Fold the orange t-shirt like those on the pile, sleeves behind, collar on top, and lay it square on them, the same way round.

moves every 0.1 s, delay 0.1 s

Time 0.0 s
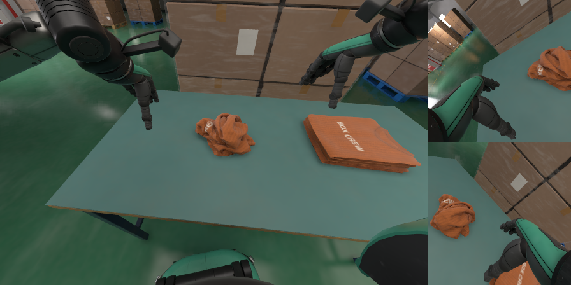C548 R568547338500600499483501598096t515488623i521606624m504606625r487607622l472604602e626522252 L459557329500600500517500402096t515512623i521394624m504394625r487393622l472396602e392535265 E490540

hold
E490501
E465504
E433508
E408511
E404512
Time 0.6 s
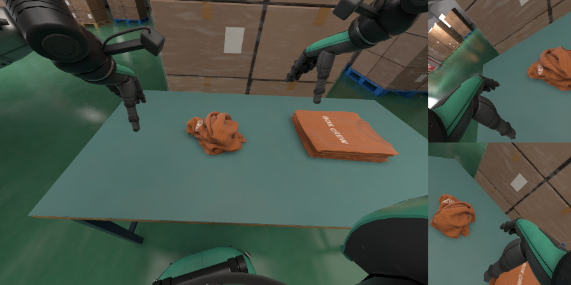C549 R556547345500600499472501596096t515488623i521606624m504606625r487607622l472604602e623522265 L449557324500600500528500404096t515512623i521394624m504394625r487393622l472396602e388535254 E484540

E422509
hold
hold
hold
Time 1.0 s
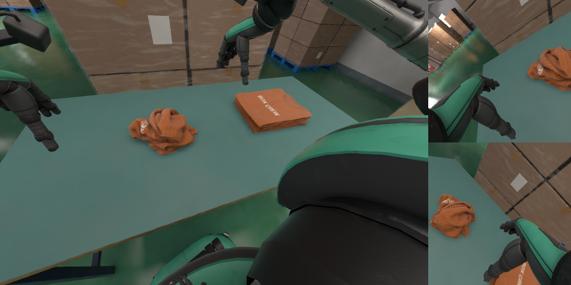C550 R514546357500600499441501581096t515488623i521606624m504606625r487607622l472604602e603521305 L419557301500600500559500419096t515512623i521394624m504394625r487393622l472396602e386535215 E464543

hold
hold
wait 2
B500500496
B500500483
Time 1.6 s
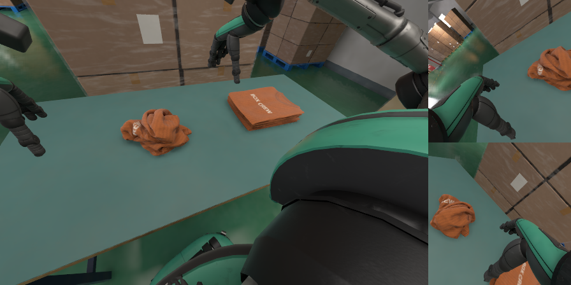C550 R510546357500600499439501579096t515488623i521606624m504606625r487607622l472604602e601521307 L418557299500600500561500421096t515512623i521394624m504394625r487393622l472396602e387535212 E463543

B500500465
B500500450
B500500441
B500500439
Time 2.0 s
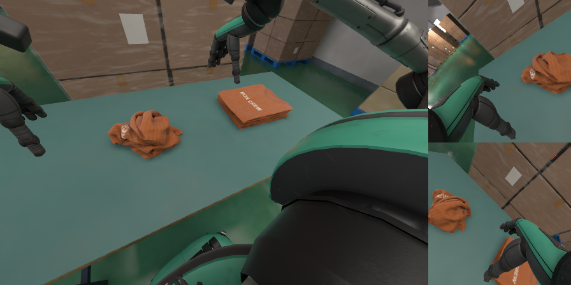C550 R510546357501600499439501579096t515488623i521606624m504606625r487607622l472604602e601521307 L418557299500600500561500421096t515512623i521394624m504394625r487393622l472396602e387535212 E463543

B500500446
B500500460
B500500479
hold
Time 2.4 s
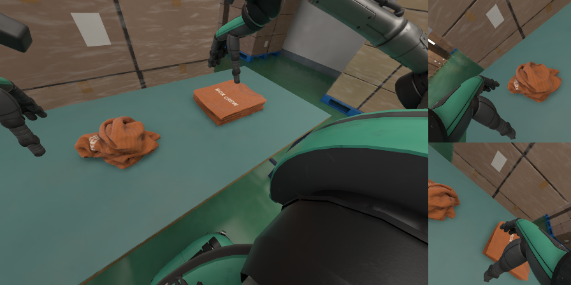C550 R510546357500600499439501579096t515488623i521606624m504606625r487607622l472604602e601522307 L418557299500600500561500421096t515512623i521394624m504394625r487393622l472396602e387535212 E463543

hold
hold
hold
E501500
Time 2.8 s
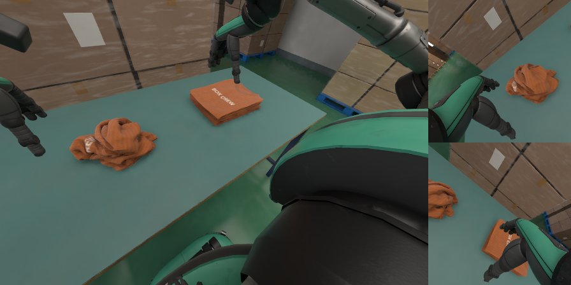C550 R510546357500600499439501579096t515488623i521606624m504606625r487607622l472604602e601521307 L418557299500600500561500421096t515512623i521394624m504394625r487393622l472396602e387535212 E463543

E514500
E542500
E576500
E605500
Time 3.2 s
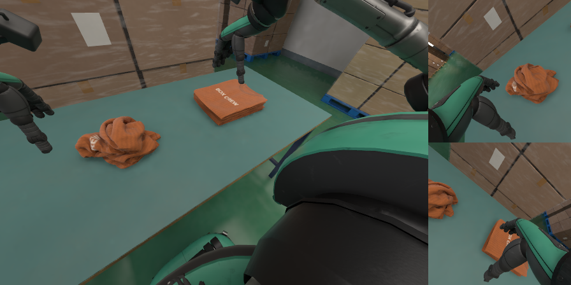C550 R517546357500600499443501582096t515488623i521606624m504606625r487607622l472604602e605521302 L421557303500600500557500418096t515512623i521394624m504394625r487393622l472396602e386535217 E466543

E616500
E608500
E580500
hold
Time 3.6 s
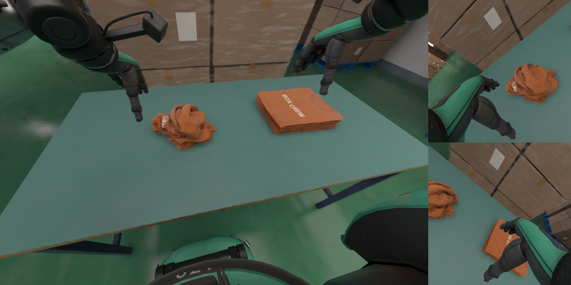C551 R569546338500600499483501599096t515488623i521606624m504606625r487607622l472604602e626521251 L460556330500600500516500401096t515512623i521394624m504394625r487393622l472396602e392534267 E491543

hold
hold
hold
hold
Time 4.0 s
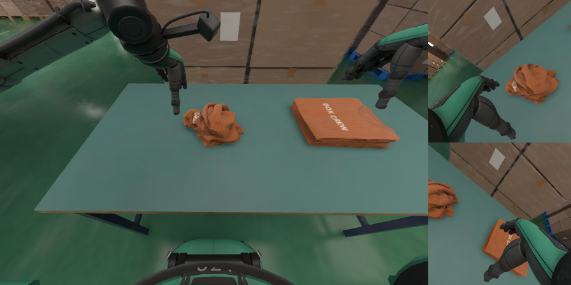C552 R586546326500600499499501600096t515488623i521606624m504606625r487607622l472604602e628521231 L477556335500600500501500400096t515512623i521394624m504394625r487393622l472396602e399534283 E500543

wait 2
L499506507t500496501i500505501m500505500r500505500l500503502
L498514515
L496523524t500496501i500505501m500505500r500505500l500503502
L495528531t500495501m500501500r500503500l500503501
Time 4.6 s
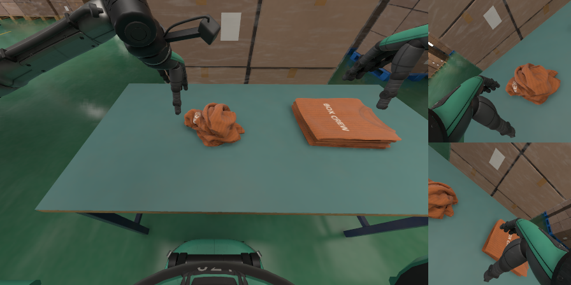C552 R586546326500600499499501600096t515488623i521606624m504606625r487607622l472604602e628521231 L476559338500600500501500400096t515509624i521399625m504398625r488397622l472398604e400535284 E500543

L494531534t500490502i500504501m500501500l500502501
L495532535t500498500i500501500
L495532535t500495501i500503500m500502500
L495531533t500504499i500498499m500501500
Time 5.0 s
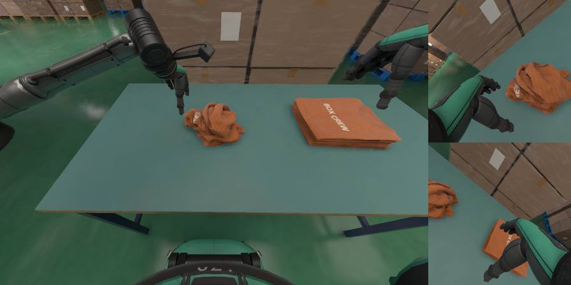C552 R586546326500600499499501600096t515488623i521606624m504606625r487607622l472604602e628521231 L474571351500600500500500400086t515501625i521402626m504399625r488400622l472400605e401541285 E500543

L495526528e507506504
L496519520
L498509511501500500500
R500499499
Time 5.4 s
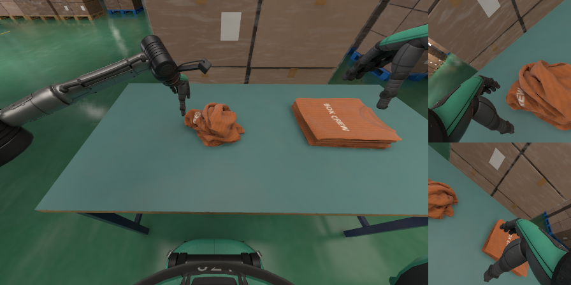C552 R586546326500600499499501600096t515488623i521606624m504606625r487607622l472604602e628521231 L472582363500600500501500400089t515505625i521401625m504400625r488400622l472401605e404544286 E500543

hold
hold
hold
hold
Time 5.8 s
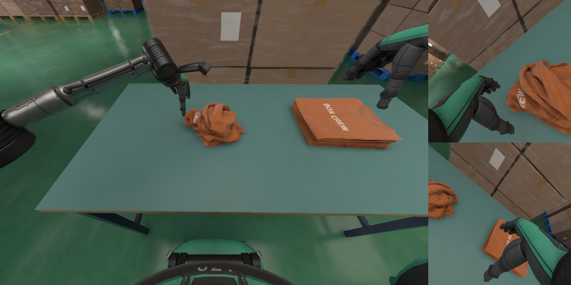C552 R586546326500600499499501600096t515488623i521606624m504606625r487607622l472604602e628521231 L472583364500600500501500400090t515505624i521401625m504400625r488400622l472401605e405544286 E500543

L499505504t500498500i500502500m500501500r500502500l500501501
L498511509t500493501i500505501m500502500
L498519513t500498500i500502500m500501500
L498524514500501500500t500501500m500501500
L498528511m500501500
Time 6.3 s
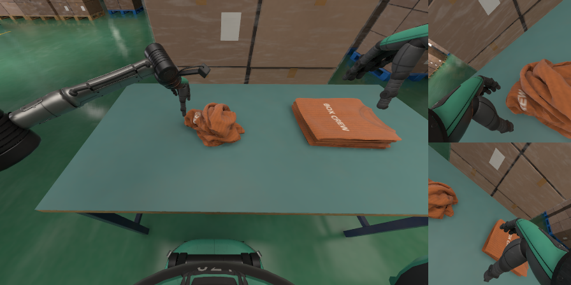C552 R586546326500600499499501600096t515488623i521606624m504606625r487607622l472604602e628521231 L471587367500600500500500400083t515501625i521404626m504402625r488402622l472403606e406546287 E500543

L498528507i500499500
L499530503
L500529501
L500525500
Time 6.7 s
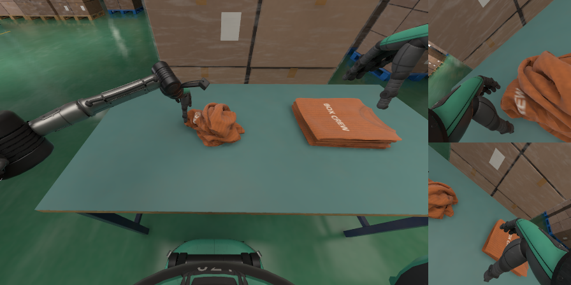C552 R586546325500600499499501600096t515488623i521606624m504606625r487607622l472604602e628521231 L470599370500600500500500400086t515504625i521403625m504402625r488402622l472403606e408551287 E500543

L500518500e501504499
L500510500
L500503500
hold
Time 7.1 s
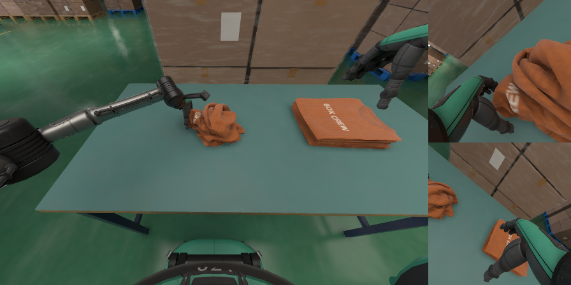C552 R586546326500600499499501600096t515488623i521606624m504606625r487607622l472604602e628521231 L470607371500600500500500400086t515504625i521403625m504403625r488402622l472403606e409553287 E500543

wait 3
L500499500
hold
hold
Lt500496500i500505500m500505500r500505500l500505502
hold
Li500505500m500505500r500505500l500505502
Lt500497500i500505500m500505500r500505500l500506501
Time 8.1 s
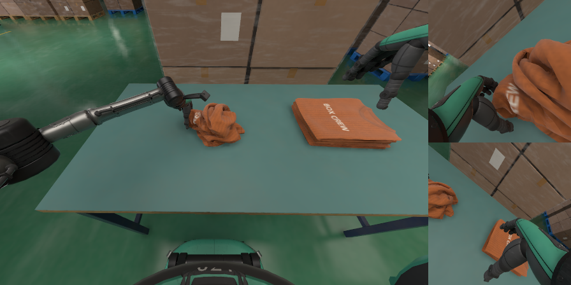C552 R586546326500600499499501600096t515488623i521606624m504606625r487607622l472604602e628521231 L471607371500600500500500400079t515501625i521407625m504406625r488406622l473408608e409553287 E500543

Lt500497500i500505500m500505500r500505500l500504500
Lt500497500i500505500m500505500r500505500l500503500
L500499500t500497499i500505500m500505500r500505500l499499499
Li500505500m500505500r500505500l499497498
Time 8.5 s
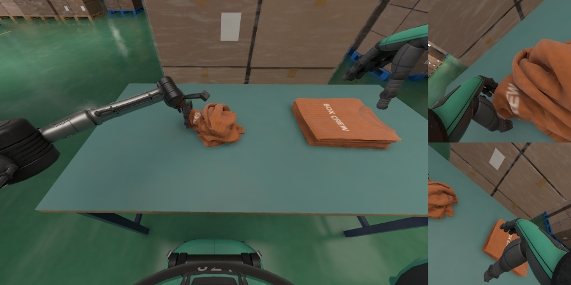C552 R586546326500600499499501600096t515488623i521606624m504606625r487607622l472604602e628521231 L471607371500600500500500400070t515497625i521412625m504412625r488412622l473417611e409553287 E500543

Lt500496500i500505500m500505500r500505500l499496498
Lt500494500i500505500m500505500r500505500l499492498
Lt500494500i500505500m500505500r500505500l499492498
Lt500495500i500505500m500505500r500505500
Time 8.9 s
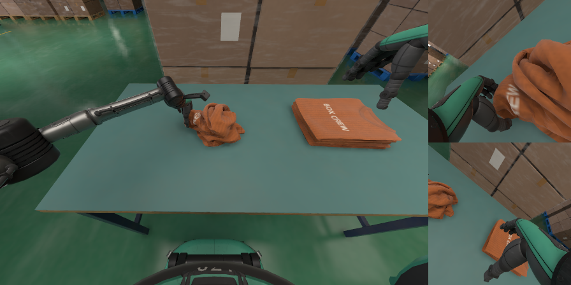C552 R586546326500600499499501600096t515488623i521606624m504606625r487607622l472604602e628521231 L471607371500600500500500400059t515492624i521419625m504418625r488418622l473416611e409553287 E500543

Lt500495500i500505500m500505500r500505500
Lt500495500i500505500m500505500r500505500
Lt500495500i500505500m500505500r500505500
Lt500496500i500505500m500505500r500505500
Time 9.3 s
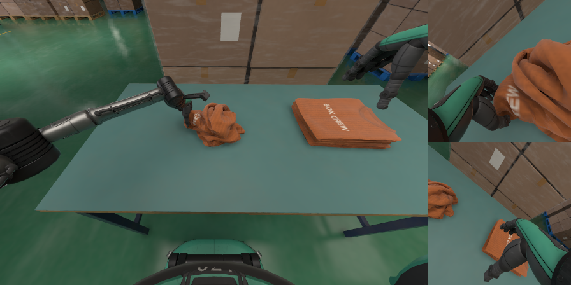C552 R586546326500600499499501600096t515488623i521606624m504606625r487607622l472604602e628521231 L471607371500600500500500400046t515486624i521425625m504425625r488424622l472410609e409553287 E500543

Lt500496500i500505500m500505500r500505500
Lt500496500i500505500m500505500r500505500
Lt500496500i500505500m500505500r500505500
Lt500496500i500505500m500505500r500505500
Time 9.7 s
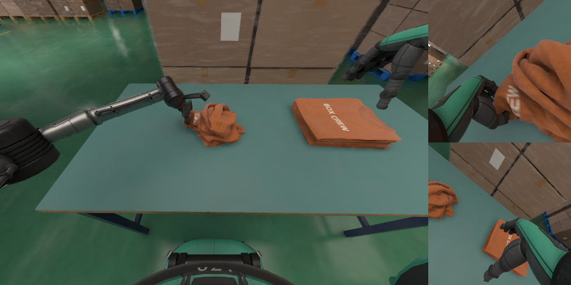C552 R586546326500600499499501600096t515488623i521606624m504606625r487607622l472604602e628521231 L471607371500600500500500400035t515481624i521431625m504431625r488431622l472410609e409553287 E500543

Lt499496500i500505500m500505500r500505500
Lt499496500i500505500m500505500r500505500
Lt500496500i500506500m500505500r500505500
Lt500496500i500506500m500505500r500505500
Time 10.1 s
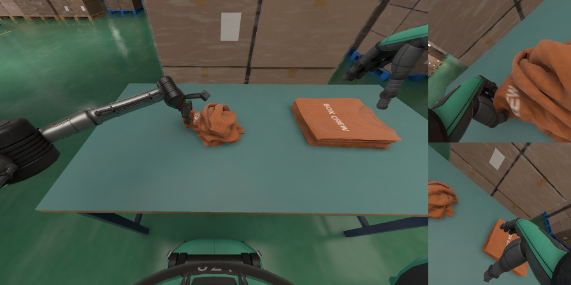C552 R586546326500600499499501600096t515488623i521606624m504606625r487607622l472604602e628521231 L471607371500600500500500400025t515477624i521436626m504437625r488437622l472410609e409553287 E500543

Lt500495500i500506500m500505500r500505500
Lt500495500i500507500m500505500r500505500
Lt500495500i500507500m500505500r500505500
Lt500495500i500508499m500505500r500505500
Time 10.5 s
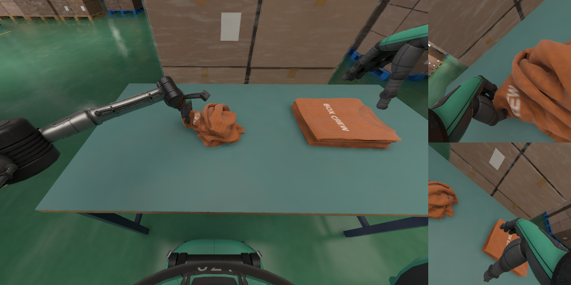C552 R586546326500600499499501600096t515488623i521606624m504606625r487607622l472604602e628521231 L471607371500600500500500400015t515472625i521442626m504444626r488443622l472410609e409553287 E500543

Lt500494500i500509498m500506500r500505500
Lt500494500i500508498m500506500r500505500
Lt501493499m500506499r500505500
Lt501490497i499506498m500503498
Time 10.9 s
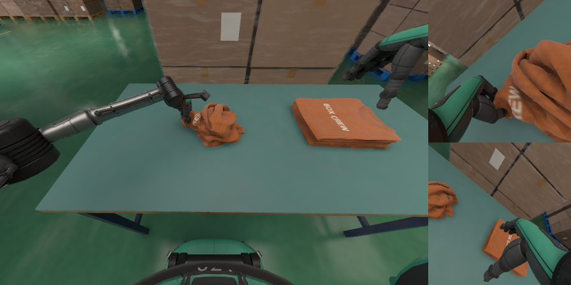C552 R586546326500600499499501600096t515488623i521606624m504606625r487607622l472604602e628521231 L471607371500600500500500400006t514470625i521449626m504449626r488450622l472410609e409553287 E500543

Lt503476492i498513495m500506496
Lt504465485i497520491m501509494l500501500
Lt505463483i498521490m501511494
Ll500502500
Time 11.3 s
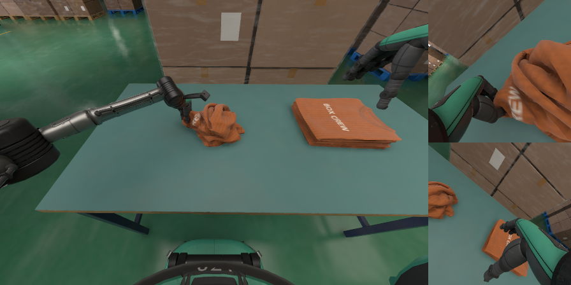C552 R586546326500600499499501600096t515488623i521606624m504606625r487607622l472604602e628521231 L471607371500600500500500400002t514467625i521451625m504450626r488453622l472410609e409553287 E500543

Ll500502501
Ll500503501
Ll500502500
Li498521490l500499500
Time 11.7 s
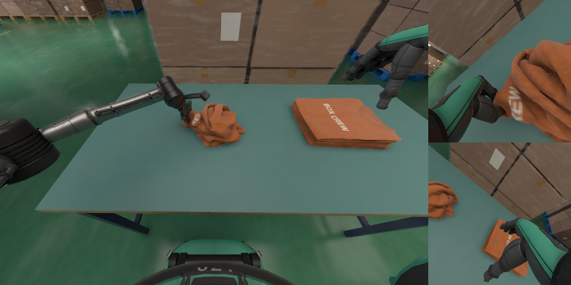C552 R586546326500600499499501600096t515488623i521606624m504606625r487607622l472604602e628521231 L471607371500600500500500400002t514467625i521451625m504450626r488453622l472413610e409553287 E500543

Lt505464483l500499500
L500495499
L501488498501500500500l501500500
L501477498503500500500
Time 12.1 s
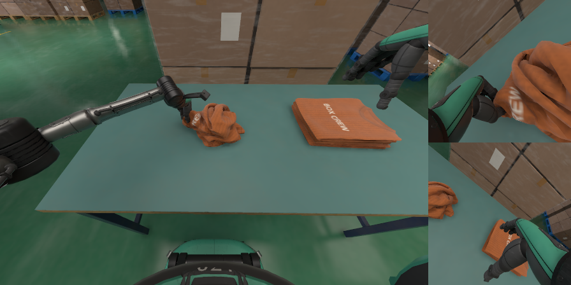C552 R586546326500600499499501600096t515488623i521606624m504606625r487607622l472604602e628521231 L471606370500600500500500400002t514467625i521451625m504450626r488452622l472413610e409553287 E500543

L502468497504500500500
L502462496504500500500l500499500
L502460496504500500500
L502459497504500500500e495484501
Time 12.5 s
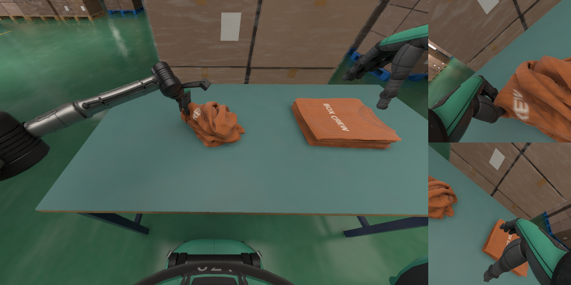C552 R586546326500600499499501600096t515488623i521606624m504606625r487607622l472604602e628521231 L471593369500600506500506400002t514467625i521451625m504450626r488452622l473412610e406550286 E500543

L503459497504501500500e496483501
L502459496504501500500e497484501
L502460496503500500500e498486501
L502460496503500500500e498485501
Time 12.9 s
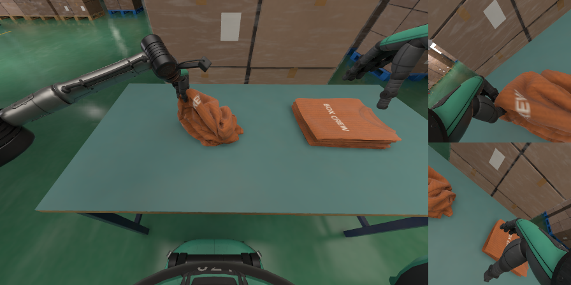C552 R586546326500600499499501600096t515488623i521606624m504606625r487607622l472604602e628521231 L472576368500599512499512401001t514467625i521451625m504450626r488452622l472412610e405543286 E500543

L502460497504500499500
L502459496504500500500
L502460496504500500500
L502463497504500500500
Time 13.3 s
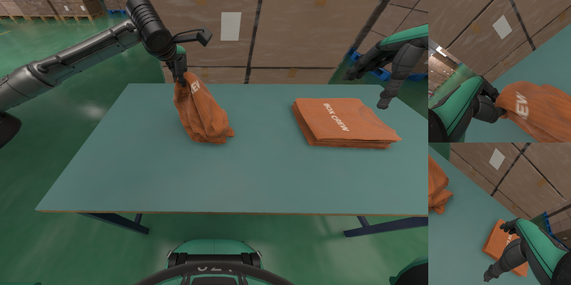C552 R586546325500600499499501600096t515488623i521606624m504606625r487607622l472604602e628521231 L473559367500599517499517401001t514467625i521451625m504450626r488452622l472412610e404538287 E500543

L501472497503500500500
L501482498
hold
hold
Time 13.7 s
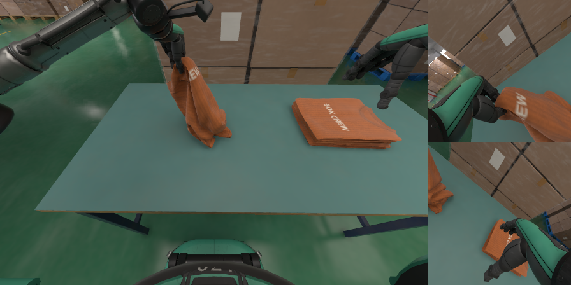C552 R586546326500600499499501600096t515488623i521606624m504606625r487607622l472604602e628521231 L474549366500598521499521402001t514467625i521451625m504450626r488452622l472412610e405534288 E500543

L500499500
hold
L501496499501500499500
L502488498503501499500
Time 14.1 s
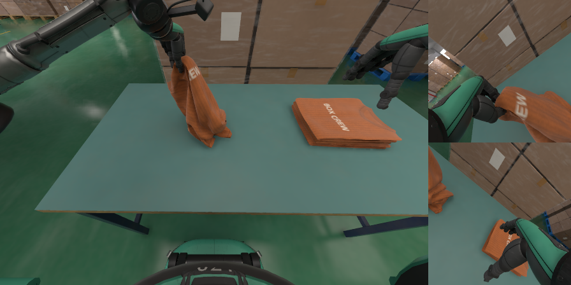C552 R586546325500600499499501600096t515488623i521606624m504606625r487607622l472604602e628521231 L474549366500598521499521402001t514467625i521451625m504450626r488452622l472412610e405534288 E500543

L502477496505502499500
L503464494508503499500e496487497
L505456493509504498500e495485496
L506451492510505498500
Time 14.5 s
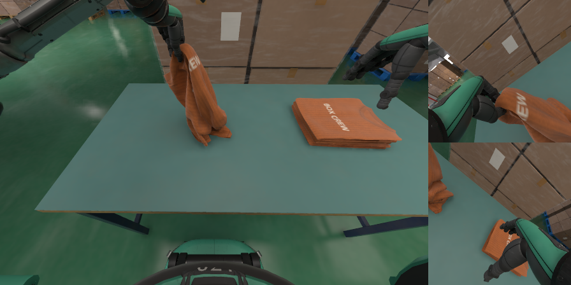C552 R586546325500600499499501600096t515488623i521606624m504606625r487607622l472604602e628521231 L475538365502596529497529404001t514466625i521451625m504450626r488452622l472412610e404531287 E500543

L505451492510505498500
L505452492510505498500
L505452492510505498500
L506452492511505498500e499485497
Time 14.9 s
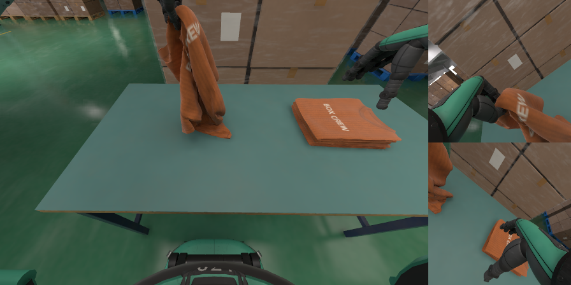C552 R586546326500600499499501600096t515488623i521606624m504606625r487607622l472604602e628521231 L478518362507590542491542410001t514466624i521450625m504450626r488452622l472412610e404526286 E500543

L505452492511504497500
L505452492510504497500
L505452492510505498500
L505452492511505498500
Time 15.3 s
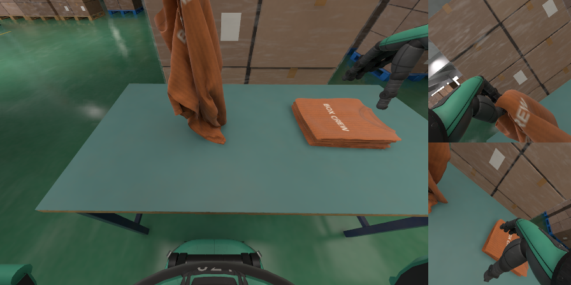C552 R586546326500600499499501600096t515488623i521606624m504606625r487607622l472604602e628521231 L480498360513583554487556418001t514466624i521450625m504449626r488452622l472412610e404520286 E500543

L505452493511505498500
L506452492511505498500e505484498
L505452492510504498500
L505452492510504497500
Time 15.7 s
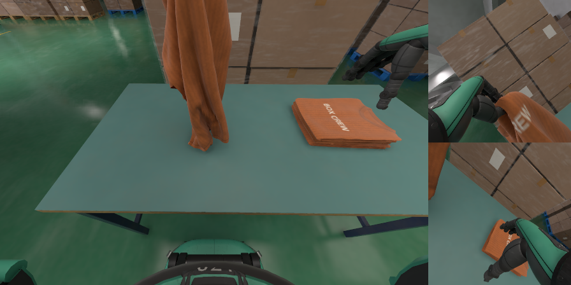C552 R586546326500600499499501600096t515488623i521606624m504606625r487607622l472604602e628521231 L483478357519574565483568428001t514466624i521450625m504449626r488452622l472412610e406514285 E500543

L505452493511505497500
L505453493511505498500
L505456493510504498500
L504464494508503498500e506488498
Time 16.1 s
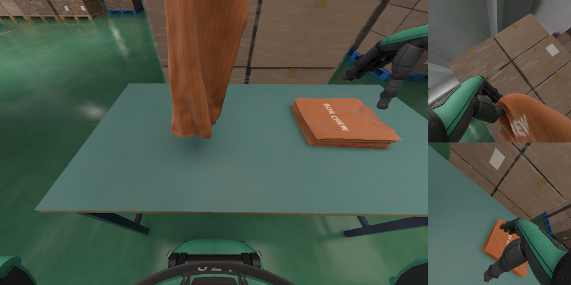C552 R586546325500600499499501600096t515488623i521606624m504606625r487607622l472604602e628521231 L485458354526563573481578440001t514466624i521450625m504449626r488452622l472412610e410508285 E500543

L503475496506502498500e503490497
L501487498e501495498
hold
hold
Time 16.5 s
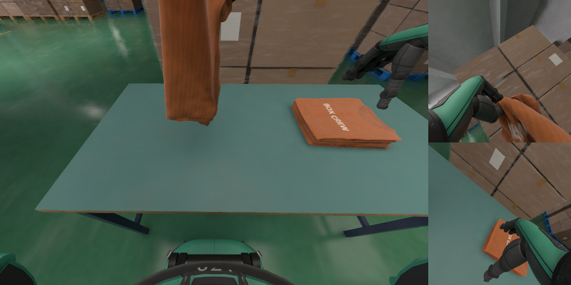C552 R586546325500600499499501600096t515488623i521606624m504606625r487607622l472604602e628521231 L486449353528557577481582446001t514466624i521450625m504449626r488452622l472412610e412504285 E500543

hold
E500498
E501482
E503452
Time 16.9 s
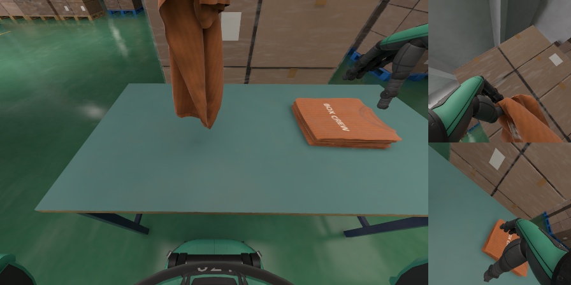C551 R586546325500600499499501600096t515488623i521606624m504606625r487607622l472604602e628521231 L486449353528557577481582446001t514466624i521450625m504449626r488452622l472412610e412504285 E500543

E506417
E509391
E509383
E508396
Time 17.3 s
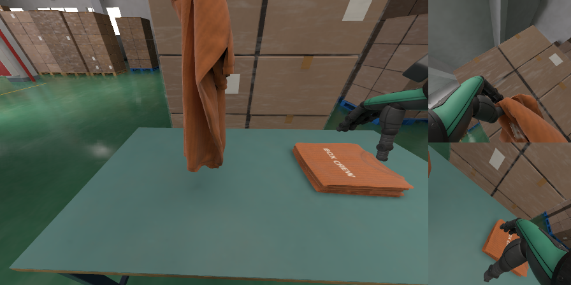C536 R588551321500600499501501600096t515488623i521606624m504606625r487607622l472604602e628526226 L488455351530557576480582446001t514466624i521450625m504449626r488452622l472412610e413510284 E501528

E506427
hold
hold
hold
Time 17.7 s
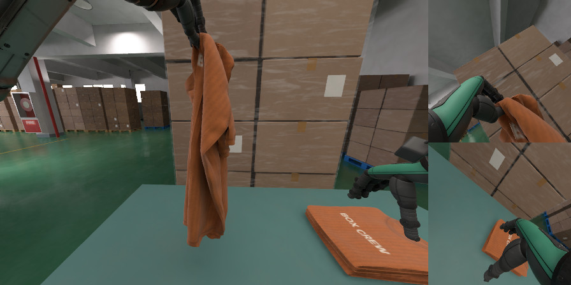C515 R590560318500600499504501600096t515488623i521606624m504606625r487607622l472604602e628535221 L492463350532557576479582447001t514466624i521450625m504449626r488452622l472412610e414518285 E503506

hold
hold
hold
hold
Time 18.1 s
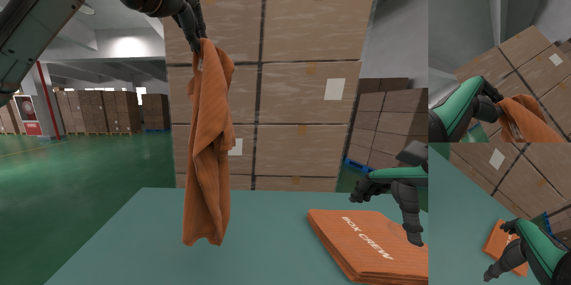C514 R590560318500600499504501600096t515488623i521606624m504606625r487607622l472604602e628535221 L492464350532557576479582447001t514466624i521450625m504449626r488452622l472412610e414518285 E503506

hold
hold
hold
hold
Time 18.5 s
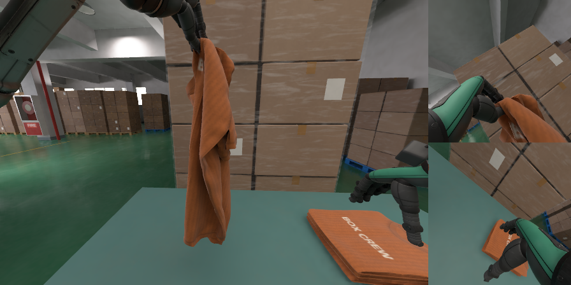C514 R590560318500600499504501600096t515488623i521606624m504606625r487607622l472604602e628535221 L492464350532557576479582447001t514466624i521450625m504449626r488452622l472412610e414518285 E503506

hold
hold
hold
hold
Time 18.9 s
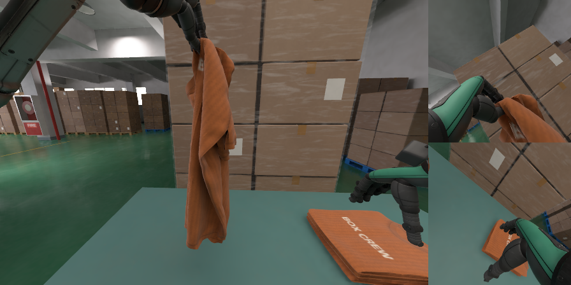C514 R590560318500600499504501600096t515488623i521606624m504606625r487607622l472604602e628535221 L492464350532557576479582447001t514466624i521450625m504449626r488452622l472412610e414518285 E503506

hold
hold
hold
hold
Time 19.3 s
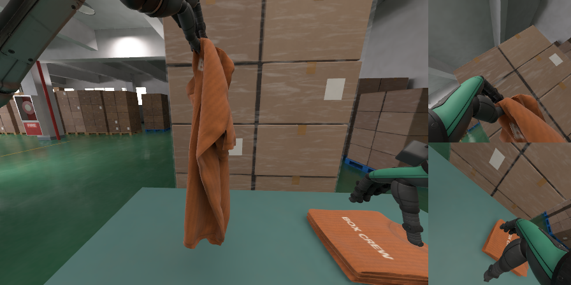C514 R590560318500600499504501600096t515488623i521606624m504606625r487607622l472604602e628535221 L492464350532557576479582447001t514466624i521450625m504449626r488452622l472412610e414518285 E503506

hold
hold
hold
hold
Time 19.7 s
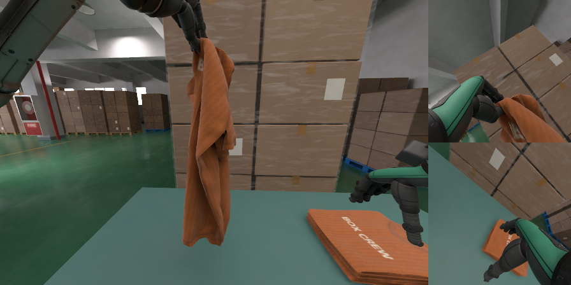C514 R590560318500600499504501600096t515488623i521606624m504606625r487607622l472604602e628535221 L492464350532557576479582447001t514466624i521450625m504449626r488452622l472412610e414518285 E503506

hold
hold
hold
hold
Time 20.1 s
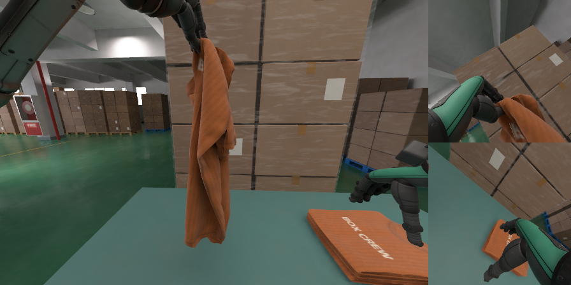C514 R590560318500600499504501600096t515488623i521606624m504606625r487607622l472604602e628535221 L492464350532557576479582447001t514466624i521450625m504449626r488452622l472412610e414518285 E503506

hold
hold
hold
R497494503500500504500t500505501i500495501m500494500r500495500l500496502
R494488507501500508500t500511501i500489501m500489500r500489500l500492504
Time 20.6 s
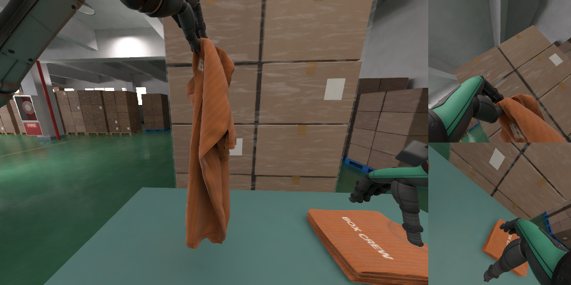C514 R590560318499600499504501600096t515488623i521605624m504606625r487606622l472604602e628535221 L492464350532557576479582447001t514466624i521450625m504449626r488452622l472412610e414518285 E503506

R489481511501500512500t500511501i500488501m500488500r500488500
R486476514501500515500t500509500i500492500m500494500r500494500l500496502
R485473516501500517500t500510501m500498500r500494500l501495502
R485472516502500518500t500502500i500499500m500498500r500498500l501495502
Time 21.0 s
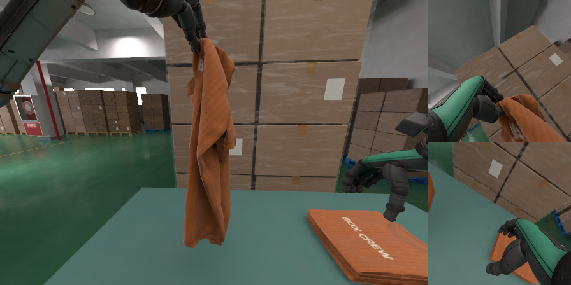C514 R585552323482598500504501600077t515501624i521592626m504594625r488595622l472596606e626526222 L492464350532557576479582447001t514466624i521450625m504449626r488452622l472412610e415518285 E503506

R485473516502500519500t500505500i500498500r500496500
R486473516502500519500t501515499i500492500m500495500
R486474516501500518500t500500499i500498500
R485474516501500518500t500495500m500498500l500499501
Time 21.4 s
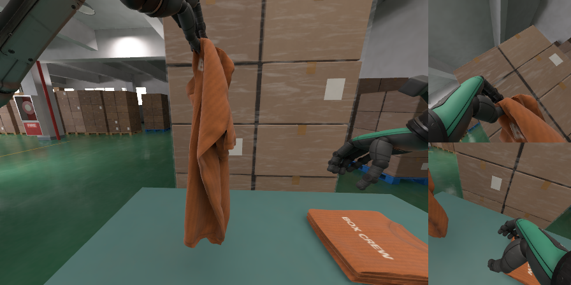C514 R578540330457590501504500600061t516513624i521587626m504591625r488590622l473592608e623520226 L492464350532557576479582447001t514466624i521450625m504449626r488452622l472412610e414518285 E503506

R485474516502501518500
R485474516502501518500l500499500
R485474516501500518500l500501500
R485475516501500518500
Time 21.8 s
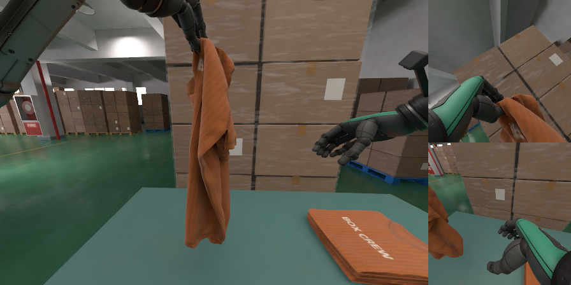C514 R570529337436577503504500600070t515504625i521589626m504589625r488590622l473589609e621517231 L492464350532557576479582447001t514466624i521450625m504449626r488452622l472412610e415518285 E503506

R485475516502501518500
R485475515502501518500
R484474515501500518500e499506517
R484475516501500518500e500510519
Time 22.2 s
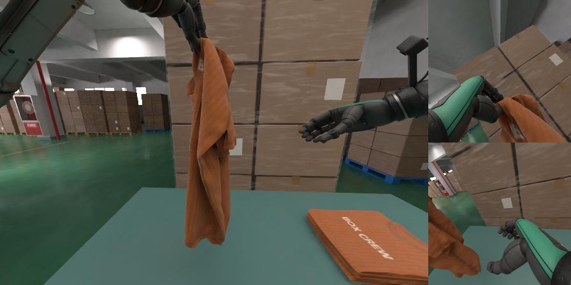C514 R563518343419558504505500600070t515504625i521589626m504589625r488590622l473590609e619515236 L492464350532557576479582447001t514466624i521450625m504449626r488452622l472412610e415518285 E503506

R485476516501501518500e500512519
R484476516502501518500e498509518
R484475516501500518500e497510519
R484476515501500517500e497511518
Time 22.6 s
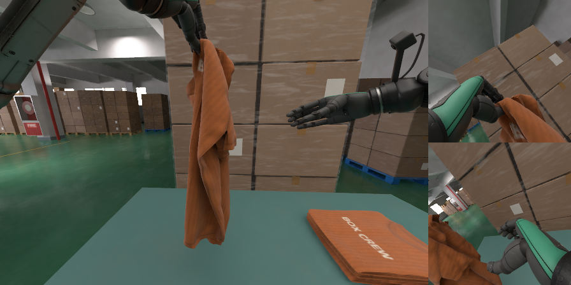C514 R556507350407536505505500600070t515504625i521589626m504589625r488590622l473591609e619519244 L492464350532557576478582447001t514466624i521450625m504449626r488452622l472412610e414518285 E503506

R487480512501501515500e497509517
R490486509501501511500e498508511
R495492505501500506500
hold
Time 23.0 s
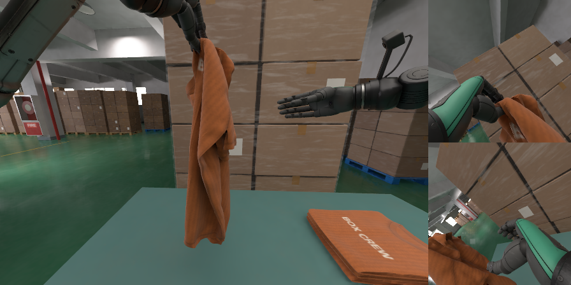C514 R551499355402519505505500600070t515504625i521589626m504589625r488590622l473591609e617522251 L492464350532557576479582447001t514466624i521450625m504449626r488452622l472412610e415518285 E503506

hold
hold
hold
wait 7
R492498498500500501500t500504500i500496500m500495500r500495500l500495500
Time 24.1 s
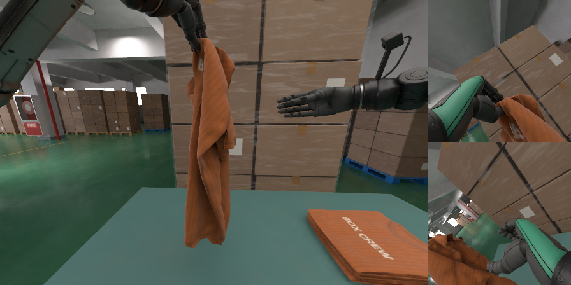C514 R551499355402518505505500600070t515504625i521589626m504589625r488590622l473591609e617523252 L492464350532557576479582447001t514466624i521450625m504449626r488452622l472412610e415518285 E503506

R483496497500500502500t500510500i500490500m500489500r500490500l500490500e499501504
R472493496500500502500t500511500i500489500m500488500r500488500l499490500e498501504
R466492496500500503500t500510500i500490500m500493500r500490500l499494499
R462492495500500503500t500503500i500495500m500495500r500495500
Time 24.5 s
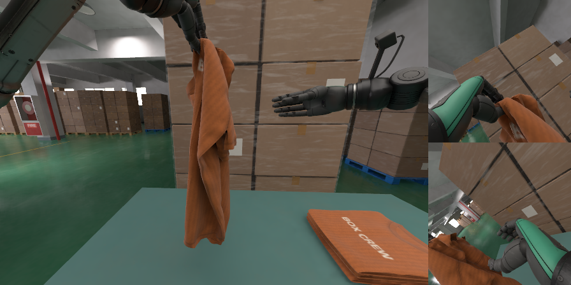C514 R545498354401516505505500600053t515512625i521580626m504580625r488581622l473580610e617523253 L492464350532557576478582447001t514466624i521450625m504449626r488452622l472412610e414518285 E503506

R462491495500500503500t500503500i500497500r500497500l500498500e493493507
R461491495500500503500t500499500m500499500r500499500e492492508
R463492495500501503500t500507499i500495499m500498499
R469493495501501503500t500502500i500499500m500499500
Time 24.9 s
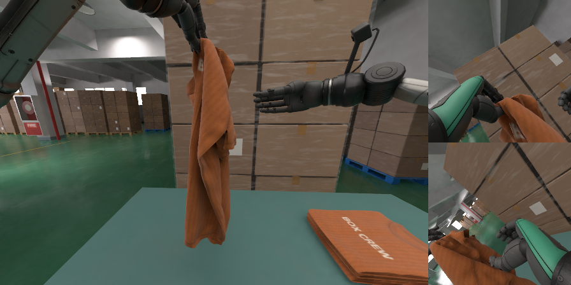C514 R529494353401512505505500600043t515517625i521575626m504575625r488575622l472577609e614520256 L492464350532557576479582447001t514466624i521450625m504449626r488452622l472412610e414518285 E503506

R478495496500500502500t500505500i500498500m500498500
R489497499t500499500i500502500m500500501
hold
Rm500501500
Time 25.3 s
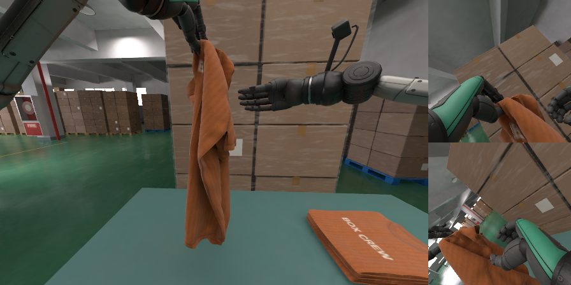C514 R519492351401509505505500600037t516521624i521573625m504574625r488575622l472577609e611516258 L492464350532557576479582447001t514466624i521450625m504449626r488452622l472412610e414519285 E503506

R501499499
hold
hold
hold
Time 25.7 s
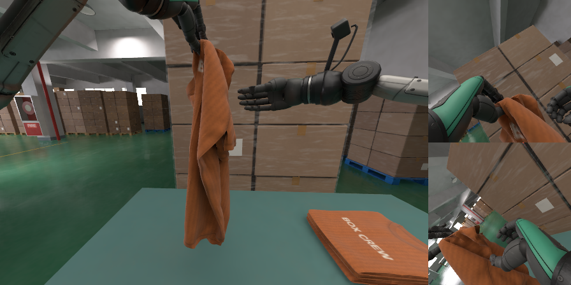C514 R519492351401509505505500600040t515519624i521574625m504575625r488575622l472577609e611516257 L492464350532557576479582447001t514466624i521450625m504449626r488452622l472412610e414519285 E503506

R500499499
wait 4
R495499500t500503500i500497500m500497500r500497500l500497500
R490499501t500507499m500498500
R484499503501500500500t500502500i500499500m500498500l500499500
R480498504t500505500i500498500m500498500l500499500e490497511
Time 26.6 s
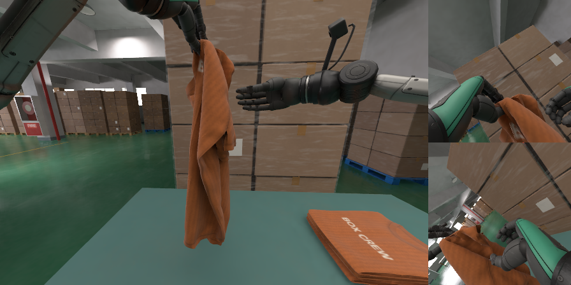C514 R517492351401509505505501600035t515522624i521572625m504573625r488573622l472575609e610515258 L492464350532557576478582447001t514466624i521450625m504449626r488452622l472412610e414519285 E503506

R477498504t501512498i500494499m500496499
R478498504t500502500i500499500m500499500
R482498503t499495500i500502500
R487499501t499492501
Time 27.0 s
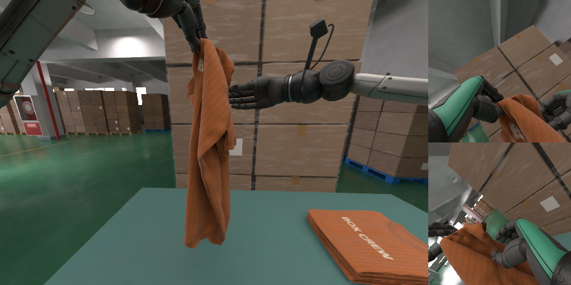C514 R509491353401509505505500600023t516531623i521568625m504570625r488572622l472574609e605513262 L492464350532557575479582447001t514466624i521450625m504449626r488452622l472412610e414518285 E503506

R493499500m500501500 L500499499
hold
hold
hold
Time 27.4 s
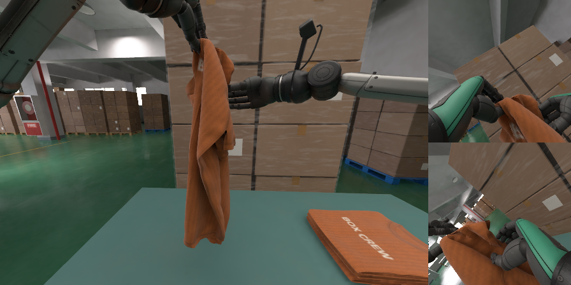C514 R505491354401509505505500600033t515523624i521571625m504571625r488572622l472574609e603511263 L492464350532557576479582447001t514466624i521450625m504449626r488452622l472412610e414518285 E503506

hold
Rt500501500m500499500r500498500l500499500
Rt500504500i500496500m500495500r500495500l500495500
Rr500495500
Rt500504500m500495500r500495500l500495500
Rt500503500i500496500m500495500r500495500l500495500
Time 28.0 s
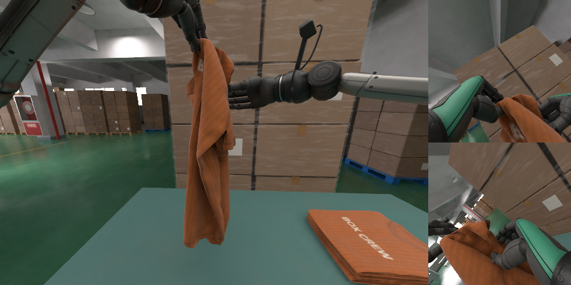C514 R505491354401509506506500600027t515526624i521569625m504567625r488568622l472570609e603511263 L492464350532557576479582447001t514466624i521450625m504449626r488452622l472412610e414518285 E503506

Rt500503500m500495500r500495500l500494500
Rt500503500i500496500m500495500r500495500l500494500
Rt500504500i500496500m500495500r500495500l501494500
Rm500495500r500495500l501494500
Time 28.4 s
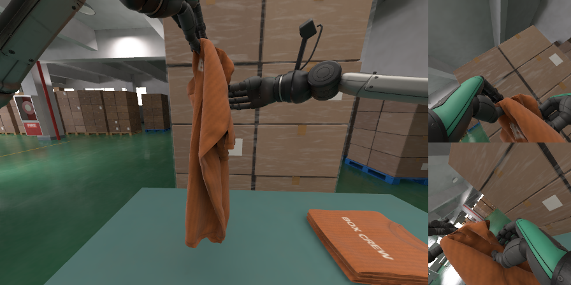C514 R505491354401509506506500600019t515529624i521564625m504562625r488562622l472563609e603511263 L492464350532557576479582447001t514466624i521450625m504449626r488452622l472412610e414518285 E503506

Rt500504500i500496500m500495500r500495500l500494500
Rt500504500i500496500m500495500r500494500l500494500
Rt500504500i500496500m500495500r500494500l500494500
Rt500504500i500496500m500495500r500494500l500494500
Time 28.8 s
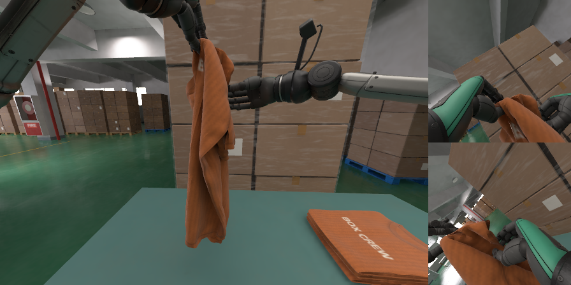C514 R505491354401509506506500600009t515534624i521560625m504555625r488555622l472556610e603511263 L492464350532557576479582447001t514466624i521450625m504449626r488452622l472412610e414518285 E503506

Rt500504500i500496500m500495500r500494500l500495500
Rt500505500i500496500m500494500
Rt500505500i500495500
Rt500507500i500495500
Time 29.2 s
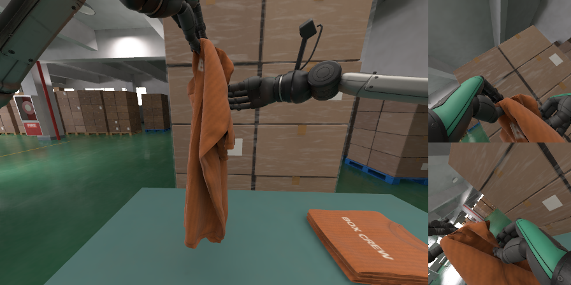C514 R505491354401509506506500600001t515537625i521555625m504550626r488548622l472549610e603511263 L492464350532557576479582447001t514466624i521450625m504449626r488452622l472412610e414518285 E503506

Rt500504499i500494499
Ri500493498
Rt501516495i499492497m501494496
Rt503529488i498487494m501490494
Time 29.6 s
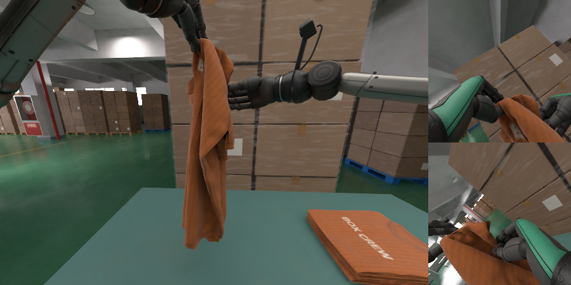C514 R505491354401509506506500600000t515536626i521552626m504550627r488547622l472549610e603511263 L492464350532557576479582447001t514466624i521450625m504449626r488452622l472412610e414518285 E503506

Rt505541480i498482491m501487492
Ri499481490
hold
Ri499479490
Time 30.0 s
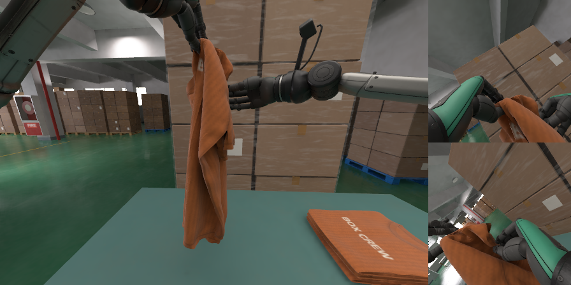C514 R505491354401509506506500600000t516541625i520553626m505550627r488547622l472549610e603511263 L492464350532557576479582447001t514466624i521450625m504449626r488452622l472412610e414518285 E503506

hold
hold
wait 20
R503497499502499497500
R508494499504498494500
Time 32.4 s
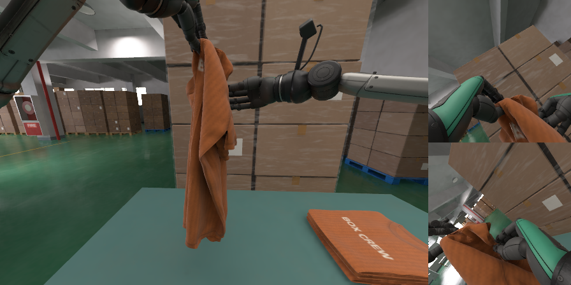C514 R505491353401509505505500600000t516542625i521554626m505550627r488547622l472549610e603511263 L492464350532557576479582447001t514466624i521450625m504449626r488452622l472412610e414518285 E503506

R514490499506497490500 L500500499
R517489498508497487500
R518487497510496486500 L500501500
R516486497510496485500 L500501500
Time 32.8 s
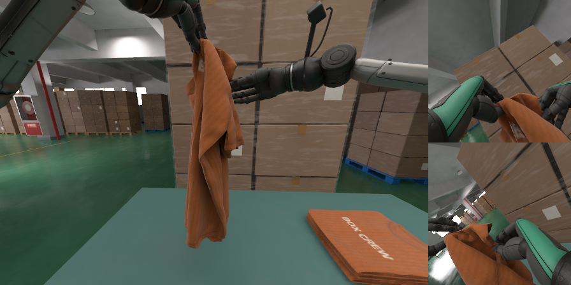C514 R511488353403524503500489599000t516542625i521554626m505550627r488547622l472549610e604512263 L492464350532557576478582447001t514466624i521450626m504449626r488452622l472412610e414519285 E503506

R514486498509496485500 L500501499
R511485498509497485500 L499501499
R509486498510498486500 L499501499
R508485497511500487500 L499501500
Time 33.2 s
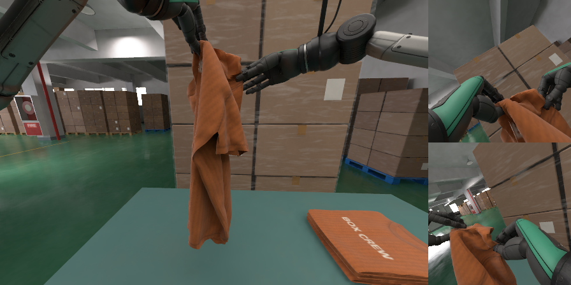C514 R517483352410543503492477597000t517542625i521554626m505550626r488547622l472549610e602511264 L492465350532557576479582447001t514466624i521450626m504449626r488452622l472412610e414519285 E503506

R507485496512502487500 L500502499
R506485496512504488500 L500502499
R505486496513505489500 L500502499
R505486496513506489500 L499502500
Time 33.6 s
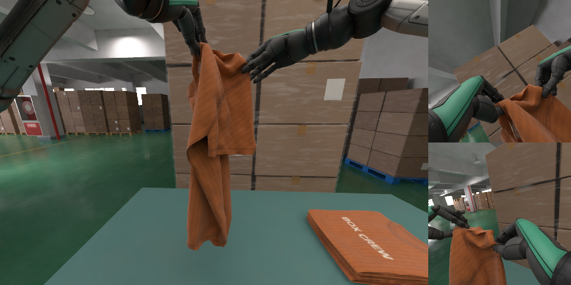C514 R520478352419557514489462592000t517542625i521554626m505550626r488547622l472549610e600507263 L492466350532557576479582447001t514466624i521450626m504449626r488452622l472412610e413520285 E503506

R505485496513506489500 L499502500
R504485496513505489500 L499502500
R503486496513505488500 L499502499
R503486496513505488500 L498502500
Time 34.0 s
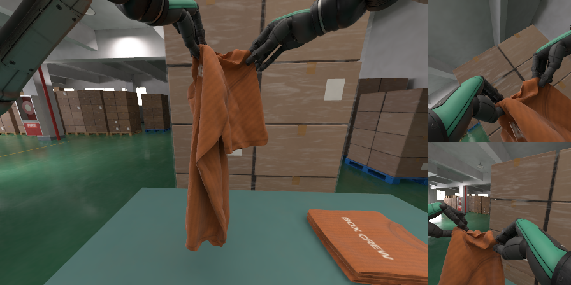C514 R523472351430565531489447584000t517542625i521554626m505550626r488547622l472549610e600503259 L491467350532557576479582447001t514466624i521450626m504449626r488452622l472412610e413520285 E503506

R503485496513505489500 L498502500
R502485496512505489500 L498503500
R502485497513505489500 L498503499
R501485497513505489500 L497503499
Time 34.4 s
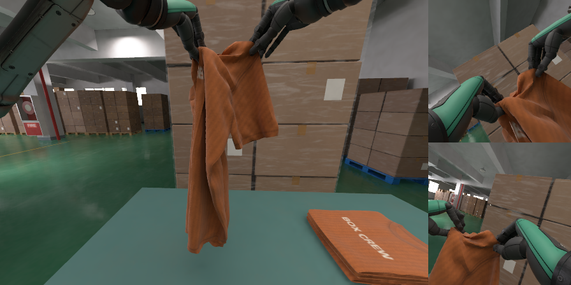C514 R524466350444568548484435575000t517542625i521554626m505550626r488547622l472549610e598499255 L491468350532557576479582447001t514466624i521450626m504449626r488452622l472412610e412521285 E503506

R501485497513506489500 L497503500
R500486497512506489500 L498503500
R500488497510504491500 L498502500
R500491498508503493500 L498502500
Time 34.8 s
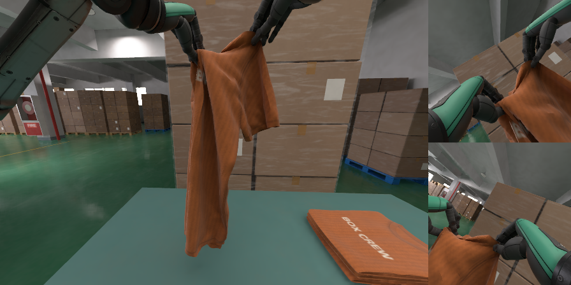C514 R525461350459566563479426563000t517542625i521554626m505550626r488547622l472549610e597495251 L490469350532557576479582447001t514466624i521450626m504449626r488453622l472412610e411523285 E503506

R501494499
L499501500500500501500
L499500500
hold
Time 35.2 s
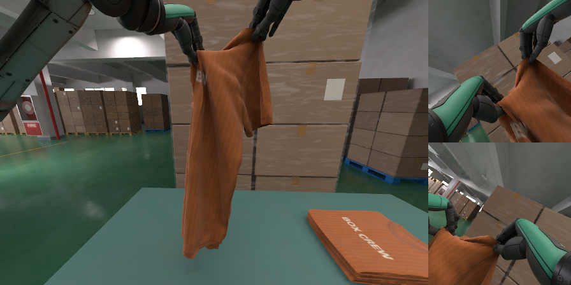C514 R525459350463564567476423560000t517542625i521554626m505550626r488547622l472549610e596494250 L490470350532557576478582447001t514466624i521450626m504449626r488453622l472412610e411523285 E503506

L499500500500500500500
R502499499500500500500
hold
hold
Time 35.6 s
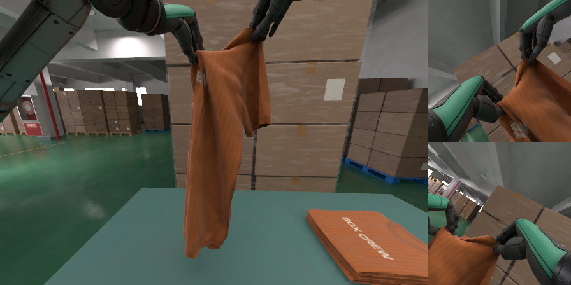C514 R525459350463564568476423560000t517542625i521554626m505550626r488547622l472549610e596494250 L490470350533557576478582448001t514466624i521450626m504449626r488453622l472412610e410523285 E503506

hold
hold
hold
hold
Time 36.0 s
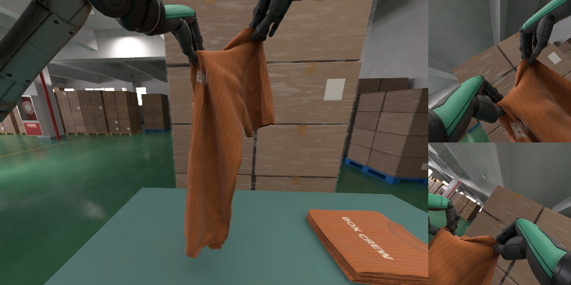C514 R525459350463564568476423560000t517542625i521554626m505550626r488547622l472549610e596494250 L490470350533557576478582448001t514466624i521450626m504449626r488453622l472412610e410523285 E503506

hold
hold
hold
hold
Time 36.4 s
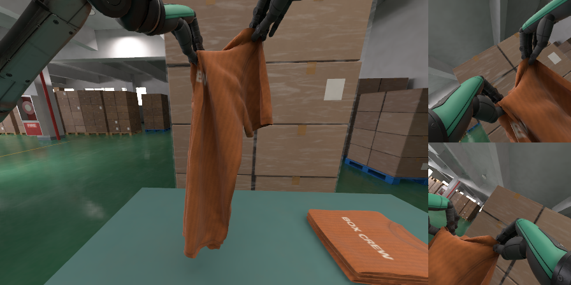C514 R525459350463564568476423560000t517542625i521554626m505550626r488547622l472549610e596494250 L490470350533557576478582448001t514466624i521450626m504449626r488453622l472412610e410523285 E503506

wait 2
Li497521490
Lt504476489i499510495m500503496r499493501l500501500
Lt502497498i500492500m499489500r499483501l500508501
Lt500513500i500481500m500479499r499479500l501511500
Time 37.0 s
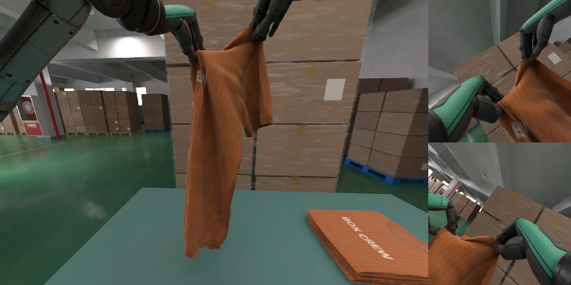C514 R525459350463564568476423560000t517542625i521554626m505550626r488547622l472549610e596494250 L490470350533557576478582448002t515464624i522448626m504447626r487449622l472414610e410523285 E503506

Lt500518501i499479499m500482500r499481499l500507499
Lt499519501i499482499m500486500r500488500l500501498
Lt500509500i499492499m500494500r501493499
Lt500501500i500499500l500499499
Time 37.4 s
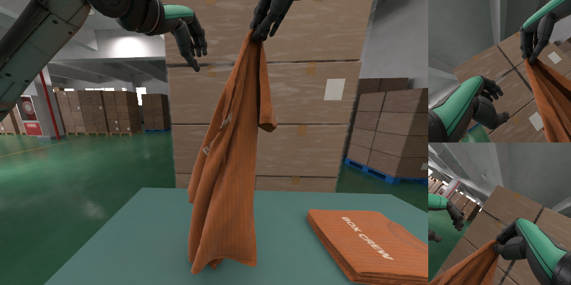C514 R525459350463564567476423560000t517542625i521554626m505550626r488547622l472549610e596494250 L489470351532557576478582447041t515482624i521425625m504427626r487427622l473423610e410523285 E503506

hold
hold
hold
L492497499497502500500t500501500i500498500m500498500r500498500l500498500
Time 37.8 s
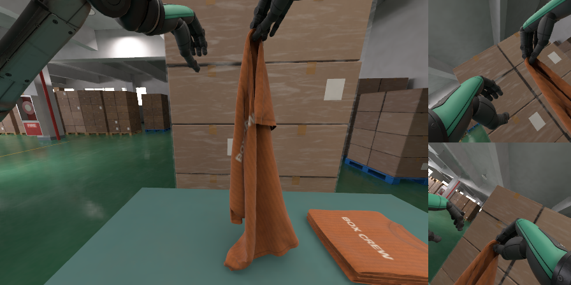C514 R525459350463564567476423560000t517542625i521554626m505550626r488547622l472549610e596494250 L490470351532557576478582447041t515481624i521425625m504425625r488425621l473423609e410523285 E503506

L484494498494504499500t500505500i500495500m500495500r500495500l500495500
L475492498490506498500
L470493498487508498500t500503500
L471495499486509497500
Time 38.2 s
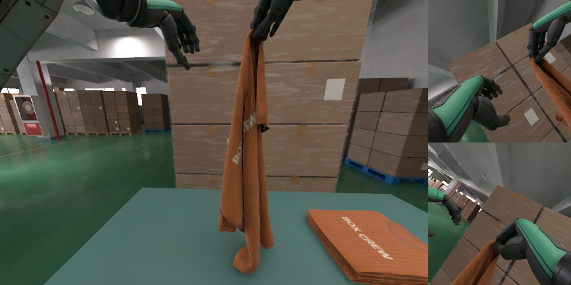C514 R525459350463564567476423560000t517542625i521554626m505550626r488547622l472549610e596494250 L484469350537562569476578442049t515485624i521421625m504421625r488421621l472419609e409523284 E503506

L474498499486508495500
L478503501486507492500
L479508503486506491500
L479513504487505490500
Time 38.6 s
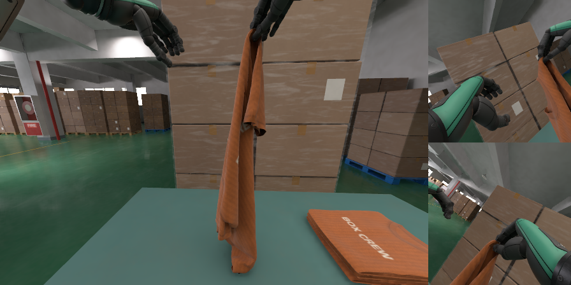C514 R525459350463564567476423560000t517542625i521554626m505550626r488547622l472549610e596494250 L473469349551571548475566429050t515486624i521421625m504420625r488420621l473418609e407523283 E503506

L479515505487504490500
L480519506486504491500
L483521506486505491500e491513498
Re501502502 L485524506486505490500e490515497
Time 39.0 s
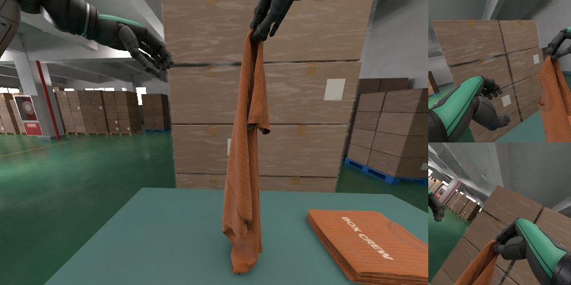C514 R525459350463564567476423560000t517542625i521554626m505550626r488547622l472549610e596494250 L465476350563571531478555419050t515486624i521421625m504420625r488420621l473418609e404528282 E503506

L486525506487505490500
L489526506487505490500
L492525505486505490500
L494526503486503490500
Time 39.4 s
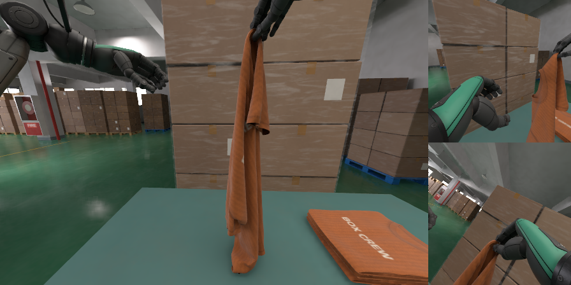C514 R525459350463564567476423560000t517542625i521554626m505550626r488547622l472549610e596494251 L460486352575565513479542412050t515486624i521421625m504420625r488420621l473418609e400535281 E503506

L497526502487502489500
L499527501488500488500
L501528502489499488500
L503530502489498488500
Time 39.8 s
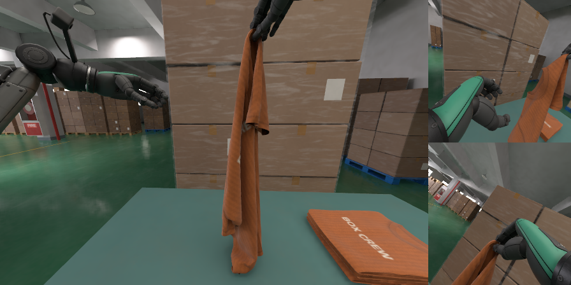C514 R525459350463564567476423560000t517542625i521554626m505550626r488547622l472549610e596494251 L459497353585553501484528406050t515486624i521421625m504420625r488420621l473418609e396544280 E503506

L504531502488498487500e487522487
L505533502488498487500
L507534502488498487500
L510536502488498487500
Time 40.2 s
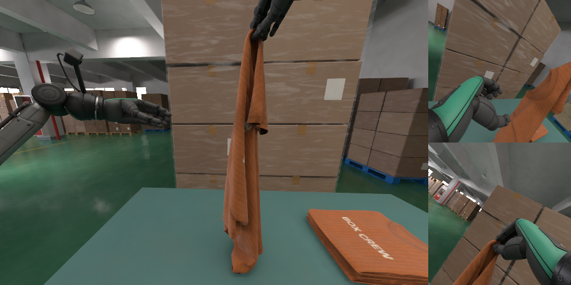C514 R525459350463564567476423560000t517542625i521554626m505549626r488547622l472549610e596494251 L462509354593536496490515402050t515486624i521421625m504420625r488420621l473418609e391554275 E503506

L511535502489498488500
L510530501491499490500
L508521501493499493500
L505511501496500496500
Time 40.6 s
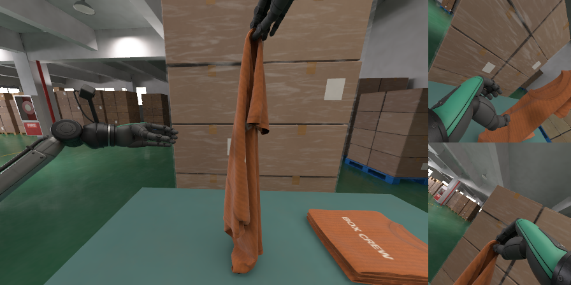C514 R525459350463564567476423560000t517542625i521554626m505549626r488547622l472549610e596494251 L466522355598520495494502400050t515486624i521421625m504420625r488420621l473418609e389563270 E503506

L502504500
hold
hold
hold
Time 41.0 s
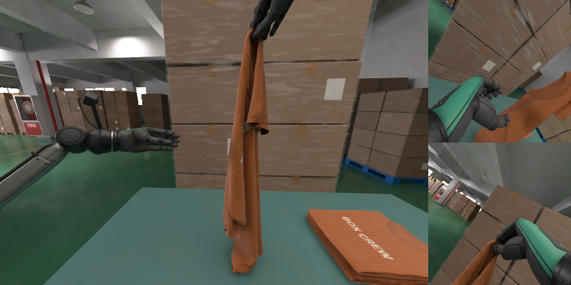C514 R525459350463564567476423560000t517542625i521554626m505549626r488547622l472549610e596494251 L467524355598517494494500400050t515486624i521421625m504420625r488420621l473418609e389565269 E503506

hold
hold
hold
hold
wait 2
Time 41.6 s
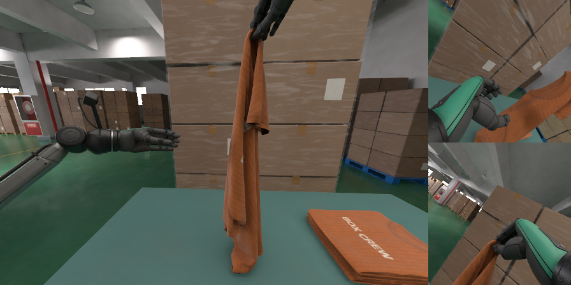C514 R525459350463564567476423560000t517542625i521554626m505549626r488547622l472549610e596494251 L467524355598517494494500400050t515486624i521421625m504420625r488420621l473418609e389564269 E503506

hold
hold
hold
hold
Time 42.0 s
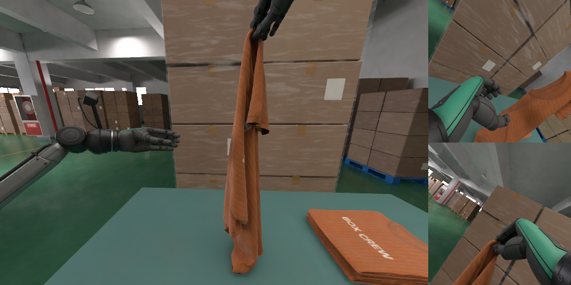C514 R525459350463564567476423560000t517542625i521554626m505549626r488547622l472549610e596494251 L467524355598517494494500400050t515486624i521421625m504420625r488420621l473418609e389564269 E503506

hold
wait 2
R500498497501497500500 Lt500498500r500503500l500503500
R501497494501494501500 L501500499500502500500t500493500i500503500m500502500
R502495491501491501500 L503501499500504499500t500498500i500502500r500502500
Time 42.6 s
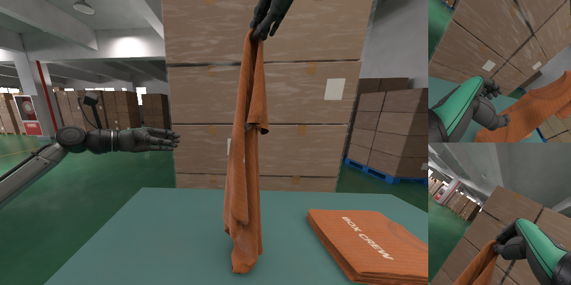C514 R525459350462564567475423559000t517542625i521554626m505549626r488547622l472549610e597495251 L467524355598517494494500400050t515485624i521421625m504420625r488421621l473419609e389564269 E503506

R502494489502489501500 L504501499500505499500t500495500i500503500
R503493488502488502500 L503501500500505499500t500501500i500501500m500502500
R502493488502487502500 L503500499500506499500
R502493487502487501500 L503501499500506499500
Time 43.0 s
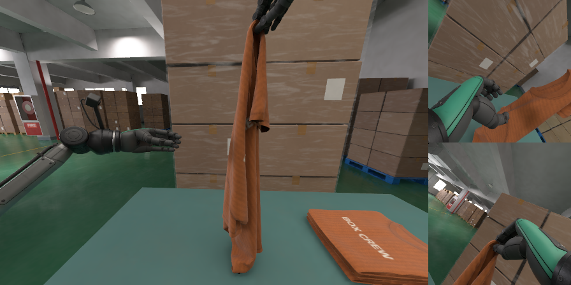C514 R525457346452562562469421553000t517542625i521554626m505549626r488547622l472549610e600499253 L468524354598516488488500401043t515480624i521424625m504423625r488423621l472421609e391566271 E503506

R502494488502487501500 L504501499500506499500
R502494488502487502500 L503501500500505499500
R502494488502487502500 L504500499500505499500
R502494488502487501500 L503501499500505499500
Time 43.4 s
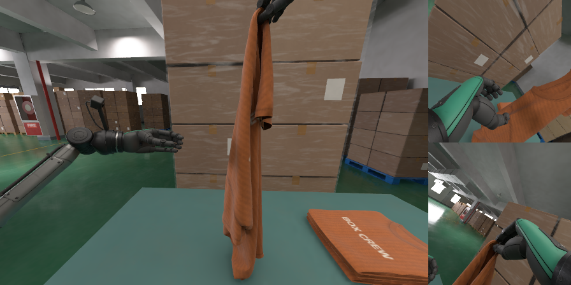C514 R526454340440559554461419544000t517542625i521554626m505549626r488547622l472549610e602504257 L469525354597515480480500402044t515482624i521424625m504424625r488423621l472421609e394567274 E503506

R501494488502487501500 L503501499499506499500
R501494488502487502500 L503501499499506499500
R501494488502487502500 L504500499500505499500
R502494488502487501500 L504501499500505499500
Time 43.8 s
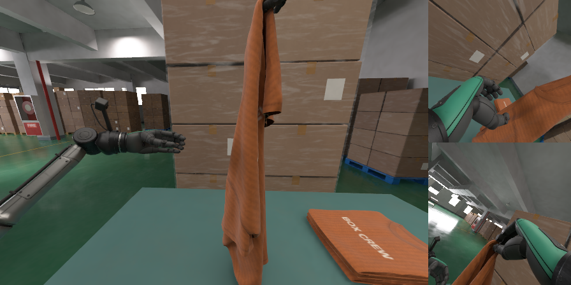C514 R526451335430556544456417534000t517542625i521554626m505549626r488547622l472549610e602507260 L471525353595513472472500404044t515482624i521424625m504424625r488423621l472421609e396568276 E503506

R501494488502487501500 L503501499500505499500
R501494488502487501500 L503501499500506499500
R500494489501487502500 L503500499500506499500
R501493489501487502500 L504501499499505499500
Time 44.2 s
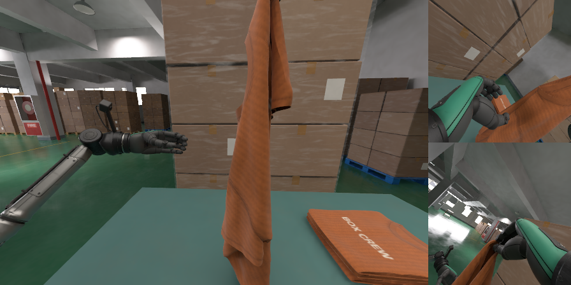C514 R526449330422554532452416523000t517542625i521554626m505549626r488547622l472549610e600509264 L472526353593512465465500406044t515482624i521424625m504424625r488423621l472421609e399568279 E503506

R501494489502487501500 L504501499499505499500
R501494488502487501500 L503501499500505499500
R500494489502487501500 L503501499500506499500
R500495491502489501500 L503501499500505499500
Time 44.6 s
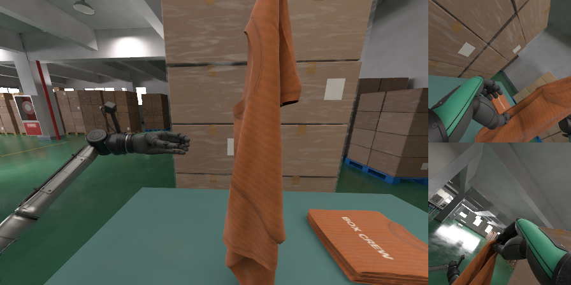C514 R526446325416551518450414512000t517542625i521554626m505549626r488547622l472549610e596509268 L473526352590510458458500409044t515482624i521424625m504424625r488423621l472421609e402568281 E503506

R500496493501492501500 L502500499500503499500
hold
hold
hold
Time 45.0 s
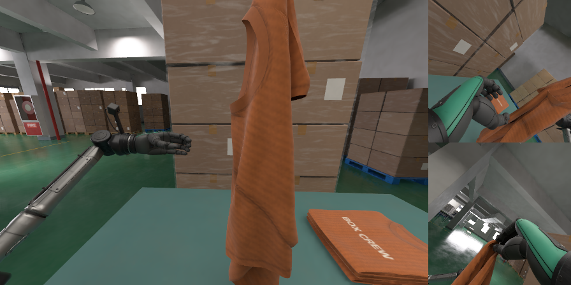C514 R526445322414550509450413505000t517542625i521554626m505549626r488547622l472549610e593508270 L474526352588509454453500412044t515482624i521424625m504424625r488423621l472421609e404568282 E503506

L500500500
hold
hold
hold
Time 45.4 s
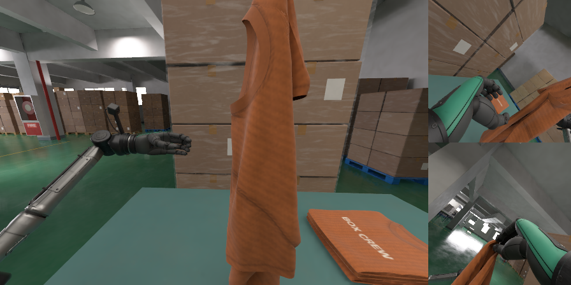C514 R526445322414550509450413505000t517542625i521554626m505549626r488547622l472549610e593508270 L474527352588509454454500411044t515482624i521424625m504424625r488423621l472421609e404568283 E503506

hold
hold
hold
hold
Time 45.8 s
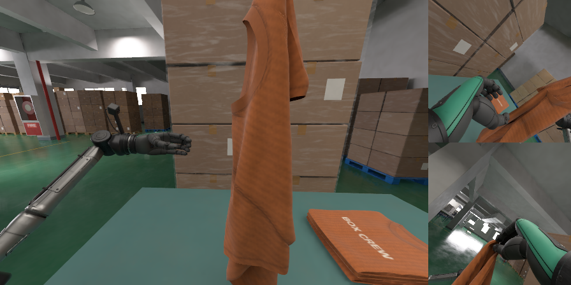C514 R526445322414550509450413505000t517542625i521554626m505549626r488547622l472549610e593508270 L474527352588509454454500411044t515482624i521424625m504424625r488423621l472421609e404568283 E503506

hold
hold
hold
hold
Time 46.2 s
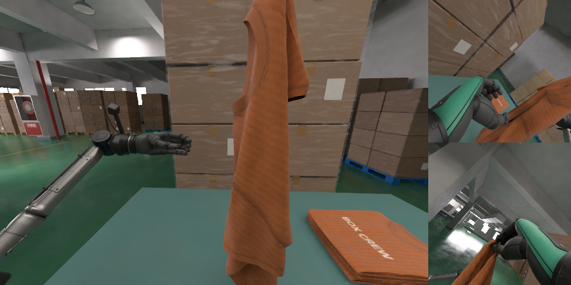C514 R526445322414550509450413505000t517542625i521554626m505549626r488547622l472549610e593508270 L474527352588509454454500411044t515482624i521424625m504424625r488423621l472421609e404568282 E503506

hold
hold
hold
hold
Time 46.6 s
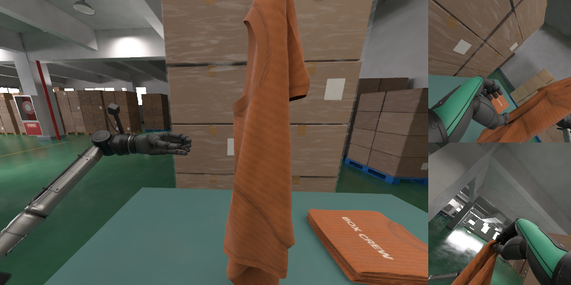C514 R526445322414550509450413505000t517542625i521554626m505549626r488547622l472549610e593508270 L474527352588509454454500411044t515482624i521424625m504424625r488423621l472421609e404568283 E503506

hold
hold
hold
hold
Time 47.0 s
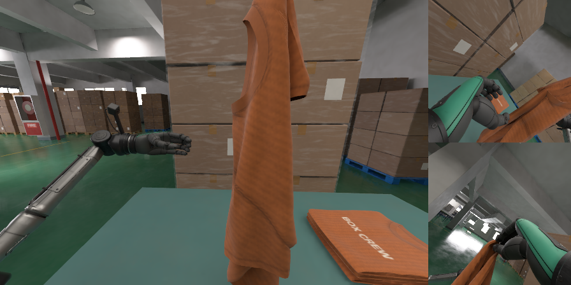C514 R526445322414550509450413505000t517542625i521554626m505549626r488547622l472549610e593508270 L474527352588509454454500411044t515482624i521424625m504424625r488423621l472421609e404568283 E503506

hold
hold
hold
hold
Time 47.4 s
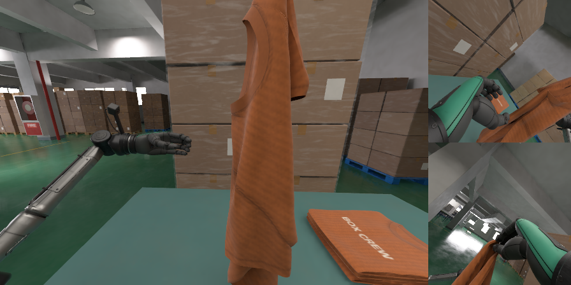C514 R526445322414550509450413505000t517542625i521554626m505549626r488547622l472549610e593508270 L474527352588509454454500411044t515482624i521424625m504424625r488423621l472421609e404568283 E503506

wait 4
L506500497500503500500t500498500i500503500m500503500r500502500l500503500
L512501495499507500500t500497500i500502500m500501500r500505500l500504500
L520502492499511499500t501486498i500507499m500504499r500504500
L525503490499513499500t500499500i500501500m500501500
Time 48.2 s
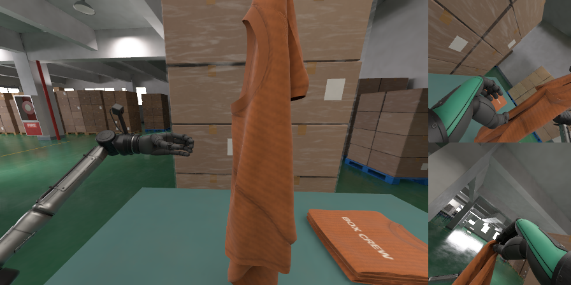C514 R526445322414550509450413505000t517542625i521554626m505549626r488547622l472549610e593508270 L477527351585509448448500415039t515480624i521426625m504425625r488426621l472424609e406568284 E503506

L528503489499514499500t501491498i500506499m500504499e520497512
L529503489499515499500t500505501i500499501m500501501e522495512
L528502488499515499500t500504501
L528503488499515499500m500499500
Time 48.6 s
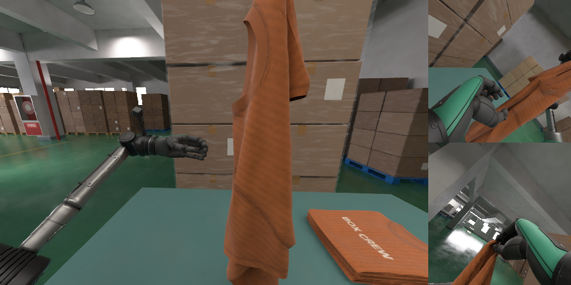C514 R526445322414550509450413505000t517542625i521554626m505549626r488547622l472549610e593508270 L488528346573506432432500427031t516475624i521429625m504428625r488427621l472425609e414567289 E503506

L528503488499514499500i500499500
L528503489499514499500
L523502491499512499500
L517502493499509499500
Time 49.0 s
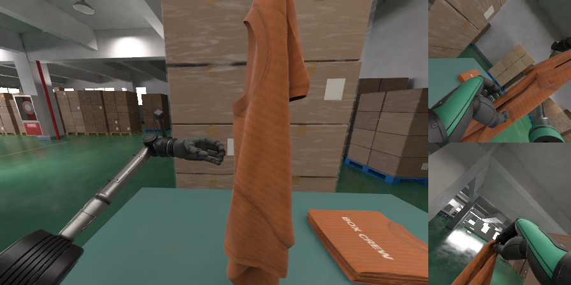C514 R526445322414550509450413505000t517542625i521554626m505549626r488547622l472549610e593508270 L499530341557504418418500443036t515479625i521428626m504428625r488427621l472425609e426565294 E503506

L509500495
hold
hold
L499500500
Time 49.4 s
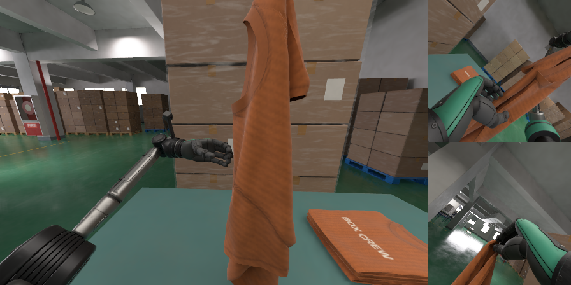C514 R526445322414550509450413505000t517542625i521554626m505549626r488547622l472549610e593508270 L502530339553503415415500447036t515479625i521428626m504428625r488427621l472425609e431565295 E503506

hold
hold
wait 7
L502500497500501500500
L505500493
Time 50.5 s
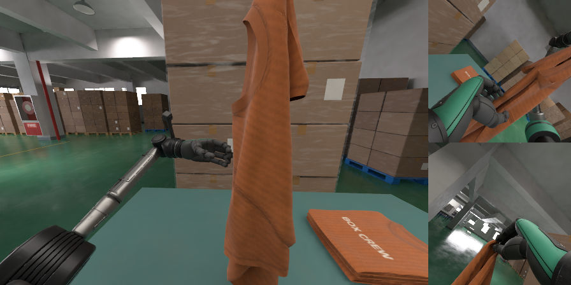C514 R526445322414550509450413505000t517542625i521554626m505549626r488547622l472549610e593508270 L502530339553503415415500447036t515479625i521428626m504428625r488427621l472425609e430565295 E503506

L509501488500502500500
L511501485500503500500
L511501483500503500500
L509501482500503500500
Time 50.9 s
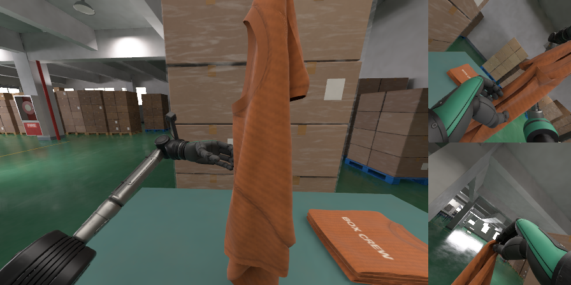C514 R526445322414550509450413505000t517542625i521555626m505549626r488547622l472549610e593508270 L506531334550503413413500450036t515479625i521428626m504428625r488427621l472425609e431567294 E503506

L507500481500503500500
L506500482500503500500
L505500485500502500500e495504497
L504500488500502500500
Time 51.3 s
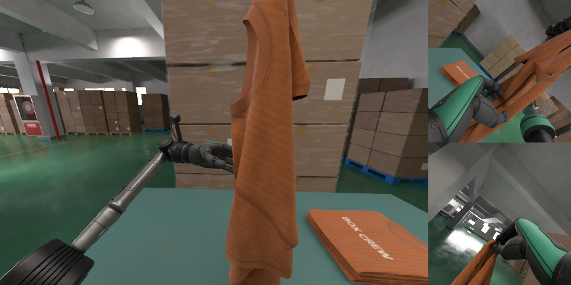C514 R526445322414550509450413505000t517542625i521555626m505549626r488547622l472549610e593508270 L509531327546503411411500454036t515479625i521428626m504428625r488427621l472425609e430571293 E503506

hold
hold
L500500500
hold
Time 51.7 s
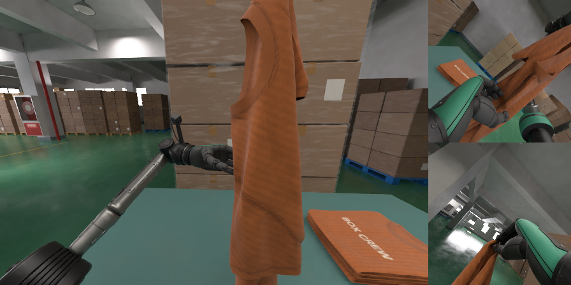C514 R526445322414550509450413505000t517542625i521555626m505549626r488547622l472549610e593509270 L510531325545503411411500455036t515479625i521428626m504428625r488427621l472425609e429571293 E503506

hold
hold
hold
hold
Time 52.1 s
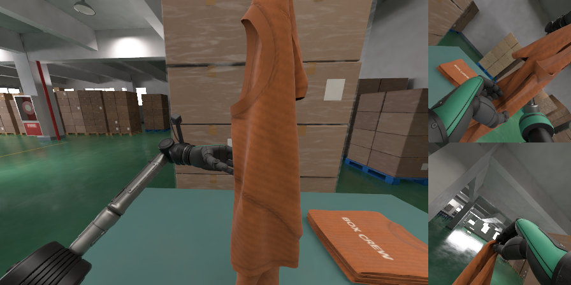C514 R526445322414550509450413505000t517542625i521554626m505549626r488547622l472549610e593509270 L510531325545503411411500455036t515479625i521428626m504428625r488427621l472425609e429572293 E503506

hold
hold
hold
hold
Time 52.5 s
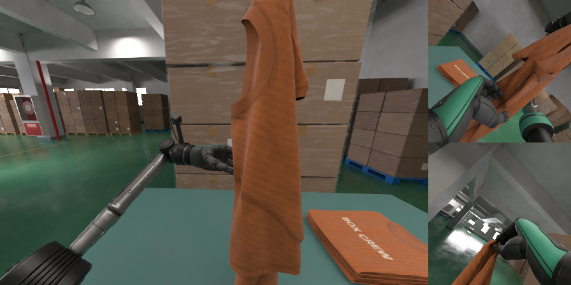C514 R526445322414550509450413505000t517542625i521555626m505549626r488547622l472549610e593509270 L510531325545503411411500455036t515479625i521428626m504428625r488427621l472425609e429572293 E503506

hold
hold
hold
hold
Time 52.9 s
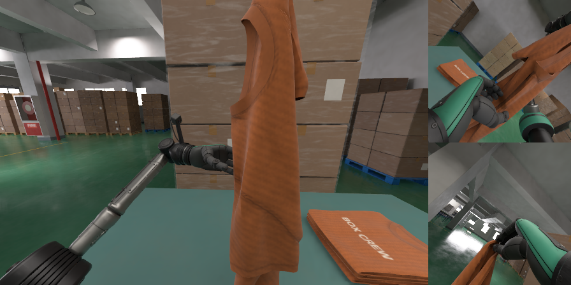C514 R526445322414550509450413505000t517542625i521555626m505549626r488547622l472549610e593509270 L510531325545503411411500455036t515479625i521428626m504428625r488427621l472425609e429571293 E503506

hold
hold
hold
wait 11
L499499499500496500500t500498500i500502500m500501501r500501500l500502500
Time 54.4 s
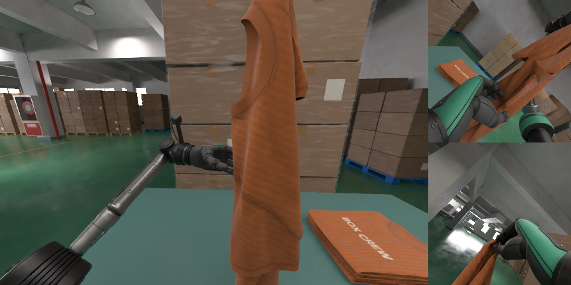C514 R526445322414550509450413505000t517542625i521555626m505549626r488547622l472549610e593509270 L510531325545503411411500455036t515479625i521428626m504428625r488427621l472425609e429571293 E503506

L498499500500493500500t500496499m500500501r500506500l500506500
L497499500500489500500t500492499i500505499m500501500r500506500l500506500
L497499500500485500500t500499500i500501500m500502500r500501500l501500500
L496499500500483500500t500502501l500497500
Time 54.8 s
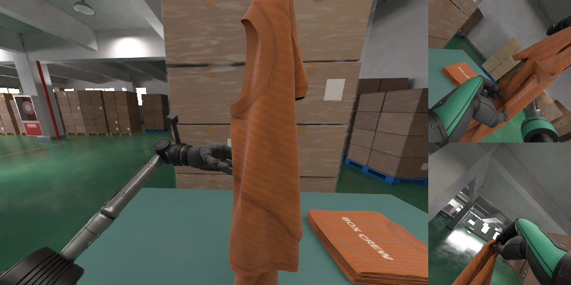C514 R526445322414550509450413505000t517542625i521555626m505549626r488547622l472549610e593509270 L510531325553503415415500447031t515475624i521430625m504428626r488432621l472430609e425574291 E503506

L496499500500483500500m500501500r500497500l500497500
L498500500500483500500t500502500
L498500500500483500500
L498500499500483500500
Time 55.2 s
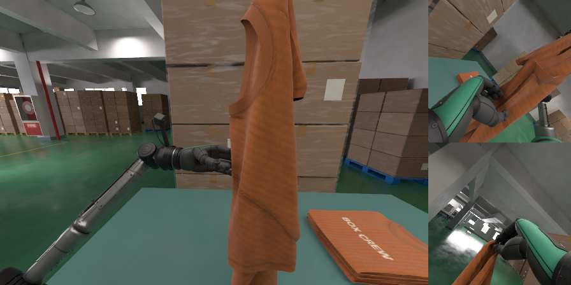C514 R526445322414550509450413505000t517542625i521555626m505549626r488547622l472549610e593509270 L509531326572504430430500428032t515476625i521430626m504430626r488429621l472427609e415578285 E503506

L499499499500483500500
L500500499500484500500e475494487
L501500499500484500500
L502500499500483500500
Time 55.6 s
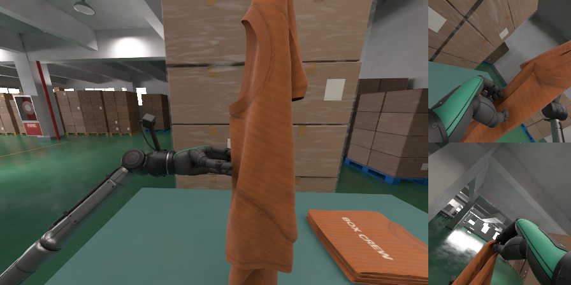C514 R526445322414550509450413505000t517542625i521555626m505549626r488547622l472549610e593509270 L509531327586504450450500414032t515477624i521430626m504430625r488429621l472427609e406577279 E503506

L502499499500484500500
L502499499500487500500
L502500499500490500500
L501500499
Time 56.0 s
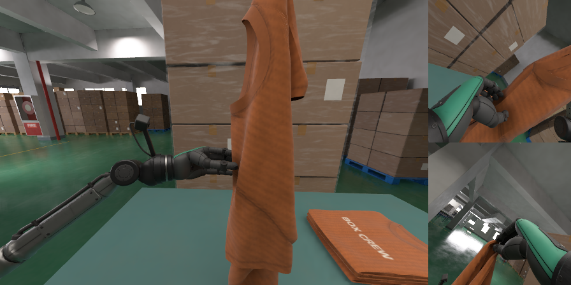C514 R526445322414550509450413505000t517542625i521555626m505549626r488547622l472549610e593509270 L510531327595504469469500405032t515477624i521430626m504430625r488429621l472427609e397572275 E503506

L500500499500498500500
hold
hold
hold
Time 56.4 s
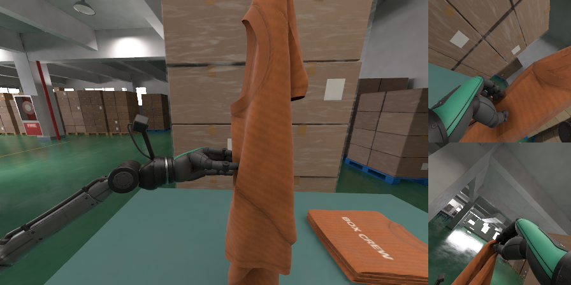C514 R526445322414550509450413505000t517542625i521555626m505549626r488547622l472549610e593509270 L511531327597503474474500403032t515477624i521430626m504430625r488429621l472427609e396571274 E503506

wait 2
Lt500495500i500506500m500505500r500504500l500505500
hold
Lt500495500i500506500m500505500r500504500l500505500
Lt500496500i500506500m500506500r500504500l500505500
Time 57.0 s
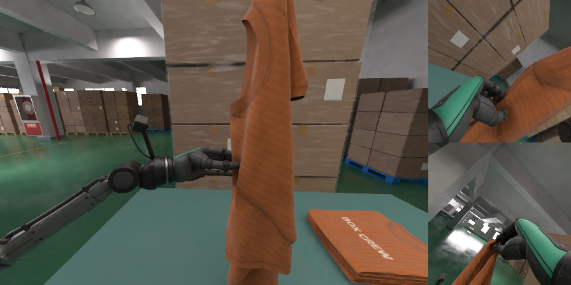C514 R526445322414550509450413505000t517542625i521555626m505549626r488547622l472549610e593509270 L511531327597504474474500403023t515473624i521435626m504434626r488432621l472431609e396571274 E503506

Lt500496500i500506500r500504500l500505500
Lt500496500i500506500m500506500r500504500l500505500
Lt500496500i500507500m500506500r500504500l500505500
Lt500496500i500507500m500506500r500504500l500505500
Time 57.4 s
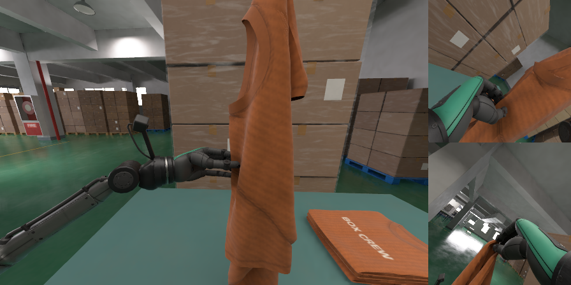C514 R526445322414550509450413505000t517542625i521555626m505549626r488547622l472549610e593509270 L511531327597503474474500403012t515468624i521442626m504441626r488437621l472437609e396571274 E503506

Lt500496500i500507499m500506499r500504500l500505500
Lt500495500i500507498m500506499r500504500l500505500
Lt500495500i500506499m500505500r500504500l500505500
Lt500494500m500505500r500504500l501505500
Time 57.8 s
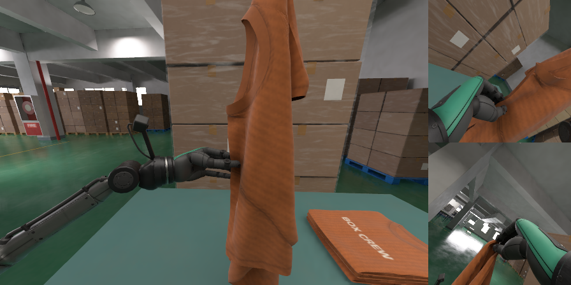C514 R526445322414550509450413505000t517542625i521555626m505549626r488547622l472549610e593509270 L511531327597503474474500403002t515465625i522448626m504447626r488442621l472444609e396571274 E503506

Lt500498499m500506499r500505500l501505500
Lt501483494i498509497m500506497r500509500l500505500
Lt503470487i497516493m501509495
Lt504460481i497521490m501510494l500502500
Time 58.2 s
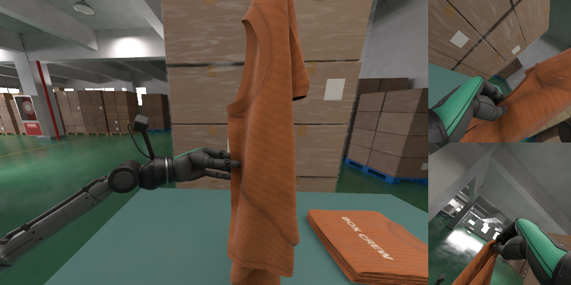C514 R526445322414550509450413505000t517542625i521555626m505549626r488547622l472549610e593509270 L511531327597503474474500403000t515465625i522449626m503450626r488450622l472450609e396571274 E503506

hold
Li493519491
Li496521490m504512494
Lt505461480
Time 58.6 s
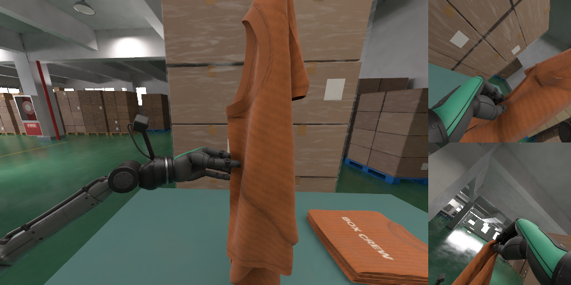C514 R526445322414550509450413505000t517542625i521555626m505549626r488547622l472549610e593509270 L511531327597503474474500403000t515464625i522449626m502450626r488453622l472451609e396571274 E503506

hold
R501500499 L499498500501500501500i497522489
R502501499500502500500 L494494501502500503500
R503502499500505499500 L487489502505500505500
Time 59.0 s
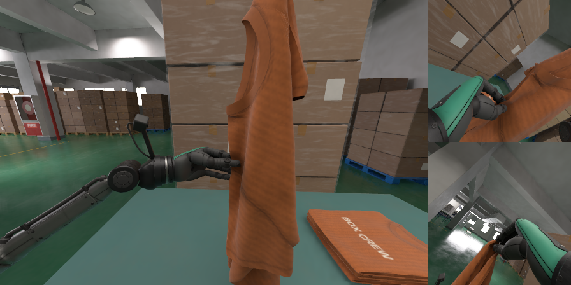C514 R527445322414550510450413505000t517542625i521555626m505549626r488547622l472549610e593509270 L510530327596505474474501403000t516464625i522449626m509449627r488453622l472451609e396571274 E503506

R505503500499508498500 L480483502508500508500
R506504500499510498500 L476478502510500510500
R507505499500510498500 L474476502511500511500
R507505499500510498500 L474477503511500511500
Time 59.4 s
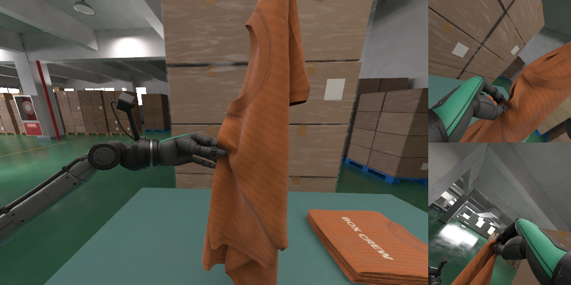C514 R529447322417552519449415512000t517542625i521555626m505549626r488547622l472549610e598510267 L502524328595519476474508404000t516464625i522449626m509449627r488453622l472451609e393566274 E503506

R507505500499511498500 L474477503511500511500
R507505500499511497500 L474476503511500511500
R507505500499511497500 L474476502511500511500
R506504500499510498500 L476478502510499510500
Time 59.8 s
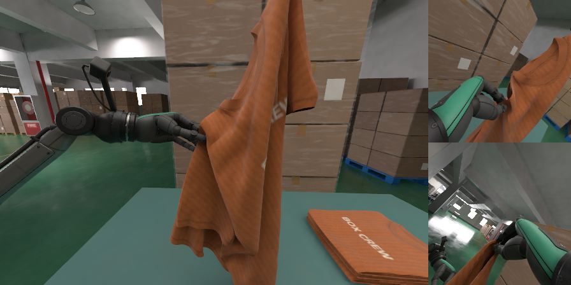C514 R532450323423555531449417521000t517542625i521555626m505549626r488547622l472549610e604510262 L491515329591537480472519406000t516464625i522449626m509449627r488453622l472451609e392560274 E503506

R505504500500508499500 L481482502508500508500
R504502499500505499500 L486488502506500506500
R502501500500503499500 L493494501
hold
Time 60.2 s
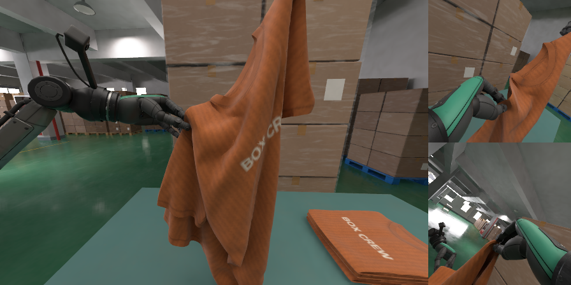C514 R534451323427557538450418526000t517542625i521555626m505549626r488547622l472549610e607511257 L483509330586549485470526408000t516463625i522449626m509449627r488453622l472451609e391555275 E503506

hold
hold
hold
hold
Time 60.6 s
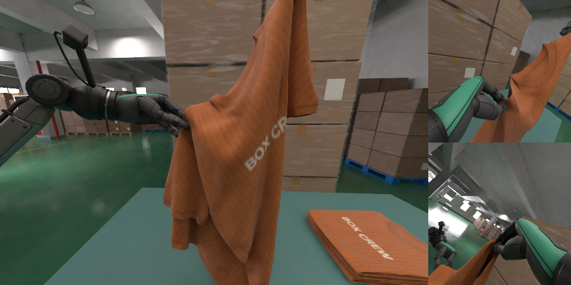C514 R534451323427557538450418527000t517542625i521555626m505549626r488547622l472549610e607511257 L483509330586549485470526408000t516463625i522449626m509449627r488453622l472451609e391554275 E503506

hold
hold
hold
hold
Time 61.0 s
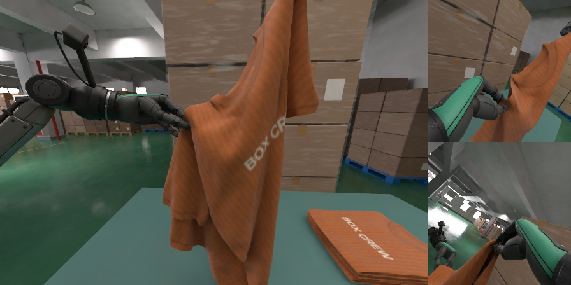C514 R534451323427557538450418527000t517542625i521555626m505549626r488547622l472549610e607511257 L483509330586549485470526408000t516463625i522449626m509449627r488453622l472451609e391554275 E503506

hold
hold
hold
hold
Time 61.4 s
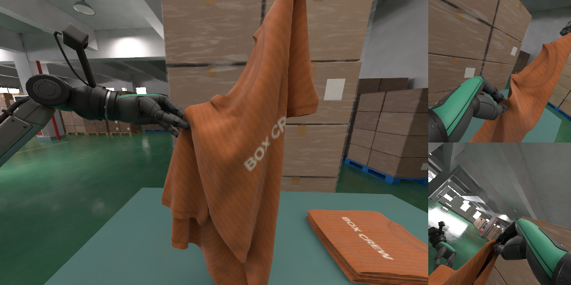C514 R534451323427557538450418527000t517542625i521555626m505549626r488547622l472549610e607511257 L483509330586549485470526408000t516463625i522449626m509449627r488453622l472451609e391554275 E503506

hold
hold
hold
hold
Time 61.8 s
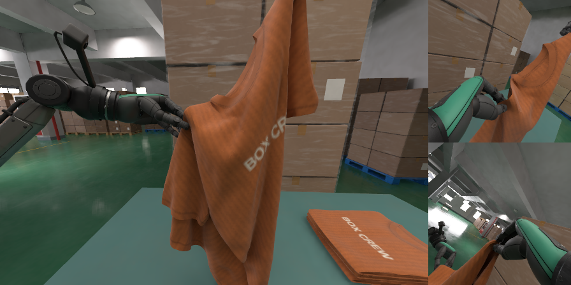C514 R534451323427557538450418527000t517542625i521555626m505549626r488547622l472549610e607511257 L483509330586549485470526408000t516463625i522449626m509449627r488453622l472451609e391554275 E503506

hold
hold
hold
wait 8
R502500500500502500500 L496494500503498502500
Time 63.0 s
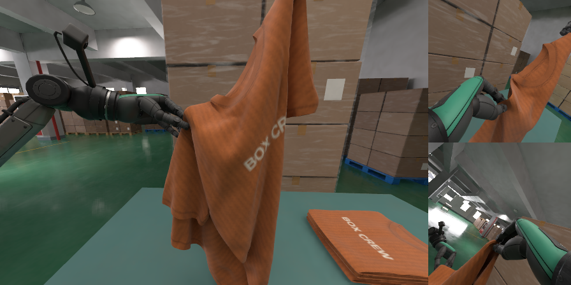C514 R534451323427557538450418527000t517542625i521555626m505549626r488547622l472549610e607511257 L483509330586549485470526408000t516463625i522449626m509449627r488453622l472451609e391554275 E503506

R504500501499505500500 L491488499505497504500
R506500501499509499500 L485480499508495507500
R506501502499512499500 L481475499511493509500
R507501502500513499500 L480473500512492510500
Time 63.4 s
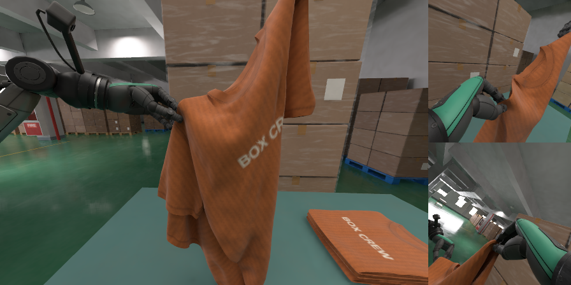C514 R536452324432558544451419532000t517542625i521555626m505549626r488547622l472549610e609510255 L479504331583556494473531409000t516463625i522449626m509449627r488453622l472451609e391551274 E503506

R508501503499513499500 L482473500512493511500
R508501504499512499500 L484473501512493511500e501479500
R508502505499513499500 L485473502512492510500e501479499
R507502505499513499500 L486474502512492510500e503479500
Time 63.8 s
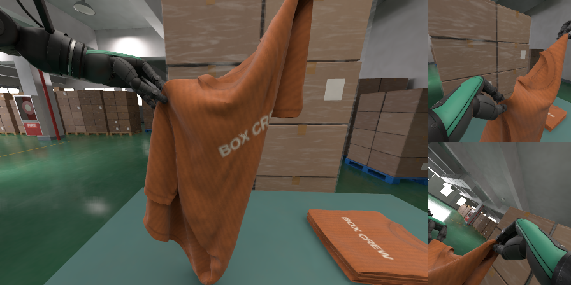C514 R539452327441559555457420541000t517542625i521555626m505549626r488547622l472549610e611509250 L471493332573567513477543413000t516463625i522449626m509449627r488453621l472451609e391542274 E503506

R507501504499513499500e501496492 L489474502512493510500
R507501504499513499500 L491473502512493510500
R507502505499513499500 L494474504512492510500
R507501506499513499500 L496473504512491510500
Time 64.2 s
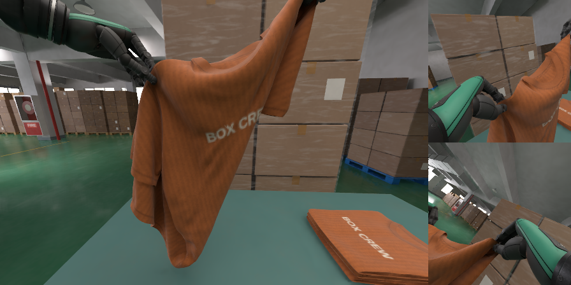C514 R543453329453561564465421550000t517542625i521555626m505549626r488547622l472549610e611507246 L466482333560573532479553418000t516463625i522449626m509449627r488453621l472451609e393534275 E503506

R507502506499513499500 L497474504511490510500
R507502505499514499500 L498474505511489509500
R506502506499515499500 L499474505512489508500
R506502507499515499500 L499474506512489508500
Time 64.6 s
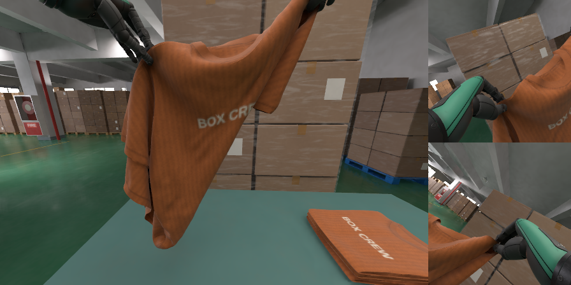C514 R546454332467563571474422557000t517542625i521555626m505549626r488547622l472549610e611504242 L464472336544574551482563425000t516463625i522449626m509449627r488453621l472451609e397526276 E503506

R506502507499514499500 L499475506511489508500
R506502507499514500500 L499475507511489508500
R506502507499514500500 L500475507511490507500e509483498
R505502507499512499500 L500479506509491506500
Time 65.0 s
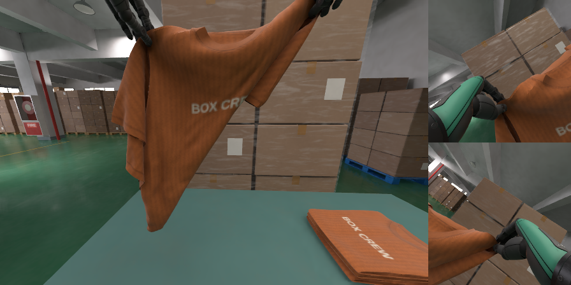C514 R549455335482564575486423562000t517543625i521555626m505549626r488547622l472549610e608501240 L463461340527569568485572433000t516463625i522449626m509449627r488453621l472451609e402518277 E503506

R504501505500509499500 L500485504507493505500
L499492502
R501500501500502500500 L499497501502499501500
L500499500
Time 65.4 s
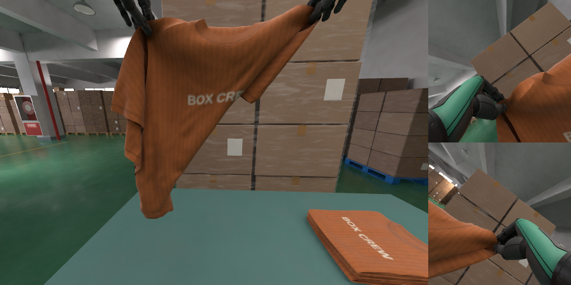C514 R551456337490564576492423564000t517543625i521555626m505549626r488547622l472549610e606498240 L463456342517565574486576437000t516463625i522449626m509449627r488453621l472451609e405514277 E503506

hold
hold
hold
hold
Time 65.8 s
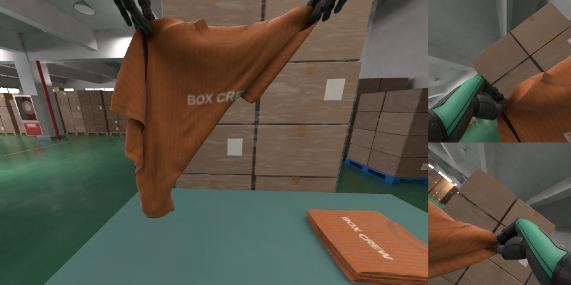C514 R551456337491564576492423564000t517543625i521555626m505549626r488547622l472549610e606498240 L463456342517564575486577438000t516463625i522449626m509449627r488453621l472451609e405514276 E503506

hold
hold
hold
hold
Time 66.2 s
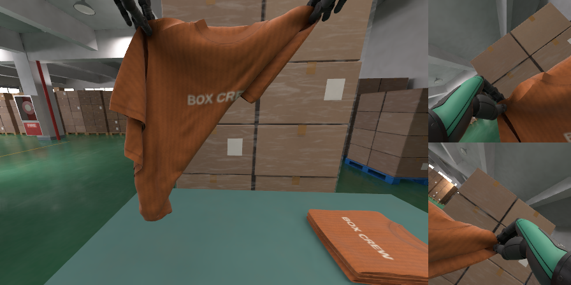C514 R551456337491564576492423564000t517543625i521555626m505549626r488547622l472549610e606498240 L463456342517564575486577438000t516463625i522449626m509449627r488453621l472451609e405514276 E503506

hold
hold
hold
hold
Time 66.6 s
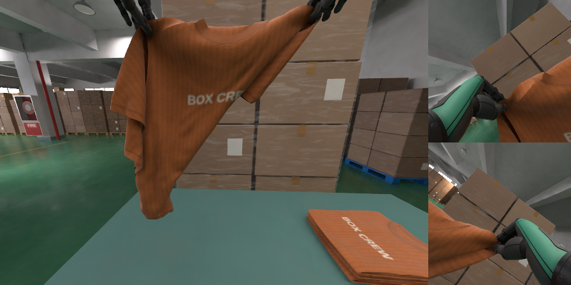C514 R551456337491564576492423564000t517543625i521555626m505549626r488547622l472549610e606498240 L463456342517564575486577438000t516463625i522449626m509449627r488453621l472451609e405514276 E503506

hold
hold
hold
hold
hold
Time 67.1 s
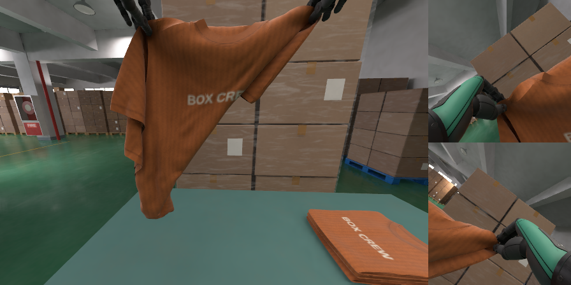C514 R551456337491564576492423564000t517543625i521555626m505549626r488547622l472549610e606498240 L463456342517564575486577438000t516463625i522449626m509449627r488453621l472451609e405514276 E503506

hold
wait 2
L498499499t503465483i497521490m496512493
L496500500t502472489i497516493m496510495
L494500500t501478492i498514495m497508496
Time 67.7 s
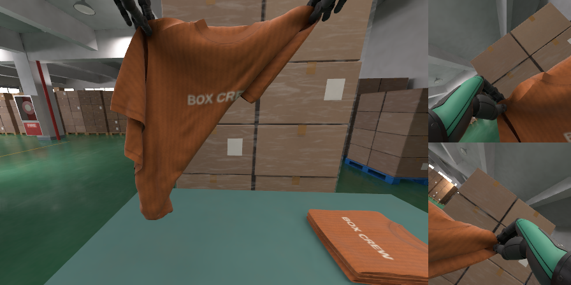C514 R551456337491564576492423564000t517543625i521555626m505549626r488547622l472549610e606498240 L463456342517564575486577438000t516463625i522448626m507448627r488453621l472451609e404514276 E503506

L493500500t501481494i497512496
L492499500t499483495i495510496m500507497
L491499500t500485495
L491499500t500487496i498510497
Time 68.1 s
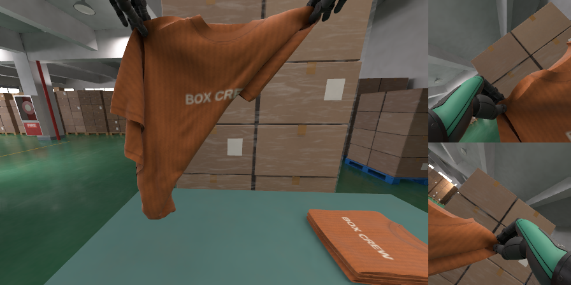C514 R551456337490564576492423564000t517543625i521555626m505549626r488547622l472549610e606498240 L460456342517564575486577438000t516463626i523448626m504449627r488453621l472451609e403515276 E503506

L492499500t500488496i498509497m501506497
L493500500
L495500500t500488496
L497500500t500488497m500505498
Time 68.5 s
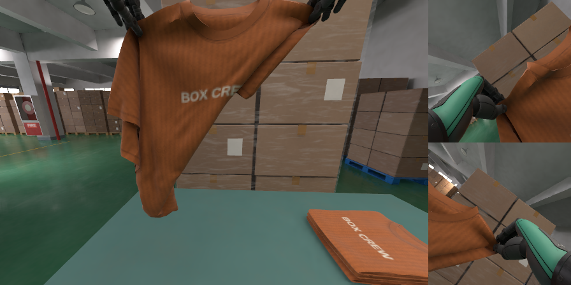C514 R551456337490564576492423564000t517543624i521555626m505549626r488547622l472549610e606498240 L457456342517564575486577438000t516464626i522449626m504449627r488453621l472451609e402516275 E503506

Lt500489497i499507498
hold
hold
hold
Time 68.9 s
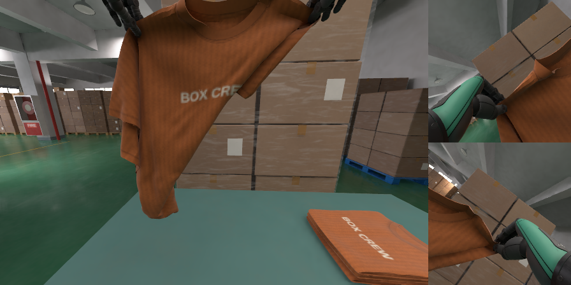C514 R551456337490564576492423564000t517543624i521555626m505549626r488547622l472549610e606498240 L457456342517564575485577438000t516465626i522449626m504450627r488453621l472451609e402516275 E503506

hold
hold
hold
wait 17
R501499498500498500500 L498505500498501498500t500486496i498508497m501505497
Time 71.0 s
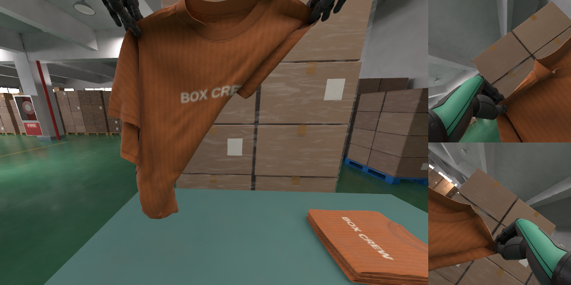C514 R551456337490564576492423564000t517543624i521555626m505549626r488547622l472549610e606498240 L457456342517564575485577438000t516465626i522449626m504450627r488453621l472451609e402516275 E503506

R500498496501495500500 L498511499495503496500t501475491i497514494m501508495
R498497495501492500500e507509504 L499519499491506494500t503464484i497520491m501511494
R497496495501489500500 L500523498489508492500t505459479i498522489m501513492
R497496495502488501500 L501526499488509491500
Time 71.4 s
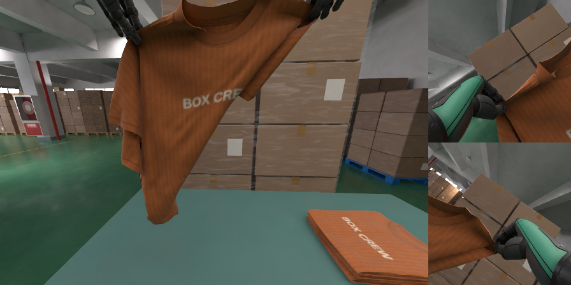C514 R549456336484564575487423562000t517543624i521555626m505549626r488547622l472549610e608500240 L457462342526569568487572432000t515464626i520449626m504450627r488453621l472451609e400518276 E503506

R497496494502487501500 L503526499488509491500i498523489
R495496493502487501500 L504526499488509491500m501513493
R495496494502487501500 L505526498488509491500t504461480e492515499
R495496494502487501500 L506525498488509491500e492514498
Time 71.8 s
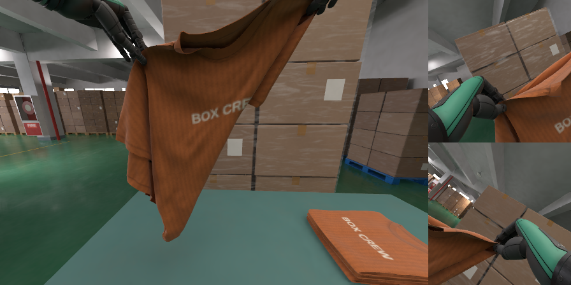C514 R547454333470561573477421557000t517543624i521555626m505549626r488547622l472549610e610503242 L459473341543574552486562423000t516463625i521448626m504450627r488453621l472451609e397525276 E503506

R495496494502487501500 L506525498487509491500
R494496494502487501500 L507525498487509491500
R494496495502487501500 L508525498488509491500
R494496495501487501500 L509524498488509491500
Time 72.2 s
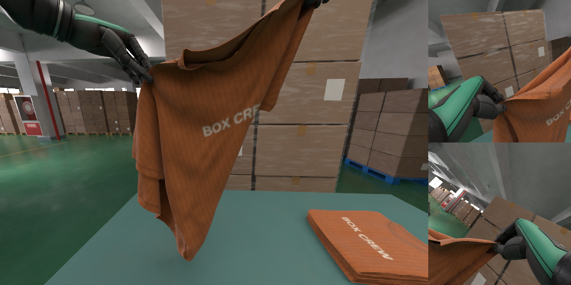C514 R544453331456559568468419550000t517543624i521555626m505549626r488547622l472549610e611506244 L462483339558574533484550415000t516463625i521448626m505449627r488453621l472451609e394532276 E503506

R493496495501488501500 L509523498488509491500
R493496495502488501500 L509523498488509490500
R492496495502487501500 L509523498488509490500
R493496496502486501500 L509523497488507490500
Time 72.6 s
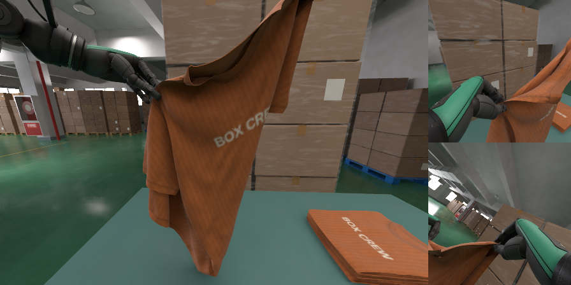C514 R541451329444557560461418542000t517543624i521555626m505549626r488547622l472549610e611508248 L467493338571569513479539410000t516463625i521448626m505449627r488453621l472451609e393539276 E503506

R492496496501486501500 L510522497489505489500
R493496496501486501500 L512522497489504488500
R492496495501486502500 L513522496488504487500
R492496496500485502500 L515522496488503487500e493517492
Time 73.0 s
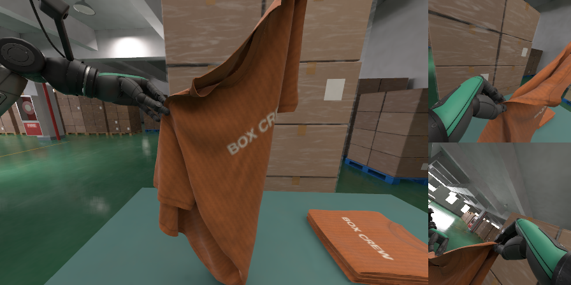C514 R537449327432555549455417532000t517543624i521555626m505549626r488547622l472549610e609509253 L472502336582557497477528407000t515463625i521448626m505449627r488453621l472451609e391547275 E503506

R492496496500485501500 L516521496489503487500
R491496496501485501500 L517521496489503487500
R490496496501486502500 L518521495489503487500
R491497497500486502500 L520521495489503488500
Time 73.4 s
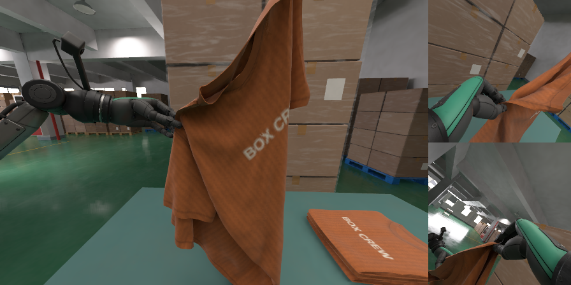C514 R533447324423553534451415521000t517543624i521555626m505549626r488547622l472549610e605510260 L479510334591540486478517404000t515463625i521448626m505449627r488453621l472451609e389554272 E503506

R491496497500486502500 L521520495489503488500
R490496497501486501500 L522520495488502487500
R490496497501486501500 L522519495489502487500
R491497497500488501500 L518515496491502490500
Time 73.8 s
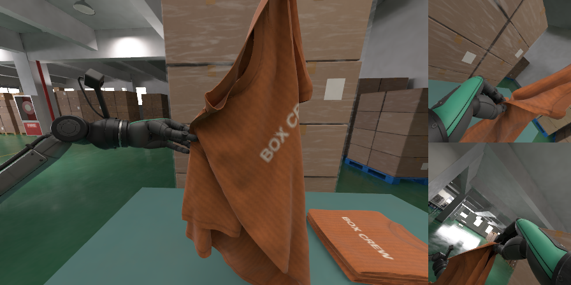C514 R529446323416552518450414511000t517543624i521555626m505549626r488547622l472549610e599509266 L488518332596519478476505403000t515463625i521448626m505449627r488453621l472451609e389561270 E503506

R493498498500491501500 L513510497493502493500
L507505498496501496500
L503502498
hold
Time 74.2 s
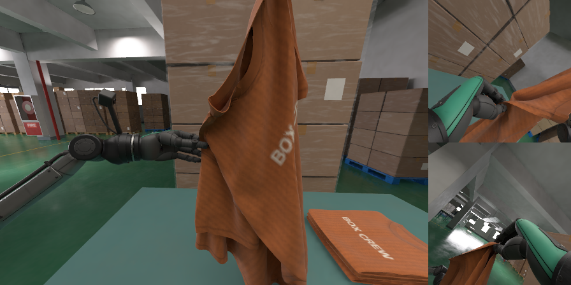C514 R527445322414551509450414506000t517543624i521555626m505549626r488547622l472549610e593508270 L493521331596509475475499403000t515463625i521448626m505449627r488453621l472451609e390566270 E503506

hold
R500499499
Lt503469486i498516493m500507495r499496501l499496501
Lt501492496i500498499m499493498r499489501l498485501
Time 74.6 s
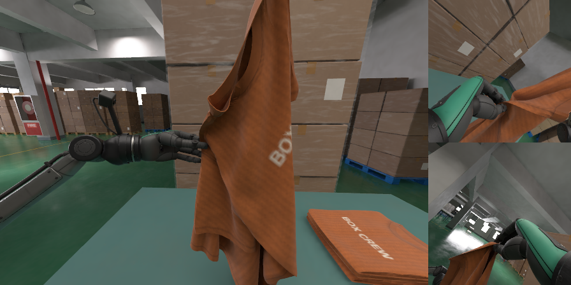C514 R527445322414551510450414506000t517543624i521555626m505549626r488547622l472549610e593508270 L493521331596509475475500403000t515463625i521448626m505449627r488453622l472451609e390566270 E503506

Lt500512499i499484500m499485499r499480500l499478501
Lt499518500i498482500m500482499r500479500l501480499
Lt499520500i498483499m500486499r501486499l501491499
Lt500509500i499491499m500492500r501493500l502494499
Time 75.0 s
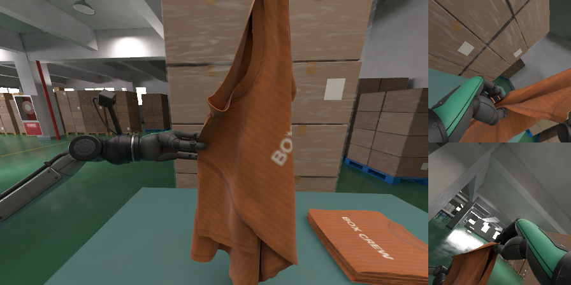C514 R527445321414551510450414506000t517543624i521555626m505549626r488547622l472549610e593508270 L493521331596509475475500403027t515474625i521433626m504432625r487431622l471429610e390566270 E503506

Lt500502500i500497500
Lt500499500m500499500r500499500
hold
hold
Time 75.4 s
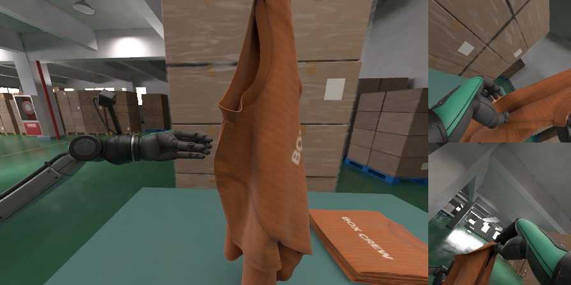C514 R527445321414551510450414506000t517543624i521555626m505549626r488547622l472549610e593508270 L493521331596509475475500403037t515479624i521427626m504427625r488428622l473425609e390566270 E503506

hold
L491505503500500498500
L482510505500500497500
L477513507500501497500
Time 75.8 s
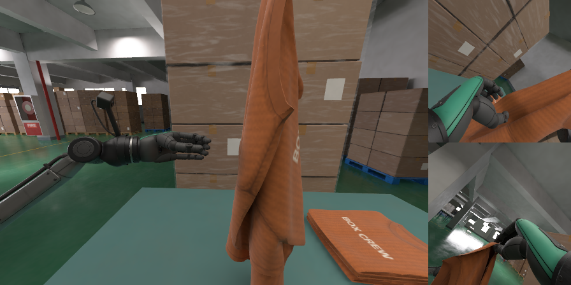C514 R527445321414551510450414506000t517543624i521555626m505549626r488547622l472549610e593508270 L490523332596507475475500403037t515479624i521428626m504427625r487427622l473425609e389567269 E503506

L478511506500501497500
L486507504
L495502501500500499500
hold
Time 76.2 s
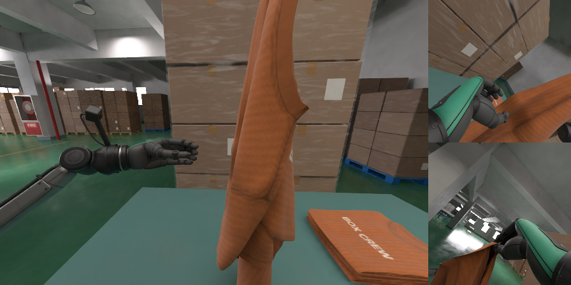C514 R527445321414551510450414506000t517543624i521555626m505549626r488547622l472549610e593508270 L483527334597504474474501403037t515479624i521428626m504427625r487427622l473425609e388571264 E503506

hold
L500500500
L500500500
hold
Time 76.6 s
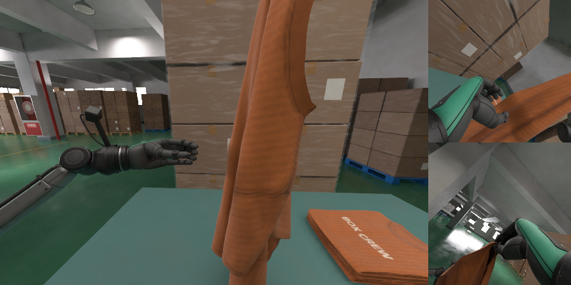C514 R527445321414551510450414506000t517543624i521555626m505549626r488547622l472549610e593508270 L483527334597504474474501403037t515479624i521428626m504427625r487427622l473425609e388571264 E503506

hold
hold
hold
hold
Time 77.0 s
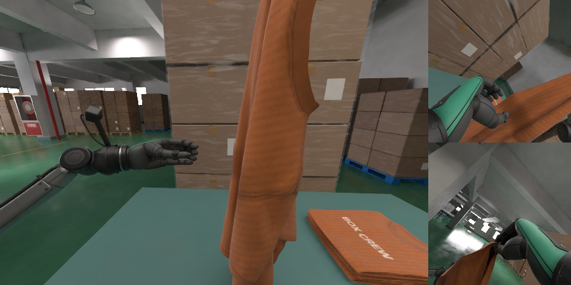C514 R527445321414551510450414506000t517543624i521555626m505549626r488547622l472549610e593508270 L483527334597504474474501403037t515479624i521428626m504427625r487427622l473425609e388571264 E503506

hold
hold
hold
hold
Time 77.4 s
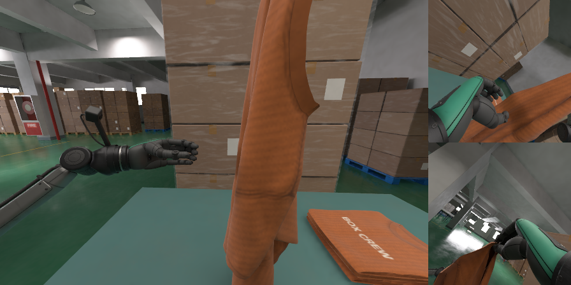C514 R527445321414551510450414506000t517543624i521555626m505549626r488547622l472549610e593508270 L483527334596504474474501403037t515479624i521428626m504427625r487427622l473425609e388571264 E503506

hold
hold
hold
hold
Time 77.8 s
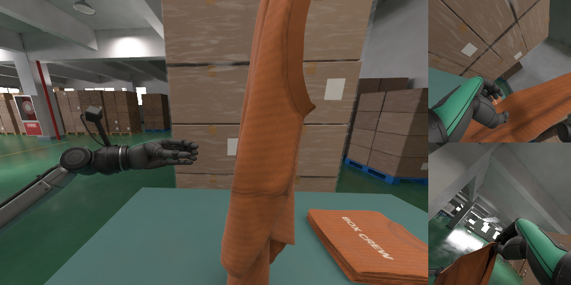C514 R527445321414551510450414506000t517543624i521555626m505549626r488547622l472549610e593508270 L483527334597504474474501403037t515479624i521428626m504427625r487427622l473425609e388571264 E503506

hold
hold
hold
hold
hold
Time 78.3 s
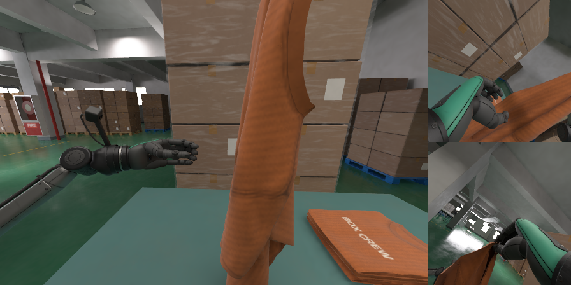C514 R527445321414551510450414506000t517543624i521555626m505549626r488547622l472549610e593508270 L483527334597504474474501403037t515479624i521428626m504427625r487427622l473425609e388571264 E503506

hold
hold
hold
hold
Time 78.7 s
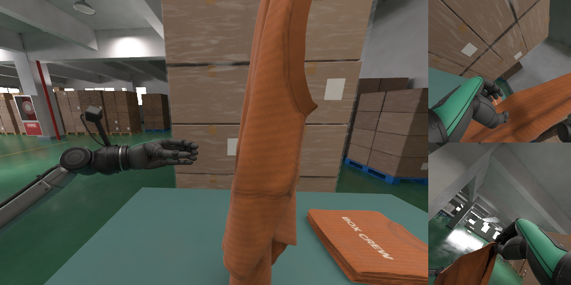C514 R527445321414551510450414506000t517543624i521555626m505549626r488547622l472549610e593508270 L483527334597504474474501403037t515479624i521428626m504427625r487427622l473425609e388571264 E503506

hold
hold
hold
hold
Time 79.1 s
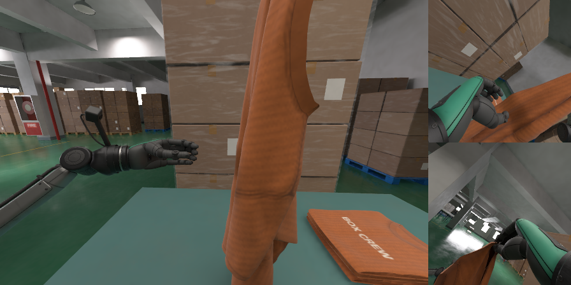C514 R527445321414551510450414506000t517543624i521555626m505549626r488547622l472549610e593508270 L483527334597504474474501403037t515479624i521428626m504427625r487427622l473425609e388571264 E503506

hold
hold
hold
hold
hold
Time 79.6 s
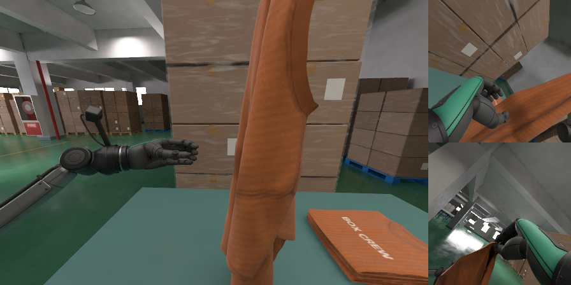C514 R527445321414551510450414506000t517543624i521555626m505549626r488547622l472549610e593508270 L483527334597504474474501403037t515479624i521428626m504427625r487427622l473425609e388571264 E503506

hold
hold
hold
hold
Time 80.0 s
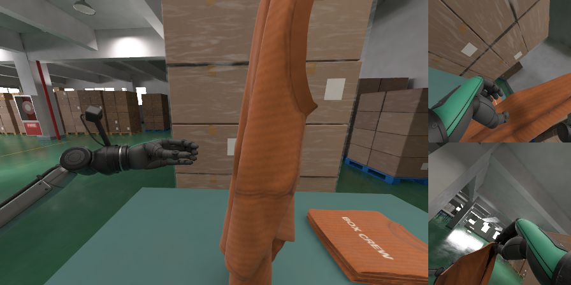C514 R527445321414551510450414506000t517543624i521555626m505549626r488547622l472549610e593508270 L483527334597504474474501403037t515479624i521428626m504427625r487427622l473425609e388571264 E503506

hold
hold
hold
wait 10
R502499500500502500500 L500500499500499500500t500502500i500498499m500498500r500498500l500498500
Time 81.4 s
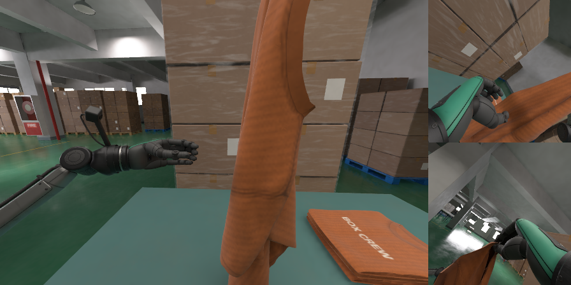C514 R527445321414551510450414506000t517543624i521555626m505549626r488547622l472549610e593508270 L483527334597504474474501403037t515479624i521428626m504427625r487427622l473425609e388571264 E503506

R504499501500506500500 L500500499500497500500
R506499501500510500500 L501500499499496500500i500498500r500498500
R507499502500513500500 L501500499499495500500
R508498502500515500500 L502500498500494500500
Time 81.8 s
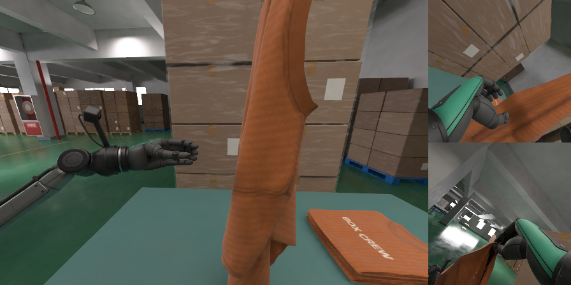C514 R528445323416551518450414511000t517543624i521555626m505549626r488547622l472549610e596509268 L484527334597504478478500402040t515481624i521425625m504425625r487425622l473423609e387570263 E503506

R508498503500515500500 L502501498500493500500
R508499503500515500500 L503500497500494500500
R508499503500515500500 L504500498500494500500e492488493
R508499503500515500500 L504500498500494500500
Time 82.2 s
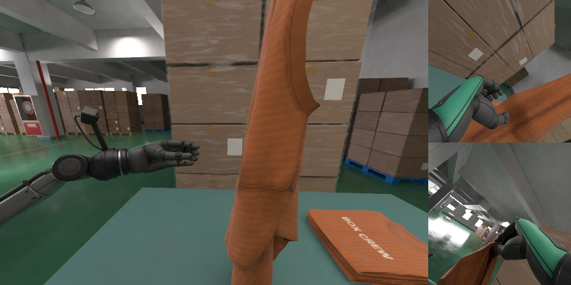C514 R532445325422551535454414522000t517543624i521555626m505549626r488547622l472549610e603509262 L485527334599504487487500401041t515481624i521425626m504425625r487425622l473423609e384567260 E503506

R507499504500515500500 L505501497500494500500
R507499504500515500500 L505501497500494500500
R507499504500515500500 L505501498500494500500
R507499504500515500500 L505500498500493500500
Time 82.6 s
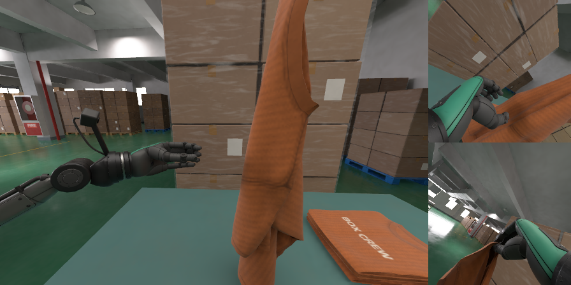C514 R535445328431551551459414531000t517543624i521555626m505549626r488547622l472549610e607508255 L487528333600503495495500400041t515481624i521425626m504425625r487425622l473423609e381563258 E503506

R507499504501515500500 L506500497499494500500
R507499505500515500500e503495488 L507500497499494500500
R507499505500515500500 L507501497500494500500e502500503
R506499506500515500500 L508501497500493500500e502502504
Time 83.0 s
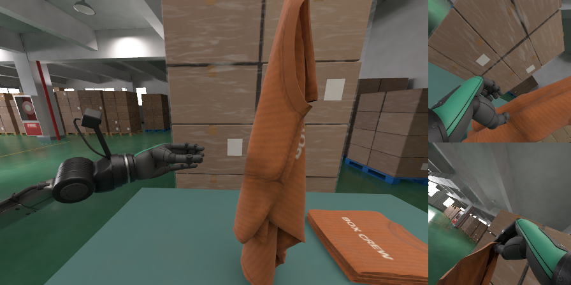C514 R539445330443551564467414539000t517543624i521555626m505548626r488547622l472549610e609506249 L489528333600503504504499400041t515481624i521425626m504425625r487425622l473423609e381561258 E503506

R506500505500515499500 L508500497500493500500
R506499505500515499500 L509499497500493500500
R507499505500515500500 L510500497500493500500
R506500506501515500500 L512500497500493500500
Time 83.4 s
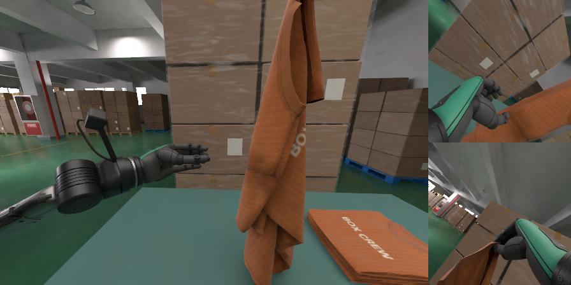C514 R542445333458552575475414545000t517543624i521555626m505548626r488547622l472549610e609503244 L493528332599504514514500401041t515481624i521425626m504425625r487425622l473423609e383563261 E503506

R507500507501515500500 L514500497500493500500
R507500507500515500500 L516500497500492500500
R507500507500515500500 L517500496500492499500
R506500507500515500500 L518499495500493499500
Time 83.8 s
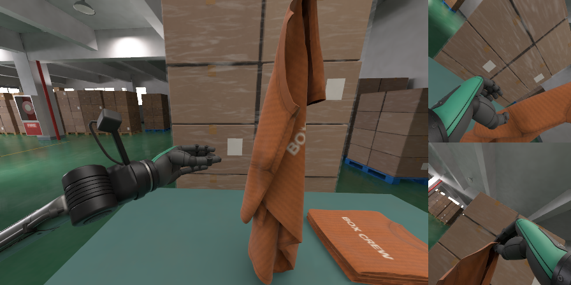C514 R546445337475551582485414549000t517543625i521555626m505548626r488547622l472549610e607499240 L499528331597504524524499403041t515481624i521425626m504425625r487425622l473423609e389569267 E503506

R506500507500515500500 L519500495500493500500
R506500508501515500500 L521500496500493500500
R506500508501515500500 L522500496500493500500e529505522
R506500509500515500500 L523500496500492500500e531503522
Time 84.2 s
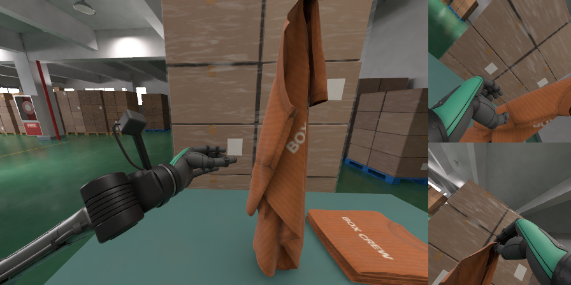C514 R549446340493550586496414550000t517543624i521555626m505548626r488547622l472549610e603494238 L507529330594503534534499406041t515481624i521425626m504425625r487425622l473423609e399574276 E503506

R506500509500515500500 L524501495500492500500e534502521
R506501509500515500500 L525501495500493500500
R507501508501515500500 L524500495500493500500
R505500507501512500500 L520500496500494500500
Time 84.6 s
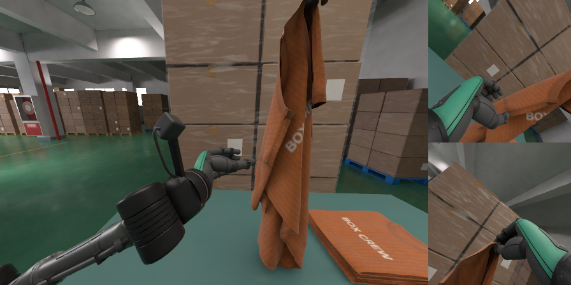C514 R552447344511551586507414550000t517543624i521555626m505548626r488547622l472549610e597490239 L517529329590503543543499410041t515481624i521425626m504425625r487425622l473423609e413575285 E503506

R504500505500509500500 L515500497500496500500
R501500502500505500500m500489494 L508499498
R500499500
L500500499
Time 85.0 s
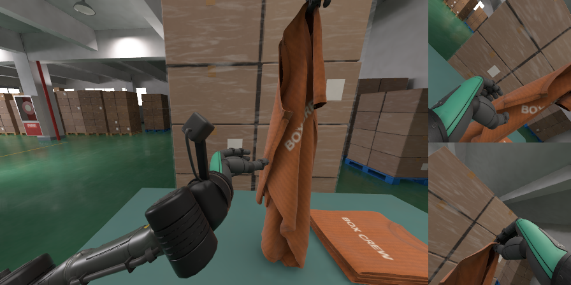C514 R554447346520550584512413549000t517543624i521555626m505548626r488547622l472549610e593487239 L522529328588503548548500412041t515481624i521425626m504425625r487425622l473423609e422575289 E503506

hold
hold
hold
hold
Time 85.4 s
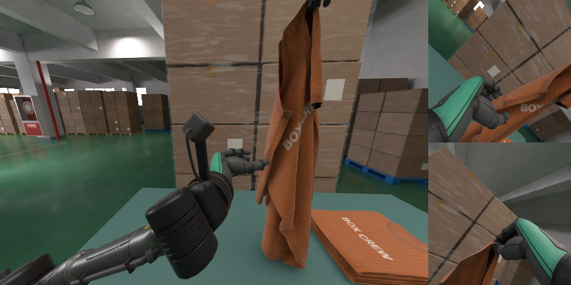C514 R554447346520550584512413548000t517543624i521555626m505548626r488547622l472549610e593487240 L522529328588503548548500412041t515481624i521425626m504425625r487425622l473423609e422575289 E503506

hold
hold
hold
hold
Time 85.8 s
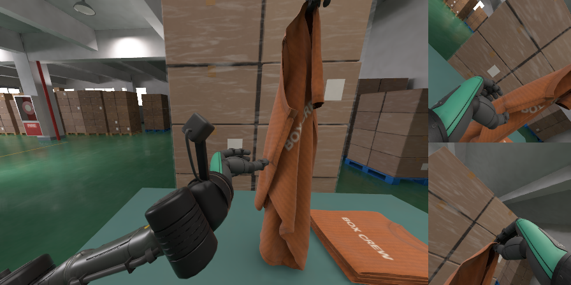C514 R554447346520550584512413548000t517543624i521555626m505548626r488547622l472549610e593487240 L522529328588503548548499412041t515481624i521425626m504425625r487425622l473423609e422575289 E503506

hold
hold
hold
hold
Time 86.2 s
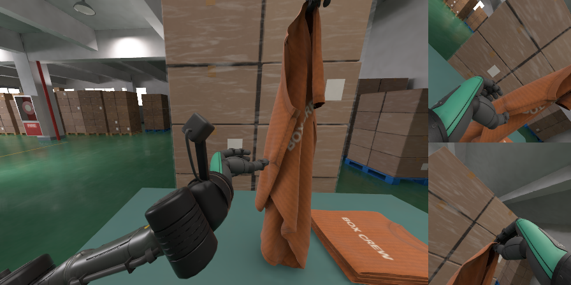C514 R554447346520550584512413548000t517543624i521555626m505548626r488547622l472549610e593487240 L522529328588503548548499412041t515481624i521425626m504425625r487425622l473423609e422575289 E503506

hold
hold
hold
hold
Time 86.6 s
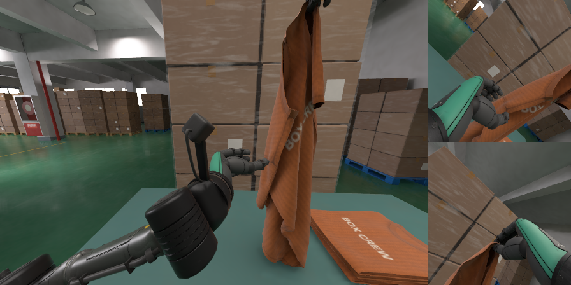C514 R554447346520550584512413548000t517543624i521555626m505548626r488547622l472549610e593487240 L522529328588503548548499412041t515481624i521425626m504425625r487425622l473423609e422575289 E503506

hold
hold
hold
hold
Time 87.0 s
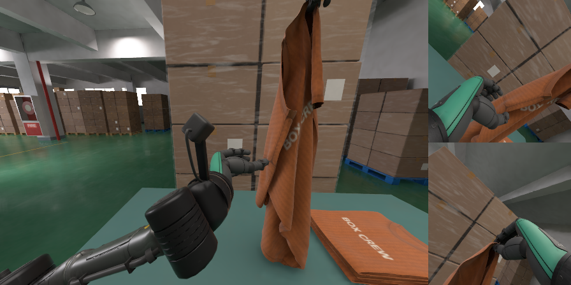C514 R554447346520550584512413548000t517543624i521555626m505548626r488547622l472549610e593487240 L522529328588503548548499412041t515481624i521425626m504425625r487425622l473423609e422575289 E503506

hold
hold
hold
hold
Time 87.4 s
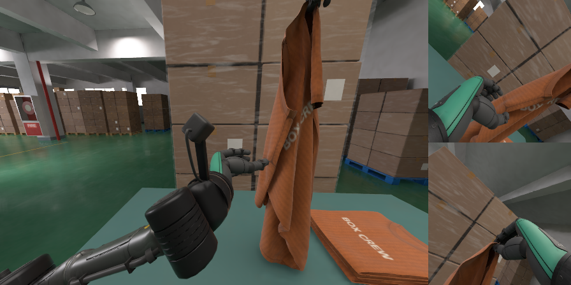C514 R554447346520550584512413548000t517543624i521555626m505548626r488547622l472549610e593487240 L522529328588503548548499412041t515481624i521425626m504425625r487425622l473423609e422575289 E503506

hold
hold
hold
hold
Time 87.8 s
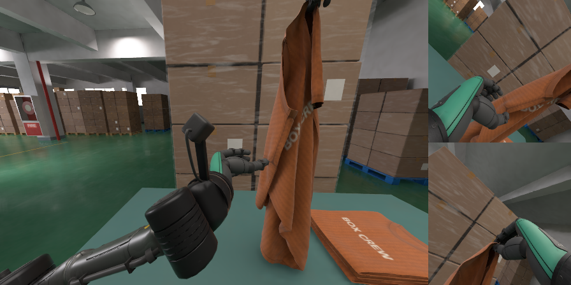C514 R554447346520550584512413548000t517543624i521555626m505548626r488547622l472549610e593487240 L522529328588503548548499412041t515481624i521425626m504425625r487425622l473423609e422575289 E503506

hold
hold
hold
hold
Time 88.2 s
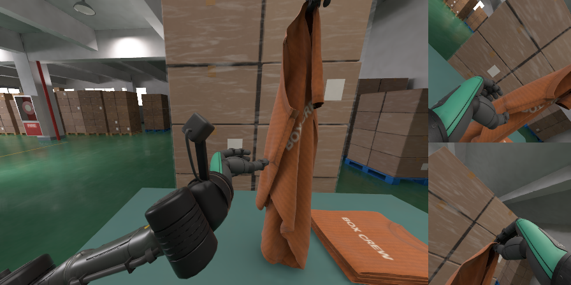C514 R554447346520550584512413548000t517543624i521555626m505548626r488547622l472549610e593487240 L522529328588503548548499412041t515481624i521425626m504425625r487425622l473423609e422575289 E503506

hold
hold
hold
hold
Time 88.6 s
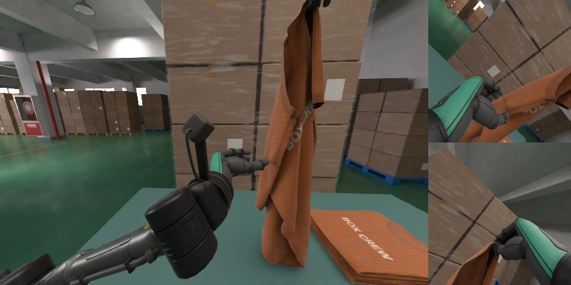C514 R554447346520550584512413548000t517543624i521555626m505548626r488547622l472549610e593487240 L522529328588503548548499412041t515481624i521425626m504425625r487425622l473423609e422575289 E503506

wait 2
L505499501500497500500t500499500i500502500m500501500r500501500
L511499501500493500500t500498500m501500500r500503500l500503500
L517500502500489501500t501489499i500506499m500502500e533491512
L521500502500487501500t500499500i500502500m500500501e539488513
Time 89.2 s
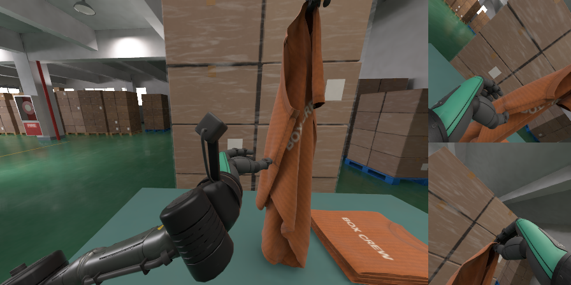C514 R554447346520550584512413548000t517543624i521555626m505548626r488547622l472549610e593487240 L525529329585503553553499415038t515479624i521427626m504426625r487427622l473425609e427575291 E503506

L521500502500487500500t501491499i500506499m500503500e539489510
L519499503500489500500t500503500i500499500m500502500
L516499505
L514500507500498500500t499505501
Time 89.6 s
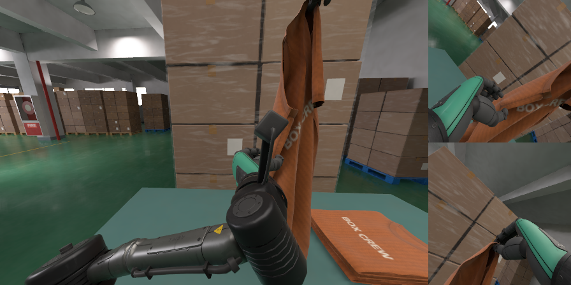C514 R554446346520550584512413548000t517543624i521555626m505548626r488547622l472549610e593487239 L532529330575504566567500425030t516474624i521431625m504428625r487428622l473426609e441570295 E503506

L511501509
L510500510
L507500509
L504500507
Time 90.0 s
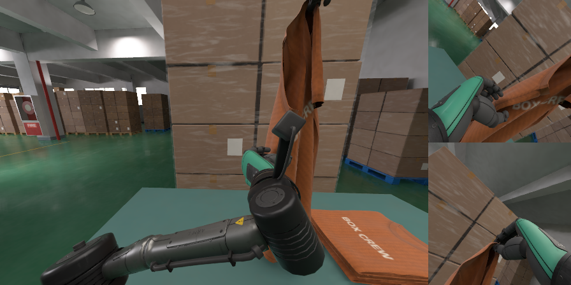C514 R554446346520550584512413548000t517543624i521555626m505548626r488547622l472549610e593487239 L537529334574504567567500426034t515478625i521429625m504428625r487428622l473426609e447570295 E503506

L502500503
hold
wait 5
Lt500496500i500502500m500503500r500503500l500502500
Lt500494500i500504500m500505500r500505500l500504500
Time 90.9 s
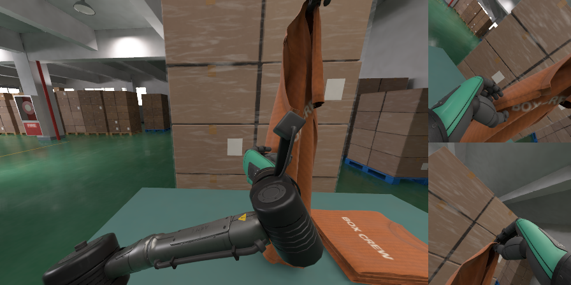C514 R554446346520550584512413548000t517543624i521555626m505548626r488547622l472549610e593487240 L538529336574504567567500426034t515478625i521429625m504428625r487428622l473426609e447570295 E503506

Lt500494500m500505500r500505500l500504500
Lt500495500i500504500m500505500r500505500l500505500
Lt500495500i500504500m500505500r500505500l500505500
Lt500495500i500504500m500505500r500505500l500505500
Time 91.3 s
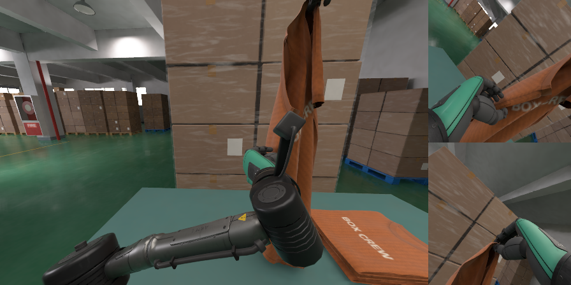C514 R554446346520550584512413548000t517543624i521555626m505548626r488547622l472549610e593487240 L538529336574504567567500426022t515471625i521434625m504435625r487435622l473431609e447570295 E503506

Lt500495500i500504500m500505500r500505500l500505500
Lt500495500i500504500m500505500r500505500l500506500
Lt500495500i500504500m500505500r500505500l500506500
Lt500495500i500504500m500505500r500505500l500506500
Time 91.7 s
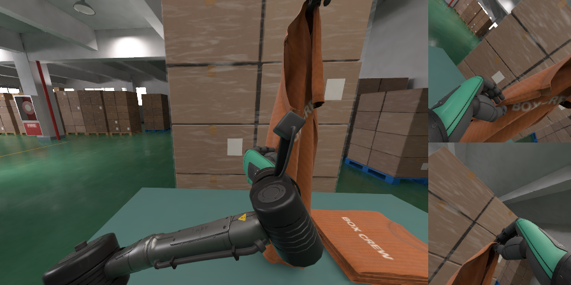C514 R554446346520550584512413548000t517543624i521555626m505548626r488547622l472549610e593487240 L538529336574504567567500426010t515465625i521439625m504441625r487441622l472438610e447570295 E503506

Lt500495500i500504500m500505500r500505500l500506500
Lt500495500i500504500m500505500r500505500l500506500
Lt500494500i500505500m500506500r500506500l500506500
Lt500494499i500505500m500506499r500506500l500506500
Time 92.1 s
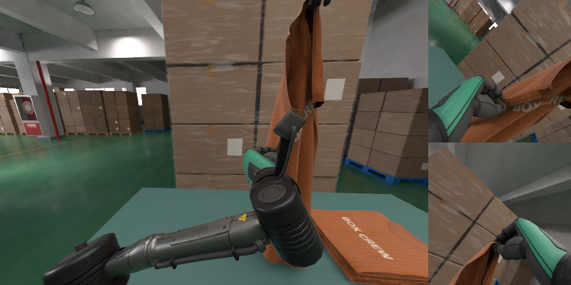C514 R554446346520550584512413548000t517543624i521555626m505548626r488547622l472549610e593487240 L538529336574504567567500426000t515460625i521443626m504447626r487447622l472446610e447570295 E503506

Lt500493499i500506500m500506499r500505500
Lt500497499i500507499
Li500509498
Lt500486496i499509497m501505498
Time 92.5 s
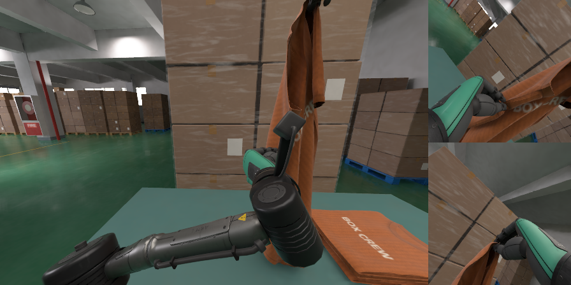C514 R554446346520550584512413548000t517543624i521555626m505548626r488547622l472549610e593487240 L538529336574504567567500426000t516461626i522447627m504450626r487453622l472451610e447570295 E503506

Lt502472489i498514494m501507496
Lt504459481i497519491m501510494
Lt504458479i497521490m501511493
hold
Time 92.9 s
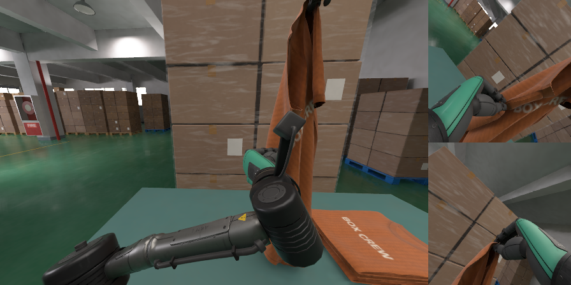C514 R554446346520550584512413548000t517543624i521555626m505548626r488547622l472549610e593487240 L538529336574504567567500426000t516459626i522447626m504452625r487453622l472451610e447570295 E503506

hold
R500500499 L494496500501502502500m502507496
R500501499499499500500 L487491501501505504500e481494502
R500502498499497500500 L478486503500508507500t504465481e470491502
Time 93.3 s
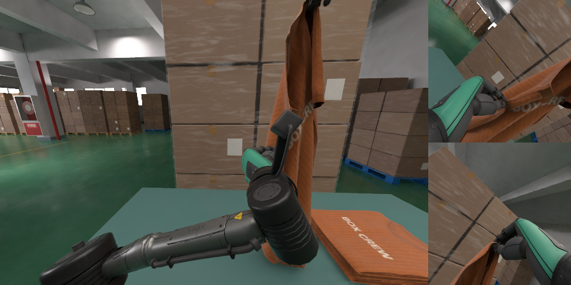C514 R554447346520550584512413549000t517543624i521555626m505548626r488547622l472549610e593487239 L536529336575505566566502425000t515455625i523445627m503455624r487453622l472451610e446570295 E503506

R499502497499496500500 L473483503500510509500e464491500
R500502497499496500500 L471481503500511510500e461491497
R500502496498496500500 L471481502500511510500e461490495
R500503497498496500500 L471481502500511510500e462488494
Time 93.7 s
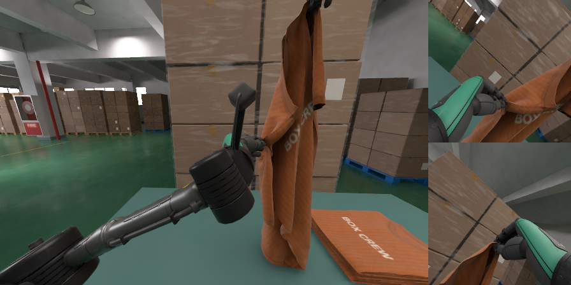C514 R554448345516552584509414551000t517543624i521555626m505548626r488547622l472549610e595489239 L526522337583515554554509416000t515454624i523445627m503454624r487453622l472451610e433566295 E503506

R501504497498496501500 L471482502500512511500
R501503498499497501500 L471481503500512511500t506475485
R500502497499497500500 L473481504500511510500t506480488i497517491
R500502497499497500500 L477484502500509508500
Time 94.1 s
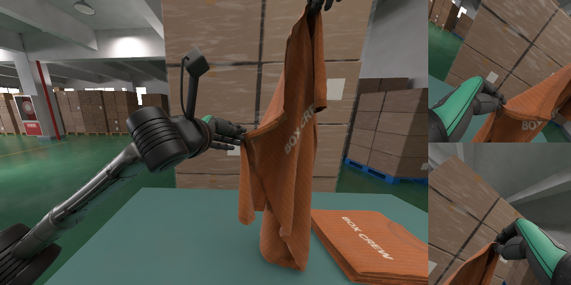C514 R554449344511554584507416553000t517543624i521555626m505548626r488547622l472549610e598490238 L514515337587528541538515409000t513441619i522452625m503455624r487453622l472451610e418561292 E503506

R501501497499498500500 L483488500500507505500i497516492
L491494500500504503500
R500500500
Lt502516505i499497501m501495502r500496500l500496500
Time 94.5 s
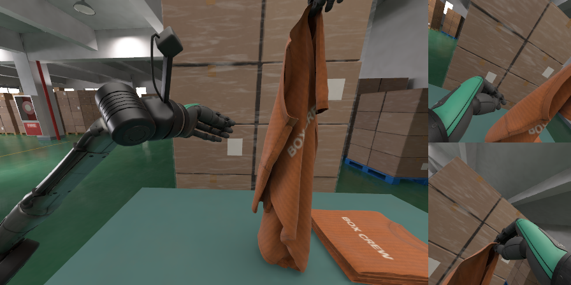C514 R554450343509554583506416554000t517543624i521555626m505548626r488547622l472549610e599491238 L508511337588534533528518406000t513441619i522452624m503455624r487453622l472451610e411558289 E503506

hold
hold
Lt501504501i500505498m500499500
Lt501505502i500503499m500498500
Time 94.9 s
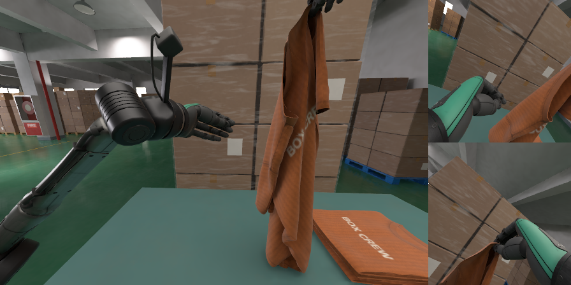C514 R554450343509555583506416554000t517543624i521555626m505548626r488547622l472549610e599491238 L508511337588534533529518406000t514444619i522451625m504454624r487449622l472447610e411558289 E503506

Lt500510503i501500500m500497501
Lt499511503i500499501m500496502
Li501499501
Lt498510502m499496502
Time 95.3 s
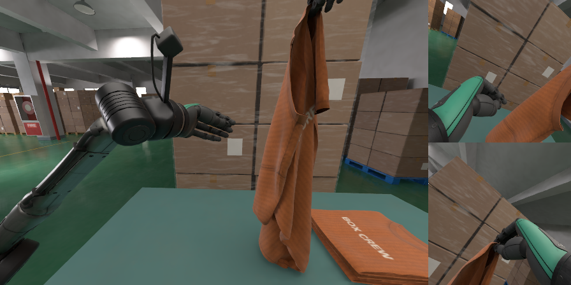C514 R554450343509555583506416554000t517543624i521555626m505548626r488547622l472549610e599491238 L508511337588534533529518406000t514445618i523451625m504454623r487449622l472447610e411558289 E503506

Li501499500
Lt497509502
Lt497508503
Li501498501
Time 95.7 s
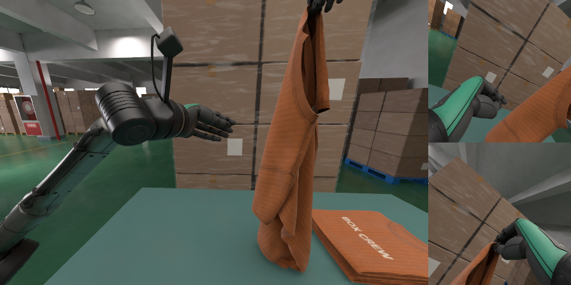C514 R554450343509555583506416554000t517543624i521555626m505548626r488547622l472549610e599491238 L509511337588534533529518406000t514447618i524452625m504455623r487449622l472447610e411558289 E503506

Lt496508504i502497501m499495503
hold
Lt496509504
hold
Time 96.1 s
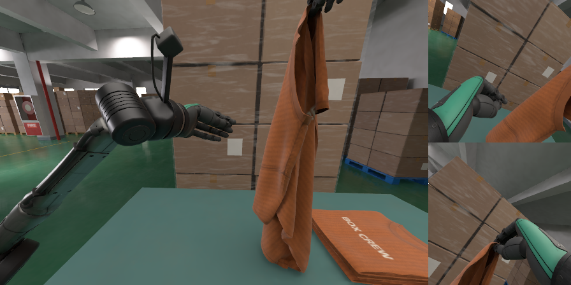C514 R554450343509555583506416554000t517543624i521555626m505548626r488547622l472549610e599491238 L509511337588534533529518406000t514446618i525452625m503455624r487449622l472447610e411558289 E503506

hold
Lt495510504i502497501
Lt495510503
hold
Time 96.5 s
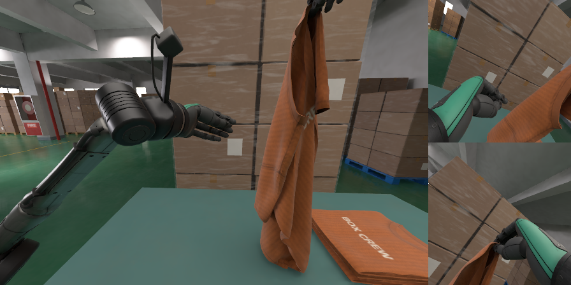C514 R554450343509555583506416554000t517543624i521555626m505548626r488547622l472549610e599491238 L509511337588534533529518406000t514446619i526451625m503455624r487449622l472447610e411558289 E503506

hold
Lt494509503
hold
Lm499495503
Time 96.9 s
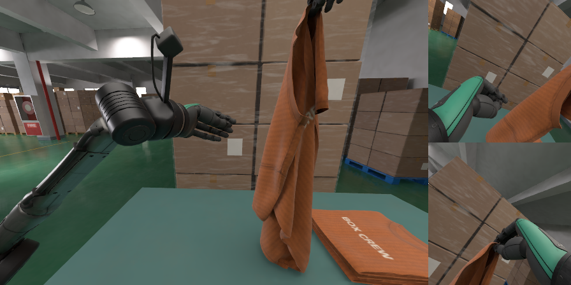C514 R554450343509555583506416554000t517543624i521555626m505548626r488547622l472549610e599491238 L509511337588534533529518406000t514447618i526450626m503455624r487449622l472447610e411558289 E503506

hold
hold
hold
hold
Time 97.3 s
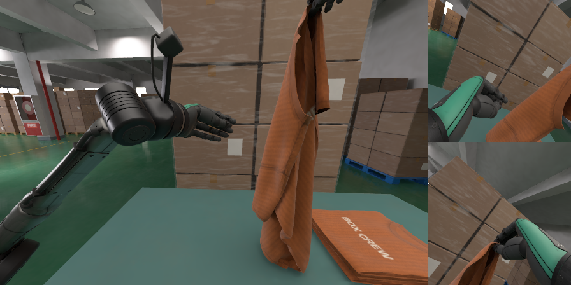C514 R554450343509555583506416554000t517543624i521555626m505548626r488547622l472549610e599491238 L508511337588534533529518406000t514447618i526450626m503455624r487449622l472447610e411558289 E503506

hold
hold
hold
hold
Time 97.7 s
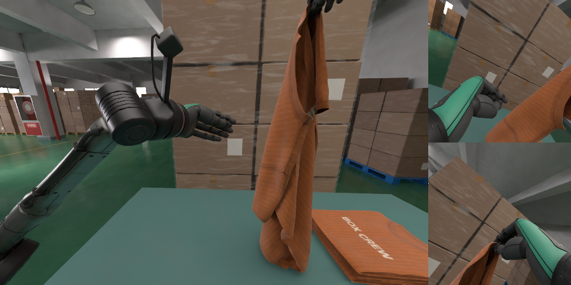C514 R554450343509555583506416554000t517543624i521555626m505548626r488547622l472549610e599491238 L508511337588534533529518406000t514447618i526450626m503455624r487449622l472447610e411558289 E503506

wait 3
Lm498495503
hold
Li501498500
hold
hold
Lt495508502
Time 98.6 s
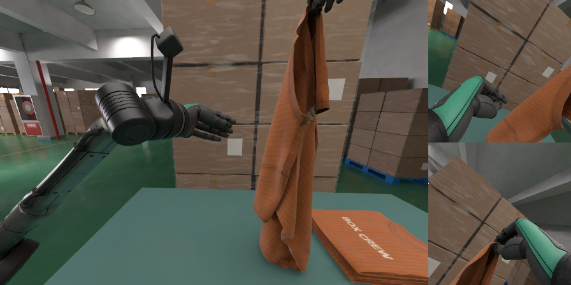C514 R554450343509555583506416554000t517543624i521555626m505548626r488547622l472549610e599491238 L509511337588534533529518406000t514448618i526451625m503454625r487449622l472447610e411558289 E503506

Lm499496501
hold
L501501499500499499500t495509503i502494502m499495502r500499500l500499500
L505504496500496498500t495518504i502490503m499488503r500492501l499494500
L510508493501492497500t495529505i502479503m498478504r499481502l499485500
L515511489501489495500t495532503i500479501m499477502r500484500l499481500
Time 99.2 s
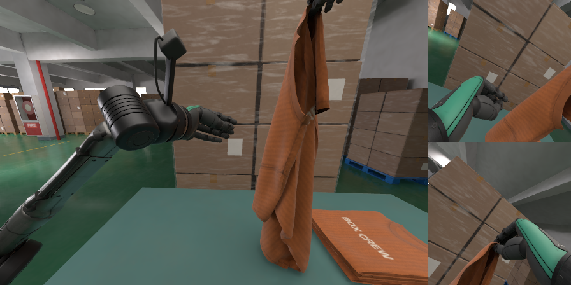C514 R554450343509555583506416554000t517543624i521555626m505548626r488547622l472549610e599491238 L510512336587532536532517407000t512457621i528444627m502447627r487444623l471444610e412559290 E503506

L518514487501487493500t500519501i499488499m500487500l501487500e522502508
L520515486501485493500t502508500i497492498m500492499r501496499l501491499
L520514486502485493500t503502501i497497499m502496499r501495499
L520515485501485492500t502500501i497498499m502497499l501497500
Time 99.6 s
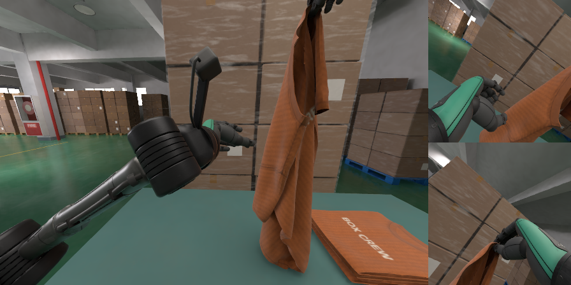C514 R554450344510555583506416554000t517543624i521555626m505548626r488547622l472549610e599491238 L517518332581524553551515415039t511482623i526427627m501428627r487430622l472426609e420560293 E503506

L520515486501486492500t502499501
L520515487501486493500i498500499m501500499
L520515487501485493500t502499500e541496506
L521514486501485493500e545499503
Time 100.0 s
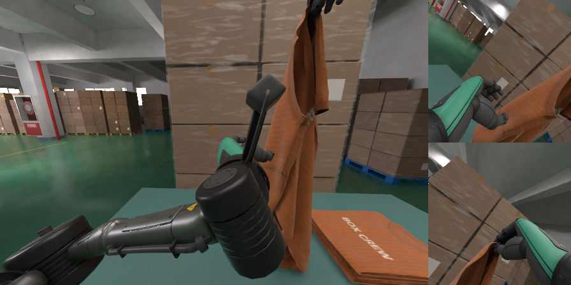C514 R554450344510555583506416554000t517543624i521555626m505548626r488547622l472549610e599491238 L525524327571514569569510428040t513481624i523426626m504427626r488426622l473424610e436561297 E503506

L522513486502487493500i499500500e553525493
L519512488501488494500e562560475
L514512490500488494500e555558469
L511511492500489495500t501499501i499501500e540535474
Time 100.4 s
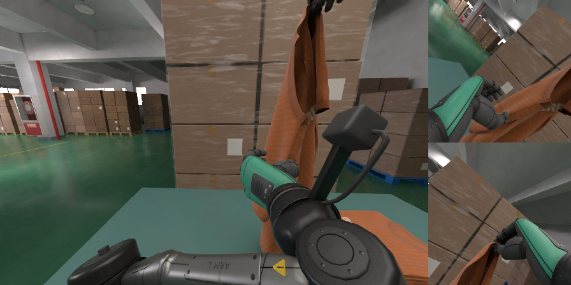C514 R554450343509555583506416554000t517543624i521555626m505548626r488547622l472549610e599491238 L532529323558507581581504442039t514480624i522426625m504427626r488426622l473424610e457571294 E503506

L511509493501491496500e529519480
R499500499500499500500 L508507495501494497500e520513485
L504503497500497498500e510507492
R500499500
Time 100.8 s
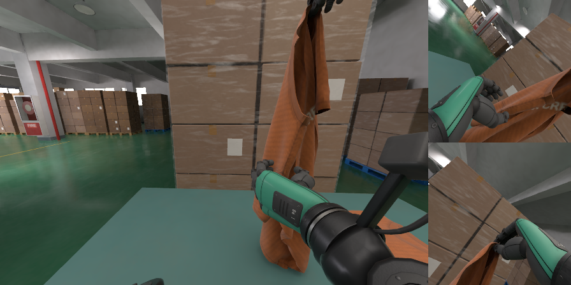C514 R554450343509555583506416554000t517543624i521555626m505548626r488547622l472549610e599491238 L536532320548503588588500452038t515480625i521427625m504427626r488426622l473424610e471582285 E503506

hold
hold
hold
hold
hold
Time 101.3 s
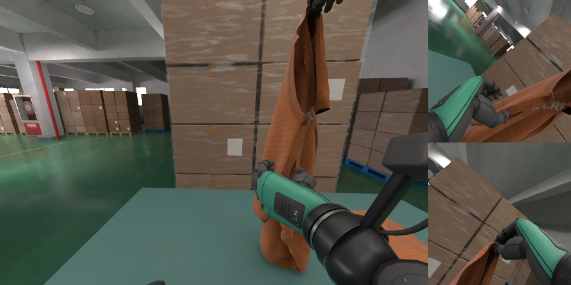C514 R554450343509555583506416554000t517543624i521555626m505548626r488547622l472549610e599491238 L536532320548504588588500452038t515479625i521427625m504427626r488426622l473424610e472582284 E503506

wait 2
L502500502
L504500505e499494504
L507500508e497489507
L509500510501501501500e497486509
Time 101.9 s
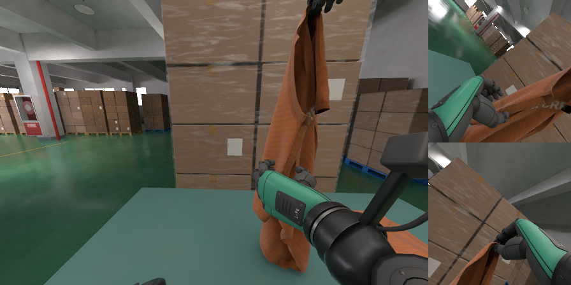C514 R554450343509555583506416554000t517543624i521555626m505548626r488547622l472549610e599491238 L537533322548503588588500452038t515479625i521427625m504427626r488426622l473424610e472582285 E503506

L510500512e497486509
L509500513e497485508
L508499513e498484508
L507499512e497484508
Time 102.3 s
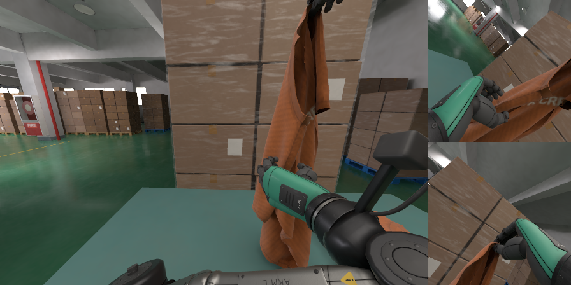C514 R554450343509555583506416554000t517543624i521555626m505548626r488547622l472549610e599491238 L541533327549503587587501451038t515479625i521427625m504427626r488426622l473424610e470576288 E503506

L505500510e498487506
L503499508e498490504
L502500504e499495502
hold
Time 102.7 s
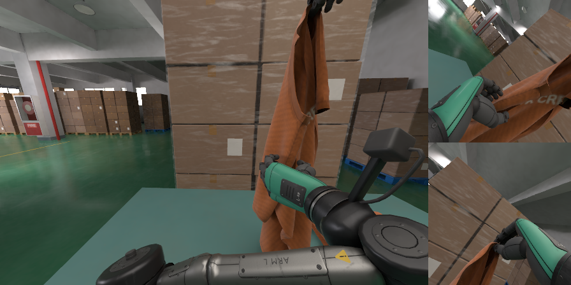C514 R554450343509555583506416554000t517543624i521555626m505548626r488547622l472549610e599491238 L543533331549503587587501451038t515479625i521427625m504427626r488426622l473424610e469570291 E503506

L500499499
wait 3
Lt500494500i500505500m500506500r500505500l500503500
hold
Lt500494500i500505500m500506500r500505500l500504500
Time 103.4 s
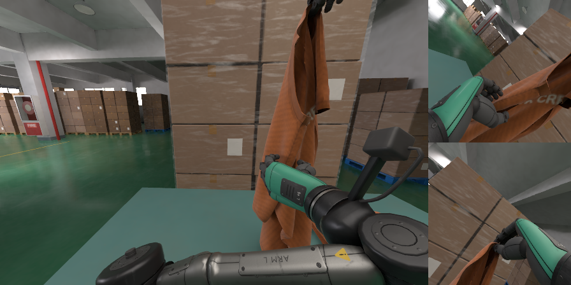C514 R554450343509555583506416554000t517543624i521555626m505548626r488547622l472549610e599491238 L543533331549503587587501451035t515478625i521428625m504428626r488428622l473425610e469570291 E503506

Lt500495500i500505500m500506500r500505500l500504500
Lt500495500i500505500m500506500r499505500l500504500
Lt500495500i500506500m500506500r499505500l500505500
Lt500495500i500506500m500506500r500505500l500505500
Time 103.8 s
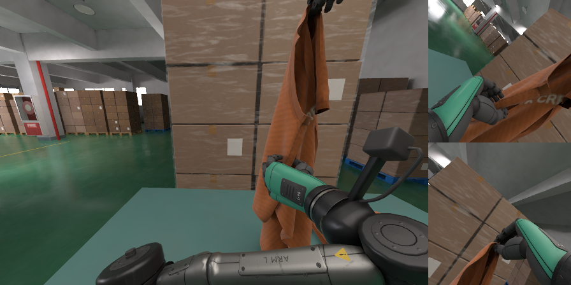C514 R554450343509555583506416554000t517543624i521555626m505548626r488547622l472549610e599491238 L543533331549503587587501451020t515471625i521435626m504437626r488435622l473430610e469570291 E503506

Lt500495500i500506500m500506500r500505500l500506500
Lt500495500i500506500m500506500r500505500l500506500
Lt500494500i500506500m500506500r500505500l500506500
Lt500494500i500506500m500506500r500505500l500506500
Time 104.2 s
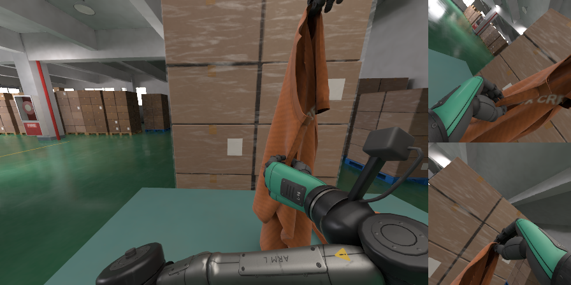C514 R554450343509555583506416554000t517543624i521555626m505548626r488547622l472549610e599491238 L543533331549503587587501451007t515465625i521442626m504444626r487441622l472437610e469570291 E503506

Lt500494499i500506499m500507499r500505500l500506500
Lt500492499i500507499m500506499r500505500l500506500
Lt500494499i500505499m500503499r500506500l500507500
Lt501482493i499510496m501506496r500506500l500507499
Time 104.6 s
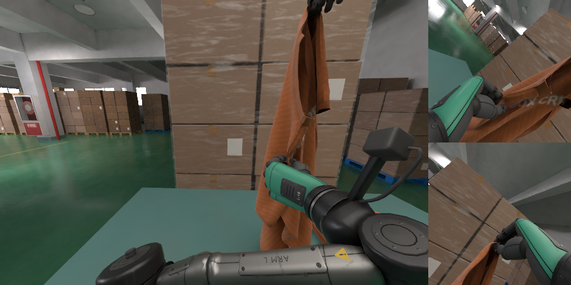C514 R554450343509555583506416554000t517543624i521555626m505548626r488547622l472549610e599491238 L543533331549503587587501451000t515463626i521446626m503449627r487447622l472445610e469570291 E503506

Lt503468486i498518493m501511494
Lt505459479i498522489m502514492
Lt505460480m502514493
hold
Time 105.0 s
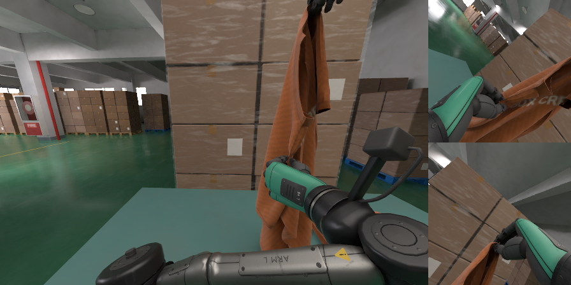C514 R554450343509555583506416554000t517543624i521555626m505548626r488547622l472549610e599491238 L543533331549503587587501451000t515460625i521447626m502452625r487453622l472451609e469570291 E503506

hold
Li498524489
hold
hold
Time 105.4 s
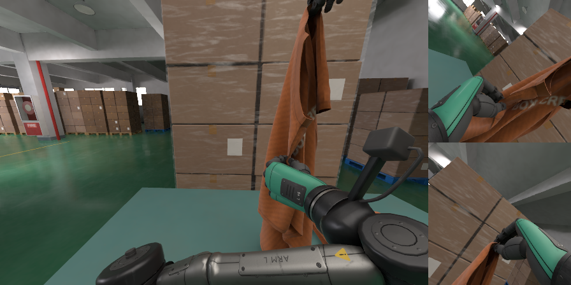C514 R554450343509555583506416554000t517543624i521555626m505548626r488547622l472549610e599491238 L543533331549503587587501451000t516459625i521446627m506451626r487453622l472451609e469570291 E503506

hold
hold
hold
hold
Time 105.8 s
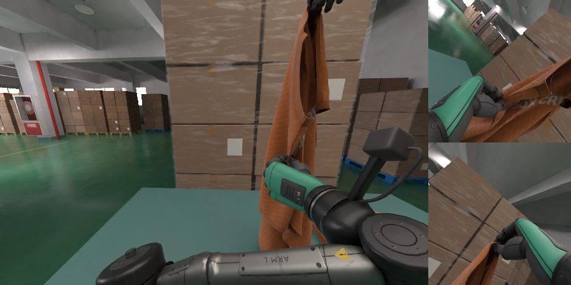C514 R554450343509555583506416554000t517543624i521555626m505548626r488547622l472549610e599491238 L543533331549503587587501451000t517459625i522446627m506451626r487453622l472451609e469570291 E503506

hold
hold
hold
hold
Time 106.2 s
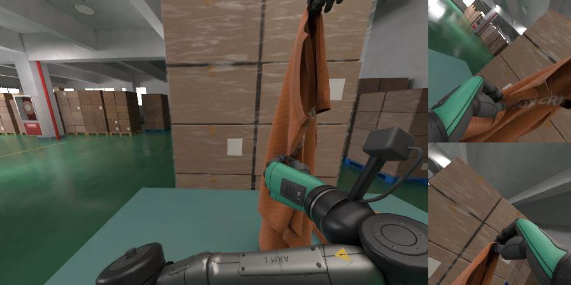C514 R554450343509555583506416554000t517543624i521555626m505548626r488547622l472549610e599491238 L543533331549503587587501451000t517459625i522446627m506451626r487453622l472451609e469570291 E503506

hold
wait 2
L493497500499503501500e489495506
R499500499 L486494501499507502500e476490511
R498500498500499500500 L478490503498511504500e462488514
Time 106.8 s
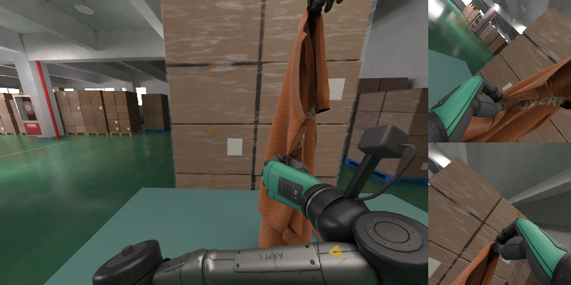C514 R554450343509555583506416554000t517543624i521555626m505548626r488547622l472549610e599491238 L541532331551504586586501449000t517459625i522446627m506451626r487453622l472451609e468569292 E503506

L472487503497514506500e456494511
R499500498500499500500 L469485503497515506500e454500506
R500500498499499500500 L470484503498516506500e455503502
R500500498499498500500 L471483504498516506500e456503500
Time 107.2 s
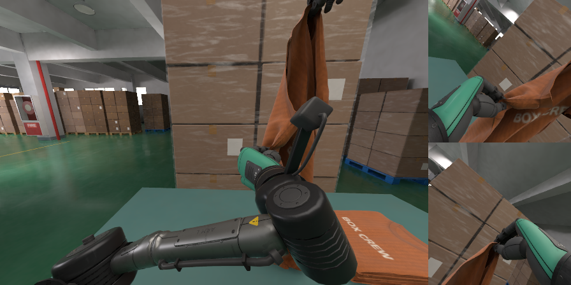C514 R554451343508555583505416554000t517543624i521555626m505548626r488547622l472549610e600492238 L531527332566512574574505433000t517459625i522446627m506451626r487453622l472451609e451567296 E503506

R500501498 L470484504497516507500e457503498
L470483504497516506500e460501495
R499500498500499500500 L471482504498515506500e462498494
R499501498499498500500 L471481504499514508500
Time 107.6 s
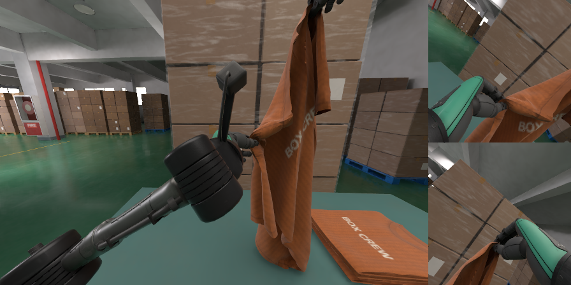C514 R554451342506555583504417555000t517543624i521555626m505548626r488547622l472549610e600492237 L520521332580521556556507418000t517459625i522446627m506451626r487453622l472451609e433568295 E503506

R499501498499498500500 L472481504500512510500
R500500498499498500500 L472479504503510512500
R500501498 L472478504505507513500
R500501498499498500500 L471477505505506514500
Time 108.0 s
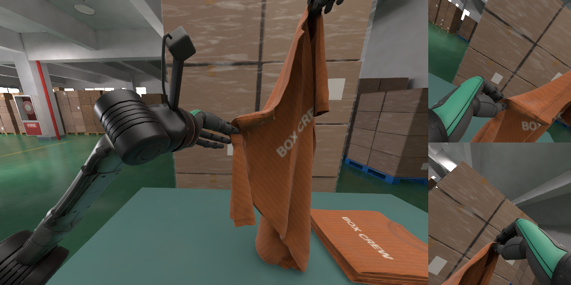C514 R553451342504557582502417556000t517543624i521555626m505548626r488547622l472549610e601492237 L508513334584533544541516410000t517459625i522446627m506451626r487453622l472451609e420564292 E503506

R499501497499498500500 L472477505505506515500
R499501497499498500500 L472476505506506515500e479478493
R499501498 L472475504506506515500
R499501498499498500500 L472474504506506515500
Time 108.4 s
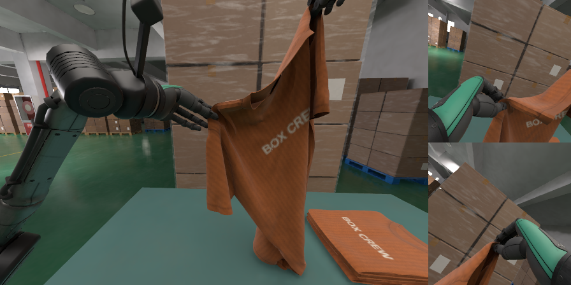C514 R553452341502558582501418558000t517543624i521555626m505548626r488547622l472549610e602493237 L496504336579547540528530409000t517459625i522446627m506451626r487453622l472451609e412557290 E503506

R499501498 L473475505506506515500
R500501498499498500500 L474474505506505515500
R500501498499498500500 L476474505506505515500
R500501498498498500500 L478474504506506515500
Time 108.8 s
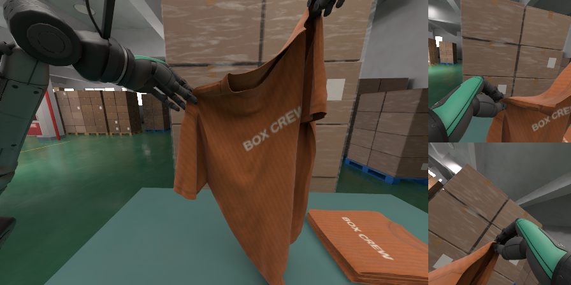C514 R553453340500559581499419559000t517543624i521555626m505548626r488547622l472549610e603494237 L485494337570560538513542410000t517459625i522446627m506451626r487453622l472451609e407548288 E503506

R500501498 L479474504506505515500
R499501498499498500500 L481474503507503514500
R499502497499498500500 L484474503508500513500
R500502497499498500500 L485474502509497513500
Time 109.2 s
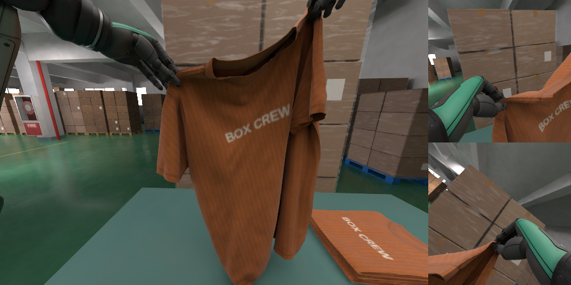C514 R552454340497560580498420560000t517543624i521555626m505548626r488547622l472549610e603494237 L476484339559570540498551414000t517459625i522446627m506451626r487453622l472451609e407539287 E503506

R500501497499498500500 L486474501511495512500
R499501497498497500500 L487474501512494511500
R499501497498497500500 L488474501511493511500
R500502498499498500500 L488473501511493511500
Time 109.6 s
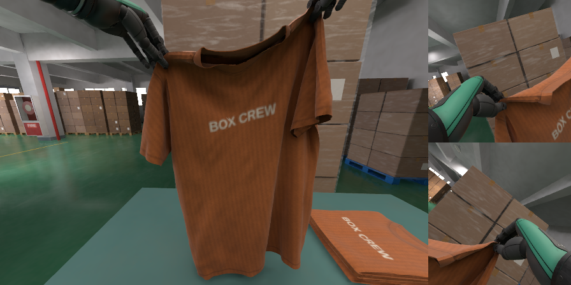C514 R552455339495562578496421562000t517543624i521555626m505548626r488547622l472549610e604495237 L469473340543572554493562422000t517459625i522446627m506451626r487453622l472451609e407530286 E503506

R500502498499498500500 L490473501511493511500
R500502497498498500500 L491473501512494511500
R500501497498497500500 L492474501511494511500
R500502498 L493479501509495509500
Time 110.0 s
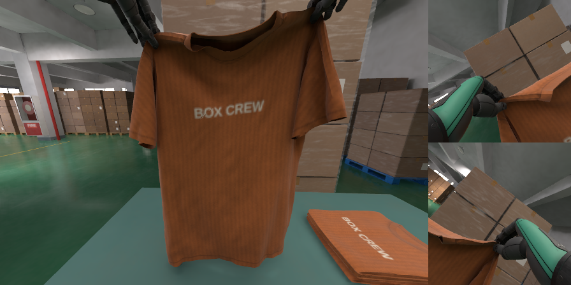C514 R552456338493564577494423563000t517543624i521555626m505548626r488547622l472549610e605496237 L465462341526568568489572432000t517459625i522445627m506451626r487453622l472451609e409522284 E503506

L496484501507496507500
R499501499500499500500 L498491500
Re501502503 L499497500502499501500
hold
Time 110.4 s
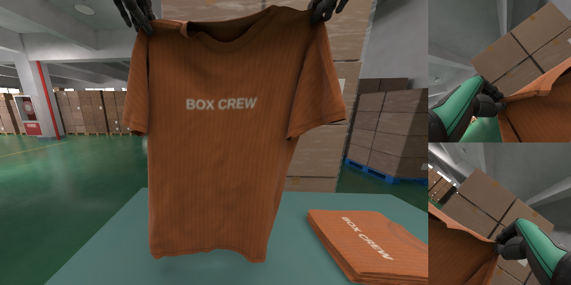C514 R552456337491564576493423563000t517543624i521555626m505548626r488547622l472549610e606496237 L463457342517565574486576437000t517459625i522445627m506451626r487453622l472451609e410518283 E503506

hold
L500499499
hold
hold
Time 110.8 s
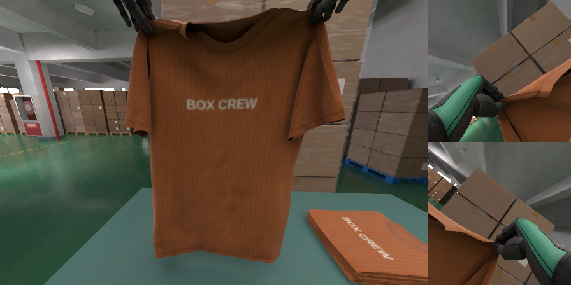C514 R552456337491564576492423563000t517543624i521555626m505548626r488547622l472549610e606497237 L463456342517564575486577437000t517459625i522445627m506451626r487453622l472451609e410518283 E503506

hold
hold
hold
hold
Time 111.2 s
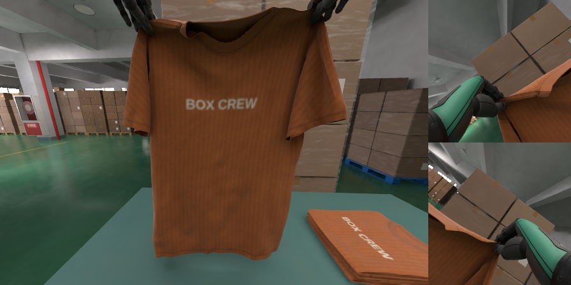C514 R552456337491564576492423563000t517543624i521555626m505548626r488547622l472549610e606497237 L463456342517564575486577437000t517459625i522445627m506451626r487453622l472451609e410518283 E503506

hold
hold
hold
hold
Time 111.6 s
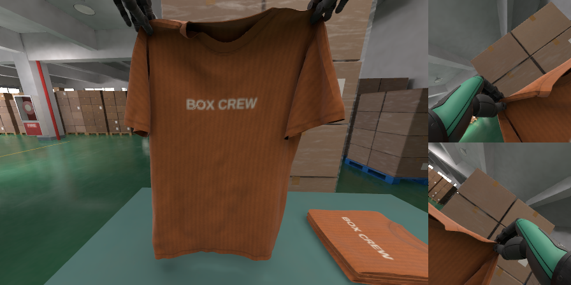C514 R552456337491564576492423563000t517543624i521555626m505548626r488547622l472549610e606497237 L463456342517564575486577437000t517459625i522445627m506451626r487453622l472451609e410518283 E503506

hold
hold
hold
hold
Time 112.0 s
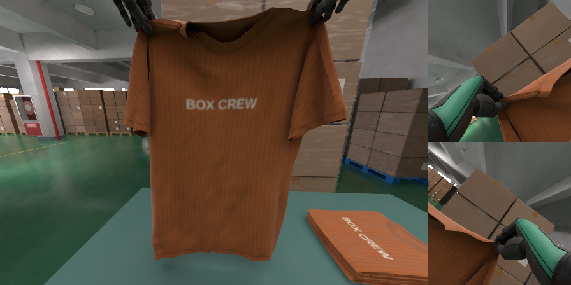C514 R552456337491564576492423563000t517543624i521555626m505548626r488547622l472549610e606497237 L463456342517564575486577437000t517459625i522445627m506451626r487453622l472451609e410518283 E503506

hold
hold
hold
hold
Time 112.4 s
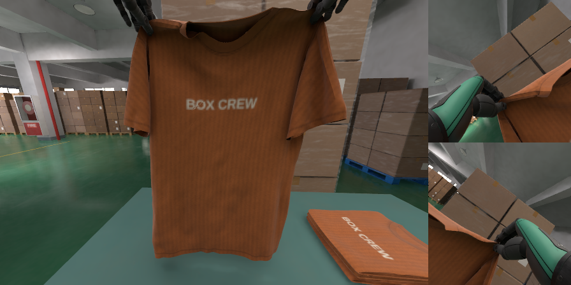C514 R552456337491564576492423563000t517543624i521555626m505548626r488547622l472549610e606497237 L463456342517564575486577437000t517459625i522445627m506451626r487453622l472451609e410518283 E503506

hold
hold
hold
hold
hold
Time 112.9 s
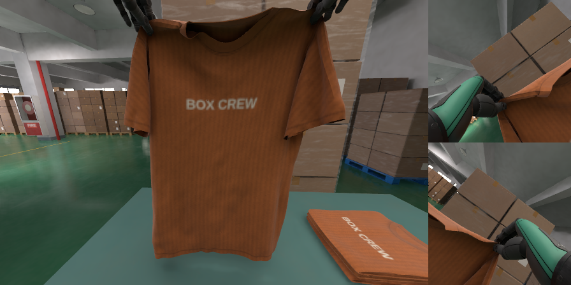C514 R552456337491564576492423563000t517543624i521555626m505548626r488547622l472549610e606497237 L463456342517564575486577437000t517459625i522445627m506451626r487453622l472451609e410518283 E503506

hold
hold
hold
hold
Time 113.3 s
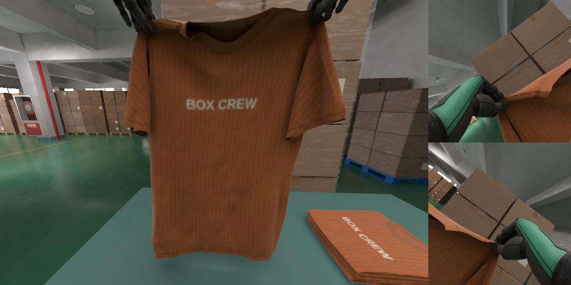C514 R552456337491564576492423563000t517543624i521555626m505548626r488547622l472549610e606497237 L463456342517564575486577437000t517459625i522445627m506451626r487453622l472451609e410518283 E503506

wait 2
L500500500
R500500500
Re501497499 L500501500e496498497
Re503494497 Le493497496
Re505491496 Le493496496
R500501499e506490495 Le492496496
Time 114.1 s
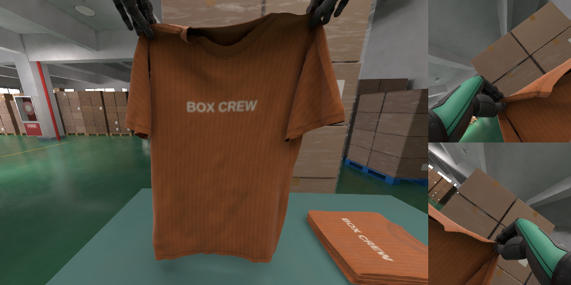C514 R552458338491564576492423563000t517543624i521555626m505548626r488547622l472549610e607498237 L463458343517564575486577437000t517459625i522445627m506451626r487453622l472451609e409519283 E503506

R500501500499500500500e506488494 Le491495495
Re506486494 Le491494494
Re507486493 Le490494494
Re507486493 Le490493493
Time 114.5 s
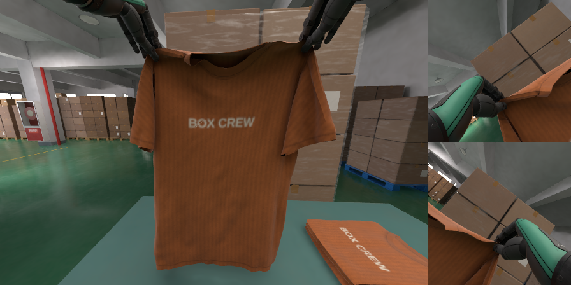C512 R552466342491564576492423564000t517543624i521555626m505548626r488547622l472549610e609501239 L463466346517564575486577438000t517459625i522445627m506451626r487453622l472451609e406526285 E503506

Re507486494 Le490493493
Re507485494 Le490492492
R500500500e506485494 Le490492492
Re505486495 Le491492492
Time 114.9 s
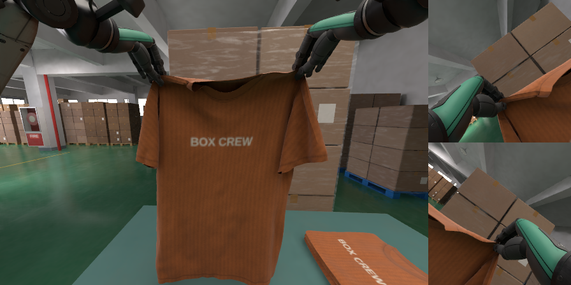C510 R552477346491564576492423564000t517543624i521555626m505548626r488547622l472549610e612505240 L463477351517564575486577438000t517459625i522445627m506451626r487453622l472451609e402533286 E503506

R500500500e505488496 L500500500e493493493
Re504490497 Le494493494
R500499500e503492498 L500499499e495495495
Re502494498 Le497496497
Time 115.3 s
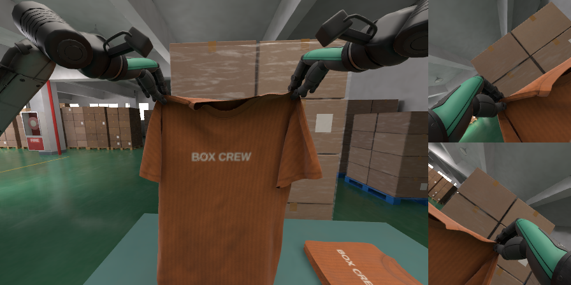C509 R552485348491564576492423564000t517543624i521555626m505548626r488547622l472549610e614509241 L463485353517564575486577438000t517459625i522445627m506451626r487453622l472451609e399538285 E503506

R500498499 L499498500
hold
hold
hold
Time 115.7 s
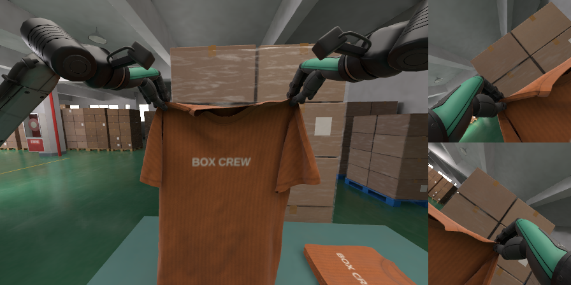C509 R552488349491565576492424564000t517543624i521555626m505548626r488547622l472549610e615509242 L463488354517564575486577437000t517459625i522445627m506451626r487453622l472451609e398540285 E503506

hold
hold
hold
L500499499
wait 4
R505500497501501500500 L506499503500503500500
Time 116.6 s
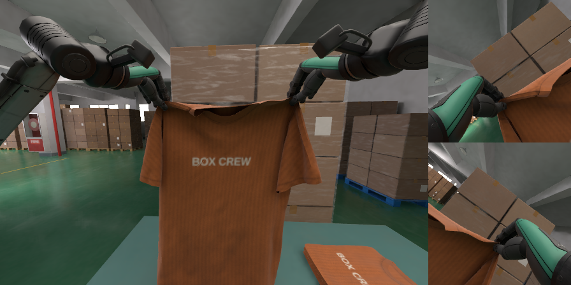C509 R552487349491565576492424564000t517543624i521555626m505548626r488547622l472549610e615509242 L463488354517564575486577437000t517459625i522445627m506451626r487453622l472451609e398540285 E503506

R511500494502502500500 L512499508500505500500
R518501491502503500500 L521500513500507500500
R523501489503503500500 L527501516500509500500
R526501488503504500500 L530501518500510500500
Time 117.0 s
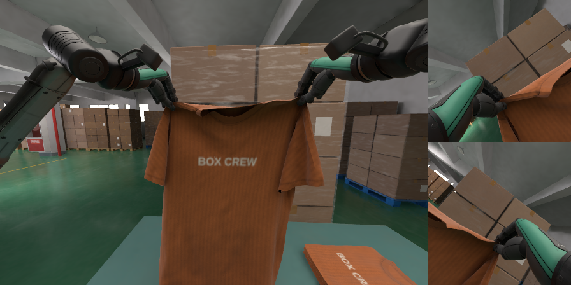C509 R557488347493563578494422562000t517543624i521555626m505548626r488547622l472549610e617512240 L470488358523564573481576438000t517459625i522446627m506451626r487453622l472451609e401540288 E503506

R525501487503504500500 L529500518500510500500
R523501487502504500500 L529500517501511500500
R522501487502504500500 L529500516501511500500
R521501487503504500500 L530501515501510500500
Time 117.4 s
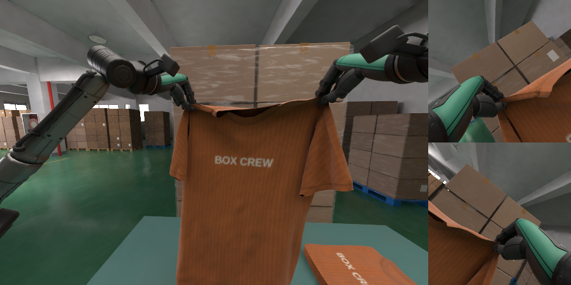C509 R568488342497559580498419559000t517543624i521555626m505548626r488547622l472549610e622519235 L482488366533565569472576442000t517459625i522446627m506451626r487453622l472451609e408540293 E503506

R521501487503504500500 L531500514501509500500
R521501487502504500500 L531500514501509501500e519494508
R521501487502504500500 L532500513502508502500
R520501487503505499500 L531500512502508503500
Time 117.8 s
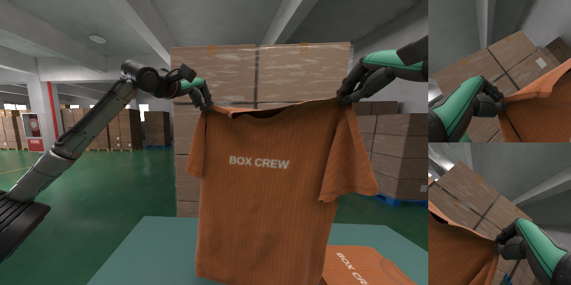C509 R576489337502556583501417556000t517543624i521555626m505548626r488547622l472549610e625527231 L495489372541565564463576447000t517459625i522446627m506451626r487453622l472451609e417539297 E503506

R520501487503505499500 L532501512502508503500
R519502488502504500500 L532501512502507503500
R519502488502504500500 L533501511502507503500
R518501488502504500500 L533500511502507503500
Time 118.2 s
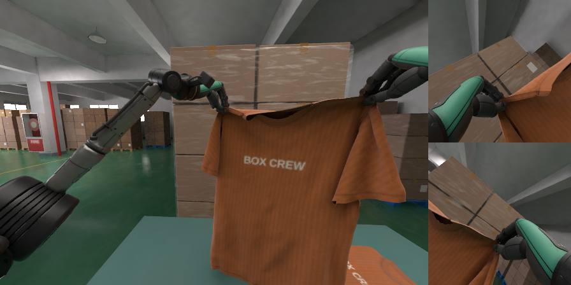C509 R585490332507553585504415553000t517543624i521555626m505548626r488547622l472549610e628536229 L509489377545565561454575453000t517459625i522445627m506451626r487453622l472451609e427536300 E503506

R517501487502504500500 L532500510502507503500
R513501489502504500500 L526500507502506502500
R509500492 L519500505501505501500
R504499496 L509499503
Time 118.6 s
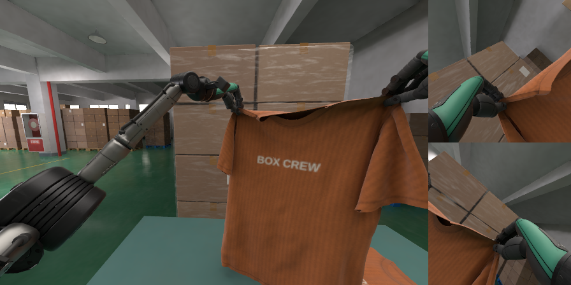C509 R591490327512550586507413550000t517543624i521555626m505548626r488547622l472549610e629543227 L521490381548566558447574459000t517459625i522445627m506451626r487453622l472451609e438533301 E503506

hold
hold
R499499500501501500500
hold
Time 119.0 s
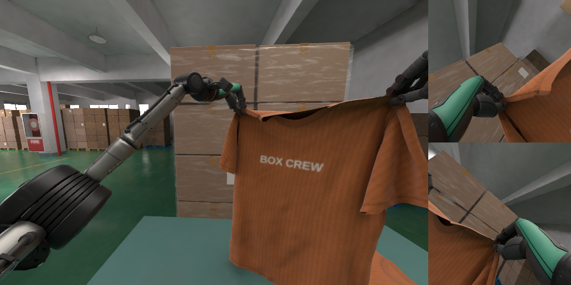C509 R592490327512550586507413550000t517543624i521555626m505548626r488547622l472549610e629544227 L522490382548566557446574460000t517459625i522445627m506451626r487453622l472451609e441532301 E503506

R500500499500500500500 L500500499
hold
hold
hold
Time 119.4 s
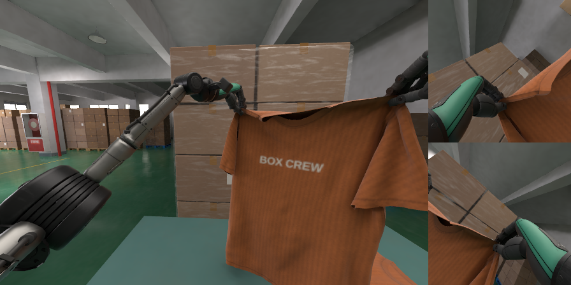C509 R592490327512550586507413549000t517543624i521555626m505548626r488547622l472549610e629544227 L522490381548566557446574460000t517459625i522445627m506451626r487453622l472451609e441533301 E503506

hold
hold
hold
hold
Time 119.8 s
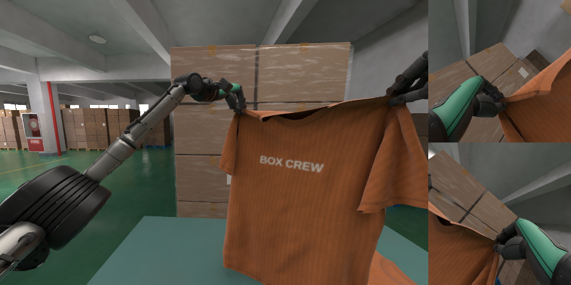C509 R592490327512550586507413549000t517543624i521555626m505548626r488547622l472549610e629544227 L522490381548566557446574460000t517459625i522445627m506451626r487453622l472451609e441533301 E503506

hold
hold
hold
hold
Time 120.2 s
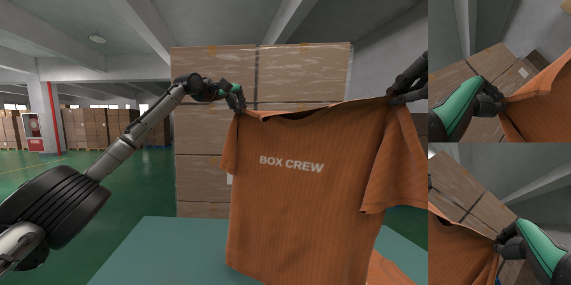C509 R592490327512550586507413549000t517543624i521555626m505548626r488547622l472549610e629544227 L522490381548566557446574460000t517459625i522445627m506451626r487453622l472451609e441533301 E503506

hold
hold
hold
Re500500500
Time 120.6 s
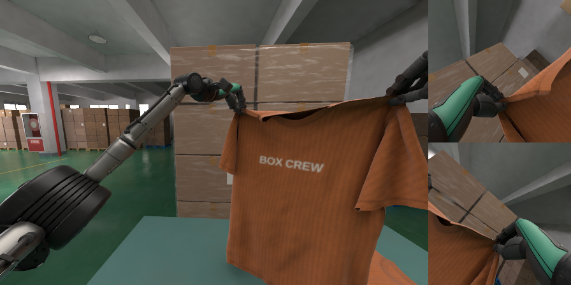C509 R592490327512550586507413549000t517543624i521555626m505548626r488547622l472549610e629544227 L522490381548566557446574460000t517459625i522445627m506451626r487453622l472451609e441533301 E503506

Re500500500
R500500500e500514518
Re499524532
Re496532549
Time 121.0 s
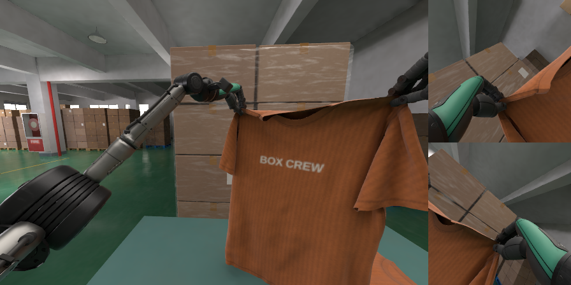C509 R594490326513550586508413549000t517543624i521555626m505548626r488547622l472549610e629545227 L522490381548566557446574460000t517459625i522445627m506451626r487453622l472451609e441533301 E503506

Re491537566
Re485537577
Re479529577
R483495504e476522563
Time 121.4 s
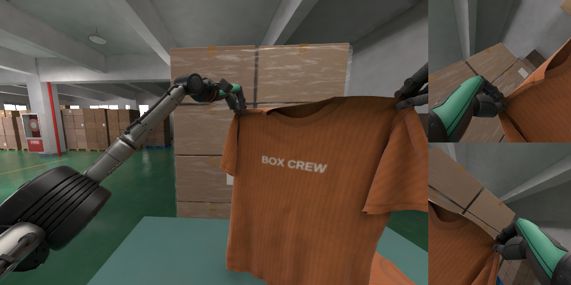C508 R594491327512550586509413549000t517543624i521555626m505548626r488547622l472549610e627557241 L522490381548566557446574460000t517459625i522445627m506451626r487453622l472451609e441533302 E503506

Re476521547
R501500498e479515534
Re488507518
hold
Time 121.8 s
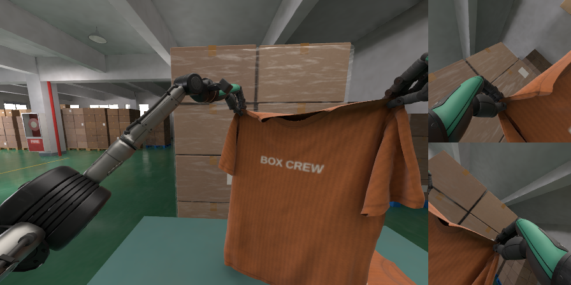C509 R592490327512549586507413549000t517543624i521555626m505548626r488547622l472549610e617565262 L522490382548566557446574460000t517459625i522445627m506451626r487453622l472451609e441533301 E503506

hold
hold
hold
hold
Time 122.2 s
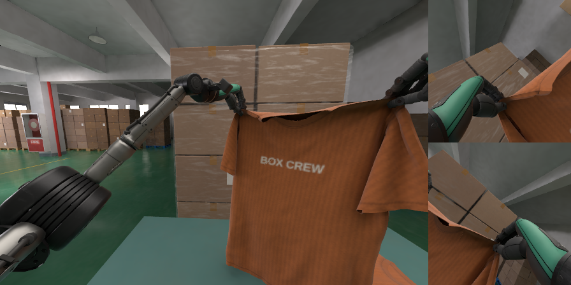C509 R592490327513549586507413549000t517543624i521555626m505548626r488547622l472549610e616566264 L522490382548566557446574460000t517459625i522445627m506451626r487453622l472451609e441533301 E503506

hold
hold
hold
hold
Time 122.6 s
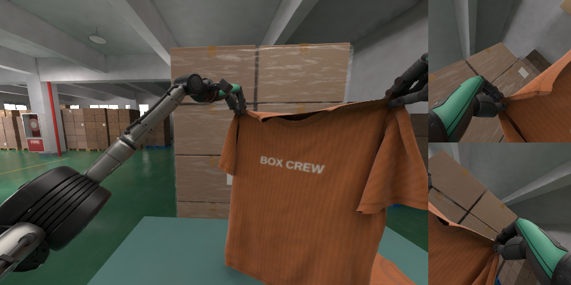C508 R592490327513549586507413549000t517543624i521555626m505548626r488547622l472549610e616566264 L522490382548566557446574460000t517459625i522445627m506451626r487453622l472451609e441533301 E503506

hold
hold
hold
hold
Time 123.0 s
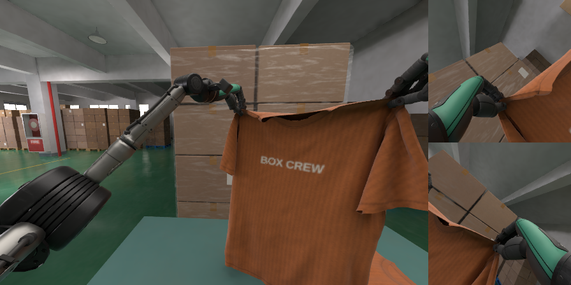C509 R592490327513549586507413549000t517543624i521555626m505548626r488547622l472549610e616566264 L522490382548566557446574460000t517459625i522446627m506451626r487453622l472451609e441533301 E503506

hold
hold
hold
hold
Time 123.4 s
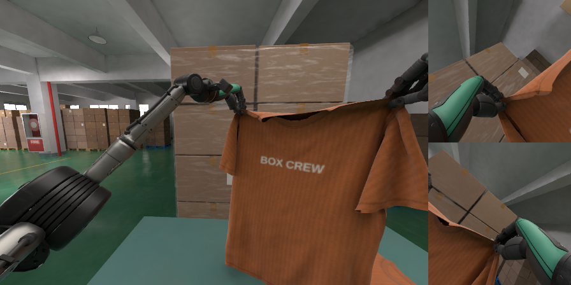C509 R592490327513549586507413549000t517543624i521555626m505548626r488547622l472549610e616566264 L522490382548566557446574460000t517459625i522446627m506451626r487453622l472451609e441533301 E503506

hold
hold
hold
hold
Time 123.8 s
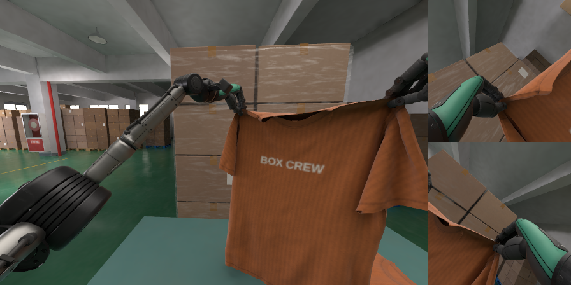C509 R592490327513549586507413549000t517543624i521555626m505548626r488547622l472549610e616566264 L522490382548566557446574460000t517459625i522446627m506451626r487453622l472451609e441533301 E503506

hold
hold
hold
hold
hold
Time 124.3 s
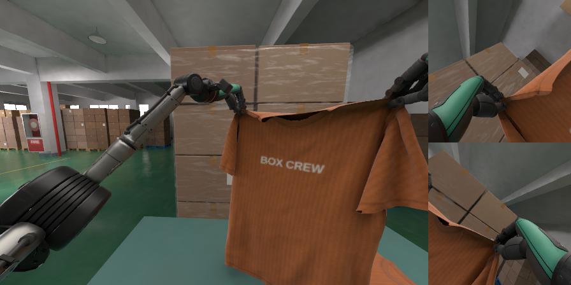C509 R592490327513549586507413549000t517543624i521555626m505548626r488547622l472549610e616566264 L522490382548566557446574460000t517459625i522446627m506451626r487453622l472451609e441533301 E503506

hold
L499499500 B500500499
R499499501 L498499500
R498499501500499500500 L497499500 B500500497
R497499502 L495499500501499500500 B500500496
R496499502500499500500 L494500500 B500500495
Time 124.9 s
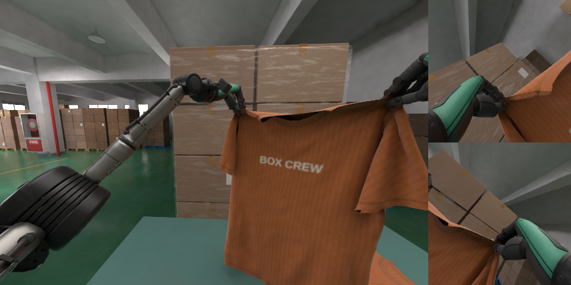C509 R592490327512550586507413549000t517543624i521555626m505548626r488547622l472549610e616566264 L522490382548566557446574460000t517459625i522446627m506451626r487453622l472451609e441533301 E503506

R495500503500499500500 L492500500500498500500 B500500494
R494500504500498500500 L491499500 B500500492
R493499505 L490499500500498500500 B500500491
R492499506500498500500 L489500501500498500500 B501499490
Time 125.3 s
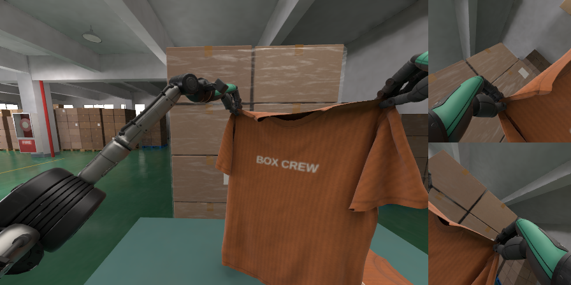C509 R590491329510550586506413549000t517543624i521555626m505548626r488547622l472549610e616566265 L518490382547566559447574459000t517459625i522446627m506451626r487453622l472451609e438534301 E503506

R491499506500498500500 L488500501500498501500 B501499489
R491500507500497500500 L487499501500498501500 B500500488
R491500508501497500500 L485499501500497500500 B500500487
R488499507501497500500 L482499499500497500500 B500499486
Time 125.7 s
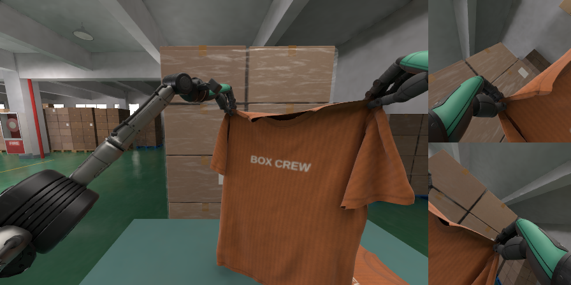C509 R586491332507550586504413550000t517543624i521555626m505548626r488547622l472549610e614565267 L513490382545566560448574457000t517459625i522446627m506451626r487453622l472451609e435534301 E503506

R487499508500497500500 L481499499500497500500 B500499485
R488499509500497500500 L482500501500497500500 B500500484
R487499509500497500500 L481499500500497500500 B501500482
R485499509500496500500 L479500501500496500500 B501500481
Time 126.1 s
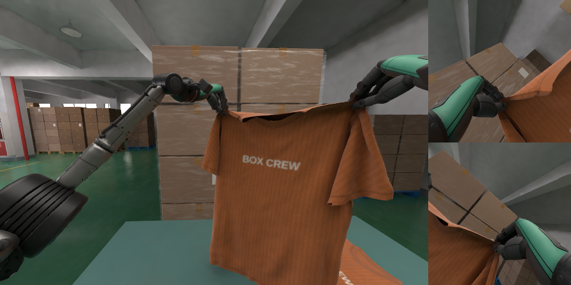C508 R581490336504549587502413549000t517543624i521555626m505548626r488547622l472549610e612565270 L505490383542566562451574455000t517459625i522446627m506451626r487453622l472451609e430536300 E503506

R484500510500496500500 L477500500500496500500e483500496 B501499481
R483500510500496500500 L477500499500496500500 B500499480
R483499509501496500500 L476498498500496500500 B500499479
R483499509501495500500 L477499497500496500500 B500500478
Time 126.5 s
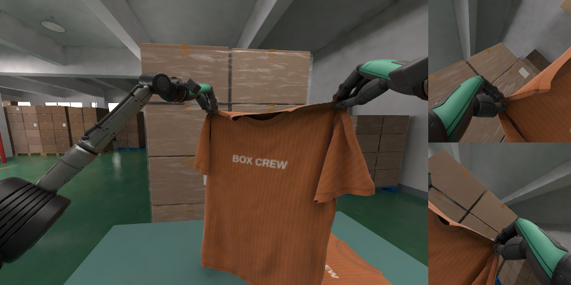C509 R574491340499550587499413550000t517543624i521555626m505548626r488547622l472549610e610564274 L496490383539566565453574452000t517459625i522445627m506451626r487453622l472451609e424536298 E503506

R482500510500495500500 L474499497500495500500 B501499478
R480500511500495500500 L474500498500495500500 B501499477
R480499511500495500500 L473500498500495500500 B501499477
R480499510500495500500 L473500497499496500500 B500500476
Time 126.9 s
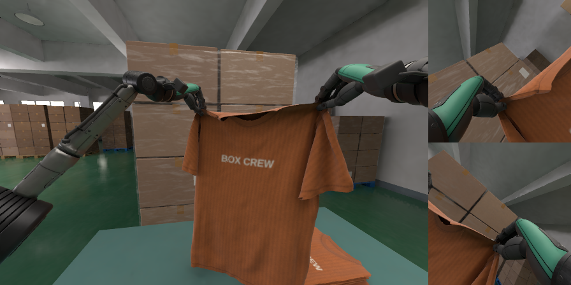C508 R566491344493549587496413549000t517543624i521555626m505548626r488547622l472549610e606564277 L485490382534566567457575449000t517459625i522445627m506451626r487453622l472451609e417538296 E503506

R479499509500495500500 L472499495499496500500 B500499475
R478499508501495500500 L472499494500495500500 B500499475
R477499509501495500500 L472499494500494501500 B501499475
R478500510500495500500 L472499495500495501500 B501500474
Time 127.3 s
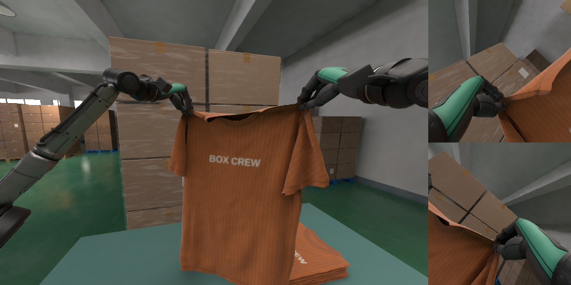C508 R557490348487549586492413549000t517543624i521555626m505548626r488547622l472549610e602563282 L474490380530566569461574446000t517459625i522445627m506451626r487453622l472451609e411540294 E503506

R477500510500495500500 L471499495500495500500 B501500474
R476500509500495500500 L471500494500495500500 B500499474
R475499507500495501500 L471499492500495500500e483501489 B501499474
R477499506500495501500 L472499491500495500500e481499487 B501499473
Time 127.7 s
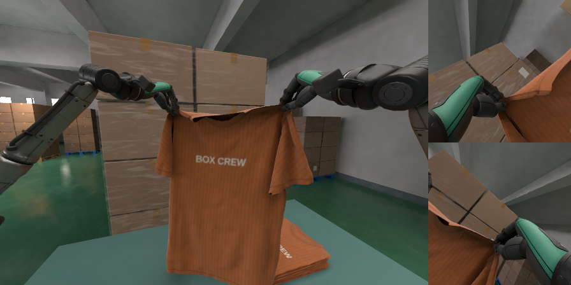C509 R547491352481550585488413548000t517543624i521555626m505548626r488547622l472549610e597562285 L462491377524566571464574443000t517459625i522445627m506451626r487453622l472451609e404541290 E503506

R477499506500494500500 L472499490500495500500e483502487 B501499473
R476500507500494500500 L471501491499494500500 B500499474
R476498506501495500500 L472498490500495500500 B500500474
R476501506501495500500 L472500490500495500500 B500499474
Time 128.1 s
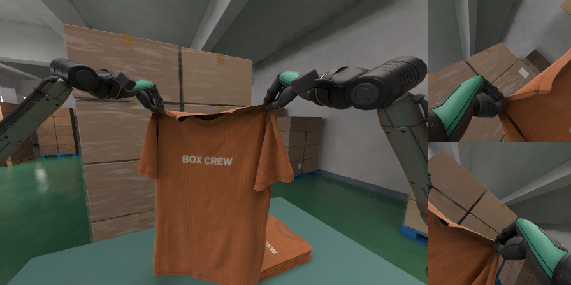C509 R537490355474550583485413548000t517543624i521555626m505548626r488547622l472549610e592561289 L450490374519566573469574441000t517459625i522445627m506451626r487453622l472451609e397542285 E503506

R475499504500495500500 L472499489500495500500 B501499474
R477499504500495500500 L474499489500495501500 B501499475
R477500505500495500500 L475499489500495501500 B501500475
R477500505500495500500 L474500489499495500500 B500499475
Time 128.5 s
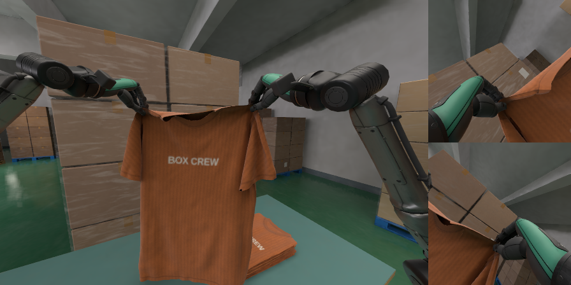C508 R526490357468550581482413546000t517543624i521555626m505548626r488547622l472549610e587561292 L438490369513566574473574439000t517459625i522445627m506451626r487453622l472451609e392543279 E503506

R477499503500495500500 L475499488499495500500 B500499475
R477499501501495500500 L476500487500495500500 B500499476
R479499501501495500500 L478499487500495500500 B501500477
R479500502500495500500 L477499488500495500500 B501499478
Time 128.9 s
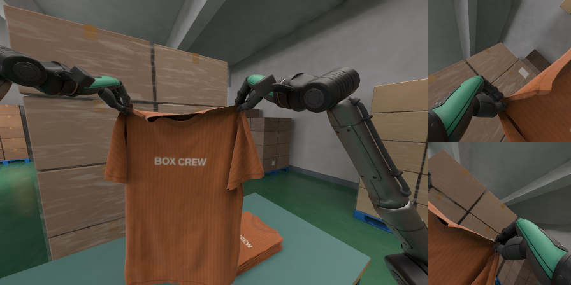C508 R517491358463550579478413545000t517543624i521555626m505548626r488547622l472549610e582560294 L428490364508566575478574437000t517459625i522445627m506451626r487453622l472451609e387544274 E503506

R479500502500496500500 L478499489500496500500 B501499478
R480500502500496501500 L479500489500496500500 B500499479
R482499500500496501500 L481499488500496500500 B500500479
R481499499500496500500 L482499487500496500500 B500500480
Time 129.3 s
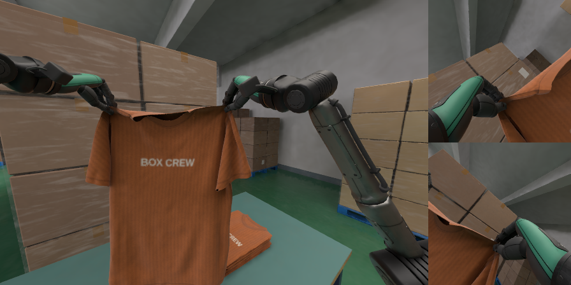C509 R508491359458550576476413543000t517543624i521555626m505548626r488547622l472549610e577559295 L419490360504566575482575436000t517459625i522445627m506451626r487453622l472451609e383545268 E503506

R482499499500496500500 L482499487500496500500 B501500481
R483500500500496500500 L482500489499497500500e491498486 B501499483
R485500501500497500500 L485500490499497500500e493498485 B501499484
R486500500500497500500 L487499491500497501500 B500500484
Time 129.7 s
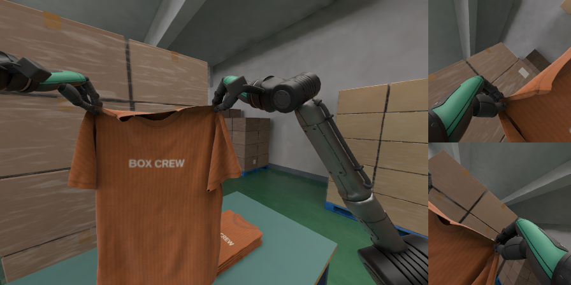C508 R501491359454550573473413542000t517543624i521555626m505548626r488547622l472549610e574558297 L412490355500566575485574435000t517459625i522445627m506451626r487453622l472451609e380545262 E503506

R487499498501497500500 L488499490500497501500 B500500485
R487499498501497500500 L487499490500497500500 B500499486
R488499499500498500500 L488499490 B500499488
R490499500500498500500 L490499492500498500500 B500500489
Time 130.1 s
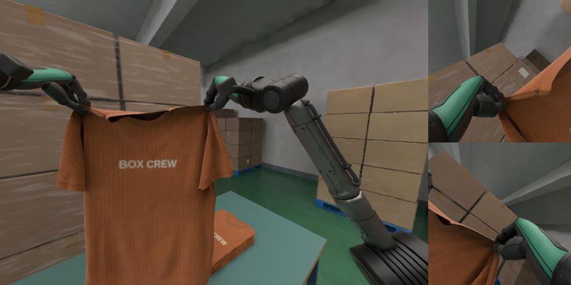C508 R495490358451549572472413540000t517543624i521555626m505548626r488547622l472549610e571558297 L406490351496566575488574434000t517459625i522445627m506451626r487453622l472451609e378545258 E503506

R491500500500498500500 L491500493500498500500 B501500490
R491500499500498500500 L492500494500498500500 B501500491
R493500499 L493500495500498500500 B500500492
R494499499500499500500 L494499495 B500500493
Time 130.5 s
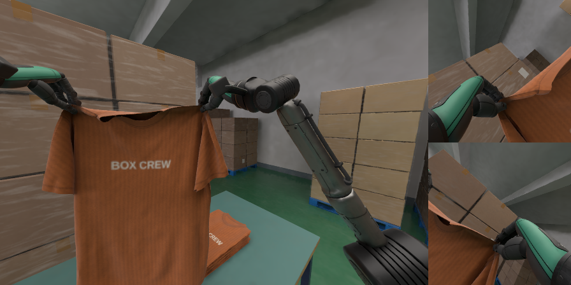C509 R491491358449550570470413540000t517543624i521555626m505548626r488547622l472549610e569557297 L403490348494566575489574434000t517459625i522445627m506451626r487453622l472451609e376545254 E503506

R495499498 L495499495500499500500 B500500494
R497499499500499500500 L497499496 B500500496
R498500500 B500500497
L499499499
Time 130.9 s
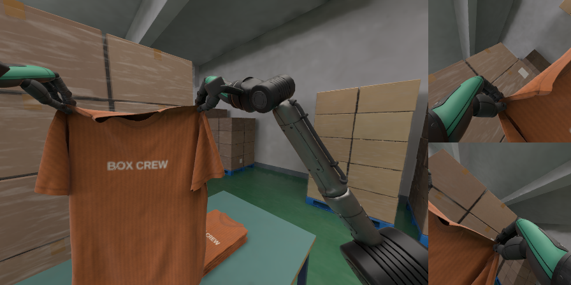C508 R489491358448550569470413540000t517543624i521555626m505548626r488547622l472549610e567557298 L401490347493566575490574434000t517459625i522445627m506451626r487453622l472451609e376545252 E503506

hold
L499499499
R500499499
hold
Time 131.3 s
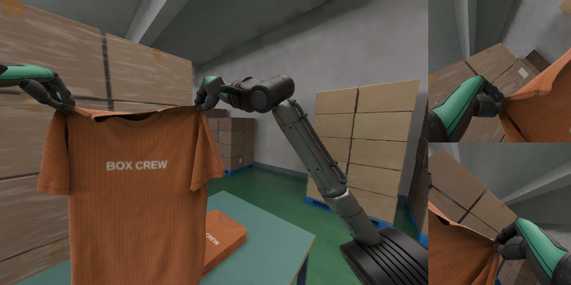C509 R489491358448550569470413540000t517543624i521555626m505548626r488547622l472549610e567557298 L401490346493566575490574434000t517459625i522445627m506451626r487453622l472451609e376545252 E503506

hold
hold
hold
R503499497499502499500 L502500506500501501500
R506499494497505499500e508491499 L505500513499503502500
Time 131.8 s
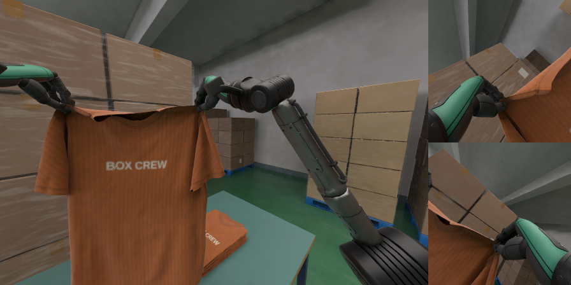C509 R488491358448550569470413540000t517543624i521555626m505548626r488547622l472549610e567557298 L400490346493566575490574434000t517459625i522445627m506451626r487453622l472451609e376545252 E503506

R509499490495508498500e514484498 L508500522499505503500
R511500489494510497500e509482499 L510500528499507504500
R511500488493511497500e503484500 L512501531499507504500
R509500488493511497500 L513501531498507504500
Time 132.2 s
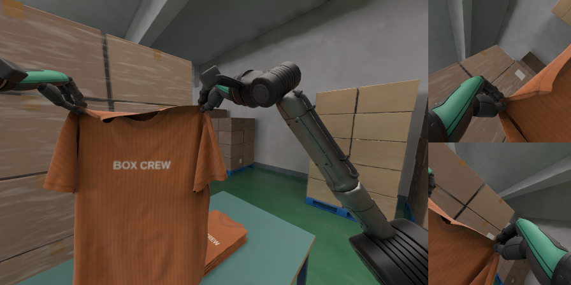C508 R492491355457555571472417548000t517543624i521555626m505548626r488547622l472549610e571552297 L403491355496567574483573434000t517459625i522445627m506451626r487453622l472451609e378545260 E503506

R507499488493511497500 L513501530499507505500
R506499488493511496500 L514501529499507505500
R505500489492511496500e500476498 L515501528499507504500
R504500490492511497500e501472497 L516500528499507504500
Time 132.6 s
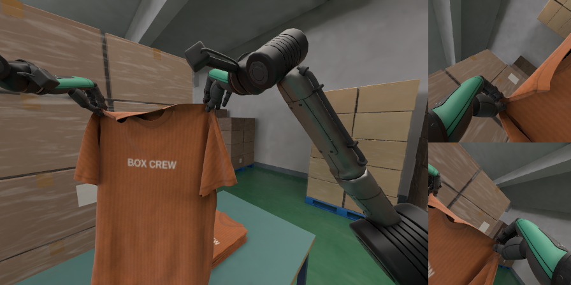C509 R496491350471564571477423560000t517543624i521555626m505548626r488547622l472549610e570545297 L408491367499569573472569434000t517459625i522445627m506451626r487453622l472451609e385543271 E503506

R503499492493512498500e498474496 L517501528499507505500
R500500492493511498500e495474496 L518501527500506505500
R499499492493510498500e498472494 L518500526500506505500
R499502492492510499500e497473493 L518503525500506505500
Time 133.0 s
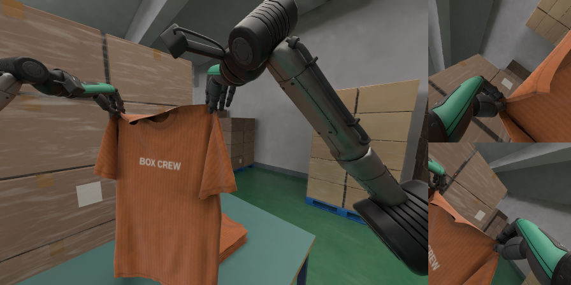C508 R497492347484572568485430570000t517543624i521555626m505548626r488547622l472549610e569535296 L415492379502570571461566436000t517459625i522445627m506451626r487453622l472451609e393540280 E503506

R499500492493510500500e495472492 L520501525501507505500
R498500491493510499500e493474492 L521501525501507505500
R497500491493510499500e492474491 L521501525501506505500
R496501491493511500500e491475490 L521501524501506505500
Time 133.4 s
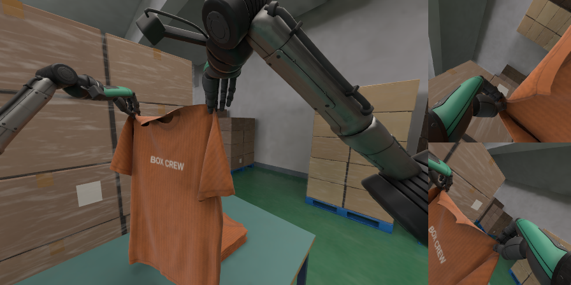C509 R497493343495579562495438579000t517543624i521555626m505548626r488547622l472549610e568523293 L423493390504571571450563440000t518459625i522445627m506451626r487453622l472451609e402536288 E503506

R496502492493511500500e489476490 L522503524500506505500
R496501492493510499500e488478490 L522501523500506504500
R496501493494508499500e490482491 L519501518500505504500
R497501495495506500500e492487493 L514501512501504503500
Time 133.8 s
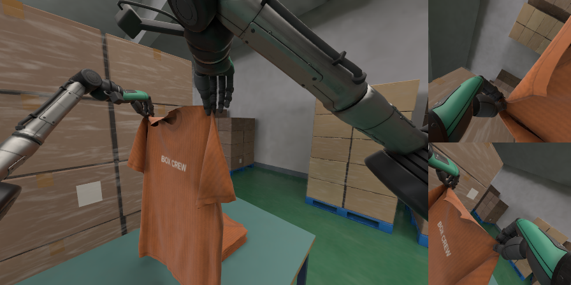C508 R496494340504584554507446584000t517543624i521555627m505548626r488547622l472549610e564514289 L432494400505571570441559445000t518459625i522445627m506451626r487453622l472451609e414529293 E503506

Re496493496 L508499506
R499499498
L500500500
hold
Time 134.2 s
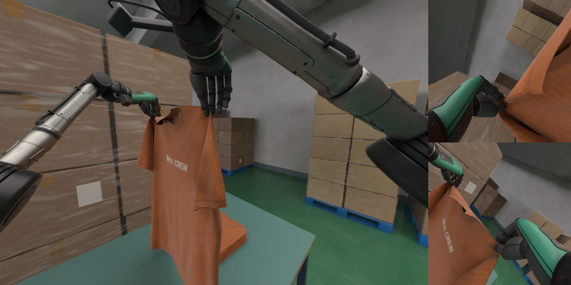C508 R496494339507587549512450586000t517543624i521555627m505548626r488547622l472549610e561510287 L436494404506571570438558447000t518459625i522445627m506451626r487453622l472451609e419526294 E503506

hold
hold
R501500500
hold
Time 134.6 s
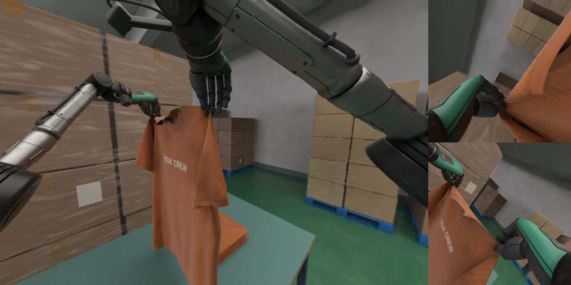C508 R495494339507587549512450586000t517543624i521555627m505548626r488547622l472549610e561510287 L436494404506571571438558447000t518459625i522445627m506451626r487453622l472451609e419526294 E503506

hold
R500499500
hold
hold
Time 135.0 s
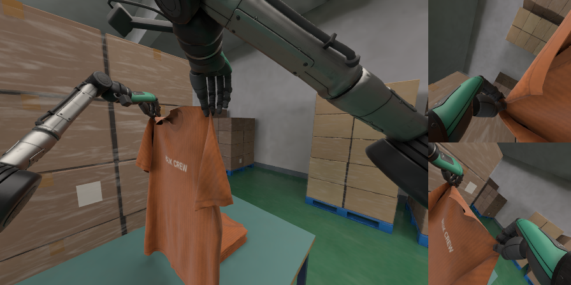C508 R496494339507587549511450586000t517543624i521555627m505548626r488547622l472549610e561510287 L436494404506571571438558447000t518459625i522445627m506451626r487453622l472451609e419526294 E503506

E505507
E521529
E543558
E560581
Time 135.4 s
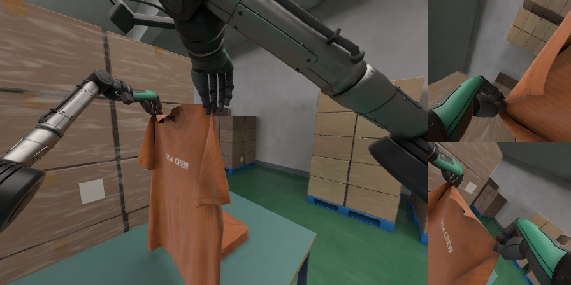C510 R498494339508587549513450586000t517543624i521555627m505548626r488547622l472549610e563510286 L439494405507571570437558449000t518459625i522445627m506451626r487453622l472451609e421525296 E504507

E563584
E548563
hold
hold
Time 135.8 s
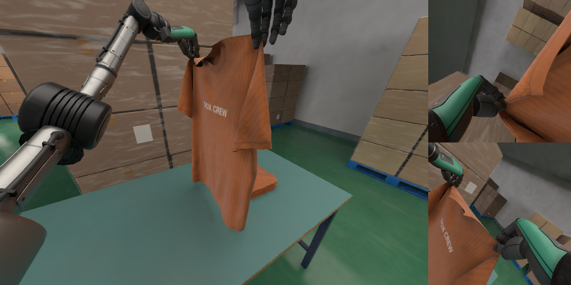C528 R524486336519587546533450580000t517543624i521555627m505548626r488547622l472549610e575502269 L483486415524571567426558465000t518459625i522445627m506451626r487453622l472451609e439518313 E518526

hold
hold
hold
hold
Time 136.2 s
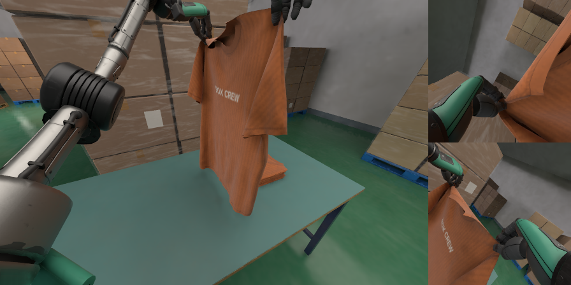C531 R529485335521587545536450579000t517543624i521555627m505548626r488547622l472549610e576501266 L491485415526571566425558468000t518459625i522445627m506451626r487453622l472451609e443517316 E520528

hold
hold
hold
hold
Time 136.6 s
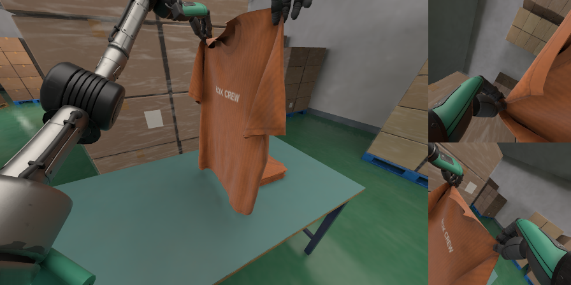C531 R529485335521587545536450579000t517543624i521555627m505548626r488547622l472549610e576501266 L491485415526571566425558468000t518459625i522445627m506451626r487453622l472451609e443517316 E520529

hold
hold
hold
hold
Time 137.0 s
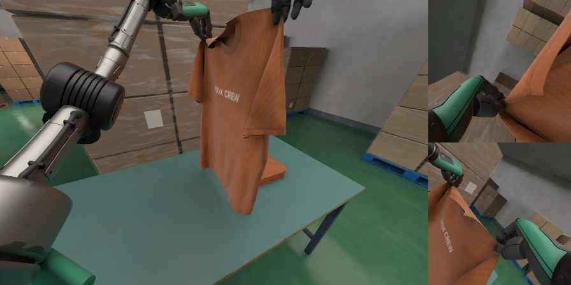C531 R529485335521587545536450579000t517543624i521555627m505548626r488547622l472549610e576501266 L491485415526571566425558468000t518459625i522445627m506451626r487453622l472451609e443517316 E520529

hold
hold
R498507498e504499497 L498507499500502501500
R495516497e507498495 L495515498500505501500
R491524495e509496493 L490524497500508500500
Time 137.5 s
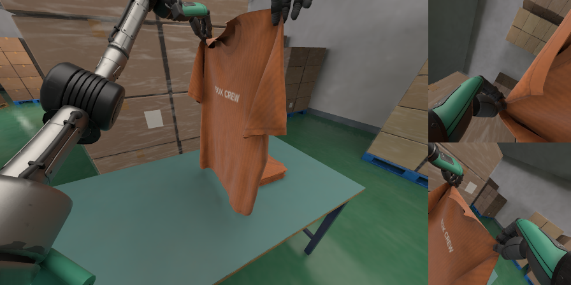C531 R529486335521587545536450579000t517543624i521555627m505548626r488547622l472549610e577501266 L491486415527571565424557469000t518459625i522445627m506451626r487453622l472451609e442517316 E520529

R487527493e506493492 L485527495499509500500
R482524491e501489491 L480525492499508500500
R477519489499500501500e493485491 L476520490499505501500
R471513486e486480490 L472514487
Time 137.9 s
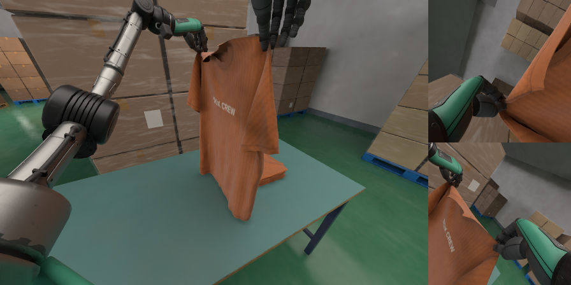C531 R524497333521587545536450578000t517543624i521555627m505548626r488547622l472549610e579498263 L486496413533571562421557477000t518459625i522445627m506452626r487453622l472451609e435527317 E520529

R468512484498500501500e481479489 L468512485499501501500
R467511484498500501500e478479488 L466511484499501502500
R468513485498500501500e477480488 L467513485
R472515487498500501500e478482488 L471515486499500502500
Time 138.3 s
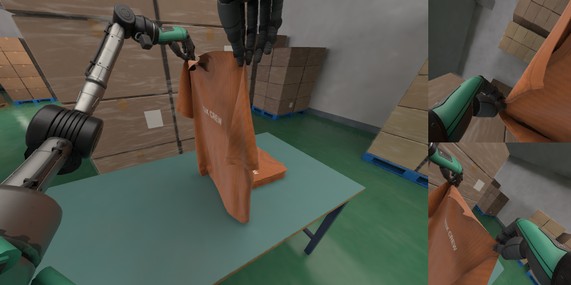C531 R512502327520588544537452579000t517543624i521555627m505548626r488547622l472549610e572490259 L474502408533572561419555478000t518459625i522445627m506452626r487453622l472451609e423535315 E520529

R475518489498499501500e481488492 L475518488499500502500
R478521489497499501500e483494497 L478522489499500502500
R479523490e483494497 L479524490499500502500
R480526491498500501500e482493496 L480527491499500502500
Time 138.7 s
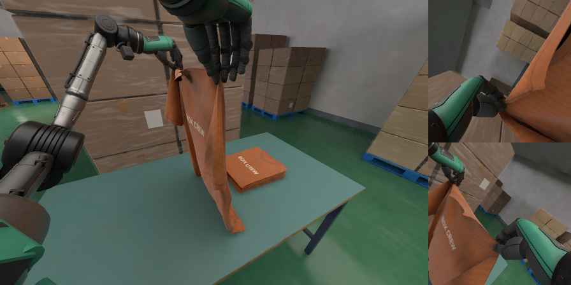C531 R501510322519589541537454581000t517543624i521555627m505548626r488547622l472549610e564485255 L463510402531574560418553478000t518459625i522445627m506452626r487453622l472451609e413542311 E520529

R481529491498500501500e482493494 L480529491499500502500
R482531491497500501500e483497498 L481532492499500503500
R484532492497500501500 L484532492
R488527494 L489527494499501502500
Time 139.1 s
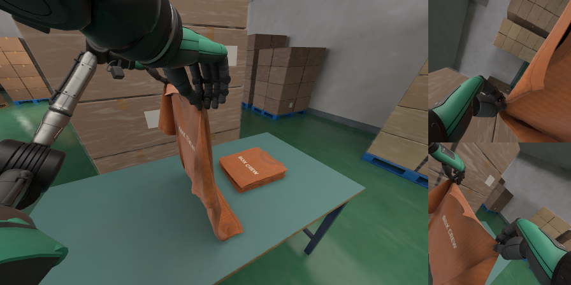C531 R493522318518590539538457582000t517543624i521555627m505548626r488547622l472549610e557482254 L455522399528575560416550477000t518459625i522445627m506452626r487453622l472451609e404548304 E520529

R493521497499500501500 L492521496
R497511498 L496511499
L499503499
hold
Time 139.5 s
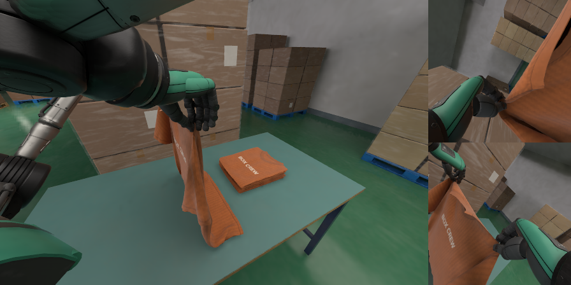C531 R489531317517591537539459583000t517543624i521555627m505548626r488547622l472549610e553484256 L451531397527576559416548477000t518459625i522445627m506452626r487453622l472451609e399551299 E520529

L501499499
R500499500
hold
hold
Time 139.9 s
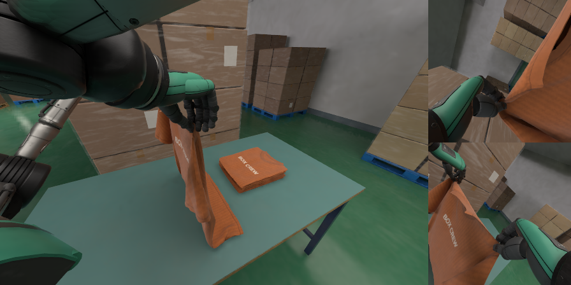C531 R489531317517591537539459583000t517543624i521555627m505548626r488547622l472549610e553484256 L451531397527576559415548477000t518459625i522445627m506452626r487453622l472451609e399551299 E520529

hold
hold
hold
hold
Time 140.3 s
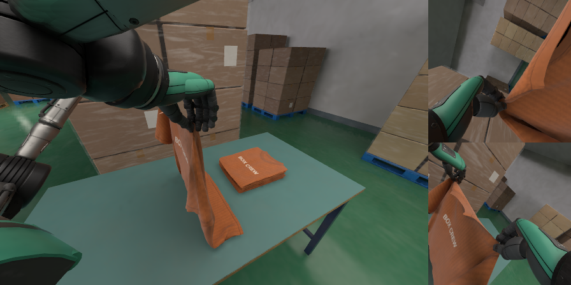C531 R489531317517591537539459583000t517543624i521555627m505548626r488547622l472549610e553484256 L451531397527576559415548477000t518459625i522445627m506452626r487453622l472451609e399551299 E520529

hold
hold
hold
hold
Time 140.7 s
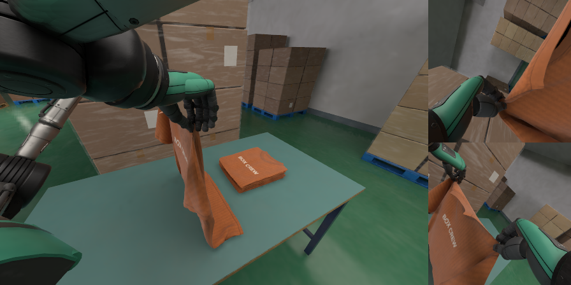C531 R489531317517591537538459583000t517543624i521555627m505548626r488547622l472549610e553484256 L451531397527576559415548477000t518459625i522445627m506452626r487453622l472451609e399551299 E520529

hold
hold
hold
hold
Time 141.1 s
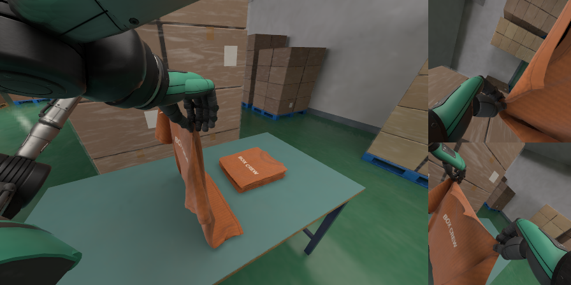C531 R489531317517591537538459583000t517543624i521555627m505548626r488547622l472549610e553484256 L451531397527576559415548477000t518459625i522445627m506452626r487453622l472451609e399551299 E520529

hold
hold
hold
hold
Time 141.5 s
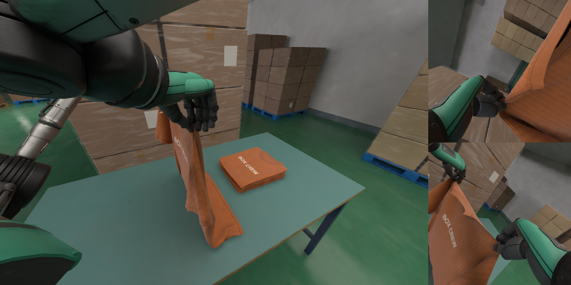C531 R489531317517591537538459583000t517543624i521555627m505548626r488547622l472549610e553484256 L451531397527576559415548477000t518459625i522445627m506452626r487453622l472451609e399551299 E520529

hold
hold
hold
hold
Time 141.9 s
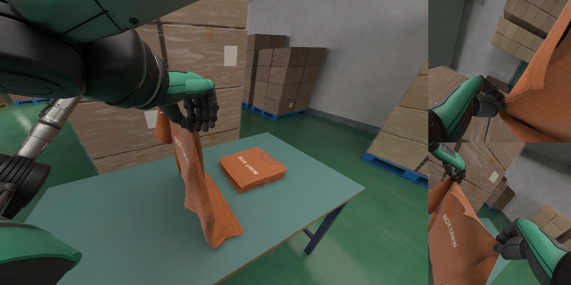C531 R489531317517591537538459583000t517543624i521555627m505548626r488547622l472549610e553484256 L451531397527576559415548477000t518459625i522445627m506452626r487453622l472451609e399551299 E520529

hold
hold
hold
R501499500 L501500500
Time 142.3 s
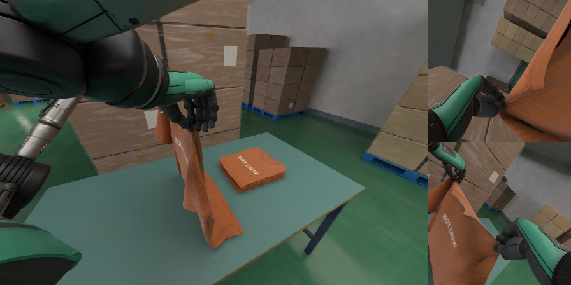C531 R489531317517591537538459583000t517543624i521555627m505548626r488547622l472549610e553484256 L451531397527576559415548477000t518459625i522445627m506452626r487453622l472451609e399551299 E520529

R502499500 L502500501 B499501500
R504500501 L504500501 B498502500
R504500501 L504499501 B497503501
R505499502 L505499502 B496504501
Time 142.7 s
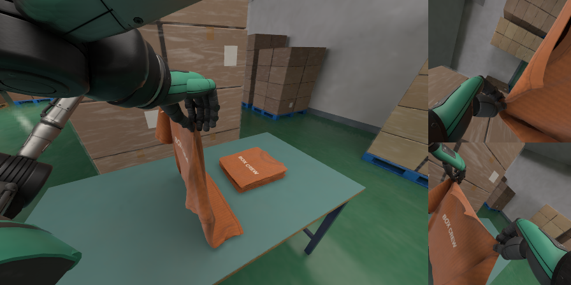C531 R490531317517591537539459583000t517543624i521555627m505548626r488547622l472549610e554484256 L452531397527576559415548477000t518459625i522445627m506452626r487453622l472451609e399551299 E520529

R506499502 L506499503 B495505501
R507499503 L508499503 B494506501
R509499503 L509499503 B494506501
R510499504 L511500504 B493507501
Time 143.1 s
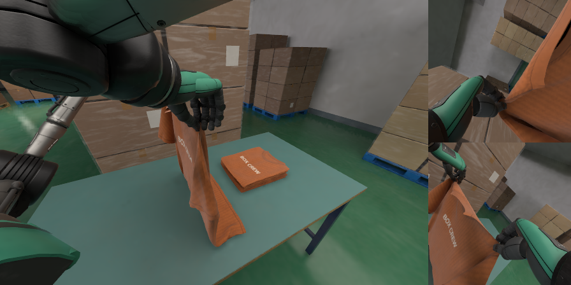C531 R492531318517591537538459583000t517543624i521555627m505548626r488547622l472549610e556485256 L455531398527576559415548477000t518459625i522445627m506452626r487453622l472451609e401552301 E520529

R511500504500501500500 L512500505 B492508501
R512500505 L513499505 B491509501
R513499505e510499497 L513498505 B491509502
R514499505e511499496 L515499506500501500500 B490510502
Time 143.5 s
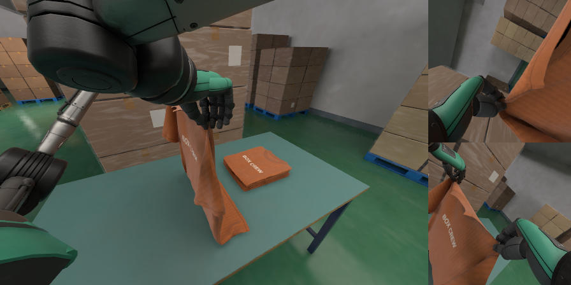C531 R497531320517591537539459583000t517543624i521555627m505548626r488547622l472549610e560485256 L459531401527576559415548477000t518459625i522445627m506452626r487453622l472451609e404552304 E520529

R515499505 L516500506 B490511502
R515499506 L517500506 B489511502
R516499507500501500500 L516499507501500500500 B489511502
R517500506 L518499507 B488512502
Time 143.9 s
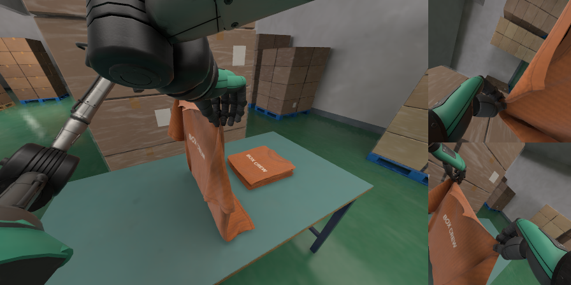C531 R503531323517591537539459582000t517543624i521555627m505548626r488547622l472549610e565485255 L466531403528576558415548478000t518459625i522445627m506452626r487453622l472451609e409551307 E520529

R517500506 L518499506 B488512502
R517499507 L518499507 B488512502
R518499506 L519499507500501500500 B488512502
R519499507500501500500 L520499508 B487513502
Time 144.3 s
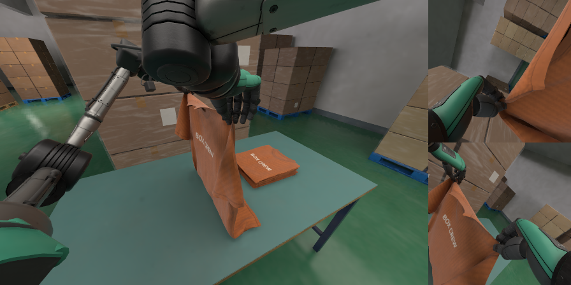C531 R510531326517591537540459582000t517543624i521555627m505548626r488547622l472549610e570486255 L473531406528576558415548478000t518459625i522445627m506452626r487453622l472451609e414551311 E520529

R518500507 L519500508 B487513502
R517499506e511500496 L518499507 B487513502
R517499506e511500495 L519499507 B487513502
R518499507500501500500 L519499507 B488513502
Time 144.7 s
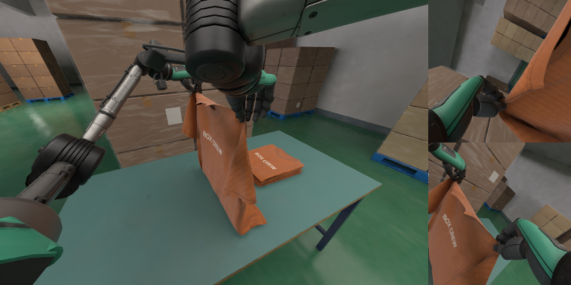C531 R517531329518591536540459582000t517543624i521555627m505548626r488547622l472549610e576487254 L481531410529576558415548479000t518459625i522445627m506452626r487453622l472451609e421549314 E520529

R518500506 L519500506 B488512502
R517500507 L519499507501501500500 B488512503
R517500506 L518500507 B488512502
R516499505 L516498506 B489511502
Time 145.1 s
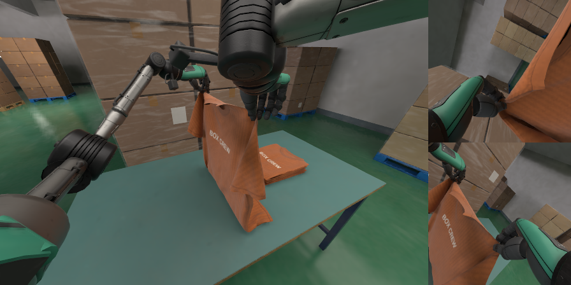C531 R525531332518592536541460582000t517543624i521555627m505548626r488547622l472549610e581488252 L489531413529576558415548479000t518459625i522445627m506452626r487453622l472451609e427548316 E520529

R515499506 L516500506 B489510502
R515499505500501500500 L516499505 B490510502
R515499505 L515500505 B490510501
R513499505 L514499506500500500500 B491509501
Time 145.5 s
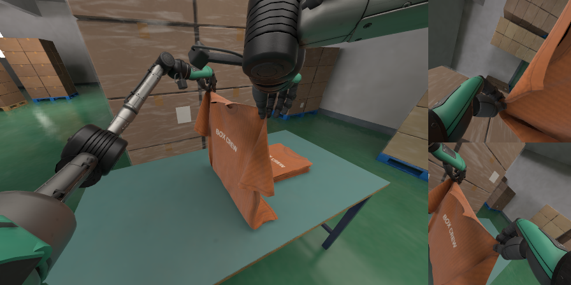C531 R531531334518591536541460582000t517543624i521555627m505548626r488547622l472549610e585490251 L496531416529576558415548480000t518459625i522445627m506452626r487453622l472451609e433546318 E520529

R512500505 L513499505 B492509502
R511499503 L512499504 B493508502
R510500504e504500496 L511500504 B493507501
R509499503 L509499503500501500500 B494506501
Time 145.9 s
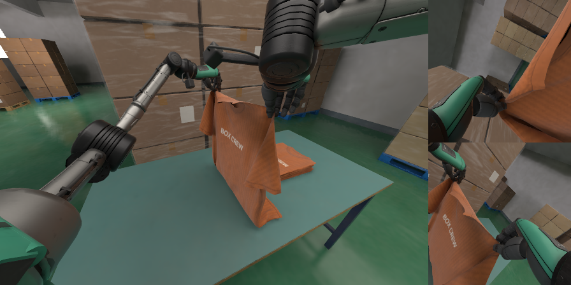C531 R536531336518592536542460582000t517543624i521555627m505548626r488547622l472549610e588491251 L501531418529576558415548480000t518459625i522445627m506452626r487453622l472451609e438544319 E520529

R508499502 L509499502 B494506501
R506499501 L506499502 B495505501
R505500501 L505500502 B496503500
R504500501 L504499501 B498502500
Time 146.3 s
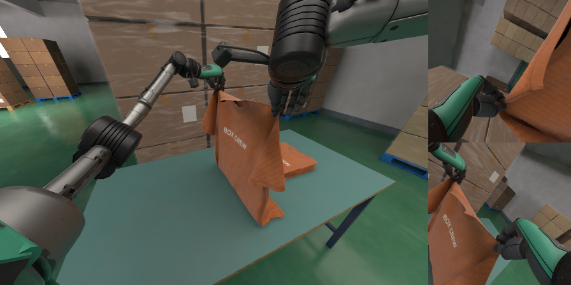C531 R539531337518592536542460581000t517543624i521555627m505548626r488547622l472549610e589491249 L504531419530576557414548481000t518459625i522445627m506452626r487453622l472451609e442542320 E520529

R504500501500501500500 L504500501 B498502500
hold
hold
hold
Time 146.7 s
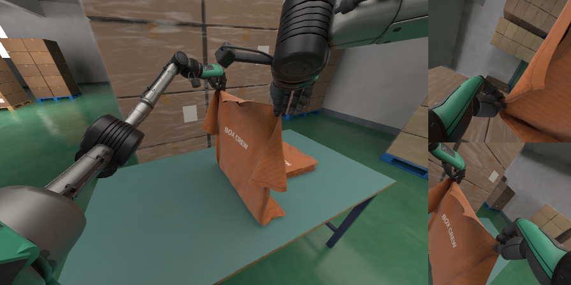C531 R540531338519592536542460581000t517543624i521555627m505548626r488547622l472549610e590492249 L506531420530576558414548481000t518459625i522445627m506452626r487453622l472451609e443541320 E520529

hold
hold
R496504498 L496504498
R490510496 L490510495
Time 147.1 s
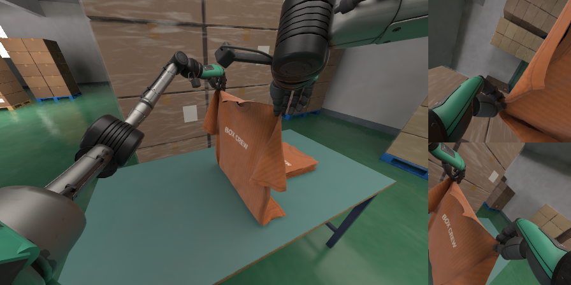C531 R540531338519591536542460581000t517543624i521555627m505548626r488547622l472549610e590492249 L506531420530576558415548481000t518459625i522445627m506452626r487453622l472451609e443541320 E520529

R483516493499500500500 L483517493500500501500
R478520491 L479521492
R476523490499500501500 L477523491500500501500
R476523491499500501500 L477523490
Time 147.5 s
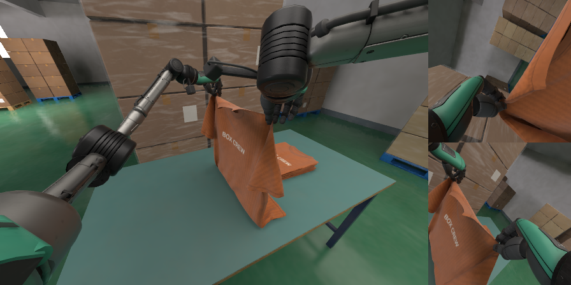C531 R534537335519592535542460581000t517543624i521555627m505548626r488547622l472549610e587492252 L500537417529576558414547481000t518459625i522445627m506452626r487453622l472451609e436548318 E520529

R477523491498500501500e484500511 L478523490499500501500
R478523490 L478524490
R478523490 L477523490499501502500
R477523490499500501500 L477523490
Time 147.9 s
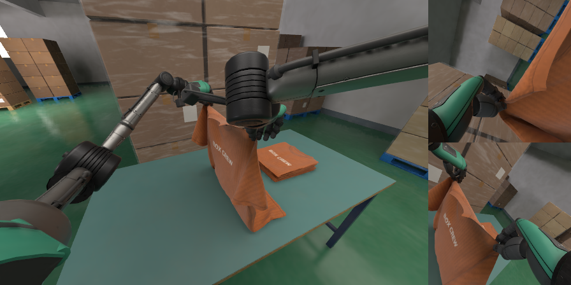C531 R525547331518593534543462582000t517543624i521555627m505548626r488547622l472549610e580492257 L490547413528577558414546480000t518459625i522445627m506452626r487453622l472451609e425556314 E520529

R477523490 L477523491
R477523491499499501500 L478524491500500501500
R477524491498499500500e479505512 L478523491
R477523490498500500500e477505512 L478523490499500501500
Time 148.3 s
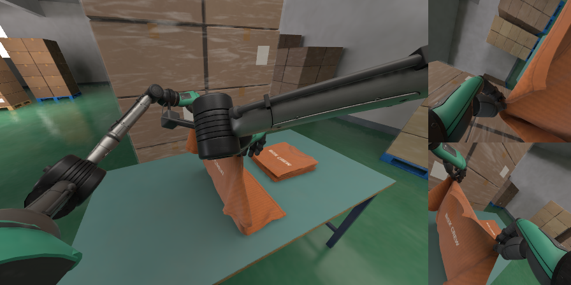C531 R515557327517593533543463583000t517543624i521555627m505548626r488547622l472549610e573495263 L481557409527577557413545481000t518459625i522445627m506452626r487453622l472451609e416562309 E520529

R477523490499500501500e477507512 L477523490499500501500
R477523490499500501500e482515516 L477523491
R478524491499500501500e486526521 L477524491500500502500
R478523491499500501500e488534523 L478524491
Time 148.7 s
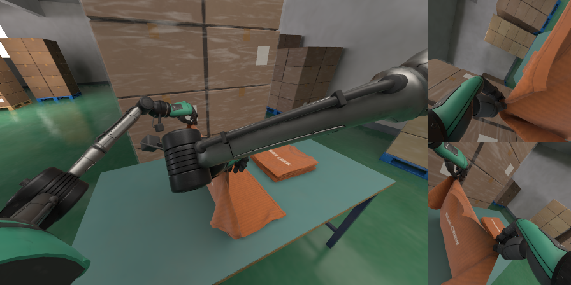C531 R506567323516594531543465583000t517543624i521555627m505548626r488547622l472549610e565498268 L472567405526578557412543480000t518459625i522445627m506452626r487453622l472451609e408566302 E520529

R478523491499500501500e488538522 L478523491499500501500
R478523491e487539520 L478524491499500501500e483501485
R478523491499500501500e486540517 L477523490
R477524490499500501500e485539514 L477523490499500501500
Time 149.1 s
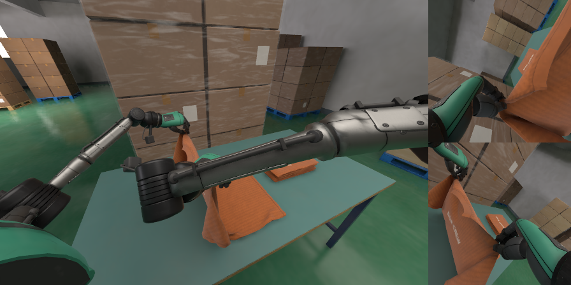C531 R497576320515594530543467584000t517543624i521555627m505548626r488547622l472549610e559513277 L462576401524579557411542480000t518459625i522445627m506452626r487453622l472451609e401567295 E520529

R478524490e483541511 L477523490499500502500e492501492
R479523491499500500500e483540508 L478522491e489502486
R482519493e486535505 L482519492e490501488
R487514494499500501500e491529503 L487515494
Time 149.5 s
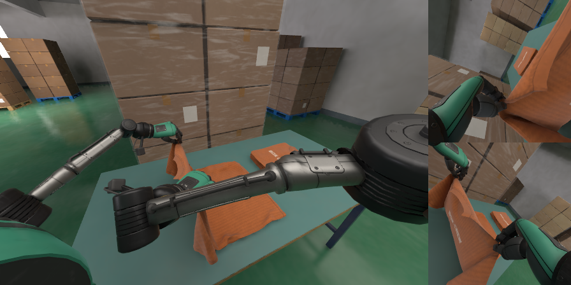C531 R487587316515595528544468584000t517543624i521555627m505548626r488547622l472549610e552530282 L453586398522579556411540480000t518459625i522445627m506452626r487453622l472451609e396568289 E520529

R493506497 L493505498
L498502499
hold
hold
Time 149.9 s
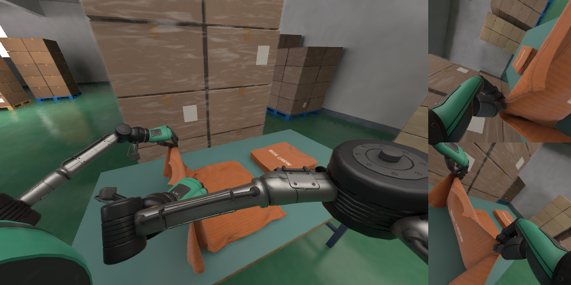C531 R484590314514595527544469584000t517543624i521555627m505548626r488547622l472549610e550537282 L449590396522580556411540479000t518459625i522445627m506452626r487453622l472451609e394568287 E520529

hold
hold
hold
hold
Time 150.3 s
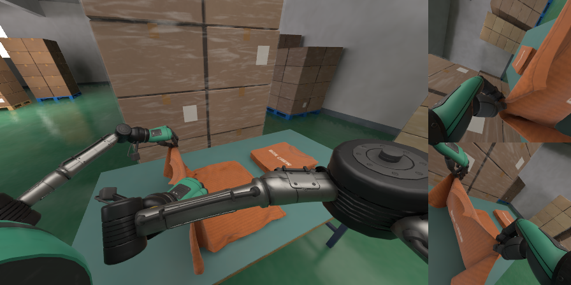C531 R484590314514595527544469584000t517543624i521555627m505548626r488547622l472549610e550537283 L449590396522580556410540479000t518459625i522445627m506452626r487453622l472451609e394568287 E520529

hold
hold
hold
hold
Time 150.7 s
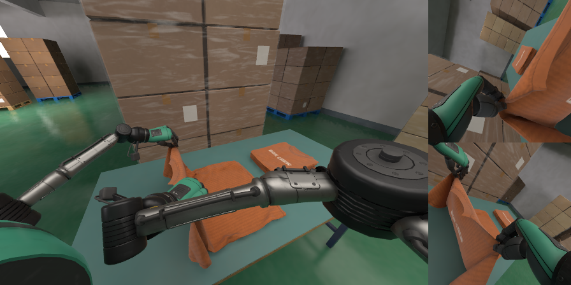C531 R484590314514595527544469585000t517543624i521555627m505548626r488547622l472549610e550537283 L449590396522580556410540479000t518459625i522445627m506452626r487453622l472451609e394568287 E520529

hold
hold
hold
hold
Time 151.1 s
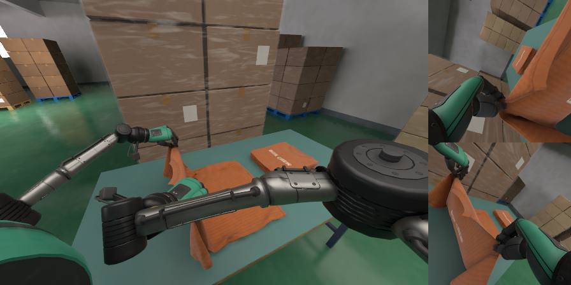C531 R484590314514595527544469585000t517543624i521555627m505548626r488547622l472549610e550537283 L449590396522580556410540479000t518459625i522445627m506452626r487453622l472451609e394568287 E520529

hold
hold
hold
hold
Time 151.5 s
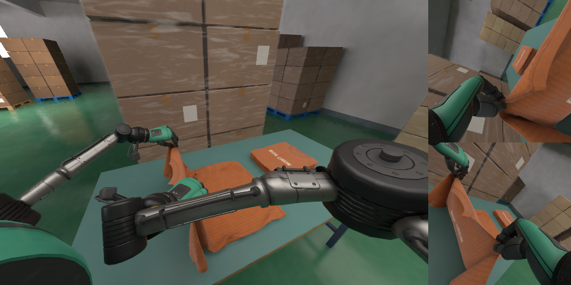C531 R484590314514595527544469584000t517543624i521555627m505548626r488547622l472549610e550537283 L449590396522580556410540479000t518459625i522445627m506452626r487453622l472451609e394568287 E520529

hold
hold
hold
hold
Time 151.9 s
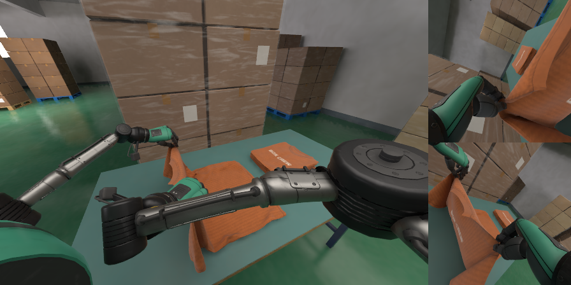C531 R484590314514595527544469585000t517543624i521555627m505548626r488547622l472549610e550537283 L449590396522580556410540479000t518459625i522445627m506452626r487453622l472451609e394568287 E520529

hold
hold
hold
hold
hold
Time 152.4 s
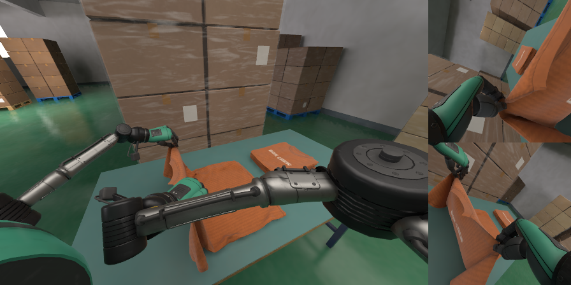C531 R484590314514595527544469585000t517543624i521555627m505548626r488547622l472549610e550537283 L449590396522580556410540479000t518459625i522445627m506452626r487453622l472451609e394568287 E520529

hold
hold
hold
hold
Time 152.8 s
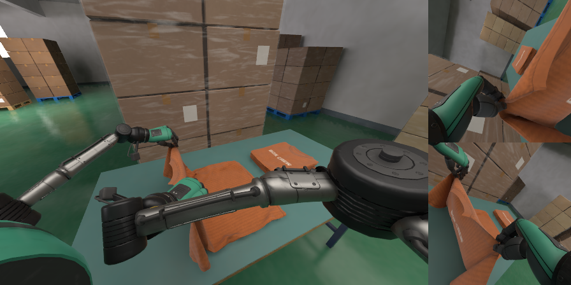C531 R484590314514595527544469585000t517543624i521555627m505548626r488547622l472549610e550537283 L449590396522580556410540479000t518459625i522445627m506452626r487453622l472451609e394568287 E520529

hold
hold
hold
hold
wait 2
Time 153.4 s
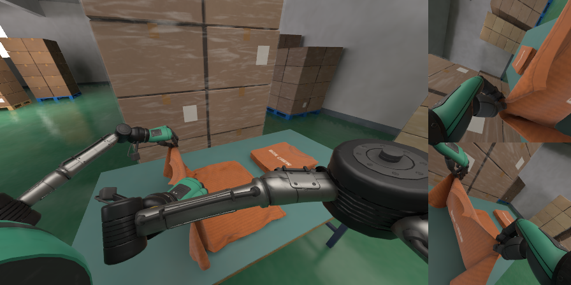C531 R484590314514595527544469585000t517543624i521555627m505548626r488547622l472549610e550537283 L449590396522580556410540479000t518459625i522445627m506452626r487453622l472451609e394568287 E520529

hold
hold
hold
hold
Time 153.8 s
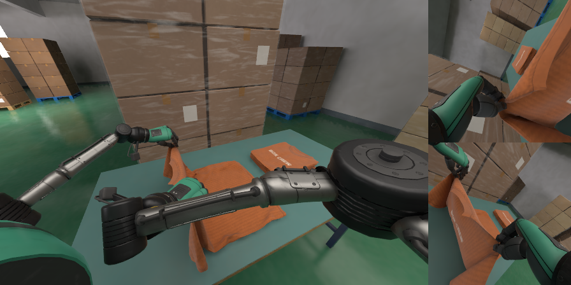C531 R484590314514595527544469585000t517543624i521555627m505548626r488547622l472549610e550537283 L449590396522580556410540479000t518459625i522445627m506452626r487453622l472451609e394568287 E520529

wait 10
R501499500 L501500500
R503499500 L504500501500501501500 B500501502
R505499500500501500500 L507499501 B499501504
R506500500 L509499502500501500500 B499502506
R508500501500502500500 L512499502500502500500 B498503508
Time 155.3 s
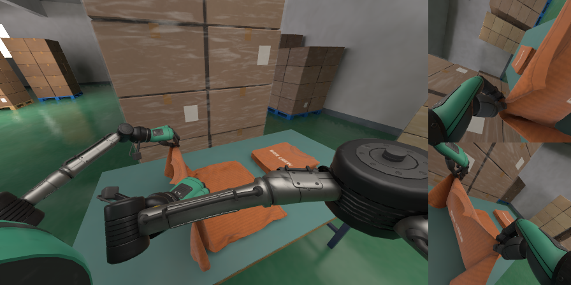C531 R485590314514595527544469584000t517543624i521555627m505548626r488547622l472549610e551537282 L451590396522580556410539480000t518459625i522445627m506452626r487453622l472451609e395568288 E520529

R510500501500502500500 L516499503500502500500 B498504510
R512500502500503499500 L518500504500502500500 B498504512
R514499501500503499500 L521500504500503500500 B498504513
R516499502500503500500 L525500505501503500500 B497505515
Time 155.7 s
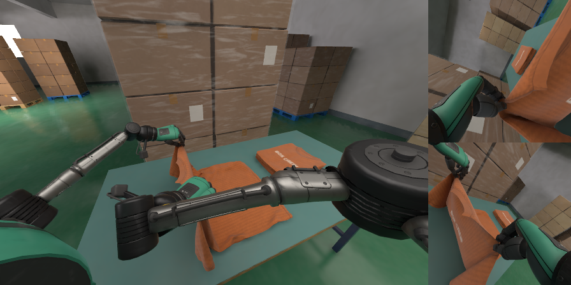C531 R489590315515595527547469583000t517543624i521555627m505548626r488547622l472549610e554537282 L458590398524580555410539483000t518459625i522445627m506452626r487453622l472451609e399570291 E520529

R517499501500503500500 L528499505501503500500 B497506517
R519499501500504500500 L529499505500504500500 B497506519
R519500501500504500500 L531499505500504500500 B496506520
R522500501500505500500 L534500504500504500500 B496507521
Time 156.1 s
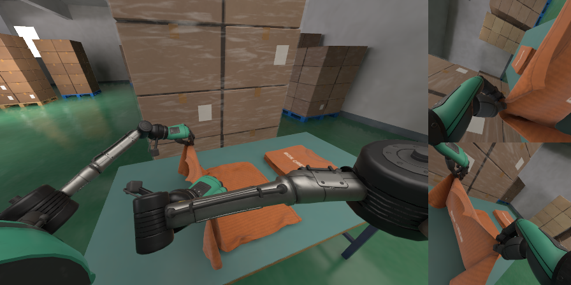C531 R497590316516595526551469580000t517543624i521555627m505548626r488547622l472549610e560537282 L470590400527580554409539488000t518459625i522445627m506452626r487453622l472451609e406573297 E520529

R523500500500505500500e516497497 L536499503500504500500 B496508522
R523500500500505500500e517495497 L537499504500505499500 B496508523
R524499500499504500500e518492496 L539499504501505499500 B495508524
R525501499499505500500e518496496 L539501502500505500500 B495508525
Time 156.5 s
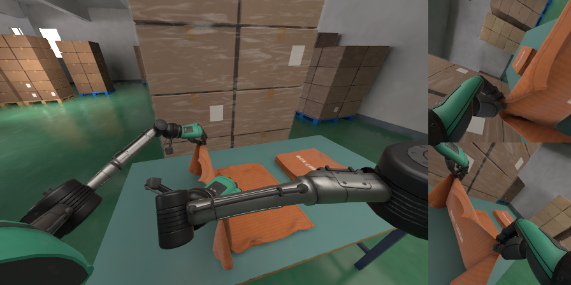C531 R506590316518595525556469577000t517543624i521555627m505548626r488547622l472549610e567536281 L485590402531580552408540494000t518459625i522445627m506452626r487453622l472451609e416574303 E520529

R526498500500505500500e517495495 L540496502501505500500 B495508525
R526500498500505499500e517496495 L541499501501505500500 B496508525
R526499498500505499500e519495494 L542500500500505500500 B495508525
R526499498500505500500e518494493 L541499500500505500500 B495509526
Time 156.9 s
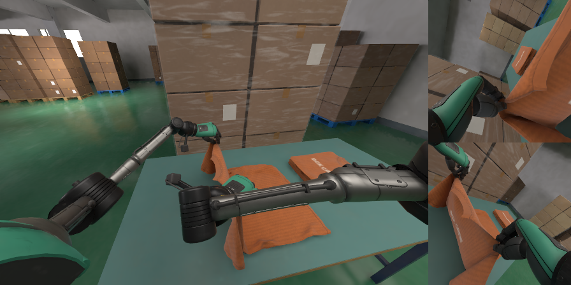C531 R517589316520595524561469573000t517543624i521555627m505548626r488547622l472549610e575534279 L502590403534580550408539501000t518459625i522445627m506452626r487453622l472451609e427574309 E520529

R525499497500505500500e517495493 L540498499501505500500 B495509526
R524500496500505500500e517496493 L539499498501505500500e528494509 B496508525
R524500496500505500500e517497492 L539501498500505500500e528492508 B495508524
R525498497500505500500e516495492 L539496498500504500500e529489506 B496508523
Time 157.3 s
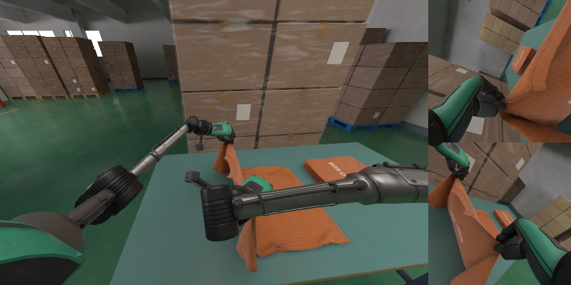C531 R527589314521595523566469568000t517543624i521555627m505548626r488547622l472549610e582532276 L519590403538580547408539507000t518459625i522445627m506452626r487453622l472451609e439572313 E520528

R523501495499505500500e515498492 L536501495500504500500 B496508522
R521499496500505500500e514499492 L533499496500504500500 B496507522
R520500496500504500500e513499492 L532500496500504500500 B496507521
R518499495500504499500e513496492 L530498496501504500500 B497506519
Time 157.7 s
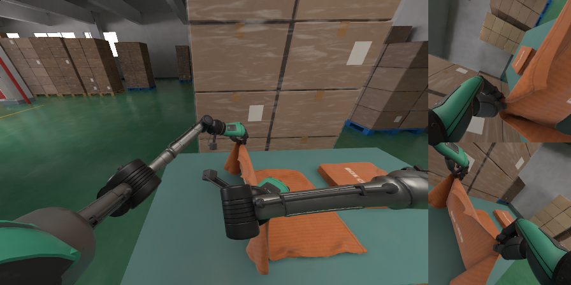C531 R537590313523595521571469563000t517543624i521555627m505548626r488547622l472549610e589531272 L533590402540580544409539513000t518459625i522445627m506452626r487453622l472451609e450569315 E520529

R518500495499503500500 L528500495501503500500 B497506517
R516498497500503500500 L526497496501503500500 B497505516
R514502496500503500500 L522502495500503500500 B497505514
R512500496500503499500 L519498497e518495502 B497504513
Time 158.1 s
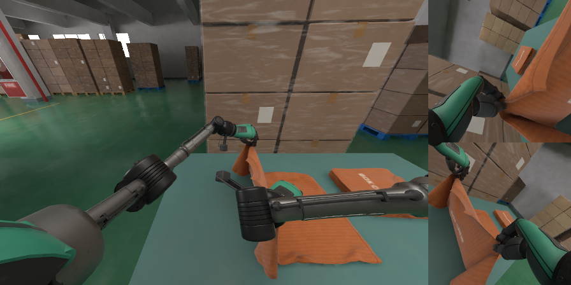C531 R544591312524595520574469560000t517543624i521555627m505548626r488547622l472549610e594532270 L545591400543580543410539518000t518459625i522445627m506452626r487453622l472451609e461565315 E520529

R510499497e506498495 L516499497500502500500e515495500 B498504511
R507499498500502500500e505497496 L513500498e513494500 B499503509
R506498499e503497497 L511498498 B499502506
R505500498e503499497 L507500499 B499501504
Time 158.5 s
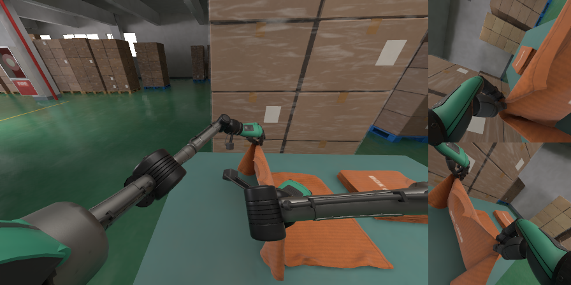C531 R548590310525595519575469558000t517543624i521555627m505548626r488547622l472549610e596530267 L551590399544580542410539520000t518459625i522445627m506452626r487453622l472451609e467561315 E520529

L504499498500501500500 B499501502
hold
L500501499
hold
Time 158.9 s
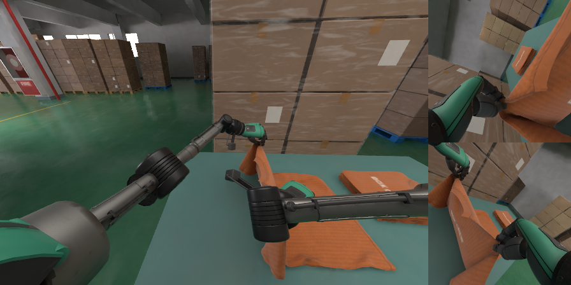C531 R549590310525595519576469558000t517543624i521555627m505548626r488547622l472549610e597530267 L553590399544580541410539521000t518459625i522445627m506452626r487453622l472451609e469560315 E520529

hold
hold
hold
hold
R495504500e494496504 L495504500
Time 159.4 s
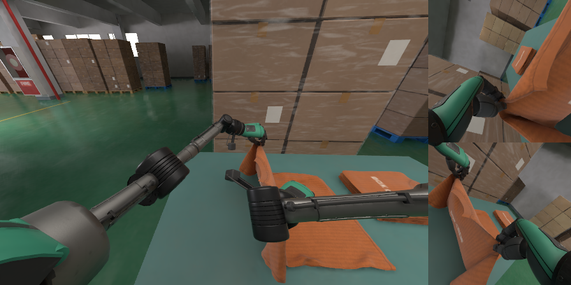C531 R548590310525595519576469558000t517543624i521555627m505548626r488547622l472549610e597530267 L553590398544580541410539520000t518459625i522445627m506452626r487453622l472451609e469560315 E520529

R489509500 L490510500500499501500
R482515501499500501500 L483516501500497501500
R478521501e470484515 L478520502500497501500
R476523501499500501500e465478516 L476522502501497501500
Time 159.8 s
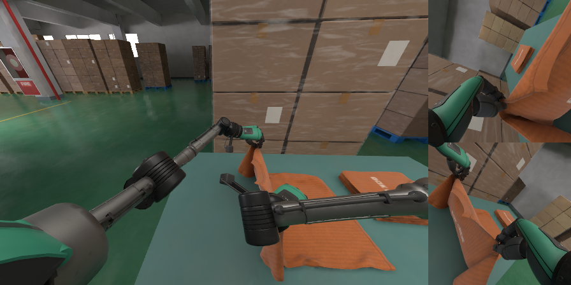C531 R545594310524595519576469558000t517543624i521555627m505548626r488547622l472549610e593531270 L549594399543580542410538519000t518459625i522445627m506452626r487453622l472451609e465564314 E520529

R476521501e470493515 L476522501501497501500
R476522501499500502500e476515513 L476524501500497501500
R477521502499500502500e477517512 L478520501500497501500
R478524501e478520511 L478524500500497502500
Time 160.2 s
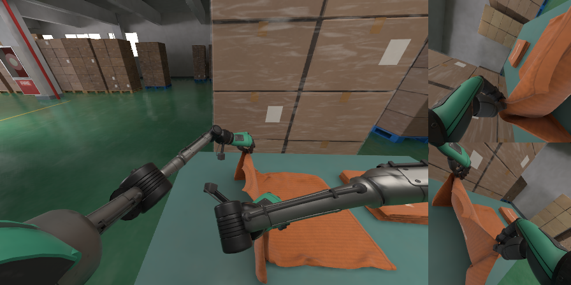C531 R535602311523596518576471558000t517543624i521555627m505548626r488547622l472549610e580528276 L539602399540580544408537515000t518459625i522445627m506452626r487453622l472451609e456572313 E520529

R477523501499500502500e479519509 L478523501500497502500
R476523501499500502500e479522508 L477524501500497502500
R476522501499500502500e485531505 L477522501501497501500
R477523501499500502500e487539503 L477524501500496502500
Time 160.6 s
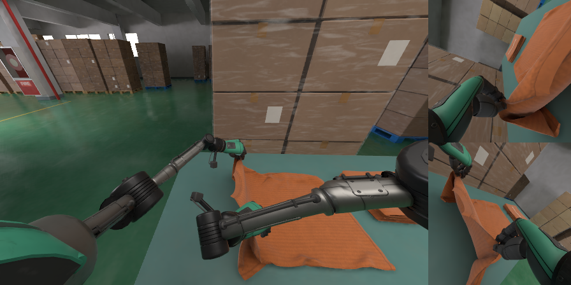C531 R525613311521596516577473558000t517543624i521555627m505548626r488547622l472549610e571536280 L530613400536581546407535511000t518459625i522445627m506452626r487453622l472451609e450577311 E520529

R478522501499500502500e489541500 L477522502500496502500
R478524501e487543498 L478525500500497502500
R478523501499500502500e486541495 L478522502501497502500
R478523501e485538493 L477523501500497502500
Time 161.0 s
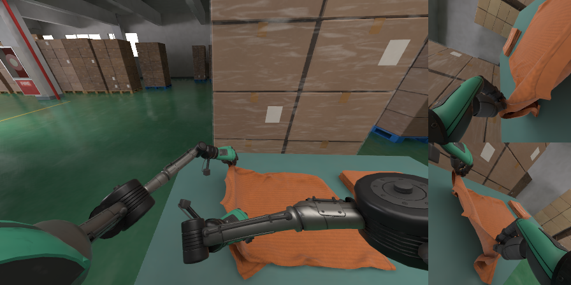C531 R515622312519597514577476559000t517543624i521555627m505548626r488547622l472549610e565553281 L520622400531582548406532506000t518459625i522445627m506452626r487453622l472451609e444581308 E520529

R478523501499500502500e485536491 L478523501500497502500
R482519501e487531491 L482520500500497502500
R487513500e491523492 L487513501
R494507500 L493506500
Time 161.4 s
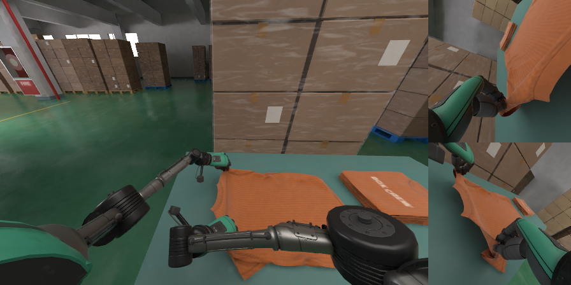C531 R507631312517598512578479559000t517543624i521555627m505548626r488547622l472549610e559567277 L511632401527583549404530502000t518459625i522445627m506452626r487453622l472451609e441584306 E520529

hold
hold
L501500500
hold
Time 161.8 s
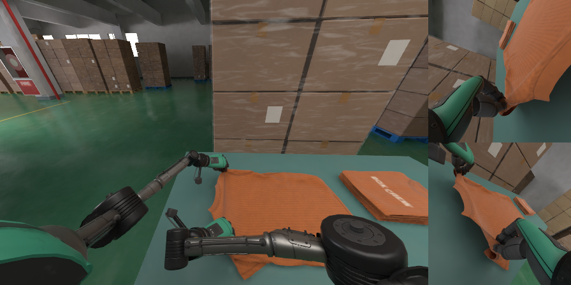C531 R505633312517598513578479559000t517543624i521555627m505548626r488547622l472549610e557570276 L509633401526583549404529502000t518459625i522445627m506452626r487453622l472451609e440584305 E520529

R500500500
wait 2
E495507
E479529
E459557
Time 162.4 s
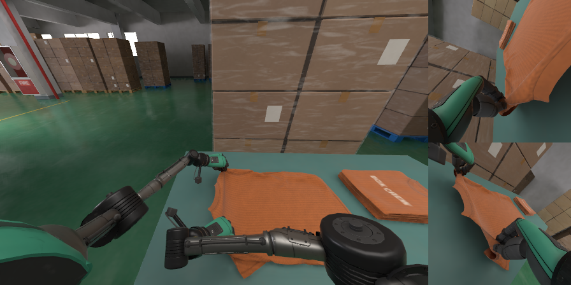C532 R504633312517598513578479559000t517543624i521555627m505548626r488547622l472549610e557570277 L508633401526583550404529501000t518459625i522445627m506452626r487453622l472451609e440584305 E520529

E445576
E447574
E464551
hold
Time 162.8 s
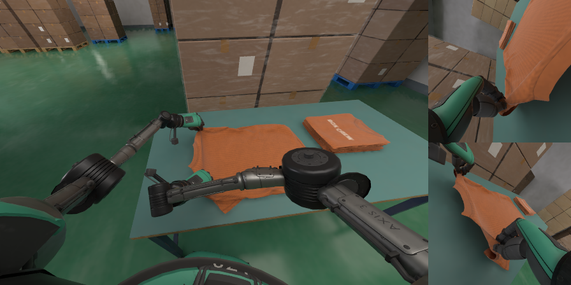C548 R487627314514598516564479574000t517543624i521555627m505548626r488547622l472549610e546564289 L473627401515583554406529482000t518459625i522445627m506452626r487453622l472451609e426578293 E508545

hold
hold
hold
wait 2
R496503499 L496503499500498500500
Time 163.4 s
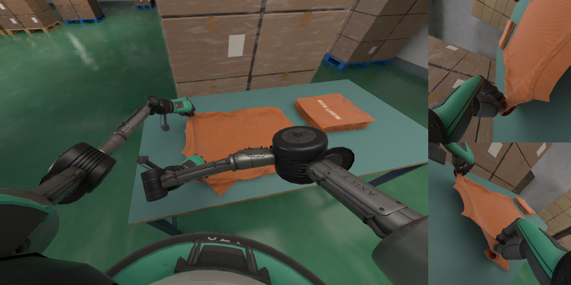C552 R484626314513598517561479576000t517543624i521555627m505548626r488547622l472549610e543563292 L466626401513583554407529478000t518459625i522445627m506452626r487453622l472451609e423577291 E506549

R492507498499500501500e495510494 L492507498
R487512497e491517489 L487513497500497501500
R484516496499500501500e488520486 L484516497500495501500
R482518496499499501500e485520485 L482518496500494501500
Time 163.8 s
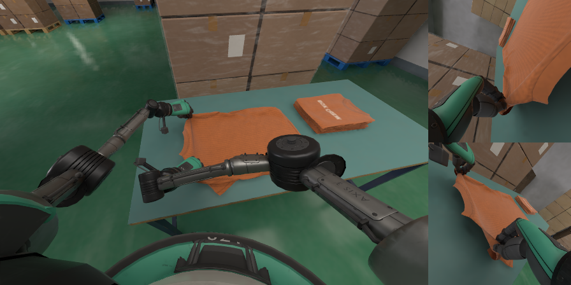C552 R480630313513598516561480576000t517543624i521555627m505548626r488547622l472549610e541567290 L462630400511583555408528475000t518459625i522445627m506452626r487453622l472451609e423578290 E506549

R482518496499499501500e485519484 L481518496500495501500
R481518496499500501500e484518483 L481517497500495502500
R482518496499500501500e483516483 L483517497499495502500
R485515496e486511486 L486515497499496501500
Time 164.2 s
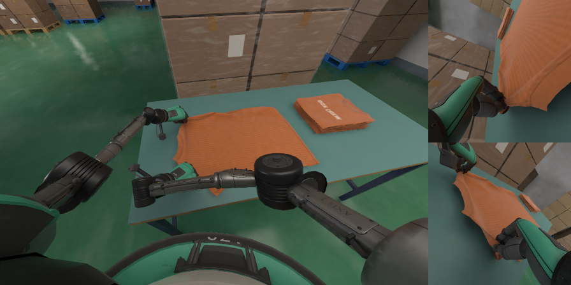C552 R472637311512598514561482577000t517543624i521555627m505548626r488547622l472549610e535574283 L454637398505583555409527468000t518459625i522445627m506452626r487453622l472451609e421580287 E506549

R489510497e490504491 L490510498500497501500
R495505499500500501500 L495506498
hold
hold
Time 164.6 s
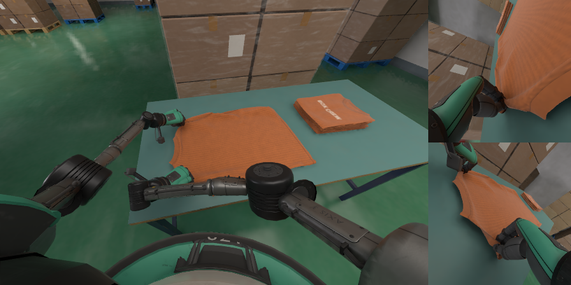C552 R468641311511599513561483577000t517543624i521555627m505548626r488547622l472549610e530577279 L451641397502584555410526464000t518459625i522445627m506452626r487453622l472451609e420581286 E506549

L500499501
hold
hold
hold
Rt501525487i498483493m499495496r499504500l499504500 Lt501472486i497517493m499505496r500496500l499496501
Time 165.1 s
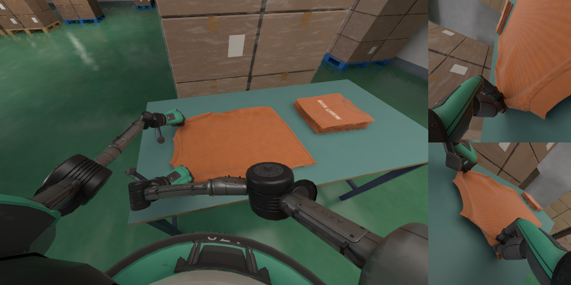C552 R468641311510599513561483577000t517543624i521555627m505548626r488547622l472549610e530577279 L451641398502584555410526464000t518459625i522445627m506452626r487453622l472451609e420581286 E506549

Rt499503496i499501498m498510500r499514501l498511501 Lt499494495i498500498m499491499r500490500l498487502
Rt498483500i500513500m499521500r499524502l499523501 Lt498515499i499487500m498481500r499481500l499480501
Rt498478501i501515500r501517500l500518500 Lt498520500i501484499r500479501l501480500
Rt499478501i501514499m501515499r501507498 Lt498521501i501485499m499485500r501486500l502488499
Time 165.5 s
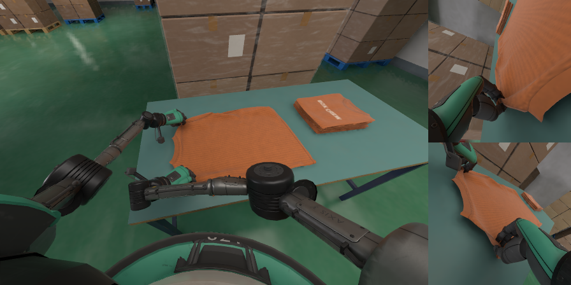C552 R468641311510599513561483577011t516536623i521563626m504562625r486565624l470565611e530577279 L451641398502584555410526464011t516464623i521438626m504439625r487439622l470436610e420581286 E506549

Rt500491500i500506499m500507500r501504498l502505499 Lt499509500i500493499r501493500l502494499
Rt500498500i500501499m500503500 Lt500502500i500499500m500496500r500498499
hold
Li500501500
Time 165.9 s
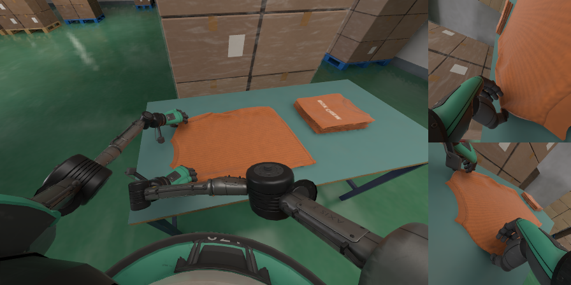C552 R468641311510599513561483577035t515522624i521571625m504572625r488572621l473573610e530577279 L451641398502584555410526464035t515478624i521428626m504428625r487428621l473426609e420581286 E506549

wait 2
R499490501t500498500i500502500m500502500r500502500l500503500e502501500 L494493498t500501500i500498500m500499500r500498500l500498500
R499479502t500493500i500508500m500507500r500508500l500508500e504502500 L487486497t500507500i500492500m500493500r500493500l500493500
R501468504500499500500t500493500m500507500e507498504 L480479494499499499500t500508500m500492500r500492500l500492500
R504462505500497500500l500505499e509479519 L477475492498498499500
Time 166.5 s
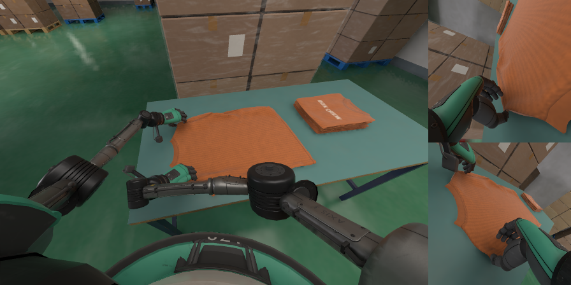C552 R468637311510599513561483577040t515520624i521574625m504574625r488575621l473577610e531577279 L448638397502584555410525464039t515480624i521426626m504426625r487426621l473424609e417581284 E506549

R511462507499494500500e518471528 L478473491495493498500m500498500
R519466509498491500500t500499500 L482473491493489498500
R528469513497489501500e541489517 L486474490492486498500
R534470516498488501500e549489514 L488474489492485498500
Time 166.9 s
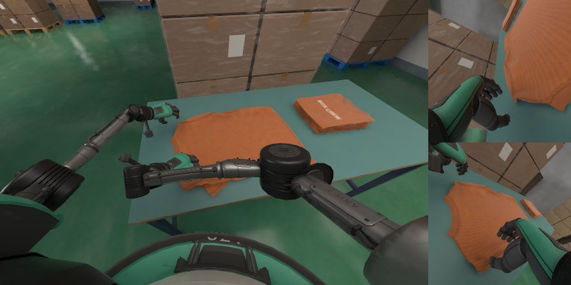C552 R473622314509599513555484582049t515515624i521579625m504579625r488580621l473582609e539569288 L440628393499587550414525455050t515486624i521421625m504421625r487420621l473418609e406577279 E506549

R540473518498488501500e553481513 L489475488492485497500
R543475519498488501500e556477510 L490476488492486497500
R544475520497489501500e558478504 L490477489491486497500
R544477519497489501500e556480498 L490479489492486497500
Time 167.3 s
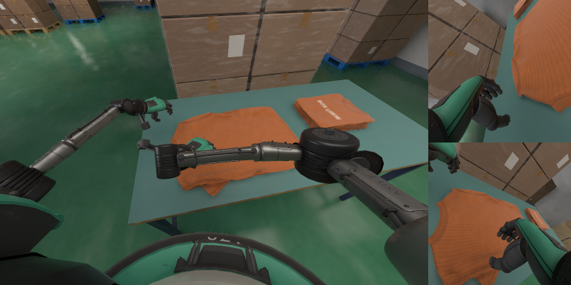C552 R488611321505599511540488591050t515514624i521579625m504579625r488580621l473582609e560563293 L435618388493592540427522436050t515486624i521421625m504421625r487420621l473418609e396571275 E506549

R542478518498490500500e552481494 L490479489493486497500
R539479517499491500500e547486489 L490479488494487496500
R538480516500492500500e544490485 L490480487494488496500
R539481516500493500500e542488482 L491481487495489496500
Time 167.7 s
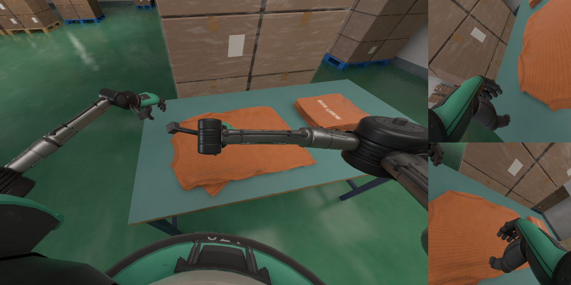C552 R505602329503600508526491596050t515514624i521579625m504579625r488580621l473582609e582555291 L430610383491595528442518421050t515486624i521421625m504421625r487420621l473418609e391567272 E506549

R540482516500493500500e540485481 L492482486495489495500
R540481516500493500500 L492482486496489495500
R541483515500493500500 L492484486495489496500
R541482516500493500500 L492483486495489496500
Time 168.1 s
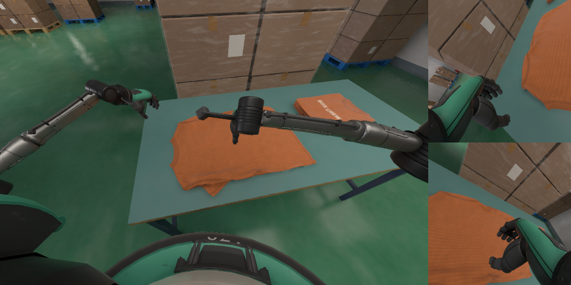C552 R521594335502600508516491598050t515514624i521579625m504579625r488580621l473582609e599549283 L427602377494598521456516412050t515486624i521421625m504421625r487420621l473418609e387563268 E506549

R542485516500493500500 L493485485495489495500
R542486516500493500500 L493485484496490495500
R543486516500493500500e524485473 L494486484496490496500
R542487515500493500500 L495487485496490496500
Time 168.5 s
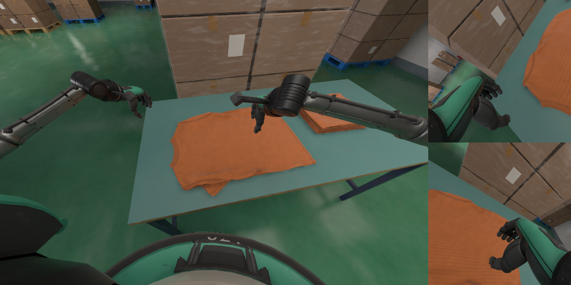C552 R538588342501600509506491599050t515514624i521579625m504579625r488580621l473582609e612545272 L424596371498599514471513405050t515486624i521421625m504421625r487420621l473418609e383558264 E506549

R535490513500495500500 L496489487496491496500
R526493509500496500500 L497493490497493497500
R513496505 L498496495
R505499502 L499498499499499500500
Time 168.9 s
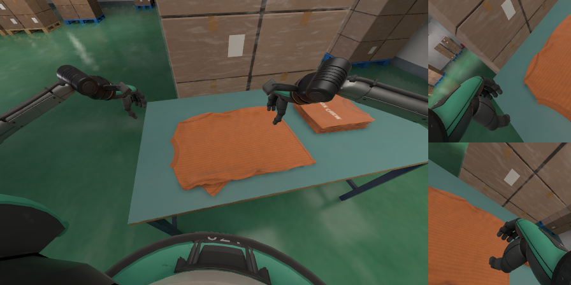C552 R552583348500600508498492600050t515514624i521579625m504579625r488580621l473582609e618541263 L423591365502600509484510402050t515486624i521421625m504421625r487420621l473418609e380554261 E506549

hold
hold
hold
hold
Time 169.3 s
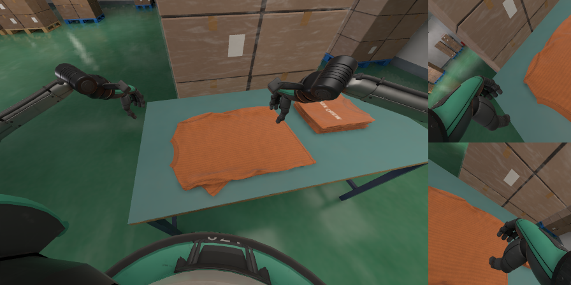C552 R553583348500600508497492600050t515514624i521579625m504579625r488580621l473582609e619541263 L422591365502600508485509401050t515486624i521421625m504421625r487420621l473418609e380554261 E506549

B501497502
L500500500 B504488508
B508476517
R504501501 B512464526
B515453533
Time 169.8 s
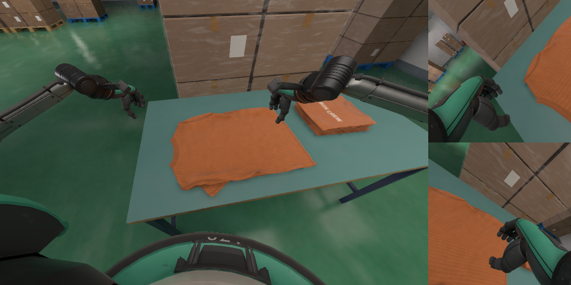C551 R554583348501600509497491600050t515514624i521579625m504579625r488580621l473582609e621541263 L423591365502600509485509401050t515486624i521421625m504421625r487420621l473418609e382554262 E506549

B518444539
B521439543
B522438545
B521439544
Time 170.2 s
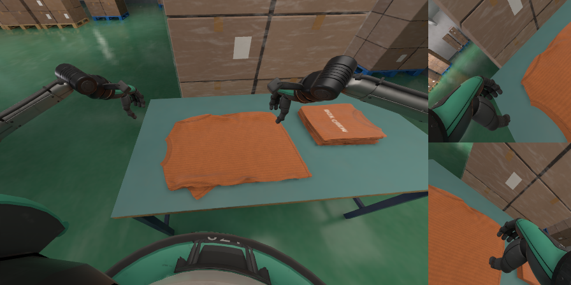C551 R553583348500600509497491600050t515514624i521579625m504579625r488580621l473582609e619541263 L422591365502600509485509401050t515486624i521421625m504421625r487420621l473418609e380554262 E506549

B520442541
B518448537
B514458530
B510469522
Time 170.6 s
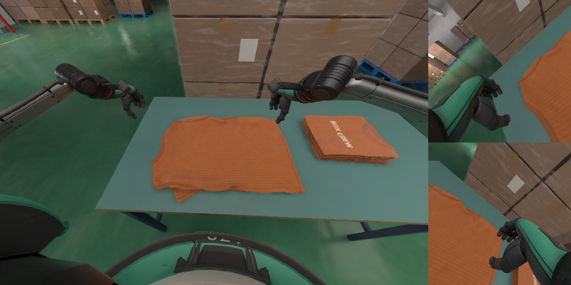C552 R553583348500600508497492600050t515514624i521579625m504579625r488580621l473582609e618541263 L422591365501600509485509401050t515486624i521421625m504421625r487420621l473418609e379554261 E506549

B506482513
hold
hold
hold
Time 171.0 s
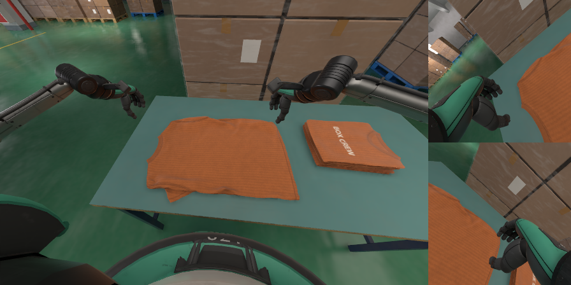C552 R553584348499600508497492600050t515514624i521579625m504579625r488580621l473582609e617541262 L422591365501600508485509401050t515486624i521421625m504421625r487420621l473418609e379554261 E506549

hold
hold
hold
hold
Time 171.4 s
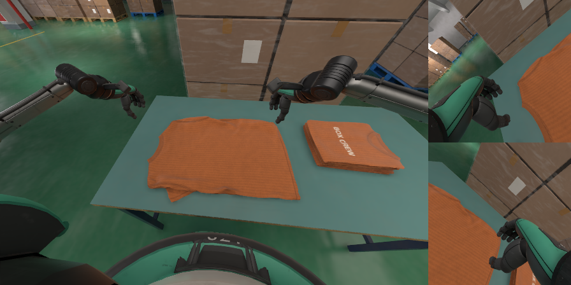C552 R553583348500600508497492600050t515514624i521579625m504579625r488580621l473582609e619541263 L422591365502600509485509401050t515486624i521421625m504421625r487420621l473418609e380554261 E506549

hold
hold
R500504500e499510500 L500504500e500505500
R501511500e499523501 L501510500e501513501
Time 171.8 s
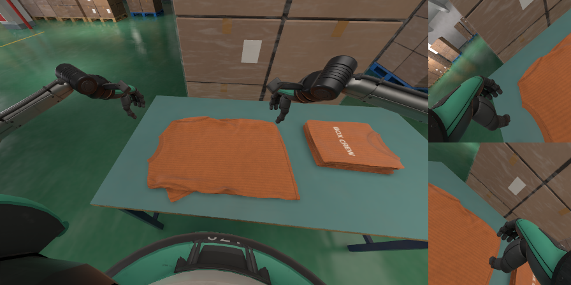C552 R553583348500600508497492600050t515514624i521579625m504579625r488580621l473582609e619541263 L422591365502600509485509401050t515486624i521421625m504421625r487420621l473418609e380554261 E506549

R501520500e499536502 L501519500e500521501
R500525501e499542502 L500525500499500500500e500526501
R499529501499500500500e498543502 L499530501e500527501
R500525500e499537502 L500526500e499524501
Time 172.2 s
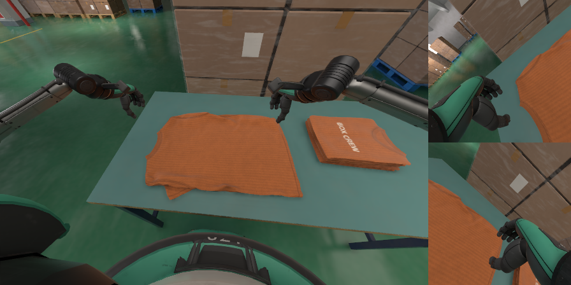C553 R553584346500600508497492600050t515514624i521579625m504579625r488580621l473582609e618547261 L422592363501600508485508401050t515486624i521421625m504421625r487420621l473418609e380555260 E506549

R500524500e500534502 L500524500e498522501
R501523499e500535502 L500522499e498522501
R500524500e499536502 L500523500e498522501
R500521500e499533503 L500521500e498520501
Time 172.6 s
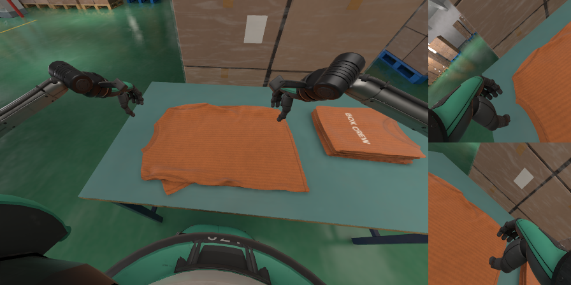C554 R553584343500600507497493600050t515514624i521579625m504579625r488580621l473582609e617551259 L422592360502600508485508401050t515486624i521421625m504421625r487420621l473418609e379554257 E506549

R500521500e499532503 L500521500e498518501
R500519500e499531503 L500520499e497517501
R500518499e499533503 L500518500e497516501
R500515499e498533504 L500514500e496514501
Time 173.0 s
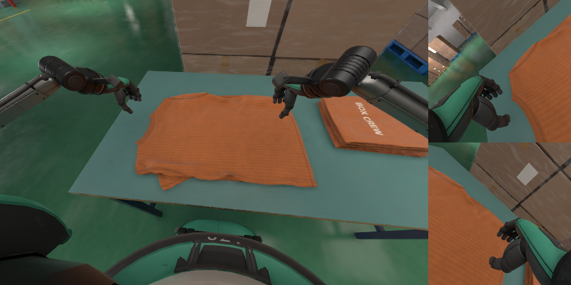C557 R553583339500600507497493600050t515514624i521579625m504579625r488580621l473582609e617555256 L422591356501600508485508401050t515486624i521421625m504421625r487420621l473418609e378552253 E506549

R500509499e497530505 L500509500e497511500
R500501500501500500500e497518503 L499502499501500500500e498505499
L500498499e499501498
hold
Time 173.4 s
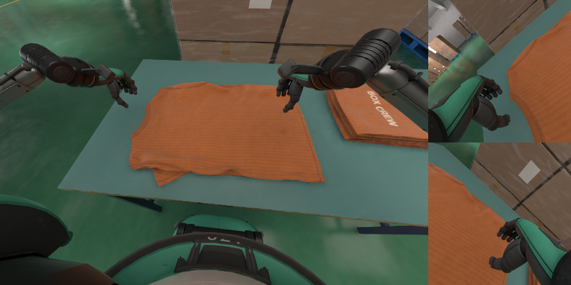C559 R552579335500600508497492600050t515514624i521579625m504579625r488580621l473582609e615558254 L421587352501600508485509401050t515486624i521421625m504421625r487420621l473418609e376548249 E506549

hold
hold
E497498
E486493
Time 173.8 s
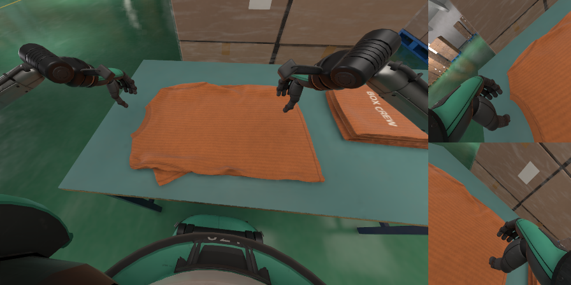C558 R552579336500600509497491600050t515514624i521579625m504579625r488580621l473582609e615558254 L421586352502600509485509402050t515486624i521421625m504421625r487420621l473418609e376548250 E506549

E476488
E475488
hold
hold
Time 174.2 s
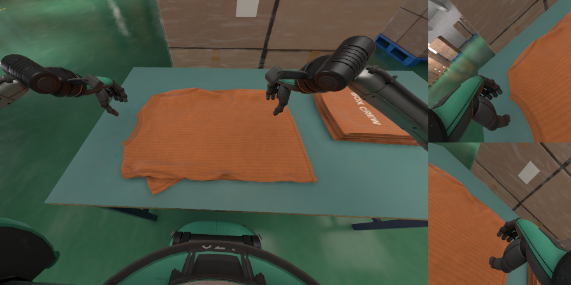C556 R545579339499600508490492599050t515514624i521579625m504579625r488580621l473582609e613559262 L413587346501600509492509401050t515486624i521421625m504421625r487420621l473418609e375549240 E502547

hold
hold
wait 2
R501501501m500501500 L500500501
R504502507t500497500i500503500m500503500r500503500l500503500 L502501506499500500500t500503500i500497500m500497500r500497500l500497500
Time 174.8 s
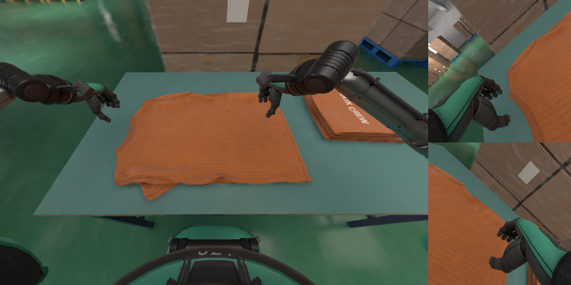C556 R541580340499600508487492599050t515514624i521579625m504579625r488580621l473582609e612559265 L410588343501600509495509401050t515486624i521421625m504421625r487420621l473418609e375549237 E500546

R508503516499501500500 L504501512
R512505527499502500500 L508501521499499500500
R516507534499503500500 L510502527
R518508538498503500500 L512503530498499500500
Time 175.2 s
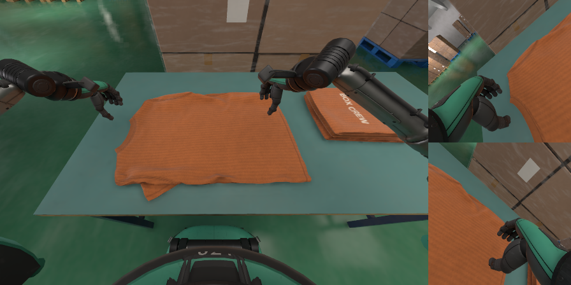C556 R544581346499600507488493599055t515512624i521582625m504582625r488582621l472585609e611559266 L411588348501600508496508400055t515488624i521418625m504418625r487417621l472415609e378556242 E500546

R519508538 L512503530498499501500
R519508538499502500500 L512502529498499501500
R519508537499503500500 L512502529499499501500
R518507537499503500500 L511502529499499500500
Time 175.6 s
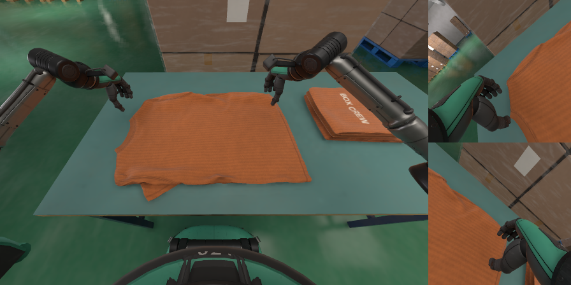C556 R552585361499600504492496600055t515512624i521582625m504582625r488583621l472585609e607560271 L416589360500600504497504400056t515489624i521418625m504418625r487417621l473415609e387564256 E500546

R518508538499502499500 L511502530499499500500
R518508538499502499500 L511502530499498500500
R518508538499503500500 L512503529
R519508537499503500500 L511502529499499501500
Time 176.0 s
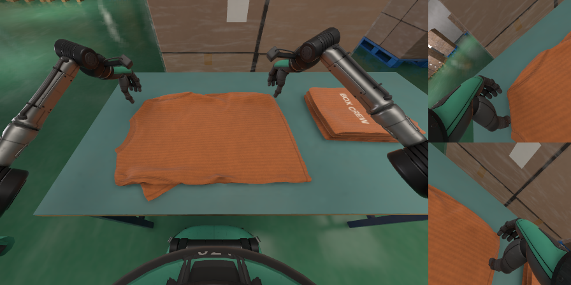C556 R559588377500600502495498600055t515512624i521582625m504582625r488583621l472585609e600559279 L420590372501600502499502400056t515489624i521418625m504418625r487417621l473415609e396565269 E500546

R518507536500503500500 L510502528499499501500
R514506530500502499500 L509502523499499500500
R510504522 L506502517
R506502512 L503500509
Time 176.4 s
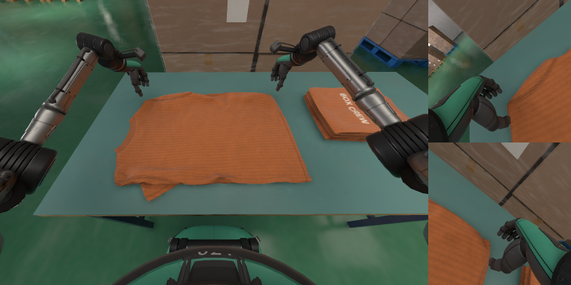C556 R566591391500600500499500600055t515512624i521582625m504582625r488583621l472585609e590556287 L424591384500600499500499400056t515489624i521418625m504418625r487417621l473415609e406563279 E500546

R502500504501501500500
hold
hold
hold
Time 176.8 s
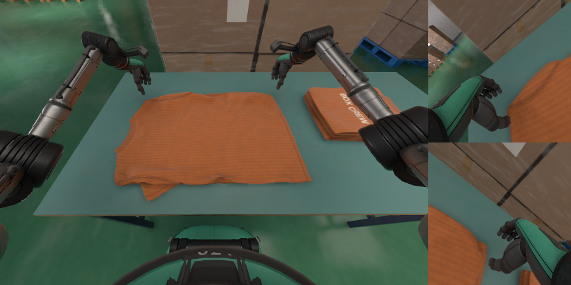C556 R568591395500600500500500600055t515512624i521582625m504582625r488583621l472585609e588555289 L425591386500600500500500400056t515489624i521418625m504418625r487417621l473415609e408562281 E500546

hold
R498503501t500506500i500494500m500495500r500495500l500493500 L501504501t500493500i500506500m500506500r500506500l500505500
R495508503t500512500i500489500m500489500r500489500l500488500 L502509503t500488500i500511500m500511500r500511500l500511500
R492514504t500506500i500498500m500499500r500494500l500495500 L504515505t501494500i500502500m500501500r500506500l500506500
R491517505t501516497i500493499m500497499r500495500l500497500 L504517506t501484497i500507499m500504499r500505500l500506500
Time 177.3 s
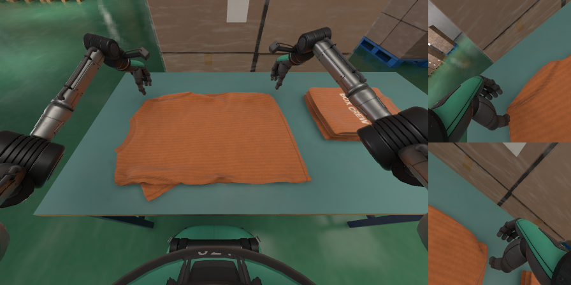C556 R567593395500600500500500600045t515517624i521576625m504577625r488578621l472578609e587555289 L426593387500600500500500400044t515483624i521424626m504423625r487423621l472421609e408563282 E500546

R492518504500499500500t500501500i500497500m500496500r500497500l500497500 L504518505500499500500t500498500i500504500m500504500r500503500l500502500
R494517503t500501500m500496500 L503516504t500499500m500505500l500503500
R497515501i500498500m500496500r500498500l500498500 L501515502t500501501i500501500m501500500r500502500
R499514500t501509499i500496500m500499500 L500514500t501486497i500507498m500503499
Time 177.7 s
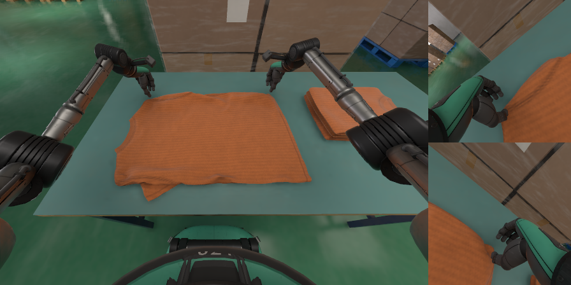C556 R564600397500600500499500600033t515524624i521572625m504572625r488572621l472573609e583557290 L427600389500600500501500400032t515476624i521429625m504428625r487428621l472426609e411564282 E500546

R501513500t500500501i500499500m500499500 L500513499t500501500i499500500m500502500
R500513500t500506499i500497500m500498500 L500512499i500498501
R500512500t499495500i500501500m500499500 L500511500t499508502
R500511499t500496500 L500510500
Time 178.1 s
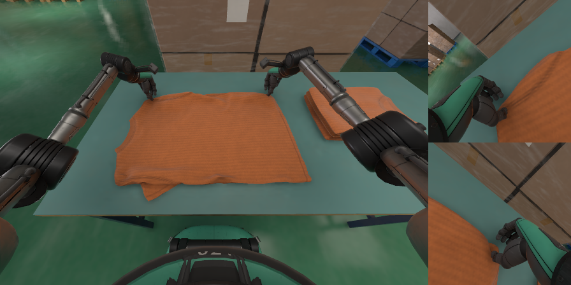C556 R563606397500600500499500600028t515527624i521569625m504571625r488571621l472573609e582559290 L427606389500600500501500400028t515473623i521431625m504430625r487429621l472427609e412566282 E500546

R500508500 L500507500
R499505500 L500504500
hold
R500501499
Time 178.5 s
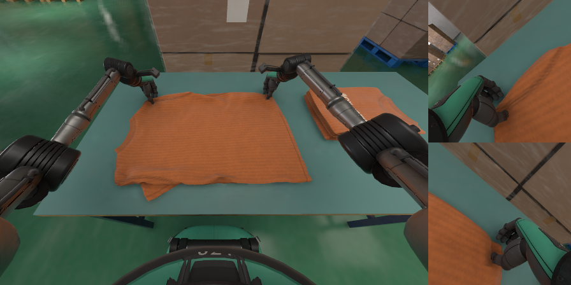C556 R563610397500600500499500600031t515524624i521570625m504570625r488571621l472573609e581560290 L427609389500600500501500400032t515476625i521430626m504430625r487429621l472427609e413567282 E500546

L500500499
hold
hold
R500501500 L500501500
R501502500e502497501 L500502500
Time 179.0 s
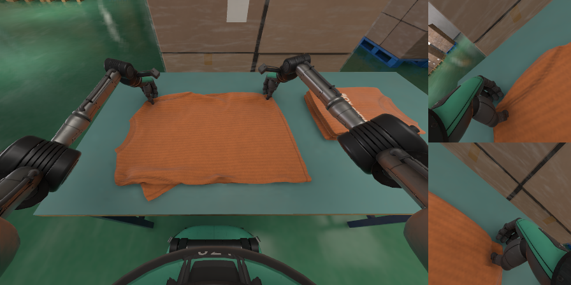C556 R563610397500600500499500600031t515524624i521570625m504570625r488571621l472573609e581560290 L427609389500600500501500400032t515476625i521430626m504430625r487429621l472427609e413567282 E500546

R500503500t500499501 L501503500
R501503500500501500500 L501503499500501501500
hold
R500503500 L500502500500500500500t501501500
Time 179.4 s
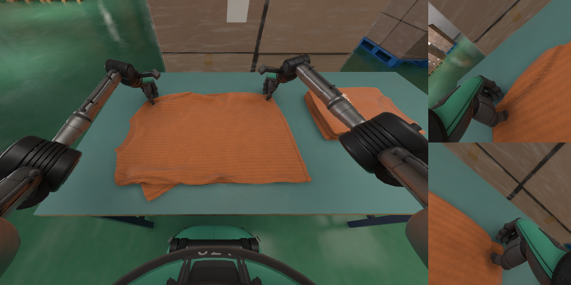C556 R563611397500600500499500600031t515524625i521570625m504570625r488571621l472573609e581559290 L427610389500600500501500400031t514476625i521430626m504430625r487429621l472427609e413567282 E500546

hold
R500503500 Lt501502500
Rt500503500i500499501m500499501r500498500l500498500 Lt501498500i500504500m500502500r500502500l500502500
R500503499t500506499i500496500m500496500r500495500l500495500 L500502499t500496500i500507500m500505500r500505500l500505500
R500503498t500506500i500495500m500495500l500495500
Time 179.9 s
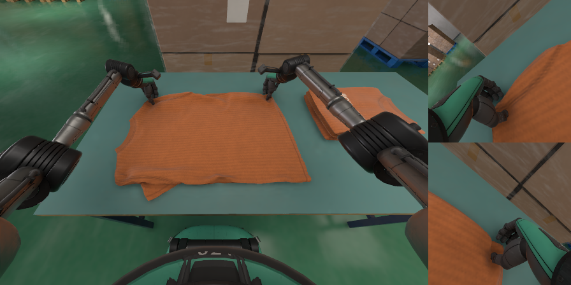C556 R563611397500600500500500600031t515524625i521570625m504570625r488571621l472572609e581559290 L427610389500600500501500400031t515476624i521430626m504430625r487430621l472427609e413567282 E500546

Rt500505500i500494500m500495500r500495500l500495500 L500502498t500496500i500507499m500505500r500505500l500505500
R501503499t500504500i500495500m500495500r500496500l500495500 Lt501496500i500507499m500505500r500505500l500506500
R501503498t500505500i500495500m500495500r500496500l500495500 L499502498t501496500i500506500m500505500r500505500
R500503498t500505500i500494500m500495500r500495500l500495500 Lt501496500i500504500m500505500r500505500l500506500
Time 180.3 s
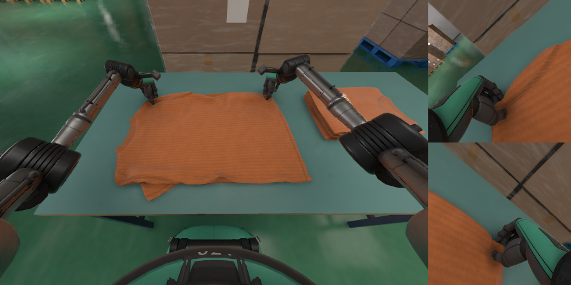C556 R563611397500600500500500600019t515530625i521563626m504564625r488564621l472566609e582560290 L427610388500600500501500400018t514471624i521440625m504437625r487436621l472434609e412568281 E500546

R500503498t500505500i500495500m500495500l500495500 L500502498t500496500i500505500m500505500r500505500l500506500
Rt500505500i500494500m500495500r500495500l500495500 L500502498t500496500i500505500m500505500r500505500l500506500
R501503498t500505500i500494500m500495500r500495500l500495500 L500502498t500495500i500505500m500505500r500505500l500506500
R501503498t500505500i500494500m500495500r500495500l500495500 L500502499t500495500i500506500m500505500r500505500l500506500
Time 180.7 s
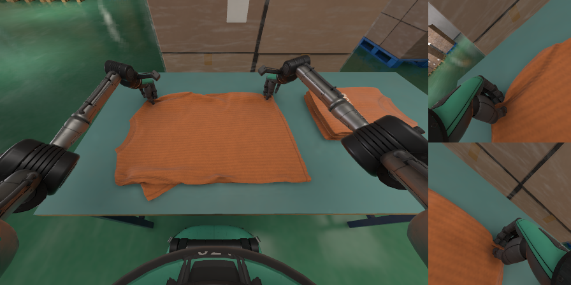C556 R563611396500600500500500600007t515535625i521557626m504558625r488559621l472559609e583560289 L427610387500600500501500400008t515467624i521445626m504443625r487442621l472442610e411568281 E500546

R501503498t500506500i500493499m500494500r500495500l501495500 L500502499t500495500i500506499m500505500r500505500l501506500
R500503498t500506499i500493498m500494499r500495500l501495500 L500502498t500494500i500506499m500505500r500505500l501506500
Rt500507499m500493499r500495500l500495500 Lt500493499m500506499r500505500
Rt500509497m500497498r500494500l500496500 Lt501492498i499506498m500503499r500505500
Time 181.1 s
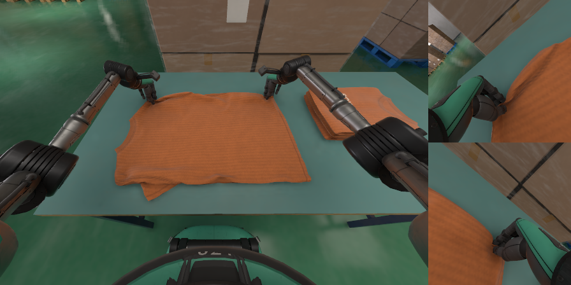C556 R563611395500600500500500600000t515539625i522553626m504553626r488553622l473553609e584561288 L427610387500600500501500400001t515465625i522448626m504448626r487449622l472449610e411569280 E500546

Rt502522491i498486495m501494496 Lt502478492i498514495m501507497
Rt504534483i497479491m501490494 Lt504466484i497520491m501510494
Rt505537480i497477489m501489494 Lt505462480i496523489m501511493
Lt505463481
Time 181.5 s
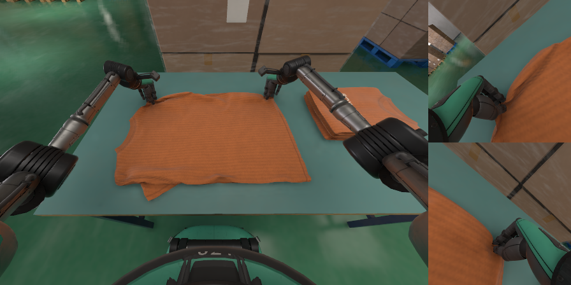C556 R563611395500600500499500600000t515540625i522552626m503552626r488547622l472549609e584561288 L427610387500600500501500400000t515463625i522449626m504449626r487453622l473451610e411569280 E500546

hold
hold
R501499499 L500498499
R501495498 L500494498
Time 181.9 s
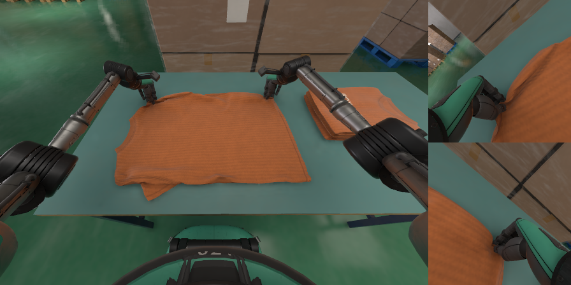C556 R563611395500600500499500600000t515541624i522553626m502551625r488547622l472549609e584561288 L427610387500600500501500400000t515462625i522449626m503450626r487453622l473451610e411569280 E500546

R501490497 L500488497
R500484495 L499483495
R500482493t505535481 L499480494
R500484492 L500482492
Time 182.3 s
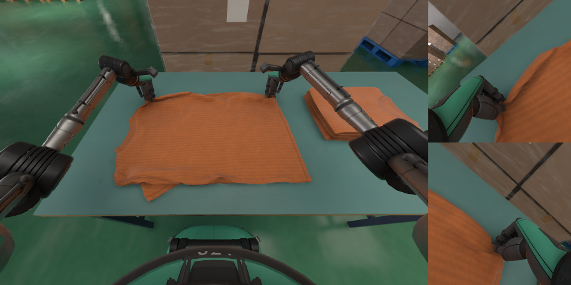C556 R564606393500600500500500600000t514541624i522553626m502551625r488547622l472549609e586561287 L427605385500600500501500400000t515462625i522449626m503450625r487453622l473451610e409568278 E500546

R500487492499499499500 L500483492499500500500e491494497
R500487492498499499500 L500485491498500500500
R500487490497500500500 L500485490498501500500
R500488488 L500486488497501500500
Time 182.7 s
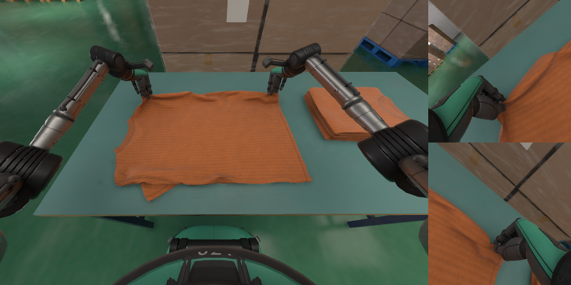C556 R564601389501600498499502600000t514542624i522553626m502551625r488547622l472549609e590560285 L427598381500600499501499400000t515462625i522449626m503450625r487454622l473451610e406566277 E500546

R500489487497500500500 L500486487497500500500
R500489486497500500500 L499486487497500500500
R500489485497500500500 L500488485496500500500
R501491484497500500500 L500489484
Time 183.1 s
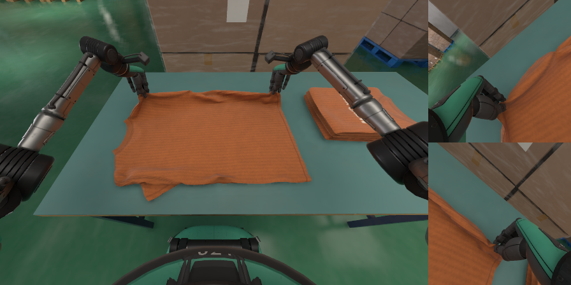C556 R564596384501600495499505600000t514542624i522553626m502551625r488547622l472549609e593559284 L427593376500600495500495400000t515462625i522449626m503450625r487454622l473451610e403565276 E500546

R500493487497500500500 L500491486497500500500
R500495490 L500494490
L500496495
R500499498499500500500 L499499498
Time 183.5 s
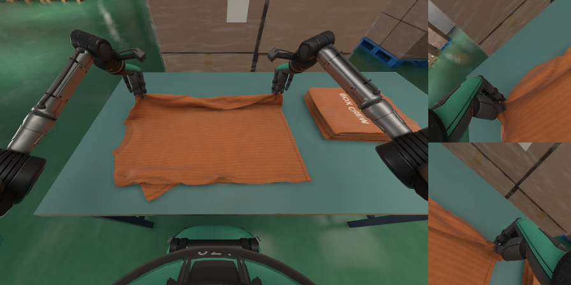C556 R564593379501600492499508600000t514542624i522553626m502551625r488547622l472549609e596559282 L427589371500600492500492400000t515462625i522449626m503450625r487454622l473451610e401565274 E500546

R500500499
hold
hold
hold
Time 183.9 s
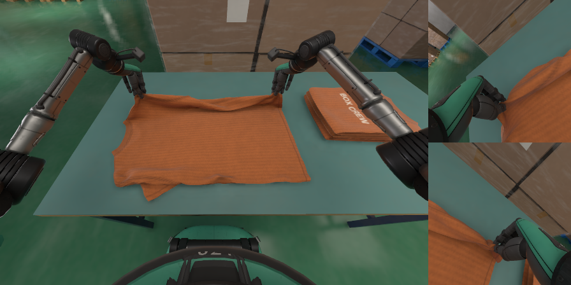C556 R564593378501600491499509600000t514542624i522553626m502551625r488547622l472549609e597559281 L427589370500600491500491400000t515462625i522449626m503450625r487454622l473451610e400565274 E500546

hold
hold
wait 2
R500499499 L502495498499500500500
R500498499 L503490495
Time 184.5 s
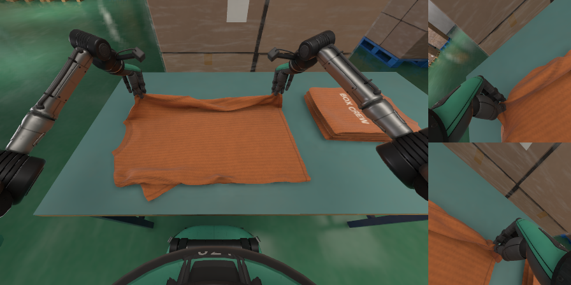C556 R564593378501600491499509600000t514542624i522553626m502551625r488547622l472549609e597559282 L427589370500600491500491400000t515462625i522449626m503450625r487454622l473451610e400565274 E500546

R500497498 L505483492498500500500
R500496498 L506479490498500500500
R500496497 L508477490498500500500
R500496497500500501500 L507477490497500500500
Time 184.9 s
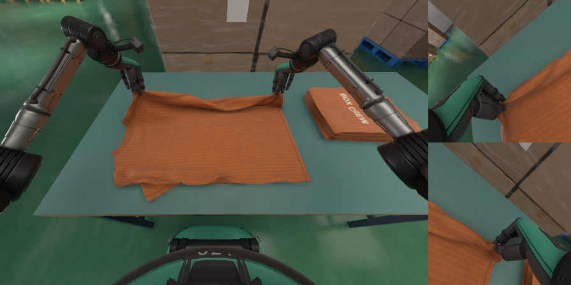C556 R564592378501600491499509600000t514542624i522553626m502550625r488547622l472549609e597559281 L430582367500599489500489401000t515462625i522449626m503450625r487454622l473451610e400563275 E500546

R500497497 L508477490497500500500
R500497497 L507477489497500500500
R500496497 L507477489497500500500
R499496498 L507478490497500499500
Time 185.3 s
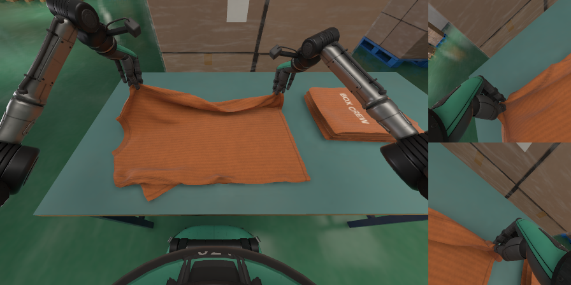C556 R564591377500600491499509600000t514542624i522553626m502550625r488547622l472549609e598559281 L433573363500599485501485401000t515462625i522449626m503450625r487454622l473451610e400560277 E500546

R499497498 L506482492
R500498498 L504487494498500500500
L502492497
R500499500
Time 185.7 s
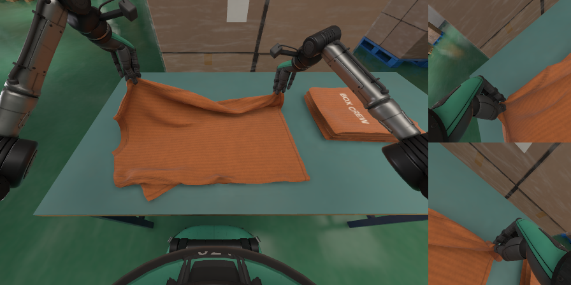C556 R563590376500600491499509600000t514542624i522553626m502550625r488547622l472549609e598558280 L435566360500598483501483402000t515462625i522449626m503450625r487454622l473451610e401558279 E500546

hold
hold
hold
hold
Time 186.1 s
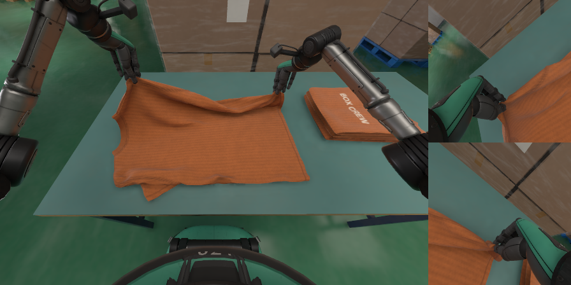C556 R563590376500600491499509600000t514542624i522553626m502550625r488547622l472549609e598558280 L435566360500598482501482402000t515462625i522449626m503450625r487454622l473451610e401557279 E500546

hold
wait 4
L500500499501500500500
R500500499501499500500 L500501499504500500500
R500500499502499500500 L499502498508500500500
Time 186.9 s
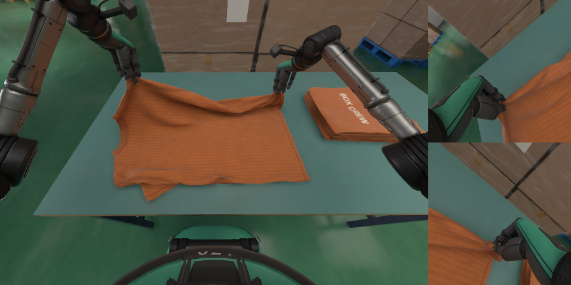C556 R563590376500600491499509600000t514542624i522553626m502550625r488547622l472549609e598558280 L435566360500598483501483402000t515462625i522449626m503450625r487454622l473451610e401557279 E500546

R500500498503500500500 L498504496512500500500
R500501497503500500500 L498507494515500500500
R500502496504500500500 L498510493517500500500
R500503496504500500500 L497511493518500500500e478510466
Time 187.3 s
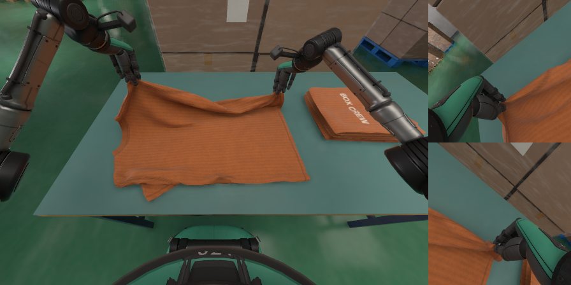C556 R563591375500600495499505600000t514542624i522553626m502550625r488547622l472549609e600559279 L434568359500600498501498400000t515462625i522449626m503450625r487454622l473451610e396561272 E500546

R501503496504500500500 L497512493516500499500
R501504496505500500500 L497514492513500499500
R500504496505500500500 L497516491510500500500
R500506495505500500500 L496519490508500500500
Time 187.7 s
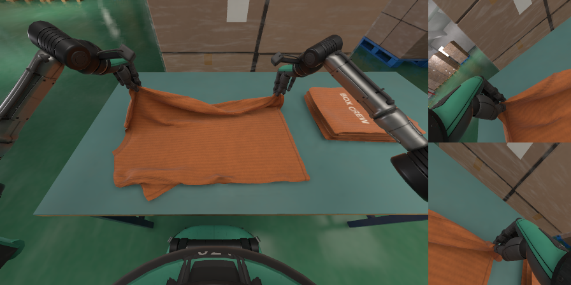C556 R564592374500600501499499600000t514542624i522553626m502550625r488547622l472549609e603561275 L433573357500598521501521402000t515461624i522448626m503450625r487454622l473451610e389565259 E500546

R500506494505500500500e509501489 L494521490507500500500
R500508493505500500500 L494523489506500500500
R501508493505500500500 L494522488506500500500
R500509493505500500500 L495523487506500499500
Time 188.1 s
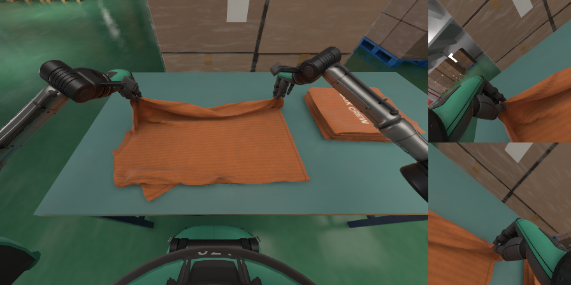C556 R564595372500600508499492600000t514541624i522553626m502550625r488547622l472549609e606562271 L431582353500595531501531405000t515461624i522448626m503450625r487454622l473451610e384566247 E500546

R500509493505500500500 L496522488505500500500
R500510492505500500500 L497522488504500500500
R501511493506500500500 L497521489503500500500
R500511493506500500500 L498521489503500500500
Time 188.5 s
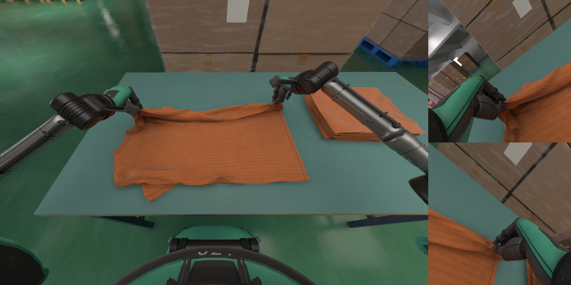C556 R564599370500599515499485599000t514542624i522553626m502550625r488547622l472549609e609564266 L430591349500592538500538408000t515461624i523448626m503450625r487454622l473451610e381565238 E500546

R500512492505500500500 L498520488
R500513492505500500500 L498520488502500500500
R500511493504500500500 L498516490502499500500e500502488
R500508495503500500500 L500512493e500502492
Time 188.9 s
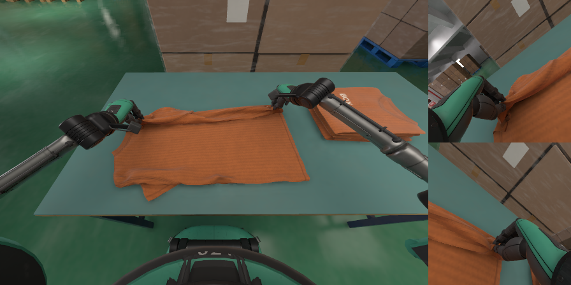C556 R564604367500597523499477597000t514542624i522553626m502550625r488547622l472549609e611566261 L429599344500591541500541409000t515461624i523448626m503450625r487454622l473451610e381566231 E500546

R500504498 L500506496501500500500
hold
hold
hold
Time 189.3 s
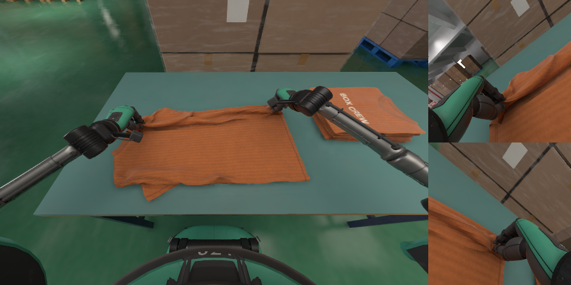C556 R564606366500597526499474597000t514542624i522553626m502550625r488547622l472549609e612566259 L429603342500590543501543410000t515461624i523448626m503450625r487454622l473451610e381566228 E500546

L500500500
Rt505532484i497480491m502492496r500502500l500501500 Lt504468484i496521490m501508495r500498500l499498500
Rt503515492i499493496m501502498r499508500l497508501 Lt502484492i498507496m501498498r500492500l498491501
Rt501493499i499509499m501514500r499518501l498517501 Lt500506499i499490500m501485500r499483501l499483501
Rt500483500i499515500m501513500r500519500l500518500 Lt500516501i499485500m501482501r500482500l500480500
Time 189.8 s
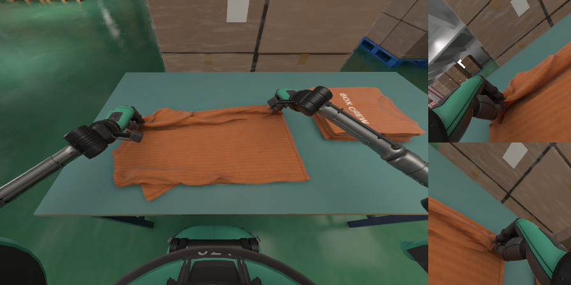C556 R564606366500597526499474597000t515542624i522554626m503553625r487552622l471554610e612566259 L429603342500590543501543410000t515460623i522446626m504447625r487449622l471446610e381566228 E500546

Rt501480501i499517499m501516500 Lt500518502i499483500m500485501r501489500l501488499
Rt500486501i499511500m501508501r501507499l501507499 Lt500512501i499490499m500493500r501492499l502494499
Rt500496500i499503499l501504500 Lt500503500i500497499l501497499
Ri500499500r500502500
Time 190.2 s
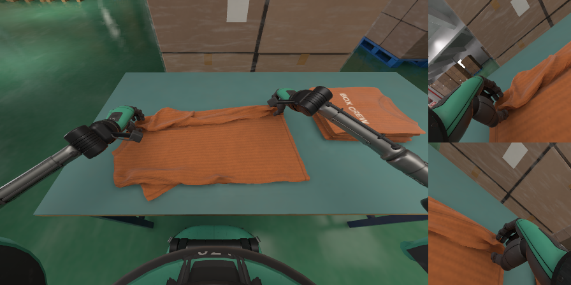C556 R564606366500597526499474597032t515523624i521570625m504570625r488569621l472570609e612566259 L429603342500590543501543410031t515476625i521430625m504430625r488432621l473430610e381566228 E500546

hold
Lm500501500
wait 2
R500492499t500497500i500503500m499503499r500503500l500503500 L499491499498500500500t500503500i500498500m500497500r500497500l500497500
R500483499498500501500 L498482498496500500500
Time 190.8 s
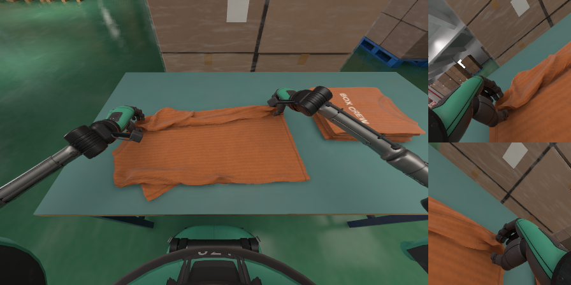C556 R564606366500597526499474597030t515524624i521569625m505570626r488570621l472572610e612566259 L429603342500590543501543410030t515476624i521430625m504431625r488430621l473428609e381566228 E500546

R500474499497500501500m500502500 L497473498494500500500
R500471500496500500500 L497471498493500501500
R501476501496500500500 L498475502492500501500
R501482503495500500500 L499482505492500500500
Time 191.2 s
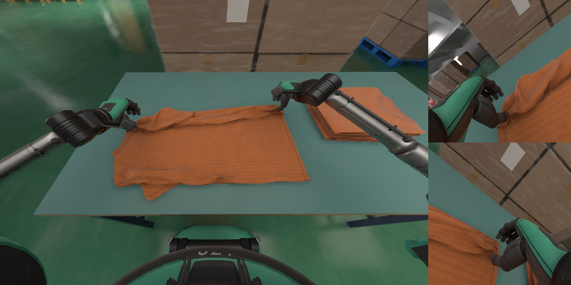C556 R564597365500597522499478597036t515521624i521572625m504572625r488573621l472575610e613564261 L428593341500593536501536407036t515479624i521428625m504428625r487428621l473425609e377559232 E500546

R502487506495500500500 L501486511492500499500
R503488508495500500500 L503487516492500500500
R504489511495500500500 L504489521492500500500
R505489513496500500500 L505490526493500500500
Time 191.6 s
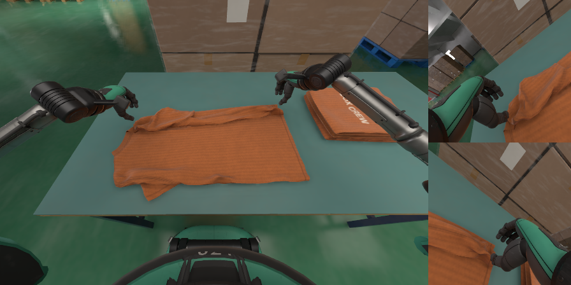C556 R565591367500599515499485599036t515521624i521572625m504572625r488573621l472575610e611562265 L428587345500597525501525403036t515479624i521428625m504428625r487427621l473425609e379560240 E500546

R506491516496500500500 L507491532493500500500
R507492518496500500500 L508491536493501500500
R508493522496500500500 L509493541493501500500
R509494524496500500500 L510494546493500500500
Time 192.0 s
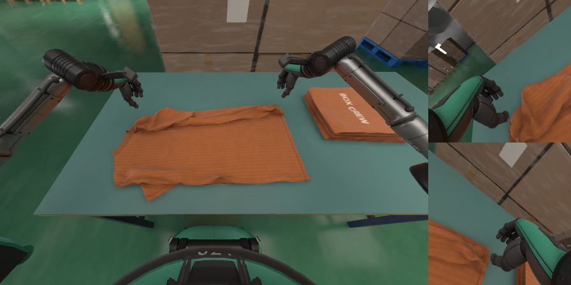C556 R567587372500600510499490600036t515521624i521572625m504572625r488573621l472575610e607560271 L430584355500599516501516401036t515479624i521428625m504428625r487427621l473425609e388566257 E500546

R509496526495500500500 L512496551493499500500
R509497526496500500500 L513497553494500501500
R508498523497500500500 L512498546495500501500
R506499517498500500500 L509498535497500500500
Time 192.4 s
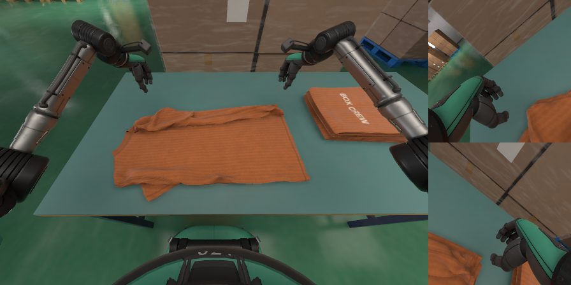C556 R571585384499600502499498600036t515521624i521572625m504572625r488573621l472575610e599557280 L435582377500600503500503400036t515479624i521428625m504428625r487427621l473425609e404564277 E500546

R503498509 L504499519
R501498502
L499500500501499501500
hold
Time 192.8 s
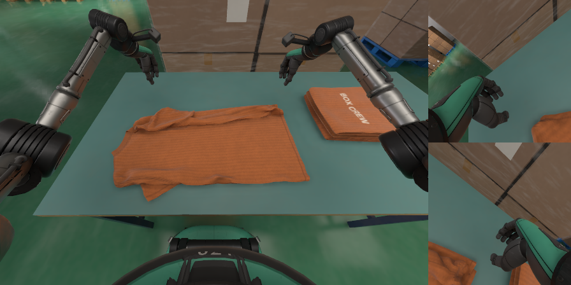C556 R572585388499600500499500600036t515521624i521572625m504572625r488573621l472575610e595555284 L438581386500600499500499400036t515479624i521428625m504428625r487427621l473425609e412559285 E500546

hold
L499501500
hold
L499500500
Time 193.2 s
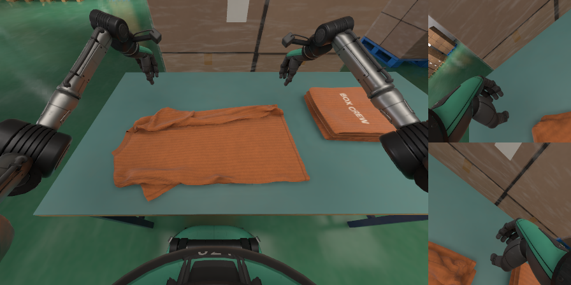C556 R572585388499600500499500600036t515521624i521572625m504572625r488573621l472575610e595555284 L437581386499600500501500400036t515479624i521428625m504428625r487427621l473425609e412559285 E500546

L499501500
hold
L499500500
hold
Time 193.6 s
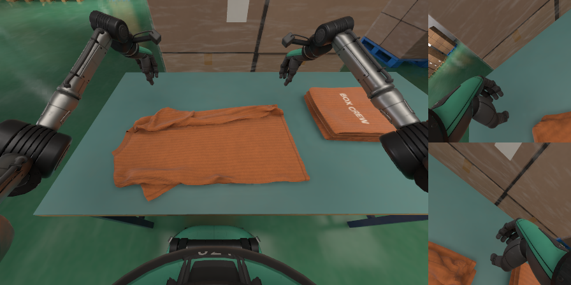C556 R572585388499600500499500600036t515521624i521572625m504572625r488573621l472575610e595555284 L437582386499600500501500400036t515479624i521428625m504428625r487427621l473425609e412560285 E500546

hold
R496503493t500505500i500495500m500495500r500495500l500496500e506500496 L503505495t500496500i500501500m500501500r500502500l500502500
R491507485 L507511490t501492499i499503500m500502500
R485512476m500495500r500495500l500496500 L512517484t500497500i500501500m500501500
R482514472500501500500t500503500i500497500m500497500r500497500l500496500 L514520480500500499500t500502500m500501500
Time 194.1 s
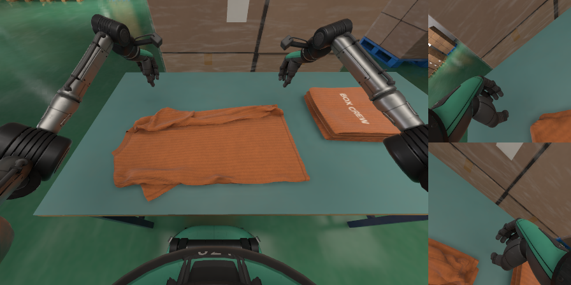C556 R571587385500600501499499600029t515525624i521568625m504569625r488569621l472572610e598556282 L438584384499600500501500400031t515475624i521429625m504429625r488429621l473427609e411561284 E500546

R482516472t500505499i500497499m500498499 L514522480
R484516475499500500500t500500501i500499500m500499500 L512522483
R488516480t500502500i500499500m500499500 L510521487
R491516486499500499500t501510497i500495499m500497499 L507520490
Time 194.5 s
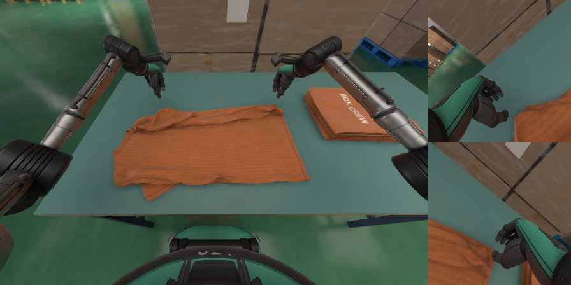C556 R564593374500600501500499600022t515529624i521565625m504565625r488566621l472568610e603561275 L444593377500600500501500400032t515477624i521429625m504430625r488429621l473427609e409568279 E500546

R494515493t500501500i500500501m499500500 L504519494e497506494
R497515497i500502501 L502518497e498504495
R499514499m500502501 L501517499e499504496
R499514499i500501500 L502516499
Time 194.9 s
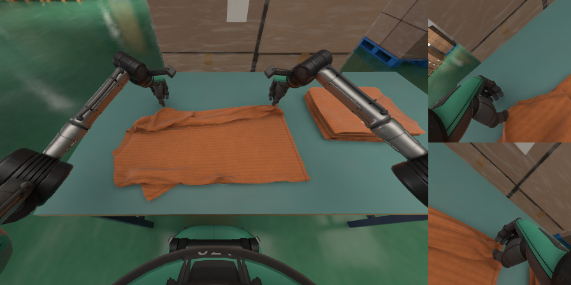C556 R561599370501600500500500600019t515531624i521564626m504565625r488566621l472568610e603563273 L446601374500600500501500400033t515477624i521429625m504430625r488429621l473427609e408571276 E500546

R499514499t500499500 L501516499
R499513500 L501515499
R500511500 L500512499
R500508500 L500507500
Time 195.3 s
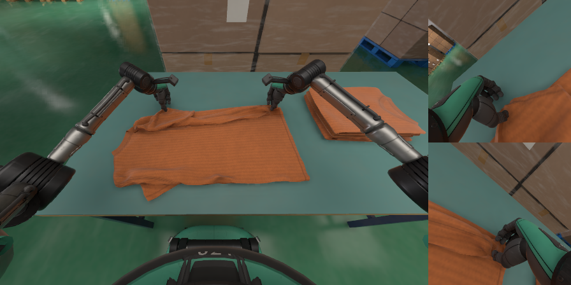C556 R561605370501600500500500600022t515529624i521565626m504566626r488566621l472568610e603565272 L446607374500600500501500400033t515477624i521429625m504430625r488429621l473427609e408573274 E500546

L500503500
hold
hold
hold
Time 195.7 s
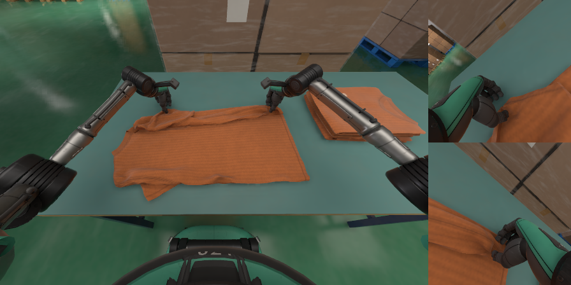C556 R561607370501600500500500600022t515529624i521565626m504566626r488566621l472568610e603566272 L446609374500600500501500400033t515477624i521429625m504430625r488429621l473427609e409574274 E500546

hold
Lt500499500
L501499500
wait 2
R500500499
hold
Rt500502500i500496500m500497500r500498500l500496500 Lt500497500i500503500m500503500r500502500l500503500
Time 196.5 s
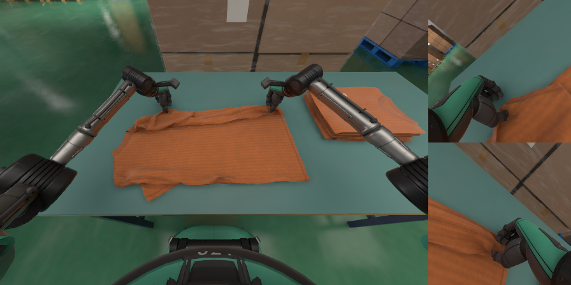C556 R561607370501600500500500600022t515529624i521565626m504566626r488566621l472568610e603566272 L447609374500600500501500400032t515476624i521429625m504430625r488429621l473427609e409573274 E500546

Rt500504500i500494500m500495500r500495500l500494500 L500500499t500495500i500505500m500505500r500504500l500505500
Rt500504500i500494500m500494500l500494500 L500500498m500505500l500505500
Rt500504501i500494500m500494500r500495500l500493500 L500500497t500496500i500505500m500505500r500504500l500505500
Rt500504501i500494500m500494500r500495500l500493500 L500500497t500496500i500505500m500505500r500504500l500505500
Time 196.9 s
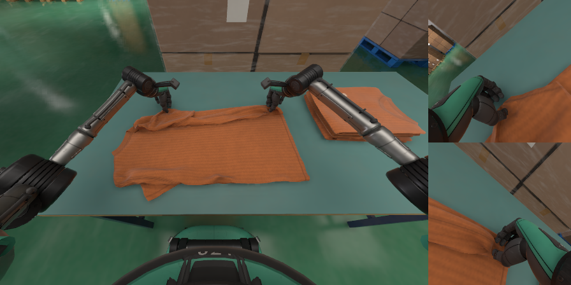C556 R561607370501600500500500600013t515532624i521560626m504560626r488562621l472562610e603566272 L447609373500600500501500400023t515472624i521434625m504435625r488433621l472432609e408574274 E500546

Rt500505500i500493500m500494500r500495500l501493499 L500500497t500496500i500505500m500505500r500504500l500505500
Rt500507499i500493499m500494499r500495500l501493499 L500500497t500496500i500505500m500505500r500504500l500505500
Rt500507500i500493499m500494500r500495500l500494500 L500500497t500496500i500505500m500505500r500504500l500505500
Ri500494499m500495500r500495500l500495500 Lt500496500i500505500m500505500r500504500l500505500
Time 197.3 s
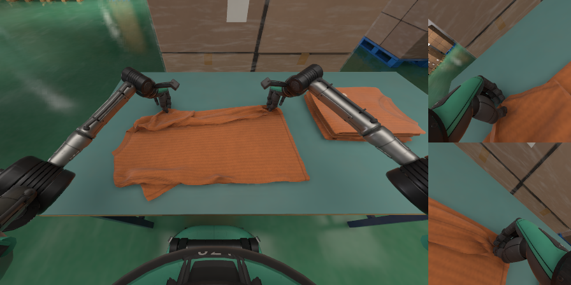C556 R561607370501600500500500600000t515538625i521552626m504553625r488555622l472552609e603566272 L447609372500600500501500400012t515467624i521440626m504441625r488438621l472438609e408574273 E500546

Rt500507500m500495500r500495500 L500499498t500496500i500506500m500505500r500504500l500505500
Rt500508499r500495500 L500499497t500495500i500506500m500505500r500504500l500505500
Rt501512496i499494498m500497499r500496500 L500500497t500495500i500506500m500505500r500504500l500505500
Rt503528489i498487494m501493496r500497500 L500500498t500495500i500506499m500506500r500504500l500505500
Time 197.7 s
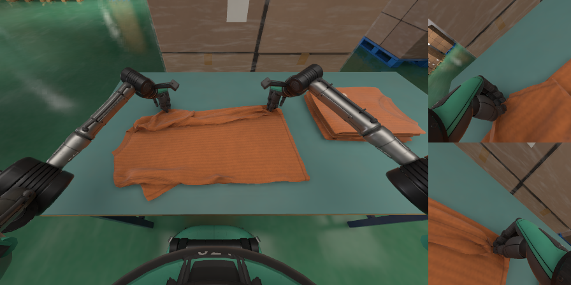C556 R561607370501600500500500600000t514540626i521548625m504548626r487549622l472549609e603566272 L447609371500600500501500400001t515463625i521447626m504447626r488443621l472445609e407574273 E500546

Rt505538482i497482491m501490494 Lt500495500i500506499m500506500r500504500l501505500
Rt506539481i497480490m501489494 L500500499t500493499r500504500
Li499504499m500501499r500505500
Lt502482494i498511496m500504497r500506500l500501500
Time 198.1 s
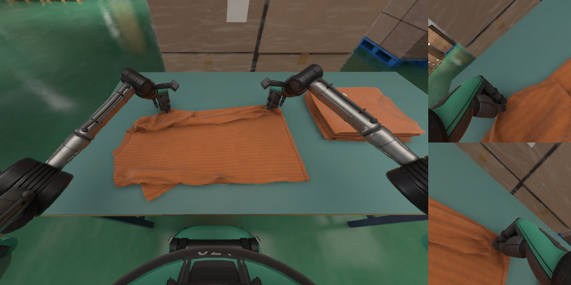C556 R561607370501600500500500600000t514547624i523549625m504549626r487547622l472549609e603566272 L447609371500600500501500400000t515462626i522449626m504453626r487448621l473450609e407574272 E500546

Lt504470486i497518492m501508495r500504500
Rt506533482 Lt505462480i496523489m501510495
hold
R500497501 L499496501501500500500
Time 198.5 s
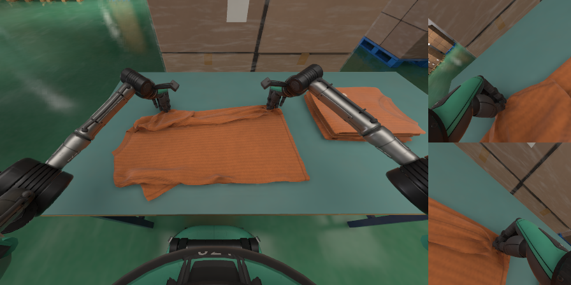C556 R561607370501600500500500600000t513548624i523549625m504549626r487547622l472549609e603566272 L447609371500600500501500400000t514458625i522449626m505455624r487453621l472451609e407574272 E500546

R500493501501500500500 L499490503502500500500
R500487502502500501500 L499483506503499500500
R501483504503500501500 L499478508504499500500
R501483505503500500500 L500477511505500500500
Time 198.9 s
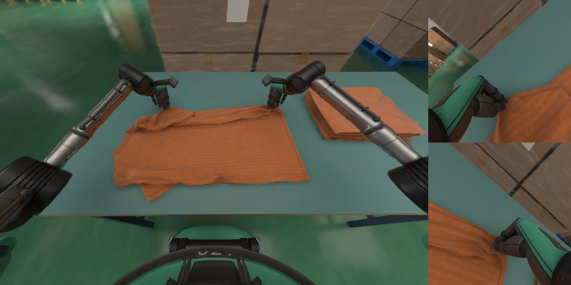C556 R561604371500600502500498600000t513548624i523549625m504549626r487547622l472549609e603565272 L446605373500600503501503400000t515458625i523449626m506455624r487453621l472451609e407573273 E500546

R500486506503500500500 L500479513505500500500
R500490508503500500500 L499483514506500500500
R501493509504500500500t502495500i498501500m500502499r500504500l500504500 L499487515506500500500
R501495510504500500500 L500490516507500500500
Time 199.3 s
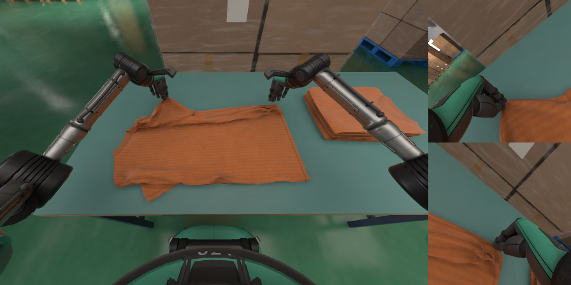C556 R561599374500600506500494600000t513548624i523549625m504549626r487547622l472549609e603564273 L446597378500599510501510401000t515458625i523449626m506455624r487453621l472451609e408571275 E500546

R501495512504500500500 L501490518507500500500
R501496514504500500500t503514495i499492497m501496498 L500491520507500500500
R500496515504500500500t504519493i499490496m501495498 L500492522507500500500
R500497517504500500500t503511497i500494498m501497499 L501492523507500500500
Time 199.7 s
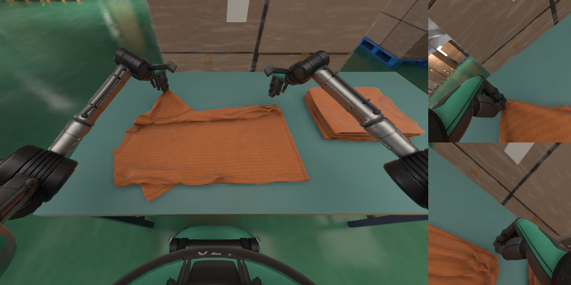C556 R561597380500599512500488599000t513545624i521551626m504551625r487551622l472552609e601564275 L446593387500598519501519402000t515458625i523449626m506456624r487453621l472451609e410570278 E500546

R501497518505500500500t502500499i500499499m500499499e494496508 L501493524507500500500
R501498520505500500500t501499500i500499500 L502495526507500500500
R502499521504500500500t501500499m500499499 L502496527507500500500
R501499519503500500500t501503499 L502498524507500500500
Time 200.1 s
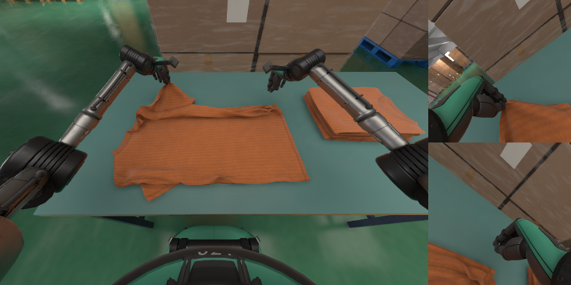C556 R561596388500598518499482598000t513543624i522552626m504551625r487551622l472552609e598563278 L447591397500596528501528404000t515458625i523449626m506456624r487453621l472451609e415568282 E500546

R500499515503500500500t501502499m500499500 L501499520505500500500
R500499508 L500499512503499500500
hold
R500500500
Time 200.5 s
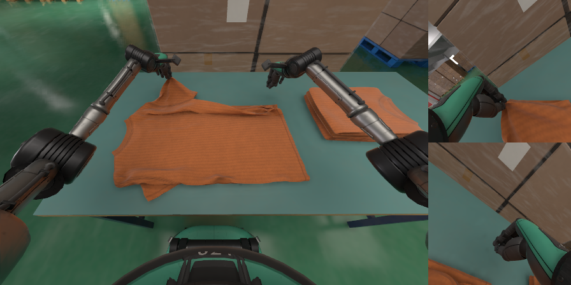C556 R562596393500598520499480598000t513543624i522551626m504551625r487551622l472552609e594562281 L447590405500594534501534406000t515458625i523449626m506456624r487453621l472451609e420566286 E500546

Rt501503499 L500499499501500500500
hold
L500500500
hold
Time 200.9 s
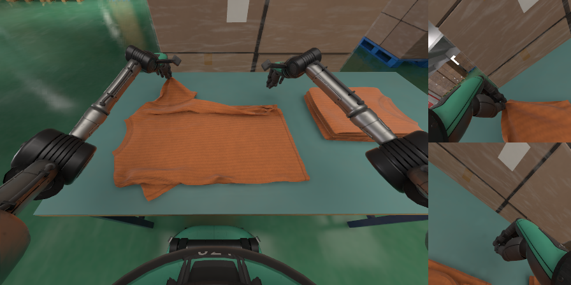C556 R562596393500598521499479598000t514543624i522551626m504551625r487551622l472552609e594562281 L447590405500594535501535406000t515458625i523449626m506456624r487453621l472451609e420567285 E500546

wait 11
Rt501502499
R500499499l500501500
R501498495499500500500t501497500i501504501m500503500r500504500l499504501
R502498490496500500500t500488501i501511501m500508501r500507500l499508501
R502497484493500500500t500483500i500517500m500512500r500512500l500515500
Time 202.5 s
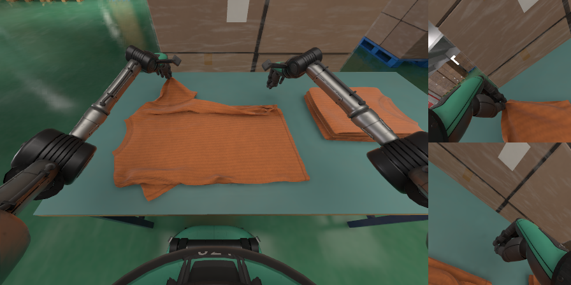C556 R562596392500598519499481598000t514541623i522552626m504552625r487553622l472555610e595562281 L447590405500594535501535406000t515458625i523449626m506456624r487453621l472451609e420567285 E500546

R502496480491500500500t500486500i500515500m500511499r501508499
R502496477491500500500i499509498m500509499r500509500l501508499
R503496477491500499500t501497500m500506500r500506500l501503500
R502497482492500500500
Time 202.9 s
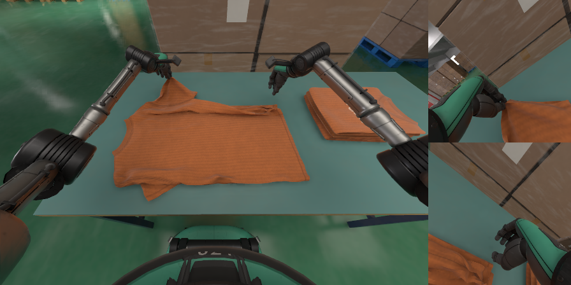C556 R563595383500600508500492600026t514526624i522567626m504565625r488565621l472569609e598561279 L447590405500594535501535406000t515458625i523449626m506456624r487453621l472451609e420567285 E500546

R502497487494500500500t501500501r500502500l500501500
R501499493496499500500i499499499
hold
Rt500501500
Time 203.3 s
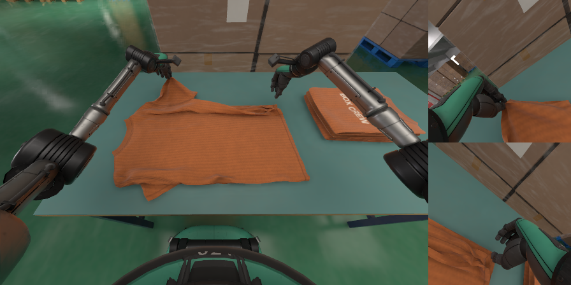C556 R564594378500600500499500600027t515525624i521567625m504567625r488568621l473570609e600561278 L447590405500594535501535406000t515458625i523449626m506456624r487453621l472451609e420567285 E500546

hold
R499500499t500499500i500501500m500501500r500501500l500501500
R497503495t500499500
R495507490500501500500
R493512485
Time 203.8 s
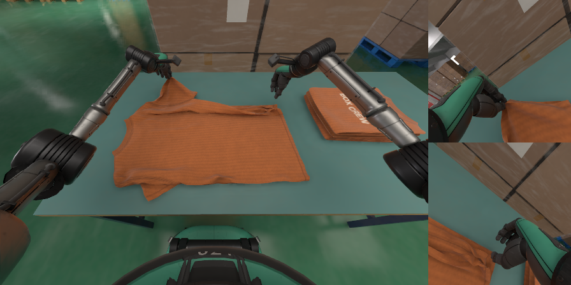C556 R563594378500600500499500600028t515525625i521568625m504568625r488568621l472571609e600561278 L447590405500594535501535406000t515458625i523449626m506456624r487453621l472451609e420567285 E500546

R492515483
R493517487
R496516493
R499516497
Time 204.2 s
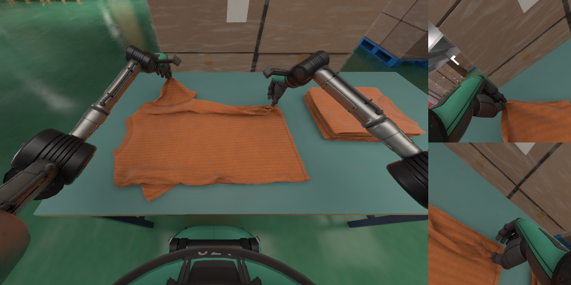C556 R560600372500600501500499600028t515525625i521568625m504568625r488569621l472571609e602564274 L447590405500594535501535406000t515458625i523449626m506456624r487453621l472451609e420567286 E500546

R500515498
R500514499
R500513499
R500510500
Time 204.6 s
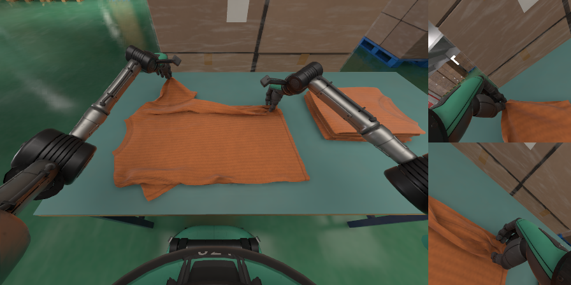C556 R560607371500600500500500600028t515525625i521568625m504568625r488569621l472571609e602566272 L447590405500594535501535406000t515458625i523449626m506456624r487453621l472451609e420567285 E500546

R500507500
R500504500
Re502497501
hold
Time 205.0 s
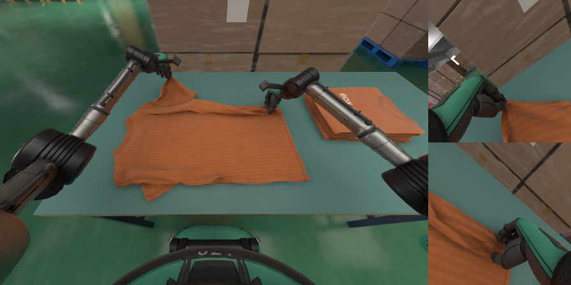C556 R560610371500600500500500600028t515525625i521568625m504568625r488569621l472571609e602567272 L447590405500594535501535406000t515458625i523449626m506456624r487453621l472451609e420567285 E500546

hold
hold
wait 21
Rt500502500m500499500r500499500l500499500
Rt500506500i500497500m500495500r500495500l500495500
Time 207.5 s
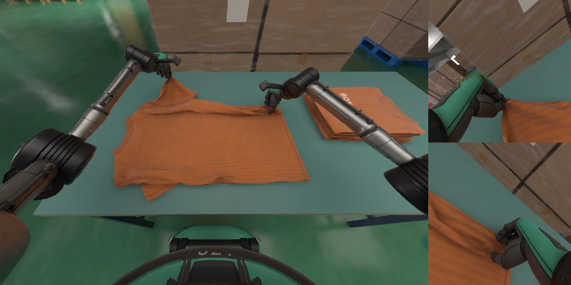C556 R560610371500600500500500600028t515525625i521568625m504568625r488569621l472571609e602566272 L447590405500594535501535406000t515458625i523449626m506456624r487453621l472451609e420567285 E500546

hold
Rt500505500i500496500m500495500r500495500l500495500
Rt500505500i500496500m500495500r500495500l500495500
Rt500505500m500495500r500495500l500495500
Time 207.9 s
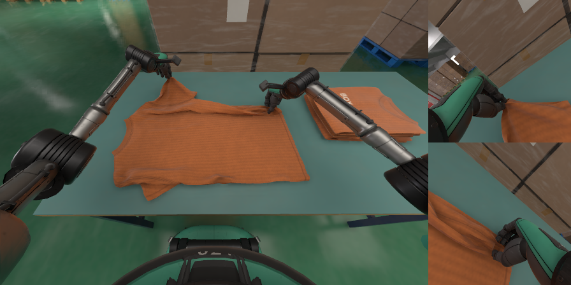C556 R560610371500600500500500600018t515531625i521564625m504563625r488563621l472565609e602566272 L447590405500594535501535406000t515458624i523449626m506456624r487453621l472451609e420567285 E500546

Rt500505500i500496500m500495500r500495500l500495500
Rt500506500i500496501m500495500r500495500l500495500
Rt500506500i500496501m500495500r500495500l500495500
Rt500507500i500494500m500494500r500495500l500495500
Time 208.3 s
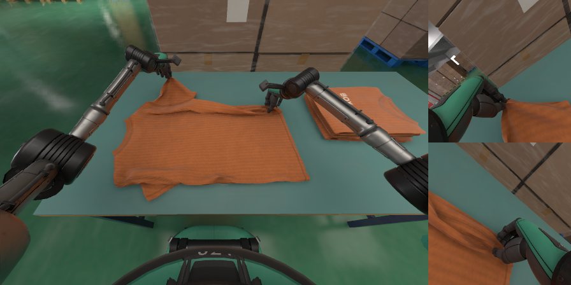C556 R560610371500600500500500600008t515536625i521560626m504557626r488557622l472558609e602566272 L447590405500594535501535406000t515458624i523449626m506456624r487453621l472451609e420567285 E500546

Rt500507499i500492499m500494499r500495500l500495500
Rt500509499i500492499m500493499r500495500l500495500
Rt500504499i500492499m501493499r500495500l501495500
Ri500492498m501493499r500495500l501496500
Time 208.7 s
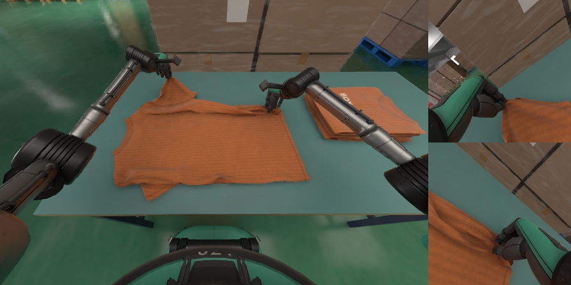C556 R560610371500600500500500600002t515537626i521555627m503553627r488551622l472552609e602566272 L447590405500594535501535406000t515458624i523449626m506456624r487453621l472451609e420567286 E500546

Rt500510497i500495498m501496498
Rt501525492i499489496m500494496
Rt503537484i498483492m501491494
Rt504543479i498478490m501488493
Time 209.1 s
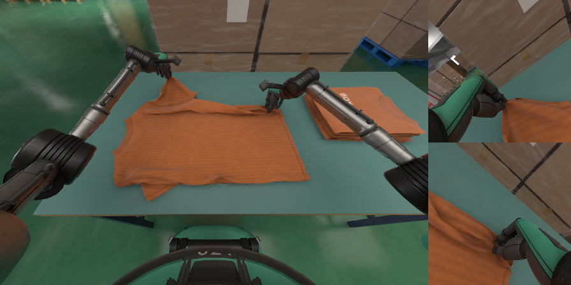C556 R560610371500600500500500600001t516537626i521554626m504552627r487547622l473549609e602566272 L447590405500594535501535406000t515458624i523449626m506456624r487453621l472451609e420567286 E500546

Ri496479490
Ri494481491
Rt504541479i497479490
hold
hold
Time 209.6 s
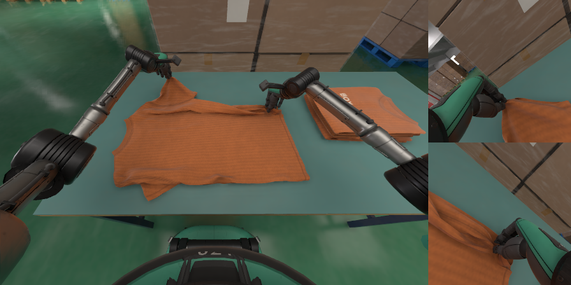C556 R560610371500600500500500600000t515539626i520553626m503553627r487547622l473549609e602566272 L447590405500594535501535406000t515458624i523449626m506456624r487453621l472451609e420567286 E500546

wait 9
R501496500
R501492501501500500500
R501487503503500500500
R501484505503500500500
R501484506504500500500
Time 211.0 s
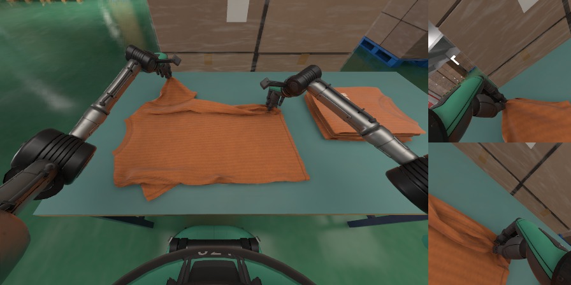C556 R560607371500600502500498600000t515539626i520554626m503553627r487547622l473549609e603565272 L447590405500594535501535406000t515458624i523449626m506456624r487453621l472451609e420567285 E500546

R501486507504500500500
R502488509504500500500
R502489512504500500500
R501491514504500500500
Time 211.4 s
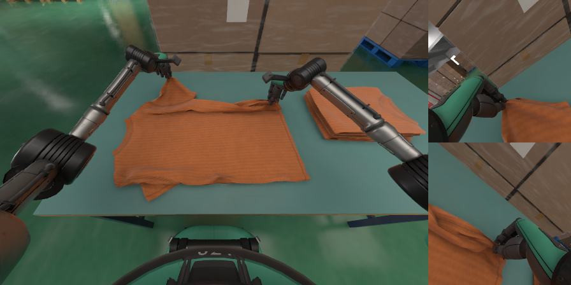C556 R561601375500600507500493600000t515539626i520554626m503553627r487547622l473549609e603564273 L447590405500594535501535406000t515458624i523449626m506456624r487453621l472451609e420567285 E500546

R501492515504500500500
R501493517505500500500
R501494518505500500500
R501497516504500500500
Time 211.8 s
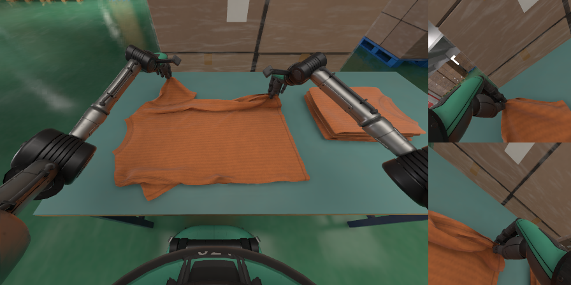C556 R561598381500599513499487599000t515539626i520554626m503553627r487547622l473549609e600564276 L447590405500594535501535406000t515458624i523449626m506456624r487453621l472451609e420567285 E500546

R501499512
R501499507502500500500
hold
hold
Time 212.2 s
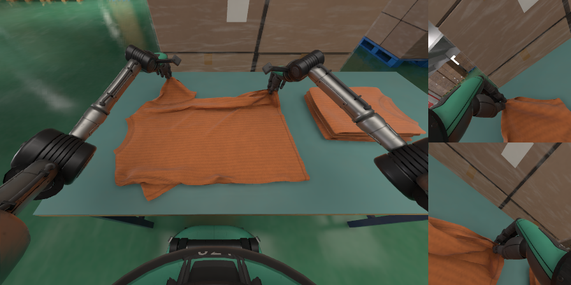C556 R561597387500599517499483599000t515539626i520554626m503553627r487547622l473549609e598563278 L447590405500594535501535406000t515458624i523449626m506456624r487453621l472451609e420567285 E500546

hold
hold
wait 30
R500501502 L500502503501500500500
R501503504502500500500 L500504506502500500500
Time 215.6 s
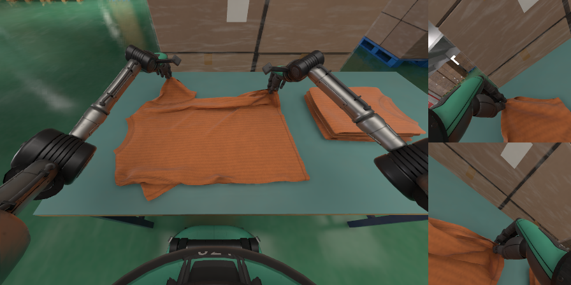C556 R561597387500598517499483598000t515539626i520554626m503553627r487547622l473549609e598563278 L447590405500594535501535406000t515457624i523448626m506456624r487453621l472451609e420567285 E500546

R501504506504500500500 L499508510503500500500
R502506508505500500500 L498509512504500500500
R502506509505500500500 L498510514505500500500
R502507509505500500500 L499510514505501500500
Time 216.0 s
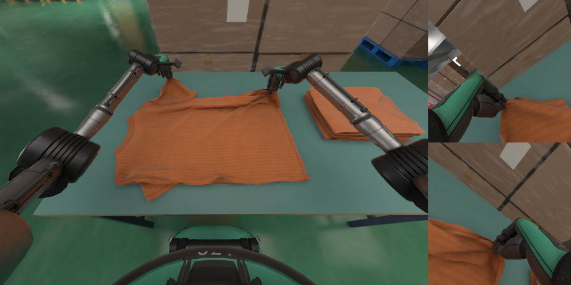C556 R562598390500598522499478598000t515539626i520554626m503553627r487547622l473549609e597565278 L446593408500592538501538408000t515457624i523448626m506456624r487453621l472451609e422567287 E500546

R502506509505500499500 L499511514505501501500
R502507509505500499500 L498511514505500501500
R502506509505500500500 L499511514505500500500
R502506509505500500500 L499510513505500500500
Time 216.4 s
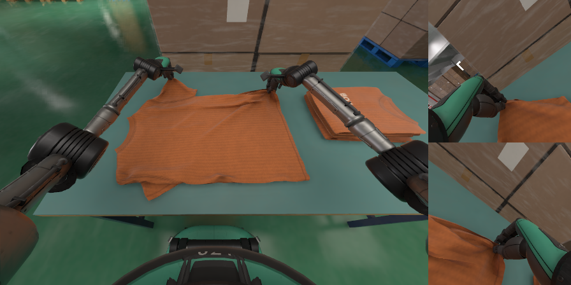C556 R562601394500596528499472596000t515539626i520554626m503554627r487547622l473549609e595566278 L446597415499590544500544410000t515457624i523448626m506457624r487453621l472451609e427565289 E500546

R502504508504500500500 L499509511504500500500
R501504505503500500500 L499506508503500500500
R501502502 L499503504
hold
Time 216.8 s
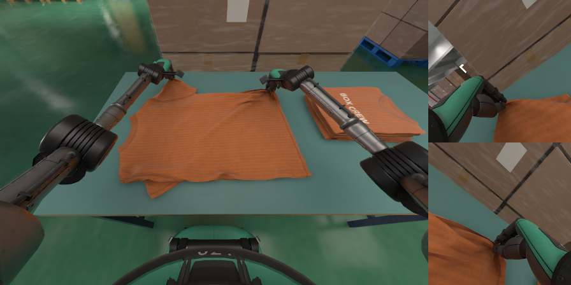C556 R563604397500594533499467594000t515539626i520554626m503554627r487547622l473549609e594567278 L445601420500587549500549413000t515457624i523448626m506457624r487453621l472451609e432563291 E500546

hold
R500499500
hold
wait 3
R500497499 L500493498
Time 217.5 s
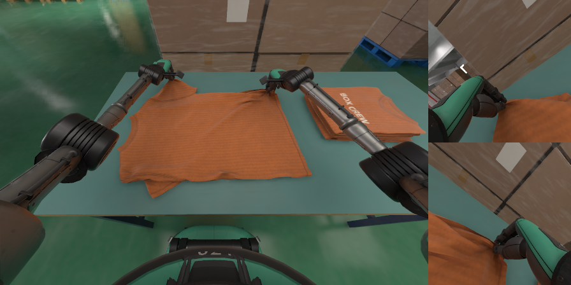C556 R563604397500594534499466594000t515539626i520554626m503554627r487547622l473549609e594567278 L445601420500587549500549413000t515457624i523448626m506457624r487453621l472451609e433562292 E500546

R500494498 L500485496
R500490497 L500477493500499500500
R500488496 L501473489499499500500e481503494
R501488496 L501472487
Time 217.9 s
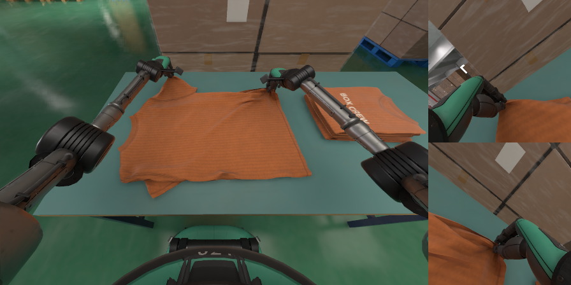C556 R563602397500594534499466594000t515539626i520554626m503554627r487547622l473549609e594567278 L445596418500587549501549413000t515457624i523448626m506457624r487453621l472451609e429564290 E500546

R501490495499500500500 L501475484498500500500
R500491494 L501478481
R500492493498500500500 L501479478497500500500
R501492491 L501481474496500500500
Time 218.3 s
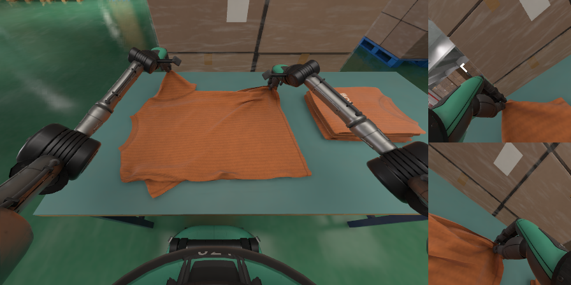C556 R563598395500594533499467594000t515539626i520554626m503554627r487547622l473549609e596566277 L446586412499588548501548412000t515457624i523448626m506457624r487453621l472451609e421565287 E500546

R501493491498500500500 L502483472496500500500
R501495491 L502487471497500499500
R500496491498500500500e507496496 L502490471496500499500
R501497490e508495496 L501492470496501500500
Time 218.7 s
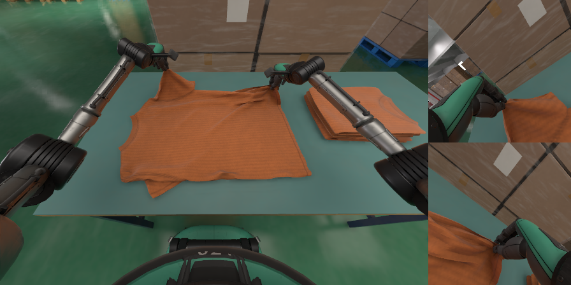C556 R564595391500595531499469595000t515539626i520554626m503554627r487547622l473549609e599565276 L446579401499590544501544410000t515457624i523448626m506457624r487453621l472451609e414568282 E500546

R500496490498500501500 L502492470496501500500
R501498490 L502494469496500500500
R501498491498500500500 L502495469495500500500
R500499490498500500500 L501496470495500500500
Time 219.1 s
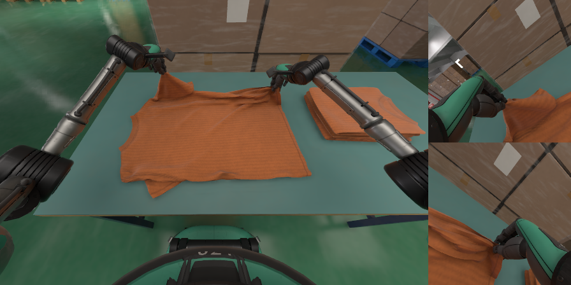C556 R564594387499596529500471596000t515539626i520554626m503554627r487547622l473549609e602564274 L447576388500592540501540408000t515457624i523448626m506457624r487453621l472451609e408570277 E500546

R501498490498500500500 L501498470496500500500e486499488
R501499490498500500500 L502500469496500500500e486500488
R501499490498500500500 L502501469496500500500e487501487
R500502490498500500500 L502504469495500500500e488502487
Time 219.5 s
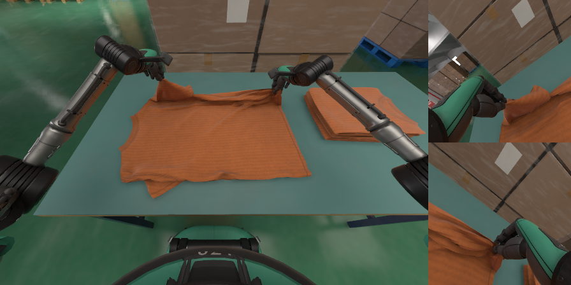C556 R564594383500597526499474597000t515539626i520554626m503554627r487547622l473549609e604564272 L448575375499594535501535406000t515457624i523448626m506457624r487453621l472451609e402570271 E500546

R501502491498500500500 L502505470495500500500
R500503491498500500500 L502507470495500500500
R501502491498500500500 L501507471496500500500
R500503490498500500500 L502508471496500500500
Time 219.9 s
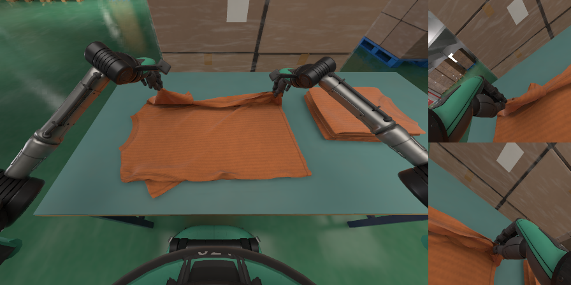C556 R565595379500597523500477597000t515539626i520554626m503554627r487547622l473549609e606564270 L449577363499596529501529404000t515457624i523448626m506457624r487453621l472451609e397571266 E500546

R500504490498500500500 L502510471496500500500i495523489
R500505491498500500500 L502513471496500500500
R501506492 L501515472496500499500
R501507492498500500500 L501517474497500500500
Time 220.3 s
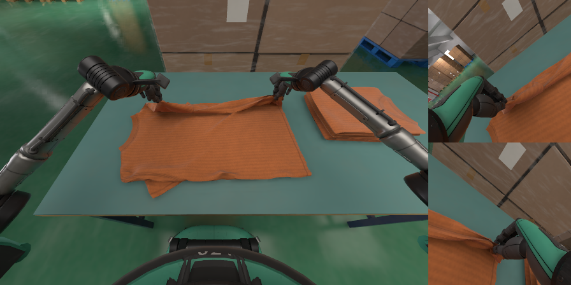C556 R565596375500598521500479598000t515539626i520554626m503554627r487547622l473549609e607564268 L450582350499597525501525403000t515457624i523448626m506457624r487453621l472451609e393572259 E500546

R500507492 L502519477497500500500
R500508493 L502521480497500500500
R501509495499500500500 L501523483497500500500
R501510496 L500526486
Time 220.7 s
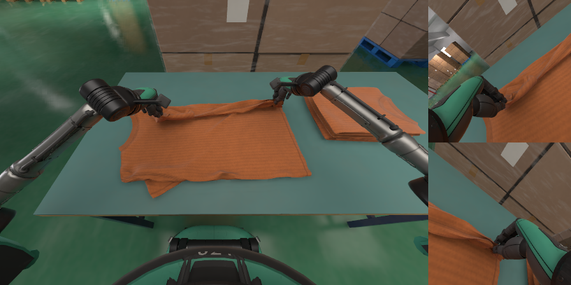C556 R565600372500598519500481598000t515539626i520554626m503554627r487547622l473549609e609564266 L451589341500598521501521402000t515457624i523448626m506457624r487453621l472451609e390573252 E500546

R500511496499500500500 L501528488498500500500e495500487
R500510497 L501524491
R500507498 L500518495499500500500
L500510498
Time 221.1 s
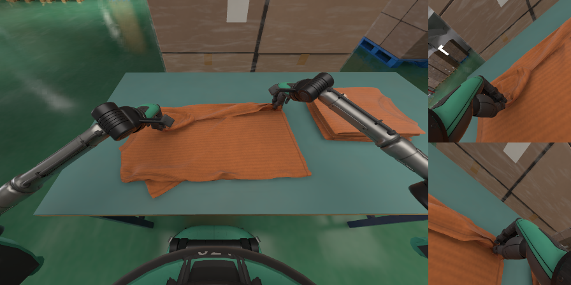C556 R565604371500598518500482598000t515539626i520554626m503553627r487547622l473549609e609565265 L451600336500598518501518402000t515457624i523448626m506457624r487453621l472451609e388573247 E500546

hold
hold
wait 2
R501502499 L500503497501501500500
R501504498501500500500 L500507495502501500500
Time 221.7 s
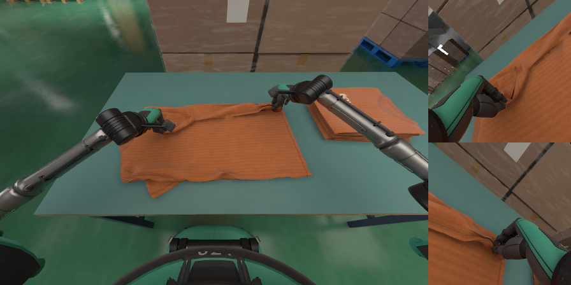C556 R565605370500598518500482598000t515539626i520554626m503553627r487547622l473549609e609566264 L451603335500598518501518402000t515457624i523448626m506457624r487453621l472451609e388574246 E500546

R501506497502500500500 L499509494502500500500
R501505497503500500500 L499508494502500500500
R501503498 L499506496
hold
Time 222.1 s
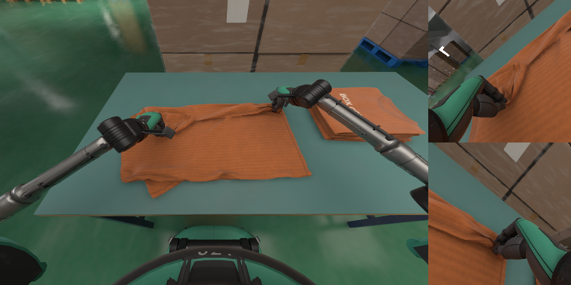C556 R565607370500598520500480598000t515539626i520554626m503554627r487547622l473549609e610566263 L451606333500598520501520402000t515457624i523448626m506457624r487453621l472451609e387573242 E500546

hold
hold
Rt505539480i499479490m502487493r500501500l499501500 Lt505468482i496522489m499506496r500499500l500499500
Rt503524489i500491495m501496496r499508500l499505500 Lt503482491i497509496m499496499r499493501l499494501
Rt501500497i501508500m500508498r499515501l498517501 Lt501505498i499494499m499485501r499484501l498485501
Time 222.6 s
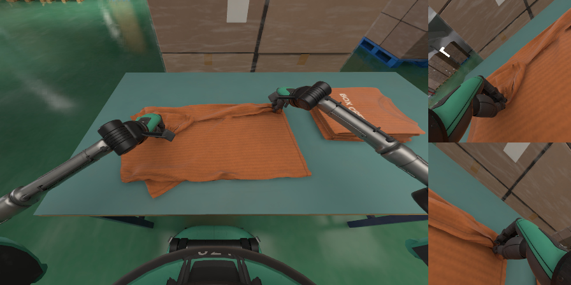C556 R566607369500598521500479598000t515539626i520554626m504554627r487547622l473549609e610566262 L451607333500598521500521402000t515457624i523448626m506456624r487453621l473451609e387573242 E500546

Rt499485499i500514499m500513499r500517500l499519501 Lt500519501i499487499m499479502r500481501l500479500
Rt499482499i500515499m500514499r501516500l501513500 Lt499523502i499484500m499479503r501488499
Ri500510499m500510500r501508499l501506499 Li499487499m499487501r501492499l501492499
Rt500495500i500503500m500504500r500505500l501504499 Lt500506500i500495499l501497499
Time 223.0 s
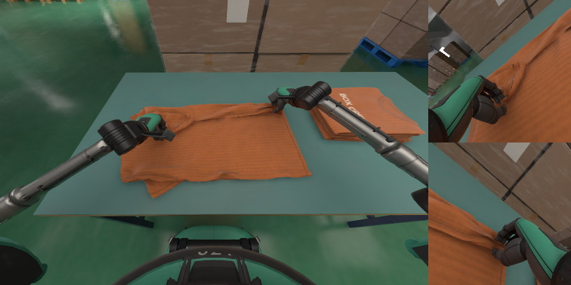C556 R566607369500598521500479598022t515529624i521567625m504566625r487565622l471567610e610566262 L451607333500598521501521402020t515471624i521435626m505436625r487434622l472431610e387573242 E500546

Rr500502500 Lt501500500i500500499r500497500
Rm500499500 Lt500499500
Ri500499500 Lt500499500
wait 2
R500491499499499499500t500498500i500502500m500502500r500502500l500502500 L500492497t500502500i500499500m500498500r500498500l500498500
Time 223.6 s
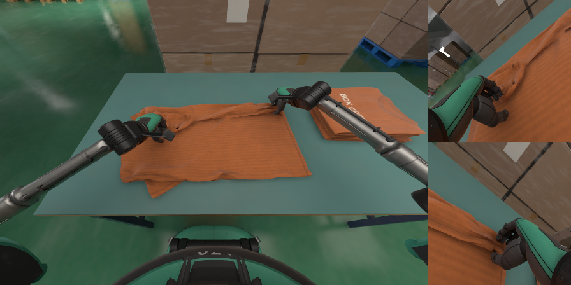C556 R566607369500598521500479598030t515524624i521569625m504569625r488570622l472571609e610566262 L451607333500598521501521402031t515476624i521430625m504431625r488430621l473428609e387573242 E500546

R501482497498499499500 L500484495499500500500
R502474494498500500500l500502500 L499475493497500500500
R502471490497500500500 L496472493496500500500
R503471487496500500500 L494472493496500500500
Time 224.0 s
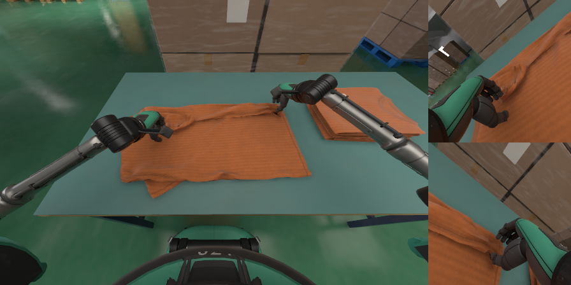C556 R566601368500598519499481598034t515522624i521571625m504571625r487572622l472573609e611564262 L451601331500598519501519402034t515478624i521429625m504429625r488429621l473426609e386571243 E500546

R504474484495500500500 L492475494496500500500
R506476481495500500500 L489477495496500500500
R507477478496500500500 L487478496495500500500
R508479473496500500500 L484479495495500500500
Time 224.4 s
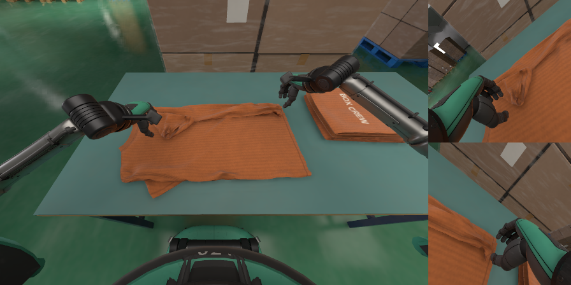C556 R568591362500599513499487599034t515522624i521571625m504571625r487572622l472574609e615559261 L447591328500599514501514401034t515478624i521429625m504429625r488428621l473426609e383566244 E500546

R508482469495500500500e516480483 L482481494495500501500
R510483466495500500500 L479484494496500500500
R512485463495500500500 L477486494496500500500e486471487
R512488459495500500500 L474489493496500500500
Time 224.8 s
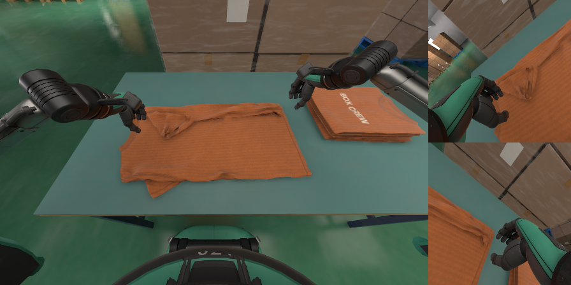C556 R571582349501600507499493600034t515522624i521571625m504571625r487572622l472574609e621551253 L440583326500600507501507400034t515478624i521429625m504429625r488428621l473426609e379559242 E500546

R513491457495500500500 L474491493496500500500
R511495462496500500500 L478494494496500500500e491473483
R509498472497500500500 L484496496497500500500e497493489
R504500485 L491499498
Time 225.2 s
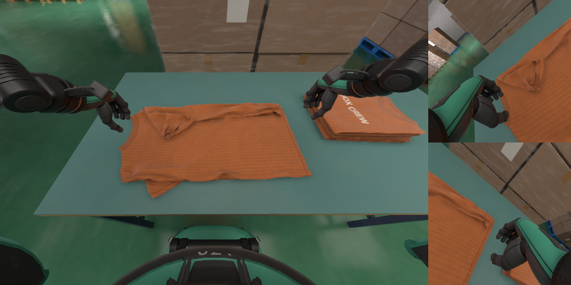C556 R576579333501600502499498600034t515522624i521571625m504571625r487572622l472574609e628537239 L430579323500600502501502400034t515478624i521429625m504429625r488428621l473426609e373544235 E500546

R502500495 L496500500
hold
hold
B499499500
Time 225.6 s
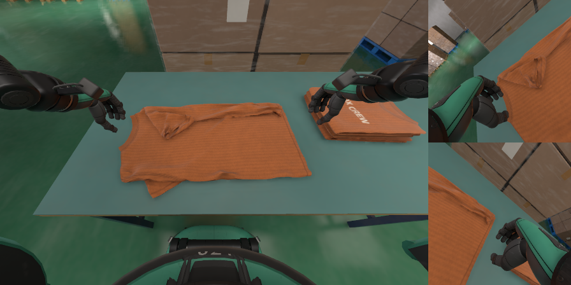C556 R578578328501600500499500600034t515522624i521571625m504571625r487572622l472574609e629532235 L428579322500600500501500400034t515478624i521429625m504429625r488428621l473426609e373545233 E500546

B490498500
B475497500
B460496500
B453495500
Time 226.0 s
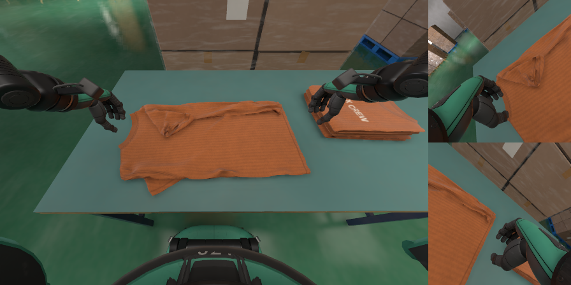C556 R578579328501600499499501600034t515522624i521571625m504571625r487572622l472574609e629532233 L428579322500600499501499400034t515478624i521429625m504429625r488428621l473426609e373545231 E500546

B453495500
B463496500
B480497500
hold
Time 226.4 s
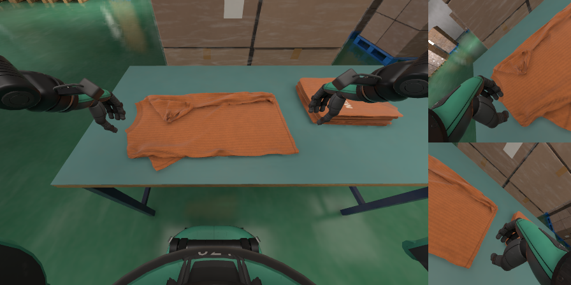C555 R578578329501600501499499600034t515522624i521571625m504571625r487572622l472574609e628532237 L428578323500600501501501400034t515478624i521429625m504429625r488428621l473426609e373545235 E500546

R499503506
hold
hold
hold
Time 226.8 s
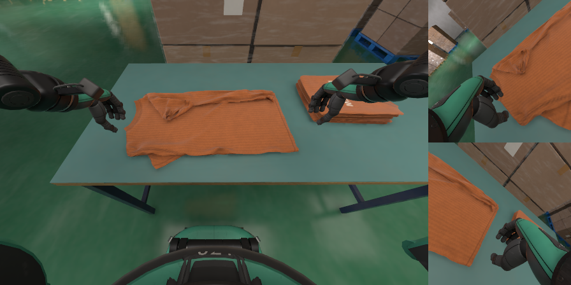C556 R578579328501600500499500600034t515522624i521571625m504571625r487572622l472574609e629532234 L428579322500600500501500400034t515478624i521429625m504429625r488428621l473426609e373545232 E500546

hold
hold
hold
hold
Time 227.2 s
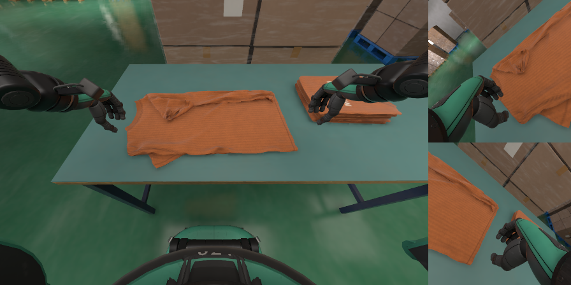C556 R578579328501600500499500600034t515522624i521571625m504571625r487572622l472574609e629532235 L428579322500600500501500400034t515478624i521429625m504429625r488428621l473426609e373545233 E500546

hold
R500498499 L500498499
R500493500e500495499 L500493500e501499500
R500484500e500490498 L500485500e502493499
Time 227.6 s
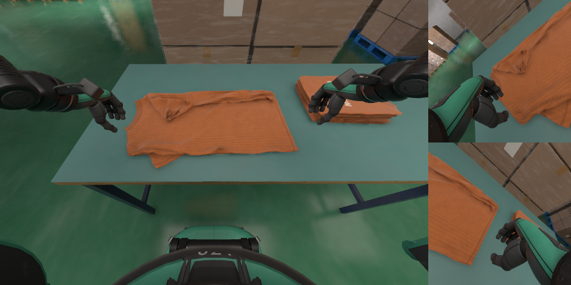C556 R578578328501600500499500600034t515522624i521571625m504571625r487572622l472574609e629532235 L428578322500600500501500400034t515478624i521429625m504429625r488428621l473426609e373545233 E500546

R500476499501500500500e499485498 L500476499501500500500e502485498
R500473498e499486499 L500472498e502483499
R500472499e499487500 L500472499e503484501
R500476500e498487500 L500476501e503485501
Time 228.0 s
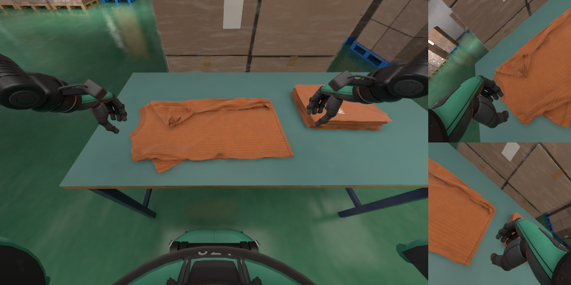C554 R578578332501600501499499600034t515522624i521571625m504571625r487572622l472574609e628535238 L428578325500600501501501400034t515478624i521429625m504429625r488428621l473426609e374549236 E500546

R500479501e498487500 L500479501e503485500
R500480501e498488501 L500480500e503485500
R500481500e498488501 L500480500e503486500
R500482500e498490500 L500482500e503487500
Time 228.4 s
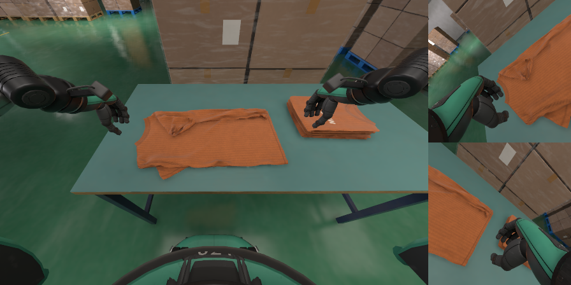C552 R578578336501600501499499600034t515522624i521571625m504571625r487572622l472574609e628540242 L428579329500600501501501400034t515478624i521429625m504429625r488428621l473426609e375553240 E500546

R501484500e497491500 L500484500e503487500
R500490500499500500500e497491500 L500490501e503488499
Re498496500 L500497501499500500500e503494499
Le502499501
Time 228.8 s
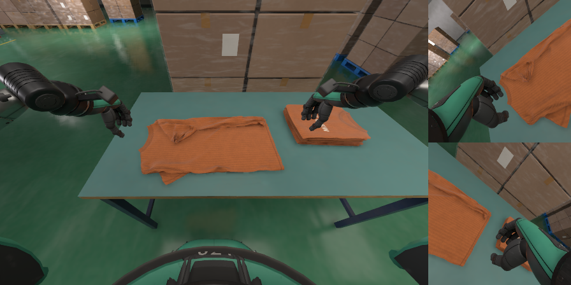C550 R578581339501600501499500600034t515522624i521571625m504571625r487572622l472574609e627545245 L428581332500600501501501400034t515478624i521429625m504429625r488428621l473426609e377556243 E500546

hold
R500499501 L500499500
hold
R500502499t500502500i500499500r500499500l500499500 L502501498t500499500m500501500r500501500l500501500
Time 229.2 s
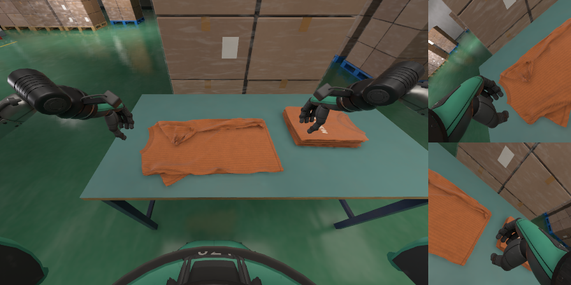C550 R577582339501600500499500600034t515522624i521571625m504571625r487572622l472574609e626547245 L428583333500600500501500400034t515478624i521429625m504429625r488428621l473426609e377557243 E500546

R498509497t501506499i500497500m500499500 L506508495
R496518496t500501500i500499500m500500501 L511518491
R495528494m500499500 L516528487
R494535493 L519535484
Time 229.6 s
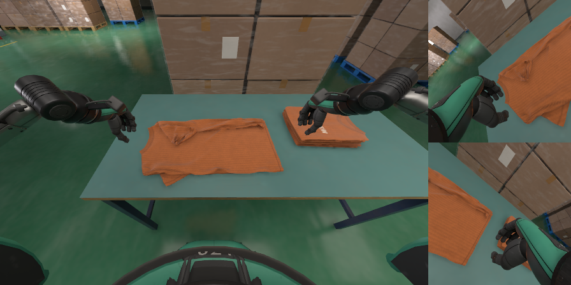C550 R577585339501600500499500600030t515525624i521570625m504571625r488571622l472573609e627547245 L429585332500600500501500400033t515477624i521429625m504430625r488429621l473427609e377558242 E500546

R493538492 L521537482501500500500
R492538492 L522537482
R492538492 L522537482
R492538492 L521538483
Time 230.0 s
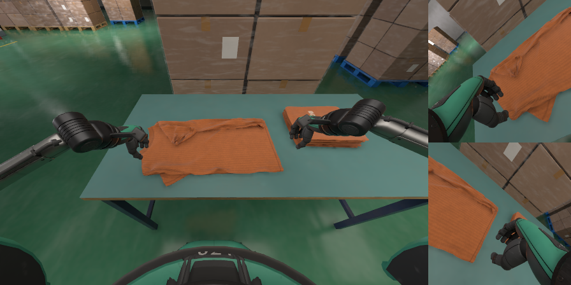C550 R574601335501600500499500600032t515524624i521570625m504570625r488571622l472573609e626549243 L438601324500600501501501400033t515477624i521429625m504430625r488429621l473427609e378563239 E500546

R493538492 L521538483
R493535493 L520535484
R495528494 L516527487
R496518496 L511518491
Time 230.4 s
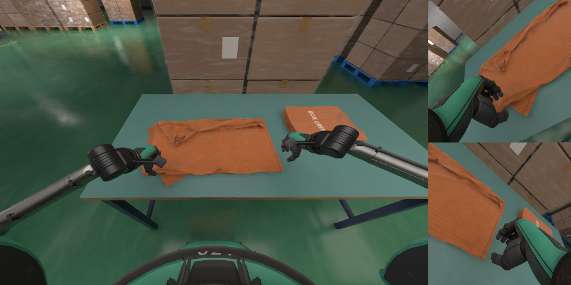C550 R571617332501600500499500600032t515524624i521570625m504570625r488571622l472573609e625555242 L447617317500600501501501400033t515477624i521429625m504430625r488429621l473427609e383572235 E500546

R498509498
L501502499
hold
hold
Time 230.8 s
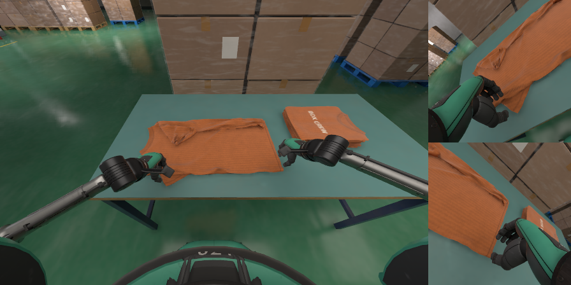C550 R570622331500600500499500600032t515524624i521570625m504570625r488571622l472573609e624558242 L450622315500600501501501400033t515477624i521429625m504430625r488429621l473427609e385575234 E500546

hold
R501503499 L501504499
R501509499 L502509497
R501515498500500501500 L503515496
R501518497 L503518496
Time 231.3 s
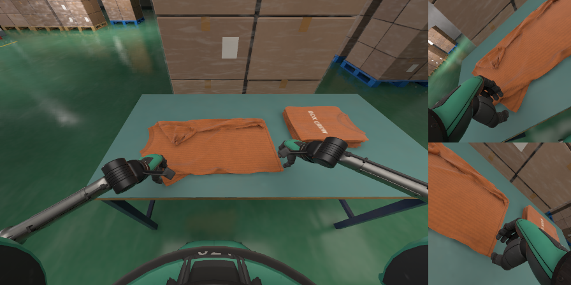C550 R570624331500600500499500600032t515524624i521570625m504570625r488571622l472573609e624558242 L450624315500600501501501400033t515477624i521429625m504430625r488429621l473427609e385576234 E500546

R501518497 L503518496
R500517498 L502516497499500500500
R500515499 L501515498
R500513500 L500514499
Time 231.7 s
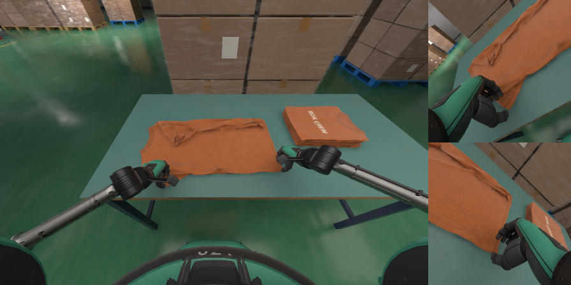C550 R570632330500600500499500600032t515524624i521570625m504570625r488571622l472573609e623561241 L451632313500600500501500400033t515477624i521429625m504430625r488429621l473427609e387578232 E500546

R500512500 L500512499
R499512499 L500511500
R500511499 L500510500
R500510500 L500508500
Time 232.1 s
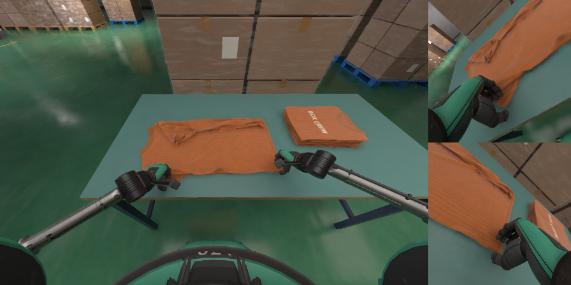C550 R570637330500600500499500600032t515524624i521570625m504570625r488571622l472573609e622564241 L451637313500600499501499400033t515477624i521429625m504430625r488429621l473427609e388580231 E500546

R500507500 L500505500
R500504500 L500504500
hold
hold
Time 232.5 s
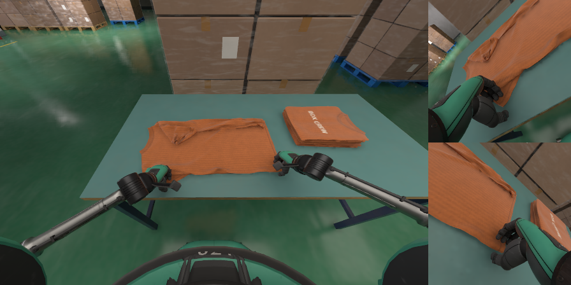C550 R570640330500600500499500600031t515524624i521570625m504570625r488571622l472573609e621566241 L451639313500600500501500400032t515477624i521429625m504430625r488429621l473427609e389581231 E500546

Rt500502500i500497500m500498500r500496500l500497500 Lt500497500i500501500m500502500r500503500l500503500
R500500501t500504500i500495500m500496500r500494500l500495500 L500501501t500495500i500503500m500504500r500505500l500505500
R500500502t500504500i500495500m500496500r500494500l500495500 Lt500495500m500504500l500505500
Rt500504500i500495500m500496500r500494500l500495500 L500501501t500495500i500503501m500504501r500505500l500505500
R500500502t500504500i500495500m500496500r500494500l500495500 L500501501t500496500i500503501m500504501r500505500l500505500
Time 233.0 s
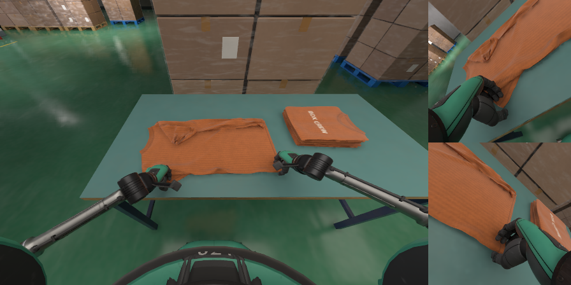C550 R570639330500600500499500600024t515527624i521566625m504567625r488566622l472568609e621566241 L451639313500600500501500400025t515473624i521432625m504434625r488434621l473431609e389581231 E500546

Rt500504500i500495500m500496500r500494500l500495500 L500501501t500496500i500504500m500505500r500505500l500505500
R500501502t500504500i500495500m500496500r500494500l501494500 L500501501t500496500i500506500m500505500r500505500l500504500
Rt500504500i500494500m500496501r500494500l501494500 L500501501t500496500i500506500m500505500r500505500l500504500
R500500501t500504500i500494500m500496501r500494500l500495500 L499501501t500496500i500505500m500505500r500505500l500504500
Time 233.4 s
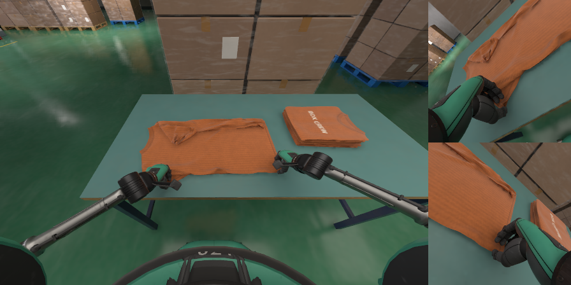C550 R570639331500600500499500600015t515532624i521560626m504562625r487558622l472562609e621566241 L451639314500600500501500400015t515468624i521437625m504439625r488440622l472437609e389581231 E500546

R500500501t500504500i500494500m500496500r500494499l500495500 L499501501t500495500i500506500m500505500r500505500l500504500
R500501502t500504500i500493500m500495500r500494499l500495500 L500501501t499495500i500505500m500505500r500505500l500504500
Rt500505500i500493499m500495500r500494500l500495500 L500501501t499495500i500505500m500505500r500505500l500505500
Rt500505500i500493498m500495500l500494500 Lt500495500i500506500m500505500r500505500l500505500
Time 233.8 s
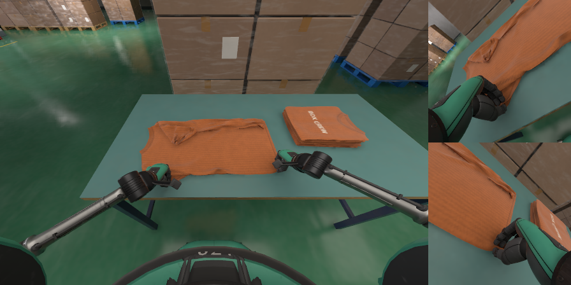C550 R570639331500600500499500600006t515535624i521555626m504557625r487552622l472556609e620567242 L451639315500600500501500400005t516463625i521443626m504445625r487445622l472442609e389581231 E500546

Rt500506500m500495500 L500501500t500494500i500506500m500505500r500505500l500505500
Rt500504500m500495500 Lt500493500i500507499m500505500r500504500l500505500
Rt500503499m500494500 Lt500492499
Rt501518494i499493497m500496497 Lt501484494i499511496m500504498
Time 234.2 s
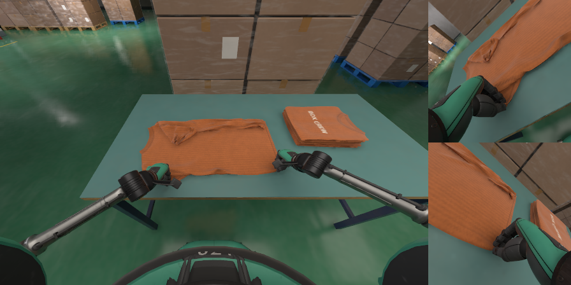C550 R570639332500600500499500600000t515536626i522550625m504552626r487547622l472549609e620567242 L451639315500600500501500400000t515460626i521447626m504451626r487452622l472449609e389581232 E500546

Rt503531487i498486494m501493495 Lt503469487i498518492m501508496l501501500
Rt505541480i497480491m501491494 Lt505459479i497523489m501511494
Rt505540480
hold
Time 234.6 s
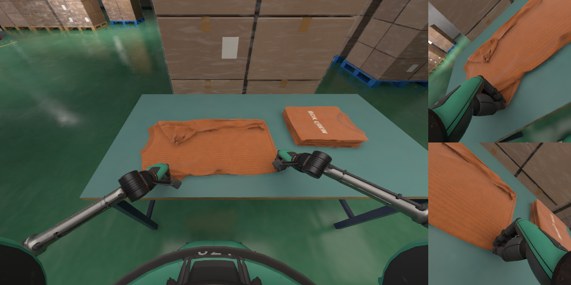C550 R570639332500600500499500600000t515538626i522550626m503552625r487547622l472549609e620567242 L451639315500600500501500400000t513456625i521449626m505453625r487453622l473451609e389581232 E500546

Rt505535481m502489495
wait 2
Ri497482491
R501500501 L500500500
R501497500 L500496498499500500500
R501495499 L499492496498500500500t506465481
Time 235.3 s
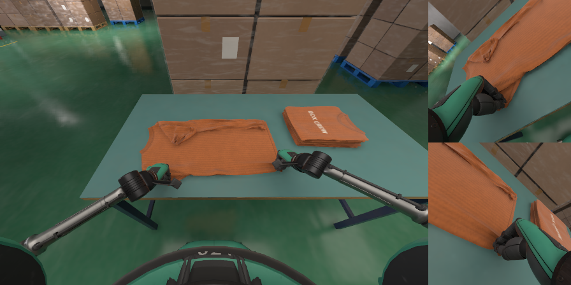C550 R570639332500600500499500600000t514543624i521547625m502551625r487547622l472549609e620567242 L451639315500600500501500400000t514454625i522449626m504454625r487453622l473451609e389581232 E500546

R500493499e503493502 L499488493496500500500
R499492499 L499487490494499500500
R500492499 L499488488492500500500
R500494499 L499491487490500500500
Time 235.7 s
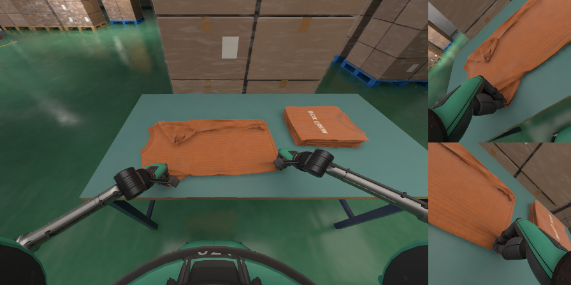C550 R570637331500600500499500600000t514544624i521548625m501552626r487547622l472549609e621564242 L451635312500600495501495400000t514454624i522449626m504454625r487453622l473451609e388579232 E500546

R500495499 L499492486490500500500
R500496499 L499493485490500500500
R500497499t506533482 L499494483489500500500
R500497499m504487493 L499496482490500500500
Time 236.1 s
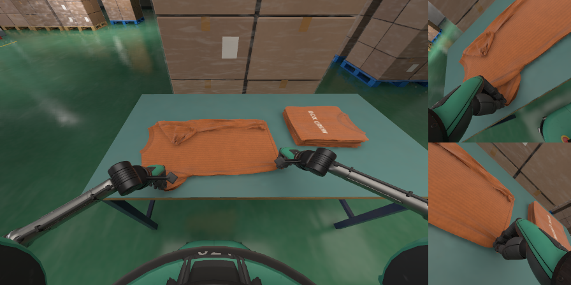C550 R570635331500600500499500600000t513545624i522548625m501552626r487547622l472549609e622563242 L451631305500598481501481402000t514454624i522449626m504454625r487453622l473451609e386577233 E500546

R500498500t506533482 L499498485492500500500
L500499489494500500500
L500499494
hold
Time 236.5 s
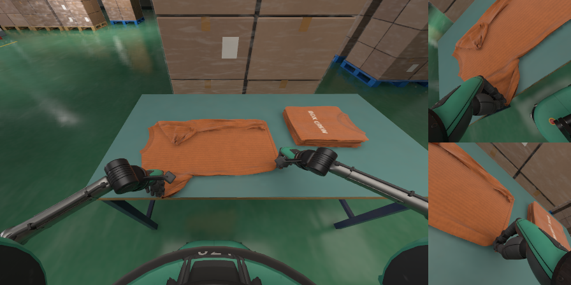C550 R570634331500600500499500600000t517545624i522551626m508553627r487547622l472549609e622563242 L450630299501595470501470405000t514453624i522449626m504454625r487453622l473451609e385576234 E500546

hold
hold
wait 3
R500497500 L500493502
R500494501 L500485504501500500500
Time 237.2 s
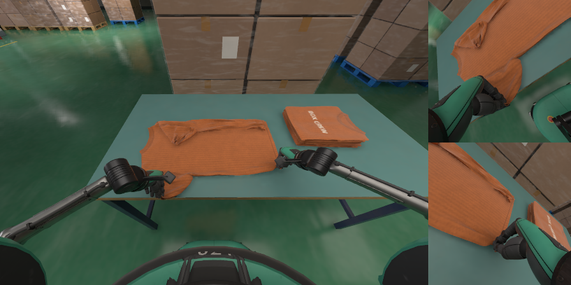C550 R570634331500600500499500600000t517545624i522551626m508553627r487547622l472549609e622563242 L450630298501595469501469405000t514453624i522449626m504454625r487453622l473451609e385576234 E500546

R500490503500500499500 L500476507
R500488505 L499471510502500501500e498495512
R499488506 L499471514502500501500
R499489506 L499474517502501500500
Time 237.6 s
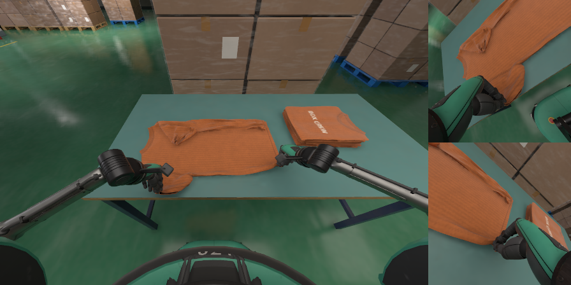C550 R570631332500600500499500600000t517545624i522551626m508553627r487547622l472549609e623562242 L450621301500596471501471404000t514453624i522449626m504454625r487453622l473451609e385575237 E500546

R499490508501500500500 L499476520503501500500
R500490510 L498477523504500500500
R500492511 L498480527504500500500
R499492512501500500500 L499482530505500500500
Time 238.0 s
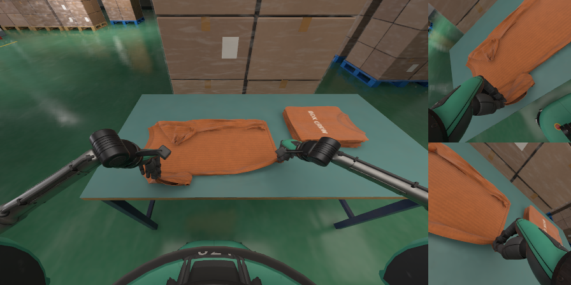C550 R570627335501600501499499600000t517545624i522551626m508553627r487547622l472549609e622562244 L450611309500597475501475403000t514453624i522449626m504454625r487453622l473451609e386575243 E500546

R499494512 L499485531505500500500
R500495512501500500500 L498488530505500500500
R499496512 L498491530505500500500
R499496513501500500500 L498492531505500500500
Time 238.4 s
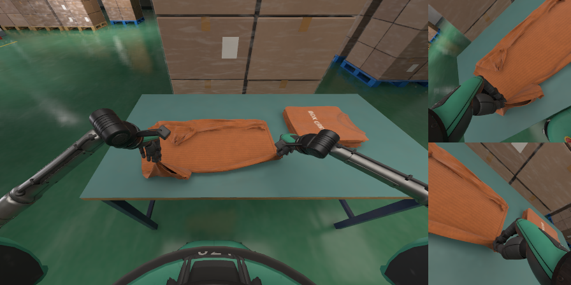C550 R570624340500600502499498600000t517545624i522551626m508553627r487547622l472549609e621564246 L449605322500598481501481402000t514454624i522449626m504454625r487453622l473451609e390577250 E500546

R499496513 L498493532505500500500
R500497513501500500500 L498493533506500500500
R499498513502500500500 L499495533506500500500
R499498513 L498497532506500500500
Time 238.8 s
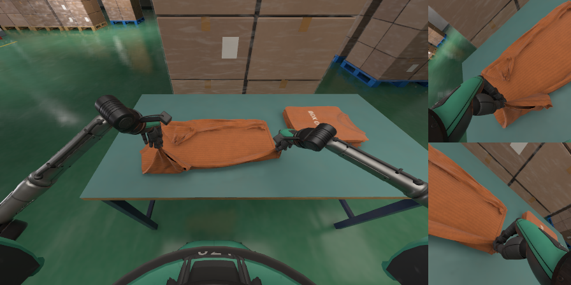C550 R569623345500600503499497600000t517545624i522551626m508553627r487547622l472549609e618567250 L448602336500599488500488401000t514454624i522449626m504454625r487453622l473451609e393578257 E500546

R499499513 L498499532506500500500
R500500513501501500500 L498501532506500500500
R500501513 L498503532505499500500
R499501513501500500500 L498505532505499500500
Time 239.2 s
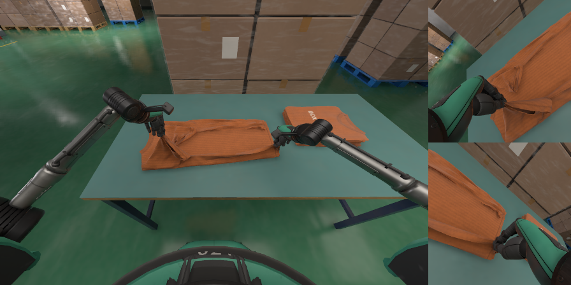C550 R569622351500600505499495600000t517545624i522551626m508553627r487547622l472549609e616570253 L447601349500600495500495400000t514454624i522449626m504454625r487453622l473451609e398579263 E500546

R499501513 L498506532506500500500
R499501513502500500500 L499507532506500500500
R500502512 L499509531506500500500
R500503512 L498510530506500500500
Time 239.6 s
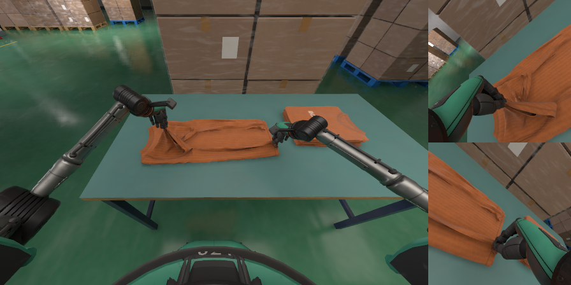C550 R569623357500600506499494600000t517545624i522551626m508553627r487547622l472549609e613572256 L446604363499600502501502400000t514454624i522449626m504454625r487453622l473451609e402579268 E500546

R500504512501500500500 L498513530505500500500
R499506512 L498515530505500500500
R499507511501500500500 L499519528505500500500
R499507510501500500500 L499521525506500500500
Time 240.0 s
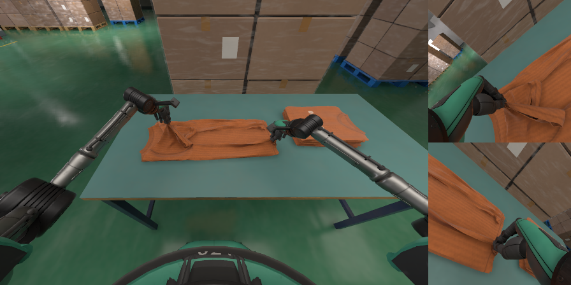C550 R569625362500600507499493600000t517545624i522551626m508553627r487547622l472549609e610574259 L445609376499600508500508400000t514454624i522449626m504454625r487453622l473451609e408580273 E500546

R500508508 L498523521505500499500
R500509507501500500500 L498525518504500499500
R500510506 L499528515503499500500
R500510505 L500530512503499500500
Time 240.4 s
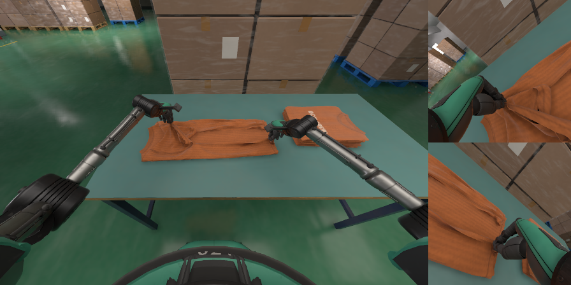C550 R568629365500600508499492600000t517545624i522551626m508553627r487547622l472549609e607576261 L445618386500599514500514401000t514454624i522449626m504454625r487453622l473451609e413581276 E500546

R500509504 L500526508
R500507502 L500520505502500500500
R499504501 L499511502
hold
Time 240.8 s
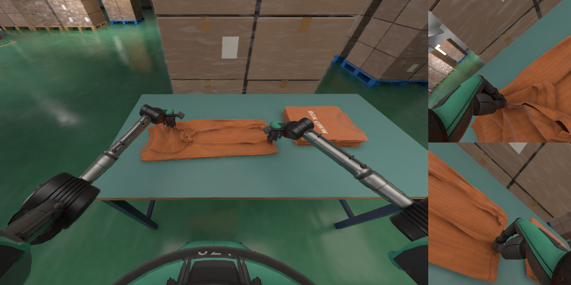C550 R568632367500600508499492600000t517545624i522551626m508553627r487547622l472549609e605578262 L444629390500599517501517401000t514454624i522449626m504454625r487453622l473451609e417583277 E500546

hold
hold
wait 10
R501501499 L500501502
R501502499 L499502504
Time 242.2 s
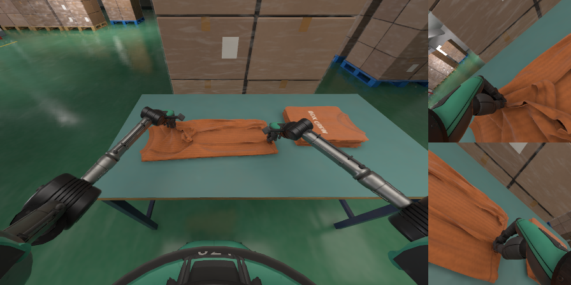C550 R568633367500600508499492600000t517545624i522551626m508554627r487547622l472549609e605578262 L444630390499598517501517402000t514454624i522449626m504454625r487453622l473451609e418583277 E500546

R502503499 L499504507
R502504498 L498504508
R502505498 L498505509
R502504498 L498505509
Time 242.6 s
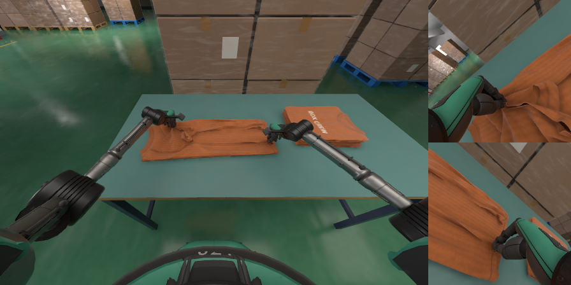C550 R569634367500600508499492600000t517545624i522550626m508554627r487547622l472549609e605578262 L444631392499598517501517402000t514454624i522449626m504454625r487453622l473451609e420582279 E500546

R502504498 L498504508
L498503506
R501501499 L500502503500500499500
hold
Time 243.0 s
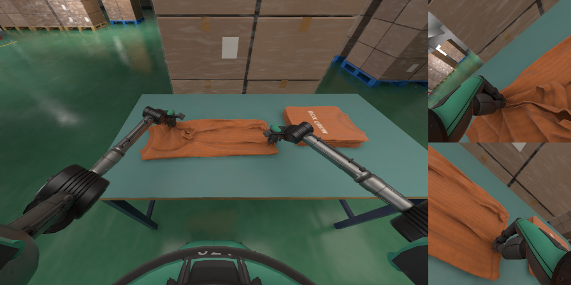C550 R570636366500600508499492600000t516545624i522550626m508554628r487547622l472549609e605578261 L443633395499599517501517401000t514454624i522449626m504454625r487453622l473451609e422581281 E500546

hold
hold
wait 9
R499499500501500500500t503531484i497481491r500501500l500501500 L499498500t506468483i497521490m501508495r500499500l499499500
R498497500t501515492i498492496m496494495r500508500l500506500 L499496500500500501500t504484493i498507497m500497500r499492501l499494501
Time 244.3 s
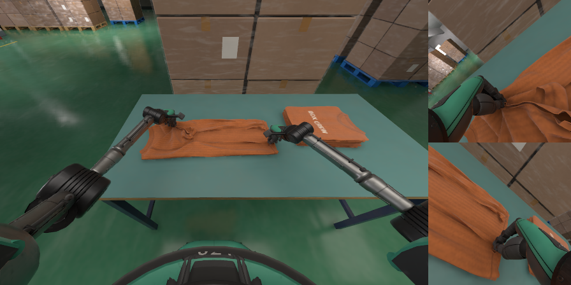C550 R570636366500600508499492600000t516545624i522550626m508554628r487547622l472549609e605578261 L443634396500599517501517401000t514454624i522449626m504454625r487453622l473451609e423580282 E500546

Rt499492500i500509500m496507498r499515501l499514501 Lt502508499i500491500m499483502r499485501l499484501
Rt499481501i500515500m497513498r500518501l500521500 Lt502516500i500484500m499481500r500483500l500482500
Rt500478501i501517499m499513498r501511500l500514500 Lt503519501i499483500m500485500r501489499
Rt500485501i499512500m499509500r501508499l501508499 Lt501518500i499489499m501492499r501492499l501493499
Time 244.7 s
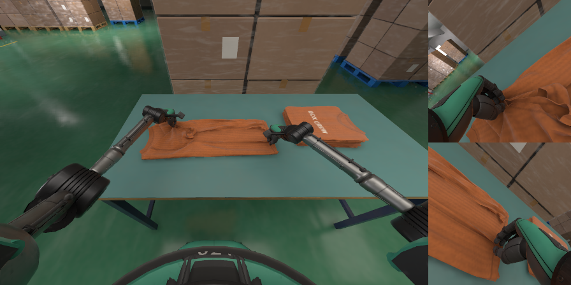C550 R569635366500600509499491600006t515538624i522558625m505560625r487561623l472563610e606578261 L443633396499599517501517401004t514459624i522441626m503440626r487439622l472437610e422580282 E500546

Rt500495500i499505500m500503500 Lt500509500i500497499l501496500
Ri499501500 Lr500497500
Rt500501500 Li500501500l500499500
Ri500499500 Lt500499500
hold
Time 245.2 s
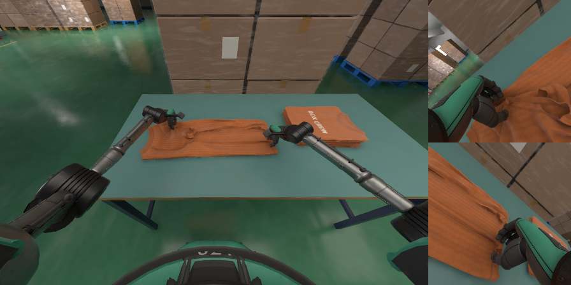C550 R569635366500600509499491600029t515525625i521568625m504569625r488568622l472571609e606578261 L443633396499599517501517401028t515475624i521432625m504432625r488431621l473429609e422580282 E500546

hold
R500494499t500498500i500502500m500502500r500502500l500502500 L500494499t500502500i500498500m500498500r500498500l500498500
R500487499 L500487499
R501479500500500501500 L499479499e491495500
R501475500r500501500 L498474500e489493500
R502472498 L497471499
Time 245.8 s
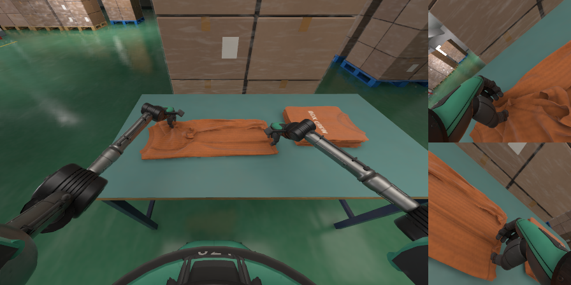C550 R569631366500600509499491600032t515523625i521570625m504570625r488570622l472572609e607577261 L443628395499598517501517402032t515477624i521430625m504430625r488430622l472427609e420580281 E500546

R503472496499500500500e510487500 L497472497500500499500
R505472495e511485499 L494472494
R506474494 L493474491
R505478493 L493478492
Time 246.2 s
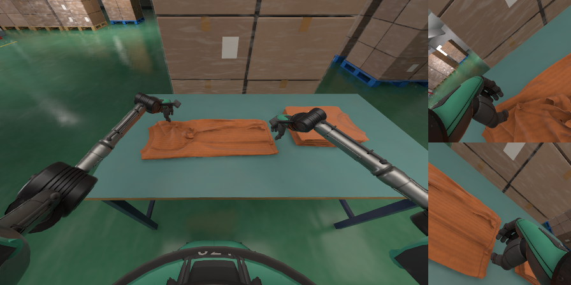C550 R571619365499600509499491600032t515523624i521570625m504571625r488571622l472573609e611572261 L441617394500598518501518402032t515477624i521430625m504430625r488429622l472427609e416577281 E500546

R505484494 L494484493
R503491497 L497492496
hold
L500500500
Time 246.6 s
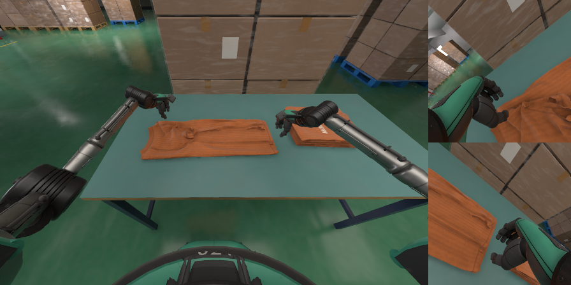C550 R572612363499600509499491600032t515523624i521570625m504571625r488571622l472573609e614569259 L439610392500598518501518402032t515477624i521430625m504430625r488429622l472427609e412577279 E500546

hold
R499500500
R494499499500497500500 L503499499500502501500
R488499497501493500500 L506499499500505502500
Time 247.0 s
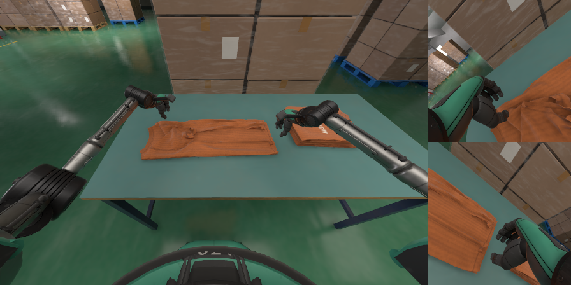C550 R572612363499600508499492600032t515523624i521570625m504571625r488571622l472573609e613569259 L439610391500598517501517402032t515477624i521430625m504430625r488429622l472427609e412577279 E500546

R480498495501488500500 L510498499499509502500
R475497493500485500500 L512498498498511503500
R472496493500483501500 L514497497498512503500
R471497493500483501500 L514497497498512503500
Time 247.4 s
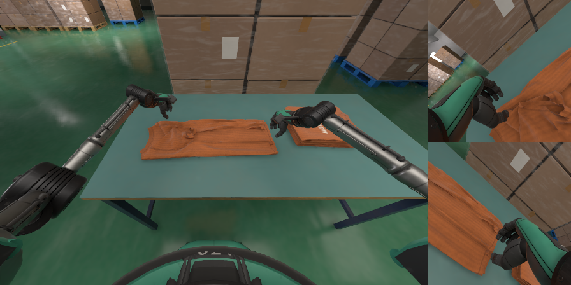C550 R565612361498600509484491598032t515523624i521570625m504571625r488571622l472573609e613569260 L443609391499599516490516402032t515477624i521430625m504430625r488429622l472427609e412576280 E500546

R471497493500483501500 L514497498499513503500
R471497494500483501500 L514497498499513503500
R472496494501483501500 L514497497498512503500
R472497493501484500500 L515498497498512503500
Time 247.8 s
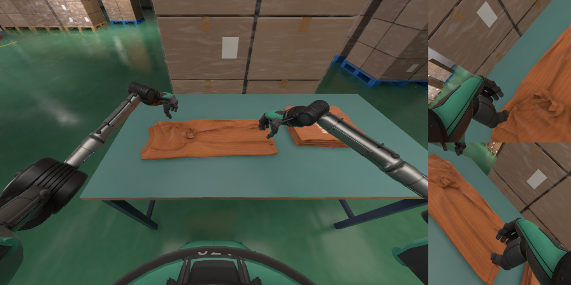C550 R553610358495600508461491592032t515523624i521570625m504571625r488571622l472573609e612569262 L449608390497599515471513405032t515477624i521430625m504430625r488429622l472427609e413574282 E500546

R471497493500484500500 L515498498498512503500
R471496493500483501500 L514497497498512503500
R471496493500483501500 L514497497498512503500
R472497493500483501500 L514497498499513503500
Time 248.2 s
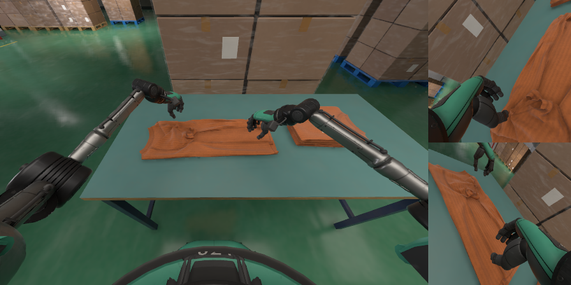C550 R541609355493599507440490580032t515523624i521570625m504571625r488571622l472573609e609570265 L454608389494599512455508411032t515477624i521430625m504430625r488429622l472427609e415572284 E500546

R472497494500483501500 L514498498499513503500
R472497494500483501500 L514497497498512503500
R471497493500484501500 L514497497498512503500
R471497493501484500500 L514497497498512503500
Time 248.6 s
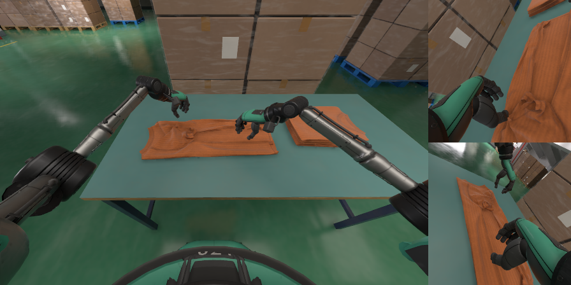C550 R529608352490599505423489563032t515523624i521570625m504571625r488571622l472573609e604572270 L460607388492599511440504420032t515477624i521430625m504430625r488429622l472427609e418570287 E500546

R472496493501483500500 L514497497498512503500
R472497493500483501500 L514497497498512503500
R471496493500483501500 L515498497498513503500
R471497493500483501500 L514498498499513503500
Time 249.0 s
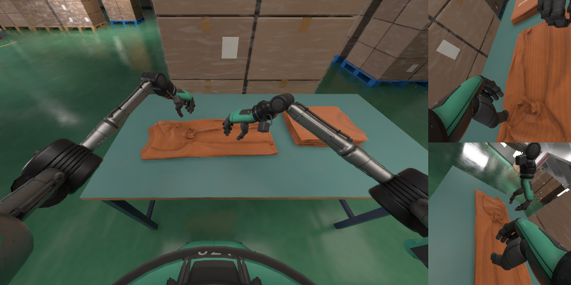C550 R517607349488599504410488543032t515523624i521570625m504571625r488571622l472573609e598573276 L466606387489599510427499432032t515477624i521430625m504430625r488429622l472427609e422568290 E500546

R471496494500484500500 L514497498499512503500
R472497494500484500500 L514497497498512503500
R471496493501483501500 L514497497498512503500
R471497493500483501500 L514497497498512503500
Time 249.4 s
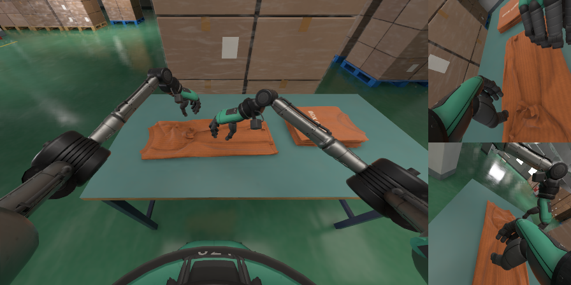C550 R505605347488599501403488520032t515523624i521570625m504571625r488571622l472573609e589573282 L472605386487599510416494446032t515477624i521430625m504430625r488429622l472427609e426565293 E500546

R471497493500483501500 L515497497498512503500
R472496494501484500500 L514497497499512503500
R477497494501487500500e481494512 L511498498499510502500
R483498496500491500500 L508499498499507501500
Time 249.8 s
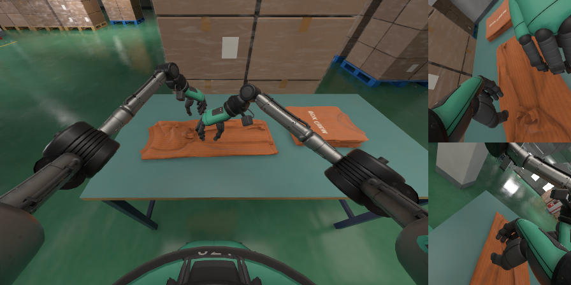C550 R494604344487599498401487496032t515523624i521570625m504571625r488571622l472573609e579573288 L477604385484598510408489462032t515477624i521430625m504430625r488429622l472427609e432561296 E500546

R492499497500495500500 L504499499499504501500
hold
hold
hold
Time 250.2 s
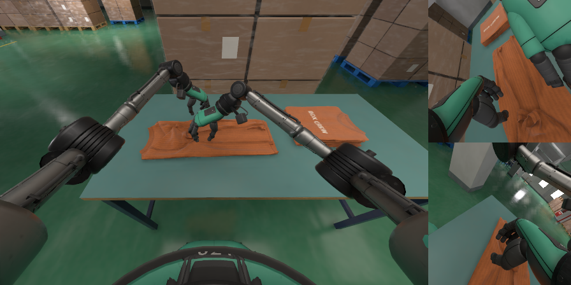C550 R489604342487599497402487487032t515523624i521570625m504571625r488571622l472573609e575571290 L480603385483598510406487469032t515477624i521430625m504430625r488429622l472427609e435560297 E500546

R500500500 L500501500
R500506501e495513498 L500507500e501510499
R500516501499500500500e491529496 L500516500e504524500
R500525500e490539496 L500524500e504536500
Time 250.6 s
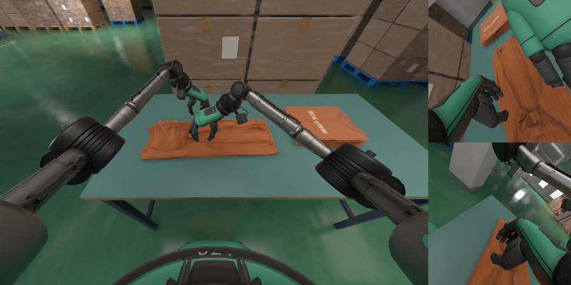C550 R489604343487599498402487487032t515523624i521570625m504571625r488571622l472573609e575572290 L480604385483598511406487468032t515477624i521430625m504430625r488429622l472427609e435560297 E500546

R500524500e493539498 L500524500e504537501
R500519500e494535499 L500519500e503534501
R500511500e495526499 L500510500e503525501
R500503499501500500500e496513499 L500501500e503512500
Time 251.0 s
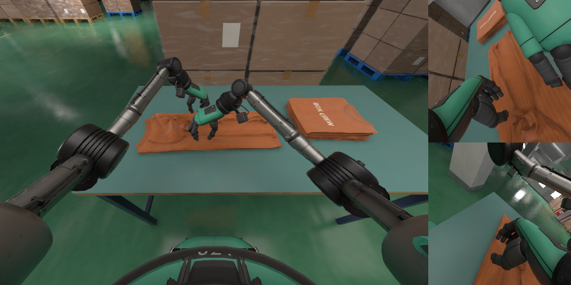C552 R489604339487599497402486487032t515523624i521570625m504571625r488571622l472573609e571578285 L480604381483598510406487469032t515477624i521430625m504430625r488429622l472427609e437565294 E500546

hold
R500498499 L500498499
hold
hold
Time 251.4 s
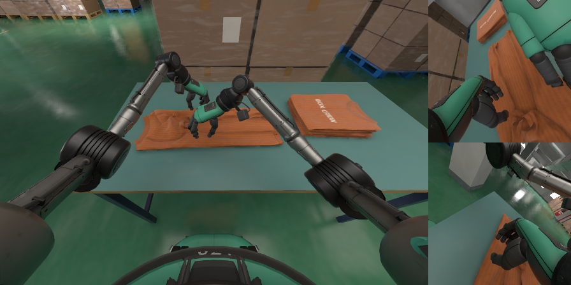C552 R489602338487599498402486487032t515523624i521570625m504571625r488571622l472573609e570579284 L480602380483598511406487469032t515477624i521430625m504430625r488429622l472427609e438566294 E500546

B501498499
B504491495
B508480490
B513467484
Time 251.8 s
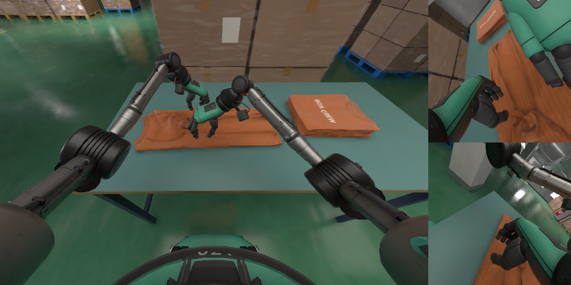C552 R490602338487599498402487487032t515523624i521570625m504571625r488571622l472573609e571579285 L480602381484598511406488469032t515477624i521430625m504430625r488429622l472427609e439566294 E500546

B518456478
B521447473
B523442470
B524439469
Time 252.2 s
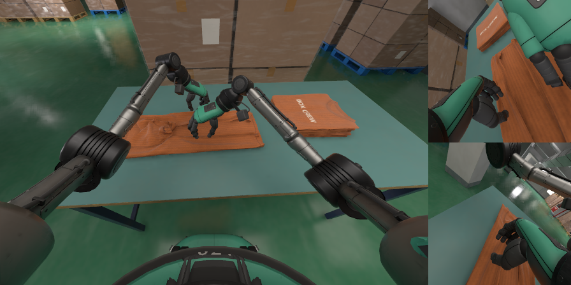C552 R489602338487599497402487487032t515523624i521570625m504571625r488571622l472573609e570579284 L480602380484598510406488469032t515477624i521430625m504430625r488429622l472427609e438566293 E500546

B524439469
B523441470
B521447473
B518455477
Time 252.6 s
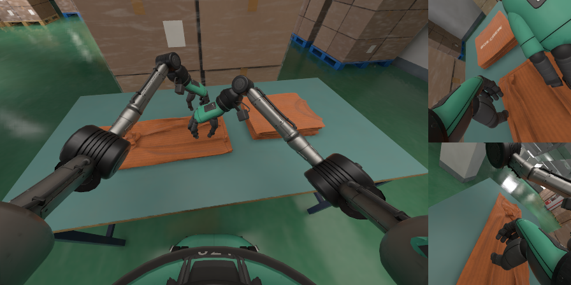C552 R489603338487599497402486487032t515523624i521570625m504571625r488571622l472573609e570579284 L480602380483598510406487469032t515477624i521430625m504430625r488429622l472427609e437566293 E500546

B514466482
B509478488
B504490495
hold
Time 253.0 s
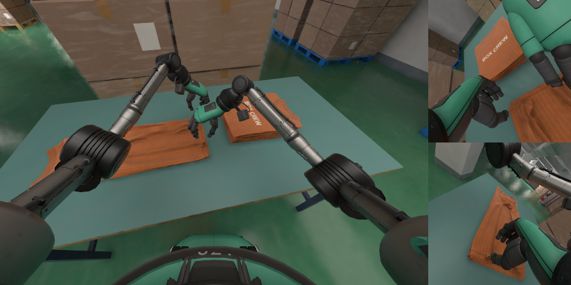C552 R489603338486599497402486487032t515523624i521570625m504571625r488571622l472573609e569579284 L479602380483598510406487469032t515477624i521430625m504430625r488429622l472427609e436566293 E500546

hold
hold
hold
hold
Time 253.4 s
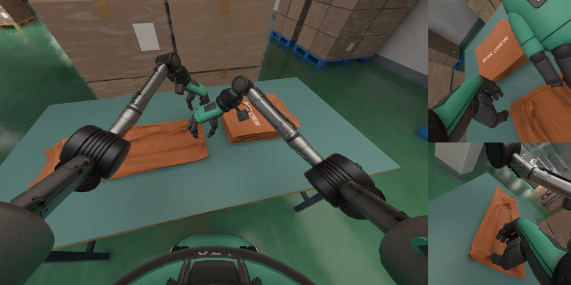C552 R489602338487599497402487487032t515523624i521570625m504571625r488571622l472573609e571579285 L480602380483598510406487469032t515477624i521430625m504430625r488429622l472427609e438566294 E500546

hold
hold
R499508498 L498508500
R500517497 L498517501499501500500
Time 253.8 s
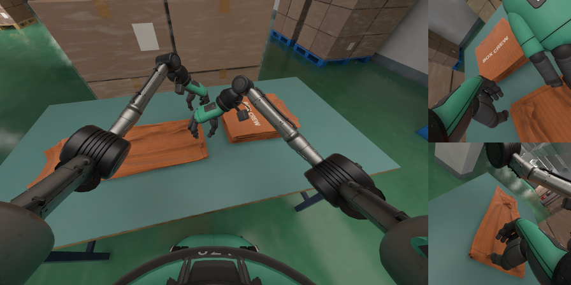C552 R489602338487599497402486487032t515523624i521570625m504571625r488571622l472573609e570579284 L480602380483598510406487469032t515477624i521430625m504430625r488429622l472427609e438566294 E500546

R501526496500499500500 L497527501497502500500
R501530496 L497530501497503499500
R500529497500499500500 L497529500
R500525499 L499524500
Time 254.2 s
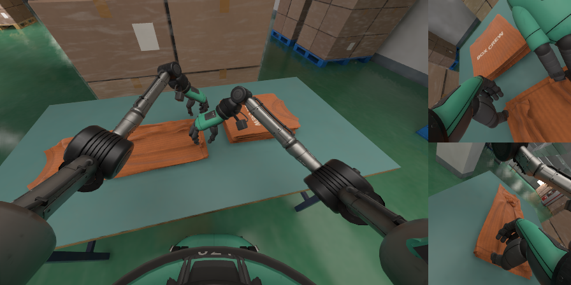C552 R489612337487599497402486486032t515523624i521570625m504571625r488571622l472573609e570582281 L478612381484598508405487471032t515477624i521430625m504430625r488429622l472427609e440566294 E500546

R500520500 L500521500500500500500
R500518499 L500518500
R500512499 L500512500
R500507500 L500507499
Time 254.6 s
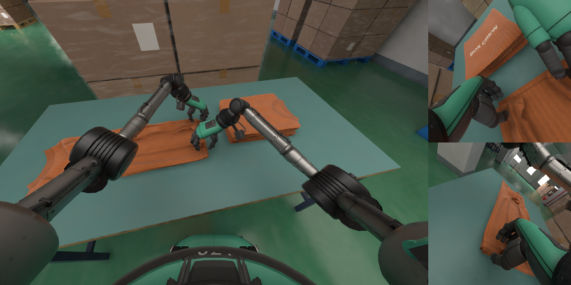C552 R489621337487599497402486486032t515523624i521570625m504571625r488571622l472573609e569584280 L478621381484598507405487472032t515477624i521430625m504430625r488429622l472427609e442567293 E500546

R500503500 L500503499
hold
hold
hold
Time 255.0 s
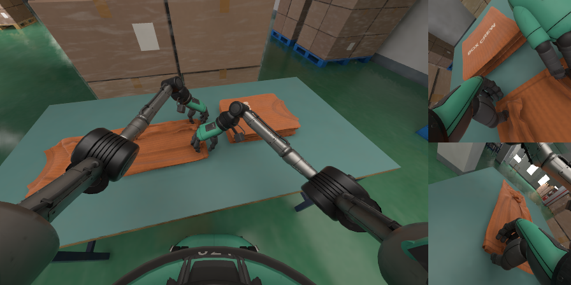C552 R489623337487599497402486486032t515523624i521570625m504571625r488571622l472573609e569585279 L478623381484598507405487472032t515477624i521430625m504430625r488429622l472427609e442567293 E500546

R500503500 L501503501
R500506500 L501506501
R501508500 L501507500
R501507500500499501500 L501507500499501500500
L501505500
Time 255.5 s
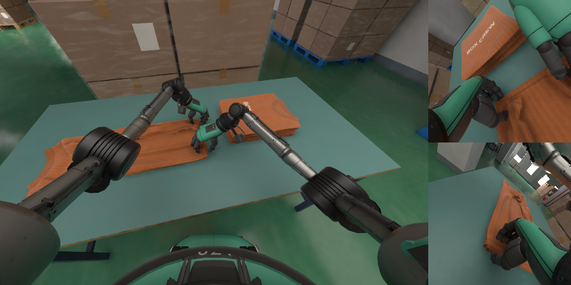C552 R490625337487599497402486486032t515523624i521570625m504571625r488571622l472573609e569585279 L479625381484598507405487472032t515477624i521430625m504430625r488429622l472427609e443567293 E500546

R500501500500500500500
hold
hold
R499501500t500503500i500498500m500498500r500497500l500497500 L498503500t500497501i500501501m500503500r500503500l500503500
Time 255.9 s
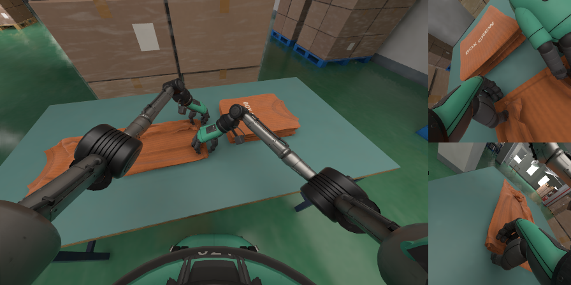C552 R490626337486599497402486486032t515523624i521570625m504571625r488571622l472573609e569585279 L479626381485599507405487473032t515477624i521431625m504430625r488429622l472427609e444565294 E500546

R498501500t500505500i500495500m500495500r500495500l500495500 L497503499t500495500i500503500m500505500r500505500l500505500
R497502500t500505500r500495500l500495500 L496503499t500495500i500504500m500505500r500505500l500505500
R496502500t500505500i500495500m500495500r500495500l500495500 Lt500494500i500505500m500505500r500505500l500505500
R496502499t500504500i500495500m500495500r500495500l500495500 L497503500t500495500m500505500r500505500l500505500
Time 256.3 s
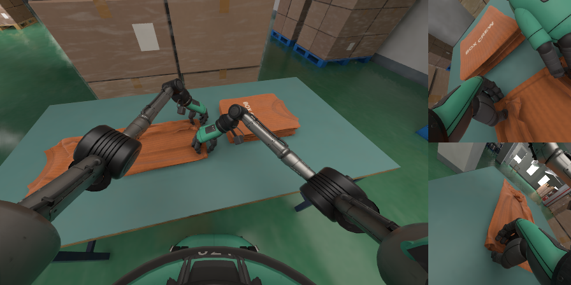C552 R489626337486599497402486486024t515527624i521566625m504566625r488566622l472568609e568585279 L478626381485599507405487473024t515474625i521434625m504435625r488434622l472432609e444566294 E500546

R497502499t500504500i500495500m500495500r500495500l500495500 L496503500t500494500i500504500m500505500r500505500l500505500
R497502499t500504500i500495500m500495500r500495500l500495500 L496503499t500494500i500505500m500505500r500505500l500505500
R497502500t500505500i500495500m500495500r500495500l500495500 L496504499t500493500i500505500m500505500r500505500l500505500
R497502500t500505500i500495500m500495500r500495500l500495500 Lt500493499i500505500m500505500r500505500l500505500
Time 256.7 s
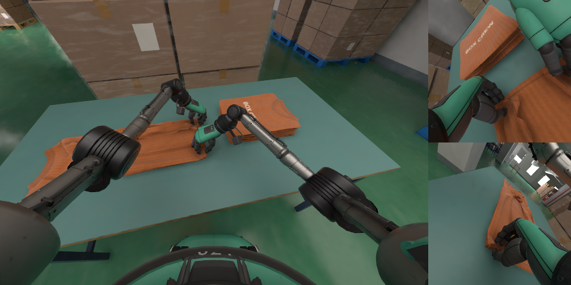C552 R488626337486599497402486486014t515531625i521560626m504560625r488560622l472561609e567586279 L477626381484599507405487473015t515469625i521439625m504441626r488441622l472439609e443566294 E500546

R497502500t500505500i500494500m500495500r500495500l500495500 L497504500t500492499i500505500m500506500r500505500l500506500
R497503500t500506500i500494500m500495500r500495500l500495500 L496504500t500497499i500506500m500506500r500505500l500506500
R498503500t501506500i500494500m500495500r500494500l500495500 L496504499i500506499m500506499r500505500l501506500
R499503500t501507500i500493499m500494500r500494500l501494500 Li500507499m500507499r500505500l501506500
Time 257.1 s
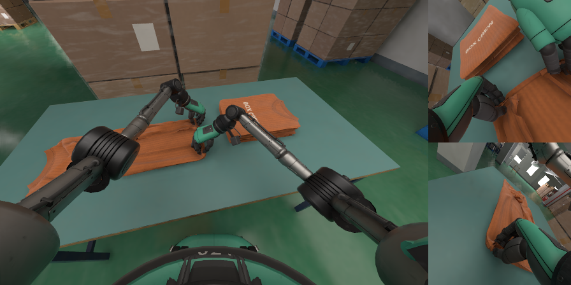C552 R486626336486599497402486485005t514535625i521554626m504555626r488553622l472555609e567586279 L476626381484599507405487473006t514466625i521444626m504446626r487447622l472446609e443567294 E500546

R499503500t501504499i500493498m500494499r500495500l501495500 Li500506499m500507499r500505500
Rm500493499 L498504500i500506499
Rt502514496i499493498m500496498 Li500506499
Rt503528490i498488495m500494496 Lt502483495i499507497m501505497
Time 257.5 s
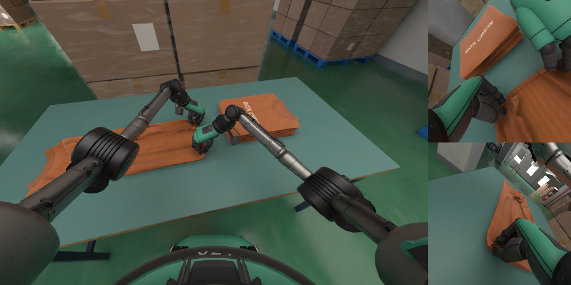C552 R486626336486599497402486485002t514534626i522550626m504551627r488548622l473549609e567586279 L476626381484599507405487473004t514468625i521449626m504451626r487452622l473451609e442567294 E500546

Rt505540482i497481491m501491494 Lt504470489i498513494m501509495
Rt506541480i498481491m501489494 Lt506460481i498517491m501512493
R500501500 L498501500t506461482
R499498500t506540480m501488494 L497498500i500518491
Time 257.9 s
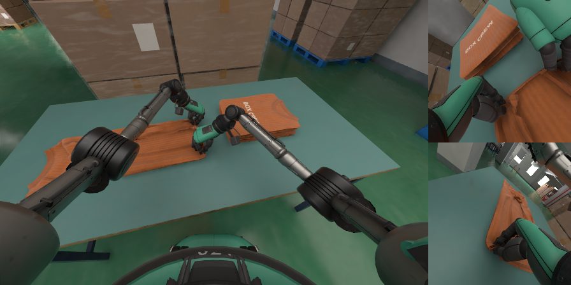C552 R486626336486599497402486485000t513537625i521549625m504553626r488548622l473549609e567586279 L476626381484598507405487473000t514466625i520451625m505451626r487453622l473451609e442567294 E500546

R499493500 L497494499500499500500
R498487500 L497489499i498519491m498513493
R498484500 L497485499
R498484500m499487493 L497484499t505463482
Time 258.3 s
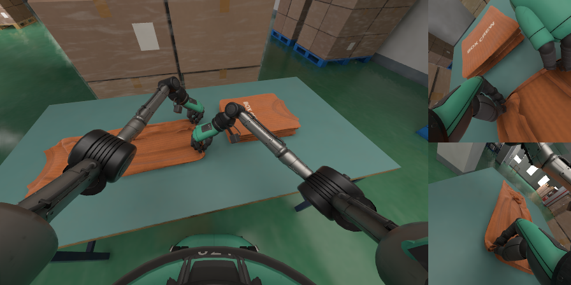C552 R486623336486599497402486486000t512539625i521549625m506554627r488548622l473549609e567585279 L475623380484598507405487472000t515464625i521450626m504450627r487453622l473451609e440568292 E500546

R498484500 L497484499i497521490
R498484500499500500500 L497485499t504465482
R499487500 L497487499
R499490499 L498490499
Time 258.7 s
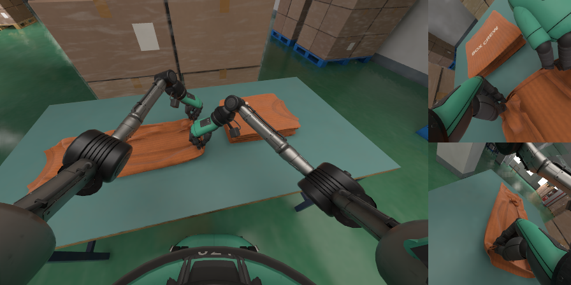C552 R485616336486599496402486486000t511540625i521549625m502553626r488547622l473549609e567584281 L474616380484598507405487472000t515462624i522449626m502453625r487453622l473451609e438568292 E500546

R499494499 L499494500
hold
hold
hold
hold
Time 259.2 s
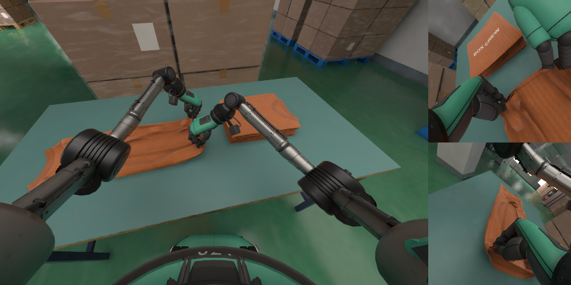C552 R485614336486599496402486486000t511540625i521549625m502553626r488547622l473549609e567583281 L473615380484599507405487472000t515462624i522449626m502453625r487453622l473451609e437567293 E500546

hold
R499494500501500499500 L500494499
R498488499501501497500 L498488499501500498500
R495480498501501496500 L496480499502499496500
R493476496501501495500 L493477498502499495500
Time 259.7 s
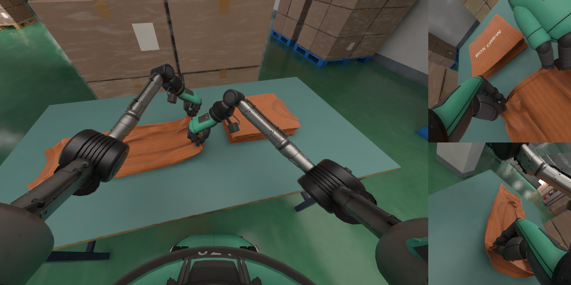C552 R484611336489599497402489486000t511540625i521549625m502553626r488547622l473549609e567582282 L473611380486599508405489472000t515462624i522449626m502453625r487453622l473451609e436567292 E500546

R491474496502501494500 L492475498502500495500
R490475496502501494500 L491476498502500494500
R489476496501501494500 L490476498502500494500
R488477495501502494500 L488477497502500494500
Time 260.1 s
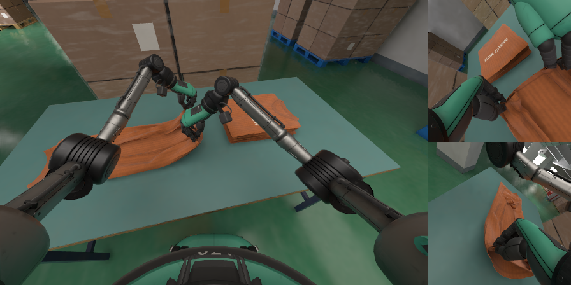C552 R481601334497600500401497487000t511541625i521549625m502553626r488547622l473549609e565578286 L470601379494599511404497471000t515462624i522449626m502453625r487453622l473451609e432569291 E500546

R485477495501502493500 L486477496502499493500
R484478495502502493500 L484478496502499493500
R482478495502502493500 L481479495502500493500
R481480495502502494500i498481490 L481481495501500493500
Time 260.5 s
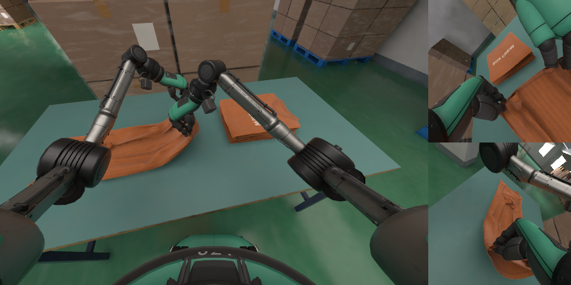C552 R475592332507600502401507490000t511541625i521549625m502553626r488547622l473549609e559572291 L465592378503599515405507470000t515462624i522448626m502453625r487453622l473451609e426570289 E500546

R483484496501502495500 L483485496501500495500
R488489497501501496500 L488489497501500496500
R494494499 L494494498
R498497499 L498498499
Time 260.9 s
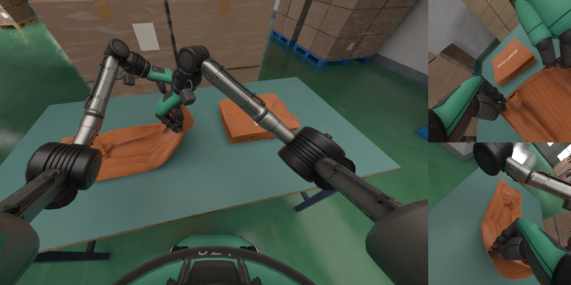C552 R469586331514599503401514493000t511541624i521549625m502553626r488547622l473549609e552567294 L459586376510598517406515471000t515462624i522448626m502453625r487453622l473451609e422570287 E500546

hold
hold
hold
hold
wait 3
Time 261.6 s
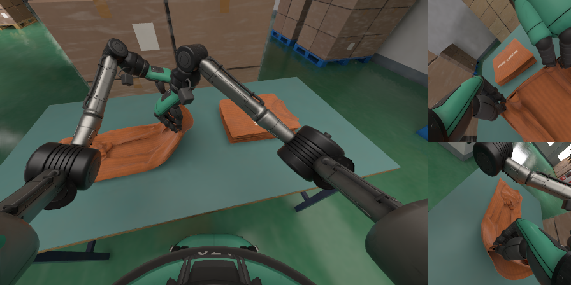C552 R469586331513599504401514492000t511541624i521549625m502553626r488547622l473549609e552566294 L458586376510598516406515471000t515462624i522448626m502453625r487453622l473451609e421570287 E500546

B499504500
B498510500
R499499499500501499500 B496517500
B495522500
R497500499 B493527499
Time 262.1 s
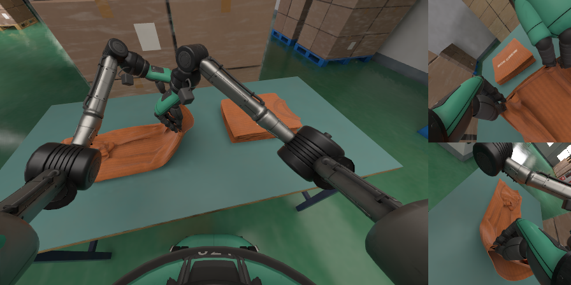C552 R469586331513599503401514493000t511541624i521549625m502553626r488547622l473549609e551566294 L458586376510598516405515471000t515462624i522448626m502453625r487453622l473451609e421570287 E500546

B492532499
B491537500
B490542500
B488546500
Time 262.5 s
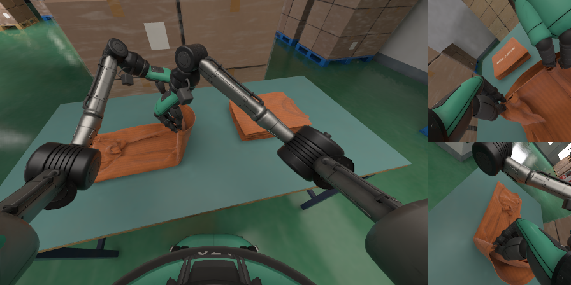C552 R469586331514599503401514493000t511541624i521549625m502553626r488547622l473549609e551566294 L458586376510598516405515471000t515462624i522448626m502453625r487453622l473451609e421570287 E500546

B488549500
R499499499 B487552500
B487554499
B486556499
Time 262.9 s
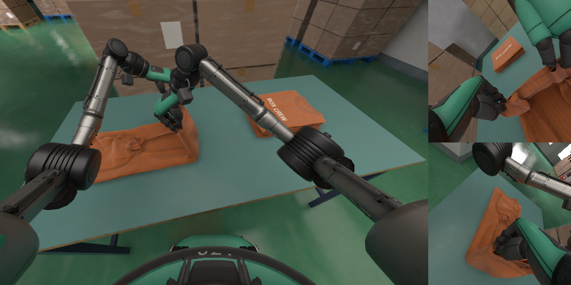C552 R469586331514599503401514493000t511541624i521549625m502553626r488547622l473549609e551566294 L458586376510598517406515471000t515461624i522448626m502453625r487453622l473451609e421570287 E500546

B486557500
B486557500
B486557500
B486556499
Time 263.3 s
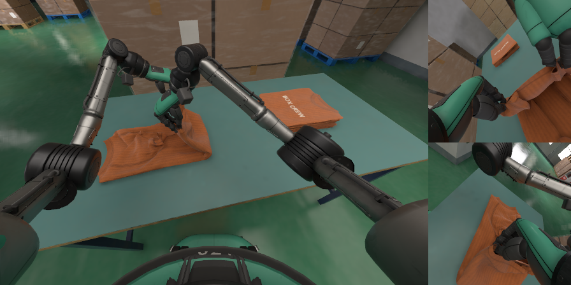C552 R469586331514599503401514493000t511541624i521549625m502553626r488547622l473549609e551566294 L458586376510598516406515471000t516461624i522448626m502453625r487453622l473451609e422570287 E500546

B487554499
B488552500
B488549500
B488546500
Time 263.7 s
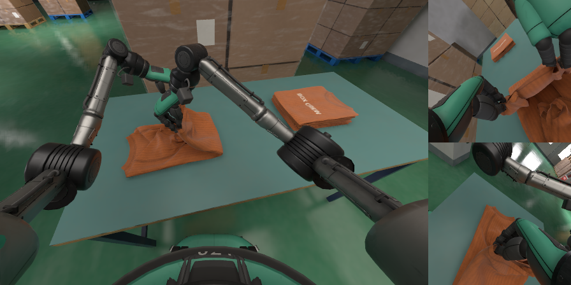C552 R469586331514599503401514493000t511541624i521549625m502553626r488547622l473549609e551566294 L458586376510598517406515471000t516461624i522448626m502453625r487453622l473451609e422570287 E500546

B490542500
B491538500
B492533500
B493528500
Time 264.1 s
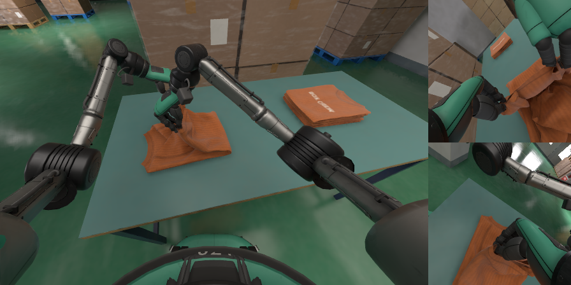C552 R469586331514599503401514493000t511541624i521549625m502553626r488547622l473549609e552566294 L458586376511598517406515471000t516461624i522448626m502453625r487453622l473451609e422570287 E500546

B495522499
L502499500 B496516499
B497511500
hold
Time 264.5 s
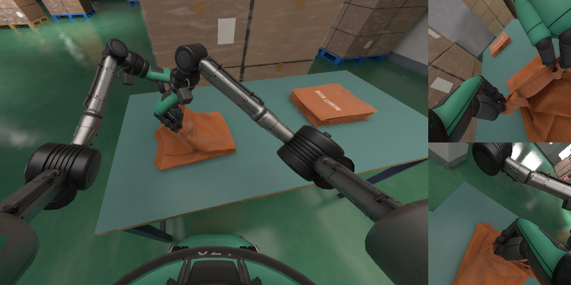C552 R469586331514599503401515493000t511541624i521549625m502553626r488547622l473549609e552566294 L459586376511598517406515471000t516461624i522448626m502453625r487453622l473451609e422570287 E500546

hold
hold
hold
hold
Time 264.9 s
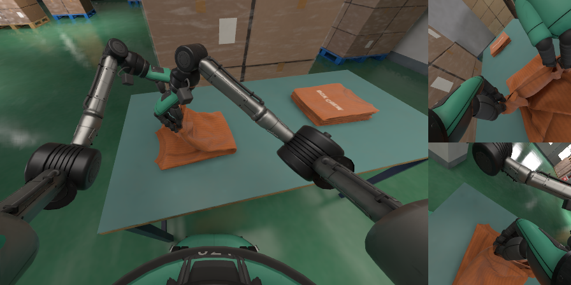C552 R469586331514599503401514493000t511541624i521549625m502553626r488547622l473549609e551566294 L458586376510598516406515471000t516461624i522448626m502453625r487453622l473451609e421570287 E500546

hold
hold
hold
hold
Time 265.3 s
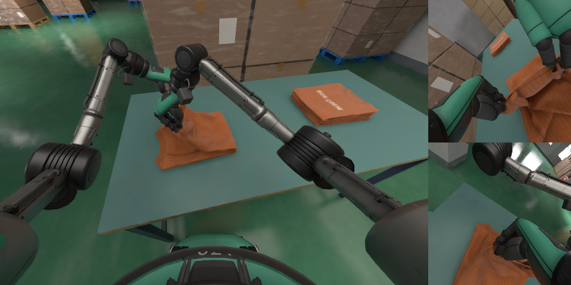C552 R469586331514599503401514493000t511541624i521549625m502553626r488547622l473549609e551566294 L459586376510598517406515471000t516461624i522448626m502453625r487453622l473451609e422570287 E500546

R496503499500500499500 L496503499500500499500
R491507497501501498500 L491507497501500497500
R486512496501502496500 L486512496501500496500
R483515495502502495500e489495501 L483515496501499495500
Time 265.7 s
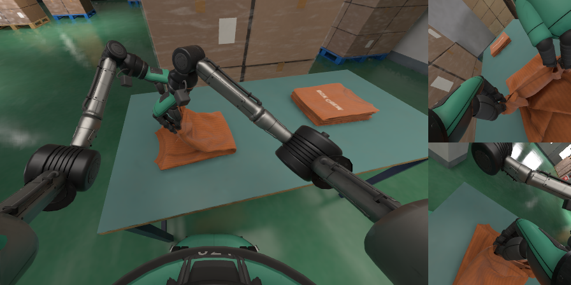C552 R467587331515599504401516494000t511541624i521549625m502553626r488547622l473549609e550566294 L457587376512598517406517471000t516461624i522448626m502453625r487453622l473451609e420571286 E500546

R482516495502501495500e490490504 L483518496501499494500
R483517495502502495500e491488505 L484519495502500494500
R484518495502502495500e490489504 L485520495502500494500
R485519495502502495500e489488503 L485519496502499494500
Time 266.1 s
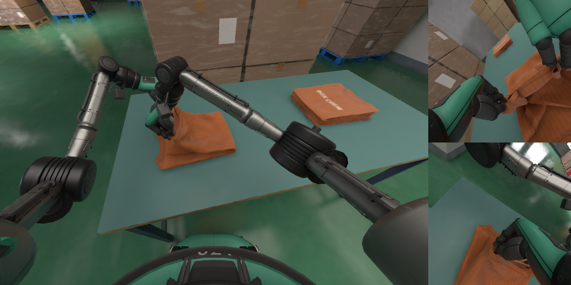C552 R461594329523597505403523497000t511542624i521549625m502553626r488547622l473549609e546563295 L451594374520596519408525471000t515461624i522448626m502453625r487453622l473451609e418576281 E500546

R487519496502502495500e489489502 L487520496501499494500
R488520496501502495500e488490502 L488520497501500495500
R489521497501501496500e488491501 L489522497501501496500
R489521497502501496500e487491500 L490521498501501496500
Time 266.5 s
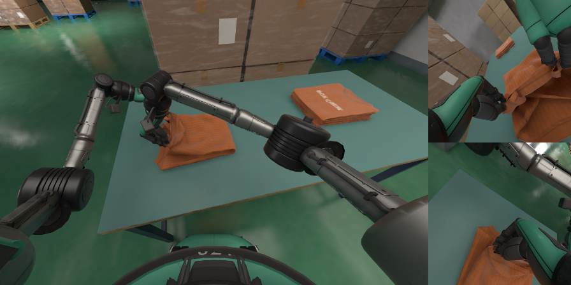C552 R456603327531595507405531500000t511542624i521549625m502553626r488547622l473549609e541558296 L445603373527594521410533470000t515461624i522448626m502453625r487453622l473451609e416579278 E500546

R489521497502501496500e487491499 L491521498501501496500
R490522496502501496500e486493498 L492523497501500495500
R491523497502501496500e486495497 L492523497501500496500
R492522498501501497500e485498495 L493522498501501496500
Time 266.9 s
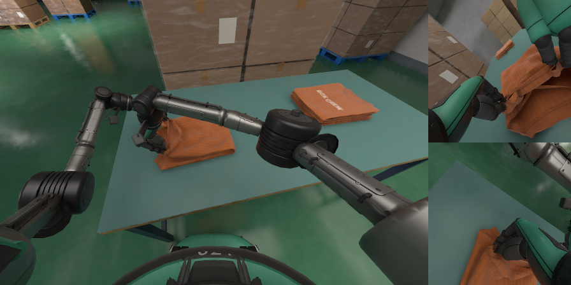C552 R451612326537593508407537502000t511542624i521549625m502553626r488547622l473549609e535555296 L441612372533592522412539472000t515461624i522448626m502453625r487453622l473451609e417581276 E500546

R495519498501501497500 L495519499501501497500
R497513498501501498500 L497513499501500497500
R498507499 L499507499500500499500
L500503499
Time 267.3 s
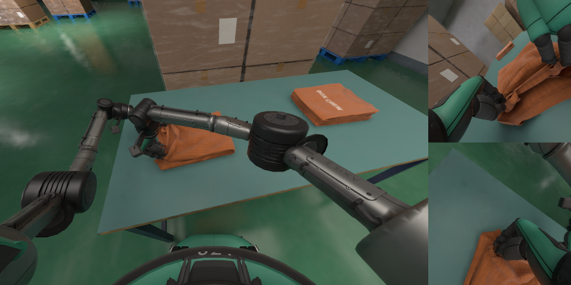C552 R449620325541591509409541504000t511542624i521549625m502553626r488547622l473549609e529555294 L439620371538589523414544473000t515461624i522448626m502453625r487453622l473451609e418581277 E500546

hold
hold
hold
R499502498 L498501500
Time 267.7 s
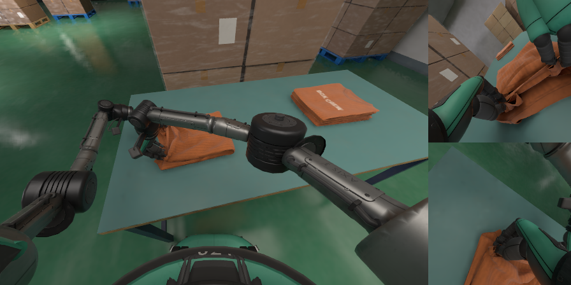C552 R449620325541591509409541504000t511542624i521549625m502553626r488547622l473549609e529555293 L439620371538590523414544473000t515461624i522448626m502453625r487453622l473451609e418581277 E500546

R497504496 L496502501
R496505495 L494503501
R496504495 L495503500
R498503496 L497502500
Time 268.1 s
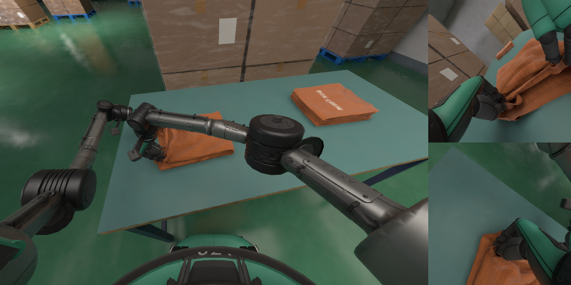C552 R448622324541591509409541504000t511542624i521549625m502553626r488547622l473549609e528556293 L438621371538590523414544473000t515461624i522448626m502453625r487453622l473451609e417580278 E500546

R499501498
hold
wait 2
R499499499t508535481m503488494 L499499500t504467483i497522490
R498499499t506523489i499491496m502496497r499506501l498506501 L498499500t502478490i498511495m502502497r499493501l498494501
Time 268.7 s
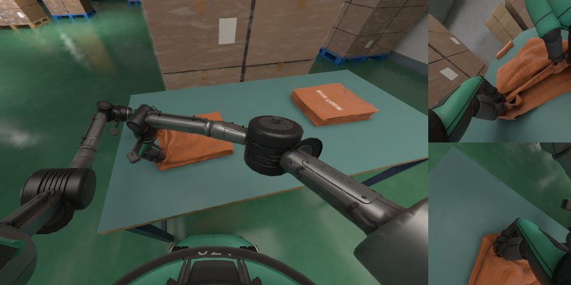C552 R448622323541591509409541504000t511542624i521549625m502553626r488547622l473549609e528556293 L437622371538590523414543473000t515461624i522448626m502453625r487453622l473451609e417579278 E500546

R497498499t504497498i500512501m501511499r499516501l497518501 L497498499t500502498i499493499m501486500r498482501l497482501
R497498499t503480500i500521501m501518499r499524500l499525500 L497498499t500519501i500480499m500479500r500478501l499475500
R497497499t504475501i499521500r501517499l501520499 L497498499t500523501i499481499m501477500r500480499l501482499
R497497499i500517499m501513500r501508499 L497498499t500519501i500483499m501483500r501489499
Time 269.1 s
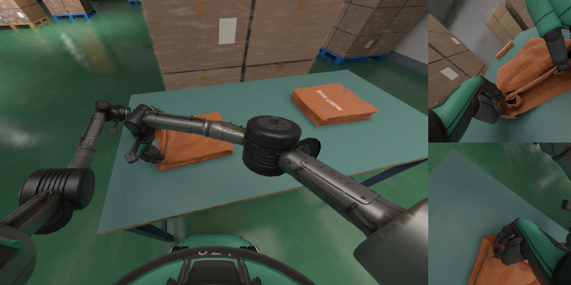C552 R446622323541591509409541504018t515532624i521564626m504567625r487567623l471570610e527556292 L436621371538590523414543473019t515470624i521435626m503437625r486433623l471430610e417579278 E500546

R496498499t500492500i500508499m500506500r501506499l501504499 L497497499t500507500i500494500m501492500r501494499l501495499
R496498499i500503500m500502500 L497498499t500501500m500498500r501498500
R497498499t500501500l501501500 L497498499
Ri500499500
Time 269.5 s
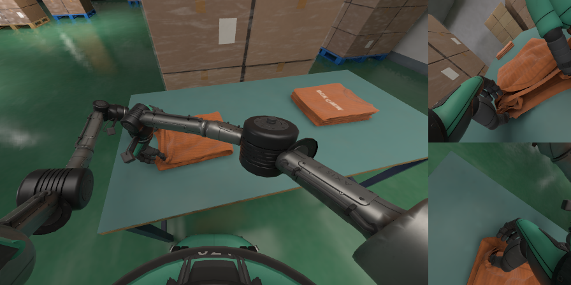C552 R445621323541591509409541504041t515519624i521575625m504575625r488575621l472577609e525556292 L435621371538590523414543473042t515482624i521425625m504425625r488425622l472423609e416579278 E500546

R499499500
L500499500
hold
hold
hold
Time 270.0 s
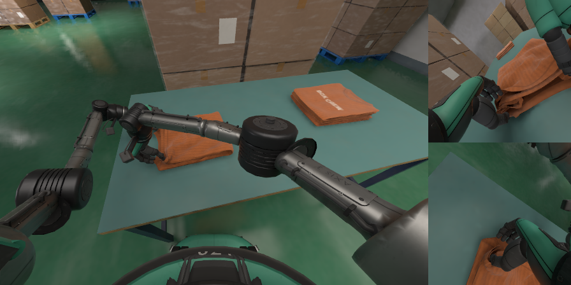C552 R444621323541591509409541504040t515519624i521574625m504574625r488575621l473577609e524555291 L434620371538590523414543473041t515481624i521425625m504425625r488425622l472423609e416579278 E500546

R501496499500499502500t500496500i500504500m500504500r500504500l500504500 L500496500500500502500t500503500i500496500m500496500r500496500l501496500
R500491499499498504500 L499491500499500505500
R500485499497497507500 L499486501498500508500t500503500l500497500
R499482499496496509500 L498482501498500509500
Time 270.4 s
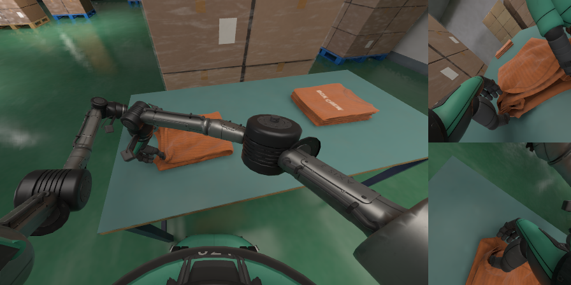C552 R444618322538592509407538502046t515516624i521578625m504578625r488579621l473580609e526555292 L434618371534591522412539473047t515484624i521422625m504422625r488422622l473419609e415579277 E500546

R500480500497496509500e519495508 L498480502498500510500
R500480499497496509500e517490509 L498481502498500510500
R500484499497496508500e514490508 L499484501498500508500
R500488499497497506500e509494505 L499489500498500506500
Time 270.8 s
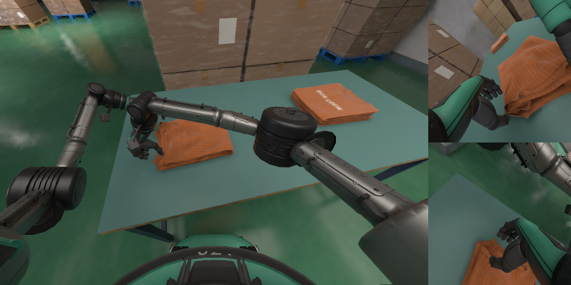C552 R443611322525597507403525495047t515516624i521578625m504578625r488579621l473581609e533554296 L433611372521596519408526472048t515484624i521422625m504421625r488421622l472419609e413577277 E500546

Re504497502 L499494500
hold
R500500500
hold
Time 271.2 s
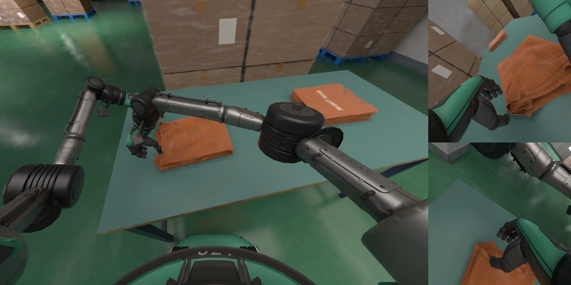C552 R443609322521598505403521493047t515516624i521578625m504578625r488579621l473581609e536552297 L432609372517597518407522471048t515484624i521422625m504421625r488421622l472419609e413576278 E500546

R500500500500499500500t500498500i500502500m500502500r500502500l500502500 L501500500t500502500i500498500m500498500r500498500l500498500
R501504499499497500500t500495500i500505500m500505500r500505500l500504500 L502504501500502500500
R503509498498494499500t500495500l500504500 L503509502501505500500
R505514497498490498500l500503500 L504514504501509499500
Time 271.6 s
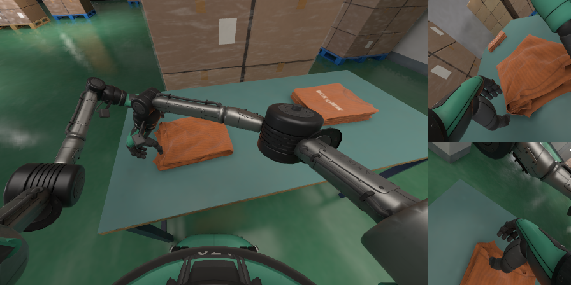C552 R443610321521598505403521490054t515513624i521581625m504581625r488582621l473584609e535552297 L433610372518597518406522473051t515486624i521420625m504420625r488420622l472417609e413576279 E500546

R505517497498487497500 L505517504501512499500
R504518498497486497500 L504517503501512499500
R503516499497488497500 L503516502501510499500
R502514500 L502514501
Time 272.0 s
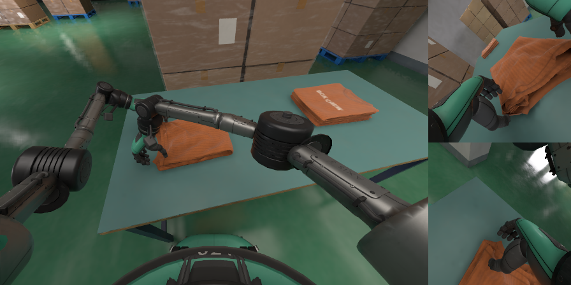C552 R445617321524597505407524472057t515511624i521583625m504583625r488584621l472586609e532555295 L434617373522596516404524488052t515486624i521420625m504419625r488419622l472417609e417570285 E500546

R502513500500498499500 L502513500500502500500
R502510499 L502510500
R501506500 L501507500
R500503500
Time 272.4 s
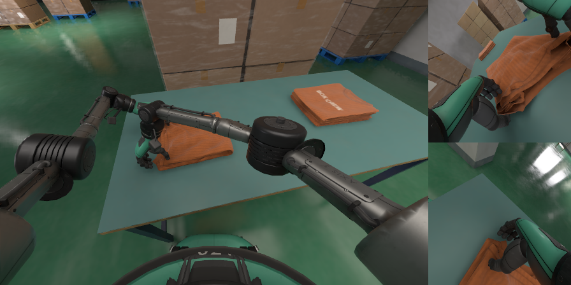C552 R446622321525597505409525468057t515511624i521583625m504583625r488584621l472586609e530557293 L435622373523596515403525492052t515486624i521420625m504419625r488419622l472417609e420565290 E500546

hold
hold
hold
R501502500 L500502500
R502505501 L501505500
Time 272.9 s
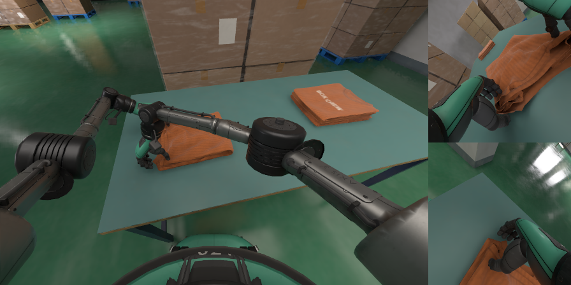C552 R446622321525597505409525468057t515511624i521583625m504583625r488584621l472586609e529557293 L435622373523596515403524492052t515486624i521420625m504419625r488419622l472417609e421564290 E500546

R503507501 L501507500
R502506500 L501506500
L501503500
R500501500
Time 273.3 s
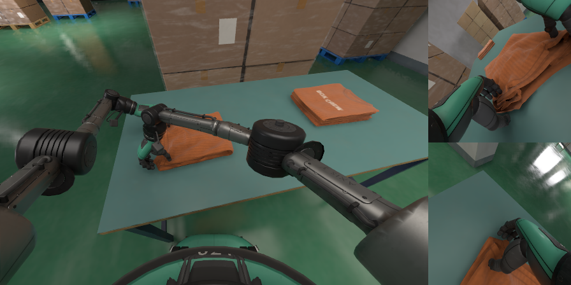C552 R447625321525597505409525468057t515510624i521583625m504583625r488584621l472586609e530559293 L435625374523596516403524491052t515486624i521420625m504419625r488419622l472417609e422562292 E500546

hold
hold
Lt499501500
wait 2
R500501500
R500502500 Lt499501501
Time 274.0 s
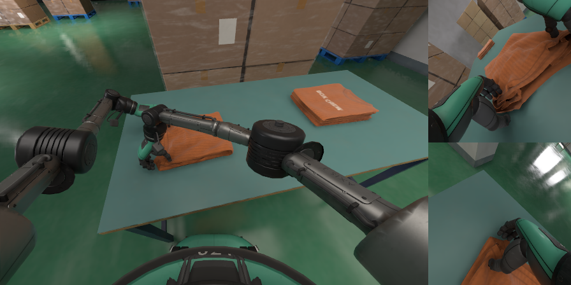C552 R447625321525597505409525468058t515510624i521583625m504583625r488584621l472586609e529559293 L435625374522596516403524491052t515486624i521420625m504419625r488419622l472417609e422562292 E500546

R500503501
R500503501501500499500
hold
R501503501m499501500 Lt499502500
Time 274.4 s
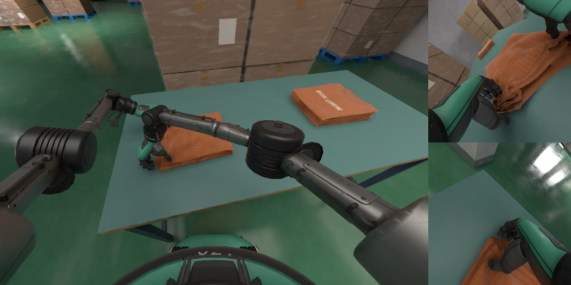C552 R447625321525597506409525468057t515510624i521582625m504582625r488584621l472586609e529559293 L435624374522596516403524491052t515486625i521420625m504419625r488419622l472417609e422562292 E500546

Ri500502500
Rm499502501
Rt500503500i500498501m500499501r500498500l500498500 Lt499499500i500502500m500502500r500502500l500503500
Rt500505500i500495500m500495500r500495500l500496500 L501503500t500496500i500505500m500505500r500505500l500505500
R502504501t500505500i500495500l500496500 L502504501i500505500r500505500l500505500
R504504502t500505500i500495500m500495500r500495500l500496500 L503504501t500495500i500505500m500505500r500505500l500505500
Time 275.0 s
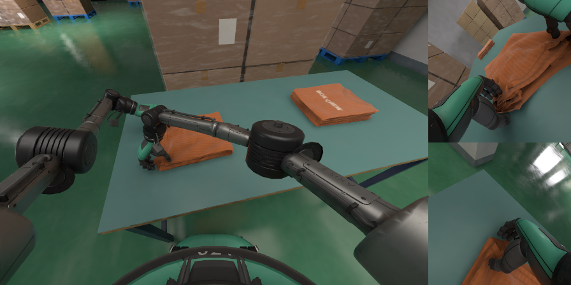C552 R446625321525597506409525469054t515512624i521581625m504581625r488582621l473584609e529559293 L435624374522596516403524491049t515486625i521422625m504421625r488421622l472420609e422562292 E500546

R504504502t500504500i500495500m500495500r500495500l500496500 L504504500t500495500i500505500m500505500r500505500l500506500e499508497
R504504502t500504500m500495500r500495500l500496500 Li500505500m500505500r500505500l500505500e498511495
R503504501t500504500i500496500m500495500r500495500l500496500 L503504499t500495500i500505500m500505500r500506500l500505500
R504503502t500504500i500496500m500495500r500495500l500496500 L503503500t501495500i500505500m500505500r500506500l500505500
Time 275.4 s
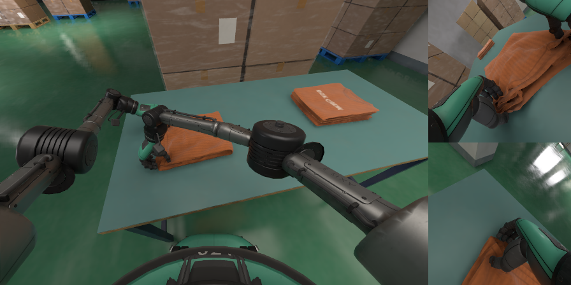C552 R447626321525597506409525469042t515517624i521574625m504574625r488575621l472578609e530559293 L436624374522596516403524492038t514480625i521428626m504428625r488428622l472427609e422562292 E500546

R504503501t500505500m500495500r500495500l500496500 L503504500t501495500i500506500m500505500r500506500l500505500
R504503501t500505500i500497501m500495500r500495500l500496500 L503503500t501495500i500506500m500505500r500506500l500505500
R503503501500500500500t500505500i500497501m500495500r500495500l500496500 L503503500t501495500i500506500m500506500r500506500l501505500
R503504502t500505500i500497501m500495500r500495500l500495500 L503504500t500495500i500507500m500506500r500506500l501505500
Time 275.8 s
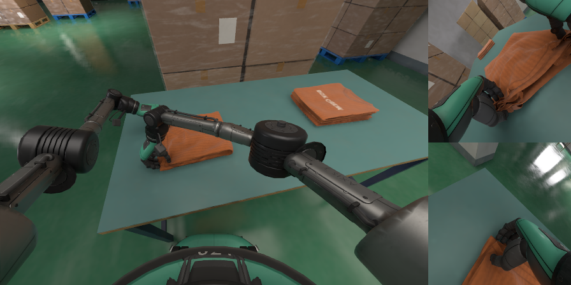C552 R448626321525597506409526469033t515521625i521569625m504568625r488569621l472573609e531559293 L437625374523596516403524492027t515475625i521433626m504433626r488436622l472433609e423562292 E500546

R504504502t500506500i500495500m500495500r500495500l500495500 L503504500500500500500t500494500i500507500m500506500r500506500l500505500
R504504502t500506500i500495500m500495500r500495500l500495500 L503504500t500494500i500508499m500506500r500506500l500505500
R504504501t500506500i500495500m500495500r500495500l500495500 L502504500t500493500i500509499m500506500r500506500l500505500
R503504501t500507499i500495500m500495500r500495500l500494500 L502504500t500493499i500504499m500507499r500506500l500505500
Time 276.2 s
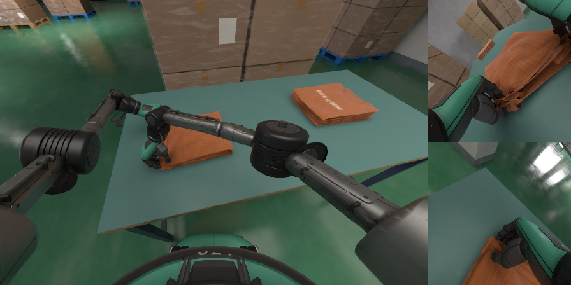C552 R449626321525597506408525469022t515526625i521563625m504562625r488563622l472567609e532560293 L439625375523596516403524492017t515471625i521438627m504440626r488443622l472440609e423562292 E500546

R503504501t500507499i500495500m500494500r500495500l500494500 L502505500t500491499m500507499r500506499l500505500
R503504501t500507500i500495500m500494500r500495500l500494500 L503505500t500496499m500507499r500506499l500505500
R504504502t501502500i500494500m500494500r500495500l500494500 L503505500t500497499m501508499l500505500
Rt501502499i500494499m500493499r500495500l500494500 Lt501484495i499509497m501505497r500500501l500503500
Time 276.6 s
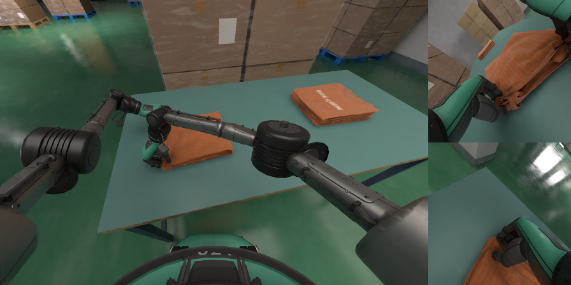C552 R450626322525597506409526469014t514529625i521558626m504557626r488557622l472560609e533560294 L439625375523596516403525492012t515469626i521440626m503444627r488451621l472446609e424563292 E500546

Ri500493499m500493499r500494500l500494500 Lt503470489i499515494m501508495r500498500
Ri500493499m501493499r500494500l501494500 Lt504460481i499521491m501511493
Rm501494499r500494500l501495500 Lm501511494
Ri500494498 Lt502467483i496518492
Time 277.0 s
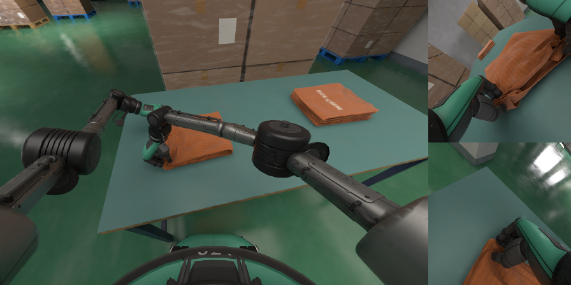C552 R450627322525597506409526469012t514525625i521553626m504551627r488551622l472552610e533560294 L440625375523596516403525492003t517462624i524443625m504446626r488451621l472449609e424563292 E500546

Rt502518496i499493497m500495497 Li491515494r500501500
Rt503532490i498487494m501492495
R501502501t505542483i498482492m501489494 L500504500i495518492
R501499501i499482491 L500501500i496519492
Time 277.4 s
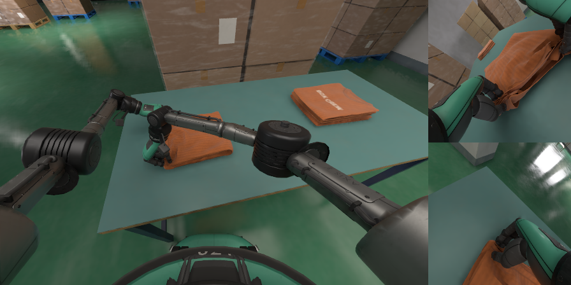C552 R450627322525597506409526469006t514528625i520549625m504549626r488547622l473549610e533560294 L440625375523596516403525492002t517461624i523443625m504446625r488451621l472449609e424563292 E500546

R501495501m500489494e503494503 L500497500
R501490501t504537483i499480490 L500493500
R502486501 L501489500t503468484
R502484500 L501486500
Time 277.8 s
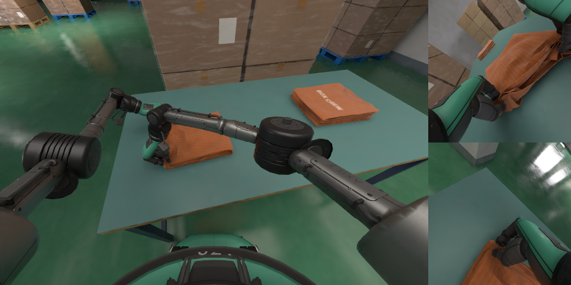C552 R451624322525597506409526469002t515532624i520550625m505549626r488547622l473549610e534558294 L440623375523596516403524492001t516460623i516442626m504446625r488451621l472449609e423565290 E500546

R502483500499501500500m500488494 L501485499
R501484500t504537483 L501486499499500500500i504521491m501511495l500501500
R501487500 L501488500
R501489501i498479490 L501490500i499522491
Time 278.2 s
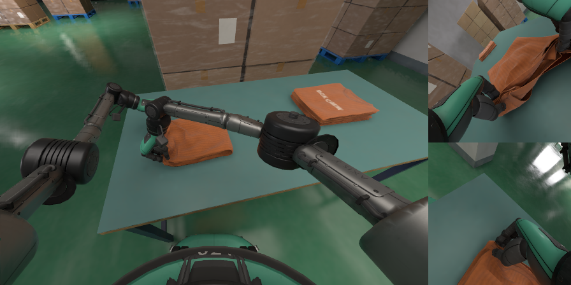C552 R451618322525597505408526469002t515533624i521550625m503549626r488547622l473549610e536556296 L440618374523596515403524492001t518459623i520442626m504446626r488451621l472449609e421567289 E500546

R501493500m502488493 L500493500t499468483i491519492m500513494r500501500
Lt499467483
R500499499 Ll500501500
Li495522491
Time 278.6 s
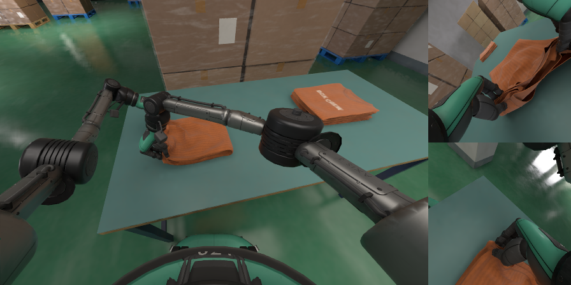C552 R452615322525597505408526469002t516533625i521549625m504549627r487547622l473549610e536555296 L440615375523596515403524492001t519460624i524442626m504447626r488452621l472450609e421567288 E500546

hold
R500500500 Li496522490r500501500
Lt501467483
hold
Li498522490
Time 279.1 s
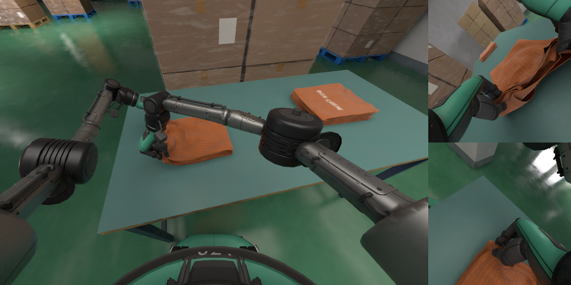C552 R452615322525597505408526469002t516533625i521549625m504549627r487547622l473549610e536555296 L440615375523596515403524492000t518460624i522442626m504447626r488453621l472451609e421567288 E500546

hold
hold
hold
hold
hold
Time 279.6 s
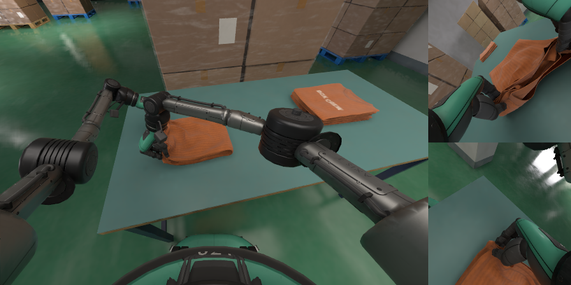C552 R452615322525597505408526469002t516533625i521549625m504549627r487547622l473549610e536555296 L440615375523596515403524492000t518460624i518442626m504447626r488453621l472451609e421567288 E500546

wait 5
R501494500 L501495500500500501500
R501488500501500501500 L502489500500499501500
R502481501501501502500 L502481500501499502500
R502477501501501503500e511486507 L502476500501498502500
R503474502501502503500e512481508 L503473501501498503500
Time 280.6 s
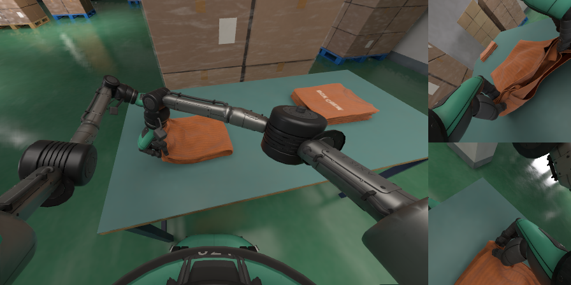C552 R452611322524597506408525470002t516533625i521549625m504549627r487547622l473549610e538553297 L441611375521597515403523491000t518460624i518442626m504447626r488453621l472451609e420568287 E500546

R502474501501502503500e511483506 L503474501500498503500
R502473501501501503500e510487504 L502474502500498503500
R501473501500501503500e509485504 L501474502500498502500
R501474502500501503500e508481504 L500474501500498502500
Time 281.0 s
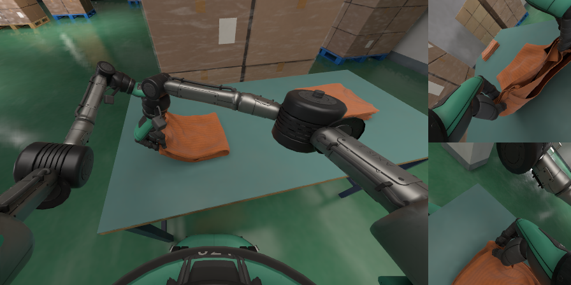C552 R453600323520598507406521472002t515533625i521549625m504549627r488547622l473549610e543547300 L442600375517597517402519488000t518460624i518442626m504447626r488453621l472451609e418568287 E500546

R500474501501502503500e508482503 L500474501500498502500
R500474501501502503500e507486502 L500474501501497503500
R499474501500502503500 L500474501501497503500
R499474502500501503500 L499474501501498503500
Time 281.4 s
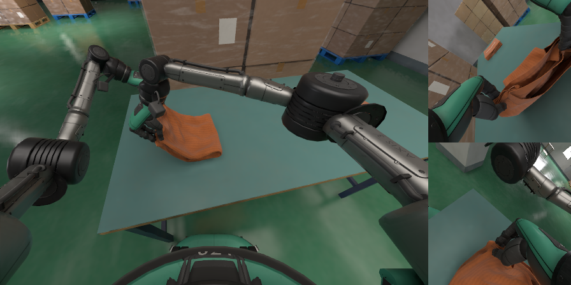C552 R453590324516599507405517475002t515533625i521549625m504549627r488547622l473549610e546540301 L442590376513598518402515485000t518460624i518442626m504447626r488453621l472451609e417566288 E500546

R499474503501502503500 L498474502500498502500
R499474503501502503500 L497474503500498502500
R499474503501502503500 L497473503500497502500
R498474502501502503500 L497474503501497503500
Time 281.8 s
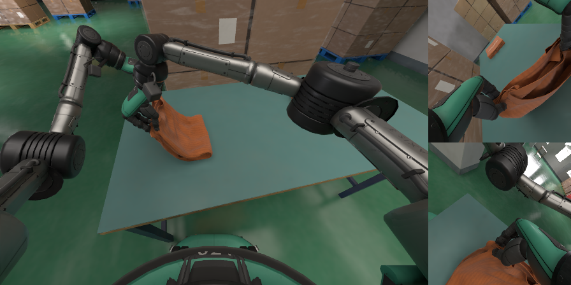C552 R452579325511599508404513477002t515533625i521549625m504549627r488547622l473549610e547536302 L441579377509598518402512482000t518460624i518442626m504447626r488453621l472451609e417562289 E500546

R498474502501502503500 L497475503501498503500
R498474503501501503500t504537483 L497474503501498503500
R498474504501501503500e500487500 L497474503500498503500
R498474503501502503500 L497474502500497503500
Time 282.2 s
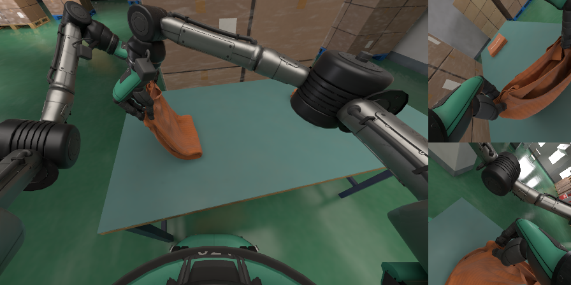C552 R451569326507599509403509480002t515533625i521549625m504550627r488547622l473549610e548533302 L439569378504598520403509479000t518460624i518442626m504447626r488453621l472451609e416556292 E500546

R498475503501502503500 L497474502500497502500
R498474502500501503500 L497474502501497502500
R497474502500501503500 L496474503501497502500
R496474502501501503500 L496474502501497503500
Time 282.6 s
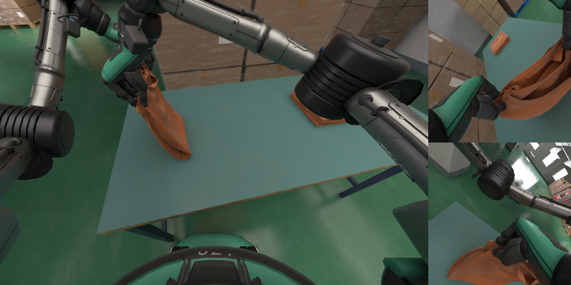C552 R450558328503599510402505482002t515533625i521549625m504550627r488547622l473549610e547528302 L438558379500598520403505475000t518460624i518442626m504447626r488453621l472451609e417549294 E500546

R496475502501501503500 L495474502500497503500
R496475502501501503500e499482497 L495475502500497503500
R495474502501500503500e498478496 L495475502500497502500
R494474502501500503500e497478495 L495474501501497502500
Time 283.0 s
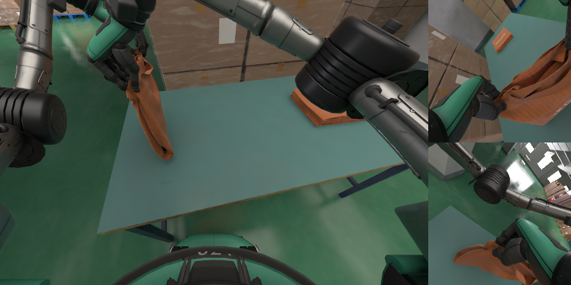C552 R448548329499599511401501483002t515533625i521549625m504550627r488547622l473549610e546523301 L435548380496598520404502471000t518460624i518442626m504447626r488453621l472451609e418541296 E500546

R494476501500501503500e497480495 L494474501501497502500
R494474501501501504500 L493474502501497503500
R494475501501501504500e496479494 L494476501500497503500
R495479501e496481493 L495479501
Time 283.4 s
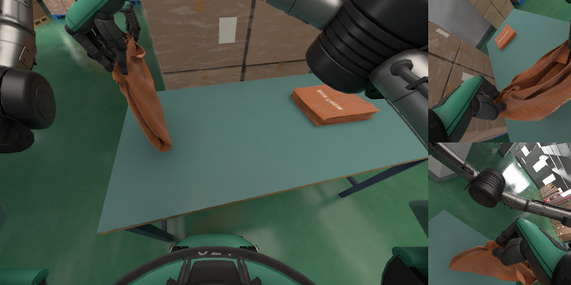C552 R445537330494599512401496484002t515533624i521549625m504550627r488547622l473549610e545514299 L433537381492598521406499467000t518460624i518442626m504447626r488453621l472451609e419533297 E500546

R497485501e496485494 L496484500501498502500
R498493500500500501500 L498492500
hold
hold
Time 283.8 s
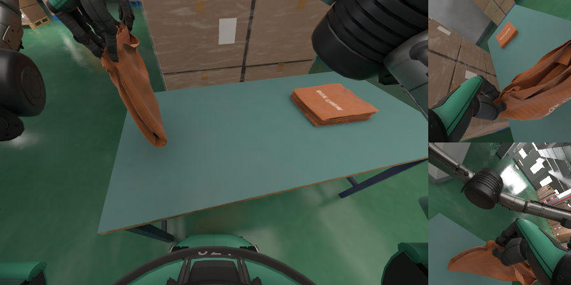C552 R444531330492599512401494484002t515533624i521549625m504550627r488547622l473549610e543509297 L431531382489597521407497464000t518460624i518442626m504447626r488453621l472451609e420527297 E500546

hold
hold
hold
hold
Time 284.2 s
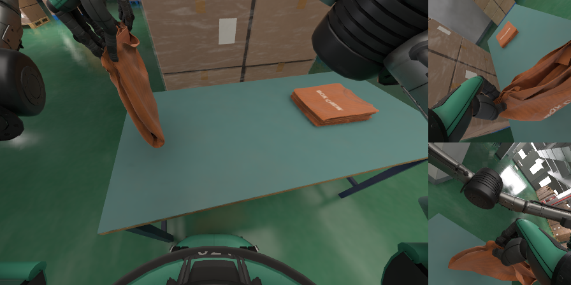C552 R444531330492599512401494484002t515533624i521549625m504550627r488547622l473549610e543509297 L431531382489597521407497464000t518460624i518442626m504447626r488453621l472451609e420527297 E500546

hold
hold
hold
hold
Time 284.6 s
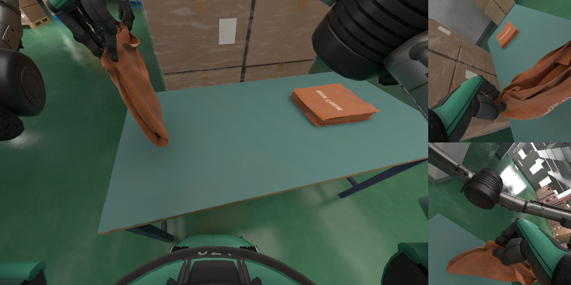C552 R444531330492599512401494484002t515533624i521549625m504550627r488547622l473549610e543509297 L431531382489597521407497464000t518460624i518442626m504447626r488453621l472451609e420527297 E500546

hold
hold
hold
hold
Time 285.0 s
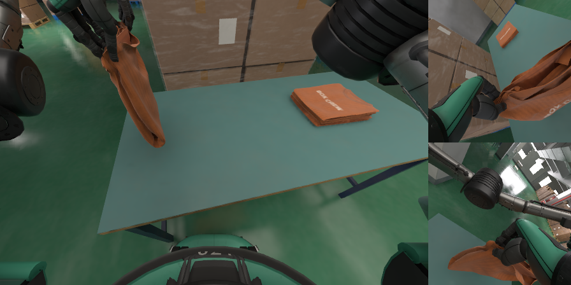C552 R444531330492599512401494484002t515533624i521549625m504550627r488547622l473549610e543509297 L431531382489597521407497464000t518460624i518442626m504447626r488453621l472451609e420527297 E500546

B500499500
B501495500
B503489500
B505482500
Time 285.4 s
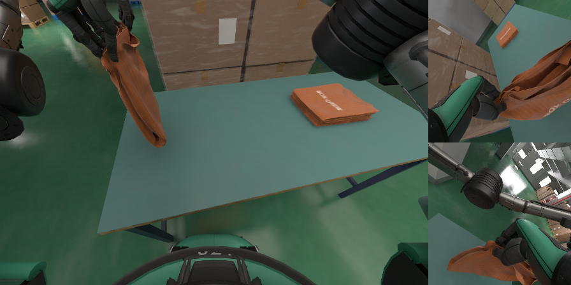C552 R444531330492599512401494484002t515533624i521549625m504550627r488547622l473549610e544509297 L431531382489597521407497464000t518460624i518442626m504447626r488453621l472451609e421527297 E500546

B507476499
B509470499
B510464499
B511459499
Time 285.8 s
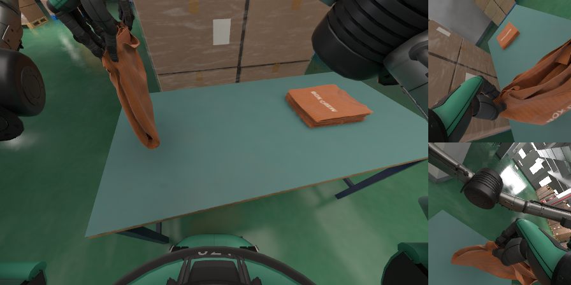C552 R444531330492599512401494484002t515533624i521549625m504550627r488547622l473549610e543509297 L431531382489597521407497464000t518460624i518442626m504448626r488453621l472451609e420527297 E500546

B513454499
L502499499500500500500 B515449499
B516444499
B517440498
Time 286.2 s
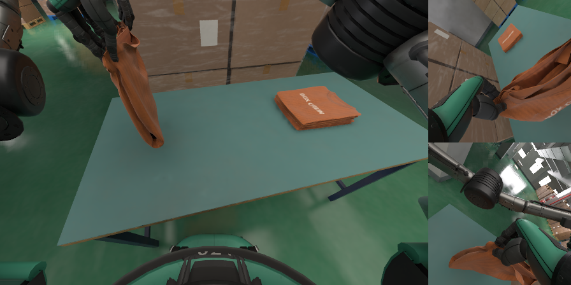C552 R444531330492599512401494484002t515533624i521549625m504550627r488547622l473549610e544509297 L431531382489597521407497465000t518460624i518442626m504448626r488453621l472451609e421527297 E500546

B518436498
B518433499
B519431499
B520429498
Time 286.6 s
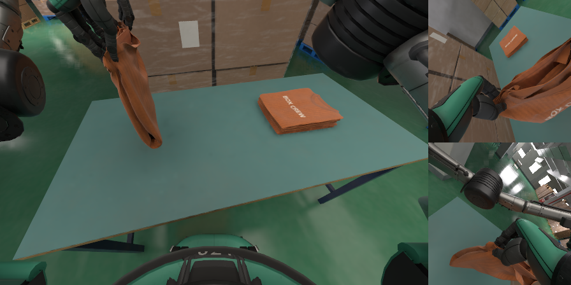C552 R444531330492599512401494484002t515533624i521549625m504550627r488547622l473549610e543509297 L431532381489597521407497465000t518460624i518442626m504448626r488453621l472451609e420527297 E500546

B521427498
B521426498
B521425498
B520425498
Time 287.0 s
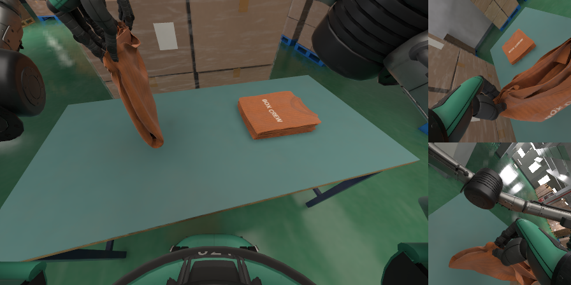C552 R444531330492599512401494484002t515533624i521549625m504550627r488547622l473549610e547509298 L431531381489597521407497465000t518460624i518442626m504448626r488453621l472451609e424527298 E500546

B520426499
B520427499
L499499500 B520428498
B520431498
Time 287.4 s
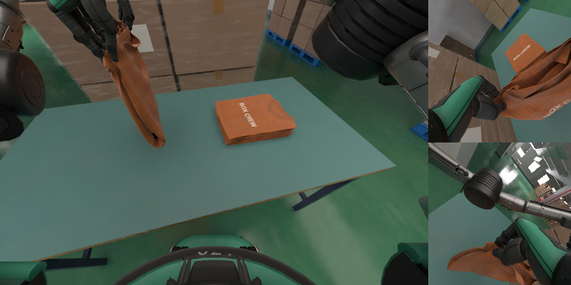C552 R444531330492599512401494484002t515533624i521549625m504550627r488547622l473549610e543509297 L431531381489597521407497465000t518460624i518442626m504448626r488453621l472451609e420527297 E500546

B519434499
B518437499
B516440498
B516444498
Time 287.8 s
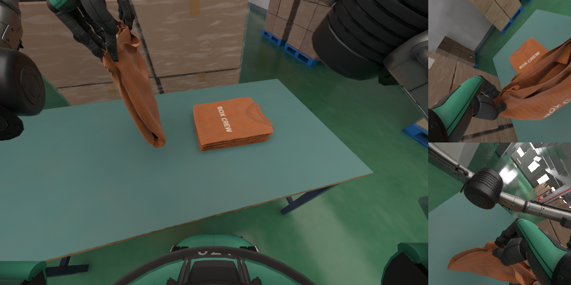C552 R444531330492599512401493484002t515533624i521549625m504550627r488547622l473549610e543509297 L431531382489597521407497465000t518460624i518442626m504448626r488453621l472451609e420527296 E500546

B514449499
B513454499
B511459499
B510464499
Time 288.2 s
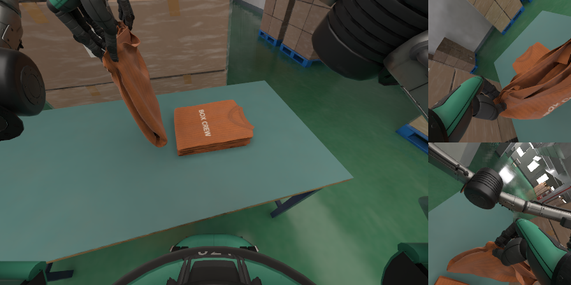C552 R444531330491599512401493484002t515533624i521549625m504550627r488547622l473549610e542509297 L431531382489597521407497465000t518460624i518442626m504448626r488453621l472451609e419527297 E500546

B509470500
B507476500
B505483500
B503489499
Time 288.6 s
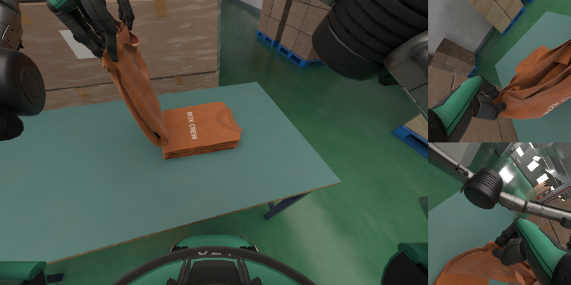C552 R444531330491599512401493484002t515533624i521549625m504550627r488547622l473549610e542509297 L431531382489597521407497465000t518460624i518442626m504448626r488453621l472451609e419527297 E500546

hold
hold
hold
hold
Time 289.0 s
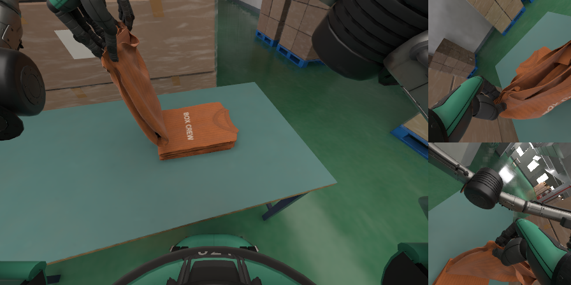C552 R444531330492599512401493484002t515533624i521549625m504550627r488547622l473549610e543509297 L431531382489597521407497465000t518460624i518442626m504448626r488453621l472451609e420527297 E500546

hold
hold
hold
hold
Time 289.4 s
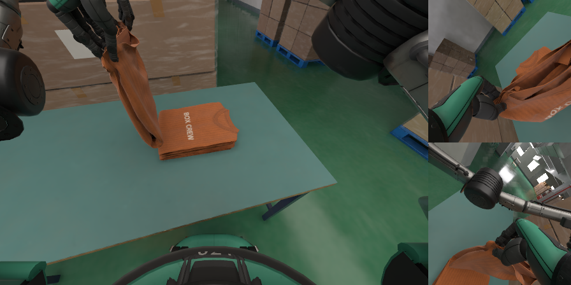C552 R444531330492599512401494484002t515533624i521549625m504550627r488547622l473549610e543509297 L431531382489597521407497465000t518460624i518442626m504448626r488453621l472451609e420527297 E500546

hold
hold
hold
hold
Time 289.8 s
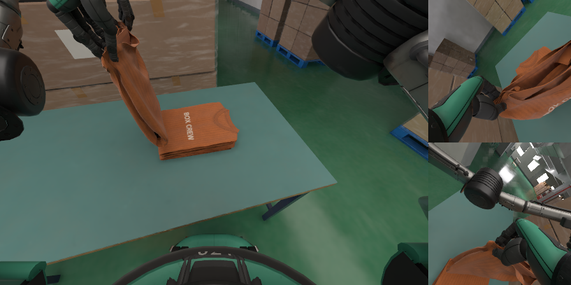C552 R444531330492599512401494484002t515533624i521549625m504550627r488547622l473549610e543509297 L431531382489597521407497465000t518460624i518442626m504448626r488453621l472451609e420527297 E500546

hold
hold
hold
hold
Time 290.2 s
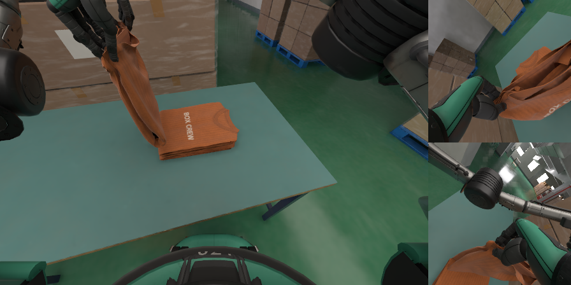C552 R444531330492599512401494484002t515533624i521549625m504550627r488547622l473549610e543509297 L431531382489597521407497465000t518460624i518442626m504448626r488453621l472451609e420527297 E500546

hold
R500503500 L500503500
R500508501500500501500e504501501 L499508501
R500514502e505499501 L499513502500500501500
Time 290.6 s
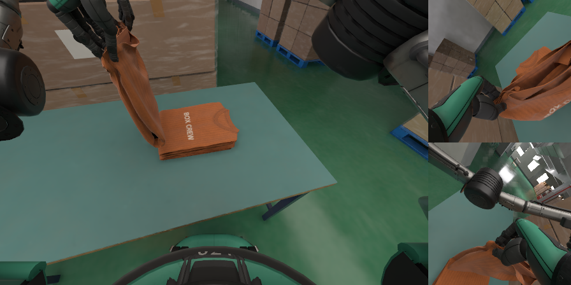C552 R444532330492599512401494484002t515533624i521549625m504550627r488547622l473549610e543509297 L431532382489597521407497465000t518460624i518442626m504448626r488453621l472451609e420527297 E500546

R500516502500500501500e505502502 L499516503
R500517502500500502500 L500518502499499502500
R501518502 L500518502
R501517501499500502500 L501517501
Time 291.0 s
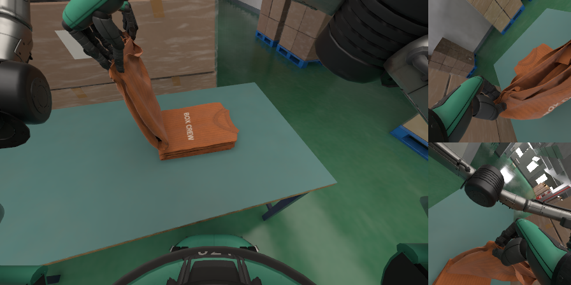C552 R443538331490599512402492484002t515533624i521549625m504550627r488547622l473549610e545511298 L431538383488597520407495464000t518460624i518442626m504448626r488453621l472451609e419531297 E500546

R502516501 L501516501500500501500
R504515501500500502500 L502515501500499502500
R506515501500500502500 L505515501500499503500
R508514502499501503500 L509514501499499503500
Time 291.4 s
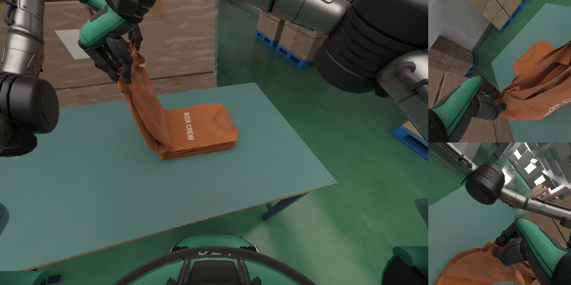C552 R444546332488599511402490484002t515533624i521549625m504550627r488547622l473549610e548515300 L431545383486597520407493463000t518460624i518442626m504448626r488453621l472451609e419536297 E500546

R511514503499501503500 L511514502499499502500
R513513503499500503500 L513514503500499502500
R514513503499500503500 L514514503500499503500
R514513503499500503500 L515512503499498503500
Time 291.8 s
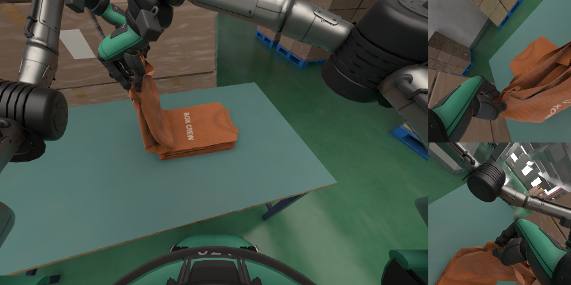C552 R448552333484598510402485485002t515533624i521549625m504550627r488547622l473549610e554520301 L435552384482597518408490462000t518460624i518442626m504448626r488453621l472451609e420541297 E500546

R514513503499500503500 L515512503499498502500
R514513503 L514513503500499502500
R513513503500500502500 L512513503500499503500
R513513502500500502500 L512513502
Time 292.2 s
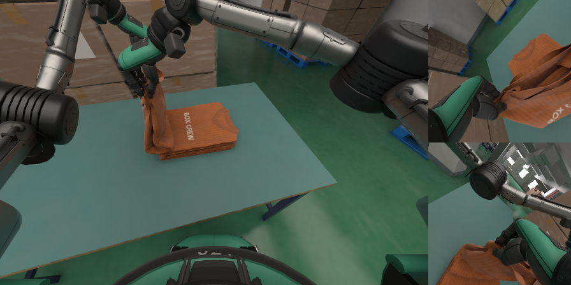C552 R454557334480598509403481485002t515533624i521549625m504550627r488547622l473549610e561525302 L440557386478596517409486460000t518460624i518442626m504448626r488453621l472451609e423543297 E500546

R513512502499500502500 L513512502500499502500
R513512503499500502500 L513512502500499502500
R513512503499500502500 L514511503500499502500
R514512503499500502500 L514512503499499502500
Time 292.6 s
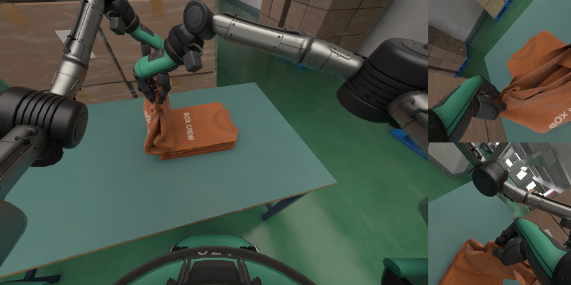C552 R459563335477597508404478485002t515533624i521549625m504550627r488547622l473549610e567530301 L445562387474595516410483459000t518460624i518442626m504448626r488453621l472451609e425546298 E500546

R514512502499500503500e515508497 L514512502499499502500
R514512502 L514512502500499502500
R513511502500501502500 L514511502500499502500
R511508502500500502500 L511508502500499502500
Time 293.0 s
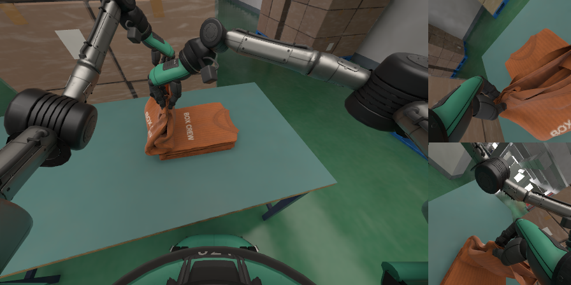C552 R464568337473596507404475486002t515533624i521550625m504550627r488547622l473549610e573534300 L451568388472595515411480458000t518460624i518443626m504448626r488453621l472451609e429547298 E500546

R509506502 L508505502
R505503501 L505503501
hold
hold
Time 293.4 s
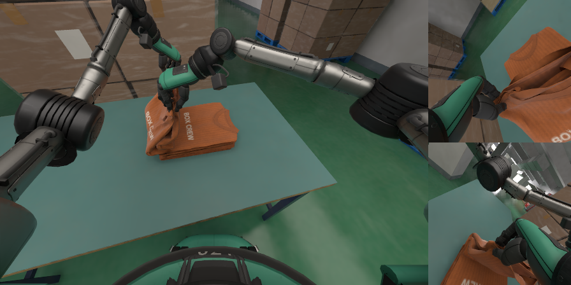C552 R468571337472596507405473486002t515533624i521550625m504550627r488547622l473549610e576536299 L455571389470594515412478458000t518460624i518443626m504448626r488453621l472451609e431548299 E500546

hold
hold
hold
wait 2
R499495499500501500500 L499495499
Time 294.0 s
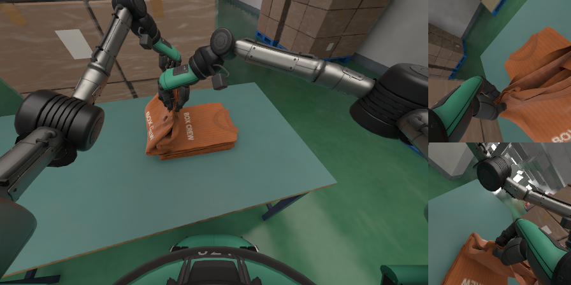C552 R468571337472596507405473486002t515533624i521550625m504550627r488547622l473549610e576537299 L455571389470594515412478458000t518460624i518443626m504448626r488453621l472451609e431548299 E500546

R498490499500501499500 L498490499500501499500
R497484499500501498500 L497484499501501498500
R496480499501500497500 L496481499501502497500
R494479498501500496500 L495479498501502497500
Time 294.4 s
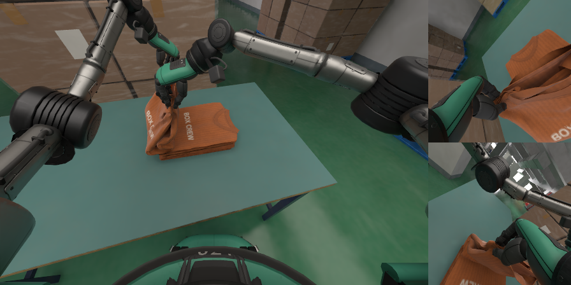C552 R467566337474596507404475487002t515533624i521550625m504550627r488547622l473549610e575534300 L454566389472595516411480458000t518460624i518443626m504448626r488453621l472451609e430546299 E500546

R493479498501501496500 L494479498500502497500
R493480498501501496500 L493480498500502496500
R493480498501501496500e489481501 L493481498501502496500
R493480498501501497500e489483501 L492481498501502497500
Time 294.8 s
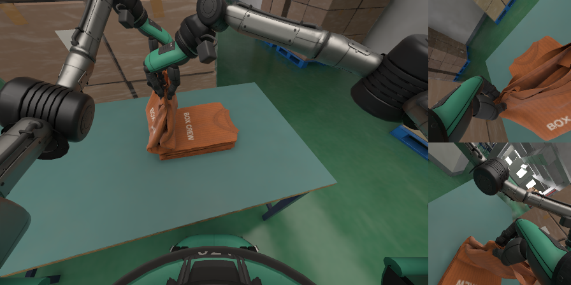C552 R465558337479597509403481487002t515533624i521549625m504550627r488547622l473549610e572528300 L451558388477596517409485461000t518460624i518442626m504448626r488453621l472451609e429542299 E500546

R492481497501501497500e490485500 L492481498501501497500
R492481497501501497500e488484500 L491480498500501497500
R491480498500502497500 L491480498500501498500
R490478497500502498500 L490479497501501498500
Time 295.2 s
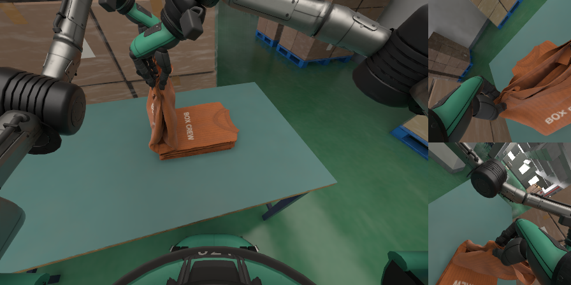C552 R461550336484598510402485488002t515533624i521549625m504550627r488547622l473549610e567521300 L448550387482597518408490463000t518460624i518442626m504448626r488453621l472451609e428539299 E500546

R488478497501503498500 L489479497501500498500
R487479496501503498500 L487479497501500497500
R487481496501502498500 L487480496
R486484496500502498500 L486483496500501498500
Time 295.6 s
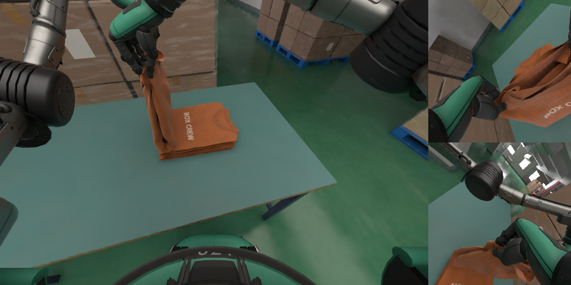C552 R457542335487599511401488492002t515533624i521549625m504550627r488547622l473549610e561515300 L443542386485597520407493463000t518460624i518442626m504448626r488453621l472451609e426533299 E500546

R485486496500502498500 L486486496500501498500
R485491496500503498500 L485491497501500497500
R484495496501503498500 L484496497501500498500
R484498496501502498500e484490496 L483498496500501498500
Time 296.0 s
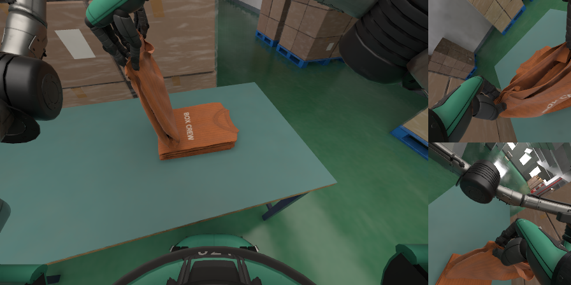C552 R451537334491599511400491495002t515533624i521549625m504550627r488547622l473549610e554511299 L438537385489597521407497464000t518460624i518442626m504448626r488453621l472451609e424530298 E500546

R483498495501502499500e485492496 L483499495
R482499495500503499500e484495496 L482499495500501499500
R481500495e480497497 L481500495501501499500
R480500495501502499500 L480499495
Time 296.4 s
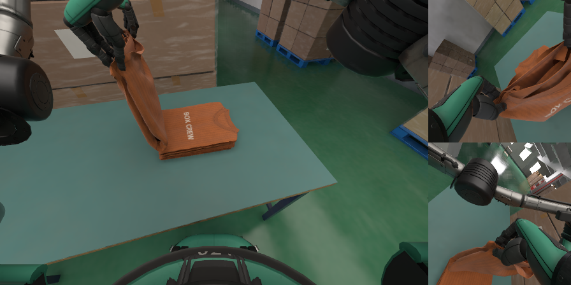C552 R444537332493599512400493499002t515533624i521549625m504550627r488547622l473549610e547508297 L430537383491597521406499466000t518460624i518442626m504448626r488453621l472451609e420530297 E500546

R479501495501502499500 L479501495500500499500
R479501494501502499500 L479501495500501498500
R479501494500502499500 L479501494
R482501495500502499500 L482501495
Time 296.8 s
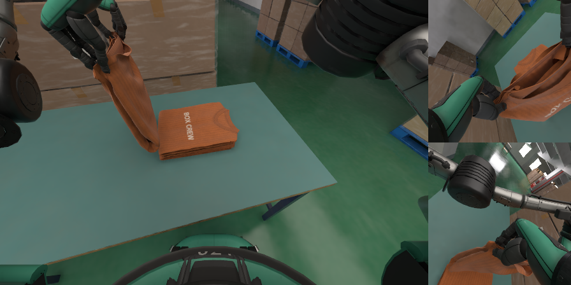C552 R435537330495599513400495501002t515533624i521549625m504550627r488547622l473549610e538507295 L422537381494597522406501467000t518460624i518442626m504448626r488453621l472451609e417530296 E500546

R487500496 L487501496500500500500
R493500498501501500500 L493500498
hold
L501499500500500500500
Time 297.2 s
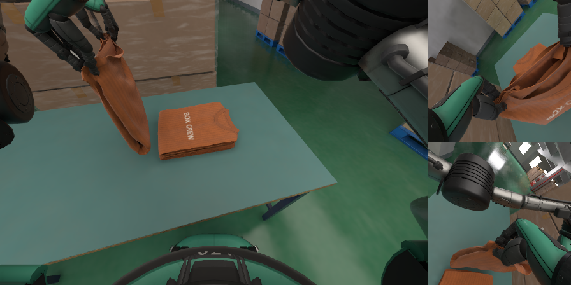C552 R430538329496599513400496503002t515533624i521549625m504550627r487547622l473549610e532507293 L417538380494597522406502467000t518460624i518442626m504448626r488453621l472451609e414530295 E500546

hold
hold
R500499499
hold
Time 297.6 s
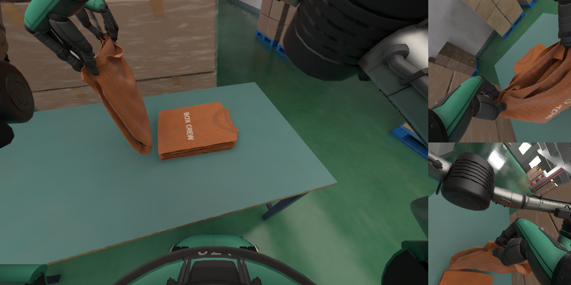C552 R430538329496599513400496503002t515533624i521549625m504550627r487547622l473549610e532507293 L417538380494597522406502467000t518460624i518442626m504448626r488453621l472451609e414529294 E500546

hold
hold
hold
hold
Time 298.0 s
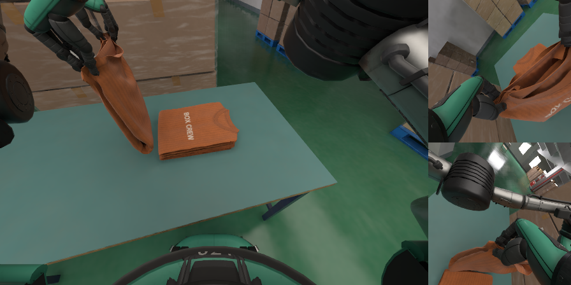C552 R430538329496599513400496503002t515533624i521549625m504550627r487547622l473549610e532507293 L417538380494597522406502467000t518460624i518442626m504448626r488453621l472451609e414529294 E500546

hold
hold
hold
hold
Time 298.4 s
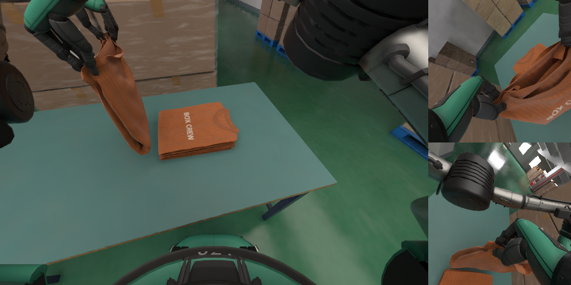C552 R430538329496599513400496503002t515533624i521549625m504550627r487547622l473549610e532507293 L417538380494597522406502467000t518460624i518442626m504448626r488453621l472451609e414529294 E500546

hold
hold
hold
R500504499 L500504499
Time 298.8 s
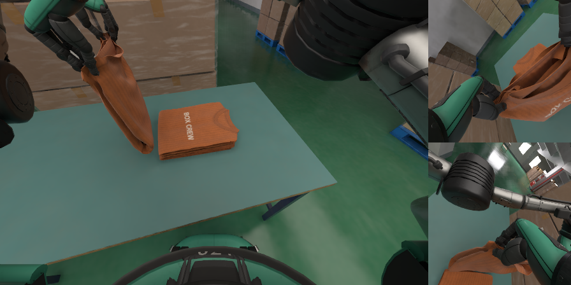C552 R430538329496599513400496503002t515533625i521549625m504550627r487547622l473549610e532507293 L417538380494597522406502467000t518460624i518442626m504448626r488453621l472451609e414529294 E500546

R500510499 L499510499
R499517499 L499517499
R499519499 L499520499
R500519498e503503503 L500520499
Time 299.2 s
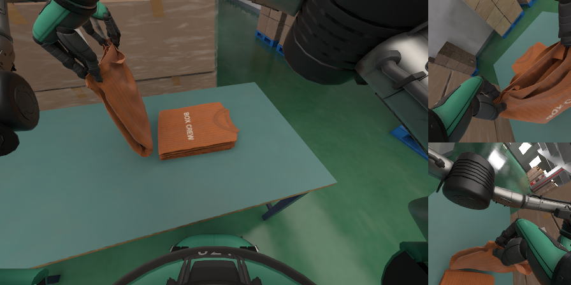C552 R430543328496599513400496503002t515533625i521549625m504550627r487547622l473549610e533509294 L417543380494597522406501467000t518460624i518442626m504448626r488453621l472451609e413533294 E500546

R501516499 L500516499
R502510498500499500500 L502510499
R504506498 L504506499
R509503500500498500500 L508503501
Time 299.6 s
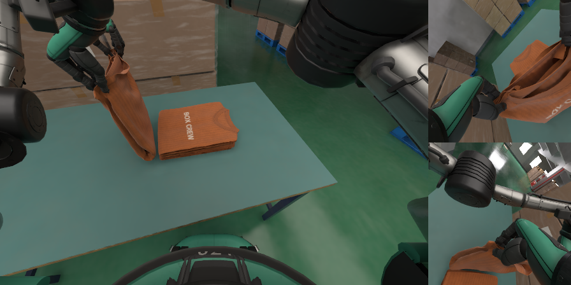C552 R430549328496599513400496502002t515533625i521549625m504550627r487547622l473549610e535511295 L417549379494597522406501467000t518460624i518442626m504448626r488453621l472451609e412540293 E500546

R514502503500498501500 L513502503500499501500
R519501505500498501500 L519501505
R522500506500498501500 L522501505500499501500
R523500506500497500500 L524500505500499501500
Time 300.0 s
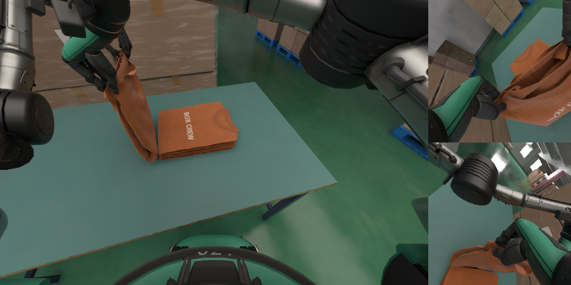C552 R436550329495599513400495499002t515533625i521549625m504550627r487547622l473549610e540512297 L423550381493597522406501466000t518460624i518442626m504448626r488453621l472451609e413541294 E500546

R523501505499497500500 L523501505500499501500
R521502505499498501500 L521501505500499501500
R520502505500498502500e521503503 L520502505500499502500
R519502504500498502500e519502502 L519501504500499502500
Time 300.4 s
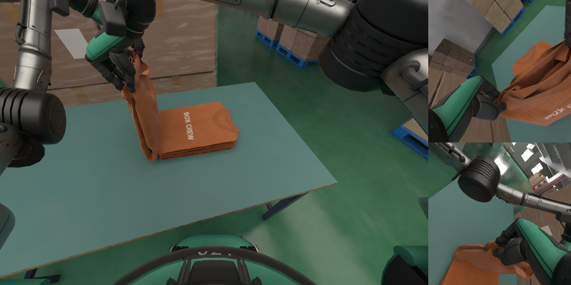C552 R444550331493599512400494496002t515533625i521549625m504550627r487547622l473549610e549514299 L431551383491597521406499465000t518460624i518442626m504448626r488453621l472451609e417542295 E500546

R519502504499498502500 L519502504500499502500
R519502504499498502500 L518502504500499502500
R519502504 L519503504499499502500
R518503505499499502500 L518502504499499502500
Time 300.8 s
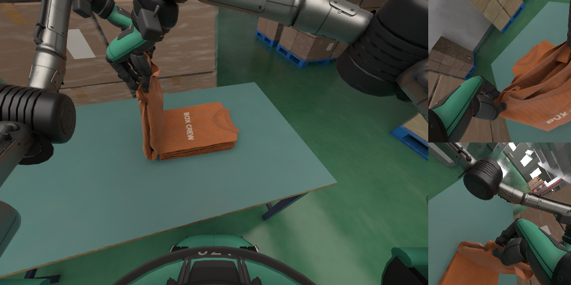C552 R453552334489599512401490493002t515533625i521549625m504550627r487547622l473549610e557516300 L440552385488597520407496464000t518460624i518442626m504448626r488453621l472451609e421543297 E500546

R518503504499498502500 L518502504500499502500
R519503504499498502500 L518503504500499503500
R518503504500498502500 L518504504
R518504504500499502500e517504498 L518503504500499502500
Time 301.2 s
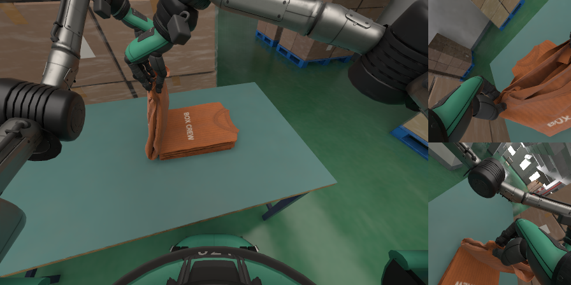C552 R460553335486599510401487491002t515533625i521549625m504550627r487547622l473549610e565520301 L447554387484597519408492462000t518460624i518442626m504448626r488453621l472451609e426542298 E500546

R518504504500499502500 L518504504500499502500
R518504504499499502500 L518504504500499503500
R517506503499499502500 L517505504499499503500
R517506504499499503500 L517506504499499502500
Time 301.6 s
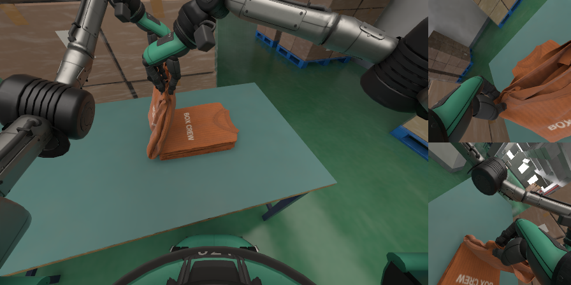C552 R467556337483598509402484489002t515533624i521549625m504550627r487547622l473549610e571523300 L454556389480596518409489461000t518460624i518442626m504448626r488453621l472451609e430541300 E500546

R517507504500499503500 L517506503500499502500
R517507504500499502500 L517507503500499502500
R516508503499499502500 L517508503500499503500
R516509503499499502500 L516509503500499503500
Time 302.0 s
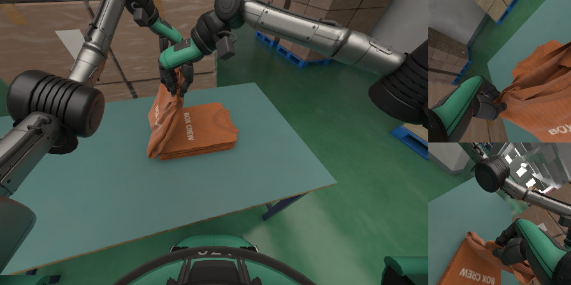C552 R474559339479597509403480488002t515533624i521549625m504550627r487547622l473549610e578527299 L461559391477596517410485460000t518460624i518442626m504448626r488453621l472451609e435540300 E500546

R516510504499499503500 L516509504500499503500
R516510504500499503500 L516509504500498502500
R516510503500499502500e513507495 L515510503500498502500
R513508502499499502500 L513508502500499502500
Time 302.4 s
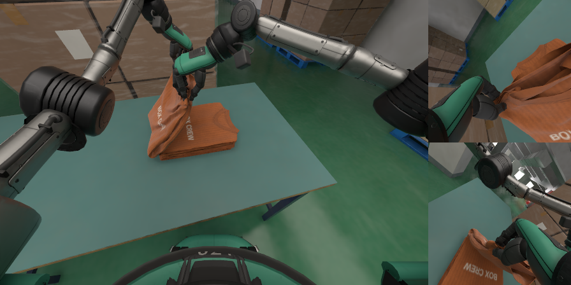C552 R480563341475597508404476487002t515533624i521549625m504550627r487547622l473549610e583532297 L467563392473595516411482458000t518460624i518442626m504448626r488453621l472451609e440539301 E500546

R509505502 L509506501
R505503501 L505502501
L501501500500500500500
hold
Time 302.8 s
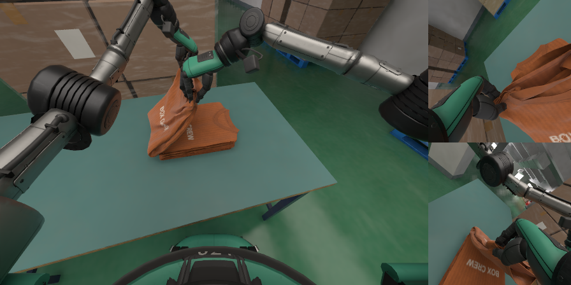C552 R484565341473596506404474486002t515533624i521549625m504550627r487547622l473549610e586534296 L470565393471595516412480458000t518460624i518442626m504448626r488453621l472451609e443539301 E500546

hold
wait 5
R499499499
R498499499 L498499499 B500498500
R497499499 L497499499 B501496500
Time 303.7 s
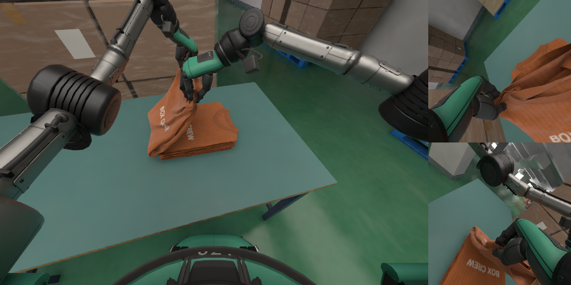C552 R483565341474596506404475486002t515533624i521549625m504550627r487547622l473549610e586534296 L470565393471595516411480458000t518460624i518442626m504448626r488453621l472451609e443539301 E500546

R496499498 L495499498 B502495500
R495500498 L495500498 B502494500
R492500498 L492500498 B502492500
R490499497 L490500497 B503490500
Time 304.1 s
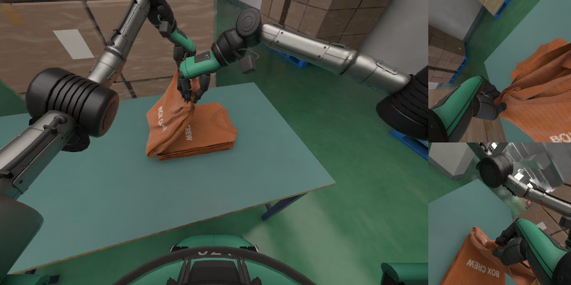C552 R482565340474596506404475486002t515533624i521549625m504550627r487547622l473549610e585534296 L468565392471595516411480458000t518460624i518442626m504448626r488453621l472451609e441540301 E500546

R489499496 L489499496 B503488500
R488500497 L488499497 B503487501
R487499497 L487499496 B504486501
R485498495 L485499496e486503498 B504485500
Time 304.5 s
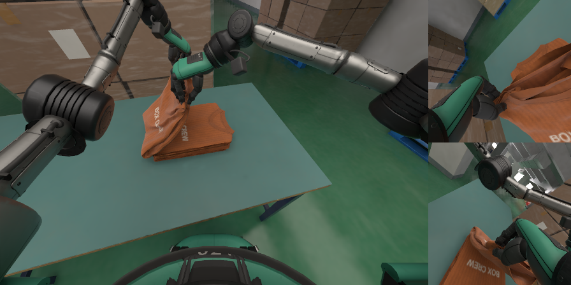C552 R477565339474596506404475486002t515533624i521549625m504550627r487547622l473549610e582534297 L464565391471595516411480458000t518460624i518442626m504448626r488453621l472451609e438543301 E500546

R484499496 L485500496 B504484500
R485500495e491495503 L485499496 B504484500
R485499495 L484499495 B505484500
R484499495 L484500495 B504484500
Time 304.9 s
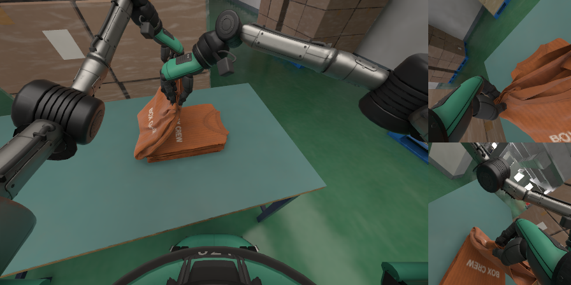C552 R471565338474596506404475486002t515533624i521549625m504550627r487547622l473549610e578533299 L457565389471595516411480458000t518460624i518442626m504448626r488453621l472451609e432544300 E500546

R483499495 L483500495 B504483501
R484499495 L484499495 B504483501
R485499495501501501500 L485499495 B505484500
R486500496 L486500496 B504485500
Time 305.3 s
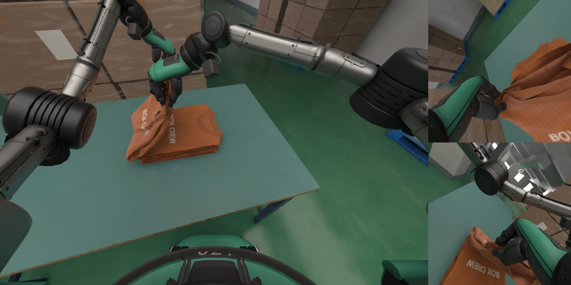C552 R464565336474596506404475486002t515533624i521549625m504550627r487547622l473549610e573532300 L450565387471595516411480458000t518460624i518442626m504448626r488453621l472451609e428547298 E500546

R486500496 L485500497 B504486500
R486499496 L486499496 B504487500
R487499495 L488499496 B504488500
R489499497 L489500497 B503488500
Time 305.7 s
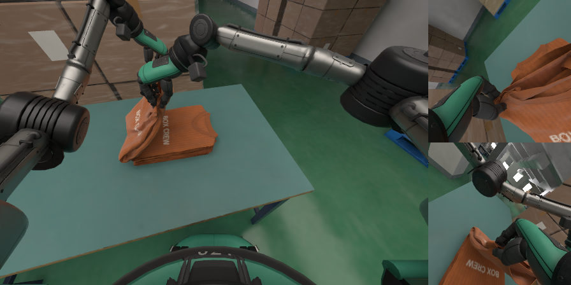C552 R458565334473596507404474487002t515533624i521549625m504550627r487547622l473549610e569531301 L445565386471595516411480458000t518460624i518442626m504448626r488453621l472451609e424548297 E500546

R491499497e493495501 L492499497 B502490500
R493499498500500500500 L493499497 B502492500
R494499497 L493499498 B502494500
R495500498 L494500499 B501495500
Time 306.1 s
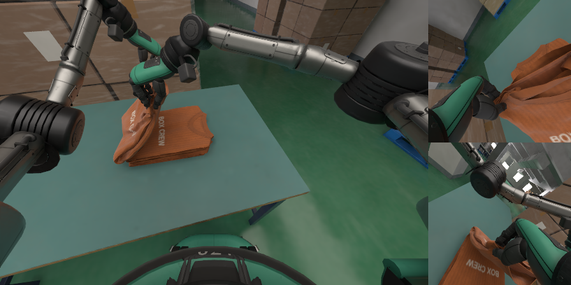C552 R454565333473596507404474487002t515533624i521549625m504550627r487547622l473549610e565530301 L441565385471594516411480458000t518460624i518442626m504448626r488453621l472451609e421549296 E500546

R497500499
L500499499
hold
L499499499
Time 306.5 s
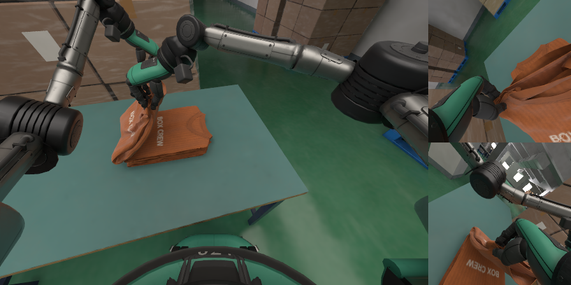C552 R453565333473596507404474487002t515533624i521549625m504550627r487547622l473549610e564530302 L440565385471595516411480458000t518460624i518442626m504448626r488453621l472451609e421549296 E500546

hold
hold
hold
hold
hold
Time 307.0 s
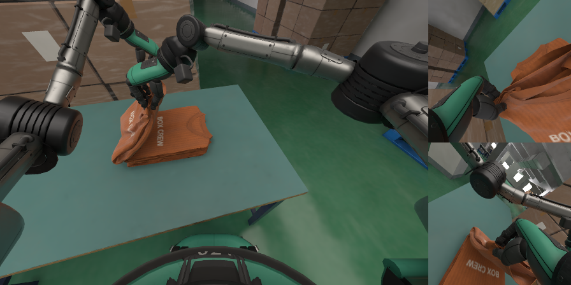C552 R453565333473596507404474487002t515533624i521549625m504550627r487547622l473549610e565530302 L439565384471595516411480458000t518460624i518442626m504448626r488453621l472451609e421549296 E500546

B501496500
B502487500
B503480501
B503482501
hold
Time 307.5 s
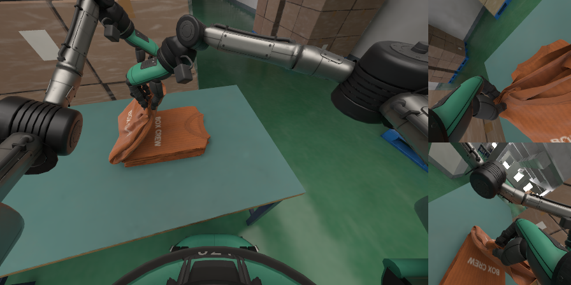C552 R453565333474596507404475487002t515533624i521549625m504550627r487547622l473549610e566530302 L440565384472595516411480458000t518460624i518442626m504448626r488453621l472451609e422549296 E500546

hold
hold
hold
hold
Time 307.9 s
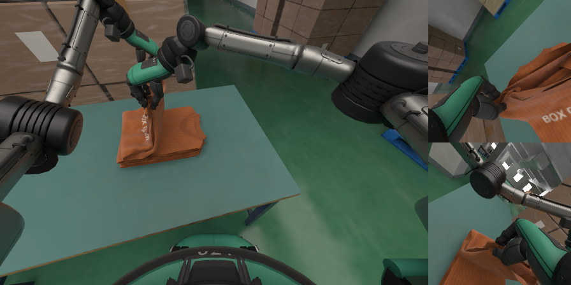C552 R453565333473596507404474487002t515533624i521549625m504550627r487547622l473549610e565530302 L440565384471595516411480458000t518460624i518442626m504448626r488453621l472451609e421549296 E500546

hold
hold
hold
hold
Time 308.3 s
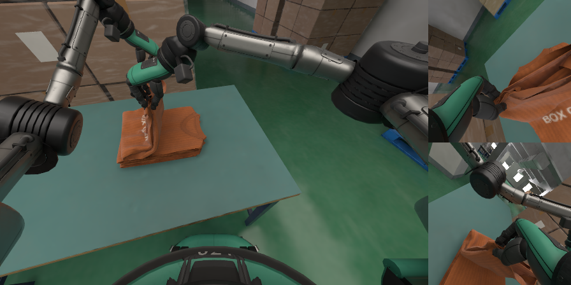C552 R453565333473596507404474487002t515533624i521549625m504550627r487547622l473549610e564530302 L439565384471594516411480458000t518460624i518442626m504448626r488453621l472451609e420549296 E500546

hold
hold
R504502501500500501500 L504502500500500501500
R506505502500500502500 L506505501500499502500
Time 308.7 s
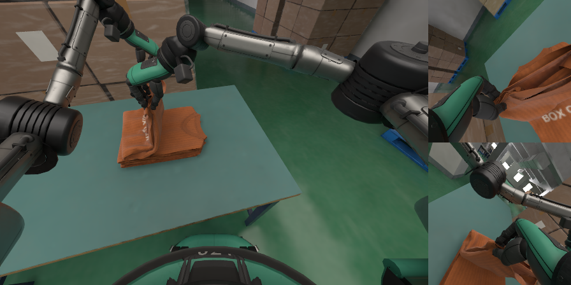C552 R453565333473596507404474487002t515533624i521549625m504550627r487547622l473549610e565530302 L439565384471595516411480458000t518460624i518442626m504448626r488453621l472451609e421549296 E500546

R509509503499500503500 L509509502499499503500
R510511503499500504500 L511511503499499503500
R512513503499500504500 L512512504499498504500
R512513503499500504500 L512512503500498504500
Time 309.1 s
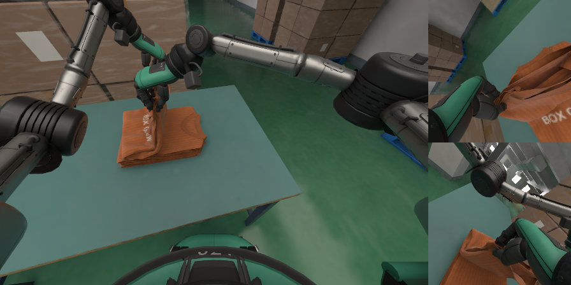C552 R456568334470595506405471487002t515533624i521549625m504550627r487547622l473549610e568534301 L443568385468594514413477457000t518460624i518442626m504448626r488453621l472451609e423549296 E500546

R512513503499500504500 L512512503500499504500
R511513503499500504500 L512513502499499504500
R511513503499500504500 L512513503499498504500
R511513503498500504500 L511513502500498503500
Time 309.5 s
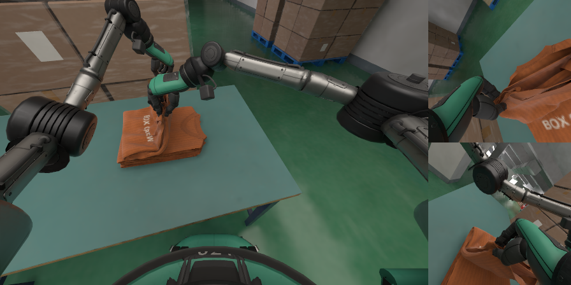C552 R460574335464593505407465488002t515533624i521550625m504550627r487547622l473549610e573541300 L447574387462592512415471456000t518460624i518443626m504448626r488453621l472451609e427550297 E500546

R512514503498500503500 L511513502500499503500
R511514502499500503500 L511513502500499503500
R511514502499500503500e510512494 L511514502499499504500
R511514502499500504500e509511494 L511514502499499504500
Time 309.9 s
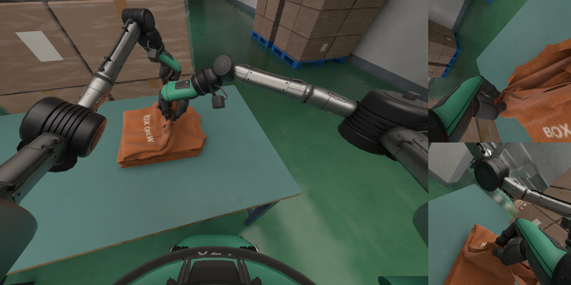C552 R464579336460592503409461488002t515533624i521550625m504551627r487547622l473549610e577547298 L451579388459590511417468455000t518460624i518443626m504448626r488453621l472451609e430551298 E500546

R511514502499500504500 L511514502500499503500
R510514502499500503500 L510514502500498503500
R509515501499500503500 L509515501500499503500
R509515501499500503500 L509514501500499503500
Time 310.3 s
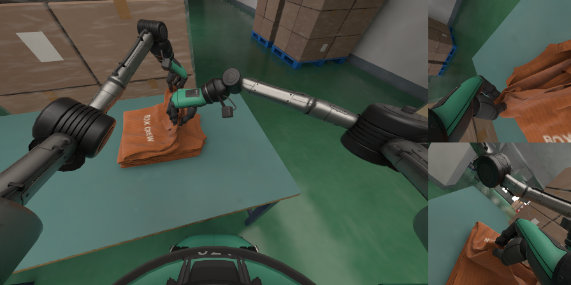C552 R469585337455589502411455489002t515534624i521550625m504551627r487547622l473549610e580552295 L456586389453588509420462453000t518460624i518443626m504448626r488453621l472451609e435552298 E500546

R509516501499500503500 L508515501499499503500
R508515502 L508515501
R507516502500499502500 L508515502500500502500
R506515501500499503500 L507516501500499503500
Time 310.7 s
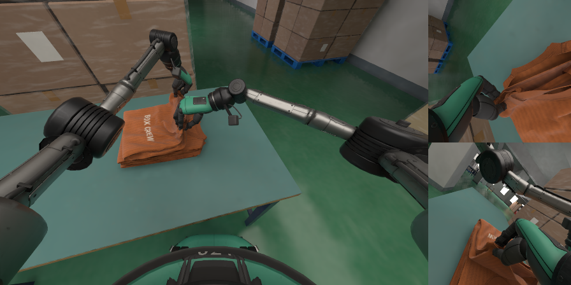C552 R472592338452587501413452490002t515534624i521550625m504551627r487547622l473549610e582558293 L459592389450586508422459453000t518460624i518443626m504448626r488453621l472451609e439553299 E500546

R505513500 L505512501
R504510500499500502500 L503509500500500502500
R502505500
L501501500
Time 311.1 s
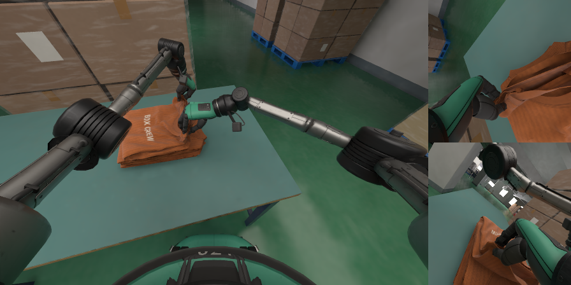C552 R474597338449586500415449489002t515534624i521550625m504551627r487547622l473549610e583563290 L461597390447585507424456452000t518460624i518443626m504448626r488453621l472451609e442553299 E500546

hold
hold
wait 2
R497496499501500499500 L498495499500500499500
R494492498501500498500 L496490498500500498500
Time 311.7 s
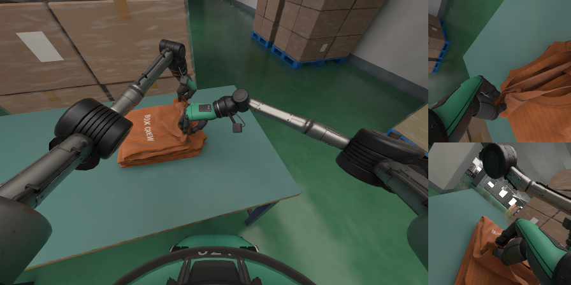C552 R474598338448586499415449489002t515534624i521550625m504551627r487547622l473549610e582563290 L461597390447584507424456452000t518460624i518443626m504448626r488453621l472451609e442553299 E500546

R490486497501500496500e498485508 L494484498500501497500
R488483496501500496500e497481510 L492480498501501496500
R487481496502500495500 L491477498501501495500
R487481496502500495500 L490477497500501496500
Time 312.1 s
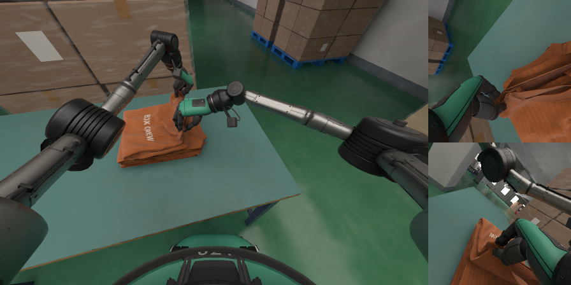C552 R470592337453588501412453489002t515534624i521550625m504551627r487547622l473549610e581558293 L459590389451587509421460453000t518460624i518443626m504448626r488453621l472451609e439553298 E500546

R487481496501500495500 L491477497500501496500
R488481497501501496500 L490477497501501496500
R488482496501501496500 L490478497501502495500
R488482496502501496500 L489479497500502495500
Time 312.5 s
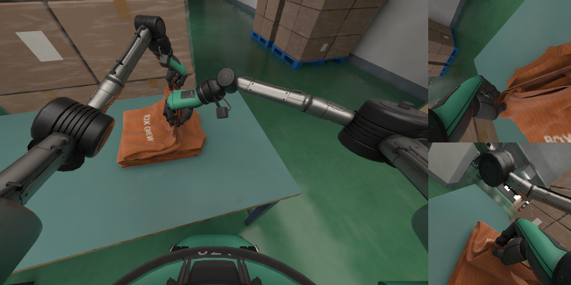C552 R465585336459591503409460488002t515534624i521550625m504551627r488547622l473549610e578550296 L455581388457590511418466454000t518460624i518443626m504448626r488453621l472451609e434552298 E500546

R487481496501501496500 L489479497500501496500
R488481497501501496500 L489478497501501496500
R488481497501501495500 L489478497501502496500
R488481497501501495500e489477505 L488479497501502496500
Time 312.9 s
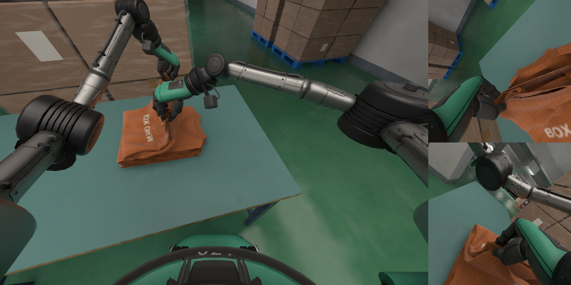C552 R461577335465593505407465489002t515533624i521550625m504551627r488547622l473549610e575543299 L451573387463592513415472456000t518460624i518443626m504448626r488453621l472451609e430550298 E500546

R489481497501501496500e489477504 L487479498501501496500
R489481497501502496500 L487479497500501496500
R488481497501502496500 L487479497500501496500
R488482497501501496500 L487480497501502496500
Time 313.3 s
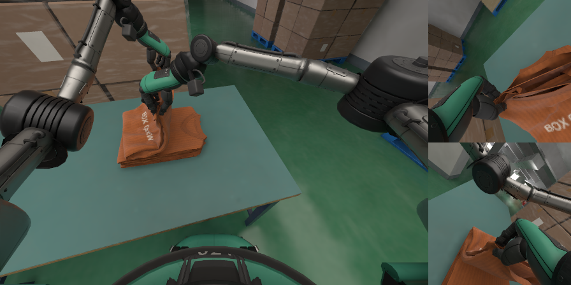C552 R456570334471595507405472490002t515533624i521550625m504551627r488547622l473549610e570534301 L446565386469594514412477457000t518460624i518443626m504448626r488453621l472451609e426548298 E500546

R488482497501501496500 L486480497501502496500
R488481497501501496500 L486480497501502496500
R488481497501502496500 L485480497501501496500
R487481496501502496500 L486480496500501496500
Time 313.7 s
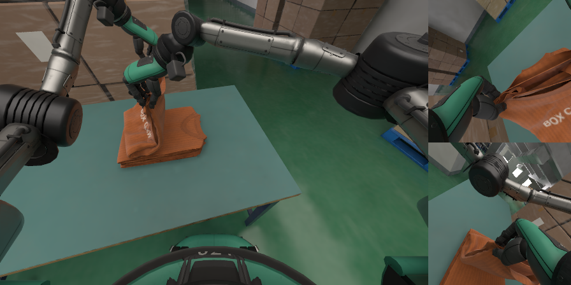C552 R451563333477597508403477492002t515533624i521549625m504550627r488547622l473549610e564528302 L440556385475595517410483460000t518460624i518442626m504448626r488453621l472451609e423544297 E500546

R487482496501502496500 L486481496500502496500
R487482496501502496500 L485481497501502496500
R487482496501503496500 L485481497501502496500
R486482496501503496500e481479496 L485481496501502496500
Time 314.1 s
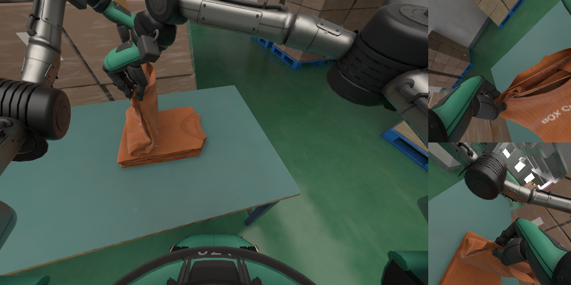C552 R446555332483598510402483494002t515533625i521549625m504550627r488547622l473549610e557521301 L435549383481596518408489462000t518460624i518442626m504448626r488453621l472451609e421540297 E500546

R486482496501503496500 L485481496501502496500
R485482496501503496500 L484482496501501496500
R485482496501503496500 L484482496501501496500
R485482496501503496500 L484482496501502496500
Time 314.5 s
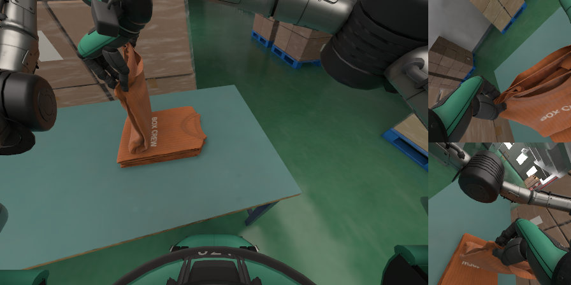C552 R440548330489599512401489498002t515533625i521549625m504550627r488547622l473549610e549513299 L428541382487597520407495464000t518460624i518442626m504448626r488453621l472451609e418535296 E500546

R485482495501503496500 L484482496501502496500
R485483495501503496500 L484483496501502496500
R487486496501502497500 L486486496501501497500
R491490497501501497500 L490489497501501498500
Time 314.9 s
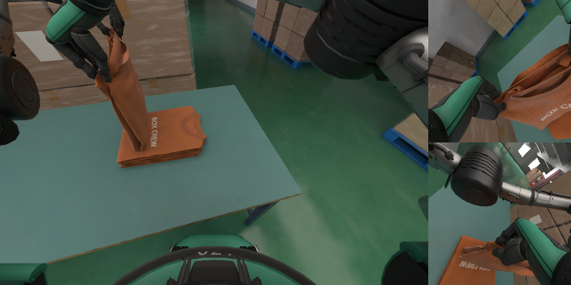C552 R435541329495599513400495502002t515533625i521549625m504550627r488547622l473549610e540508296 L422534380493597521406501467000t518460624i518442626m504448626r488453621l472451609e417528296 E500546

R496494499 L495494498
R499497500500501500500
R501499500
hold
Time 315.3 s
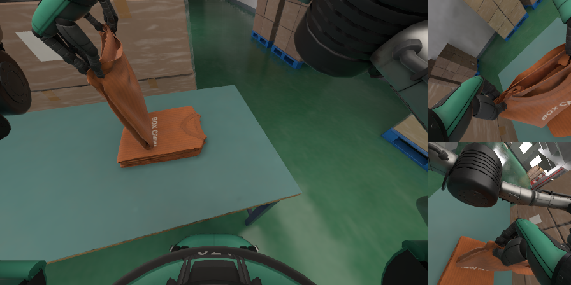C552 R433539328497599514400496503002t515533625i521549625m504550627r488547622l473549610e535507294 L420532380495597522406502467000t518460624i518442626m504448626r488453621l472451609e416526295 E500546

hold
hold
B499504500
B497512500
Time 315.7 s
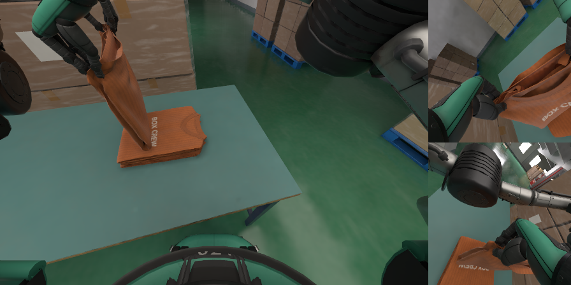C552 R433539328497599514400496504002t515533625i521549625m504550627r488547622l473549610e536507294 L420532380494597522406502467000t518460624i518442626m504448626r488453621l472451609e416526295 E500546

B495522500
L495500499500500499500 B493531500
B491539500
B489544499
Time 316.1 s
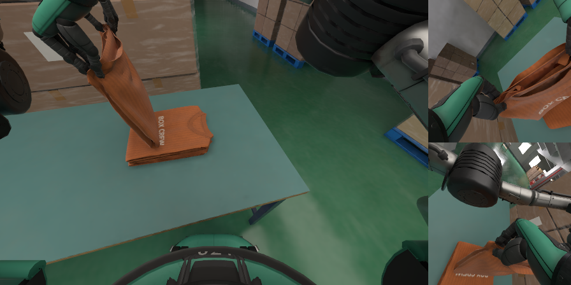C552 R433539328496599514400496504002t515533625i521549625m504550627r488547622l473549610e537507295 L420532380495597522406502467000t518460624i518442626m504448626r488453621l472451609e417525295 E500546

L499499499 B489546499
B489545500
B490542500
B491536500
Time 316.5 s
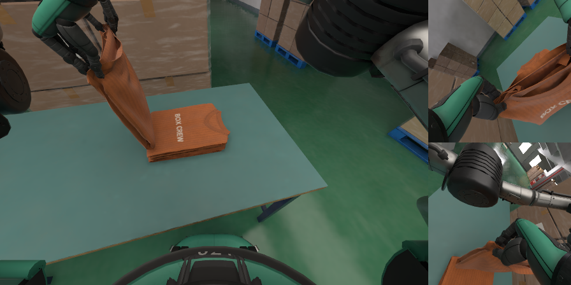C552 R433539328497599514400496504002t515533625i521549625m504550627r488547622l473549610e538507295 L420532380495597522406502467000t518460624i518442626m504448626r488453621l472451609e419525296 E500546

B493529500
B496519500
hold
hold
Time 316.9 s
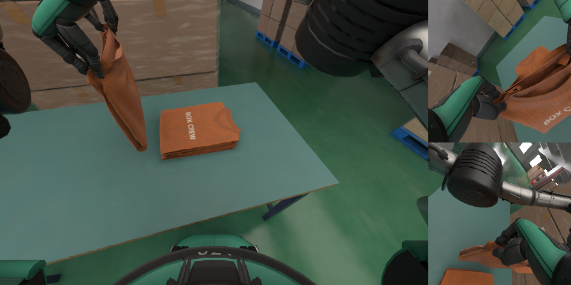C552 R433539328497599514400497504002t515533625i521549625m504550627r488547622l473549610e537507295 L420533380495597522406503467000t518460624i518442626m504448626r488453621l472451609e418525296 E500546

hold
hold
hold
hold
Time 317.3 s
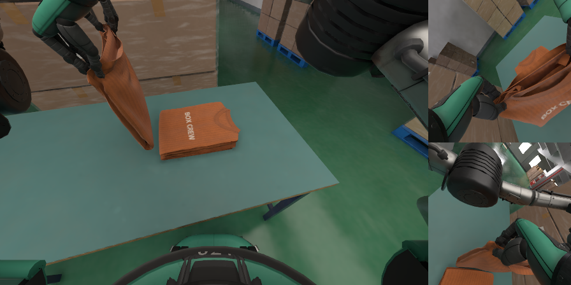C552 R433539328497599514400496504002t515533625i521549625m504550627r488547622l473549610e535507294 L420532380495597522406502467000t518460624i518442626m504448626r488453621l472451609e416525295 E500546

hold
hold
hold
hold
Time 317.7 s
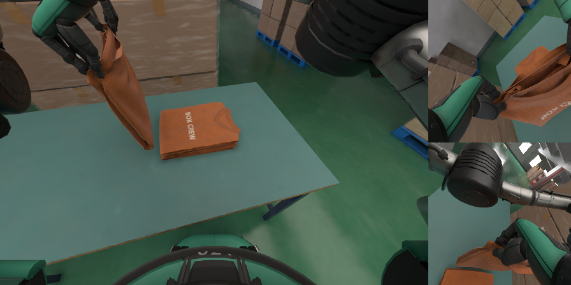C552 R433539328497599514400496504002t515533625i521549625m504550627r488547622l473549610e536507294 L420532380495597522406502467000t518460624i518442626m504448626r488453621l472451609e416525295 E500546

hold
hold
hold
hold
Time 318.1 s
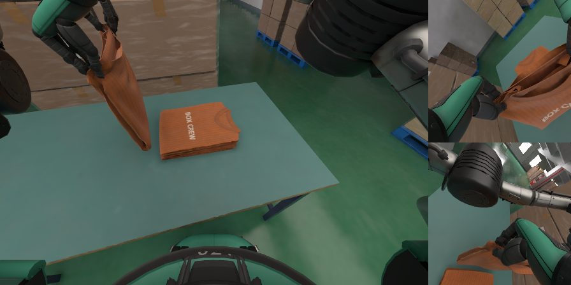C552 R433539328497599514400496504002t515533625i521549625m504550627r488547622l473549610e536507294 L420532380495597522406502467000t518460624i518442626m504448626r488453621l472451609e416525295 E500546

hold
hold
hold
hold
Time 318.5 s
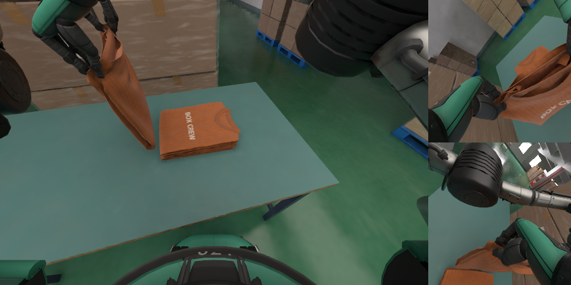C552 R433539328497599514400496504002t515533625i521549625m504550627r488547622l473549610e536507294 L420532380495597522406502467000t518460624i518442626m504448626r488453621l472451609e416525295 E500546

hold
hold
hold
hold
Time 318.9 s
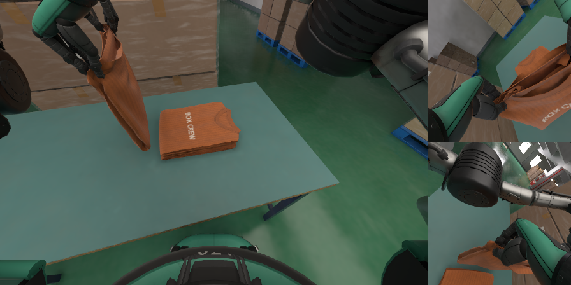C552 R433539328497599514400496504002t515533625i521549625m504550627r488547622l473549610e536507294 L420532380495597522406502467000t518460624i518442626m504448626r488453621l472451609e416525295 E500546

hold
hold
hold
hold
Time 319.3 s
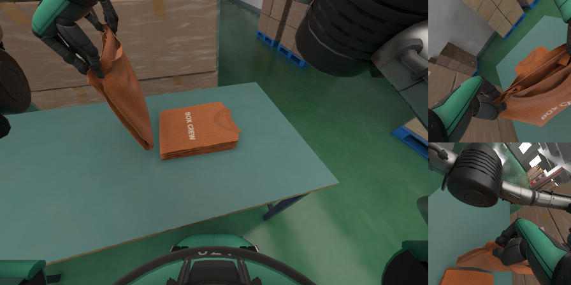C552 R433539328497599514400496504002t515533625i521549625m504550627r488547622l473549610e536507294 L420532380495597522406502467000t518460624i518442626m504448626r488453621l472451609e416525295 E500546

hold
R500504498 L500505498
R500509496 L499510496
R500515494 L499517494
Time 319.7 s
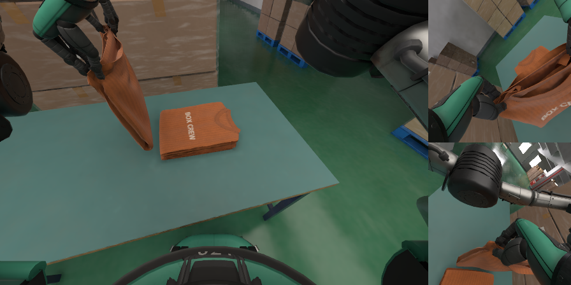C552 R433540328497599514400496504002t515533625i521549625m504550627r488547622l473549610e536507294 L420534379495597522406502467000t518460624i518442626m504448626r488453621l472451609e416526295 E500546

R500518493 L499520492
R500518493 L500521492
R502516493 L501518493
R503512493500499500500 L502513494
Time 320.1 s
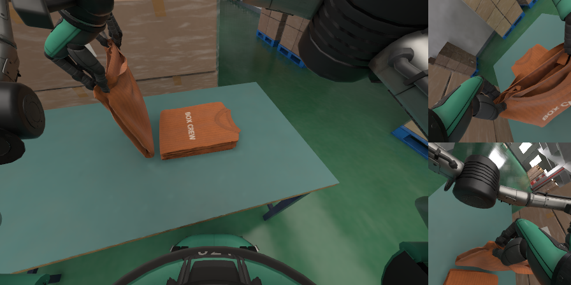C552 R433548325497599514400496504002t515533625i521549625m504550627r488547622l473549610e538509296 L420542377495597522406502467000t518460624i518442626m504448626r488453621l472451609e412538293 E500546

R504508494 L504509494
R506504497499499501500 L507506496500500501500
R510503499499498501500 L510504499
R516502502500497501500e518501503 L516502503500499501500
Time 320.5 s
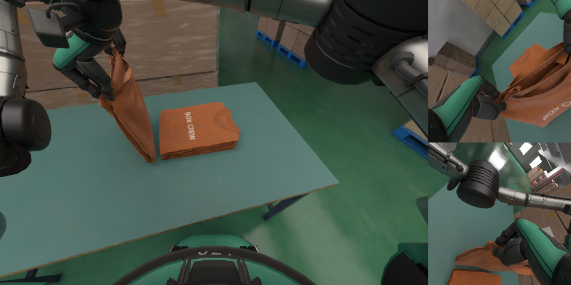C552 R435551324496599513400496502002t515533625i521549625m504550627r488547622l473549610e541510297 L422546375494597522406501467000t518460624i518442626m504448626r488453621l472451609e411544292 E500546

R521501505500497501500e521500503 L520501505499499501500
R523500507500497501500 L523500506499499501500
R524501507499497501500 L524500507500499501500
R522502506 L523501506500499501500
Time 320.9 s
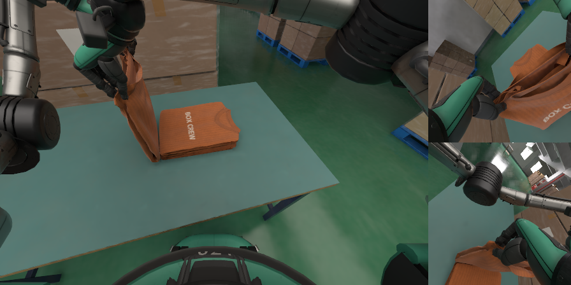C552 R443552326494599513400494498002t515533625i521549625m504550627r488547622l473549610e549511299 L430546377492598521406500466000t518460624i518442626m504448626r488453621l472451609e414545293 E500546

R521501505500498501500 L521501505500499502500
R519501504500498501500 L520501505500499502500
R519502505500498502500 L520502505500499502500
R518502505499498502500 L520502505500499502500
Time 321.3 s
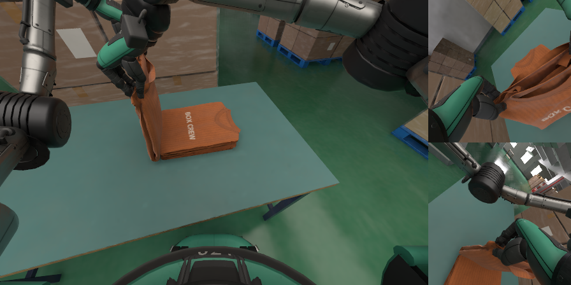C552 R451552328491599512400492495002t515533625i521549625m504550627r488547622l473549610e558514300 L439547380490597520406497465000t518460624i518442626m504448626r488453621l472451609e418545295 E500546

R518502505499498502500 L519502505500499502500
R518502505e517505499 L519502504500499502500
R518503504499498502500e518504498 L519502504500499503500
R518503504e518507498 L520502505500499502500
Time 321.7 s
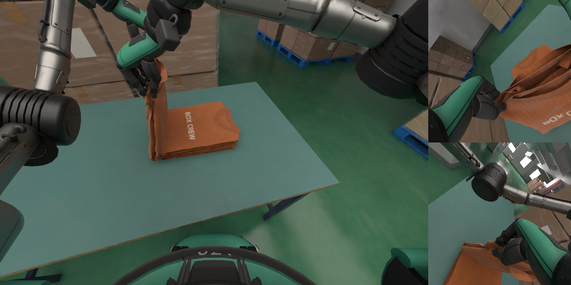C552 R459554330488599511401489493002t515533625i521549625m504550627r488547622l473549610e565517300 L446549382486597520407494463000t518460624i518442626m504448626r488453621l472451609e422544297 E500546

R518502504500498502500e517507498 L519502505500499502500
R517504504500498502500 L519506504499499502500
R517503505499499502500 L518503505500499502500
R516504505499499502500 L518504505500499502500
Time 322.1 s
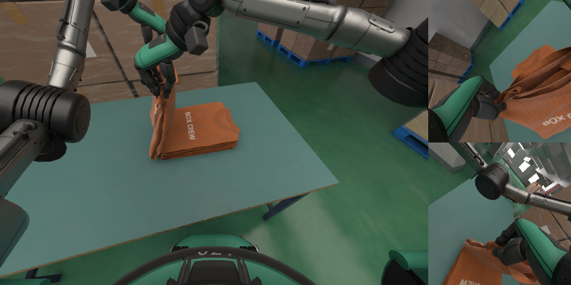C552 R465555332484598511402485490002t515533625i521549625m504550627r488547622l473549610e572520299 L454550384483597518408491462000t518460624i518442626m504448626r488453621l472451609e427543299 E500546

R516505504499499502500 L517505504500499503500
R516505504500499502500 L518506504500499503500
R516506504500499503500 L517507504500499503500
R516508504499499503500 L517508504499499502500
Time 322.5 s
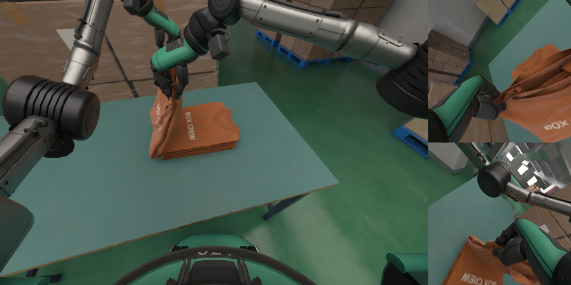C552 R472557334481598510402482489002t515533625i521549625m504550627r488547622l473549610e578524298 L461553386479596518409487461000t518460624i518442626m504448626r488453621l472451609e432542300 E500546

R516509505499499503500 L517509504499499502500
R515510504499499502500 L517510505500499503500
R515511504499499502500e512508495 L516510505500498503500
R515511504500499503500 L516511504500499503500
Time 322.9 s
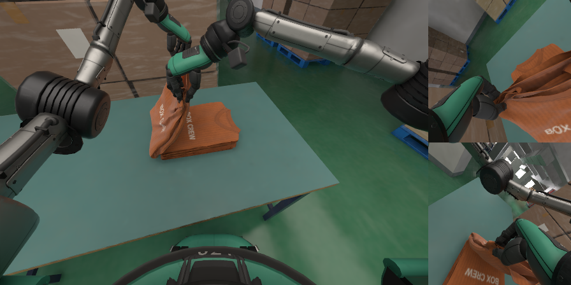C552 R478561336477597508403478488002t515533625i521549625m504550627r488547622l473549610e583530297 L468557388475595516410483460000t518460624i518442626m504448626r488453621l472451609e437541301 E500546

R514511504500499503500 L514511504500499502500
R511510503 L512510503500499502500
R508507502499500501500 L509507502
R504503501 L505504501
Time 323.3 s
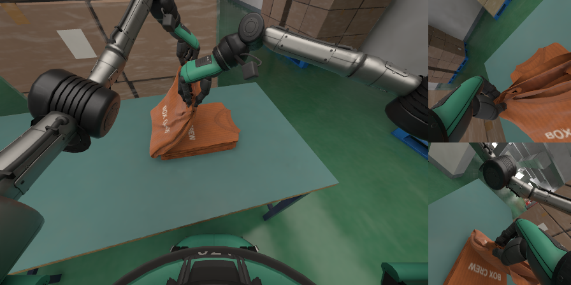C552 R483566337474596507404475487002t515533625i521549625m504550627r488547622l473549610e588534295 L473562390471595515411480458000t518460624i518442626m504448626r488453621l472451609e442541301 E500546

hold
hold
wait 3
L500499499
R499499499
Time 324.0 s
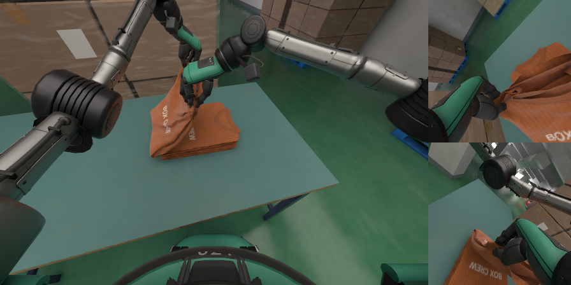C552 R484567338473596507404474487002t515533625i521549625m504550627r488547622l473549610e589535294 L474563390471595516411480458000t518460624i518442626m504448626r488453621l472451609e443541301 E500546

hold
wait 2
L500499500
hold
L499499499
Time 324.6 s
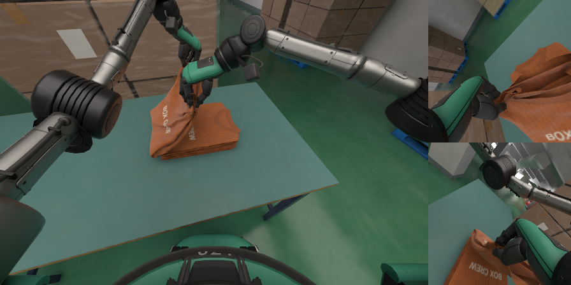C552 R484566337473596507404474487002t515533625i521549625m504550627r488547622l473549610e588534295 L474562390471595516411480458000t518460624i518442626m504448626r488453621l472451609e442541301 E500546

R499499500 L498499499 B500499500
R497499499 L497499499 B501498500
R496499498 L496499499 B501496500
R495500498 L495500499 B501494500
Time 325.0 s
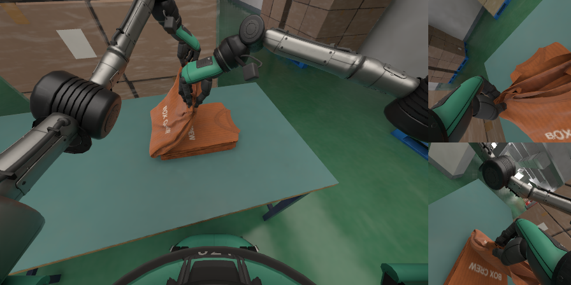C552 R483566337474596507404475487002t515533625i521549625m504550627r488547622l473549610e588534295 L473562390471595516411480458000t518460624i518442626m504448626r488453621l472451609e442541301 E500546

R493500498 L494500498 B502493500
R492499498 L493499497 B502492500
R490499498 L490499497 B502490500
R489500497 L488500497 B503489500
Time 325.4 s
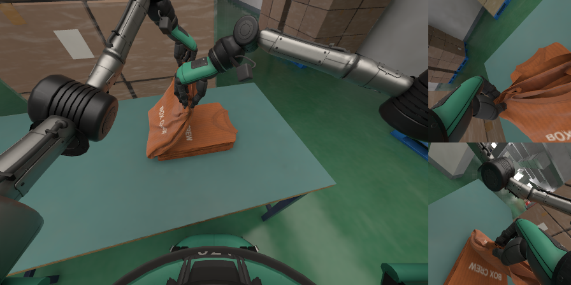C552 R480566337474596507404475487002t515533625i521549625m504550627r488547622l473549610e586534296 L470562389471595516411480458000t518460624i518442626m504448626r488453621l472451609e439543301 E500546

R489499496 L489499496 B504488500
R488500497 L487500497 B503487500
R486500496e491496504 L486500497 B503486500
R485499495501500501500e491495504 L486499496 B504485500
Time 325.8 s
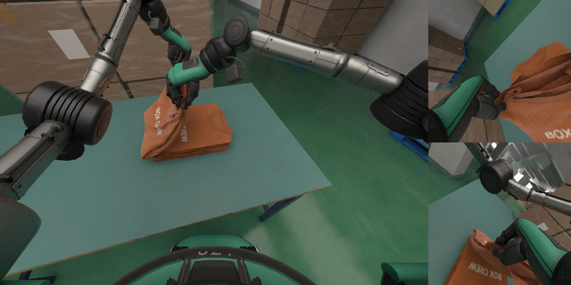C552 R475567335474596507404475487002t515533625i521549625m504550627r488547622l473549610e582534297 L464563387471595516411480458000t518460624i518442626m504448626r488453621l472451609e435545300 E500546

R484499495 L484499495 B504484500
R484499496 L484499496 B504484500
R484500496 L484499496 B504484500
R483499495 L483499496 B504483500
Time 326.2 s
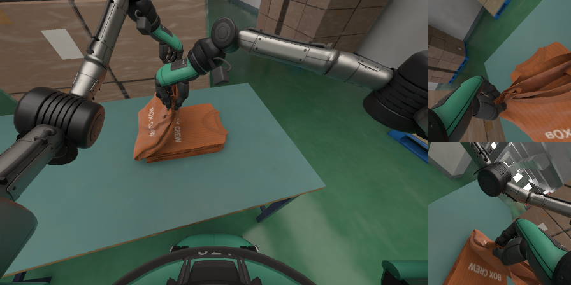C552 R468566333473596507404474487002t515533625i521549625m504550627r488547622l473549610e578532298 L458562386471595516411480458000t518460624i518442626m504448626r488453621l472451609e431547299 E500546

R483500495 L482500496 B504483500
R483499495500500500500 L483499495 B504483500
R483499495 L483499495 B504483500
R483499496 L484500495 B504483500
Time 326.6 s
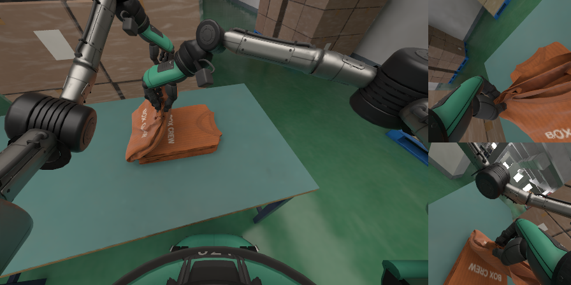C552 R461566332473596507404474487002t515533625i521549625m504550627r488547622l473549610e572532300 L451562384471594516411480458000t518460624i518442626m504448626r488453621l472451609e426549297 E500546

R484499496e488495502 L484500496 B504483500
R484499496 L484499496 B504484500
R485499496 L484499496 B504485500
R486500495 L486500496 B504486500
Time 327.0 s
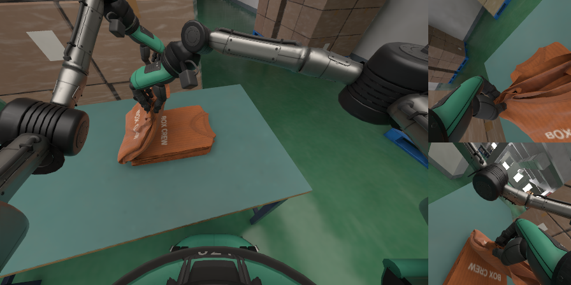C552 R454566330473596507404474487002t515533625i521549625m504550627r488547622l473549610e567530301 L444562382471594516411480458000t518460624i518442626m504448626r488453621l472451609e422550296 E500546

R486500496 L486500497 B504486500
R488499497 L488499497 B503487500
R489500497 L489499497 B503488500
R490499496 L490499496 B502490500
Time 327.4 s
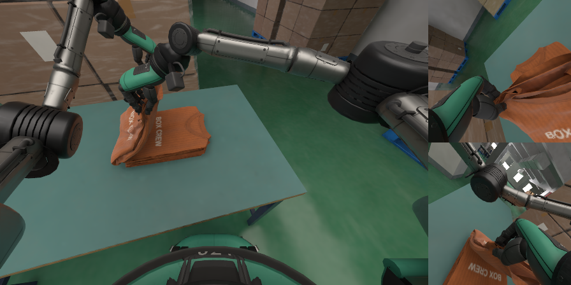C552 R449566329473596507404474487002t515533625i521549625m504550627r488547622l473549610e562530301 L439562381471595516411480458000t518460624i518442626m504448626r488453621l472451609e419551294 E500546

R490499496 L490499497 B502491500
R491500498 L491500498 B502492500
R494500498 L493499498 B502493500
R496500499 L496500499 B501495500
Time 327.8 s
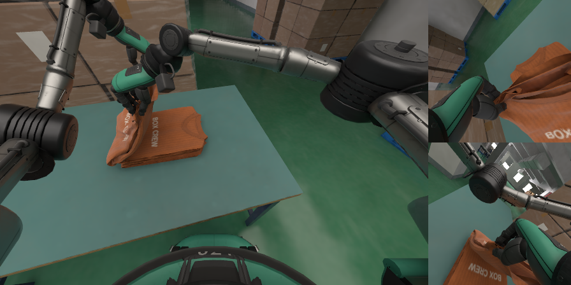C552 R445566328473596507404474487002t515533625i521549625m504550627r488547622l473549610e559530302 L435562380471595516411480458000t518460624i518442626m504448626r488453621l472451609e418551294 E500546

R497499499 L498499499 B501497500
L498499498
R499499499 L498499499
hold
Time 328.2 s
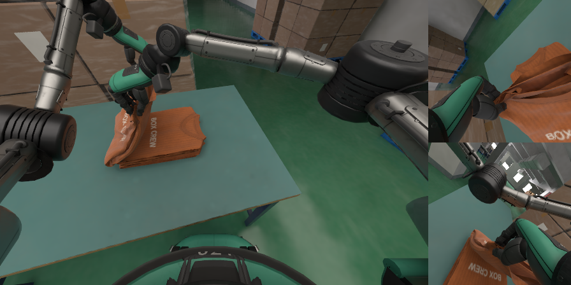C552 R444566327473596507404474487002t515533625i521549625m504550627r488547622l473549610e558530302 L434562380471594516411480458000t518460624i518442626m504448626r488453621l472451609e417551294 E500546

hold
hold
hold
R501503500 L501503500
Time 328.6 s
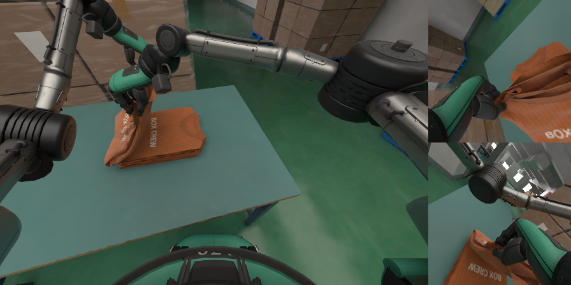C552 R444566327473596507404474487002t515533625i521549625m504550627r488547622l473549610e559530302 L434562380471595516411480458000t518460624i518442626m504448626r488453621l472451609e417551293 E500546

R502506500500500501500 L503507500500499501500
R504510501499500502500 L505511501499499502500
R506512502499500503500 L507513502499499503500
R507514502499500503500 L508515503500499503500
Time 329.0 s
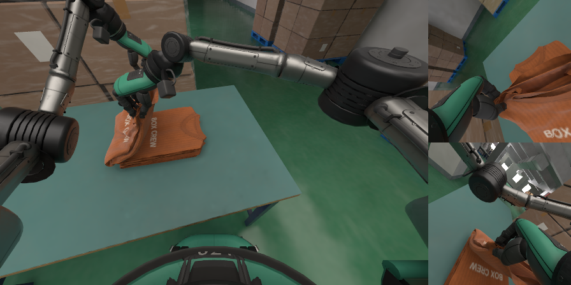C552 R445569328471596507405472487002t515533625i521549625m504550627r488547622l473549610e560532302 L435566380469594515412478458000t518460624i518442626m504448626r488453621l472451609e418553293 E500546

R507514502499500503500 L509516502500499503500
R506514502499500503500 L509516502500499503500
R506514502499500503500 L508515502499499503500
R507514502499500503500 L508514502499499502500
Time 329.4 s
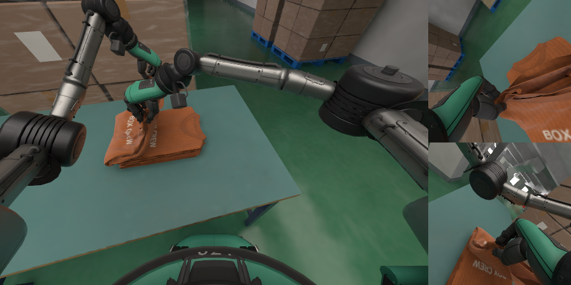C552 R447575329467594505406468487002t515533625i521550625m504551627r488547622l473549610e563538302 L438572381465593514414474457000t518460624i518442626m504448626r488453621l472451609e420555293 E500546

R507514502499500503500 L509515502500498502500
R508514502500500503500 L509515502500498503500
R508514503499500503500e508511497 L509515503500499503500
R508513503499500503500 L509514503499499503500
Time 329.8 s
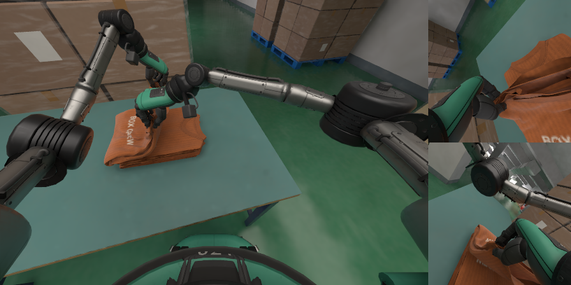C552 R450581330463593505408464488002t515533624i521550625m504551627r488547622l473549610e567544301 L441579382461591512416470455000t518460624i518442626m504448626r488453621l472451609e422557293 E500546

R509513503499500503500 L510515503499499503500
R509514502499500503500 L510514503500499503500
R509513503499500503500 L510514503500499503500
R510514503499500503500 L510514502500499504500
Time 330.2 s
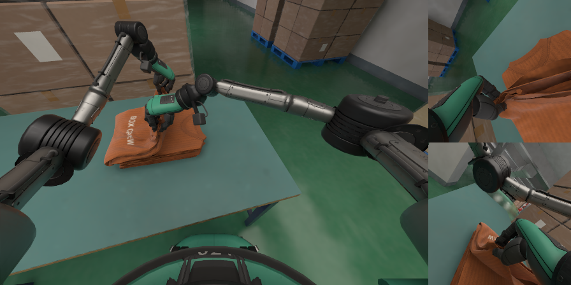C552 R453587331459591503409460488002t515534624i521550625m504551627r488547622l473549610e570549299 L445585384457590511418466454000t518460624i518442626m504448626r488453621l472451609e425558294 E500546

R510514503499500503500 L510514503500499504500
R510513503499500504500 L511515503499499503500
R510513503499500504500 L510514503499498503500
R510513503499500503500 L511514503500499503500
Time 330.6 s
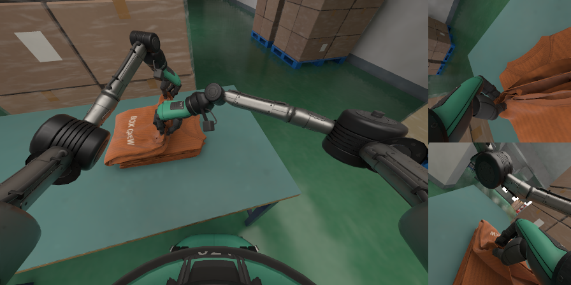C552 R457592332455589502411455489002t515534624i521550625m504551627r488547622l473549610e573556297 L449591385453588509420462453000t518460624i518443626m504448626r488453621l472451609e429559295 E500546

R509514503499499503500m501486492 L510514503500499503500
R509513503499499503500 L510514503500499503500
R510514503499500503500 L510513503500499503500
R510513503500500503500 L511513503499500503500
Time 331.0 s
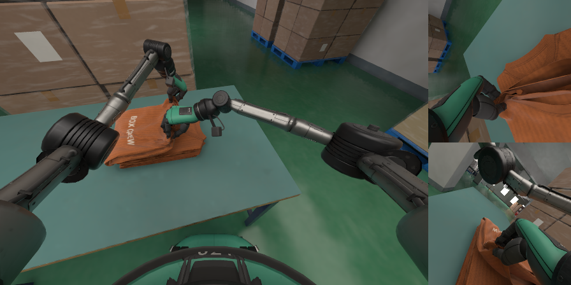C552 R461598333451587500414451489002t515534624i521550625m503551627r488547622l473549610e575562294 L453597386449586507423458452000t518460624i518443626m504448626r488453621l472451609e433559296 E500546

R510513503500500503500e504509494 L511513503499500503500
R508510503 L509511502500499502500
R506507502499500502500 L506508501500499501500
R503504501 L503505501500500501500
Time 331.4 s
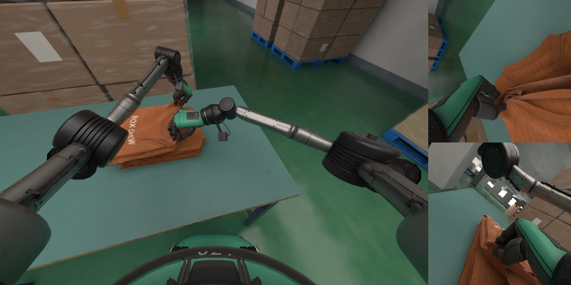C552 R464602335448585500415448489002t515534624i521550625m503550627r488547622l473549610e576566291 L456602387446584506425455452000t518460624i518443626m504448626r488453621l472451609e438558297 E500546

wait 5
L501499500
hold
hold
hold
hold
R502500500 L503500500
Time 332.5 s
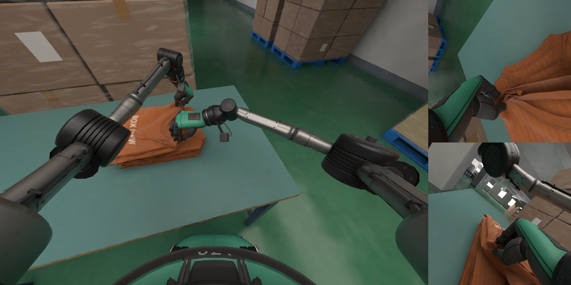C552 R465604335447585499416447490002t515534624i521550625m503550627r488547622l473549610e576567291 L457603388445583506425454452000t518460624i518443626m504448626r488453621l472451609e440558297 E500546

R505500500 L505501501
R508500500 L508501501
R510501501 L510500501
R511501501500499501500 L511500501
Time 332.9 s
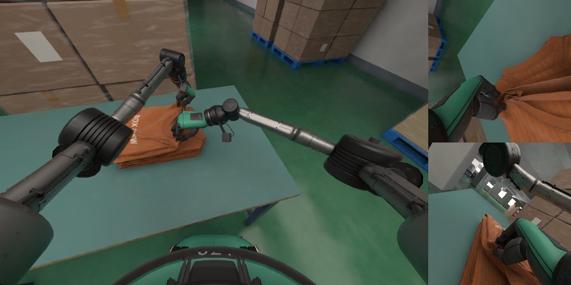C552 R467604335447585499416447490002t515534624i521550625m503550627r488547622l473549610e578567290 L460604388445583506425454452000t518460624i518443626m504448626r488453621l472451609e441558297 E500546

R511501501 L510501501500499501500
R511501501 L511501501
R511501501 L511501501
R511501501 L511501501
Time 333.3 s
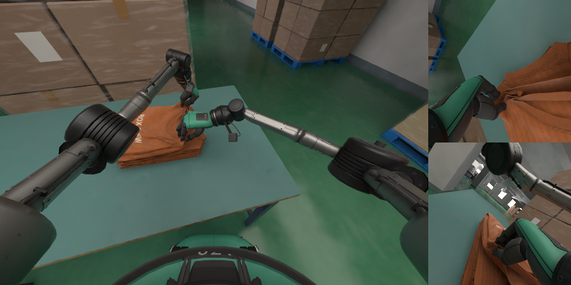C552 R472604336446584499416446489002t515534624i521550625m503550627r488547622l473549610e580568288 L464604388444583505426453452000t518460624i518443626m504448626r488453621l472451609e445556298 E500546

R510501501 L510501501
R509501501 L508501501
R506500501 L506500501
R503500500 L503500501
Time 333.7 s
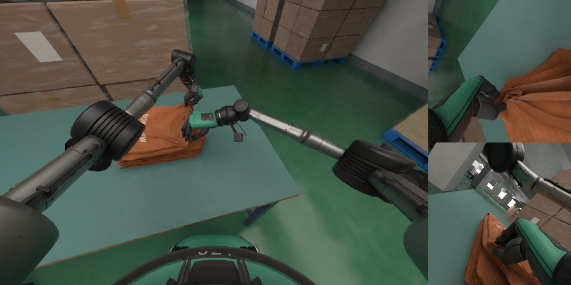C552 R476605336446584499416446489002t515534624i521550625m503550627r488547622l473549610e582569287 L468605389444583505426453452000t518460624i518443626m504448626r488453621l472451609e449554298 E500546

R501500500
hold
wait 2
R501502500 L501502500500500501500
R503504501 L503504501
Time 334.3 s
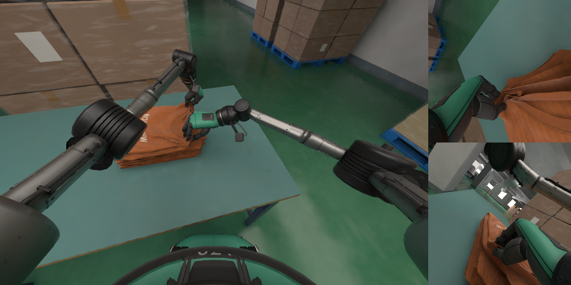C552 R476605336446584499416446489002t515534624i521550625m503550627r488547622l473549610e583569287 L468605389444583506426453452000t518460624i518443626m504448626r488453621l472451609e450553299 E500546

R504506501500500501500 L504505501
R504506502 L503505501
L502504500
hold
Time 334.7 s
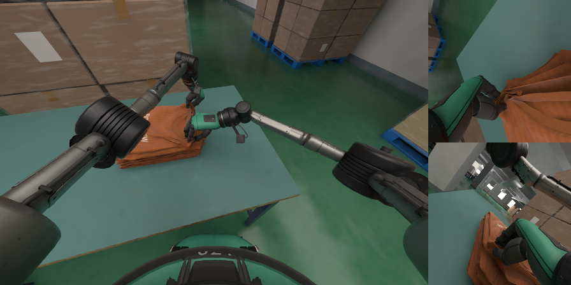C552 R477607337445584498417446489002t515534624i521550625m503550627r488547622l473549610e583570286 L469607390444582505426453452000t518460624i518443626m504448626r488453621l472451609e452552299 E500546

hold
hold
R501500500r500500499 L501500500
Rt503528488i499486493m502493494r499504500l499504500 Lt501476488i502517493m500505496r499495501l499496501
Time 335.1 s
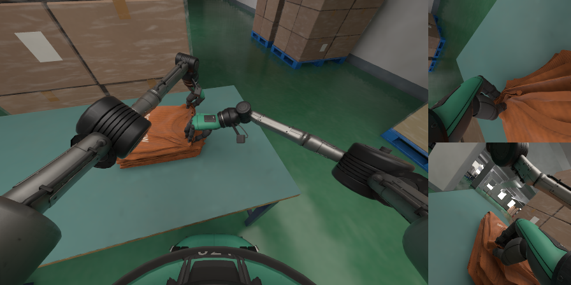C552 R477608337445584499417446489002t515534624i521550625m503550627r488547622l473549610e583570286 L469607390444582506426453452000t518460624i518443626m504448626r488453621l472451609e453552299 E500546

R503499500500500499500t501509496i500503499m501507498r500510500l498513501 L503499501501500499500t498496497i502502498m500492500r499486502l499488501
R503498500t501492500i501515501m501516499r500518500l499519500 L503498501t497513500i503490499m500485500r500483501l500482500
R503498501500501498500t501488501i503517500m500514499r500514500e504494503 L503499500500500498500t497516500i502488499m500484500r500484500l501482499e496498501
R503499501t500486501i502516499m500513499r501508499l501507499e504494502 L503499500t498517501i502488500m500489500r501490499l501489499e496496502
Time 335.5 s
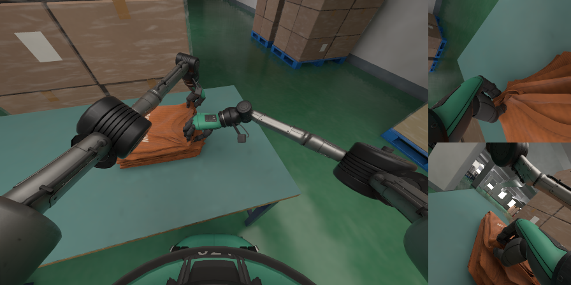C552 R478607337446584499416446489013t515533623i520560626m504562626r487561622l471564610e583570286 L470607390445583506426454451014t516466623i520437625m504437625r487438623l471436610e453552299 E500546

R504499501t500494500i501507499m500506499r500507500l501505499 L502499501500500499500t499507501i501495501m500496500r501494499e498497500
R503499500500500499500t500499500i500501500m500502500r500505500 L503498501501501499500i500500501l501498500e500499500
R502498500 Lt500498500i500502500r500499500
R501498500 L501499500500500499500
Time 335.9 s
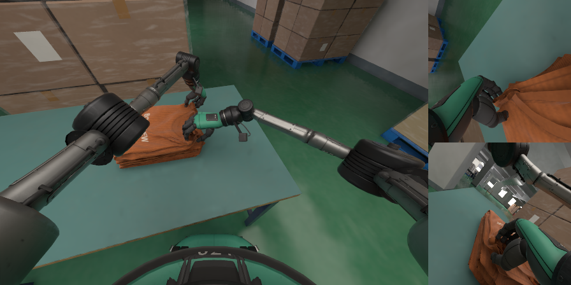C552 R480607337448585499415448490031t515524624i521570625m504570625r487569622l472571609e585568287 L472607390446584507425455452032t514477625i521430626m504430625r488430622l473428609e452551299 E500546

R501500500500500499500
hold
hold
hold
R502499500 L503499500501500499500
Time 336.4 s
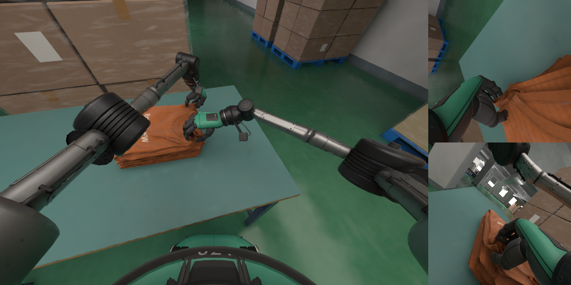C552 R480607338449586499415449490031t515524624i521569626m504569625r487570622l472571609e585567287 L472607390447584507424456452030t515476624i521431625m504430625r488430622l473428609e452550299 E500546

R504499501501500500500 L505499501502500497500
R507499501 L508499501502500496500
R509499501501500499500 L509499502503500495500
R511499501501500499500 L510498502503500494500
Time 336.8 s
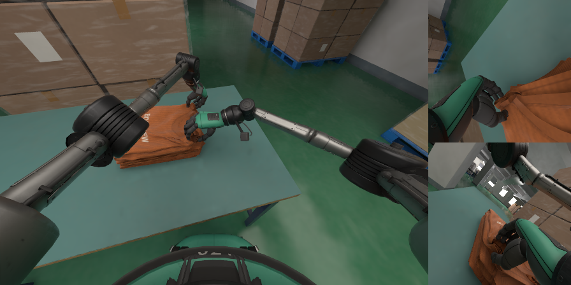C552 R482607338449586500415449489031t515524624i521569626m504569625r487570622l472571609e586567287 L474607391449586508423459451030t515476624i521431625m504430625r488430622l473428609e451552299 E500546

R511499501501500499500 L508498501503500494500
R511499501501500499500 L506497500503500494500
R511498501501500499500t500498500i500502500m500502500r500502500l500503500 L505497499504500494500t500502500i500498500m500498500r500498500l500498500
R510497499501500498500 L503497499503500495500
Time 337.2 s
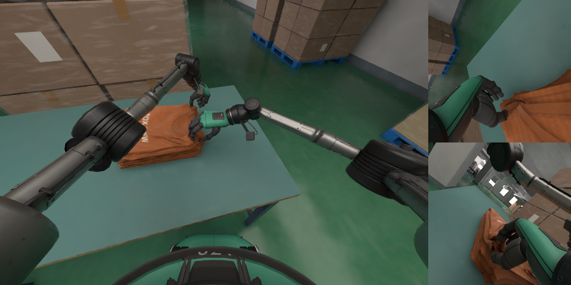C552 R486606339450587501414450489030t515524624i521569626m504569625r487570622l472571609e588567285 L478606392457589512420468449030t515476624i521431625m504430625r488430622l473428609e448555298 E500546

R510496499501500498500 L502495498502501495500
R511493499501500498500 L500491498501502495500
R511489498501500498500 L500487497500503495500
R511484497 L499483497500503496500
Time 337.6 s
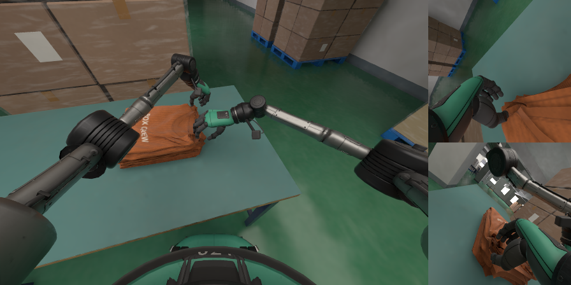C552 R491605339452588502413453488034t515522624i521571626m504571625r487572622l472574609e592565284 L479604391463592516417476449034t515478624i521429625m504428625r488428622l473426609e444559297 E500546

R511481496500501498500 L499479497500503496500
R512478496500501497500e514483499 L498476497500503495500
R511477495500500497500 L497474497499503495500
R509480496500500498500 L497478497
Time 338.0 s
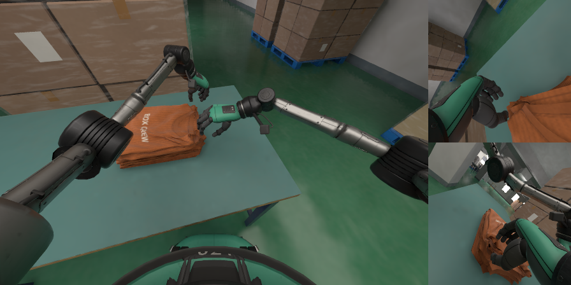C552 R495598337455589504411456488034t515522624i521571626m504571625r487572622l472574609e597560283 L479596390470594518414481453034t515478624i521429625m504428625r488428622l473426609e440559297 E500546

R507485496 L498483498500501498500
R504491498 L499491499
hold
L500499500
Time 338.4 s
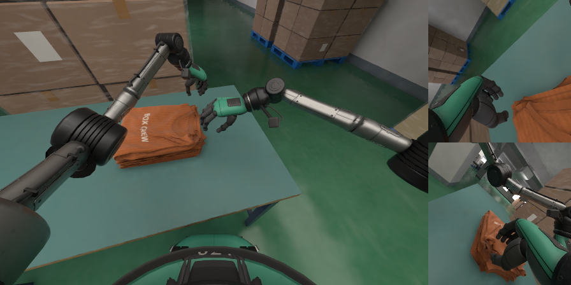C552 R499591336457590504410457489034t515522624i521571626m504571625r487572622l472574609e601556282 L478589389474595518412485455034t515478624i521429625m504428625r488428622l473426609e438557297 E500546

hold
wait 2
Rt500499500i500502500m500499500
Rt500492502i499510502m500492496r500495498l500498500
Rt500480501i497522501m501476477r501478485l503485496
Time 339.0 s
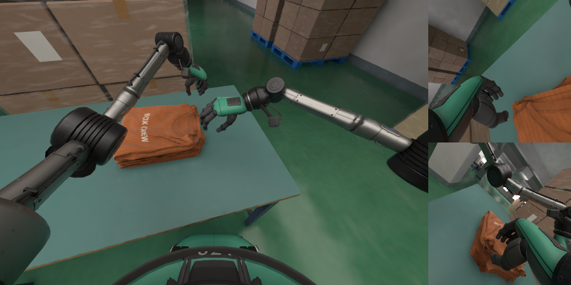C552 R498591336457590504410457489034t515522624i521572626m504571625r487572622l472574609e600556282 L478588389474595518412484455034t515478624i521429625m504428625r488428622l473426609e438557297 E500546

Rt500473500i495525499m502475462r502468464l506471482
Rt500474497i495523496m501485462r503476456l506468461
Rm501495477r501491465l503482458
Ri499506498m501498490r500500481
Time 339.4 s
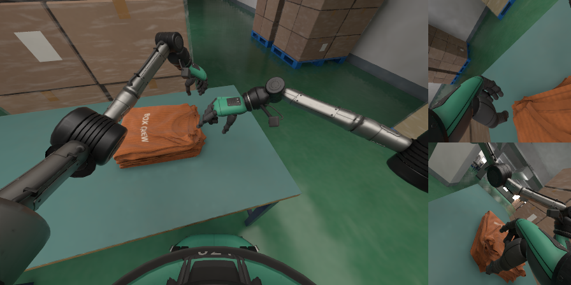C552 R498591336457590504410457489063t515494625i516599625m506544588r490540586l478543588e600556282 L478588389474595518412484455034t515478624i521429625m504428625r488428622l473426609e438557297 E500546

Rm501499494r500502493
Rm500500495r500501496l500501497
R500499500500501499500t500505501i500489502l500500498 L498498499499500499500
R498498501499504498500t500510502i500483502l500500499 L494494497498500496500
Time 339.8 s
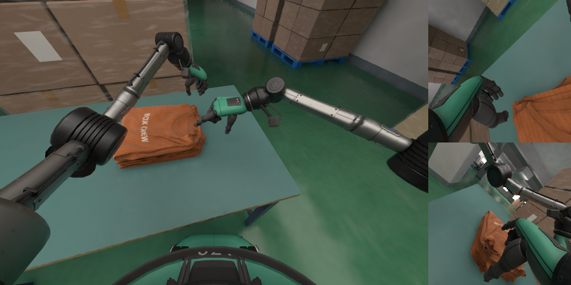C552 R498591336457590504410457489072t515488623i515605623m506543575r490540567l479539561e600556282 L478588389474595518412484455034t515478624i521429625m504428625r488428622l473426609e438557297 E500546

R495496501499508496500t500513501i500484501 L488488494498498493500
R492493502498512494500t500513500i500488500 L482483491496497490500
R491492503497515493500t500510500i500488500 L478480489495497489500
R491492503496516493500t500511500i500488500 L477479488495497488500
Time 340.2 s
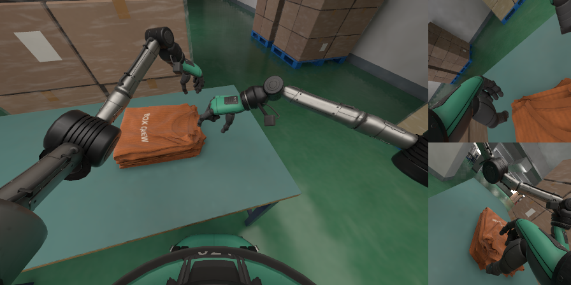C552 R497590336462592506407462499048t515502625i515586625m506543574r490540566l479539560e601553283 L474584387482597514412491454034t515478624i521429625m504428625r488428622l473426609e434558296 E500546

R492493503496516493500t500512500i500488500e498475508 L477481488495496487500
R492493503496516493500t500510500i500495500 L476482488494496487500
R492494503497516493500t500510500i500495500 L475485487494496488500
R491496502497515493500t500509500i500496500 L474488486495497488500
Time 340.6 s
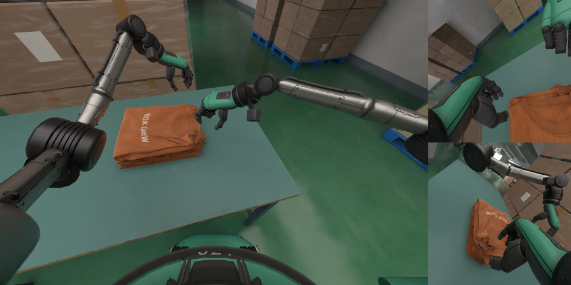C552 R494587338474596508406473522028t515515625i515573625m506543574r490540566l478539560e600544286 L465576382500600507414503449034t515478624i521429625m504428625r488428622l473426609e426560294 E500546

R491496502497515494500t501505499i501491499l500500499 L475491485495497489500
R493497503497515496500t500500499i500498500l501500500 L474494485496496492500
R493499503497513497500t500504500i499499500 L474497484498495495500
R494500503498512498500t501510499i501491498m500500499r500500499l500500499 L475498483500495498500
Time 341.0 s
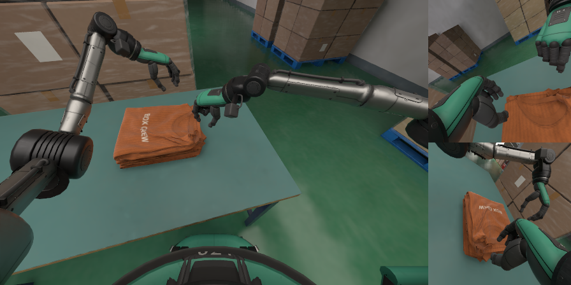C552 R491586339484598508411482542018t515522624i516567625m506543574r490540566l479539559e597537290 L456572376515599502418513445034t515478624i521429625m504428625r488428622l473426609e419564289 E500546

R493500502498511498500t500500501i500499500m500501500r501500500l500499500e491493506 L475498482501496500500
R494500502498511498500t500499500i500501500r500500501l500500501 L474498481501496501500
R493499503499511499500t499498501i499505501m500500501r500500501l500500501 L474498480500496501500
R494501503499511499500t500501500 L474498480500496500500
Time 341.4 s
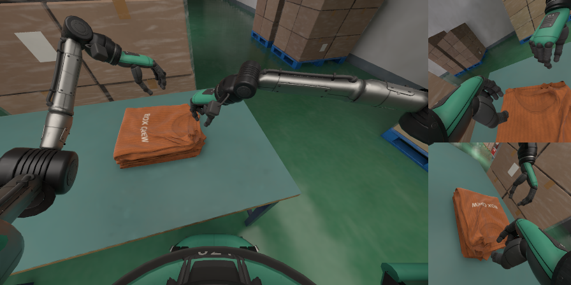C552 R489586341488599507419486557014t515525624i516565625m506544574r490540566l479539559e593535292 L445572368516599504422515439034t515478624i521429625m504428625r488428622l473426609e411569282 E500546

R494501502498511499500 L474498479500496500500
R494501502498511498500 L473499478501495500500
R494501502499511498500 L472499478501495501500
R494501502499511499500 L471499477501496501500
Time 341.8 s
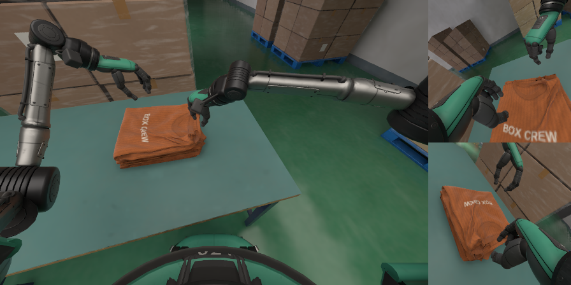C552 R486587342491599506429489569014t515526624i515567625m506543575r490540566l478539560e589535294 L434571360515599506426515435034t515478624i521429625m504428625r488428622l473426609e403572273 E500546

R494502502498511499500 L472498476500496501500
R494502502498511499500 L472499476500496500500
R494503502498511499500 L471499475500496500500
R495503502499510498500 L470499474501496500500
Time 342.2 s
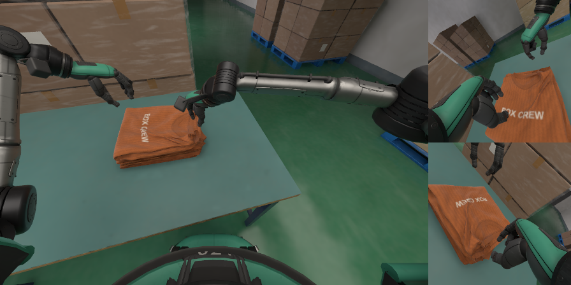C552 R484588343494600505440492580014t515526624i515567625m506543575r490540566l478539560e584536297 L422570350514599509430516430034t515478624i521429625m504428625r488428622l473426609e396575263 E500546

R495504502499510498500e487497505 L470499473501495501500
R495504502499511498500 L470500473500495501500
R495505502498511499500 L469500472500496500500
R495505502498511499500 L468499472500496500500
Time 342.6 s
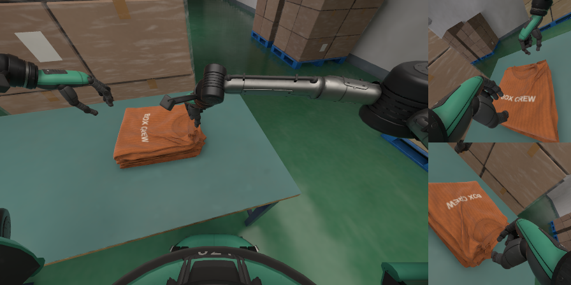C552 R482589344497600504453495588014t515526624i515567625m506543575r490540566l478539560e578535299 L410570339513599511435517426034t515478624i521429625m504428625r488428622l473426609e391577251 E500546

R495506502498511499500 L468500471500496501500
R495507501498511498500 L468500470500496501500
R496507501499510498500 L471500473501496501500
R497505501499508499500 L476500478500496500500
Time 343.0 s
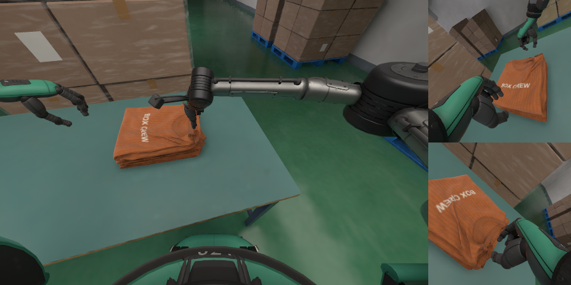C552 R480592344499600501468499595014t515526624i515567625m506543575r490540566l478539560e572536300 L397570327511598513439517422034t515478624i521429625m504428625r488428622l473426609e389579241 E500546

R498503501500505499500 L484500486
L493500494
R500500500500500500500
hold
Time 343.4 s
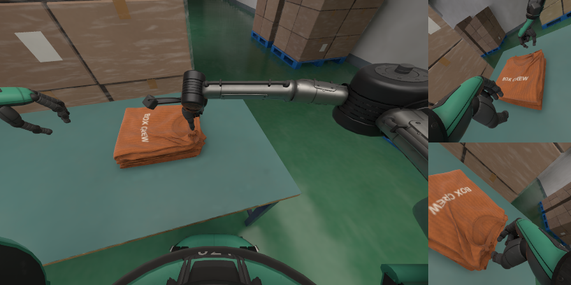C552 R479594345501600501475499597014t515526624i515567625m506543575r490540566l478539560e569537301 L390570321511598514442518420034t515478624i521429625m504428625r488428622l473426609e390580237 E500546

hold
R499504499t500502500i500499500
R498508499t500507499i500494499m500500498r500500498l501500499 L500500499
R498513499t500503500i500498500m500500499r500500499
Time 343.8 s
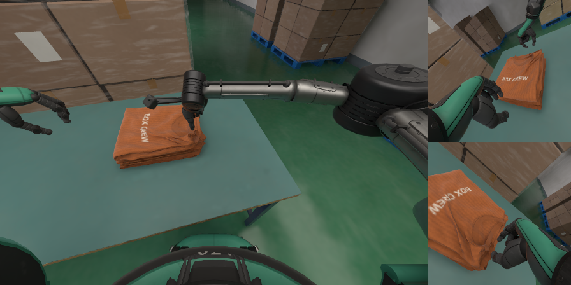C552 R479594345500600500475500597014t515527624i515567625m506543575r490540566l478539560e569537301 L390570321511598514442517420034t515478624i521429625m504428625r488428622l473426609e390580237 E500546

R498515499t500507498i500493498m500500498r500500498l500500498
R499516499t500498500i500502500m500500501r500500501l500500501e497505500
R499515499499501500500l500500501e498504500
R500513500e498504500
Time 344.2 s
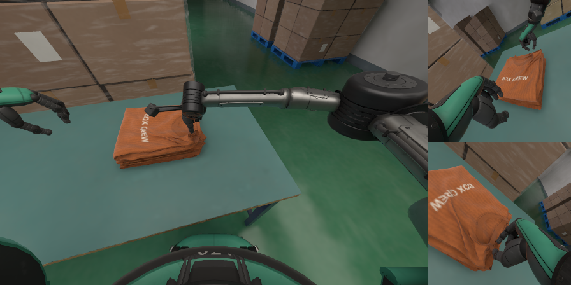C552 R478600344500600500475500597005t515533623i516561624m506543573r490540565l479539559e567540301 L390570320511598514442517420034t515478624i521429625m504428625r488428622l473426609e390580237 E500546

R500511499t500498501
R500509500
R500509500
R500507500
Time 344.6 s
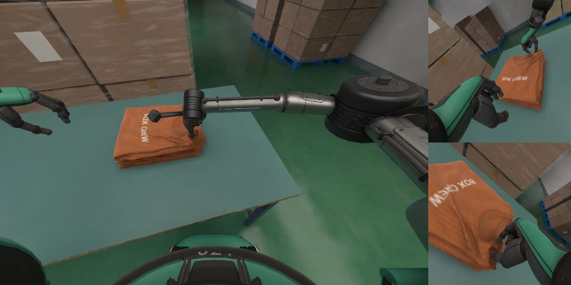C552 R478605344500600499476501597011t515528624i516565625m506543574r490540566l479539560e567542301 L390570320511598514442517420034t515478624i521429625m504428625r488428622l473426609e390580237 E500546

R500504500
hold
hold
hold
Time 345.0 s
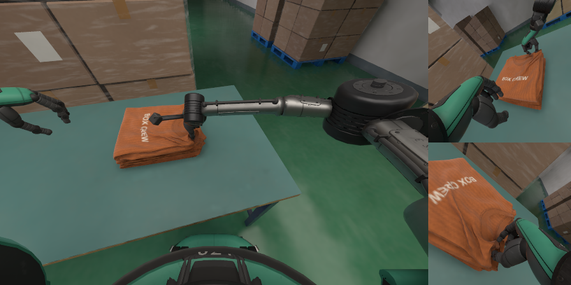C552 R478607344500600499476501597011t515528625i516565625m506543574r490540566l479539560e566543301 L390570320511598514442517420034t515478624i521429625m504428625r488428622l473426609e390580237 E500546

Rt500506500i500498501
hold
Rt500506500i500496500
Rt500505500i500494500
Rt500505500i500494500
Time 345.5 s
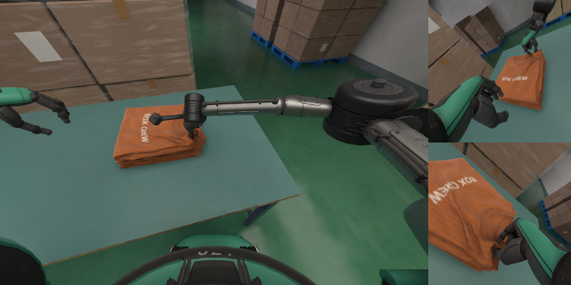C552 R478607344500600499476501597003t515535625i516562626m506543574r490540566l479539560e566543301 L390570320511598514442517420034t515478624i521429625m504428625r488428622l473426609e390580237 E500546

Rt500505500i501494500
Rt500505500i501494500
Rt500505500i501494500
Rt500507500i501494499
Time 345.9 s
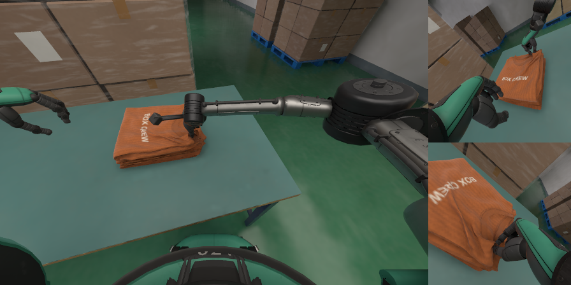C552 R478607344500600499476501597000t515540625i516556626m506543574r490540566l479539560e566543301 L390570320511598514442517420034t515478624i521429625m504428625r488428622l473426609e390580237 E500546

Ri501492498
Rt500509497i501491497
Rt502523491i504476490m500500498r500501498l500500498
Rt504535483i507465481m500500497r500500497l501500497
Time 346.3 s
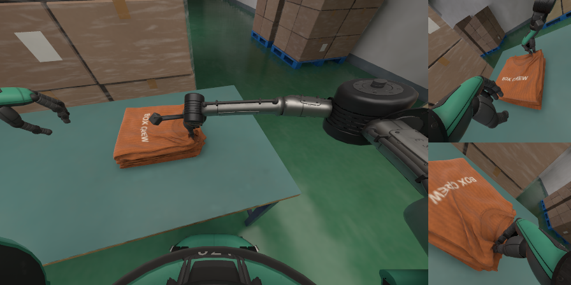C552 R478607344500600499476501597000t515540626i516555626m506543574r490540566l479539560e566543301 L390570320511598514442517420034t515478624i521429625m504428625r488428622l473426609e390580237 E500546

Rt505541479i508461477m500500497r500500497
Rt505540480m500500497r500500497l501501497
Rm500500497r500500497
Rm500500497r500500497l500500498
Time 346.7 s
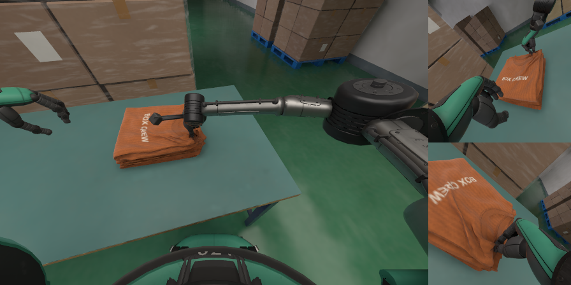C552 R478607344500600499476501597000t515542626i516554626m506544570r490540562l479540556e566543301 L390570320511598514442517420034t515478624i521429625m504428625r488428622l473426609e390580237 E500546

Rm500500497r500500497l500500498
Rm500500497l500500498
Rm500500497r500501497l500501498
Rm500500497l500501498
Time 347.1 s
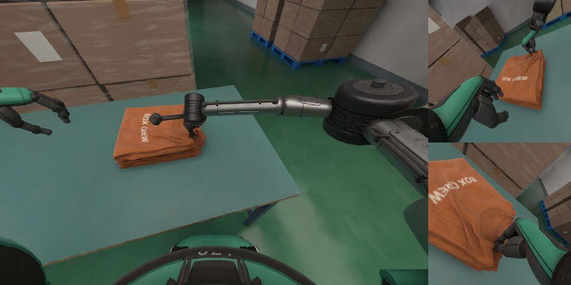C552 R478607344500600499476501597000t515542626i516554626m506544566r490540559l479540553e566543301 L390570320511598514442517420034t515478624i521429625m504428625r488428622l473426609e390580237 E500546

hold
Rm500501498r499501499l500501499
Rl500501499
R502498500m500501499
R503497501r500501499
R505495501
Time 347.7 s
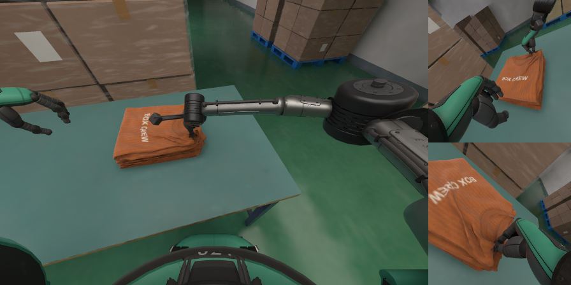C552 R478607344500600499476501597000t515542626i516554626m506545563r490542557l478542551e567543301 L390570320511598514442517420034t515478624i521429625m504428625r488428622l473426609e390580237 E500546

R506494501501499501500r500501499
R506494502
R505495502
R504496501
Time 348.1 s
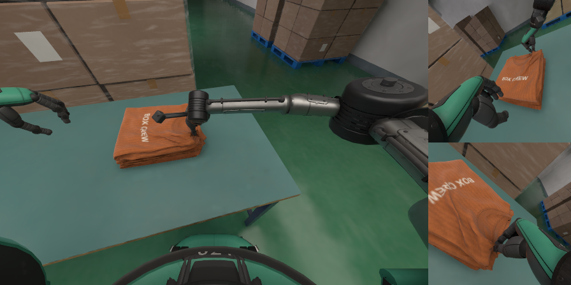C552 R480605345499600500475499597000t515542626i516554626m506545563r490543556l478542551e569542301 L390570320511598514442517420034t515478624i521429625m504428625r488428622l473426609e390580237 E500546

R503497500
hold
hold
R500500500
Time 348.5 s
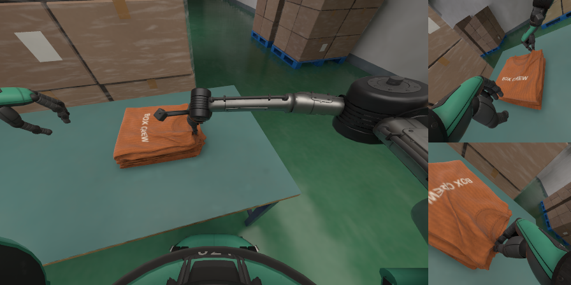C552 R481604345499600500475499597000t515542626i516554626m506545563r490543556l478542551e571541300 L390570320511598514442517420034t515478624i521429625m504428625r488428622l473426609e390580237 E500546

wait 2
R502499501
R503497502
R505496503
R506496503
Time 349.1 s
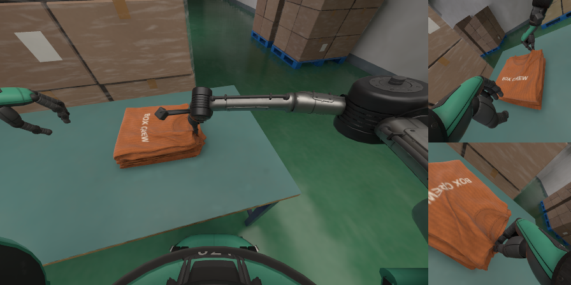C552 R482603346499600500475499597000t515542626i516554626m506545563r490543556l478542551e571541300 L390570320511598514442517420034t515478624i521429625m504428625r488428622l473426609e390580237 E500546

R506497504
R506497504500501499500
R506498504
R506499504
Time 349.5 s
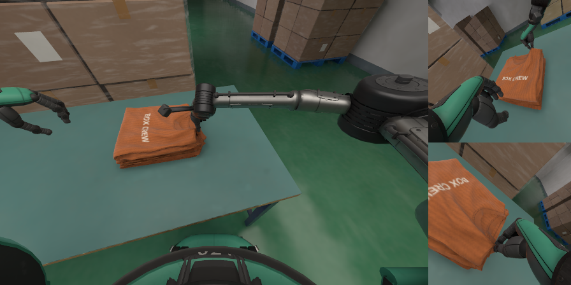C552 R485602347500600500476500597000t515542626i516554626m506545563r490543556l478542551e573541300 L390570320511598514442517420034t515478624i521429625m504428625r488428622l473426609e390580237 E500546

R505501504
R505502503
R505504503
R505506503
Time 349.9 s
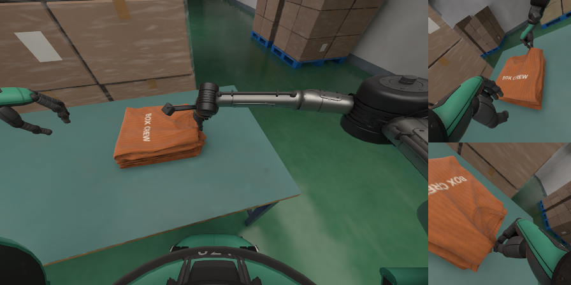C552 R486602349500600500476500597000t515542626i516554626m506545563r490543556l478542551e574541300 L390570320511598514442517420034t515478624i521429625m504428625r488428622l473426609e390580237 E500546

R504506502
R502505501
R501502501
hold
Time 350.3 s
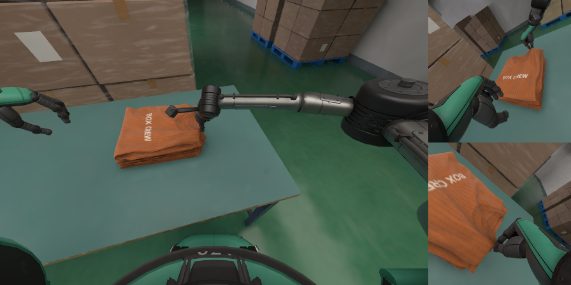C552 R488605350500600500476500597000t515542626i517554626m506545563r490543556l478542551e575542299 L390570320511598514442517420034t515478624i521429625m504428625r488428622l473426609e390580237 E500546

hold
hold
R500502499e500497500
R501505498499500500500
R501506498
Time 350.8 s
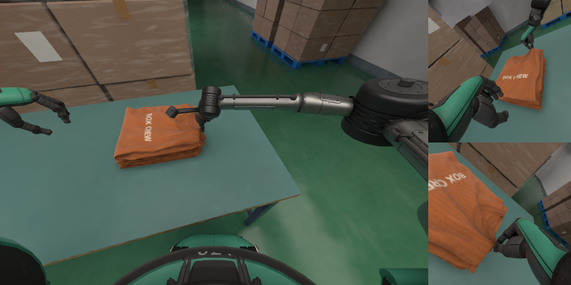C552 R488606350500600500476500597000t515542626i517554626m506545563r490543556l478542551e575542299 L390570321511598514442517420034t515478624i521429625m504428625r488428622l473426609e390580237 E500546

R501505498
R500503499
hold
hold
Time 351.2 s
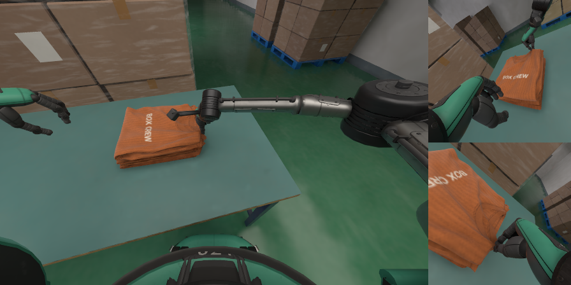C552 R488608349500600499476501597000t515542626i517554626m506545563r490543556l478542551e575542299 L390570321511598514442517420034t515478624i521429625m504428625r488428622l473426609e390580237 E500546

hold
R501498500t504535483i507465481m500500501r500500501l500500501
R502497500501499501500t502517492i503482491m500499505r500500503l500500503
Rt501496498i500502498m500499509r500498508l501498506
Rt499488499i497510499m500501508r500499506l501498507
Rt498487499i496511499m500500506r500499503
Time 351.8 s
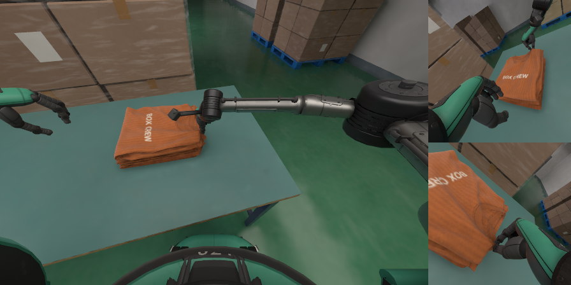C552 R489607349499600500475500597000t516541625i519555626m506544568r490542560l478541554e576542299 L390570321511598514442517420034t515478624i521429625m504428625r488428622l473426609e390580237 E500546

Rt499489500i497510500m500500502r500500502l500499503
Rt500496500i499503500m500499501r500500502
Rt501500500m500499501r500500502
hold
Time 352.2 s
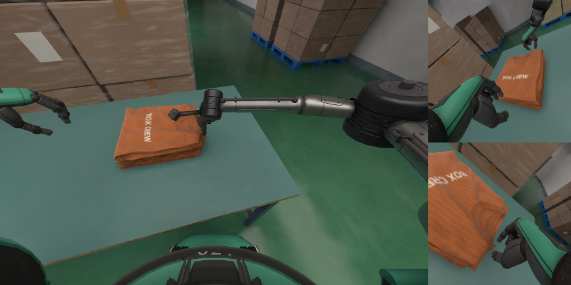C552 R489607349499600500475500597012t515528624i515565625m506544573r490541565l478539559e576542299 L390570321511598514442517420034t515478624i521429625m504428625r488428622l473426609e390580237 E500546

Rt500501500r500499501
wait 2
R500494501t500498500i500502500
R501487501
R501481503500501500500
R500479504
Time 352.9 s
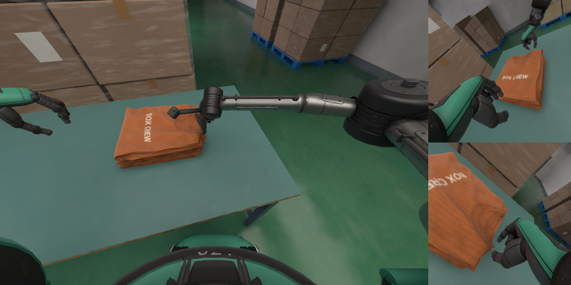C552 R489605349499600500475499597012t515528624i515566625m506543574r490540566l478539560e576541299 L390570321511598514442517420034t515478624i521429625m504428625r488428622l473426609e390580237 E500546

R498482507
R496485511501500500500
R494489517
R492490521501500500500e486494504
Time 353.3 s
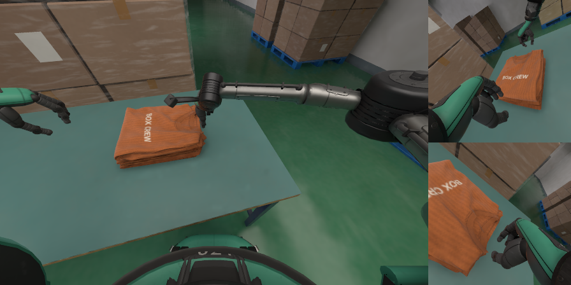C552 R488597353499600501476499597013t515527624i515566625m506543574r490540566l478539560e575539300 L390570321511598514442517420034t515478624i521429625m504428625r488428622l473426609e390580237 E500546

R490492524502500500500e484495504
R489494525e481498504
R488497523502500501500e480501504
R489498522
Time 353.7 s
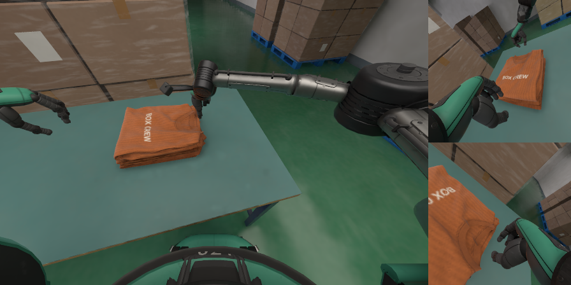C552 R484594362500600502476498597013t515527624i515566625m506543574r490540566l478539560e568537301 L390570320511598514442517420034t515478624i521429625m504428625r488428622l473426609e390580237 E500546

R489500521502500501500
R489501521502500500500
R489502521502500500500
R489503521
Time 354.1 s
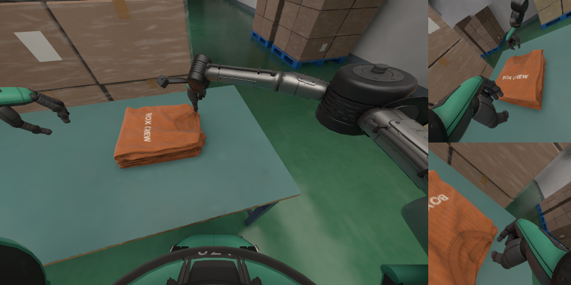C552 R479594371499600504476496597013t515527624i515566625m506543574r490540566l478539560e560538302 L390570320511598514442517420034t515478624i521429625m504428625r488428622l473426609e390580237 E500546

R491504517502500501500
R494504512
R497501506
R499500502501501500500
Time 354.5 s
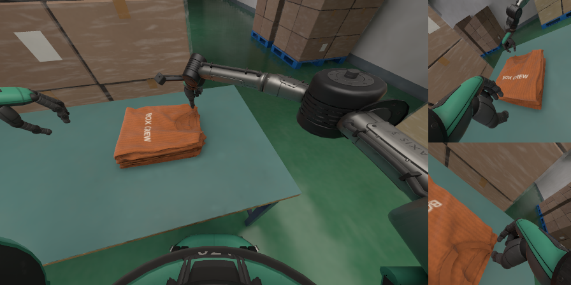C552 R475595378498600506475494597013t515527624i515566625m506543574r490540566l478539560e552540302 L390570320511598514442517420034t515478624i521429625m504428625r488428622l473426609e390580237 E500546

hold
hold
R500503500t500501500i500499500
R501507501t500504499i500497499
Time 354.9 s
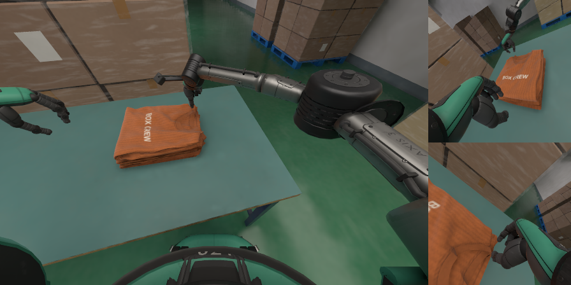C552 R475595379498600507476493597013t515527624i515566625m506543574r490540566l478539560e551540302 L390570320511598514442517420034t515478624i521429625m504428625r488428622l473426609e390580237 E500546

R501511501500499500500t500501500i500499500
R502513501t500504500i500498500
R502514501t501508498i501493498m500500497r500501498l501501498
R501513501t500499500i500500501m500501500r500500501l501500500
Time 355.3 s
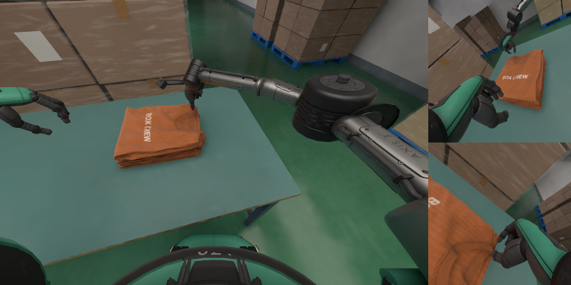C552 R475599379498600507475493597010t515529624i515565625m506543574r490540566l478539560e551542302 L390570320511598514442517420034t515478624i521429625m504428625r488428622l473426609e390580237 E500546

R500512501m500500501r500500501
R500511500i499504501e498502499
R500510500
R500508500
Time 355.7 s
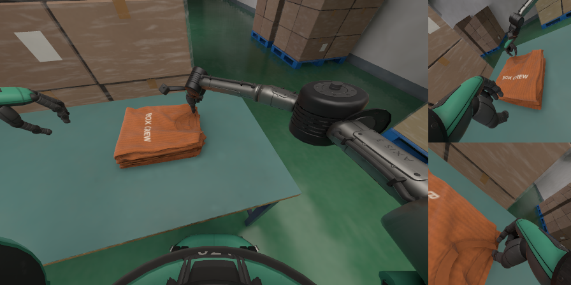C552 R476605380498600507475493597010t515529624i515565626m506543574r490540566l479539560e550544301 L390570320511598514442517420034t515478624i521429625m504428625r488428622l473426609e390580237 E500546

R500507500
R501504500
hold
hold
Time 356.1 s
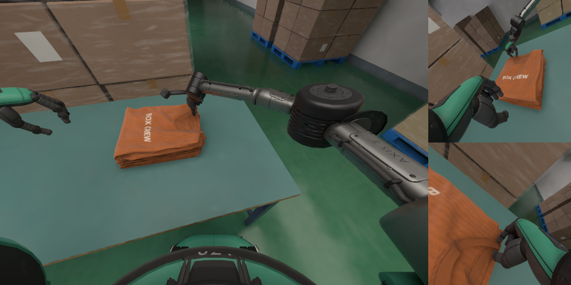C552 R476608380498600507475493597011t515529624i515565625m506543574r490540566l479539560e549545301 L390570320511598514442517420034t515478624i521429625m504428625r488428622l473426609e390580237 E500546

hold
R500500500
Rt500502500i500498500
Rt500505500i500496500
hold
Rt500504500i500496500
Rt500503500i500496500
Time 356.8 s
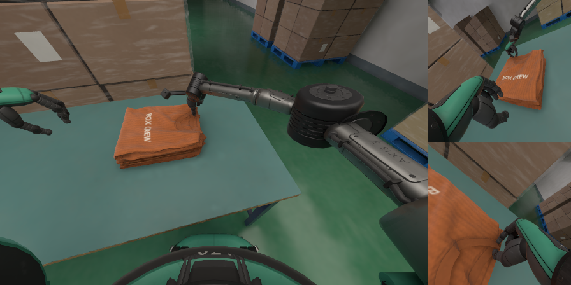C552 R476608380498600507475493597005t515532624i515562625m506543574r490540566l479539560e549545301 L390570320511598514442517420034t515478624i521429625m504428625r488428622l473426609e390580237 E500546

Rt500503500i500496500
Rt500503500i501495500
Rt500504500i501495500
Rt500504500i501495500
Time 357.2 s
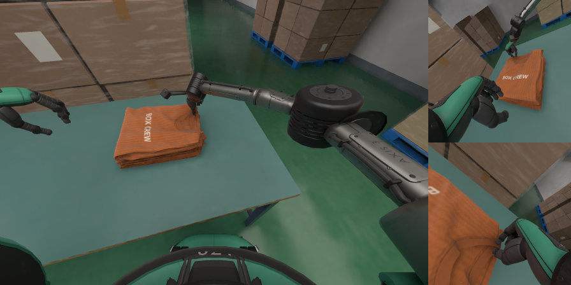C552 R476608380498600507475493597000t515536624i516557625m506543574r490540566l479539560e549545301 L390570320511598514442517420034t515478624i521429625m504428625r488428622l473426609e390580237 E500546

Rt500504500i500495500
Rt500504500i500495499
Rt500505500i501494499
Rt500506500
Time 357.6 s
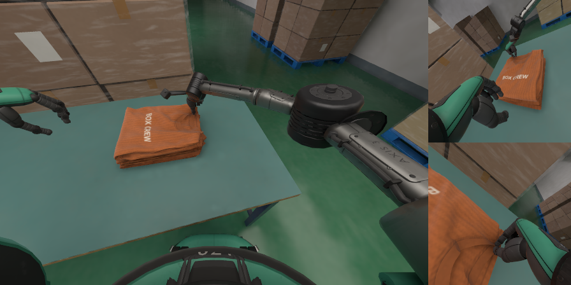C552 R476608380498600507475493597000t515538625i516553626m506543574r490540566l479539560e549545301 L390570320511598514442517420034t515478624i521429625m504428625r488428622l473426609e390580237 E500546

Rt500507499i501494498
Rt500507499
Rt502516494i502486494m500500499r500500499l500500499
Rt503530487i505474486m500500497r500500497l500500498
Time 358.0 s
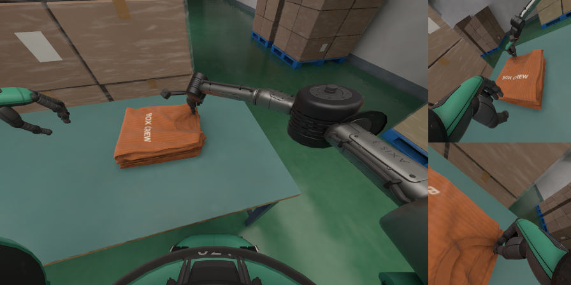C552 R476608380498600507475493597000t514539626i517550625m506543574r490540566l479539560e549545301 L390570320511598514442517420034t515478624i521429625m504428625r488428622l473426609e390580237 E500546

Rt506540479i508465478l500500497
Rt506540480i507467479m500500497r500500497
Rm500500497r500500497l501501497
Rm500500497r500500497
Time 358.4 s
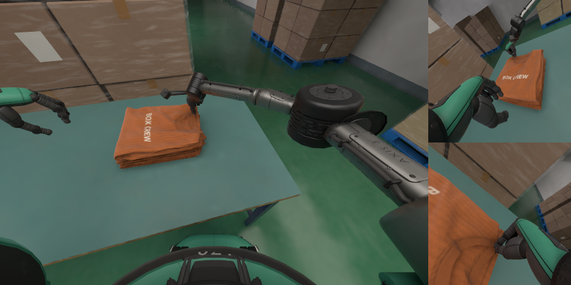C552 R476608380498600507475493597000t509544624i518545624m506543571r490540563l479539557e549545301 L390570320511598514442517420034t515478624i521429625m504428625r488428622l473426609e390580237 E500546

Rt511526486i504482487m500500497r500500497l501501498
Ri504482487m500500497r500500497l500500498
Rm500500497l500500498
Rt507490504i497516507m500499498r500502499l500501500
Rm500498500r500501503l500500503
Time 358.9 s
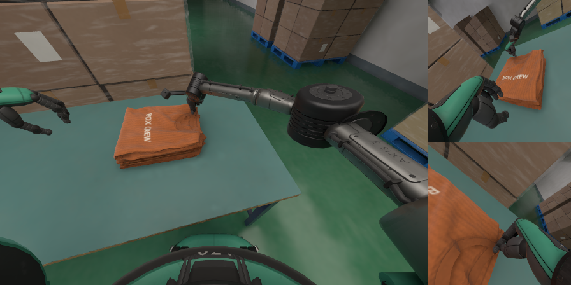C552 R476608380498600507475493597000t508553620i520535619m506546569r490540559l479540553e549545301 L390570320511598514442517420034t515478624i521429625m504428625r488428622l473426609e390580237 E500546

Rt506490503i498513505m500498503r500500505l500499504
Rt510518492i504484491m500499500r499500501l500500501
Rt511529484i506474482m500500497r499501498l500501498
Rt511528485i506477483m500500497r500500497l501501498
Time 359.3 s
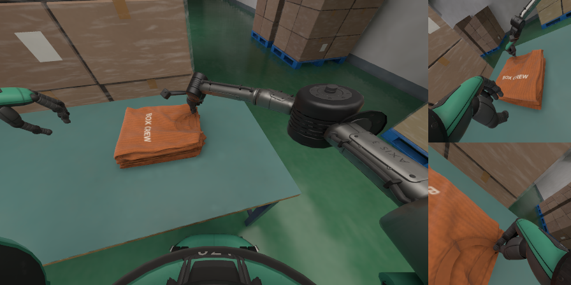C552 R476608380498600507475493597000t508549621i519540621m506544570r490541562l479540556e549545301 L390570320511598514442517420034t515478624i521429625m504428625r488428622l473426609e390580237 E500546

Rt510525487i504481486m500500497r500501497l500501498
Ri503485489m500500497r500501497l500501498
Rt510520488i503490493m500500497
Rt507487504i498519508m500498499r500501500l501499500
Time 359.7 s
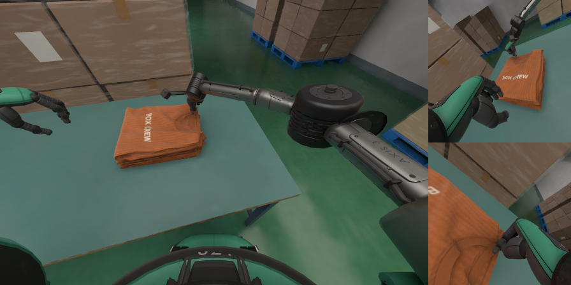C552 R476608380498600507475493597000t508555619i520533617m506546568r490542558l478541553e549545301 L390570320511598514442517420034t515478624i521429625m504428625r488428622l473426609e390580237 E500546

Rt506486504i498520508m500497502r500499504l501498503
Rt506498501i500507504m500498500r500499503l501499502
Rt505495502i500509504m500500498r500500499l500500499
Rm500500498r500500499l500501499
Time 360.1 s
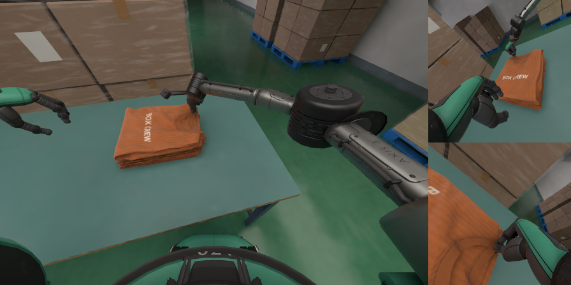C552 R476608380498600507475493597000t508550620i519542622m506544568r490541560l479540555e549545301 L390570320511598514442517420034t515478624i521429625m504428625r488428622l473426609e390580237 E500546

Rt504493502i500508503m500499501r500500501l500500501
Rt504495502m500499503r500499503
Ri501507503l500499502
Rt504497501i501506502r500500501
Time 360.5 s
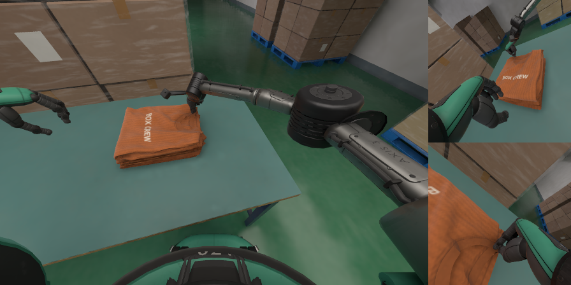C552 R476608380498600507475493597000t509548620i519543623m506544568r490541561l478540555e549545301 L390570320511598514442517420034t515478624i521429625m504428625r488428622l473426609e390580237 E500546

Rt504496501
Rm500500499r500501499l501500500
hold
Rt503496502i501506503l501500499
R501499500
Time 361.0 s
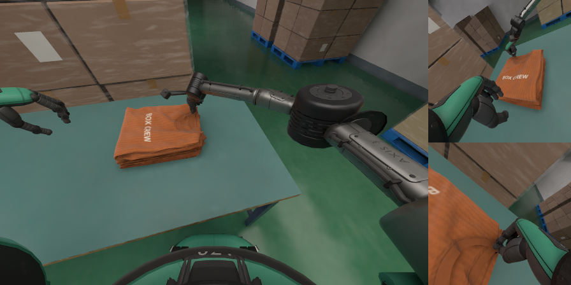C552 R476608380498600507475493597000t509548619i520544623m506544568r490541561l479540556e549545301 L390570320511598514442517420034t515478624i521429625m504428625r488428622l473426609e390580237 E500546

R501497501t502496501
R502496502
R503495503
R504495504i501505502
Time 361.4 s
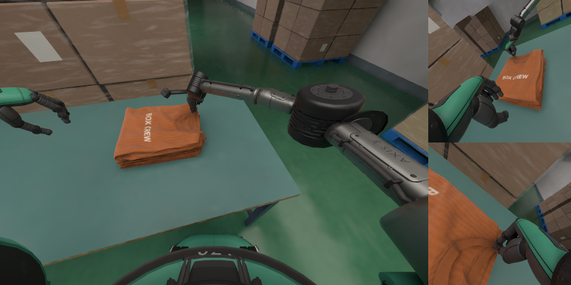C552 R476607380498600507475493597000t509547619i520545624m506543568r490542561l479540555e549545301 L390570320511598514442517420034t515478624i521429625m504428625r488428622l473426609e390580237 E500546

R503495504
R502496503
R501496501
hold
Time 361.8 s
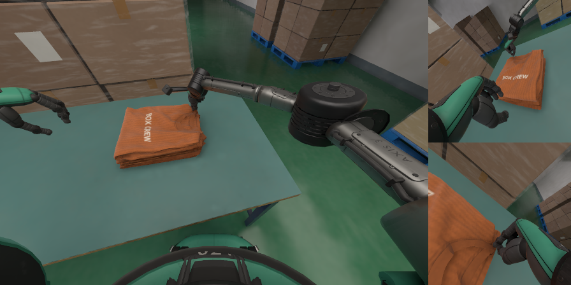C552 R477605382498600507475493597000t510545620i521549625m506543568r490542561l479540555e549544301 L390570320511598514442517420034t515478624i521429625m504428625r488428622l473426609e390580237 E500546

R501499500t502504499i501495498
Rt503517493i502481492
Rt505527485i505473483m500501498r499500498l500501499
Rt504519490i506478487m500500497l500500498
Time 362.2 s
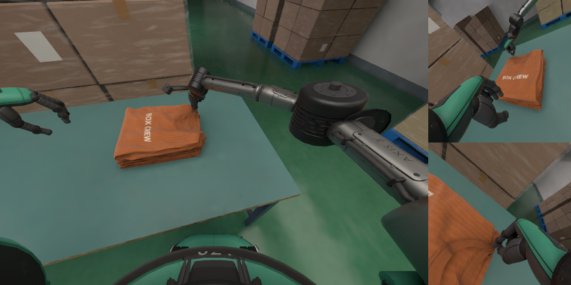C552 R478605382498600507475493597000t509548619i520546624m506543568r490542561l479540555e550544301 L390570320511598514442517420034t515478624i521429625m504428625r488428622l473426609e390580237 E500546

R499499499t505506497i504496497m500499500r500500499l500500499
R497499498t500483505i501524510m500498504r500500502l501499503
R496498497t498470506i500536511m500500504r500497504l500499506
R495498496t499469505i501532509m500502504r500499506
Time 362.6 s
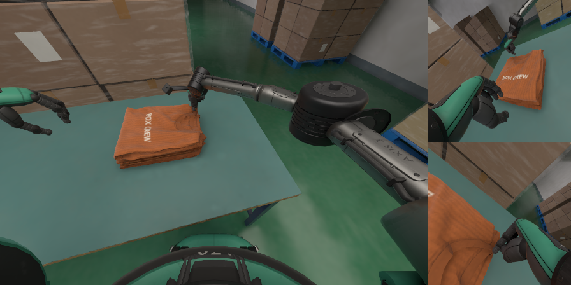C552 R477605382498600507475493597000t508553616i520535618m506544568r490541560l479540554e550544301 L390570320511598514442517420034t515478624i521429625m504428625r488428622l473426609e390580237 E500546

R495498496t504480504i501522504m500500504
R495499496t505493502i499508500r500500502
R496499496i498503500m500499502r500500501
R497499497t503501501i498500499
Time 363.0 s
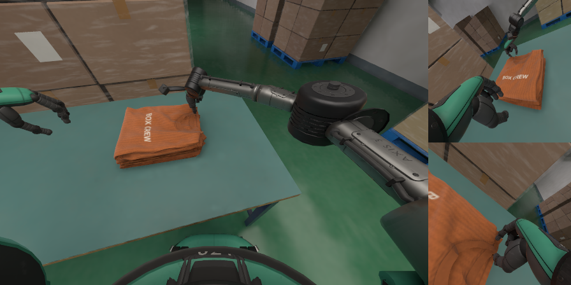C552 R475604380498600507475493597018t510523622i520569627m506544573r490540565l478539559e549544301 L390570320511598514442517420034t515478624i521429625m504428625r488428622l473426609e390580237 E500546

hold
Ri498499499
Rt501501501
Rt501501501i498499500
Ri499499500
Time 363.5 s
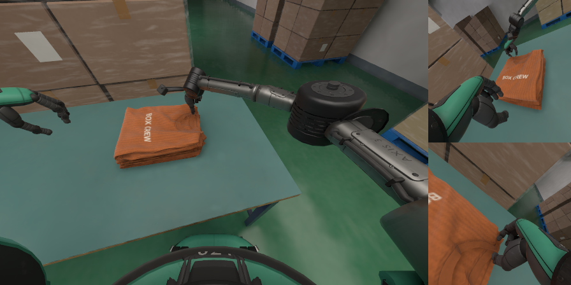C552 R474604379498600507475493597017t514525624i517569626m506544574r490540566l478539559e549544301 L390570320511598514442517420034t515478624i521429625m504428625r488428622l473426609e390580237 E500546

Rt501501500
Ri499500500
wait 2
R500501499
R500503499
R500506499
R499508500
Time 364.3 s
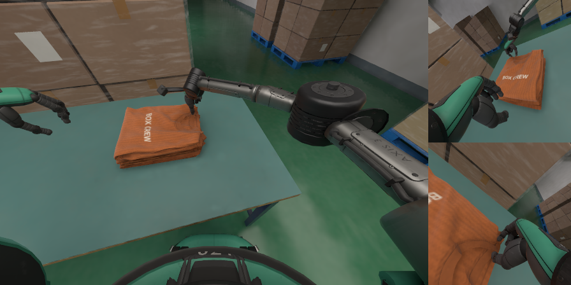C552 R474605379498600507475493597015t515526624i515568626m506544574r490540566l478539559e549544301 L390570320511598514442517420034t515478624i521429625m504428625r488428622l473426609e390580237 E500546

R499510500
R499509499
R500507499
R500505500i500499499
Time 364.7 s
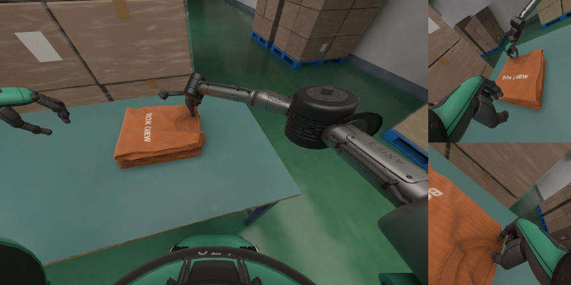C552 R474608379498600507475493597015t515526624i515568626m506544574r490540566l478539559e548546301 L390570320511598514442517420034t515478624i521429625m504428625r488428622l473426609e390580237 E500546

R500503500
hold
hold
Rt501503500i500497500
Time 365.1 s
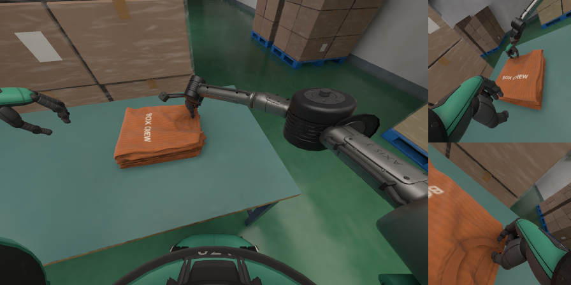C552 R474610379498600507475493597015t515526624i516567625m506544574r490540566l478539559e547547300 L390570320511598514442517420034t515478624i521429625m504428625r488428622l473426609e390580237 E500546

Rt501507499i500493499m500500498r500501498l501500498
Rt501510498i501490498m500500497r500500497
R501500500t501507498i501493498m500500497r500500497l501501497
Rt500502500i500498500m500500497r500500497
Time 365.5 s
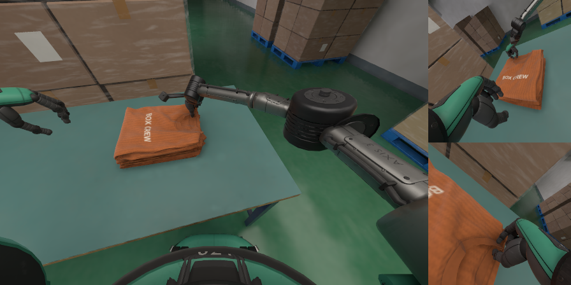C552 R474610379498600507475493597003t516533623i516559624m506544572r490540563l479539558e547547300 L390570320511598514442517420034t515478624i521429625m504428625r488428622l473426609e390580237 E500546

Rt499498501i499502501m500500497r500500497l500500498
Ri499503501m500500497r500501498l500500498
Rm500500499l500500499
Rm500500501r500501501l500500501
Rm500500502r500500502
Rt500503499i500496499m500500502r500500502l500500502
Rt501514495i502486495m500500501l501500500
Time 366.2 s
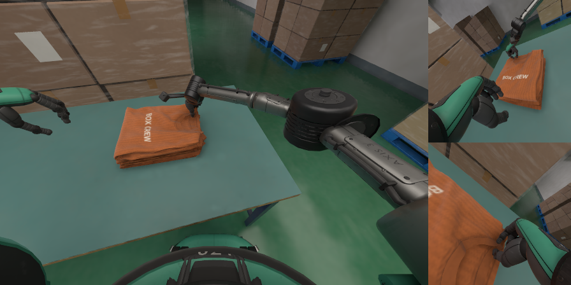C552 R474610379498600507475493597005t515533623i516561625m506544569r490541562l478540556e547547300 L390570320511598514442517420034t515478624i521429625m504428625r488428622l473426609e390580237 E500546

R500500500t503525490i505475489m500500498r500501498l500501498
Rt504527488i505475487m500500497l501501498
Rm500500497r500500497l500501498
Rt504524488i505477487m500500497r499500497l500501498
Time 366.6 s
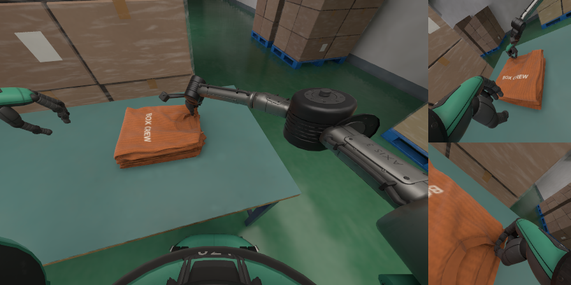C552 R474610379498600507475493597000t515542621i517553622m506544568r490542560l479541555e547547300 L390570320511598514442517420034t515478624i521429625m504428625r488428622l473426609e390580237 E500546

Rt505522489i505478488m500500497
R500501500m500500497r500501497l500501498
Rm500501498r500501498
Rt508522489i505478488m500501498l500500498
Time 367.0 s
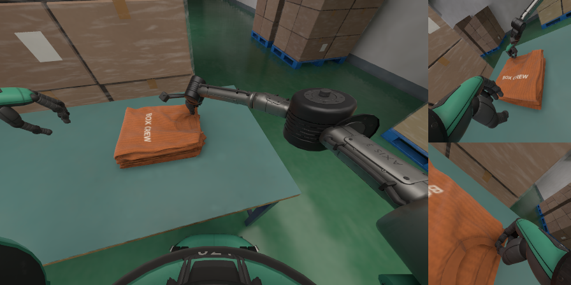C552 R474610379498600507475493597000t510545620i517549622m506544564r490542557l478542552e547547300 L390570320511598514442517420034t515478624i521429625m504428625r488428622l473426609e390580237 E500546

Rr500501499
Rt509523489i505478487
Ri505478487
Ri505478487
Rt510523489i505477487
hold
R501498500t510522489
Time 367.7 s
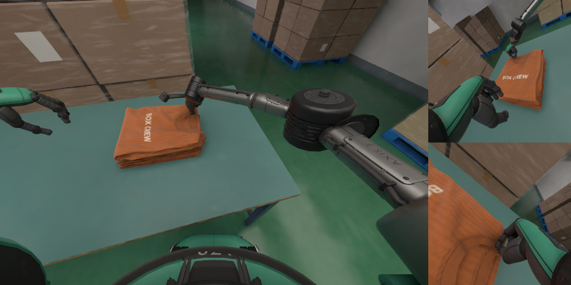C552 R474610379498600507475493597000t509547620i518546621m507545563r490543556l478542551e547547300 L390570320511598514442517420034t515478624i521429625m504428625r488428622l473426609e390580237 E500546

R501497501i503487492
R502495502t506486507i497517508m500499503r500499502l501499502
R502493503t506490507i497513508m500499512r500497510l501497509
R503492503t506492506i498510506
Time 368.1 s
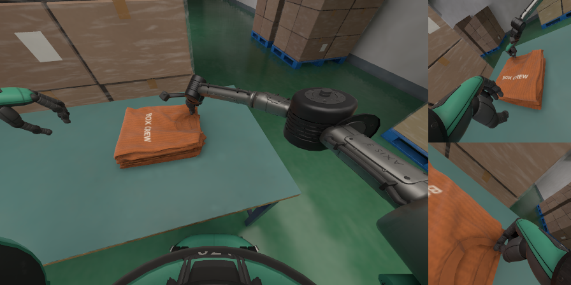C552 R474609380498600507475493597000t509551619i519541620m507545563r490543556l478541551e548547301 L390570320511598514442517420034t515478624i521429625m504428625r488428622l473426609e390580237 E500546

R502493503t507497503i499504502
R502494502t508499503i500502501
Rt508501501i501496498
Rt509513494i503484492m500500497r500501498l500501498
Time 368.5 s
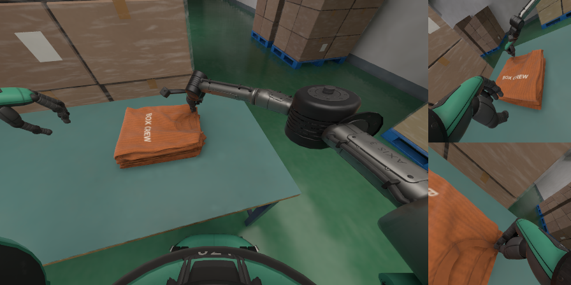C552 R475607381498600507475493597000t507548623i518545624m506544574r490540566l479539560e548546301 L390570320511598514442517420034t515478624i521429625m504428625r488428622l473426609e390580237 E500546

Rt510528486i505473483r500500497l501500497
Rt510524487i504479487m500500497r500500497l501501497
Rt506491504i498512504m500500497r500500497l501501497
Rt506490504i498515506l500501499
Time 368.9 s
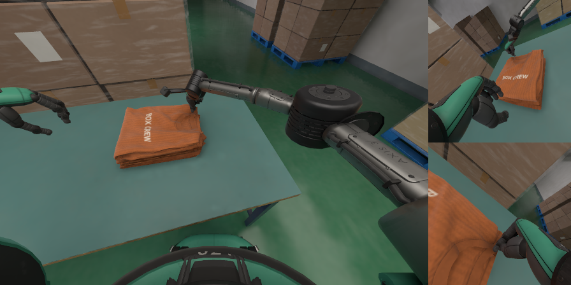C552 R475607381498600507475493597000t508553621i519537620m506545572r490540563l479539557e548546301 L390570320511598514442517420034t515478624i521429625m504428625r488428622l473426609e390580237 E500546

R500498500t507504499i501499499m500500498r500500498l500500499
R499496501501500500500t507497500i501506501m500499500r500500501l500500501
R498492502t505482503i500519504m500500501r500500502l500499502
R496489503502500501500t503479503i498527505m500500502r500500504l500499504
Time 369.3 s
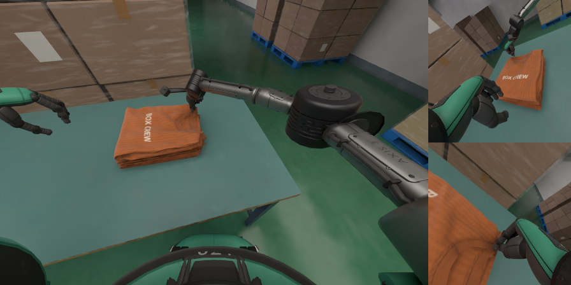C552 R475606381498600507475493597000t509551621i520540620m506545570r490540561l479540555e548545301 L390570320511598514442517420034t515478624i521429625m504428625r488428622l473426609e390580237 E500546

R495488505503500501500t503475504i499526505m500499504
R494491506504500501500t503485501i499514501
R494494506i498505500r500500501
R494497507503500501500i498501500
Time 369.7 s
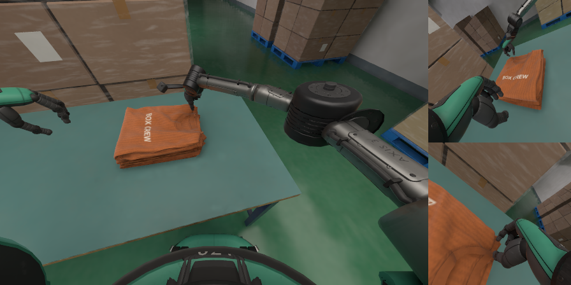C552 R473602383497599511475489596014t512527624i519568625m506544574r490540565l479539559e547544301 L390570320511598514442517420034t515478624i521429625m504428625r488428622l473426609e390580237 E500546

R493499507504500501500t501500500i498500500
R492500508504500501500
R492500509504500501500
R491500509504500501500t501500500i499499500
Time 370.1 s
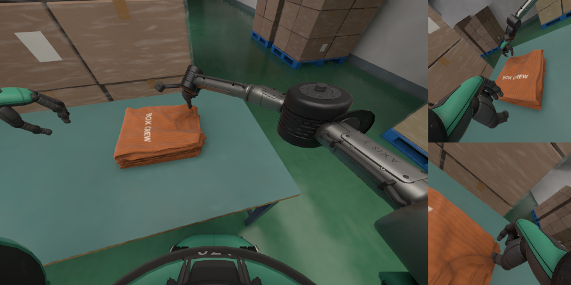C552 R470601386496599516476484596017t514525624i516569625m506544575r490540566l479539559e543544300 L390570320511598514442517420034t515478624i521429625m504428625r488428622l473426609e390580237 E500546

R491501510504500500500
R491500511504500501500
R491500510503500501500
R493499509503500501500
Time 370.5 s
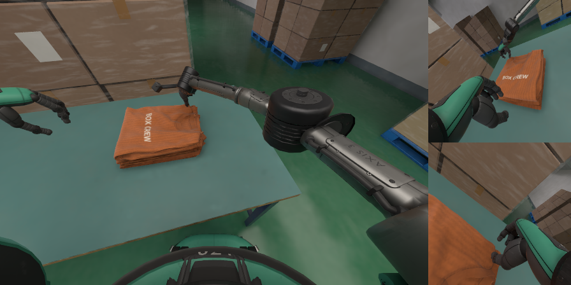C552 R466601391495598520476479595016t515525624i515568625m506544575r490540566l479539559e535546298 L390570320511598514442517420034t515478624i521429625m504428625r488428622l473426609e390580237 E500546

R494500506
R497500504
R499500501501501500500
hold
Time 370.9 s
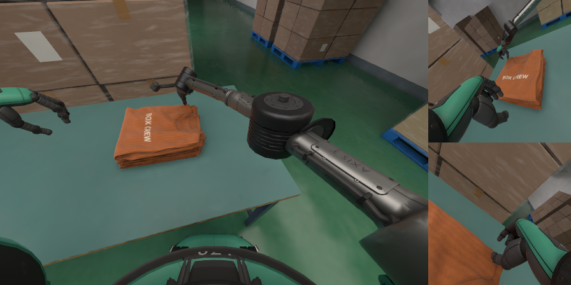C552 R464601394494597523476476594016t515525624i515568625m506544575r490540566l479539559e527546295 L390570320511598514442517420034t515478624i521429625m504428625r488428622l473426609e390580237 E500546

hold
hold
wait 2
R500502500
R500504500
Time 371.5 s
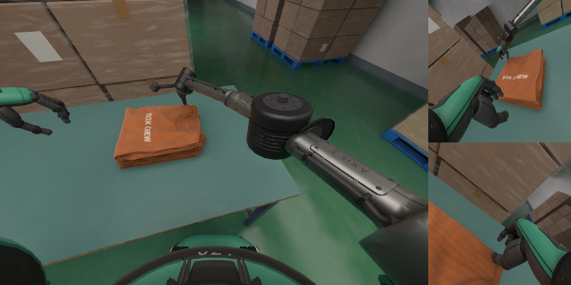C552 R464601394494597524476476594016t515525624i515568625m506544575r490540566l479539559e527546295 L390570320511598514442517420034t515478624i521429625m504428625r488428622l473426609e390580237 E500546

R500507500
R500509500
R500510499
R500510499
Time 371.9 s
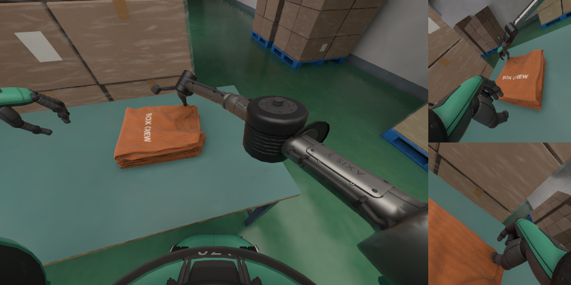C552 R464604394494597524476476594016t515525624i515568625m506544575r490540566l479539559e525547294 L390570320511598514442517420034t515478624i521429625m504428625r488428622l473426609e390580237 E500546

R501510500
R501510500
R500507499500499500500e488503493
R500505499
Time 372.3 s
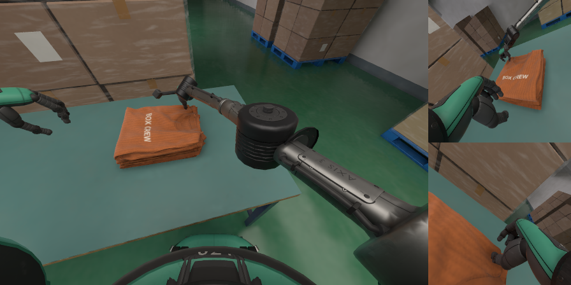C552 R464608394494597524476476594016t515525624i515568625m506544575r490540566l479539559e521549292 L390570320511598514442517420034t515478624i521429625m504428625r488428622l473426609e390580237 E500546

R501503499
Rt500500501
hold
Rt500499501
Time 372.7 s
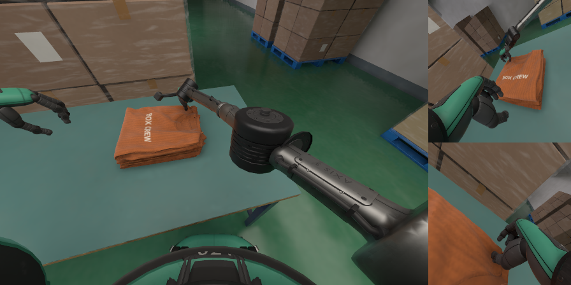C552 R464610394494597523476476594015t515526624i515568625m506544575r490540566l479539559e520550291 L390570321511598514442517420034t515478624i521429625m504428625r488428622l473426609e390580237 E500546

hold
Rt500498500
R500502500e503501502
R500504499t500501500i500499500e508503504
R501505498t500505500i500495500e511503505
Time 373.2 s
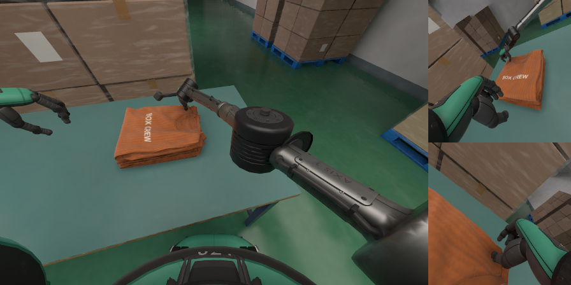C552 R464610393494597523476476594015t515526624i515568625m506544575r490540566l479539559e520550291 L390570321511598514442517420034t515478624i521429625m504428625r488428622l473426609e390580237 E500546

Re511503505
R501504499t501503500i500495500
R501503499t500503500i500495500
R501503499t500503500i500495500
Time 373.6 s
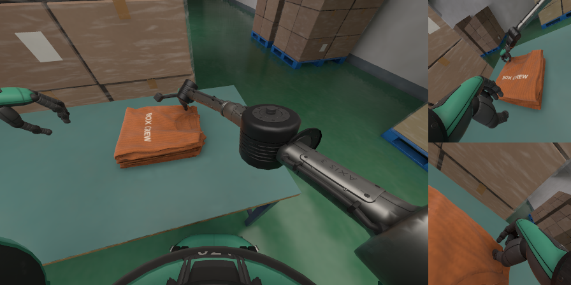C552 R464610393494597523476476594007t515532624i515563626m506544575r490540566l479539559e524550293 L390570321511598514442517420034t515478624i521429625m504428625r488428622l473426609e390580237 E500546

Ri501495500
R501503499t501503501i501494500
R501503499i501494500
R501503499t500504501i500494500
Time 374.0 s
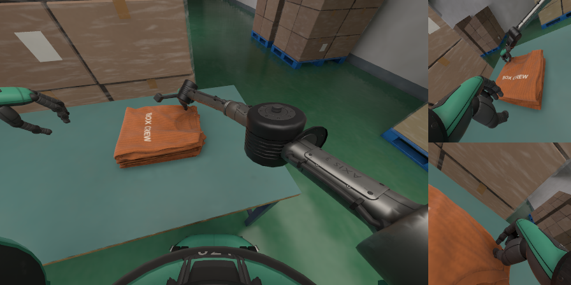C552 R464610392494597523476476594001t515535624i516558626m506544575r490540566l479539559e527550294 L390570320511598514442517420034t515478624i521429625m504428625r488428622l473426609e390580237 E500546

R501504499t500505500i500493499
Rt500506499i501493498
Rt500507499i501493498
Rt501506498m500500499
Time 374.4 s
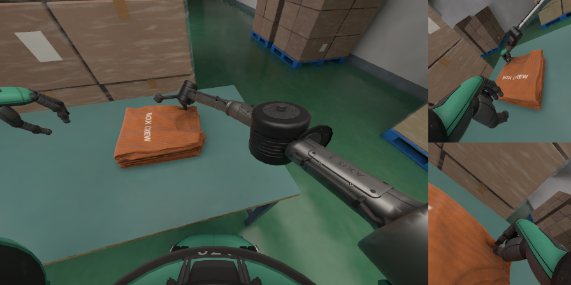C552 R464610391494597523476476594000t514538625i516554626m506544575r490540566l479539559e529551295 L390570321511598514442517420034t515478624i521429625m504428625r488428622l473426609e390580237 E500546

Rt501512496i502487496m500500497r500500499l500501499
Rt502518493i503480492r500500497l501500497
Rt503520492i504478491m500500497l501500497
Rm500500497r500500497l501501497
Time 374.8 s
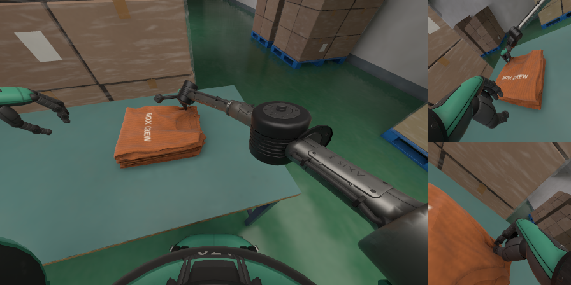C552 R465611391494597523476476594000t515540625i521553626m506544572r490540564l479539557e529551295 L390570320511598514442517420034t515478624i521429625m504428625r488428622l473426609e390580237 E500546

R501502501m500500497r500500497l501500498
R502501502m500500497l500500498
R504499503501501500500t504519493m500500497r500500497l500500498
R504498504m500500497l500500498
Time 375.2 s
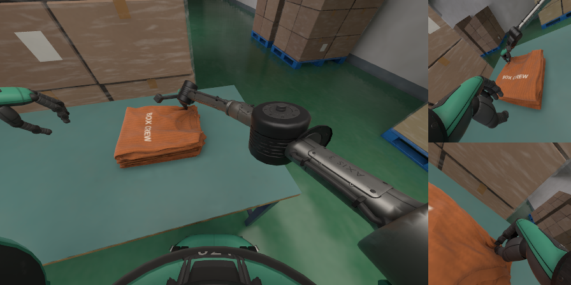C552 R464610391494597523476476594000t512540624i517553626m506544568r490540560l479539555e529551295 L390570320511598514442517420034t515478624i521429625m504428625r488428622l473426609e390580237 E500546

R505496504m500500497r500501497l500501498
R503495503m500500497l500501498
R503495503501500500500
R502496502m500501498r499501499l500501499
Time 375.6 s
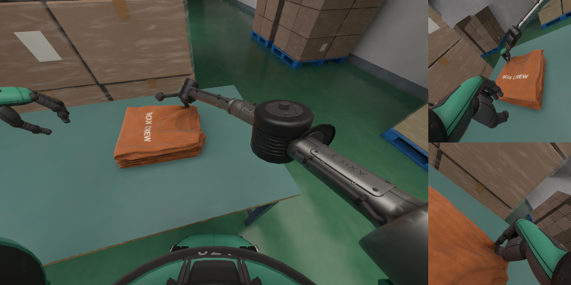C552 R466609393494597524476475594000t512540624i517553626m506544564r491541557l479541552e530550295 L390570320511598514442517420034t515478624i521429625m504428625r488428622l473426609e390580237 E500546

R502497502
R501498501r499501499l500501499
Rr500501499
hold
hold
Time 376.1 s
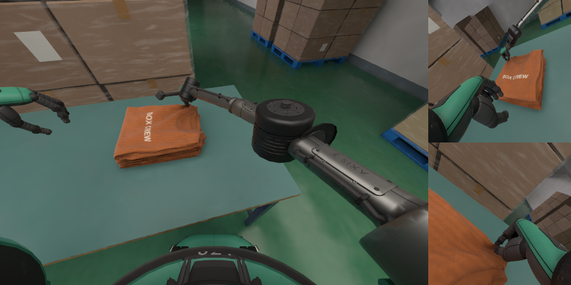C552 R466608393494597525476474594000t512540624i517553626m506545563r490542556l478542551e531550296 L390570320511598514442517420034t515478624i521429625m504428625r488428622l473426609e390580237 E500546

Rr500501500
hold
R502499502501500501500
R503498503
R504498505502500501500
R504498505
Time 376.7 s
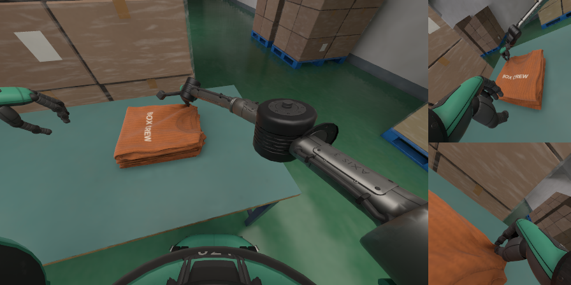C552 R467608394493596526476473593000t512540624i517553626m506545563r490543556l478542551e531550296 L390570320511598514442517420034t515478624i521429625m504428625r488428622l473426609e390580237 E500546

R505499504502501500500
R503499503502500500500
R502501502
R501503501
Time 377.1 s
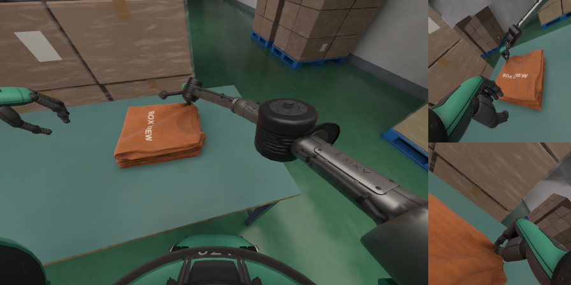C552 R468607396493596529477471593000t512540624i517553626m506545563r490543556l478542551e532550296 L390570320511598514442517420034t515478624i521429625m504428625r488428622l473426609e390580237 E500546

R501504500
R500504499
hold
hold
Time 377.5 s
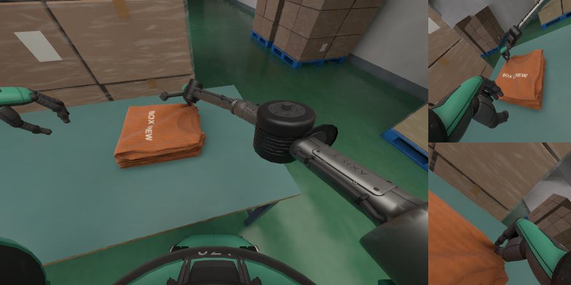C552 R468609396493596529477471593000t512540624i517553626m506545563r490543556l478542551e532551296 L390570320511598514442517420034t515478624i521429625m504428625r488428622l473426609e390580237 E500546

R501500500
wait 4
R500499500i503480492
R500499501t504512495i502486494m500500502r500499501l500499501
R499498501501500501500t503499499i499501499m500499507r500498504l501499503
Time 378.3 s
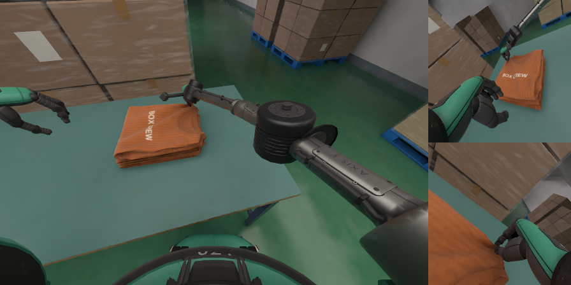C552 R469609396493596529477471593000t512540624i517553626m506545563r490543556l478542551e532551296 L390570320511598514442517420034t515478624i521429625m504428625r488428622l473426609e390580237 E500546

R499498502t503489500i498514501m500500508r500498508l501497506
R499497502t503487500i499513499m500500506r500499505l500499505
R498497501t501488500i499512499l500499503
R498498501501500500500t500495500i499504499m500500502r500500502l500500502
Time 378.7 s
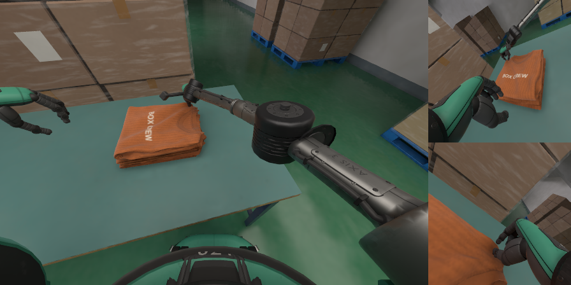C552 R468608397492595529477470592007t515532624i515563626m507545571r490541563l479539556e530551295 L390570320511598514442517420034t515478624i521429625m504428625r488428622l473426609e390580237 E500546

R499498501
Ri500499500m500500502r500500502l500500502
Rt500501500r500500502
Rm500499501
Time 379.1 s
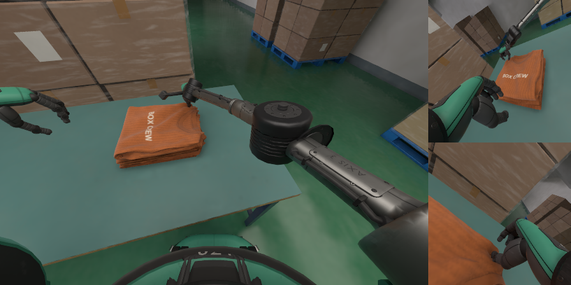C552 R468607397492595530477469592014t515527624i515567625m507544573r490541565l478539559e529550295 L390570320511598514442517420034t515478624i521429625m504428625r488428622l473426609e390580237 E500546

Rm500499501l501500501
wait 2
R500496500t500497500i500503500
R500492500
R501487499
R501484499
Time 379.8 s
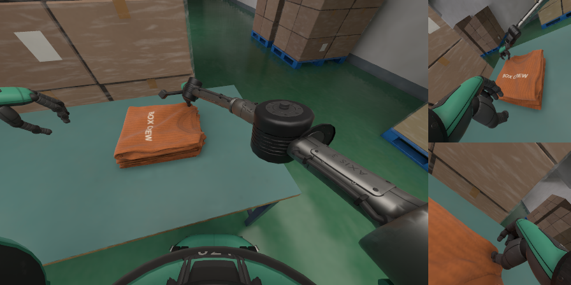C552 R468606397492595530477469592016t515525624i515568625m507543574r490541566l479539560e530550296 L390570320511598514442517420034t515478624i521429625m504428625r488428622l473426609e390580237 E500546

R502482499
R501482498t500496500i500503500
R503482498499500499500t500491500i500509500
R505482496t500490500i500509500
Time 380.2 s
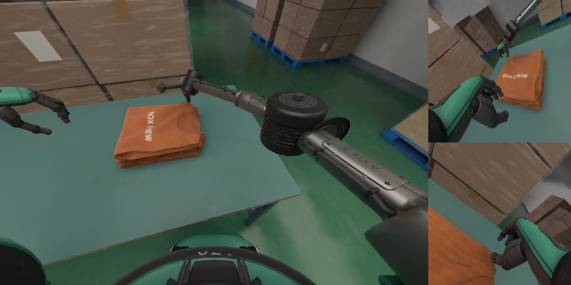C552 R468599397492595530477469592018t515524624i515570625m507543574r490541566l479539560e536547298 L390570320511598514442517420034t515478624i521429625m504428625r488428622l473426609e390580237 E500546

R511481493498500499500
R517480489t500497500e534487508
R522480484498500500500i500501500
R525480480498500500500
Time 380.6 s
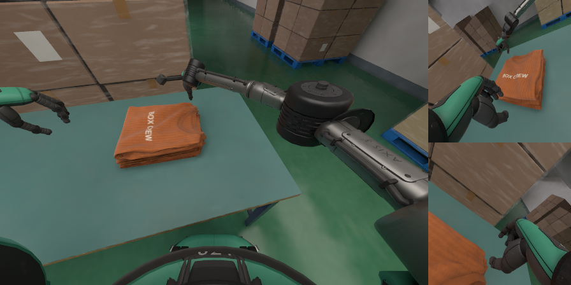C552 R472592394493596529477471593032t515514624i515579625m507543574r490541566l479539560e545543301 L390570320511598514442517420034t515478624i521429625m504428625r488428622l473426609e390580237 E500546

R528481477497500500500
R529481476
R529483475497500499500
R528485474t500497500i500503500e538489494
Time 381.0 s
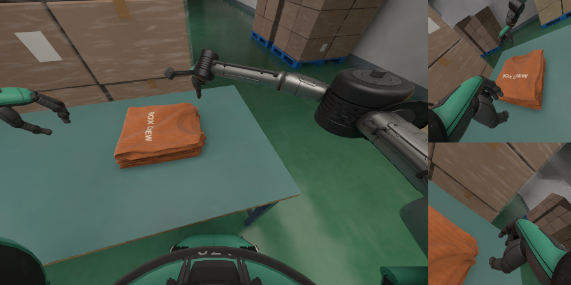C552 R483584385493596526477473593032t515514624i515579625m507543574r490541566l479539560e564539302 L390570320511598514442517420034t515478624i521429625m504428625r488428622l473426609e390580237 E500546

R525489473497499499500t500495500i500505500e535489492
R524491474
R523491474497500500500
R523492472
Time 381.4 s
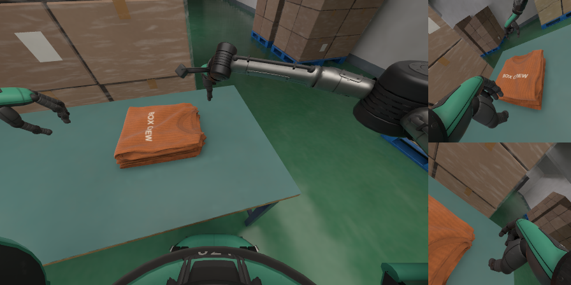C552 R494579374494597524476475594038t515510624i515583625m507543574r490541566l479539560e578535299 L390570321511598514442517420034t515478624i521429625m504428625r488428622l473426609e390580237 E500546

R523492471497500499500
R524493470
R524493469498500499500e529493484
R524493468498500499500
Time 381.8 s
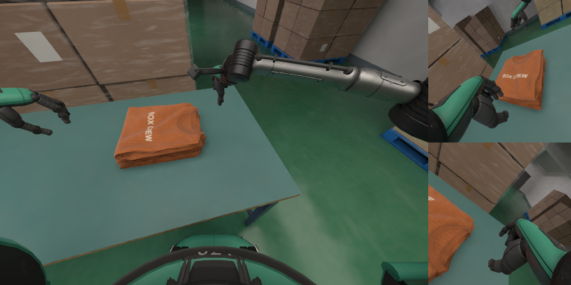C552 R504576362495597522476478595039t515509624i515584625m507543574r490541566l479539560e591534293 L390570321511598514442517420034t515478624i521429625m504428625r488428622l473426609e390580237 E500546

R524494467497500499500
R525495466
R525496465498500500500
R524498465497500500500
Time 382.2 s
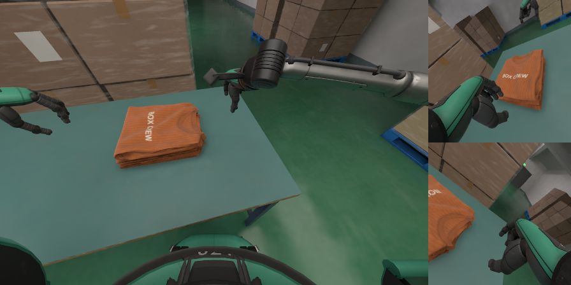C552 R514573349496598520476480595039t515509624i515584625m507543574r490541566l479539560e603532285 L390570320511598514442517420034t515478624i521429625m504428625r488428622l473426609e390580237 E500546

R520499470e519496479
R514500478
R507500488
hold
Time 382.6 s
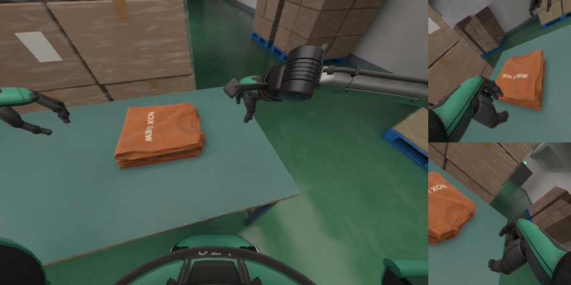C552 R522572337495598518476481595039t515509624i515584625m507543574r490541566l479539560e612531277 L390570321511598514442517420034t515478624i521429625m504428625r488428622l473426609e390580237 E500546

hold
hold
hold
hold
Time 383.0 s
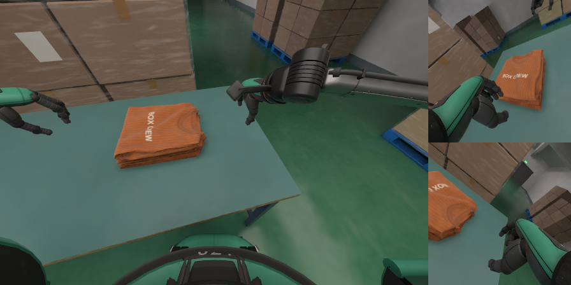C552 R523573336496598517476482596039t515509624i515584625m507543574r490541566l479539560e612531276 L390570320511598514442517420034t515478624i521429625m504428625r488428622l473426609e390580237 E500546

hold
hold
hold
hold
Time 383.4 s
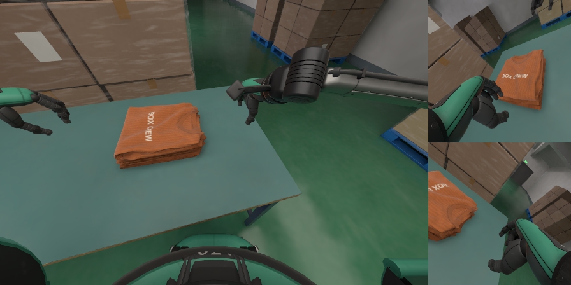C552 R523572336496598517476482596039t515509624i515584625m507543574r490541566l479539560e612531276 L390570321511598514442517420034t515478624i521429625m504428625r488428622l473426609e390580237 E500546

hold
hold
hold
hold
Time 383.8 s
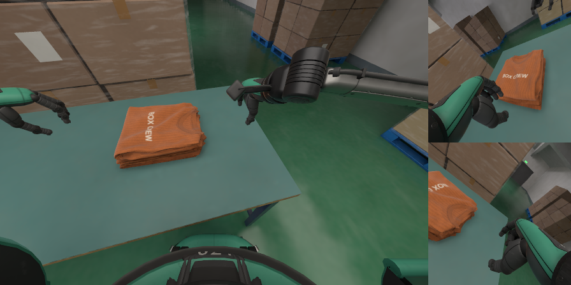C552 R523573336496598517476482596039t515509624i515584625m507543574r490541566l479539560e612531276 L390570321511598514442517420034t515478624i521429625m504428625r488428622l473426609e390580237 E500546

done
